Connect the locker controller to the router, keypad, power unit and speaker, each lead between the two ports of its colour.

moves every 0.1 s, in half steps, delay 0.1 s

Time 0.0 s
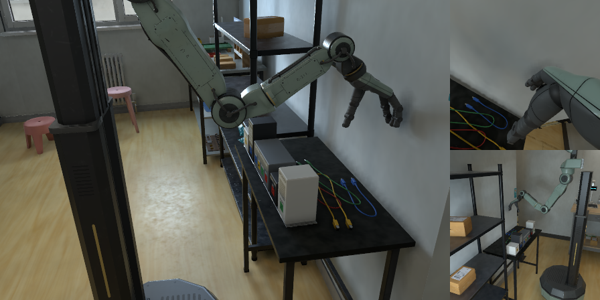C525 R602603514500600500599500511115t519487648i527625649m505626650r484626645e496586504

hold
Rm500498500
Ri497500500m500477498r500488501
Ri495500500m501448482r500451492
Ri493500499m502435455r502429465
Rm502451449r503438437
Rm502478463r503470443
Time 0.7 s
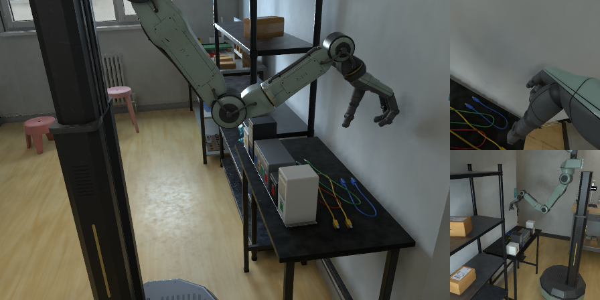C525 R602603514500600500599500511087t519487648i521623649m506564620r484564626e496586504

hold
Rm501498492r500500491
Rm500500494r500500498
R500504500
R500514500e500514500
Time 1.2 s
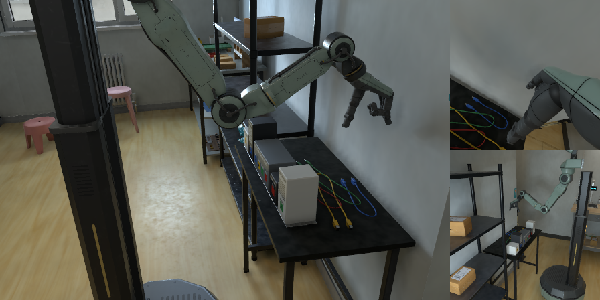C525 R602603514500600500599500511081t520487647i520621650m508552591r486548580e496586504

R500530500e500532500
R500542500e500542500
R500550500e497544501
R500548500e496542500
R500542500e498540499
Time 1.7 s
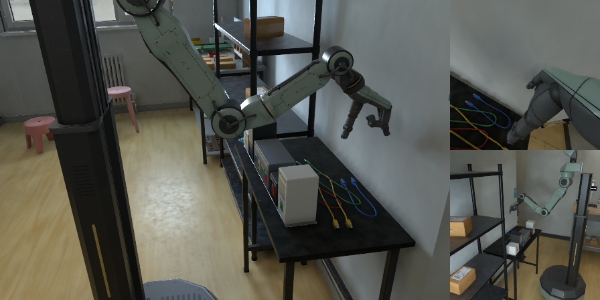C525 R602614514500600500599500511081t520487647i520621650m508553590r486548580e496594504

R500538500e500540500
R500540500e500540500
R500538500e500540500
R500538500e500540500
R500538500e500540500
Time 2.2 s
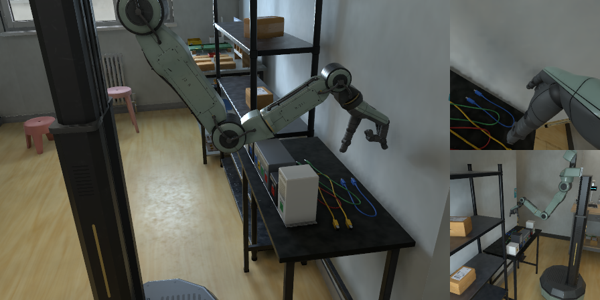C525 R602625514500600500599500511081t520487647i520621650m508553590r486548580e495605504

R500540500e500540500
R500534500e503538499
R500522500e504532500
hold
hold
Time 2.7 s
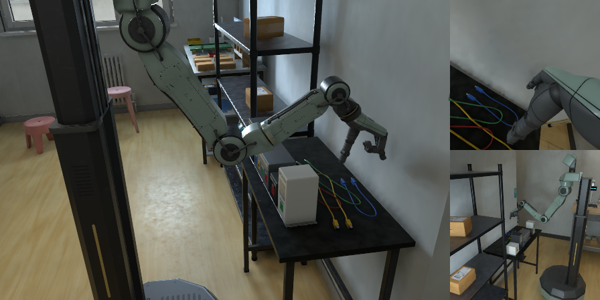C525 R602634514500600500599500511081t520487647i520621650m508553590r486548580e496616504

hold
hold
hold
hold
B499500500
B498500500
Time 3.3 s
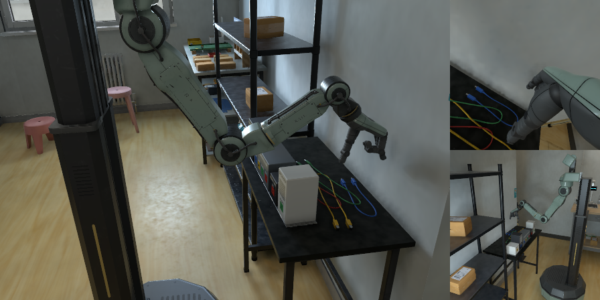C525 R602634514500600500599500511081t520487647i520621650m508553590r486548580e496616504

B497500500
B496500500
B494500500
B493500500
B493500500
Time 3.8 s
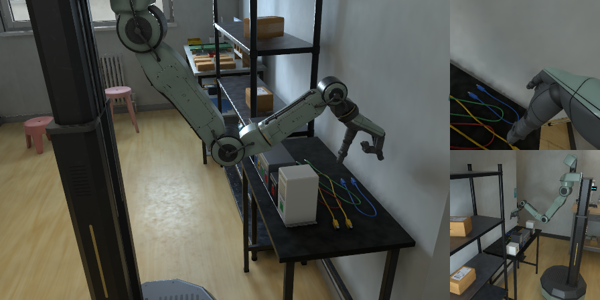C525 R600634514500600500599500511081t520487647i520621650m508553590r486548580e494616504

B492500500
B491500500
B490500500
B490500500
B490500500
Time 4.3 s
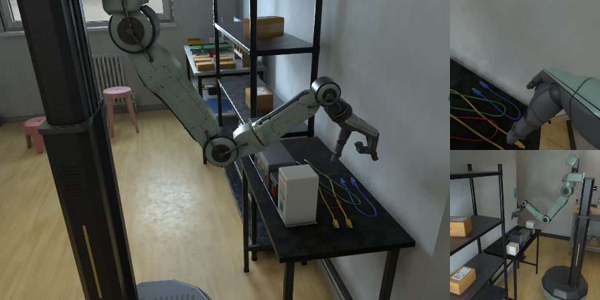C525 R595634513500600500599500511081t520487647i520621650m508553590r486548580e489616503

B490500500
B490500500
B490500500
B490500500
B490500500
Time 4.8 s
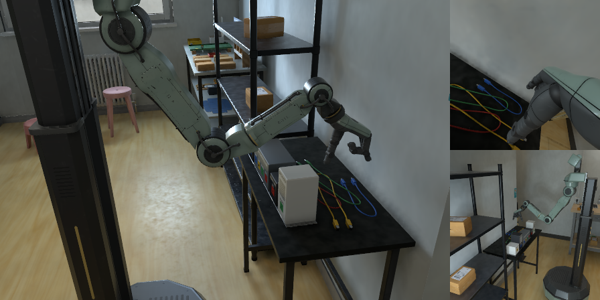C525 R589634513500600500599500511081t520487647i520621650m508553590r486548580e484616503

B491500500
B492500500
B493500500
B494500500
B495500500
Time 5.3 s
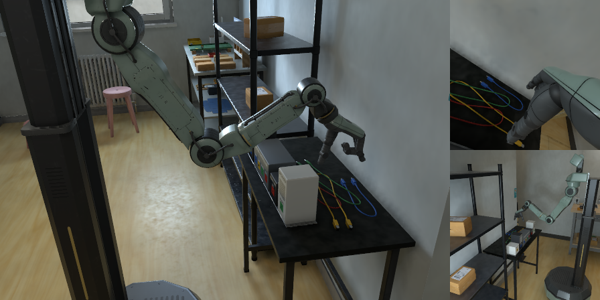C525 R584634512500600500599500511081t520487647i520621650m508553590r486548580e479616502

B496500500
B497500500
hold
hold
B499500500
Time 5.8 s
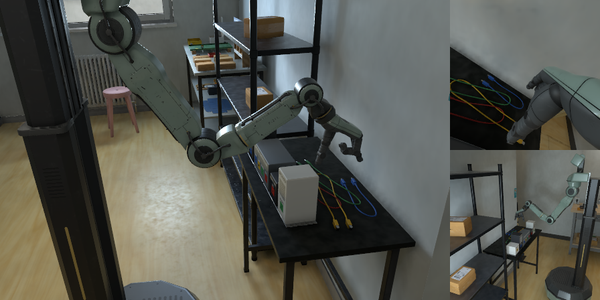C525 R583634512500600500599500511081t520487647i520621650m508553590r486548580e477616502

hold
B499500500
B498500500
B497500500
B497500501
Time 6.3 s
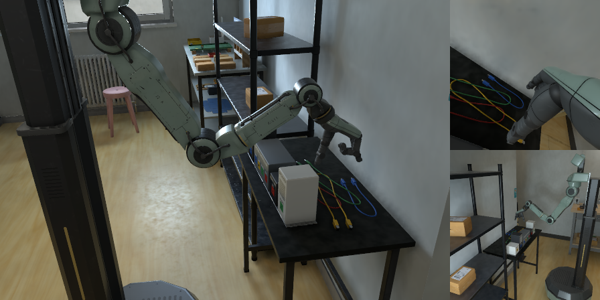C525 R582634512500600500599500511081t520487647i520621650m508553590r486548580e477616502

B497500501
B496500500
B496500500
B496500500
B495500500
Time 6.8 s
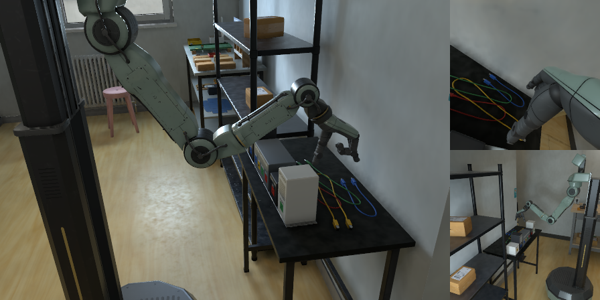C525 R580634512500600500599500511081t520487647i520621650m508553590r486548580e475616502

B495500500
B495500500
B495500500
B495500500
B495500500
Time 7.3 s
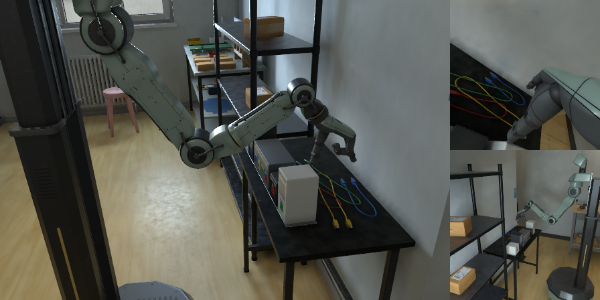C525 R578634512500600500599500511078t520490648i520621650m508553590r486548580e472616501

Rt500496499 B495500500
Rt500494498 B495500500
Rt500491497 B495500500
Rt500487496 B495500500
Rt500484495 B495500500
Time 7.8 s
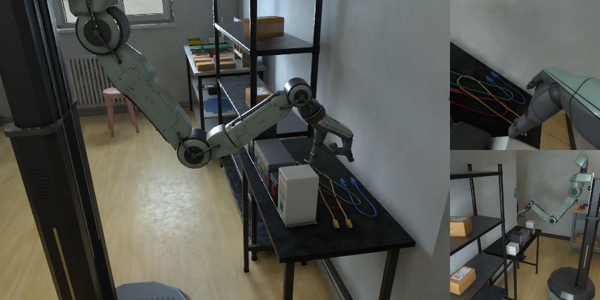C525 R575633511500600500599500511070t520497650i520621650m508553590r486548580e470616501

Rt500481494 B496500500
Rt499478493 B496500500
Rt499474492 B497500500
Rt499471491 B497500500
Rt500471491
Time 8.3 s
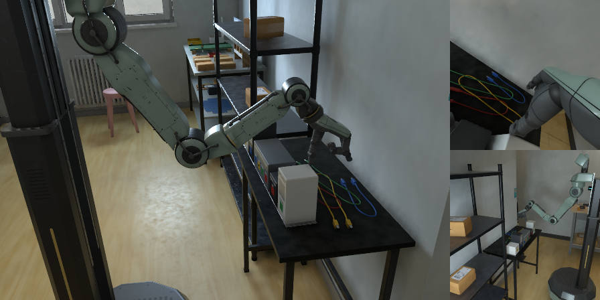C525 R574633511501600500599499511070t520498649i520621650m508553590r486548580e468615501

Rt500473491 B498500500
hold
Rt501482493
hold
Rt501488495
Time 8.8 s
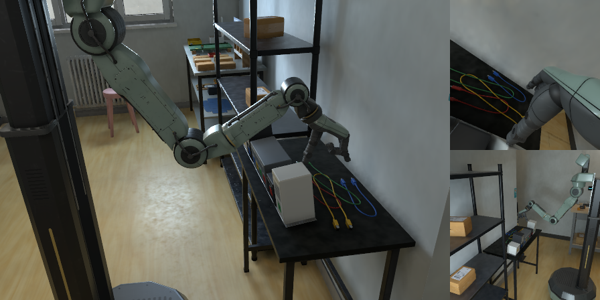C525 R573633511500600500599500511084t520484646i520621650m508553590r486548580e467615501

Rt501490496
Rt501492496
Rt500492496
Rt500490496
hold
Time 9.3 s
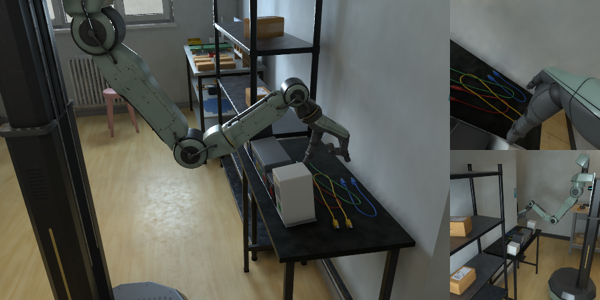C525 R573633511500600500599500511080t520488648i520621650m508553590r486548580e467616501

hold
hold
R498498499t499482493
Rt499481493
Rt499481493
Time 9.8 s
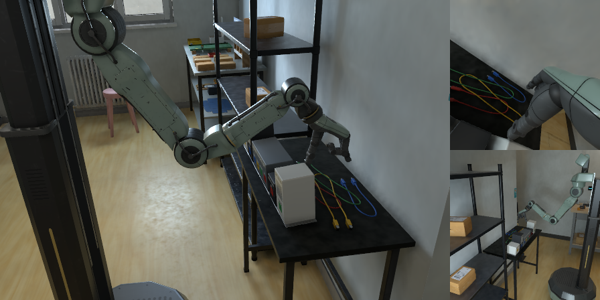C525 R574633511500600500599500511077t521491649i520621650m508553590r486548580e467615501

Rt500481493
Rt499482493
Rt499483493
hold
hold
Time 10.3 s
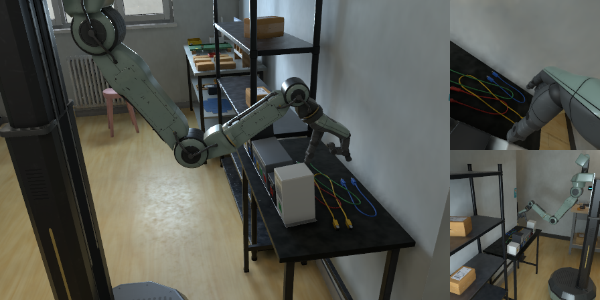C525 R574633511501600500599499511080t520488647i520621650m508553590r486548580e468615501

Rt501486494
Rt500503500i500498500
Rt499510501i499495500
Rt499512501i500492500
Rt498503499i499495499
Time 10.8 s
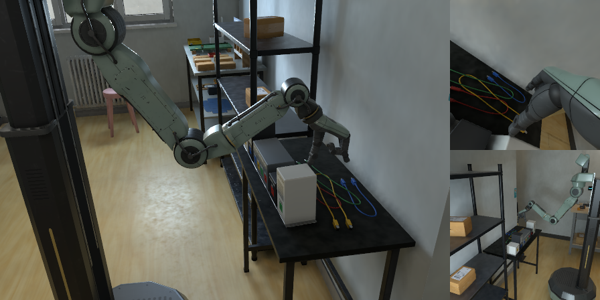C525 R574633511501600500599499511060t521505651i520613652m508553590r486548580e467615501

Rt498497497i500497498
Rt499499498i500496499
Rt499502499i500493500
Rt499505499i500490496
Rt500508494i500489490
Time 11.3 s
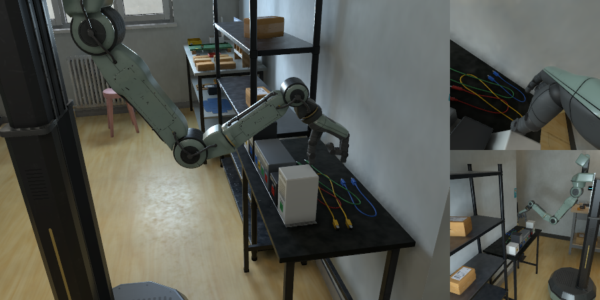C525 R573633511500600500599500511053t520507649i519605650m508553590r486548580e467615501

Rt500510488i501490486
Rt501510484i502491484
Rt501506487i502491489
Rt502506490i502491494
Rt501507495i501490499
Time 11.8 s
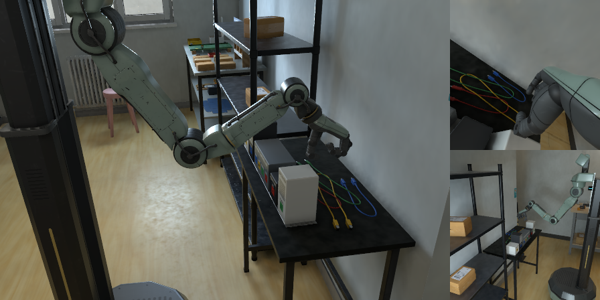C525 R573633511500600500599500511030t521521632i522588631m508553590r486548580e467615501

Rt501510497i501495500
Rt500509499i500495500
Ri500497500
Rt500501500
Rt501500500i500498500
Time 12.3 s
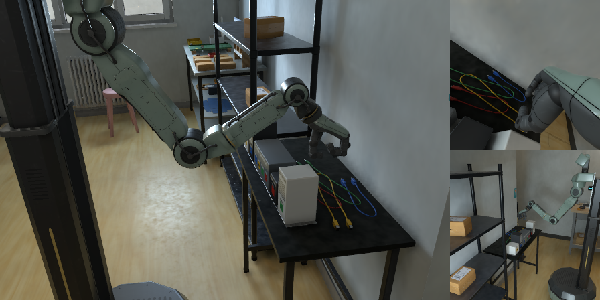C525 R573633511500600500599500511014t522532628i523579630m508553590r486548580e467615501

Rt500502500
Rt500501500
Rt500504498i501495498m500500498r500500498
Rt500501500i500499500m500499500r500500499
Rt500502499i500498499m500500499
Rt500500501i499502501m500500501r500500501
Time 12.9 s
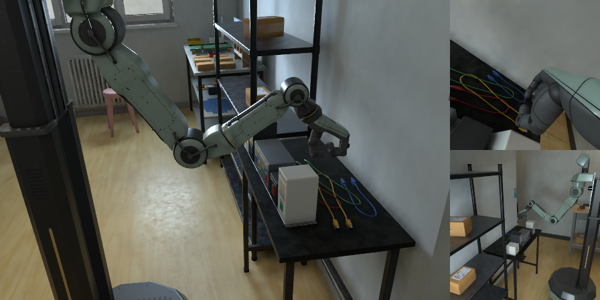C525 R573633511500600500599500511010t522535628i524576630m508552589r486548579e467615501

Ri500502501
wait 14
R512508502501506498500
R544524507500520496500
R571538511498530495500
R581546514498532495500
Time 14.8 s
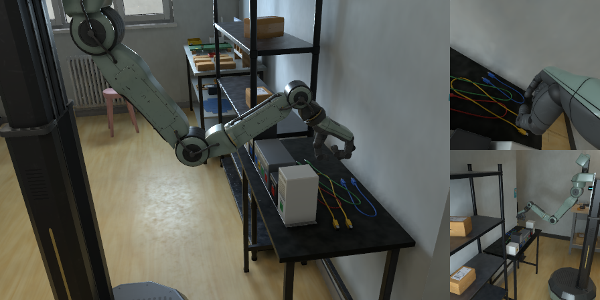C525 R579636512502600500600498501011t522535628i524577631m508552589r486548580e469615502

R579546513498532492500
R575542513498532490500
R569540512500530491500
R556550509499524493500
R544560507498518495500
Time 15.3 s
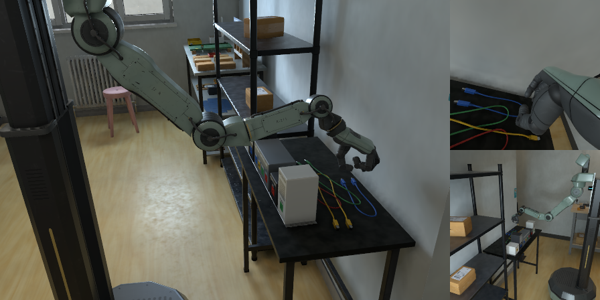C525 R600649515506600498596494472011t522535628i524578631m508552589r486548580e480605508

R524570506498510495500
R508572502
R500548500
hold
R500500500
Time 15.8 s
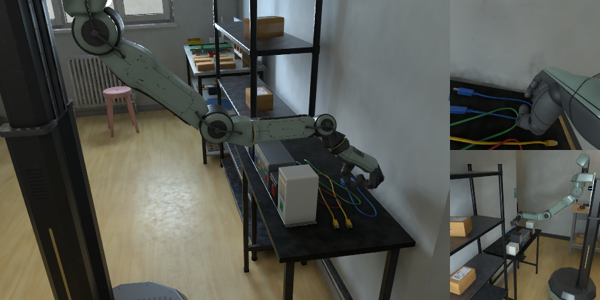C525 R605664516508600497594491466011t522535628i524578631m508552589r486548580e485600510

hold
R500506500
R501526503500502500500
R501546507
R501552507
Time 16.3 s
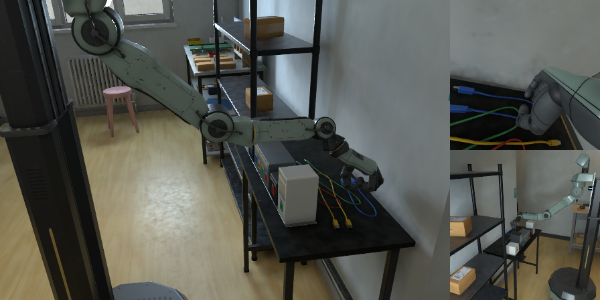C525 R605668516508600497593491466011t522535628i524578631m508552589r486548580e486600511

R501546507500500500500
R500534504
R500522500
R498514499
R500504500
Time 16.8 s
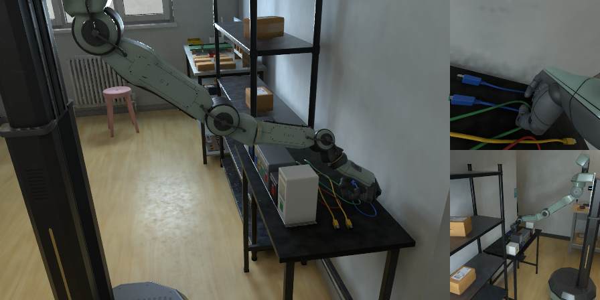C525 R605678517508600497593491466011t522535628i524578631m508552589r486548580e490595512

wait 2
Rt500503501i500496500
Rt500505501i500495500
Ri500495500
Rt500503500i501495500
Ri501495500
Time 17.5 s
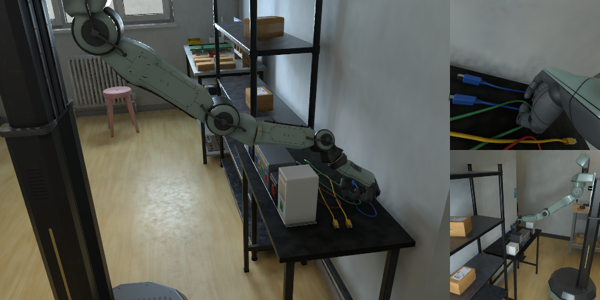C525 R605678517508600497593491466005t522539629i524573631m508552589r486548580e490595512

Rt500501500i501495500
Rt500502500i500495500
Rt500504500i500495500
Rt500504500i500495500
Rt500504500i501495499
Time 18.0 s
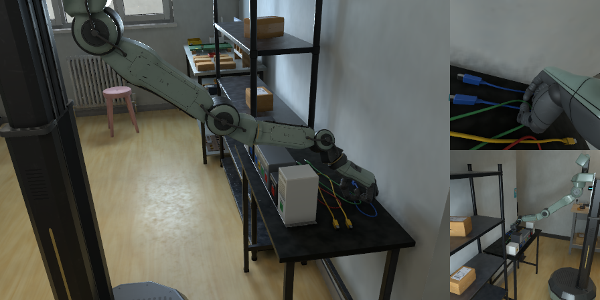C525 R605678517508600497593491466000t522541629i525566631m508552589r486548580e490595512

Rt500504500i501495499
Rt500504500i501495499
Rt500504500
Rt500505500i500498499
Rt500505500
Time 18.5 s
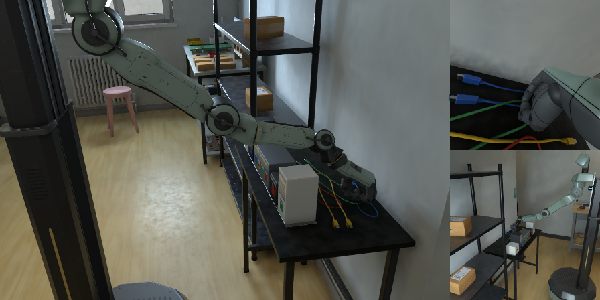C525 R605678517508600497593491466000t522546629i526560631m508552589r486548580e490595512

Rt500505499
Rt501506499
Rt501506499
hold
Rt501502498i501498498
Rt501504497i501496497m500500499r500500499
Rt501505497i501495497m500500496r500500496
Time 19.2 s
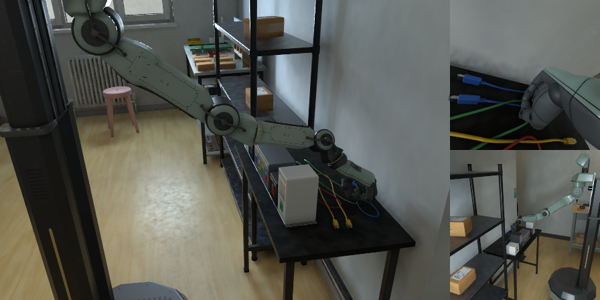C525 R605678517508600497593491466000t522548630i525563631m508552590r486548580e490595512

hold
Rm500500496r500500496
Rm500500496r500500497
Rm500500496r500500497
Rm500500496r500501497
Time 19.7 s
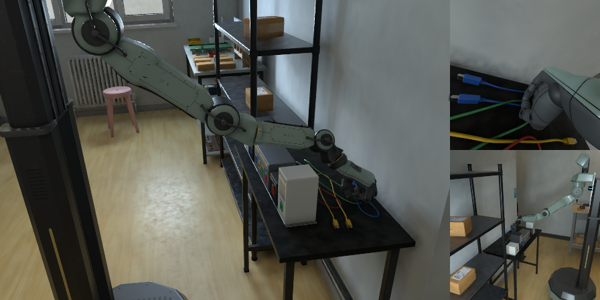C525 R605678517508600497593491466000t522549629i525562631m508553584r486548574e490595512

Rm500500496r500501497
Rr500501497
Rm500501497r500501498
Rr500501498
Rr500501499
hold
R500492500t502509495i502491495m500500501r500500501
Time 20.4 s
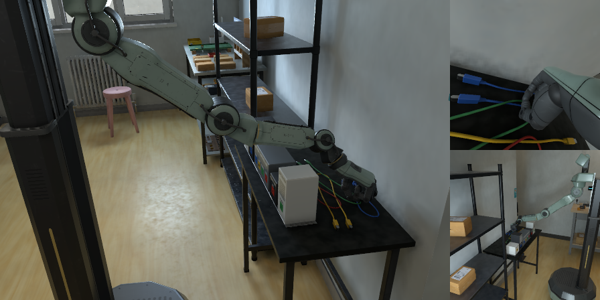C525 R605678517508600497593491466000t522549629i525562631m508554578r486550569e490595512

R500474500t503515491i503486491
R498454499t504519489i504482488m500499500r500501500
R494438499499502497500t504519488i503483488m500500499r500501498
R491430500501502494500m500500498
R486424504499502493500t502508495i501494496m500501498
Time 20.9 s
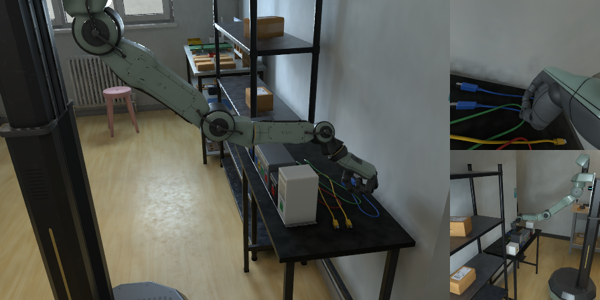C525 R604669517509600497593490465000t521549629i525561630m508553578r486551569e486600511

R484416509499502493500t502506496i501496497m500501497r500501497
R479412523497498494500t502504497i501498498m500501497
R471414537492490494500t502503498i501499499m500501497r500501497
R465420549488486493500t501500499i501501500m500500499r500500499
R459426560488484493500m500499503r500499503
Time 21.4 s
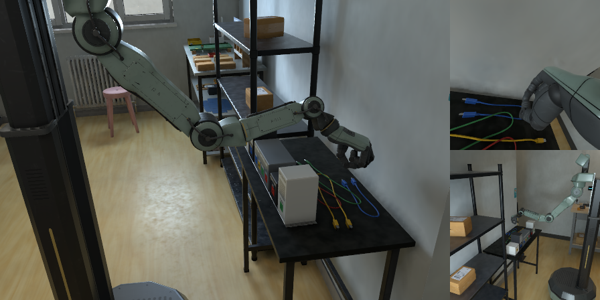C525 R599646522517598495593482468000t521549628i526563630m508555574r486552566e477608513

R459428564489484494500m500498506r500498505
R460430562489484494500m500499506r500498506
R460430562488484493500m500499505
R459430564488484493500r500499503
R459428564489484494500i500499499
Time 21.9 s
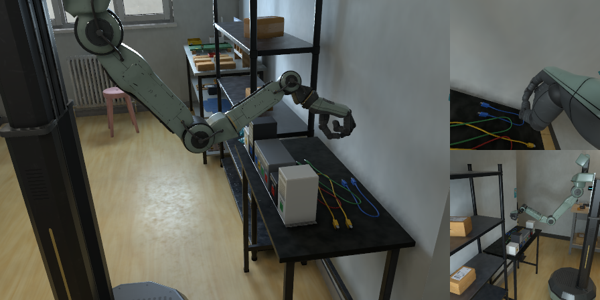C525 R588626538525596487595473484000t521548628i526564630m508553580r486550571e469612519

R459428564489484494500m500500501
R460428562488484493500t501502499
R460426562488484493500
R463424562489484494500i500499500
R464422560489486494500
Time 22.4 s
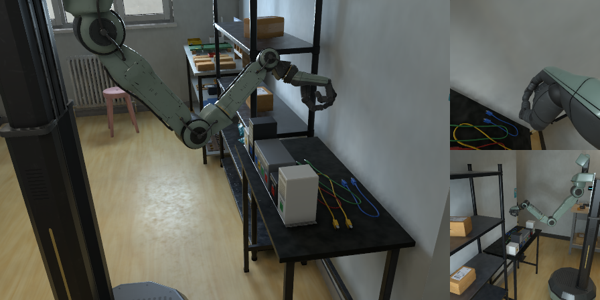C525 R577605555535592481594465502000t522548628i526564630m508553582r486549573e466612527

R465422554495486493500
R468422547505486487500
R471422541513486484500i500498499
R472420540516488483500
R474418536516488483500
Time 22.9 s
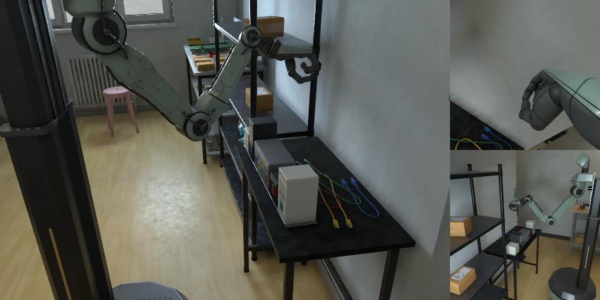C525 R568583569547587486588455515000t522548628i526564630m508553582r486549573e466609535

R474416536516488483500
R475418534516488483500
R475420534516486483500
R465426531515486485500
R453440525513484489500
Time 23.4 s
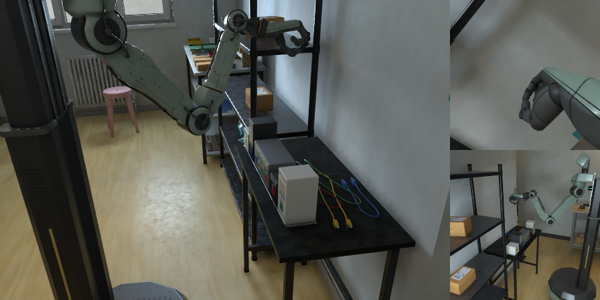C525 R561560580561579505578439517000t522548628i526563630m508553582r486549573e467605540

R446462517507482495500
R443482508504482502500
R443496501501484507500i500499500
R445504498498484508500
R445508498498484508500
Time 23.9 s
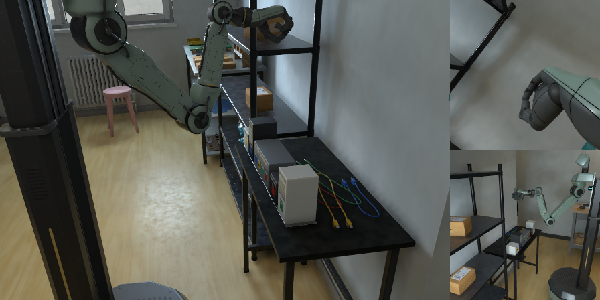C525 R546550585561577520573436524000t522548628i526563630m508553582r486549573e466606542

R444508495498486508500i500499499
R459506496498490508500
R482504500
R498502499499498502500
hold
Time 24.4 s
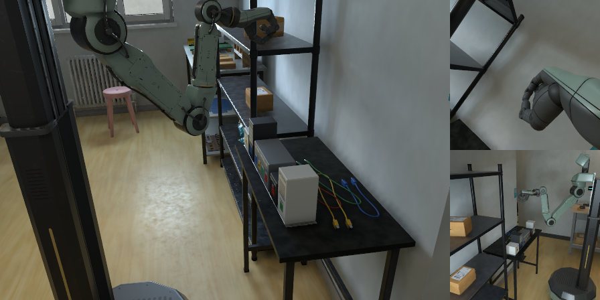C525 R534552584555580525573440533000t522548628i526564630m508553582r486549573e464607541

hold
R502524492499506506500t500499500i500501500m500500501r500500501
R504560480497514514500t500493501i499507501m500500504r500499504
R507582474496518520500t500487501i498514501m500500507r500499506
R508586472497518523500t500487501i498514501r500499506
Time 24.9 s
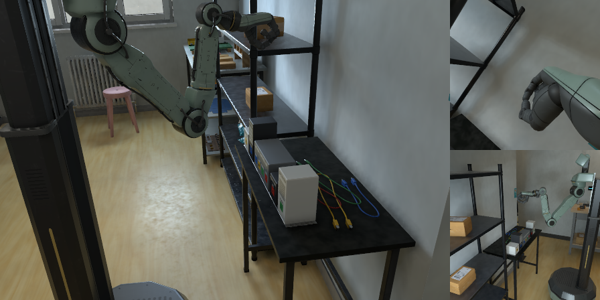C525 R534558582551583522577444530000t522547628i526565630m508553583r486549574e462609539

R506586472497518523500t500491500i498509500m500500504
R507588470495518522500t500497500
R506588472496518520500i500500499
R506586472496520520500
R506586472495520522500i500499500
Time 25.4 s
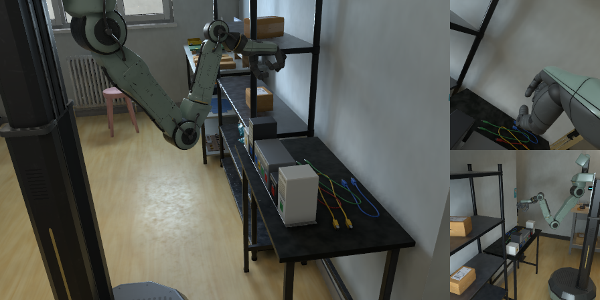C525 R536583574536593511591463517012t522534629i523579631m508552590r486548580e455616532

R509586471495518522500t501501500i500499500
R509586471496518520500
R506588472496520520500
R506586472495520522500
R509586471495518522500
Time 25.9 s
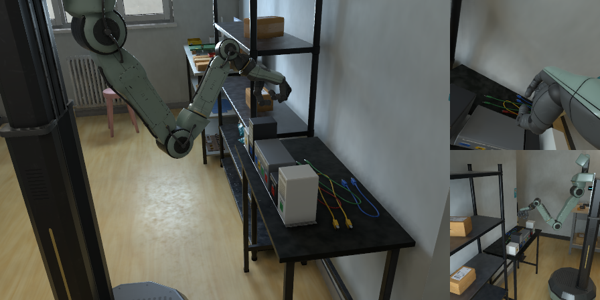C525 R537608565517599503599483500011t522535629i524578631m508552590r486548580e450620526

R507564479497512514500
R503528490499506506500
R499502497
hold
hold
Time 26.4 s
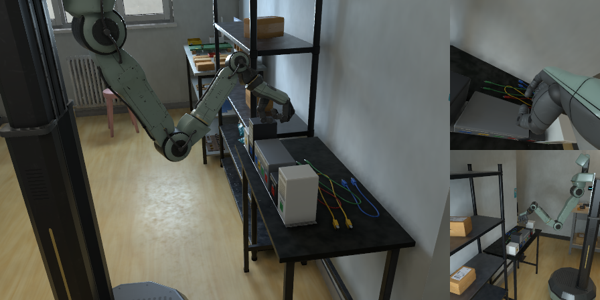C525 R538621561505600499599495491011t522535629i524578631m508552590r486548580e450621523

hold
R535516478500504500500
R567530454501508498500
R580536443501508498500
R582536444499508497500
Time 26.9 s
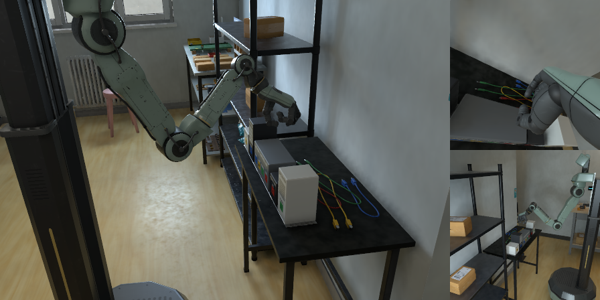C525 R545624556505600499599495488011t522535629i524578631m508552590r486548580e452621521

R582534444499510497500
R579534445499510497500
R579536445499510497500
R579536445500510496500
R579534445500508496500
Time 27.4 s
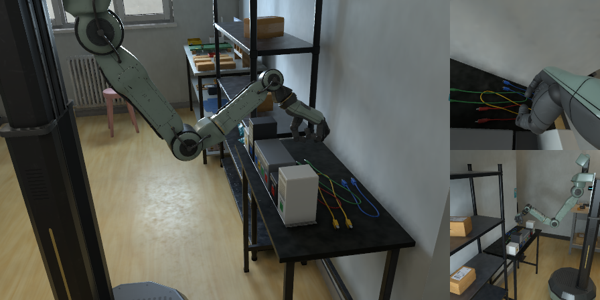C525 R567634541506600498598494479011t522535629i524578631m508552590r486548580e461617517

R579534445499508497500
R579534445499510497500
R580534443500510496500
R581534446500510496500
R578536447499508497500
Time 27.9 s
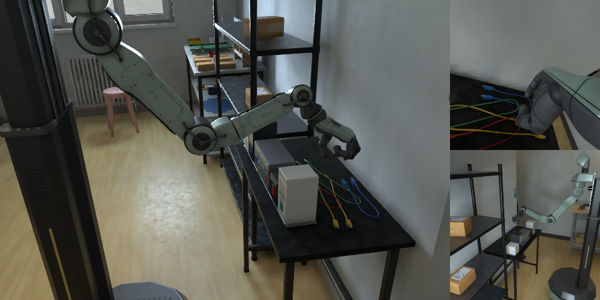C525 R589644526507600497595493471011t522535629i524578631m508552590r486548580e474610513

R568546453499508497500
R555556461500508496500
R532568478
R512574490
R501552498
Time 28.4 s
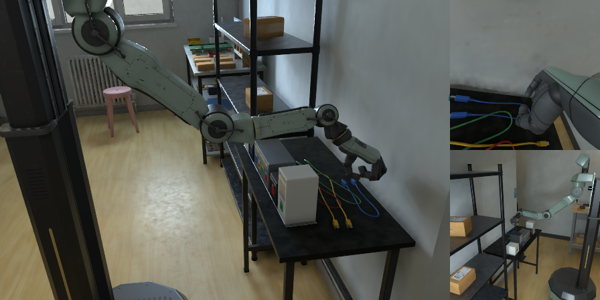C525 R605658515507600497593492465011t522536629i524578631m508552590r486548580e486600510

R500518500
hold
hold
R501526503
R502550505
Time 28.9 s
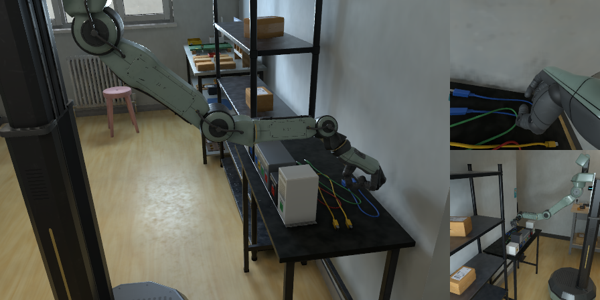C525 R606665515508600497593491465011t522535629i524578631m508552590r486548580e487599510

R499554506
R500544504500500500500
R501534503
R500524500
R500512500
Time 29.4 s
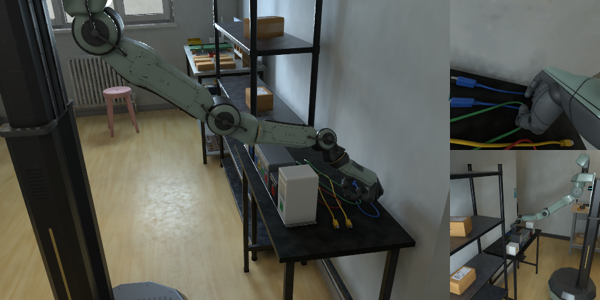C525 R606678516508600497593491465011t522535629i524578631m508552590r486548580e491594511

hold
hold
Rt500500501i500498500
R498506499t500503501i500495500
hold
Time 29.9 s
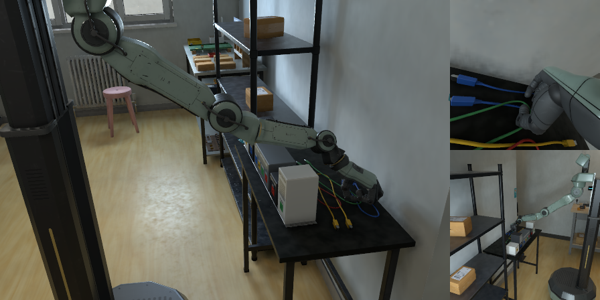C525 R606679516508600497593491465010t522536628i524577631m508552590r486548580e492592512

Rt500499501i500495500
Ri501495500
Ri500495500
Ri500495500
R498504499i500495500
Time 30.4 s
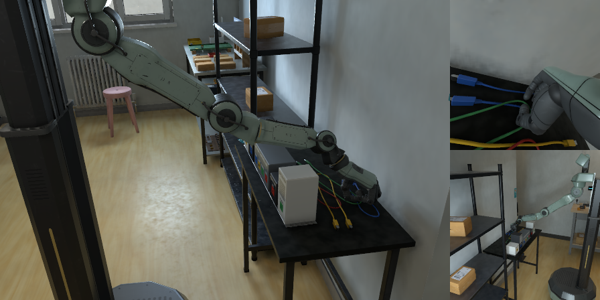C525 R606679516508600497593491465005t522536628i524569631m508552590r486548580e492592512

Ri501495500
Rt500498501i501495500
Ri501495499
Ri500495499
Rt500500501i500499499
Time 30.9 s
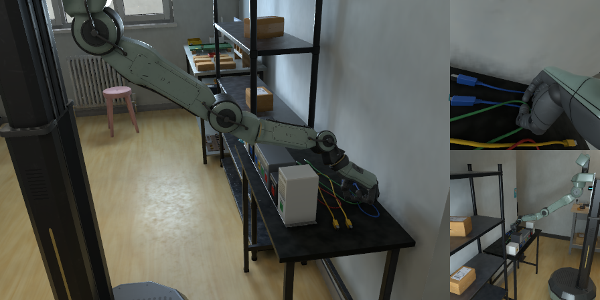C525 R606679516508600497593491465002t522536627i526562631m508552590r486548580e492592512

Rt500503500i500498498m500500497r500500497
Rt500504500i500498499m500499496r500500496
Rt500501501i500498500m500500501r500500501
Rt500503502r500500502
Rt500505502
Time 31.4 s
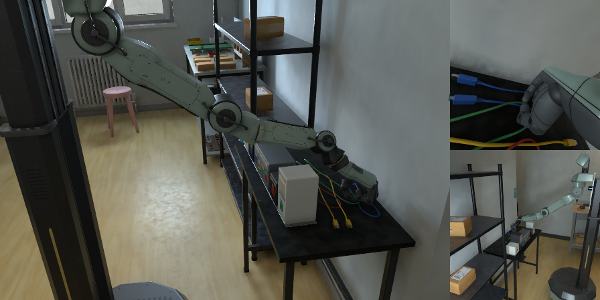C525 R606679516508600497593491465000t522539627i526559630m508552588r486548578e492593512

hold
Rt500505501
Rt500501500i500498499m500500499
Rt501503499i501496498m500500497r500500498
Rt501503498i501495497m500499496r500500496
Rm500500496
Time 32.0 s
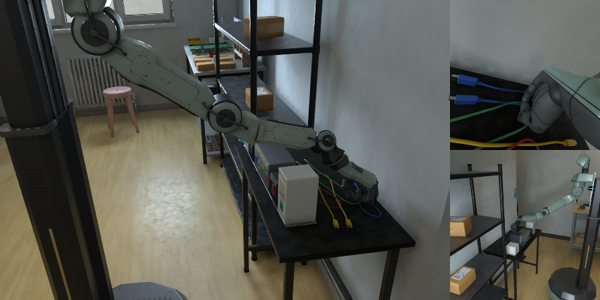C525 R606679516508600497593491465000t522543628i526559630m508553588r486548579e492593512

R498502499t501506498i501495497m500500496r500500496
R498490499t501511495i502490493m500500496r500500497
R498476499t502517491i503485489m500500496r500500497
R500466500t503518490i504484488m500500496r500501497
R500466500m500500496r500501497
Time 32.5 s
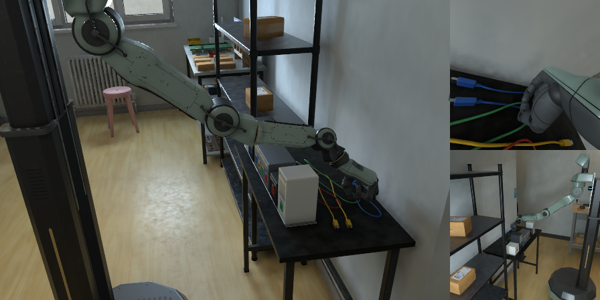C525 R606675516508600497593491465000t522543628i526559630m508552582r486548573e490595511

R500480500m500500496r500501497
Rt503518490i504484488r500501497
Rm500501498
Rm500501498r500501498
R500496500r500502499
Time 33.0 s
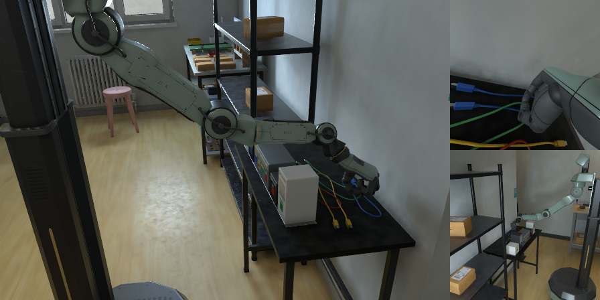C525 R606672516508600497593491465000t522543628i526559630m508553577r486550569e488597511

R500480500m500501499
R498460499
R495438502499498497500
R489422503497498496500
R485410510496496495500
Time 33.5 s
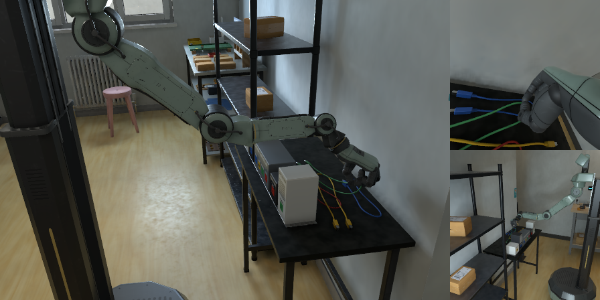C525 R605661516510599496593490466000t522543628i526559630m508554576r486552568e485600511

R482404520497496494500
R477408535499492488500
R470420552502486483500
R464430563504482480500
R461434572507482479500
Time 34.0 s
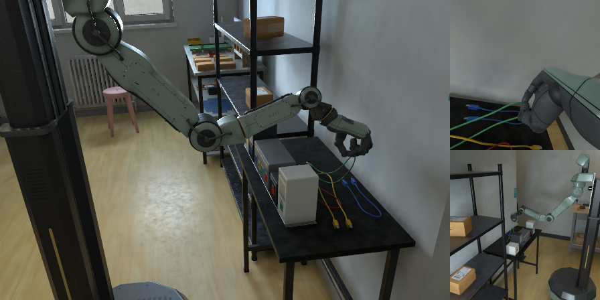C525 R599637525522598497594478474000t522543628i526559630m508554576r486552568e477608512

R461438574508482477500
R461440577506482476500
R461438577506482476500
R462436575508480477500
R462434571507480479500
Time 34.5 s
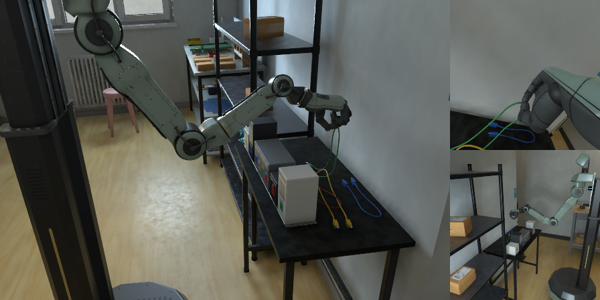C525 R589618546543590508590458488000t522543628i526559630m508554576r486552568e464616515

R463432564505484482500
R465428558503486486500
R465424554499488493500
R465420549499490497500
R466418543498490499500
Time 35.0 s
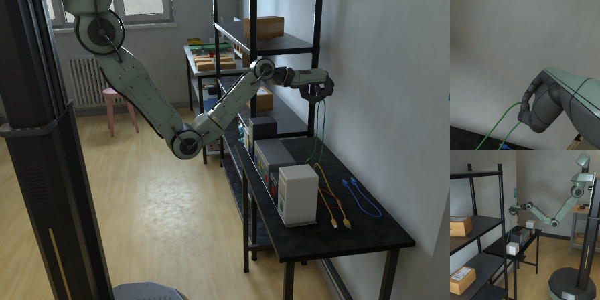C525 R579598563553583517585447499000t522543628i526559630m508554576r486552568e459618519

R467418541496490498500
R467416541496490498500
R468416539498490499500
R466414538498490499500
R466416538496492498500
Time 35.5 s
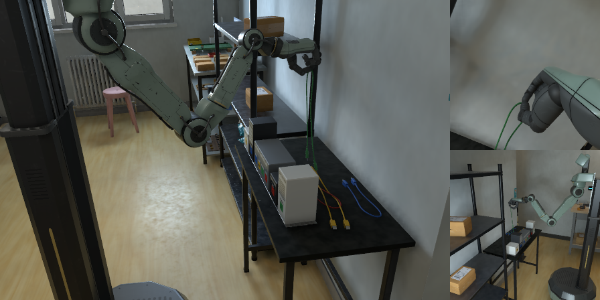C525 R569575575553583520583445508000t522543628i526559630m508554576r486552568e466611528

R466416538496490498500
R461422536496490498500
R450432530496490498500
R441452521495488497500
R440474511496486495500
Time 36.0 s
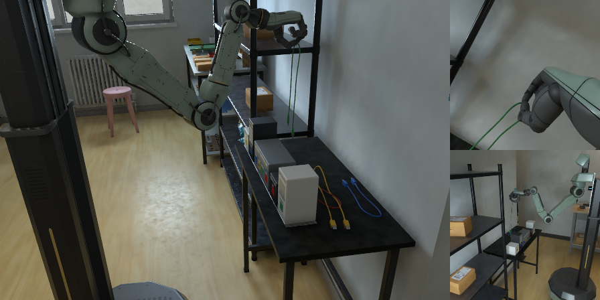C525 R557554584553582521581444517000t522543628i526559630m508554576r486552568e472602539

R439490504496486495500
R440500498496488495500
R438504497496488495500
R438506497494488494500
R454504496495490497500
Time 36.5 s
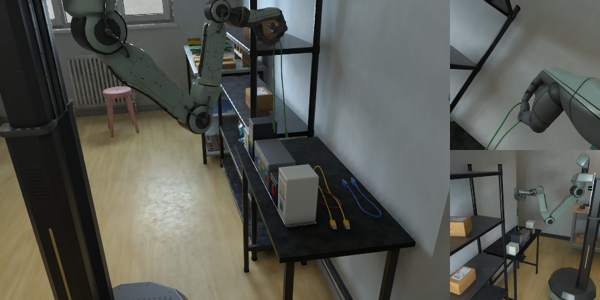C525 R540552585555580524574440530000t522543628i526559630m508554576r486552568e467605541

R480504499
hold
hold
R500500500
hold
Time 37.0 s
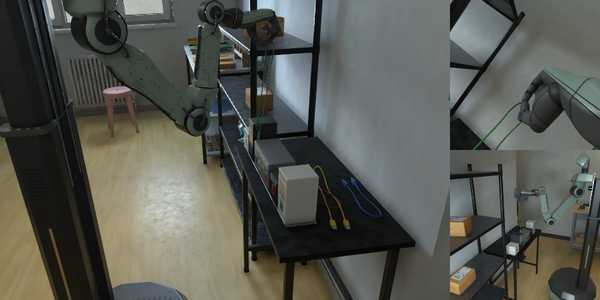C525 R536553584554580525573440533000t522543628i526559630m508554576r486552568e465607540

hold
hold
hold
hold
hold
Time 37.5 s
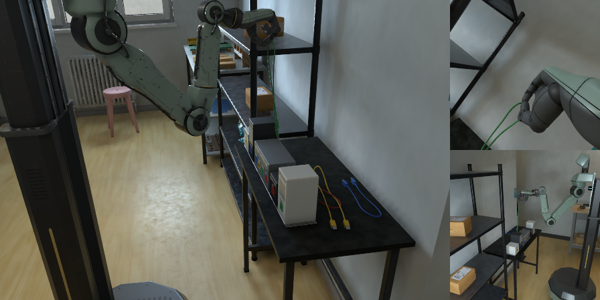C525 R536553584554580525573440533000t522543628i526559630m508554576r486552568e465607540

hold
hold
hold
hold
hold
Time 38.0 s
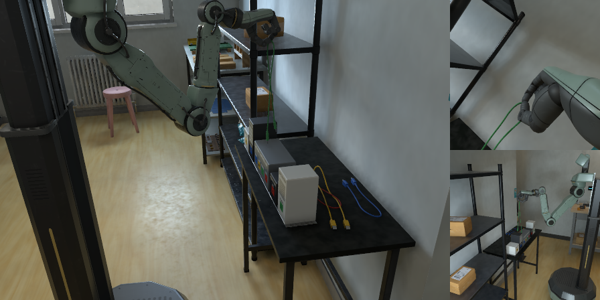C525 R536553584554580525573440533000t522543628i526559630m508554576r486552568e465607540

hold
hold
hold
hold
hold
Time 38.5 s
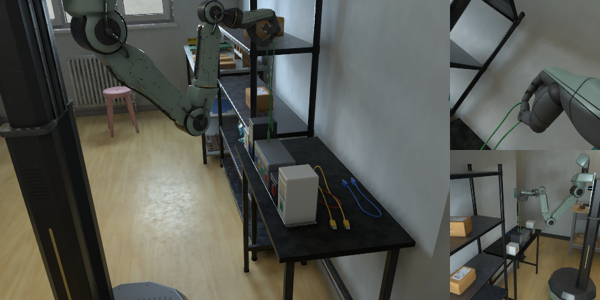C525 R536553584554580525573440533000t522543628i526559630m508554576r486552568e465607540

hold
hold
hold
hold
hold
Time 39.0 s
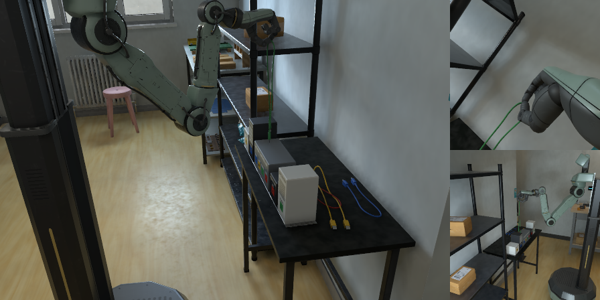C525 R536553584554580525573440533000t522543628i526559630m508554576r486552568e465607540

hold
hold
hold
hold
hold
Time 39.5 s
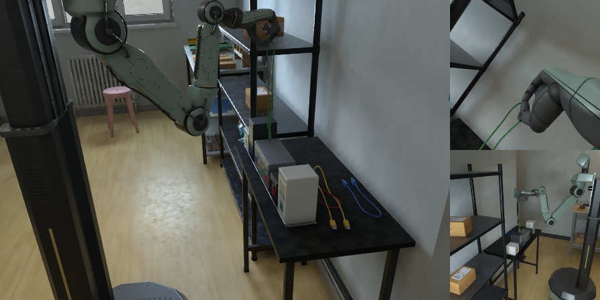C525 R536553584554580525573440533000t522543628i526559630m508554576r486552568e465607540

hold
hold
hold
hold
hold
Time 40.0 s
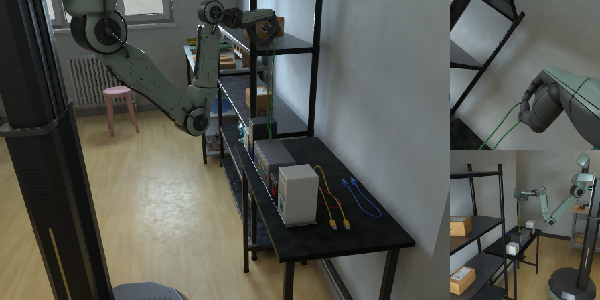C525 R536553584554580525573440533000t522543628i526559630m508554576r486552568e465607540

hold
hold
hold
R504510468
R506520438499500502500
R509524423498500504500
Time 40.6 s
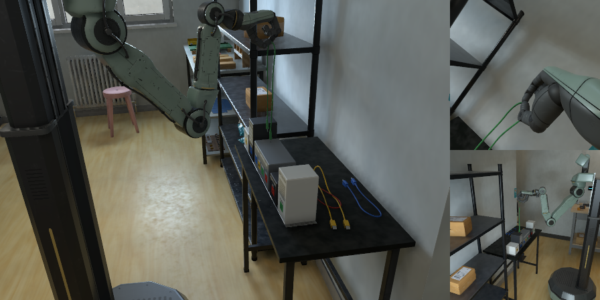C525 R536554580554580524573440533000t522543628i526559630m508554576r486552568e465608538

R511526424498500504500
R512532427497500505500
R511538424497500505500
R513544421498500508500
R514550419497500510500
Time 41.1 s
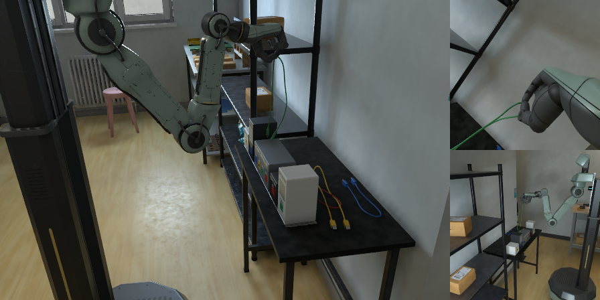C525 R539563559551583523576444535000t522543628i526559630m508554576r486552568e465614522

R514552419495500509500
R513554421495500509500
R513556421495502509500
R513558421495502509500
R514558423494500511500
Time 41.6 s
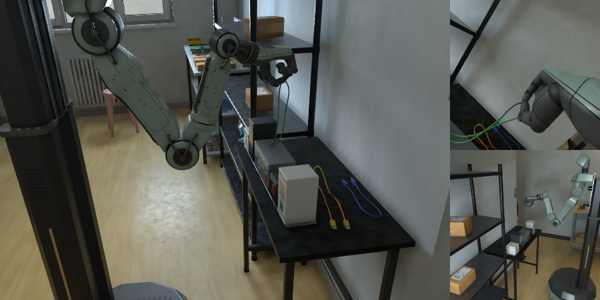C525 R543579536544588520580452536000t522543628i526559630m508554576r486552568e459620506

R513560428494500511500
R513566430493500512500
R512568431495500513500
R510570435495500513500
R511572436493502512500
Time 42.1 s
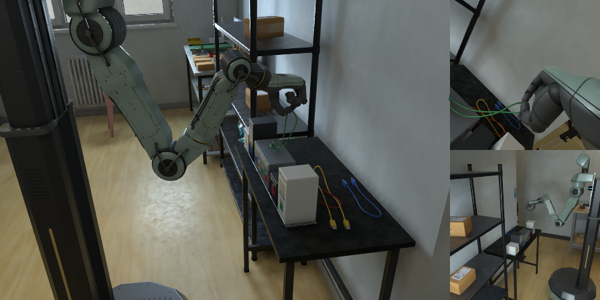C525 R546597516533593516585463539000t522543628i526559630m508554576r486552568e452623496

R511572438493502512500
R511572440492500514500
R509570448492500514500
R507566456493500512500
R505562464494500511500
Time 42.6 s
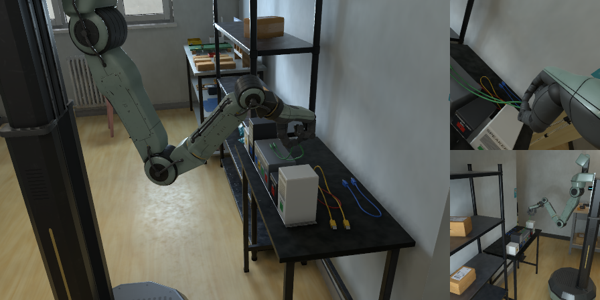C525 R548617500521597510588477540000t522543628i526559630m508554576r486552568e448624492

R504558471494502511500
R504558475493502510500
R505554478493500510500
R503532486
hold
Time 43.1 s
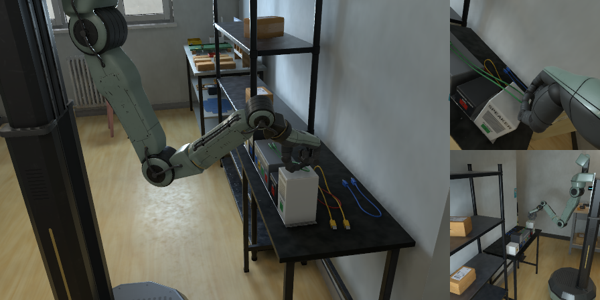C525 R549633492511599505590488541000t522543628i526559630m508554576r486552568e446625491

R498500499
hold
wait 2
Rt502512493i502492492m500500502r500499502
Rt501501498i500506498m500499505r500499506
Rt500494500i498516500m500497510r500496509
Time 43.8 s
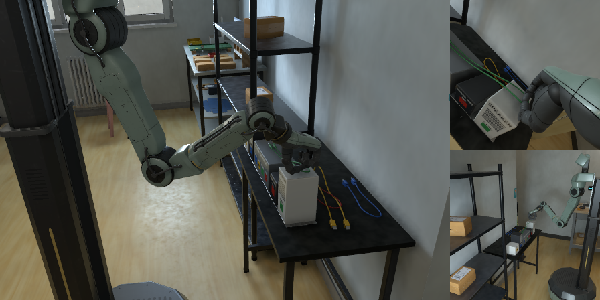C525 R549633492511599505590488541000t522543628i526559630m508554576r486552568e446625491

Rt500491501i497517501m500499510r500497508
Ri498514502m499500509r500499506
Rt500496501i499505501r500500504
Rr500500502
Ri500499500
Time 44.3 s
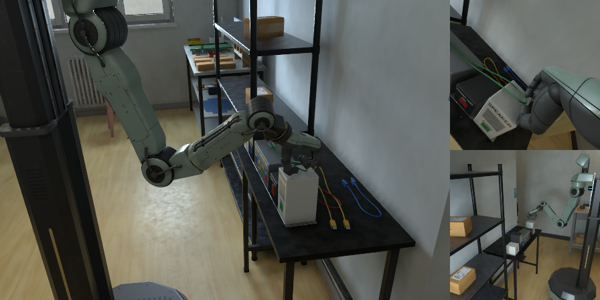C525 R549633492511599505590488541011t522536628i524578630m508552589r486549579e446625491

hold
hold
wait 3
R500498500
R499484502
R501468503
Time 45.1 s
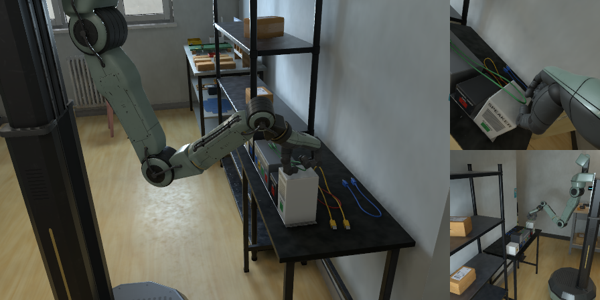C525 R549633492511599505590488541011t522536629i523577630m507552590r486548580e446625491

R501462503
R499462502
R499462502
R499466502
R501480503
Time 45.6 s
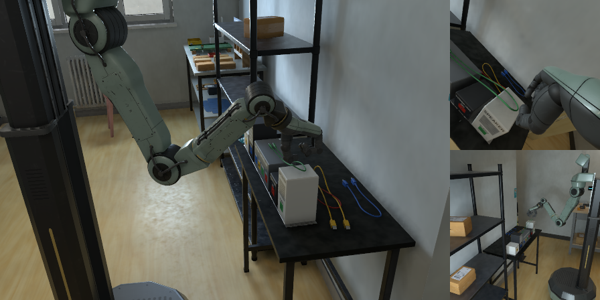C525 R549622493512599505590487541011t522536629i523577630m507552590r486548580e451623490

hold
R500500500
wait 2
R500492500e500492500
R500482500e500480500
R500470500e500468500
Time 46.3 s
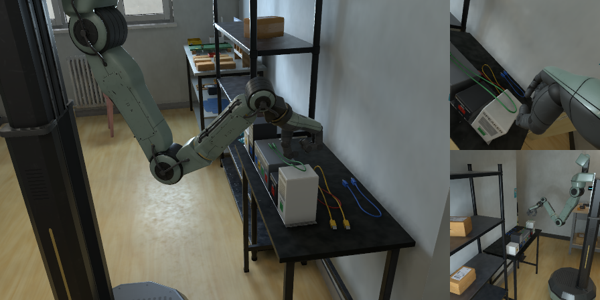C525 R549620493511599505590488541011t522536629i523577630m507552590r486548580e453622489

R500458500e503460499
R500448500e507456499
R500450500e505456498
R500458500e500458500
R500458500e500458500
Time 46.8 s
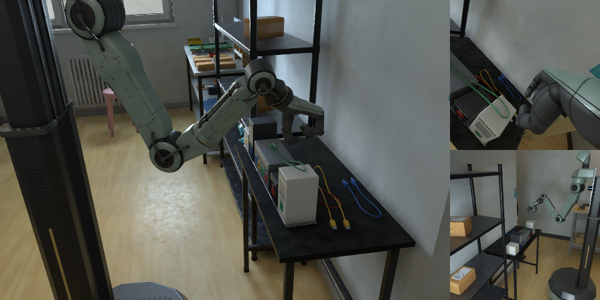C525 R549608493511599505590488541011t522536629i523577630m507552590r486548580e454611489

R500458500e500458500
R500458500e500458500
R500460500e500458500
R500460500e500460500
R500462500e500460500
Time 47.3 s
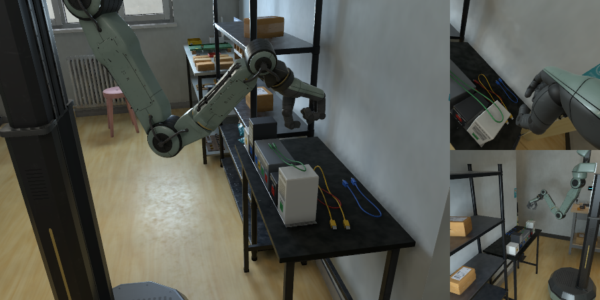C525 R549597493511599505590488541011t522536629i523577630m507552590r486548580e454599489

R500460500e500460500
R499460502e500460500
R500460500e500460500
R500470500e495462502
R500482500e492472502
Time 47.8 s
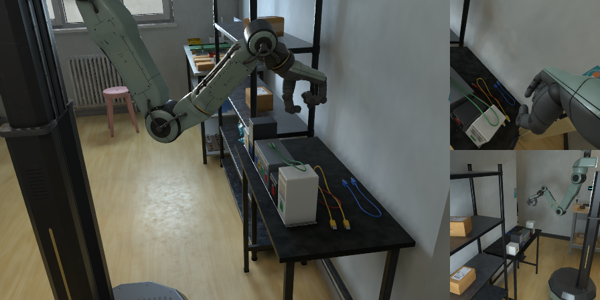C525 R549585493511599505590488541011t522536629i523577630m507552590r486548580e454588489

hold
hold
hold
hold
hold
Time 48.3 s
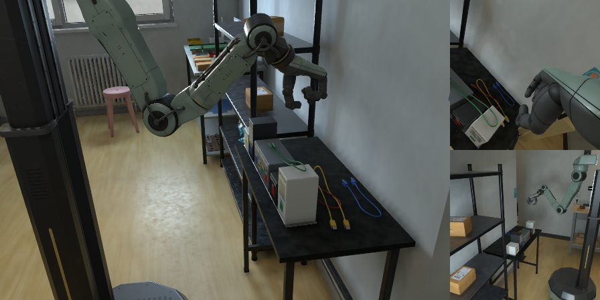C525 R549583493511599505590488541011t522536629i523577630m507552590r486548580e453585489

R494520528503504504500
R488542557506506506500
R487550572506506506500
R487550570506508506500
R487550568506508506500
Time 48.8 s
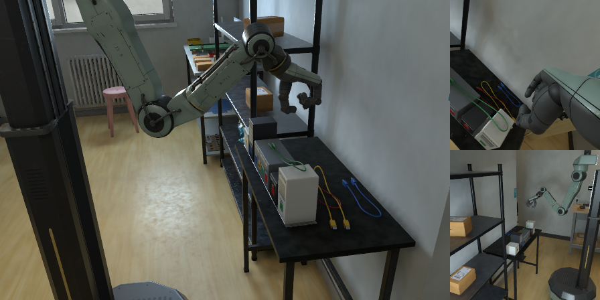C525 R547591503508599508592490537011t522536629i524577630m507552590r486548580e447587494

R485550567507506504500
R488550566507506504500
R488550566506506506500
R487548568506506506500
R487550568507508504500
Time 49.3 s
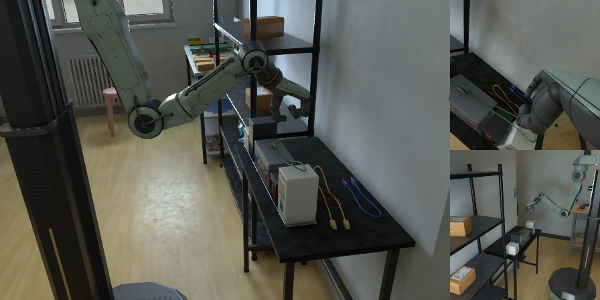C525 R543605522503599513595493531010t522536629i524577630m507552590r486548580e438590499

R487550568507508504500
R485550567508506506500
R488548566508506506500
R488550566507508504500
R487550568507508504500
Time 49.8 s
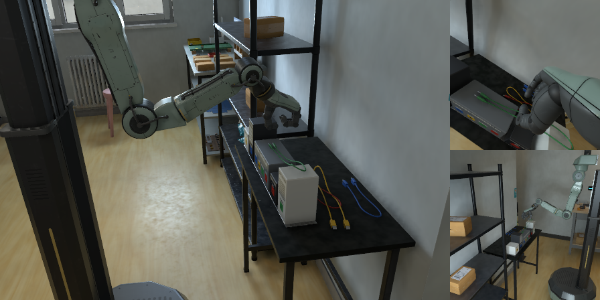C525 R539619541499598519597497524010t522536629i524577630m507552590r486548580e432591503

R488548566507506504500
R488548566507506504500
R488546561506506506500
R492528536
R498508512503502499500
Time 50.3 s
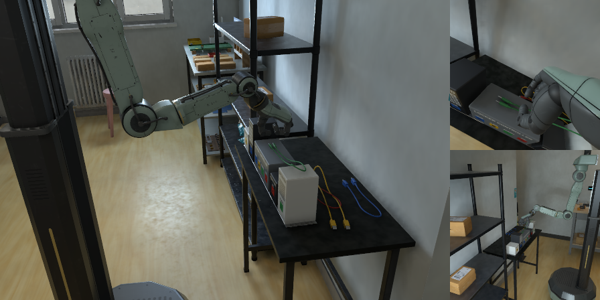C525 R535633559495597525599500517010t522536629i524577630m507552590r486548580e430592505

hold
hold
hold
hold
R491522529
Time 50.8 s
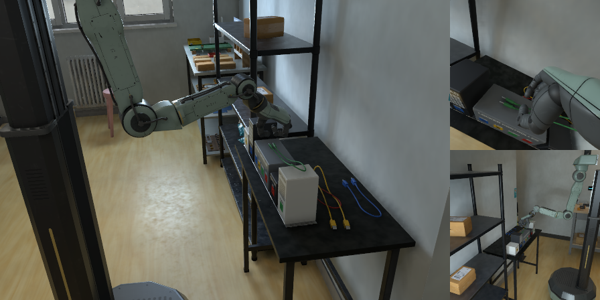C525 R535634561496597526599500516010t522536629i524577630m507552590r486548580e429592505

R481544558499500502500
R476552566
R481548560
R490540536
R494528511
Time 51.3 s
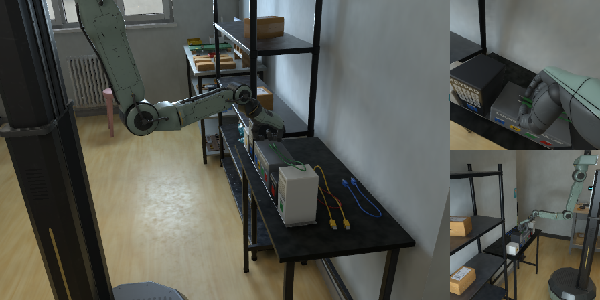C525 R531644574495597525599501516010t522536629i524577630m507552590r486548580e430591508

R494518499
R491512495500498500500
R489504494500488500500
R490502490500480500500
R495502484500482500500
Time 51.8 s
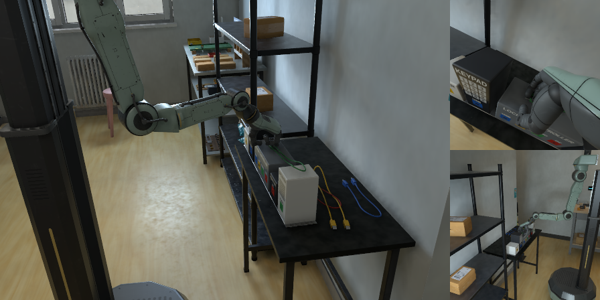C525 R529649575494597525598501520010t522536629i524577630m507552590r486548580e429592508

R500500479502486501500
R501500480502490501500
R503500481500492500500
R503500481500490500500
R505500482500492500500
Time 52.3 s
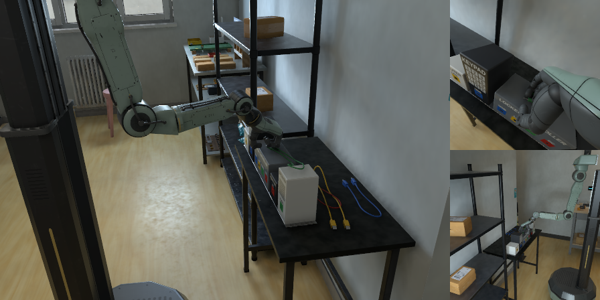C525 R528649570491597524594500533010t522536629i524577630m507552590r486548580e428592506

R504500488500496500500
hold
hold
hold
hold
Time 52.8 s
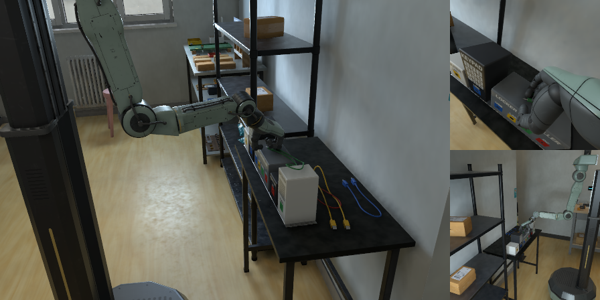C525 R529649568490597524593500537010t522536629i524577630m507552590r486548580e429592505

hold
hold
hold
R500486500
R503470499
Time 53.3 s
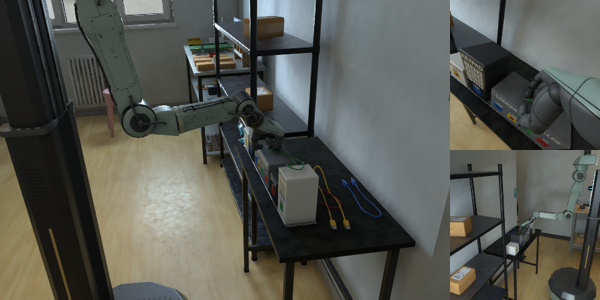C525 R529649568490597524593500537010t522536629i524577630m507552590r486548580e429592505

R513464480500504500500
R523464456499506502500
R530466444499508502500
R531470446500508500500
R520482467
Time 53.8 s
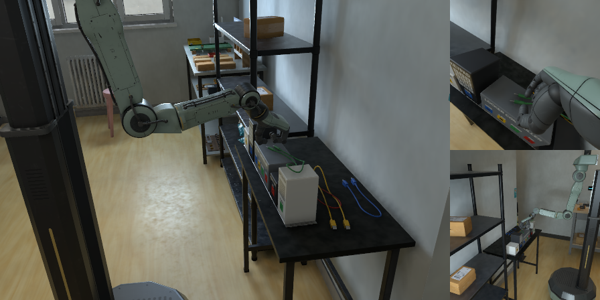C525 R533640560491597524595501533010t522536629i524577630m507552590r486548580e430592505

R506494489500502500500
R500500500
hold
R498502504498498499500
R496514516500484500500
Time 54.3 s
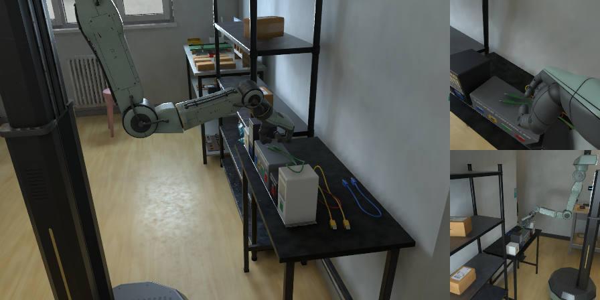C525 R536638555492596525595501530010t522536629i524577630m507552590r486548580e431591504

R491528529500472500500
R489532533500468500500
R489532528500470500500
R493528517500482500500
R495524504
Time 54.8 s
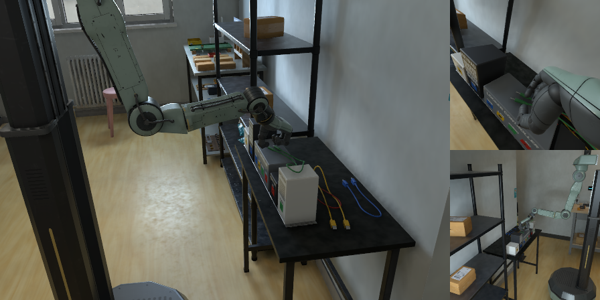C525 R533645562486597522586501551010t522536629i524577630m507552590r486548580e435591506

R494516499
R491510495
R489506492
R489506492
R496506495
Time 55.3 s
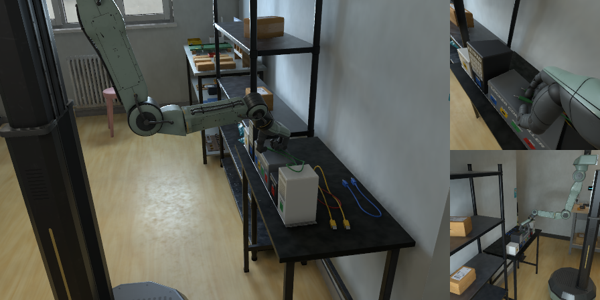C525 R531648562486597522584500553010t522536629i524577630m507552590r486548580e434591505

R500510500
hold
Ri499499501
hold
hold
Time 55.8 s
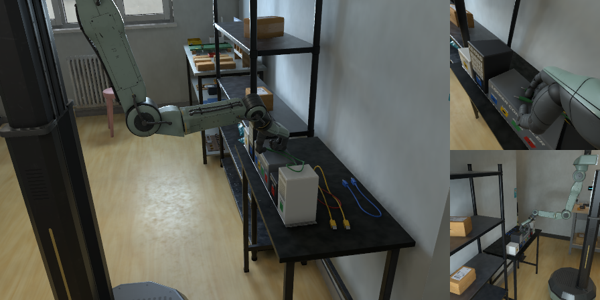C525 R531649562487597522584499553010t522536629i524577630m507553590r486548580e433591505

hold
hold
R499504497499496502500
R497502496499492502500
R494502494498484504500
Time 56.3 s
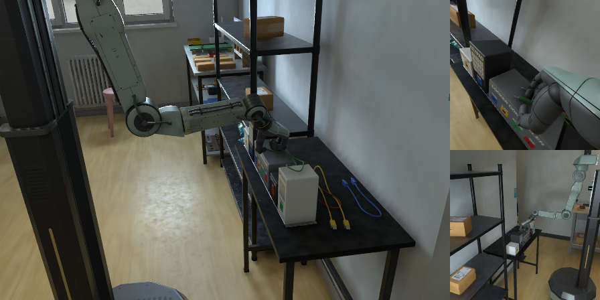C525 R531648561487597522583499555010t522536629i523577631m507553590r486548580e433591505

R492502494498476504500
R497506496499480502500
R500510500
R500510500499498502500
hold
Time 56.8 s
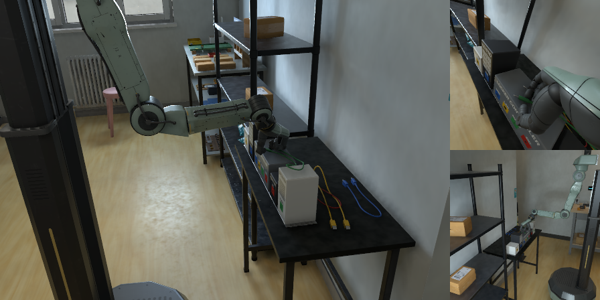C525 R530649560484597520575499566010t522536629i524576631m507552590r486548580e437590505

hold
hold
Ri500501500
hold
hold
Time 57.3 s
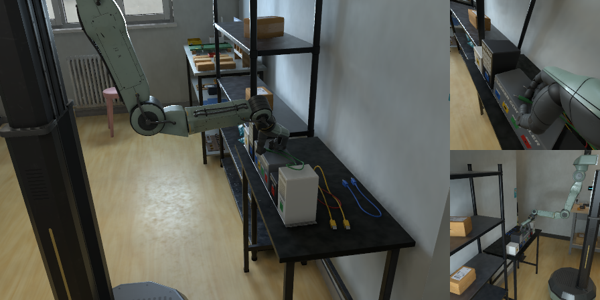C525 R530649560484597520575499566010t522536629i524576630m507553590r486548580e437590505

Ri499502501
Rt500503500i500498501
Rt500505500i500496501
hold
Ri501496500
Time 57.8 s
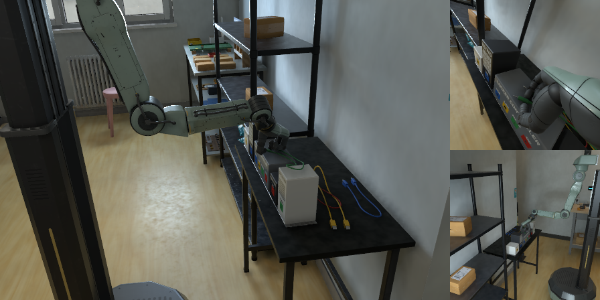C525 R530649560484597520575499566005t522539629i524573630m507553590r486548580e437590505

Ri501496501
Rt500501500i501495500
Rt500502500i500495500
Rt500504500i500495500
Ri500495500
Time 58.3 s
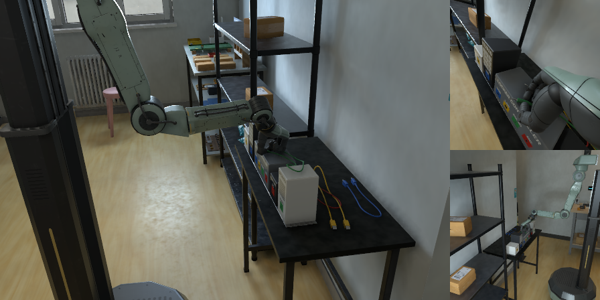C525 R530650560483597519575500566000t522542629i525567631m507553590r486548580e437590505

Rt500500499i500498499
Rt500502498i500497497m500500497r500500498
Rt500505497i501495496m501500496r500500496
R500500500
Rt501506498i501495498m500500496r500500496
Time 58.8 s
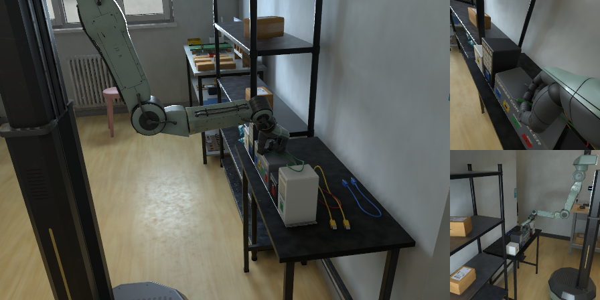C525 R530650560483597519575500566000t522542628i525565630m508553587r486548577e437590505

Rm500500496r500500497
Rt501505498m500500496r500500497
Rt500504498i500496498m500500496r500501497
Rm500500496r500501497
R500494500t501508497i502493496
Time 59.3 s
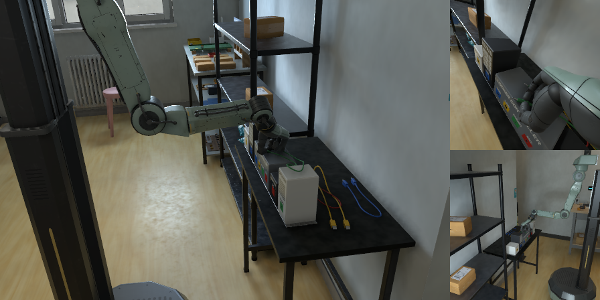C525 R530650560483597519575500566000t522543628i525565631m508553581r486549572e437590505

R500480500t502514493i503487492r500501498
R496474500500506500500t503519490i504483489m500501499
R486482497500520500500t502515492i503486491m500501498r500501498
R480490496500532500500t501511494i502488493m500501497r500501498
R476492494500536500500t501512493i503487492r500501498
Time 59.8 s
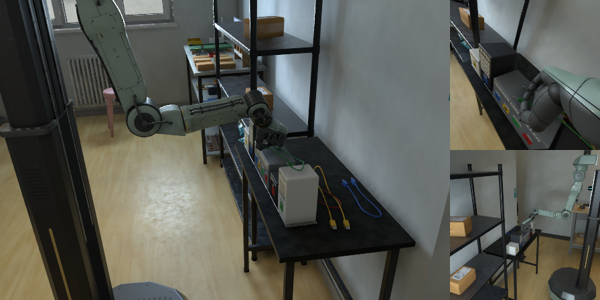C525 R528645560485597521581500558000t523544628i525565631m508554577r486550569e434591504

R478494495500536500500t501515492i503485490r500501499
R478496495500536500500t502518490i504482488
R478496495500534500500t502520488i504480486
R478494495500534500500t503522486i505478484
R478494495500536500500t503525484i505476482
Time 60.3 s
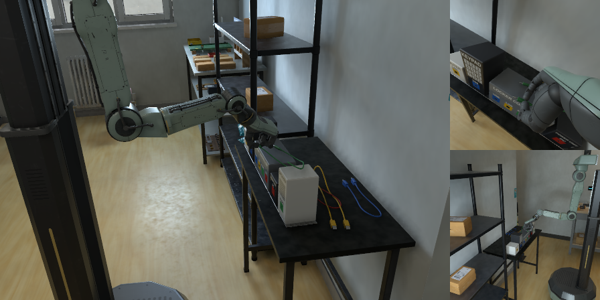C525 R522644559493597525596500527000t523544628i525565631m508554576r486551568e420593501

R478496495500536500500
R480498496500534500500
R481498497500534500500
R480502496500536500500
R480502494498536499500
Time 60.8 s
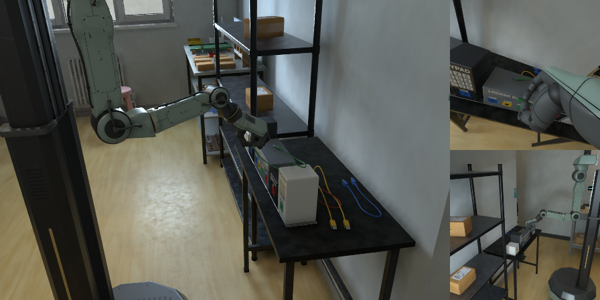C525 R517643557502597526600500493000t523544628i525565631m508554576r486551568e411593498

R482504495500534500500
R484506496500534500500
R484508496500536500500
R484508496500536500500
R484510496499534502500
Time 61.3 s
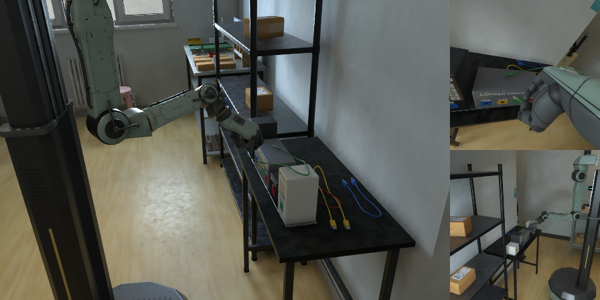C525 R512644556511596524592499460000t523545628i525565631m508554576r486551568e410593496

R484510496500534500500
R487512495500536500500
R487514495500536500500
R487514495499534502500
R488514496499534502500
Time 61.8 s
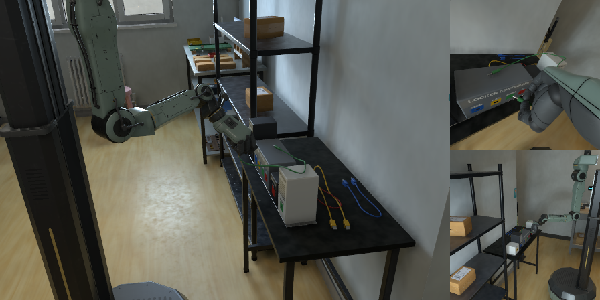C525 R509647554519596519573499432000t523545628i525565631m508554576r486551568e413593498

R490516497500536500500
R492516498500536500500
R493516496499534502500
R495516497499534502500
R499526497500534500500
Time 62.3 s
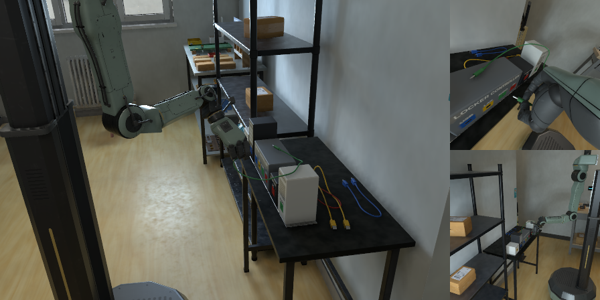C525 R506652553524596511546499411000t523545628i525565631m508554576r486551568e419593505

R504548497500532500500
R510562498499530502500
R521566500501528503500
R522554501502522501500
R511526501
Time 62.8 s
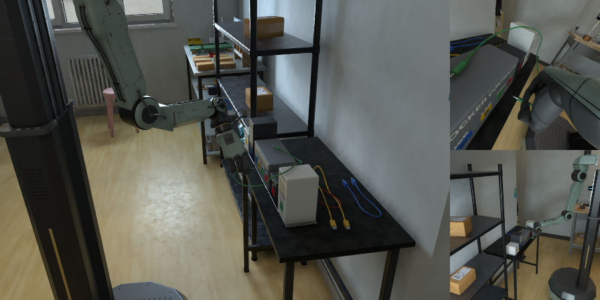C525 R509666552526596504518499402000t523545628i525565631m508554576r486551568e428591516

R500504500500502500500
R498498499t503523485
Rt502519489i504480486m500501499r500501499
Rt502515492i504483489m500501497r500501497
Rt501511494i503487491m500501498
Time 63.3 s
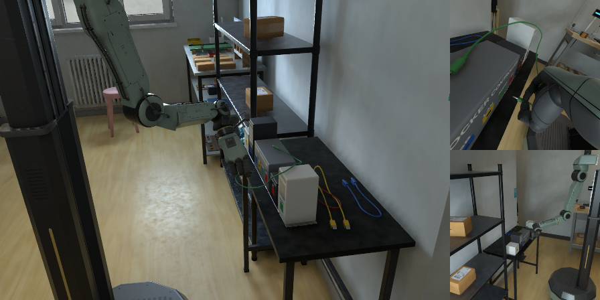C525 R510668552527596504516500401000t523544628i525565631m508554575r486552567e431590519

Rt501510495i503488493r500500499
Rm500500501r500500501
R506500501
R517500502501498503500
R525500504t502512494m500499501r500500501
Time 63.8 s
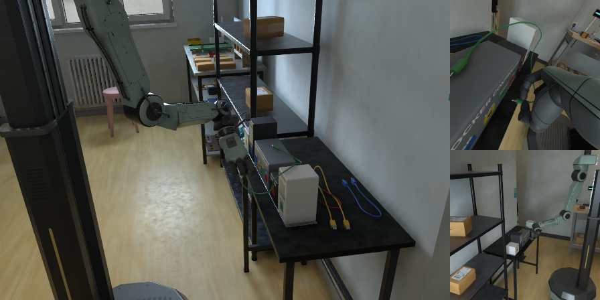C525 R511668552526596504516500401000t521543629i532563630m508555574r486552566e432589519

R525500504499496502500
R515500501t504512493
hold
hold
hold
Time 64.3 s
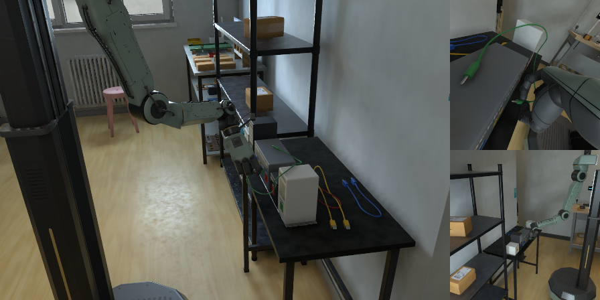C525 R515668553525597504518500402000t521544629i532562630m508554575r486552567e435588521

R502500501
Rt505512493i495490493m500500501
hold
hold
hold
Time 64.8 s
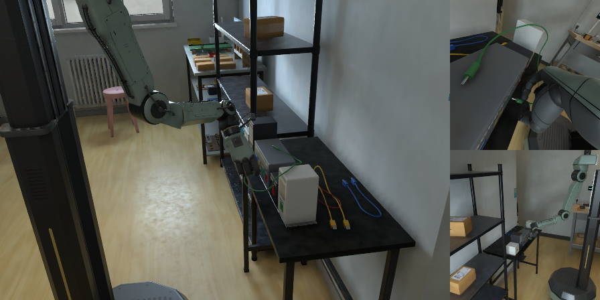C525 R516668553525597504518500402000t522543629i529564631m508554576r486552567e435588521

hold
hold
Rt505513493i499489493
hold
hold
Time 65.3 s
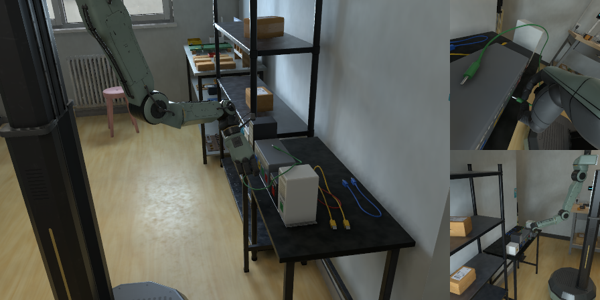C525 R516668553525597504518500402000t523543629i529564631m508554576r486552567e435588521

hold
hold
hold
hold
R496498498502504496500
R495496497503506495500
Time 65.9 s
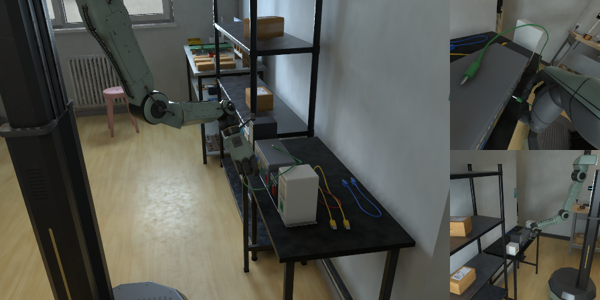C525 R515668553525597504518500402000t524543629i529564631m508554576r486552567e435588521

R496498498502504496500
hold
hold
hold
hold
hold
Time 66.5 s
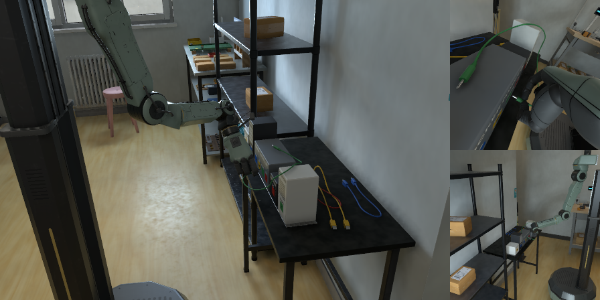C525 R515668553527596505515501401000t524543629i529564631m508554576r486552567e434589520

R500502500499496506500
R500502500498490512500
hold
R500500500
hold
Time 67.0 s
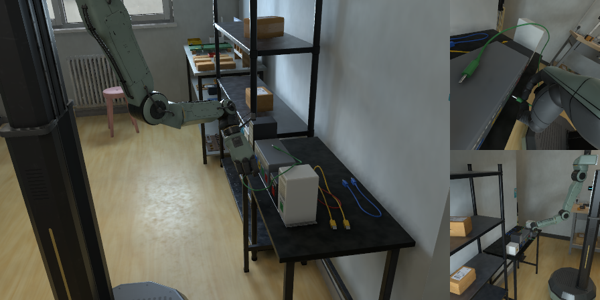C525 R515668553522597505519501402000t524543629i529564631m508554576r486552567e434589521

R500500500
R502500501
R505500503
R508498502
R508498502
R508500502
R508500502
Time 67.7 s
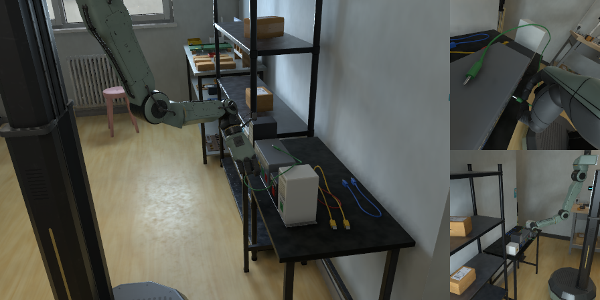C525 R516668553522597505519501402000t524543629i529564631m508554576r486552567e436588521

R510500503t505516491i500486490
Rt505518490i500484488
R506498501t506521488i502482487
Rt506523487i505480486
Rt506525485i505479484
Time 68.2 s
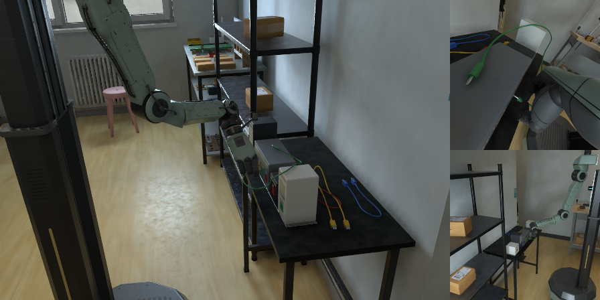C525 R517668553522597505519500402000t524544628i525565631m508554576r486552567e436588522

Rt506526484i506477483
hold
R496500498
R488500498
R488500498t504524485i505479484
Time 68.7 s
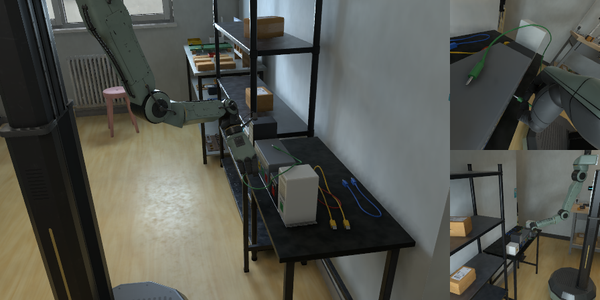C525 R516668553522597505519500402000t525544628i525565631m508554576r486552567e436588522

Rt503520488i504482488m500501498r500500499
Rt502516491i503486491m500501497r500501498
Rt502512493i502490493m500501498
Ri502490494r499500500
Rm500499501r500499501
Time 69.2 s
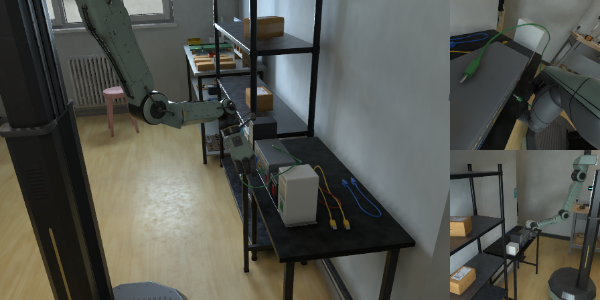C525 R515668553522597505519501402000t526544629i525565631m508555573r486553566e435588521

hold
hold
hold
R499502497499500502500
R499504497498502504500t501512494m500500501
hold
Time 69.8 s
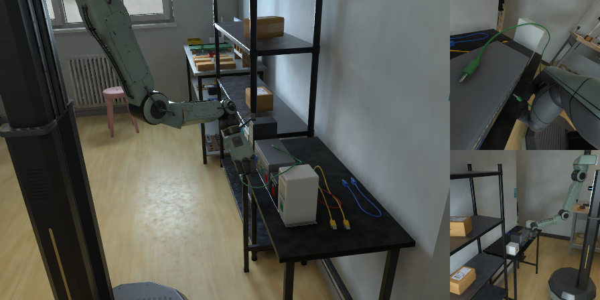C525 R515669553521598504519500402000t526544629i525565631m508554574r486552567e435588521

hold
R498500499
hold
hold
hold
hold
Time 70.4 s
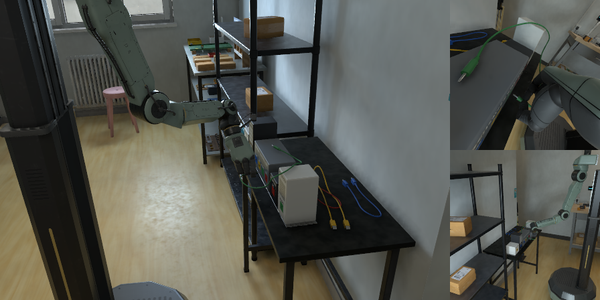C525 R515669553521598504518500402000t526544629i525565631m508554575r486552567e435588521

hold
R504500500
R508500502t500512493i502489493
R510498503
R509500500
R507500499
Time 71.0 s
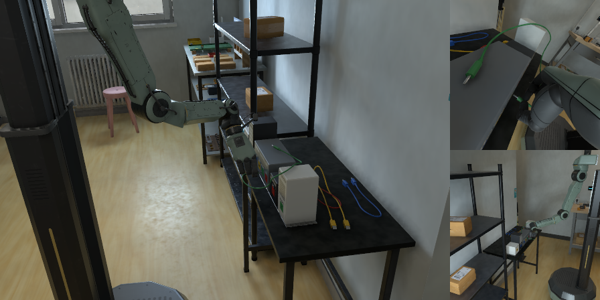C525 R516669553520598504518500402000t525544629i525565631m508554575r486552567e437588522

R506498501
R506498501t501513492i503488492r500500501
Rt501515491i503485490
Rt502518489i504483488
Rt502520488i504481487
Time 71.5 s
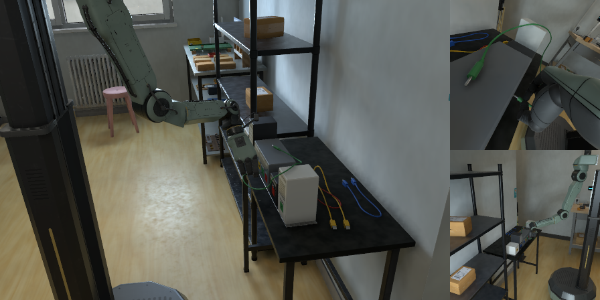C525 R517669553520598504518500402000t524544629i525565631m508554575r486552567e437587523

Rt503523485i505478484
R504498502t503525483i505476482
R495498502
R485498499t503525484
R486500497t503523485i505478483
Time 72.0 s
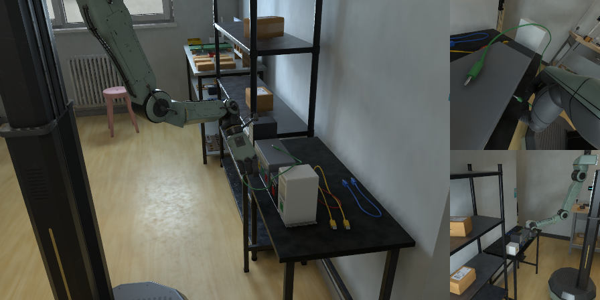C525 R516669553521598504518500402000t524544628i525565631m508554575r486552568e437588522

Rt502519488i504481486m500501499r500501499
Rt501515491i503484490m500501498r500501498
Rt501511494i503488493
Rm500499500
R503498504499500502500i500488492r500500501
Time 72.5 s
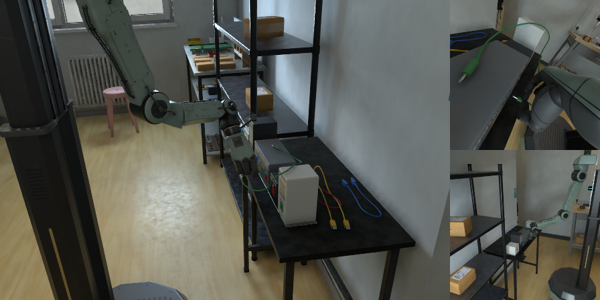C525 R515669553521598504518500402000t524544629i531564631m508555573r486553566e435588521

R503494506500500504500
hold
hold
R500500500t503513493i494490493m500500501r500499500
hold
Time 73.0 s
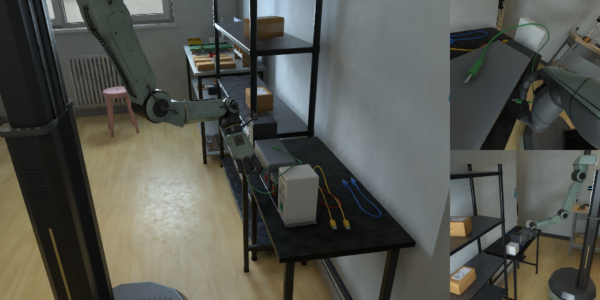C525 R515668553519598504518500402000t523544629i533563630m508554574r486553567e437588522

hold
hold
hold
hold
hold
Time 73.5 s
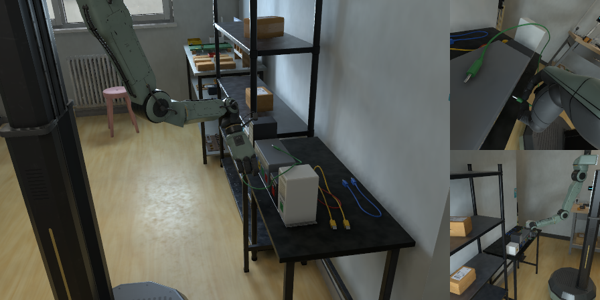C525 R515668553519598504518500402000t523544629i528565631m508554575r486552567e437588522

hold
R504500500
R507498499t504512493i500489493
R509498500
R509500500
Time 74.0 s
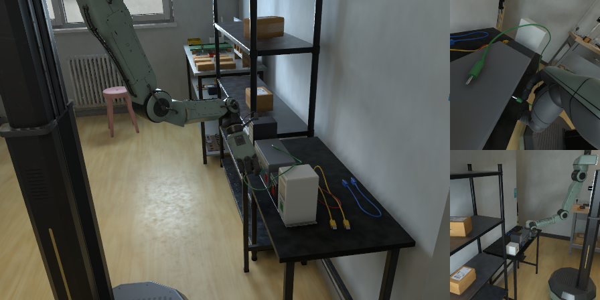C525 R516668553519598504518500402000t524544629i531564631m508554575r486552567e437587523

R507500499t503513493i496488492
R506500501
Rt505516491i497486490
R504500500t506518489m500500501
Rt506521488i504482488
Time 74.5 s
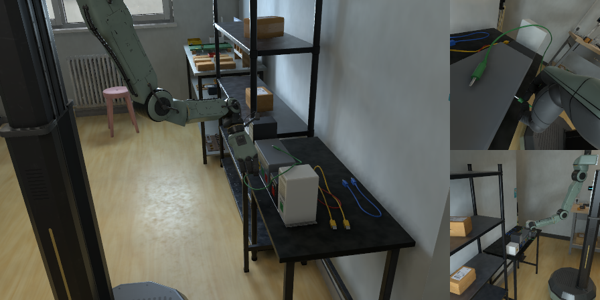C525 R517668554519598504519500402000t523543629i525565632m508554575r486552567e438587523

Rt507523486i505480486
Rt507525484i506478484
Rt507526483i506477482
hold
hold
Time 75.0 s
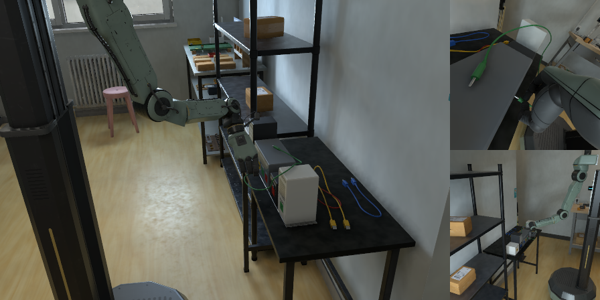C525 R517668553519598504519500402000t523544628i525565632m508554576r486552567e438587523

R496500500
R486498497
R488500498
Rt504522487i505480486m500500499
Rt503518489i504484489m500501497r500501498
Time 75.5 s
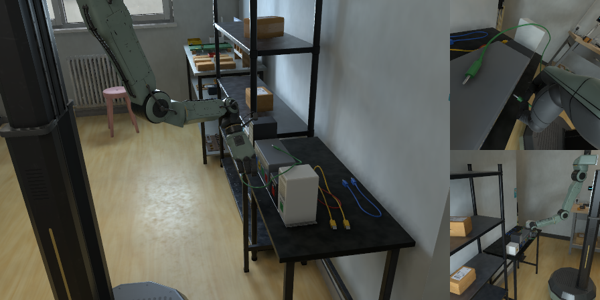C525 R515668553519598504518500402000t525544628i525565631m508554576r486552567e436588522

Rt503514492i503487492
Rt502511494i502490494m500501499r500501499
Rm500500501r500500501
R500500496499500502500
R499502493
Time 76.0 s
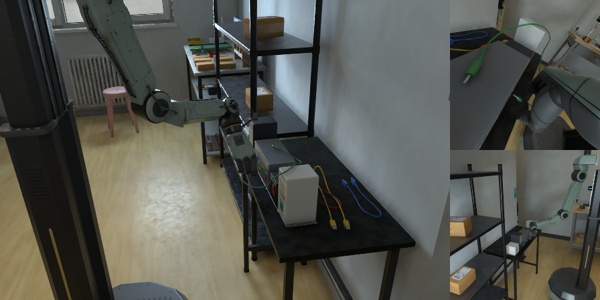C525 R515668553518598504518500402000t525544629i525565631m508555574r486552566e436588522

hold
hold
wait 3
R504498500
R508498502
R508498502
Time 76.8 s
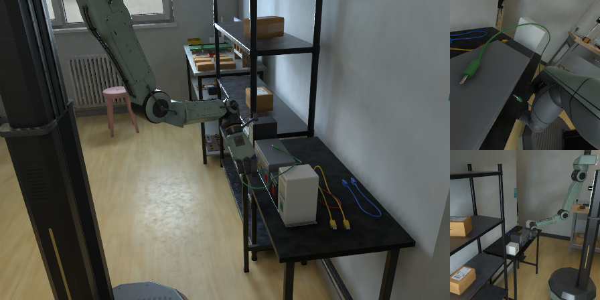C525 R515668552518598503518500402000t525544629i525565631m508555574r486552566e437588522

R508500502
R509500500
R506500501
R506498501t502514492i503487491m500499501r500499501
Rt502517490i503484489
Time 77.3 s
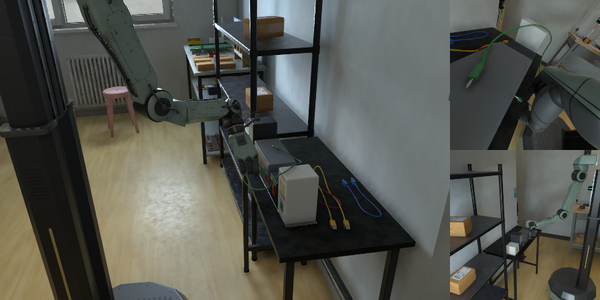C525 R517668553518598503518500402000t524544628i525565631m508555574r486552566e438587523

Rt503519488i504482487
Rt504522487i505480485
Rt504524485i505477483
Rt504525484i505476482
R495500502
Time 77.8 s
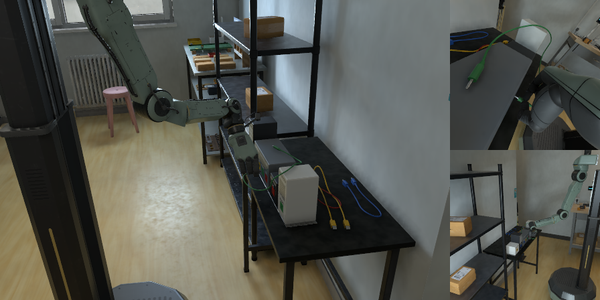C525 R517668552518598503518500402000t524544628i525565631m508554575r486552567e438587523

R487500500
R488500498t503523485i505478483
Rt502520489i504481487m500501499r500501499
Rt502516491i503485490m500501498r500501498
R498500499t501511494i502488493
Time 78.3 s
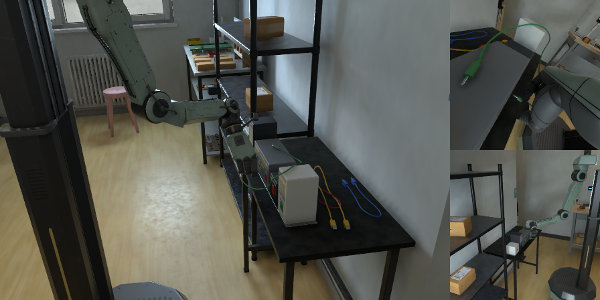C525 R515668552518598503518500402000t524544628i525565631m508554575r486552567e436588522

Ri502489493m500500499
Rm500500501r500500501
hold
hold
R503504504498500504500
R502506508
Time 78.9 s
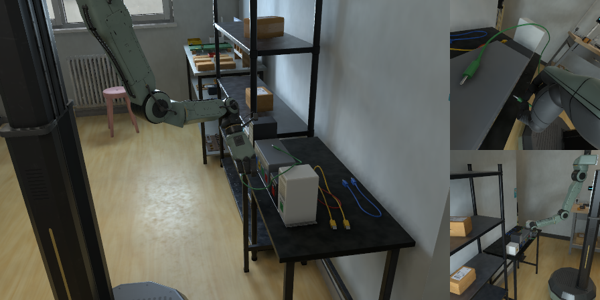C525 R515668552518598503518500402000t524544628i525565631m508555574r486552567e436588522

R502502505501500503500
hold
R500500500
R500500500
hold
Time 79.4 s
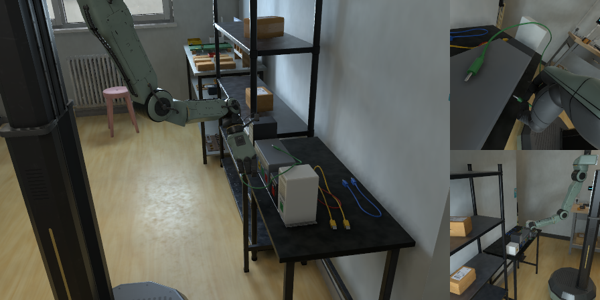C525 R515669553516599503519500402000t524544628i525565631m508555575r486552567e438587523

hold
hold
R504500500
R508500502
R508500502
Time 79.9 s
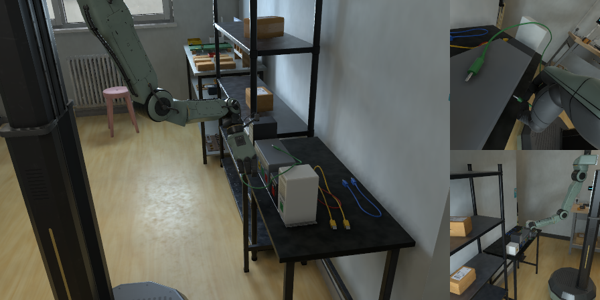C525 R515669553516599503519500402000t524544628i525565631m508555575r486552567e438587523

R509500500
R509500500
R506498501
R504498502
hold
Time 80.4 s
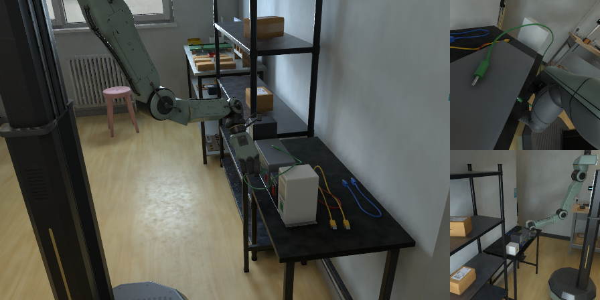C525 R517669554516599503518500402000t524544628i525565631m508555575r486552567e440586525

hold
Rt500511494i502488492m500499501
hold
R504498500
R511496501
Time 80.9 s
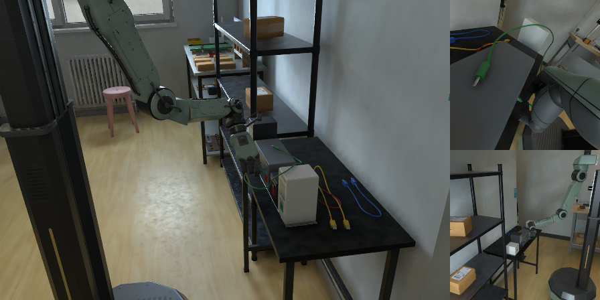C525 R518669554516599503518500402000t524544628i525565631m508554575r486552567e440586525

R522498505t501512493i503487491r500499501
R528500506t501515492i503484489
R524498506t503517490i504482487
R513498505500498500500t504520489i505480486
R512496504t505522487i504478483
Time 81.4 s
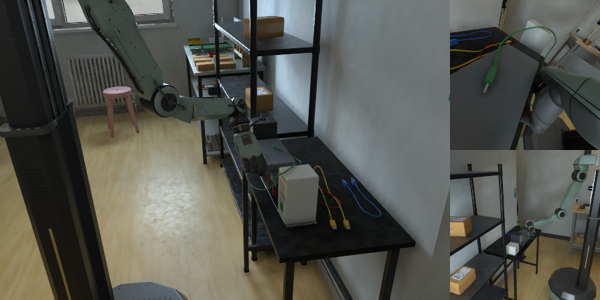C525 R521668554515599503518500402000t521544628i525565631m508554575r486552568e443585527

Rt506524485i506476481
hold
hold
R506498501t503513493i503486491
R502500501500500500500t501500500i500499500
R500500500t500499500i500501500
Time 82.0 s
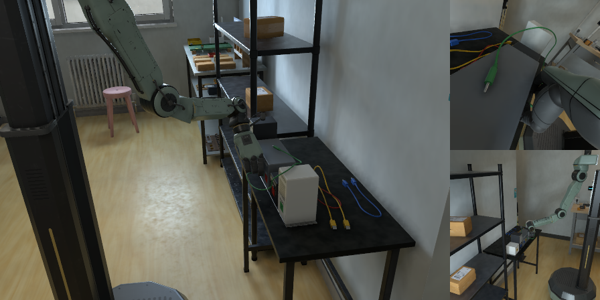C525 R521668554516599503519500402000t520544628i525565631m508554575r486552568e443585526

R498500499501500498500
R486500497501500489500t500499500i500501500
R471500496501502480500t500499500i500501500
R461500493504502475500t500495500i499506500m500500501r500500501
R464498492504502475500t501491501i499512499m500499506r500498505
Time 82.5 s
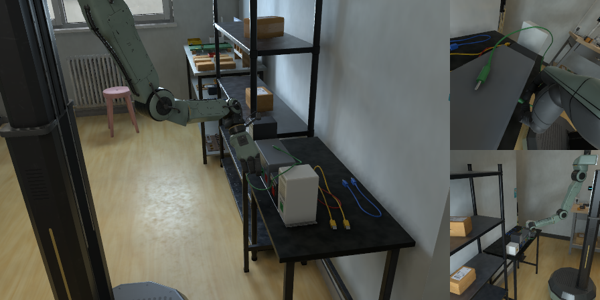C525 R518668554523597504518499402000t521542628i525567632m508554575r486552568e437587523

R478500495503502486500t501493500i499509499m500498509r500499506
Rt501497500m500499510r500499506
R500502500500500500500t501501500m500500507r500499506
Ri500499500m500501505r500499505
R498494499m500500503r500499505
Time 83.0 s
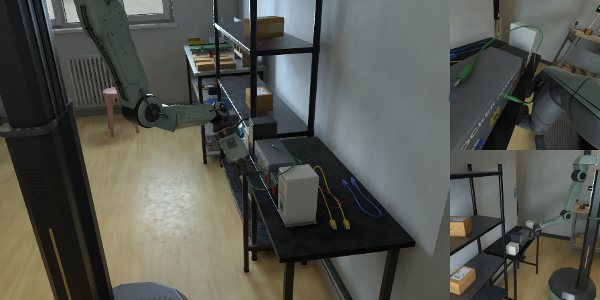C525 R514668553535594506517500401010t522535628i523577630m508552586r486550575e430590518

R495466497
R491440495500498500500
R497442494499486502500
R504458493499474502500
R509466491497466501500
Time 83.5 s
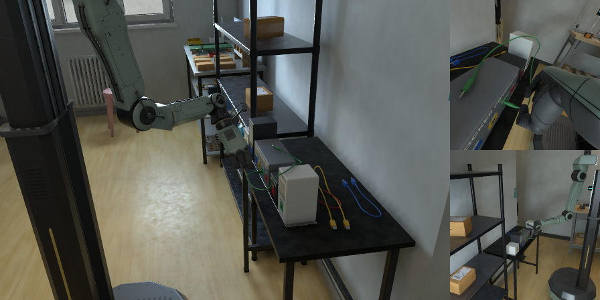C525 R512658552534594507522500402009t522536629i524576630m508552589r486549580e426591514

R510468490496464503500
R513470489498464504500
R515472490499462502500
R514474491497462501500
R515476492497464501500
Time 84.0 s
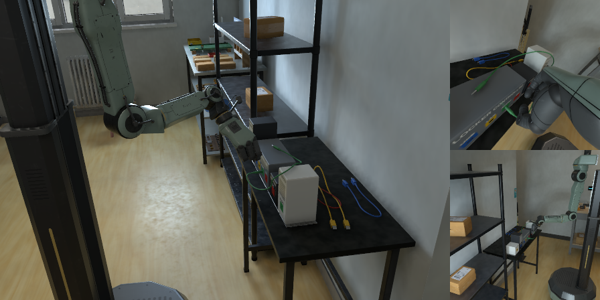C525 R515649550527595516553499415009t522536629i524576630m508552589r486549580e419593504

R518478496499464502500
R520480497499464502500
R519482499497464501500
R520484501497464501500
R523486503500464500500
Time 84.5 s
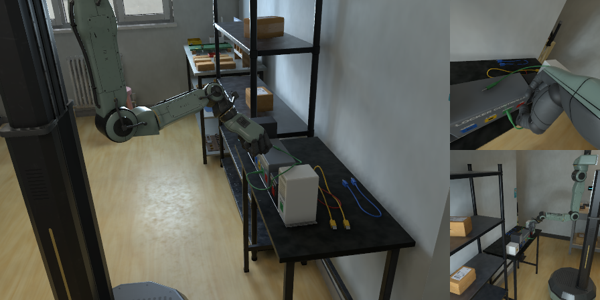C525 R520643549518596522580499439009t522536629i524576630m508552589r486549580e414593500

R525490504500462500500
R524492506500462500500
R526492507500464500500
R528494508498464499500
R528494511498464499500
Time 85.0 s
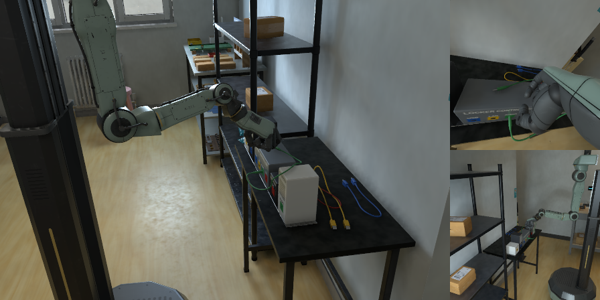C525 R526640551508596526596500471009t522536629i524576630m508552589r486549580e415593500

R528496511500464500500
R528496511500462500500
R528496511500462500500
R528494511500464500500
R528494511500464500500
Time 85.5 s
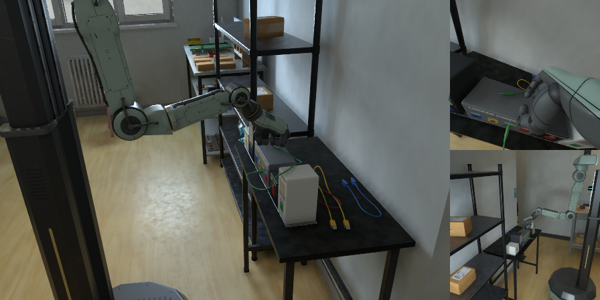C525 R534639554499596527600499507009t522536629i524576630m508552589r486549580e424592503

R528496511499462502500
R528496511497462501500
R527496510498466499500
R515496506500480500500
hold
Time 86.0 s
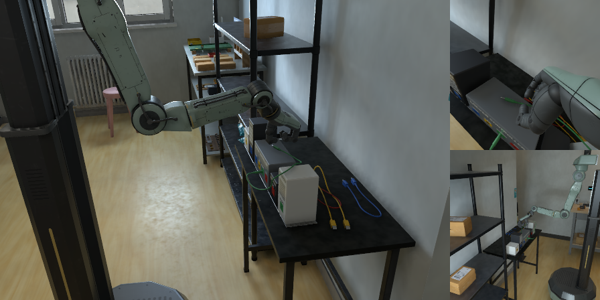C525 R541638557489597523591500541009t522536629i524576630m508552589r486549580e439590506

hold
hold
hold
R499522522500496500500
R495542543500492500500
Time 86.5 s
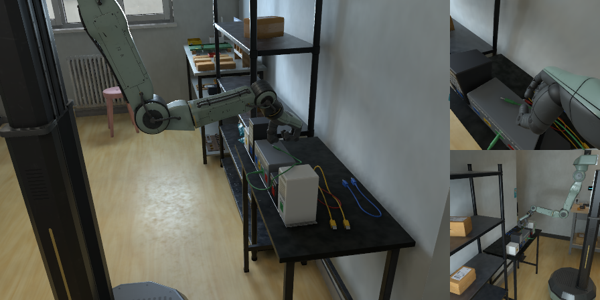C525 R542638557489597523590500543009t522536629i524576630m508552589r486549580e440589506

R494544540500494500500
R496536525501496498500
R497530510
R499524502
R500514500
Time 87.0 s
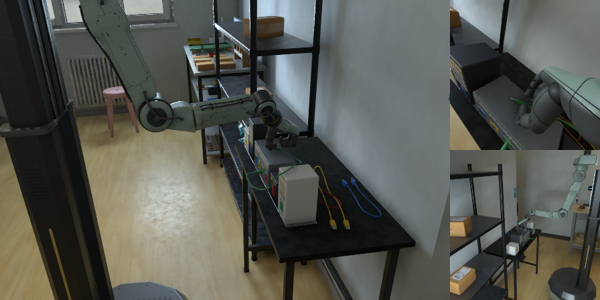C525 R541648565488597523588500548009t522536629i524576630m508552589r486549580e442589508

hold
hold
Ri500498500
Rt500504500i500495500
hold
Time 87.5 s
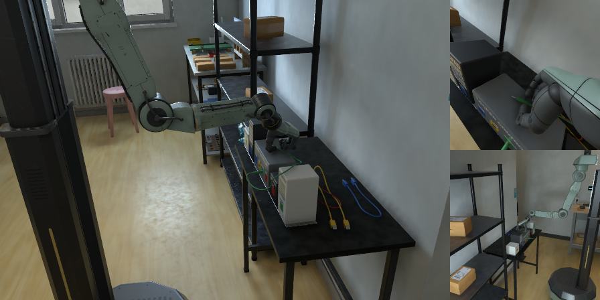C525 R541650565488597523588500548009t522537628i524576630m508552589r486549580e442589508

Ri501495500
Rt500502500i501495500
Ri501495500
Rt500502500i500495500
Rt500503500i500495500
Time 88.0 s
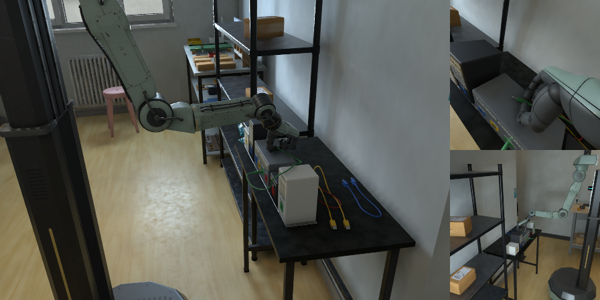C525 R541650565488597523588500548000t522541628i525568631m508552589r486549580e441589508

Rt500504500i500499500
Rt500501500i500499499r500500499
Rt500503498i501497497m500500497r500500497
Rt500502498m500500496r500500496
hold
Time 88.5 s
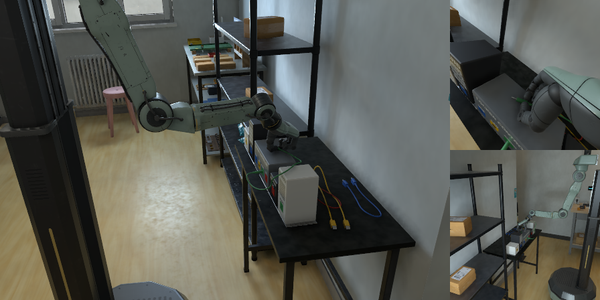C525 R541650565488597523588500548000t522543629i525566631m508552589r486549579e441589508

Rt500503499i500496499m500500496r500500497
Rm500500496r500500497
Rr500501497
hold
R498498499
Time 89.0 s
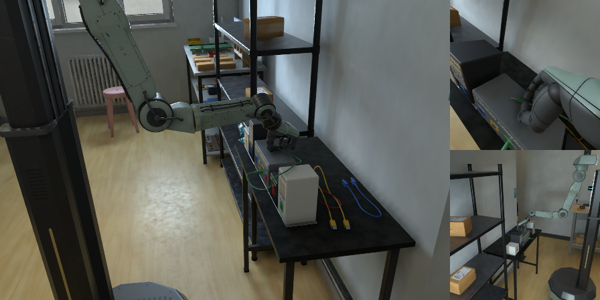C525 R541650565488597523588500548000t522542628i525565631m508552582r486549574e441589508

R498484499m500500501r500500501
R492470498500504500500t501505498i501496498m500500502r500499502
R466466491500516500500i501495498
R437470482499530502500t501506498
R420478480496536500500i501494497
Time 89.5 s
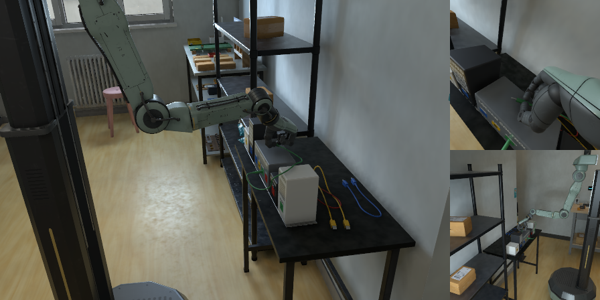C525 R538645564489597523590500543000t522543628i525565631m508552583r486549575e436590507

R414486483492536498500t501507497i501493496
R411494484489536499500
R411500484487534500500t501508496i502492495
R411502484485534499500
R411502484485534499500t501509496i502491495r500501499
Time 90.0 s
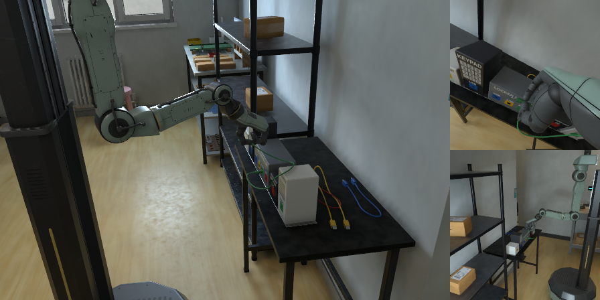C525 R514641559498598518599500510000t522543628i525565631m508552584r486549575e412593498

R414502483485534499500
R421504478488534498500t501510495i501490494m500500499
R439506470489536499500
R456510463490536502500t501512494i502489493r500500499
R475516457494536503500
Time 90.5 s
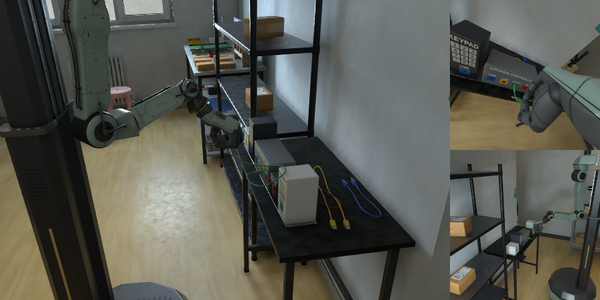C525 R493642552505600506597497477000t522543628i525565631m508552583r486550574e403592487

R491518450498536504500t502513494i503488493m500500499
R503520443501536503500
R513522437502538501500t502513493i503486492r500500499
R519522435502538501500t502514493i501486491m500501498r500500498
R519520435502538501500t502514492i501485491
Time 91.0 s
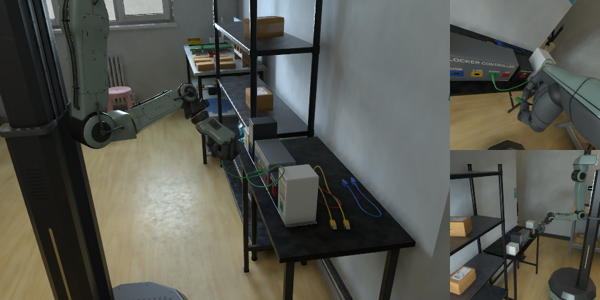C525 R491647537504600503583498445000t523544629i527565631m508552582r486550573e402592486

R520520436500536500500t502515492i503485490
R520522436500536500500
R520522436500538500500t502516491i503484489
R520522433498538499500i503483489
R520522436499536497500t502517491
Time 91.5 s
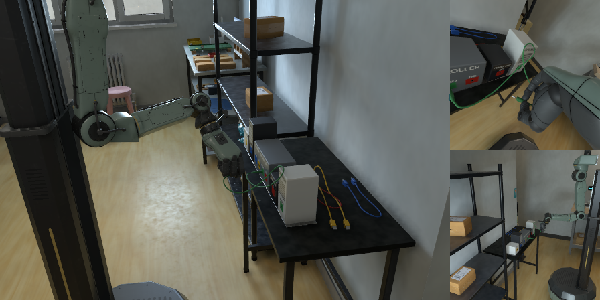C525 R497653519505600504558501419000t523544629i526565631m508553580r486550571e402592491

R520522436499536497500
R521520434498538499500t503518490i504482488m500500499r500501499
R522520437496538498500
R523522440496536498500t503519489i504481486
R526522446497534496500
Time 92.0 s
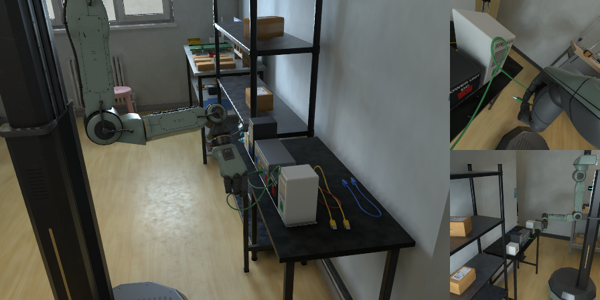C525 R503659501507600502526500403000t522544629i525565631m509553580r486550570e407593496

R539524462501520489500
R552528478502504483500t503520488i504479485m500500499
R562530494502494479500
R561528505503488477500t503521487i504478484r500500499
R539516507501492485500
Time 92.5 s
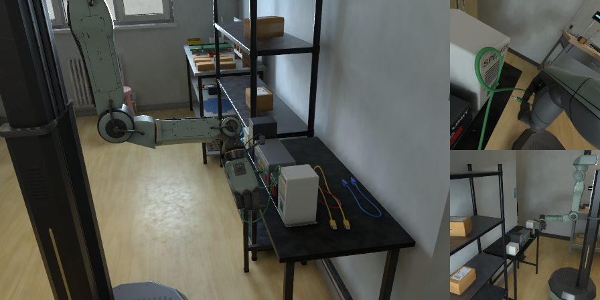C525 R515666492518598502512500401000t523544628i525565632m509553579r486551570e415593499

hold
Ri505478483m500500498r500501499
R499500502501498498500t503518490i504481486m500501497r500501498
Rt502514493i503485490m500500497r500501497
Rt502511495i503487492m500501498r500501498
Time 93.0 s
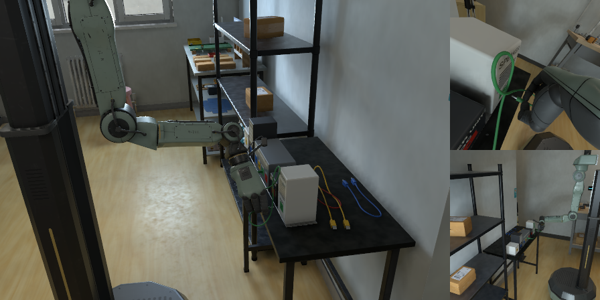C525 R520668493525597504516500401000t523544628i525565631m509554577r486551569e416593500

R496500495499500502500
R470506480497500510500i503487491
R441512462497500519500
R428512453497500523500
R426512452496500525500t502513493i503486490m500500501r500499501
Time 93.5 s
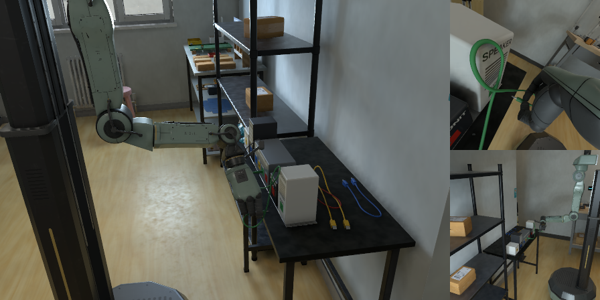C525 R513670489518598503516500401000t523544628i525565632m509554575r486552566e413593499

R428514453496500525500t502517491i504483489
R428516453496500525500t502519489i504481487
R428516453494500524500t503522487i505478484
R428514453494500524500t503524485i505476482
R427514454496500525500t504526483i506474480
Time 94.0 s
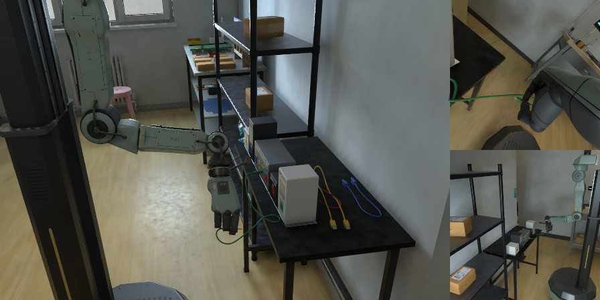C525 R492674475495600499516500401000t523544628i525565632m509554576r486551567e403593498

R432512457495500522500
R460508474497500514500
R489502492
Rt504524485i506476481
Rt503520488i505479484m500500498r500501499
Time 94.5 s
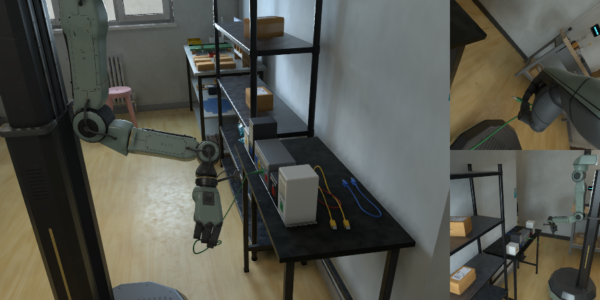C525 R478676466479598497516501401000t522545628i525565632m509554576r486551567e399592499

Rt502516491i504482488m500501497r500501498
R500500500t501512494i503486491
Rm499500500
Rt502512494m500499502r500500501
hold
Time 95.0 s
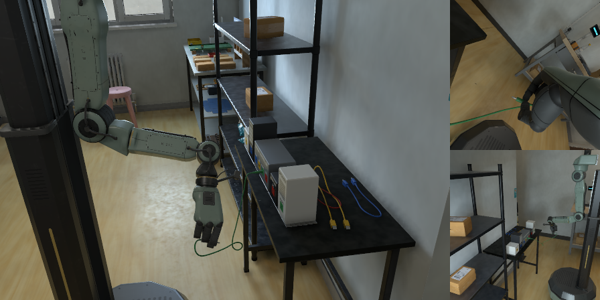C525 R478676466479598497516500401000t522544628i525565632m508555573r486552566e399592499

hold
hold
hold
hold
hold
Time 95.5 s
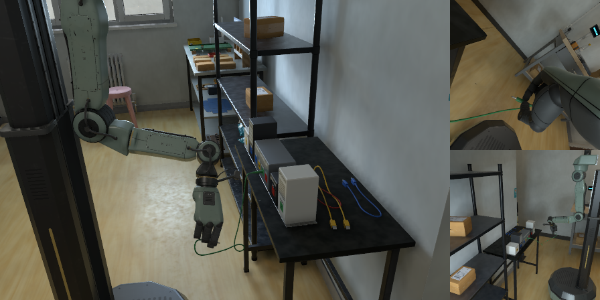C525 R478676466479598497516500401000t522544629i525565632m509554575r486552567e399592499

hold
hold
R527490521501498489500
R556482543502498479500
R566478551504498475500
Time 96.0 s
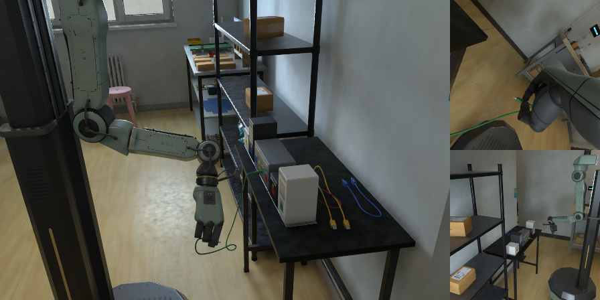C525 R480675468482598497517500401000t522544629i525565632m509554575r486552567e399592499

R566480551506500476500t502515492i503484489
R564480550507500474500t503518490i504482487
R564480550505498473500t503521488i504479485
R561482546504498475500t503523486i505477483
R562488542504498480500t503519489i505480486
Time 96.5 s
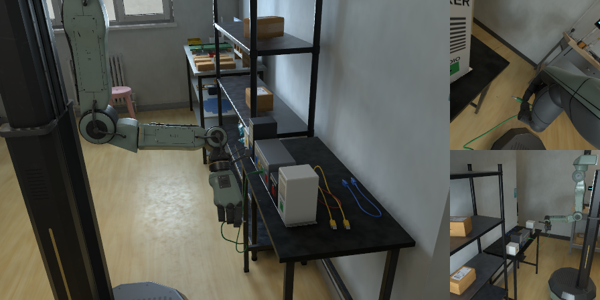C525 R500670482507600501518499402000t523544629i525565632m509554575r486552567e404593497

R557496533504500484500t503517490i504482487
R555500525504500488500t502514493i503485490m500500499
R552502521503498490500t502515492i504484489
R548502521503498490500t502512494i503486491
R527500512501500494500t502513493i503485490m500500501
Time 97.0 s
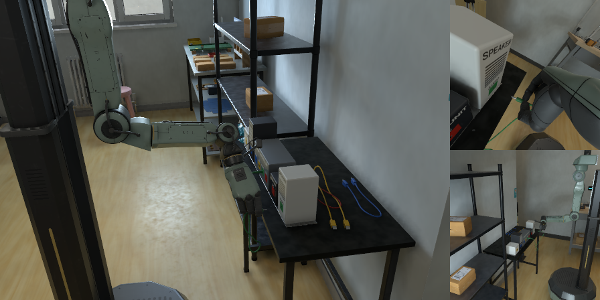C525 R516668491521598504519500402000t523545629i525565632m509554574r486552567e413593499

R510500503
Rt502512494i503486491
hold
hold
hold
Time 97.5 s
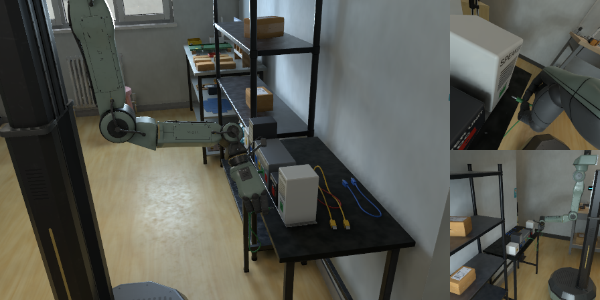C525 R520668493523597504519500402000t523544629i525565632m509554575r486552567e416593500

R508498502501500498500
R518498505
R520500504501502498500
R519500503
R512498502
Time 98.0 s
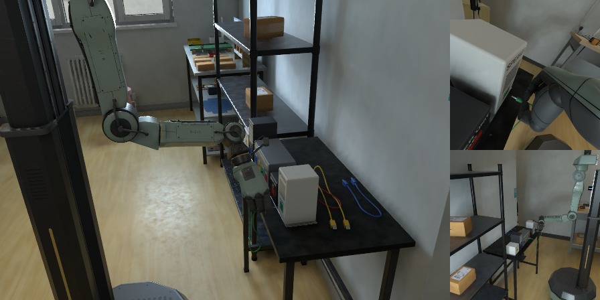C525 R523668493524597505518500402000t523544629i525565632m509554575r486552567e418593500

hold
hold
hold
R504502500
R508502502
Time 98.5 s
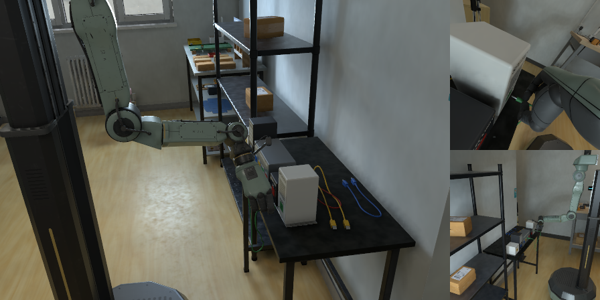C525 R525668494525597505518500402000t523544629i525565632m509554575r486552567e420593501

R510500503
R508500502
R508500502
R508498502
hold
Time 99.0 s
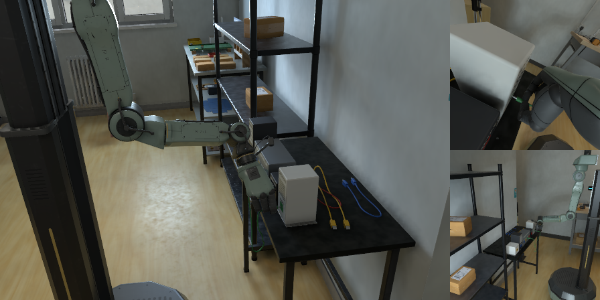C525 R527669494525597504518500402000t523544629i525565632m509554575r486552567e422593501

Rt502515491i503484489
Rt503518489i504482487
R502500501t503521488i504479485
Rt503523486i505477483
Rt504525484i506475481
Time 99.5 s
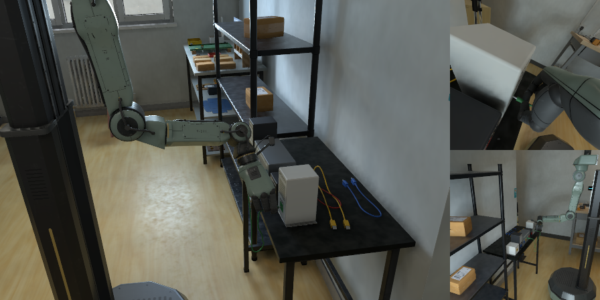C525 R527668494525597505518500402000t522544629i525565632m509554575r486552567e423593501

R504500502t504526483i506474480
R505498503
R512494504
R524494506
R535496507501500498500
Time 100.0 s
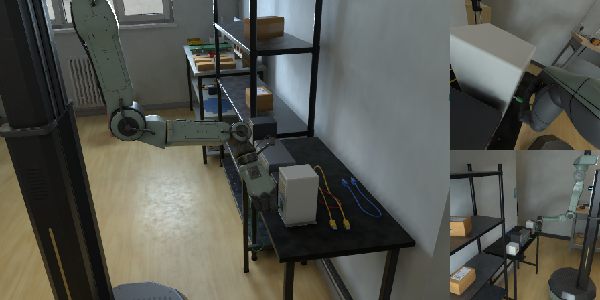C525 R527668494524597504518500402000t522545629i525565632m509554575r486552567e423593501

R528496506
hold
R513496505
hold
hold
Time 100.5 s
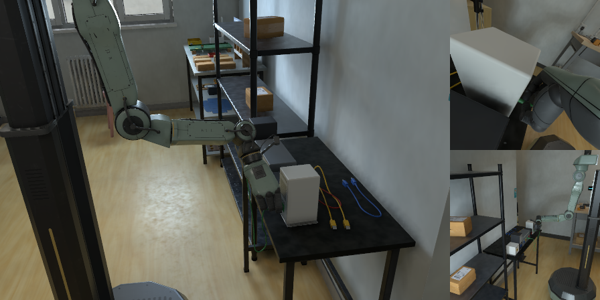C525 R531668495525597505517500401000t519545629i525565632m509554575r486552567e427592502

hold
hold
hold
hold
R503498504t505520488i505479485
R501500503t502507497i502492496
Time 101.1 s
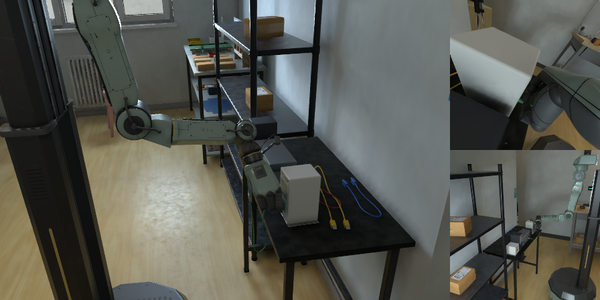C525 R531668495525597505517500402000t519545629i525565632m509554575r486552567e427592502

R499500502t500499500i500500501
R497500501i500501500
R487500500501500494500t499499500
R471500496501500489500t500499499i500501499
R463500494502502488500t500497499i500503499
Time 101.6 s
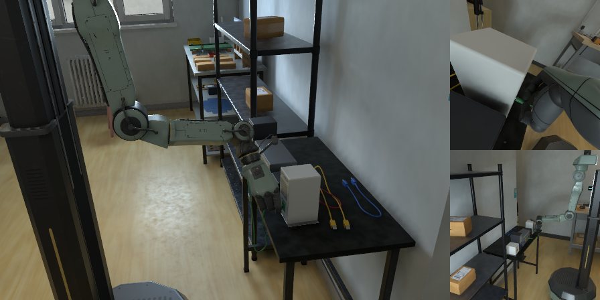C525 R530668495528596505517500402000t520544629i525567633m509554575r486552567e425592502

R464500495503502486500t501494500i499508499m500499504r500498504
R478500495t502491501i499510499m500498508r500498506
Rt502494500m500498509r500499506
Rt501498500i499503499m499499509r500499507
Rt501501500m499500506r500499506
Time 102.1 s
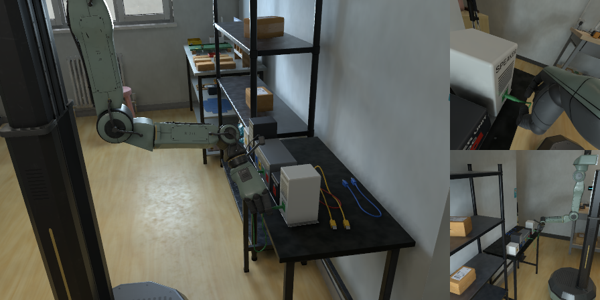C525 R524668494535593506517501401010t521535629i524576631m509552584r486551573e414593499

R502500501m500501504r500498505
R508500502498500504500r500499503
R517502502499500506500r500499502
R523502503498498508500m500500501
R523502503497498510500
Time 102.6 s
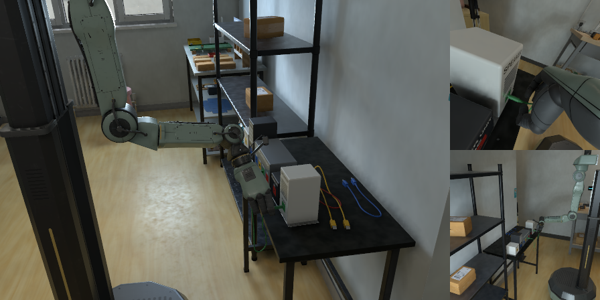C525 R526668494532595506517500401009t522536629i523576631m508553589r486548579e417593500

R522500505497500510500
R520500504498500508500
R512500502
R504500500501500503500
hold
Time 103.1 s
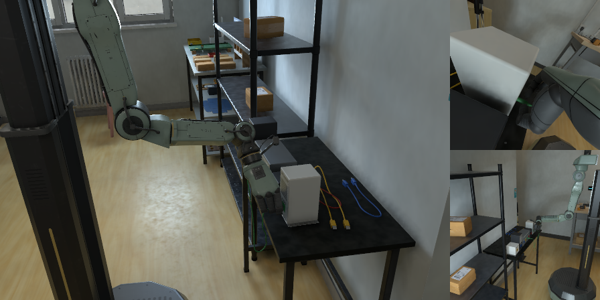C525 R531668495526597504517500402009t522536629i523576631m508553589r486548580e426592502

hold
Rt500501500i500498500
Rt500504500i501495500
hold
Ri501495500
Rt500502500i500495500
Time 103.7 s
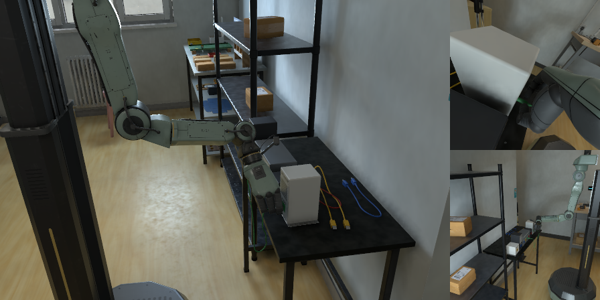C525 R531668495525597505517500402005t522539629i524573631m508553589r486548580e426592502

Ri500495500
Rt500503500i500495500
Rt500504500i501495500
Rt500505500i501495500
Rt500501499i500499499
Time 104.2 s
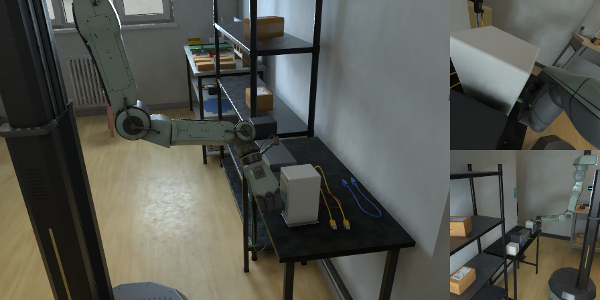C525 R531668495525597505517500402000t522542629i525566631m508553589r486548580e426592502

Rt500502497i500497497m500500498r500500499
Rt501505496i501495496m500499496r500500496
R500500500
Ri501494497m500500496r500500496
Rt501505498m500500496r500500497
Rm500500496r500500497
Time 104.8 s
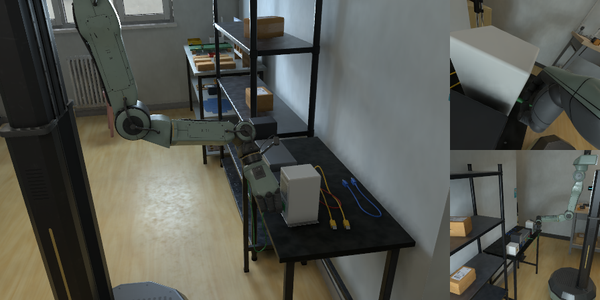C525 R531668495525597505517500402000t522543628i525566631m508552585r486548576e426592502

Rm500500496r500501497
Rt501508497i502492496m500500496r500501497
R501500498500498500500t502516492i503485490m500501497
Rt503524486i505477484m500501498r500501498
R503500499m500501498r500501498
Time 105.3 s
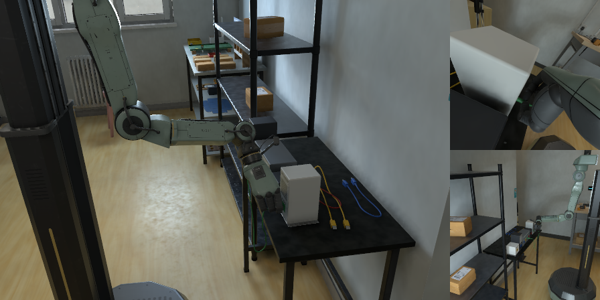C525 R531668495525597505518500402000t523544628i526565631m508552579r486549571e426592502

Rt503520488i504480486m500501497r500501497
Rt503517490i504483488r500501497
Rt502514493i503486491m500501497
Ri503485490m500501499r500502499
R502498501t503517491i504483488r500501500
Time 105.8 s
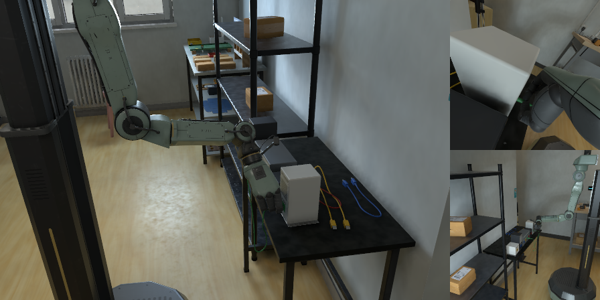C525 R531668495525597505518500402000t522544628i525565631m508554575r486551567e426592502

R504496502r500501500
R513494505
R520494509t504520489i505480486
R520494509t505522487i505478484
R517494507t506524485i506476481m500499501
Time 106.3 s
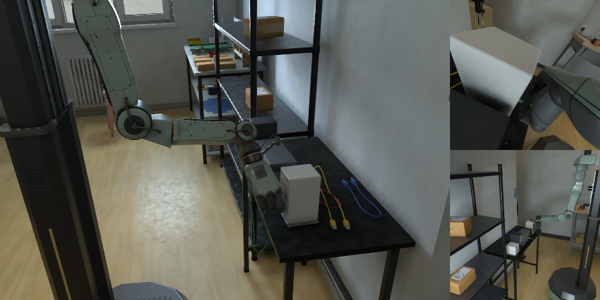C525 R532668495525597504518500402000t521544628i525565631m508555575r486552567e427592502

Rt506525484i506475480
hold
hold
hold
R504496502t504519489i504480486
R499498502t501507497i501492496
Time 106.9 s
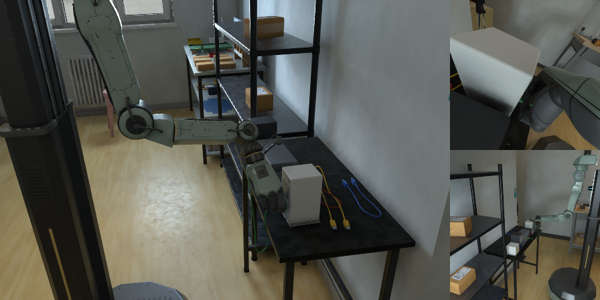C525 R533668495525597505518500402000t521545628i525565632m508554576r486552567e428592503

R499500502t500499500i499500500
R497500501i500501500
R485500499501498494500t500499500
R471500496501498489500t500499500i500501500
R464500492502500488500t500497500i500503500
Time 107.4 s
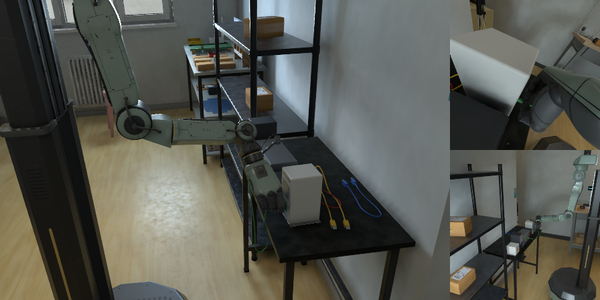C525 R532668495527596505519500402000t521544629i525567632m508554576r486552567e426592502

R465500493503500486500t500493500i499508499m500499504r500498504
R478500495t501492500i499509499m500498508r500497507
Rt501495500m500498509r500497508
Rm500500507r500498508
Rm499501506r500499506
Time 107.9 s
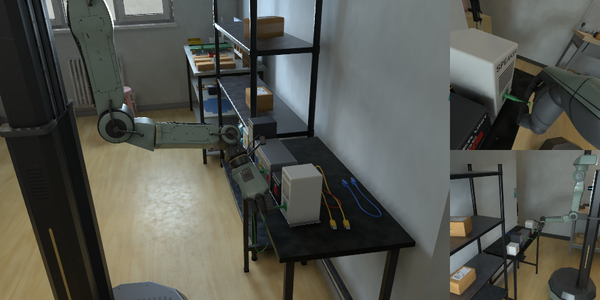C525 R525668494535593507519500402009t522536629i524576631m508552583r486549573e415593499

R500494500t500499500i500501499
R493466501
R489440508498498499500m500500501
R494440533493488496500
R500450559485478494500
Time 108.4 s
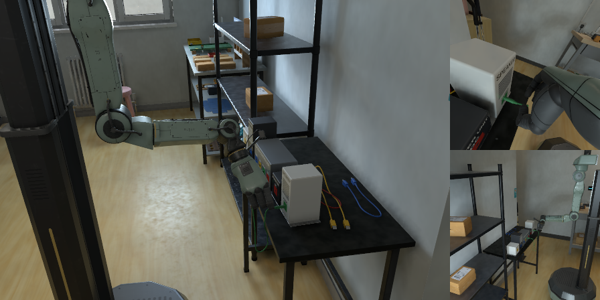C525 R524661495535593507519500402011t522535629i524577630m508553589r486548579e412593499

R504458577481472492500
R507464585481470492500
R508466588483468493500
R509466586483468493500
R513470582481468492500
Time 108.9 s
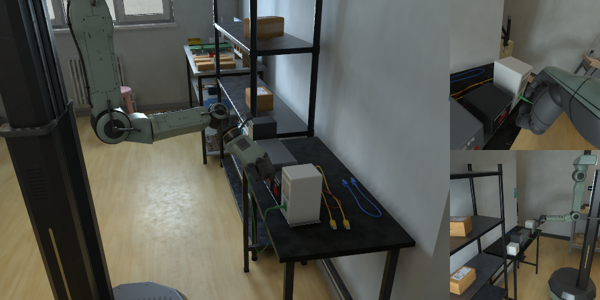C525 R525649515540592501543482411011t522535629i524577630m508552589r486548579e411593498

R520474577483468493500
R530480568486468497500
R538484561486468501500
R543488550486468509500
R550492542487468511500
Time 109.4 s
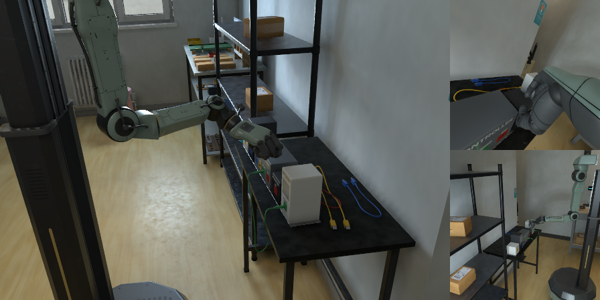C525 R532642535544590499566467432011t522535629i524577630m508552589r486548579e416593501

R556496539489468512500
R560500536488468514500
R564502534488468514500
R564502532488468514500
R566502533488468514500
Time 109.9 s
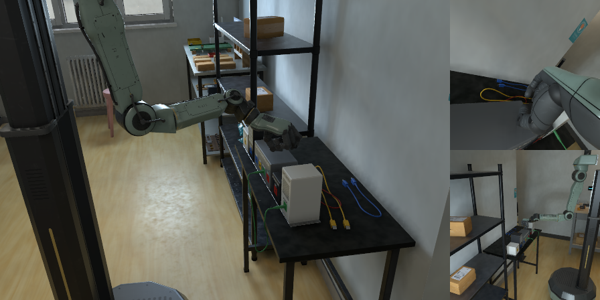C525 R547641546532595498586470460011t522535629i524577630m508552589r486548579e429591509

R566502533488468514500
R564502532488468514500
R564502532488468514500
R566502533490468515500
R566502533490468515500
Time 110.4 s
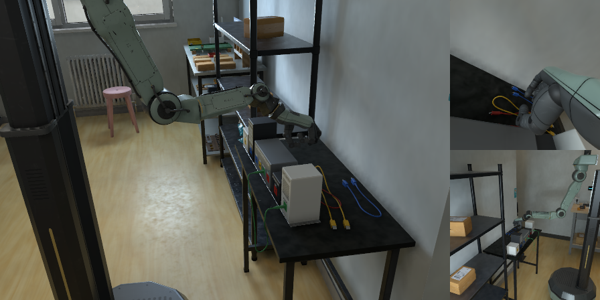C525 R565642555520598494598480492011t522535629i524577630m508552589r486548579e448586517

R566504533488470514500
R561504530489472512500
R537500520494482506500
R511500506499494502500
hold
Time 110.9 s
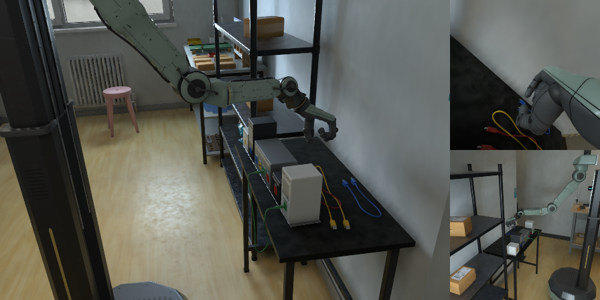C525 R580643563511599487598492519011t522535629i524577630m508552589r486548579e468573525

R497498496
R499502497
R500512500e498512499
R500528500e500528500
R500540500e500538500
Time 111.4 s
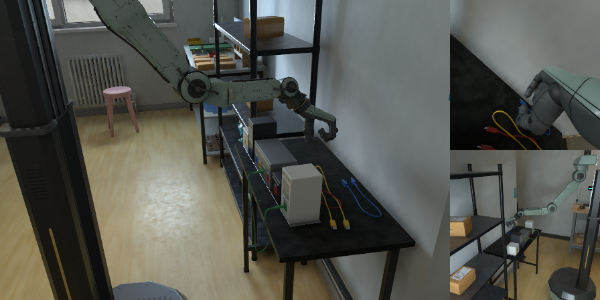C525 R580644563511599488598491519011t522535629i524577630m508552589r486548579e468574524

R500542500e500540500
R500538500e500540500
R500528500e498534499
hold
hold
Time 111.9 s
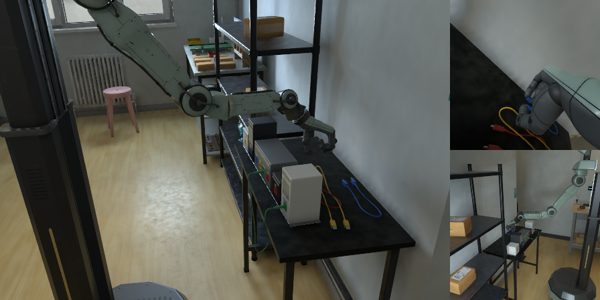C525 R580655563511599488598492519011t522535629i524577630m508552589r486548579e468585524

hold
hold
hold
R500528500
R502554501
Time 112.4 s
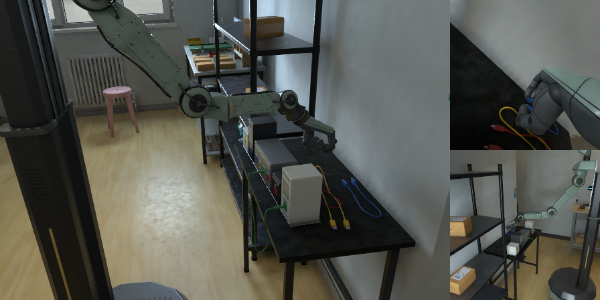C525 R580655563511599488598491519011t522535629i524577630m508552589r486548579e468585524

R502556501
R502544501
R500536500
R500526500
R498514499
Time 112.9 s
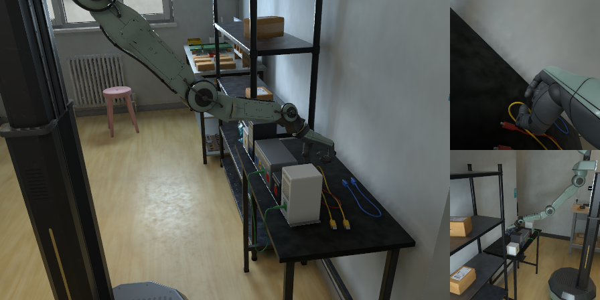C525 R581668563511599488598492519011t522535629i524577630m508552589r486548579e473581527

R500504500
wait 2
Rt500502500i500499500
Rt500505500i500495500
hold
Ri500495500
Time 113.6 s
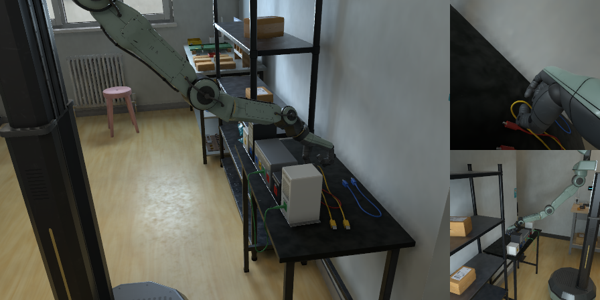C525 R580670563511599488598491519007t522538629i524575630m508552589r486548579e474580527

Ri501495500
Ri501495500
Rt500501500i501495500
Rt500503500i500495500
Rt500504500i500495500
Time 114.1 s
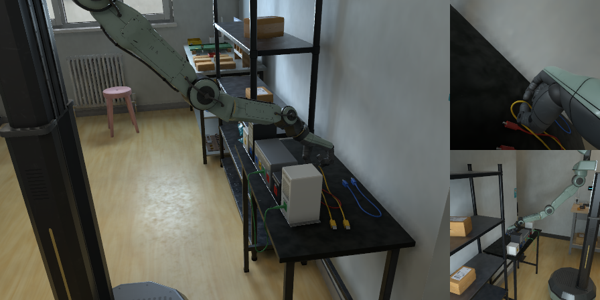C525 R580670563511599488598491519000t522541629i525568631m508552589r486548579e474580527

Rt500504500i500495500
Rt500504500i501496500
Rt500504500i501495499
Rt500505499i501495498
Rt500506499
Rt500503498i500497498
Rt500505497i501495497m500500497r500500497
Rm500500496r500500496
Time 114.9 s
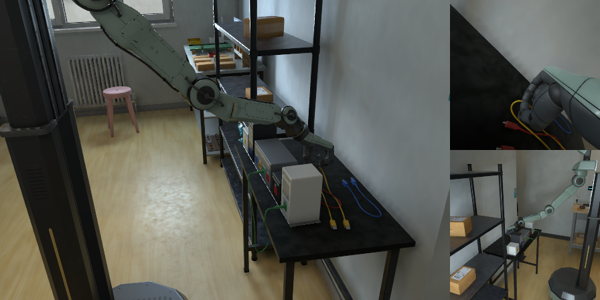C525 R580670563511599488598491519000t523546630i525563632m508552589r486548579e474580527

hold
Rm500500496r500500497
Rm500500496r500500497
Rr500500497
R500496500t500507496i501494496m500500496r500501497
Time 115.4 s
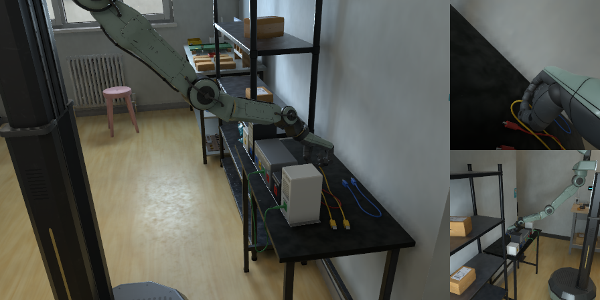C525 R580670563511599488598491519000t523545630i526563631m508553583r486548574e474580527

R501480498t501512493i502489493m500501497
R501462498t502518489i503483489r500501498
R502440492t502519489m500501498r500501498
R501424485m500501498r500501498
R502414479i503485490m500500497r500501498
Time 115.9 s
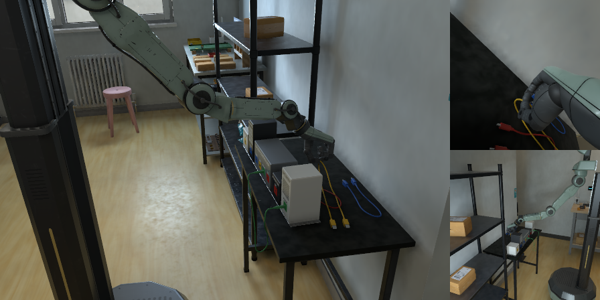C525 R581661562511599488598491519000t523547629i526560629m508553579r486550570e470583525

R504408471i503484490m500500498r500501498
R506408460502500496500r500501498
R507412449505502491500r500501499
R507422440506502489500
R508426434505502487500
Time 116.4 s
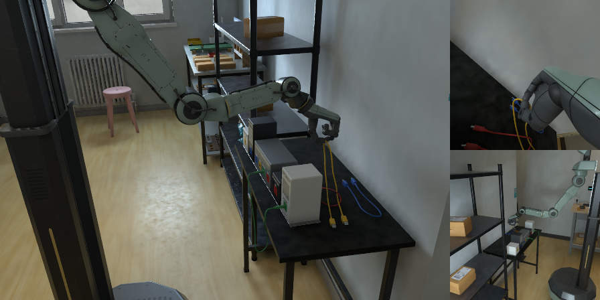C525 R582637553515598490597487518000t523547629i526560629m508554576r486551567e464589518

R509428432505504487500
R507428431505504487500
R509428432505502487500
R506430433505502487500
R506428433505504487500
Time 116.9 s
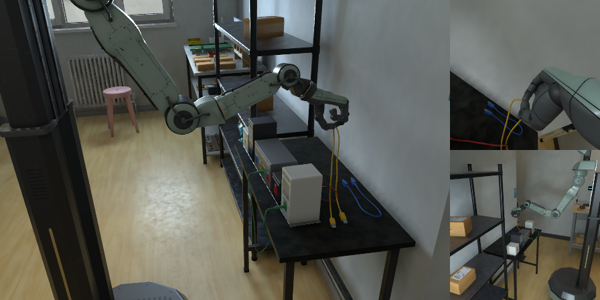C525 R585616535527596495595474515000t523547629i526560629m508554576r486551567e460593510

R508428434505504487500
R506426438506504485500
R503424447506502485500
R501426460506502489500
R500432470505502491500
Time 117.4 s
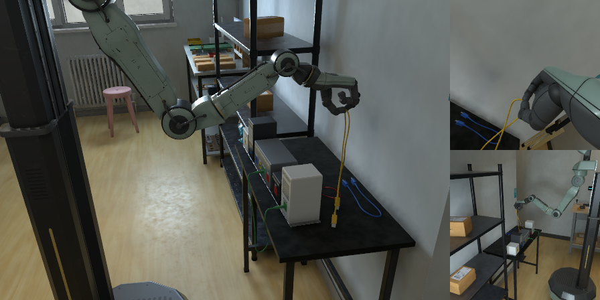C525 R587595518540591499591460511000t523547629i526560629m508554576r486551567e460593503

R499436481503502490500
R498436487502502492500
R498436490504502493500
R498436492504502493500
R495436493503502490500
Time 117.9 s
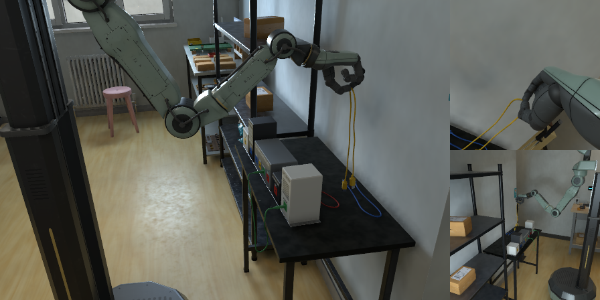C525 R587577512548588502588452507000t523547629i526560629m508554576r486551567e464591501

R494436494503502490500
R496450495503502495500
hold
hold
R502500501
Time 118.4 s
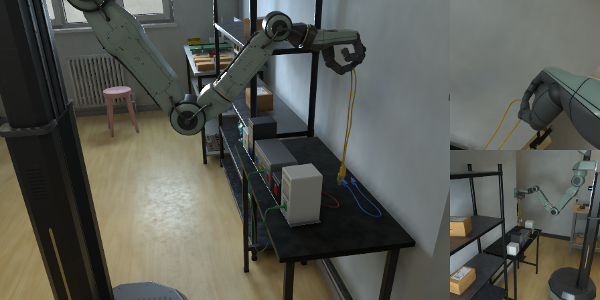C525 R586563511553585503585447505000t523547629i526560629m508554576r486551567e467589501

hold
hold
hold
hold
hold
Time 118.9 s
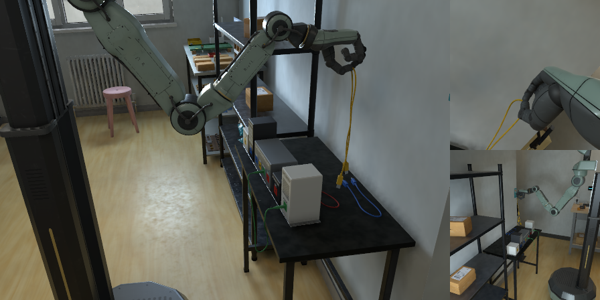C525 R586563511553585503585447505000t523547629i526560629m508554576r486551567e468589501

hold
hold
hold
hold
hold
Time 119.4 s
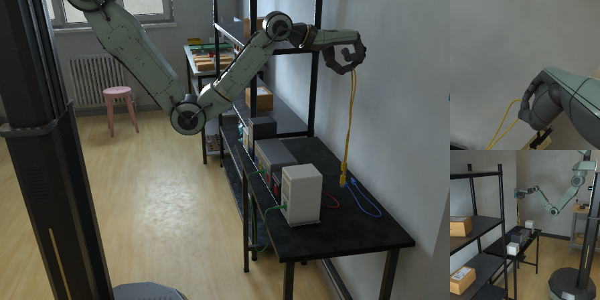C525 R586563511553585503585447505000t523547629i526560629m508554576r486551567e468589501

hold
hold
hold
hold
hold
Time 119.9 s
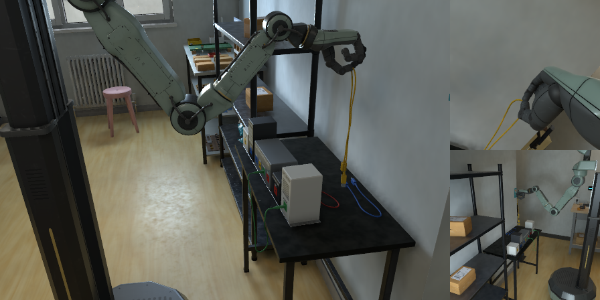C525 R586563511553585503585447505000t523547629i526560629m508554576r486551567e468589501

hold
hold
hold
hold
R498498504
R487488525501500498500
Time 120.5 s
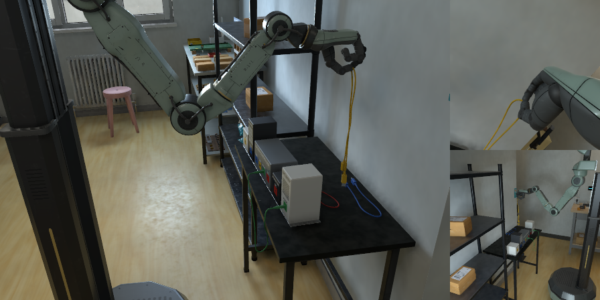C525 R586563511553585503585447505000t523547629i526560629m508554576r486551567e468589501

R475480548502500496500
R469476558500500496500
R471474559
R471474559501502498500
R472476557502502496500
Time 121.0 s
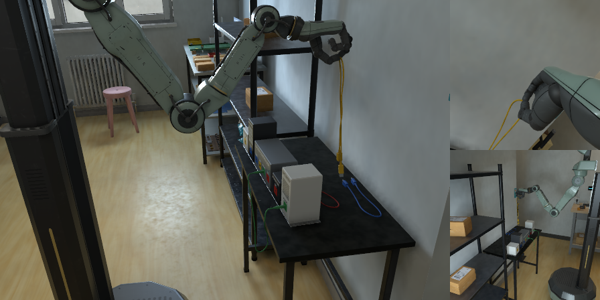C525 R579557525555583503583444504000t523547629i526560629m508554576r486551567e466590507

R472476557502500496500
R469476558501500498500
R469474558502500496500
R469476558
R467480557501500498500
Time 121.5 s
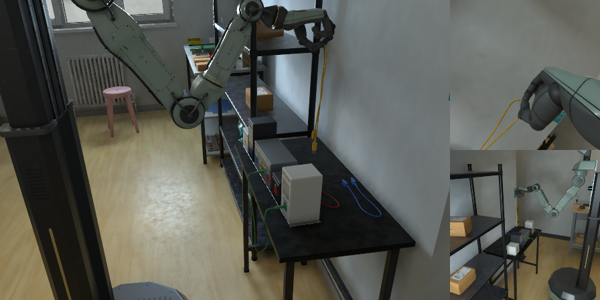C525 R571550541558581504581441502000t523547629i526560629m508554576r486551567e464590515

R465484556502500496500
R462486554
R462488554501500498500
R460492554
R458496553
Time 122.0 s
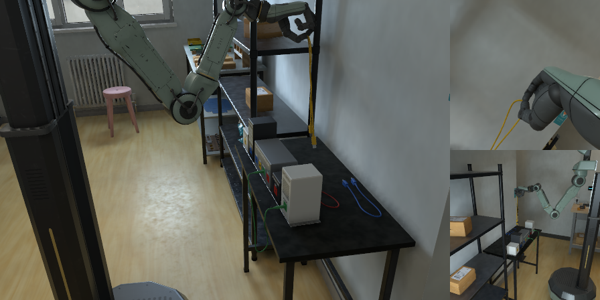C525 R561546556560580505580439502000t523547629i526560629m508554576r486551567e460590524

R457496552
R457498552
R456502549
R454502548
R454502548
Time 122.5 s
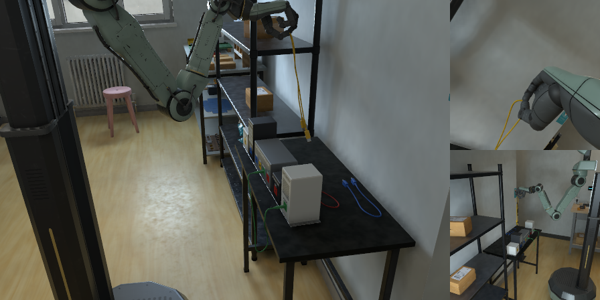C525 R548546570560580505580439502000t523547629i526560629m508554576r486551567e454590532

R456504549
R456504549
R458502545
R474502527
hold
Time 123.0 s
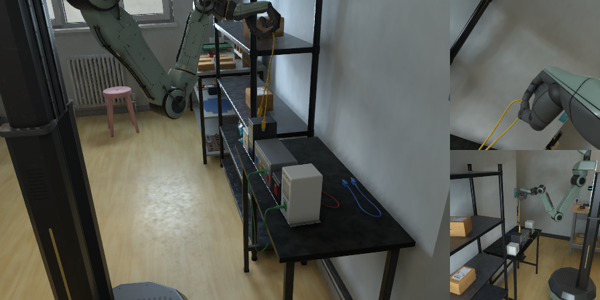C525 R536547583560580505580439502000t523547629i526560629m508554576r486551567e447591538

R501500498
hold
hold
hold
hold
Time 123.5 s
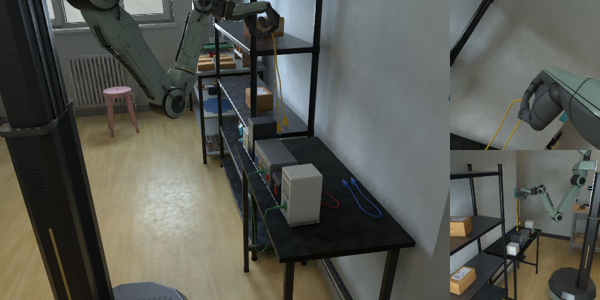C525 R536547583560580505580440502000t523547629i526560629m508554576r486551567e447591539

hold
hold
hold
hold
hold
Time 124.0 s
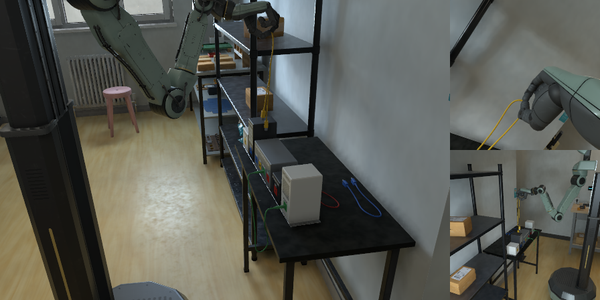C525 R536547583560580505580440502000t523547629i526560629m508554576r486551567e447591538

hold
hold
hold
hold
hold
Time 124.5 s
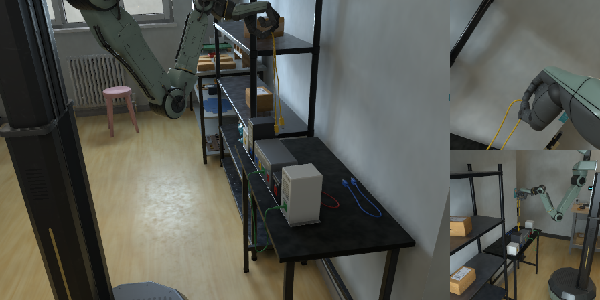C525 R536547583560580505580440502000t523547629i526560629m508554576r486551567e447591538

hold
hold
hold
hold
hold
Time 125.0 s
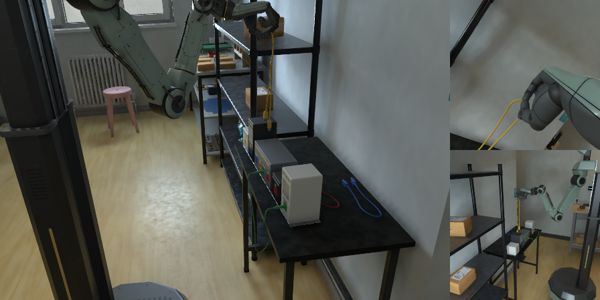C525 R536547583560580505580440502000t523547629i526560629m508554576r486551567e447591538

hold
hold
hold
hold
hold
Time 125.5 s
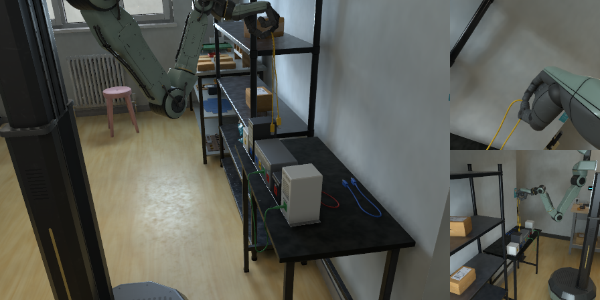C525 R536547583560580505580440502000t523547629i526560629m508554576r486551567e447591538

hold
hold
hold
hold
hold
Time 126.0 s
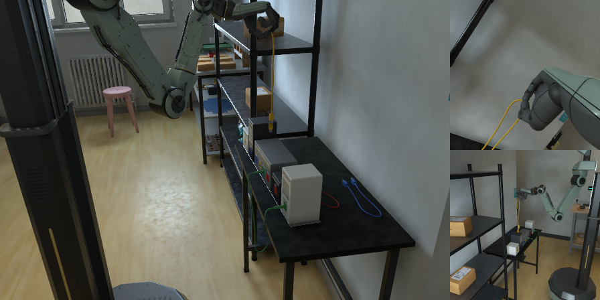C525 R536547583560580505580440502000t523547629i526560629m508554576r486551567e447591538

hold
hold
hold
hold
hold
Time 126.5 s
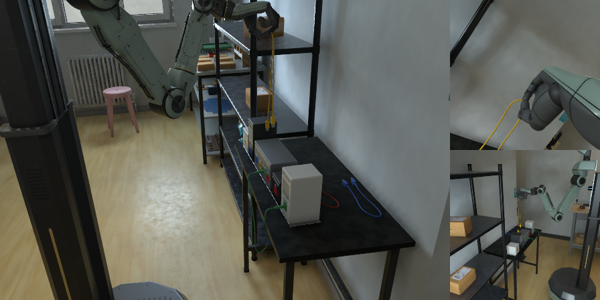C525 R536547583560580505580440502000t523547629i526560629m508554576r486551567e447591538

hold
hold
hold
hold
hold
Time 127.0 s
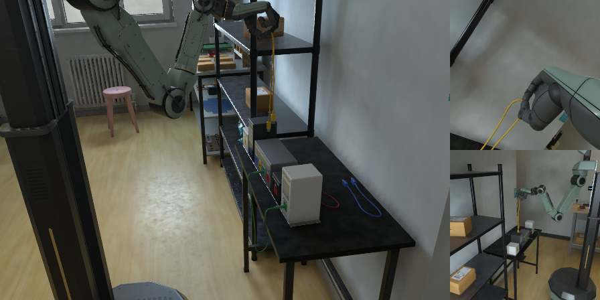C525 R536547583560580505580440502000t523547629i526560629m508554576r486551567e447591538

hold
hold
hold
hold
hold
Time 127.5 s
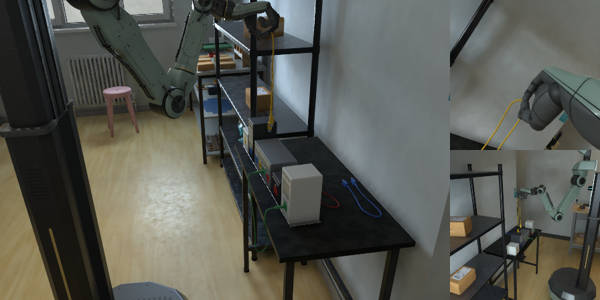C525 R536547583560580505580440502000t523547629i526560629m508554576r486551567e447591538

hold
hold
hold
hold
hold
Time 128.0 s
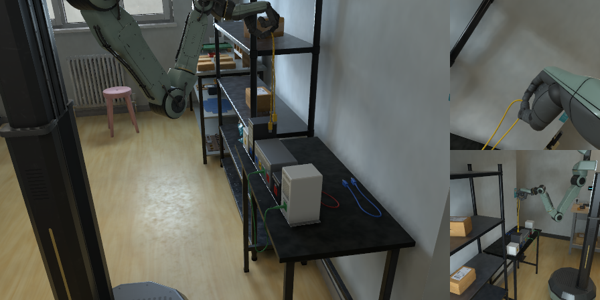C525 R536547583560580505580440502000t523547629i526560629m508554576r486551567e447591538

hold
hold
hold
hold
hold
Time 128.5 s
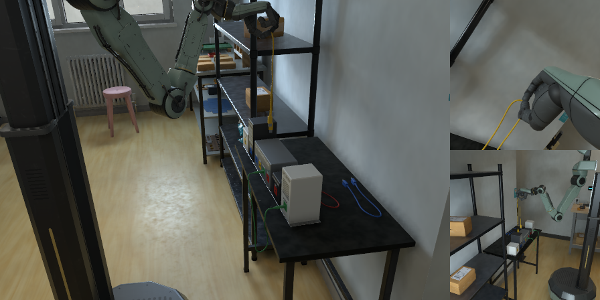C525 R536547583560580505580440502000t523547629i526560629m508554576r486551567e447591538

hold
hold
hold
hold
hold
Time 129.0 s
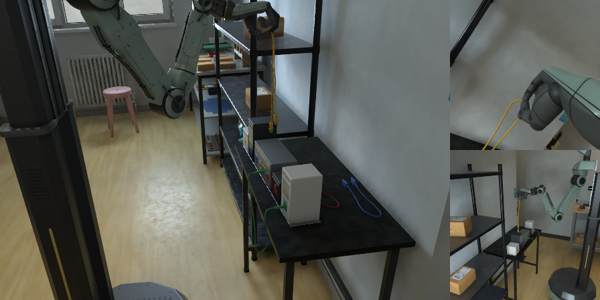C525 R536547583560580505580440502000t523547629i526560629m508554576r486551567e447591538

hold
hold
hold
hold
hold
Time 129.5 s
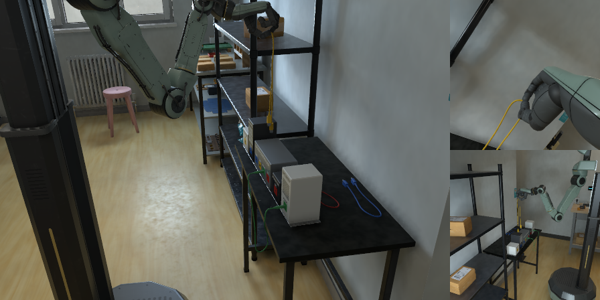C525 R536547583560580505580440502000t523547629i526560629m508554576r486551567e447591538

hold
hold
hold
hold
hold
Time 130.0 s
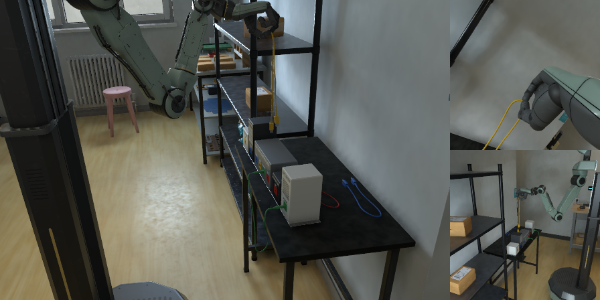C525 R536547583560580505580440502000t523547629i526560629m508554576r486551567e447591538

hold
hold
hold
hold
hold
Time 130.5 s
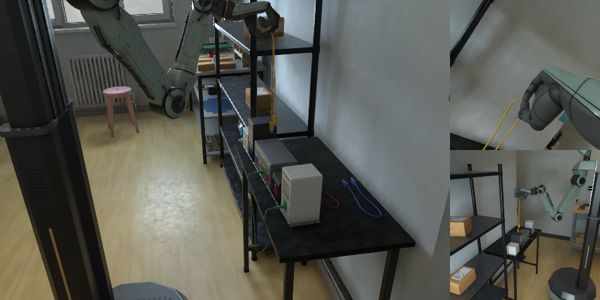C525 R536547583560580505580440502000t523547629i526560629m508554576r486551567e447591538

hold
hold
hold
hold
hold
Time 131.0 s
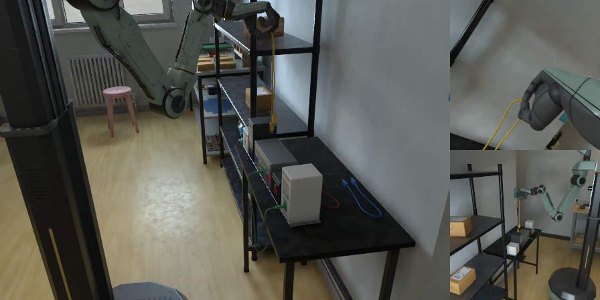C525 R536547583560580505580440502000t523547629i526560629m508554576r486551567e447591538

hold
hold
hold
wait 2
R505514473499500502500
R509528444500500504500
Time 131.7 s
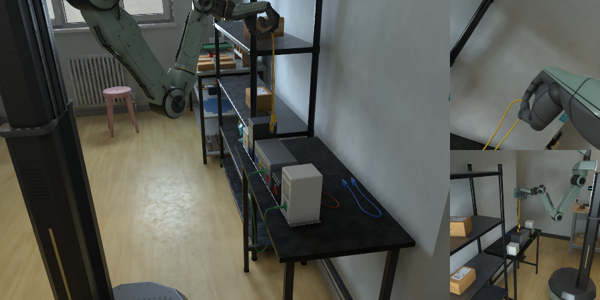C525 R536547583560580505580440502000t523547629i526560629m508554576r486551567e447591538

R512532431
R512532431501500503500
R512536431500500504500
R512538431500500504500
R513544428499500506500
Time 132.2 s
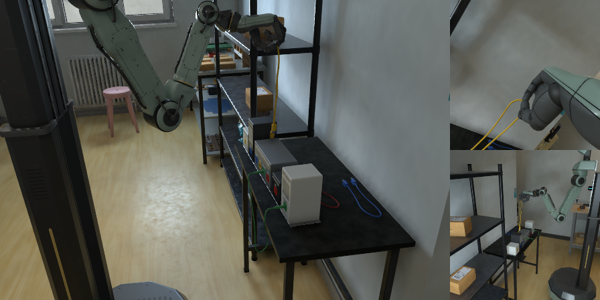C525 R539557564557582505582443502000t523547629i526560629m508554576r486551567e444596525

R515548424498502508500
R515550422500502509500
R515552422500500509500
R516552423500500509500
R515552424500502509500
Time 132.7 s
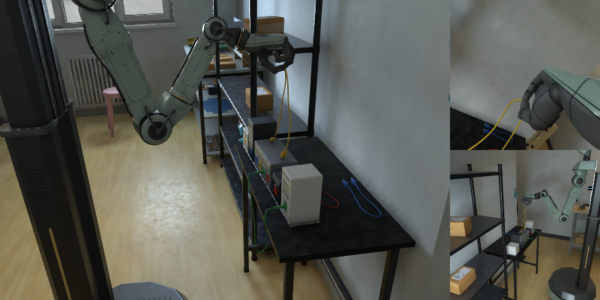C525 R543571543550586505586450502000t523547629i526560629m508554576r486551567e438601512

R515556424498502508500
R514558426498500508500
R513560428499500511500
R514562431501500512500
R514566435500500513500
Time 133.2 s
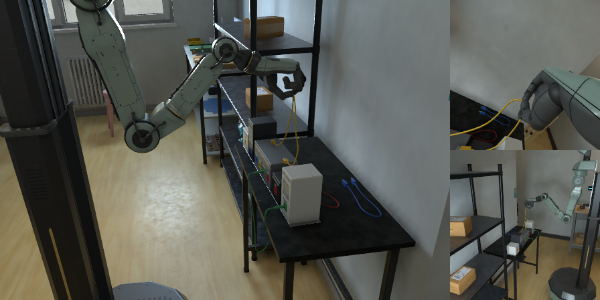C525 R547587522542591505591458502000t523547629i526560629m508554576r486551567e432603503

R513568437498500512500
R513570437498500512500
R512570439500500513500
R511572440500498513500
R511572445498498512500
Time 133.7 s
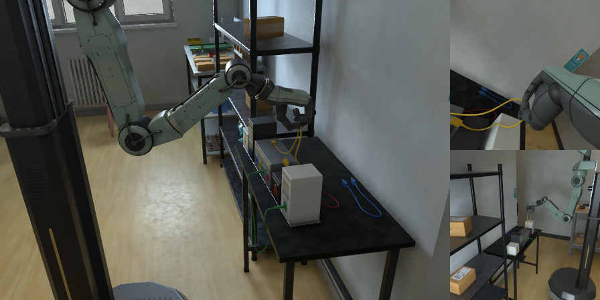C525 R551607505530595505595470503000t523547629i526560629m508554576r486551567e430603499

R509568453498500512500
R508560464498500512500
R507556470498498512500
R507556474499498511500
R504558475499498511500
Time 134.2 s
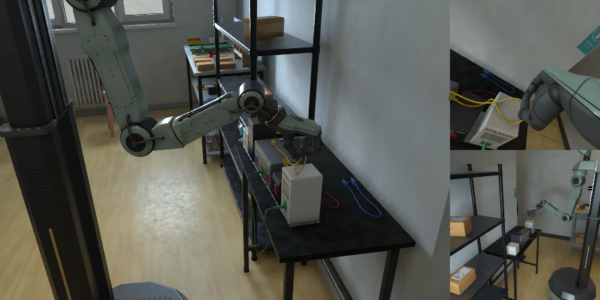C525 R553625494518598504598482505000t523547629i526560629m508554576r486551567e432603497

R504554480497498510500
R503532486
R500508496499500502500
hold
hold
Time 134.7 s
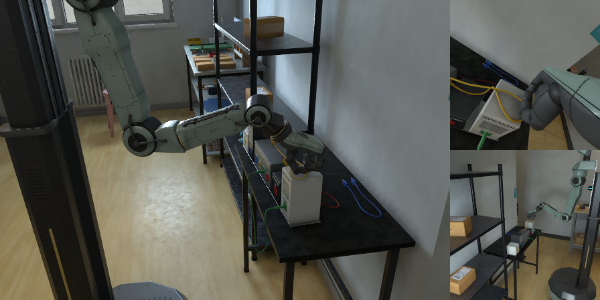C525 R553634490512599503599488507000t523547629i526560629m508554576r486551567e435602495

R498462521501502494500
R494426542500504487500
R489412551500504487500
R488414552500502487500
R490416553501502485500
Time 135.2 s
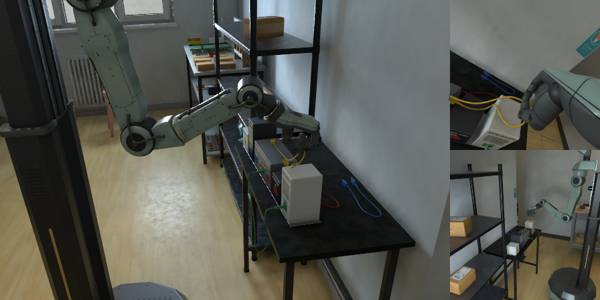C525 R552618499521598503598479504000t523547629i526560629m508554576r486551567e432603497

R490422558502502488500
R488424561502500488500
R488424566500500487500
R487426568500500487500
R487428568502500488500
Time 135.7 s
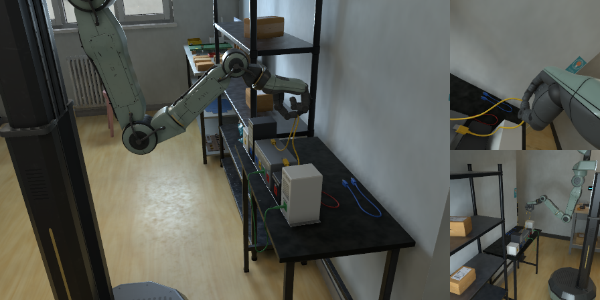C525 R549596515534594503594466503000t523547629i526560629m508554576r486551567e431603500

R488428566502500488500
R487432563500500487500
R488440557500500487500
R489450551501500489500
R492458545501500489500
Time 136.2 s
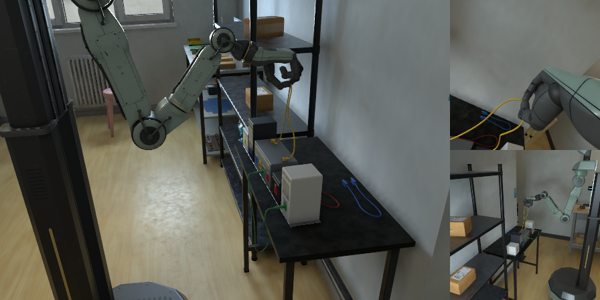C525 R545578533545589504589455502000t523547629i526560629m508554576r486551567e435602506

R492462541501500489500
R493462539501500489500
R493464539501498489500
R492464541501498489500
R493466539501500489500
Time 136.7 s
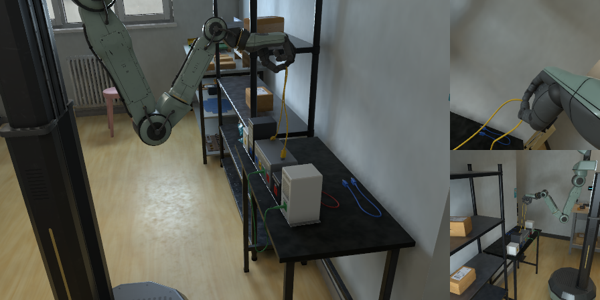C525 R544567544554584504584446502000t523547629i526560629m508554576r486551567e437601511

R493480535
R492496532499500497500
R495502531
R496502529501498498500
R494500528
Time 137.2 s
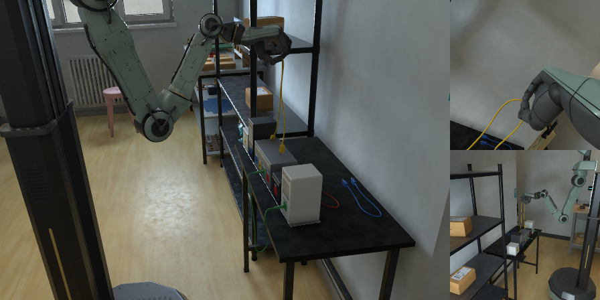C525 R542563554558581504581442502000t523547629i526560629m508554576r486551567e438600515

R494500528501500498500
R495500531
R495500531
R493500530501500498500
R493500530
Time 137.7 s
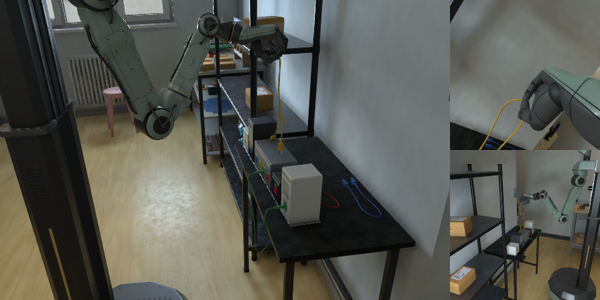C525 R540563562559580505581441501000t523547629i526560629m508554576r486551567e438600518

R494502528
R495500527
R498500517499498497500
R499500506
R500500500500500500500
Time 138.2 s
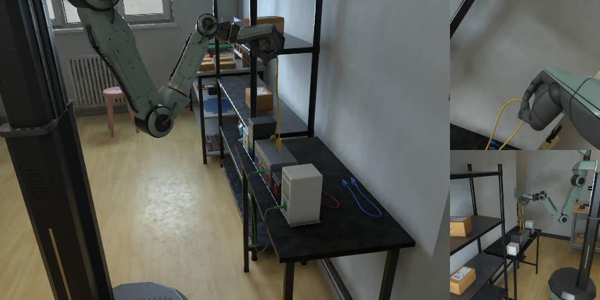C525 R539564569561579505579439502000t523547629i526560629m508554576r486551567e437599521

hold
hold
hold
hold
hold
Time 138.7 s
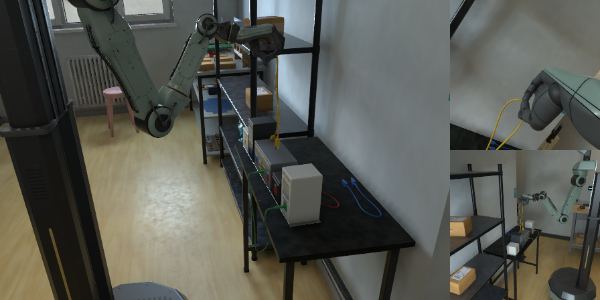C525 R539563569560580505580440502000t523547629i526560629m508554576r486551567e437599521

hold
hold
hold
hold
hold
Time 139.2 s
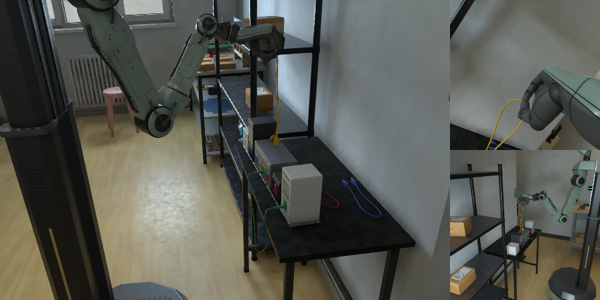C525 R539563569560580505580440502000t523547629i526560629m508554576r486551567e437599521

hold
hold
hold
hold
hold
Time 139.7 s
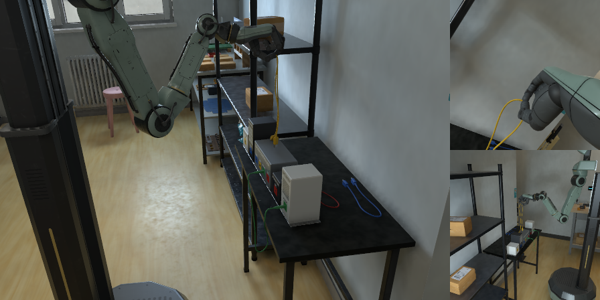C525 R539563569560580505580440502000t523547629i526560629m508554576r486551567e437599521

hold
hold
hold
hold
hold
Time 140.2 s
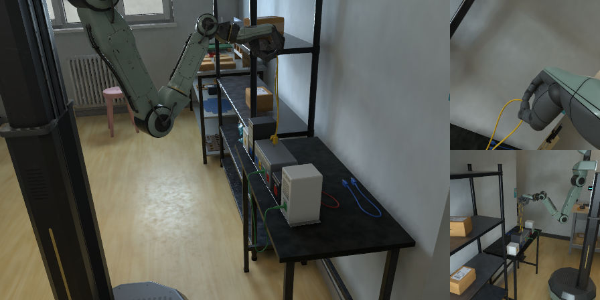C525 R539563569560580505580440502000t523547629i526560629m508554576r486551567e437599521

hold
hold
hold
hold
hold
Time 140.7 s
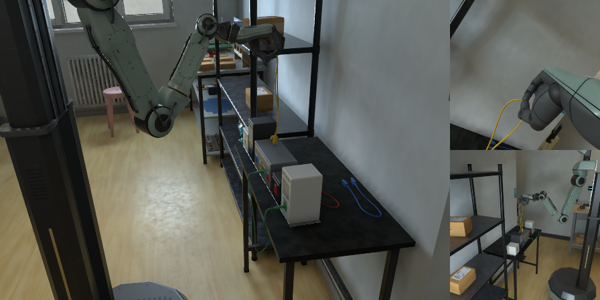C525 R539563569560580505580440502000t523547629i526560629m508554576r486551567e437599521

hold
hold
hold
R505512469501500503500
R511524438500500504500
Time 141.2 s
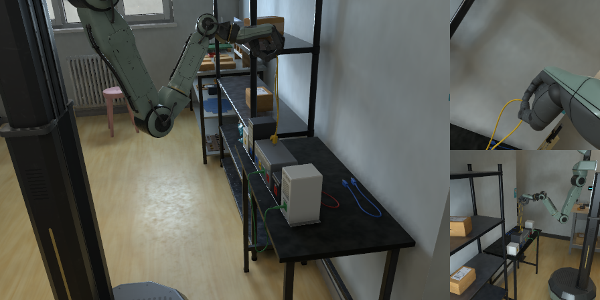C525 R539564568560580505580440502000t523547629i526560629m508554576r486551567e437599521

R513528425500500504500
R515530424500500504500
R516538423499500506500
R515546420500502509500
R515550420500502509500
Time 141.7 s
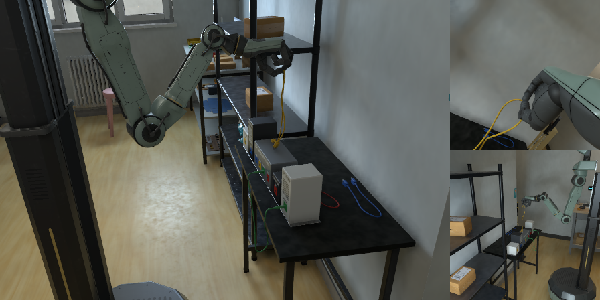C525 R543573547555583505583444502000t523547629i526560629m508554576r486551567e433602510

R516552418499500511500
R515554417499500511500
R516556418499502511500
R516560423499502511500
R515564424498500512500
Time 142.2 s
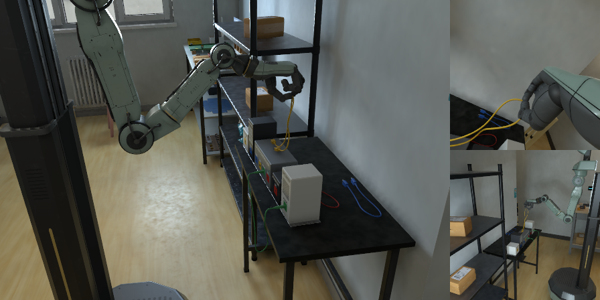C525 R547589524546588504588453502000t523547629i526560629m508554576r486551567e427604502

R513566428499500515500
R514568431499500515500
R513572432499500515500
R512574434498500517500
R513574437498500517500
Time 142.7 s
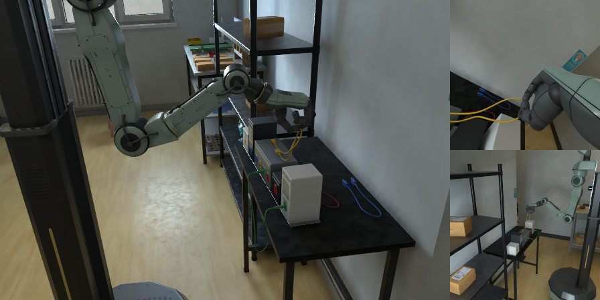C525 R551609505533594504594467503000t523547629i526560629m508554576r486551567e427604499

R513574441498498517500
R510566451499498515500
R509560462499498515500
R508558468499498515500
R505552473499498515500
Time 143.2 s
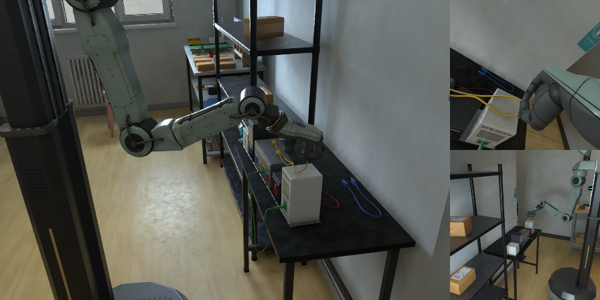C525 R553628491518598504598482505000t523547629i526560629m508554576r486551567e432603496

R502532483
hold
hold
R499500502
hold
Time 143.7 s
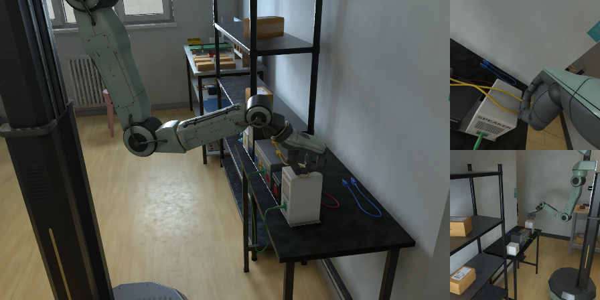C525 R554633488513599503599487506000t523547629i526560629m508554576r486551567e435602495

Rt501511493i502492494m500500502r500499503
Rt500498498i499507499m500499509r500499506
Rt499488500i498517501m500499507r500496509
Rt499486501i497518502m500499510r500497508
Rt499487501i498514501m500500506r500499506
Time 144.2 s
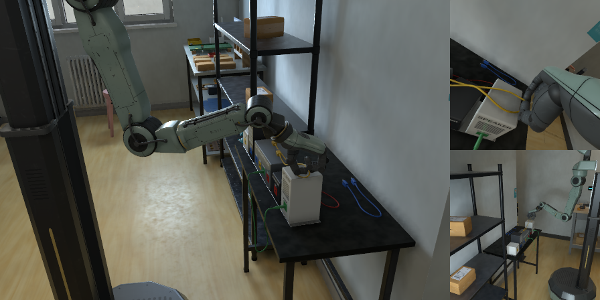C525 R554634488513599503599487506002t523541628i524571630m508553583r486549575e435602495

Rt500495500i499505500m500499504r500501504
Rt500499500m500500502
Rt500501500i500499500r500500501
Ri500499500
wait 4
R500496500
R499484502
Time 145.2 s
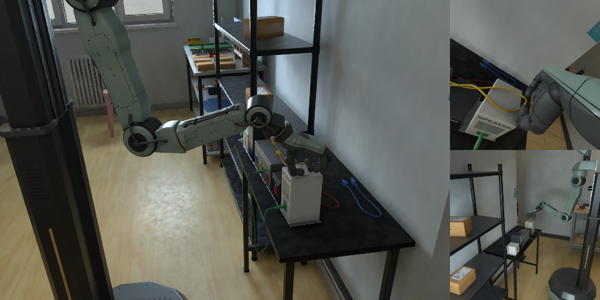C525 R554634488513599503599487506013t522534629i523579630m508552589r486548580e435602495

R499470502
R501462503
R501462503499500502500
R501462503
R501464503
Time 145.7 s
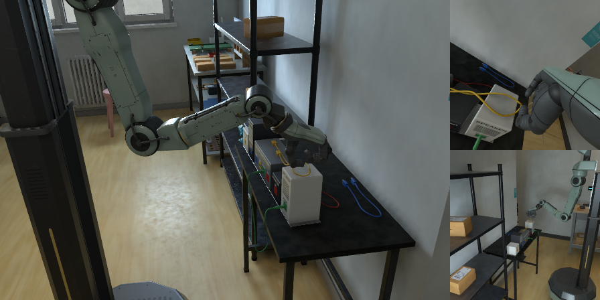C525 R554626488512599503599487506013t522534629i523579630m508552589r486548580e437602495

R499478502
hold
hold
hold
R493506535505496503500
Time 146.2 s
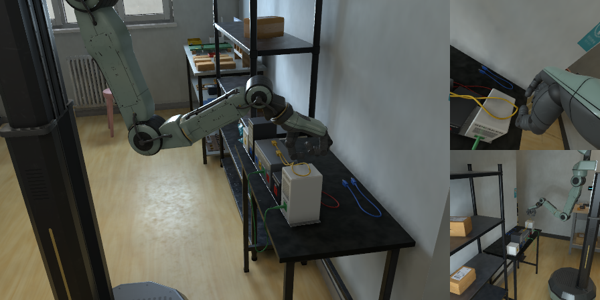C525 R554621489512599503599488506013t522534629i523579630m508552589r486548580e439601495

R486512569509494505500
R481514583511496506500
R481514583512496504500
R482514581513494505500
R481516578512494507500
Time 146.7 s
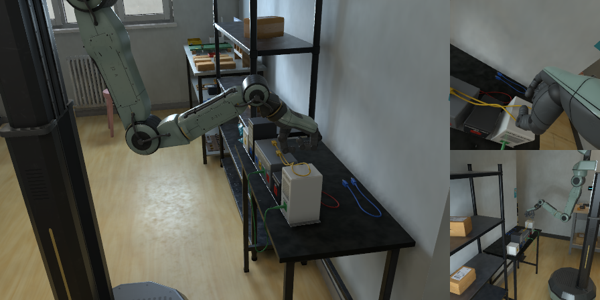C525 R549624508508599512599491509013t522534629i523579630m508552589r486548580e436602498

R483516579512494507500
R483514579512494507500
R483514579512496504500
R483514579512496504500
R483514579512494507500
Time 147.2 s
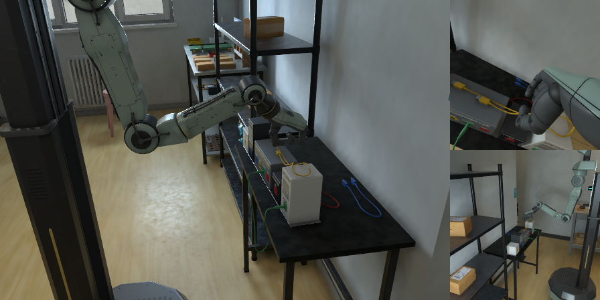C525 R544629531502597522599495513013t522534629i523579630m508552589r486548580e433603501

R483514579512494507500
R483516579513494505500
R480516580513494505500
R480514580511496506500
R484512573511496506500
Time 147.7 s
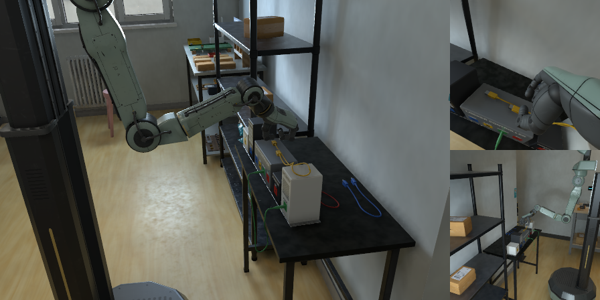C525 R538633553494594533598499518013t522534629i523579630m508552589r486548580e432603504

R490508544
hold
hold
R501498498
hold
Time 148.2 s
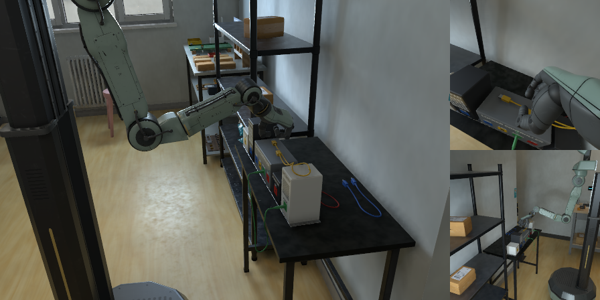C525 R536634562492593536598501520013t522534629i523579630m508552589r486548580e432603505

hold
R506518523500502500500
R509536548498504499500
R508544557498506499500
R509542555499506497500
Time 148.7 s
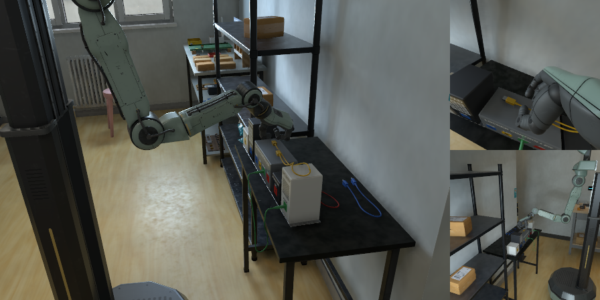C525 R538639568493593536598501518013t522534629i523579630m508552589r486548580e434602507

R505536541499504497500
R502532526
R502528513500502500500
R501524503
R500512500
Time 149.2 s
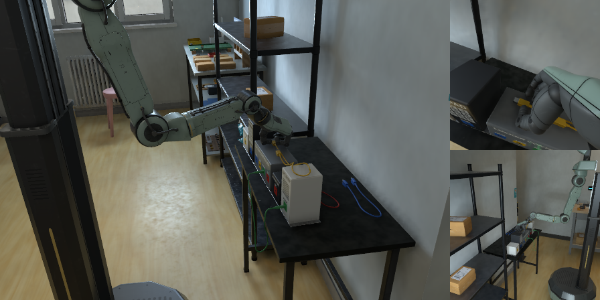C525 R539649577495593536599500515013t522534629i523579630m508552589r486548580e436602510

hold
R500500500
hold
Rt500501500i500499500
Rt500504500i500495500
hold
Rt500504500i500495500
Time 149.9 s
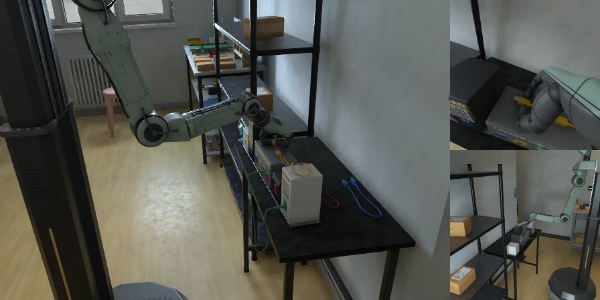C525 R539650577495593536599500515010t522536628i523577630m508552589r486548580e435602510

Ri500495500
Ri500495500
Rt500502500i500495500
Rt500502500i501495500
Rt500499499i500499499
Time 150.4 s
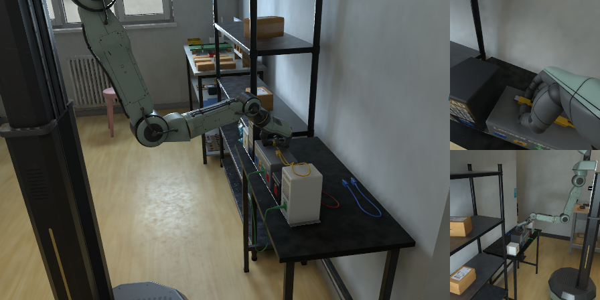C525 R539650576495593536599500515004t522539629i524570631m508552589r486548580e435602510

Rt501501499i501498498m500500498r500500498
Rt501504498i501496497m500500496r500500496
Rt501505498
Rt500504499i500496499m500500496r500500496
Rt500502500i500498500m500500496r500500497
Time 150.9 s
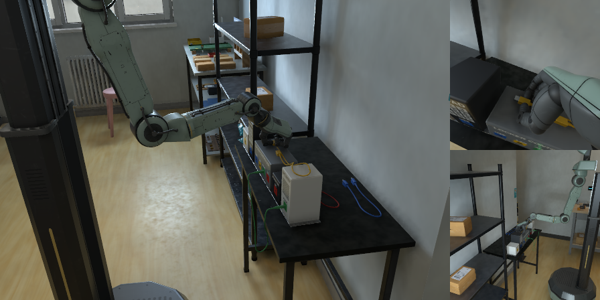C525 R539650577495593536599500515003t523539628i525569630m508552586r486548576e435602510

Rm500500496r500500497
Rm500500497r500501497
Rm500501498
R500498500t500503499i500497498
R500486500t501505498i501495497r500501499
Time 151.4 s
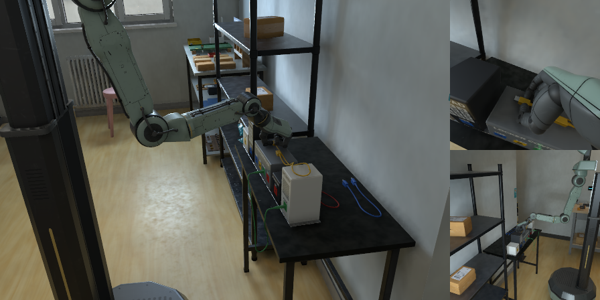C525 R539650576495593536599500515003t522539628i524569631m508553581r486549572e435602510

R498468499t501507497i501493496m500500498r500501498
R490444493m500501497r500501497
R479432489500502500500t501507498
R466448487500514500500t501508497i502492496m500501497r500501498
R456476488502526501500t501509497i502490496
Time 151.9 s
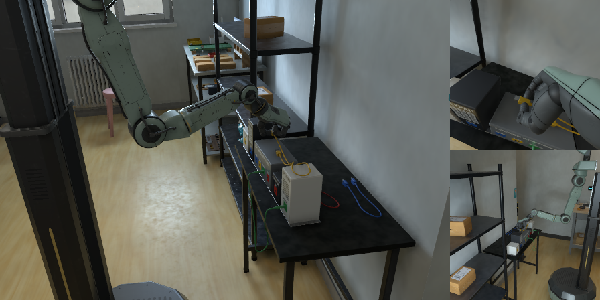C525 R536637575496593536599499512003t522540628i524569630m508554577r486551569e434602509

R451496490502534501500t501511496i502489495
R447504492502536501500t501512494i502487493
R447506492500536500500t502514494i503486492
R448508491501536498500t502516493i503485491
R448508491503534499500r500500499
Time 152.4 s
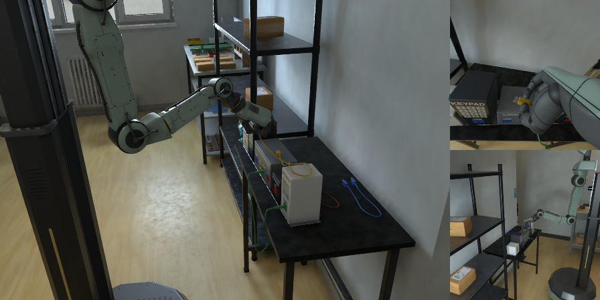C525 R523636572509593536598499479002t522540628i528568631m508554576r486551568e421604504

R448508491502534501500t502517492i497484490
R453512491502536501500t504517492
R459518492502536501500
R468520492502536501500
R477522492500536500500
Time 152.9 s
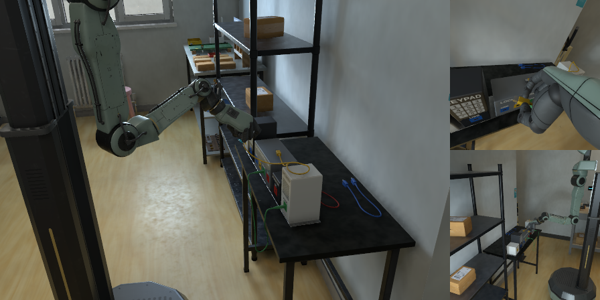C525 R510639569522592534585499447002t522541629i528568631m508554576r486551567e414604499

R480522494500536500500
R483524493502536501500
R485526494502534501500
R486526492502534501500
R489526494502536501500
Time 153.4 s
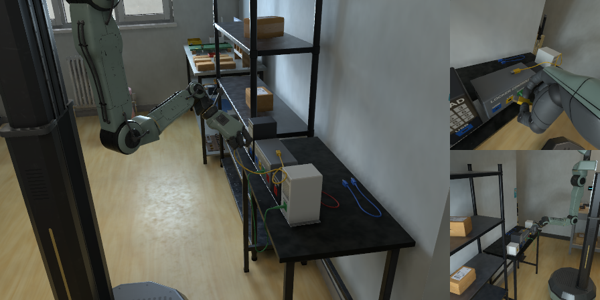C525 R506646567533591526562500422002t522541629i528568631m508554576r486551567e416604502

R493526496500536500500t505516492
R495530497500534500500
R499536497502532501500
R510550498501528503500
R522564501501522503500
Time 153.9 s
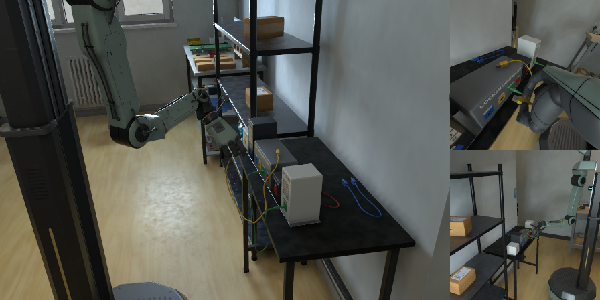C525 R505655565540590515534501406002t523541629i528568631m508554576r486551567e421604511

R530568503502518501500t503515493i499485491
R531560505500516500500t504516492i500483490
R519534503i499483489
R504510500502502501500
Rt503515493i502486492
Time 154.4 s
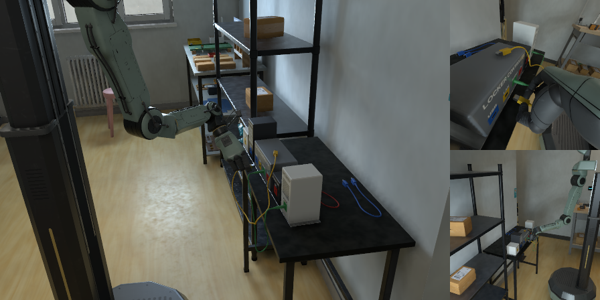C525 R511669566541591510520501402003t525540629i524568631m508554576r486551567e429601521

Rt502511495i502490495m500500499r500501500
Rt500509496i501493496
R502500501
hold
Rm500500501
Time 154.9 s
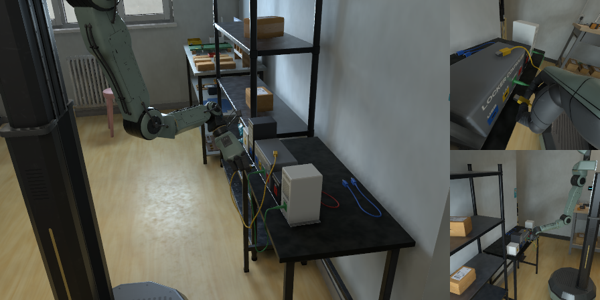C525 R511669565541591510520502402003t524540629i524569631m508554575r486552567e429601520

hold
hold
R508500502495492504500
R517498502489486508500
R520498501488484510500
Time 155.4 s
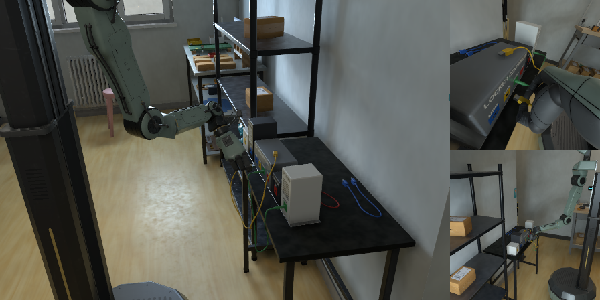C525 R512669566538592510524500403003t524540629i524569631m508554576r486552567e429601521

R517498502491484509500
R509498500495490504500
R503498499497496501500
hold
hold
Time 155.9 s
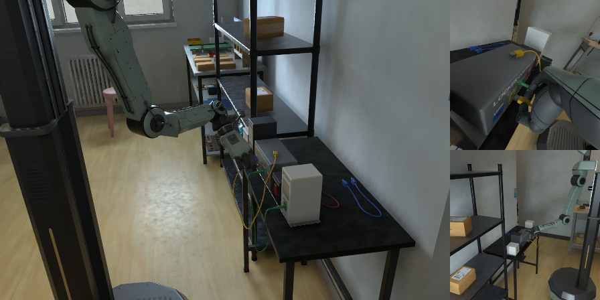C525 R515669566533594507533495406003t524540629i524569631m508554576r486552567e431600522

R504500502
R508500502
R510500503
R508500502
R506498501
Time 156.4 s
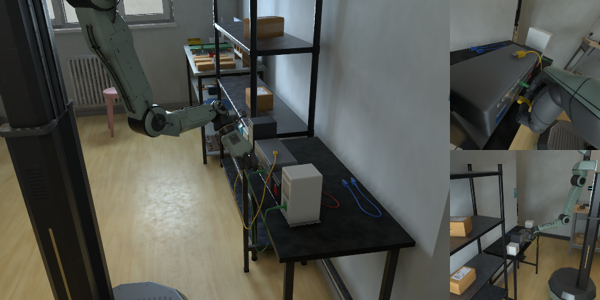C525 R517669566533594507533495406003t524540629i524569631m508554576r486552567e432600523

R508498502t501510496i502490495
Rt502511495i502488494
Rt502513494i503487493
Rt503514493i503485492
Rt503516492i503484491
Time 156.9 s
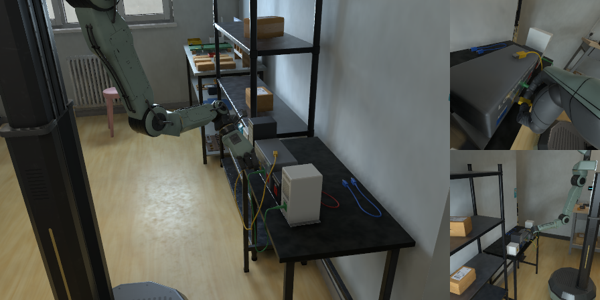C525 R517669566533594507533495406002t523540629i525569631m508554576r486552567e433600524

Rt503516492i503483490
Ri502483490
hold
hold
hold
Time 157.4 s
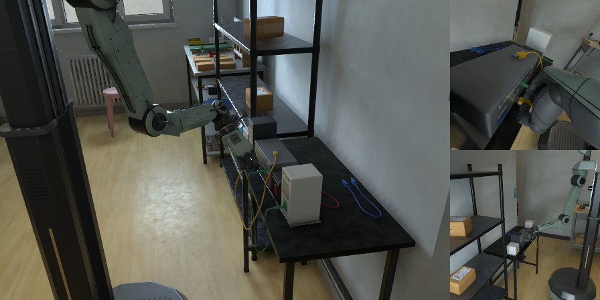C525 R517669566533594507533495406002t522540629i525569632m508554576r486552567e433600524

hold
hold
hold
hold
R493500501
R485500499
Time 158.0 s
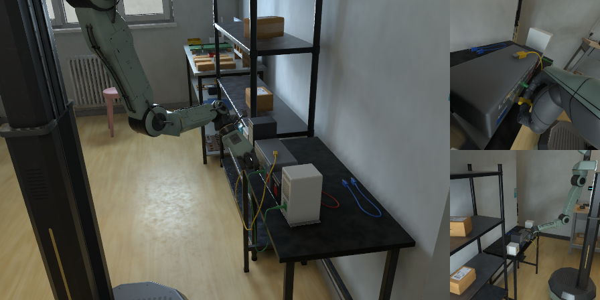C525 R517669566533594507533495406002t522540629i525569632m508554576r486552567e433600524

R488500498t503515493i502485491
Rt502510496i501489494m500500499
Rt502508497i501491495
hold
hold
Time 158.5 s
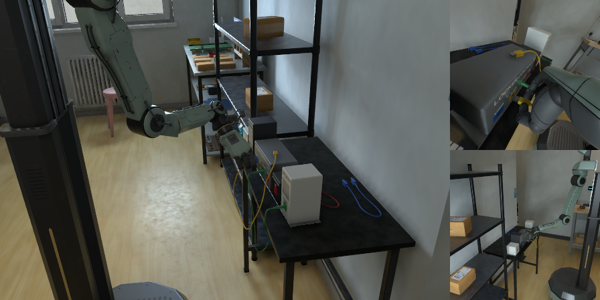C525 R515669566533594507533495406003t523540629i524569631m508554575r486552567e431600522

hold
hold
R501500498500510496500
R502500496499518493500
R501500498500512496500
hold
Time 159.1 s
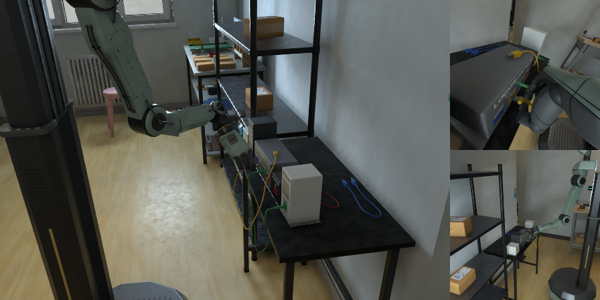C525 R515669565536593505527494404003t524540629i524569631m508554575r486552567e432600524

hold
hold
R504498500
R508498502
R510498503
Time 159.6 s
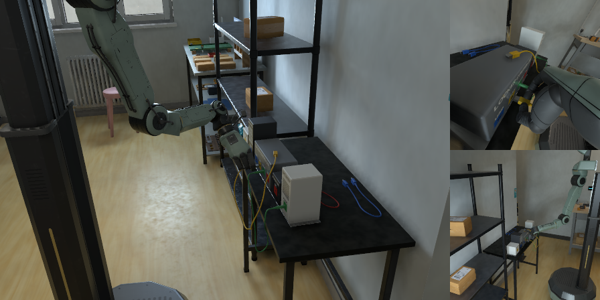C525 R516669565537593504525495403003t524540629i524569631m508554575r486552567e433599525

R508498502
R506500501
R506500501
hold
Rt501509496m500500501
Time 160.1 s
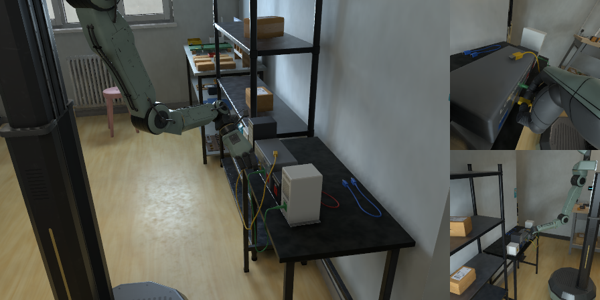C525 R518668566537593504525494403003t523540629i524569631m508554575r486552567e434599526

Rt501510496i502489494
Rt501512495i502488493
R504500502t502516492i503484490r500499501
R509496505t503524487i505477484
R515494506t504527484i506474481
R526494511500500500500i503473480
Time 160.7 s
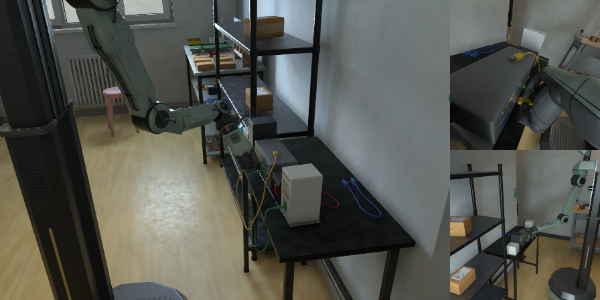C525 R518668566537593504525494403002t522541628i526569632m508554576r486551568e435599526

R532496512
R528496511
Rr500500499
hold
hold
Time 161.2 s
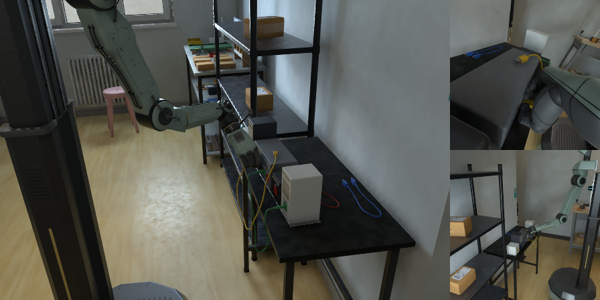C525 R522668567536593504524494403002t520541629i524569632m508554576r486551568e437597529

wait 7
Rt508527484
hold
R510498503t506521489i504478486
R506498501t502507497i501492496
R502498501t499500500i499500500
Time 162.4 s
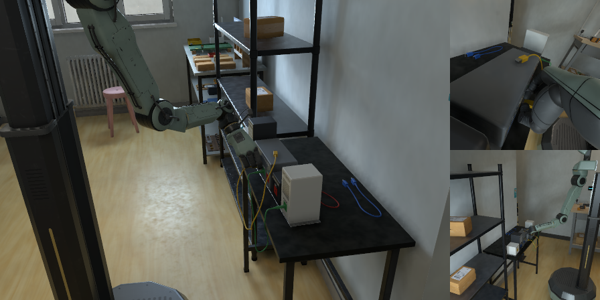C525 R522668567537593504524494403002t520541629i525569632m508554576r486551567e437597529

Rt500499500i500501500
R500498500t500499500i500501500
R490500497502502501500t500499500i500501500
R481500497504504502500t500497499i500503499
R475500496505504503500t501493499i500508498m500499504r500499504
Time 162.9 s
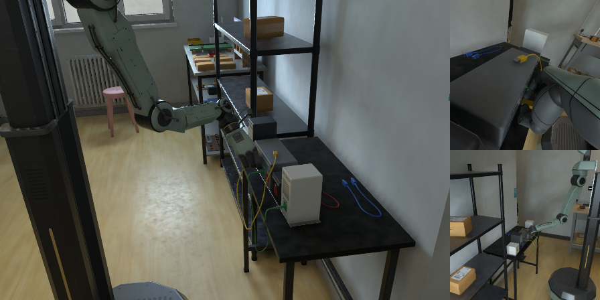C525 R520668567537593504523495403005t520539629i524571633m508554576r486551567e436598528

R473498495505504503500t502493500i499510498m500498508r500499506
R473498495504504502500t502497500i499506499m500498509r500499506
R477500497504504500500t501501500i499501500m500499508r500499507
R488500498t501502500m500500506r500499506
R496500498r500499505
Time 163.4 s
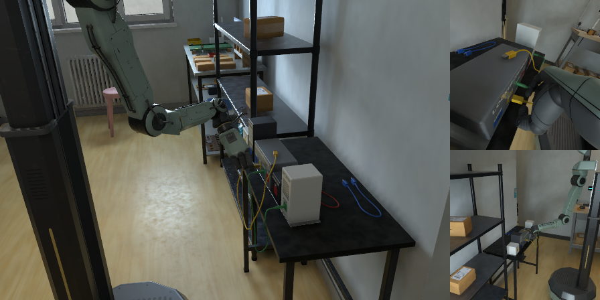C525 R513667566536593507520500402013t522534629i523579631m508552586r487550575e432600524

Ri500499500r500499503
Rm500500501
R500500500501500503500
R500504496500500509500
R502506492497500514500
R501506494496500512500
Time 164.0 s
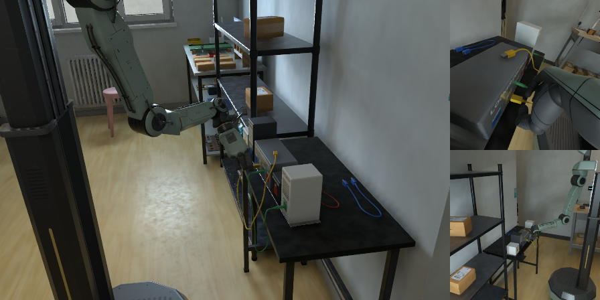C525 R513668565533594507520501402012t522535629i523578631m508552589r487548579e433600524

hold
hold
hold
hold
hold
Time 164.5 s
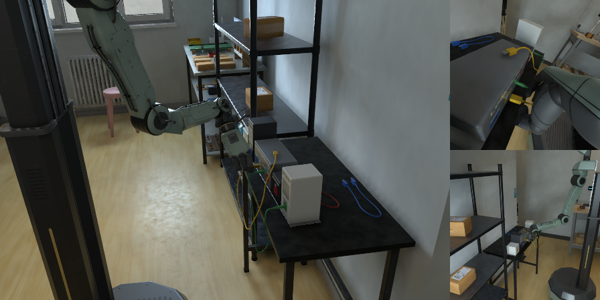C525 R513669564528596506520500402012t522535629i523578631m508552589r487548579e434599525

Rt500503500i501496500
Rt500504500i501495500
Rt500504500i501495500
Rt500503500i500495500
Ri500495500
Rt500502500i500495500
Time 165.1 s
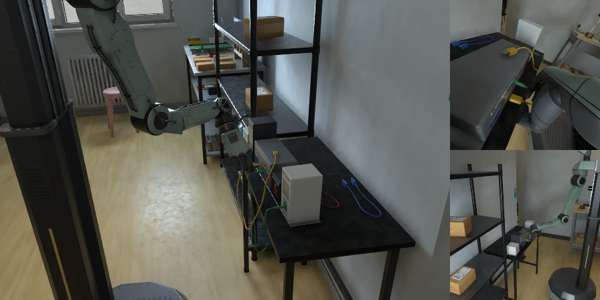C525 R513669564528596506520500402005t522539629i524573631m508552589r487548579e434599525

Rt500502500i501495500
Rt500503500i501495500
Rt500504500i501495500
Rt500505500i500496500
Rt500505500
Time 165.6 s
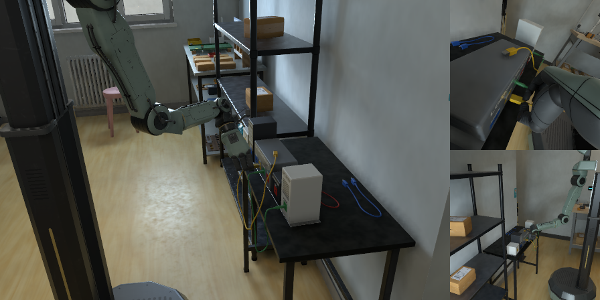C525 R513669564528596506520500402000t522542629i525565631m508552589r487548579e434599525

Rt500501499i500498499
Rt500504497i501495497m500500498r500500498
Ri501494497m500500496r500500496
hold
Rt501505498m500500496r500500496
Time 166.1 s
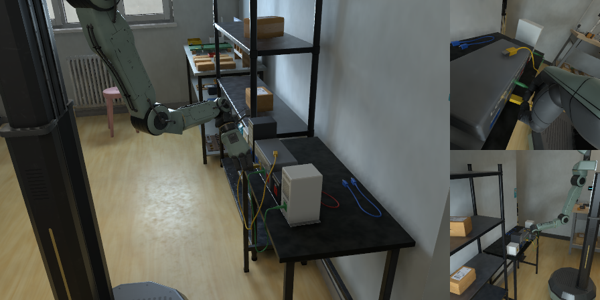C525 R513669564528596506520500402000t522544629i525563631m508552587r487548578e434599525

Ri501495497m500500496r500500497
Rt501506497i501494497m500500496r500500497
Rt501507497m500500496r500501497
R501500503i502493496m500501497
R502500505t501508496m500501499
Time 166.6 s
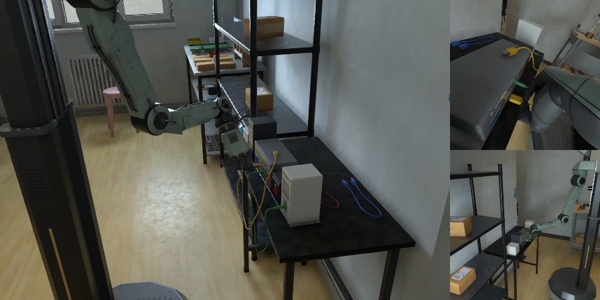C525 R513669564528596506520500402000t522544629i525563631m508552581r487549572e434599525

R501500507t501509496i501492495m500500501r500501501
R502500505501500498500i501491495
Rt501510495r500500501
hold
Rt501511494i501489493
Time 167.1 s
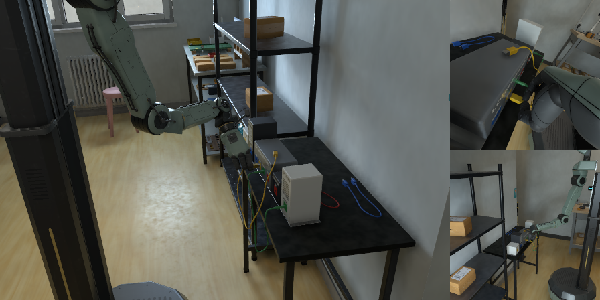C525 R513669565528596506520500402000t522545629i526563631m508552581r487550572e434599525

hold
hold
Rt502512493i502488492r500500499
hold
R506498501t502513493i503487492m500501499r500501499
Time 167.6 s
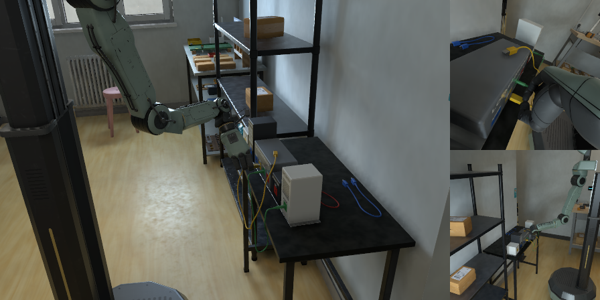C525 R513669565529596506520500402000t522545629i525563631m508552581r487550572e434599525

R510496503
R517494507t502515492i503486491m500501498r500501499
R528494508
R528494508i503485490r500500499
Rt503516491i503484489
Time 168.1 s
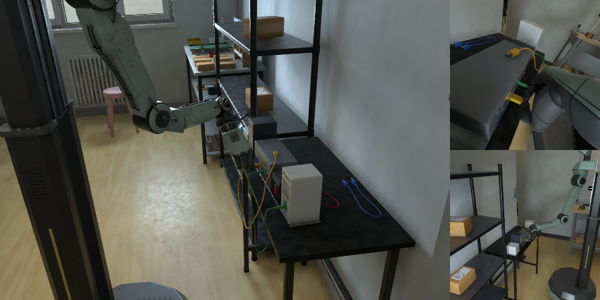C525 R515668566528596506520500402000t521545629i525563631m508554579r487551571e436598527

hold
Rt503517490i503483488m500500499r500500499
hold
Rt503518489i503482487m500500498
hold
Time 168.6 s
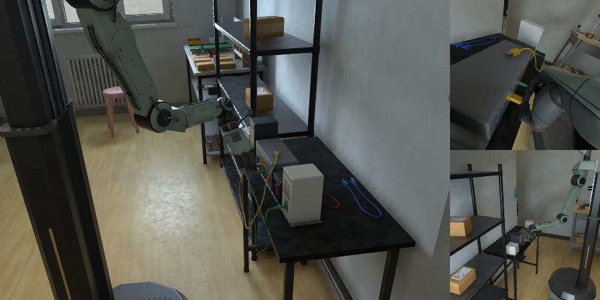C525 R516668566528596505520500402000t522545629i526563631m508554578r487551569e436598527

Rt504520488i504481486r500501499
hold
Ri504480486m500500499r500501499
R505496503t504517490i504484488m500500501r500500501
R500498500t502506495i501497494m500498504r500498505
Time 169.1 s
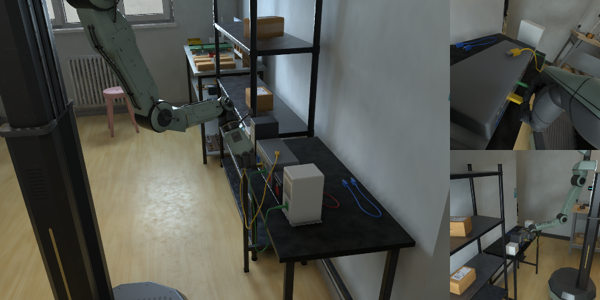C525 R516668566528596506520500402000t521545629i525563631m508554577r487552568e437598527

R498500499t501493500i499511498m499500507r500497508
R498498499t500489502i498515500m499499510r500499507
R488496496502500496500t500487503i498516502r500499507
R474498493504500488500t500493500i499508501m500500506
R476498494502500488500i500502500
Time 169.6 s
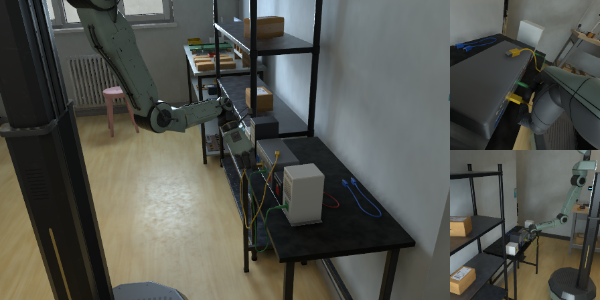C525 R516668566530595506520500402009t522536630i523577630m508552587r487549577e435598526

R488498496t500501499i500499500
hold
Rt500501500
Rt500500499
R496480498
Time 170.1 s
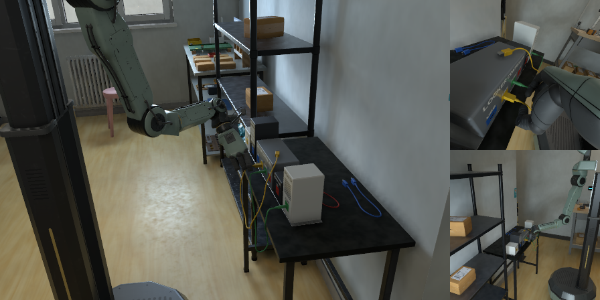C525 R513668565535593507520500402012t522534629i523579631m508553589r487549580e432600523

R490450497t500499500
R490442490500492500500
R495454479501480498500
R502464471501472498500
R504470468499468497500
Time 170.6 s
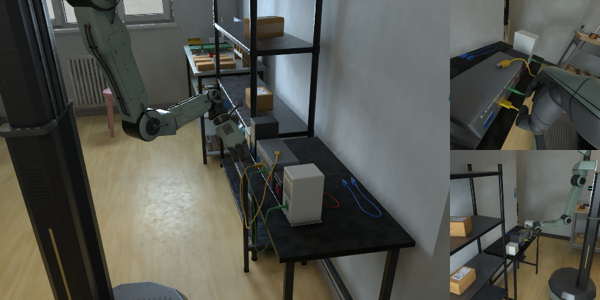C525 R511657563534593510527501404013t522534629i523579631m508553589r487549580e427602517

R506474467500466496500
R508476468502466496500
R511476472501466498500
R515478472499466497500
R523478474499466497500
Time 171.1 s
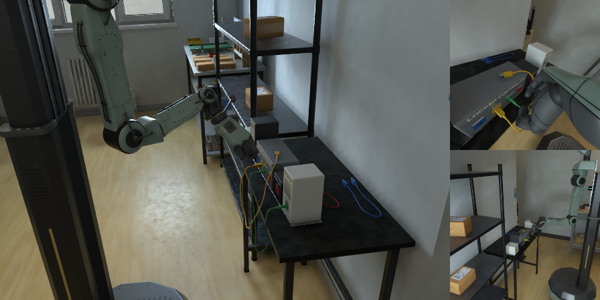C525 R513649555530593522556501417013t522534629i523579631m508553589r487549580e417604503

R528478477501466498500
R535478480501466498500
R539478482500466500500
R541478483500466500500
R541480483500466500500
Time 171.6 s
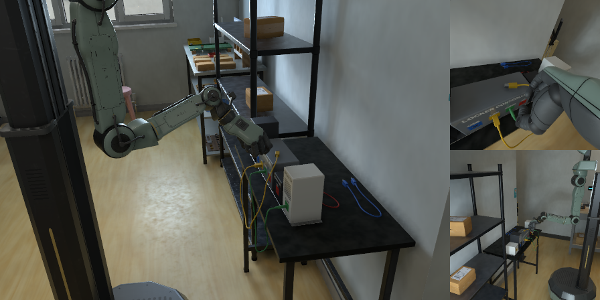C525 R521643550522593531580501441013t522534629i523579631m508553589r487549580e412604498

R541480483498466499500
R541480483498466499500
R541480483500466500500
R541480483500466500500
R530486486498474499500
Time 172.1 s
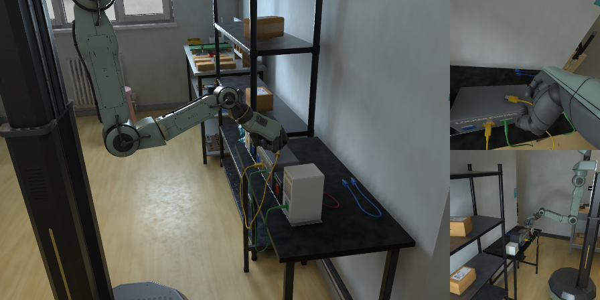C525 R532637545510593536596501470013t522534629i523579631m508553589r487549580e417604500

R513492493
R501498498501498498500
hold
hold
hold
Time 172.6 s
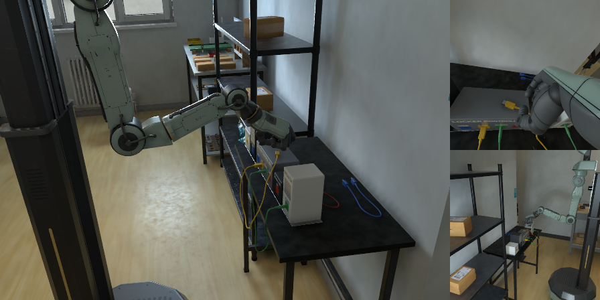C525 R536635544507593537598500482013t522534629i523579631m508553589r487549580e421604501

R501500498 B500500501
R501500498 B500500502
R501500498 B500500503
R502500496500502500500 B500500505
R501500494 B500500506
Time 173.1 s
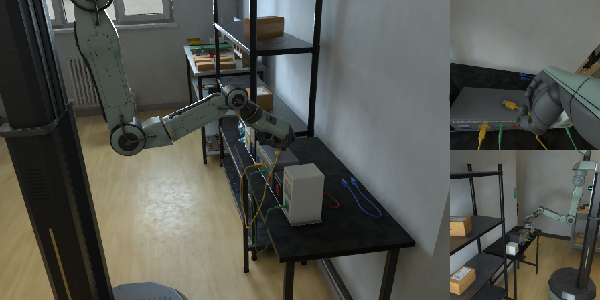C525 R536635544507593537598500482013t522534629i523579631m508553589r487549580e421604501

R502500492 B500500506
R503500490500502500500 B500500507
R504500488 B500500508
R505500487500504500500 B500500509
R504500484 B500500510
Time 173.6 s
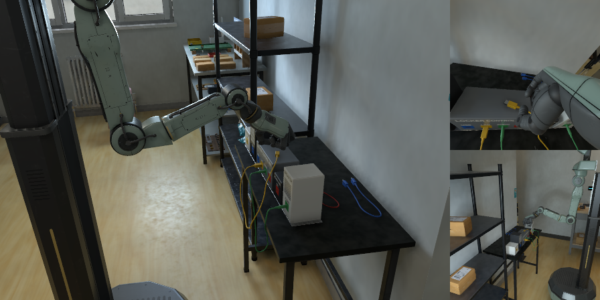C525 R535635545506593537599500483013t522534629i523579631m508553589r487549580e421604502

R505500482500504500500 B500500511
R506500480500504500500 B500500511
R507500479500504500500 B500500512
R508500477498504499500 B500500513
R508500477497506501500 B500500514
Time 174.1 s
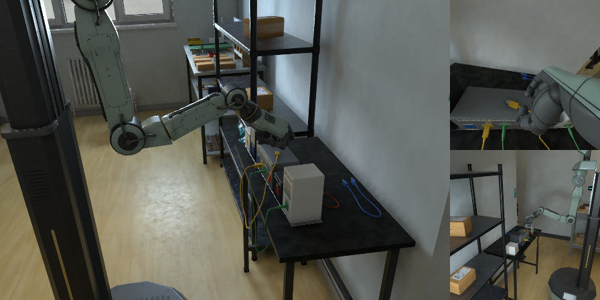C525 R535635546506593538599500484013t522534629i523579631m508553589r487549580e420604503

R509500475499506502500 B500500515
R510500473500506500500 B500500516
R509500471500506500500 B500500517
R510500469500506500500 B500500517
R511498467500506500500 B500500518
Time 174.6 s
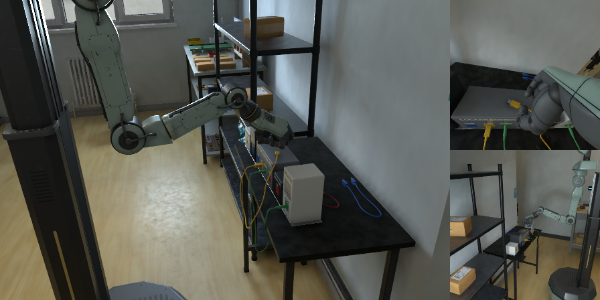C525 R534636547505593537599501484013t522534629i523579631m508553589r487549580e420604504

R512500465500508500500 B500500519
R512500465500508500500 B500500519
R513500464498508499500 B500500519
R514500462498508499500 B500500520
R512500461500508500500 B500500521
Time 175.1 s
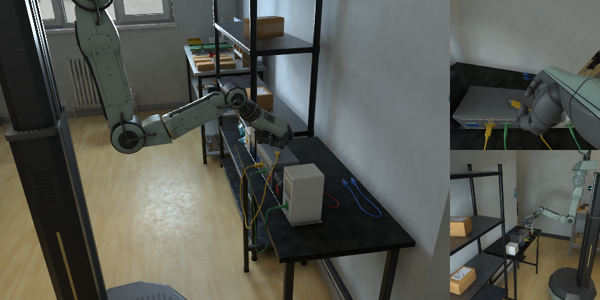C525 R534636548505593537599501484013t522534629i523579631m508553589r487549580e420604505

R512500461500508500500 B500500522
R513500459500508500500 B500500522
R514500457500508500500 B500500523
R515500456498510499500 B500500523
R515500456498510499500 B500500523
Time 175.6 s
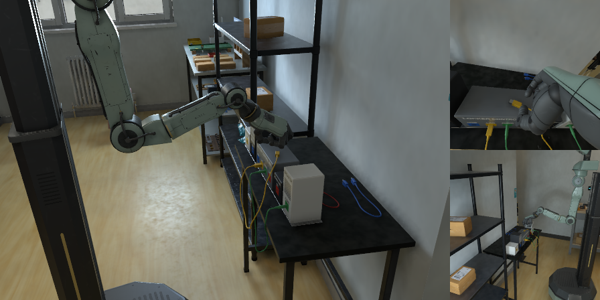C525 R534636548505593537599501485013t522534629i523579631m508553589r487549580e420604507

R515500456500510500500 B500500523
R515500454500510500500 B500500524
R515500454500508500500 B500500524
R515500454498508499500 B500500524
R515500454498510499500 B500500524
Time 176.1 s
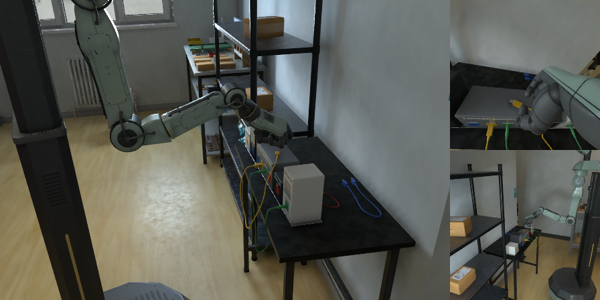C525 R534635549505593538599501485013t522534629i523579631m508553589r487549580e419604508

R515500454500510500500 B500500525
R516500452500510500500 B500500525
R516500452498510499500 B500500525
R515500451498512499500 B500500524
R516500449500512500500 B500500524
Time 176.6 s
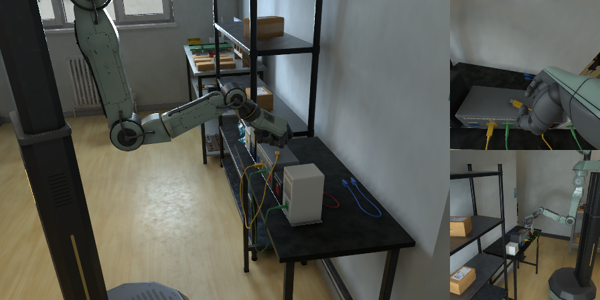C525 R534636549505593537599500486013t522534629i523579631m508553589r487549580e419604510

R515500451500510500500 B500500525
R516500452499510502500 B500500525
R516500452497510501500 B500500524
R516500452498510499500 B500500524
R516500452500510500500 B500500524
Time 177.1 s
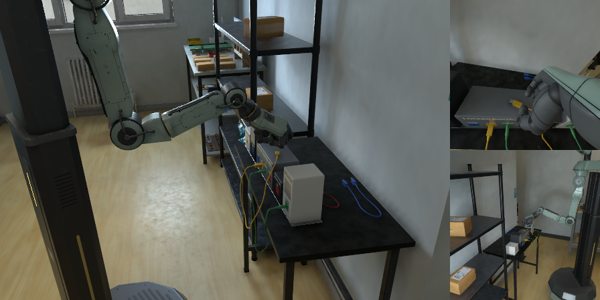C525 R534636548505593537599501485013t522534629i523579631m508553589r487549580e419604511

R515498454500510500500 B500500524
R514500453500510500500 B500500523
R514500453498510499500 B500500523
R515500454498510499500 B500500522
R515500456500510500500 B500500522
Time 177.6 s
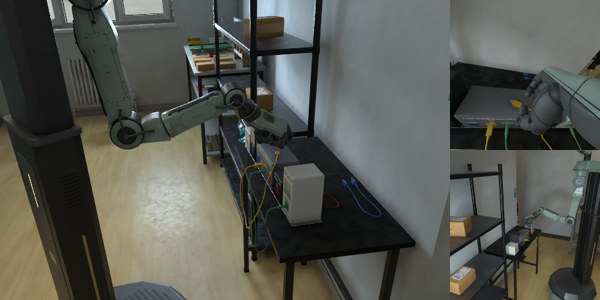C525 R534636548505593537599501485013t522534629i523579631m508553589r487549580e418604513

R515500456500508500500 B500500522
R514500457498508499500 B500500522
R514500457498510499500 B500500521
R514500457500510500500 B500500520
R515500458500508500500 B500500519
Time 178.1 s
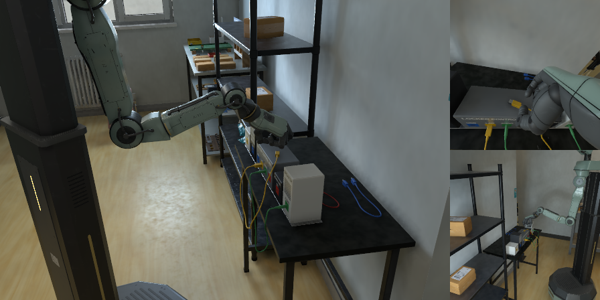C525 R534636548506593537599500484013t522534629i523579631m508553589r487549580e418604514

R514500460500508500500 B500500519
R514500462500508500500 B500500518
R511500463498508499500 B500500517
R510500464498508499500 B500500517
R509500466500508500500 B500500516
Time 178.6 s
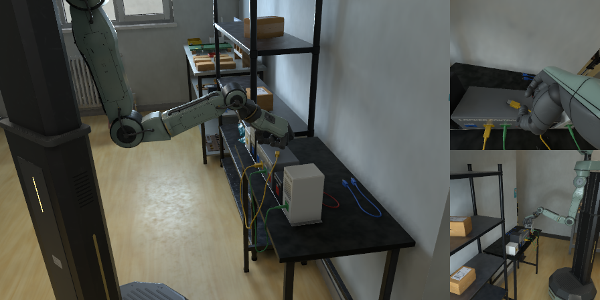C525 R535636547506593537599500484013t522534629i523579631m508553589r487549580e418604515

R511500467500506500500 B500500515
R510500469500506500500 B500500515
R510500469500506500500 B500500514
R509500471499506502500 B500500513
R510500473497506501500 B500500512
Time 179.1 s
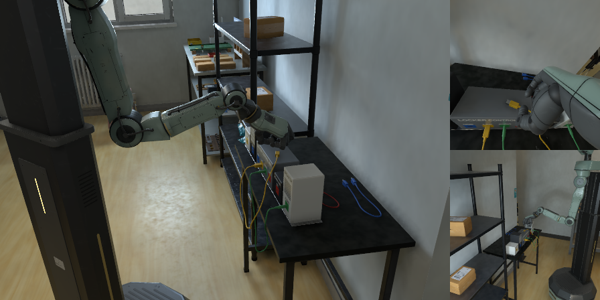C525 R535636546506593537599500484013t522534629i523579631m508553589r487549580e418604515

R509500475498506499500 B500500511
R508500477 B500500510
R508500477500504500500 B500500509
R507498479500506500500 B500500509
R505498482 B500500508
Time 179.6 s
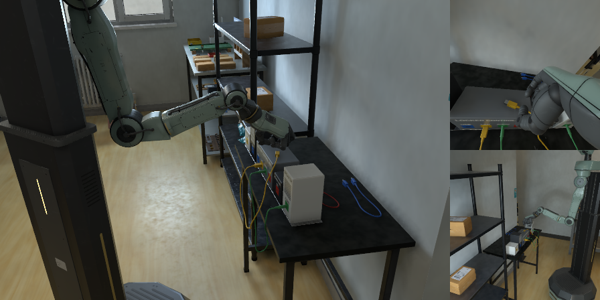C525 R535636545506593537599500483013t522534629i523579631m508553589r487549580e418604516

R504500484500504500500 B500500506
R506500485 B500500505
R505500487500502500500 B500500505
R504500488500502500500 B500500504
R502500492 B500500502
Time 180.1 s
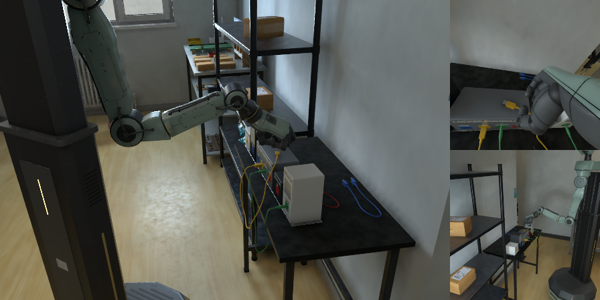C525 R536635544506593537598501482013t522534629i523579631m508553589r487549580e418603516

R502500492500502500500 B500500501
R501500498
R498498504
R496498500 B503500500
R495500493 B505500500
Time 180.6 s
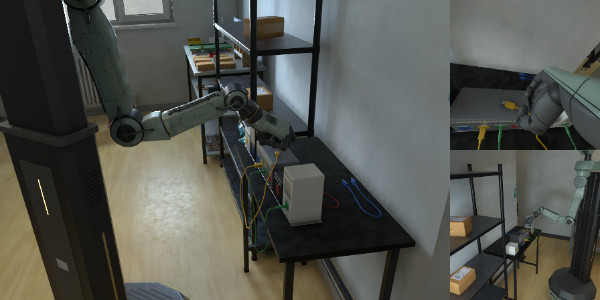C525 R536635544506593537598501481013t522534629i523579631m508553589r487549580e418603516

R494502490 B506500500
R493502487 B508500500
R491500484 B510500500
R489500483 B511500500
R488500480 B512500500
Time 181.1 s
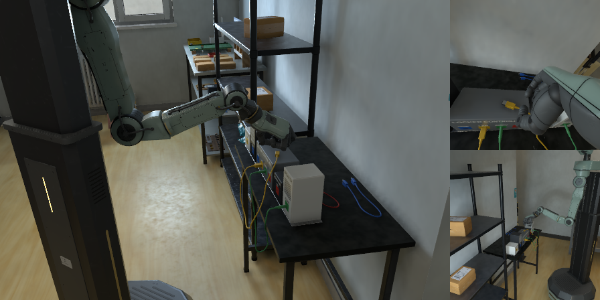C525 R536635544506593537598501481013t522534629i523579631m508553589r487549580e418604519

R489500478 B513500500
R487500477 B514500500
R485500476 B515500500
R484500475 B515500500
R485502474 B515500500
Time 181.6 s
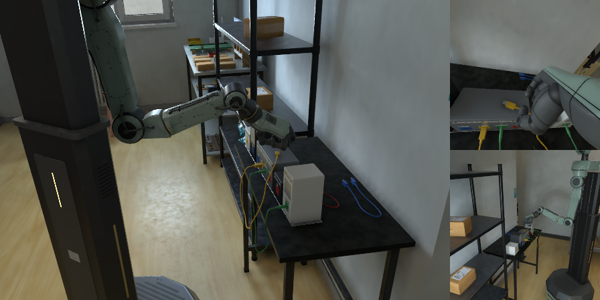C525 R536635544507593537598501481013t522534629i523579631m508553589r487549580e418604524

R486500472 B516500500
R486500472 B516500500
R486500475 B516500500
R485500476 B515500500
R487500477 B514500500
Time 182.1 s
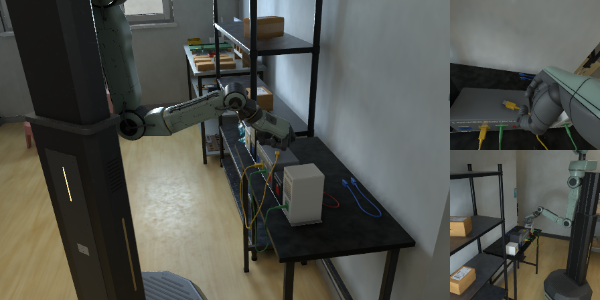C525 R536635544506593537598501481013t522534629i523579631m508553589r487549580e418604531

R487500477 B514500500
R487500477 B513500500
R490500481 B511500500
R491500484 B510500500
R491500486 B509500500
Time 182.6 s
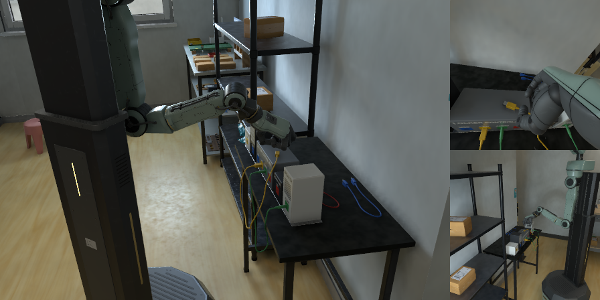C525 R536635545506593537598501481013t522534629i523579631m508553589r487549580e419604538

R492500489 B507500500
R496500491 B505500500
R497500494 B503500500
hold
hold
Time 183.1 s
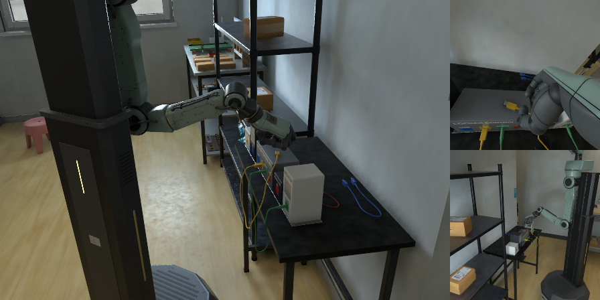C525 R536636545506593537598501481013t522534629i523579631m508553589r487549580e420604541

hold
R500502500
Re497490501
Re495478502
Re493470501
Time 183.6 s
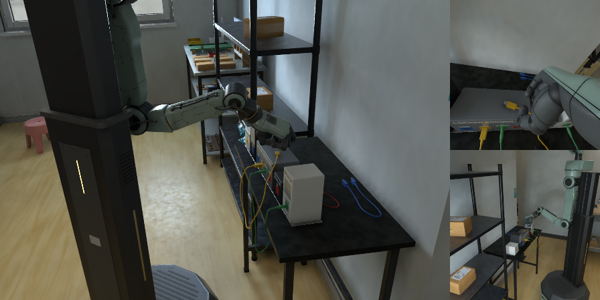C525 R536636545506593537598501481013t522534629i523579631m508553589r487549580e420604541

Re493468501
Re493468501
R500500500e495474502
R500498500e497482501
R500498500
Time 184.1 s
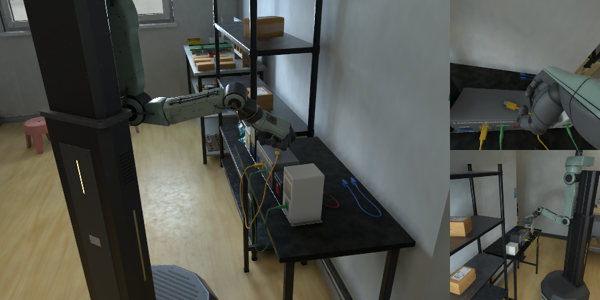C525 R536636545506593537598501482013t522534629i523579631m508553589r487549580e418595541

hold
hold
hold
hold
R505526521497500501500
R512550538496500500500
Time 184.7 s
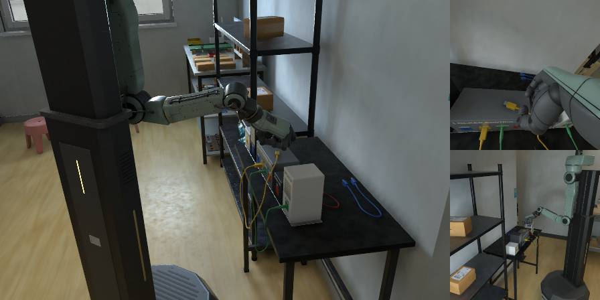C525 R536636545506593537598501481013t522534629i523579631m508553589r487549580e418595541

R512552536496500500500
R510542524
R505534512498500499500
R501526503
R498514499
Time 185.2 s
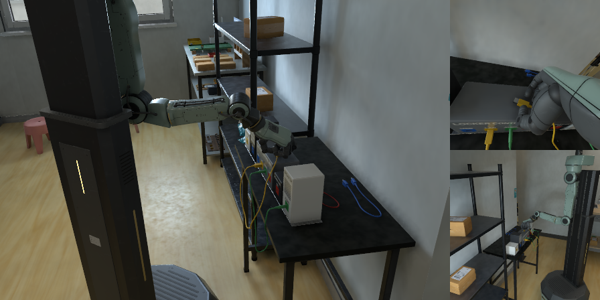C525 R539648552506594534598501482013t522534629i523579631m508553589r487549580e419595541

hold
hold
Rt500503500i500496500
Rt500505500i500495500
Ri501495500
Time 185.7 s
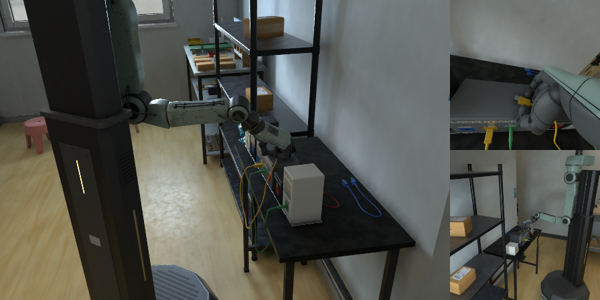C525 R538650552506594534598500482011t522535629i523577631m508553589r487549580e419595541

Ri501495500
Ri501495500
Rt500501500i500495500
Rt500499500i500499500
Ri500499499r500500499
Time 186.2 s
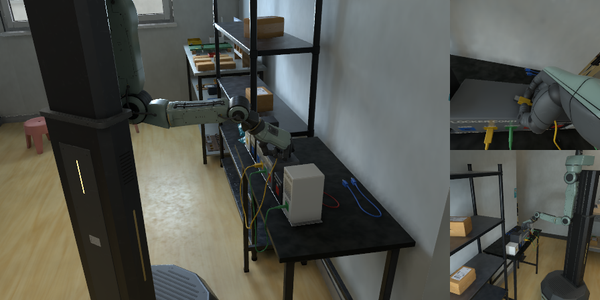C525 R538650552506594534598500482004t522539629i524570631m508553589r487549580e419595541

Rt500502499i500497498m500500497r500500497
Rt501504498i501495497m500500496r500500496
Rt500504498
Rt500505498i501495498m500500496r500500497
Rt500503500i500497500m500500496r500500497
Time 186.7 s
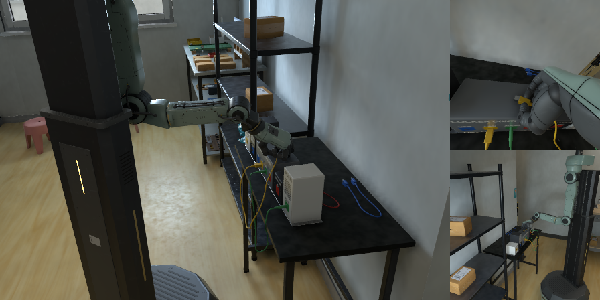C525 R538650552506594534598500482003t523539628i525569630m508553585r487549576e419595541

R500500500t500502500i500498500r500500497
Rm500500496r500501497
R500494500t501504499i501496498m500500498
R499480502t501507497i502493496m500501497r500501498
R489474508499508502500i501493496m500501497r500501497
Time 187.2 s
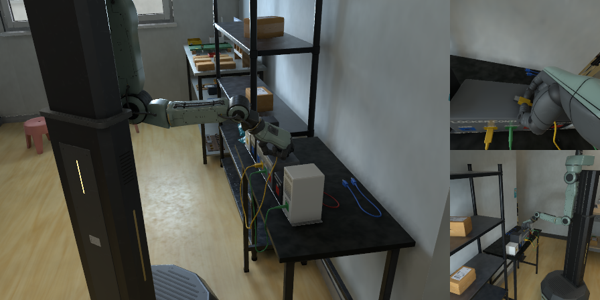C525 R538649552506594534598500482003t522539628i524569631m508553580r487550572e419595541

R472482519495522504500t501508497i501492496
R458492528494530506500m500500498r500501498
R454494530494532508500t501510496i502490495r500501498
R457494529494532508500t501511495i502488494m500500499
R459494530494532508500t502513495i503487493
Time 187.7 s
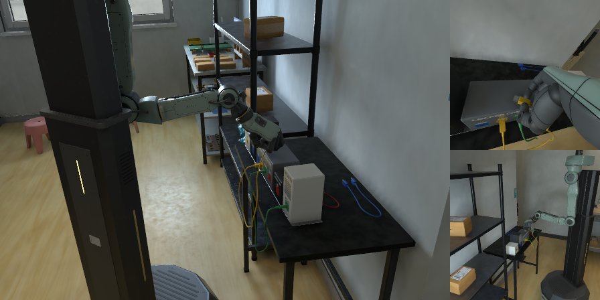C525 R529645558509596528591504459003t522540628i524569631m508554577r487551568e410594541

R459496530494532508500t502514494i503486492
R460498533494534508500t502516493i503484491
R460498537494534506500
R461498543494532506500
R461502552497526501500m500500499
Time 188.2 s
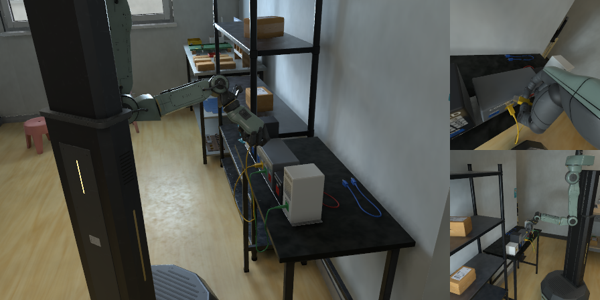C525 R518644566511598518573505432002t522540628i527568631m508554576r487551568e408594537

R459506564501520494500
R457510572504516488500
R460512579505514487500
R465514583505514487500
R465516590505514487500
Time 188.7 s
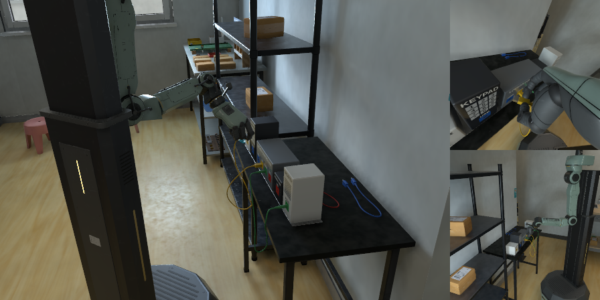C525 R507645585525596516559499419002t522540628i527568631m508554575r487551567e412594535

R464516597506516485500
R463518598504516484500
R463520598504516484500
R473528585504518488500
R487538570503520495500t503515493i500484490
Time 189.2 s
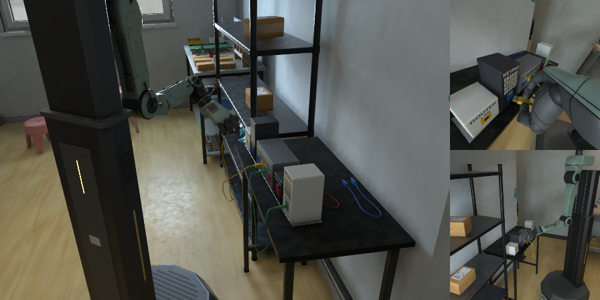C525 R498650610543589514545493411002t522540628i527568631m508554575r487551567e421594547

R499546554500522500500
R507548538500522504500
R513550527499520506500
R514546521499518506500
R514540516499516506500
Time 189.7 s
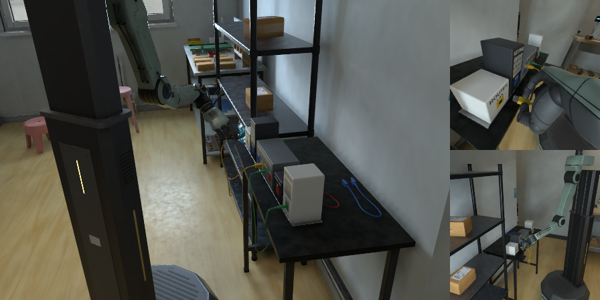C525 R499663622546589504525491404002t523540628i528568631m508554575r487551567e430590571

R512534516499514506500
R507520508500510504500
R503506504
Ri500485491
Rt503510496i499489494r500501499
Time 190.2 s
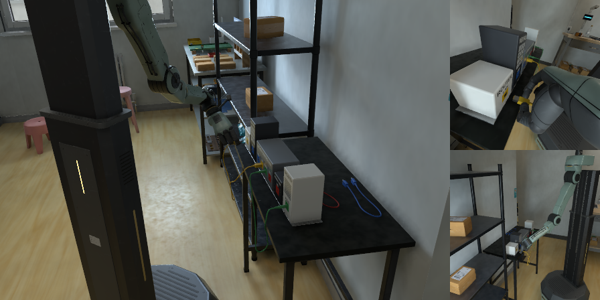C525 R501669624543590500517492402002t523540628i528568631m508554575r487551567e437584584

Rt503507497i499492495
Ri501493496
hold
hold
hold
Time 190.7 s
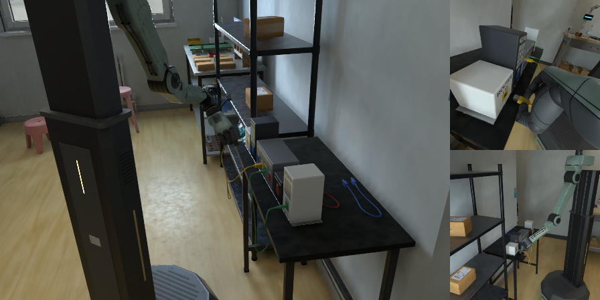C525 R501669624543590500517492402003t524540629i524568631m508554575r487552567e437584583

hold
hold
hold
hold
hold
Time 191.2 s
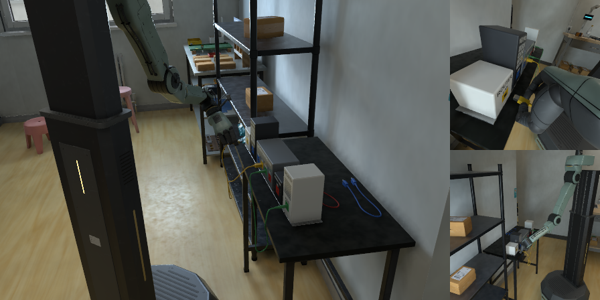C525 R501669624543590500517492402003t524540629i524568631m508554575r487552567e437584583

hold
R509500500502494505500
R518498500503486511500
R521496500504484514500t500507497r500500501
R519496499503486511500
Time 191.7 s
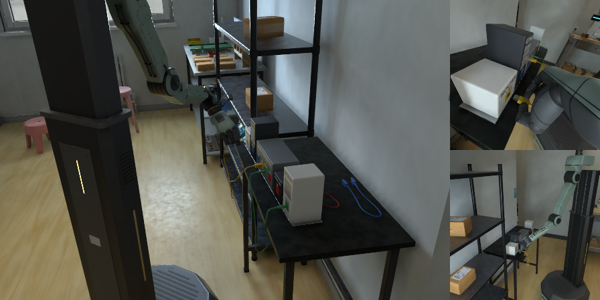C525 R504669625538593504524494403003t524540629i524568631m508554575r487552567e437585581

R512498499502490505500
hold
hold
hold
hold
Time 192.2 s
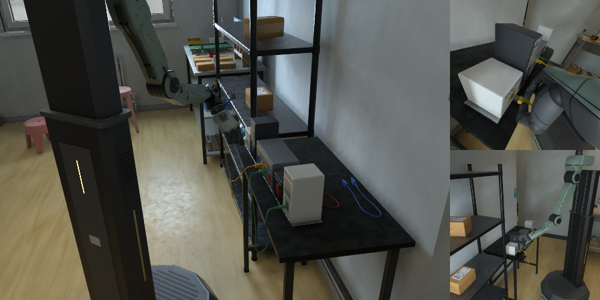C525 R506669625534594507530496405003t524540629i524569631m508554575r487552567e437586578

hold
R503502499
R507504499
R509502500
R508500502
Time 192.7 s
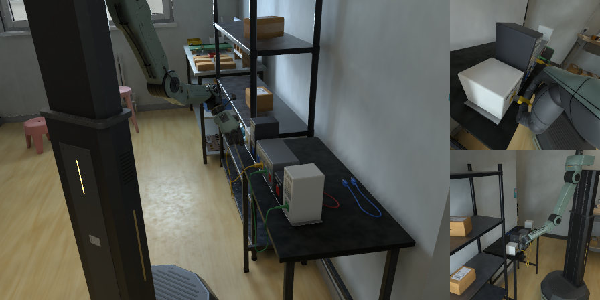C525 R507669624534594507530496405003t524540629i524569631m508554575r487552567e437586578

R508498502
R508498502
hold
Rt501508497i502492495
R502500501t501510496i502490494
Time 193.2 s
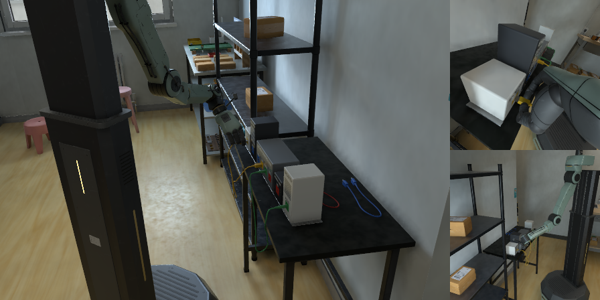C525 R508669625534594507530496405003t523540629i524569631m508554575r487552567e438585579

Rt501511495i502489493
Rt501513494i502487492
Rt502514493i503486491
Rt502516492i504484490
hold
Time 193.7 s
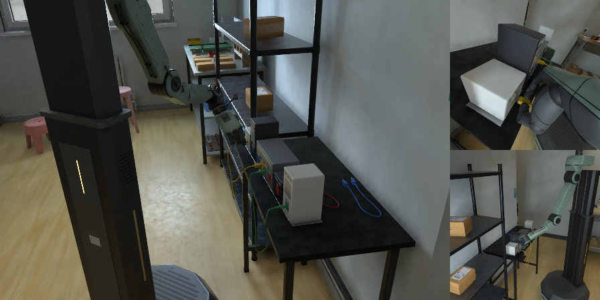C525 R508669625534594507530496405003t523540628i524569631m508554575r487552567e438585579

hold
hold
R509496505
R517494507t503523488i505478485m500500501r500499500
R525494509t504526485i506476482
R529496509t504527485i506474482
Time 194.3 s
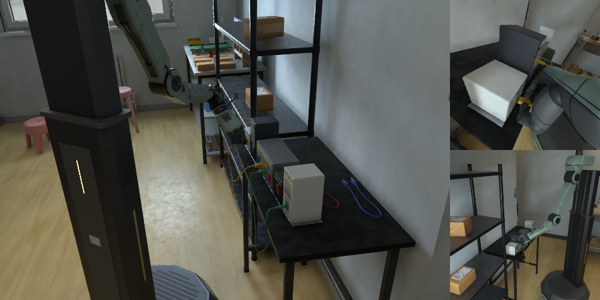C525 R509669625534594507529496405002t522540628i524569631m508554576r487552568e439585580

R524498506
R515496506m500500499
hold
hold
hold
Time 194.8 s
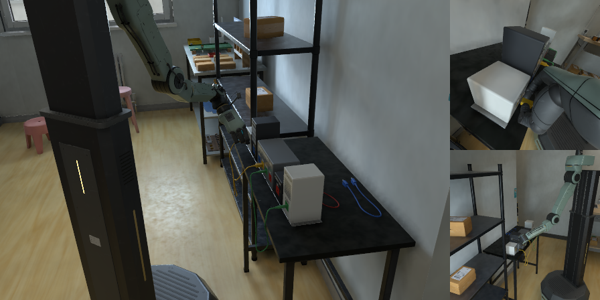C525 R512669626534594507529496405002t520540629i524568631m508554576r487551568e441583582

hold
hold
hold
hold
Rt507527484
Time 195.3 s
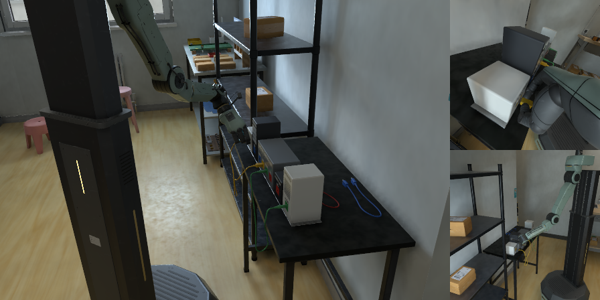C525 R513669626534594507529496404002t521540629i524568631m508554575r487551568e441583582

hold
hold
hold
hold
hold
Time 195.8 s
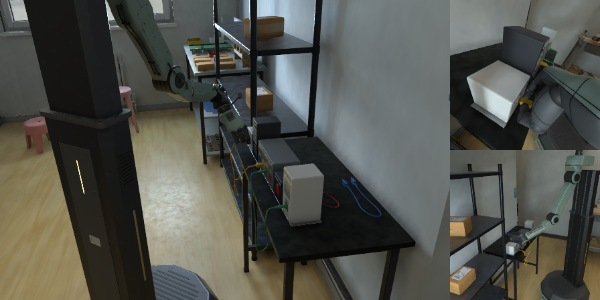C525 R513669626534594507530496405002t522540629i525568631m508554575r487551568e442583582

hold
R498498499t503515493i503486492
R496500498t499500500i500499500
Rt499499500i499500500
R496500500502502501500t499499500i497501500
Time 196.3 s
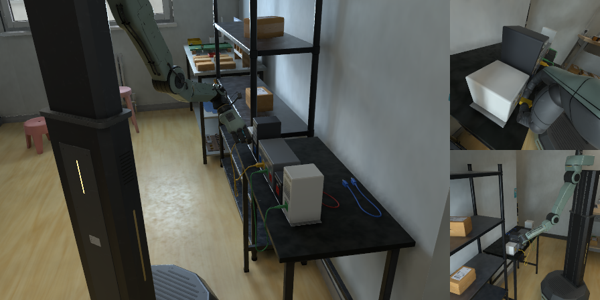C525 R513669626534594507529496404002t523540629i528568632m508554575r487551568e441583582

R485500499502508501500t500499499i499501499
R474498498503512499500
R470498497505514498500t500495500i499504499m500500501r500500501
R472498497505516498500t500492500i498510499m500499506r500498506
R485498499t500495500i498509499m500498509r500499506
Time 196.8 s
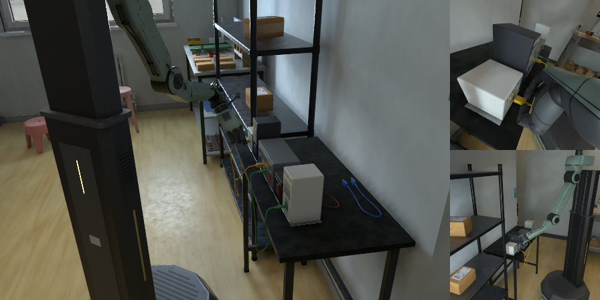C525 R508668626535593507522499402007t522537629i524571631m508554575r487551568e440584581

Rt500499499i499505499m500498509r500499506
Rt500503500m500500507r500499506
Ri500499500m500501505r500499506
R500500500499500502500m500501504r500499504
R500502500500502509500
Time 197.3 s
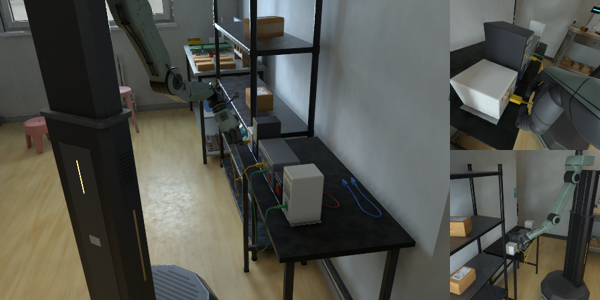C525 R506668626536593506517500402013t522534629i523579630m508552587r487549577e439584581

R503504499499502515500
R503504499499500511500r500500501
hold
hold
hold
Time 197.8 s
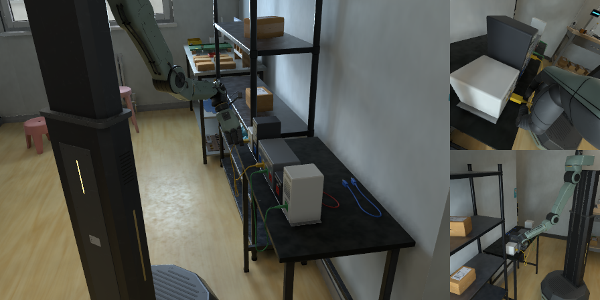C525 R506669626528596505517500401012t522534629i523579631m508552589r487549580e442583583

Rt500503500i500496500
Rt501504500i501495500
Ri501495500
Rt500503500i500495500
Ri500495500
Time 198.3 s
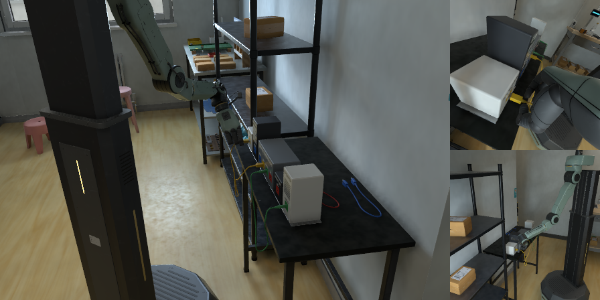C525 R506669626529596505517500401007t522538629i524574631m508552589r487549580e442583583

Ri501495500
Rt500502500i501495500
Rt500503500i501495500
Rt500504500i500495500
Rt500505500i500495500
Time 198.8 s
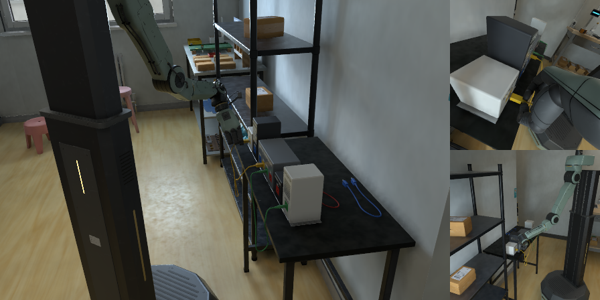C525 R506669626529596505517500401000t522541629i525567631m508552589r487549580e442583583

Rt500505500
Rt500501499i500498499
Rt501504497i501495497m500500499r500500498
Rt501506496i501493496m500500496r500500496
Rt501508496i502492496
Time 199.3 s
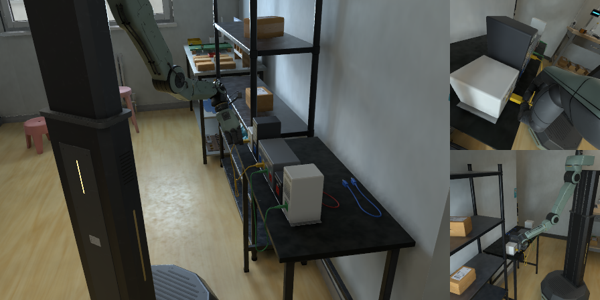C525 R506669626529596505517500401000t522543629i525564631m508552589r487549580e442583583

Rt501507497m500500496r500500496
Rm500500496r500500497
Rm500500496r500500497
Rm500500496r500500497
Rt501512494i501489494m500500496r500501497
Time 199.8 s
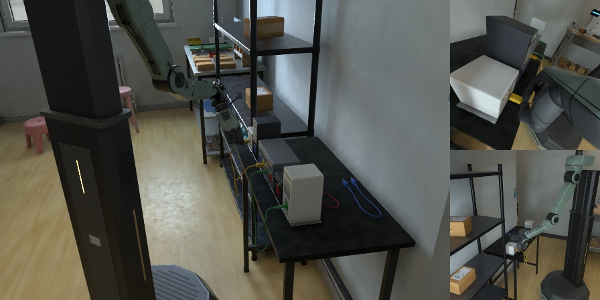C525 R506669625529596505517500401000t522544629i526563631m508553583r487549574e442583583

R502498501t502518490i502483489r500501497
R504498502t503520488i503482487m500501497r500501497
R504500502t502519489r500501498
Ri503482487m500501498r500501498
R502500501499500502500t503520488i504481487r500501499
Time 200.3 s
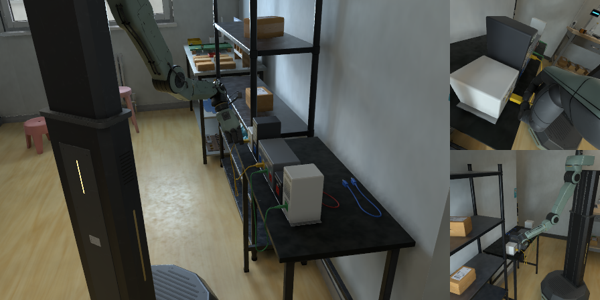C525 R506669625529596505517500401000t522545629i525563631m508553578r487550569e442583583

Rm500500499r500501499
hold
hold
R505498503
R511496506
R523494508
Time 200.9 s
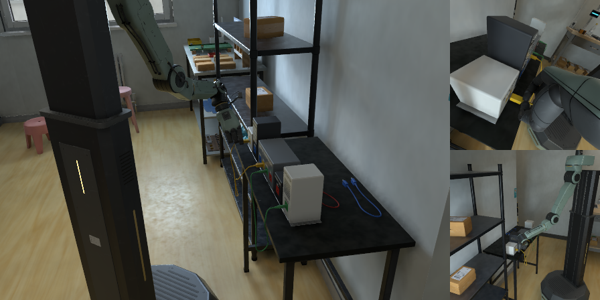C525 R506669626528596505516500401000t522545629i525563631m508554576r487551568e442583583

R532494508
R528496508
R519496508501500498500
hold
hold
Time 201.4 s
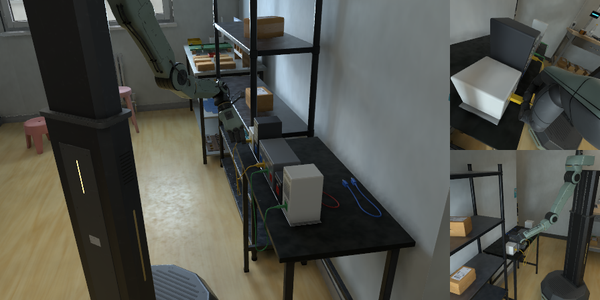C525 R509668626528596504516500401000t521545629i525563631m508554576r487551568e444581585

hold
hold
hold
hold
hold
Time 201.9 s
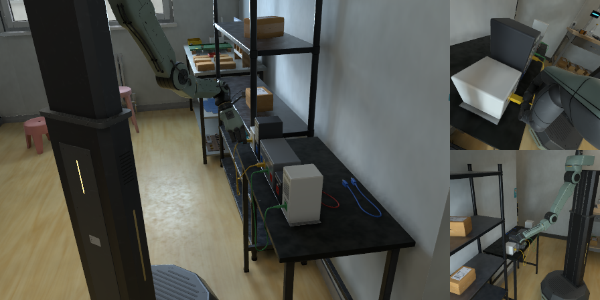C525 R510668627528596505516500401000t522545629i525563631m508554576r487551568e445581586

hold
R502498501t504518489i504483488
R498498499t502507495i501496494m500501504r500498504
Rt501494499i499510499m500497508r500499508
R496498498t500489500i498515499m500499507r500498511
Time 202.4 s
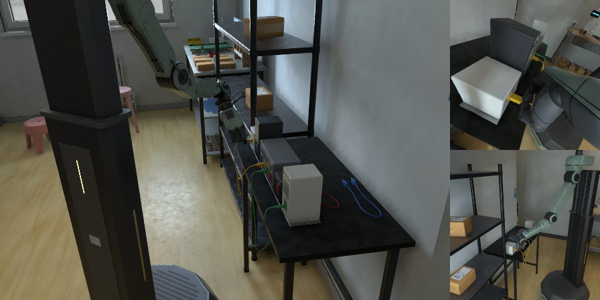C525 R510668627528596505516500401000t522545628i525563630m508554578r487550570e445581586

R490498497500500496500t500488501i498516501r500498508
R482498495502500492500t500492501i499509501m500500503r500499504
R480498496502500492500t500498500i499502500m500500506
R480498496502500492500i500499500
R488498498
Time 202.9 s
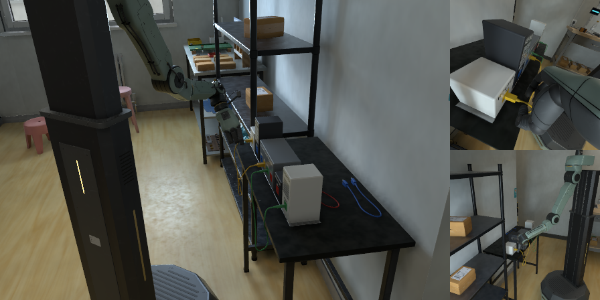C525 R507668626533594506516500401012t522534629i523579630m508552588r487549579e441583583

hold
hold
hold
hold
R495470497t500501500i500499500
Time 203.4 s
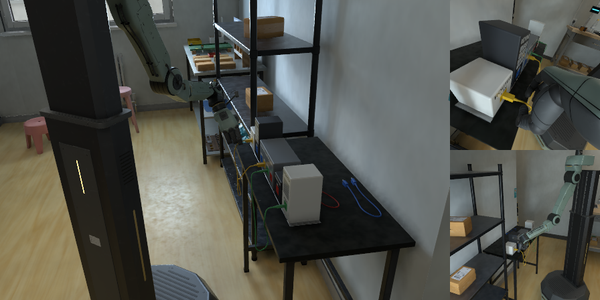C525 R506667626534594506516500401012t522534628i523578630m508552590r487549579e439584581

R492442489498500499500t501503499i501497499m500500498r500500499
R503444461498498495500t500501500i500499500m499500500r500500501
R518456432497496489500
R528468413495496488500m500500501r500500501
R534476407495496488500
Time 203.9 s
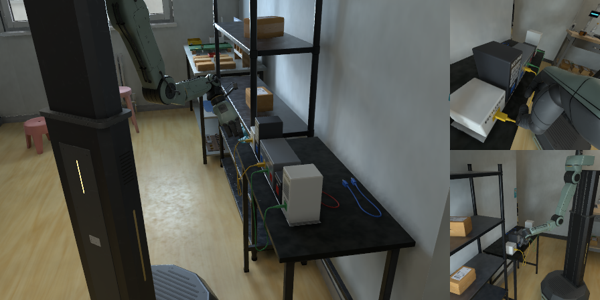C525 R507655615539592506518498402010t522536628i524577630m507552589r487549580e434589570

R534480407496496486500
R534480407496496486500
R535480405496496486500
R535478405494496486500
R536478406494496486500
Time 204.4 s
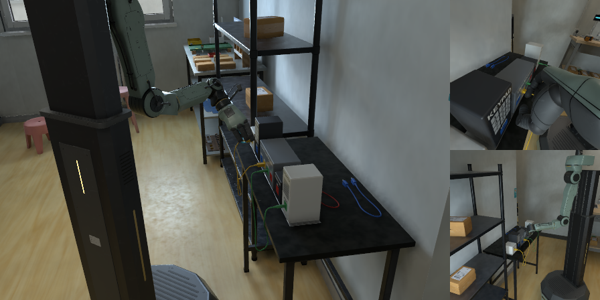C525 R517649590548588505522493403010t522536628i523577630m508552589r487549580e426594551

R538480407496496486500
R542482409496498491500
R547484412494500494500
R556484416495502504500
R564486418496506516500
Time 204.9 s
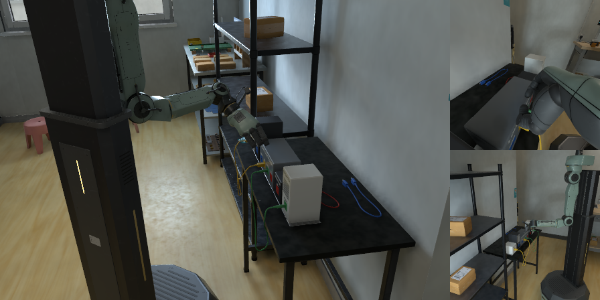C525 R529644565553585503524488404010t522536628i523577630m508552589r487549580e419595542

R569488421496506520500
R570490424496506520500
R572488425494508520500
R572488425494508520500
R573490423496506520500
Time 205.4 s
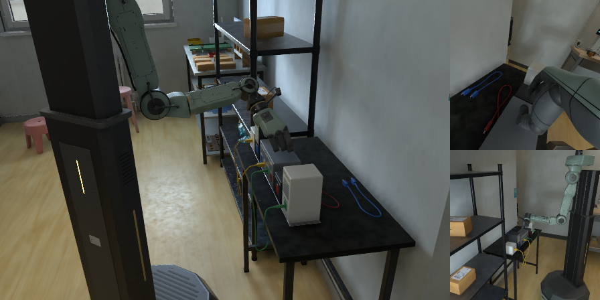C525 R548641544536593498521490403010t522535628i523577630m508552589r487549580e433593547

R573490423498506521500
R574488424496506520500
R573488426496506520500
R571490427496506520500
R568490427496506520500
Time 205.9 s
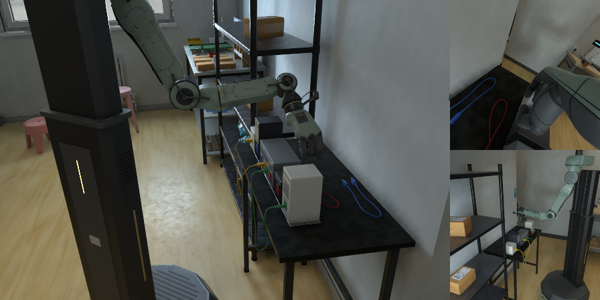C525 R567638523516598494517491402010t522535628i523577630m508552589r487549580e460586547

R559490436498506517500
R553492447497504514500
R544494455496504512500
R524494472499502506500
hold
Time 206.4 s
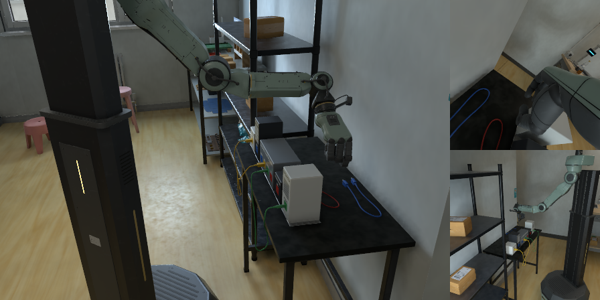C525 R581637508501600491514491401010t522535628i523577630m508552589r487549580e485570542

hold
R499498502498500499500
hold
hold
R500502500
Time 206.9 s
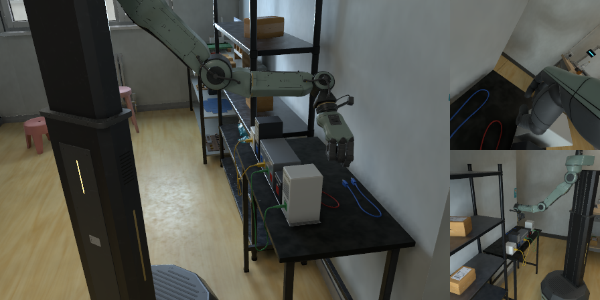C525 R581637508501600491514491401010t522535628i523577630m508552589r487549580e487568542

R500508500e500508500
R500522500e500522500
R500536500e500536500
R500548500e500540500
R500550500e502540501
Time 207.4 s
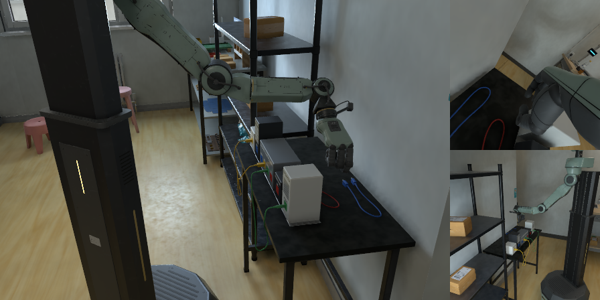C525 R581643508501600491514491401010t522535628i523577630m508552589r487549580e487573542

R500546500e500540500
R500542500e500540500
R500538500e500540500
R500538500e500540500
R500538500e498540499
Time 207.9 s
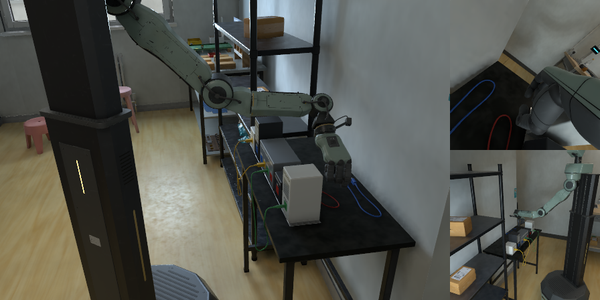C525 R581656508501600491514491401010t522535628i523577630m508552589r487549580e487584542

R500536500e498540499
R500534500e498542499
R500528500e497544501
R500514500e497528501
hold
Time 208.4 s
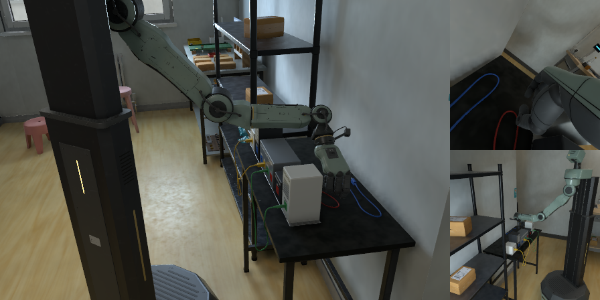C525 R581665508501600491515491401010t522535628i523577630m508552589r487549580e487596542

hold
R497502501
hold
R500502500
R499520502
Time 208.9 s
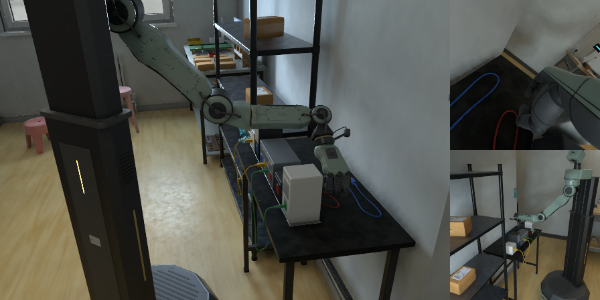C525 R581665508501600491514491401010t522535628i523577630m508552589r487549580e487597542

R498544504
R499554506502500501500
R500548504
R499540502
R499528502
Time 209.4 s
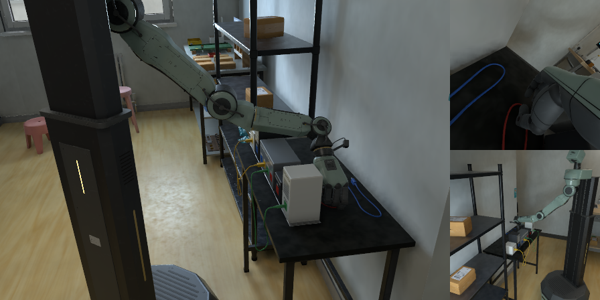C525 R581676509501600491514491401010t522535628i523577630m508552589r487549580e490594542

R499516502
hold
R500502500
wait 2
Rt501504500i501496500
Ri501495500
hold
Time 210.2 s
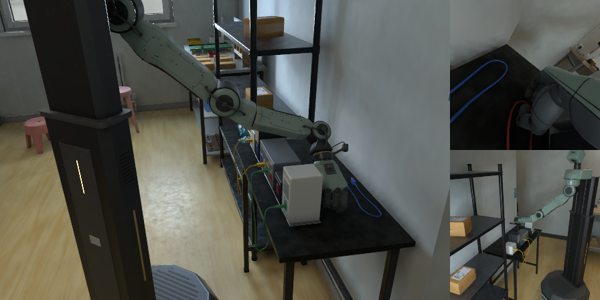C525 R581679509501600492514492401009t522536628i524577630m508552589r487549580e493591542

Rt500502501i500495500
Ri500495500
hold
Rt500503500i501495500
Rt500504500i501495500
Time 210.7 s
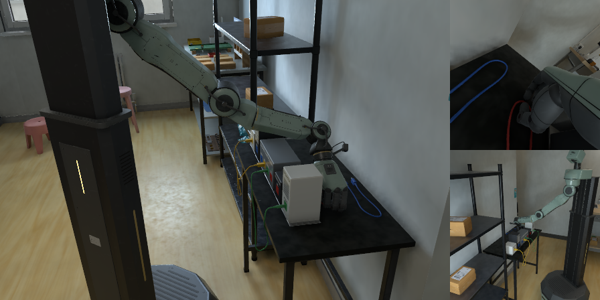C525 R581679509501600492514492401001t522540629i524569630m508552589r487549580e493591542

hold
Rt500504500i500496500
Rt500504501i500497500
Rt500504500i500496499
Rt500504500i501496499
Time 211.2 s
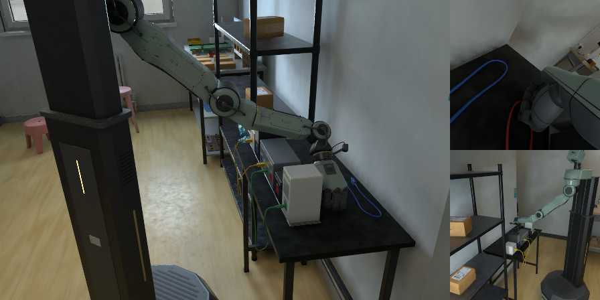C525 R581679509501600492514492401000t522545629i525563631m508552589r487549580e493591542

Rt500501499i500499499
Rt501503498i501496498m500500498r500500498
Rt501504497i501495497m500500496r500500496
Rt500504498
Rm500500496r500500496
Rm500500496r500500497
Rm500500496r500500497
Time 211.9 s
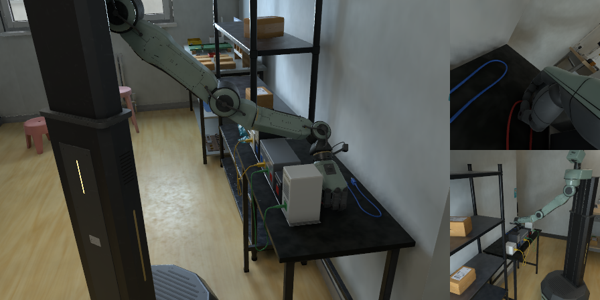C525 R581679509501600492514492401000t523546629i525563631m508552585r487549576e493591542

Rt500505498m500500496r500500497
R500488500t501510496i502491495r500501497
R500468500t502515492i503485491m500501498
R500442500t502518489i503482488m500501498r500501498
R498426499m500501497r500501498
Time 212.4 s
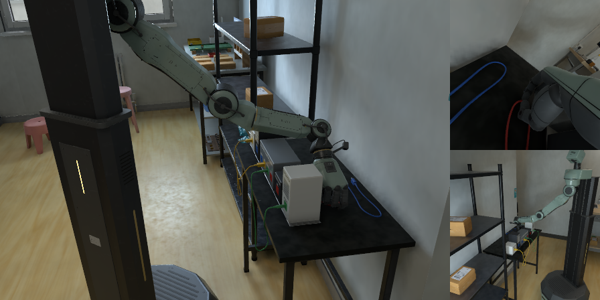C525 R581676509501600492515492401000t524547629i527563631m508553580r487549571e490593542

R499416502t502518489r500501497
R497412514498498499500m500501498
R497414528496492498500r500501498
R491430543496480495500m500500499
R487444554493468492500
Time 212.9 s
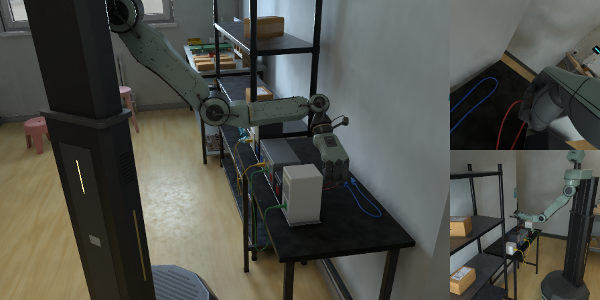C525 R581653512503600491517490402000t522547629i525563631m508554577r487551568e483600544

R483454561492464489500m500500499
R483458566492466489500
R484462568492466489500
R485462571492464489500
R484462568492464489500
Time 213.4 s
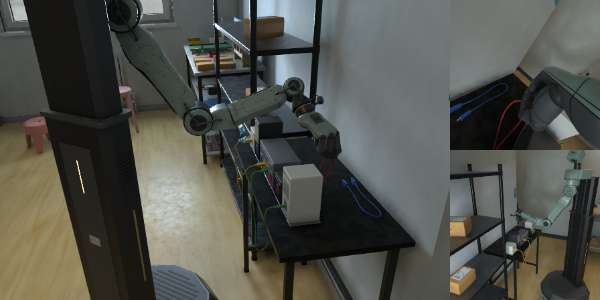C525 R577640528516598487545481413000t522547629i525563631m508554576r487551567e467610549

R483460566493464487500
R484458564493466487500
R485456562492466489500
R486452560494464490500
R487450559494464490500
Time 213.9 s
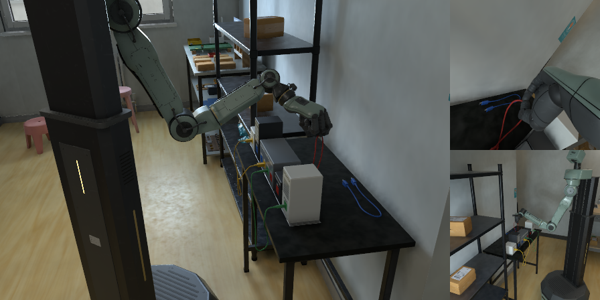C525 R573628547531594487569468434000t522547629i525563631m508554576r487551567e454616551

R487444554493466487500
R488440552495466488500
R489436551494466490500
R490434549494468490500
R491432547494468490500
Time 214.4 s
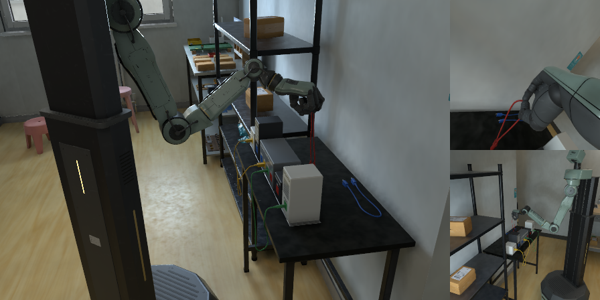C525 R570612562544590493582457463000t522547629i525562631m508554576r487551567e448618551

R490430544494466490500
R490430544495466488500
R486434543495466488500
R478444538494466490500
R469454533494468490500
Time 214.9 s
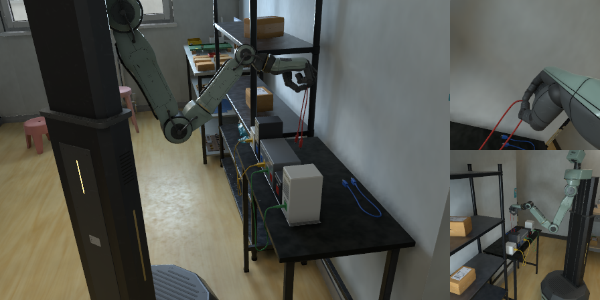C525 R567592576554584503584447493000t522547629i525562631m508554576r487551567e449618551

R461468527495478493500
R456482519497486496500
R451494515499490497500
R450500509499492497500
R446504508501492498500
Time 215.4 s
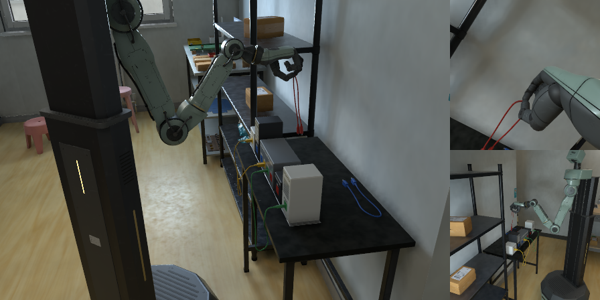C525 R556584583558581510580441511000t522547629i525562631m508554576r487551567e444619550

R446506508500492500500
R449506507498492499500
R454506505498494499500
R473504504498496499500
R493502501500498500500
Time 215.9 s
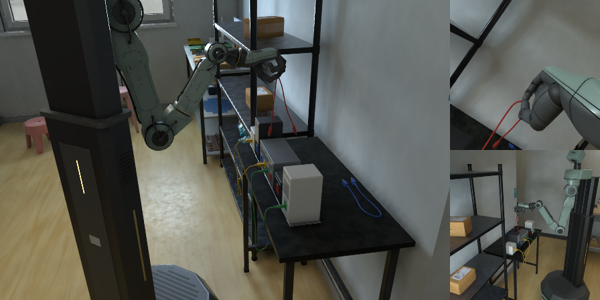C525 R542586585558580513578440517000t522547629i525562631m508554576r487551567e432622546

hold
R502500501
hold
hold
hold
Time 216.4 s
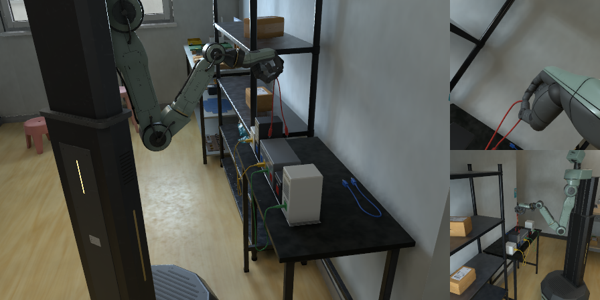C525 R541586585558580514578440518000t522547629i525562631m508554576r487551567e431622546

hold
hold
hold
hold
hold
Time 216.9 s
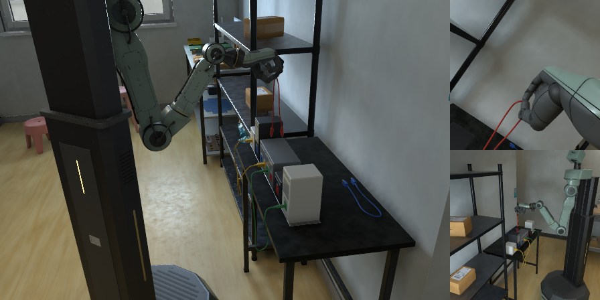C525 R541586585558580514578440518000t522547629i525562631m508554576r487551567e431622546

hold
hold
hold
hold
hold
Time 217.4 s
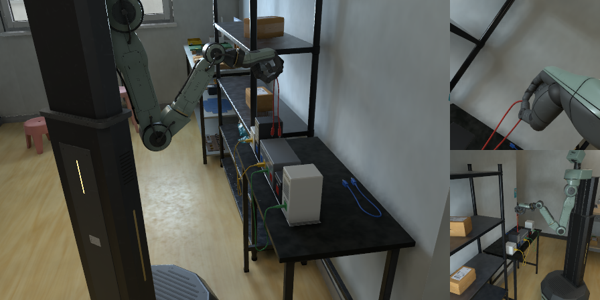C525 R541586585558580514578440518000t522547629i525562631m508554576r487551567e431622546

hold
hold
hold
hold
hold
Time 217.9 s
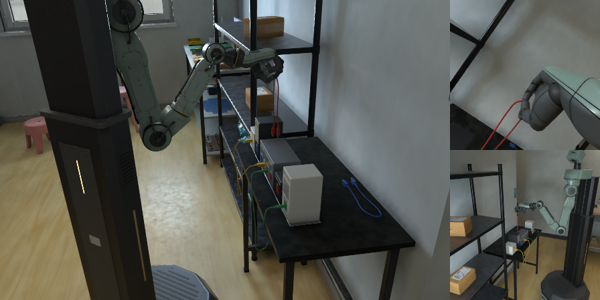C525 R541586585558580514578440518000t522547629i525562631m508554576r487551567e431622546

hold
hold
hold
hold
R503512472499500502500
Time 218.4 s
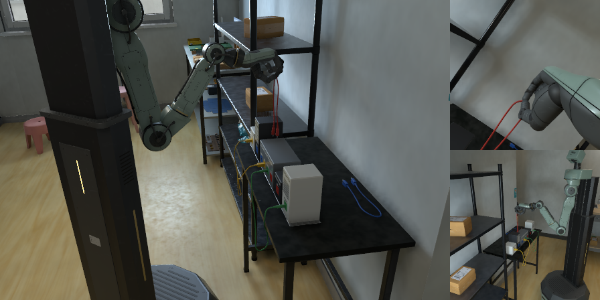C525 R541586585558580514578440518000t522547629i525562631m508554576r487551567e431622546

R508526443498500504500
R510534430499500506500
R510536430499500506500
R511544429497500510500
R512548427496500512500
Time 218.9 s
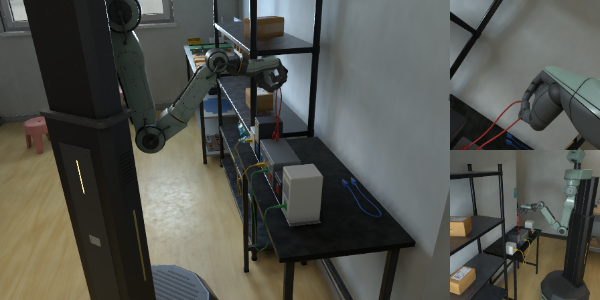C525 R543593571555582513580443519000t522547629i525562631m508554576r487551567e427622543

R511550424497500514500
R511552424497502514500
R512554427496502516500
R512558431495500518500
R510560435495500518500
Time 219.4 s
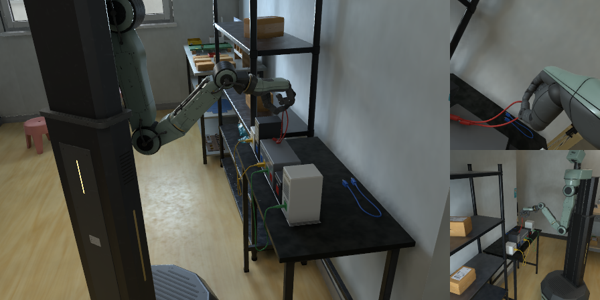C525 R545608550544589511587455520000t522547629i525563631m508554576r487551567e427622540

R511564438494502520500
R509568441493502521500
R509570446494500520500
R506566458495500518500
R504560471495500513500
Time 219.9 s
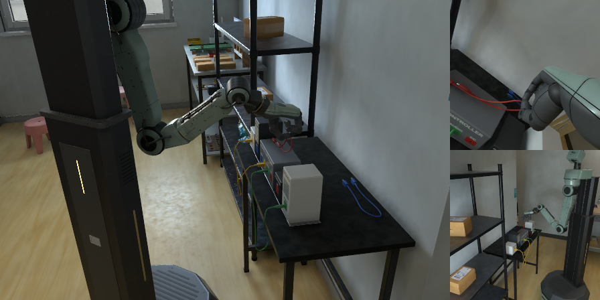C525 R547626533526596507594473522000t522547629i525562631m508554576r487551567e433622537

R502558479496500512500
R502558483496500512500
R504558484496502512500
R503554486497502510500
R500532491
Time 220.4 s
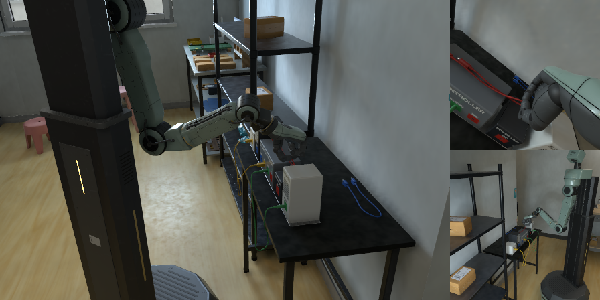C525 R548643527514599504596485523000t522547629i525562631m508554576r487551567e435621536

R499510497
hold
hold
hold
hold
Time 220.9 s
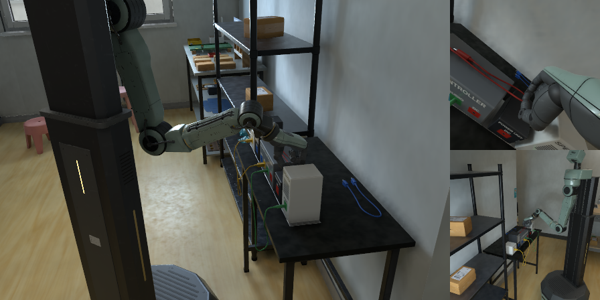C525 R548648525512599503597488522000t522547629i525562631m508554576r487551567e435621536

hold
hold
hold
Rt502511493i503490492m500499503r500499503
Rt501498498i500504497m500498509r500497507
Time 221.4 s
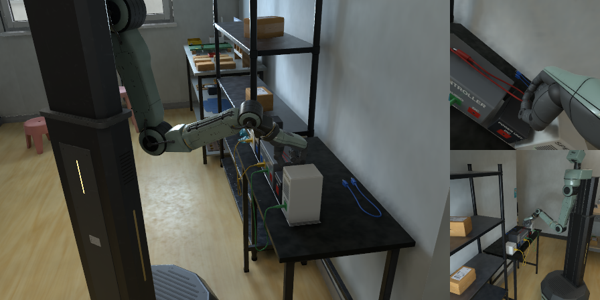C525 R548648525512599503597487522000t522547629i525562631m508554576r487551567e435621536

Rt500489500i498514499m500499512r500499509
Rt500487501i498515500r500500508
Ri498513502m500500506r500499506
Rt500496501i500504501
Rr500499502
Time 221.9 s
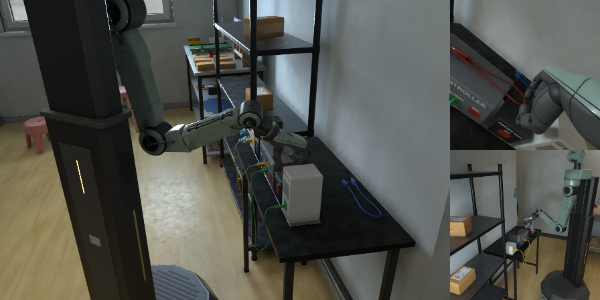C525 R548648525512599503597487522011t522535629i523577630m508553588r487549578e435621536

Ri500499500
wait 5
R500496500
R500484500
R499470502
R501462503
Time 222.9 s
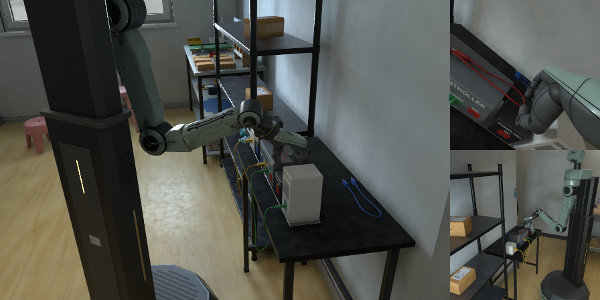C525 R548646525512599503597487522011t522535629i523578631m508552589r487548580e435621536

R501462503
R499464502
R499466502
R499478502
hold
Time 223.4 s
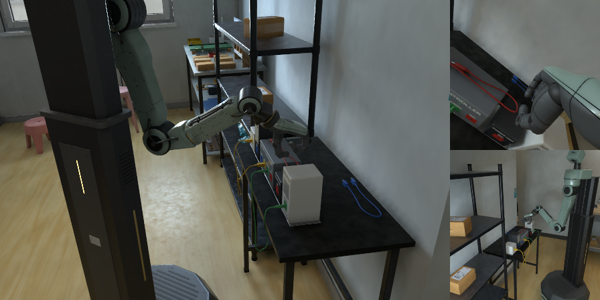C525 R548636526512599503597487522011t522535629i523578631m508552589r487548580e439621535

R500500500
hold
R499500506
R494500533506502506500
R489498564512504511500
R485496578514504512500
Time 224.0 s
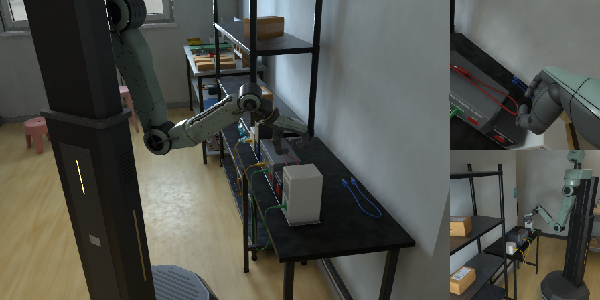C525 R547635529510599505597489522011t522535629i523578631m508552589r487548580e439621536

R485496580515504510500
R486498577515504510500
R486498577515504510500
R485498578517504511500
R487498572515504510500
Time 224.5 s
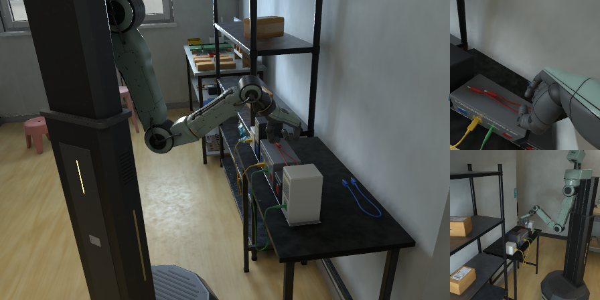C525 R543634552500598518599497516011t522535629i523578631m508552589r487548580e438621539

R491500543510502507500
R495500513
R500500500
hold
hold
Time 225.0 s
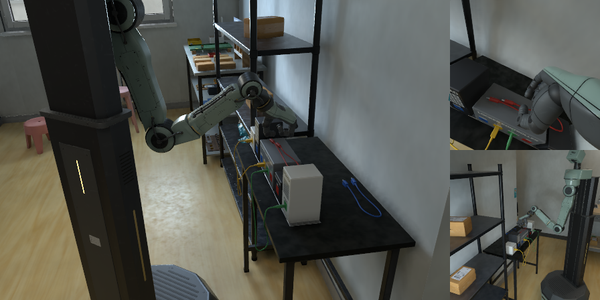C525 R540634562495597525599501514011t522535629i523578631m508552589r487548580e438621541

hold
R497516528501492498500
R493534555501486498500
R490540565500484500500
R490538561500484500500
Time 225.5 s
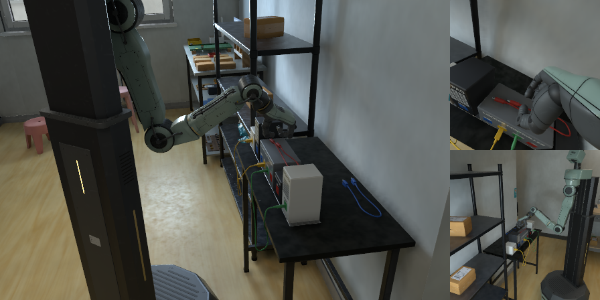C525 R540638568495597525598500520011t522535629i523578631m508552589r487548580e437621542

R494536549501486498500
R496534534501490498500
R497530519
R497526505
R498516499
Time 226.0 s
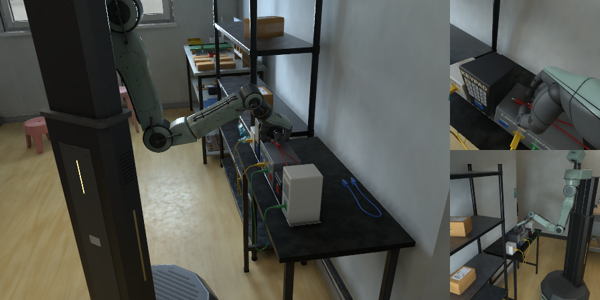C525 R538648580492597524595500530011t522535629i523578631m508552589r487548580e434622543

hold
hold
Rt499501500i500498500
Rt500504500i501495500
Ri501495500
Ri501495500
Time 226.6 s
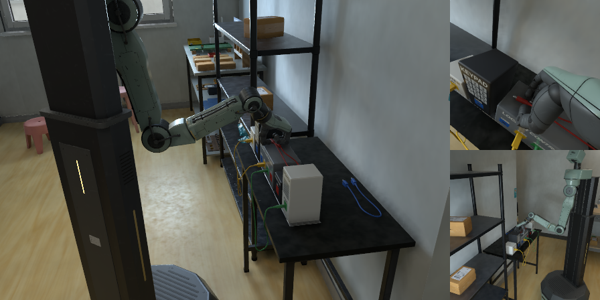C525 R538650580492597525595500530009t522536629i523576631m508552589r487548580e433622543

Rt500502500i501495500
Ri500495500
Rt499502500i500495500
Rt499503500i500495500
Rt499499500i500499500
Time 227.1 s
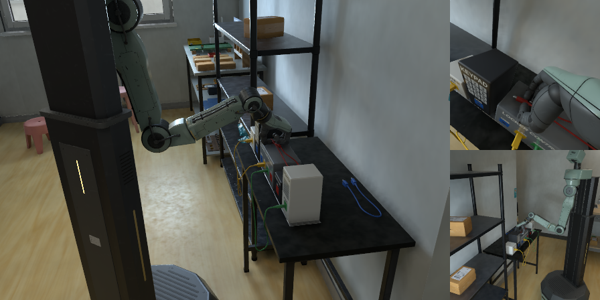C525 R538650580492597525595500530001t523540629i524568631m508552589r487548580e433622543

Rt500501499i500498498m500500499r500500499
Rt501503498i501496497m500500497r500500497
Rt501506498i501495497m500499496r500500496
Rt501505498m500500496
Rt501506498i501495498m500500496r500500496
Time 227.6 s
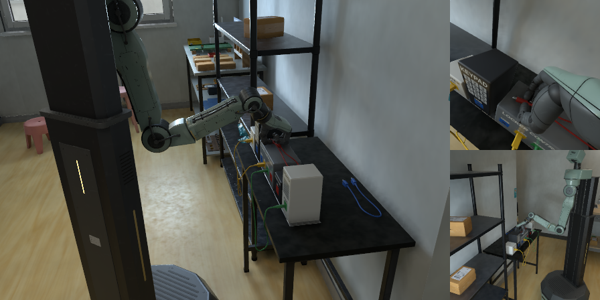C525 R538650580492597525595500530000t522541628i525566630m508552587r487548577e433622543

Rm500500496
Rt501506498m500500496r500500497
Ri501495498m500500496r500501497
R500498500t501509496i501492496m500500496r500501497
R500484500t502517491i503485491m500501498
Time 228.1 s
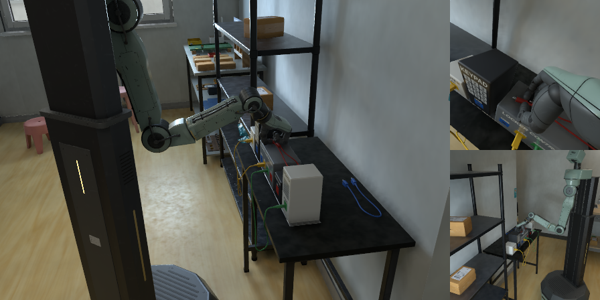C525 R538650580492597525595500530000t522541628i525566630m508552581r487549572e433622543

R496472498500504500500t504525485i505478484m500501498r500501498
R483476493500516500500t504526484i505477483m500502498r500501498
R471486487500530500500t503525486i505477485r500501498
R466490484500536500500t503520489i504480488m500501498r500501498
R466492484500536500500t503522487i504479486r500501498
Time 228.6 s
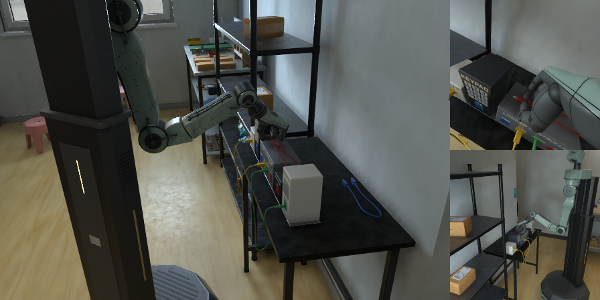C525 R535645578496597525598500518000t523543628i525566630m508554577r487550569e429622543

R465494486499536502500t503524485i505477483
R466494484499536502500t504526484i505476482
R468494483497536501500
R468496483497536501500
R471498482500536500500
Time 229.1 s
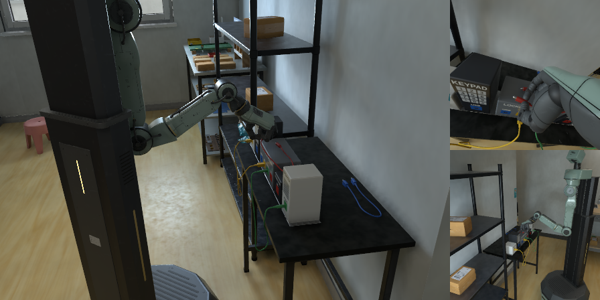C525 R526643573504597525599500483000t523543629i525566631m508554576r487551567e416623541

R472500480500536500500
R474502477499536502500
R477504474499536502500
R478510470499536502500
R479512466499536502500
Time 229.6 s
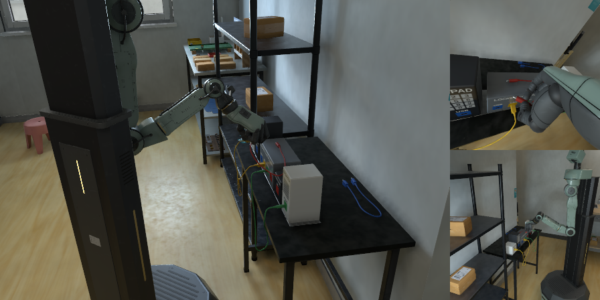C525 R518643567513597522586500450000t523543629i525566631m508554576r487551567e409622538

R483514464500536500500
R484518462497536501500
R487518461497534501500t504524485i505477483
R488518462499534502500
R489520460499536502500
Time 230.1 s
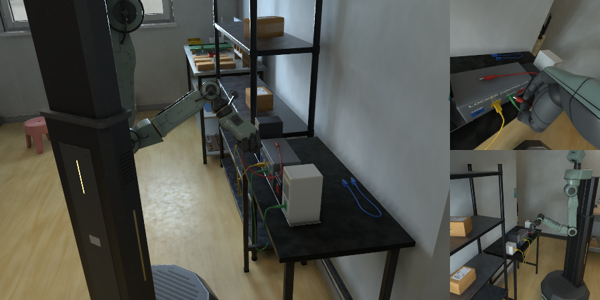C525 R514647556519597516564500423000t523543629i525566631m508554576r487551567e406622536

R492520464500538500500t503520488i504480487m500500499r500501500
R495522468500536500500t502516491i503484490r500501499
R498528470497534501500t502512494i502488493
R508542472497532501500
R518556475499528502500r500500501
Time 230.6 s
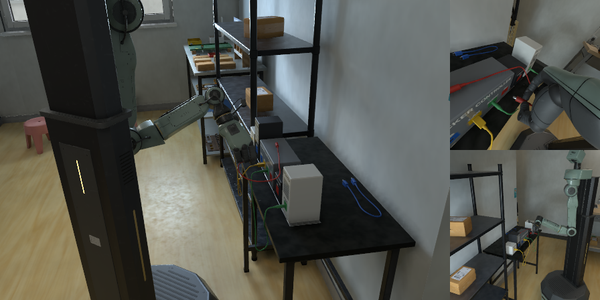C525 R512653546523597509534500406000t523543629i525566631m508554575r487552566e408622537

R526564480499524502500t502514493i503487492m500500501
R528562486500520500500t502516491i503484490
R517538493500512500500t503519489i504482488
Rt503521487i504480486
Ri504480486
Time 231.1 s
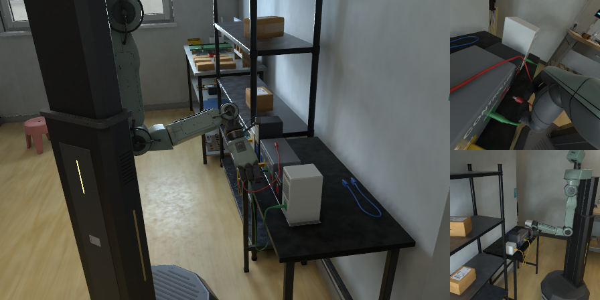C525 R518669541524597504514500401000t523543629i525566631m508554576r487552567e415623540

Rt502517490i503484489m500500498r500500499
R502500501t502513493i502487492
R508500502t502512494i503488493m500500499
R514498503499498497500m500500501
R519498503
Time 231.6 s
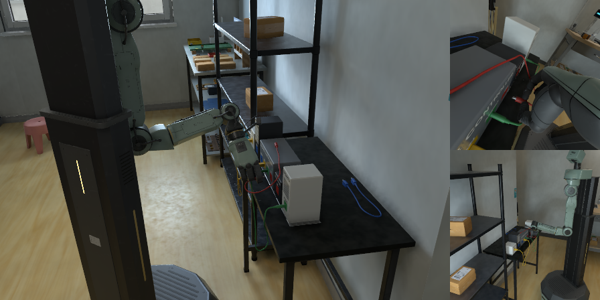C525 R519668541524597503514500401000t523543629i530565631m508554574r487552566e416623540

R517498502
R511498501500498500500t504513493i494490494r500500501
hold
hold
Rt505513492i494489493
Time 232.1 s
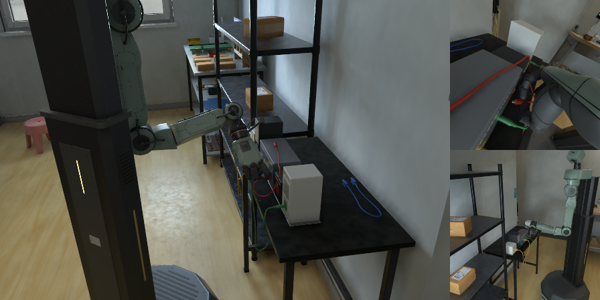C525 R522668542525597503516500401000t521543629i534563630m508554575r487552567e418623541

hold
hold
Rt505514492i500489493
hold
hold
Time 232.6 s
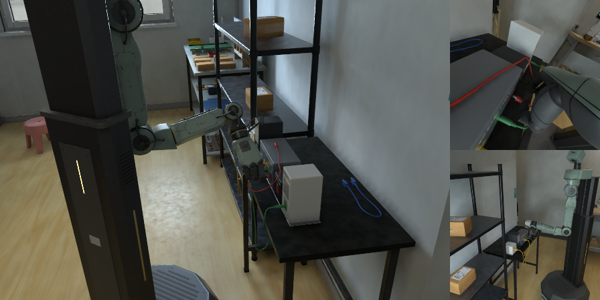C525 R522668542525597503516500401000t525542629i527565631m508554575r487552567e418623541

Rt502514493i498487492
hold
hold
Ri502490495
hold
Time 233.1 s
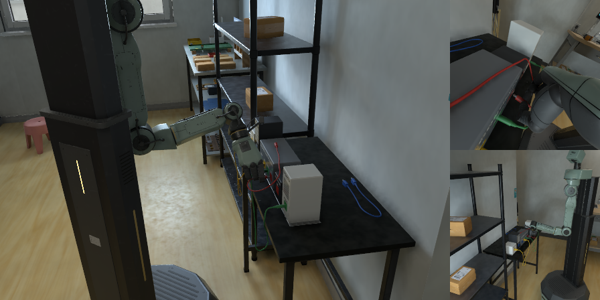C525 R522668542525597503516500401000t525542629i525565631m508554575r487552567e418623541

R500500500500496500500
R501502498500488500500
R499502497501480498500
R497500496501476498500
R497500496500480500500
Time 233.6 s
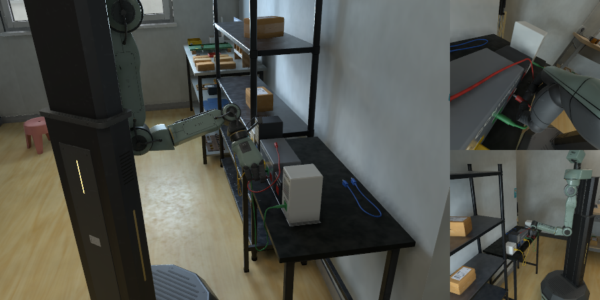C525 R522668542525597506524500403000t525542629i525565631m508554575r487552567e415623540

hold
R500502500500498500500
hold
hold
R504498500
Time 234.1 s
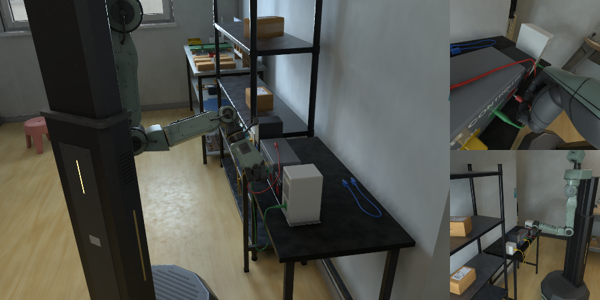C525 R522669542524597508533500406000t525542629i525565631m508554575r487552567e412623539

R509500500
R511500501
R510500503
R508498502
R508498502t502515492i503488493
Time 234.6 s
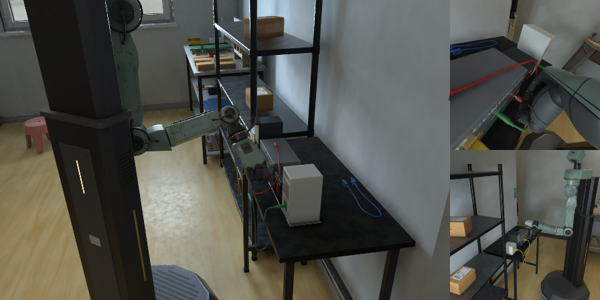C525 R524669542524597508533500406000t525542629i525565631m508554575r487552567e414623540

Rt502517491i503485491
Rt502520489i502482488
Rt503521487i500477482
Rt505523485i503476482
Rt506525483i505475481
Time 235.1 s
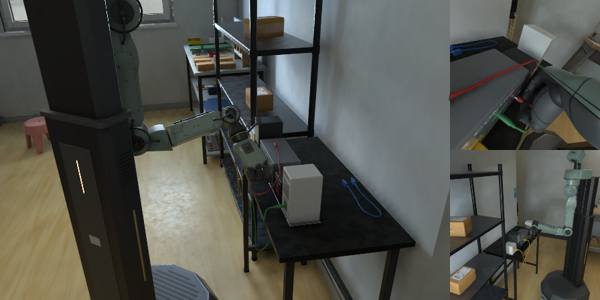C525 R524669542524597508533500405000t523544629i525566632m508554575r487552567e415623540

Ri506476482
hold
hold
hold
hold
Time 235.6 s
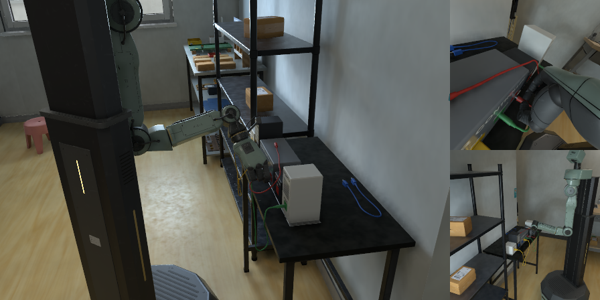C525 R524668542524597508533500406000t524543629i525566631m508554575r487552567e415623540

hold
R506498501
R510496503
R520496506
R528498506
R526496507
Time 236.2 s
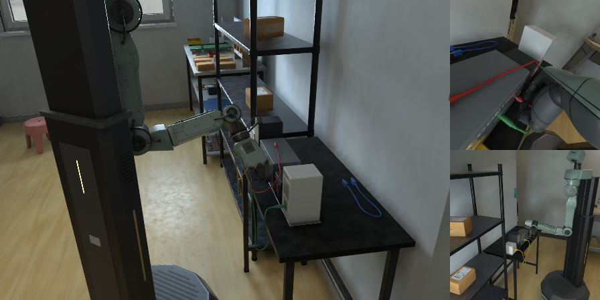C525 R525668542523597508532500405000t523543629i525566631m508554575r487552567e416623541

Rt503525483i506475481
hold
hold
R510498503t502514493i503486492
R502500501t501500500i500499500
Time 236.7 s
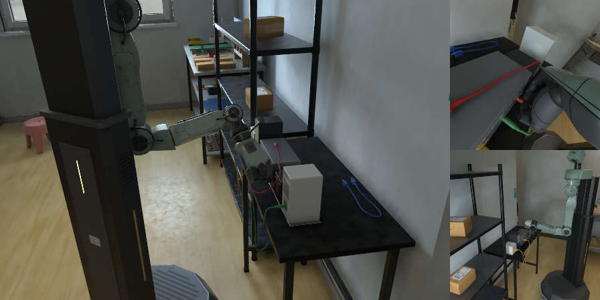C525 R527668542524597508532500405000t522543629i525566631m508554575r487552567e418623541

Rt501499500i500501500
R500500500500500500500
R489500499503510495500t501499500i500501500
R476500498504520488500i500501500
R469500499502524488500t500495499i500505499m500500501r500500501
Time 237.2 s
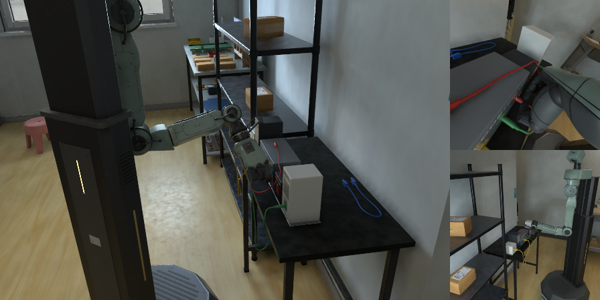C525 R525668542528596508527500404000t523541629i524568632m508554575r487552567e416623541

R469500499502522488500t499492499i499510499m500499506r500498505
R483498498502514492500t499493500m500499507r500496508
Rt499497500i499505500m500500507r500497508
Rt500501500m499500507r500499506
Rt500501500m499500506r500500505
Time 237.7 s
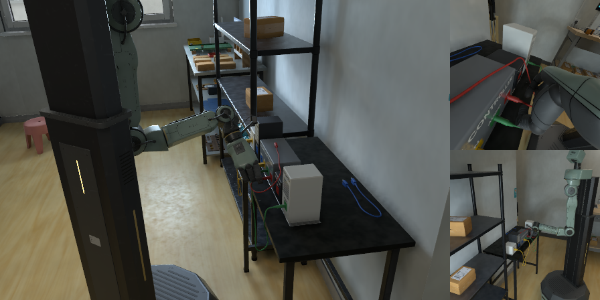C525 R521668542536593505514500401012t522534629i523577631m508553583r487549575e411622539

R502500501m500499505
R510502503499500506500m500500502
R520502504498500512500m500500502
R525502504497500514500
R523504503498500512500
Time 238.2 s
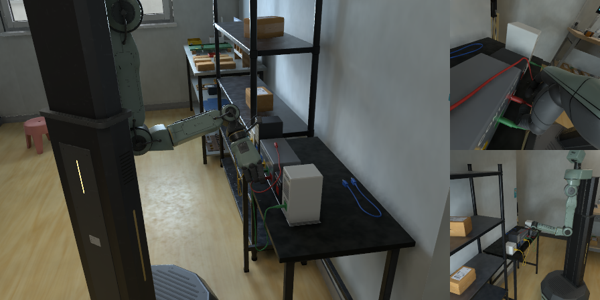C525 R523668542530595504514500401011t522535629i523577631m508553589r487549579e416623540

R514502503500500509500
hold
R500500500
hold
Rt500501500i500498500
Rt500504500i501495500
Ri501495500
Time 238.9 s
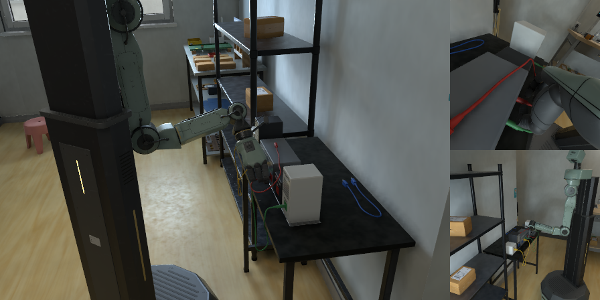C525 R526668542525597504514500401010t522536628i523577631m508553589r487549579e422623542

Ri501495500
Rt500502500i500495500
Ri500495500
Rt500502500i500495500
Rt500503500i501494500
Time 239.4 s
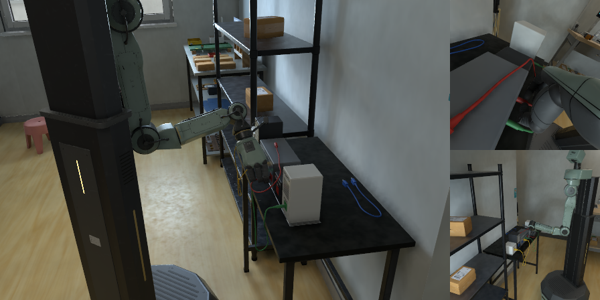C525 R526668542525597504514500401002t522540629i524569631m508553589r487549579e422623542

Rt500504500i500499499
Rt500500499i500498499
Rt501502498i501497497m500500499r500500499
Rt501504497i501494497m500500496r500500496
Rt501505498
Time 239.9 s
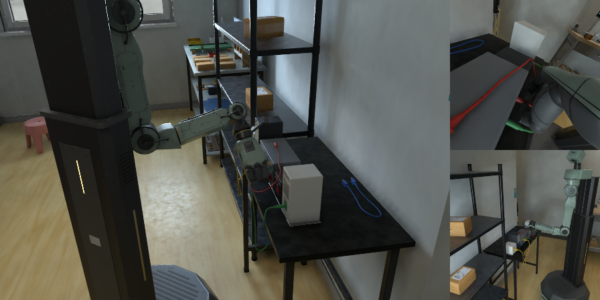C525 R526668542525597504514500401000t522541628i525567631m508553589r487549579e422623542

Rt500506498i501494498m500500496r500500496
Rm500500496r500500497
Ri501494497m500500496r500500497
Rm500500496r500501497
Rt501508496i502492495m500500496r500501497
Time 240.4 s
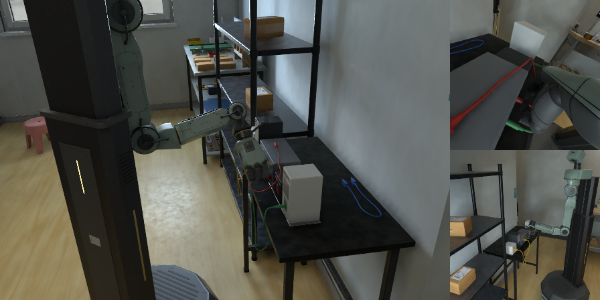C525 R526668542525597504514500401000t522542629i525566631m508553583r487549574e422623542

R502500501t502517491i503485490
Rt503525485i505477483m500500497r500501498
R503498499499498497500t504526484i505476482r500501498
Rt504527484i505475482m500501498r500501498
R502500501500500500500m500501498r500501498
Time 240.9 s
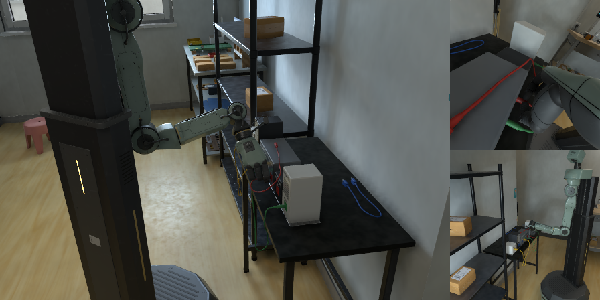C525 R526668542525597504515500401000t522542629i525566631m508553578r487550570e421623542

Ri506475481
Rt504527483
hold
R503500499
R504498502
R512496504
R518496505
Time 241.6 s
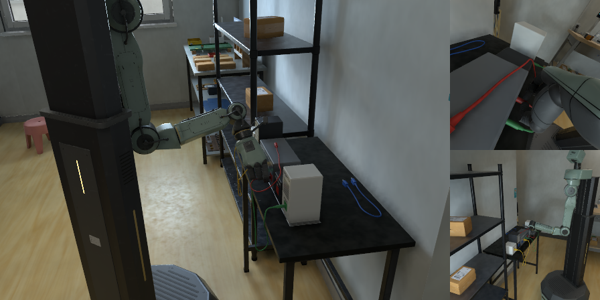C525 R526668543525597504515500401000t522543629i525566632m508554576r487551568e422623542

hold
hold
hold
R507498504t503514492i503486491
R504500502t501500500i500499500
R502500501t500499500i500501500
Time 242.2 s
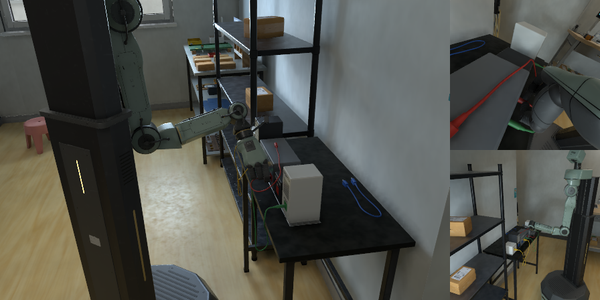C525 R526668543525597503514500401000t521543629i525566632m508554576r487551568e423623543

R500500500
R489502499500500496500t500499500i500501500
R477500497501500489500t500498500i500501500
R471500496503500486500t499494500i499505500m500500501r500500501
R471498496502500488500t500492500i499510499m500499506r500498505
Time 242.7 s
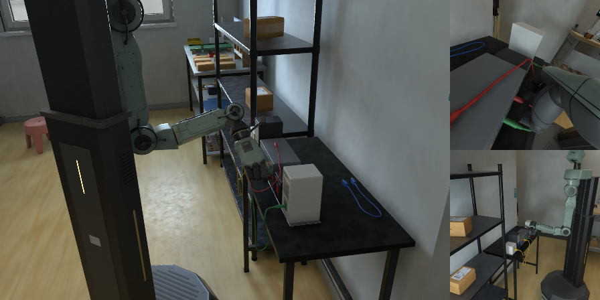C525 R524668543529596504515500401001t522542629i524568632m508554576r487551568e418623541

R483498498502500492500m500498509r500499506
R496500498t501498500i499505499m500498509r500499506
Ri500501499m500500507r500499506
Rm500500505r500499505
R497494501r500499504
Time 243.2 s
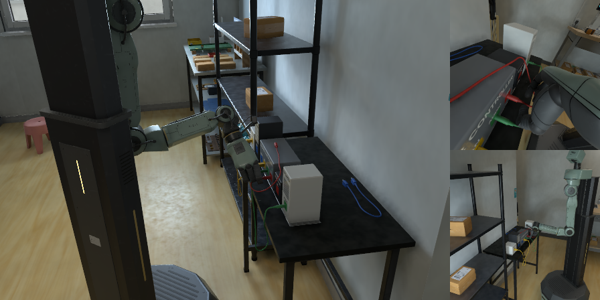C525 R521668542535593506515500401011t522535629i523577631m508552586r487550575e411622539

R493466501m500500502
R489440503498498499500
R490440510496486500500
R491454518495474502500
R493464526492466502500
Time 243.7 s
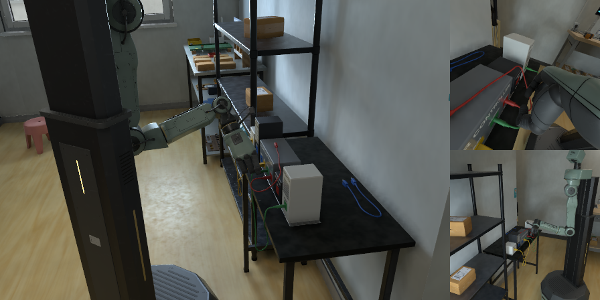C525 R519658543535593506519499402011t522535629i523577630m508552589r487549579e410622538

R494466528490464502500
R498468529493464501500
R499472527493464501500
R505474525493464501500
R510474524493464501500
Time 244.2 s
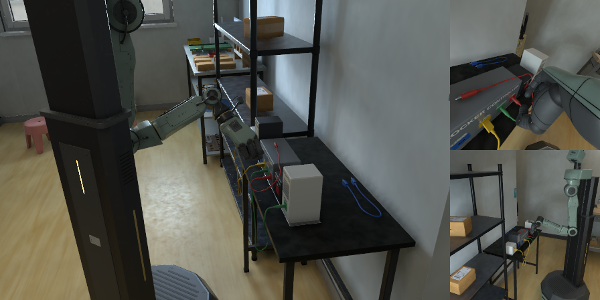C525 R517648550531595509550492414011t522535629i523577630m508552589r487549579e405622535

R516478522496464503500
R520482518500464504500
R526484514502464505500
R532484512502462505500
R535486512502462505500
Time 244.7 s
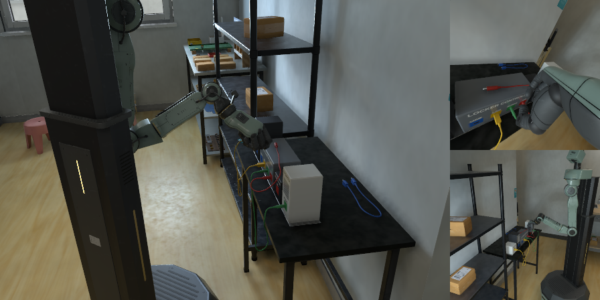C525 R522643556523596516577492437011t522535629i523577630m508552589r487549579e406622537

R537490511502464505500
R538490509502464505500
R540490510502464505500
R539490512502464505500
R537490511502466505500
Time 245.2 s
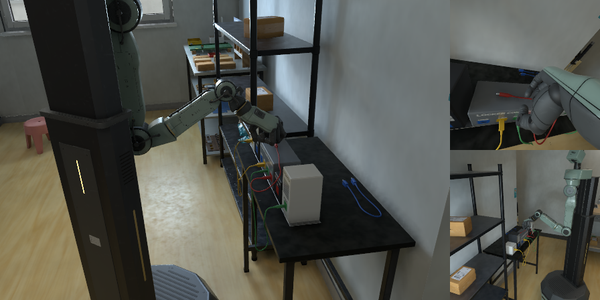C525 R531640560510597523595498468011t522535629i523577630m508552589r487549579e418623541

R522494505501480503500
R506498501500494500500
hold
hold
R509518525500492500500
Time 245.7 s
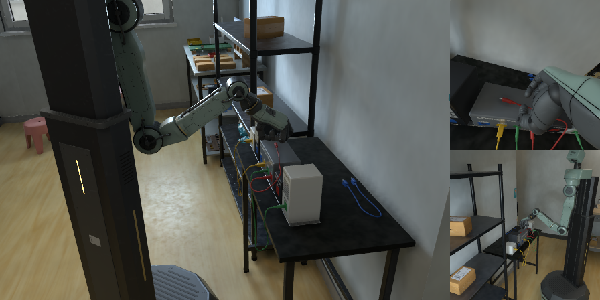C525 R536638561504597525599500484011t522535629i523577630m508552590r487549579e427622542

R520538547502484501500
R518542543502484501500
R512536529500488500500
R505530516
R500524504501498498500
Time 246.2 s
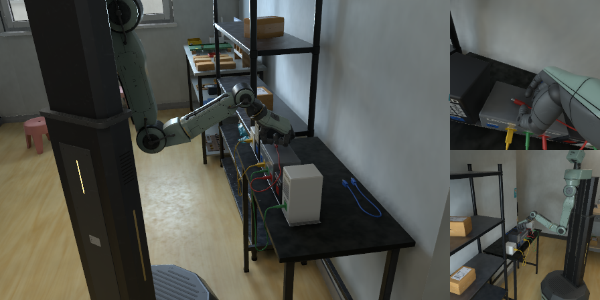C525 R540647570500597526600501495011t522535629i523577630m508552590r487549579e429622543

R498514499
hold
R500502500
hold
Rt500501500i500499500
Rt500504500i500495500
hold
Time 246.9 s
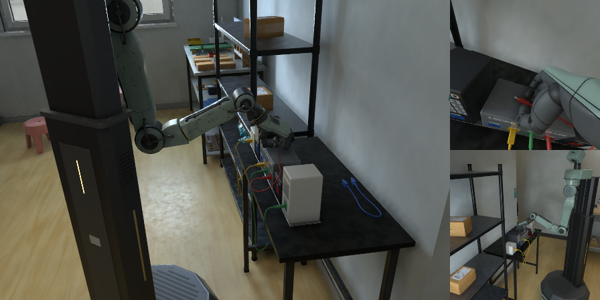C525 R540650571501597526600500496010t522536628i524577630m508552590r487549579e428622542

Ri501495500
Rt500502500i501495500
Ri501495500
Rt500502500i500495500
Rt500503500i500495500
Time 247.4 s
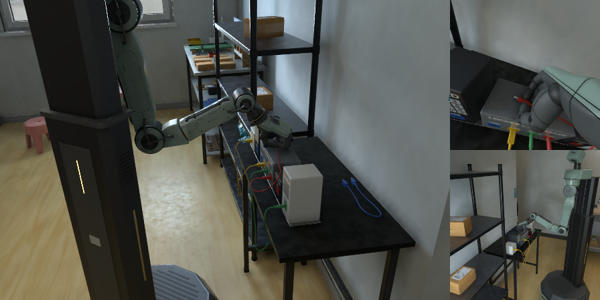C525 R540650571501597526600500496002t523540628i525569631m508552590r487549579e428622542

Rt500499500i500499500
Rt500501499i500498498m500500499
Rt500503498i501497497m500500496r500500497
Rt500505498i501495497
Ri501496498m500500496r500500496
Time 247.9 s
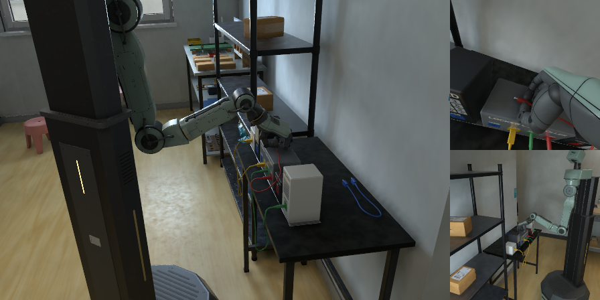C525 R540650571501597526600500496000t522541628i525567630m508552587r487549578e428622542

Rt501505499i501495499m500500496r500500497
Rm500500496r500500497
Rm500500496r500500497
Rt501506498i501494497m500500496r500501497
R500498500t501508497i501492496m500500496r500501497
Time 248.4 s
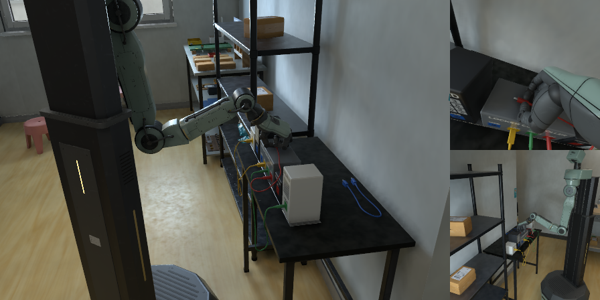C525 R540650571501597526600500496000t522542628i525566631m508552581r487549573e428622542

R500486500t502516492i503485491m500501498
R496472500500502500500t504525486i505477484m500501499r500501498
R477464492500516500500i505478485m500501498r500501498
R454466485499528502500t502521489i504481488m500501497r500501497
R430476474502532505500t502516492i504484491r500501497
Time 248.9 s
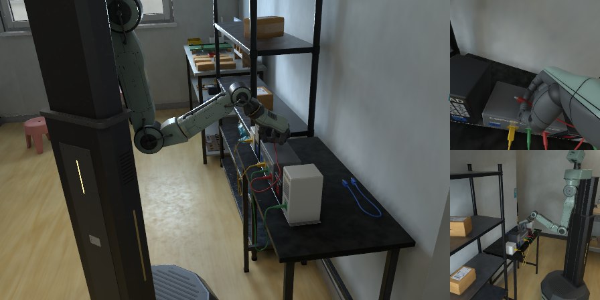C525 R536644569503597526599500488000t523543628i525566631m508554577r487551569e427622542

R414490466505530512500m500501498
R408500460506528514500t502518489i504482488r500501499
R408506460506528514500t503521487i505480486
R412510457506530514500t503523486i505478484m500500501
R419514452506530514500t504526484i506476482
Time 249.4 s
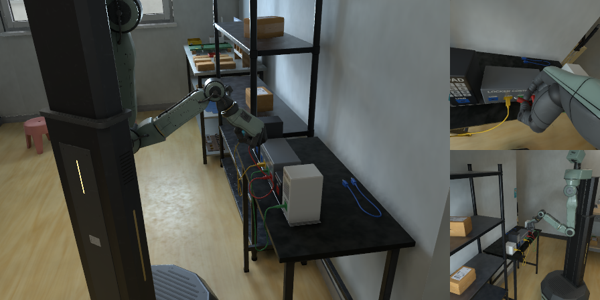C525 R513642560501595530591511461000t522543628i525566631m508555575r487552567e408622540

R442520447504532509500r500500501
R467530444500534504500
R489540440497534501500
R507544436497534496500
R519548431497534494500
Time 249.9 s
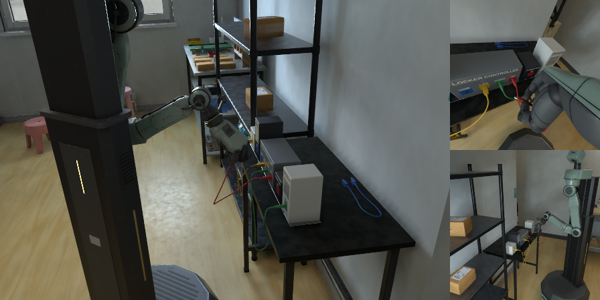C525 R503650544507595531574516435000t523543628i525566631m508555576r487552567e392619540

R526550430494536494500
R529550434494536494500
R531546437495534493500
R531538451493534496500
R530526469491536500500
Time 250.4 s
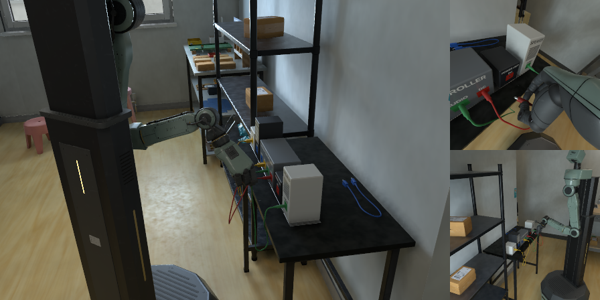C525 R510663526521595524550511414000t523544628i525566631m508555576r487552567e394620543

R533518481487534502500
R535516485486534504500
R536516488489534503500
R533514488489530503500
R520506492493518501500
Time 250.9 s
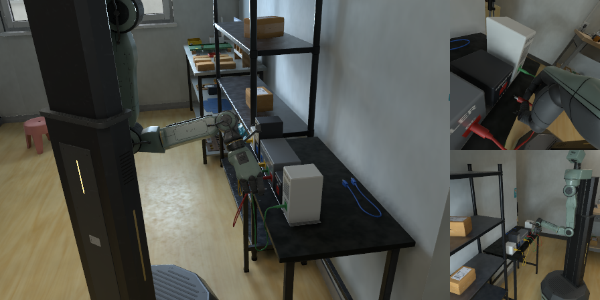C525 R520668520524597507519502402000t523543628i525566631m508555576r487552567e409622541

R505500498497506501500t503524485i505477483
Rt503521487i505479485m500500499r500500499
Rt502517490i504482489m500500498r500501498
R502500501t502513493i503486492
R511500501t501512494i502488493
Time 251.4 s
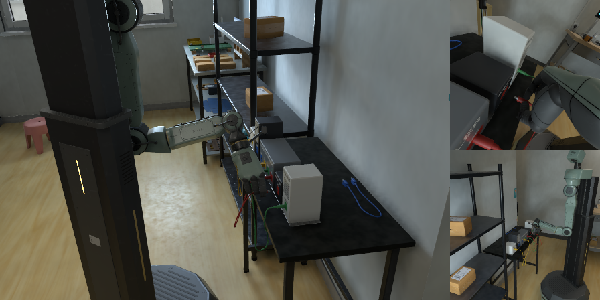C525 R521669519523597503513500401000t522543629i525566631m508555574r487552566e414623541

R519500503502498501500m500500501r500500501
R523500503502496501500
R521500502
R513498500
hold
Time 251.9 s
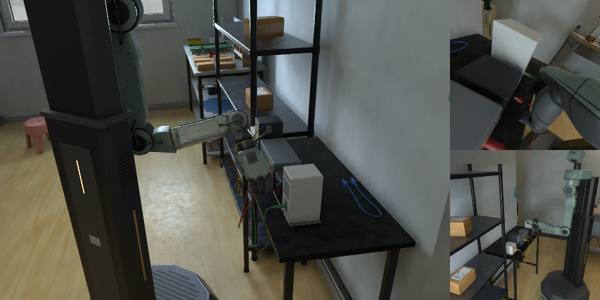C525 R526669520523597504515501401000t522543629i525566631m508555575r487553567e419623541

hold
hold
hold
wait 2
R504500502
R508500502
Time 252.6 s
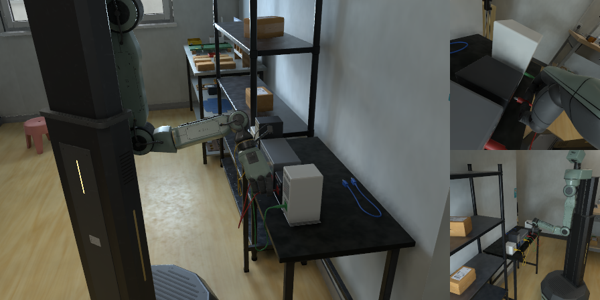C525 R526668520523597504515501401000t522543629i525566631m508555575r487553567e419623541

R509500500
R509500500
R508500502
R506498501
R506498501t503515492i503485491r500499500
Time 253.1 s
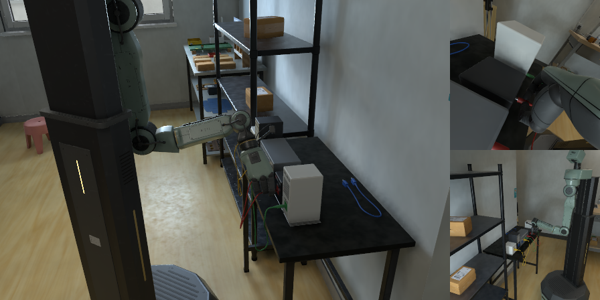C525 R528669520523597504515501401000t522543629i525566631m508555575r487553567e421623542

Rt504517490i504483489
Rt504520489i504480487
Rt505522487i505478485
Rt505525485i506476483
Rt505526484i506475482
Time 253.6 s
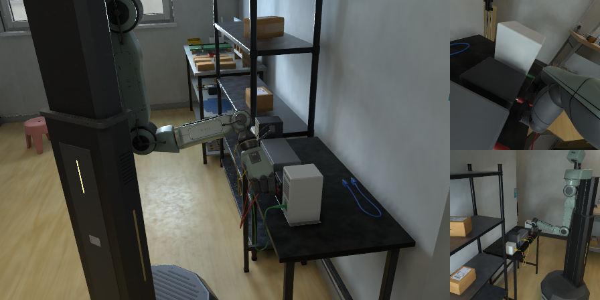C525 R528668520523597504515501401000t521543629i525566631m508555575r487552567e421623542

R505498503
R510496503
R520496504
R527498505
R524498506
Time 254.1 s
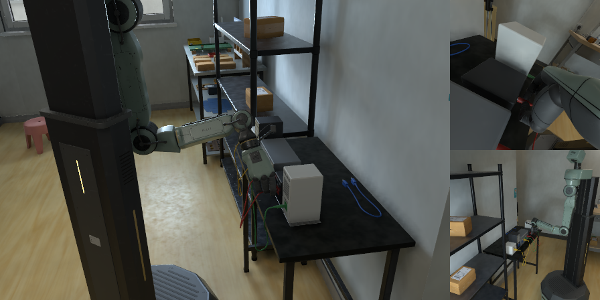C525 R529668520522597504515501401000t521544629i525566631m508555575r487552567e423623542

hold
R513496505
hold
hold
R508498502t503513493i503486492
R504500502t499500500i500499500
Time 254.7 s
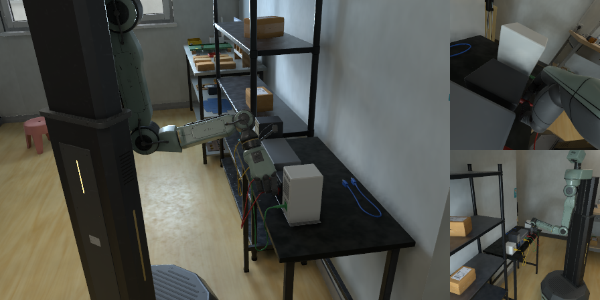C525 R531668520523597504515501401000t520544629i525566631m508555575r487552567e424623542

R502500501t500499500i500501500
R499500502
R487500500501500494500t500499499i500500499
R472500497500500487500i500501499
R463498496502500483500t500495499i499505499m500500501r500500501
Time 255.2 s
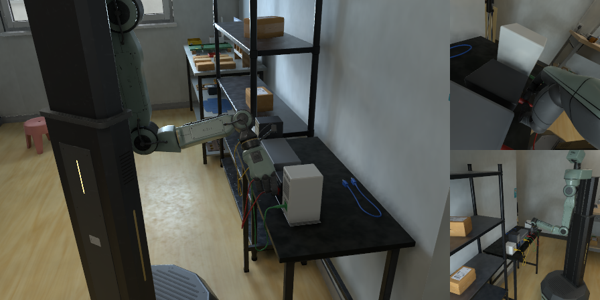C525 R530668521525597504515501401000t520542629i524568632m508555575r487552567e421623542

R466498496502500483500t501492500i499511499m500499506r500498506
R481498497t502493501i499509500m500497509
R494500499t502497501m500498509r500499506
Ri500501500m500499508r500499506
Rm500500506r500499506
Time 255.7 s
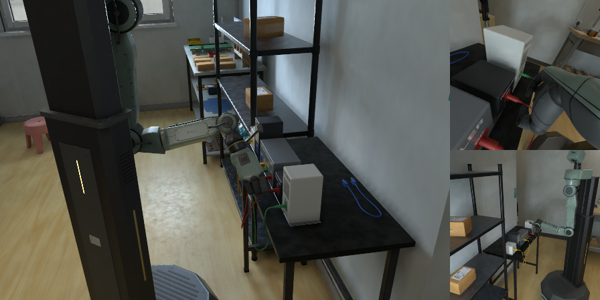C525 R524667520535594505515500401011t522535629i523578631m508552583r487550573e410622541

R500494500i500499500r500499505
R494468499
R493436501
R507416504499492506500
R524404506497482514500
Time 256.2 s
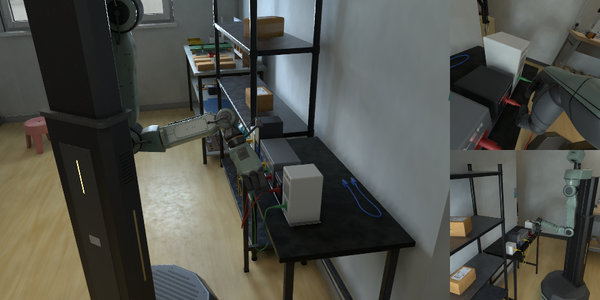C525 R523660520535594505515500401011t522535629i523577631m508552589r487549579e409622541

R539400507496478520500
R547404509497476523500
R560416502495474522500
R571434495494476520500
R578458485495482513500
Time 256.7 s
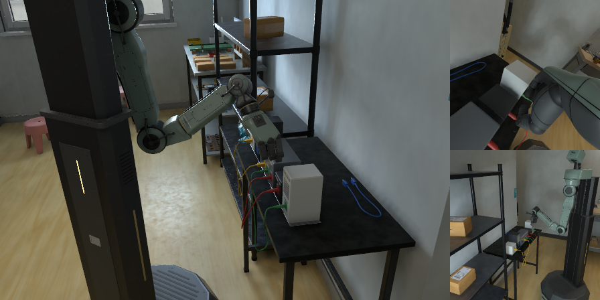C525 R533635521517598507535501406011t522535629i523577631m508552589r487549579e434622542

R583480476494488506500
R583498472495492502500
R582508469496492500500
R582514469496492500500
R582514469494494499500
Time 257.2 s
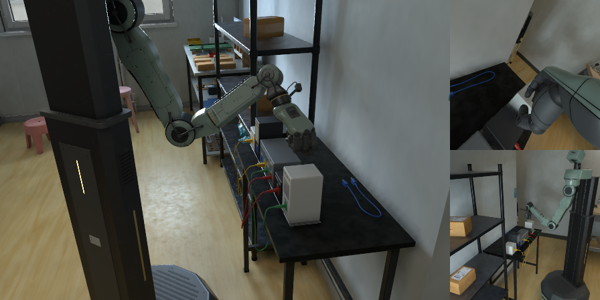C525 R555630515508600504547500412011t522535629i523577631m508552589r487549579e457615540

R584514470494494499500
R582514469494492499500
R583514467494492499500
R582514469496492498500
R582514469496492498500
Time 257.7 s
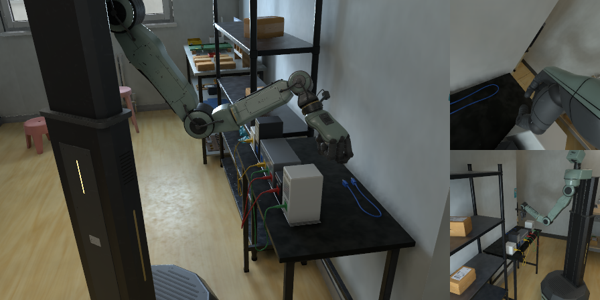C525 R578634506506600499553496415011t522535629i523577631m508552589r487549579e474606537

R582514469494492499500
R579514472494494499500
R575514474495494497500
R567512477496494498500
R554510479496494498500
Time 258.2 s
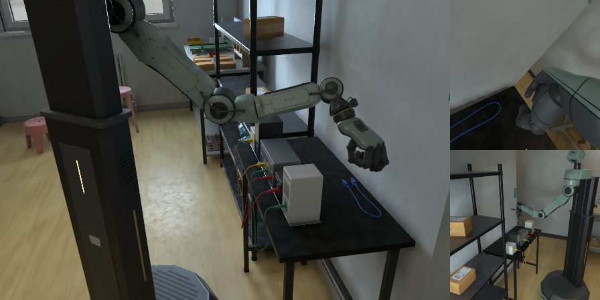C525 R600637498505600495559493420011t522535629i523577631m508552589r487549579e491592533

R549508481496496498500
R536508488
R515504497499498497500
hold
hold
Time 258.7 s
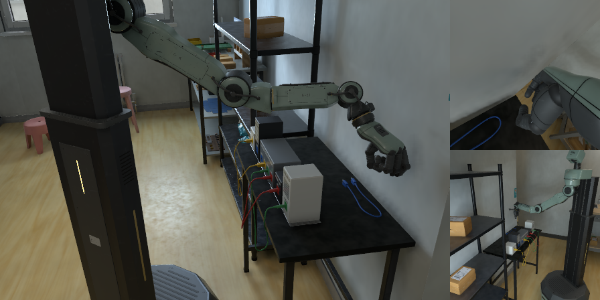C525 R611639493504600493562492422011t522535629i523577631m508552589r487549579e501579530

hold
hold
hold
R502502501
hold
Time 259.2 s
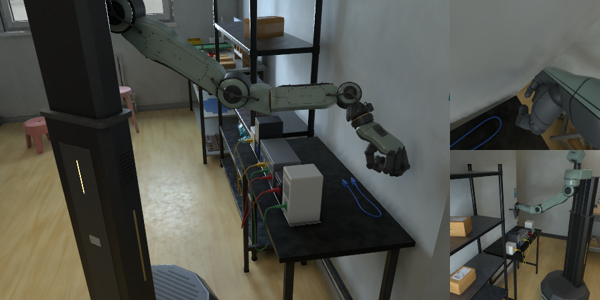C525 R611639493505600493562492422011t522535629i523577631m508552589r487549579e501580530

hold
hold
R499504502
R497516501e500516500
R498530499e500532500
R500544500e500540500
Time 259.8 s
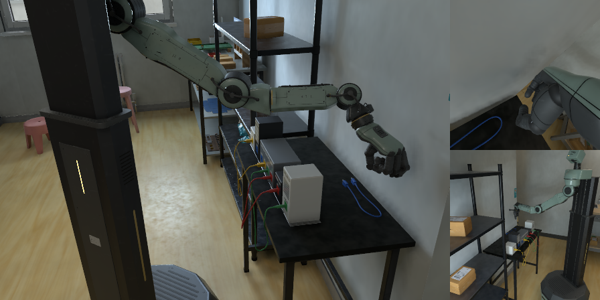C525 R611641494505600493562492422011t522535629i523577631m508552589r487549579e501581530

R502550501e500540500
R500546500e500540500
R500538500e500540500
R500538500e500540500
R500540500e500542500
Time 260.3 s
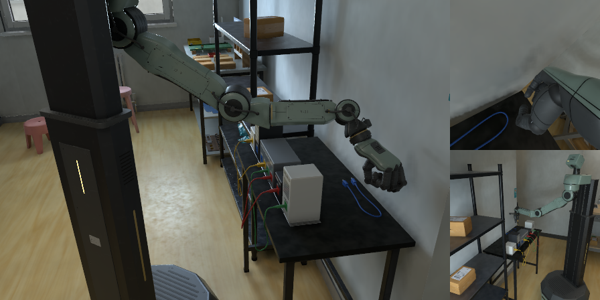C525 R611653494505600493562492422011t522535629i523577631m508552589r487549579e501592530

R500540500e500542500
R500538500e500542500
R500534500e500542500
R500524500e498540499
R500512500
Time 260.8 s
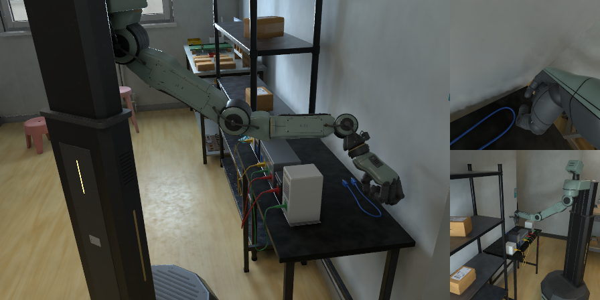C525 R611664494505600493562492422011t522535629i523577631m508552589r487549579e501604530

hold
hold
hold
hold
R502524501
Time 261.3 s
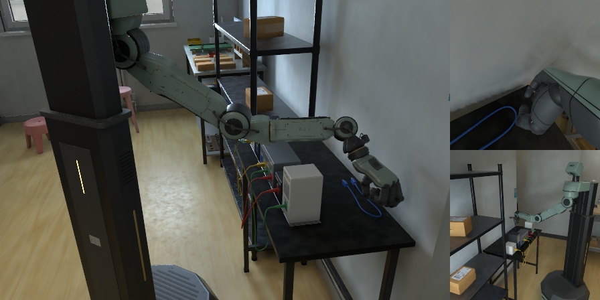C525 R612666494505600493562492422011t522535629i523577631m508552589r487549579e501606530

R504548502
R504550502
R504542500
R503534499
R500522500
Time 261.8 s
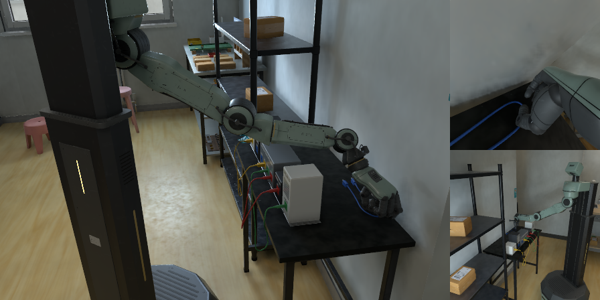C525 R613677494505600493562492422011t522535629i523577631m508552589r487549579e504602530

R497512501
hold
hold
R500502500t500503500i500496500
Rt500504500i501495500
Ri501494500
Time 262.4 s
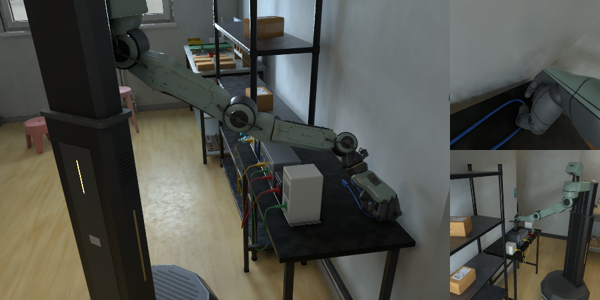C525 R612679494505600494562492422010t522536628i523577631m508552589r487549579e505600530

Ri501494499
Ri500495500
Rt500501500i500495500
Rt500503500i500495500
Rt500504501i501495500
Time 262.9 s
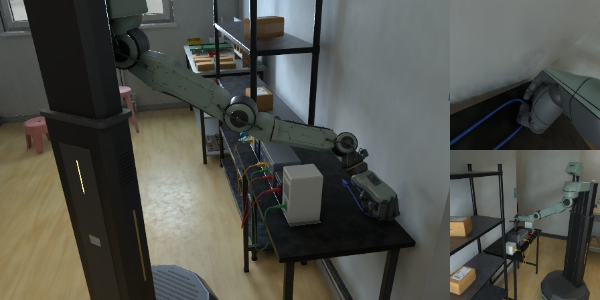C525 R612679494505600494562492422001t522540628i524568631m508552589r487549579e505600530

Rt500504500i501495499
Rt500504500i501495499
Rt500504500i501495499
Rt500504500
Rt500505500i500497499
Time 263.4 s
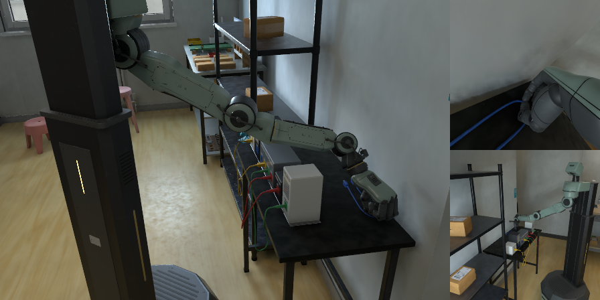C525 R612679494505600493562492422000t522544629i526562631m508552589r487549579e505600530

Rt500502499
Rt501504498i501495497m500500497r500500497
Rt501504497m500500496
Rr500500496
Rm500500496r500500497
Ri500495497m500500496r500500497
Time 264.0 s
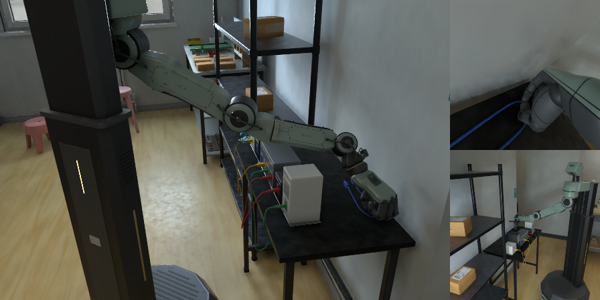C525 R612679494505600494562492422000t522545629i526562631m508552586r487549576e505600530

Rm500500496r500500497
Rm500500496r500501497
R500490500t501509496i502491495m500501497
R500472500t502515492i503486490r500501498
R500468500t503519489i504483487m500501498r500501498
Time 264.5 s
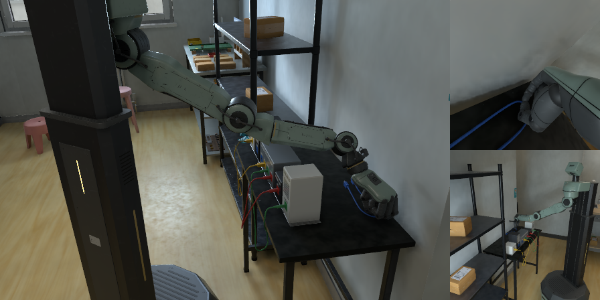C525 R612678494505600494562492422000t523545629i526561631m508553580r487550572e505600530

R500482500t502519489m500501498r500501497
R500496500m500501497
Rr500501498
hold
hold
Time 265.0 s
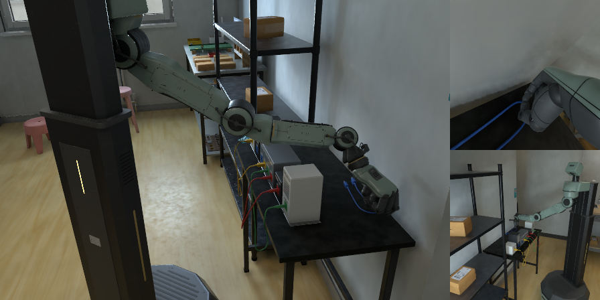C525 R612674494505600493562492422000t522545629i525561631m508554576r487551568e503603530

hold
hold
hold
hold
R500498500
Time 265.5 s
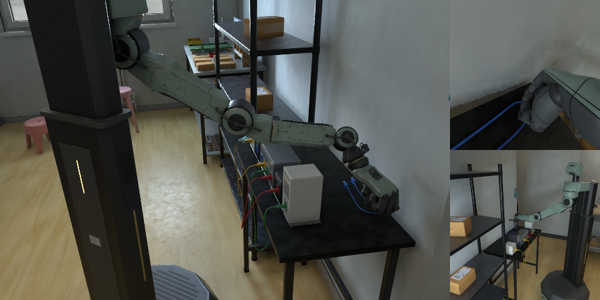C525 R612674494505600493562492422000t522545629i525561631m508554576r487552568e503603530

R500492500e502492501
R500480500e500480500
R498470499e500470500
R497462501e500462500
R497454501e499458502
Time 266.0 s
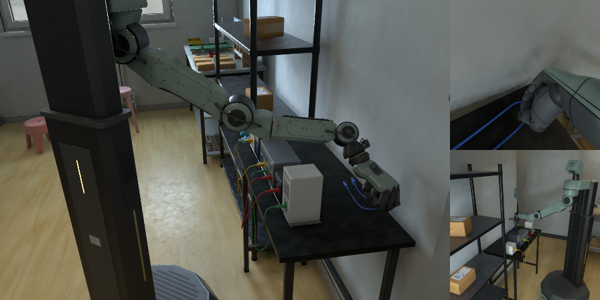C525 R612669494505600493562492422000t522545629i525561631m508554576r487552568e503599530

R500446500e499458502
R500446500e499458502
R500452500e502456501
R500456500e502456501
R500460500e502458501
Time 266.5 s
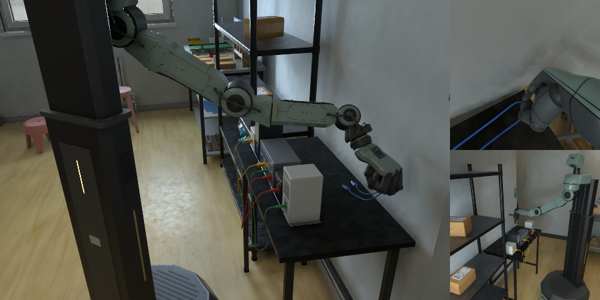C525 R612655494505600493562492422000t522545629i525561631m508554576r487552568e503587530

R500460500e502460501
R500460500e502460501
R500458500e500460500
R497458501e499460502
R497458501e500458500
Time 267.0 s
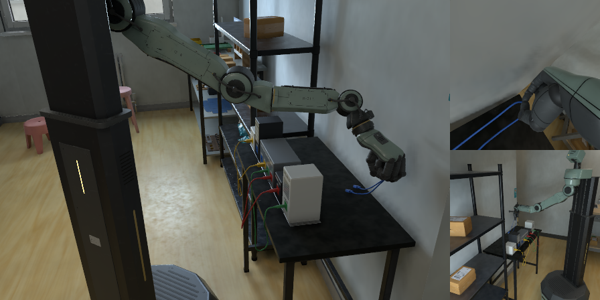C525 R613644494505600493562491422000t522545629i525561631m508554576r487552568e503576530

R500456500e502454501
R500458500e502454501
R500456500e502456501
R500458500e502456501
R500458500e502458501
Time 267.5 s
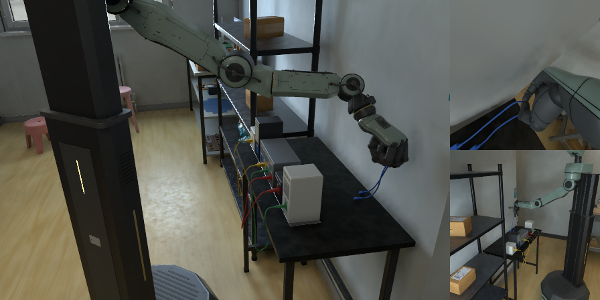C525 R612632494505600493562492422000t522545629i525561631m508554576r487552568e503564530

R500458500e500460500
R500462500e502458501
R497472501e504454500
R497484501e504470502
R500494500e502490501
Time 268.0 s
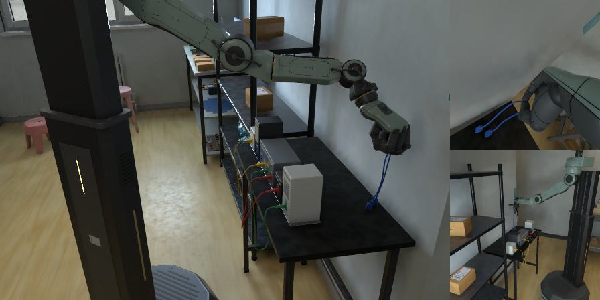C525 R612622494505600493562492422000t522545629i525561631m508554576r487552568e503552530

hold
hold
hold
hold
R499496502
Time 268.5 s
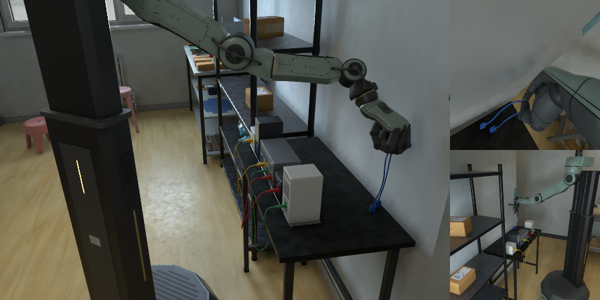C525 R612622494505600493562492422000t522545629i525561631m508554576r487552568e503551530

R493484510498500499500
R487470520499498497500
R482464525499496497500
R477458531497494496500
R474452536497494496500
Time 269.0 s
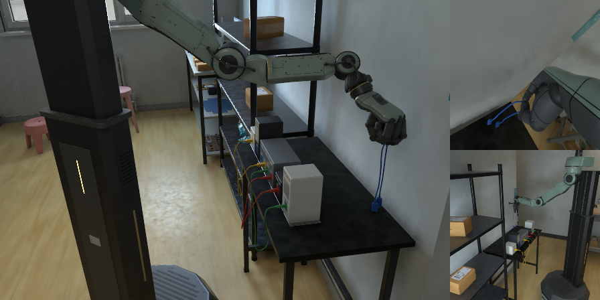C525 R610615498508599493563489423000t522545629i525561631m508554576r487552568e498558532

R471450541497494496500
R467450548497490494500
R464452555496488491500
R456452565496486491500
R449454570494484490500
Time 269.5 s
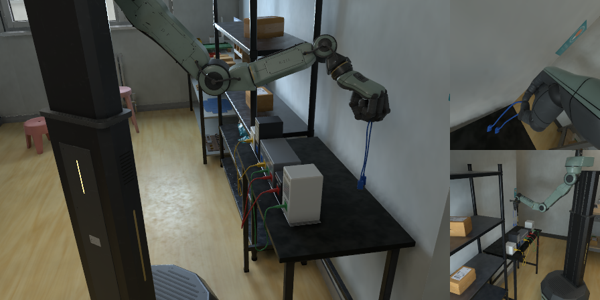C525 R601602511516598490569482430000t522545629i525561631m508554576r487552568e486572538

R446456576493484487500
R447458578493484487500
R447460578495482488500
R445466577495482488500
R444472579493482487500
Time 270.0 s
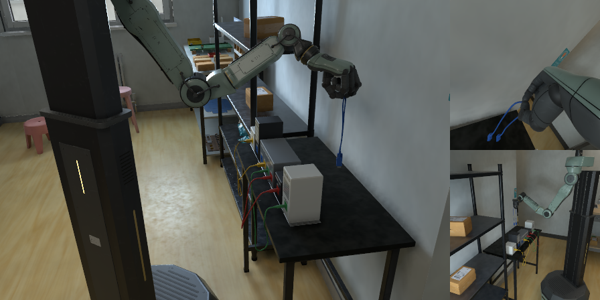C525 R586590532530595488576469443000t522545629i525561631m508554576r487552568e469584545

R442476583493482487500
R441482584494480486500
R442486583494480486500
R442492583493480487500
R441496584494480486500
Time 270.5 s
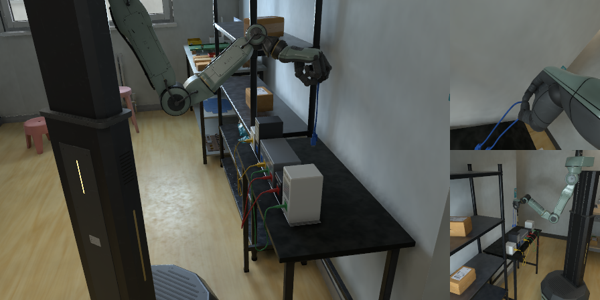C525 R570584554544589488580455460000t522545629i525561631m508554576r487552568e450592550

R440500583494480486500
R438500578494480486500
R443504565495484488500
R448508551497490494500
R452510543497494496500
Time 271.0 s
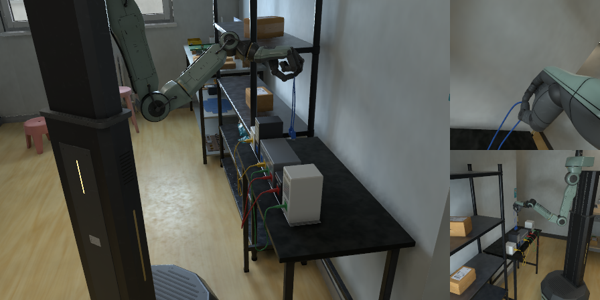C525 R554583575557582491578443476000t522545629i525561631m508554576r487552568e432596548

R452512538499494497500
R449512536499494497500
R451510533499496497500
R471506521
R492502507500498500500
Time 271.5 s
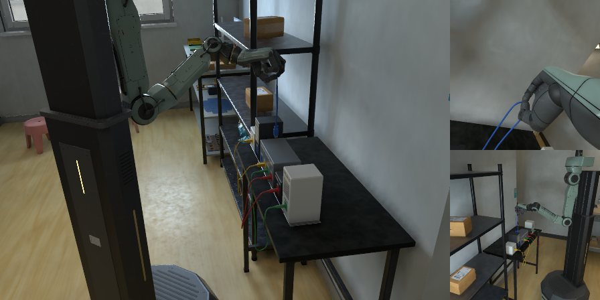C525 R541586584560580492577440480000t522545629i525561631m508554576r487552568e422597544

hold
hold
hold
hold
hold
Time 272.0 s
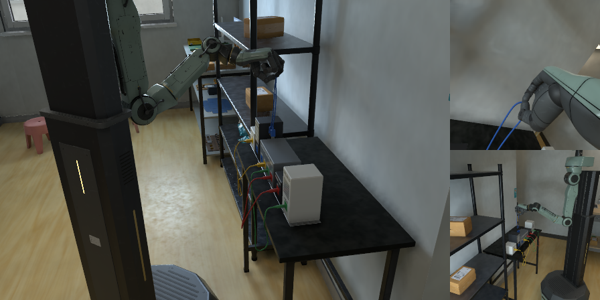C525 R541586585560580493577440481000t522545629i525561631m508554576r487552568e421597543

R500498500
hold
hold
hold
hold
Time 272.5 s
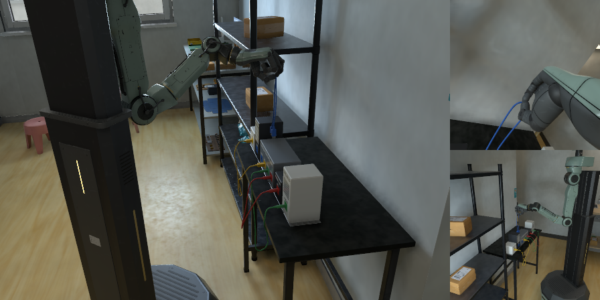C525 R541586585560580493577440481000t522545629i525561631m508554576r487552568e421597543

hold
hold
hold
hold
hold
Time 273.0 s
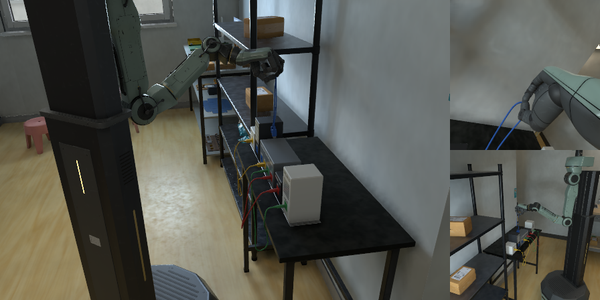C525 R541586585560580493577440480000t522545629i525561631m508554576r487552568e421597543

hold
R499500497491512504500
R499500497481524506500
R500498500478526507500
R500500500477526508500
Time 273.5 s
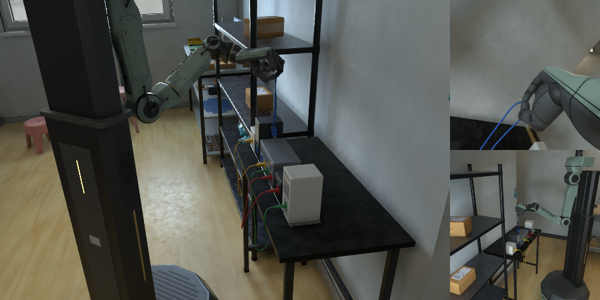C525 R540586583556580479577440477000t522545629i525561631m508554576r487552568e425597547

R501500498477528508500
R502498496477528508500
R500498496477528508500
R499500497480524508500
R500500500488514505500
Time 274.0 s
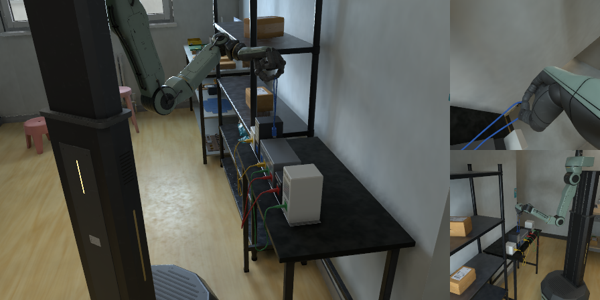C525 R540585581541576450574440470000t522545629i525561631m508554576r487552568e435594558

hold
hold
hold
hold
hold
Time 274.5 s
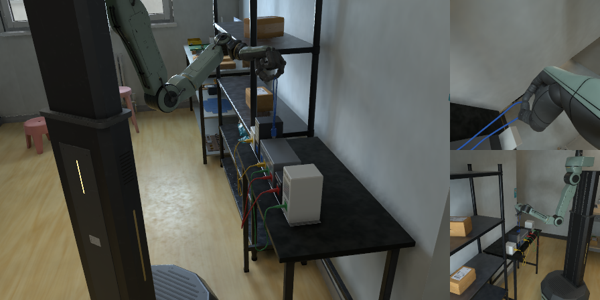C525 R540585581538575446574440469000t522545629i525561631m508554576r487552568e438593561

hold
hold
hold
hold
hold
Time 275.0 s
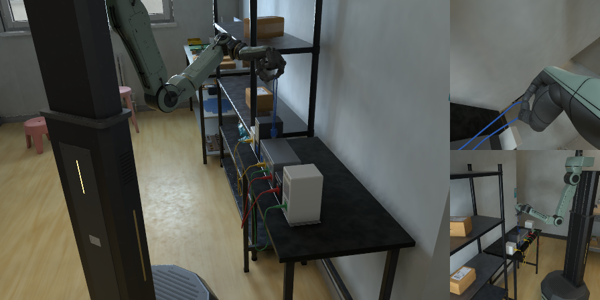C525 R540585581538575446574440469000t522545629i525561631m508554576r487552568e438593561

hold
hold
R502506501500502500500
R505514503
R505516503
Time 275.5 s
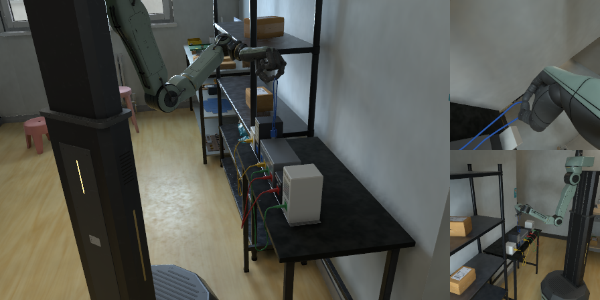C525 R540586581538575445574440469000t522545629i525561631m508554576r487552568e438593562

R504514500
R500508491
R497502485
R498500483
R498502483
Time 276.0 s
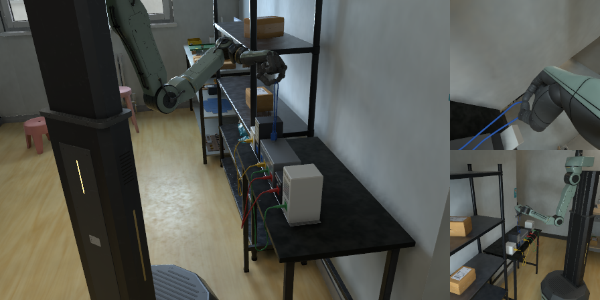C525 R540589579538575445574440469000t522545629i525561631m508554576r487552568e437593560

R498502483
R499504481
R501506473499500502500
R501510464501500503500
R503518452503500506500
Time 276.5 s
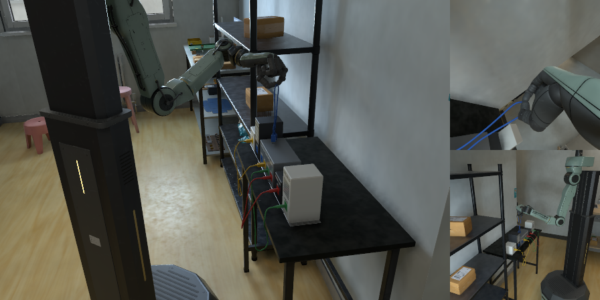C525 R540590573537575445574441469000t522545629i525561631m508554576r487552568e435594557

R509528441505498507500
R512540427510496507500
R512552418515496510500
R514556414517494511500
R514558419515492510500
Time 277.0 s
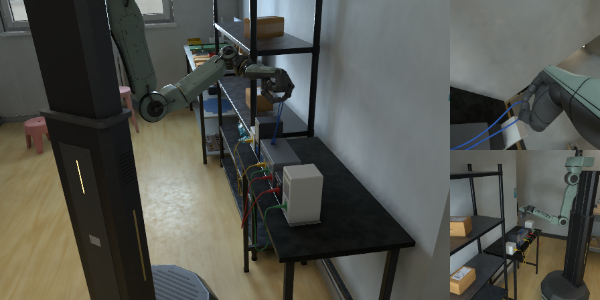C525 R543601554531583454580451466000t522545629i525561631m508554576r487552568e429596548

R512558427519490510500
R510558435524484510500
R507558440525482509500
R508558443525480509500
R508560447525480509500
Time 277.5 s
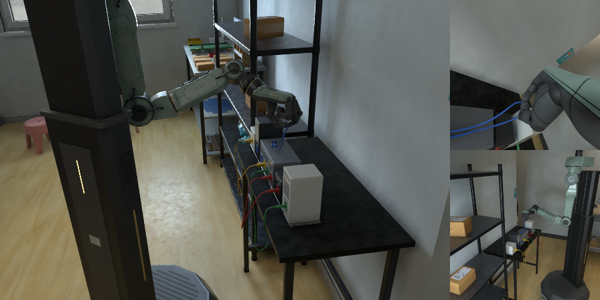C525 R546618537526593476589467469000t522545629i525561631m508554576r487552568e421597542

R507560452525480509500
R506562460522480510500
R506562467518478512500
R506562472517476511500
R504562475517476511500
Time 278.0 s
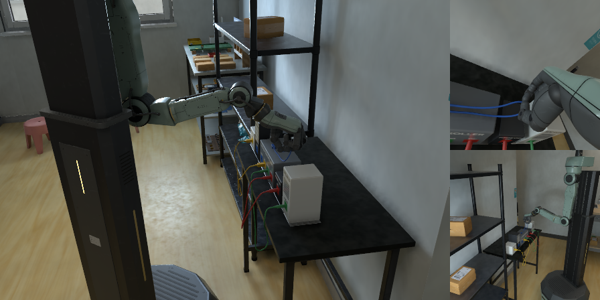C525 R547636526518598501597482482000t522545629i525561631m508554576r487552568e422597541

R502544483511484508500
R501518494
R500502500500498500500
hold
hold
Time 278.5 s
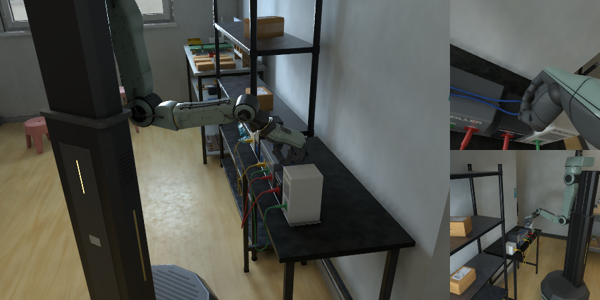C525 R548643524513599509599488491000t522545629i525561631m508554576r487552568e427597539

hold
Rt502515491i503487490m500500501r500500501
Rt501504496i501500496m500498504r500498505
Rt500492499i498514499m500500507r500497508
Rt500487501i498518500m500499511r500499507
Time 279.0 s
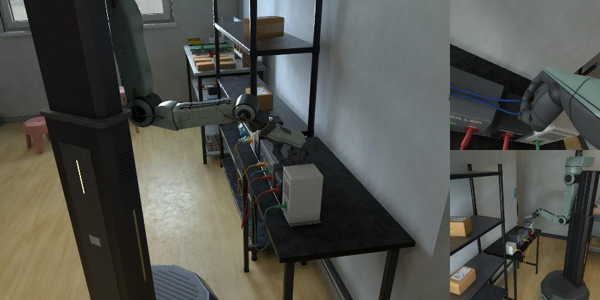C525 R548643524513599509599488491000t522546628i526563630m508553578r487550571e427597539

Rt500485503i497518502m500499509r500499507
Rt500493501i499508501m500500506
hold
Ri500499500m500500501
Rr500500501
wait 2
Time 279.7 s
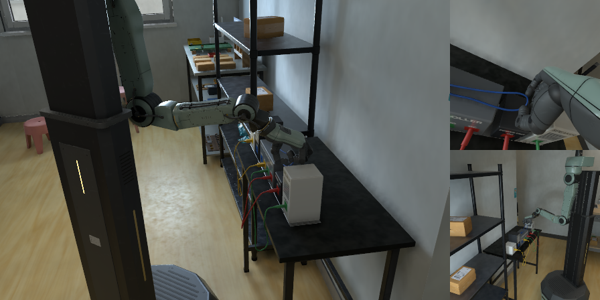C525 R548643524513599509599488491014t522533629i523580631m508552589r487549580e427597539

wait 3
R499490502
R500474504
R499464506
R499462506
R500462504
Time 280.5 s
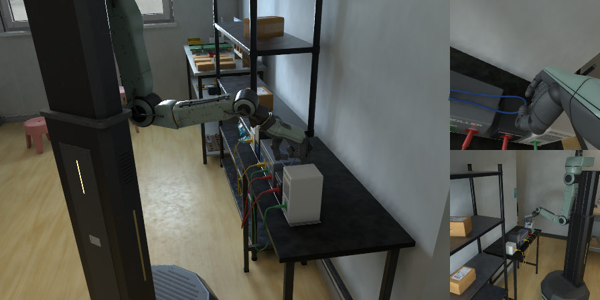C525 R547639524513599509599487491014t522533629i523580631m508552589r487549580e427597539

R500462504
R500474504
R499490502
hold
hold
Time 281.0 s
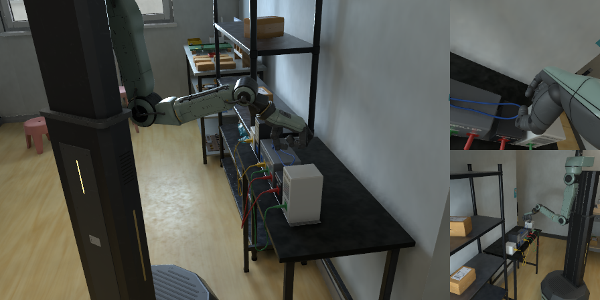C525 R547631526513599509599488491014t522533629i523580631m508552589r487549580e428596539

R500500500
hold
R498502521505496503500
R491506554512490507500
R487506575519486508500
R486508581520484509500
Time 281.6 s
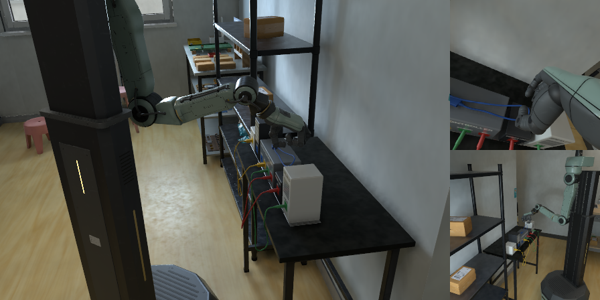C525 R546632534509598516600491496014t522533629i523580631m508552589r487549580e428596539

R487508579520484509500
R487508579520484509500
R489508580520484509500
R489508580520484509500
R491504559515488506500
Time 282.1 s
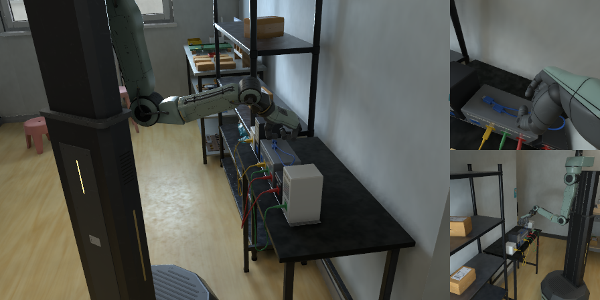C525 R542634557497594534599499510014t522533629i523580631m508552589r487549580e429596540

R496502525508494502500
hold
hold
hold
hold
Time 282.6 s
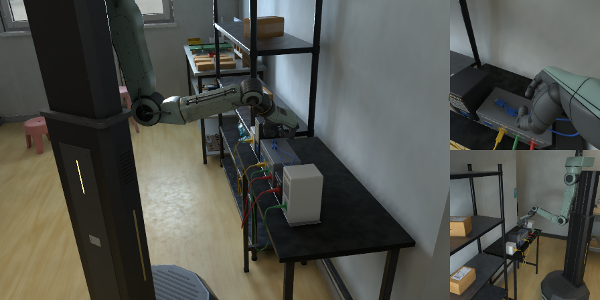C525 R541634562494592539599500514014t522533629i523580631m508552589r487549580e430596540

hold
hold
R498518524497506501500
R496536550493514501500
R492542562491516500500
R491540559492514498500
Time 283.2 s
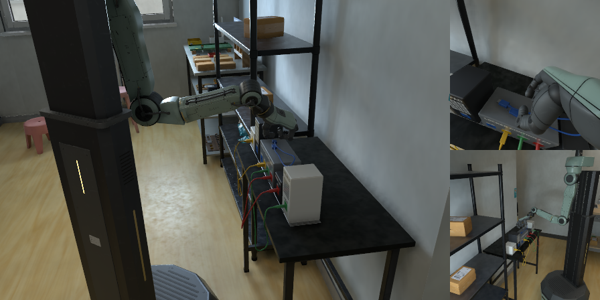C525 R541638567496593537600501509014t522533629i523580631m508552589r487549580e428596541

R493536546495510497500
R496532529498508499500
R498530512
R500524504
R499514502
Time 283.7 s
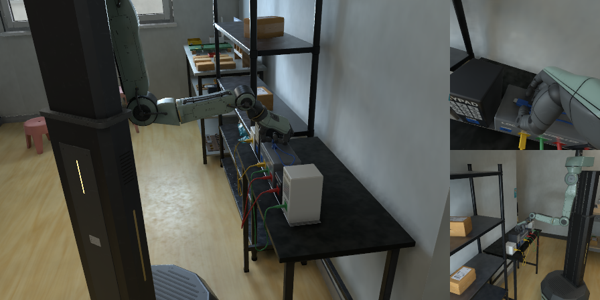C525 R539648578499594533600501500014t522533629i523580631m508552589r487549580e424597542

hold
hold
Rt500503500i500497500
Rt500505500i501495500
hold
Ri501495500
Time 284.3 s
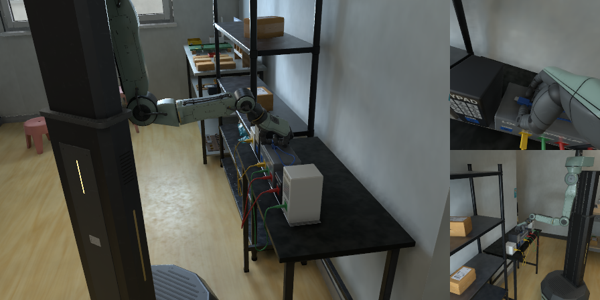C525 R539650578499594533600501500011t522535629i523577630m508552589r487549580e424597542

Ri501495500
Rt500501500i500495500
Rt500502500i500498500
Rt500499499i500499499r500500499
Rt500502499i500497498m500500497r500500497
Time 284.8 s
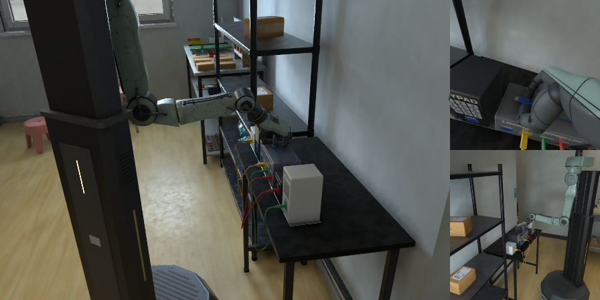C525 R539650578499594533600501500005t522538629i524571631m508552589r487549580e424597542

Rt500504498i501495497m500499496r500500496
Rt500502499i500498499
Rm500500496r500500497
Ri500499500m500500496r500500497
Rt500502500i500498500r500500497
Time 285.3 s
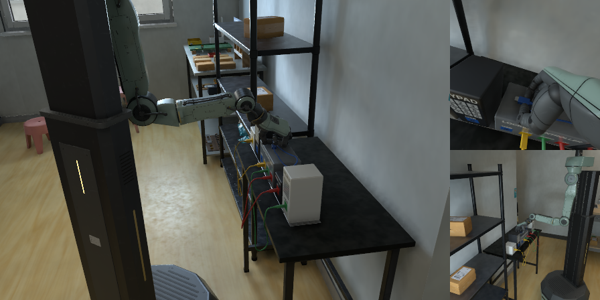C525 R539650578499594533600501500004t522538628i524571630m508551585r487549576e424597542

Rm500501497r500501497
hold
R500492500t501505498i501495498
R500478500t501507497i501493497m500501498r500501498
R495458497t501508497i501493497m500501497r500501498
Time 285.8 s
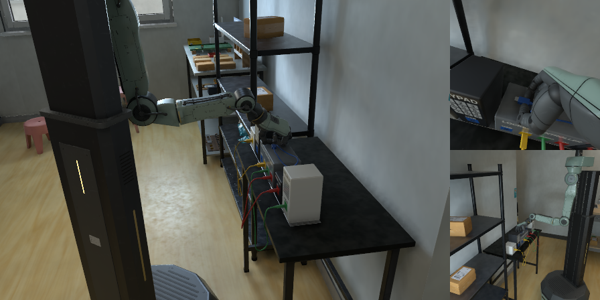C525 R539649578499594533600501500005t522538628i524570630m508553581r487550572e424597542

R486436492t501508497i501493497r500501497
R478438490498508499500t501509497i501492497m500500497
R470462493496520500500t501511496i502490496m500500498r500501498
R465484497493528501500t501513495i502489494
R464496499494534499500t502514494i503487493
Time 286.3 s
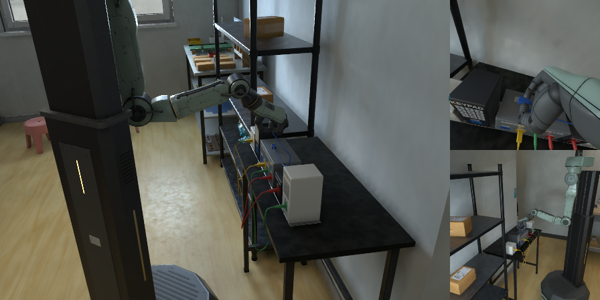C525 R535636576502595531600500493004t522539628i524569631m508554577r487551568e419597541

R464502499494536499500t503516493i503486492
R462504498494534499500t503517491i503484491
R462504498492534498500
R462506500492534498500
R463506501494534499500
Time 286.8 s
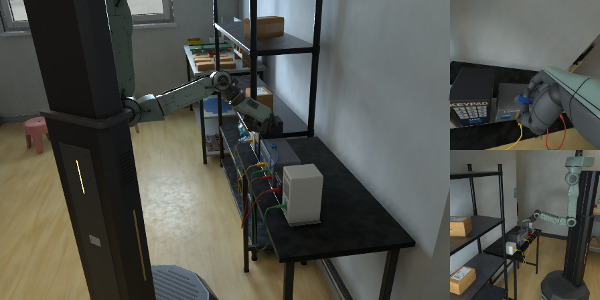C525 R525636575513597523592497460003t522539628i526569630m508554576r487552568e410596538

R466506500494534499500
R468508501494536499500
R470512502493536501500
R470516505496534500500
R470520505500532496500
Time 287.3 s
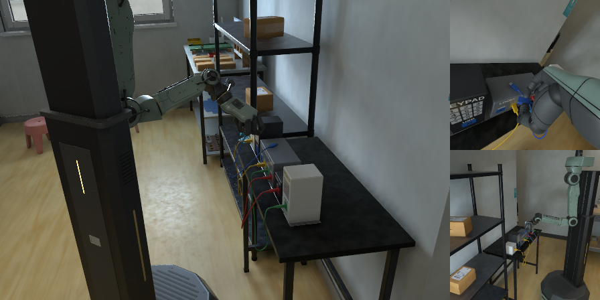C525 R516638575521597511573492432003t522539628i526569630m508554576r487552568e410596535

R469528504505530491500
R469536504509526487500
R470544505516524483500t503514493i500488494m500501499r500500499
R476550507517524482500t502509496i499492497m500501498r500501498
R480552508517524482500t503508496i500494497m500500499r500501499
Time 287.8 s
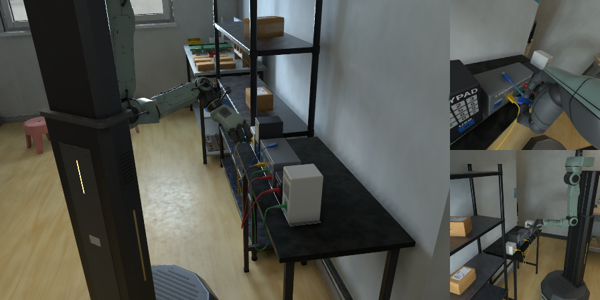C525 R508647576534593510551491414003t522539628i526569630m508554576r487552568e410596532

R488552510517524482500t502508496
R502552510511528488500t502509496i502492496r500500501
R518554512500530500500
R534552513494530508500t501511495i501490495m500500501
R541546513492530511500t501512494i501489494
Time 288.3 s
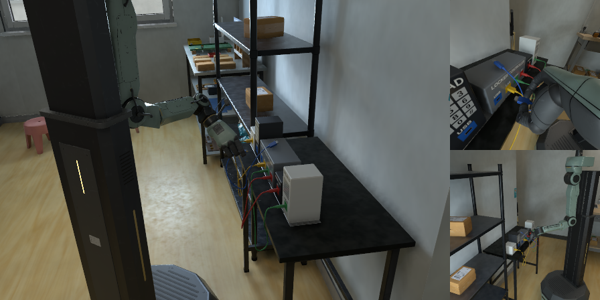C525 R507661578548587508526494404004t523539628i525570631m508554575r487552567e415597537

R537536511492526511500t501515493i502487493
R521518507496514507500t502516492i503485492
R504504500t502517492
Ri503485492
Rt502512494i502489494m500500499
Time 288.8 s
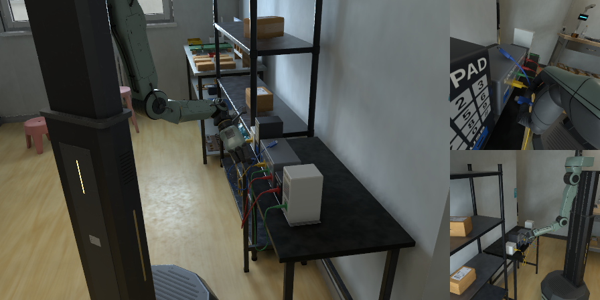C525 R514669580543590495509490401003t523540628i524569630m508554576r487552567e428596552

Rt501508497i501493497r500500499
Rt501507497
R502500501
hold
hold
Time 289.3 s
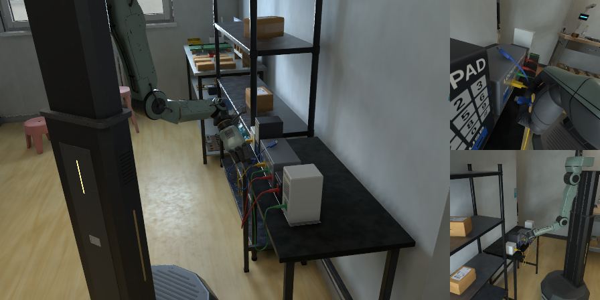C525 R514669580543590495509490401004t523539628i524570631m508554575r487552566e428596552

hold
R508500502502498501500
R517500502504494502500
R521498502504494502500
R517498502504494502500
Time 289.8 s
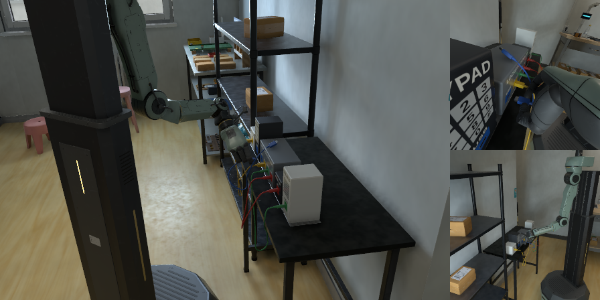C525 R516669580542591497511492401004t523539628i524570631m508554575r487552566e429596552

R510498503
R503500499t500508497i501491496m500500501r500499501
hold
hold
hold
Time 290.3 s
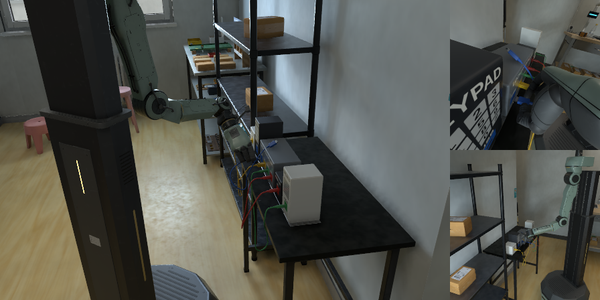C525 R519669581541591500514493401004t522539629i524569631m508554576r487552567e429596552

hold
hold
R498500499
hold
hold
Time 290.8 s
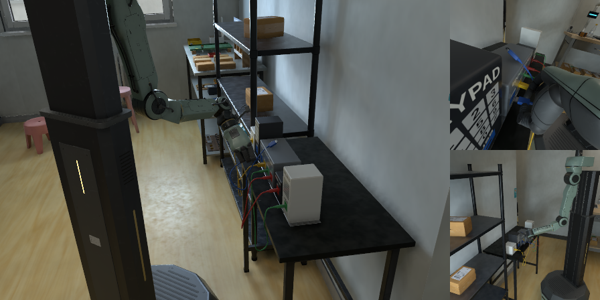C525 R518669580541591500514493401004t522539629i524569631m508554576r487551567e429596552

hold
R504498500
R509496500
R511498501
R508500502
R506500501
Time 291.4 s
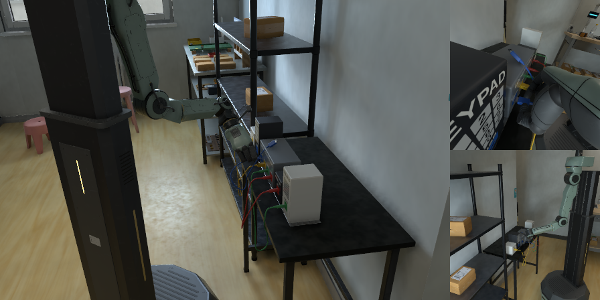C525 R520669581541591500514493401004t522539629i524569631m508554576r487551567e430596553

R508500502
Rt502510496i502491496
Rt502511495i502489494
Rt503513494i503487493
Rt503515493i503486492
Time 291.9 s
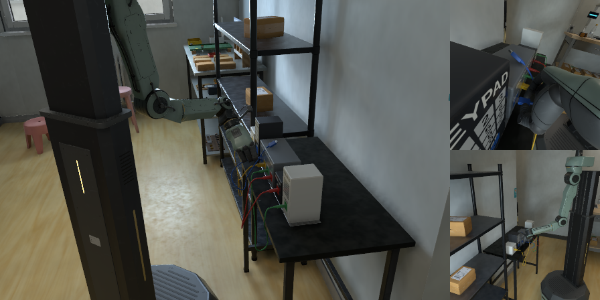C525 R521669581541591500514493401004t521539628i524569630m508554576r487551567e430596553

Rt503517492i503484491
R505498503t504518492i502483491
R507498504
Rt504518491
hold
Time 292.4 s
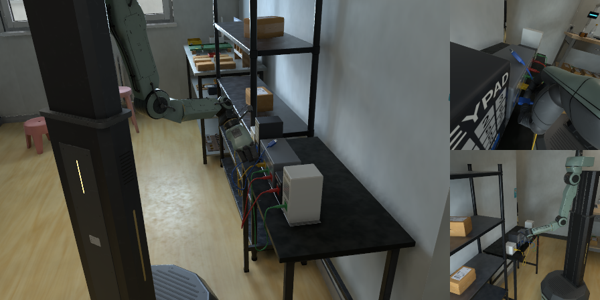C525 R521669581541591500514493401003t520540628i525569630m508554576r487551567e430596553

hold
hold
hold
R495500502
R485500499
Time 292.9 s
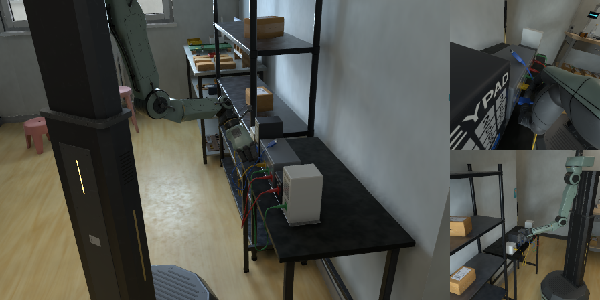C525 R521669581541591500514493401003t520540628i525569630m508554576r487551567e430596553

R487500500t503516492i503484492
R494500499t503512495i502488495m500500499r500501499
Rt502509496i502492496
hold
Rt502509496
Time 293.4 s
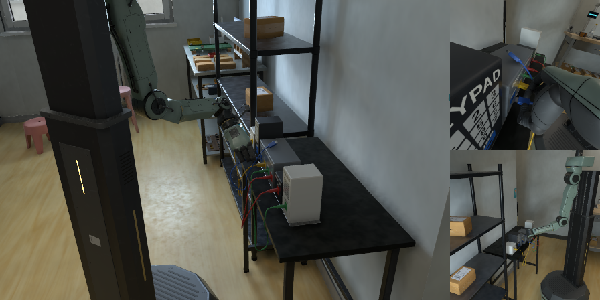C525 R519669580541591500514493401004t521539629i525569631m508554575r487552566e429596552

Ri501491496r500500501
hold
R504500500
R508502502
R508502502
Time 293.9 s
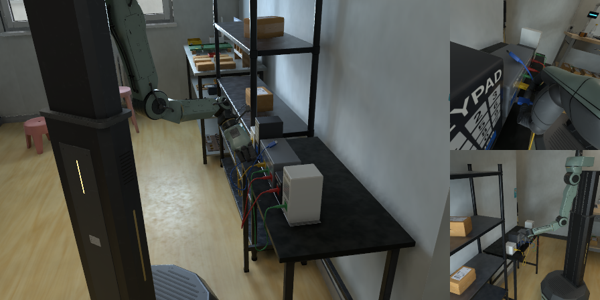C525 R519669581541591500514493401004t522539629i525569631m508554575r487552567e429596552

R507502499
R507500499
R508500502t502510496i502490495m500500501
Rt503512495i502489494
Rt503514494i502487493
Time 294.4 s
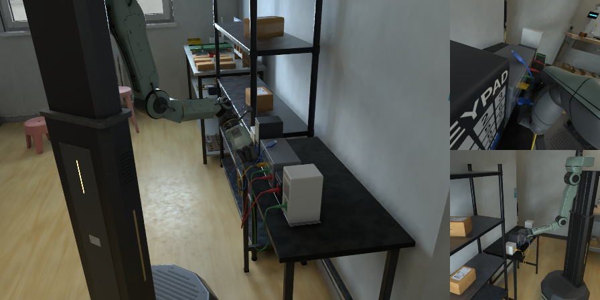C525 R521669581541591500514493401004t520539629i525569631m508554575r487552567e430596553

Rt503516493i502486492
Rt504517492i503484491
Rt504519491i503483490
R504500502
R496500500
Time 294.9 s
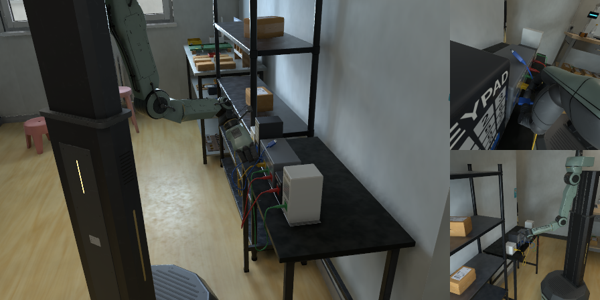C525 R521669581541591500514493401003t520539629i527569630m508554576r487552567e430596553

R487500500
R487500500t505517492i500484492
R494500499t504513494i498488494m500500499r500500499
Rt504509496i500491496
Rt503510496i502491496
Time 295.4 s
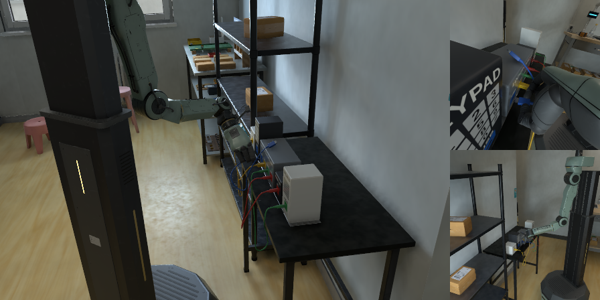C525 R519669580541591500514493401003t520539629i524569631m508554575r487552567e429596552

hold
Rr500500501
hold
R500500500501500498500
R500500500506506494500
R501500498507512490500
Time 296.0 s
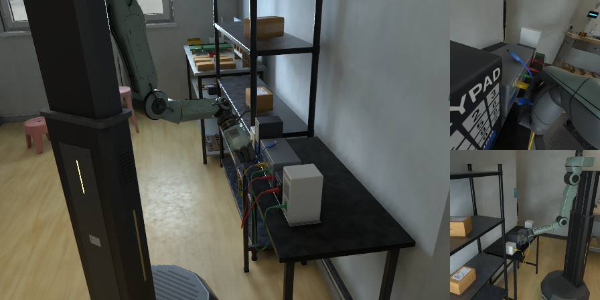C525 R519669580542591500514494401004t521539629i525569631m508554575r487552567e429596552

R501500498506508494500
hold
hold
R503502499
R506502501
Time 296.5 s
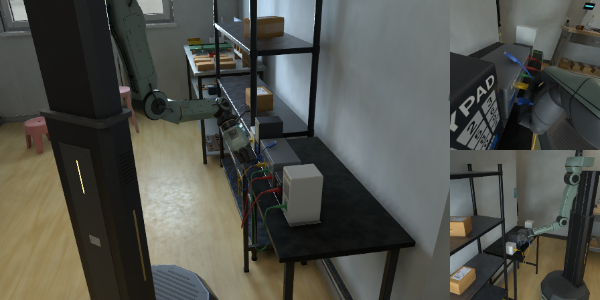C525 R519669580546589501509497400004t521539629i525569631m508554575r487552567e429596552

R508500502
R509500500t503511495i502490495m500500501
R507500499t503513494i502489494
R507502499t503515493i502487493
R507502499t503517492i502486492
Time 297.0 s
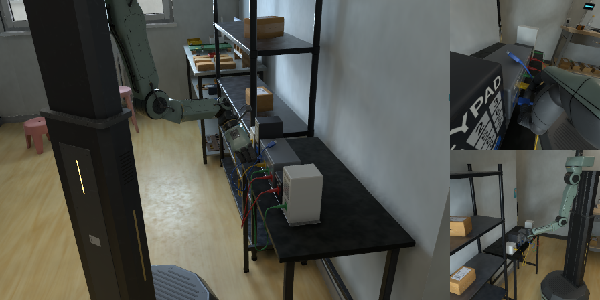C525 R521669581546589501508497400004t521539629i525568631m508554576r487552567e430596553

Rt504518491i503484491
Rt504520490i503483490
hold
hold
hold
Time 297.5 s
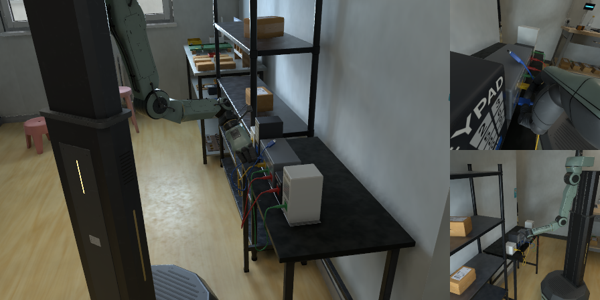C525 R521669581546589501508497400003t520539629i524568631m508554576r487552567e430596553

hold
hold
R505502498
hold
hold
R494502499
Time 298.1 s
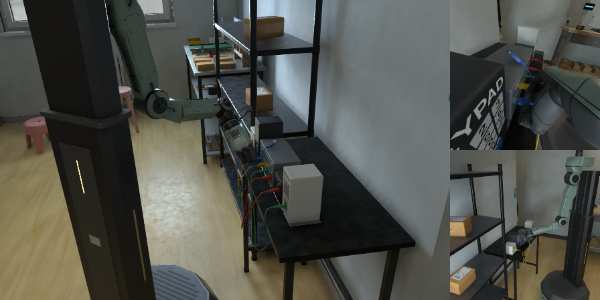C525 R521669581546589501508497400003t519539629i525568631m508554576r487552567e430596553

R484502496
R486502497500500500500t504518491i503484491
R494498499t504514494i502488494m500500499r500500499
Rt503510496i501492496
R500500500
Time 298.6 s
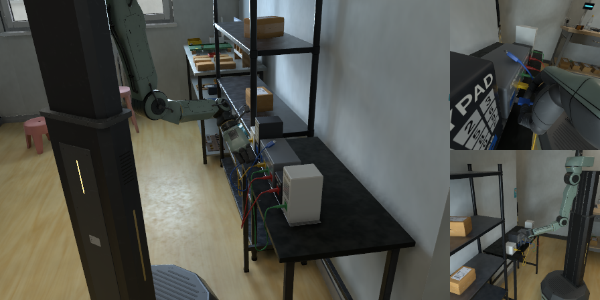C525 R519669580546589501508497400003t520539629i525568631m508554576r487552567e429596552

hold
Rr500500501
R501498503501498498500
R500496504502498496500
hold
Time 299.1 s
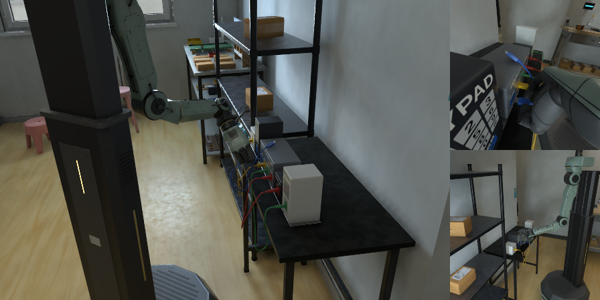C525 R519669580546589502509497400004t521539629i524569631m508554575r487552567e428596551

hold
hold
R506500501
R508498502
R508498502
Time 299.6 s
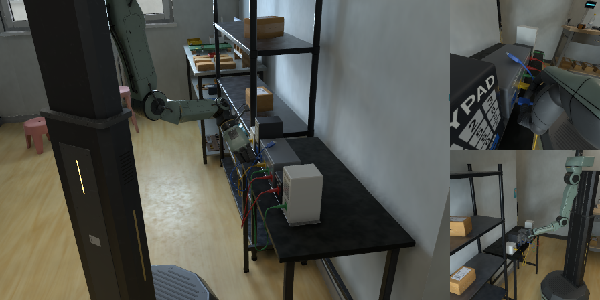C525 R520669581547588502509498400004t521539629i524569631m508554575r487552567e428596551

R508498502
R508500502
R508500502t503511495i502490495m500500501
R508498502t503513495i502488494
Rt504515494i503487493
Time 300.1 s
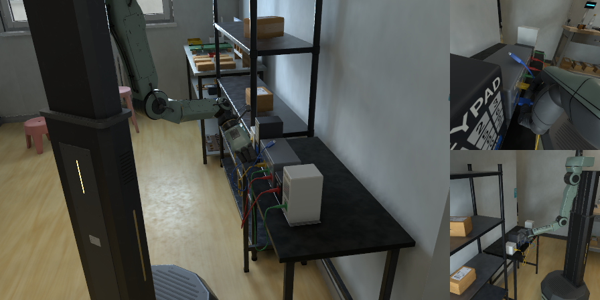C525 R521669581547588502509497400004t520539629i524569631m508554575r487552567e429596552

Rt504516493i503485492
Rt505518492i503484491
Rt505519491i503482490
hold
hold
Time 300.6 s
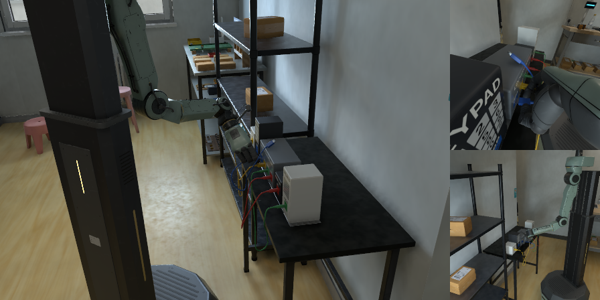C525 R521669581547588502509497400003t519540629i525569631m508554576r487552567e429596552

hold
hold
hold
hold
R495500502
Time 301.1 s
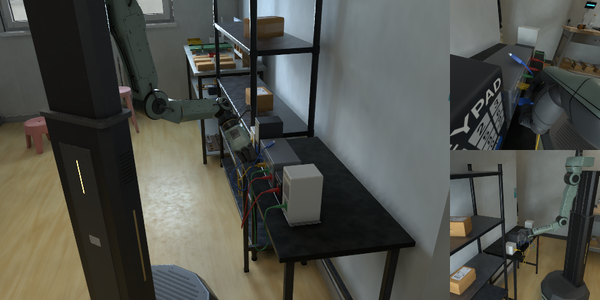C525 R521669581547588502509497400003t519540629i524569631m508554576r487552567e429596552

R487500500
R489500499t505517491i504484491
Rt504513494i503488494m500500499r500500499
R498500499t503510496i502491496
hold
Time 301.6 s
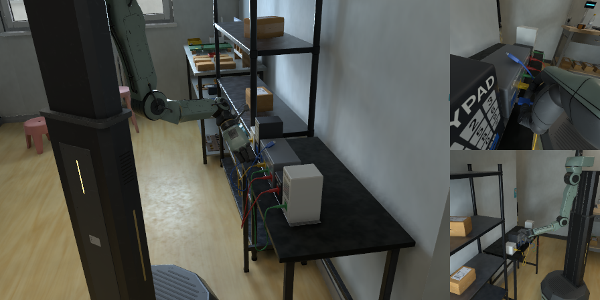C525 R519668581547588502509498400003t521539629i525569631m508554575r487552567e428596551

hold
hold
hold
R503500499
R508500498
R510498498
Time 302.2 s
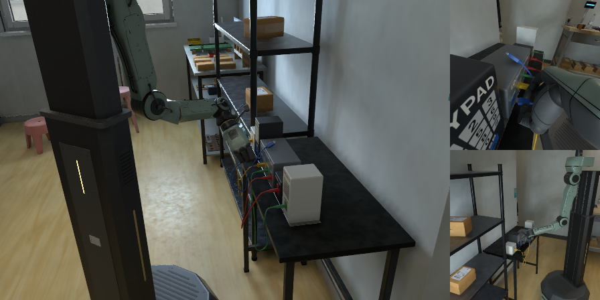C525 R520669581547588502509498400003t521539629i525569631m508554575r487552567e428596551

R507498499
R506500501
R506500501
R506500501
Rt503512495i502489494m500500501r500499501
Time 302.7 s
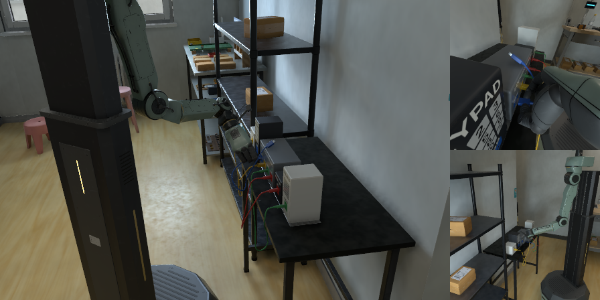C525 R521668581547588502509497400004t520539629i525569632m508554575r487552567e429596552

Rt503514494i502487493
Rt503515493i502486492
Rt504517492i503484491
Rt505519491i504483490
Rt505519490i504482489
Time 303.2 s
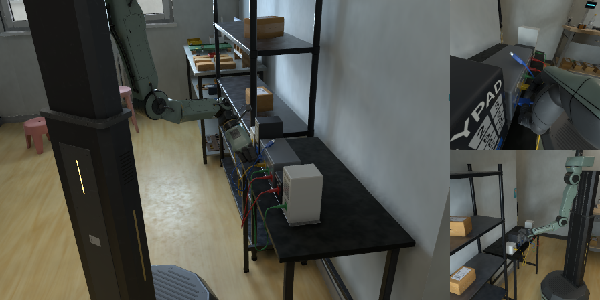C525 R521668581547588502509497400003t520539629i524569631m508554576r487551567e429596552

Rt505520489i504481488
R506498506t505521489
R511498508i504480488
R522498510
R528496511501498498500
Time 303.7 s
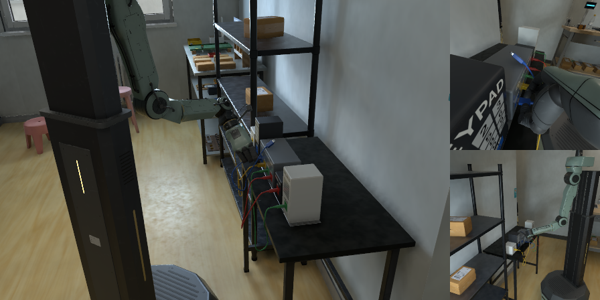C525 R522669581547588502509497400003t519540629i525569631m508554576r487551567e430596553

R525498509
hold
hold
hold
R507498504t506520490i504480487
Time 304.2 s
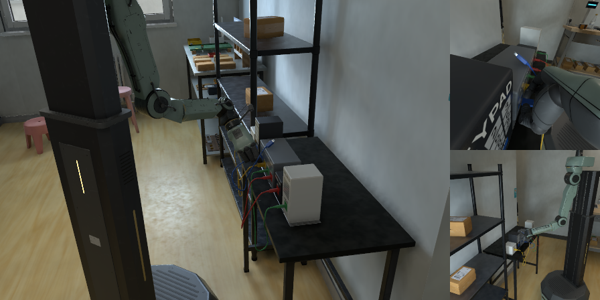C525 R524668582548588502510498400003t519540628i525569632m508554576r487551567e431595554

R504498502t505514493i502486491m500499503r500499503
R502500501t504503498i500499496m500499507r500497507
R499500502499500502500t503494502i499509499m500497510r500498508
R488496501500498509500t503493502i499510499m500499509r500499507
R475494496501496514500t503492502i499510500m499500507r500500506
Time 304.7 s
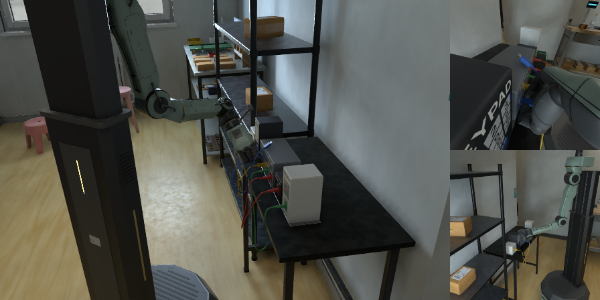C525 R523668582547588503510498401006t521538629i524573630m508552584r487549575e431595553

R467498494500494516500t501497499i499507500
R468498492500496516500i499506501
R481498497502498510500i499501500
R494500499500498504500i500498500
hold
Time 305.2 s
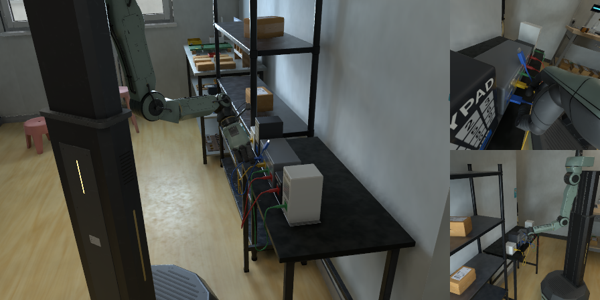C525 R516668581536593505514500401015t523533628i523582630m508552589r487549579e427596550

Ri500497500
hold
hold
R500506496499500506500
R502510492500500513500
R503506495499500511500
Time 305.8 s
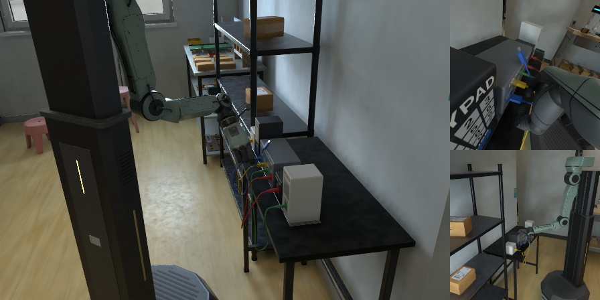C525 R516668580533594505514500401014t523533628i523579630m508552589r487549579e428596550

hold
hold
Rt499501500i500498500
Rt500504500i501495500
hold
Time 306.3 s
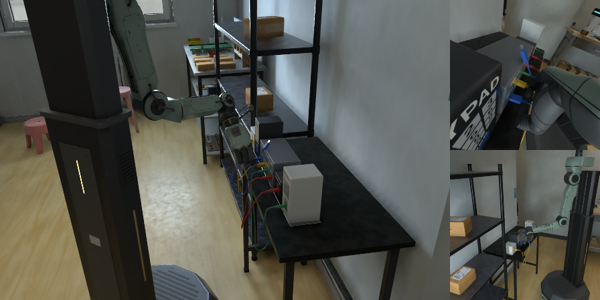C525 R516669580529596504514500401014t522533628i523579630m508552589r487549579e429596551

Rt500504500i500495500
Ri500495500
Rt500502500i501495500
Rt500502500i501495500
Rt500502500i501495500
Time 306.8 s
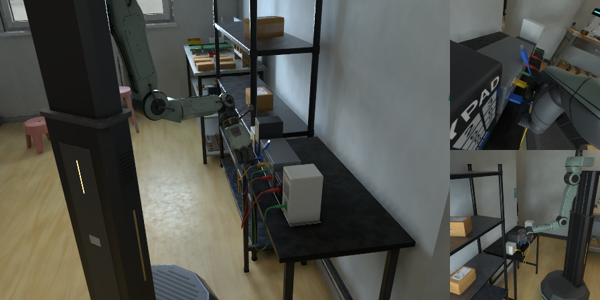C525 R516669580529596504514500401005t522538629i524571631m508552589r487549579e429596551

Rt500503500i500495500
Rt500504500i500495500
Rt500504500i500495500
Rt500504500
Rt500501499i500498499
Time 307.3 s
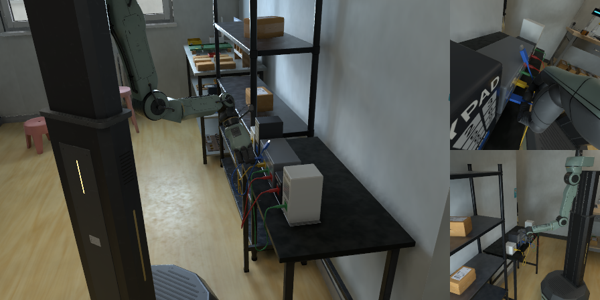C525 R516669580529596504514500401000t522542629i525565631m508552589r487549579e429596551

Rt500504498i501496497m500500499r500500499
Rt500506497i501493496m500500496r500500496
Rt501507497
Rm500500496r500500496
Ri501494497m500500496r500500497
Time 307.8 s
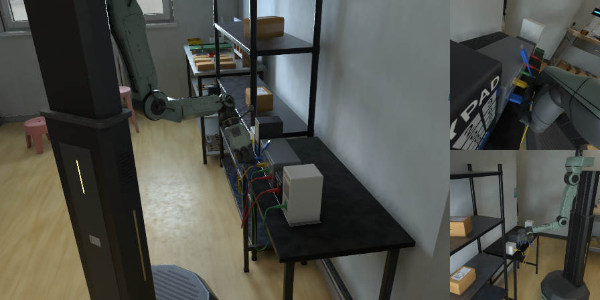C525 R516669580529596504514500401000t522543628i525563631m508552585r487549576e429596551

Rr500500497
Rm500500496r500500497
Rm500500496r500501497
Rt501508497i502493496r500501497
R501502503t501511495i502490494m500500497r500501497
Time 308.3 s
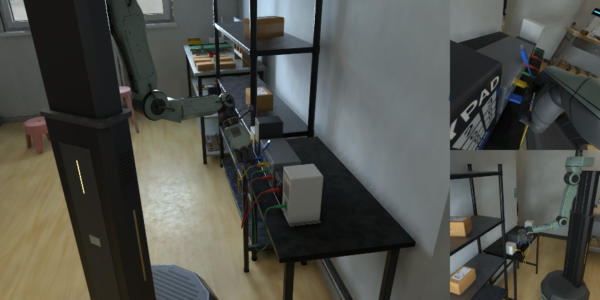C525 R516669580529596504514500401000t522543629i525563631m508552580r487549571e429596551

R502504505500502500500i502489494m500501497
Rt501511495r500501498
Rm500501498
Rr500502499
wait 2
R504498505
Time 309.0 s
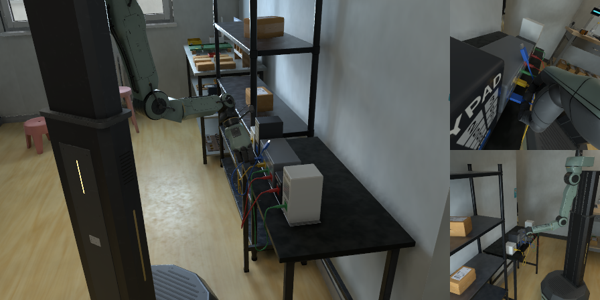C525 R516670580529596504513500401000t522544629i525563631m508554576r487552568e430596552

R506496506
R515496506
R523496508
R520496509
hold
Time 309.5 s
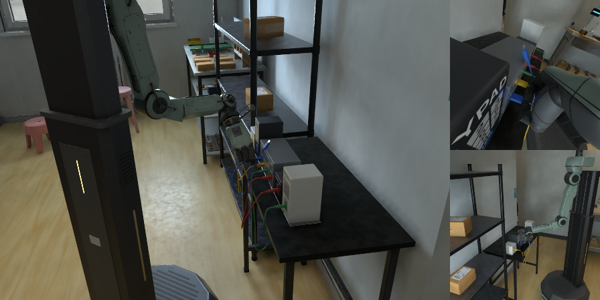C525 R517669581529596504513500401000t521544628i525564631m508554576r487552568e431595553

hold
R507498504t502509495i502491494m500500501r500499501
R504500502502498501500t502501498i500500497m500499506r500498505
R504500502t502492501i499511499m500499512r500499506
R500498500500500500500t501489501i498515500m500500508r500497509
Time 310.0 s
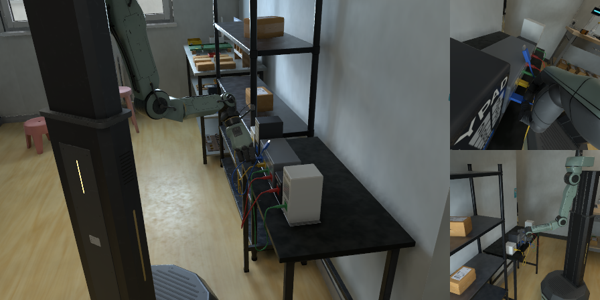C525 R517669581529596504514500401000t521544628i525565630m508553579r487551570e431596552

R490494497499500493500t500489501i498515500m500500504r500498508
R480492496500500487500t500494500i499508500m500500503
R484494496t500498500i500502500m500499504
R495498497502500496500m500500504
Rt500501500
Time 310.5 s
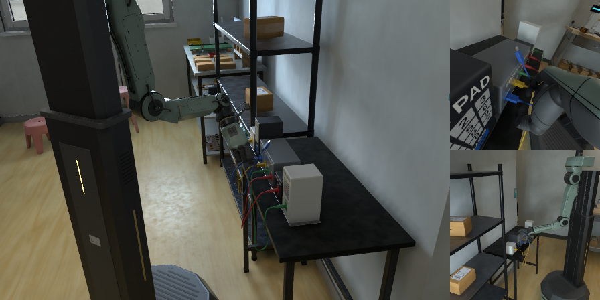C525 R515668580535594505513500401014t522533629i523580630m508552588r487548579e427596550

Ri500499500
hold
hold
R495488504
R493478510
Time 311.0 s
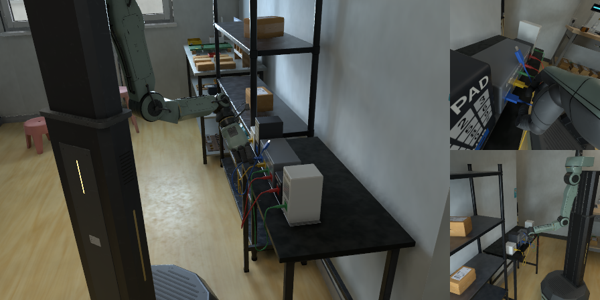C525 R515667580535593505513500401013t522534629i523579630m508552590r487548579e427596549

R493472510499500497500
R492468507501498494500
R487454502502498483500
R486442497503498472500
R490440490505496469500
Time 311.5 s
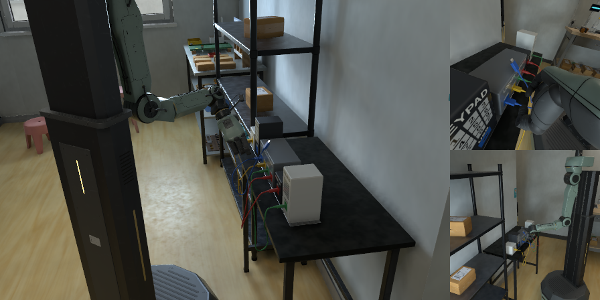C525 R513657582544590506515500401013t522534629i523579630m508552590r487548579e423597546

R495446484506496467500
R505454473505496464500
R514462465504496466500
R519472460505498469500
R523480460505498473500
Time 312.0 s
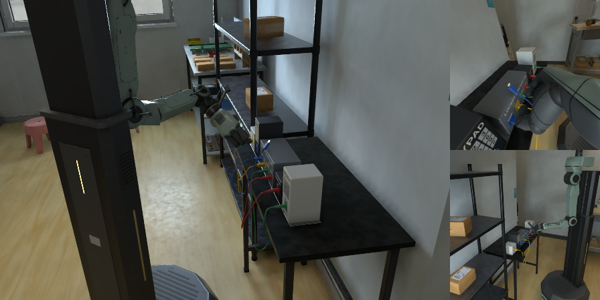C525 R515643576568572513518500402013t522534629i523579630m508552590r487548579e412596534

R525492466503498481500
R526504468502500488500
R528510472500500491500
R525510475499500493500
R516506483
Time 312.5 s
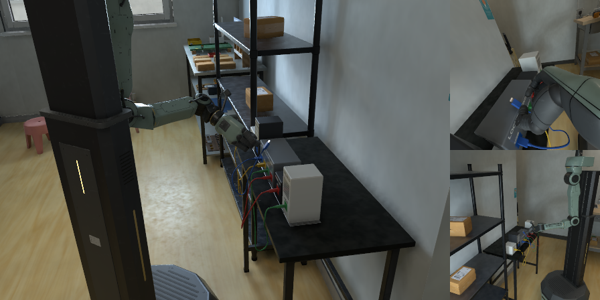C525 R522642567577561516520500402013t522534629i523579630m508552590r487548580e407596530

hold
hold
hold
R514512503502500501500
R527522505
R528522506501500503500
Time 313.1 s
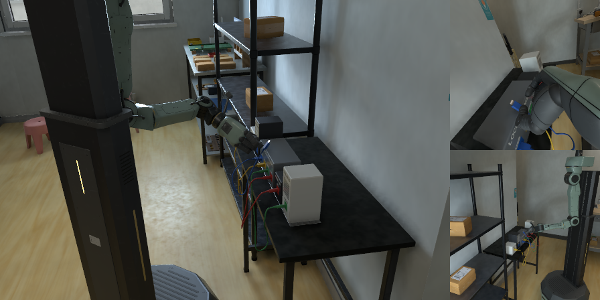C525 R525644566578560516520500402013t522534629i523579630m508552590r487548580e407596532

R523518503501500503500
R519512503
R512510502
R506506501
hold
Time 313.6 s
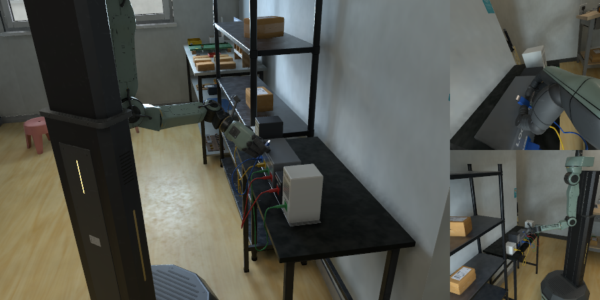C525 R531648567577561516520501402013t522534629i523579630m508552590r487548580e412597536

hold
hold
Rt500503500i500497500
Rt500504500i500495500
Rt500504500
Rt500503500i501495500
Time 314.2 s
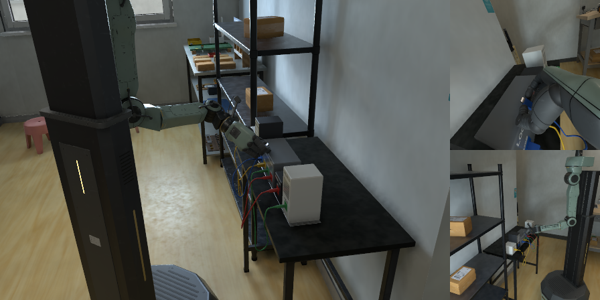C525 R531649567577561516520501402010t522536629i523577630m508552590r487548580e412597536

Ri501495500
Rt500502500i501495500
Rt500502500i500495500
Rt500502500i500495500
Rt499503500i500495500
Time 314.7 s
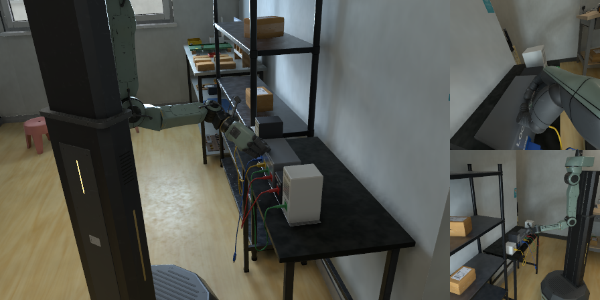C525 R531649567577561516520501402003t523539629i525570630m508552590r487548580e412597536

Rt500504500i501495500
Rt500505500i501496500
Rt500505500
Rt500505500i500498500
Rt500504500
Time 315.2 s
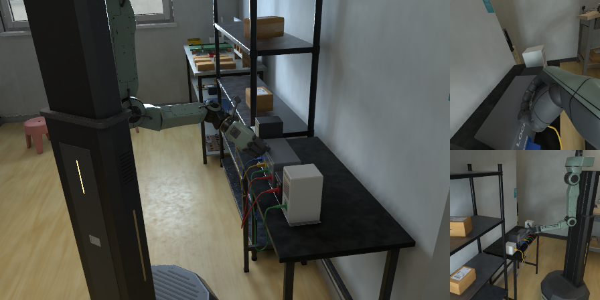C525 R531649567577561516520501402000t522545629i526563631m508552590r487548580e412597536

Rt500500499
Rt500502498i500497498m500500498r500500499
Rm500500496r500500497
Rt501504498i501496498r500500496
Rt500502499i500498499m500500496
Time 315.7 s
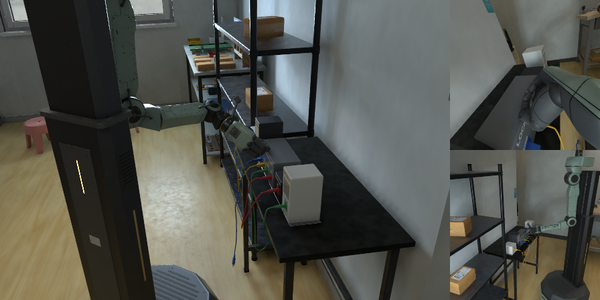C525 R531649567577561516520501402000t522547628i525562630m508552588r487548578e412597536

Rm500500497r500501497
Rm500500497
Rr500501498
hold
hold
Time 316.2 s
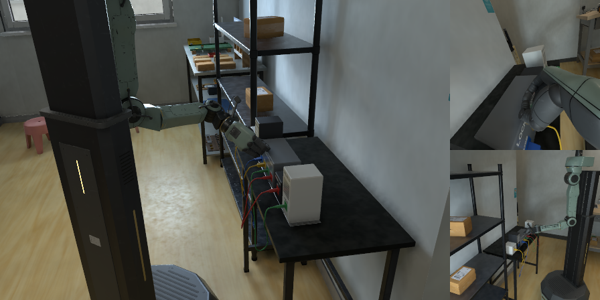C525 R531649567577561516520501402000t522547628i525562630m508553583r487549574e412597536

hold
Ri500499499
hold
hold
hold
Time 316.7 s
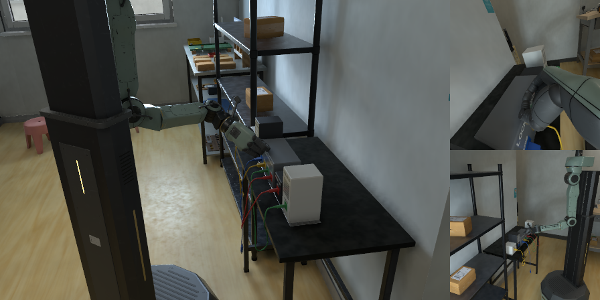C525 R531649567577561516520501402000t522547628i525562630m508553583r487550573e412597536

hold
hold
hold
hold
hold
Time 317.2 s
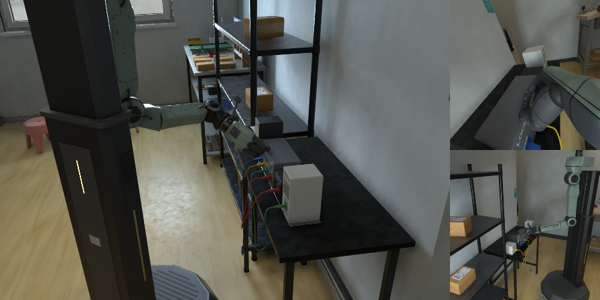C525 R531649567577561516520501402000t522547628i525562630m508553583r487550573e412597536

hold
hold
hold
hold
hold
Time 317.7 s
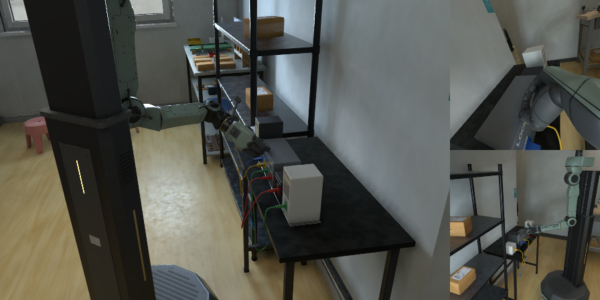C525 R531649567577561516520501402000t522547628i525562630m508553583r487550573e412597536

hold
Rt501501499
hold
hold
hold
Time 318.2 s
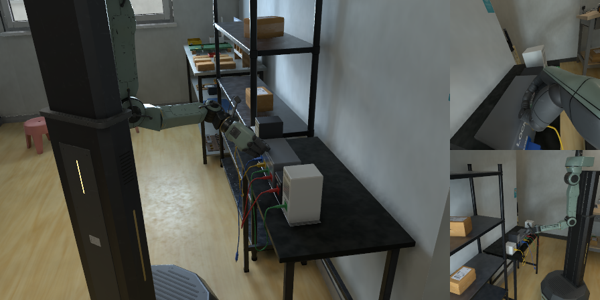C525 R531649567577561516520501402000t522547628i525562630m508553583r487550573e412597536

hold
hold
hold
hold
hold
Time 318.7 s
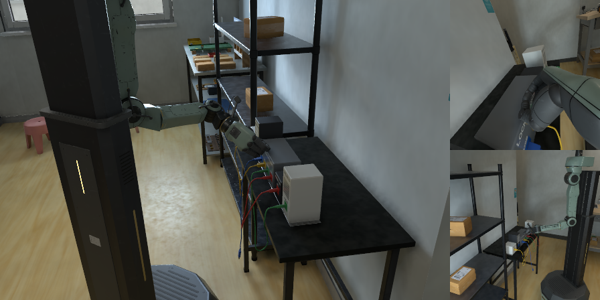C525 R531649567577561516520501402000t522547628i525562630m508553583r487550573e412597536

hold
hold
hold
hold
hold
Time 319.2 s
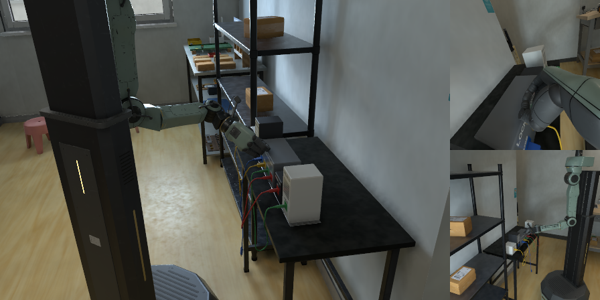C525 R531649567577561516520501402000t522547628i525562630m508553583r487550573e412597536

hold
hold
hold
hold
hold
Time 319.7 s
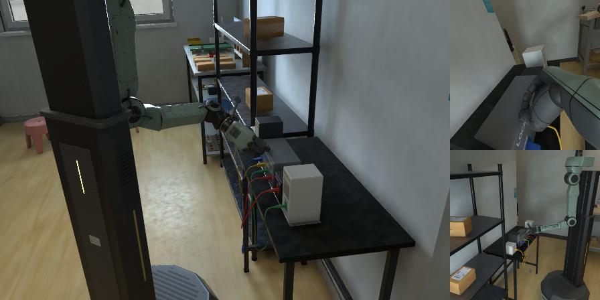C525 R531649567577561516520501402000t522547628i525562630m508553583r487550573e412597536

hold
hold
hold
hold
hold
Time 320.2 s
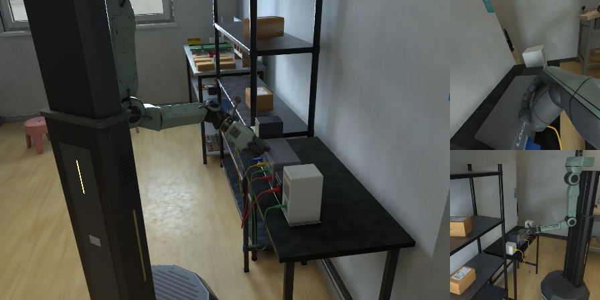C525 R531649567577561516520501402000t522547628i525562630m508553583r487550573e412597536

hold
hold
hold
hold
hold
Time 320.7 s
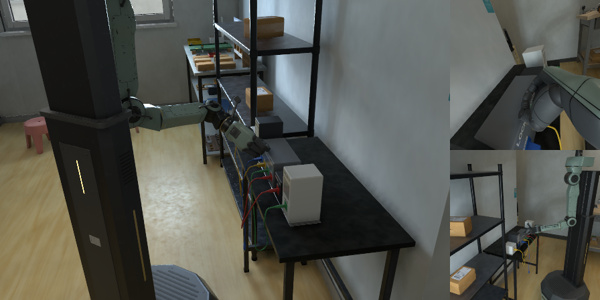C525 R531649567577561516520501402000t522547628i525562630m508553583r487550573e412597536

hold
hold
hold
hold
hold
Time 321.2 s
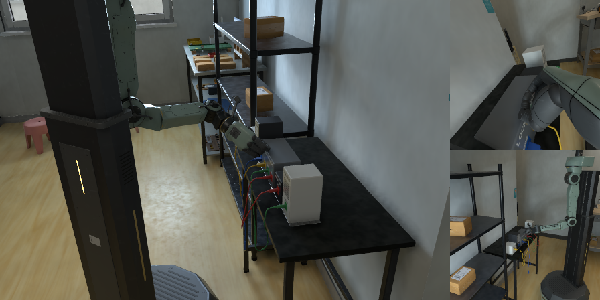C525 R531649567577561516520501402000t522547628i525562630m508553583r487550573e412597536

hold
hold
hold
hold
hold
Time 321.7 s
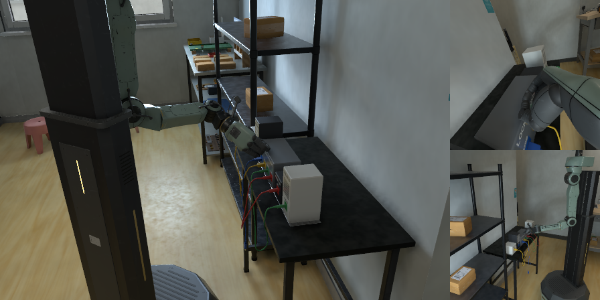C525 R531649567577561516520501402000t522547628i525562630m508553583r487550573e412597536

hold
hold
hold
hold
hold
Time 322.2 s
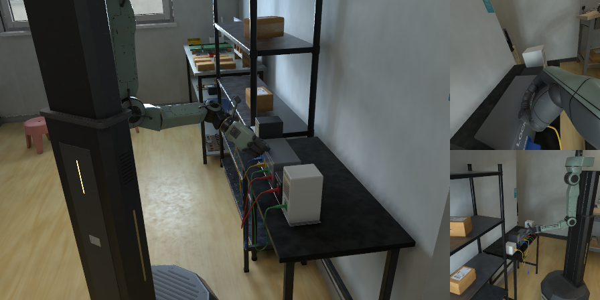C525 R531649567577561516520501402000t522547628i525562630m508553583r487550573e412597536

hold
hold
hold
R479486498500500504500i500499500
R459474496498498508500t500496500i500505500m500500502r500499502
R454480501496498520500t500489501i499514501m500499504r500499505
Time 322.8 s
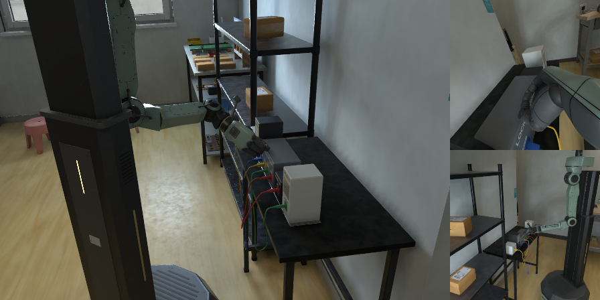C525 R529647567576562516520501402000t522547628i525562630m508553583r487550573e411596535

R460494508493498530500t500485501i498519500m500500507r500499506
R466502513490496536500
R467504514491496538500t500494500i499507500
R468504513491496538500
R468506513492496536500
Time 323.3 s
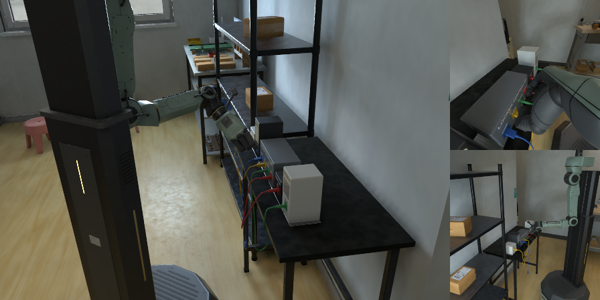C525 R517646569556582513522500402016t522532629i523581630m508552590r487548579e410596534

R471508512491498538500
R473514513491498538500
R468532517492494532500
R462552520493492526500
R460574520494492520500
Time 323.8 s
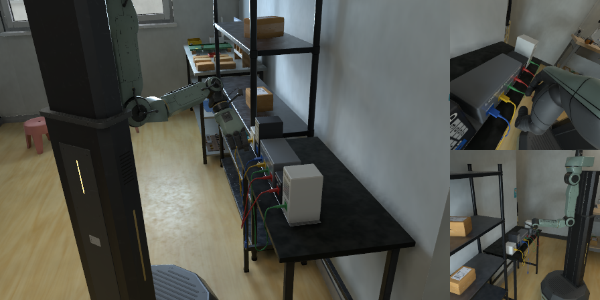C525 R507651572526596507526500403017t522532629i523581631m508553590r487548580e416597539

R464590517498492512500
R472596510501492503500
R480594503505490491500
R488592493509490480500
R491590486513490471500
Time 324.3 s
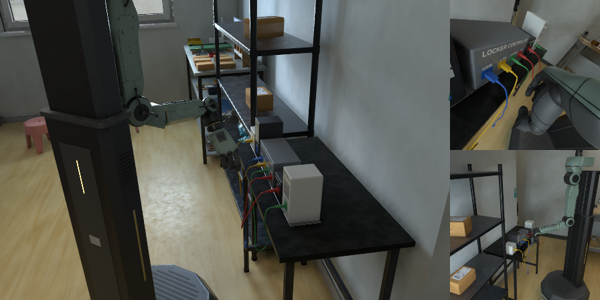C525 R498675576519598507533500406017t522532629i523581631m508553590r487548580e416597539

R493586483515490467500
R496580482514490469500
R497550489509492480500
R499516497
hold
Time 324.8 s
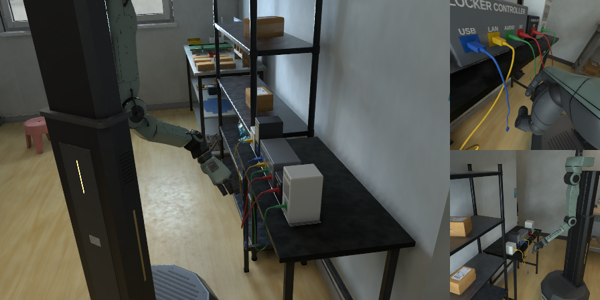C525 R498697572542589519541500409017t522532629i523581631m508553590r487548580e413597535

hold
hold
R500500500501500498500
R500502500
R500510500e500512500
R500522500e500526500
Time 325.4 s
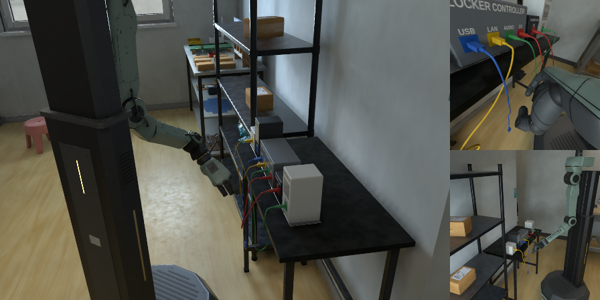C525 R498697572543588520542500409017t522532629i523581631m508553590r487548580e413597535

R500534500e500536500
R500544500e503540504
R502550501e505542507
R502548501e504542505
R500542500e500542500
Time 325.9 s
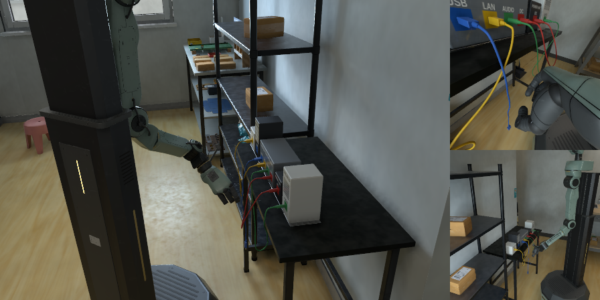C525 R498707573543588520542500409017t522532629i523581631m508553590r487548580e414606536

R498540499e498540499
R498540499e500540500
R500540500e500540500
R500538500e500540500
R500538500e500538500
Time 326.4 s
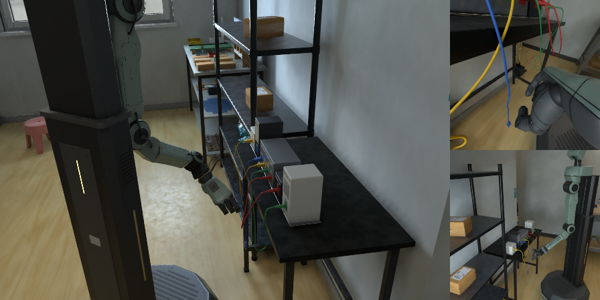C525 R498719572543588520542500409017t522532629i523581631m508553590r487548580e414617536

R500538500e500538500
R500536500e498540499
R500538500e498540499
R500538500e498540499
R500534500e497540496
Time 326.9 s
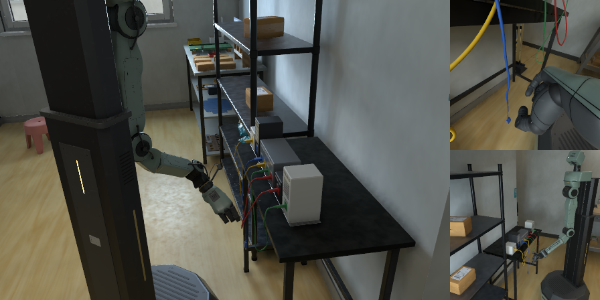C525 R498730572543588520542500409017t522532629i523581631m508553590r487548580e414628536

R500526500e493538492
R500514500e496522495
hold
hold
hold
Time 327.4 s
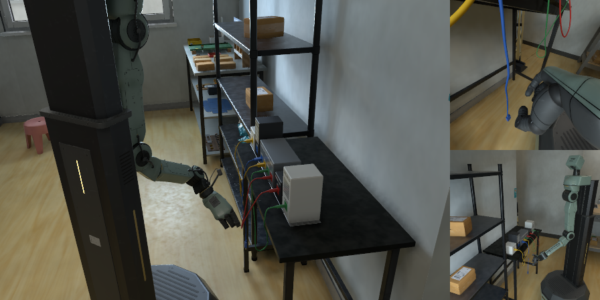C525 R498735572543588520542500409017t522532629i523581631m508553590r487548580e413636535

R500500500
hold
R510504503
R522512510
R531516514
R533516515499502502500
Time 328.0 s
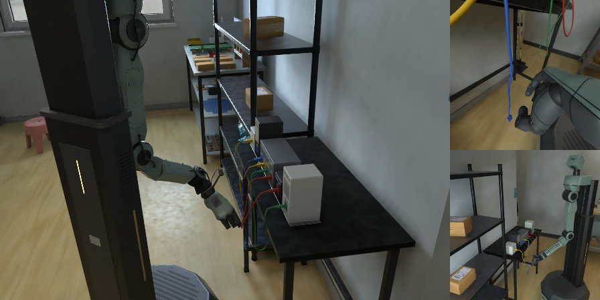C525 R500736573543588520542500409017t522532629i523581631m508553590r487548580e415636537

R534514516
R533514515
R524510510
hold
hold
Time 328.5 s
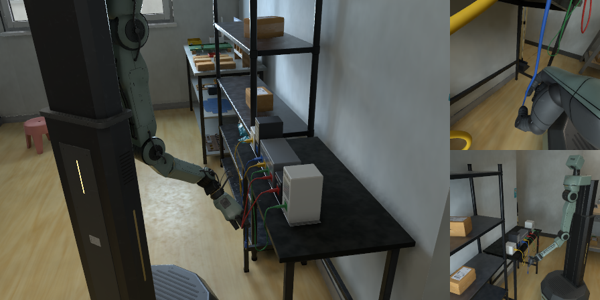C525 R509740577542589519541500409017t522532629i523581631m508553590r487548580e423636546

hold
hold
Rt500504500i500496500
Rt500505500i500495500
Ri500495500
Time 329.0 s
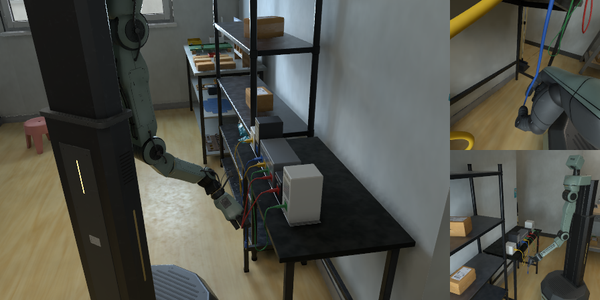C525 R509740577542589519541500409014t522533629i523580631m508553590r487548580e423636546

Ri501495500
Rt500501500i501495500
Rt500501500i501495500
Rt500502500i500495500
Rt500503500i500495500
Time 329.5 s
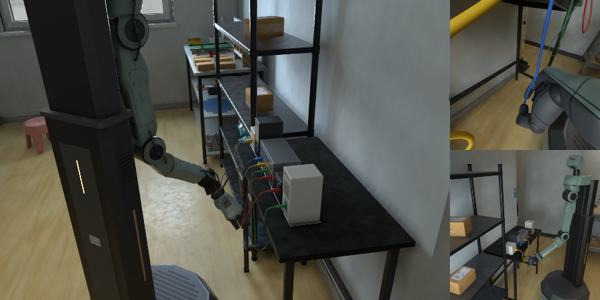C525 R509740577542589519541500409006t522537629i524572631m508553590r487548580e423636546

Rt500503500i500495500
Rt500504500i501495500
Rt500504500i501495500
Rt500504500i501496500
Rt500504500i501496500
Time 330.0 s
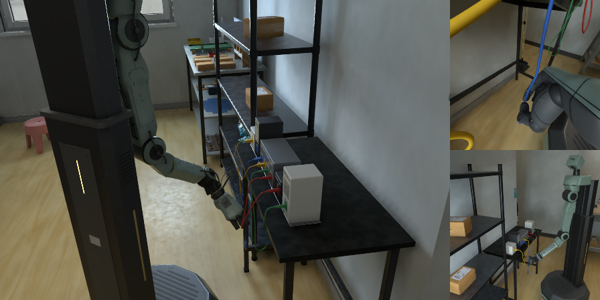C525 R509740577542589519541500409000t523542629i525565631m508553590r487548580e423636546

Rt500505500i501495499
Rt499505499i500495498
Rt499506499
Rt500504497m500500499
Rt501507496i502493496m500500496r500500497
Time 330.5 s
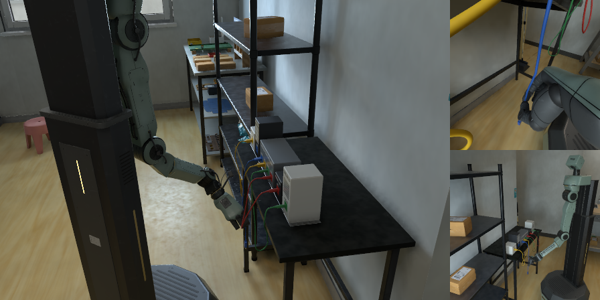C525 R509740577542589519541500409000t522545630i525563632m508553590r487548580e423636546

Rt501510494i502490493r500500496
Rm500500496
Rm500500496r500500496
Rm500500496
Rm500500496r500500497
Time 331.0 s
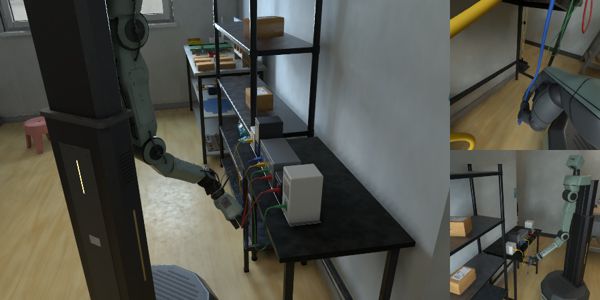C525 R509740577542589519541500409000t523545629i525562631m508553584r487548575e423636546

Rm500500496r500501497
Rm500500496r500501497
R491494500499498502500t501515492i503486491m500500496r500501497
R475482496497498505500t502518489i504483488m500501497r500501497
R464474492496498507500t502519489m500501498
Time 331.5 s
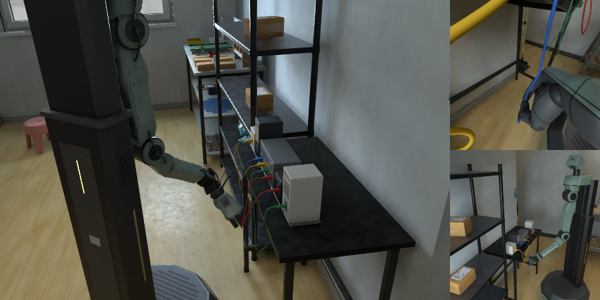C525 R507739577541589519542500409000t523546629i525562631m508553578r487550570e423636546

R464474492498496508500r500501498
R463474494497496510500r500502499
R464474495495498509500m500500499
R473480495497498505500
hold
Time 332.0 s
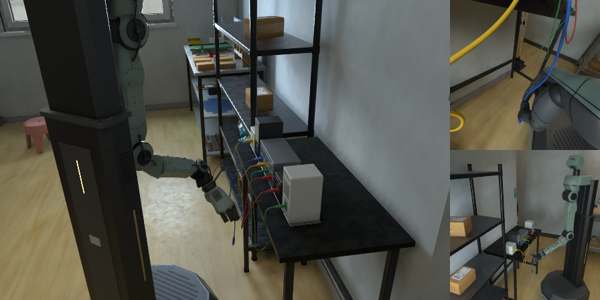C525 R497732575534593516544500410000t523546629i525562631m508554576r487552568e414636536

hold
hold
hold
hold
hold
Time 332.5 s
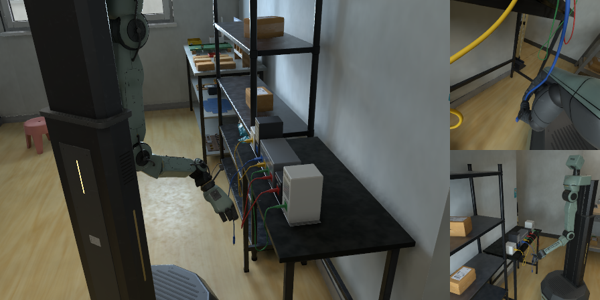C525 R496732575533593517544500410000t523546629i525562631m508554576r487552568e413635535

R497498505499500502500
R488492527496494503500
R476482553493488505500
R472478565490486506500
R471476566490486506500
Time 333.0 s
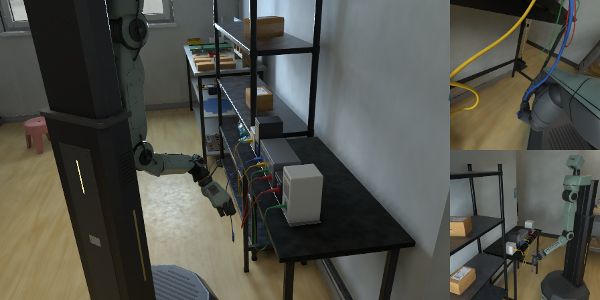C525 R492729583530594515549498413000t523546629i525562631m508554576r487552568e415636536

R473474563492486507500
R479470561492486507500
R483468557492488507500
R487464554492488507500
R489462551492488507500
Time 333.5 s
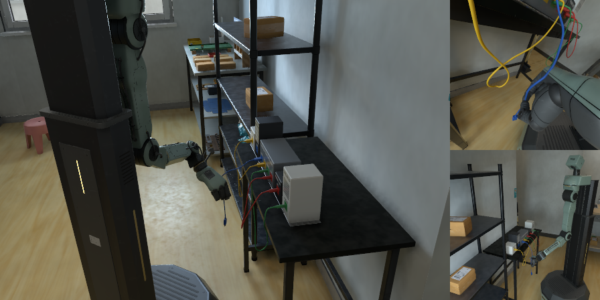C525 R486721599524597510560493420000t523546629i525562631m508554576r487552568e419636542

R489460551494488506500
R490460549494488506500
R492464545493490505500
R497478528
R499492511
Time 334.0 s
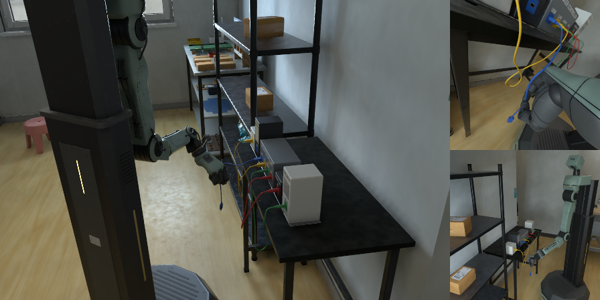C525 R483711612518598505568491427000t523546629i525562631m508554576r487552568e421635549

hold
hold
hold
hold
hold
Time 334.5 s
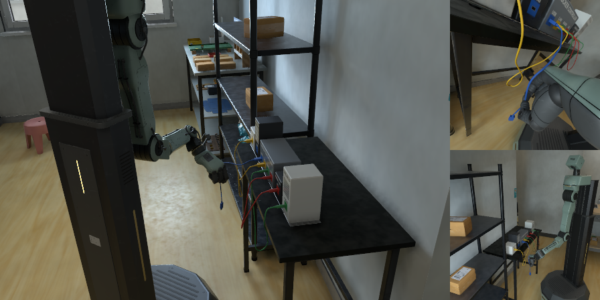C525 R483710612518598505568491427000t523546629i525562631m508554576r487552568e422635550

R501494498e499494497
R501480498e499480497
R500466500e500466500
R500456500e500460500
R500448500e499460497
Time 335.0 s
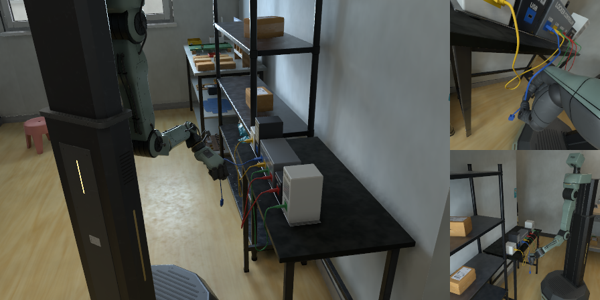C525 R483705612518598505568491427000t523546629i525562631m508554576r487552568e421631550

R500454500e499460497
R500460500e500460500
R500462500e500460500
R499460502e500460500
R499462502e500460500
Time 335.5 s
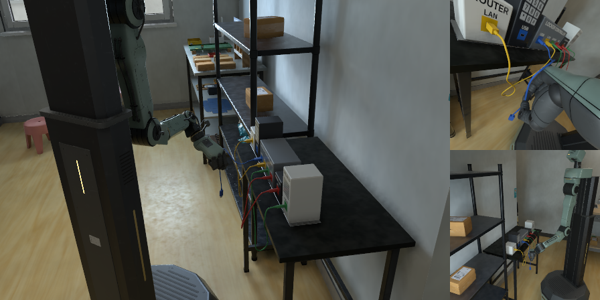C525 R483692612518598505568491427000t523546629i525562631m508554576r487552568e421620549

R500460500e500460500
R500460500e501460498
R500462500e500460500
R500462500e500460500
R502464501e500460500
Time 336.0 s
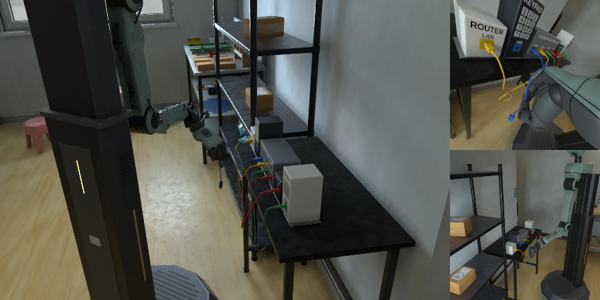C525 R483681612518598505568491427000t523546629i525562631m508554576r487552568e421609550

R500474500e501460503
R500488500e500476500
hold
hold
hold
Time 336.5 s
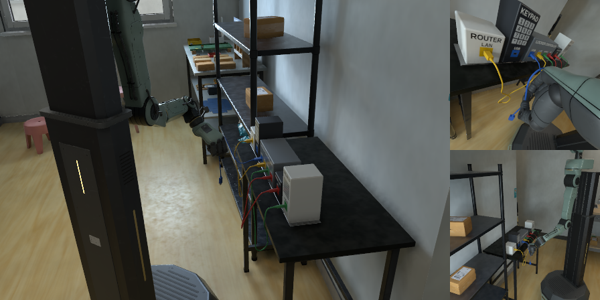C525 R483677612518598505568492427000t523546629i525562631m508554576r487552568e422602550

hold
R506460497495494504500
R514424496494488508500
R516412495493488510500
R514412494490488510500
R517414493490488510500
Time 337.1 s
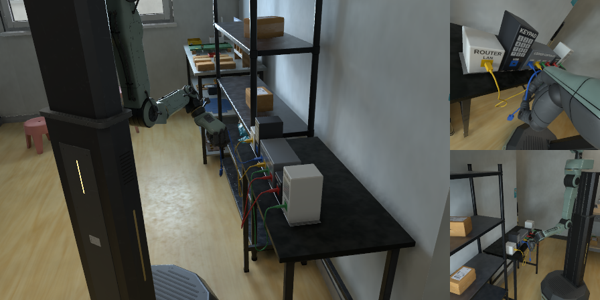C525 R485664611513599503573492432000t523546629i525562631m508554576r487552568e421602548

R522418489491486509500
R525424484490484506500
R526432480491482504500
R530440478493478501500
R529448475494476499500
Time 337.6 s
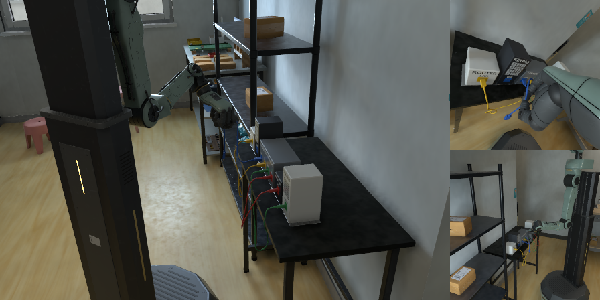C525 R490642607505600495583493445000t523546629i525562631m508554576r487552568e422602548

R531452471494476499500
R534452470496478500500
R535454469496478500500
R535456469494476499500
R534456470494476499500
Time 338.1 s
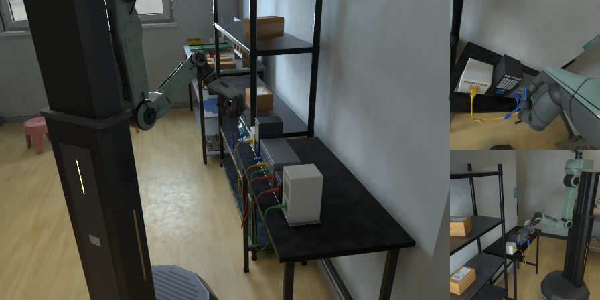C525 R500628599506599492593491465000t523546629i525562631m508554576r487552568e420602544

R534454470496478500500
R535454469496478500500
R531458471495478497500
R518474483496486498500
hold
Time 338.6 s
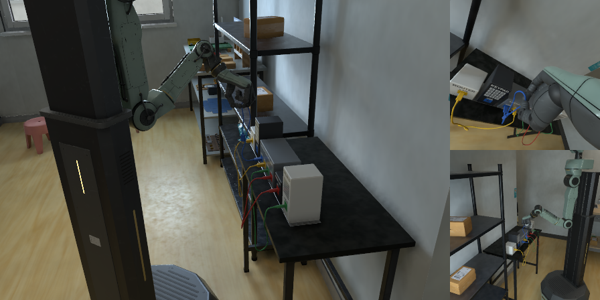C525 R509616591508599489599490487000t523546629i525562631m508554576r487552568e420602543

hold
R499500502
hold
hold
hold
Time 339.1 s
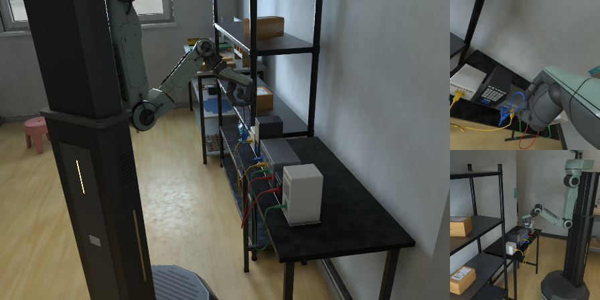C525 R510615590509599488599490489000t523546629i525562631m508554576r487552568e420602543

hold
hold
hold
hold
hold
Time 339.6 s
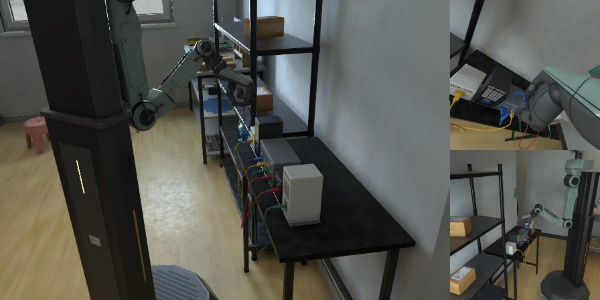C525 R510615590509599488599490489000t523546629i525562631m508554576r487552568e420602543

hold
hold
R507494483497492501500
R513486466495482502500
R515484458495480502500
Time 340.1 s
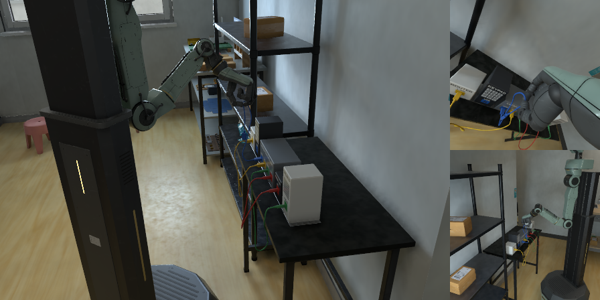C525 R510614589509599488599490492000t523546629i525562631m508554576r487552568e420602543

R514484460496480500500
R517486464494478499500
R523486469494476499500
R531490480495478497500
R540492492497480494500
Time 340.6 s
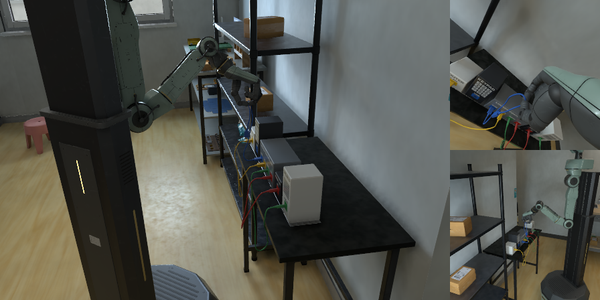C525 R515610579511598485599491513000t523546629i525562631m508554576r487552568e418602541

R542496502498480492500
R541498508498480492500
R538498509500482491500
R536500508501486494500
R532500508501490494500
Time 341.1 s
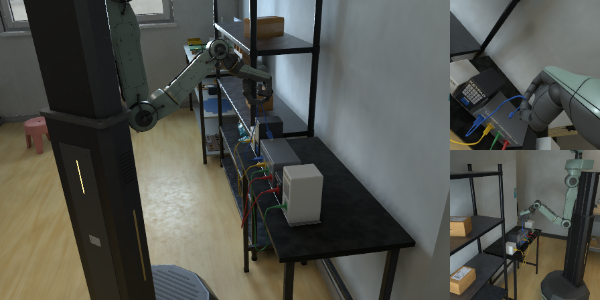C525 R527609579520597485594485532000t523546629i525562631m508554576r487552568e422602543

R531500510501492494500
R529500509502492496500
R529502509502492496500
R531502510503492495500
R528502508502492496500
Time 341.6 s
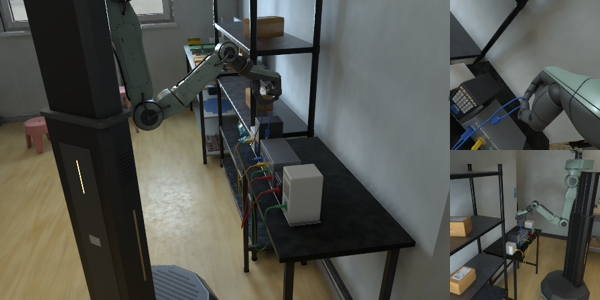C525 R536609582525596488590481540000t523546629i525562631m508554576r487552568e427602545

R515500506
hold
R500498500501500498500
hold
hold
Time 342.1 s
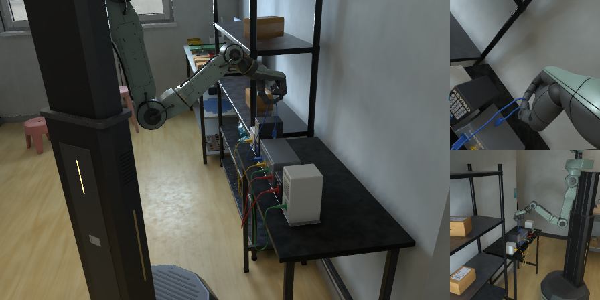C525 R540610583527596490588479543000t523546629i525562631m508554576r487552568e429602545

hold
hold
hold
hold
hold
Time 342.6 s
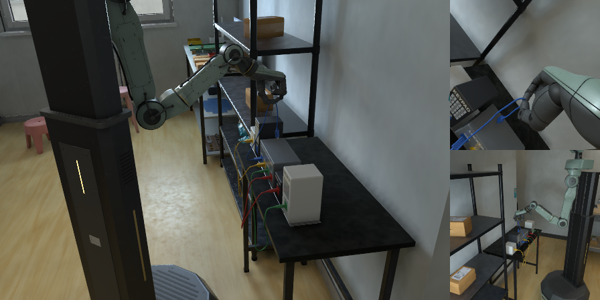C525 R540610583528596490588479543000t523546629i525562631m508554576r487552568e429602545

hold
hold
hold
hold
R499502502500514500500
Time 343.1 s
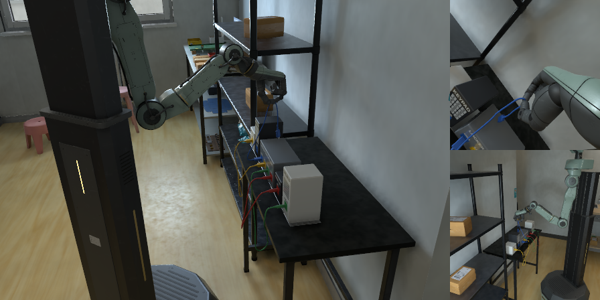C525 R540610583528596490588479543000t523546629i525562631m508554576r487552568e429602545

R500504504500526500500
R501504507500530500500
R501504507500532500500
R499504506500532500500
R500504504500532500500
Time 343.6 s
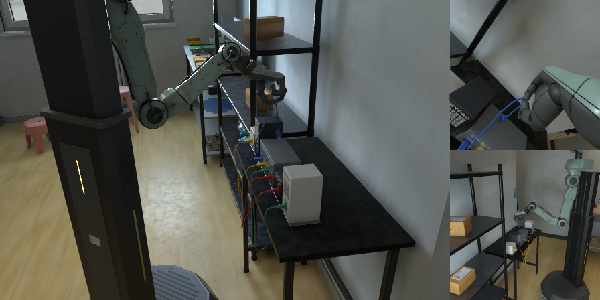C525 R540611584525596485595479522000t523546629i525562631m508554576r487552568e430601547

R500504504499532502500
R500504504499528502500
R499504502498516499500
R499500502498506499500
hold
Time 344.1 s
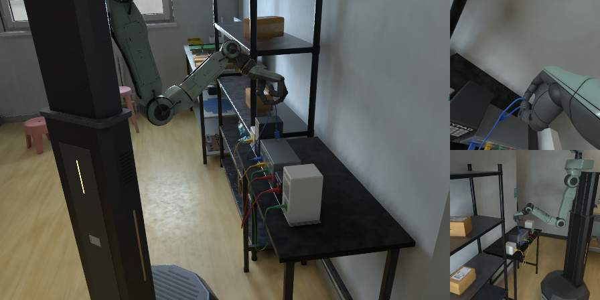C525 R540612584520596479598479498000t523546629i525562631m508554576r487552568e434601551

hold
hold
hold
hold
R503508486502500501500
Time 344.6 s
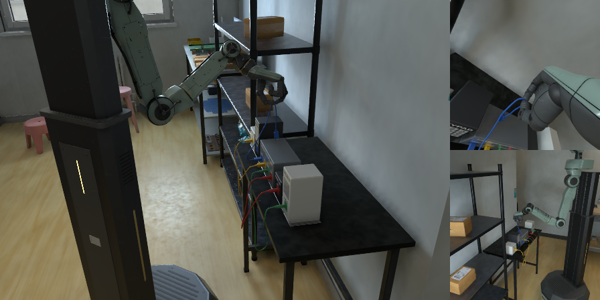C525 R540612585520596478598479497000t523546629i525562631m508554576r487552568e434600551

R506516472504502500500
R508520464507504499500
R509520462507502499500
R509526457508498502500
R510530451509496500500
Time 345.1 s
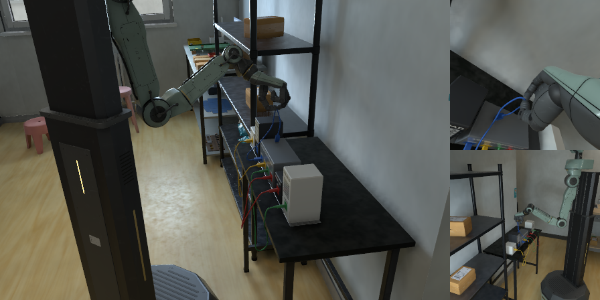C525 R541616577519597482598480494000t523546629i525562631m508554576r487552568e431601548

R510534447509496500500
R510536447509494500500
R511538449511492501500
R512540452512488502500
R510542456512484502500
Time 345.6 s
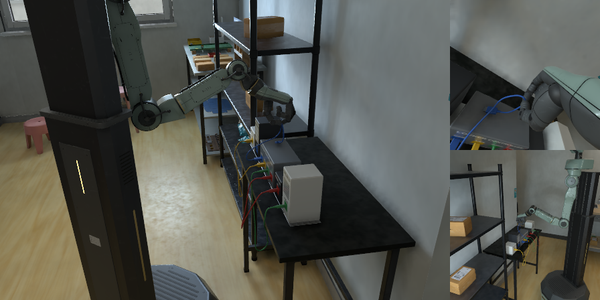C525 R544626564518598492598482498000t523546629i525562631m508554576r487552568e425602543

R509548457512480504500
R509550462513478505500
R510548469513478505500
R509544475511476506500
R506540480509474505500
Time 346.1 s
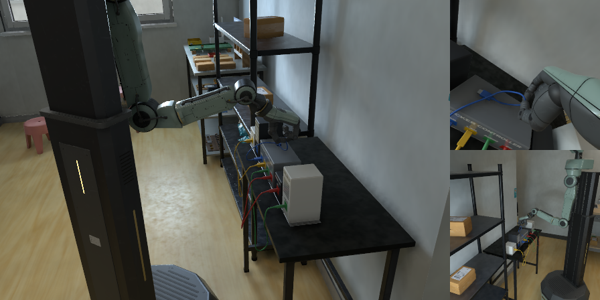C525 R547639554513599508598485515000t523546629i525562631m508554576r487552568e426602541

R506538485509474505500
R504536488508476506500
R504522493504486505500
R501508498502496501500
hold
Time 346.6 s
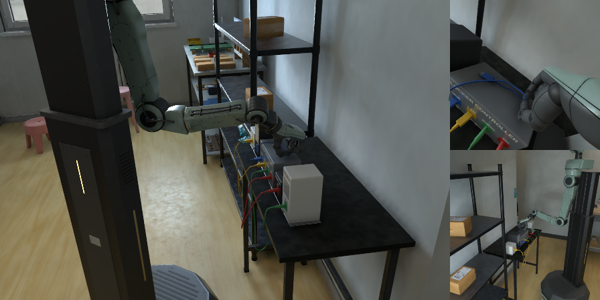C525 R548648550506598517593488535000t523546629i525562631m508554576r487552568e434601539

hold
R498502490500502500500
R500502479500506500500
R500502475500508500500
R500502475500506500500
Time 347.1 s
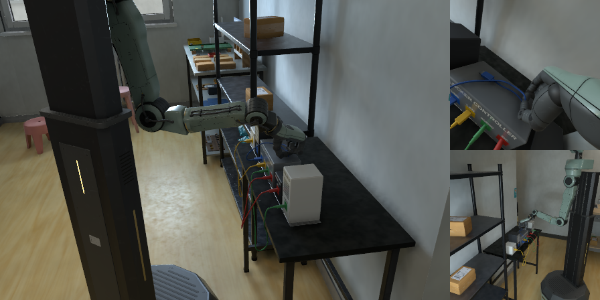C525 R548648548506598518594488533000t523546629i525562631m508554576r487552568e433601539

R500502475498506499500
R500502475498506499500
R500502484
hold
hold
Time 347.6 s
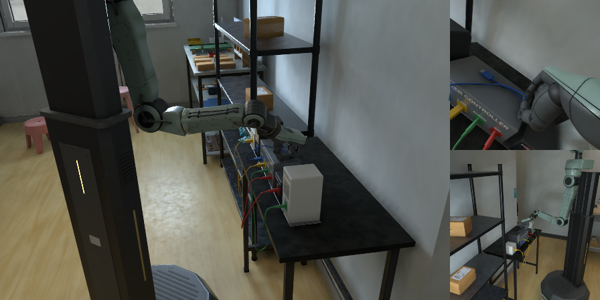C525 R548649542508598517595488528000t523546629i525562631m508554576r487552568e433601538

hold
hold
Rt502518489
Rt501511493i502491493m500500502r500499502
Rt500498498i500506498m500499509r500497507
Rt499488501i498516500m500500510r500498508
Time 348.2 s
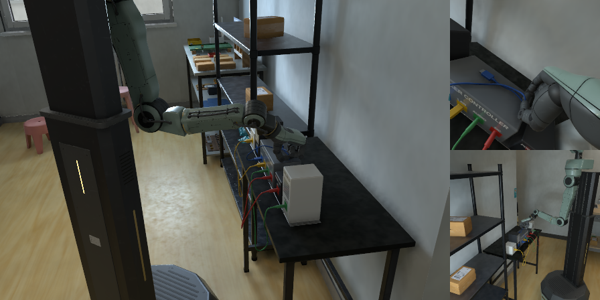C525 R548649542508598517595488528000t523546629i525562630m508554577r487551569e433601538

Rt499485502i497518501m499501509
Rt500486502i498515501m499500507r500499506
Rt500495500i499505500
Rm500499502
Rt500501499i500498500
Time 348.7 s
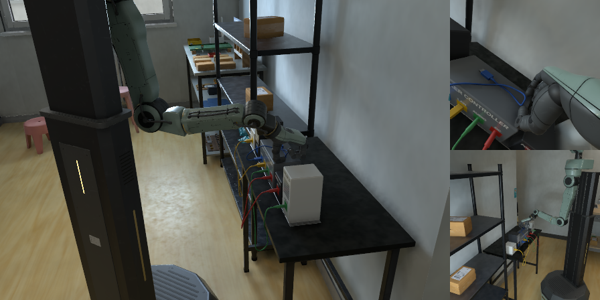C525 R548649542508598517595488528016t522532629i523581630m508553589r487548579e433601538

hold
Rt500501500
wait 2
R502490492
R501478485
R501464489
R501452498501502503500
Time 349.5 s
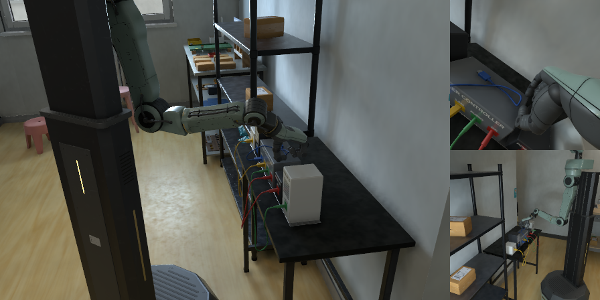C525 R548646540508598517595488528014t522533629i523580630m508553589r487548579e433601538

R499450511503502504500
R495458527508504506500
R491476552516508513500
R489492571523512517500
R487500579526514519500
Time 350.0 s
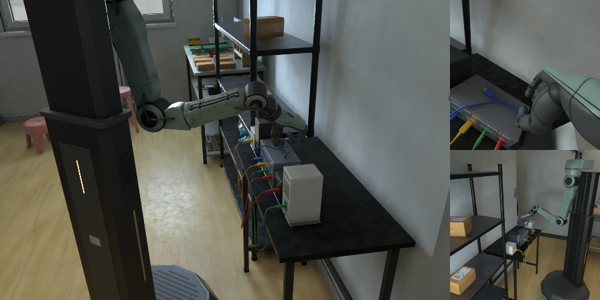C525 R547635548502597525597493522014t522533629i523580630m508553589r487548579e435601538

R486502577525514518500
R491502547514508512500
hold
R500498500502500501500
hold
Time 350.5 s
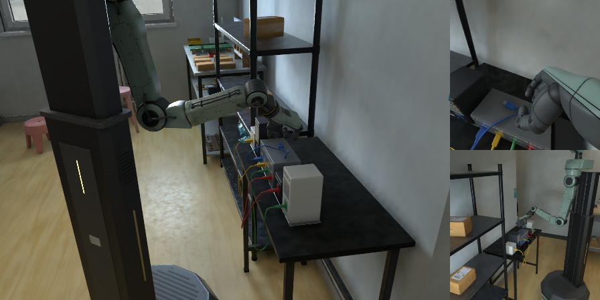C525 R544635562494592538599501514014t522533629i523580630m508553589r487548579e434601540

R501504503
R499526522501506498500
R499548540501510498500
R497552539501510498500
R498544529501508498500
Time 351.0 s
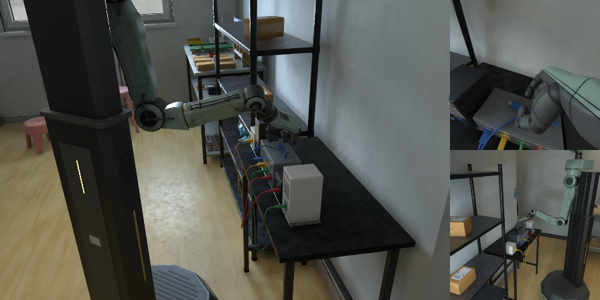C525 R544642567496592539600500509014t522533629i523580630m508553589r487548579e432601541

R500538513
R500528504500502500500
R500514500
hold
hold
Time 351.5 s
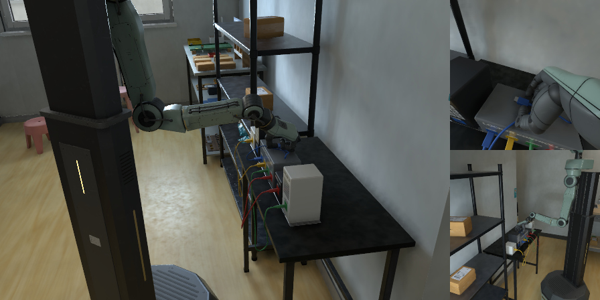C525 R544650570497592539600500506014t522533629i523580630m508553589r487548579e430602541

hold
hold
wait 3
Rt500502500i500497500
Rt500504500i501495500
hold
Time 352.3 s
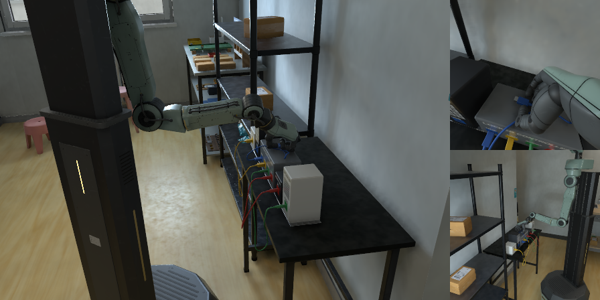C525 R544650570497592539600500506013t522534629i523579630m508553589r487548579e430602541

Ri501495500
Rt499502500i500495500
Ri500495500
Rt499503500i500495500
Rt500503500i500498500
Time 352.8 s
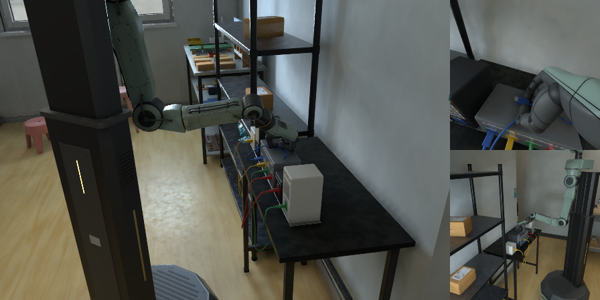C525 R544649570497592539600500506006t522537629i524571631m508553589r487548579e430602541

Rt500501499i500498499
Rt500504498i501495498m500500497r500500498
Rt500506497i501493497m500500496r500500496
hold
Rm500500496r500500496
Rt501504499i501495498m500500496r500500497
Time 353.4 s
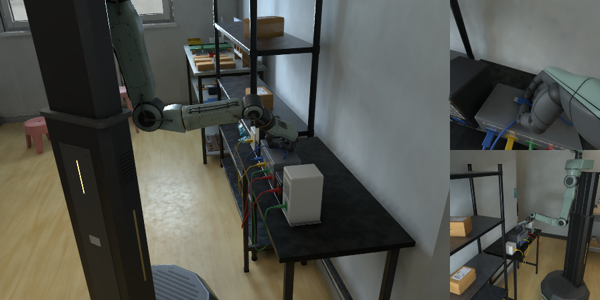C525 R544650570497592539600500506004t522538628i524570631m508553586r487549576e430602541

Rt501503499i501497498r500500497
Rt500503499m500500496r500501497
Ri500496499
R500494500t500505498i500494498m500500499
R500480500t500508497i501492497m500500499r500501499
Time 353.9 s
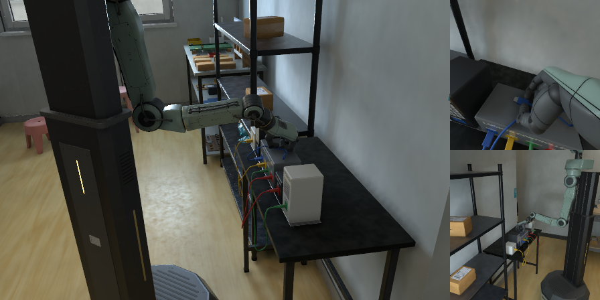C525 R544650570497592539600500506004t522538629i524570631m508553580r487549571e430602541

R496460498i502491495m500501498r500501498
R487438495t501509496m500501497
R473438495497506501500t501510496i502490495r500501498
R464462499495518504500t502512495i502488494r499501498
R458486507496528507500t502513494i502487492m500500499
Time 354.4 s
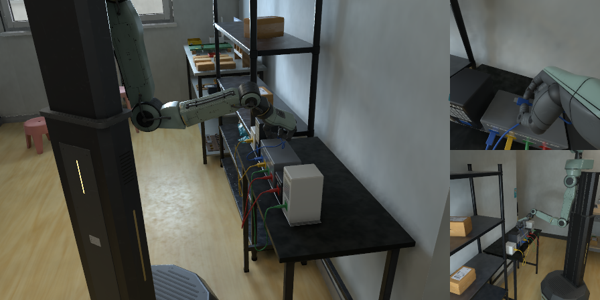C525 R541638569498592539600500504004t522539629i525569631m508554577r487551569e427602541

R455500512495532509500t502515493i503485491
R454508514494534508500t502517492i503484490
R454510514494534508500t503519491i504482489
R452510513495534509500
R453510516495534509500
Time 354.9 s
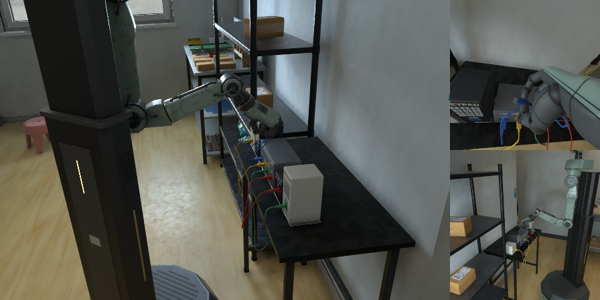C525 R529637572503594534596506474002t521540629i530568631m508554576r486551568e415602541

R458510519494534508500
R462510520494534508500
R463512523496534507500
R463516528498532504500
R462518534503532499500
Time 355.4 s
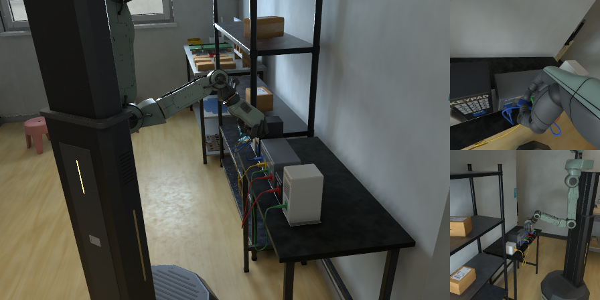C525 R517640577507596527581510443004t522539630i524569631m508554576r486551568e411602537

R461518538506534494500
R463522544506534492500
R467524550509532491500
R472526553509532491500
R475526552508534493500
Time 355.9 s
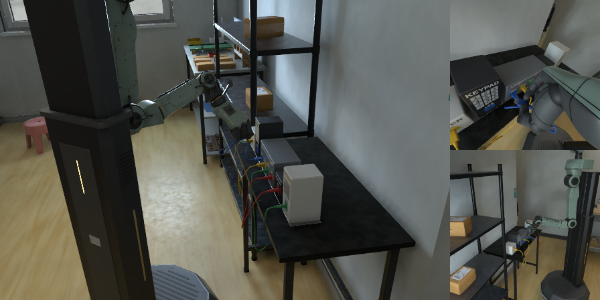C525 R508646588522594527560509420004t522539630i524569631m508554576r486551568e412602535

R478528550508534493500
R486532543506532492500
R498540533501532494500
R514550525495530497500
R526556519490528502500
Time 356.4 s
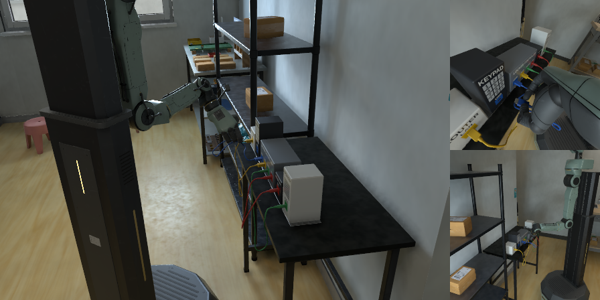C525 R504654600538590522532509406003t522539630i524569631m508554576r486551568e420602544

R530556512487526502500
R531550505490522502500t503520489i504481489
R518528500495514502500
R504508500
Rt503519490i504483490
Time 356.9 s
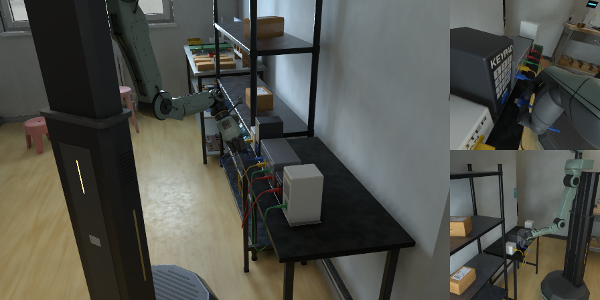C525 R511668602541591505511500401004t522539630i524568632m508554576r486551568e432599561

Rt502515493i503487493m500501499r500501499
Rt502511495i502490495
hold
hold
hold
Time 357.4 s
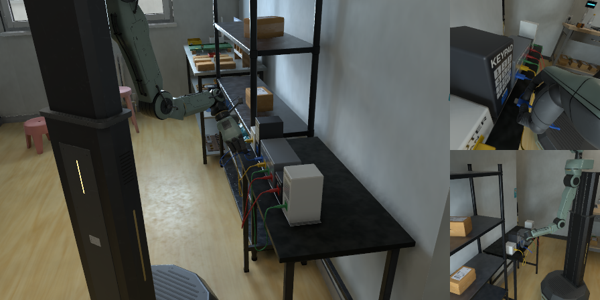C525 R511668602541591505511501401004t522539630i525568632m508555575r486552567e432599561

hold
hold
R511498501498502504500
R522498501499504506500
R526498502499504506500
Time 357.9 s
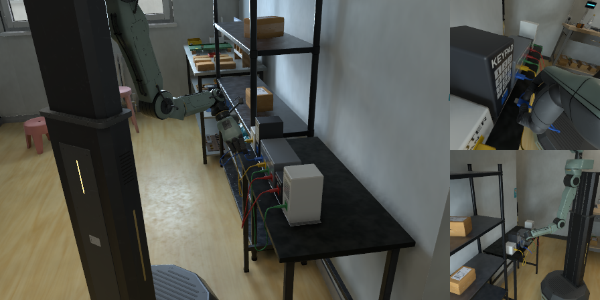C525 R511668602540592504510500401004t522539630i524568632m508555575r486552567e433599562

R521498502499504506500
R512498502500504504500
R503500499499502502500
hold
hold
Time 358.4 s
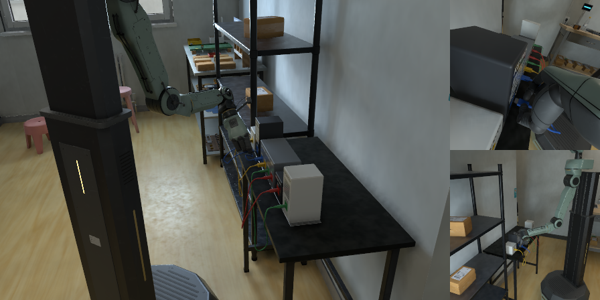C525 R516668602536593502507500400004t522539630i524568632m508555575r486552567e437597566

R504500500
R508500502
R508500502
R506500501
R506500501
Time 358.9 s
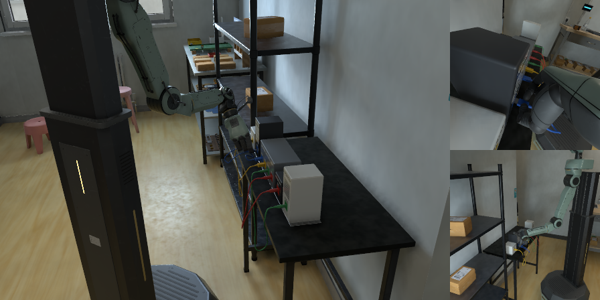C525 R517668603536593502507500400004t522539630i524568632m508555575r486552567e438597566

R506498501t501512494i502489493
R506498501t502513493i502487492r500499501
Rt503515492i503486491
R504500502t503517491i503484490
Rt504519490i504483489
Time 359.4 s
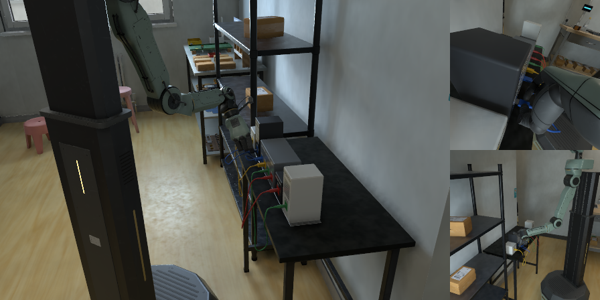C525 R518668603536593502507500400004t521539630i524568632m508555575r486552567e439597567

Rt504520489i503482489
Ri500482489
Rt505517491i503486493r500501499
Rt505518490i503486492
Rt505520489i502485491
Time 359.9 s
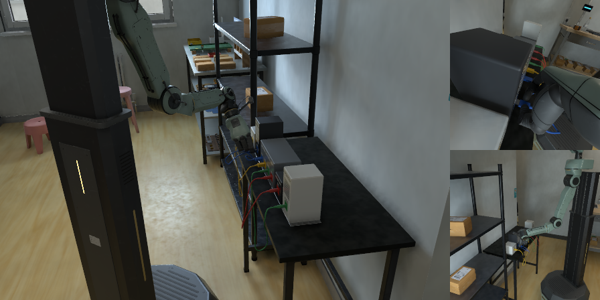C525 R518668603536593502507500400004t520538631i526567631m508555575r486552568e439597567

Rt505521488i498484489
Rt505519490i498485491
Rt505515492i503489494
Rt504513493i501490495
Rt504515492i498489493
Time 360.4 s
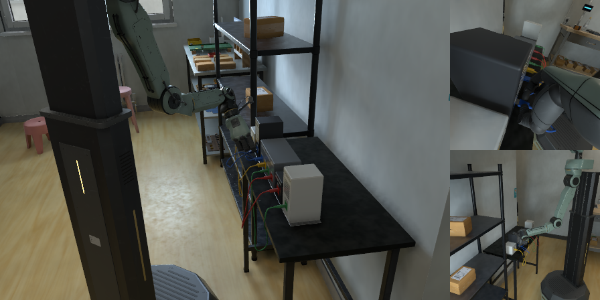C525 R518668603536593502507500400003t521539631i528567632m508555575r486552567e439597567

Rt504512493i499490494
Rt504512494i501491494
Rt503513493i502490494
Rt503512494i502491495
Rt503513493i502490494
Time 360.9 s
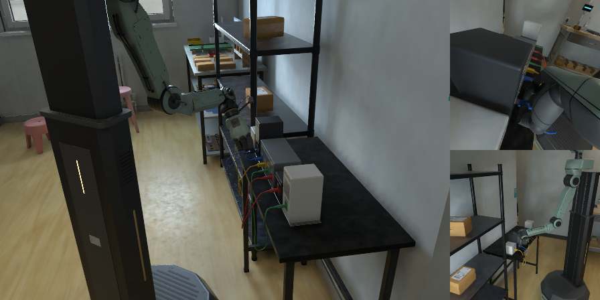C525 R518668603536593502507500400004t522538630i525568632m508555575r486552567e439597567

Rt503512494i502491495
R496498498t503514493i501489494
R494498499t503515492i502488492
R493498501t503514493i502489493
R493496501t502512494i502491495
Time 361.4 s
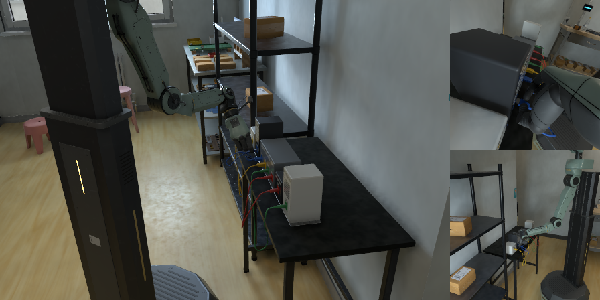C525 R517667603536593502507500400004t523538630i524568632m508555575r486552567e438597566

Rt501512494
hold
hold
R503498499498488504500
R503498499497478510500
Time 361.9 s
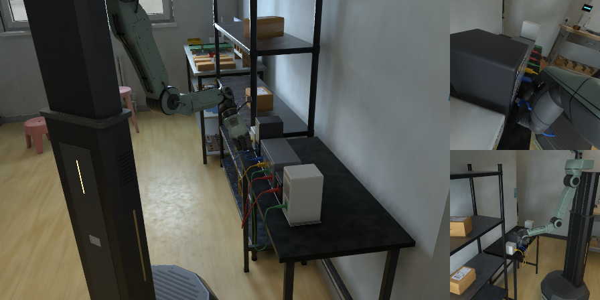C525 R517667603536593502507500400004t523538630i525568632m508555575r486552567e438597566

R501498498496476512500
R501498498497476510500
R501500498499484506500
hold
hold
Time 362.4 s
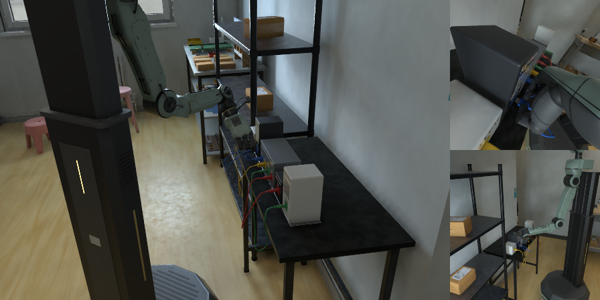C525 R517667603527596506527499404004t523538630i525568632m508555575r486552567e435599562

hold
hold
R503500499
R506500501
R508500502
R506500501
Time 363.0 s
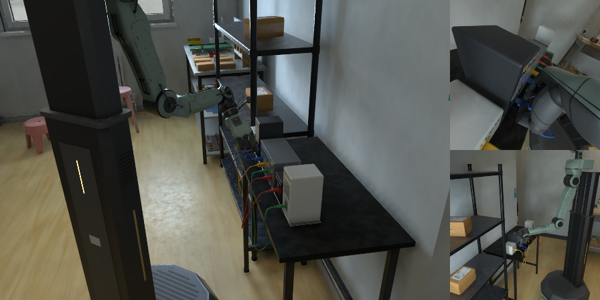C525 R517667603527596506527499404004t523538630i525568632m508555575r486552567e436598562

R506500501
R506498501t501513494i502490494
R506498501t502514493i502488493r500499501
Rt501512494i501490494
Rt502514493i502488493
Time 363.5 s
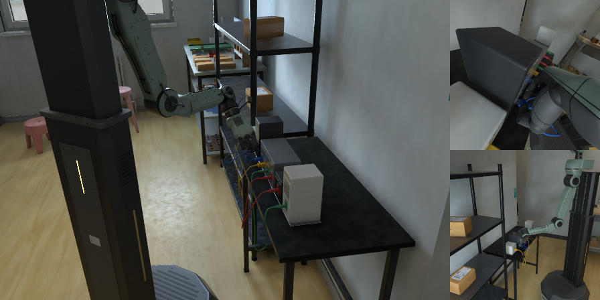C525 R519667603527596506527499404004t522538630i525568632m508555575r486552567e437598563

Rt503516492i503487492
Rt503514493i503488493r500500499
Rt503515492i501486491
Rt503516491i500484490
Rt503518490i501483489
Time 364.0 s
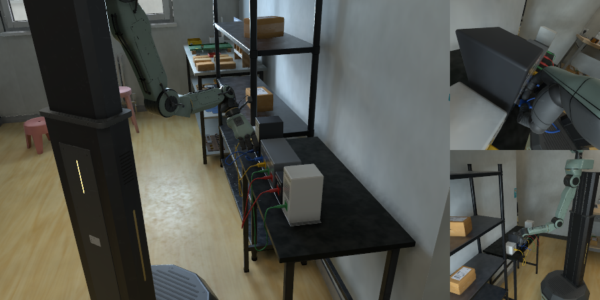C525 R519667603527596506527499404003t521539630i527568632m508555575r486551567e437598563

Rt504515493i502487492
Rt504516492i502486491
Rt503512494i501490494r500501500
R500500500500504500500i500489493
R499500502500514500500t503514493i500487492
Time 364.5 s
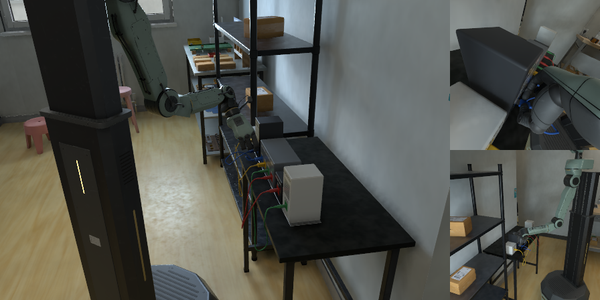C525 R519667603527596506527499404003t522539630i527568632m508555575r486552567e437598563

R498500499498518499500t503512494i501490494
hold
Rt503514493i502488493
hold
Rt503512495i502491495
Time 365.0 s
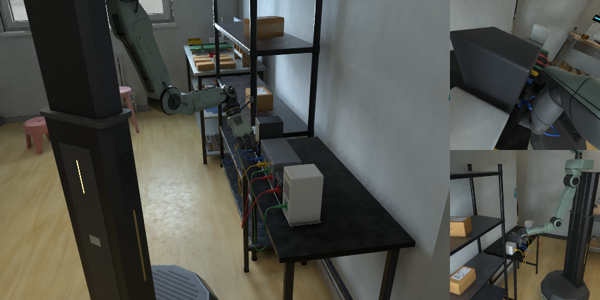C525 R519667603528596503518498402004t521538630i524568632m508555575r486552567e439597566

R500500500500502500500
hold
hold
R501498498
hold
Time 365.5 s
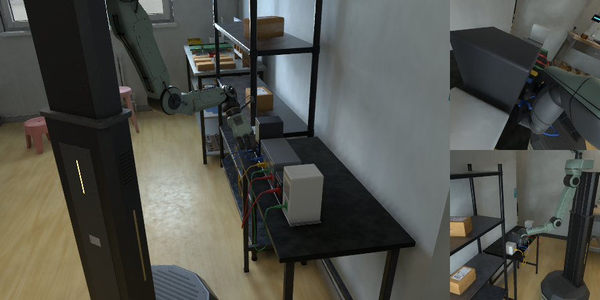C525 R519667603528596503517498402004t522538630i525568632m508555575r486552567e439597566

R501500498
R503500499t504513494i502489494
R504500500t504515492i502487492
R504500500t504517491i503486491
R504500500t503519490i503484490
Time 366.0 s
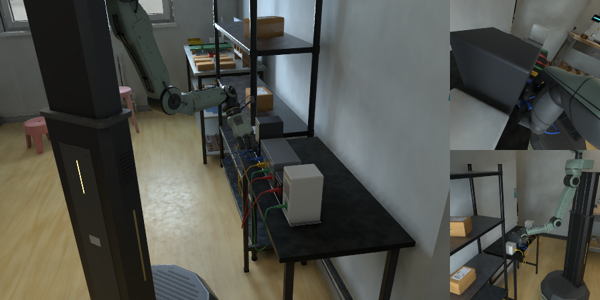C525 R519667603528596503517498402004t522538630i525568632m508555575r486552567e439597566

Rt503520489i502483489
Rt501514493i499490494r500499501
Ri501489494
Rt500497502i499502503m500498514r501496513
Rt500500502
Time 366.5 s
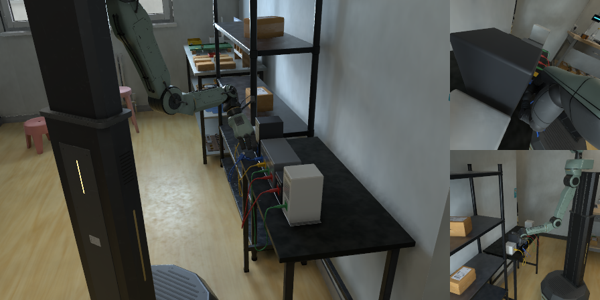C525 R519667602528596503517498401000t522547627i526561628m508555575r486552567e440597566

Rt500503502m500499512
hold
Rt501502499i501498499
Rt501501498i501497499m500500497r500501497
Rt501501498m500500496r500500496
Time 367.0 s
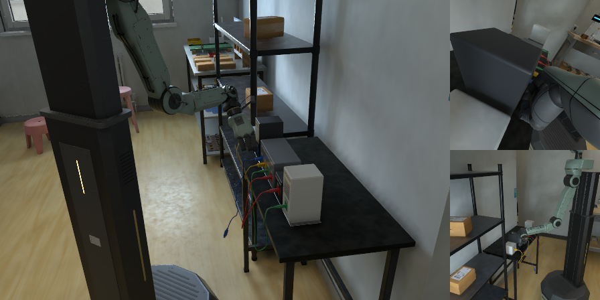C525 R519667603528596503517498401000t522548629i525564631m508552589r487548580e440597566

hold
Ri500498499m500500496r500500497
hold
Rr500501498
Rm500500499
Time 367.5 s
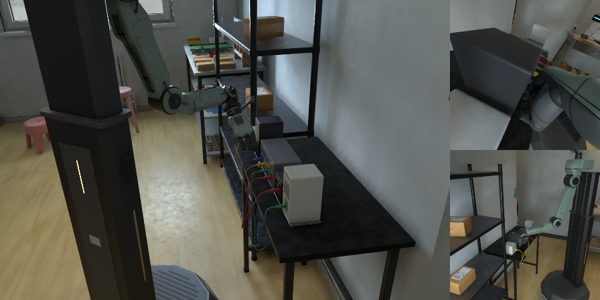C525 R519667603528596503517498401000t522547628i526562630m508553583r487549575e440597566

hold
hold
hold
hold
Rr500500499
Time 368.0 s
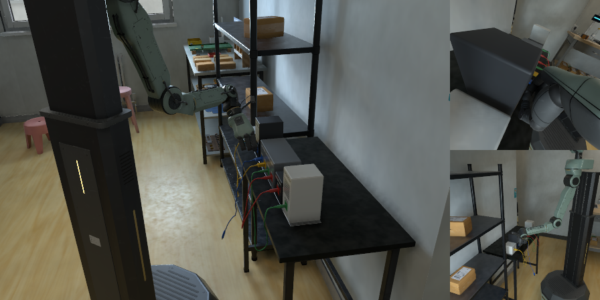C525 R519667603528596503517498401000t522547628i525562630m508553583r487549574e440597566

hold
Ri500499499
hold
hold
Rt500501499
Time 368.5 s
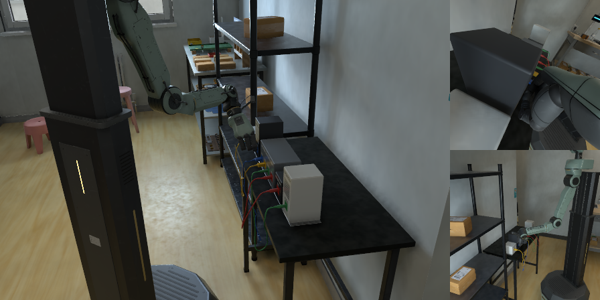C525 R519667603528596503517498401000t522547628i525562630m508553583r487549573e440597566

hold
hold
hold
hold
hold
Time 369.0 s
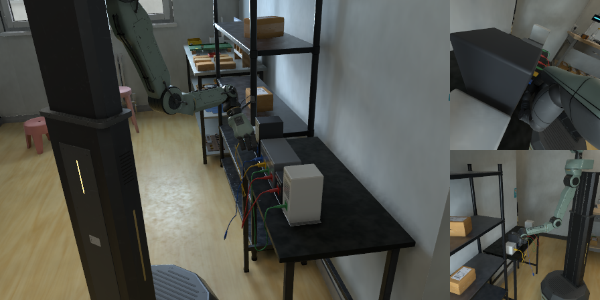C525 R519667603528596503517498401000t522547628i525562630m508553583r487549573e440597566

hold
hold
hold
hold
hold
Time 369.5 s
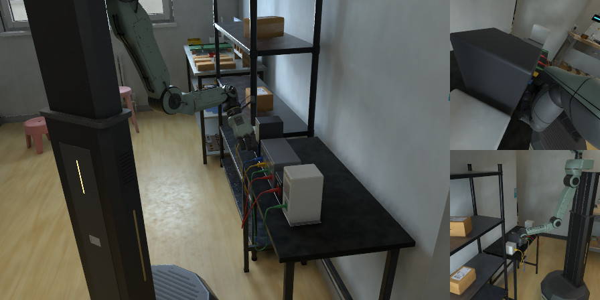C525 R519667603528596503517498401000t522547628i525562630m508553583r487549573e440597566

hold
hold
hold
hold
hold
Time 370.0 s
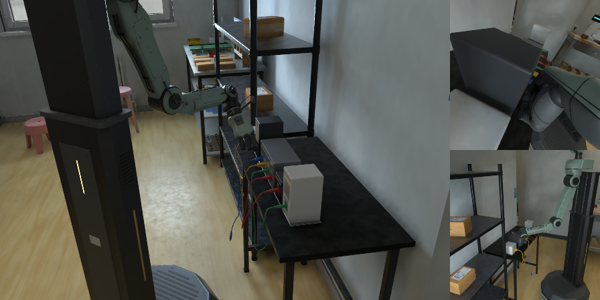C525 R519667603528596503517498401000t522547628i525562630m508553583r487549573e440597566

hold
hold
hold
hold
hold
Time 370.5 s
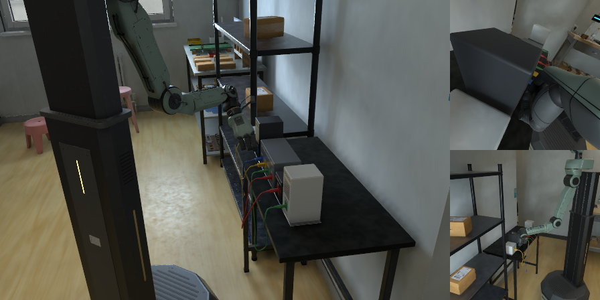C525 R519667603528596503517498401000t522547628i525562630m508553583r487549573e440597566

Rt500503499i500498499
hold
hold
Rt501502500
hold
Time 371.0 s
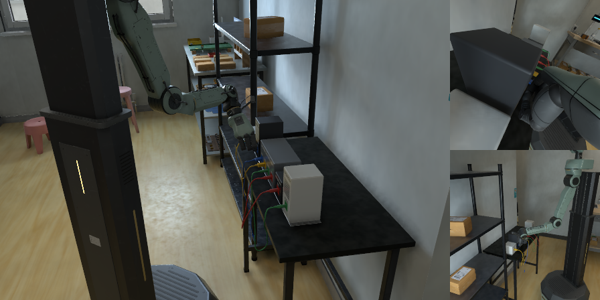C525 R519667603528596503517498401000t522547628i525562630m508553583r487549573e440597566

Rt501501499
hold
Ri500499500
hold
hold
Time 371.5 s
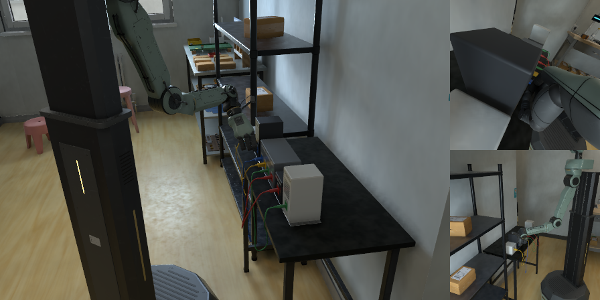C525 R519667603528596503517498401000t522547628i525562630m508553583r487549573e440597566

hold
hold
hold
hold
hold
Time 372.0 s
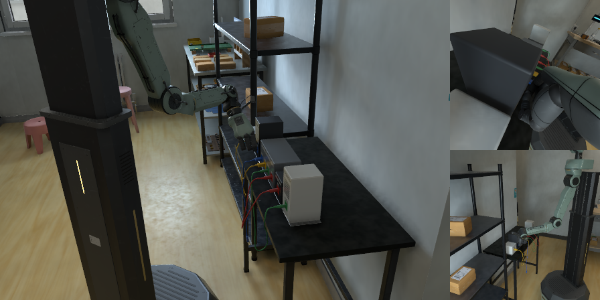C525 R519667603528596503517498401000t522547628i525562630m508553583r487549573e440597566

hold
hold
hold
hold
hold
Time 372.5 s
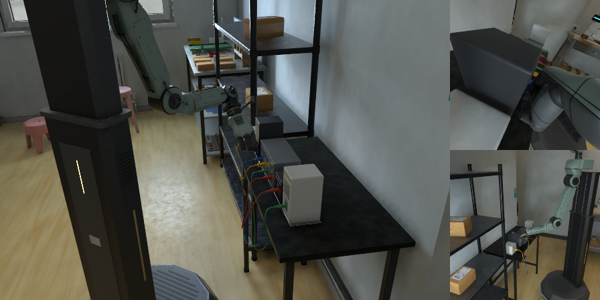C525 R519667603528596503517498401000t522547628i525562630m508553583r487549573e440597566

hold
hold
Rt500503499i500498499
hold
hold
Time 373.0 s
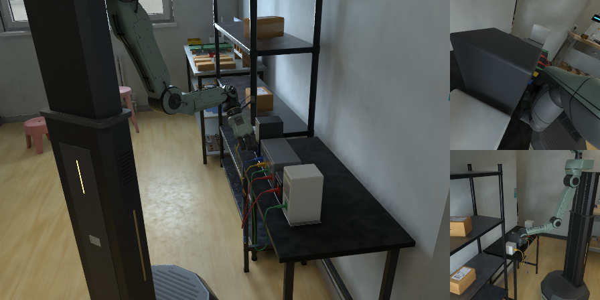C525 R519667603528596503517498401000t522547628i525562630m508553583r487549573e440597566

Rt501502499
hold
hold
hold
Rt500501499
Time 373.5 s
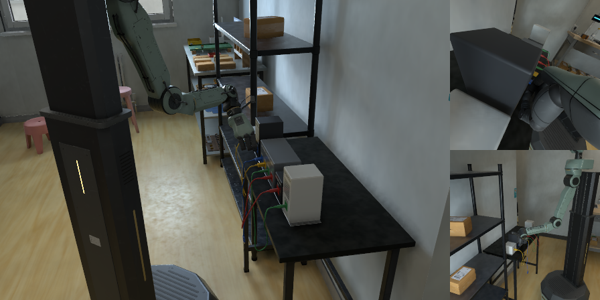C525 R519667603528596503517498401000t522547628i525562630m508553583r487549573e440597566

Ri500499499
hold
hold
R472492497
R446486491499498502500t501499500i500502500m500500501r500500501
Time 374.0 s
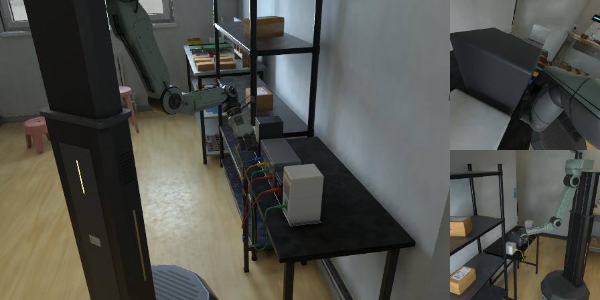C525 R519667603528596503517498401000t522547628i525562630m508553583r487549573e440597566

R440486489495494504500t501491501i499511501m500500503r500499504
R450490492490490506500t501484502i498519501m500498505r500499506
R463496494483484507500t500484501i498519501m500499505r500499506
R471500496478476511500i498512500m500500504
R472500497476474512500i499504499
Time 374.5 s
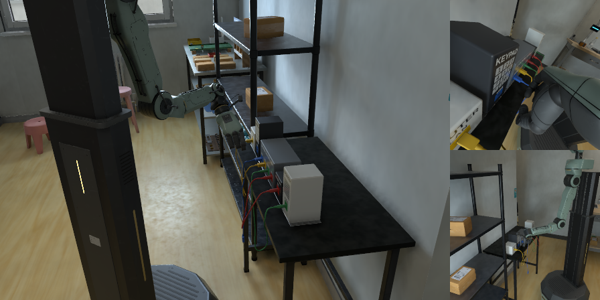C525 R506663600524597498525491404013t523533629i524579631m508551587r487548578e432600560

R473500495476474512500t500499499
R472500494476476512500
R472500494476476512500
R473502495476474512500
R475502496476474512500
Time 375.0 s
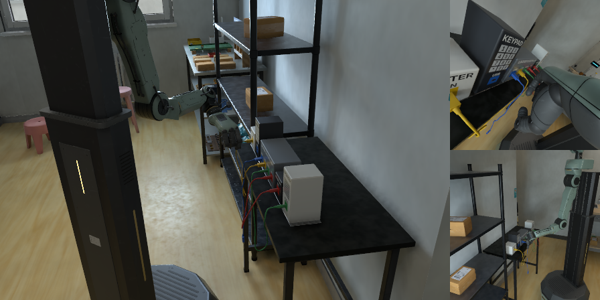C525 R498663598516597479550474417019t522529628i523583630m508552589r487548580e428600559

R475504496476474512500
R476506494476474512500
R479508493477474513500
R483508493479474514500
R487508495479474514500
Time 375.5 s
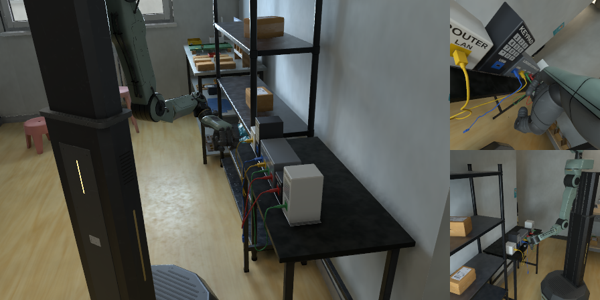C525 R491664596513591461572464440019t522529628i523583630m508552589r487548580e425601557

R489510494479474514500
R491510495480472512500
R491510495480472512500
R493510496480472512500
R491510495477474513500
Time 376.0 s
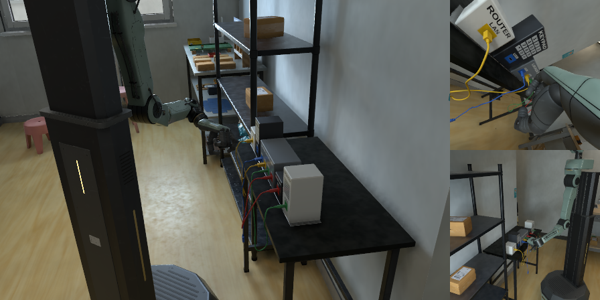C525 R488667594514583446588465469019t522529628i523583630m508552589r487548580e423601554

R492512494477474513500
R493512496478472511500
R494512494478472511500
R492514494476474510500
R492514494476476510500
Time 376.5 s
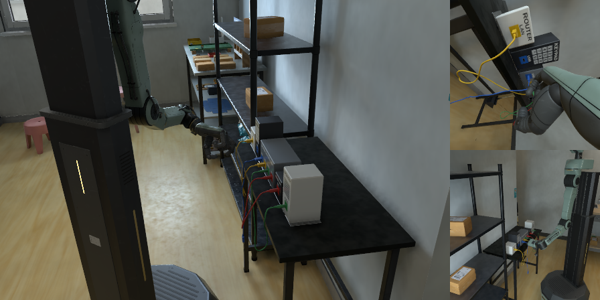C525 R486669592521571433596472501019t522529628i523583630m508552589r487548580e421602550

R494514494476474510500
R494514494476474510500
R492514494475474509500
R493514492475476509500
R493514492475476509500
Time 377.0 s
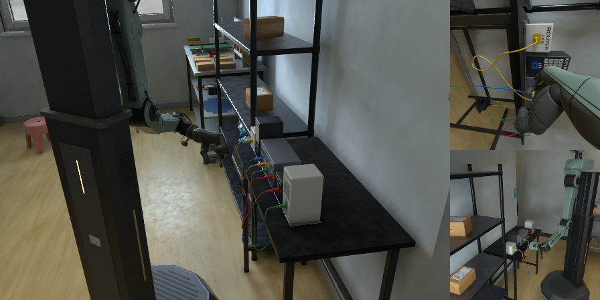C525 R485673590533556424594485530019t522529628i523583630m508552589r487548580e420602547

R492514494475474509500
R492512494476476507500
R496508495486486504500
hold
R500500500500500500500
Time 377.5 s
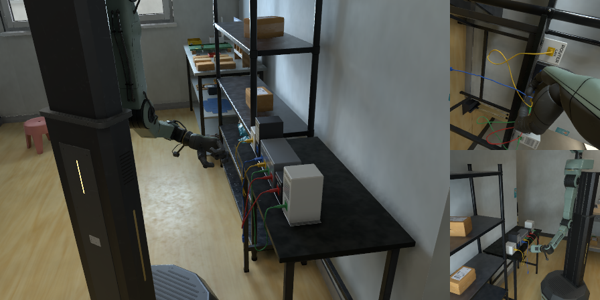C525 R484675588546542422586500551019t522529628i523583630m508552589r487548580e419602543

hold
hold
R500504500
R500512500e501510503
R502520501e500522500
R502526501e499530497
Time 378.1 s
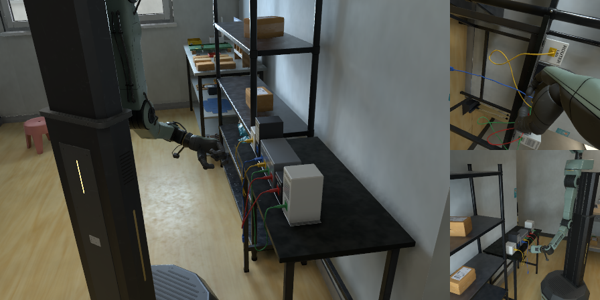C525 R484677588546542422586500551019t522529628i523583630m508552589r487548580e419603544

R500532500e499536497
R498540499e500540500
R500546500e501540503
R500550500e501540507
R500546500e500540504
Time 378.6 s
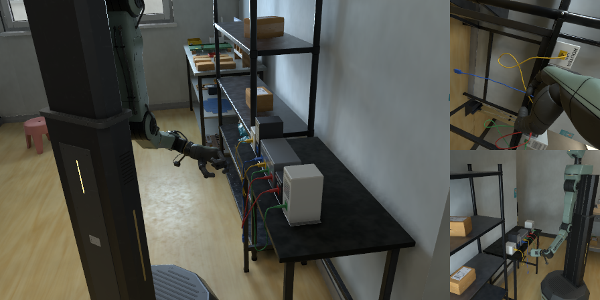C525 R484688588546542422586500551019t522529628i523583630m508552589r487548580e419613544

R500540500e500540500
R500538500e500540500
R500540500e500540500
R500542500e500540500
R500538500e499540497
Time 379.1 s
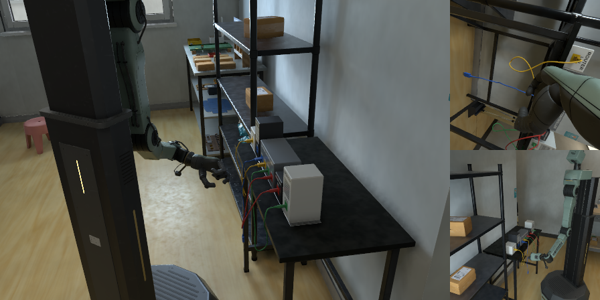C525 R484700588546542422586500551019t522529628i523583630m508552589r487548580e419624545

R500538500e500540500
R500540500e500540500
R500538500e501540498
R500540500e500540500
R500540500e500540500
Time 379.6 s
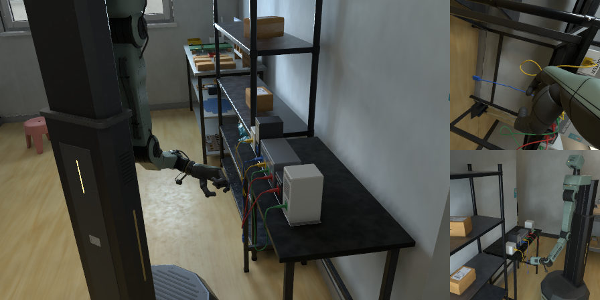C525 R484711588546542422586500551019t522529628i523583630m508552589r487548580e419635545

R500538500e501540498
R500536500e499540497
R500540500e500540500
R500540500e500540500
R500542500e500540500
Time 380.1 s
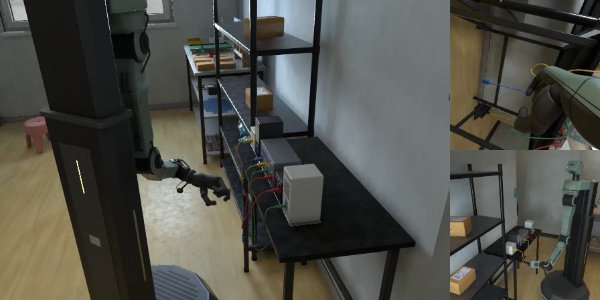C525 R484722588546542422586500551019t522529628i523583630m508552589r487548580e419646545

R500540500e501540498
R500540500e500540500
R500540500e500540500
R500540500e500540500
R500538500e499540497
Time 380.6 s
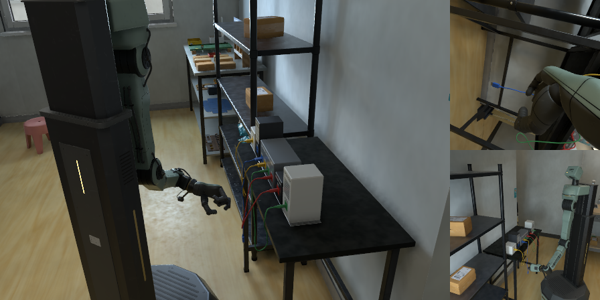C525 R484734588546542422586500551019t522529628i523583630m508552589r487548580e419657545

R500540500e501540498
R500540500e500540500
R500538500e501540498
R500538500e500540500
R498540499e500540500
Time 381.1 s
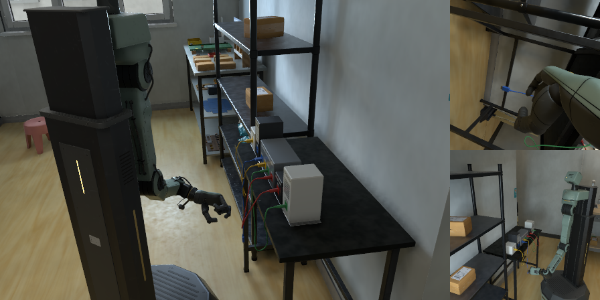C525 R484744588546542422586500551019t522529628i523583630m508552589r487548580e419669545

R500538500e499540497
R500532500e498542495
R500524500e499536493
R500518500e500522496
Re500510500
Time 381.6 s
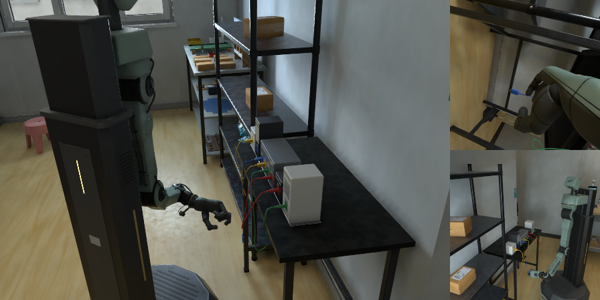C525 R484753588546542422586500551019t522529628i523583630m508552589r487548580e419680544

R500504500
hold
hold
hold
R500516482507512508500
R502532462517524516500
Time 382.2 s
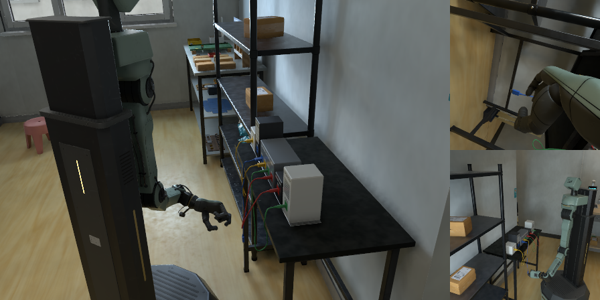C525 R484754587545543422587501550019t522529628i523583630m508552589r487548580e419681544

R498538458520528518500
R493534462518528517500
R491532466518528517500
R490530468519530515500
R486528470518530512500
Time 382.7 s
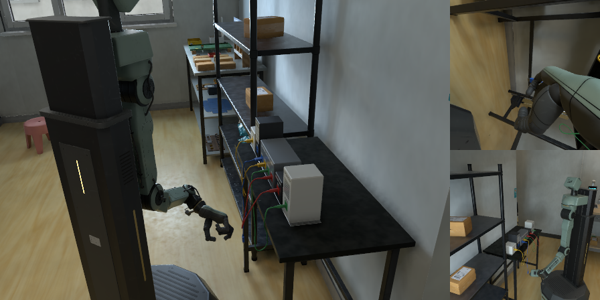C525 R481765577514562423596509525019t522529628i523583630m508552589r487548580e418681541

R483526473518530512500
R482524479518530514500
R481522481516530513500
R480520482515532510500
R478518486518532509500
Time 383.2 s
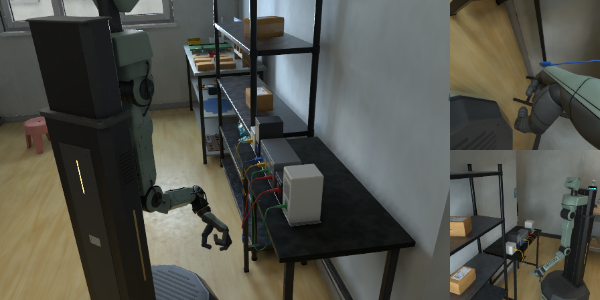C525 R475772570484574435598519498019t522529628i523583630m508552589r487548580e417681539

R476518490518532509500
R476516490515532510500
R478514495515532510500
R479512498516532508500
R478510499514534508500
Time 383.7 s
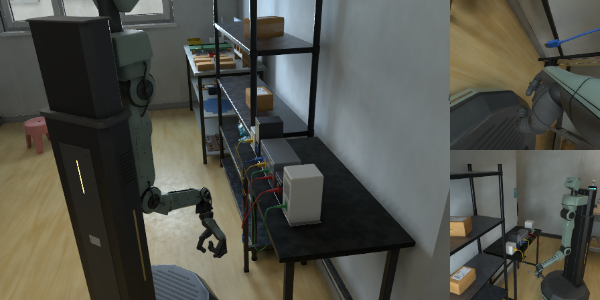C525 R467777569459580456591531472019t522529628i523583630m508552589r487548580e416681538

R477510501513534509500
R478508504513534509500
R478506507514534508500
R479506509514534508500
R481504510513534509500
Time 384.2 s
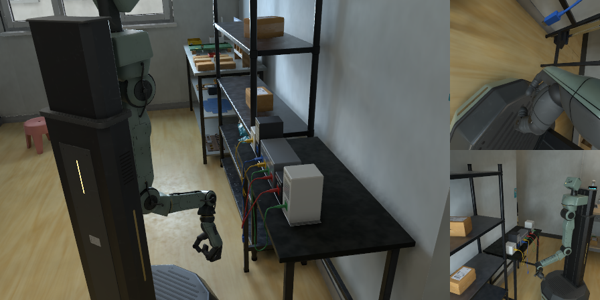C525 R460779571443581484575543449019t522529628i523583630m508552589r487548580e415681537

R482502513511534508500
R484502514511534508500
R484502514511534508500
R484500517512534507500
R486498518512534507500
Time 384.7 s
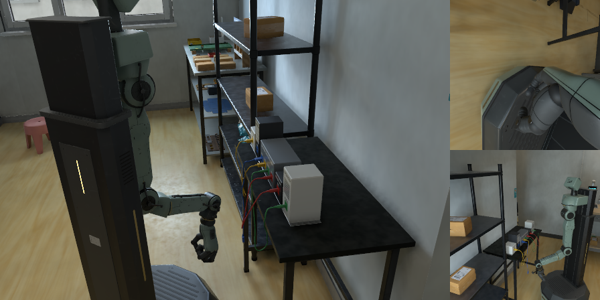C525 R455780576436576513551555434019t522529628i523583630m508552589r487548580e414681537

R490498519510536507500
R491498520509536509500
R493498521511534508500
R493496521511534508500
R496494520509536509500
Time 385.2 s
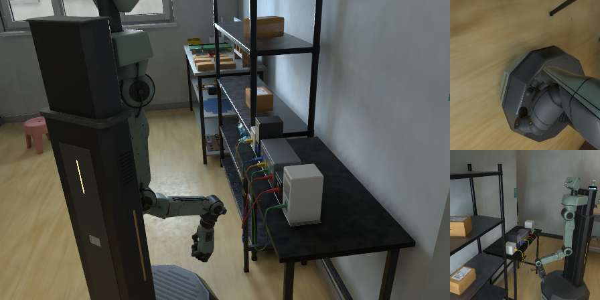C525 R452779583440568542523565427019t522529628i523583630m508552589r487548580e412681537

R498494521509536509500
R499494522510534507500
R500494521510534507500
R502494522510534510500
R505492521510536510500
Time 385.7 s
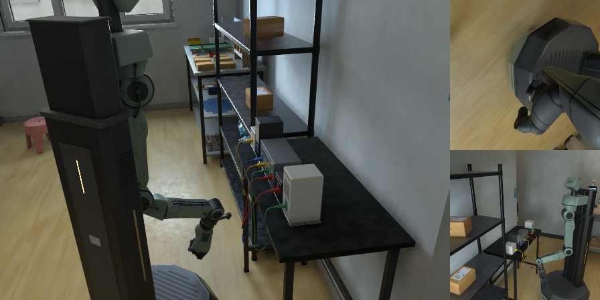C525 R452777591454559566492572431019t522529628i523583630m508552589r487548580e410680537

R508492520509536509500
R508492520509534509500
R508490518510534510500
R511490517510534512500
R514492516510534512500
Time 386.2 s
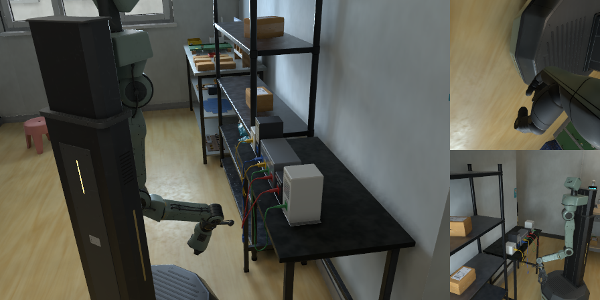C525 R455774597474549584463575445019t522529628i523583630m508552589r487548580e408680537

R515492515510534510500
R515490515509536509500
R518490514510536512500
R518490512510534512500
R520490509510534512500
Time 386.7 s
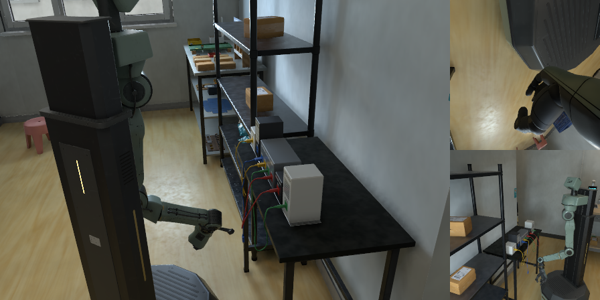C525 R461771602499539592440574468019t522529628i523583630m508552589r487548580e406680537

R520490509510534510500
R521490507512534511500
R523492503511534513500
R522492501511532513500
R522490501511532513500
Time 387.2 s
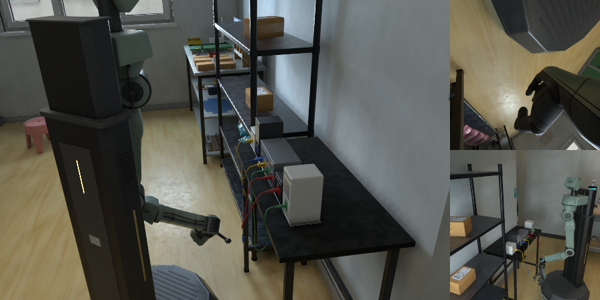C525 R468768603526532591426567498019t522529628i523583630m508552589r487548580e403680538

R523490499511534513500
R525492495512534511500
R526492494514532512500
R526492494514532512500
R525492491514532512500
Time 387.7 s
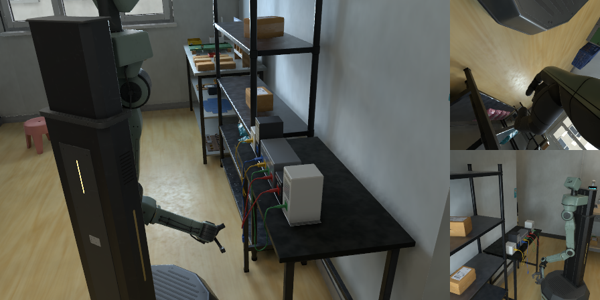C525 R476765602550526583423556529019t522529628i523583630m508552589r487548580e401679539

R525492486513532514500
R526492485513532514500
R524494485514530512500
R512496490510518507500
R504498497
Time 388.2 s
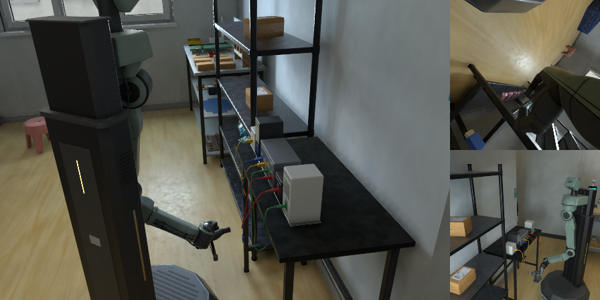C525 R484763598569524568429541557019t522529628i523583630m508552589r487548580e399679540

hold
R500500500
R501500498500502500500
R510498490507514504500
R521494482513526509500
R523494478516530513500
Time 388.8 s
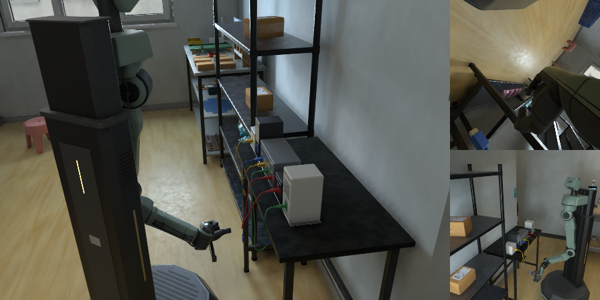C525 R485763597572523565432538562019t522529628i523583630m508552589r487548580e399679541

R525494475518532514500
R524494472518532512500
R522494471517532511500
R520496467517530511500
R518496466519530510500
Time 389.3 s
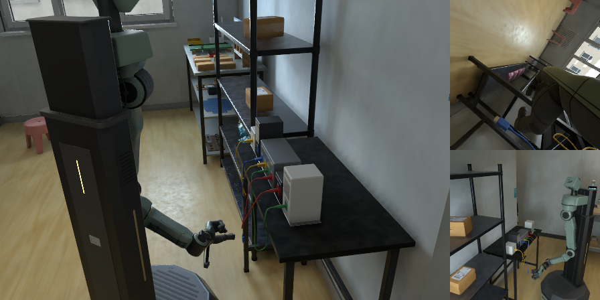C525 R493761589586524545450519585019t522529628i523583630m508552589r487548580e397679543

R519496465520530509500
R516496466519528510500
R510496478512518507500
hold
hold
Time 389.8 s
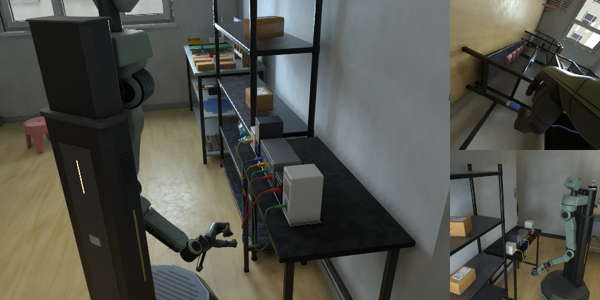C525 R497760579593526527472500596019t522529628i523583630m508552589r487548580e397678546

hold
R517506507498504499500
R532510512496506498500
R535510514496506498500
R535508514496506498500
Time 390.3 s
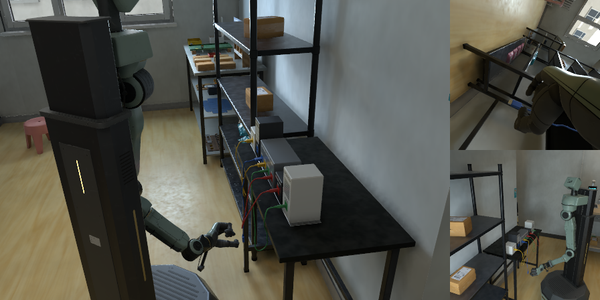C525 R501761581594526524475501597019t522529628i523583630m508552589r487548580e399679543

R534508516496506498500
R534508513497504496500
R519506508496502498500
hold
R500500500500500500500
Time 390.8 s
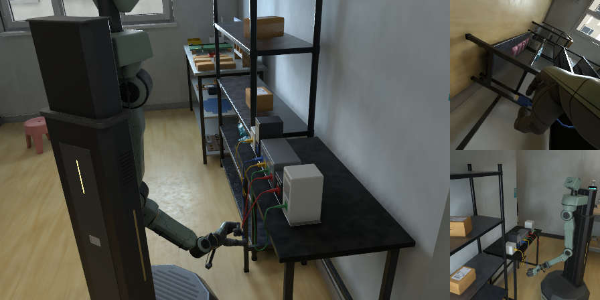C525 R510764584595524519479505598019t522529628i523583630m508552589r487548580e405680541

R500500500
hold
Rt500501500i500499500
Rt500505500i501495500
hold
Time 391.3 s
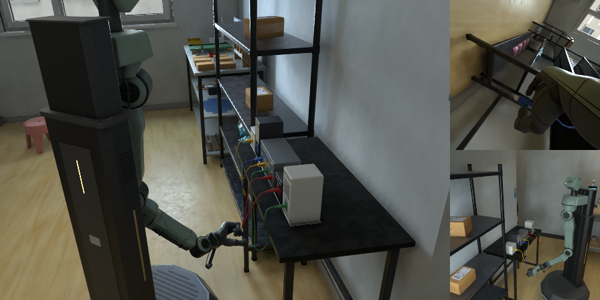C525 R509764584595524519479505598019t522530628i523583630m508552589r487548580e405680541

Ri501495500
Ri500496500
Rt500501500i500496500
Rt500502500i500496500
Rt500503500i501496500
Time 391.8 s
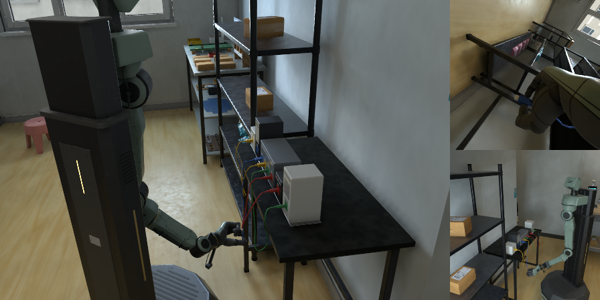C525 R509764584595524519479505598010t522535628i524575630m508552589r487548580e405680541

Rt500504500i501496500
Ri501496500
Rt500503500i500496500
Rt500500499i500499499
Rt500503498i500496498m500500497r500501497
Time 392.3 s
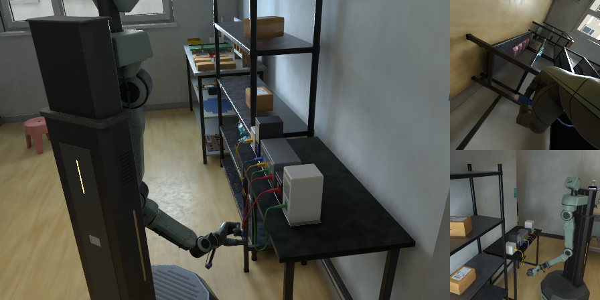C525 R509764584595524519479505598005t522538629i524571631m508552589r487548580e405680541

Rt501507496i501494496m500500496r500500496
Ri501493497
Rt501508497i502492497m500500496r500500496
Rm500500496
Rt501508498i501492497m500500496r500500497
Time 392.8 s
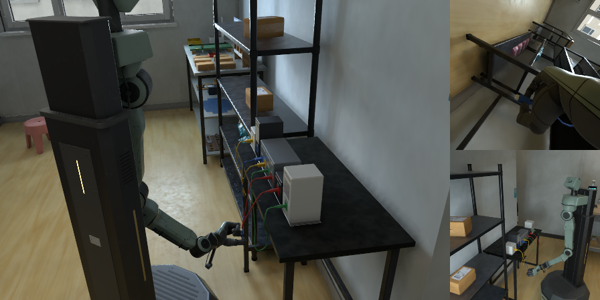C525 R509764584595524519479505598003t522539627i525570630m508552584r487548575e405680541

Rm500500496r500501497
R497498501500498500500t501510496i501491495m500500496r500501497
R485490508502488501500t502515493i503486492r500501497
R471482516504478502500m500501497r500501497
R465480520504474502500t502516493i503485492
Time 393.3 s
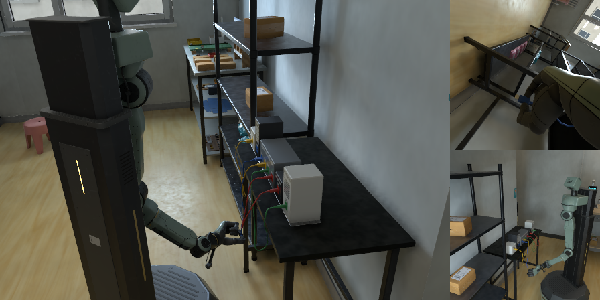C525 R507762585594525525473504596002t522540628i525569630m508552578r487550570e404680541

R465480520504472502500m500501498r500501498
R464480521503472504500
R466482521503474504500
R480488512504484502500
hold
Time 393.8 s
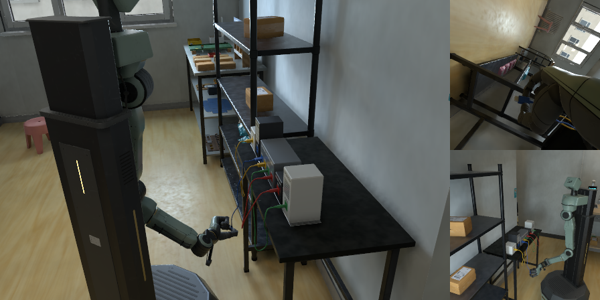C525 R497757592584526547451500587002t521540628i528569630m508553576r487551568e402679542

R500500500
hold
Rt505515493m500501500r499501499
R500496500
R500488500e502488501
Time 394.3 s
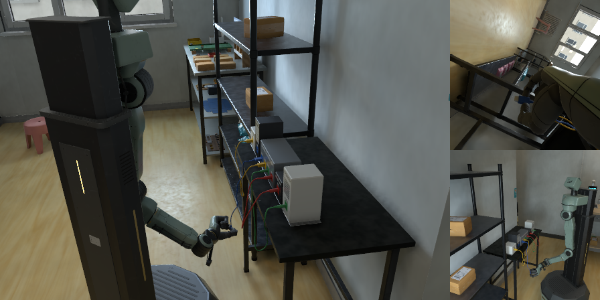C525 R497757592584526548450499587002t521540628i528569630m508554576r486551567e402680542

R500480500e504478500
R500474500e504472500
R500468500e502466501
R500460500e500460500
R500454500e497458501
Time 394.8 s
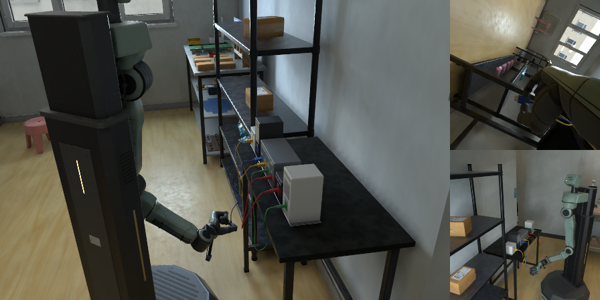C525 R497749592584526548450499587003t522540628i528569630m508554576r486552567e402673542

R500448500e493458501
R500450500t505515493i499485491e493458501
R500458500e500460500
R502460501e503460499
R502460501e503460499
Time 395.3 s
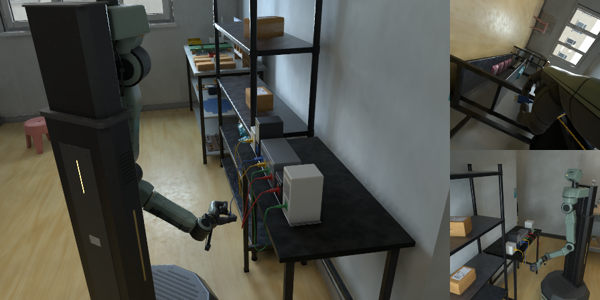C525 R497736592584526548450500587003t523540628i531569630m508554576r486552567e401661543

R500458500i497484490e500460500
R500460500e502460501
R500460500e502460501
R500460500t504516494i501485492e502460501
R500458500e500460500
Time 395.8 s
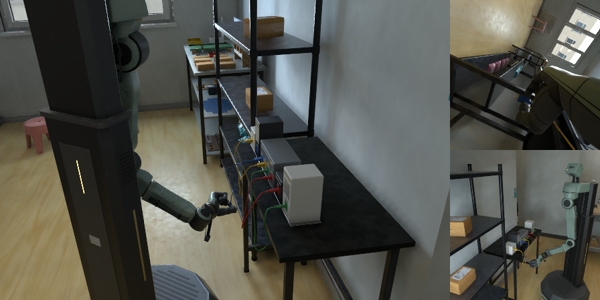C525 R497725592584526548450499587003t525540628i525569630m508554576r486552567e401650543

R500460500e502460501
R500458500e500460500
R500460500e500460500
R500462500e502460501
R500460500e502460501
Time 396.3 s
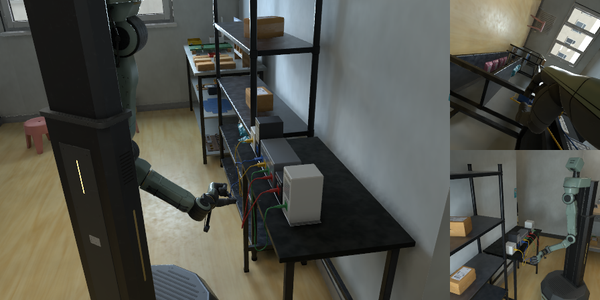C525 R497714592584526548450499587003t525540629i526569631m508554576r486552567e401639543

R500460500e502460501
R500458500e500460500
R500460500e502460501
R500462500e502460501
R500460500e502460501
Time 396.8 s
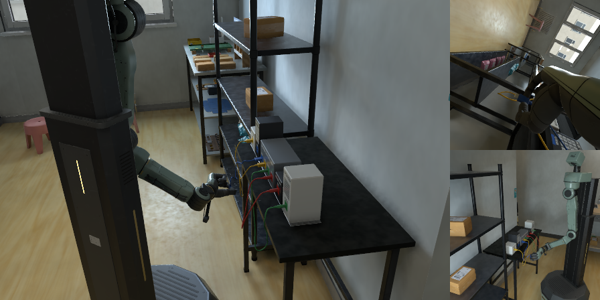C525 R497702592584526548450499587003t525540629i526569631m508554576r486552567e401627543

R500456500e500458500
R500456500e500458500
R500458500e500460500
R500460500e502460501
R500460500e503460499
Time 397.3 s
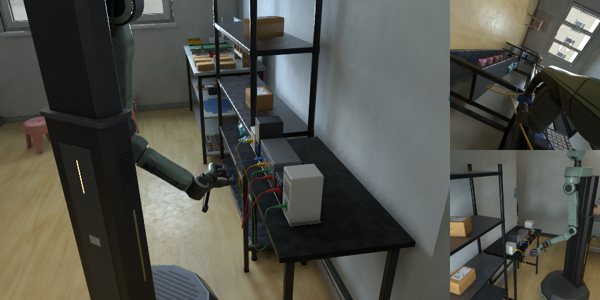C525 R497691592584526548450499587003t525540629i526569631m508554576r486552567e401616543

R500460500e503460499
R500462500e503460499
R500466500e504460500
R500472500e510462498
R500480500e507472499
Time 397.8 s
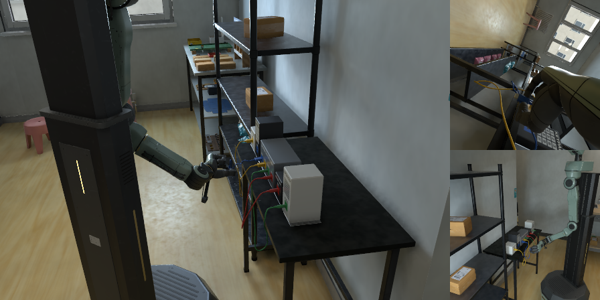C525 R497680592584526548450499587003t525540629i526569631m508554576r486552567e402605543

R500488500t501515493i502485491e502486501
hold
hold
Ri499484490
R500498500
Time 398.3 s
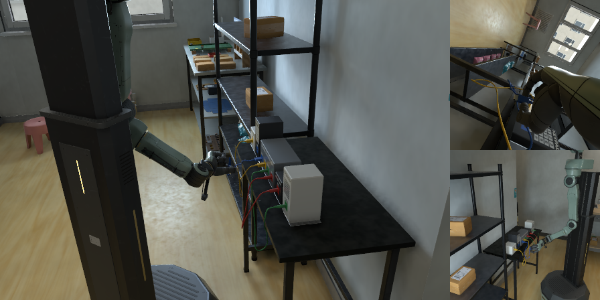C525 R497678592584526548450499587003t523540629i529569631m508554576r486552567e403601542

hold
hold
hold
hold
R490498515493486496500
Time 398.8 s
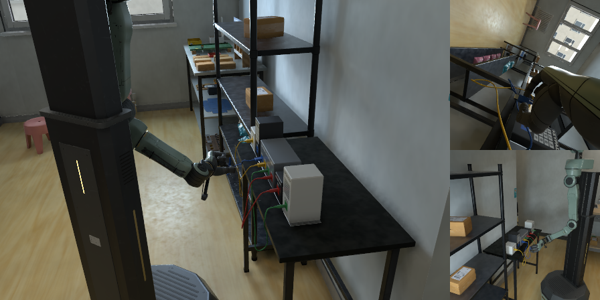C525 R497678592584526548450499587003t524540629i526569630m508554576r486552567e403601542

R480498530485472494500
R476496532482466495500
R472498531484466496500
R474500527485468494500
R476500524483468493500
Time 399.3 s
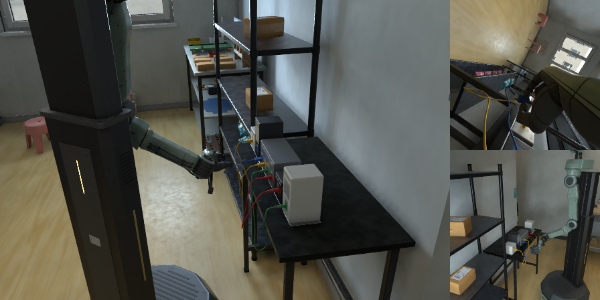C525 R490678600570530565430513570003t524540629i526569630m508554576r486552567e404601541

R475500521483466493500
R475502516483466493500
R475504514482468495500
R476504510482468495500t503516493
R477504508483468493500
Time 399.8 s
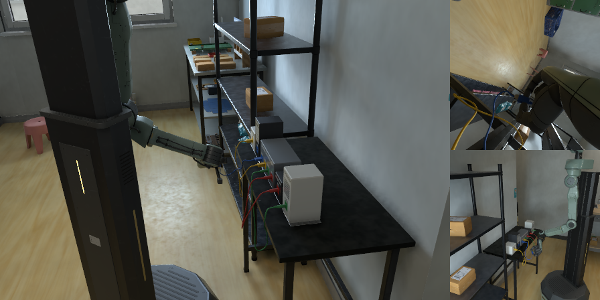C525 R482679605550538578413528541003t524540629i526569630m508554576r486552567e406601540

R479504505483468493500
R481504501481468492500
R482506500480470494500
R483508498480470494500
R487506495481468492500
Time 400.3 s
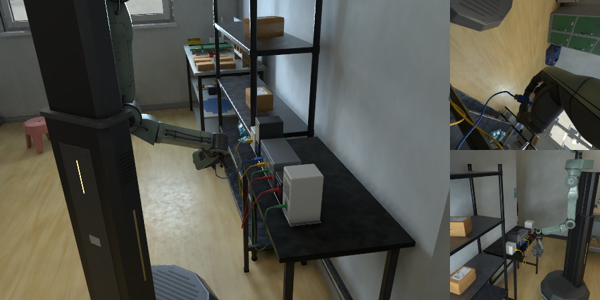C525 R475681606528549582408539508003t524540629i526569631m508554576r486552567e410602539

R489506492481468492500
R490506490480470494500
R495506488480470491500
R498506487480470491500
R500506487480472491500
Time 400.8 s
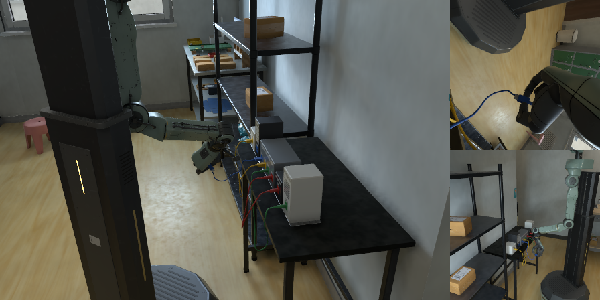C525 R472684603509563577414545474003t524540629i526569631m508554576r486552567e415602540

R503506486478472490500
R505504487478472490500
R508502486478472490500
R512502486479472489500
R515502485479472489500
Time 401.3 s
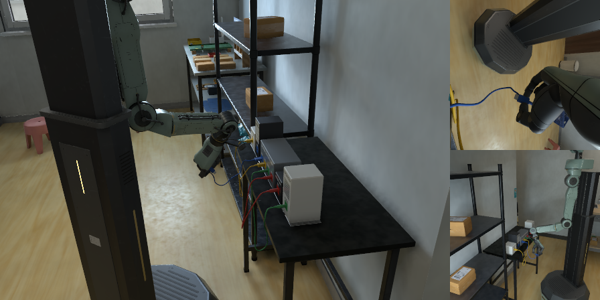C525 R473686598496577564430543443003t524540629i526569631m508554576r486552567e420602542

R516500486477474488500
R520498488478474486500
R524496490478474486500
R525496491476474485500
R528494494476476485500
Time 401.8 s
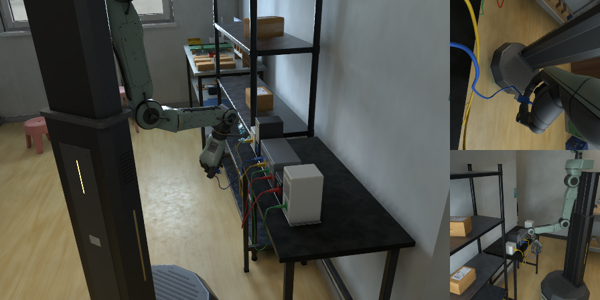C525 R478686594493589544453536419003t524540629i526569631m508554576r486552567e425602546

R530490495476476485500
R530488498477478483500
R530486503478478482500
R531482505476478481500
R534478509477478479500
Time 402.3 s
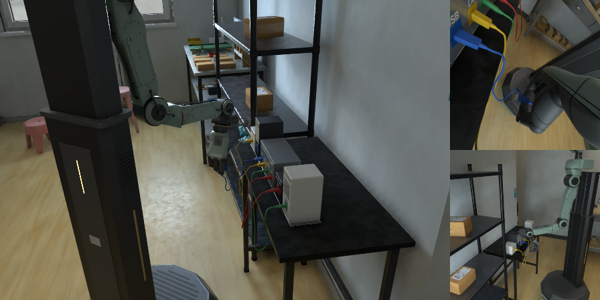C525 R487683592500597523478522405003t524540629i526569631m508554576r486552567e429601551

R532476512477478479500
R530474516477480479500
R532468521478482477500
R528466524479482475500
R525462529480482474500
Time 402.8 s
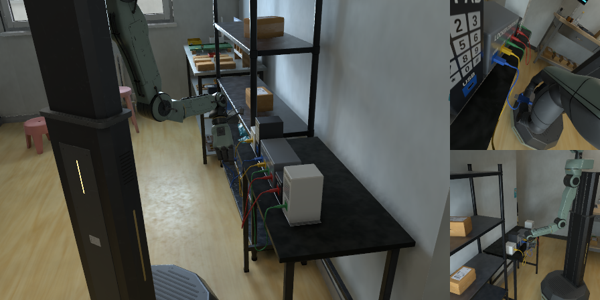C525 R497675596518598503501503400003t524540629i526569631m508554576r486552567e431600558

R524462531482484474500
R530476525489488483500
R535492514494494490500
R539502507
R539506507
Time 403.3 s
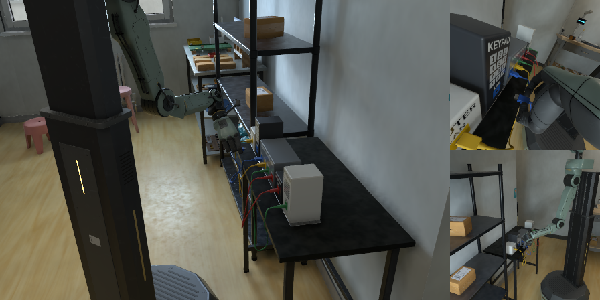C525 R506669602534594494511490401003t524540629i526569631m508554576r486552567e433598565

R523506503
hold
R498500499
hold
R503500499
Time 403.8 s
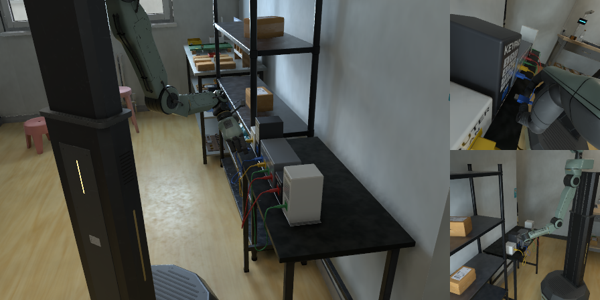C525 R510670602534594494511490401003t524540629i526569631m508554576r486552567e436597568

R512500499503498506500
R518500500506496510500t504515493
R521500500508496511500
R522500498508496511500
R514498499505498507500
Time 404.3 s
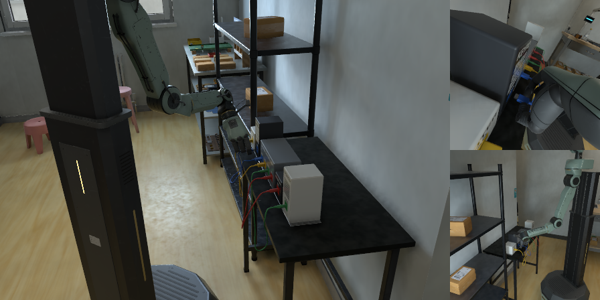C525 R514670603527596500514496401003t525540629i526569630m508554576r486552567e438597567

R503500499501500503500
hold
hold
hold
R501500503491494500500
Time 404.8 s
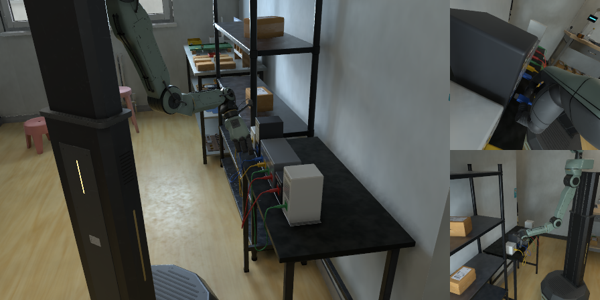C525 R515670602525597501514497401003t526540629i526569630m508554576r486552567e439597567

R501500503484490500500
R503500504488492501500
hold
R504500500498500499500
R507500499
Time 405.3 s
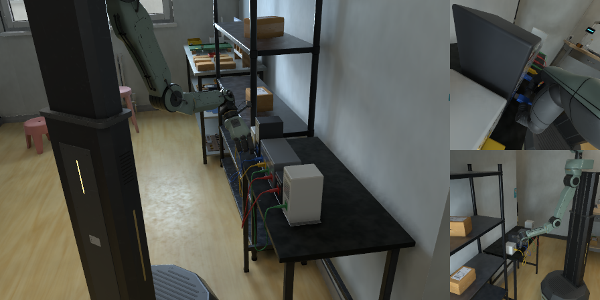C525 R515670603525597494520489403003t526540629i526569630m508554576r486552567e440596570

R509500500
R508500502
hold
hold
hold
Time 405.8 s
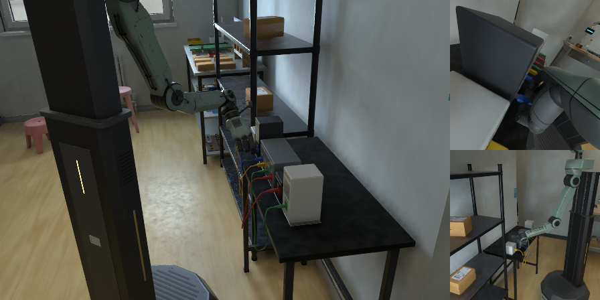C525 R516670603526596494519488403003t525540629i526569630m508554576r486552567e441595571

R507498504t502517492i502483490
R512496507t502519491i502482489
R520496506
R525496504
R522496505
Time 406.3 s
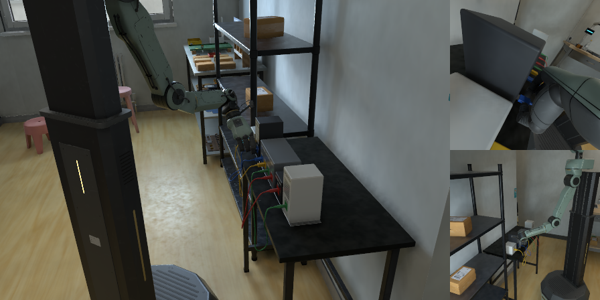C525 R518670603525597493519488403003t523540628i524569630m508554576r486552567e442595571

Rt503519490
hold
hold
hold
hold
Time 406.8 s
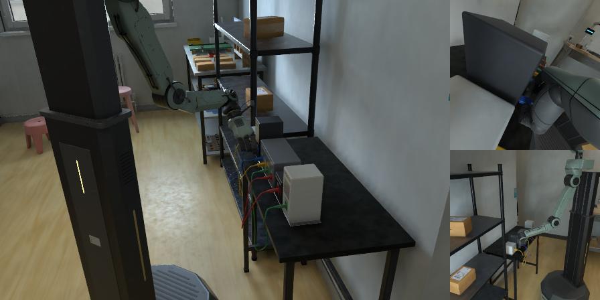C525 R519670603526596493519488403002t519541627i524570631m508554576r486552567e443594572

R506498506t504513494i503485492
R503500504t501505499i501495498
R504500502t500499500i499500500
R501498503502500501500i499500500
R490496502507502495500t500499499i499500499
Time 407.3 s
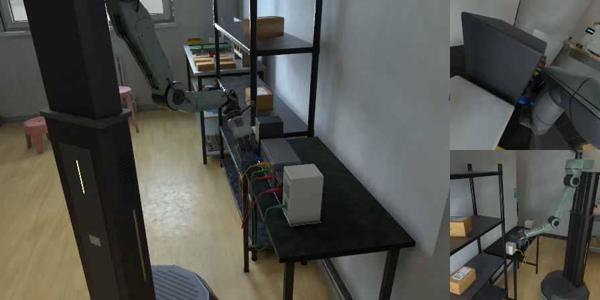C525 R519670603526596494519489403004t519540628i524571631m508554576r486552567e442595571

R479494498513504489500i500500499
R472492497516506486500t500497500i500502499
R472492497516506488500t501492502i500508499m500499504r500499504
R483494498510502494500t502493501i499509499m500498508r501497507
R496500500504500497500t502497501i499505500m500498509r501497509
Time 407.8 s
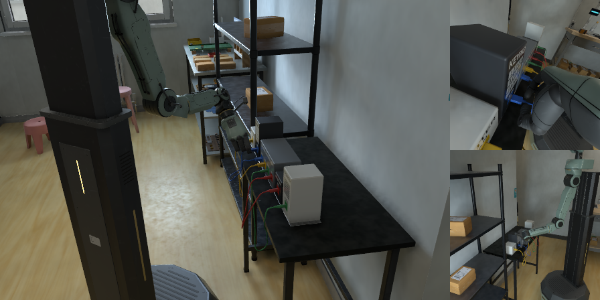C525 R513668603535594504514499401012t520534628i524577630m508554578r486551569e435598564

Rt502501500m500499508r501498508
Rm500500506
R498500499499500502500i500499500r500500503
R499506497498502508500r500500502
R503510495499502515500
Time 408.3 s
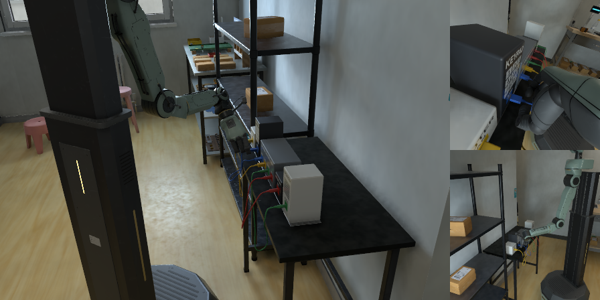C525 R513668603534594505514500401013t522534629i523579631m508552589r487548579e434599562

R505508496499500511500
hold
hold
hold
hold
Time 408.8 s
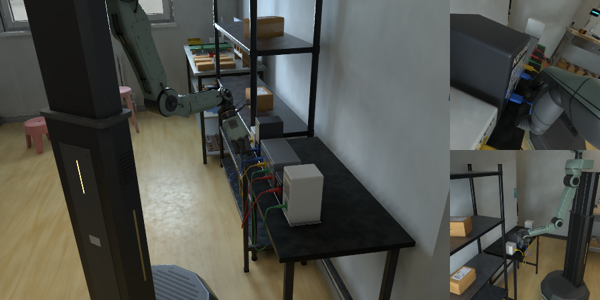C525 R513669602529596504514500401013t522534629i523579631m508552589r487548580e436598564

Rt500501500i500498500m500500501
Rt500504500i500495500
hold
Rt500504500i500495500
Ri500495500
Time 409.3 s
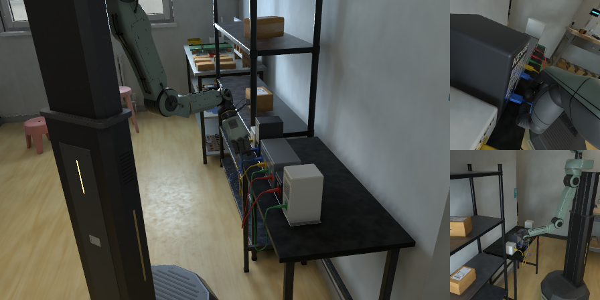C525 R513669602529596504514500401008t522537629i524575631m508552590r487548580e436598564

Ri500495500
Rt500502500i501495500
Rt500502500i501495500
Rt500503500i501495500
Rt500504500i500495500
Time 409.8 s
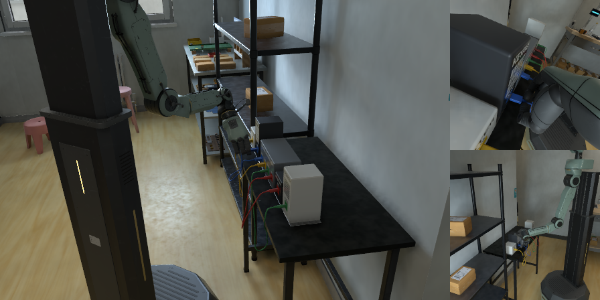C525 R513669602529596504514500401001t522540629i525568631m508552590r487548580e436598564

Rt500504500i500495500
Rt500504500
Rt500501499i500498499
Rt501504498i501495497m500500498r500500498
Rt501507497i501493496m500499496r500500496
Rt501507497
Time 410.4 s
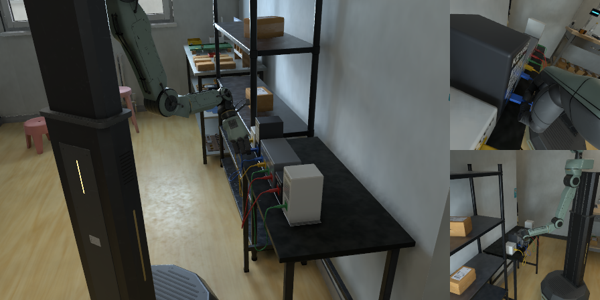C525 R513669602529596504514500401000t522543629i525564631m508552589r487548579e436598564

Rm500500496r500500496
Rm500500496r500500497
Rm500500496r500500497
Rm500500496r500500497
hold
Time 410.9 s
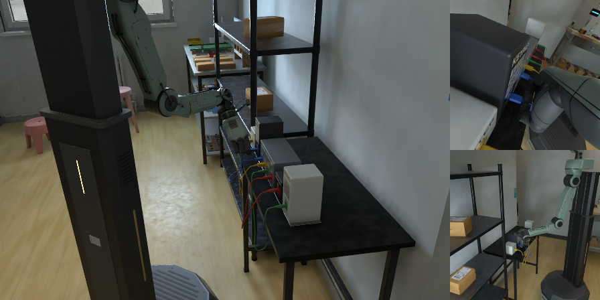C525 R513670602529596504514500401000t522543629i525563631m508552583r487548573e436598564

Rt501508497i502492496m500500496r500501497
R501500503t501511495i502489494
R502500505t501512494i502489493m500501497r500501498
Ri502488493m500501498r499501498
Rt502511494
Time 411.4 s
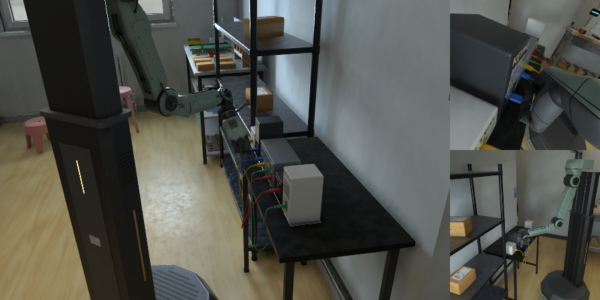C525 R513670602529596504514500401000t522544629i526563631m508552578r487549570e436598564

Rm500501498r500502499
Rr500502499
hold
hold
R504498505
R506496506
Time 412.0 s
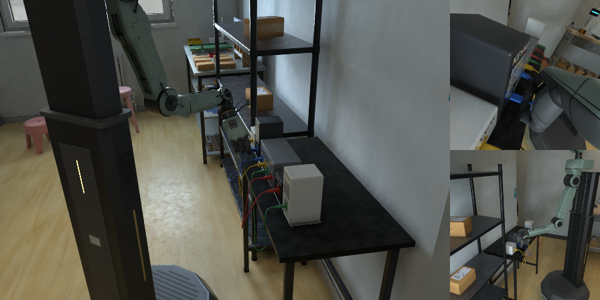C525 R513670602529596504514500401000t522545628i526563631m508554575r486552568e436598564

R515496506
R523496508
R520496509
R516496508
hold
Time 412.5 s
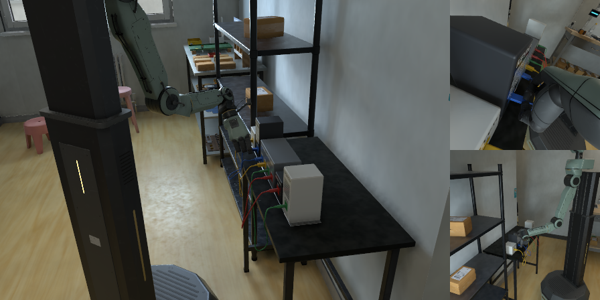C525 R514669603529596504514500401000t521545628i526564631m508554575r486552567e438597565

hold
hold
hold
hold
hold
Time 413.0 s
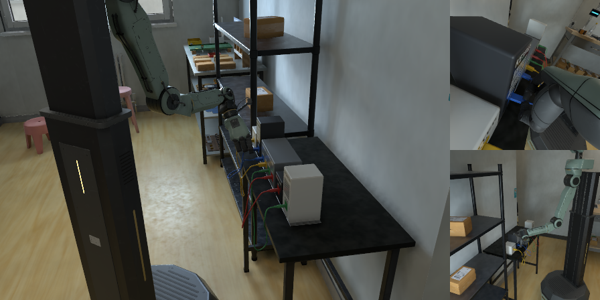C525 R515669603529596504514500401000t522545628i526563631m508554575r486552567e438597566

hold
hold
R502498501t502510495i501490493m500500501
R498498499t501503497i500498496m500499505r500498504
Rt501493502i499510499m500499511r500499506
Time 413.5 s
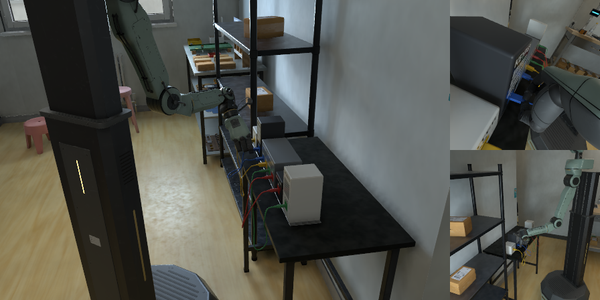C525 R516669603529596504514500401000t522545628i525563631m508554576r486552568e438597566

R494498499t500489501i498515500m500499508r500497509
R483494498501500494500t500489501i498515500r500499507
R475492496502500488500t500493500i499508501m499500505r500499506
R481494497501500489500t500498500r500499504
hold
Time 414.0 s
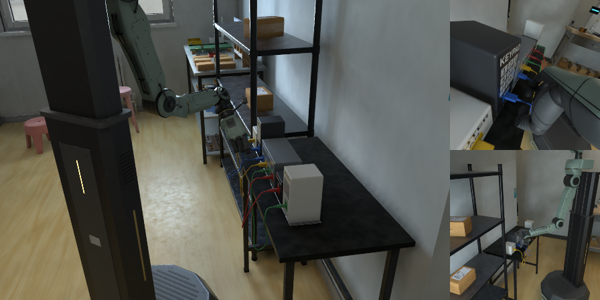C525 R512668603534594505514500401014t522533629i523579630m508552587r486549578e435598563

hold
hold
hold
R494470499
R489440499500498500500
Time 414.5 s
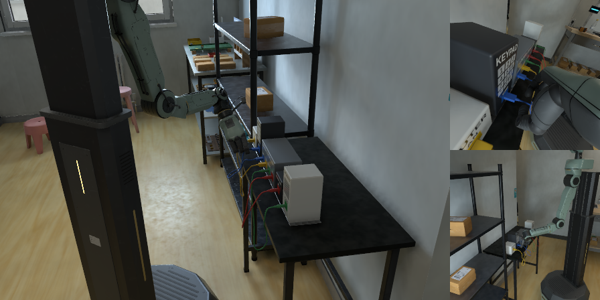C525 R512667603535594505514500401014t522533629i523580631m508552589r486548580e434599562

R492434498498490504500
R499438497494480506500
R504440497494472506500
R505442498494470508500
R505444498492468507500
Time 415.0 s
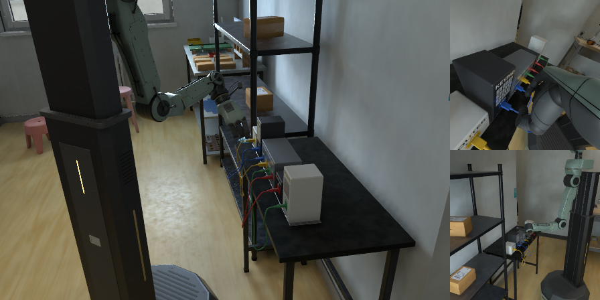C525 R511649602530595507530498405014t522533629i523580631m508552589r486548580e430600557

R505444498492466507500
R504446500492468507500
R504444500494468508500
R504444500494468508500
R504450500493470505500
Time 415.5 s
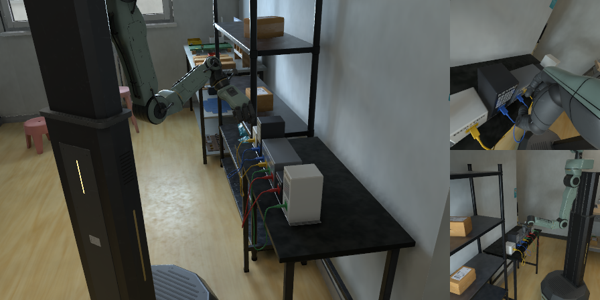C525 R512634602520598509559495419014t522533629i523580631m508552589r486548580e428601554

R504470500496482503500
hold
hold
hold
hold
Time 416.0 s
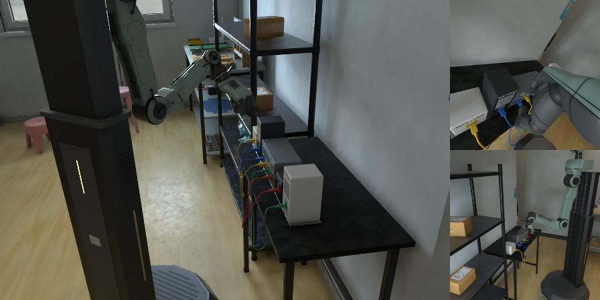C525 R512628602517598508567495426014t522533629i523580631m508552589r486548580e428601553

hold
hold
hold
hold
hold
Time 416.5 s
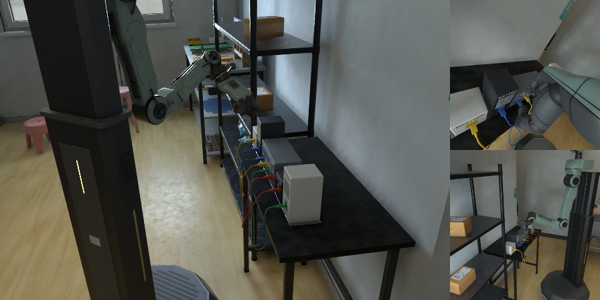C525 R512628602517598508567495426014t522533629i523580631m508552589r486548580e428601553

done
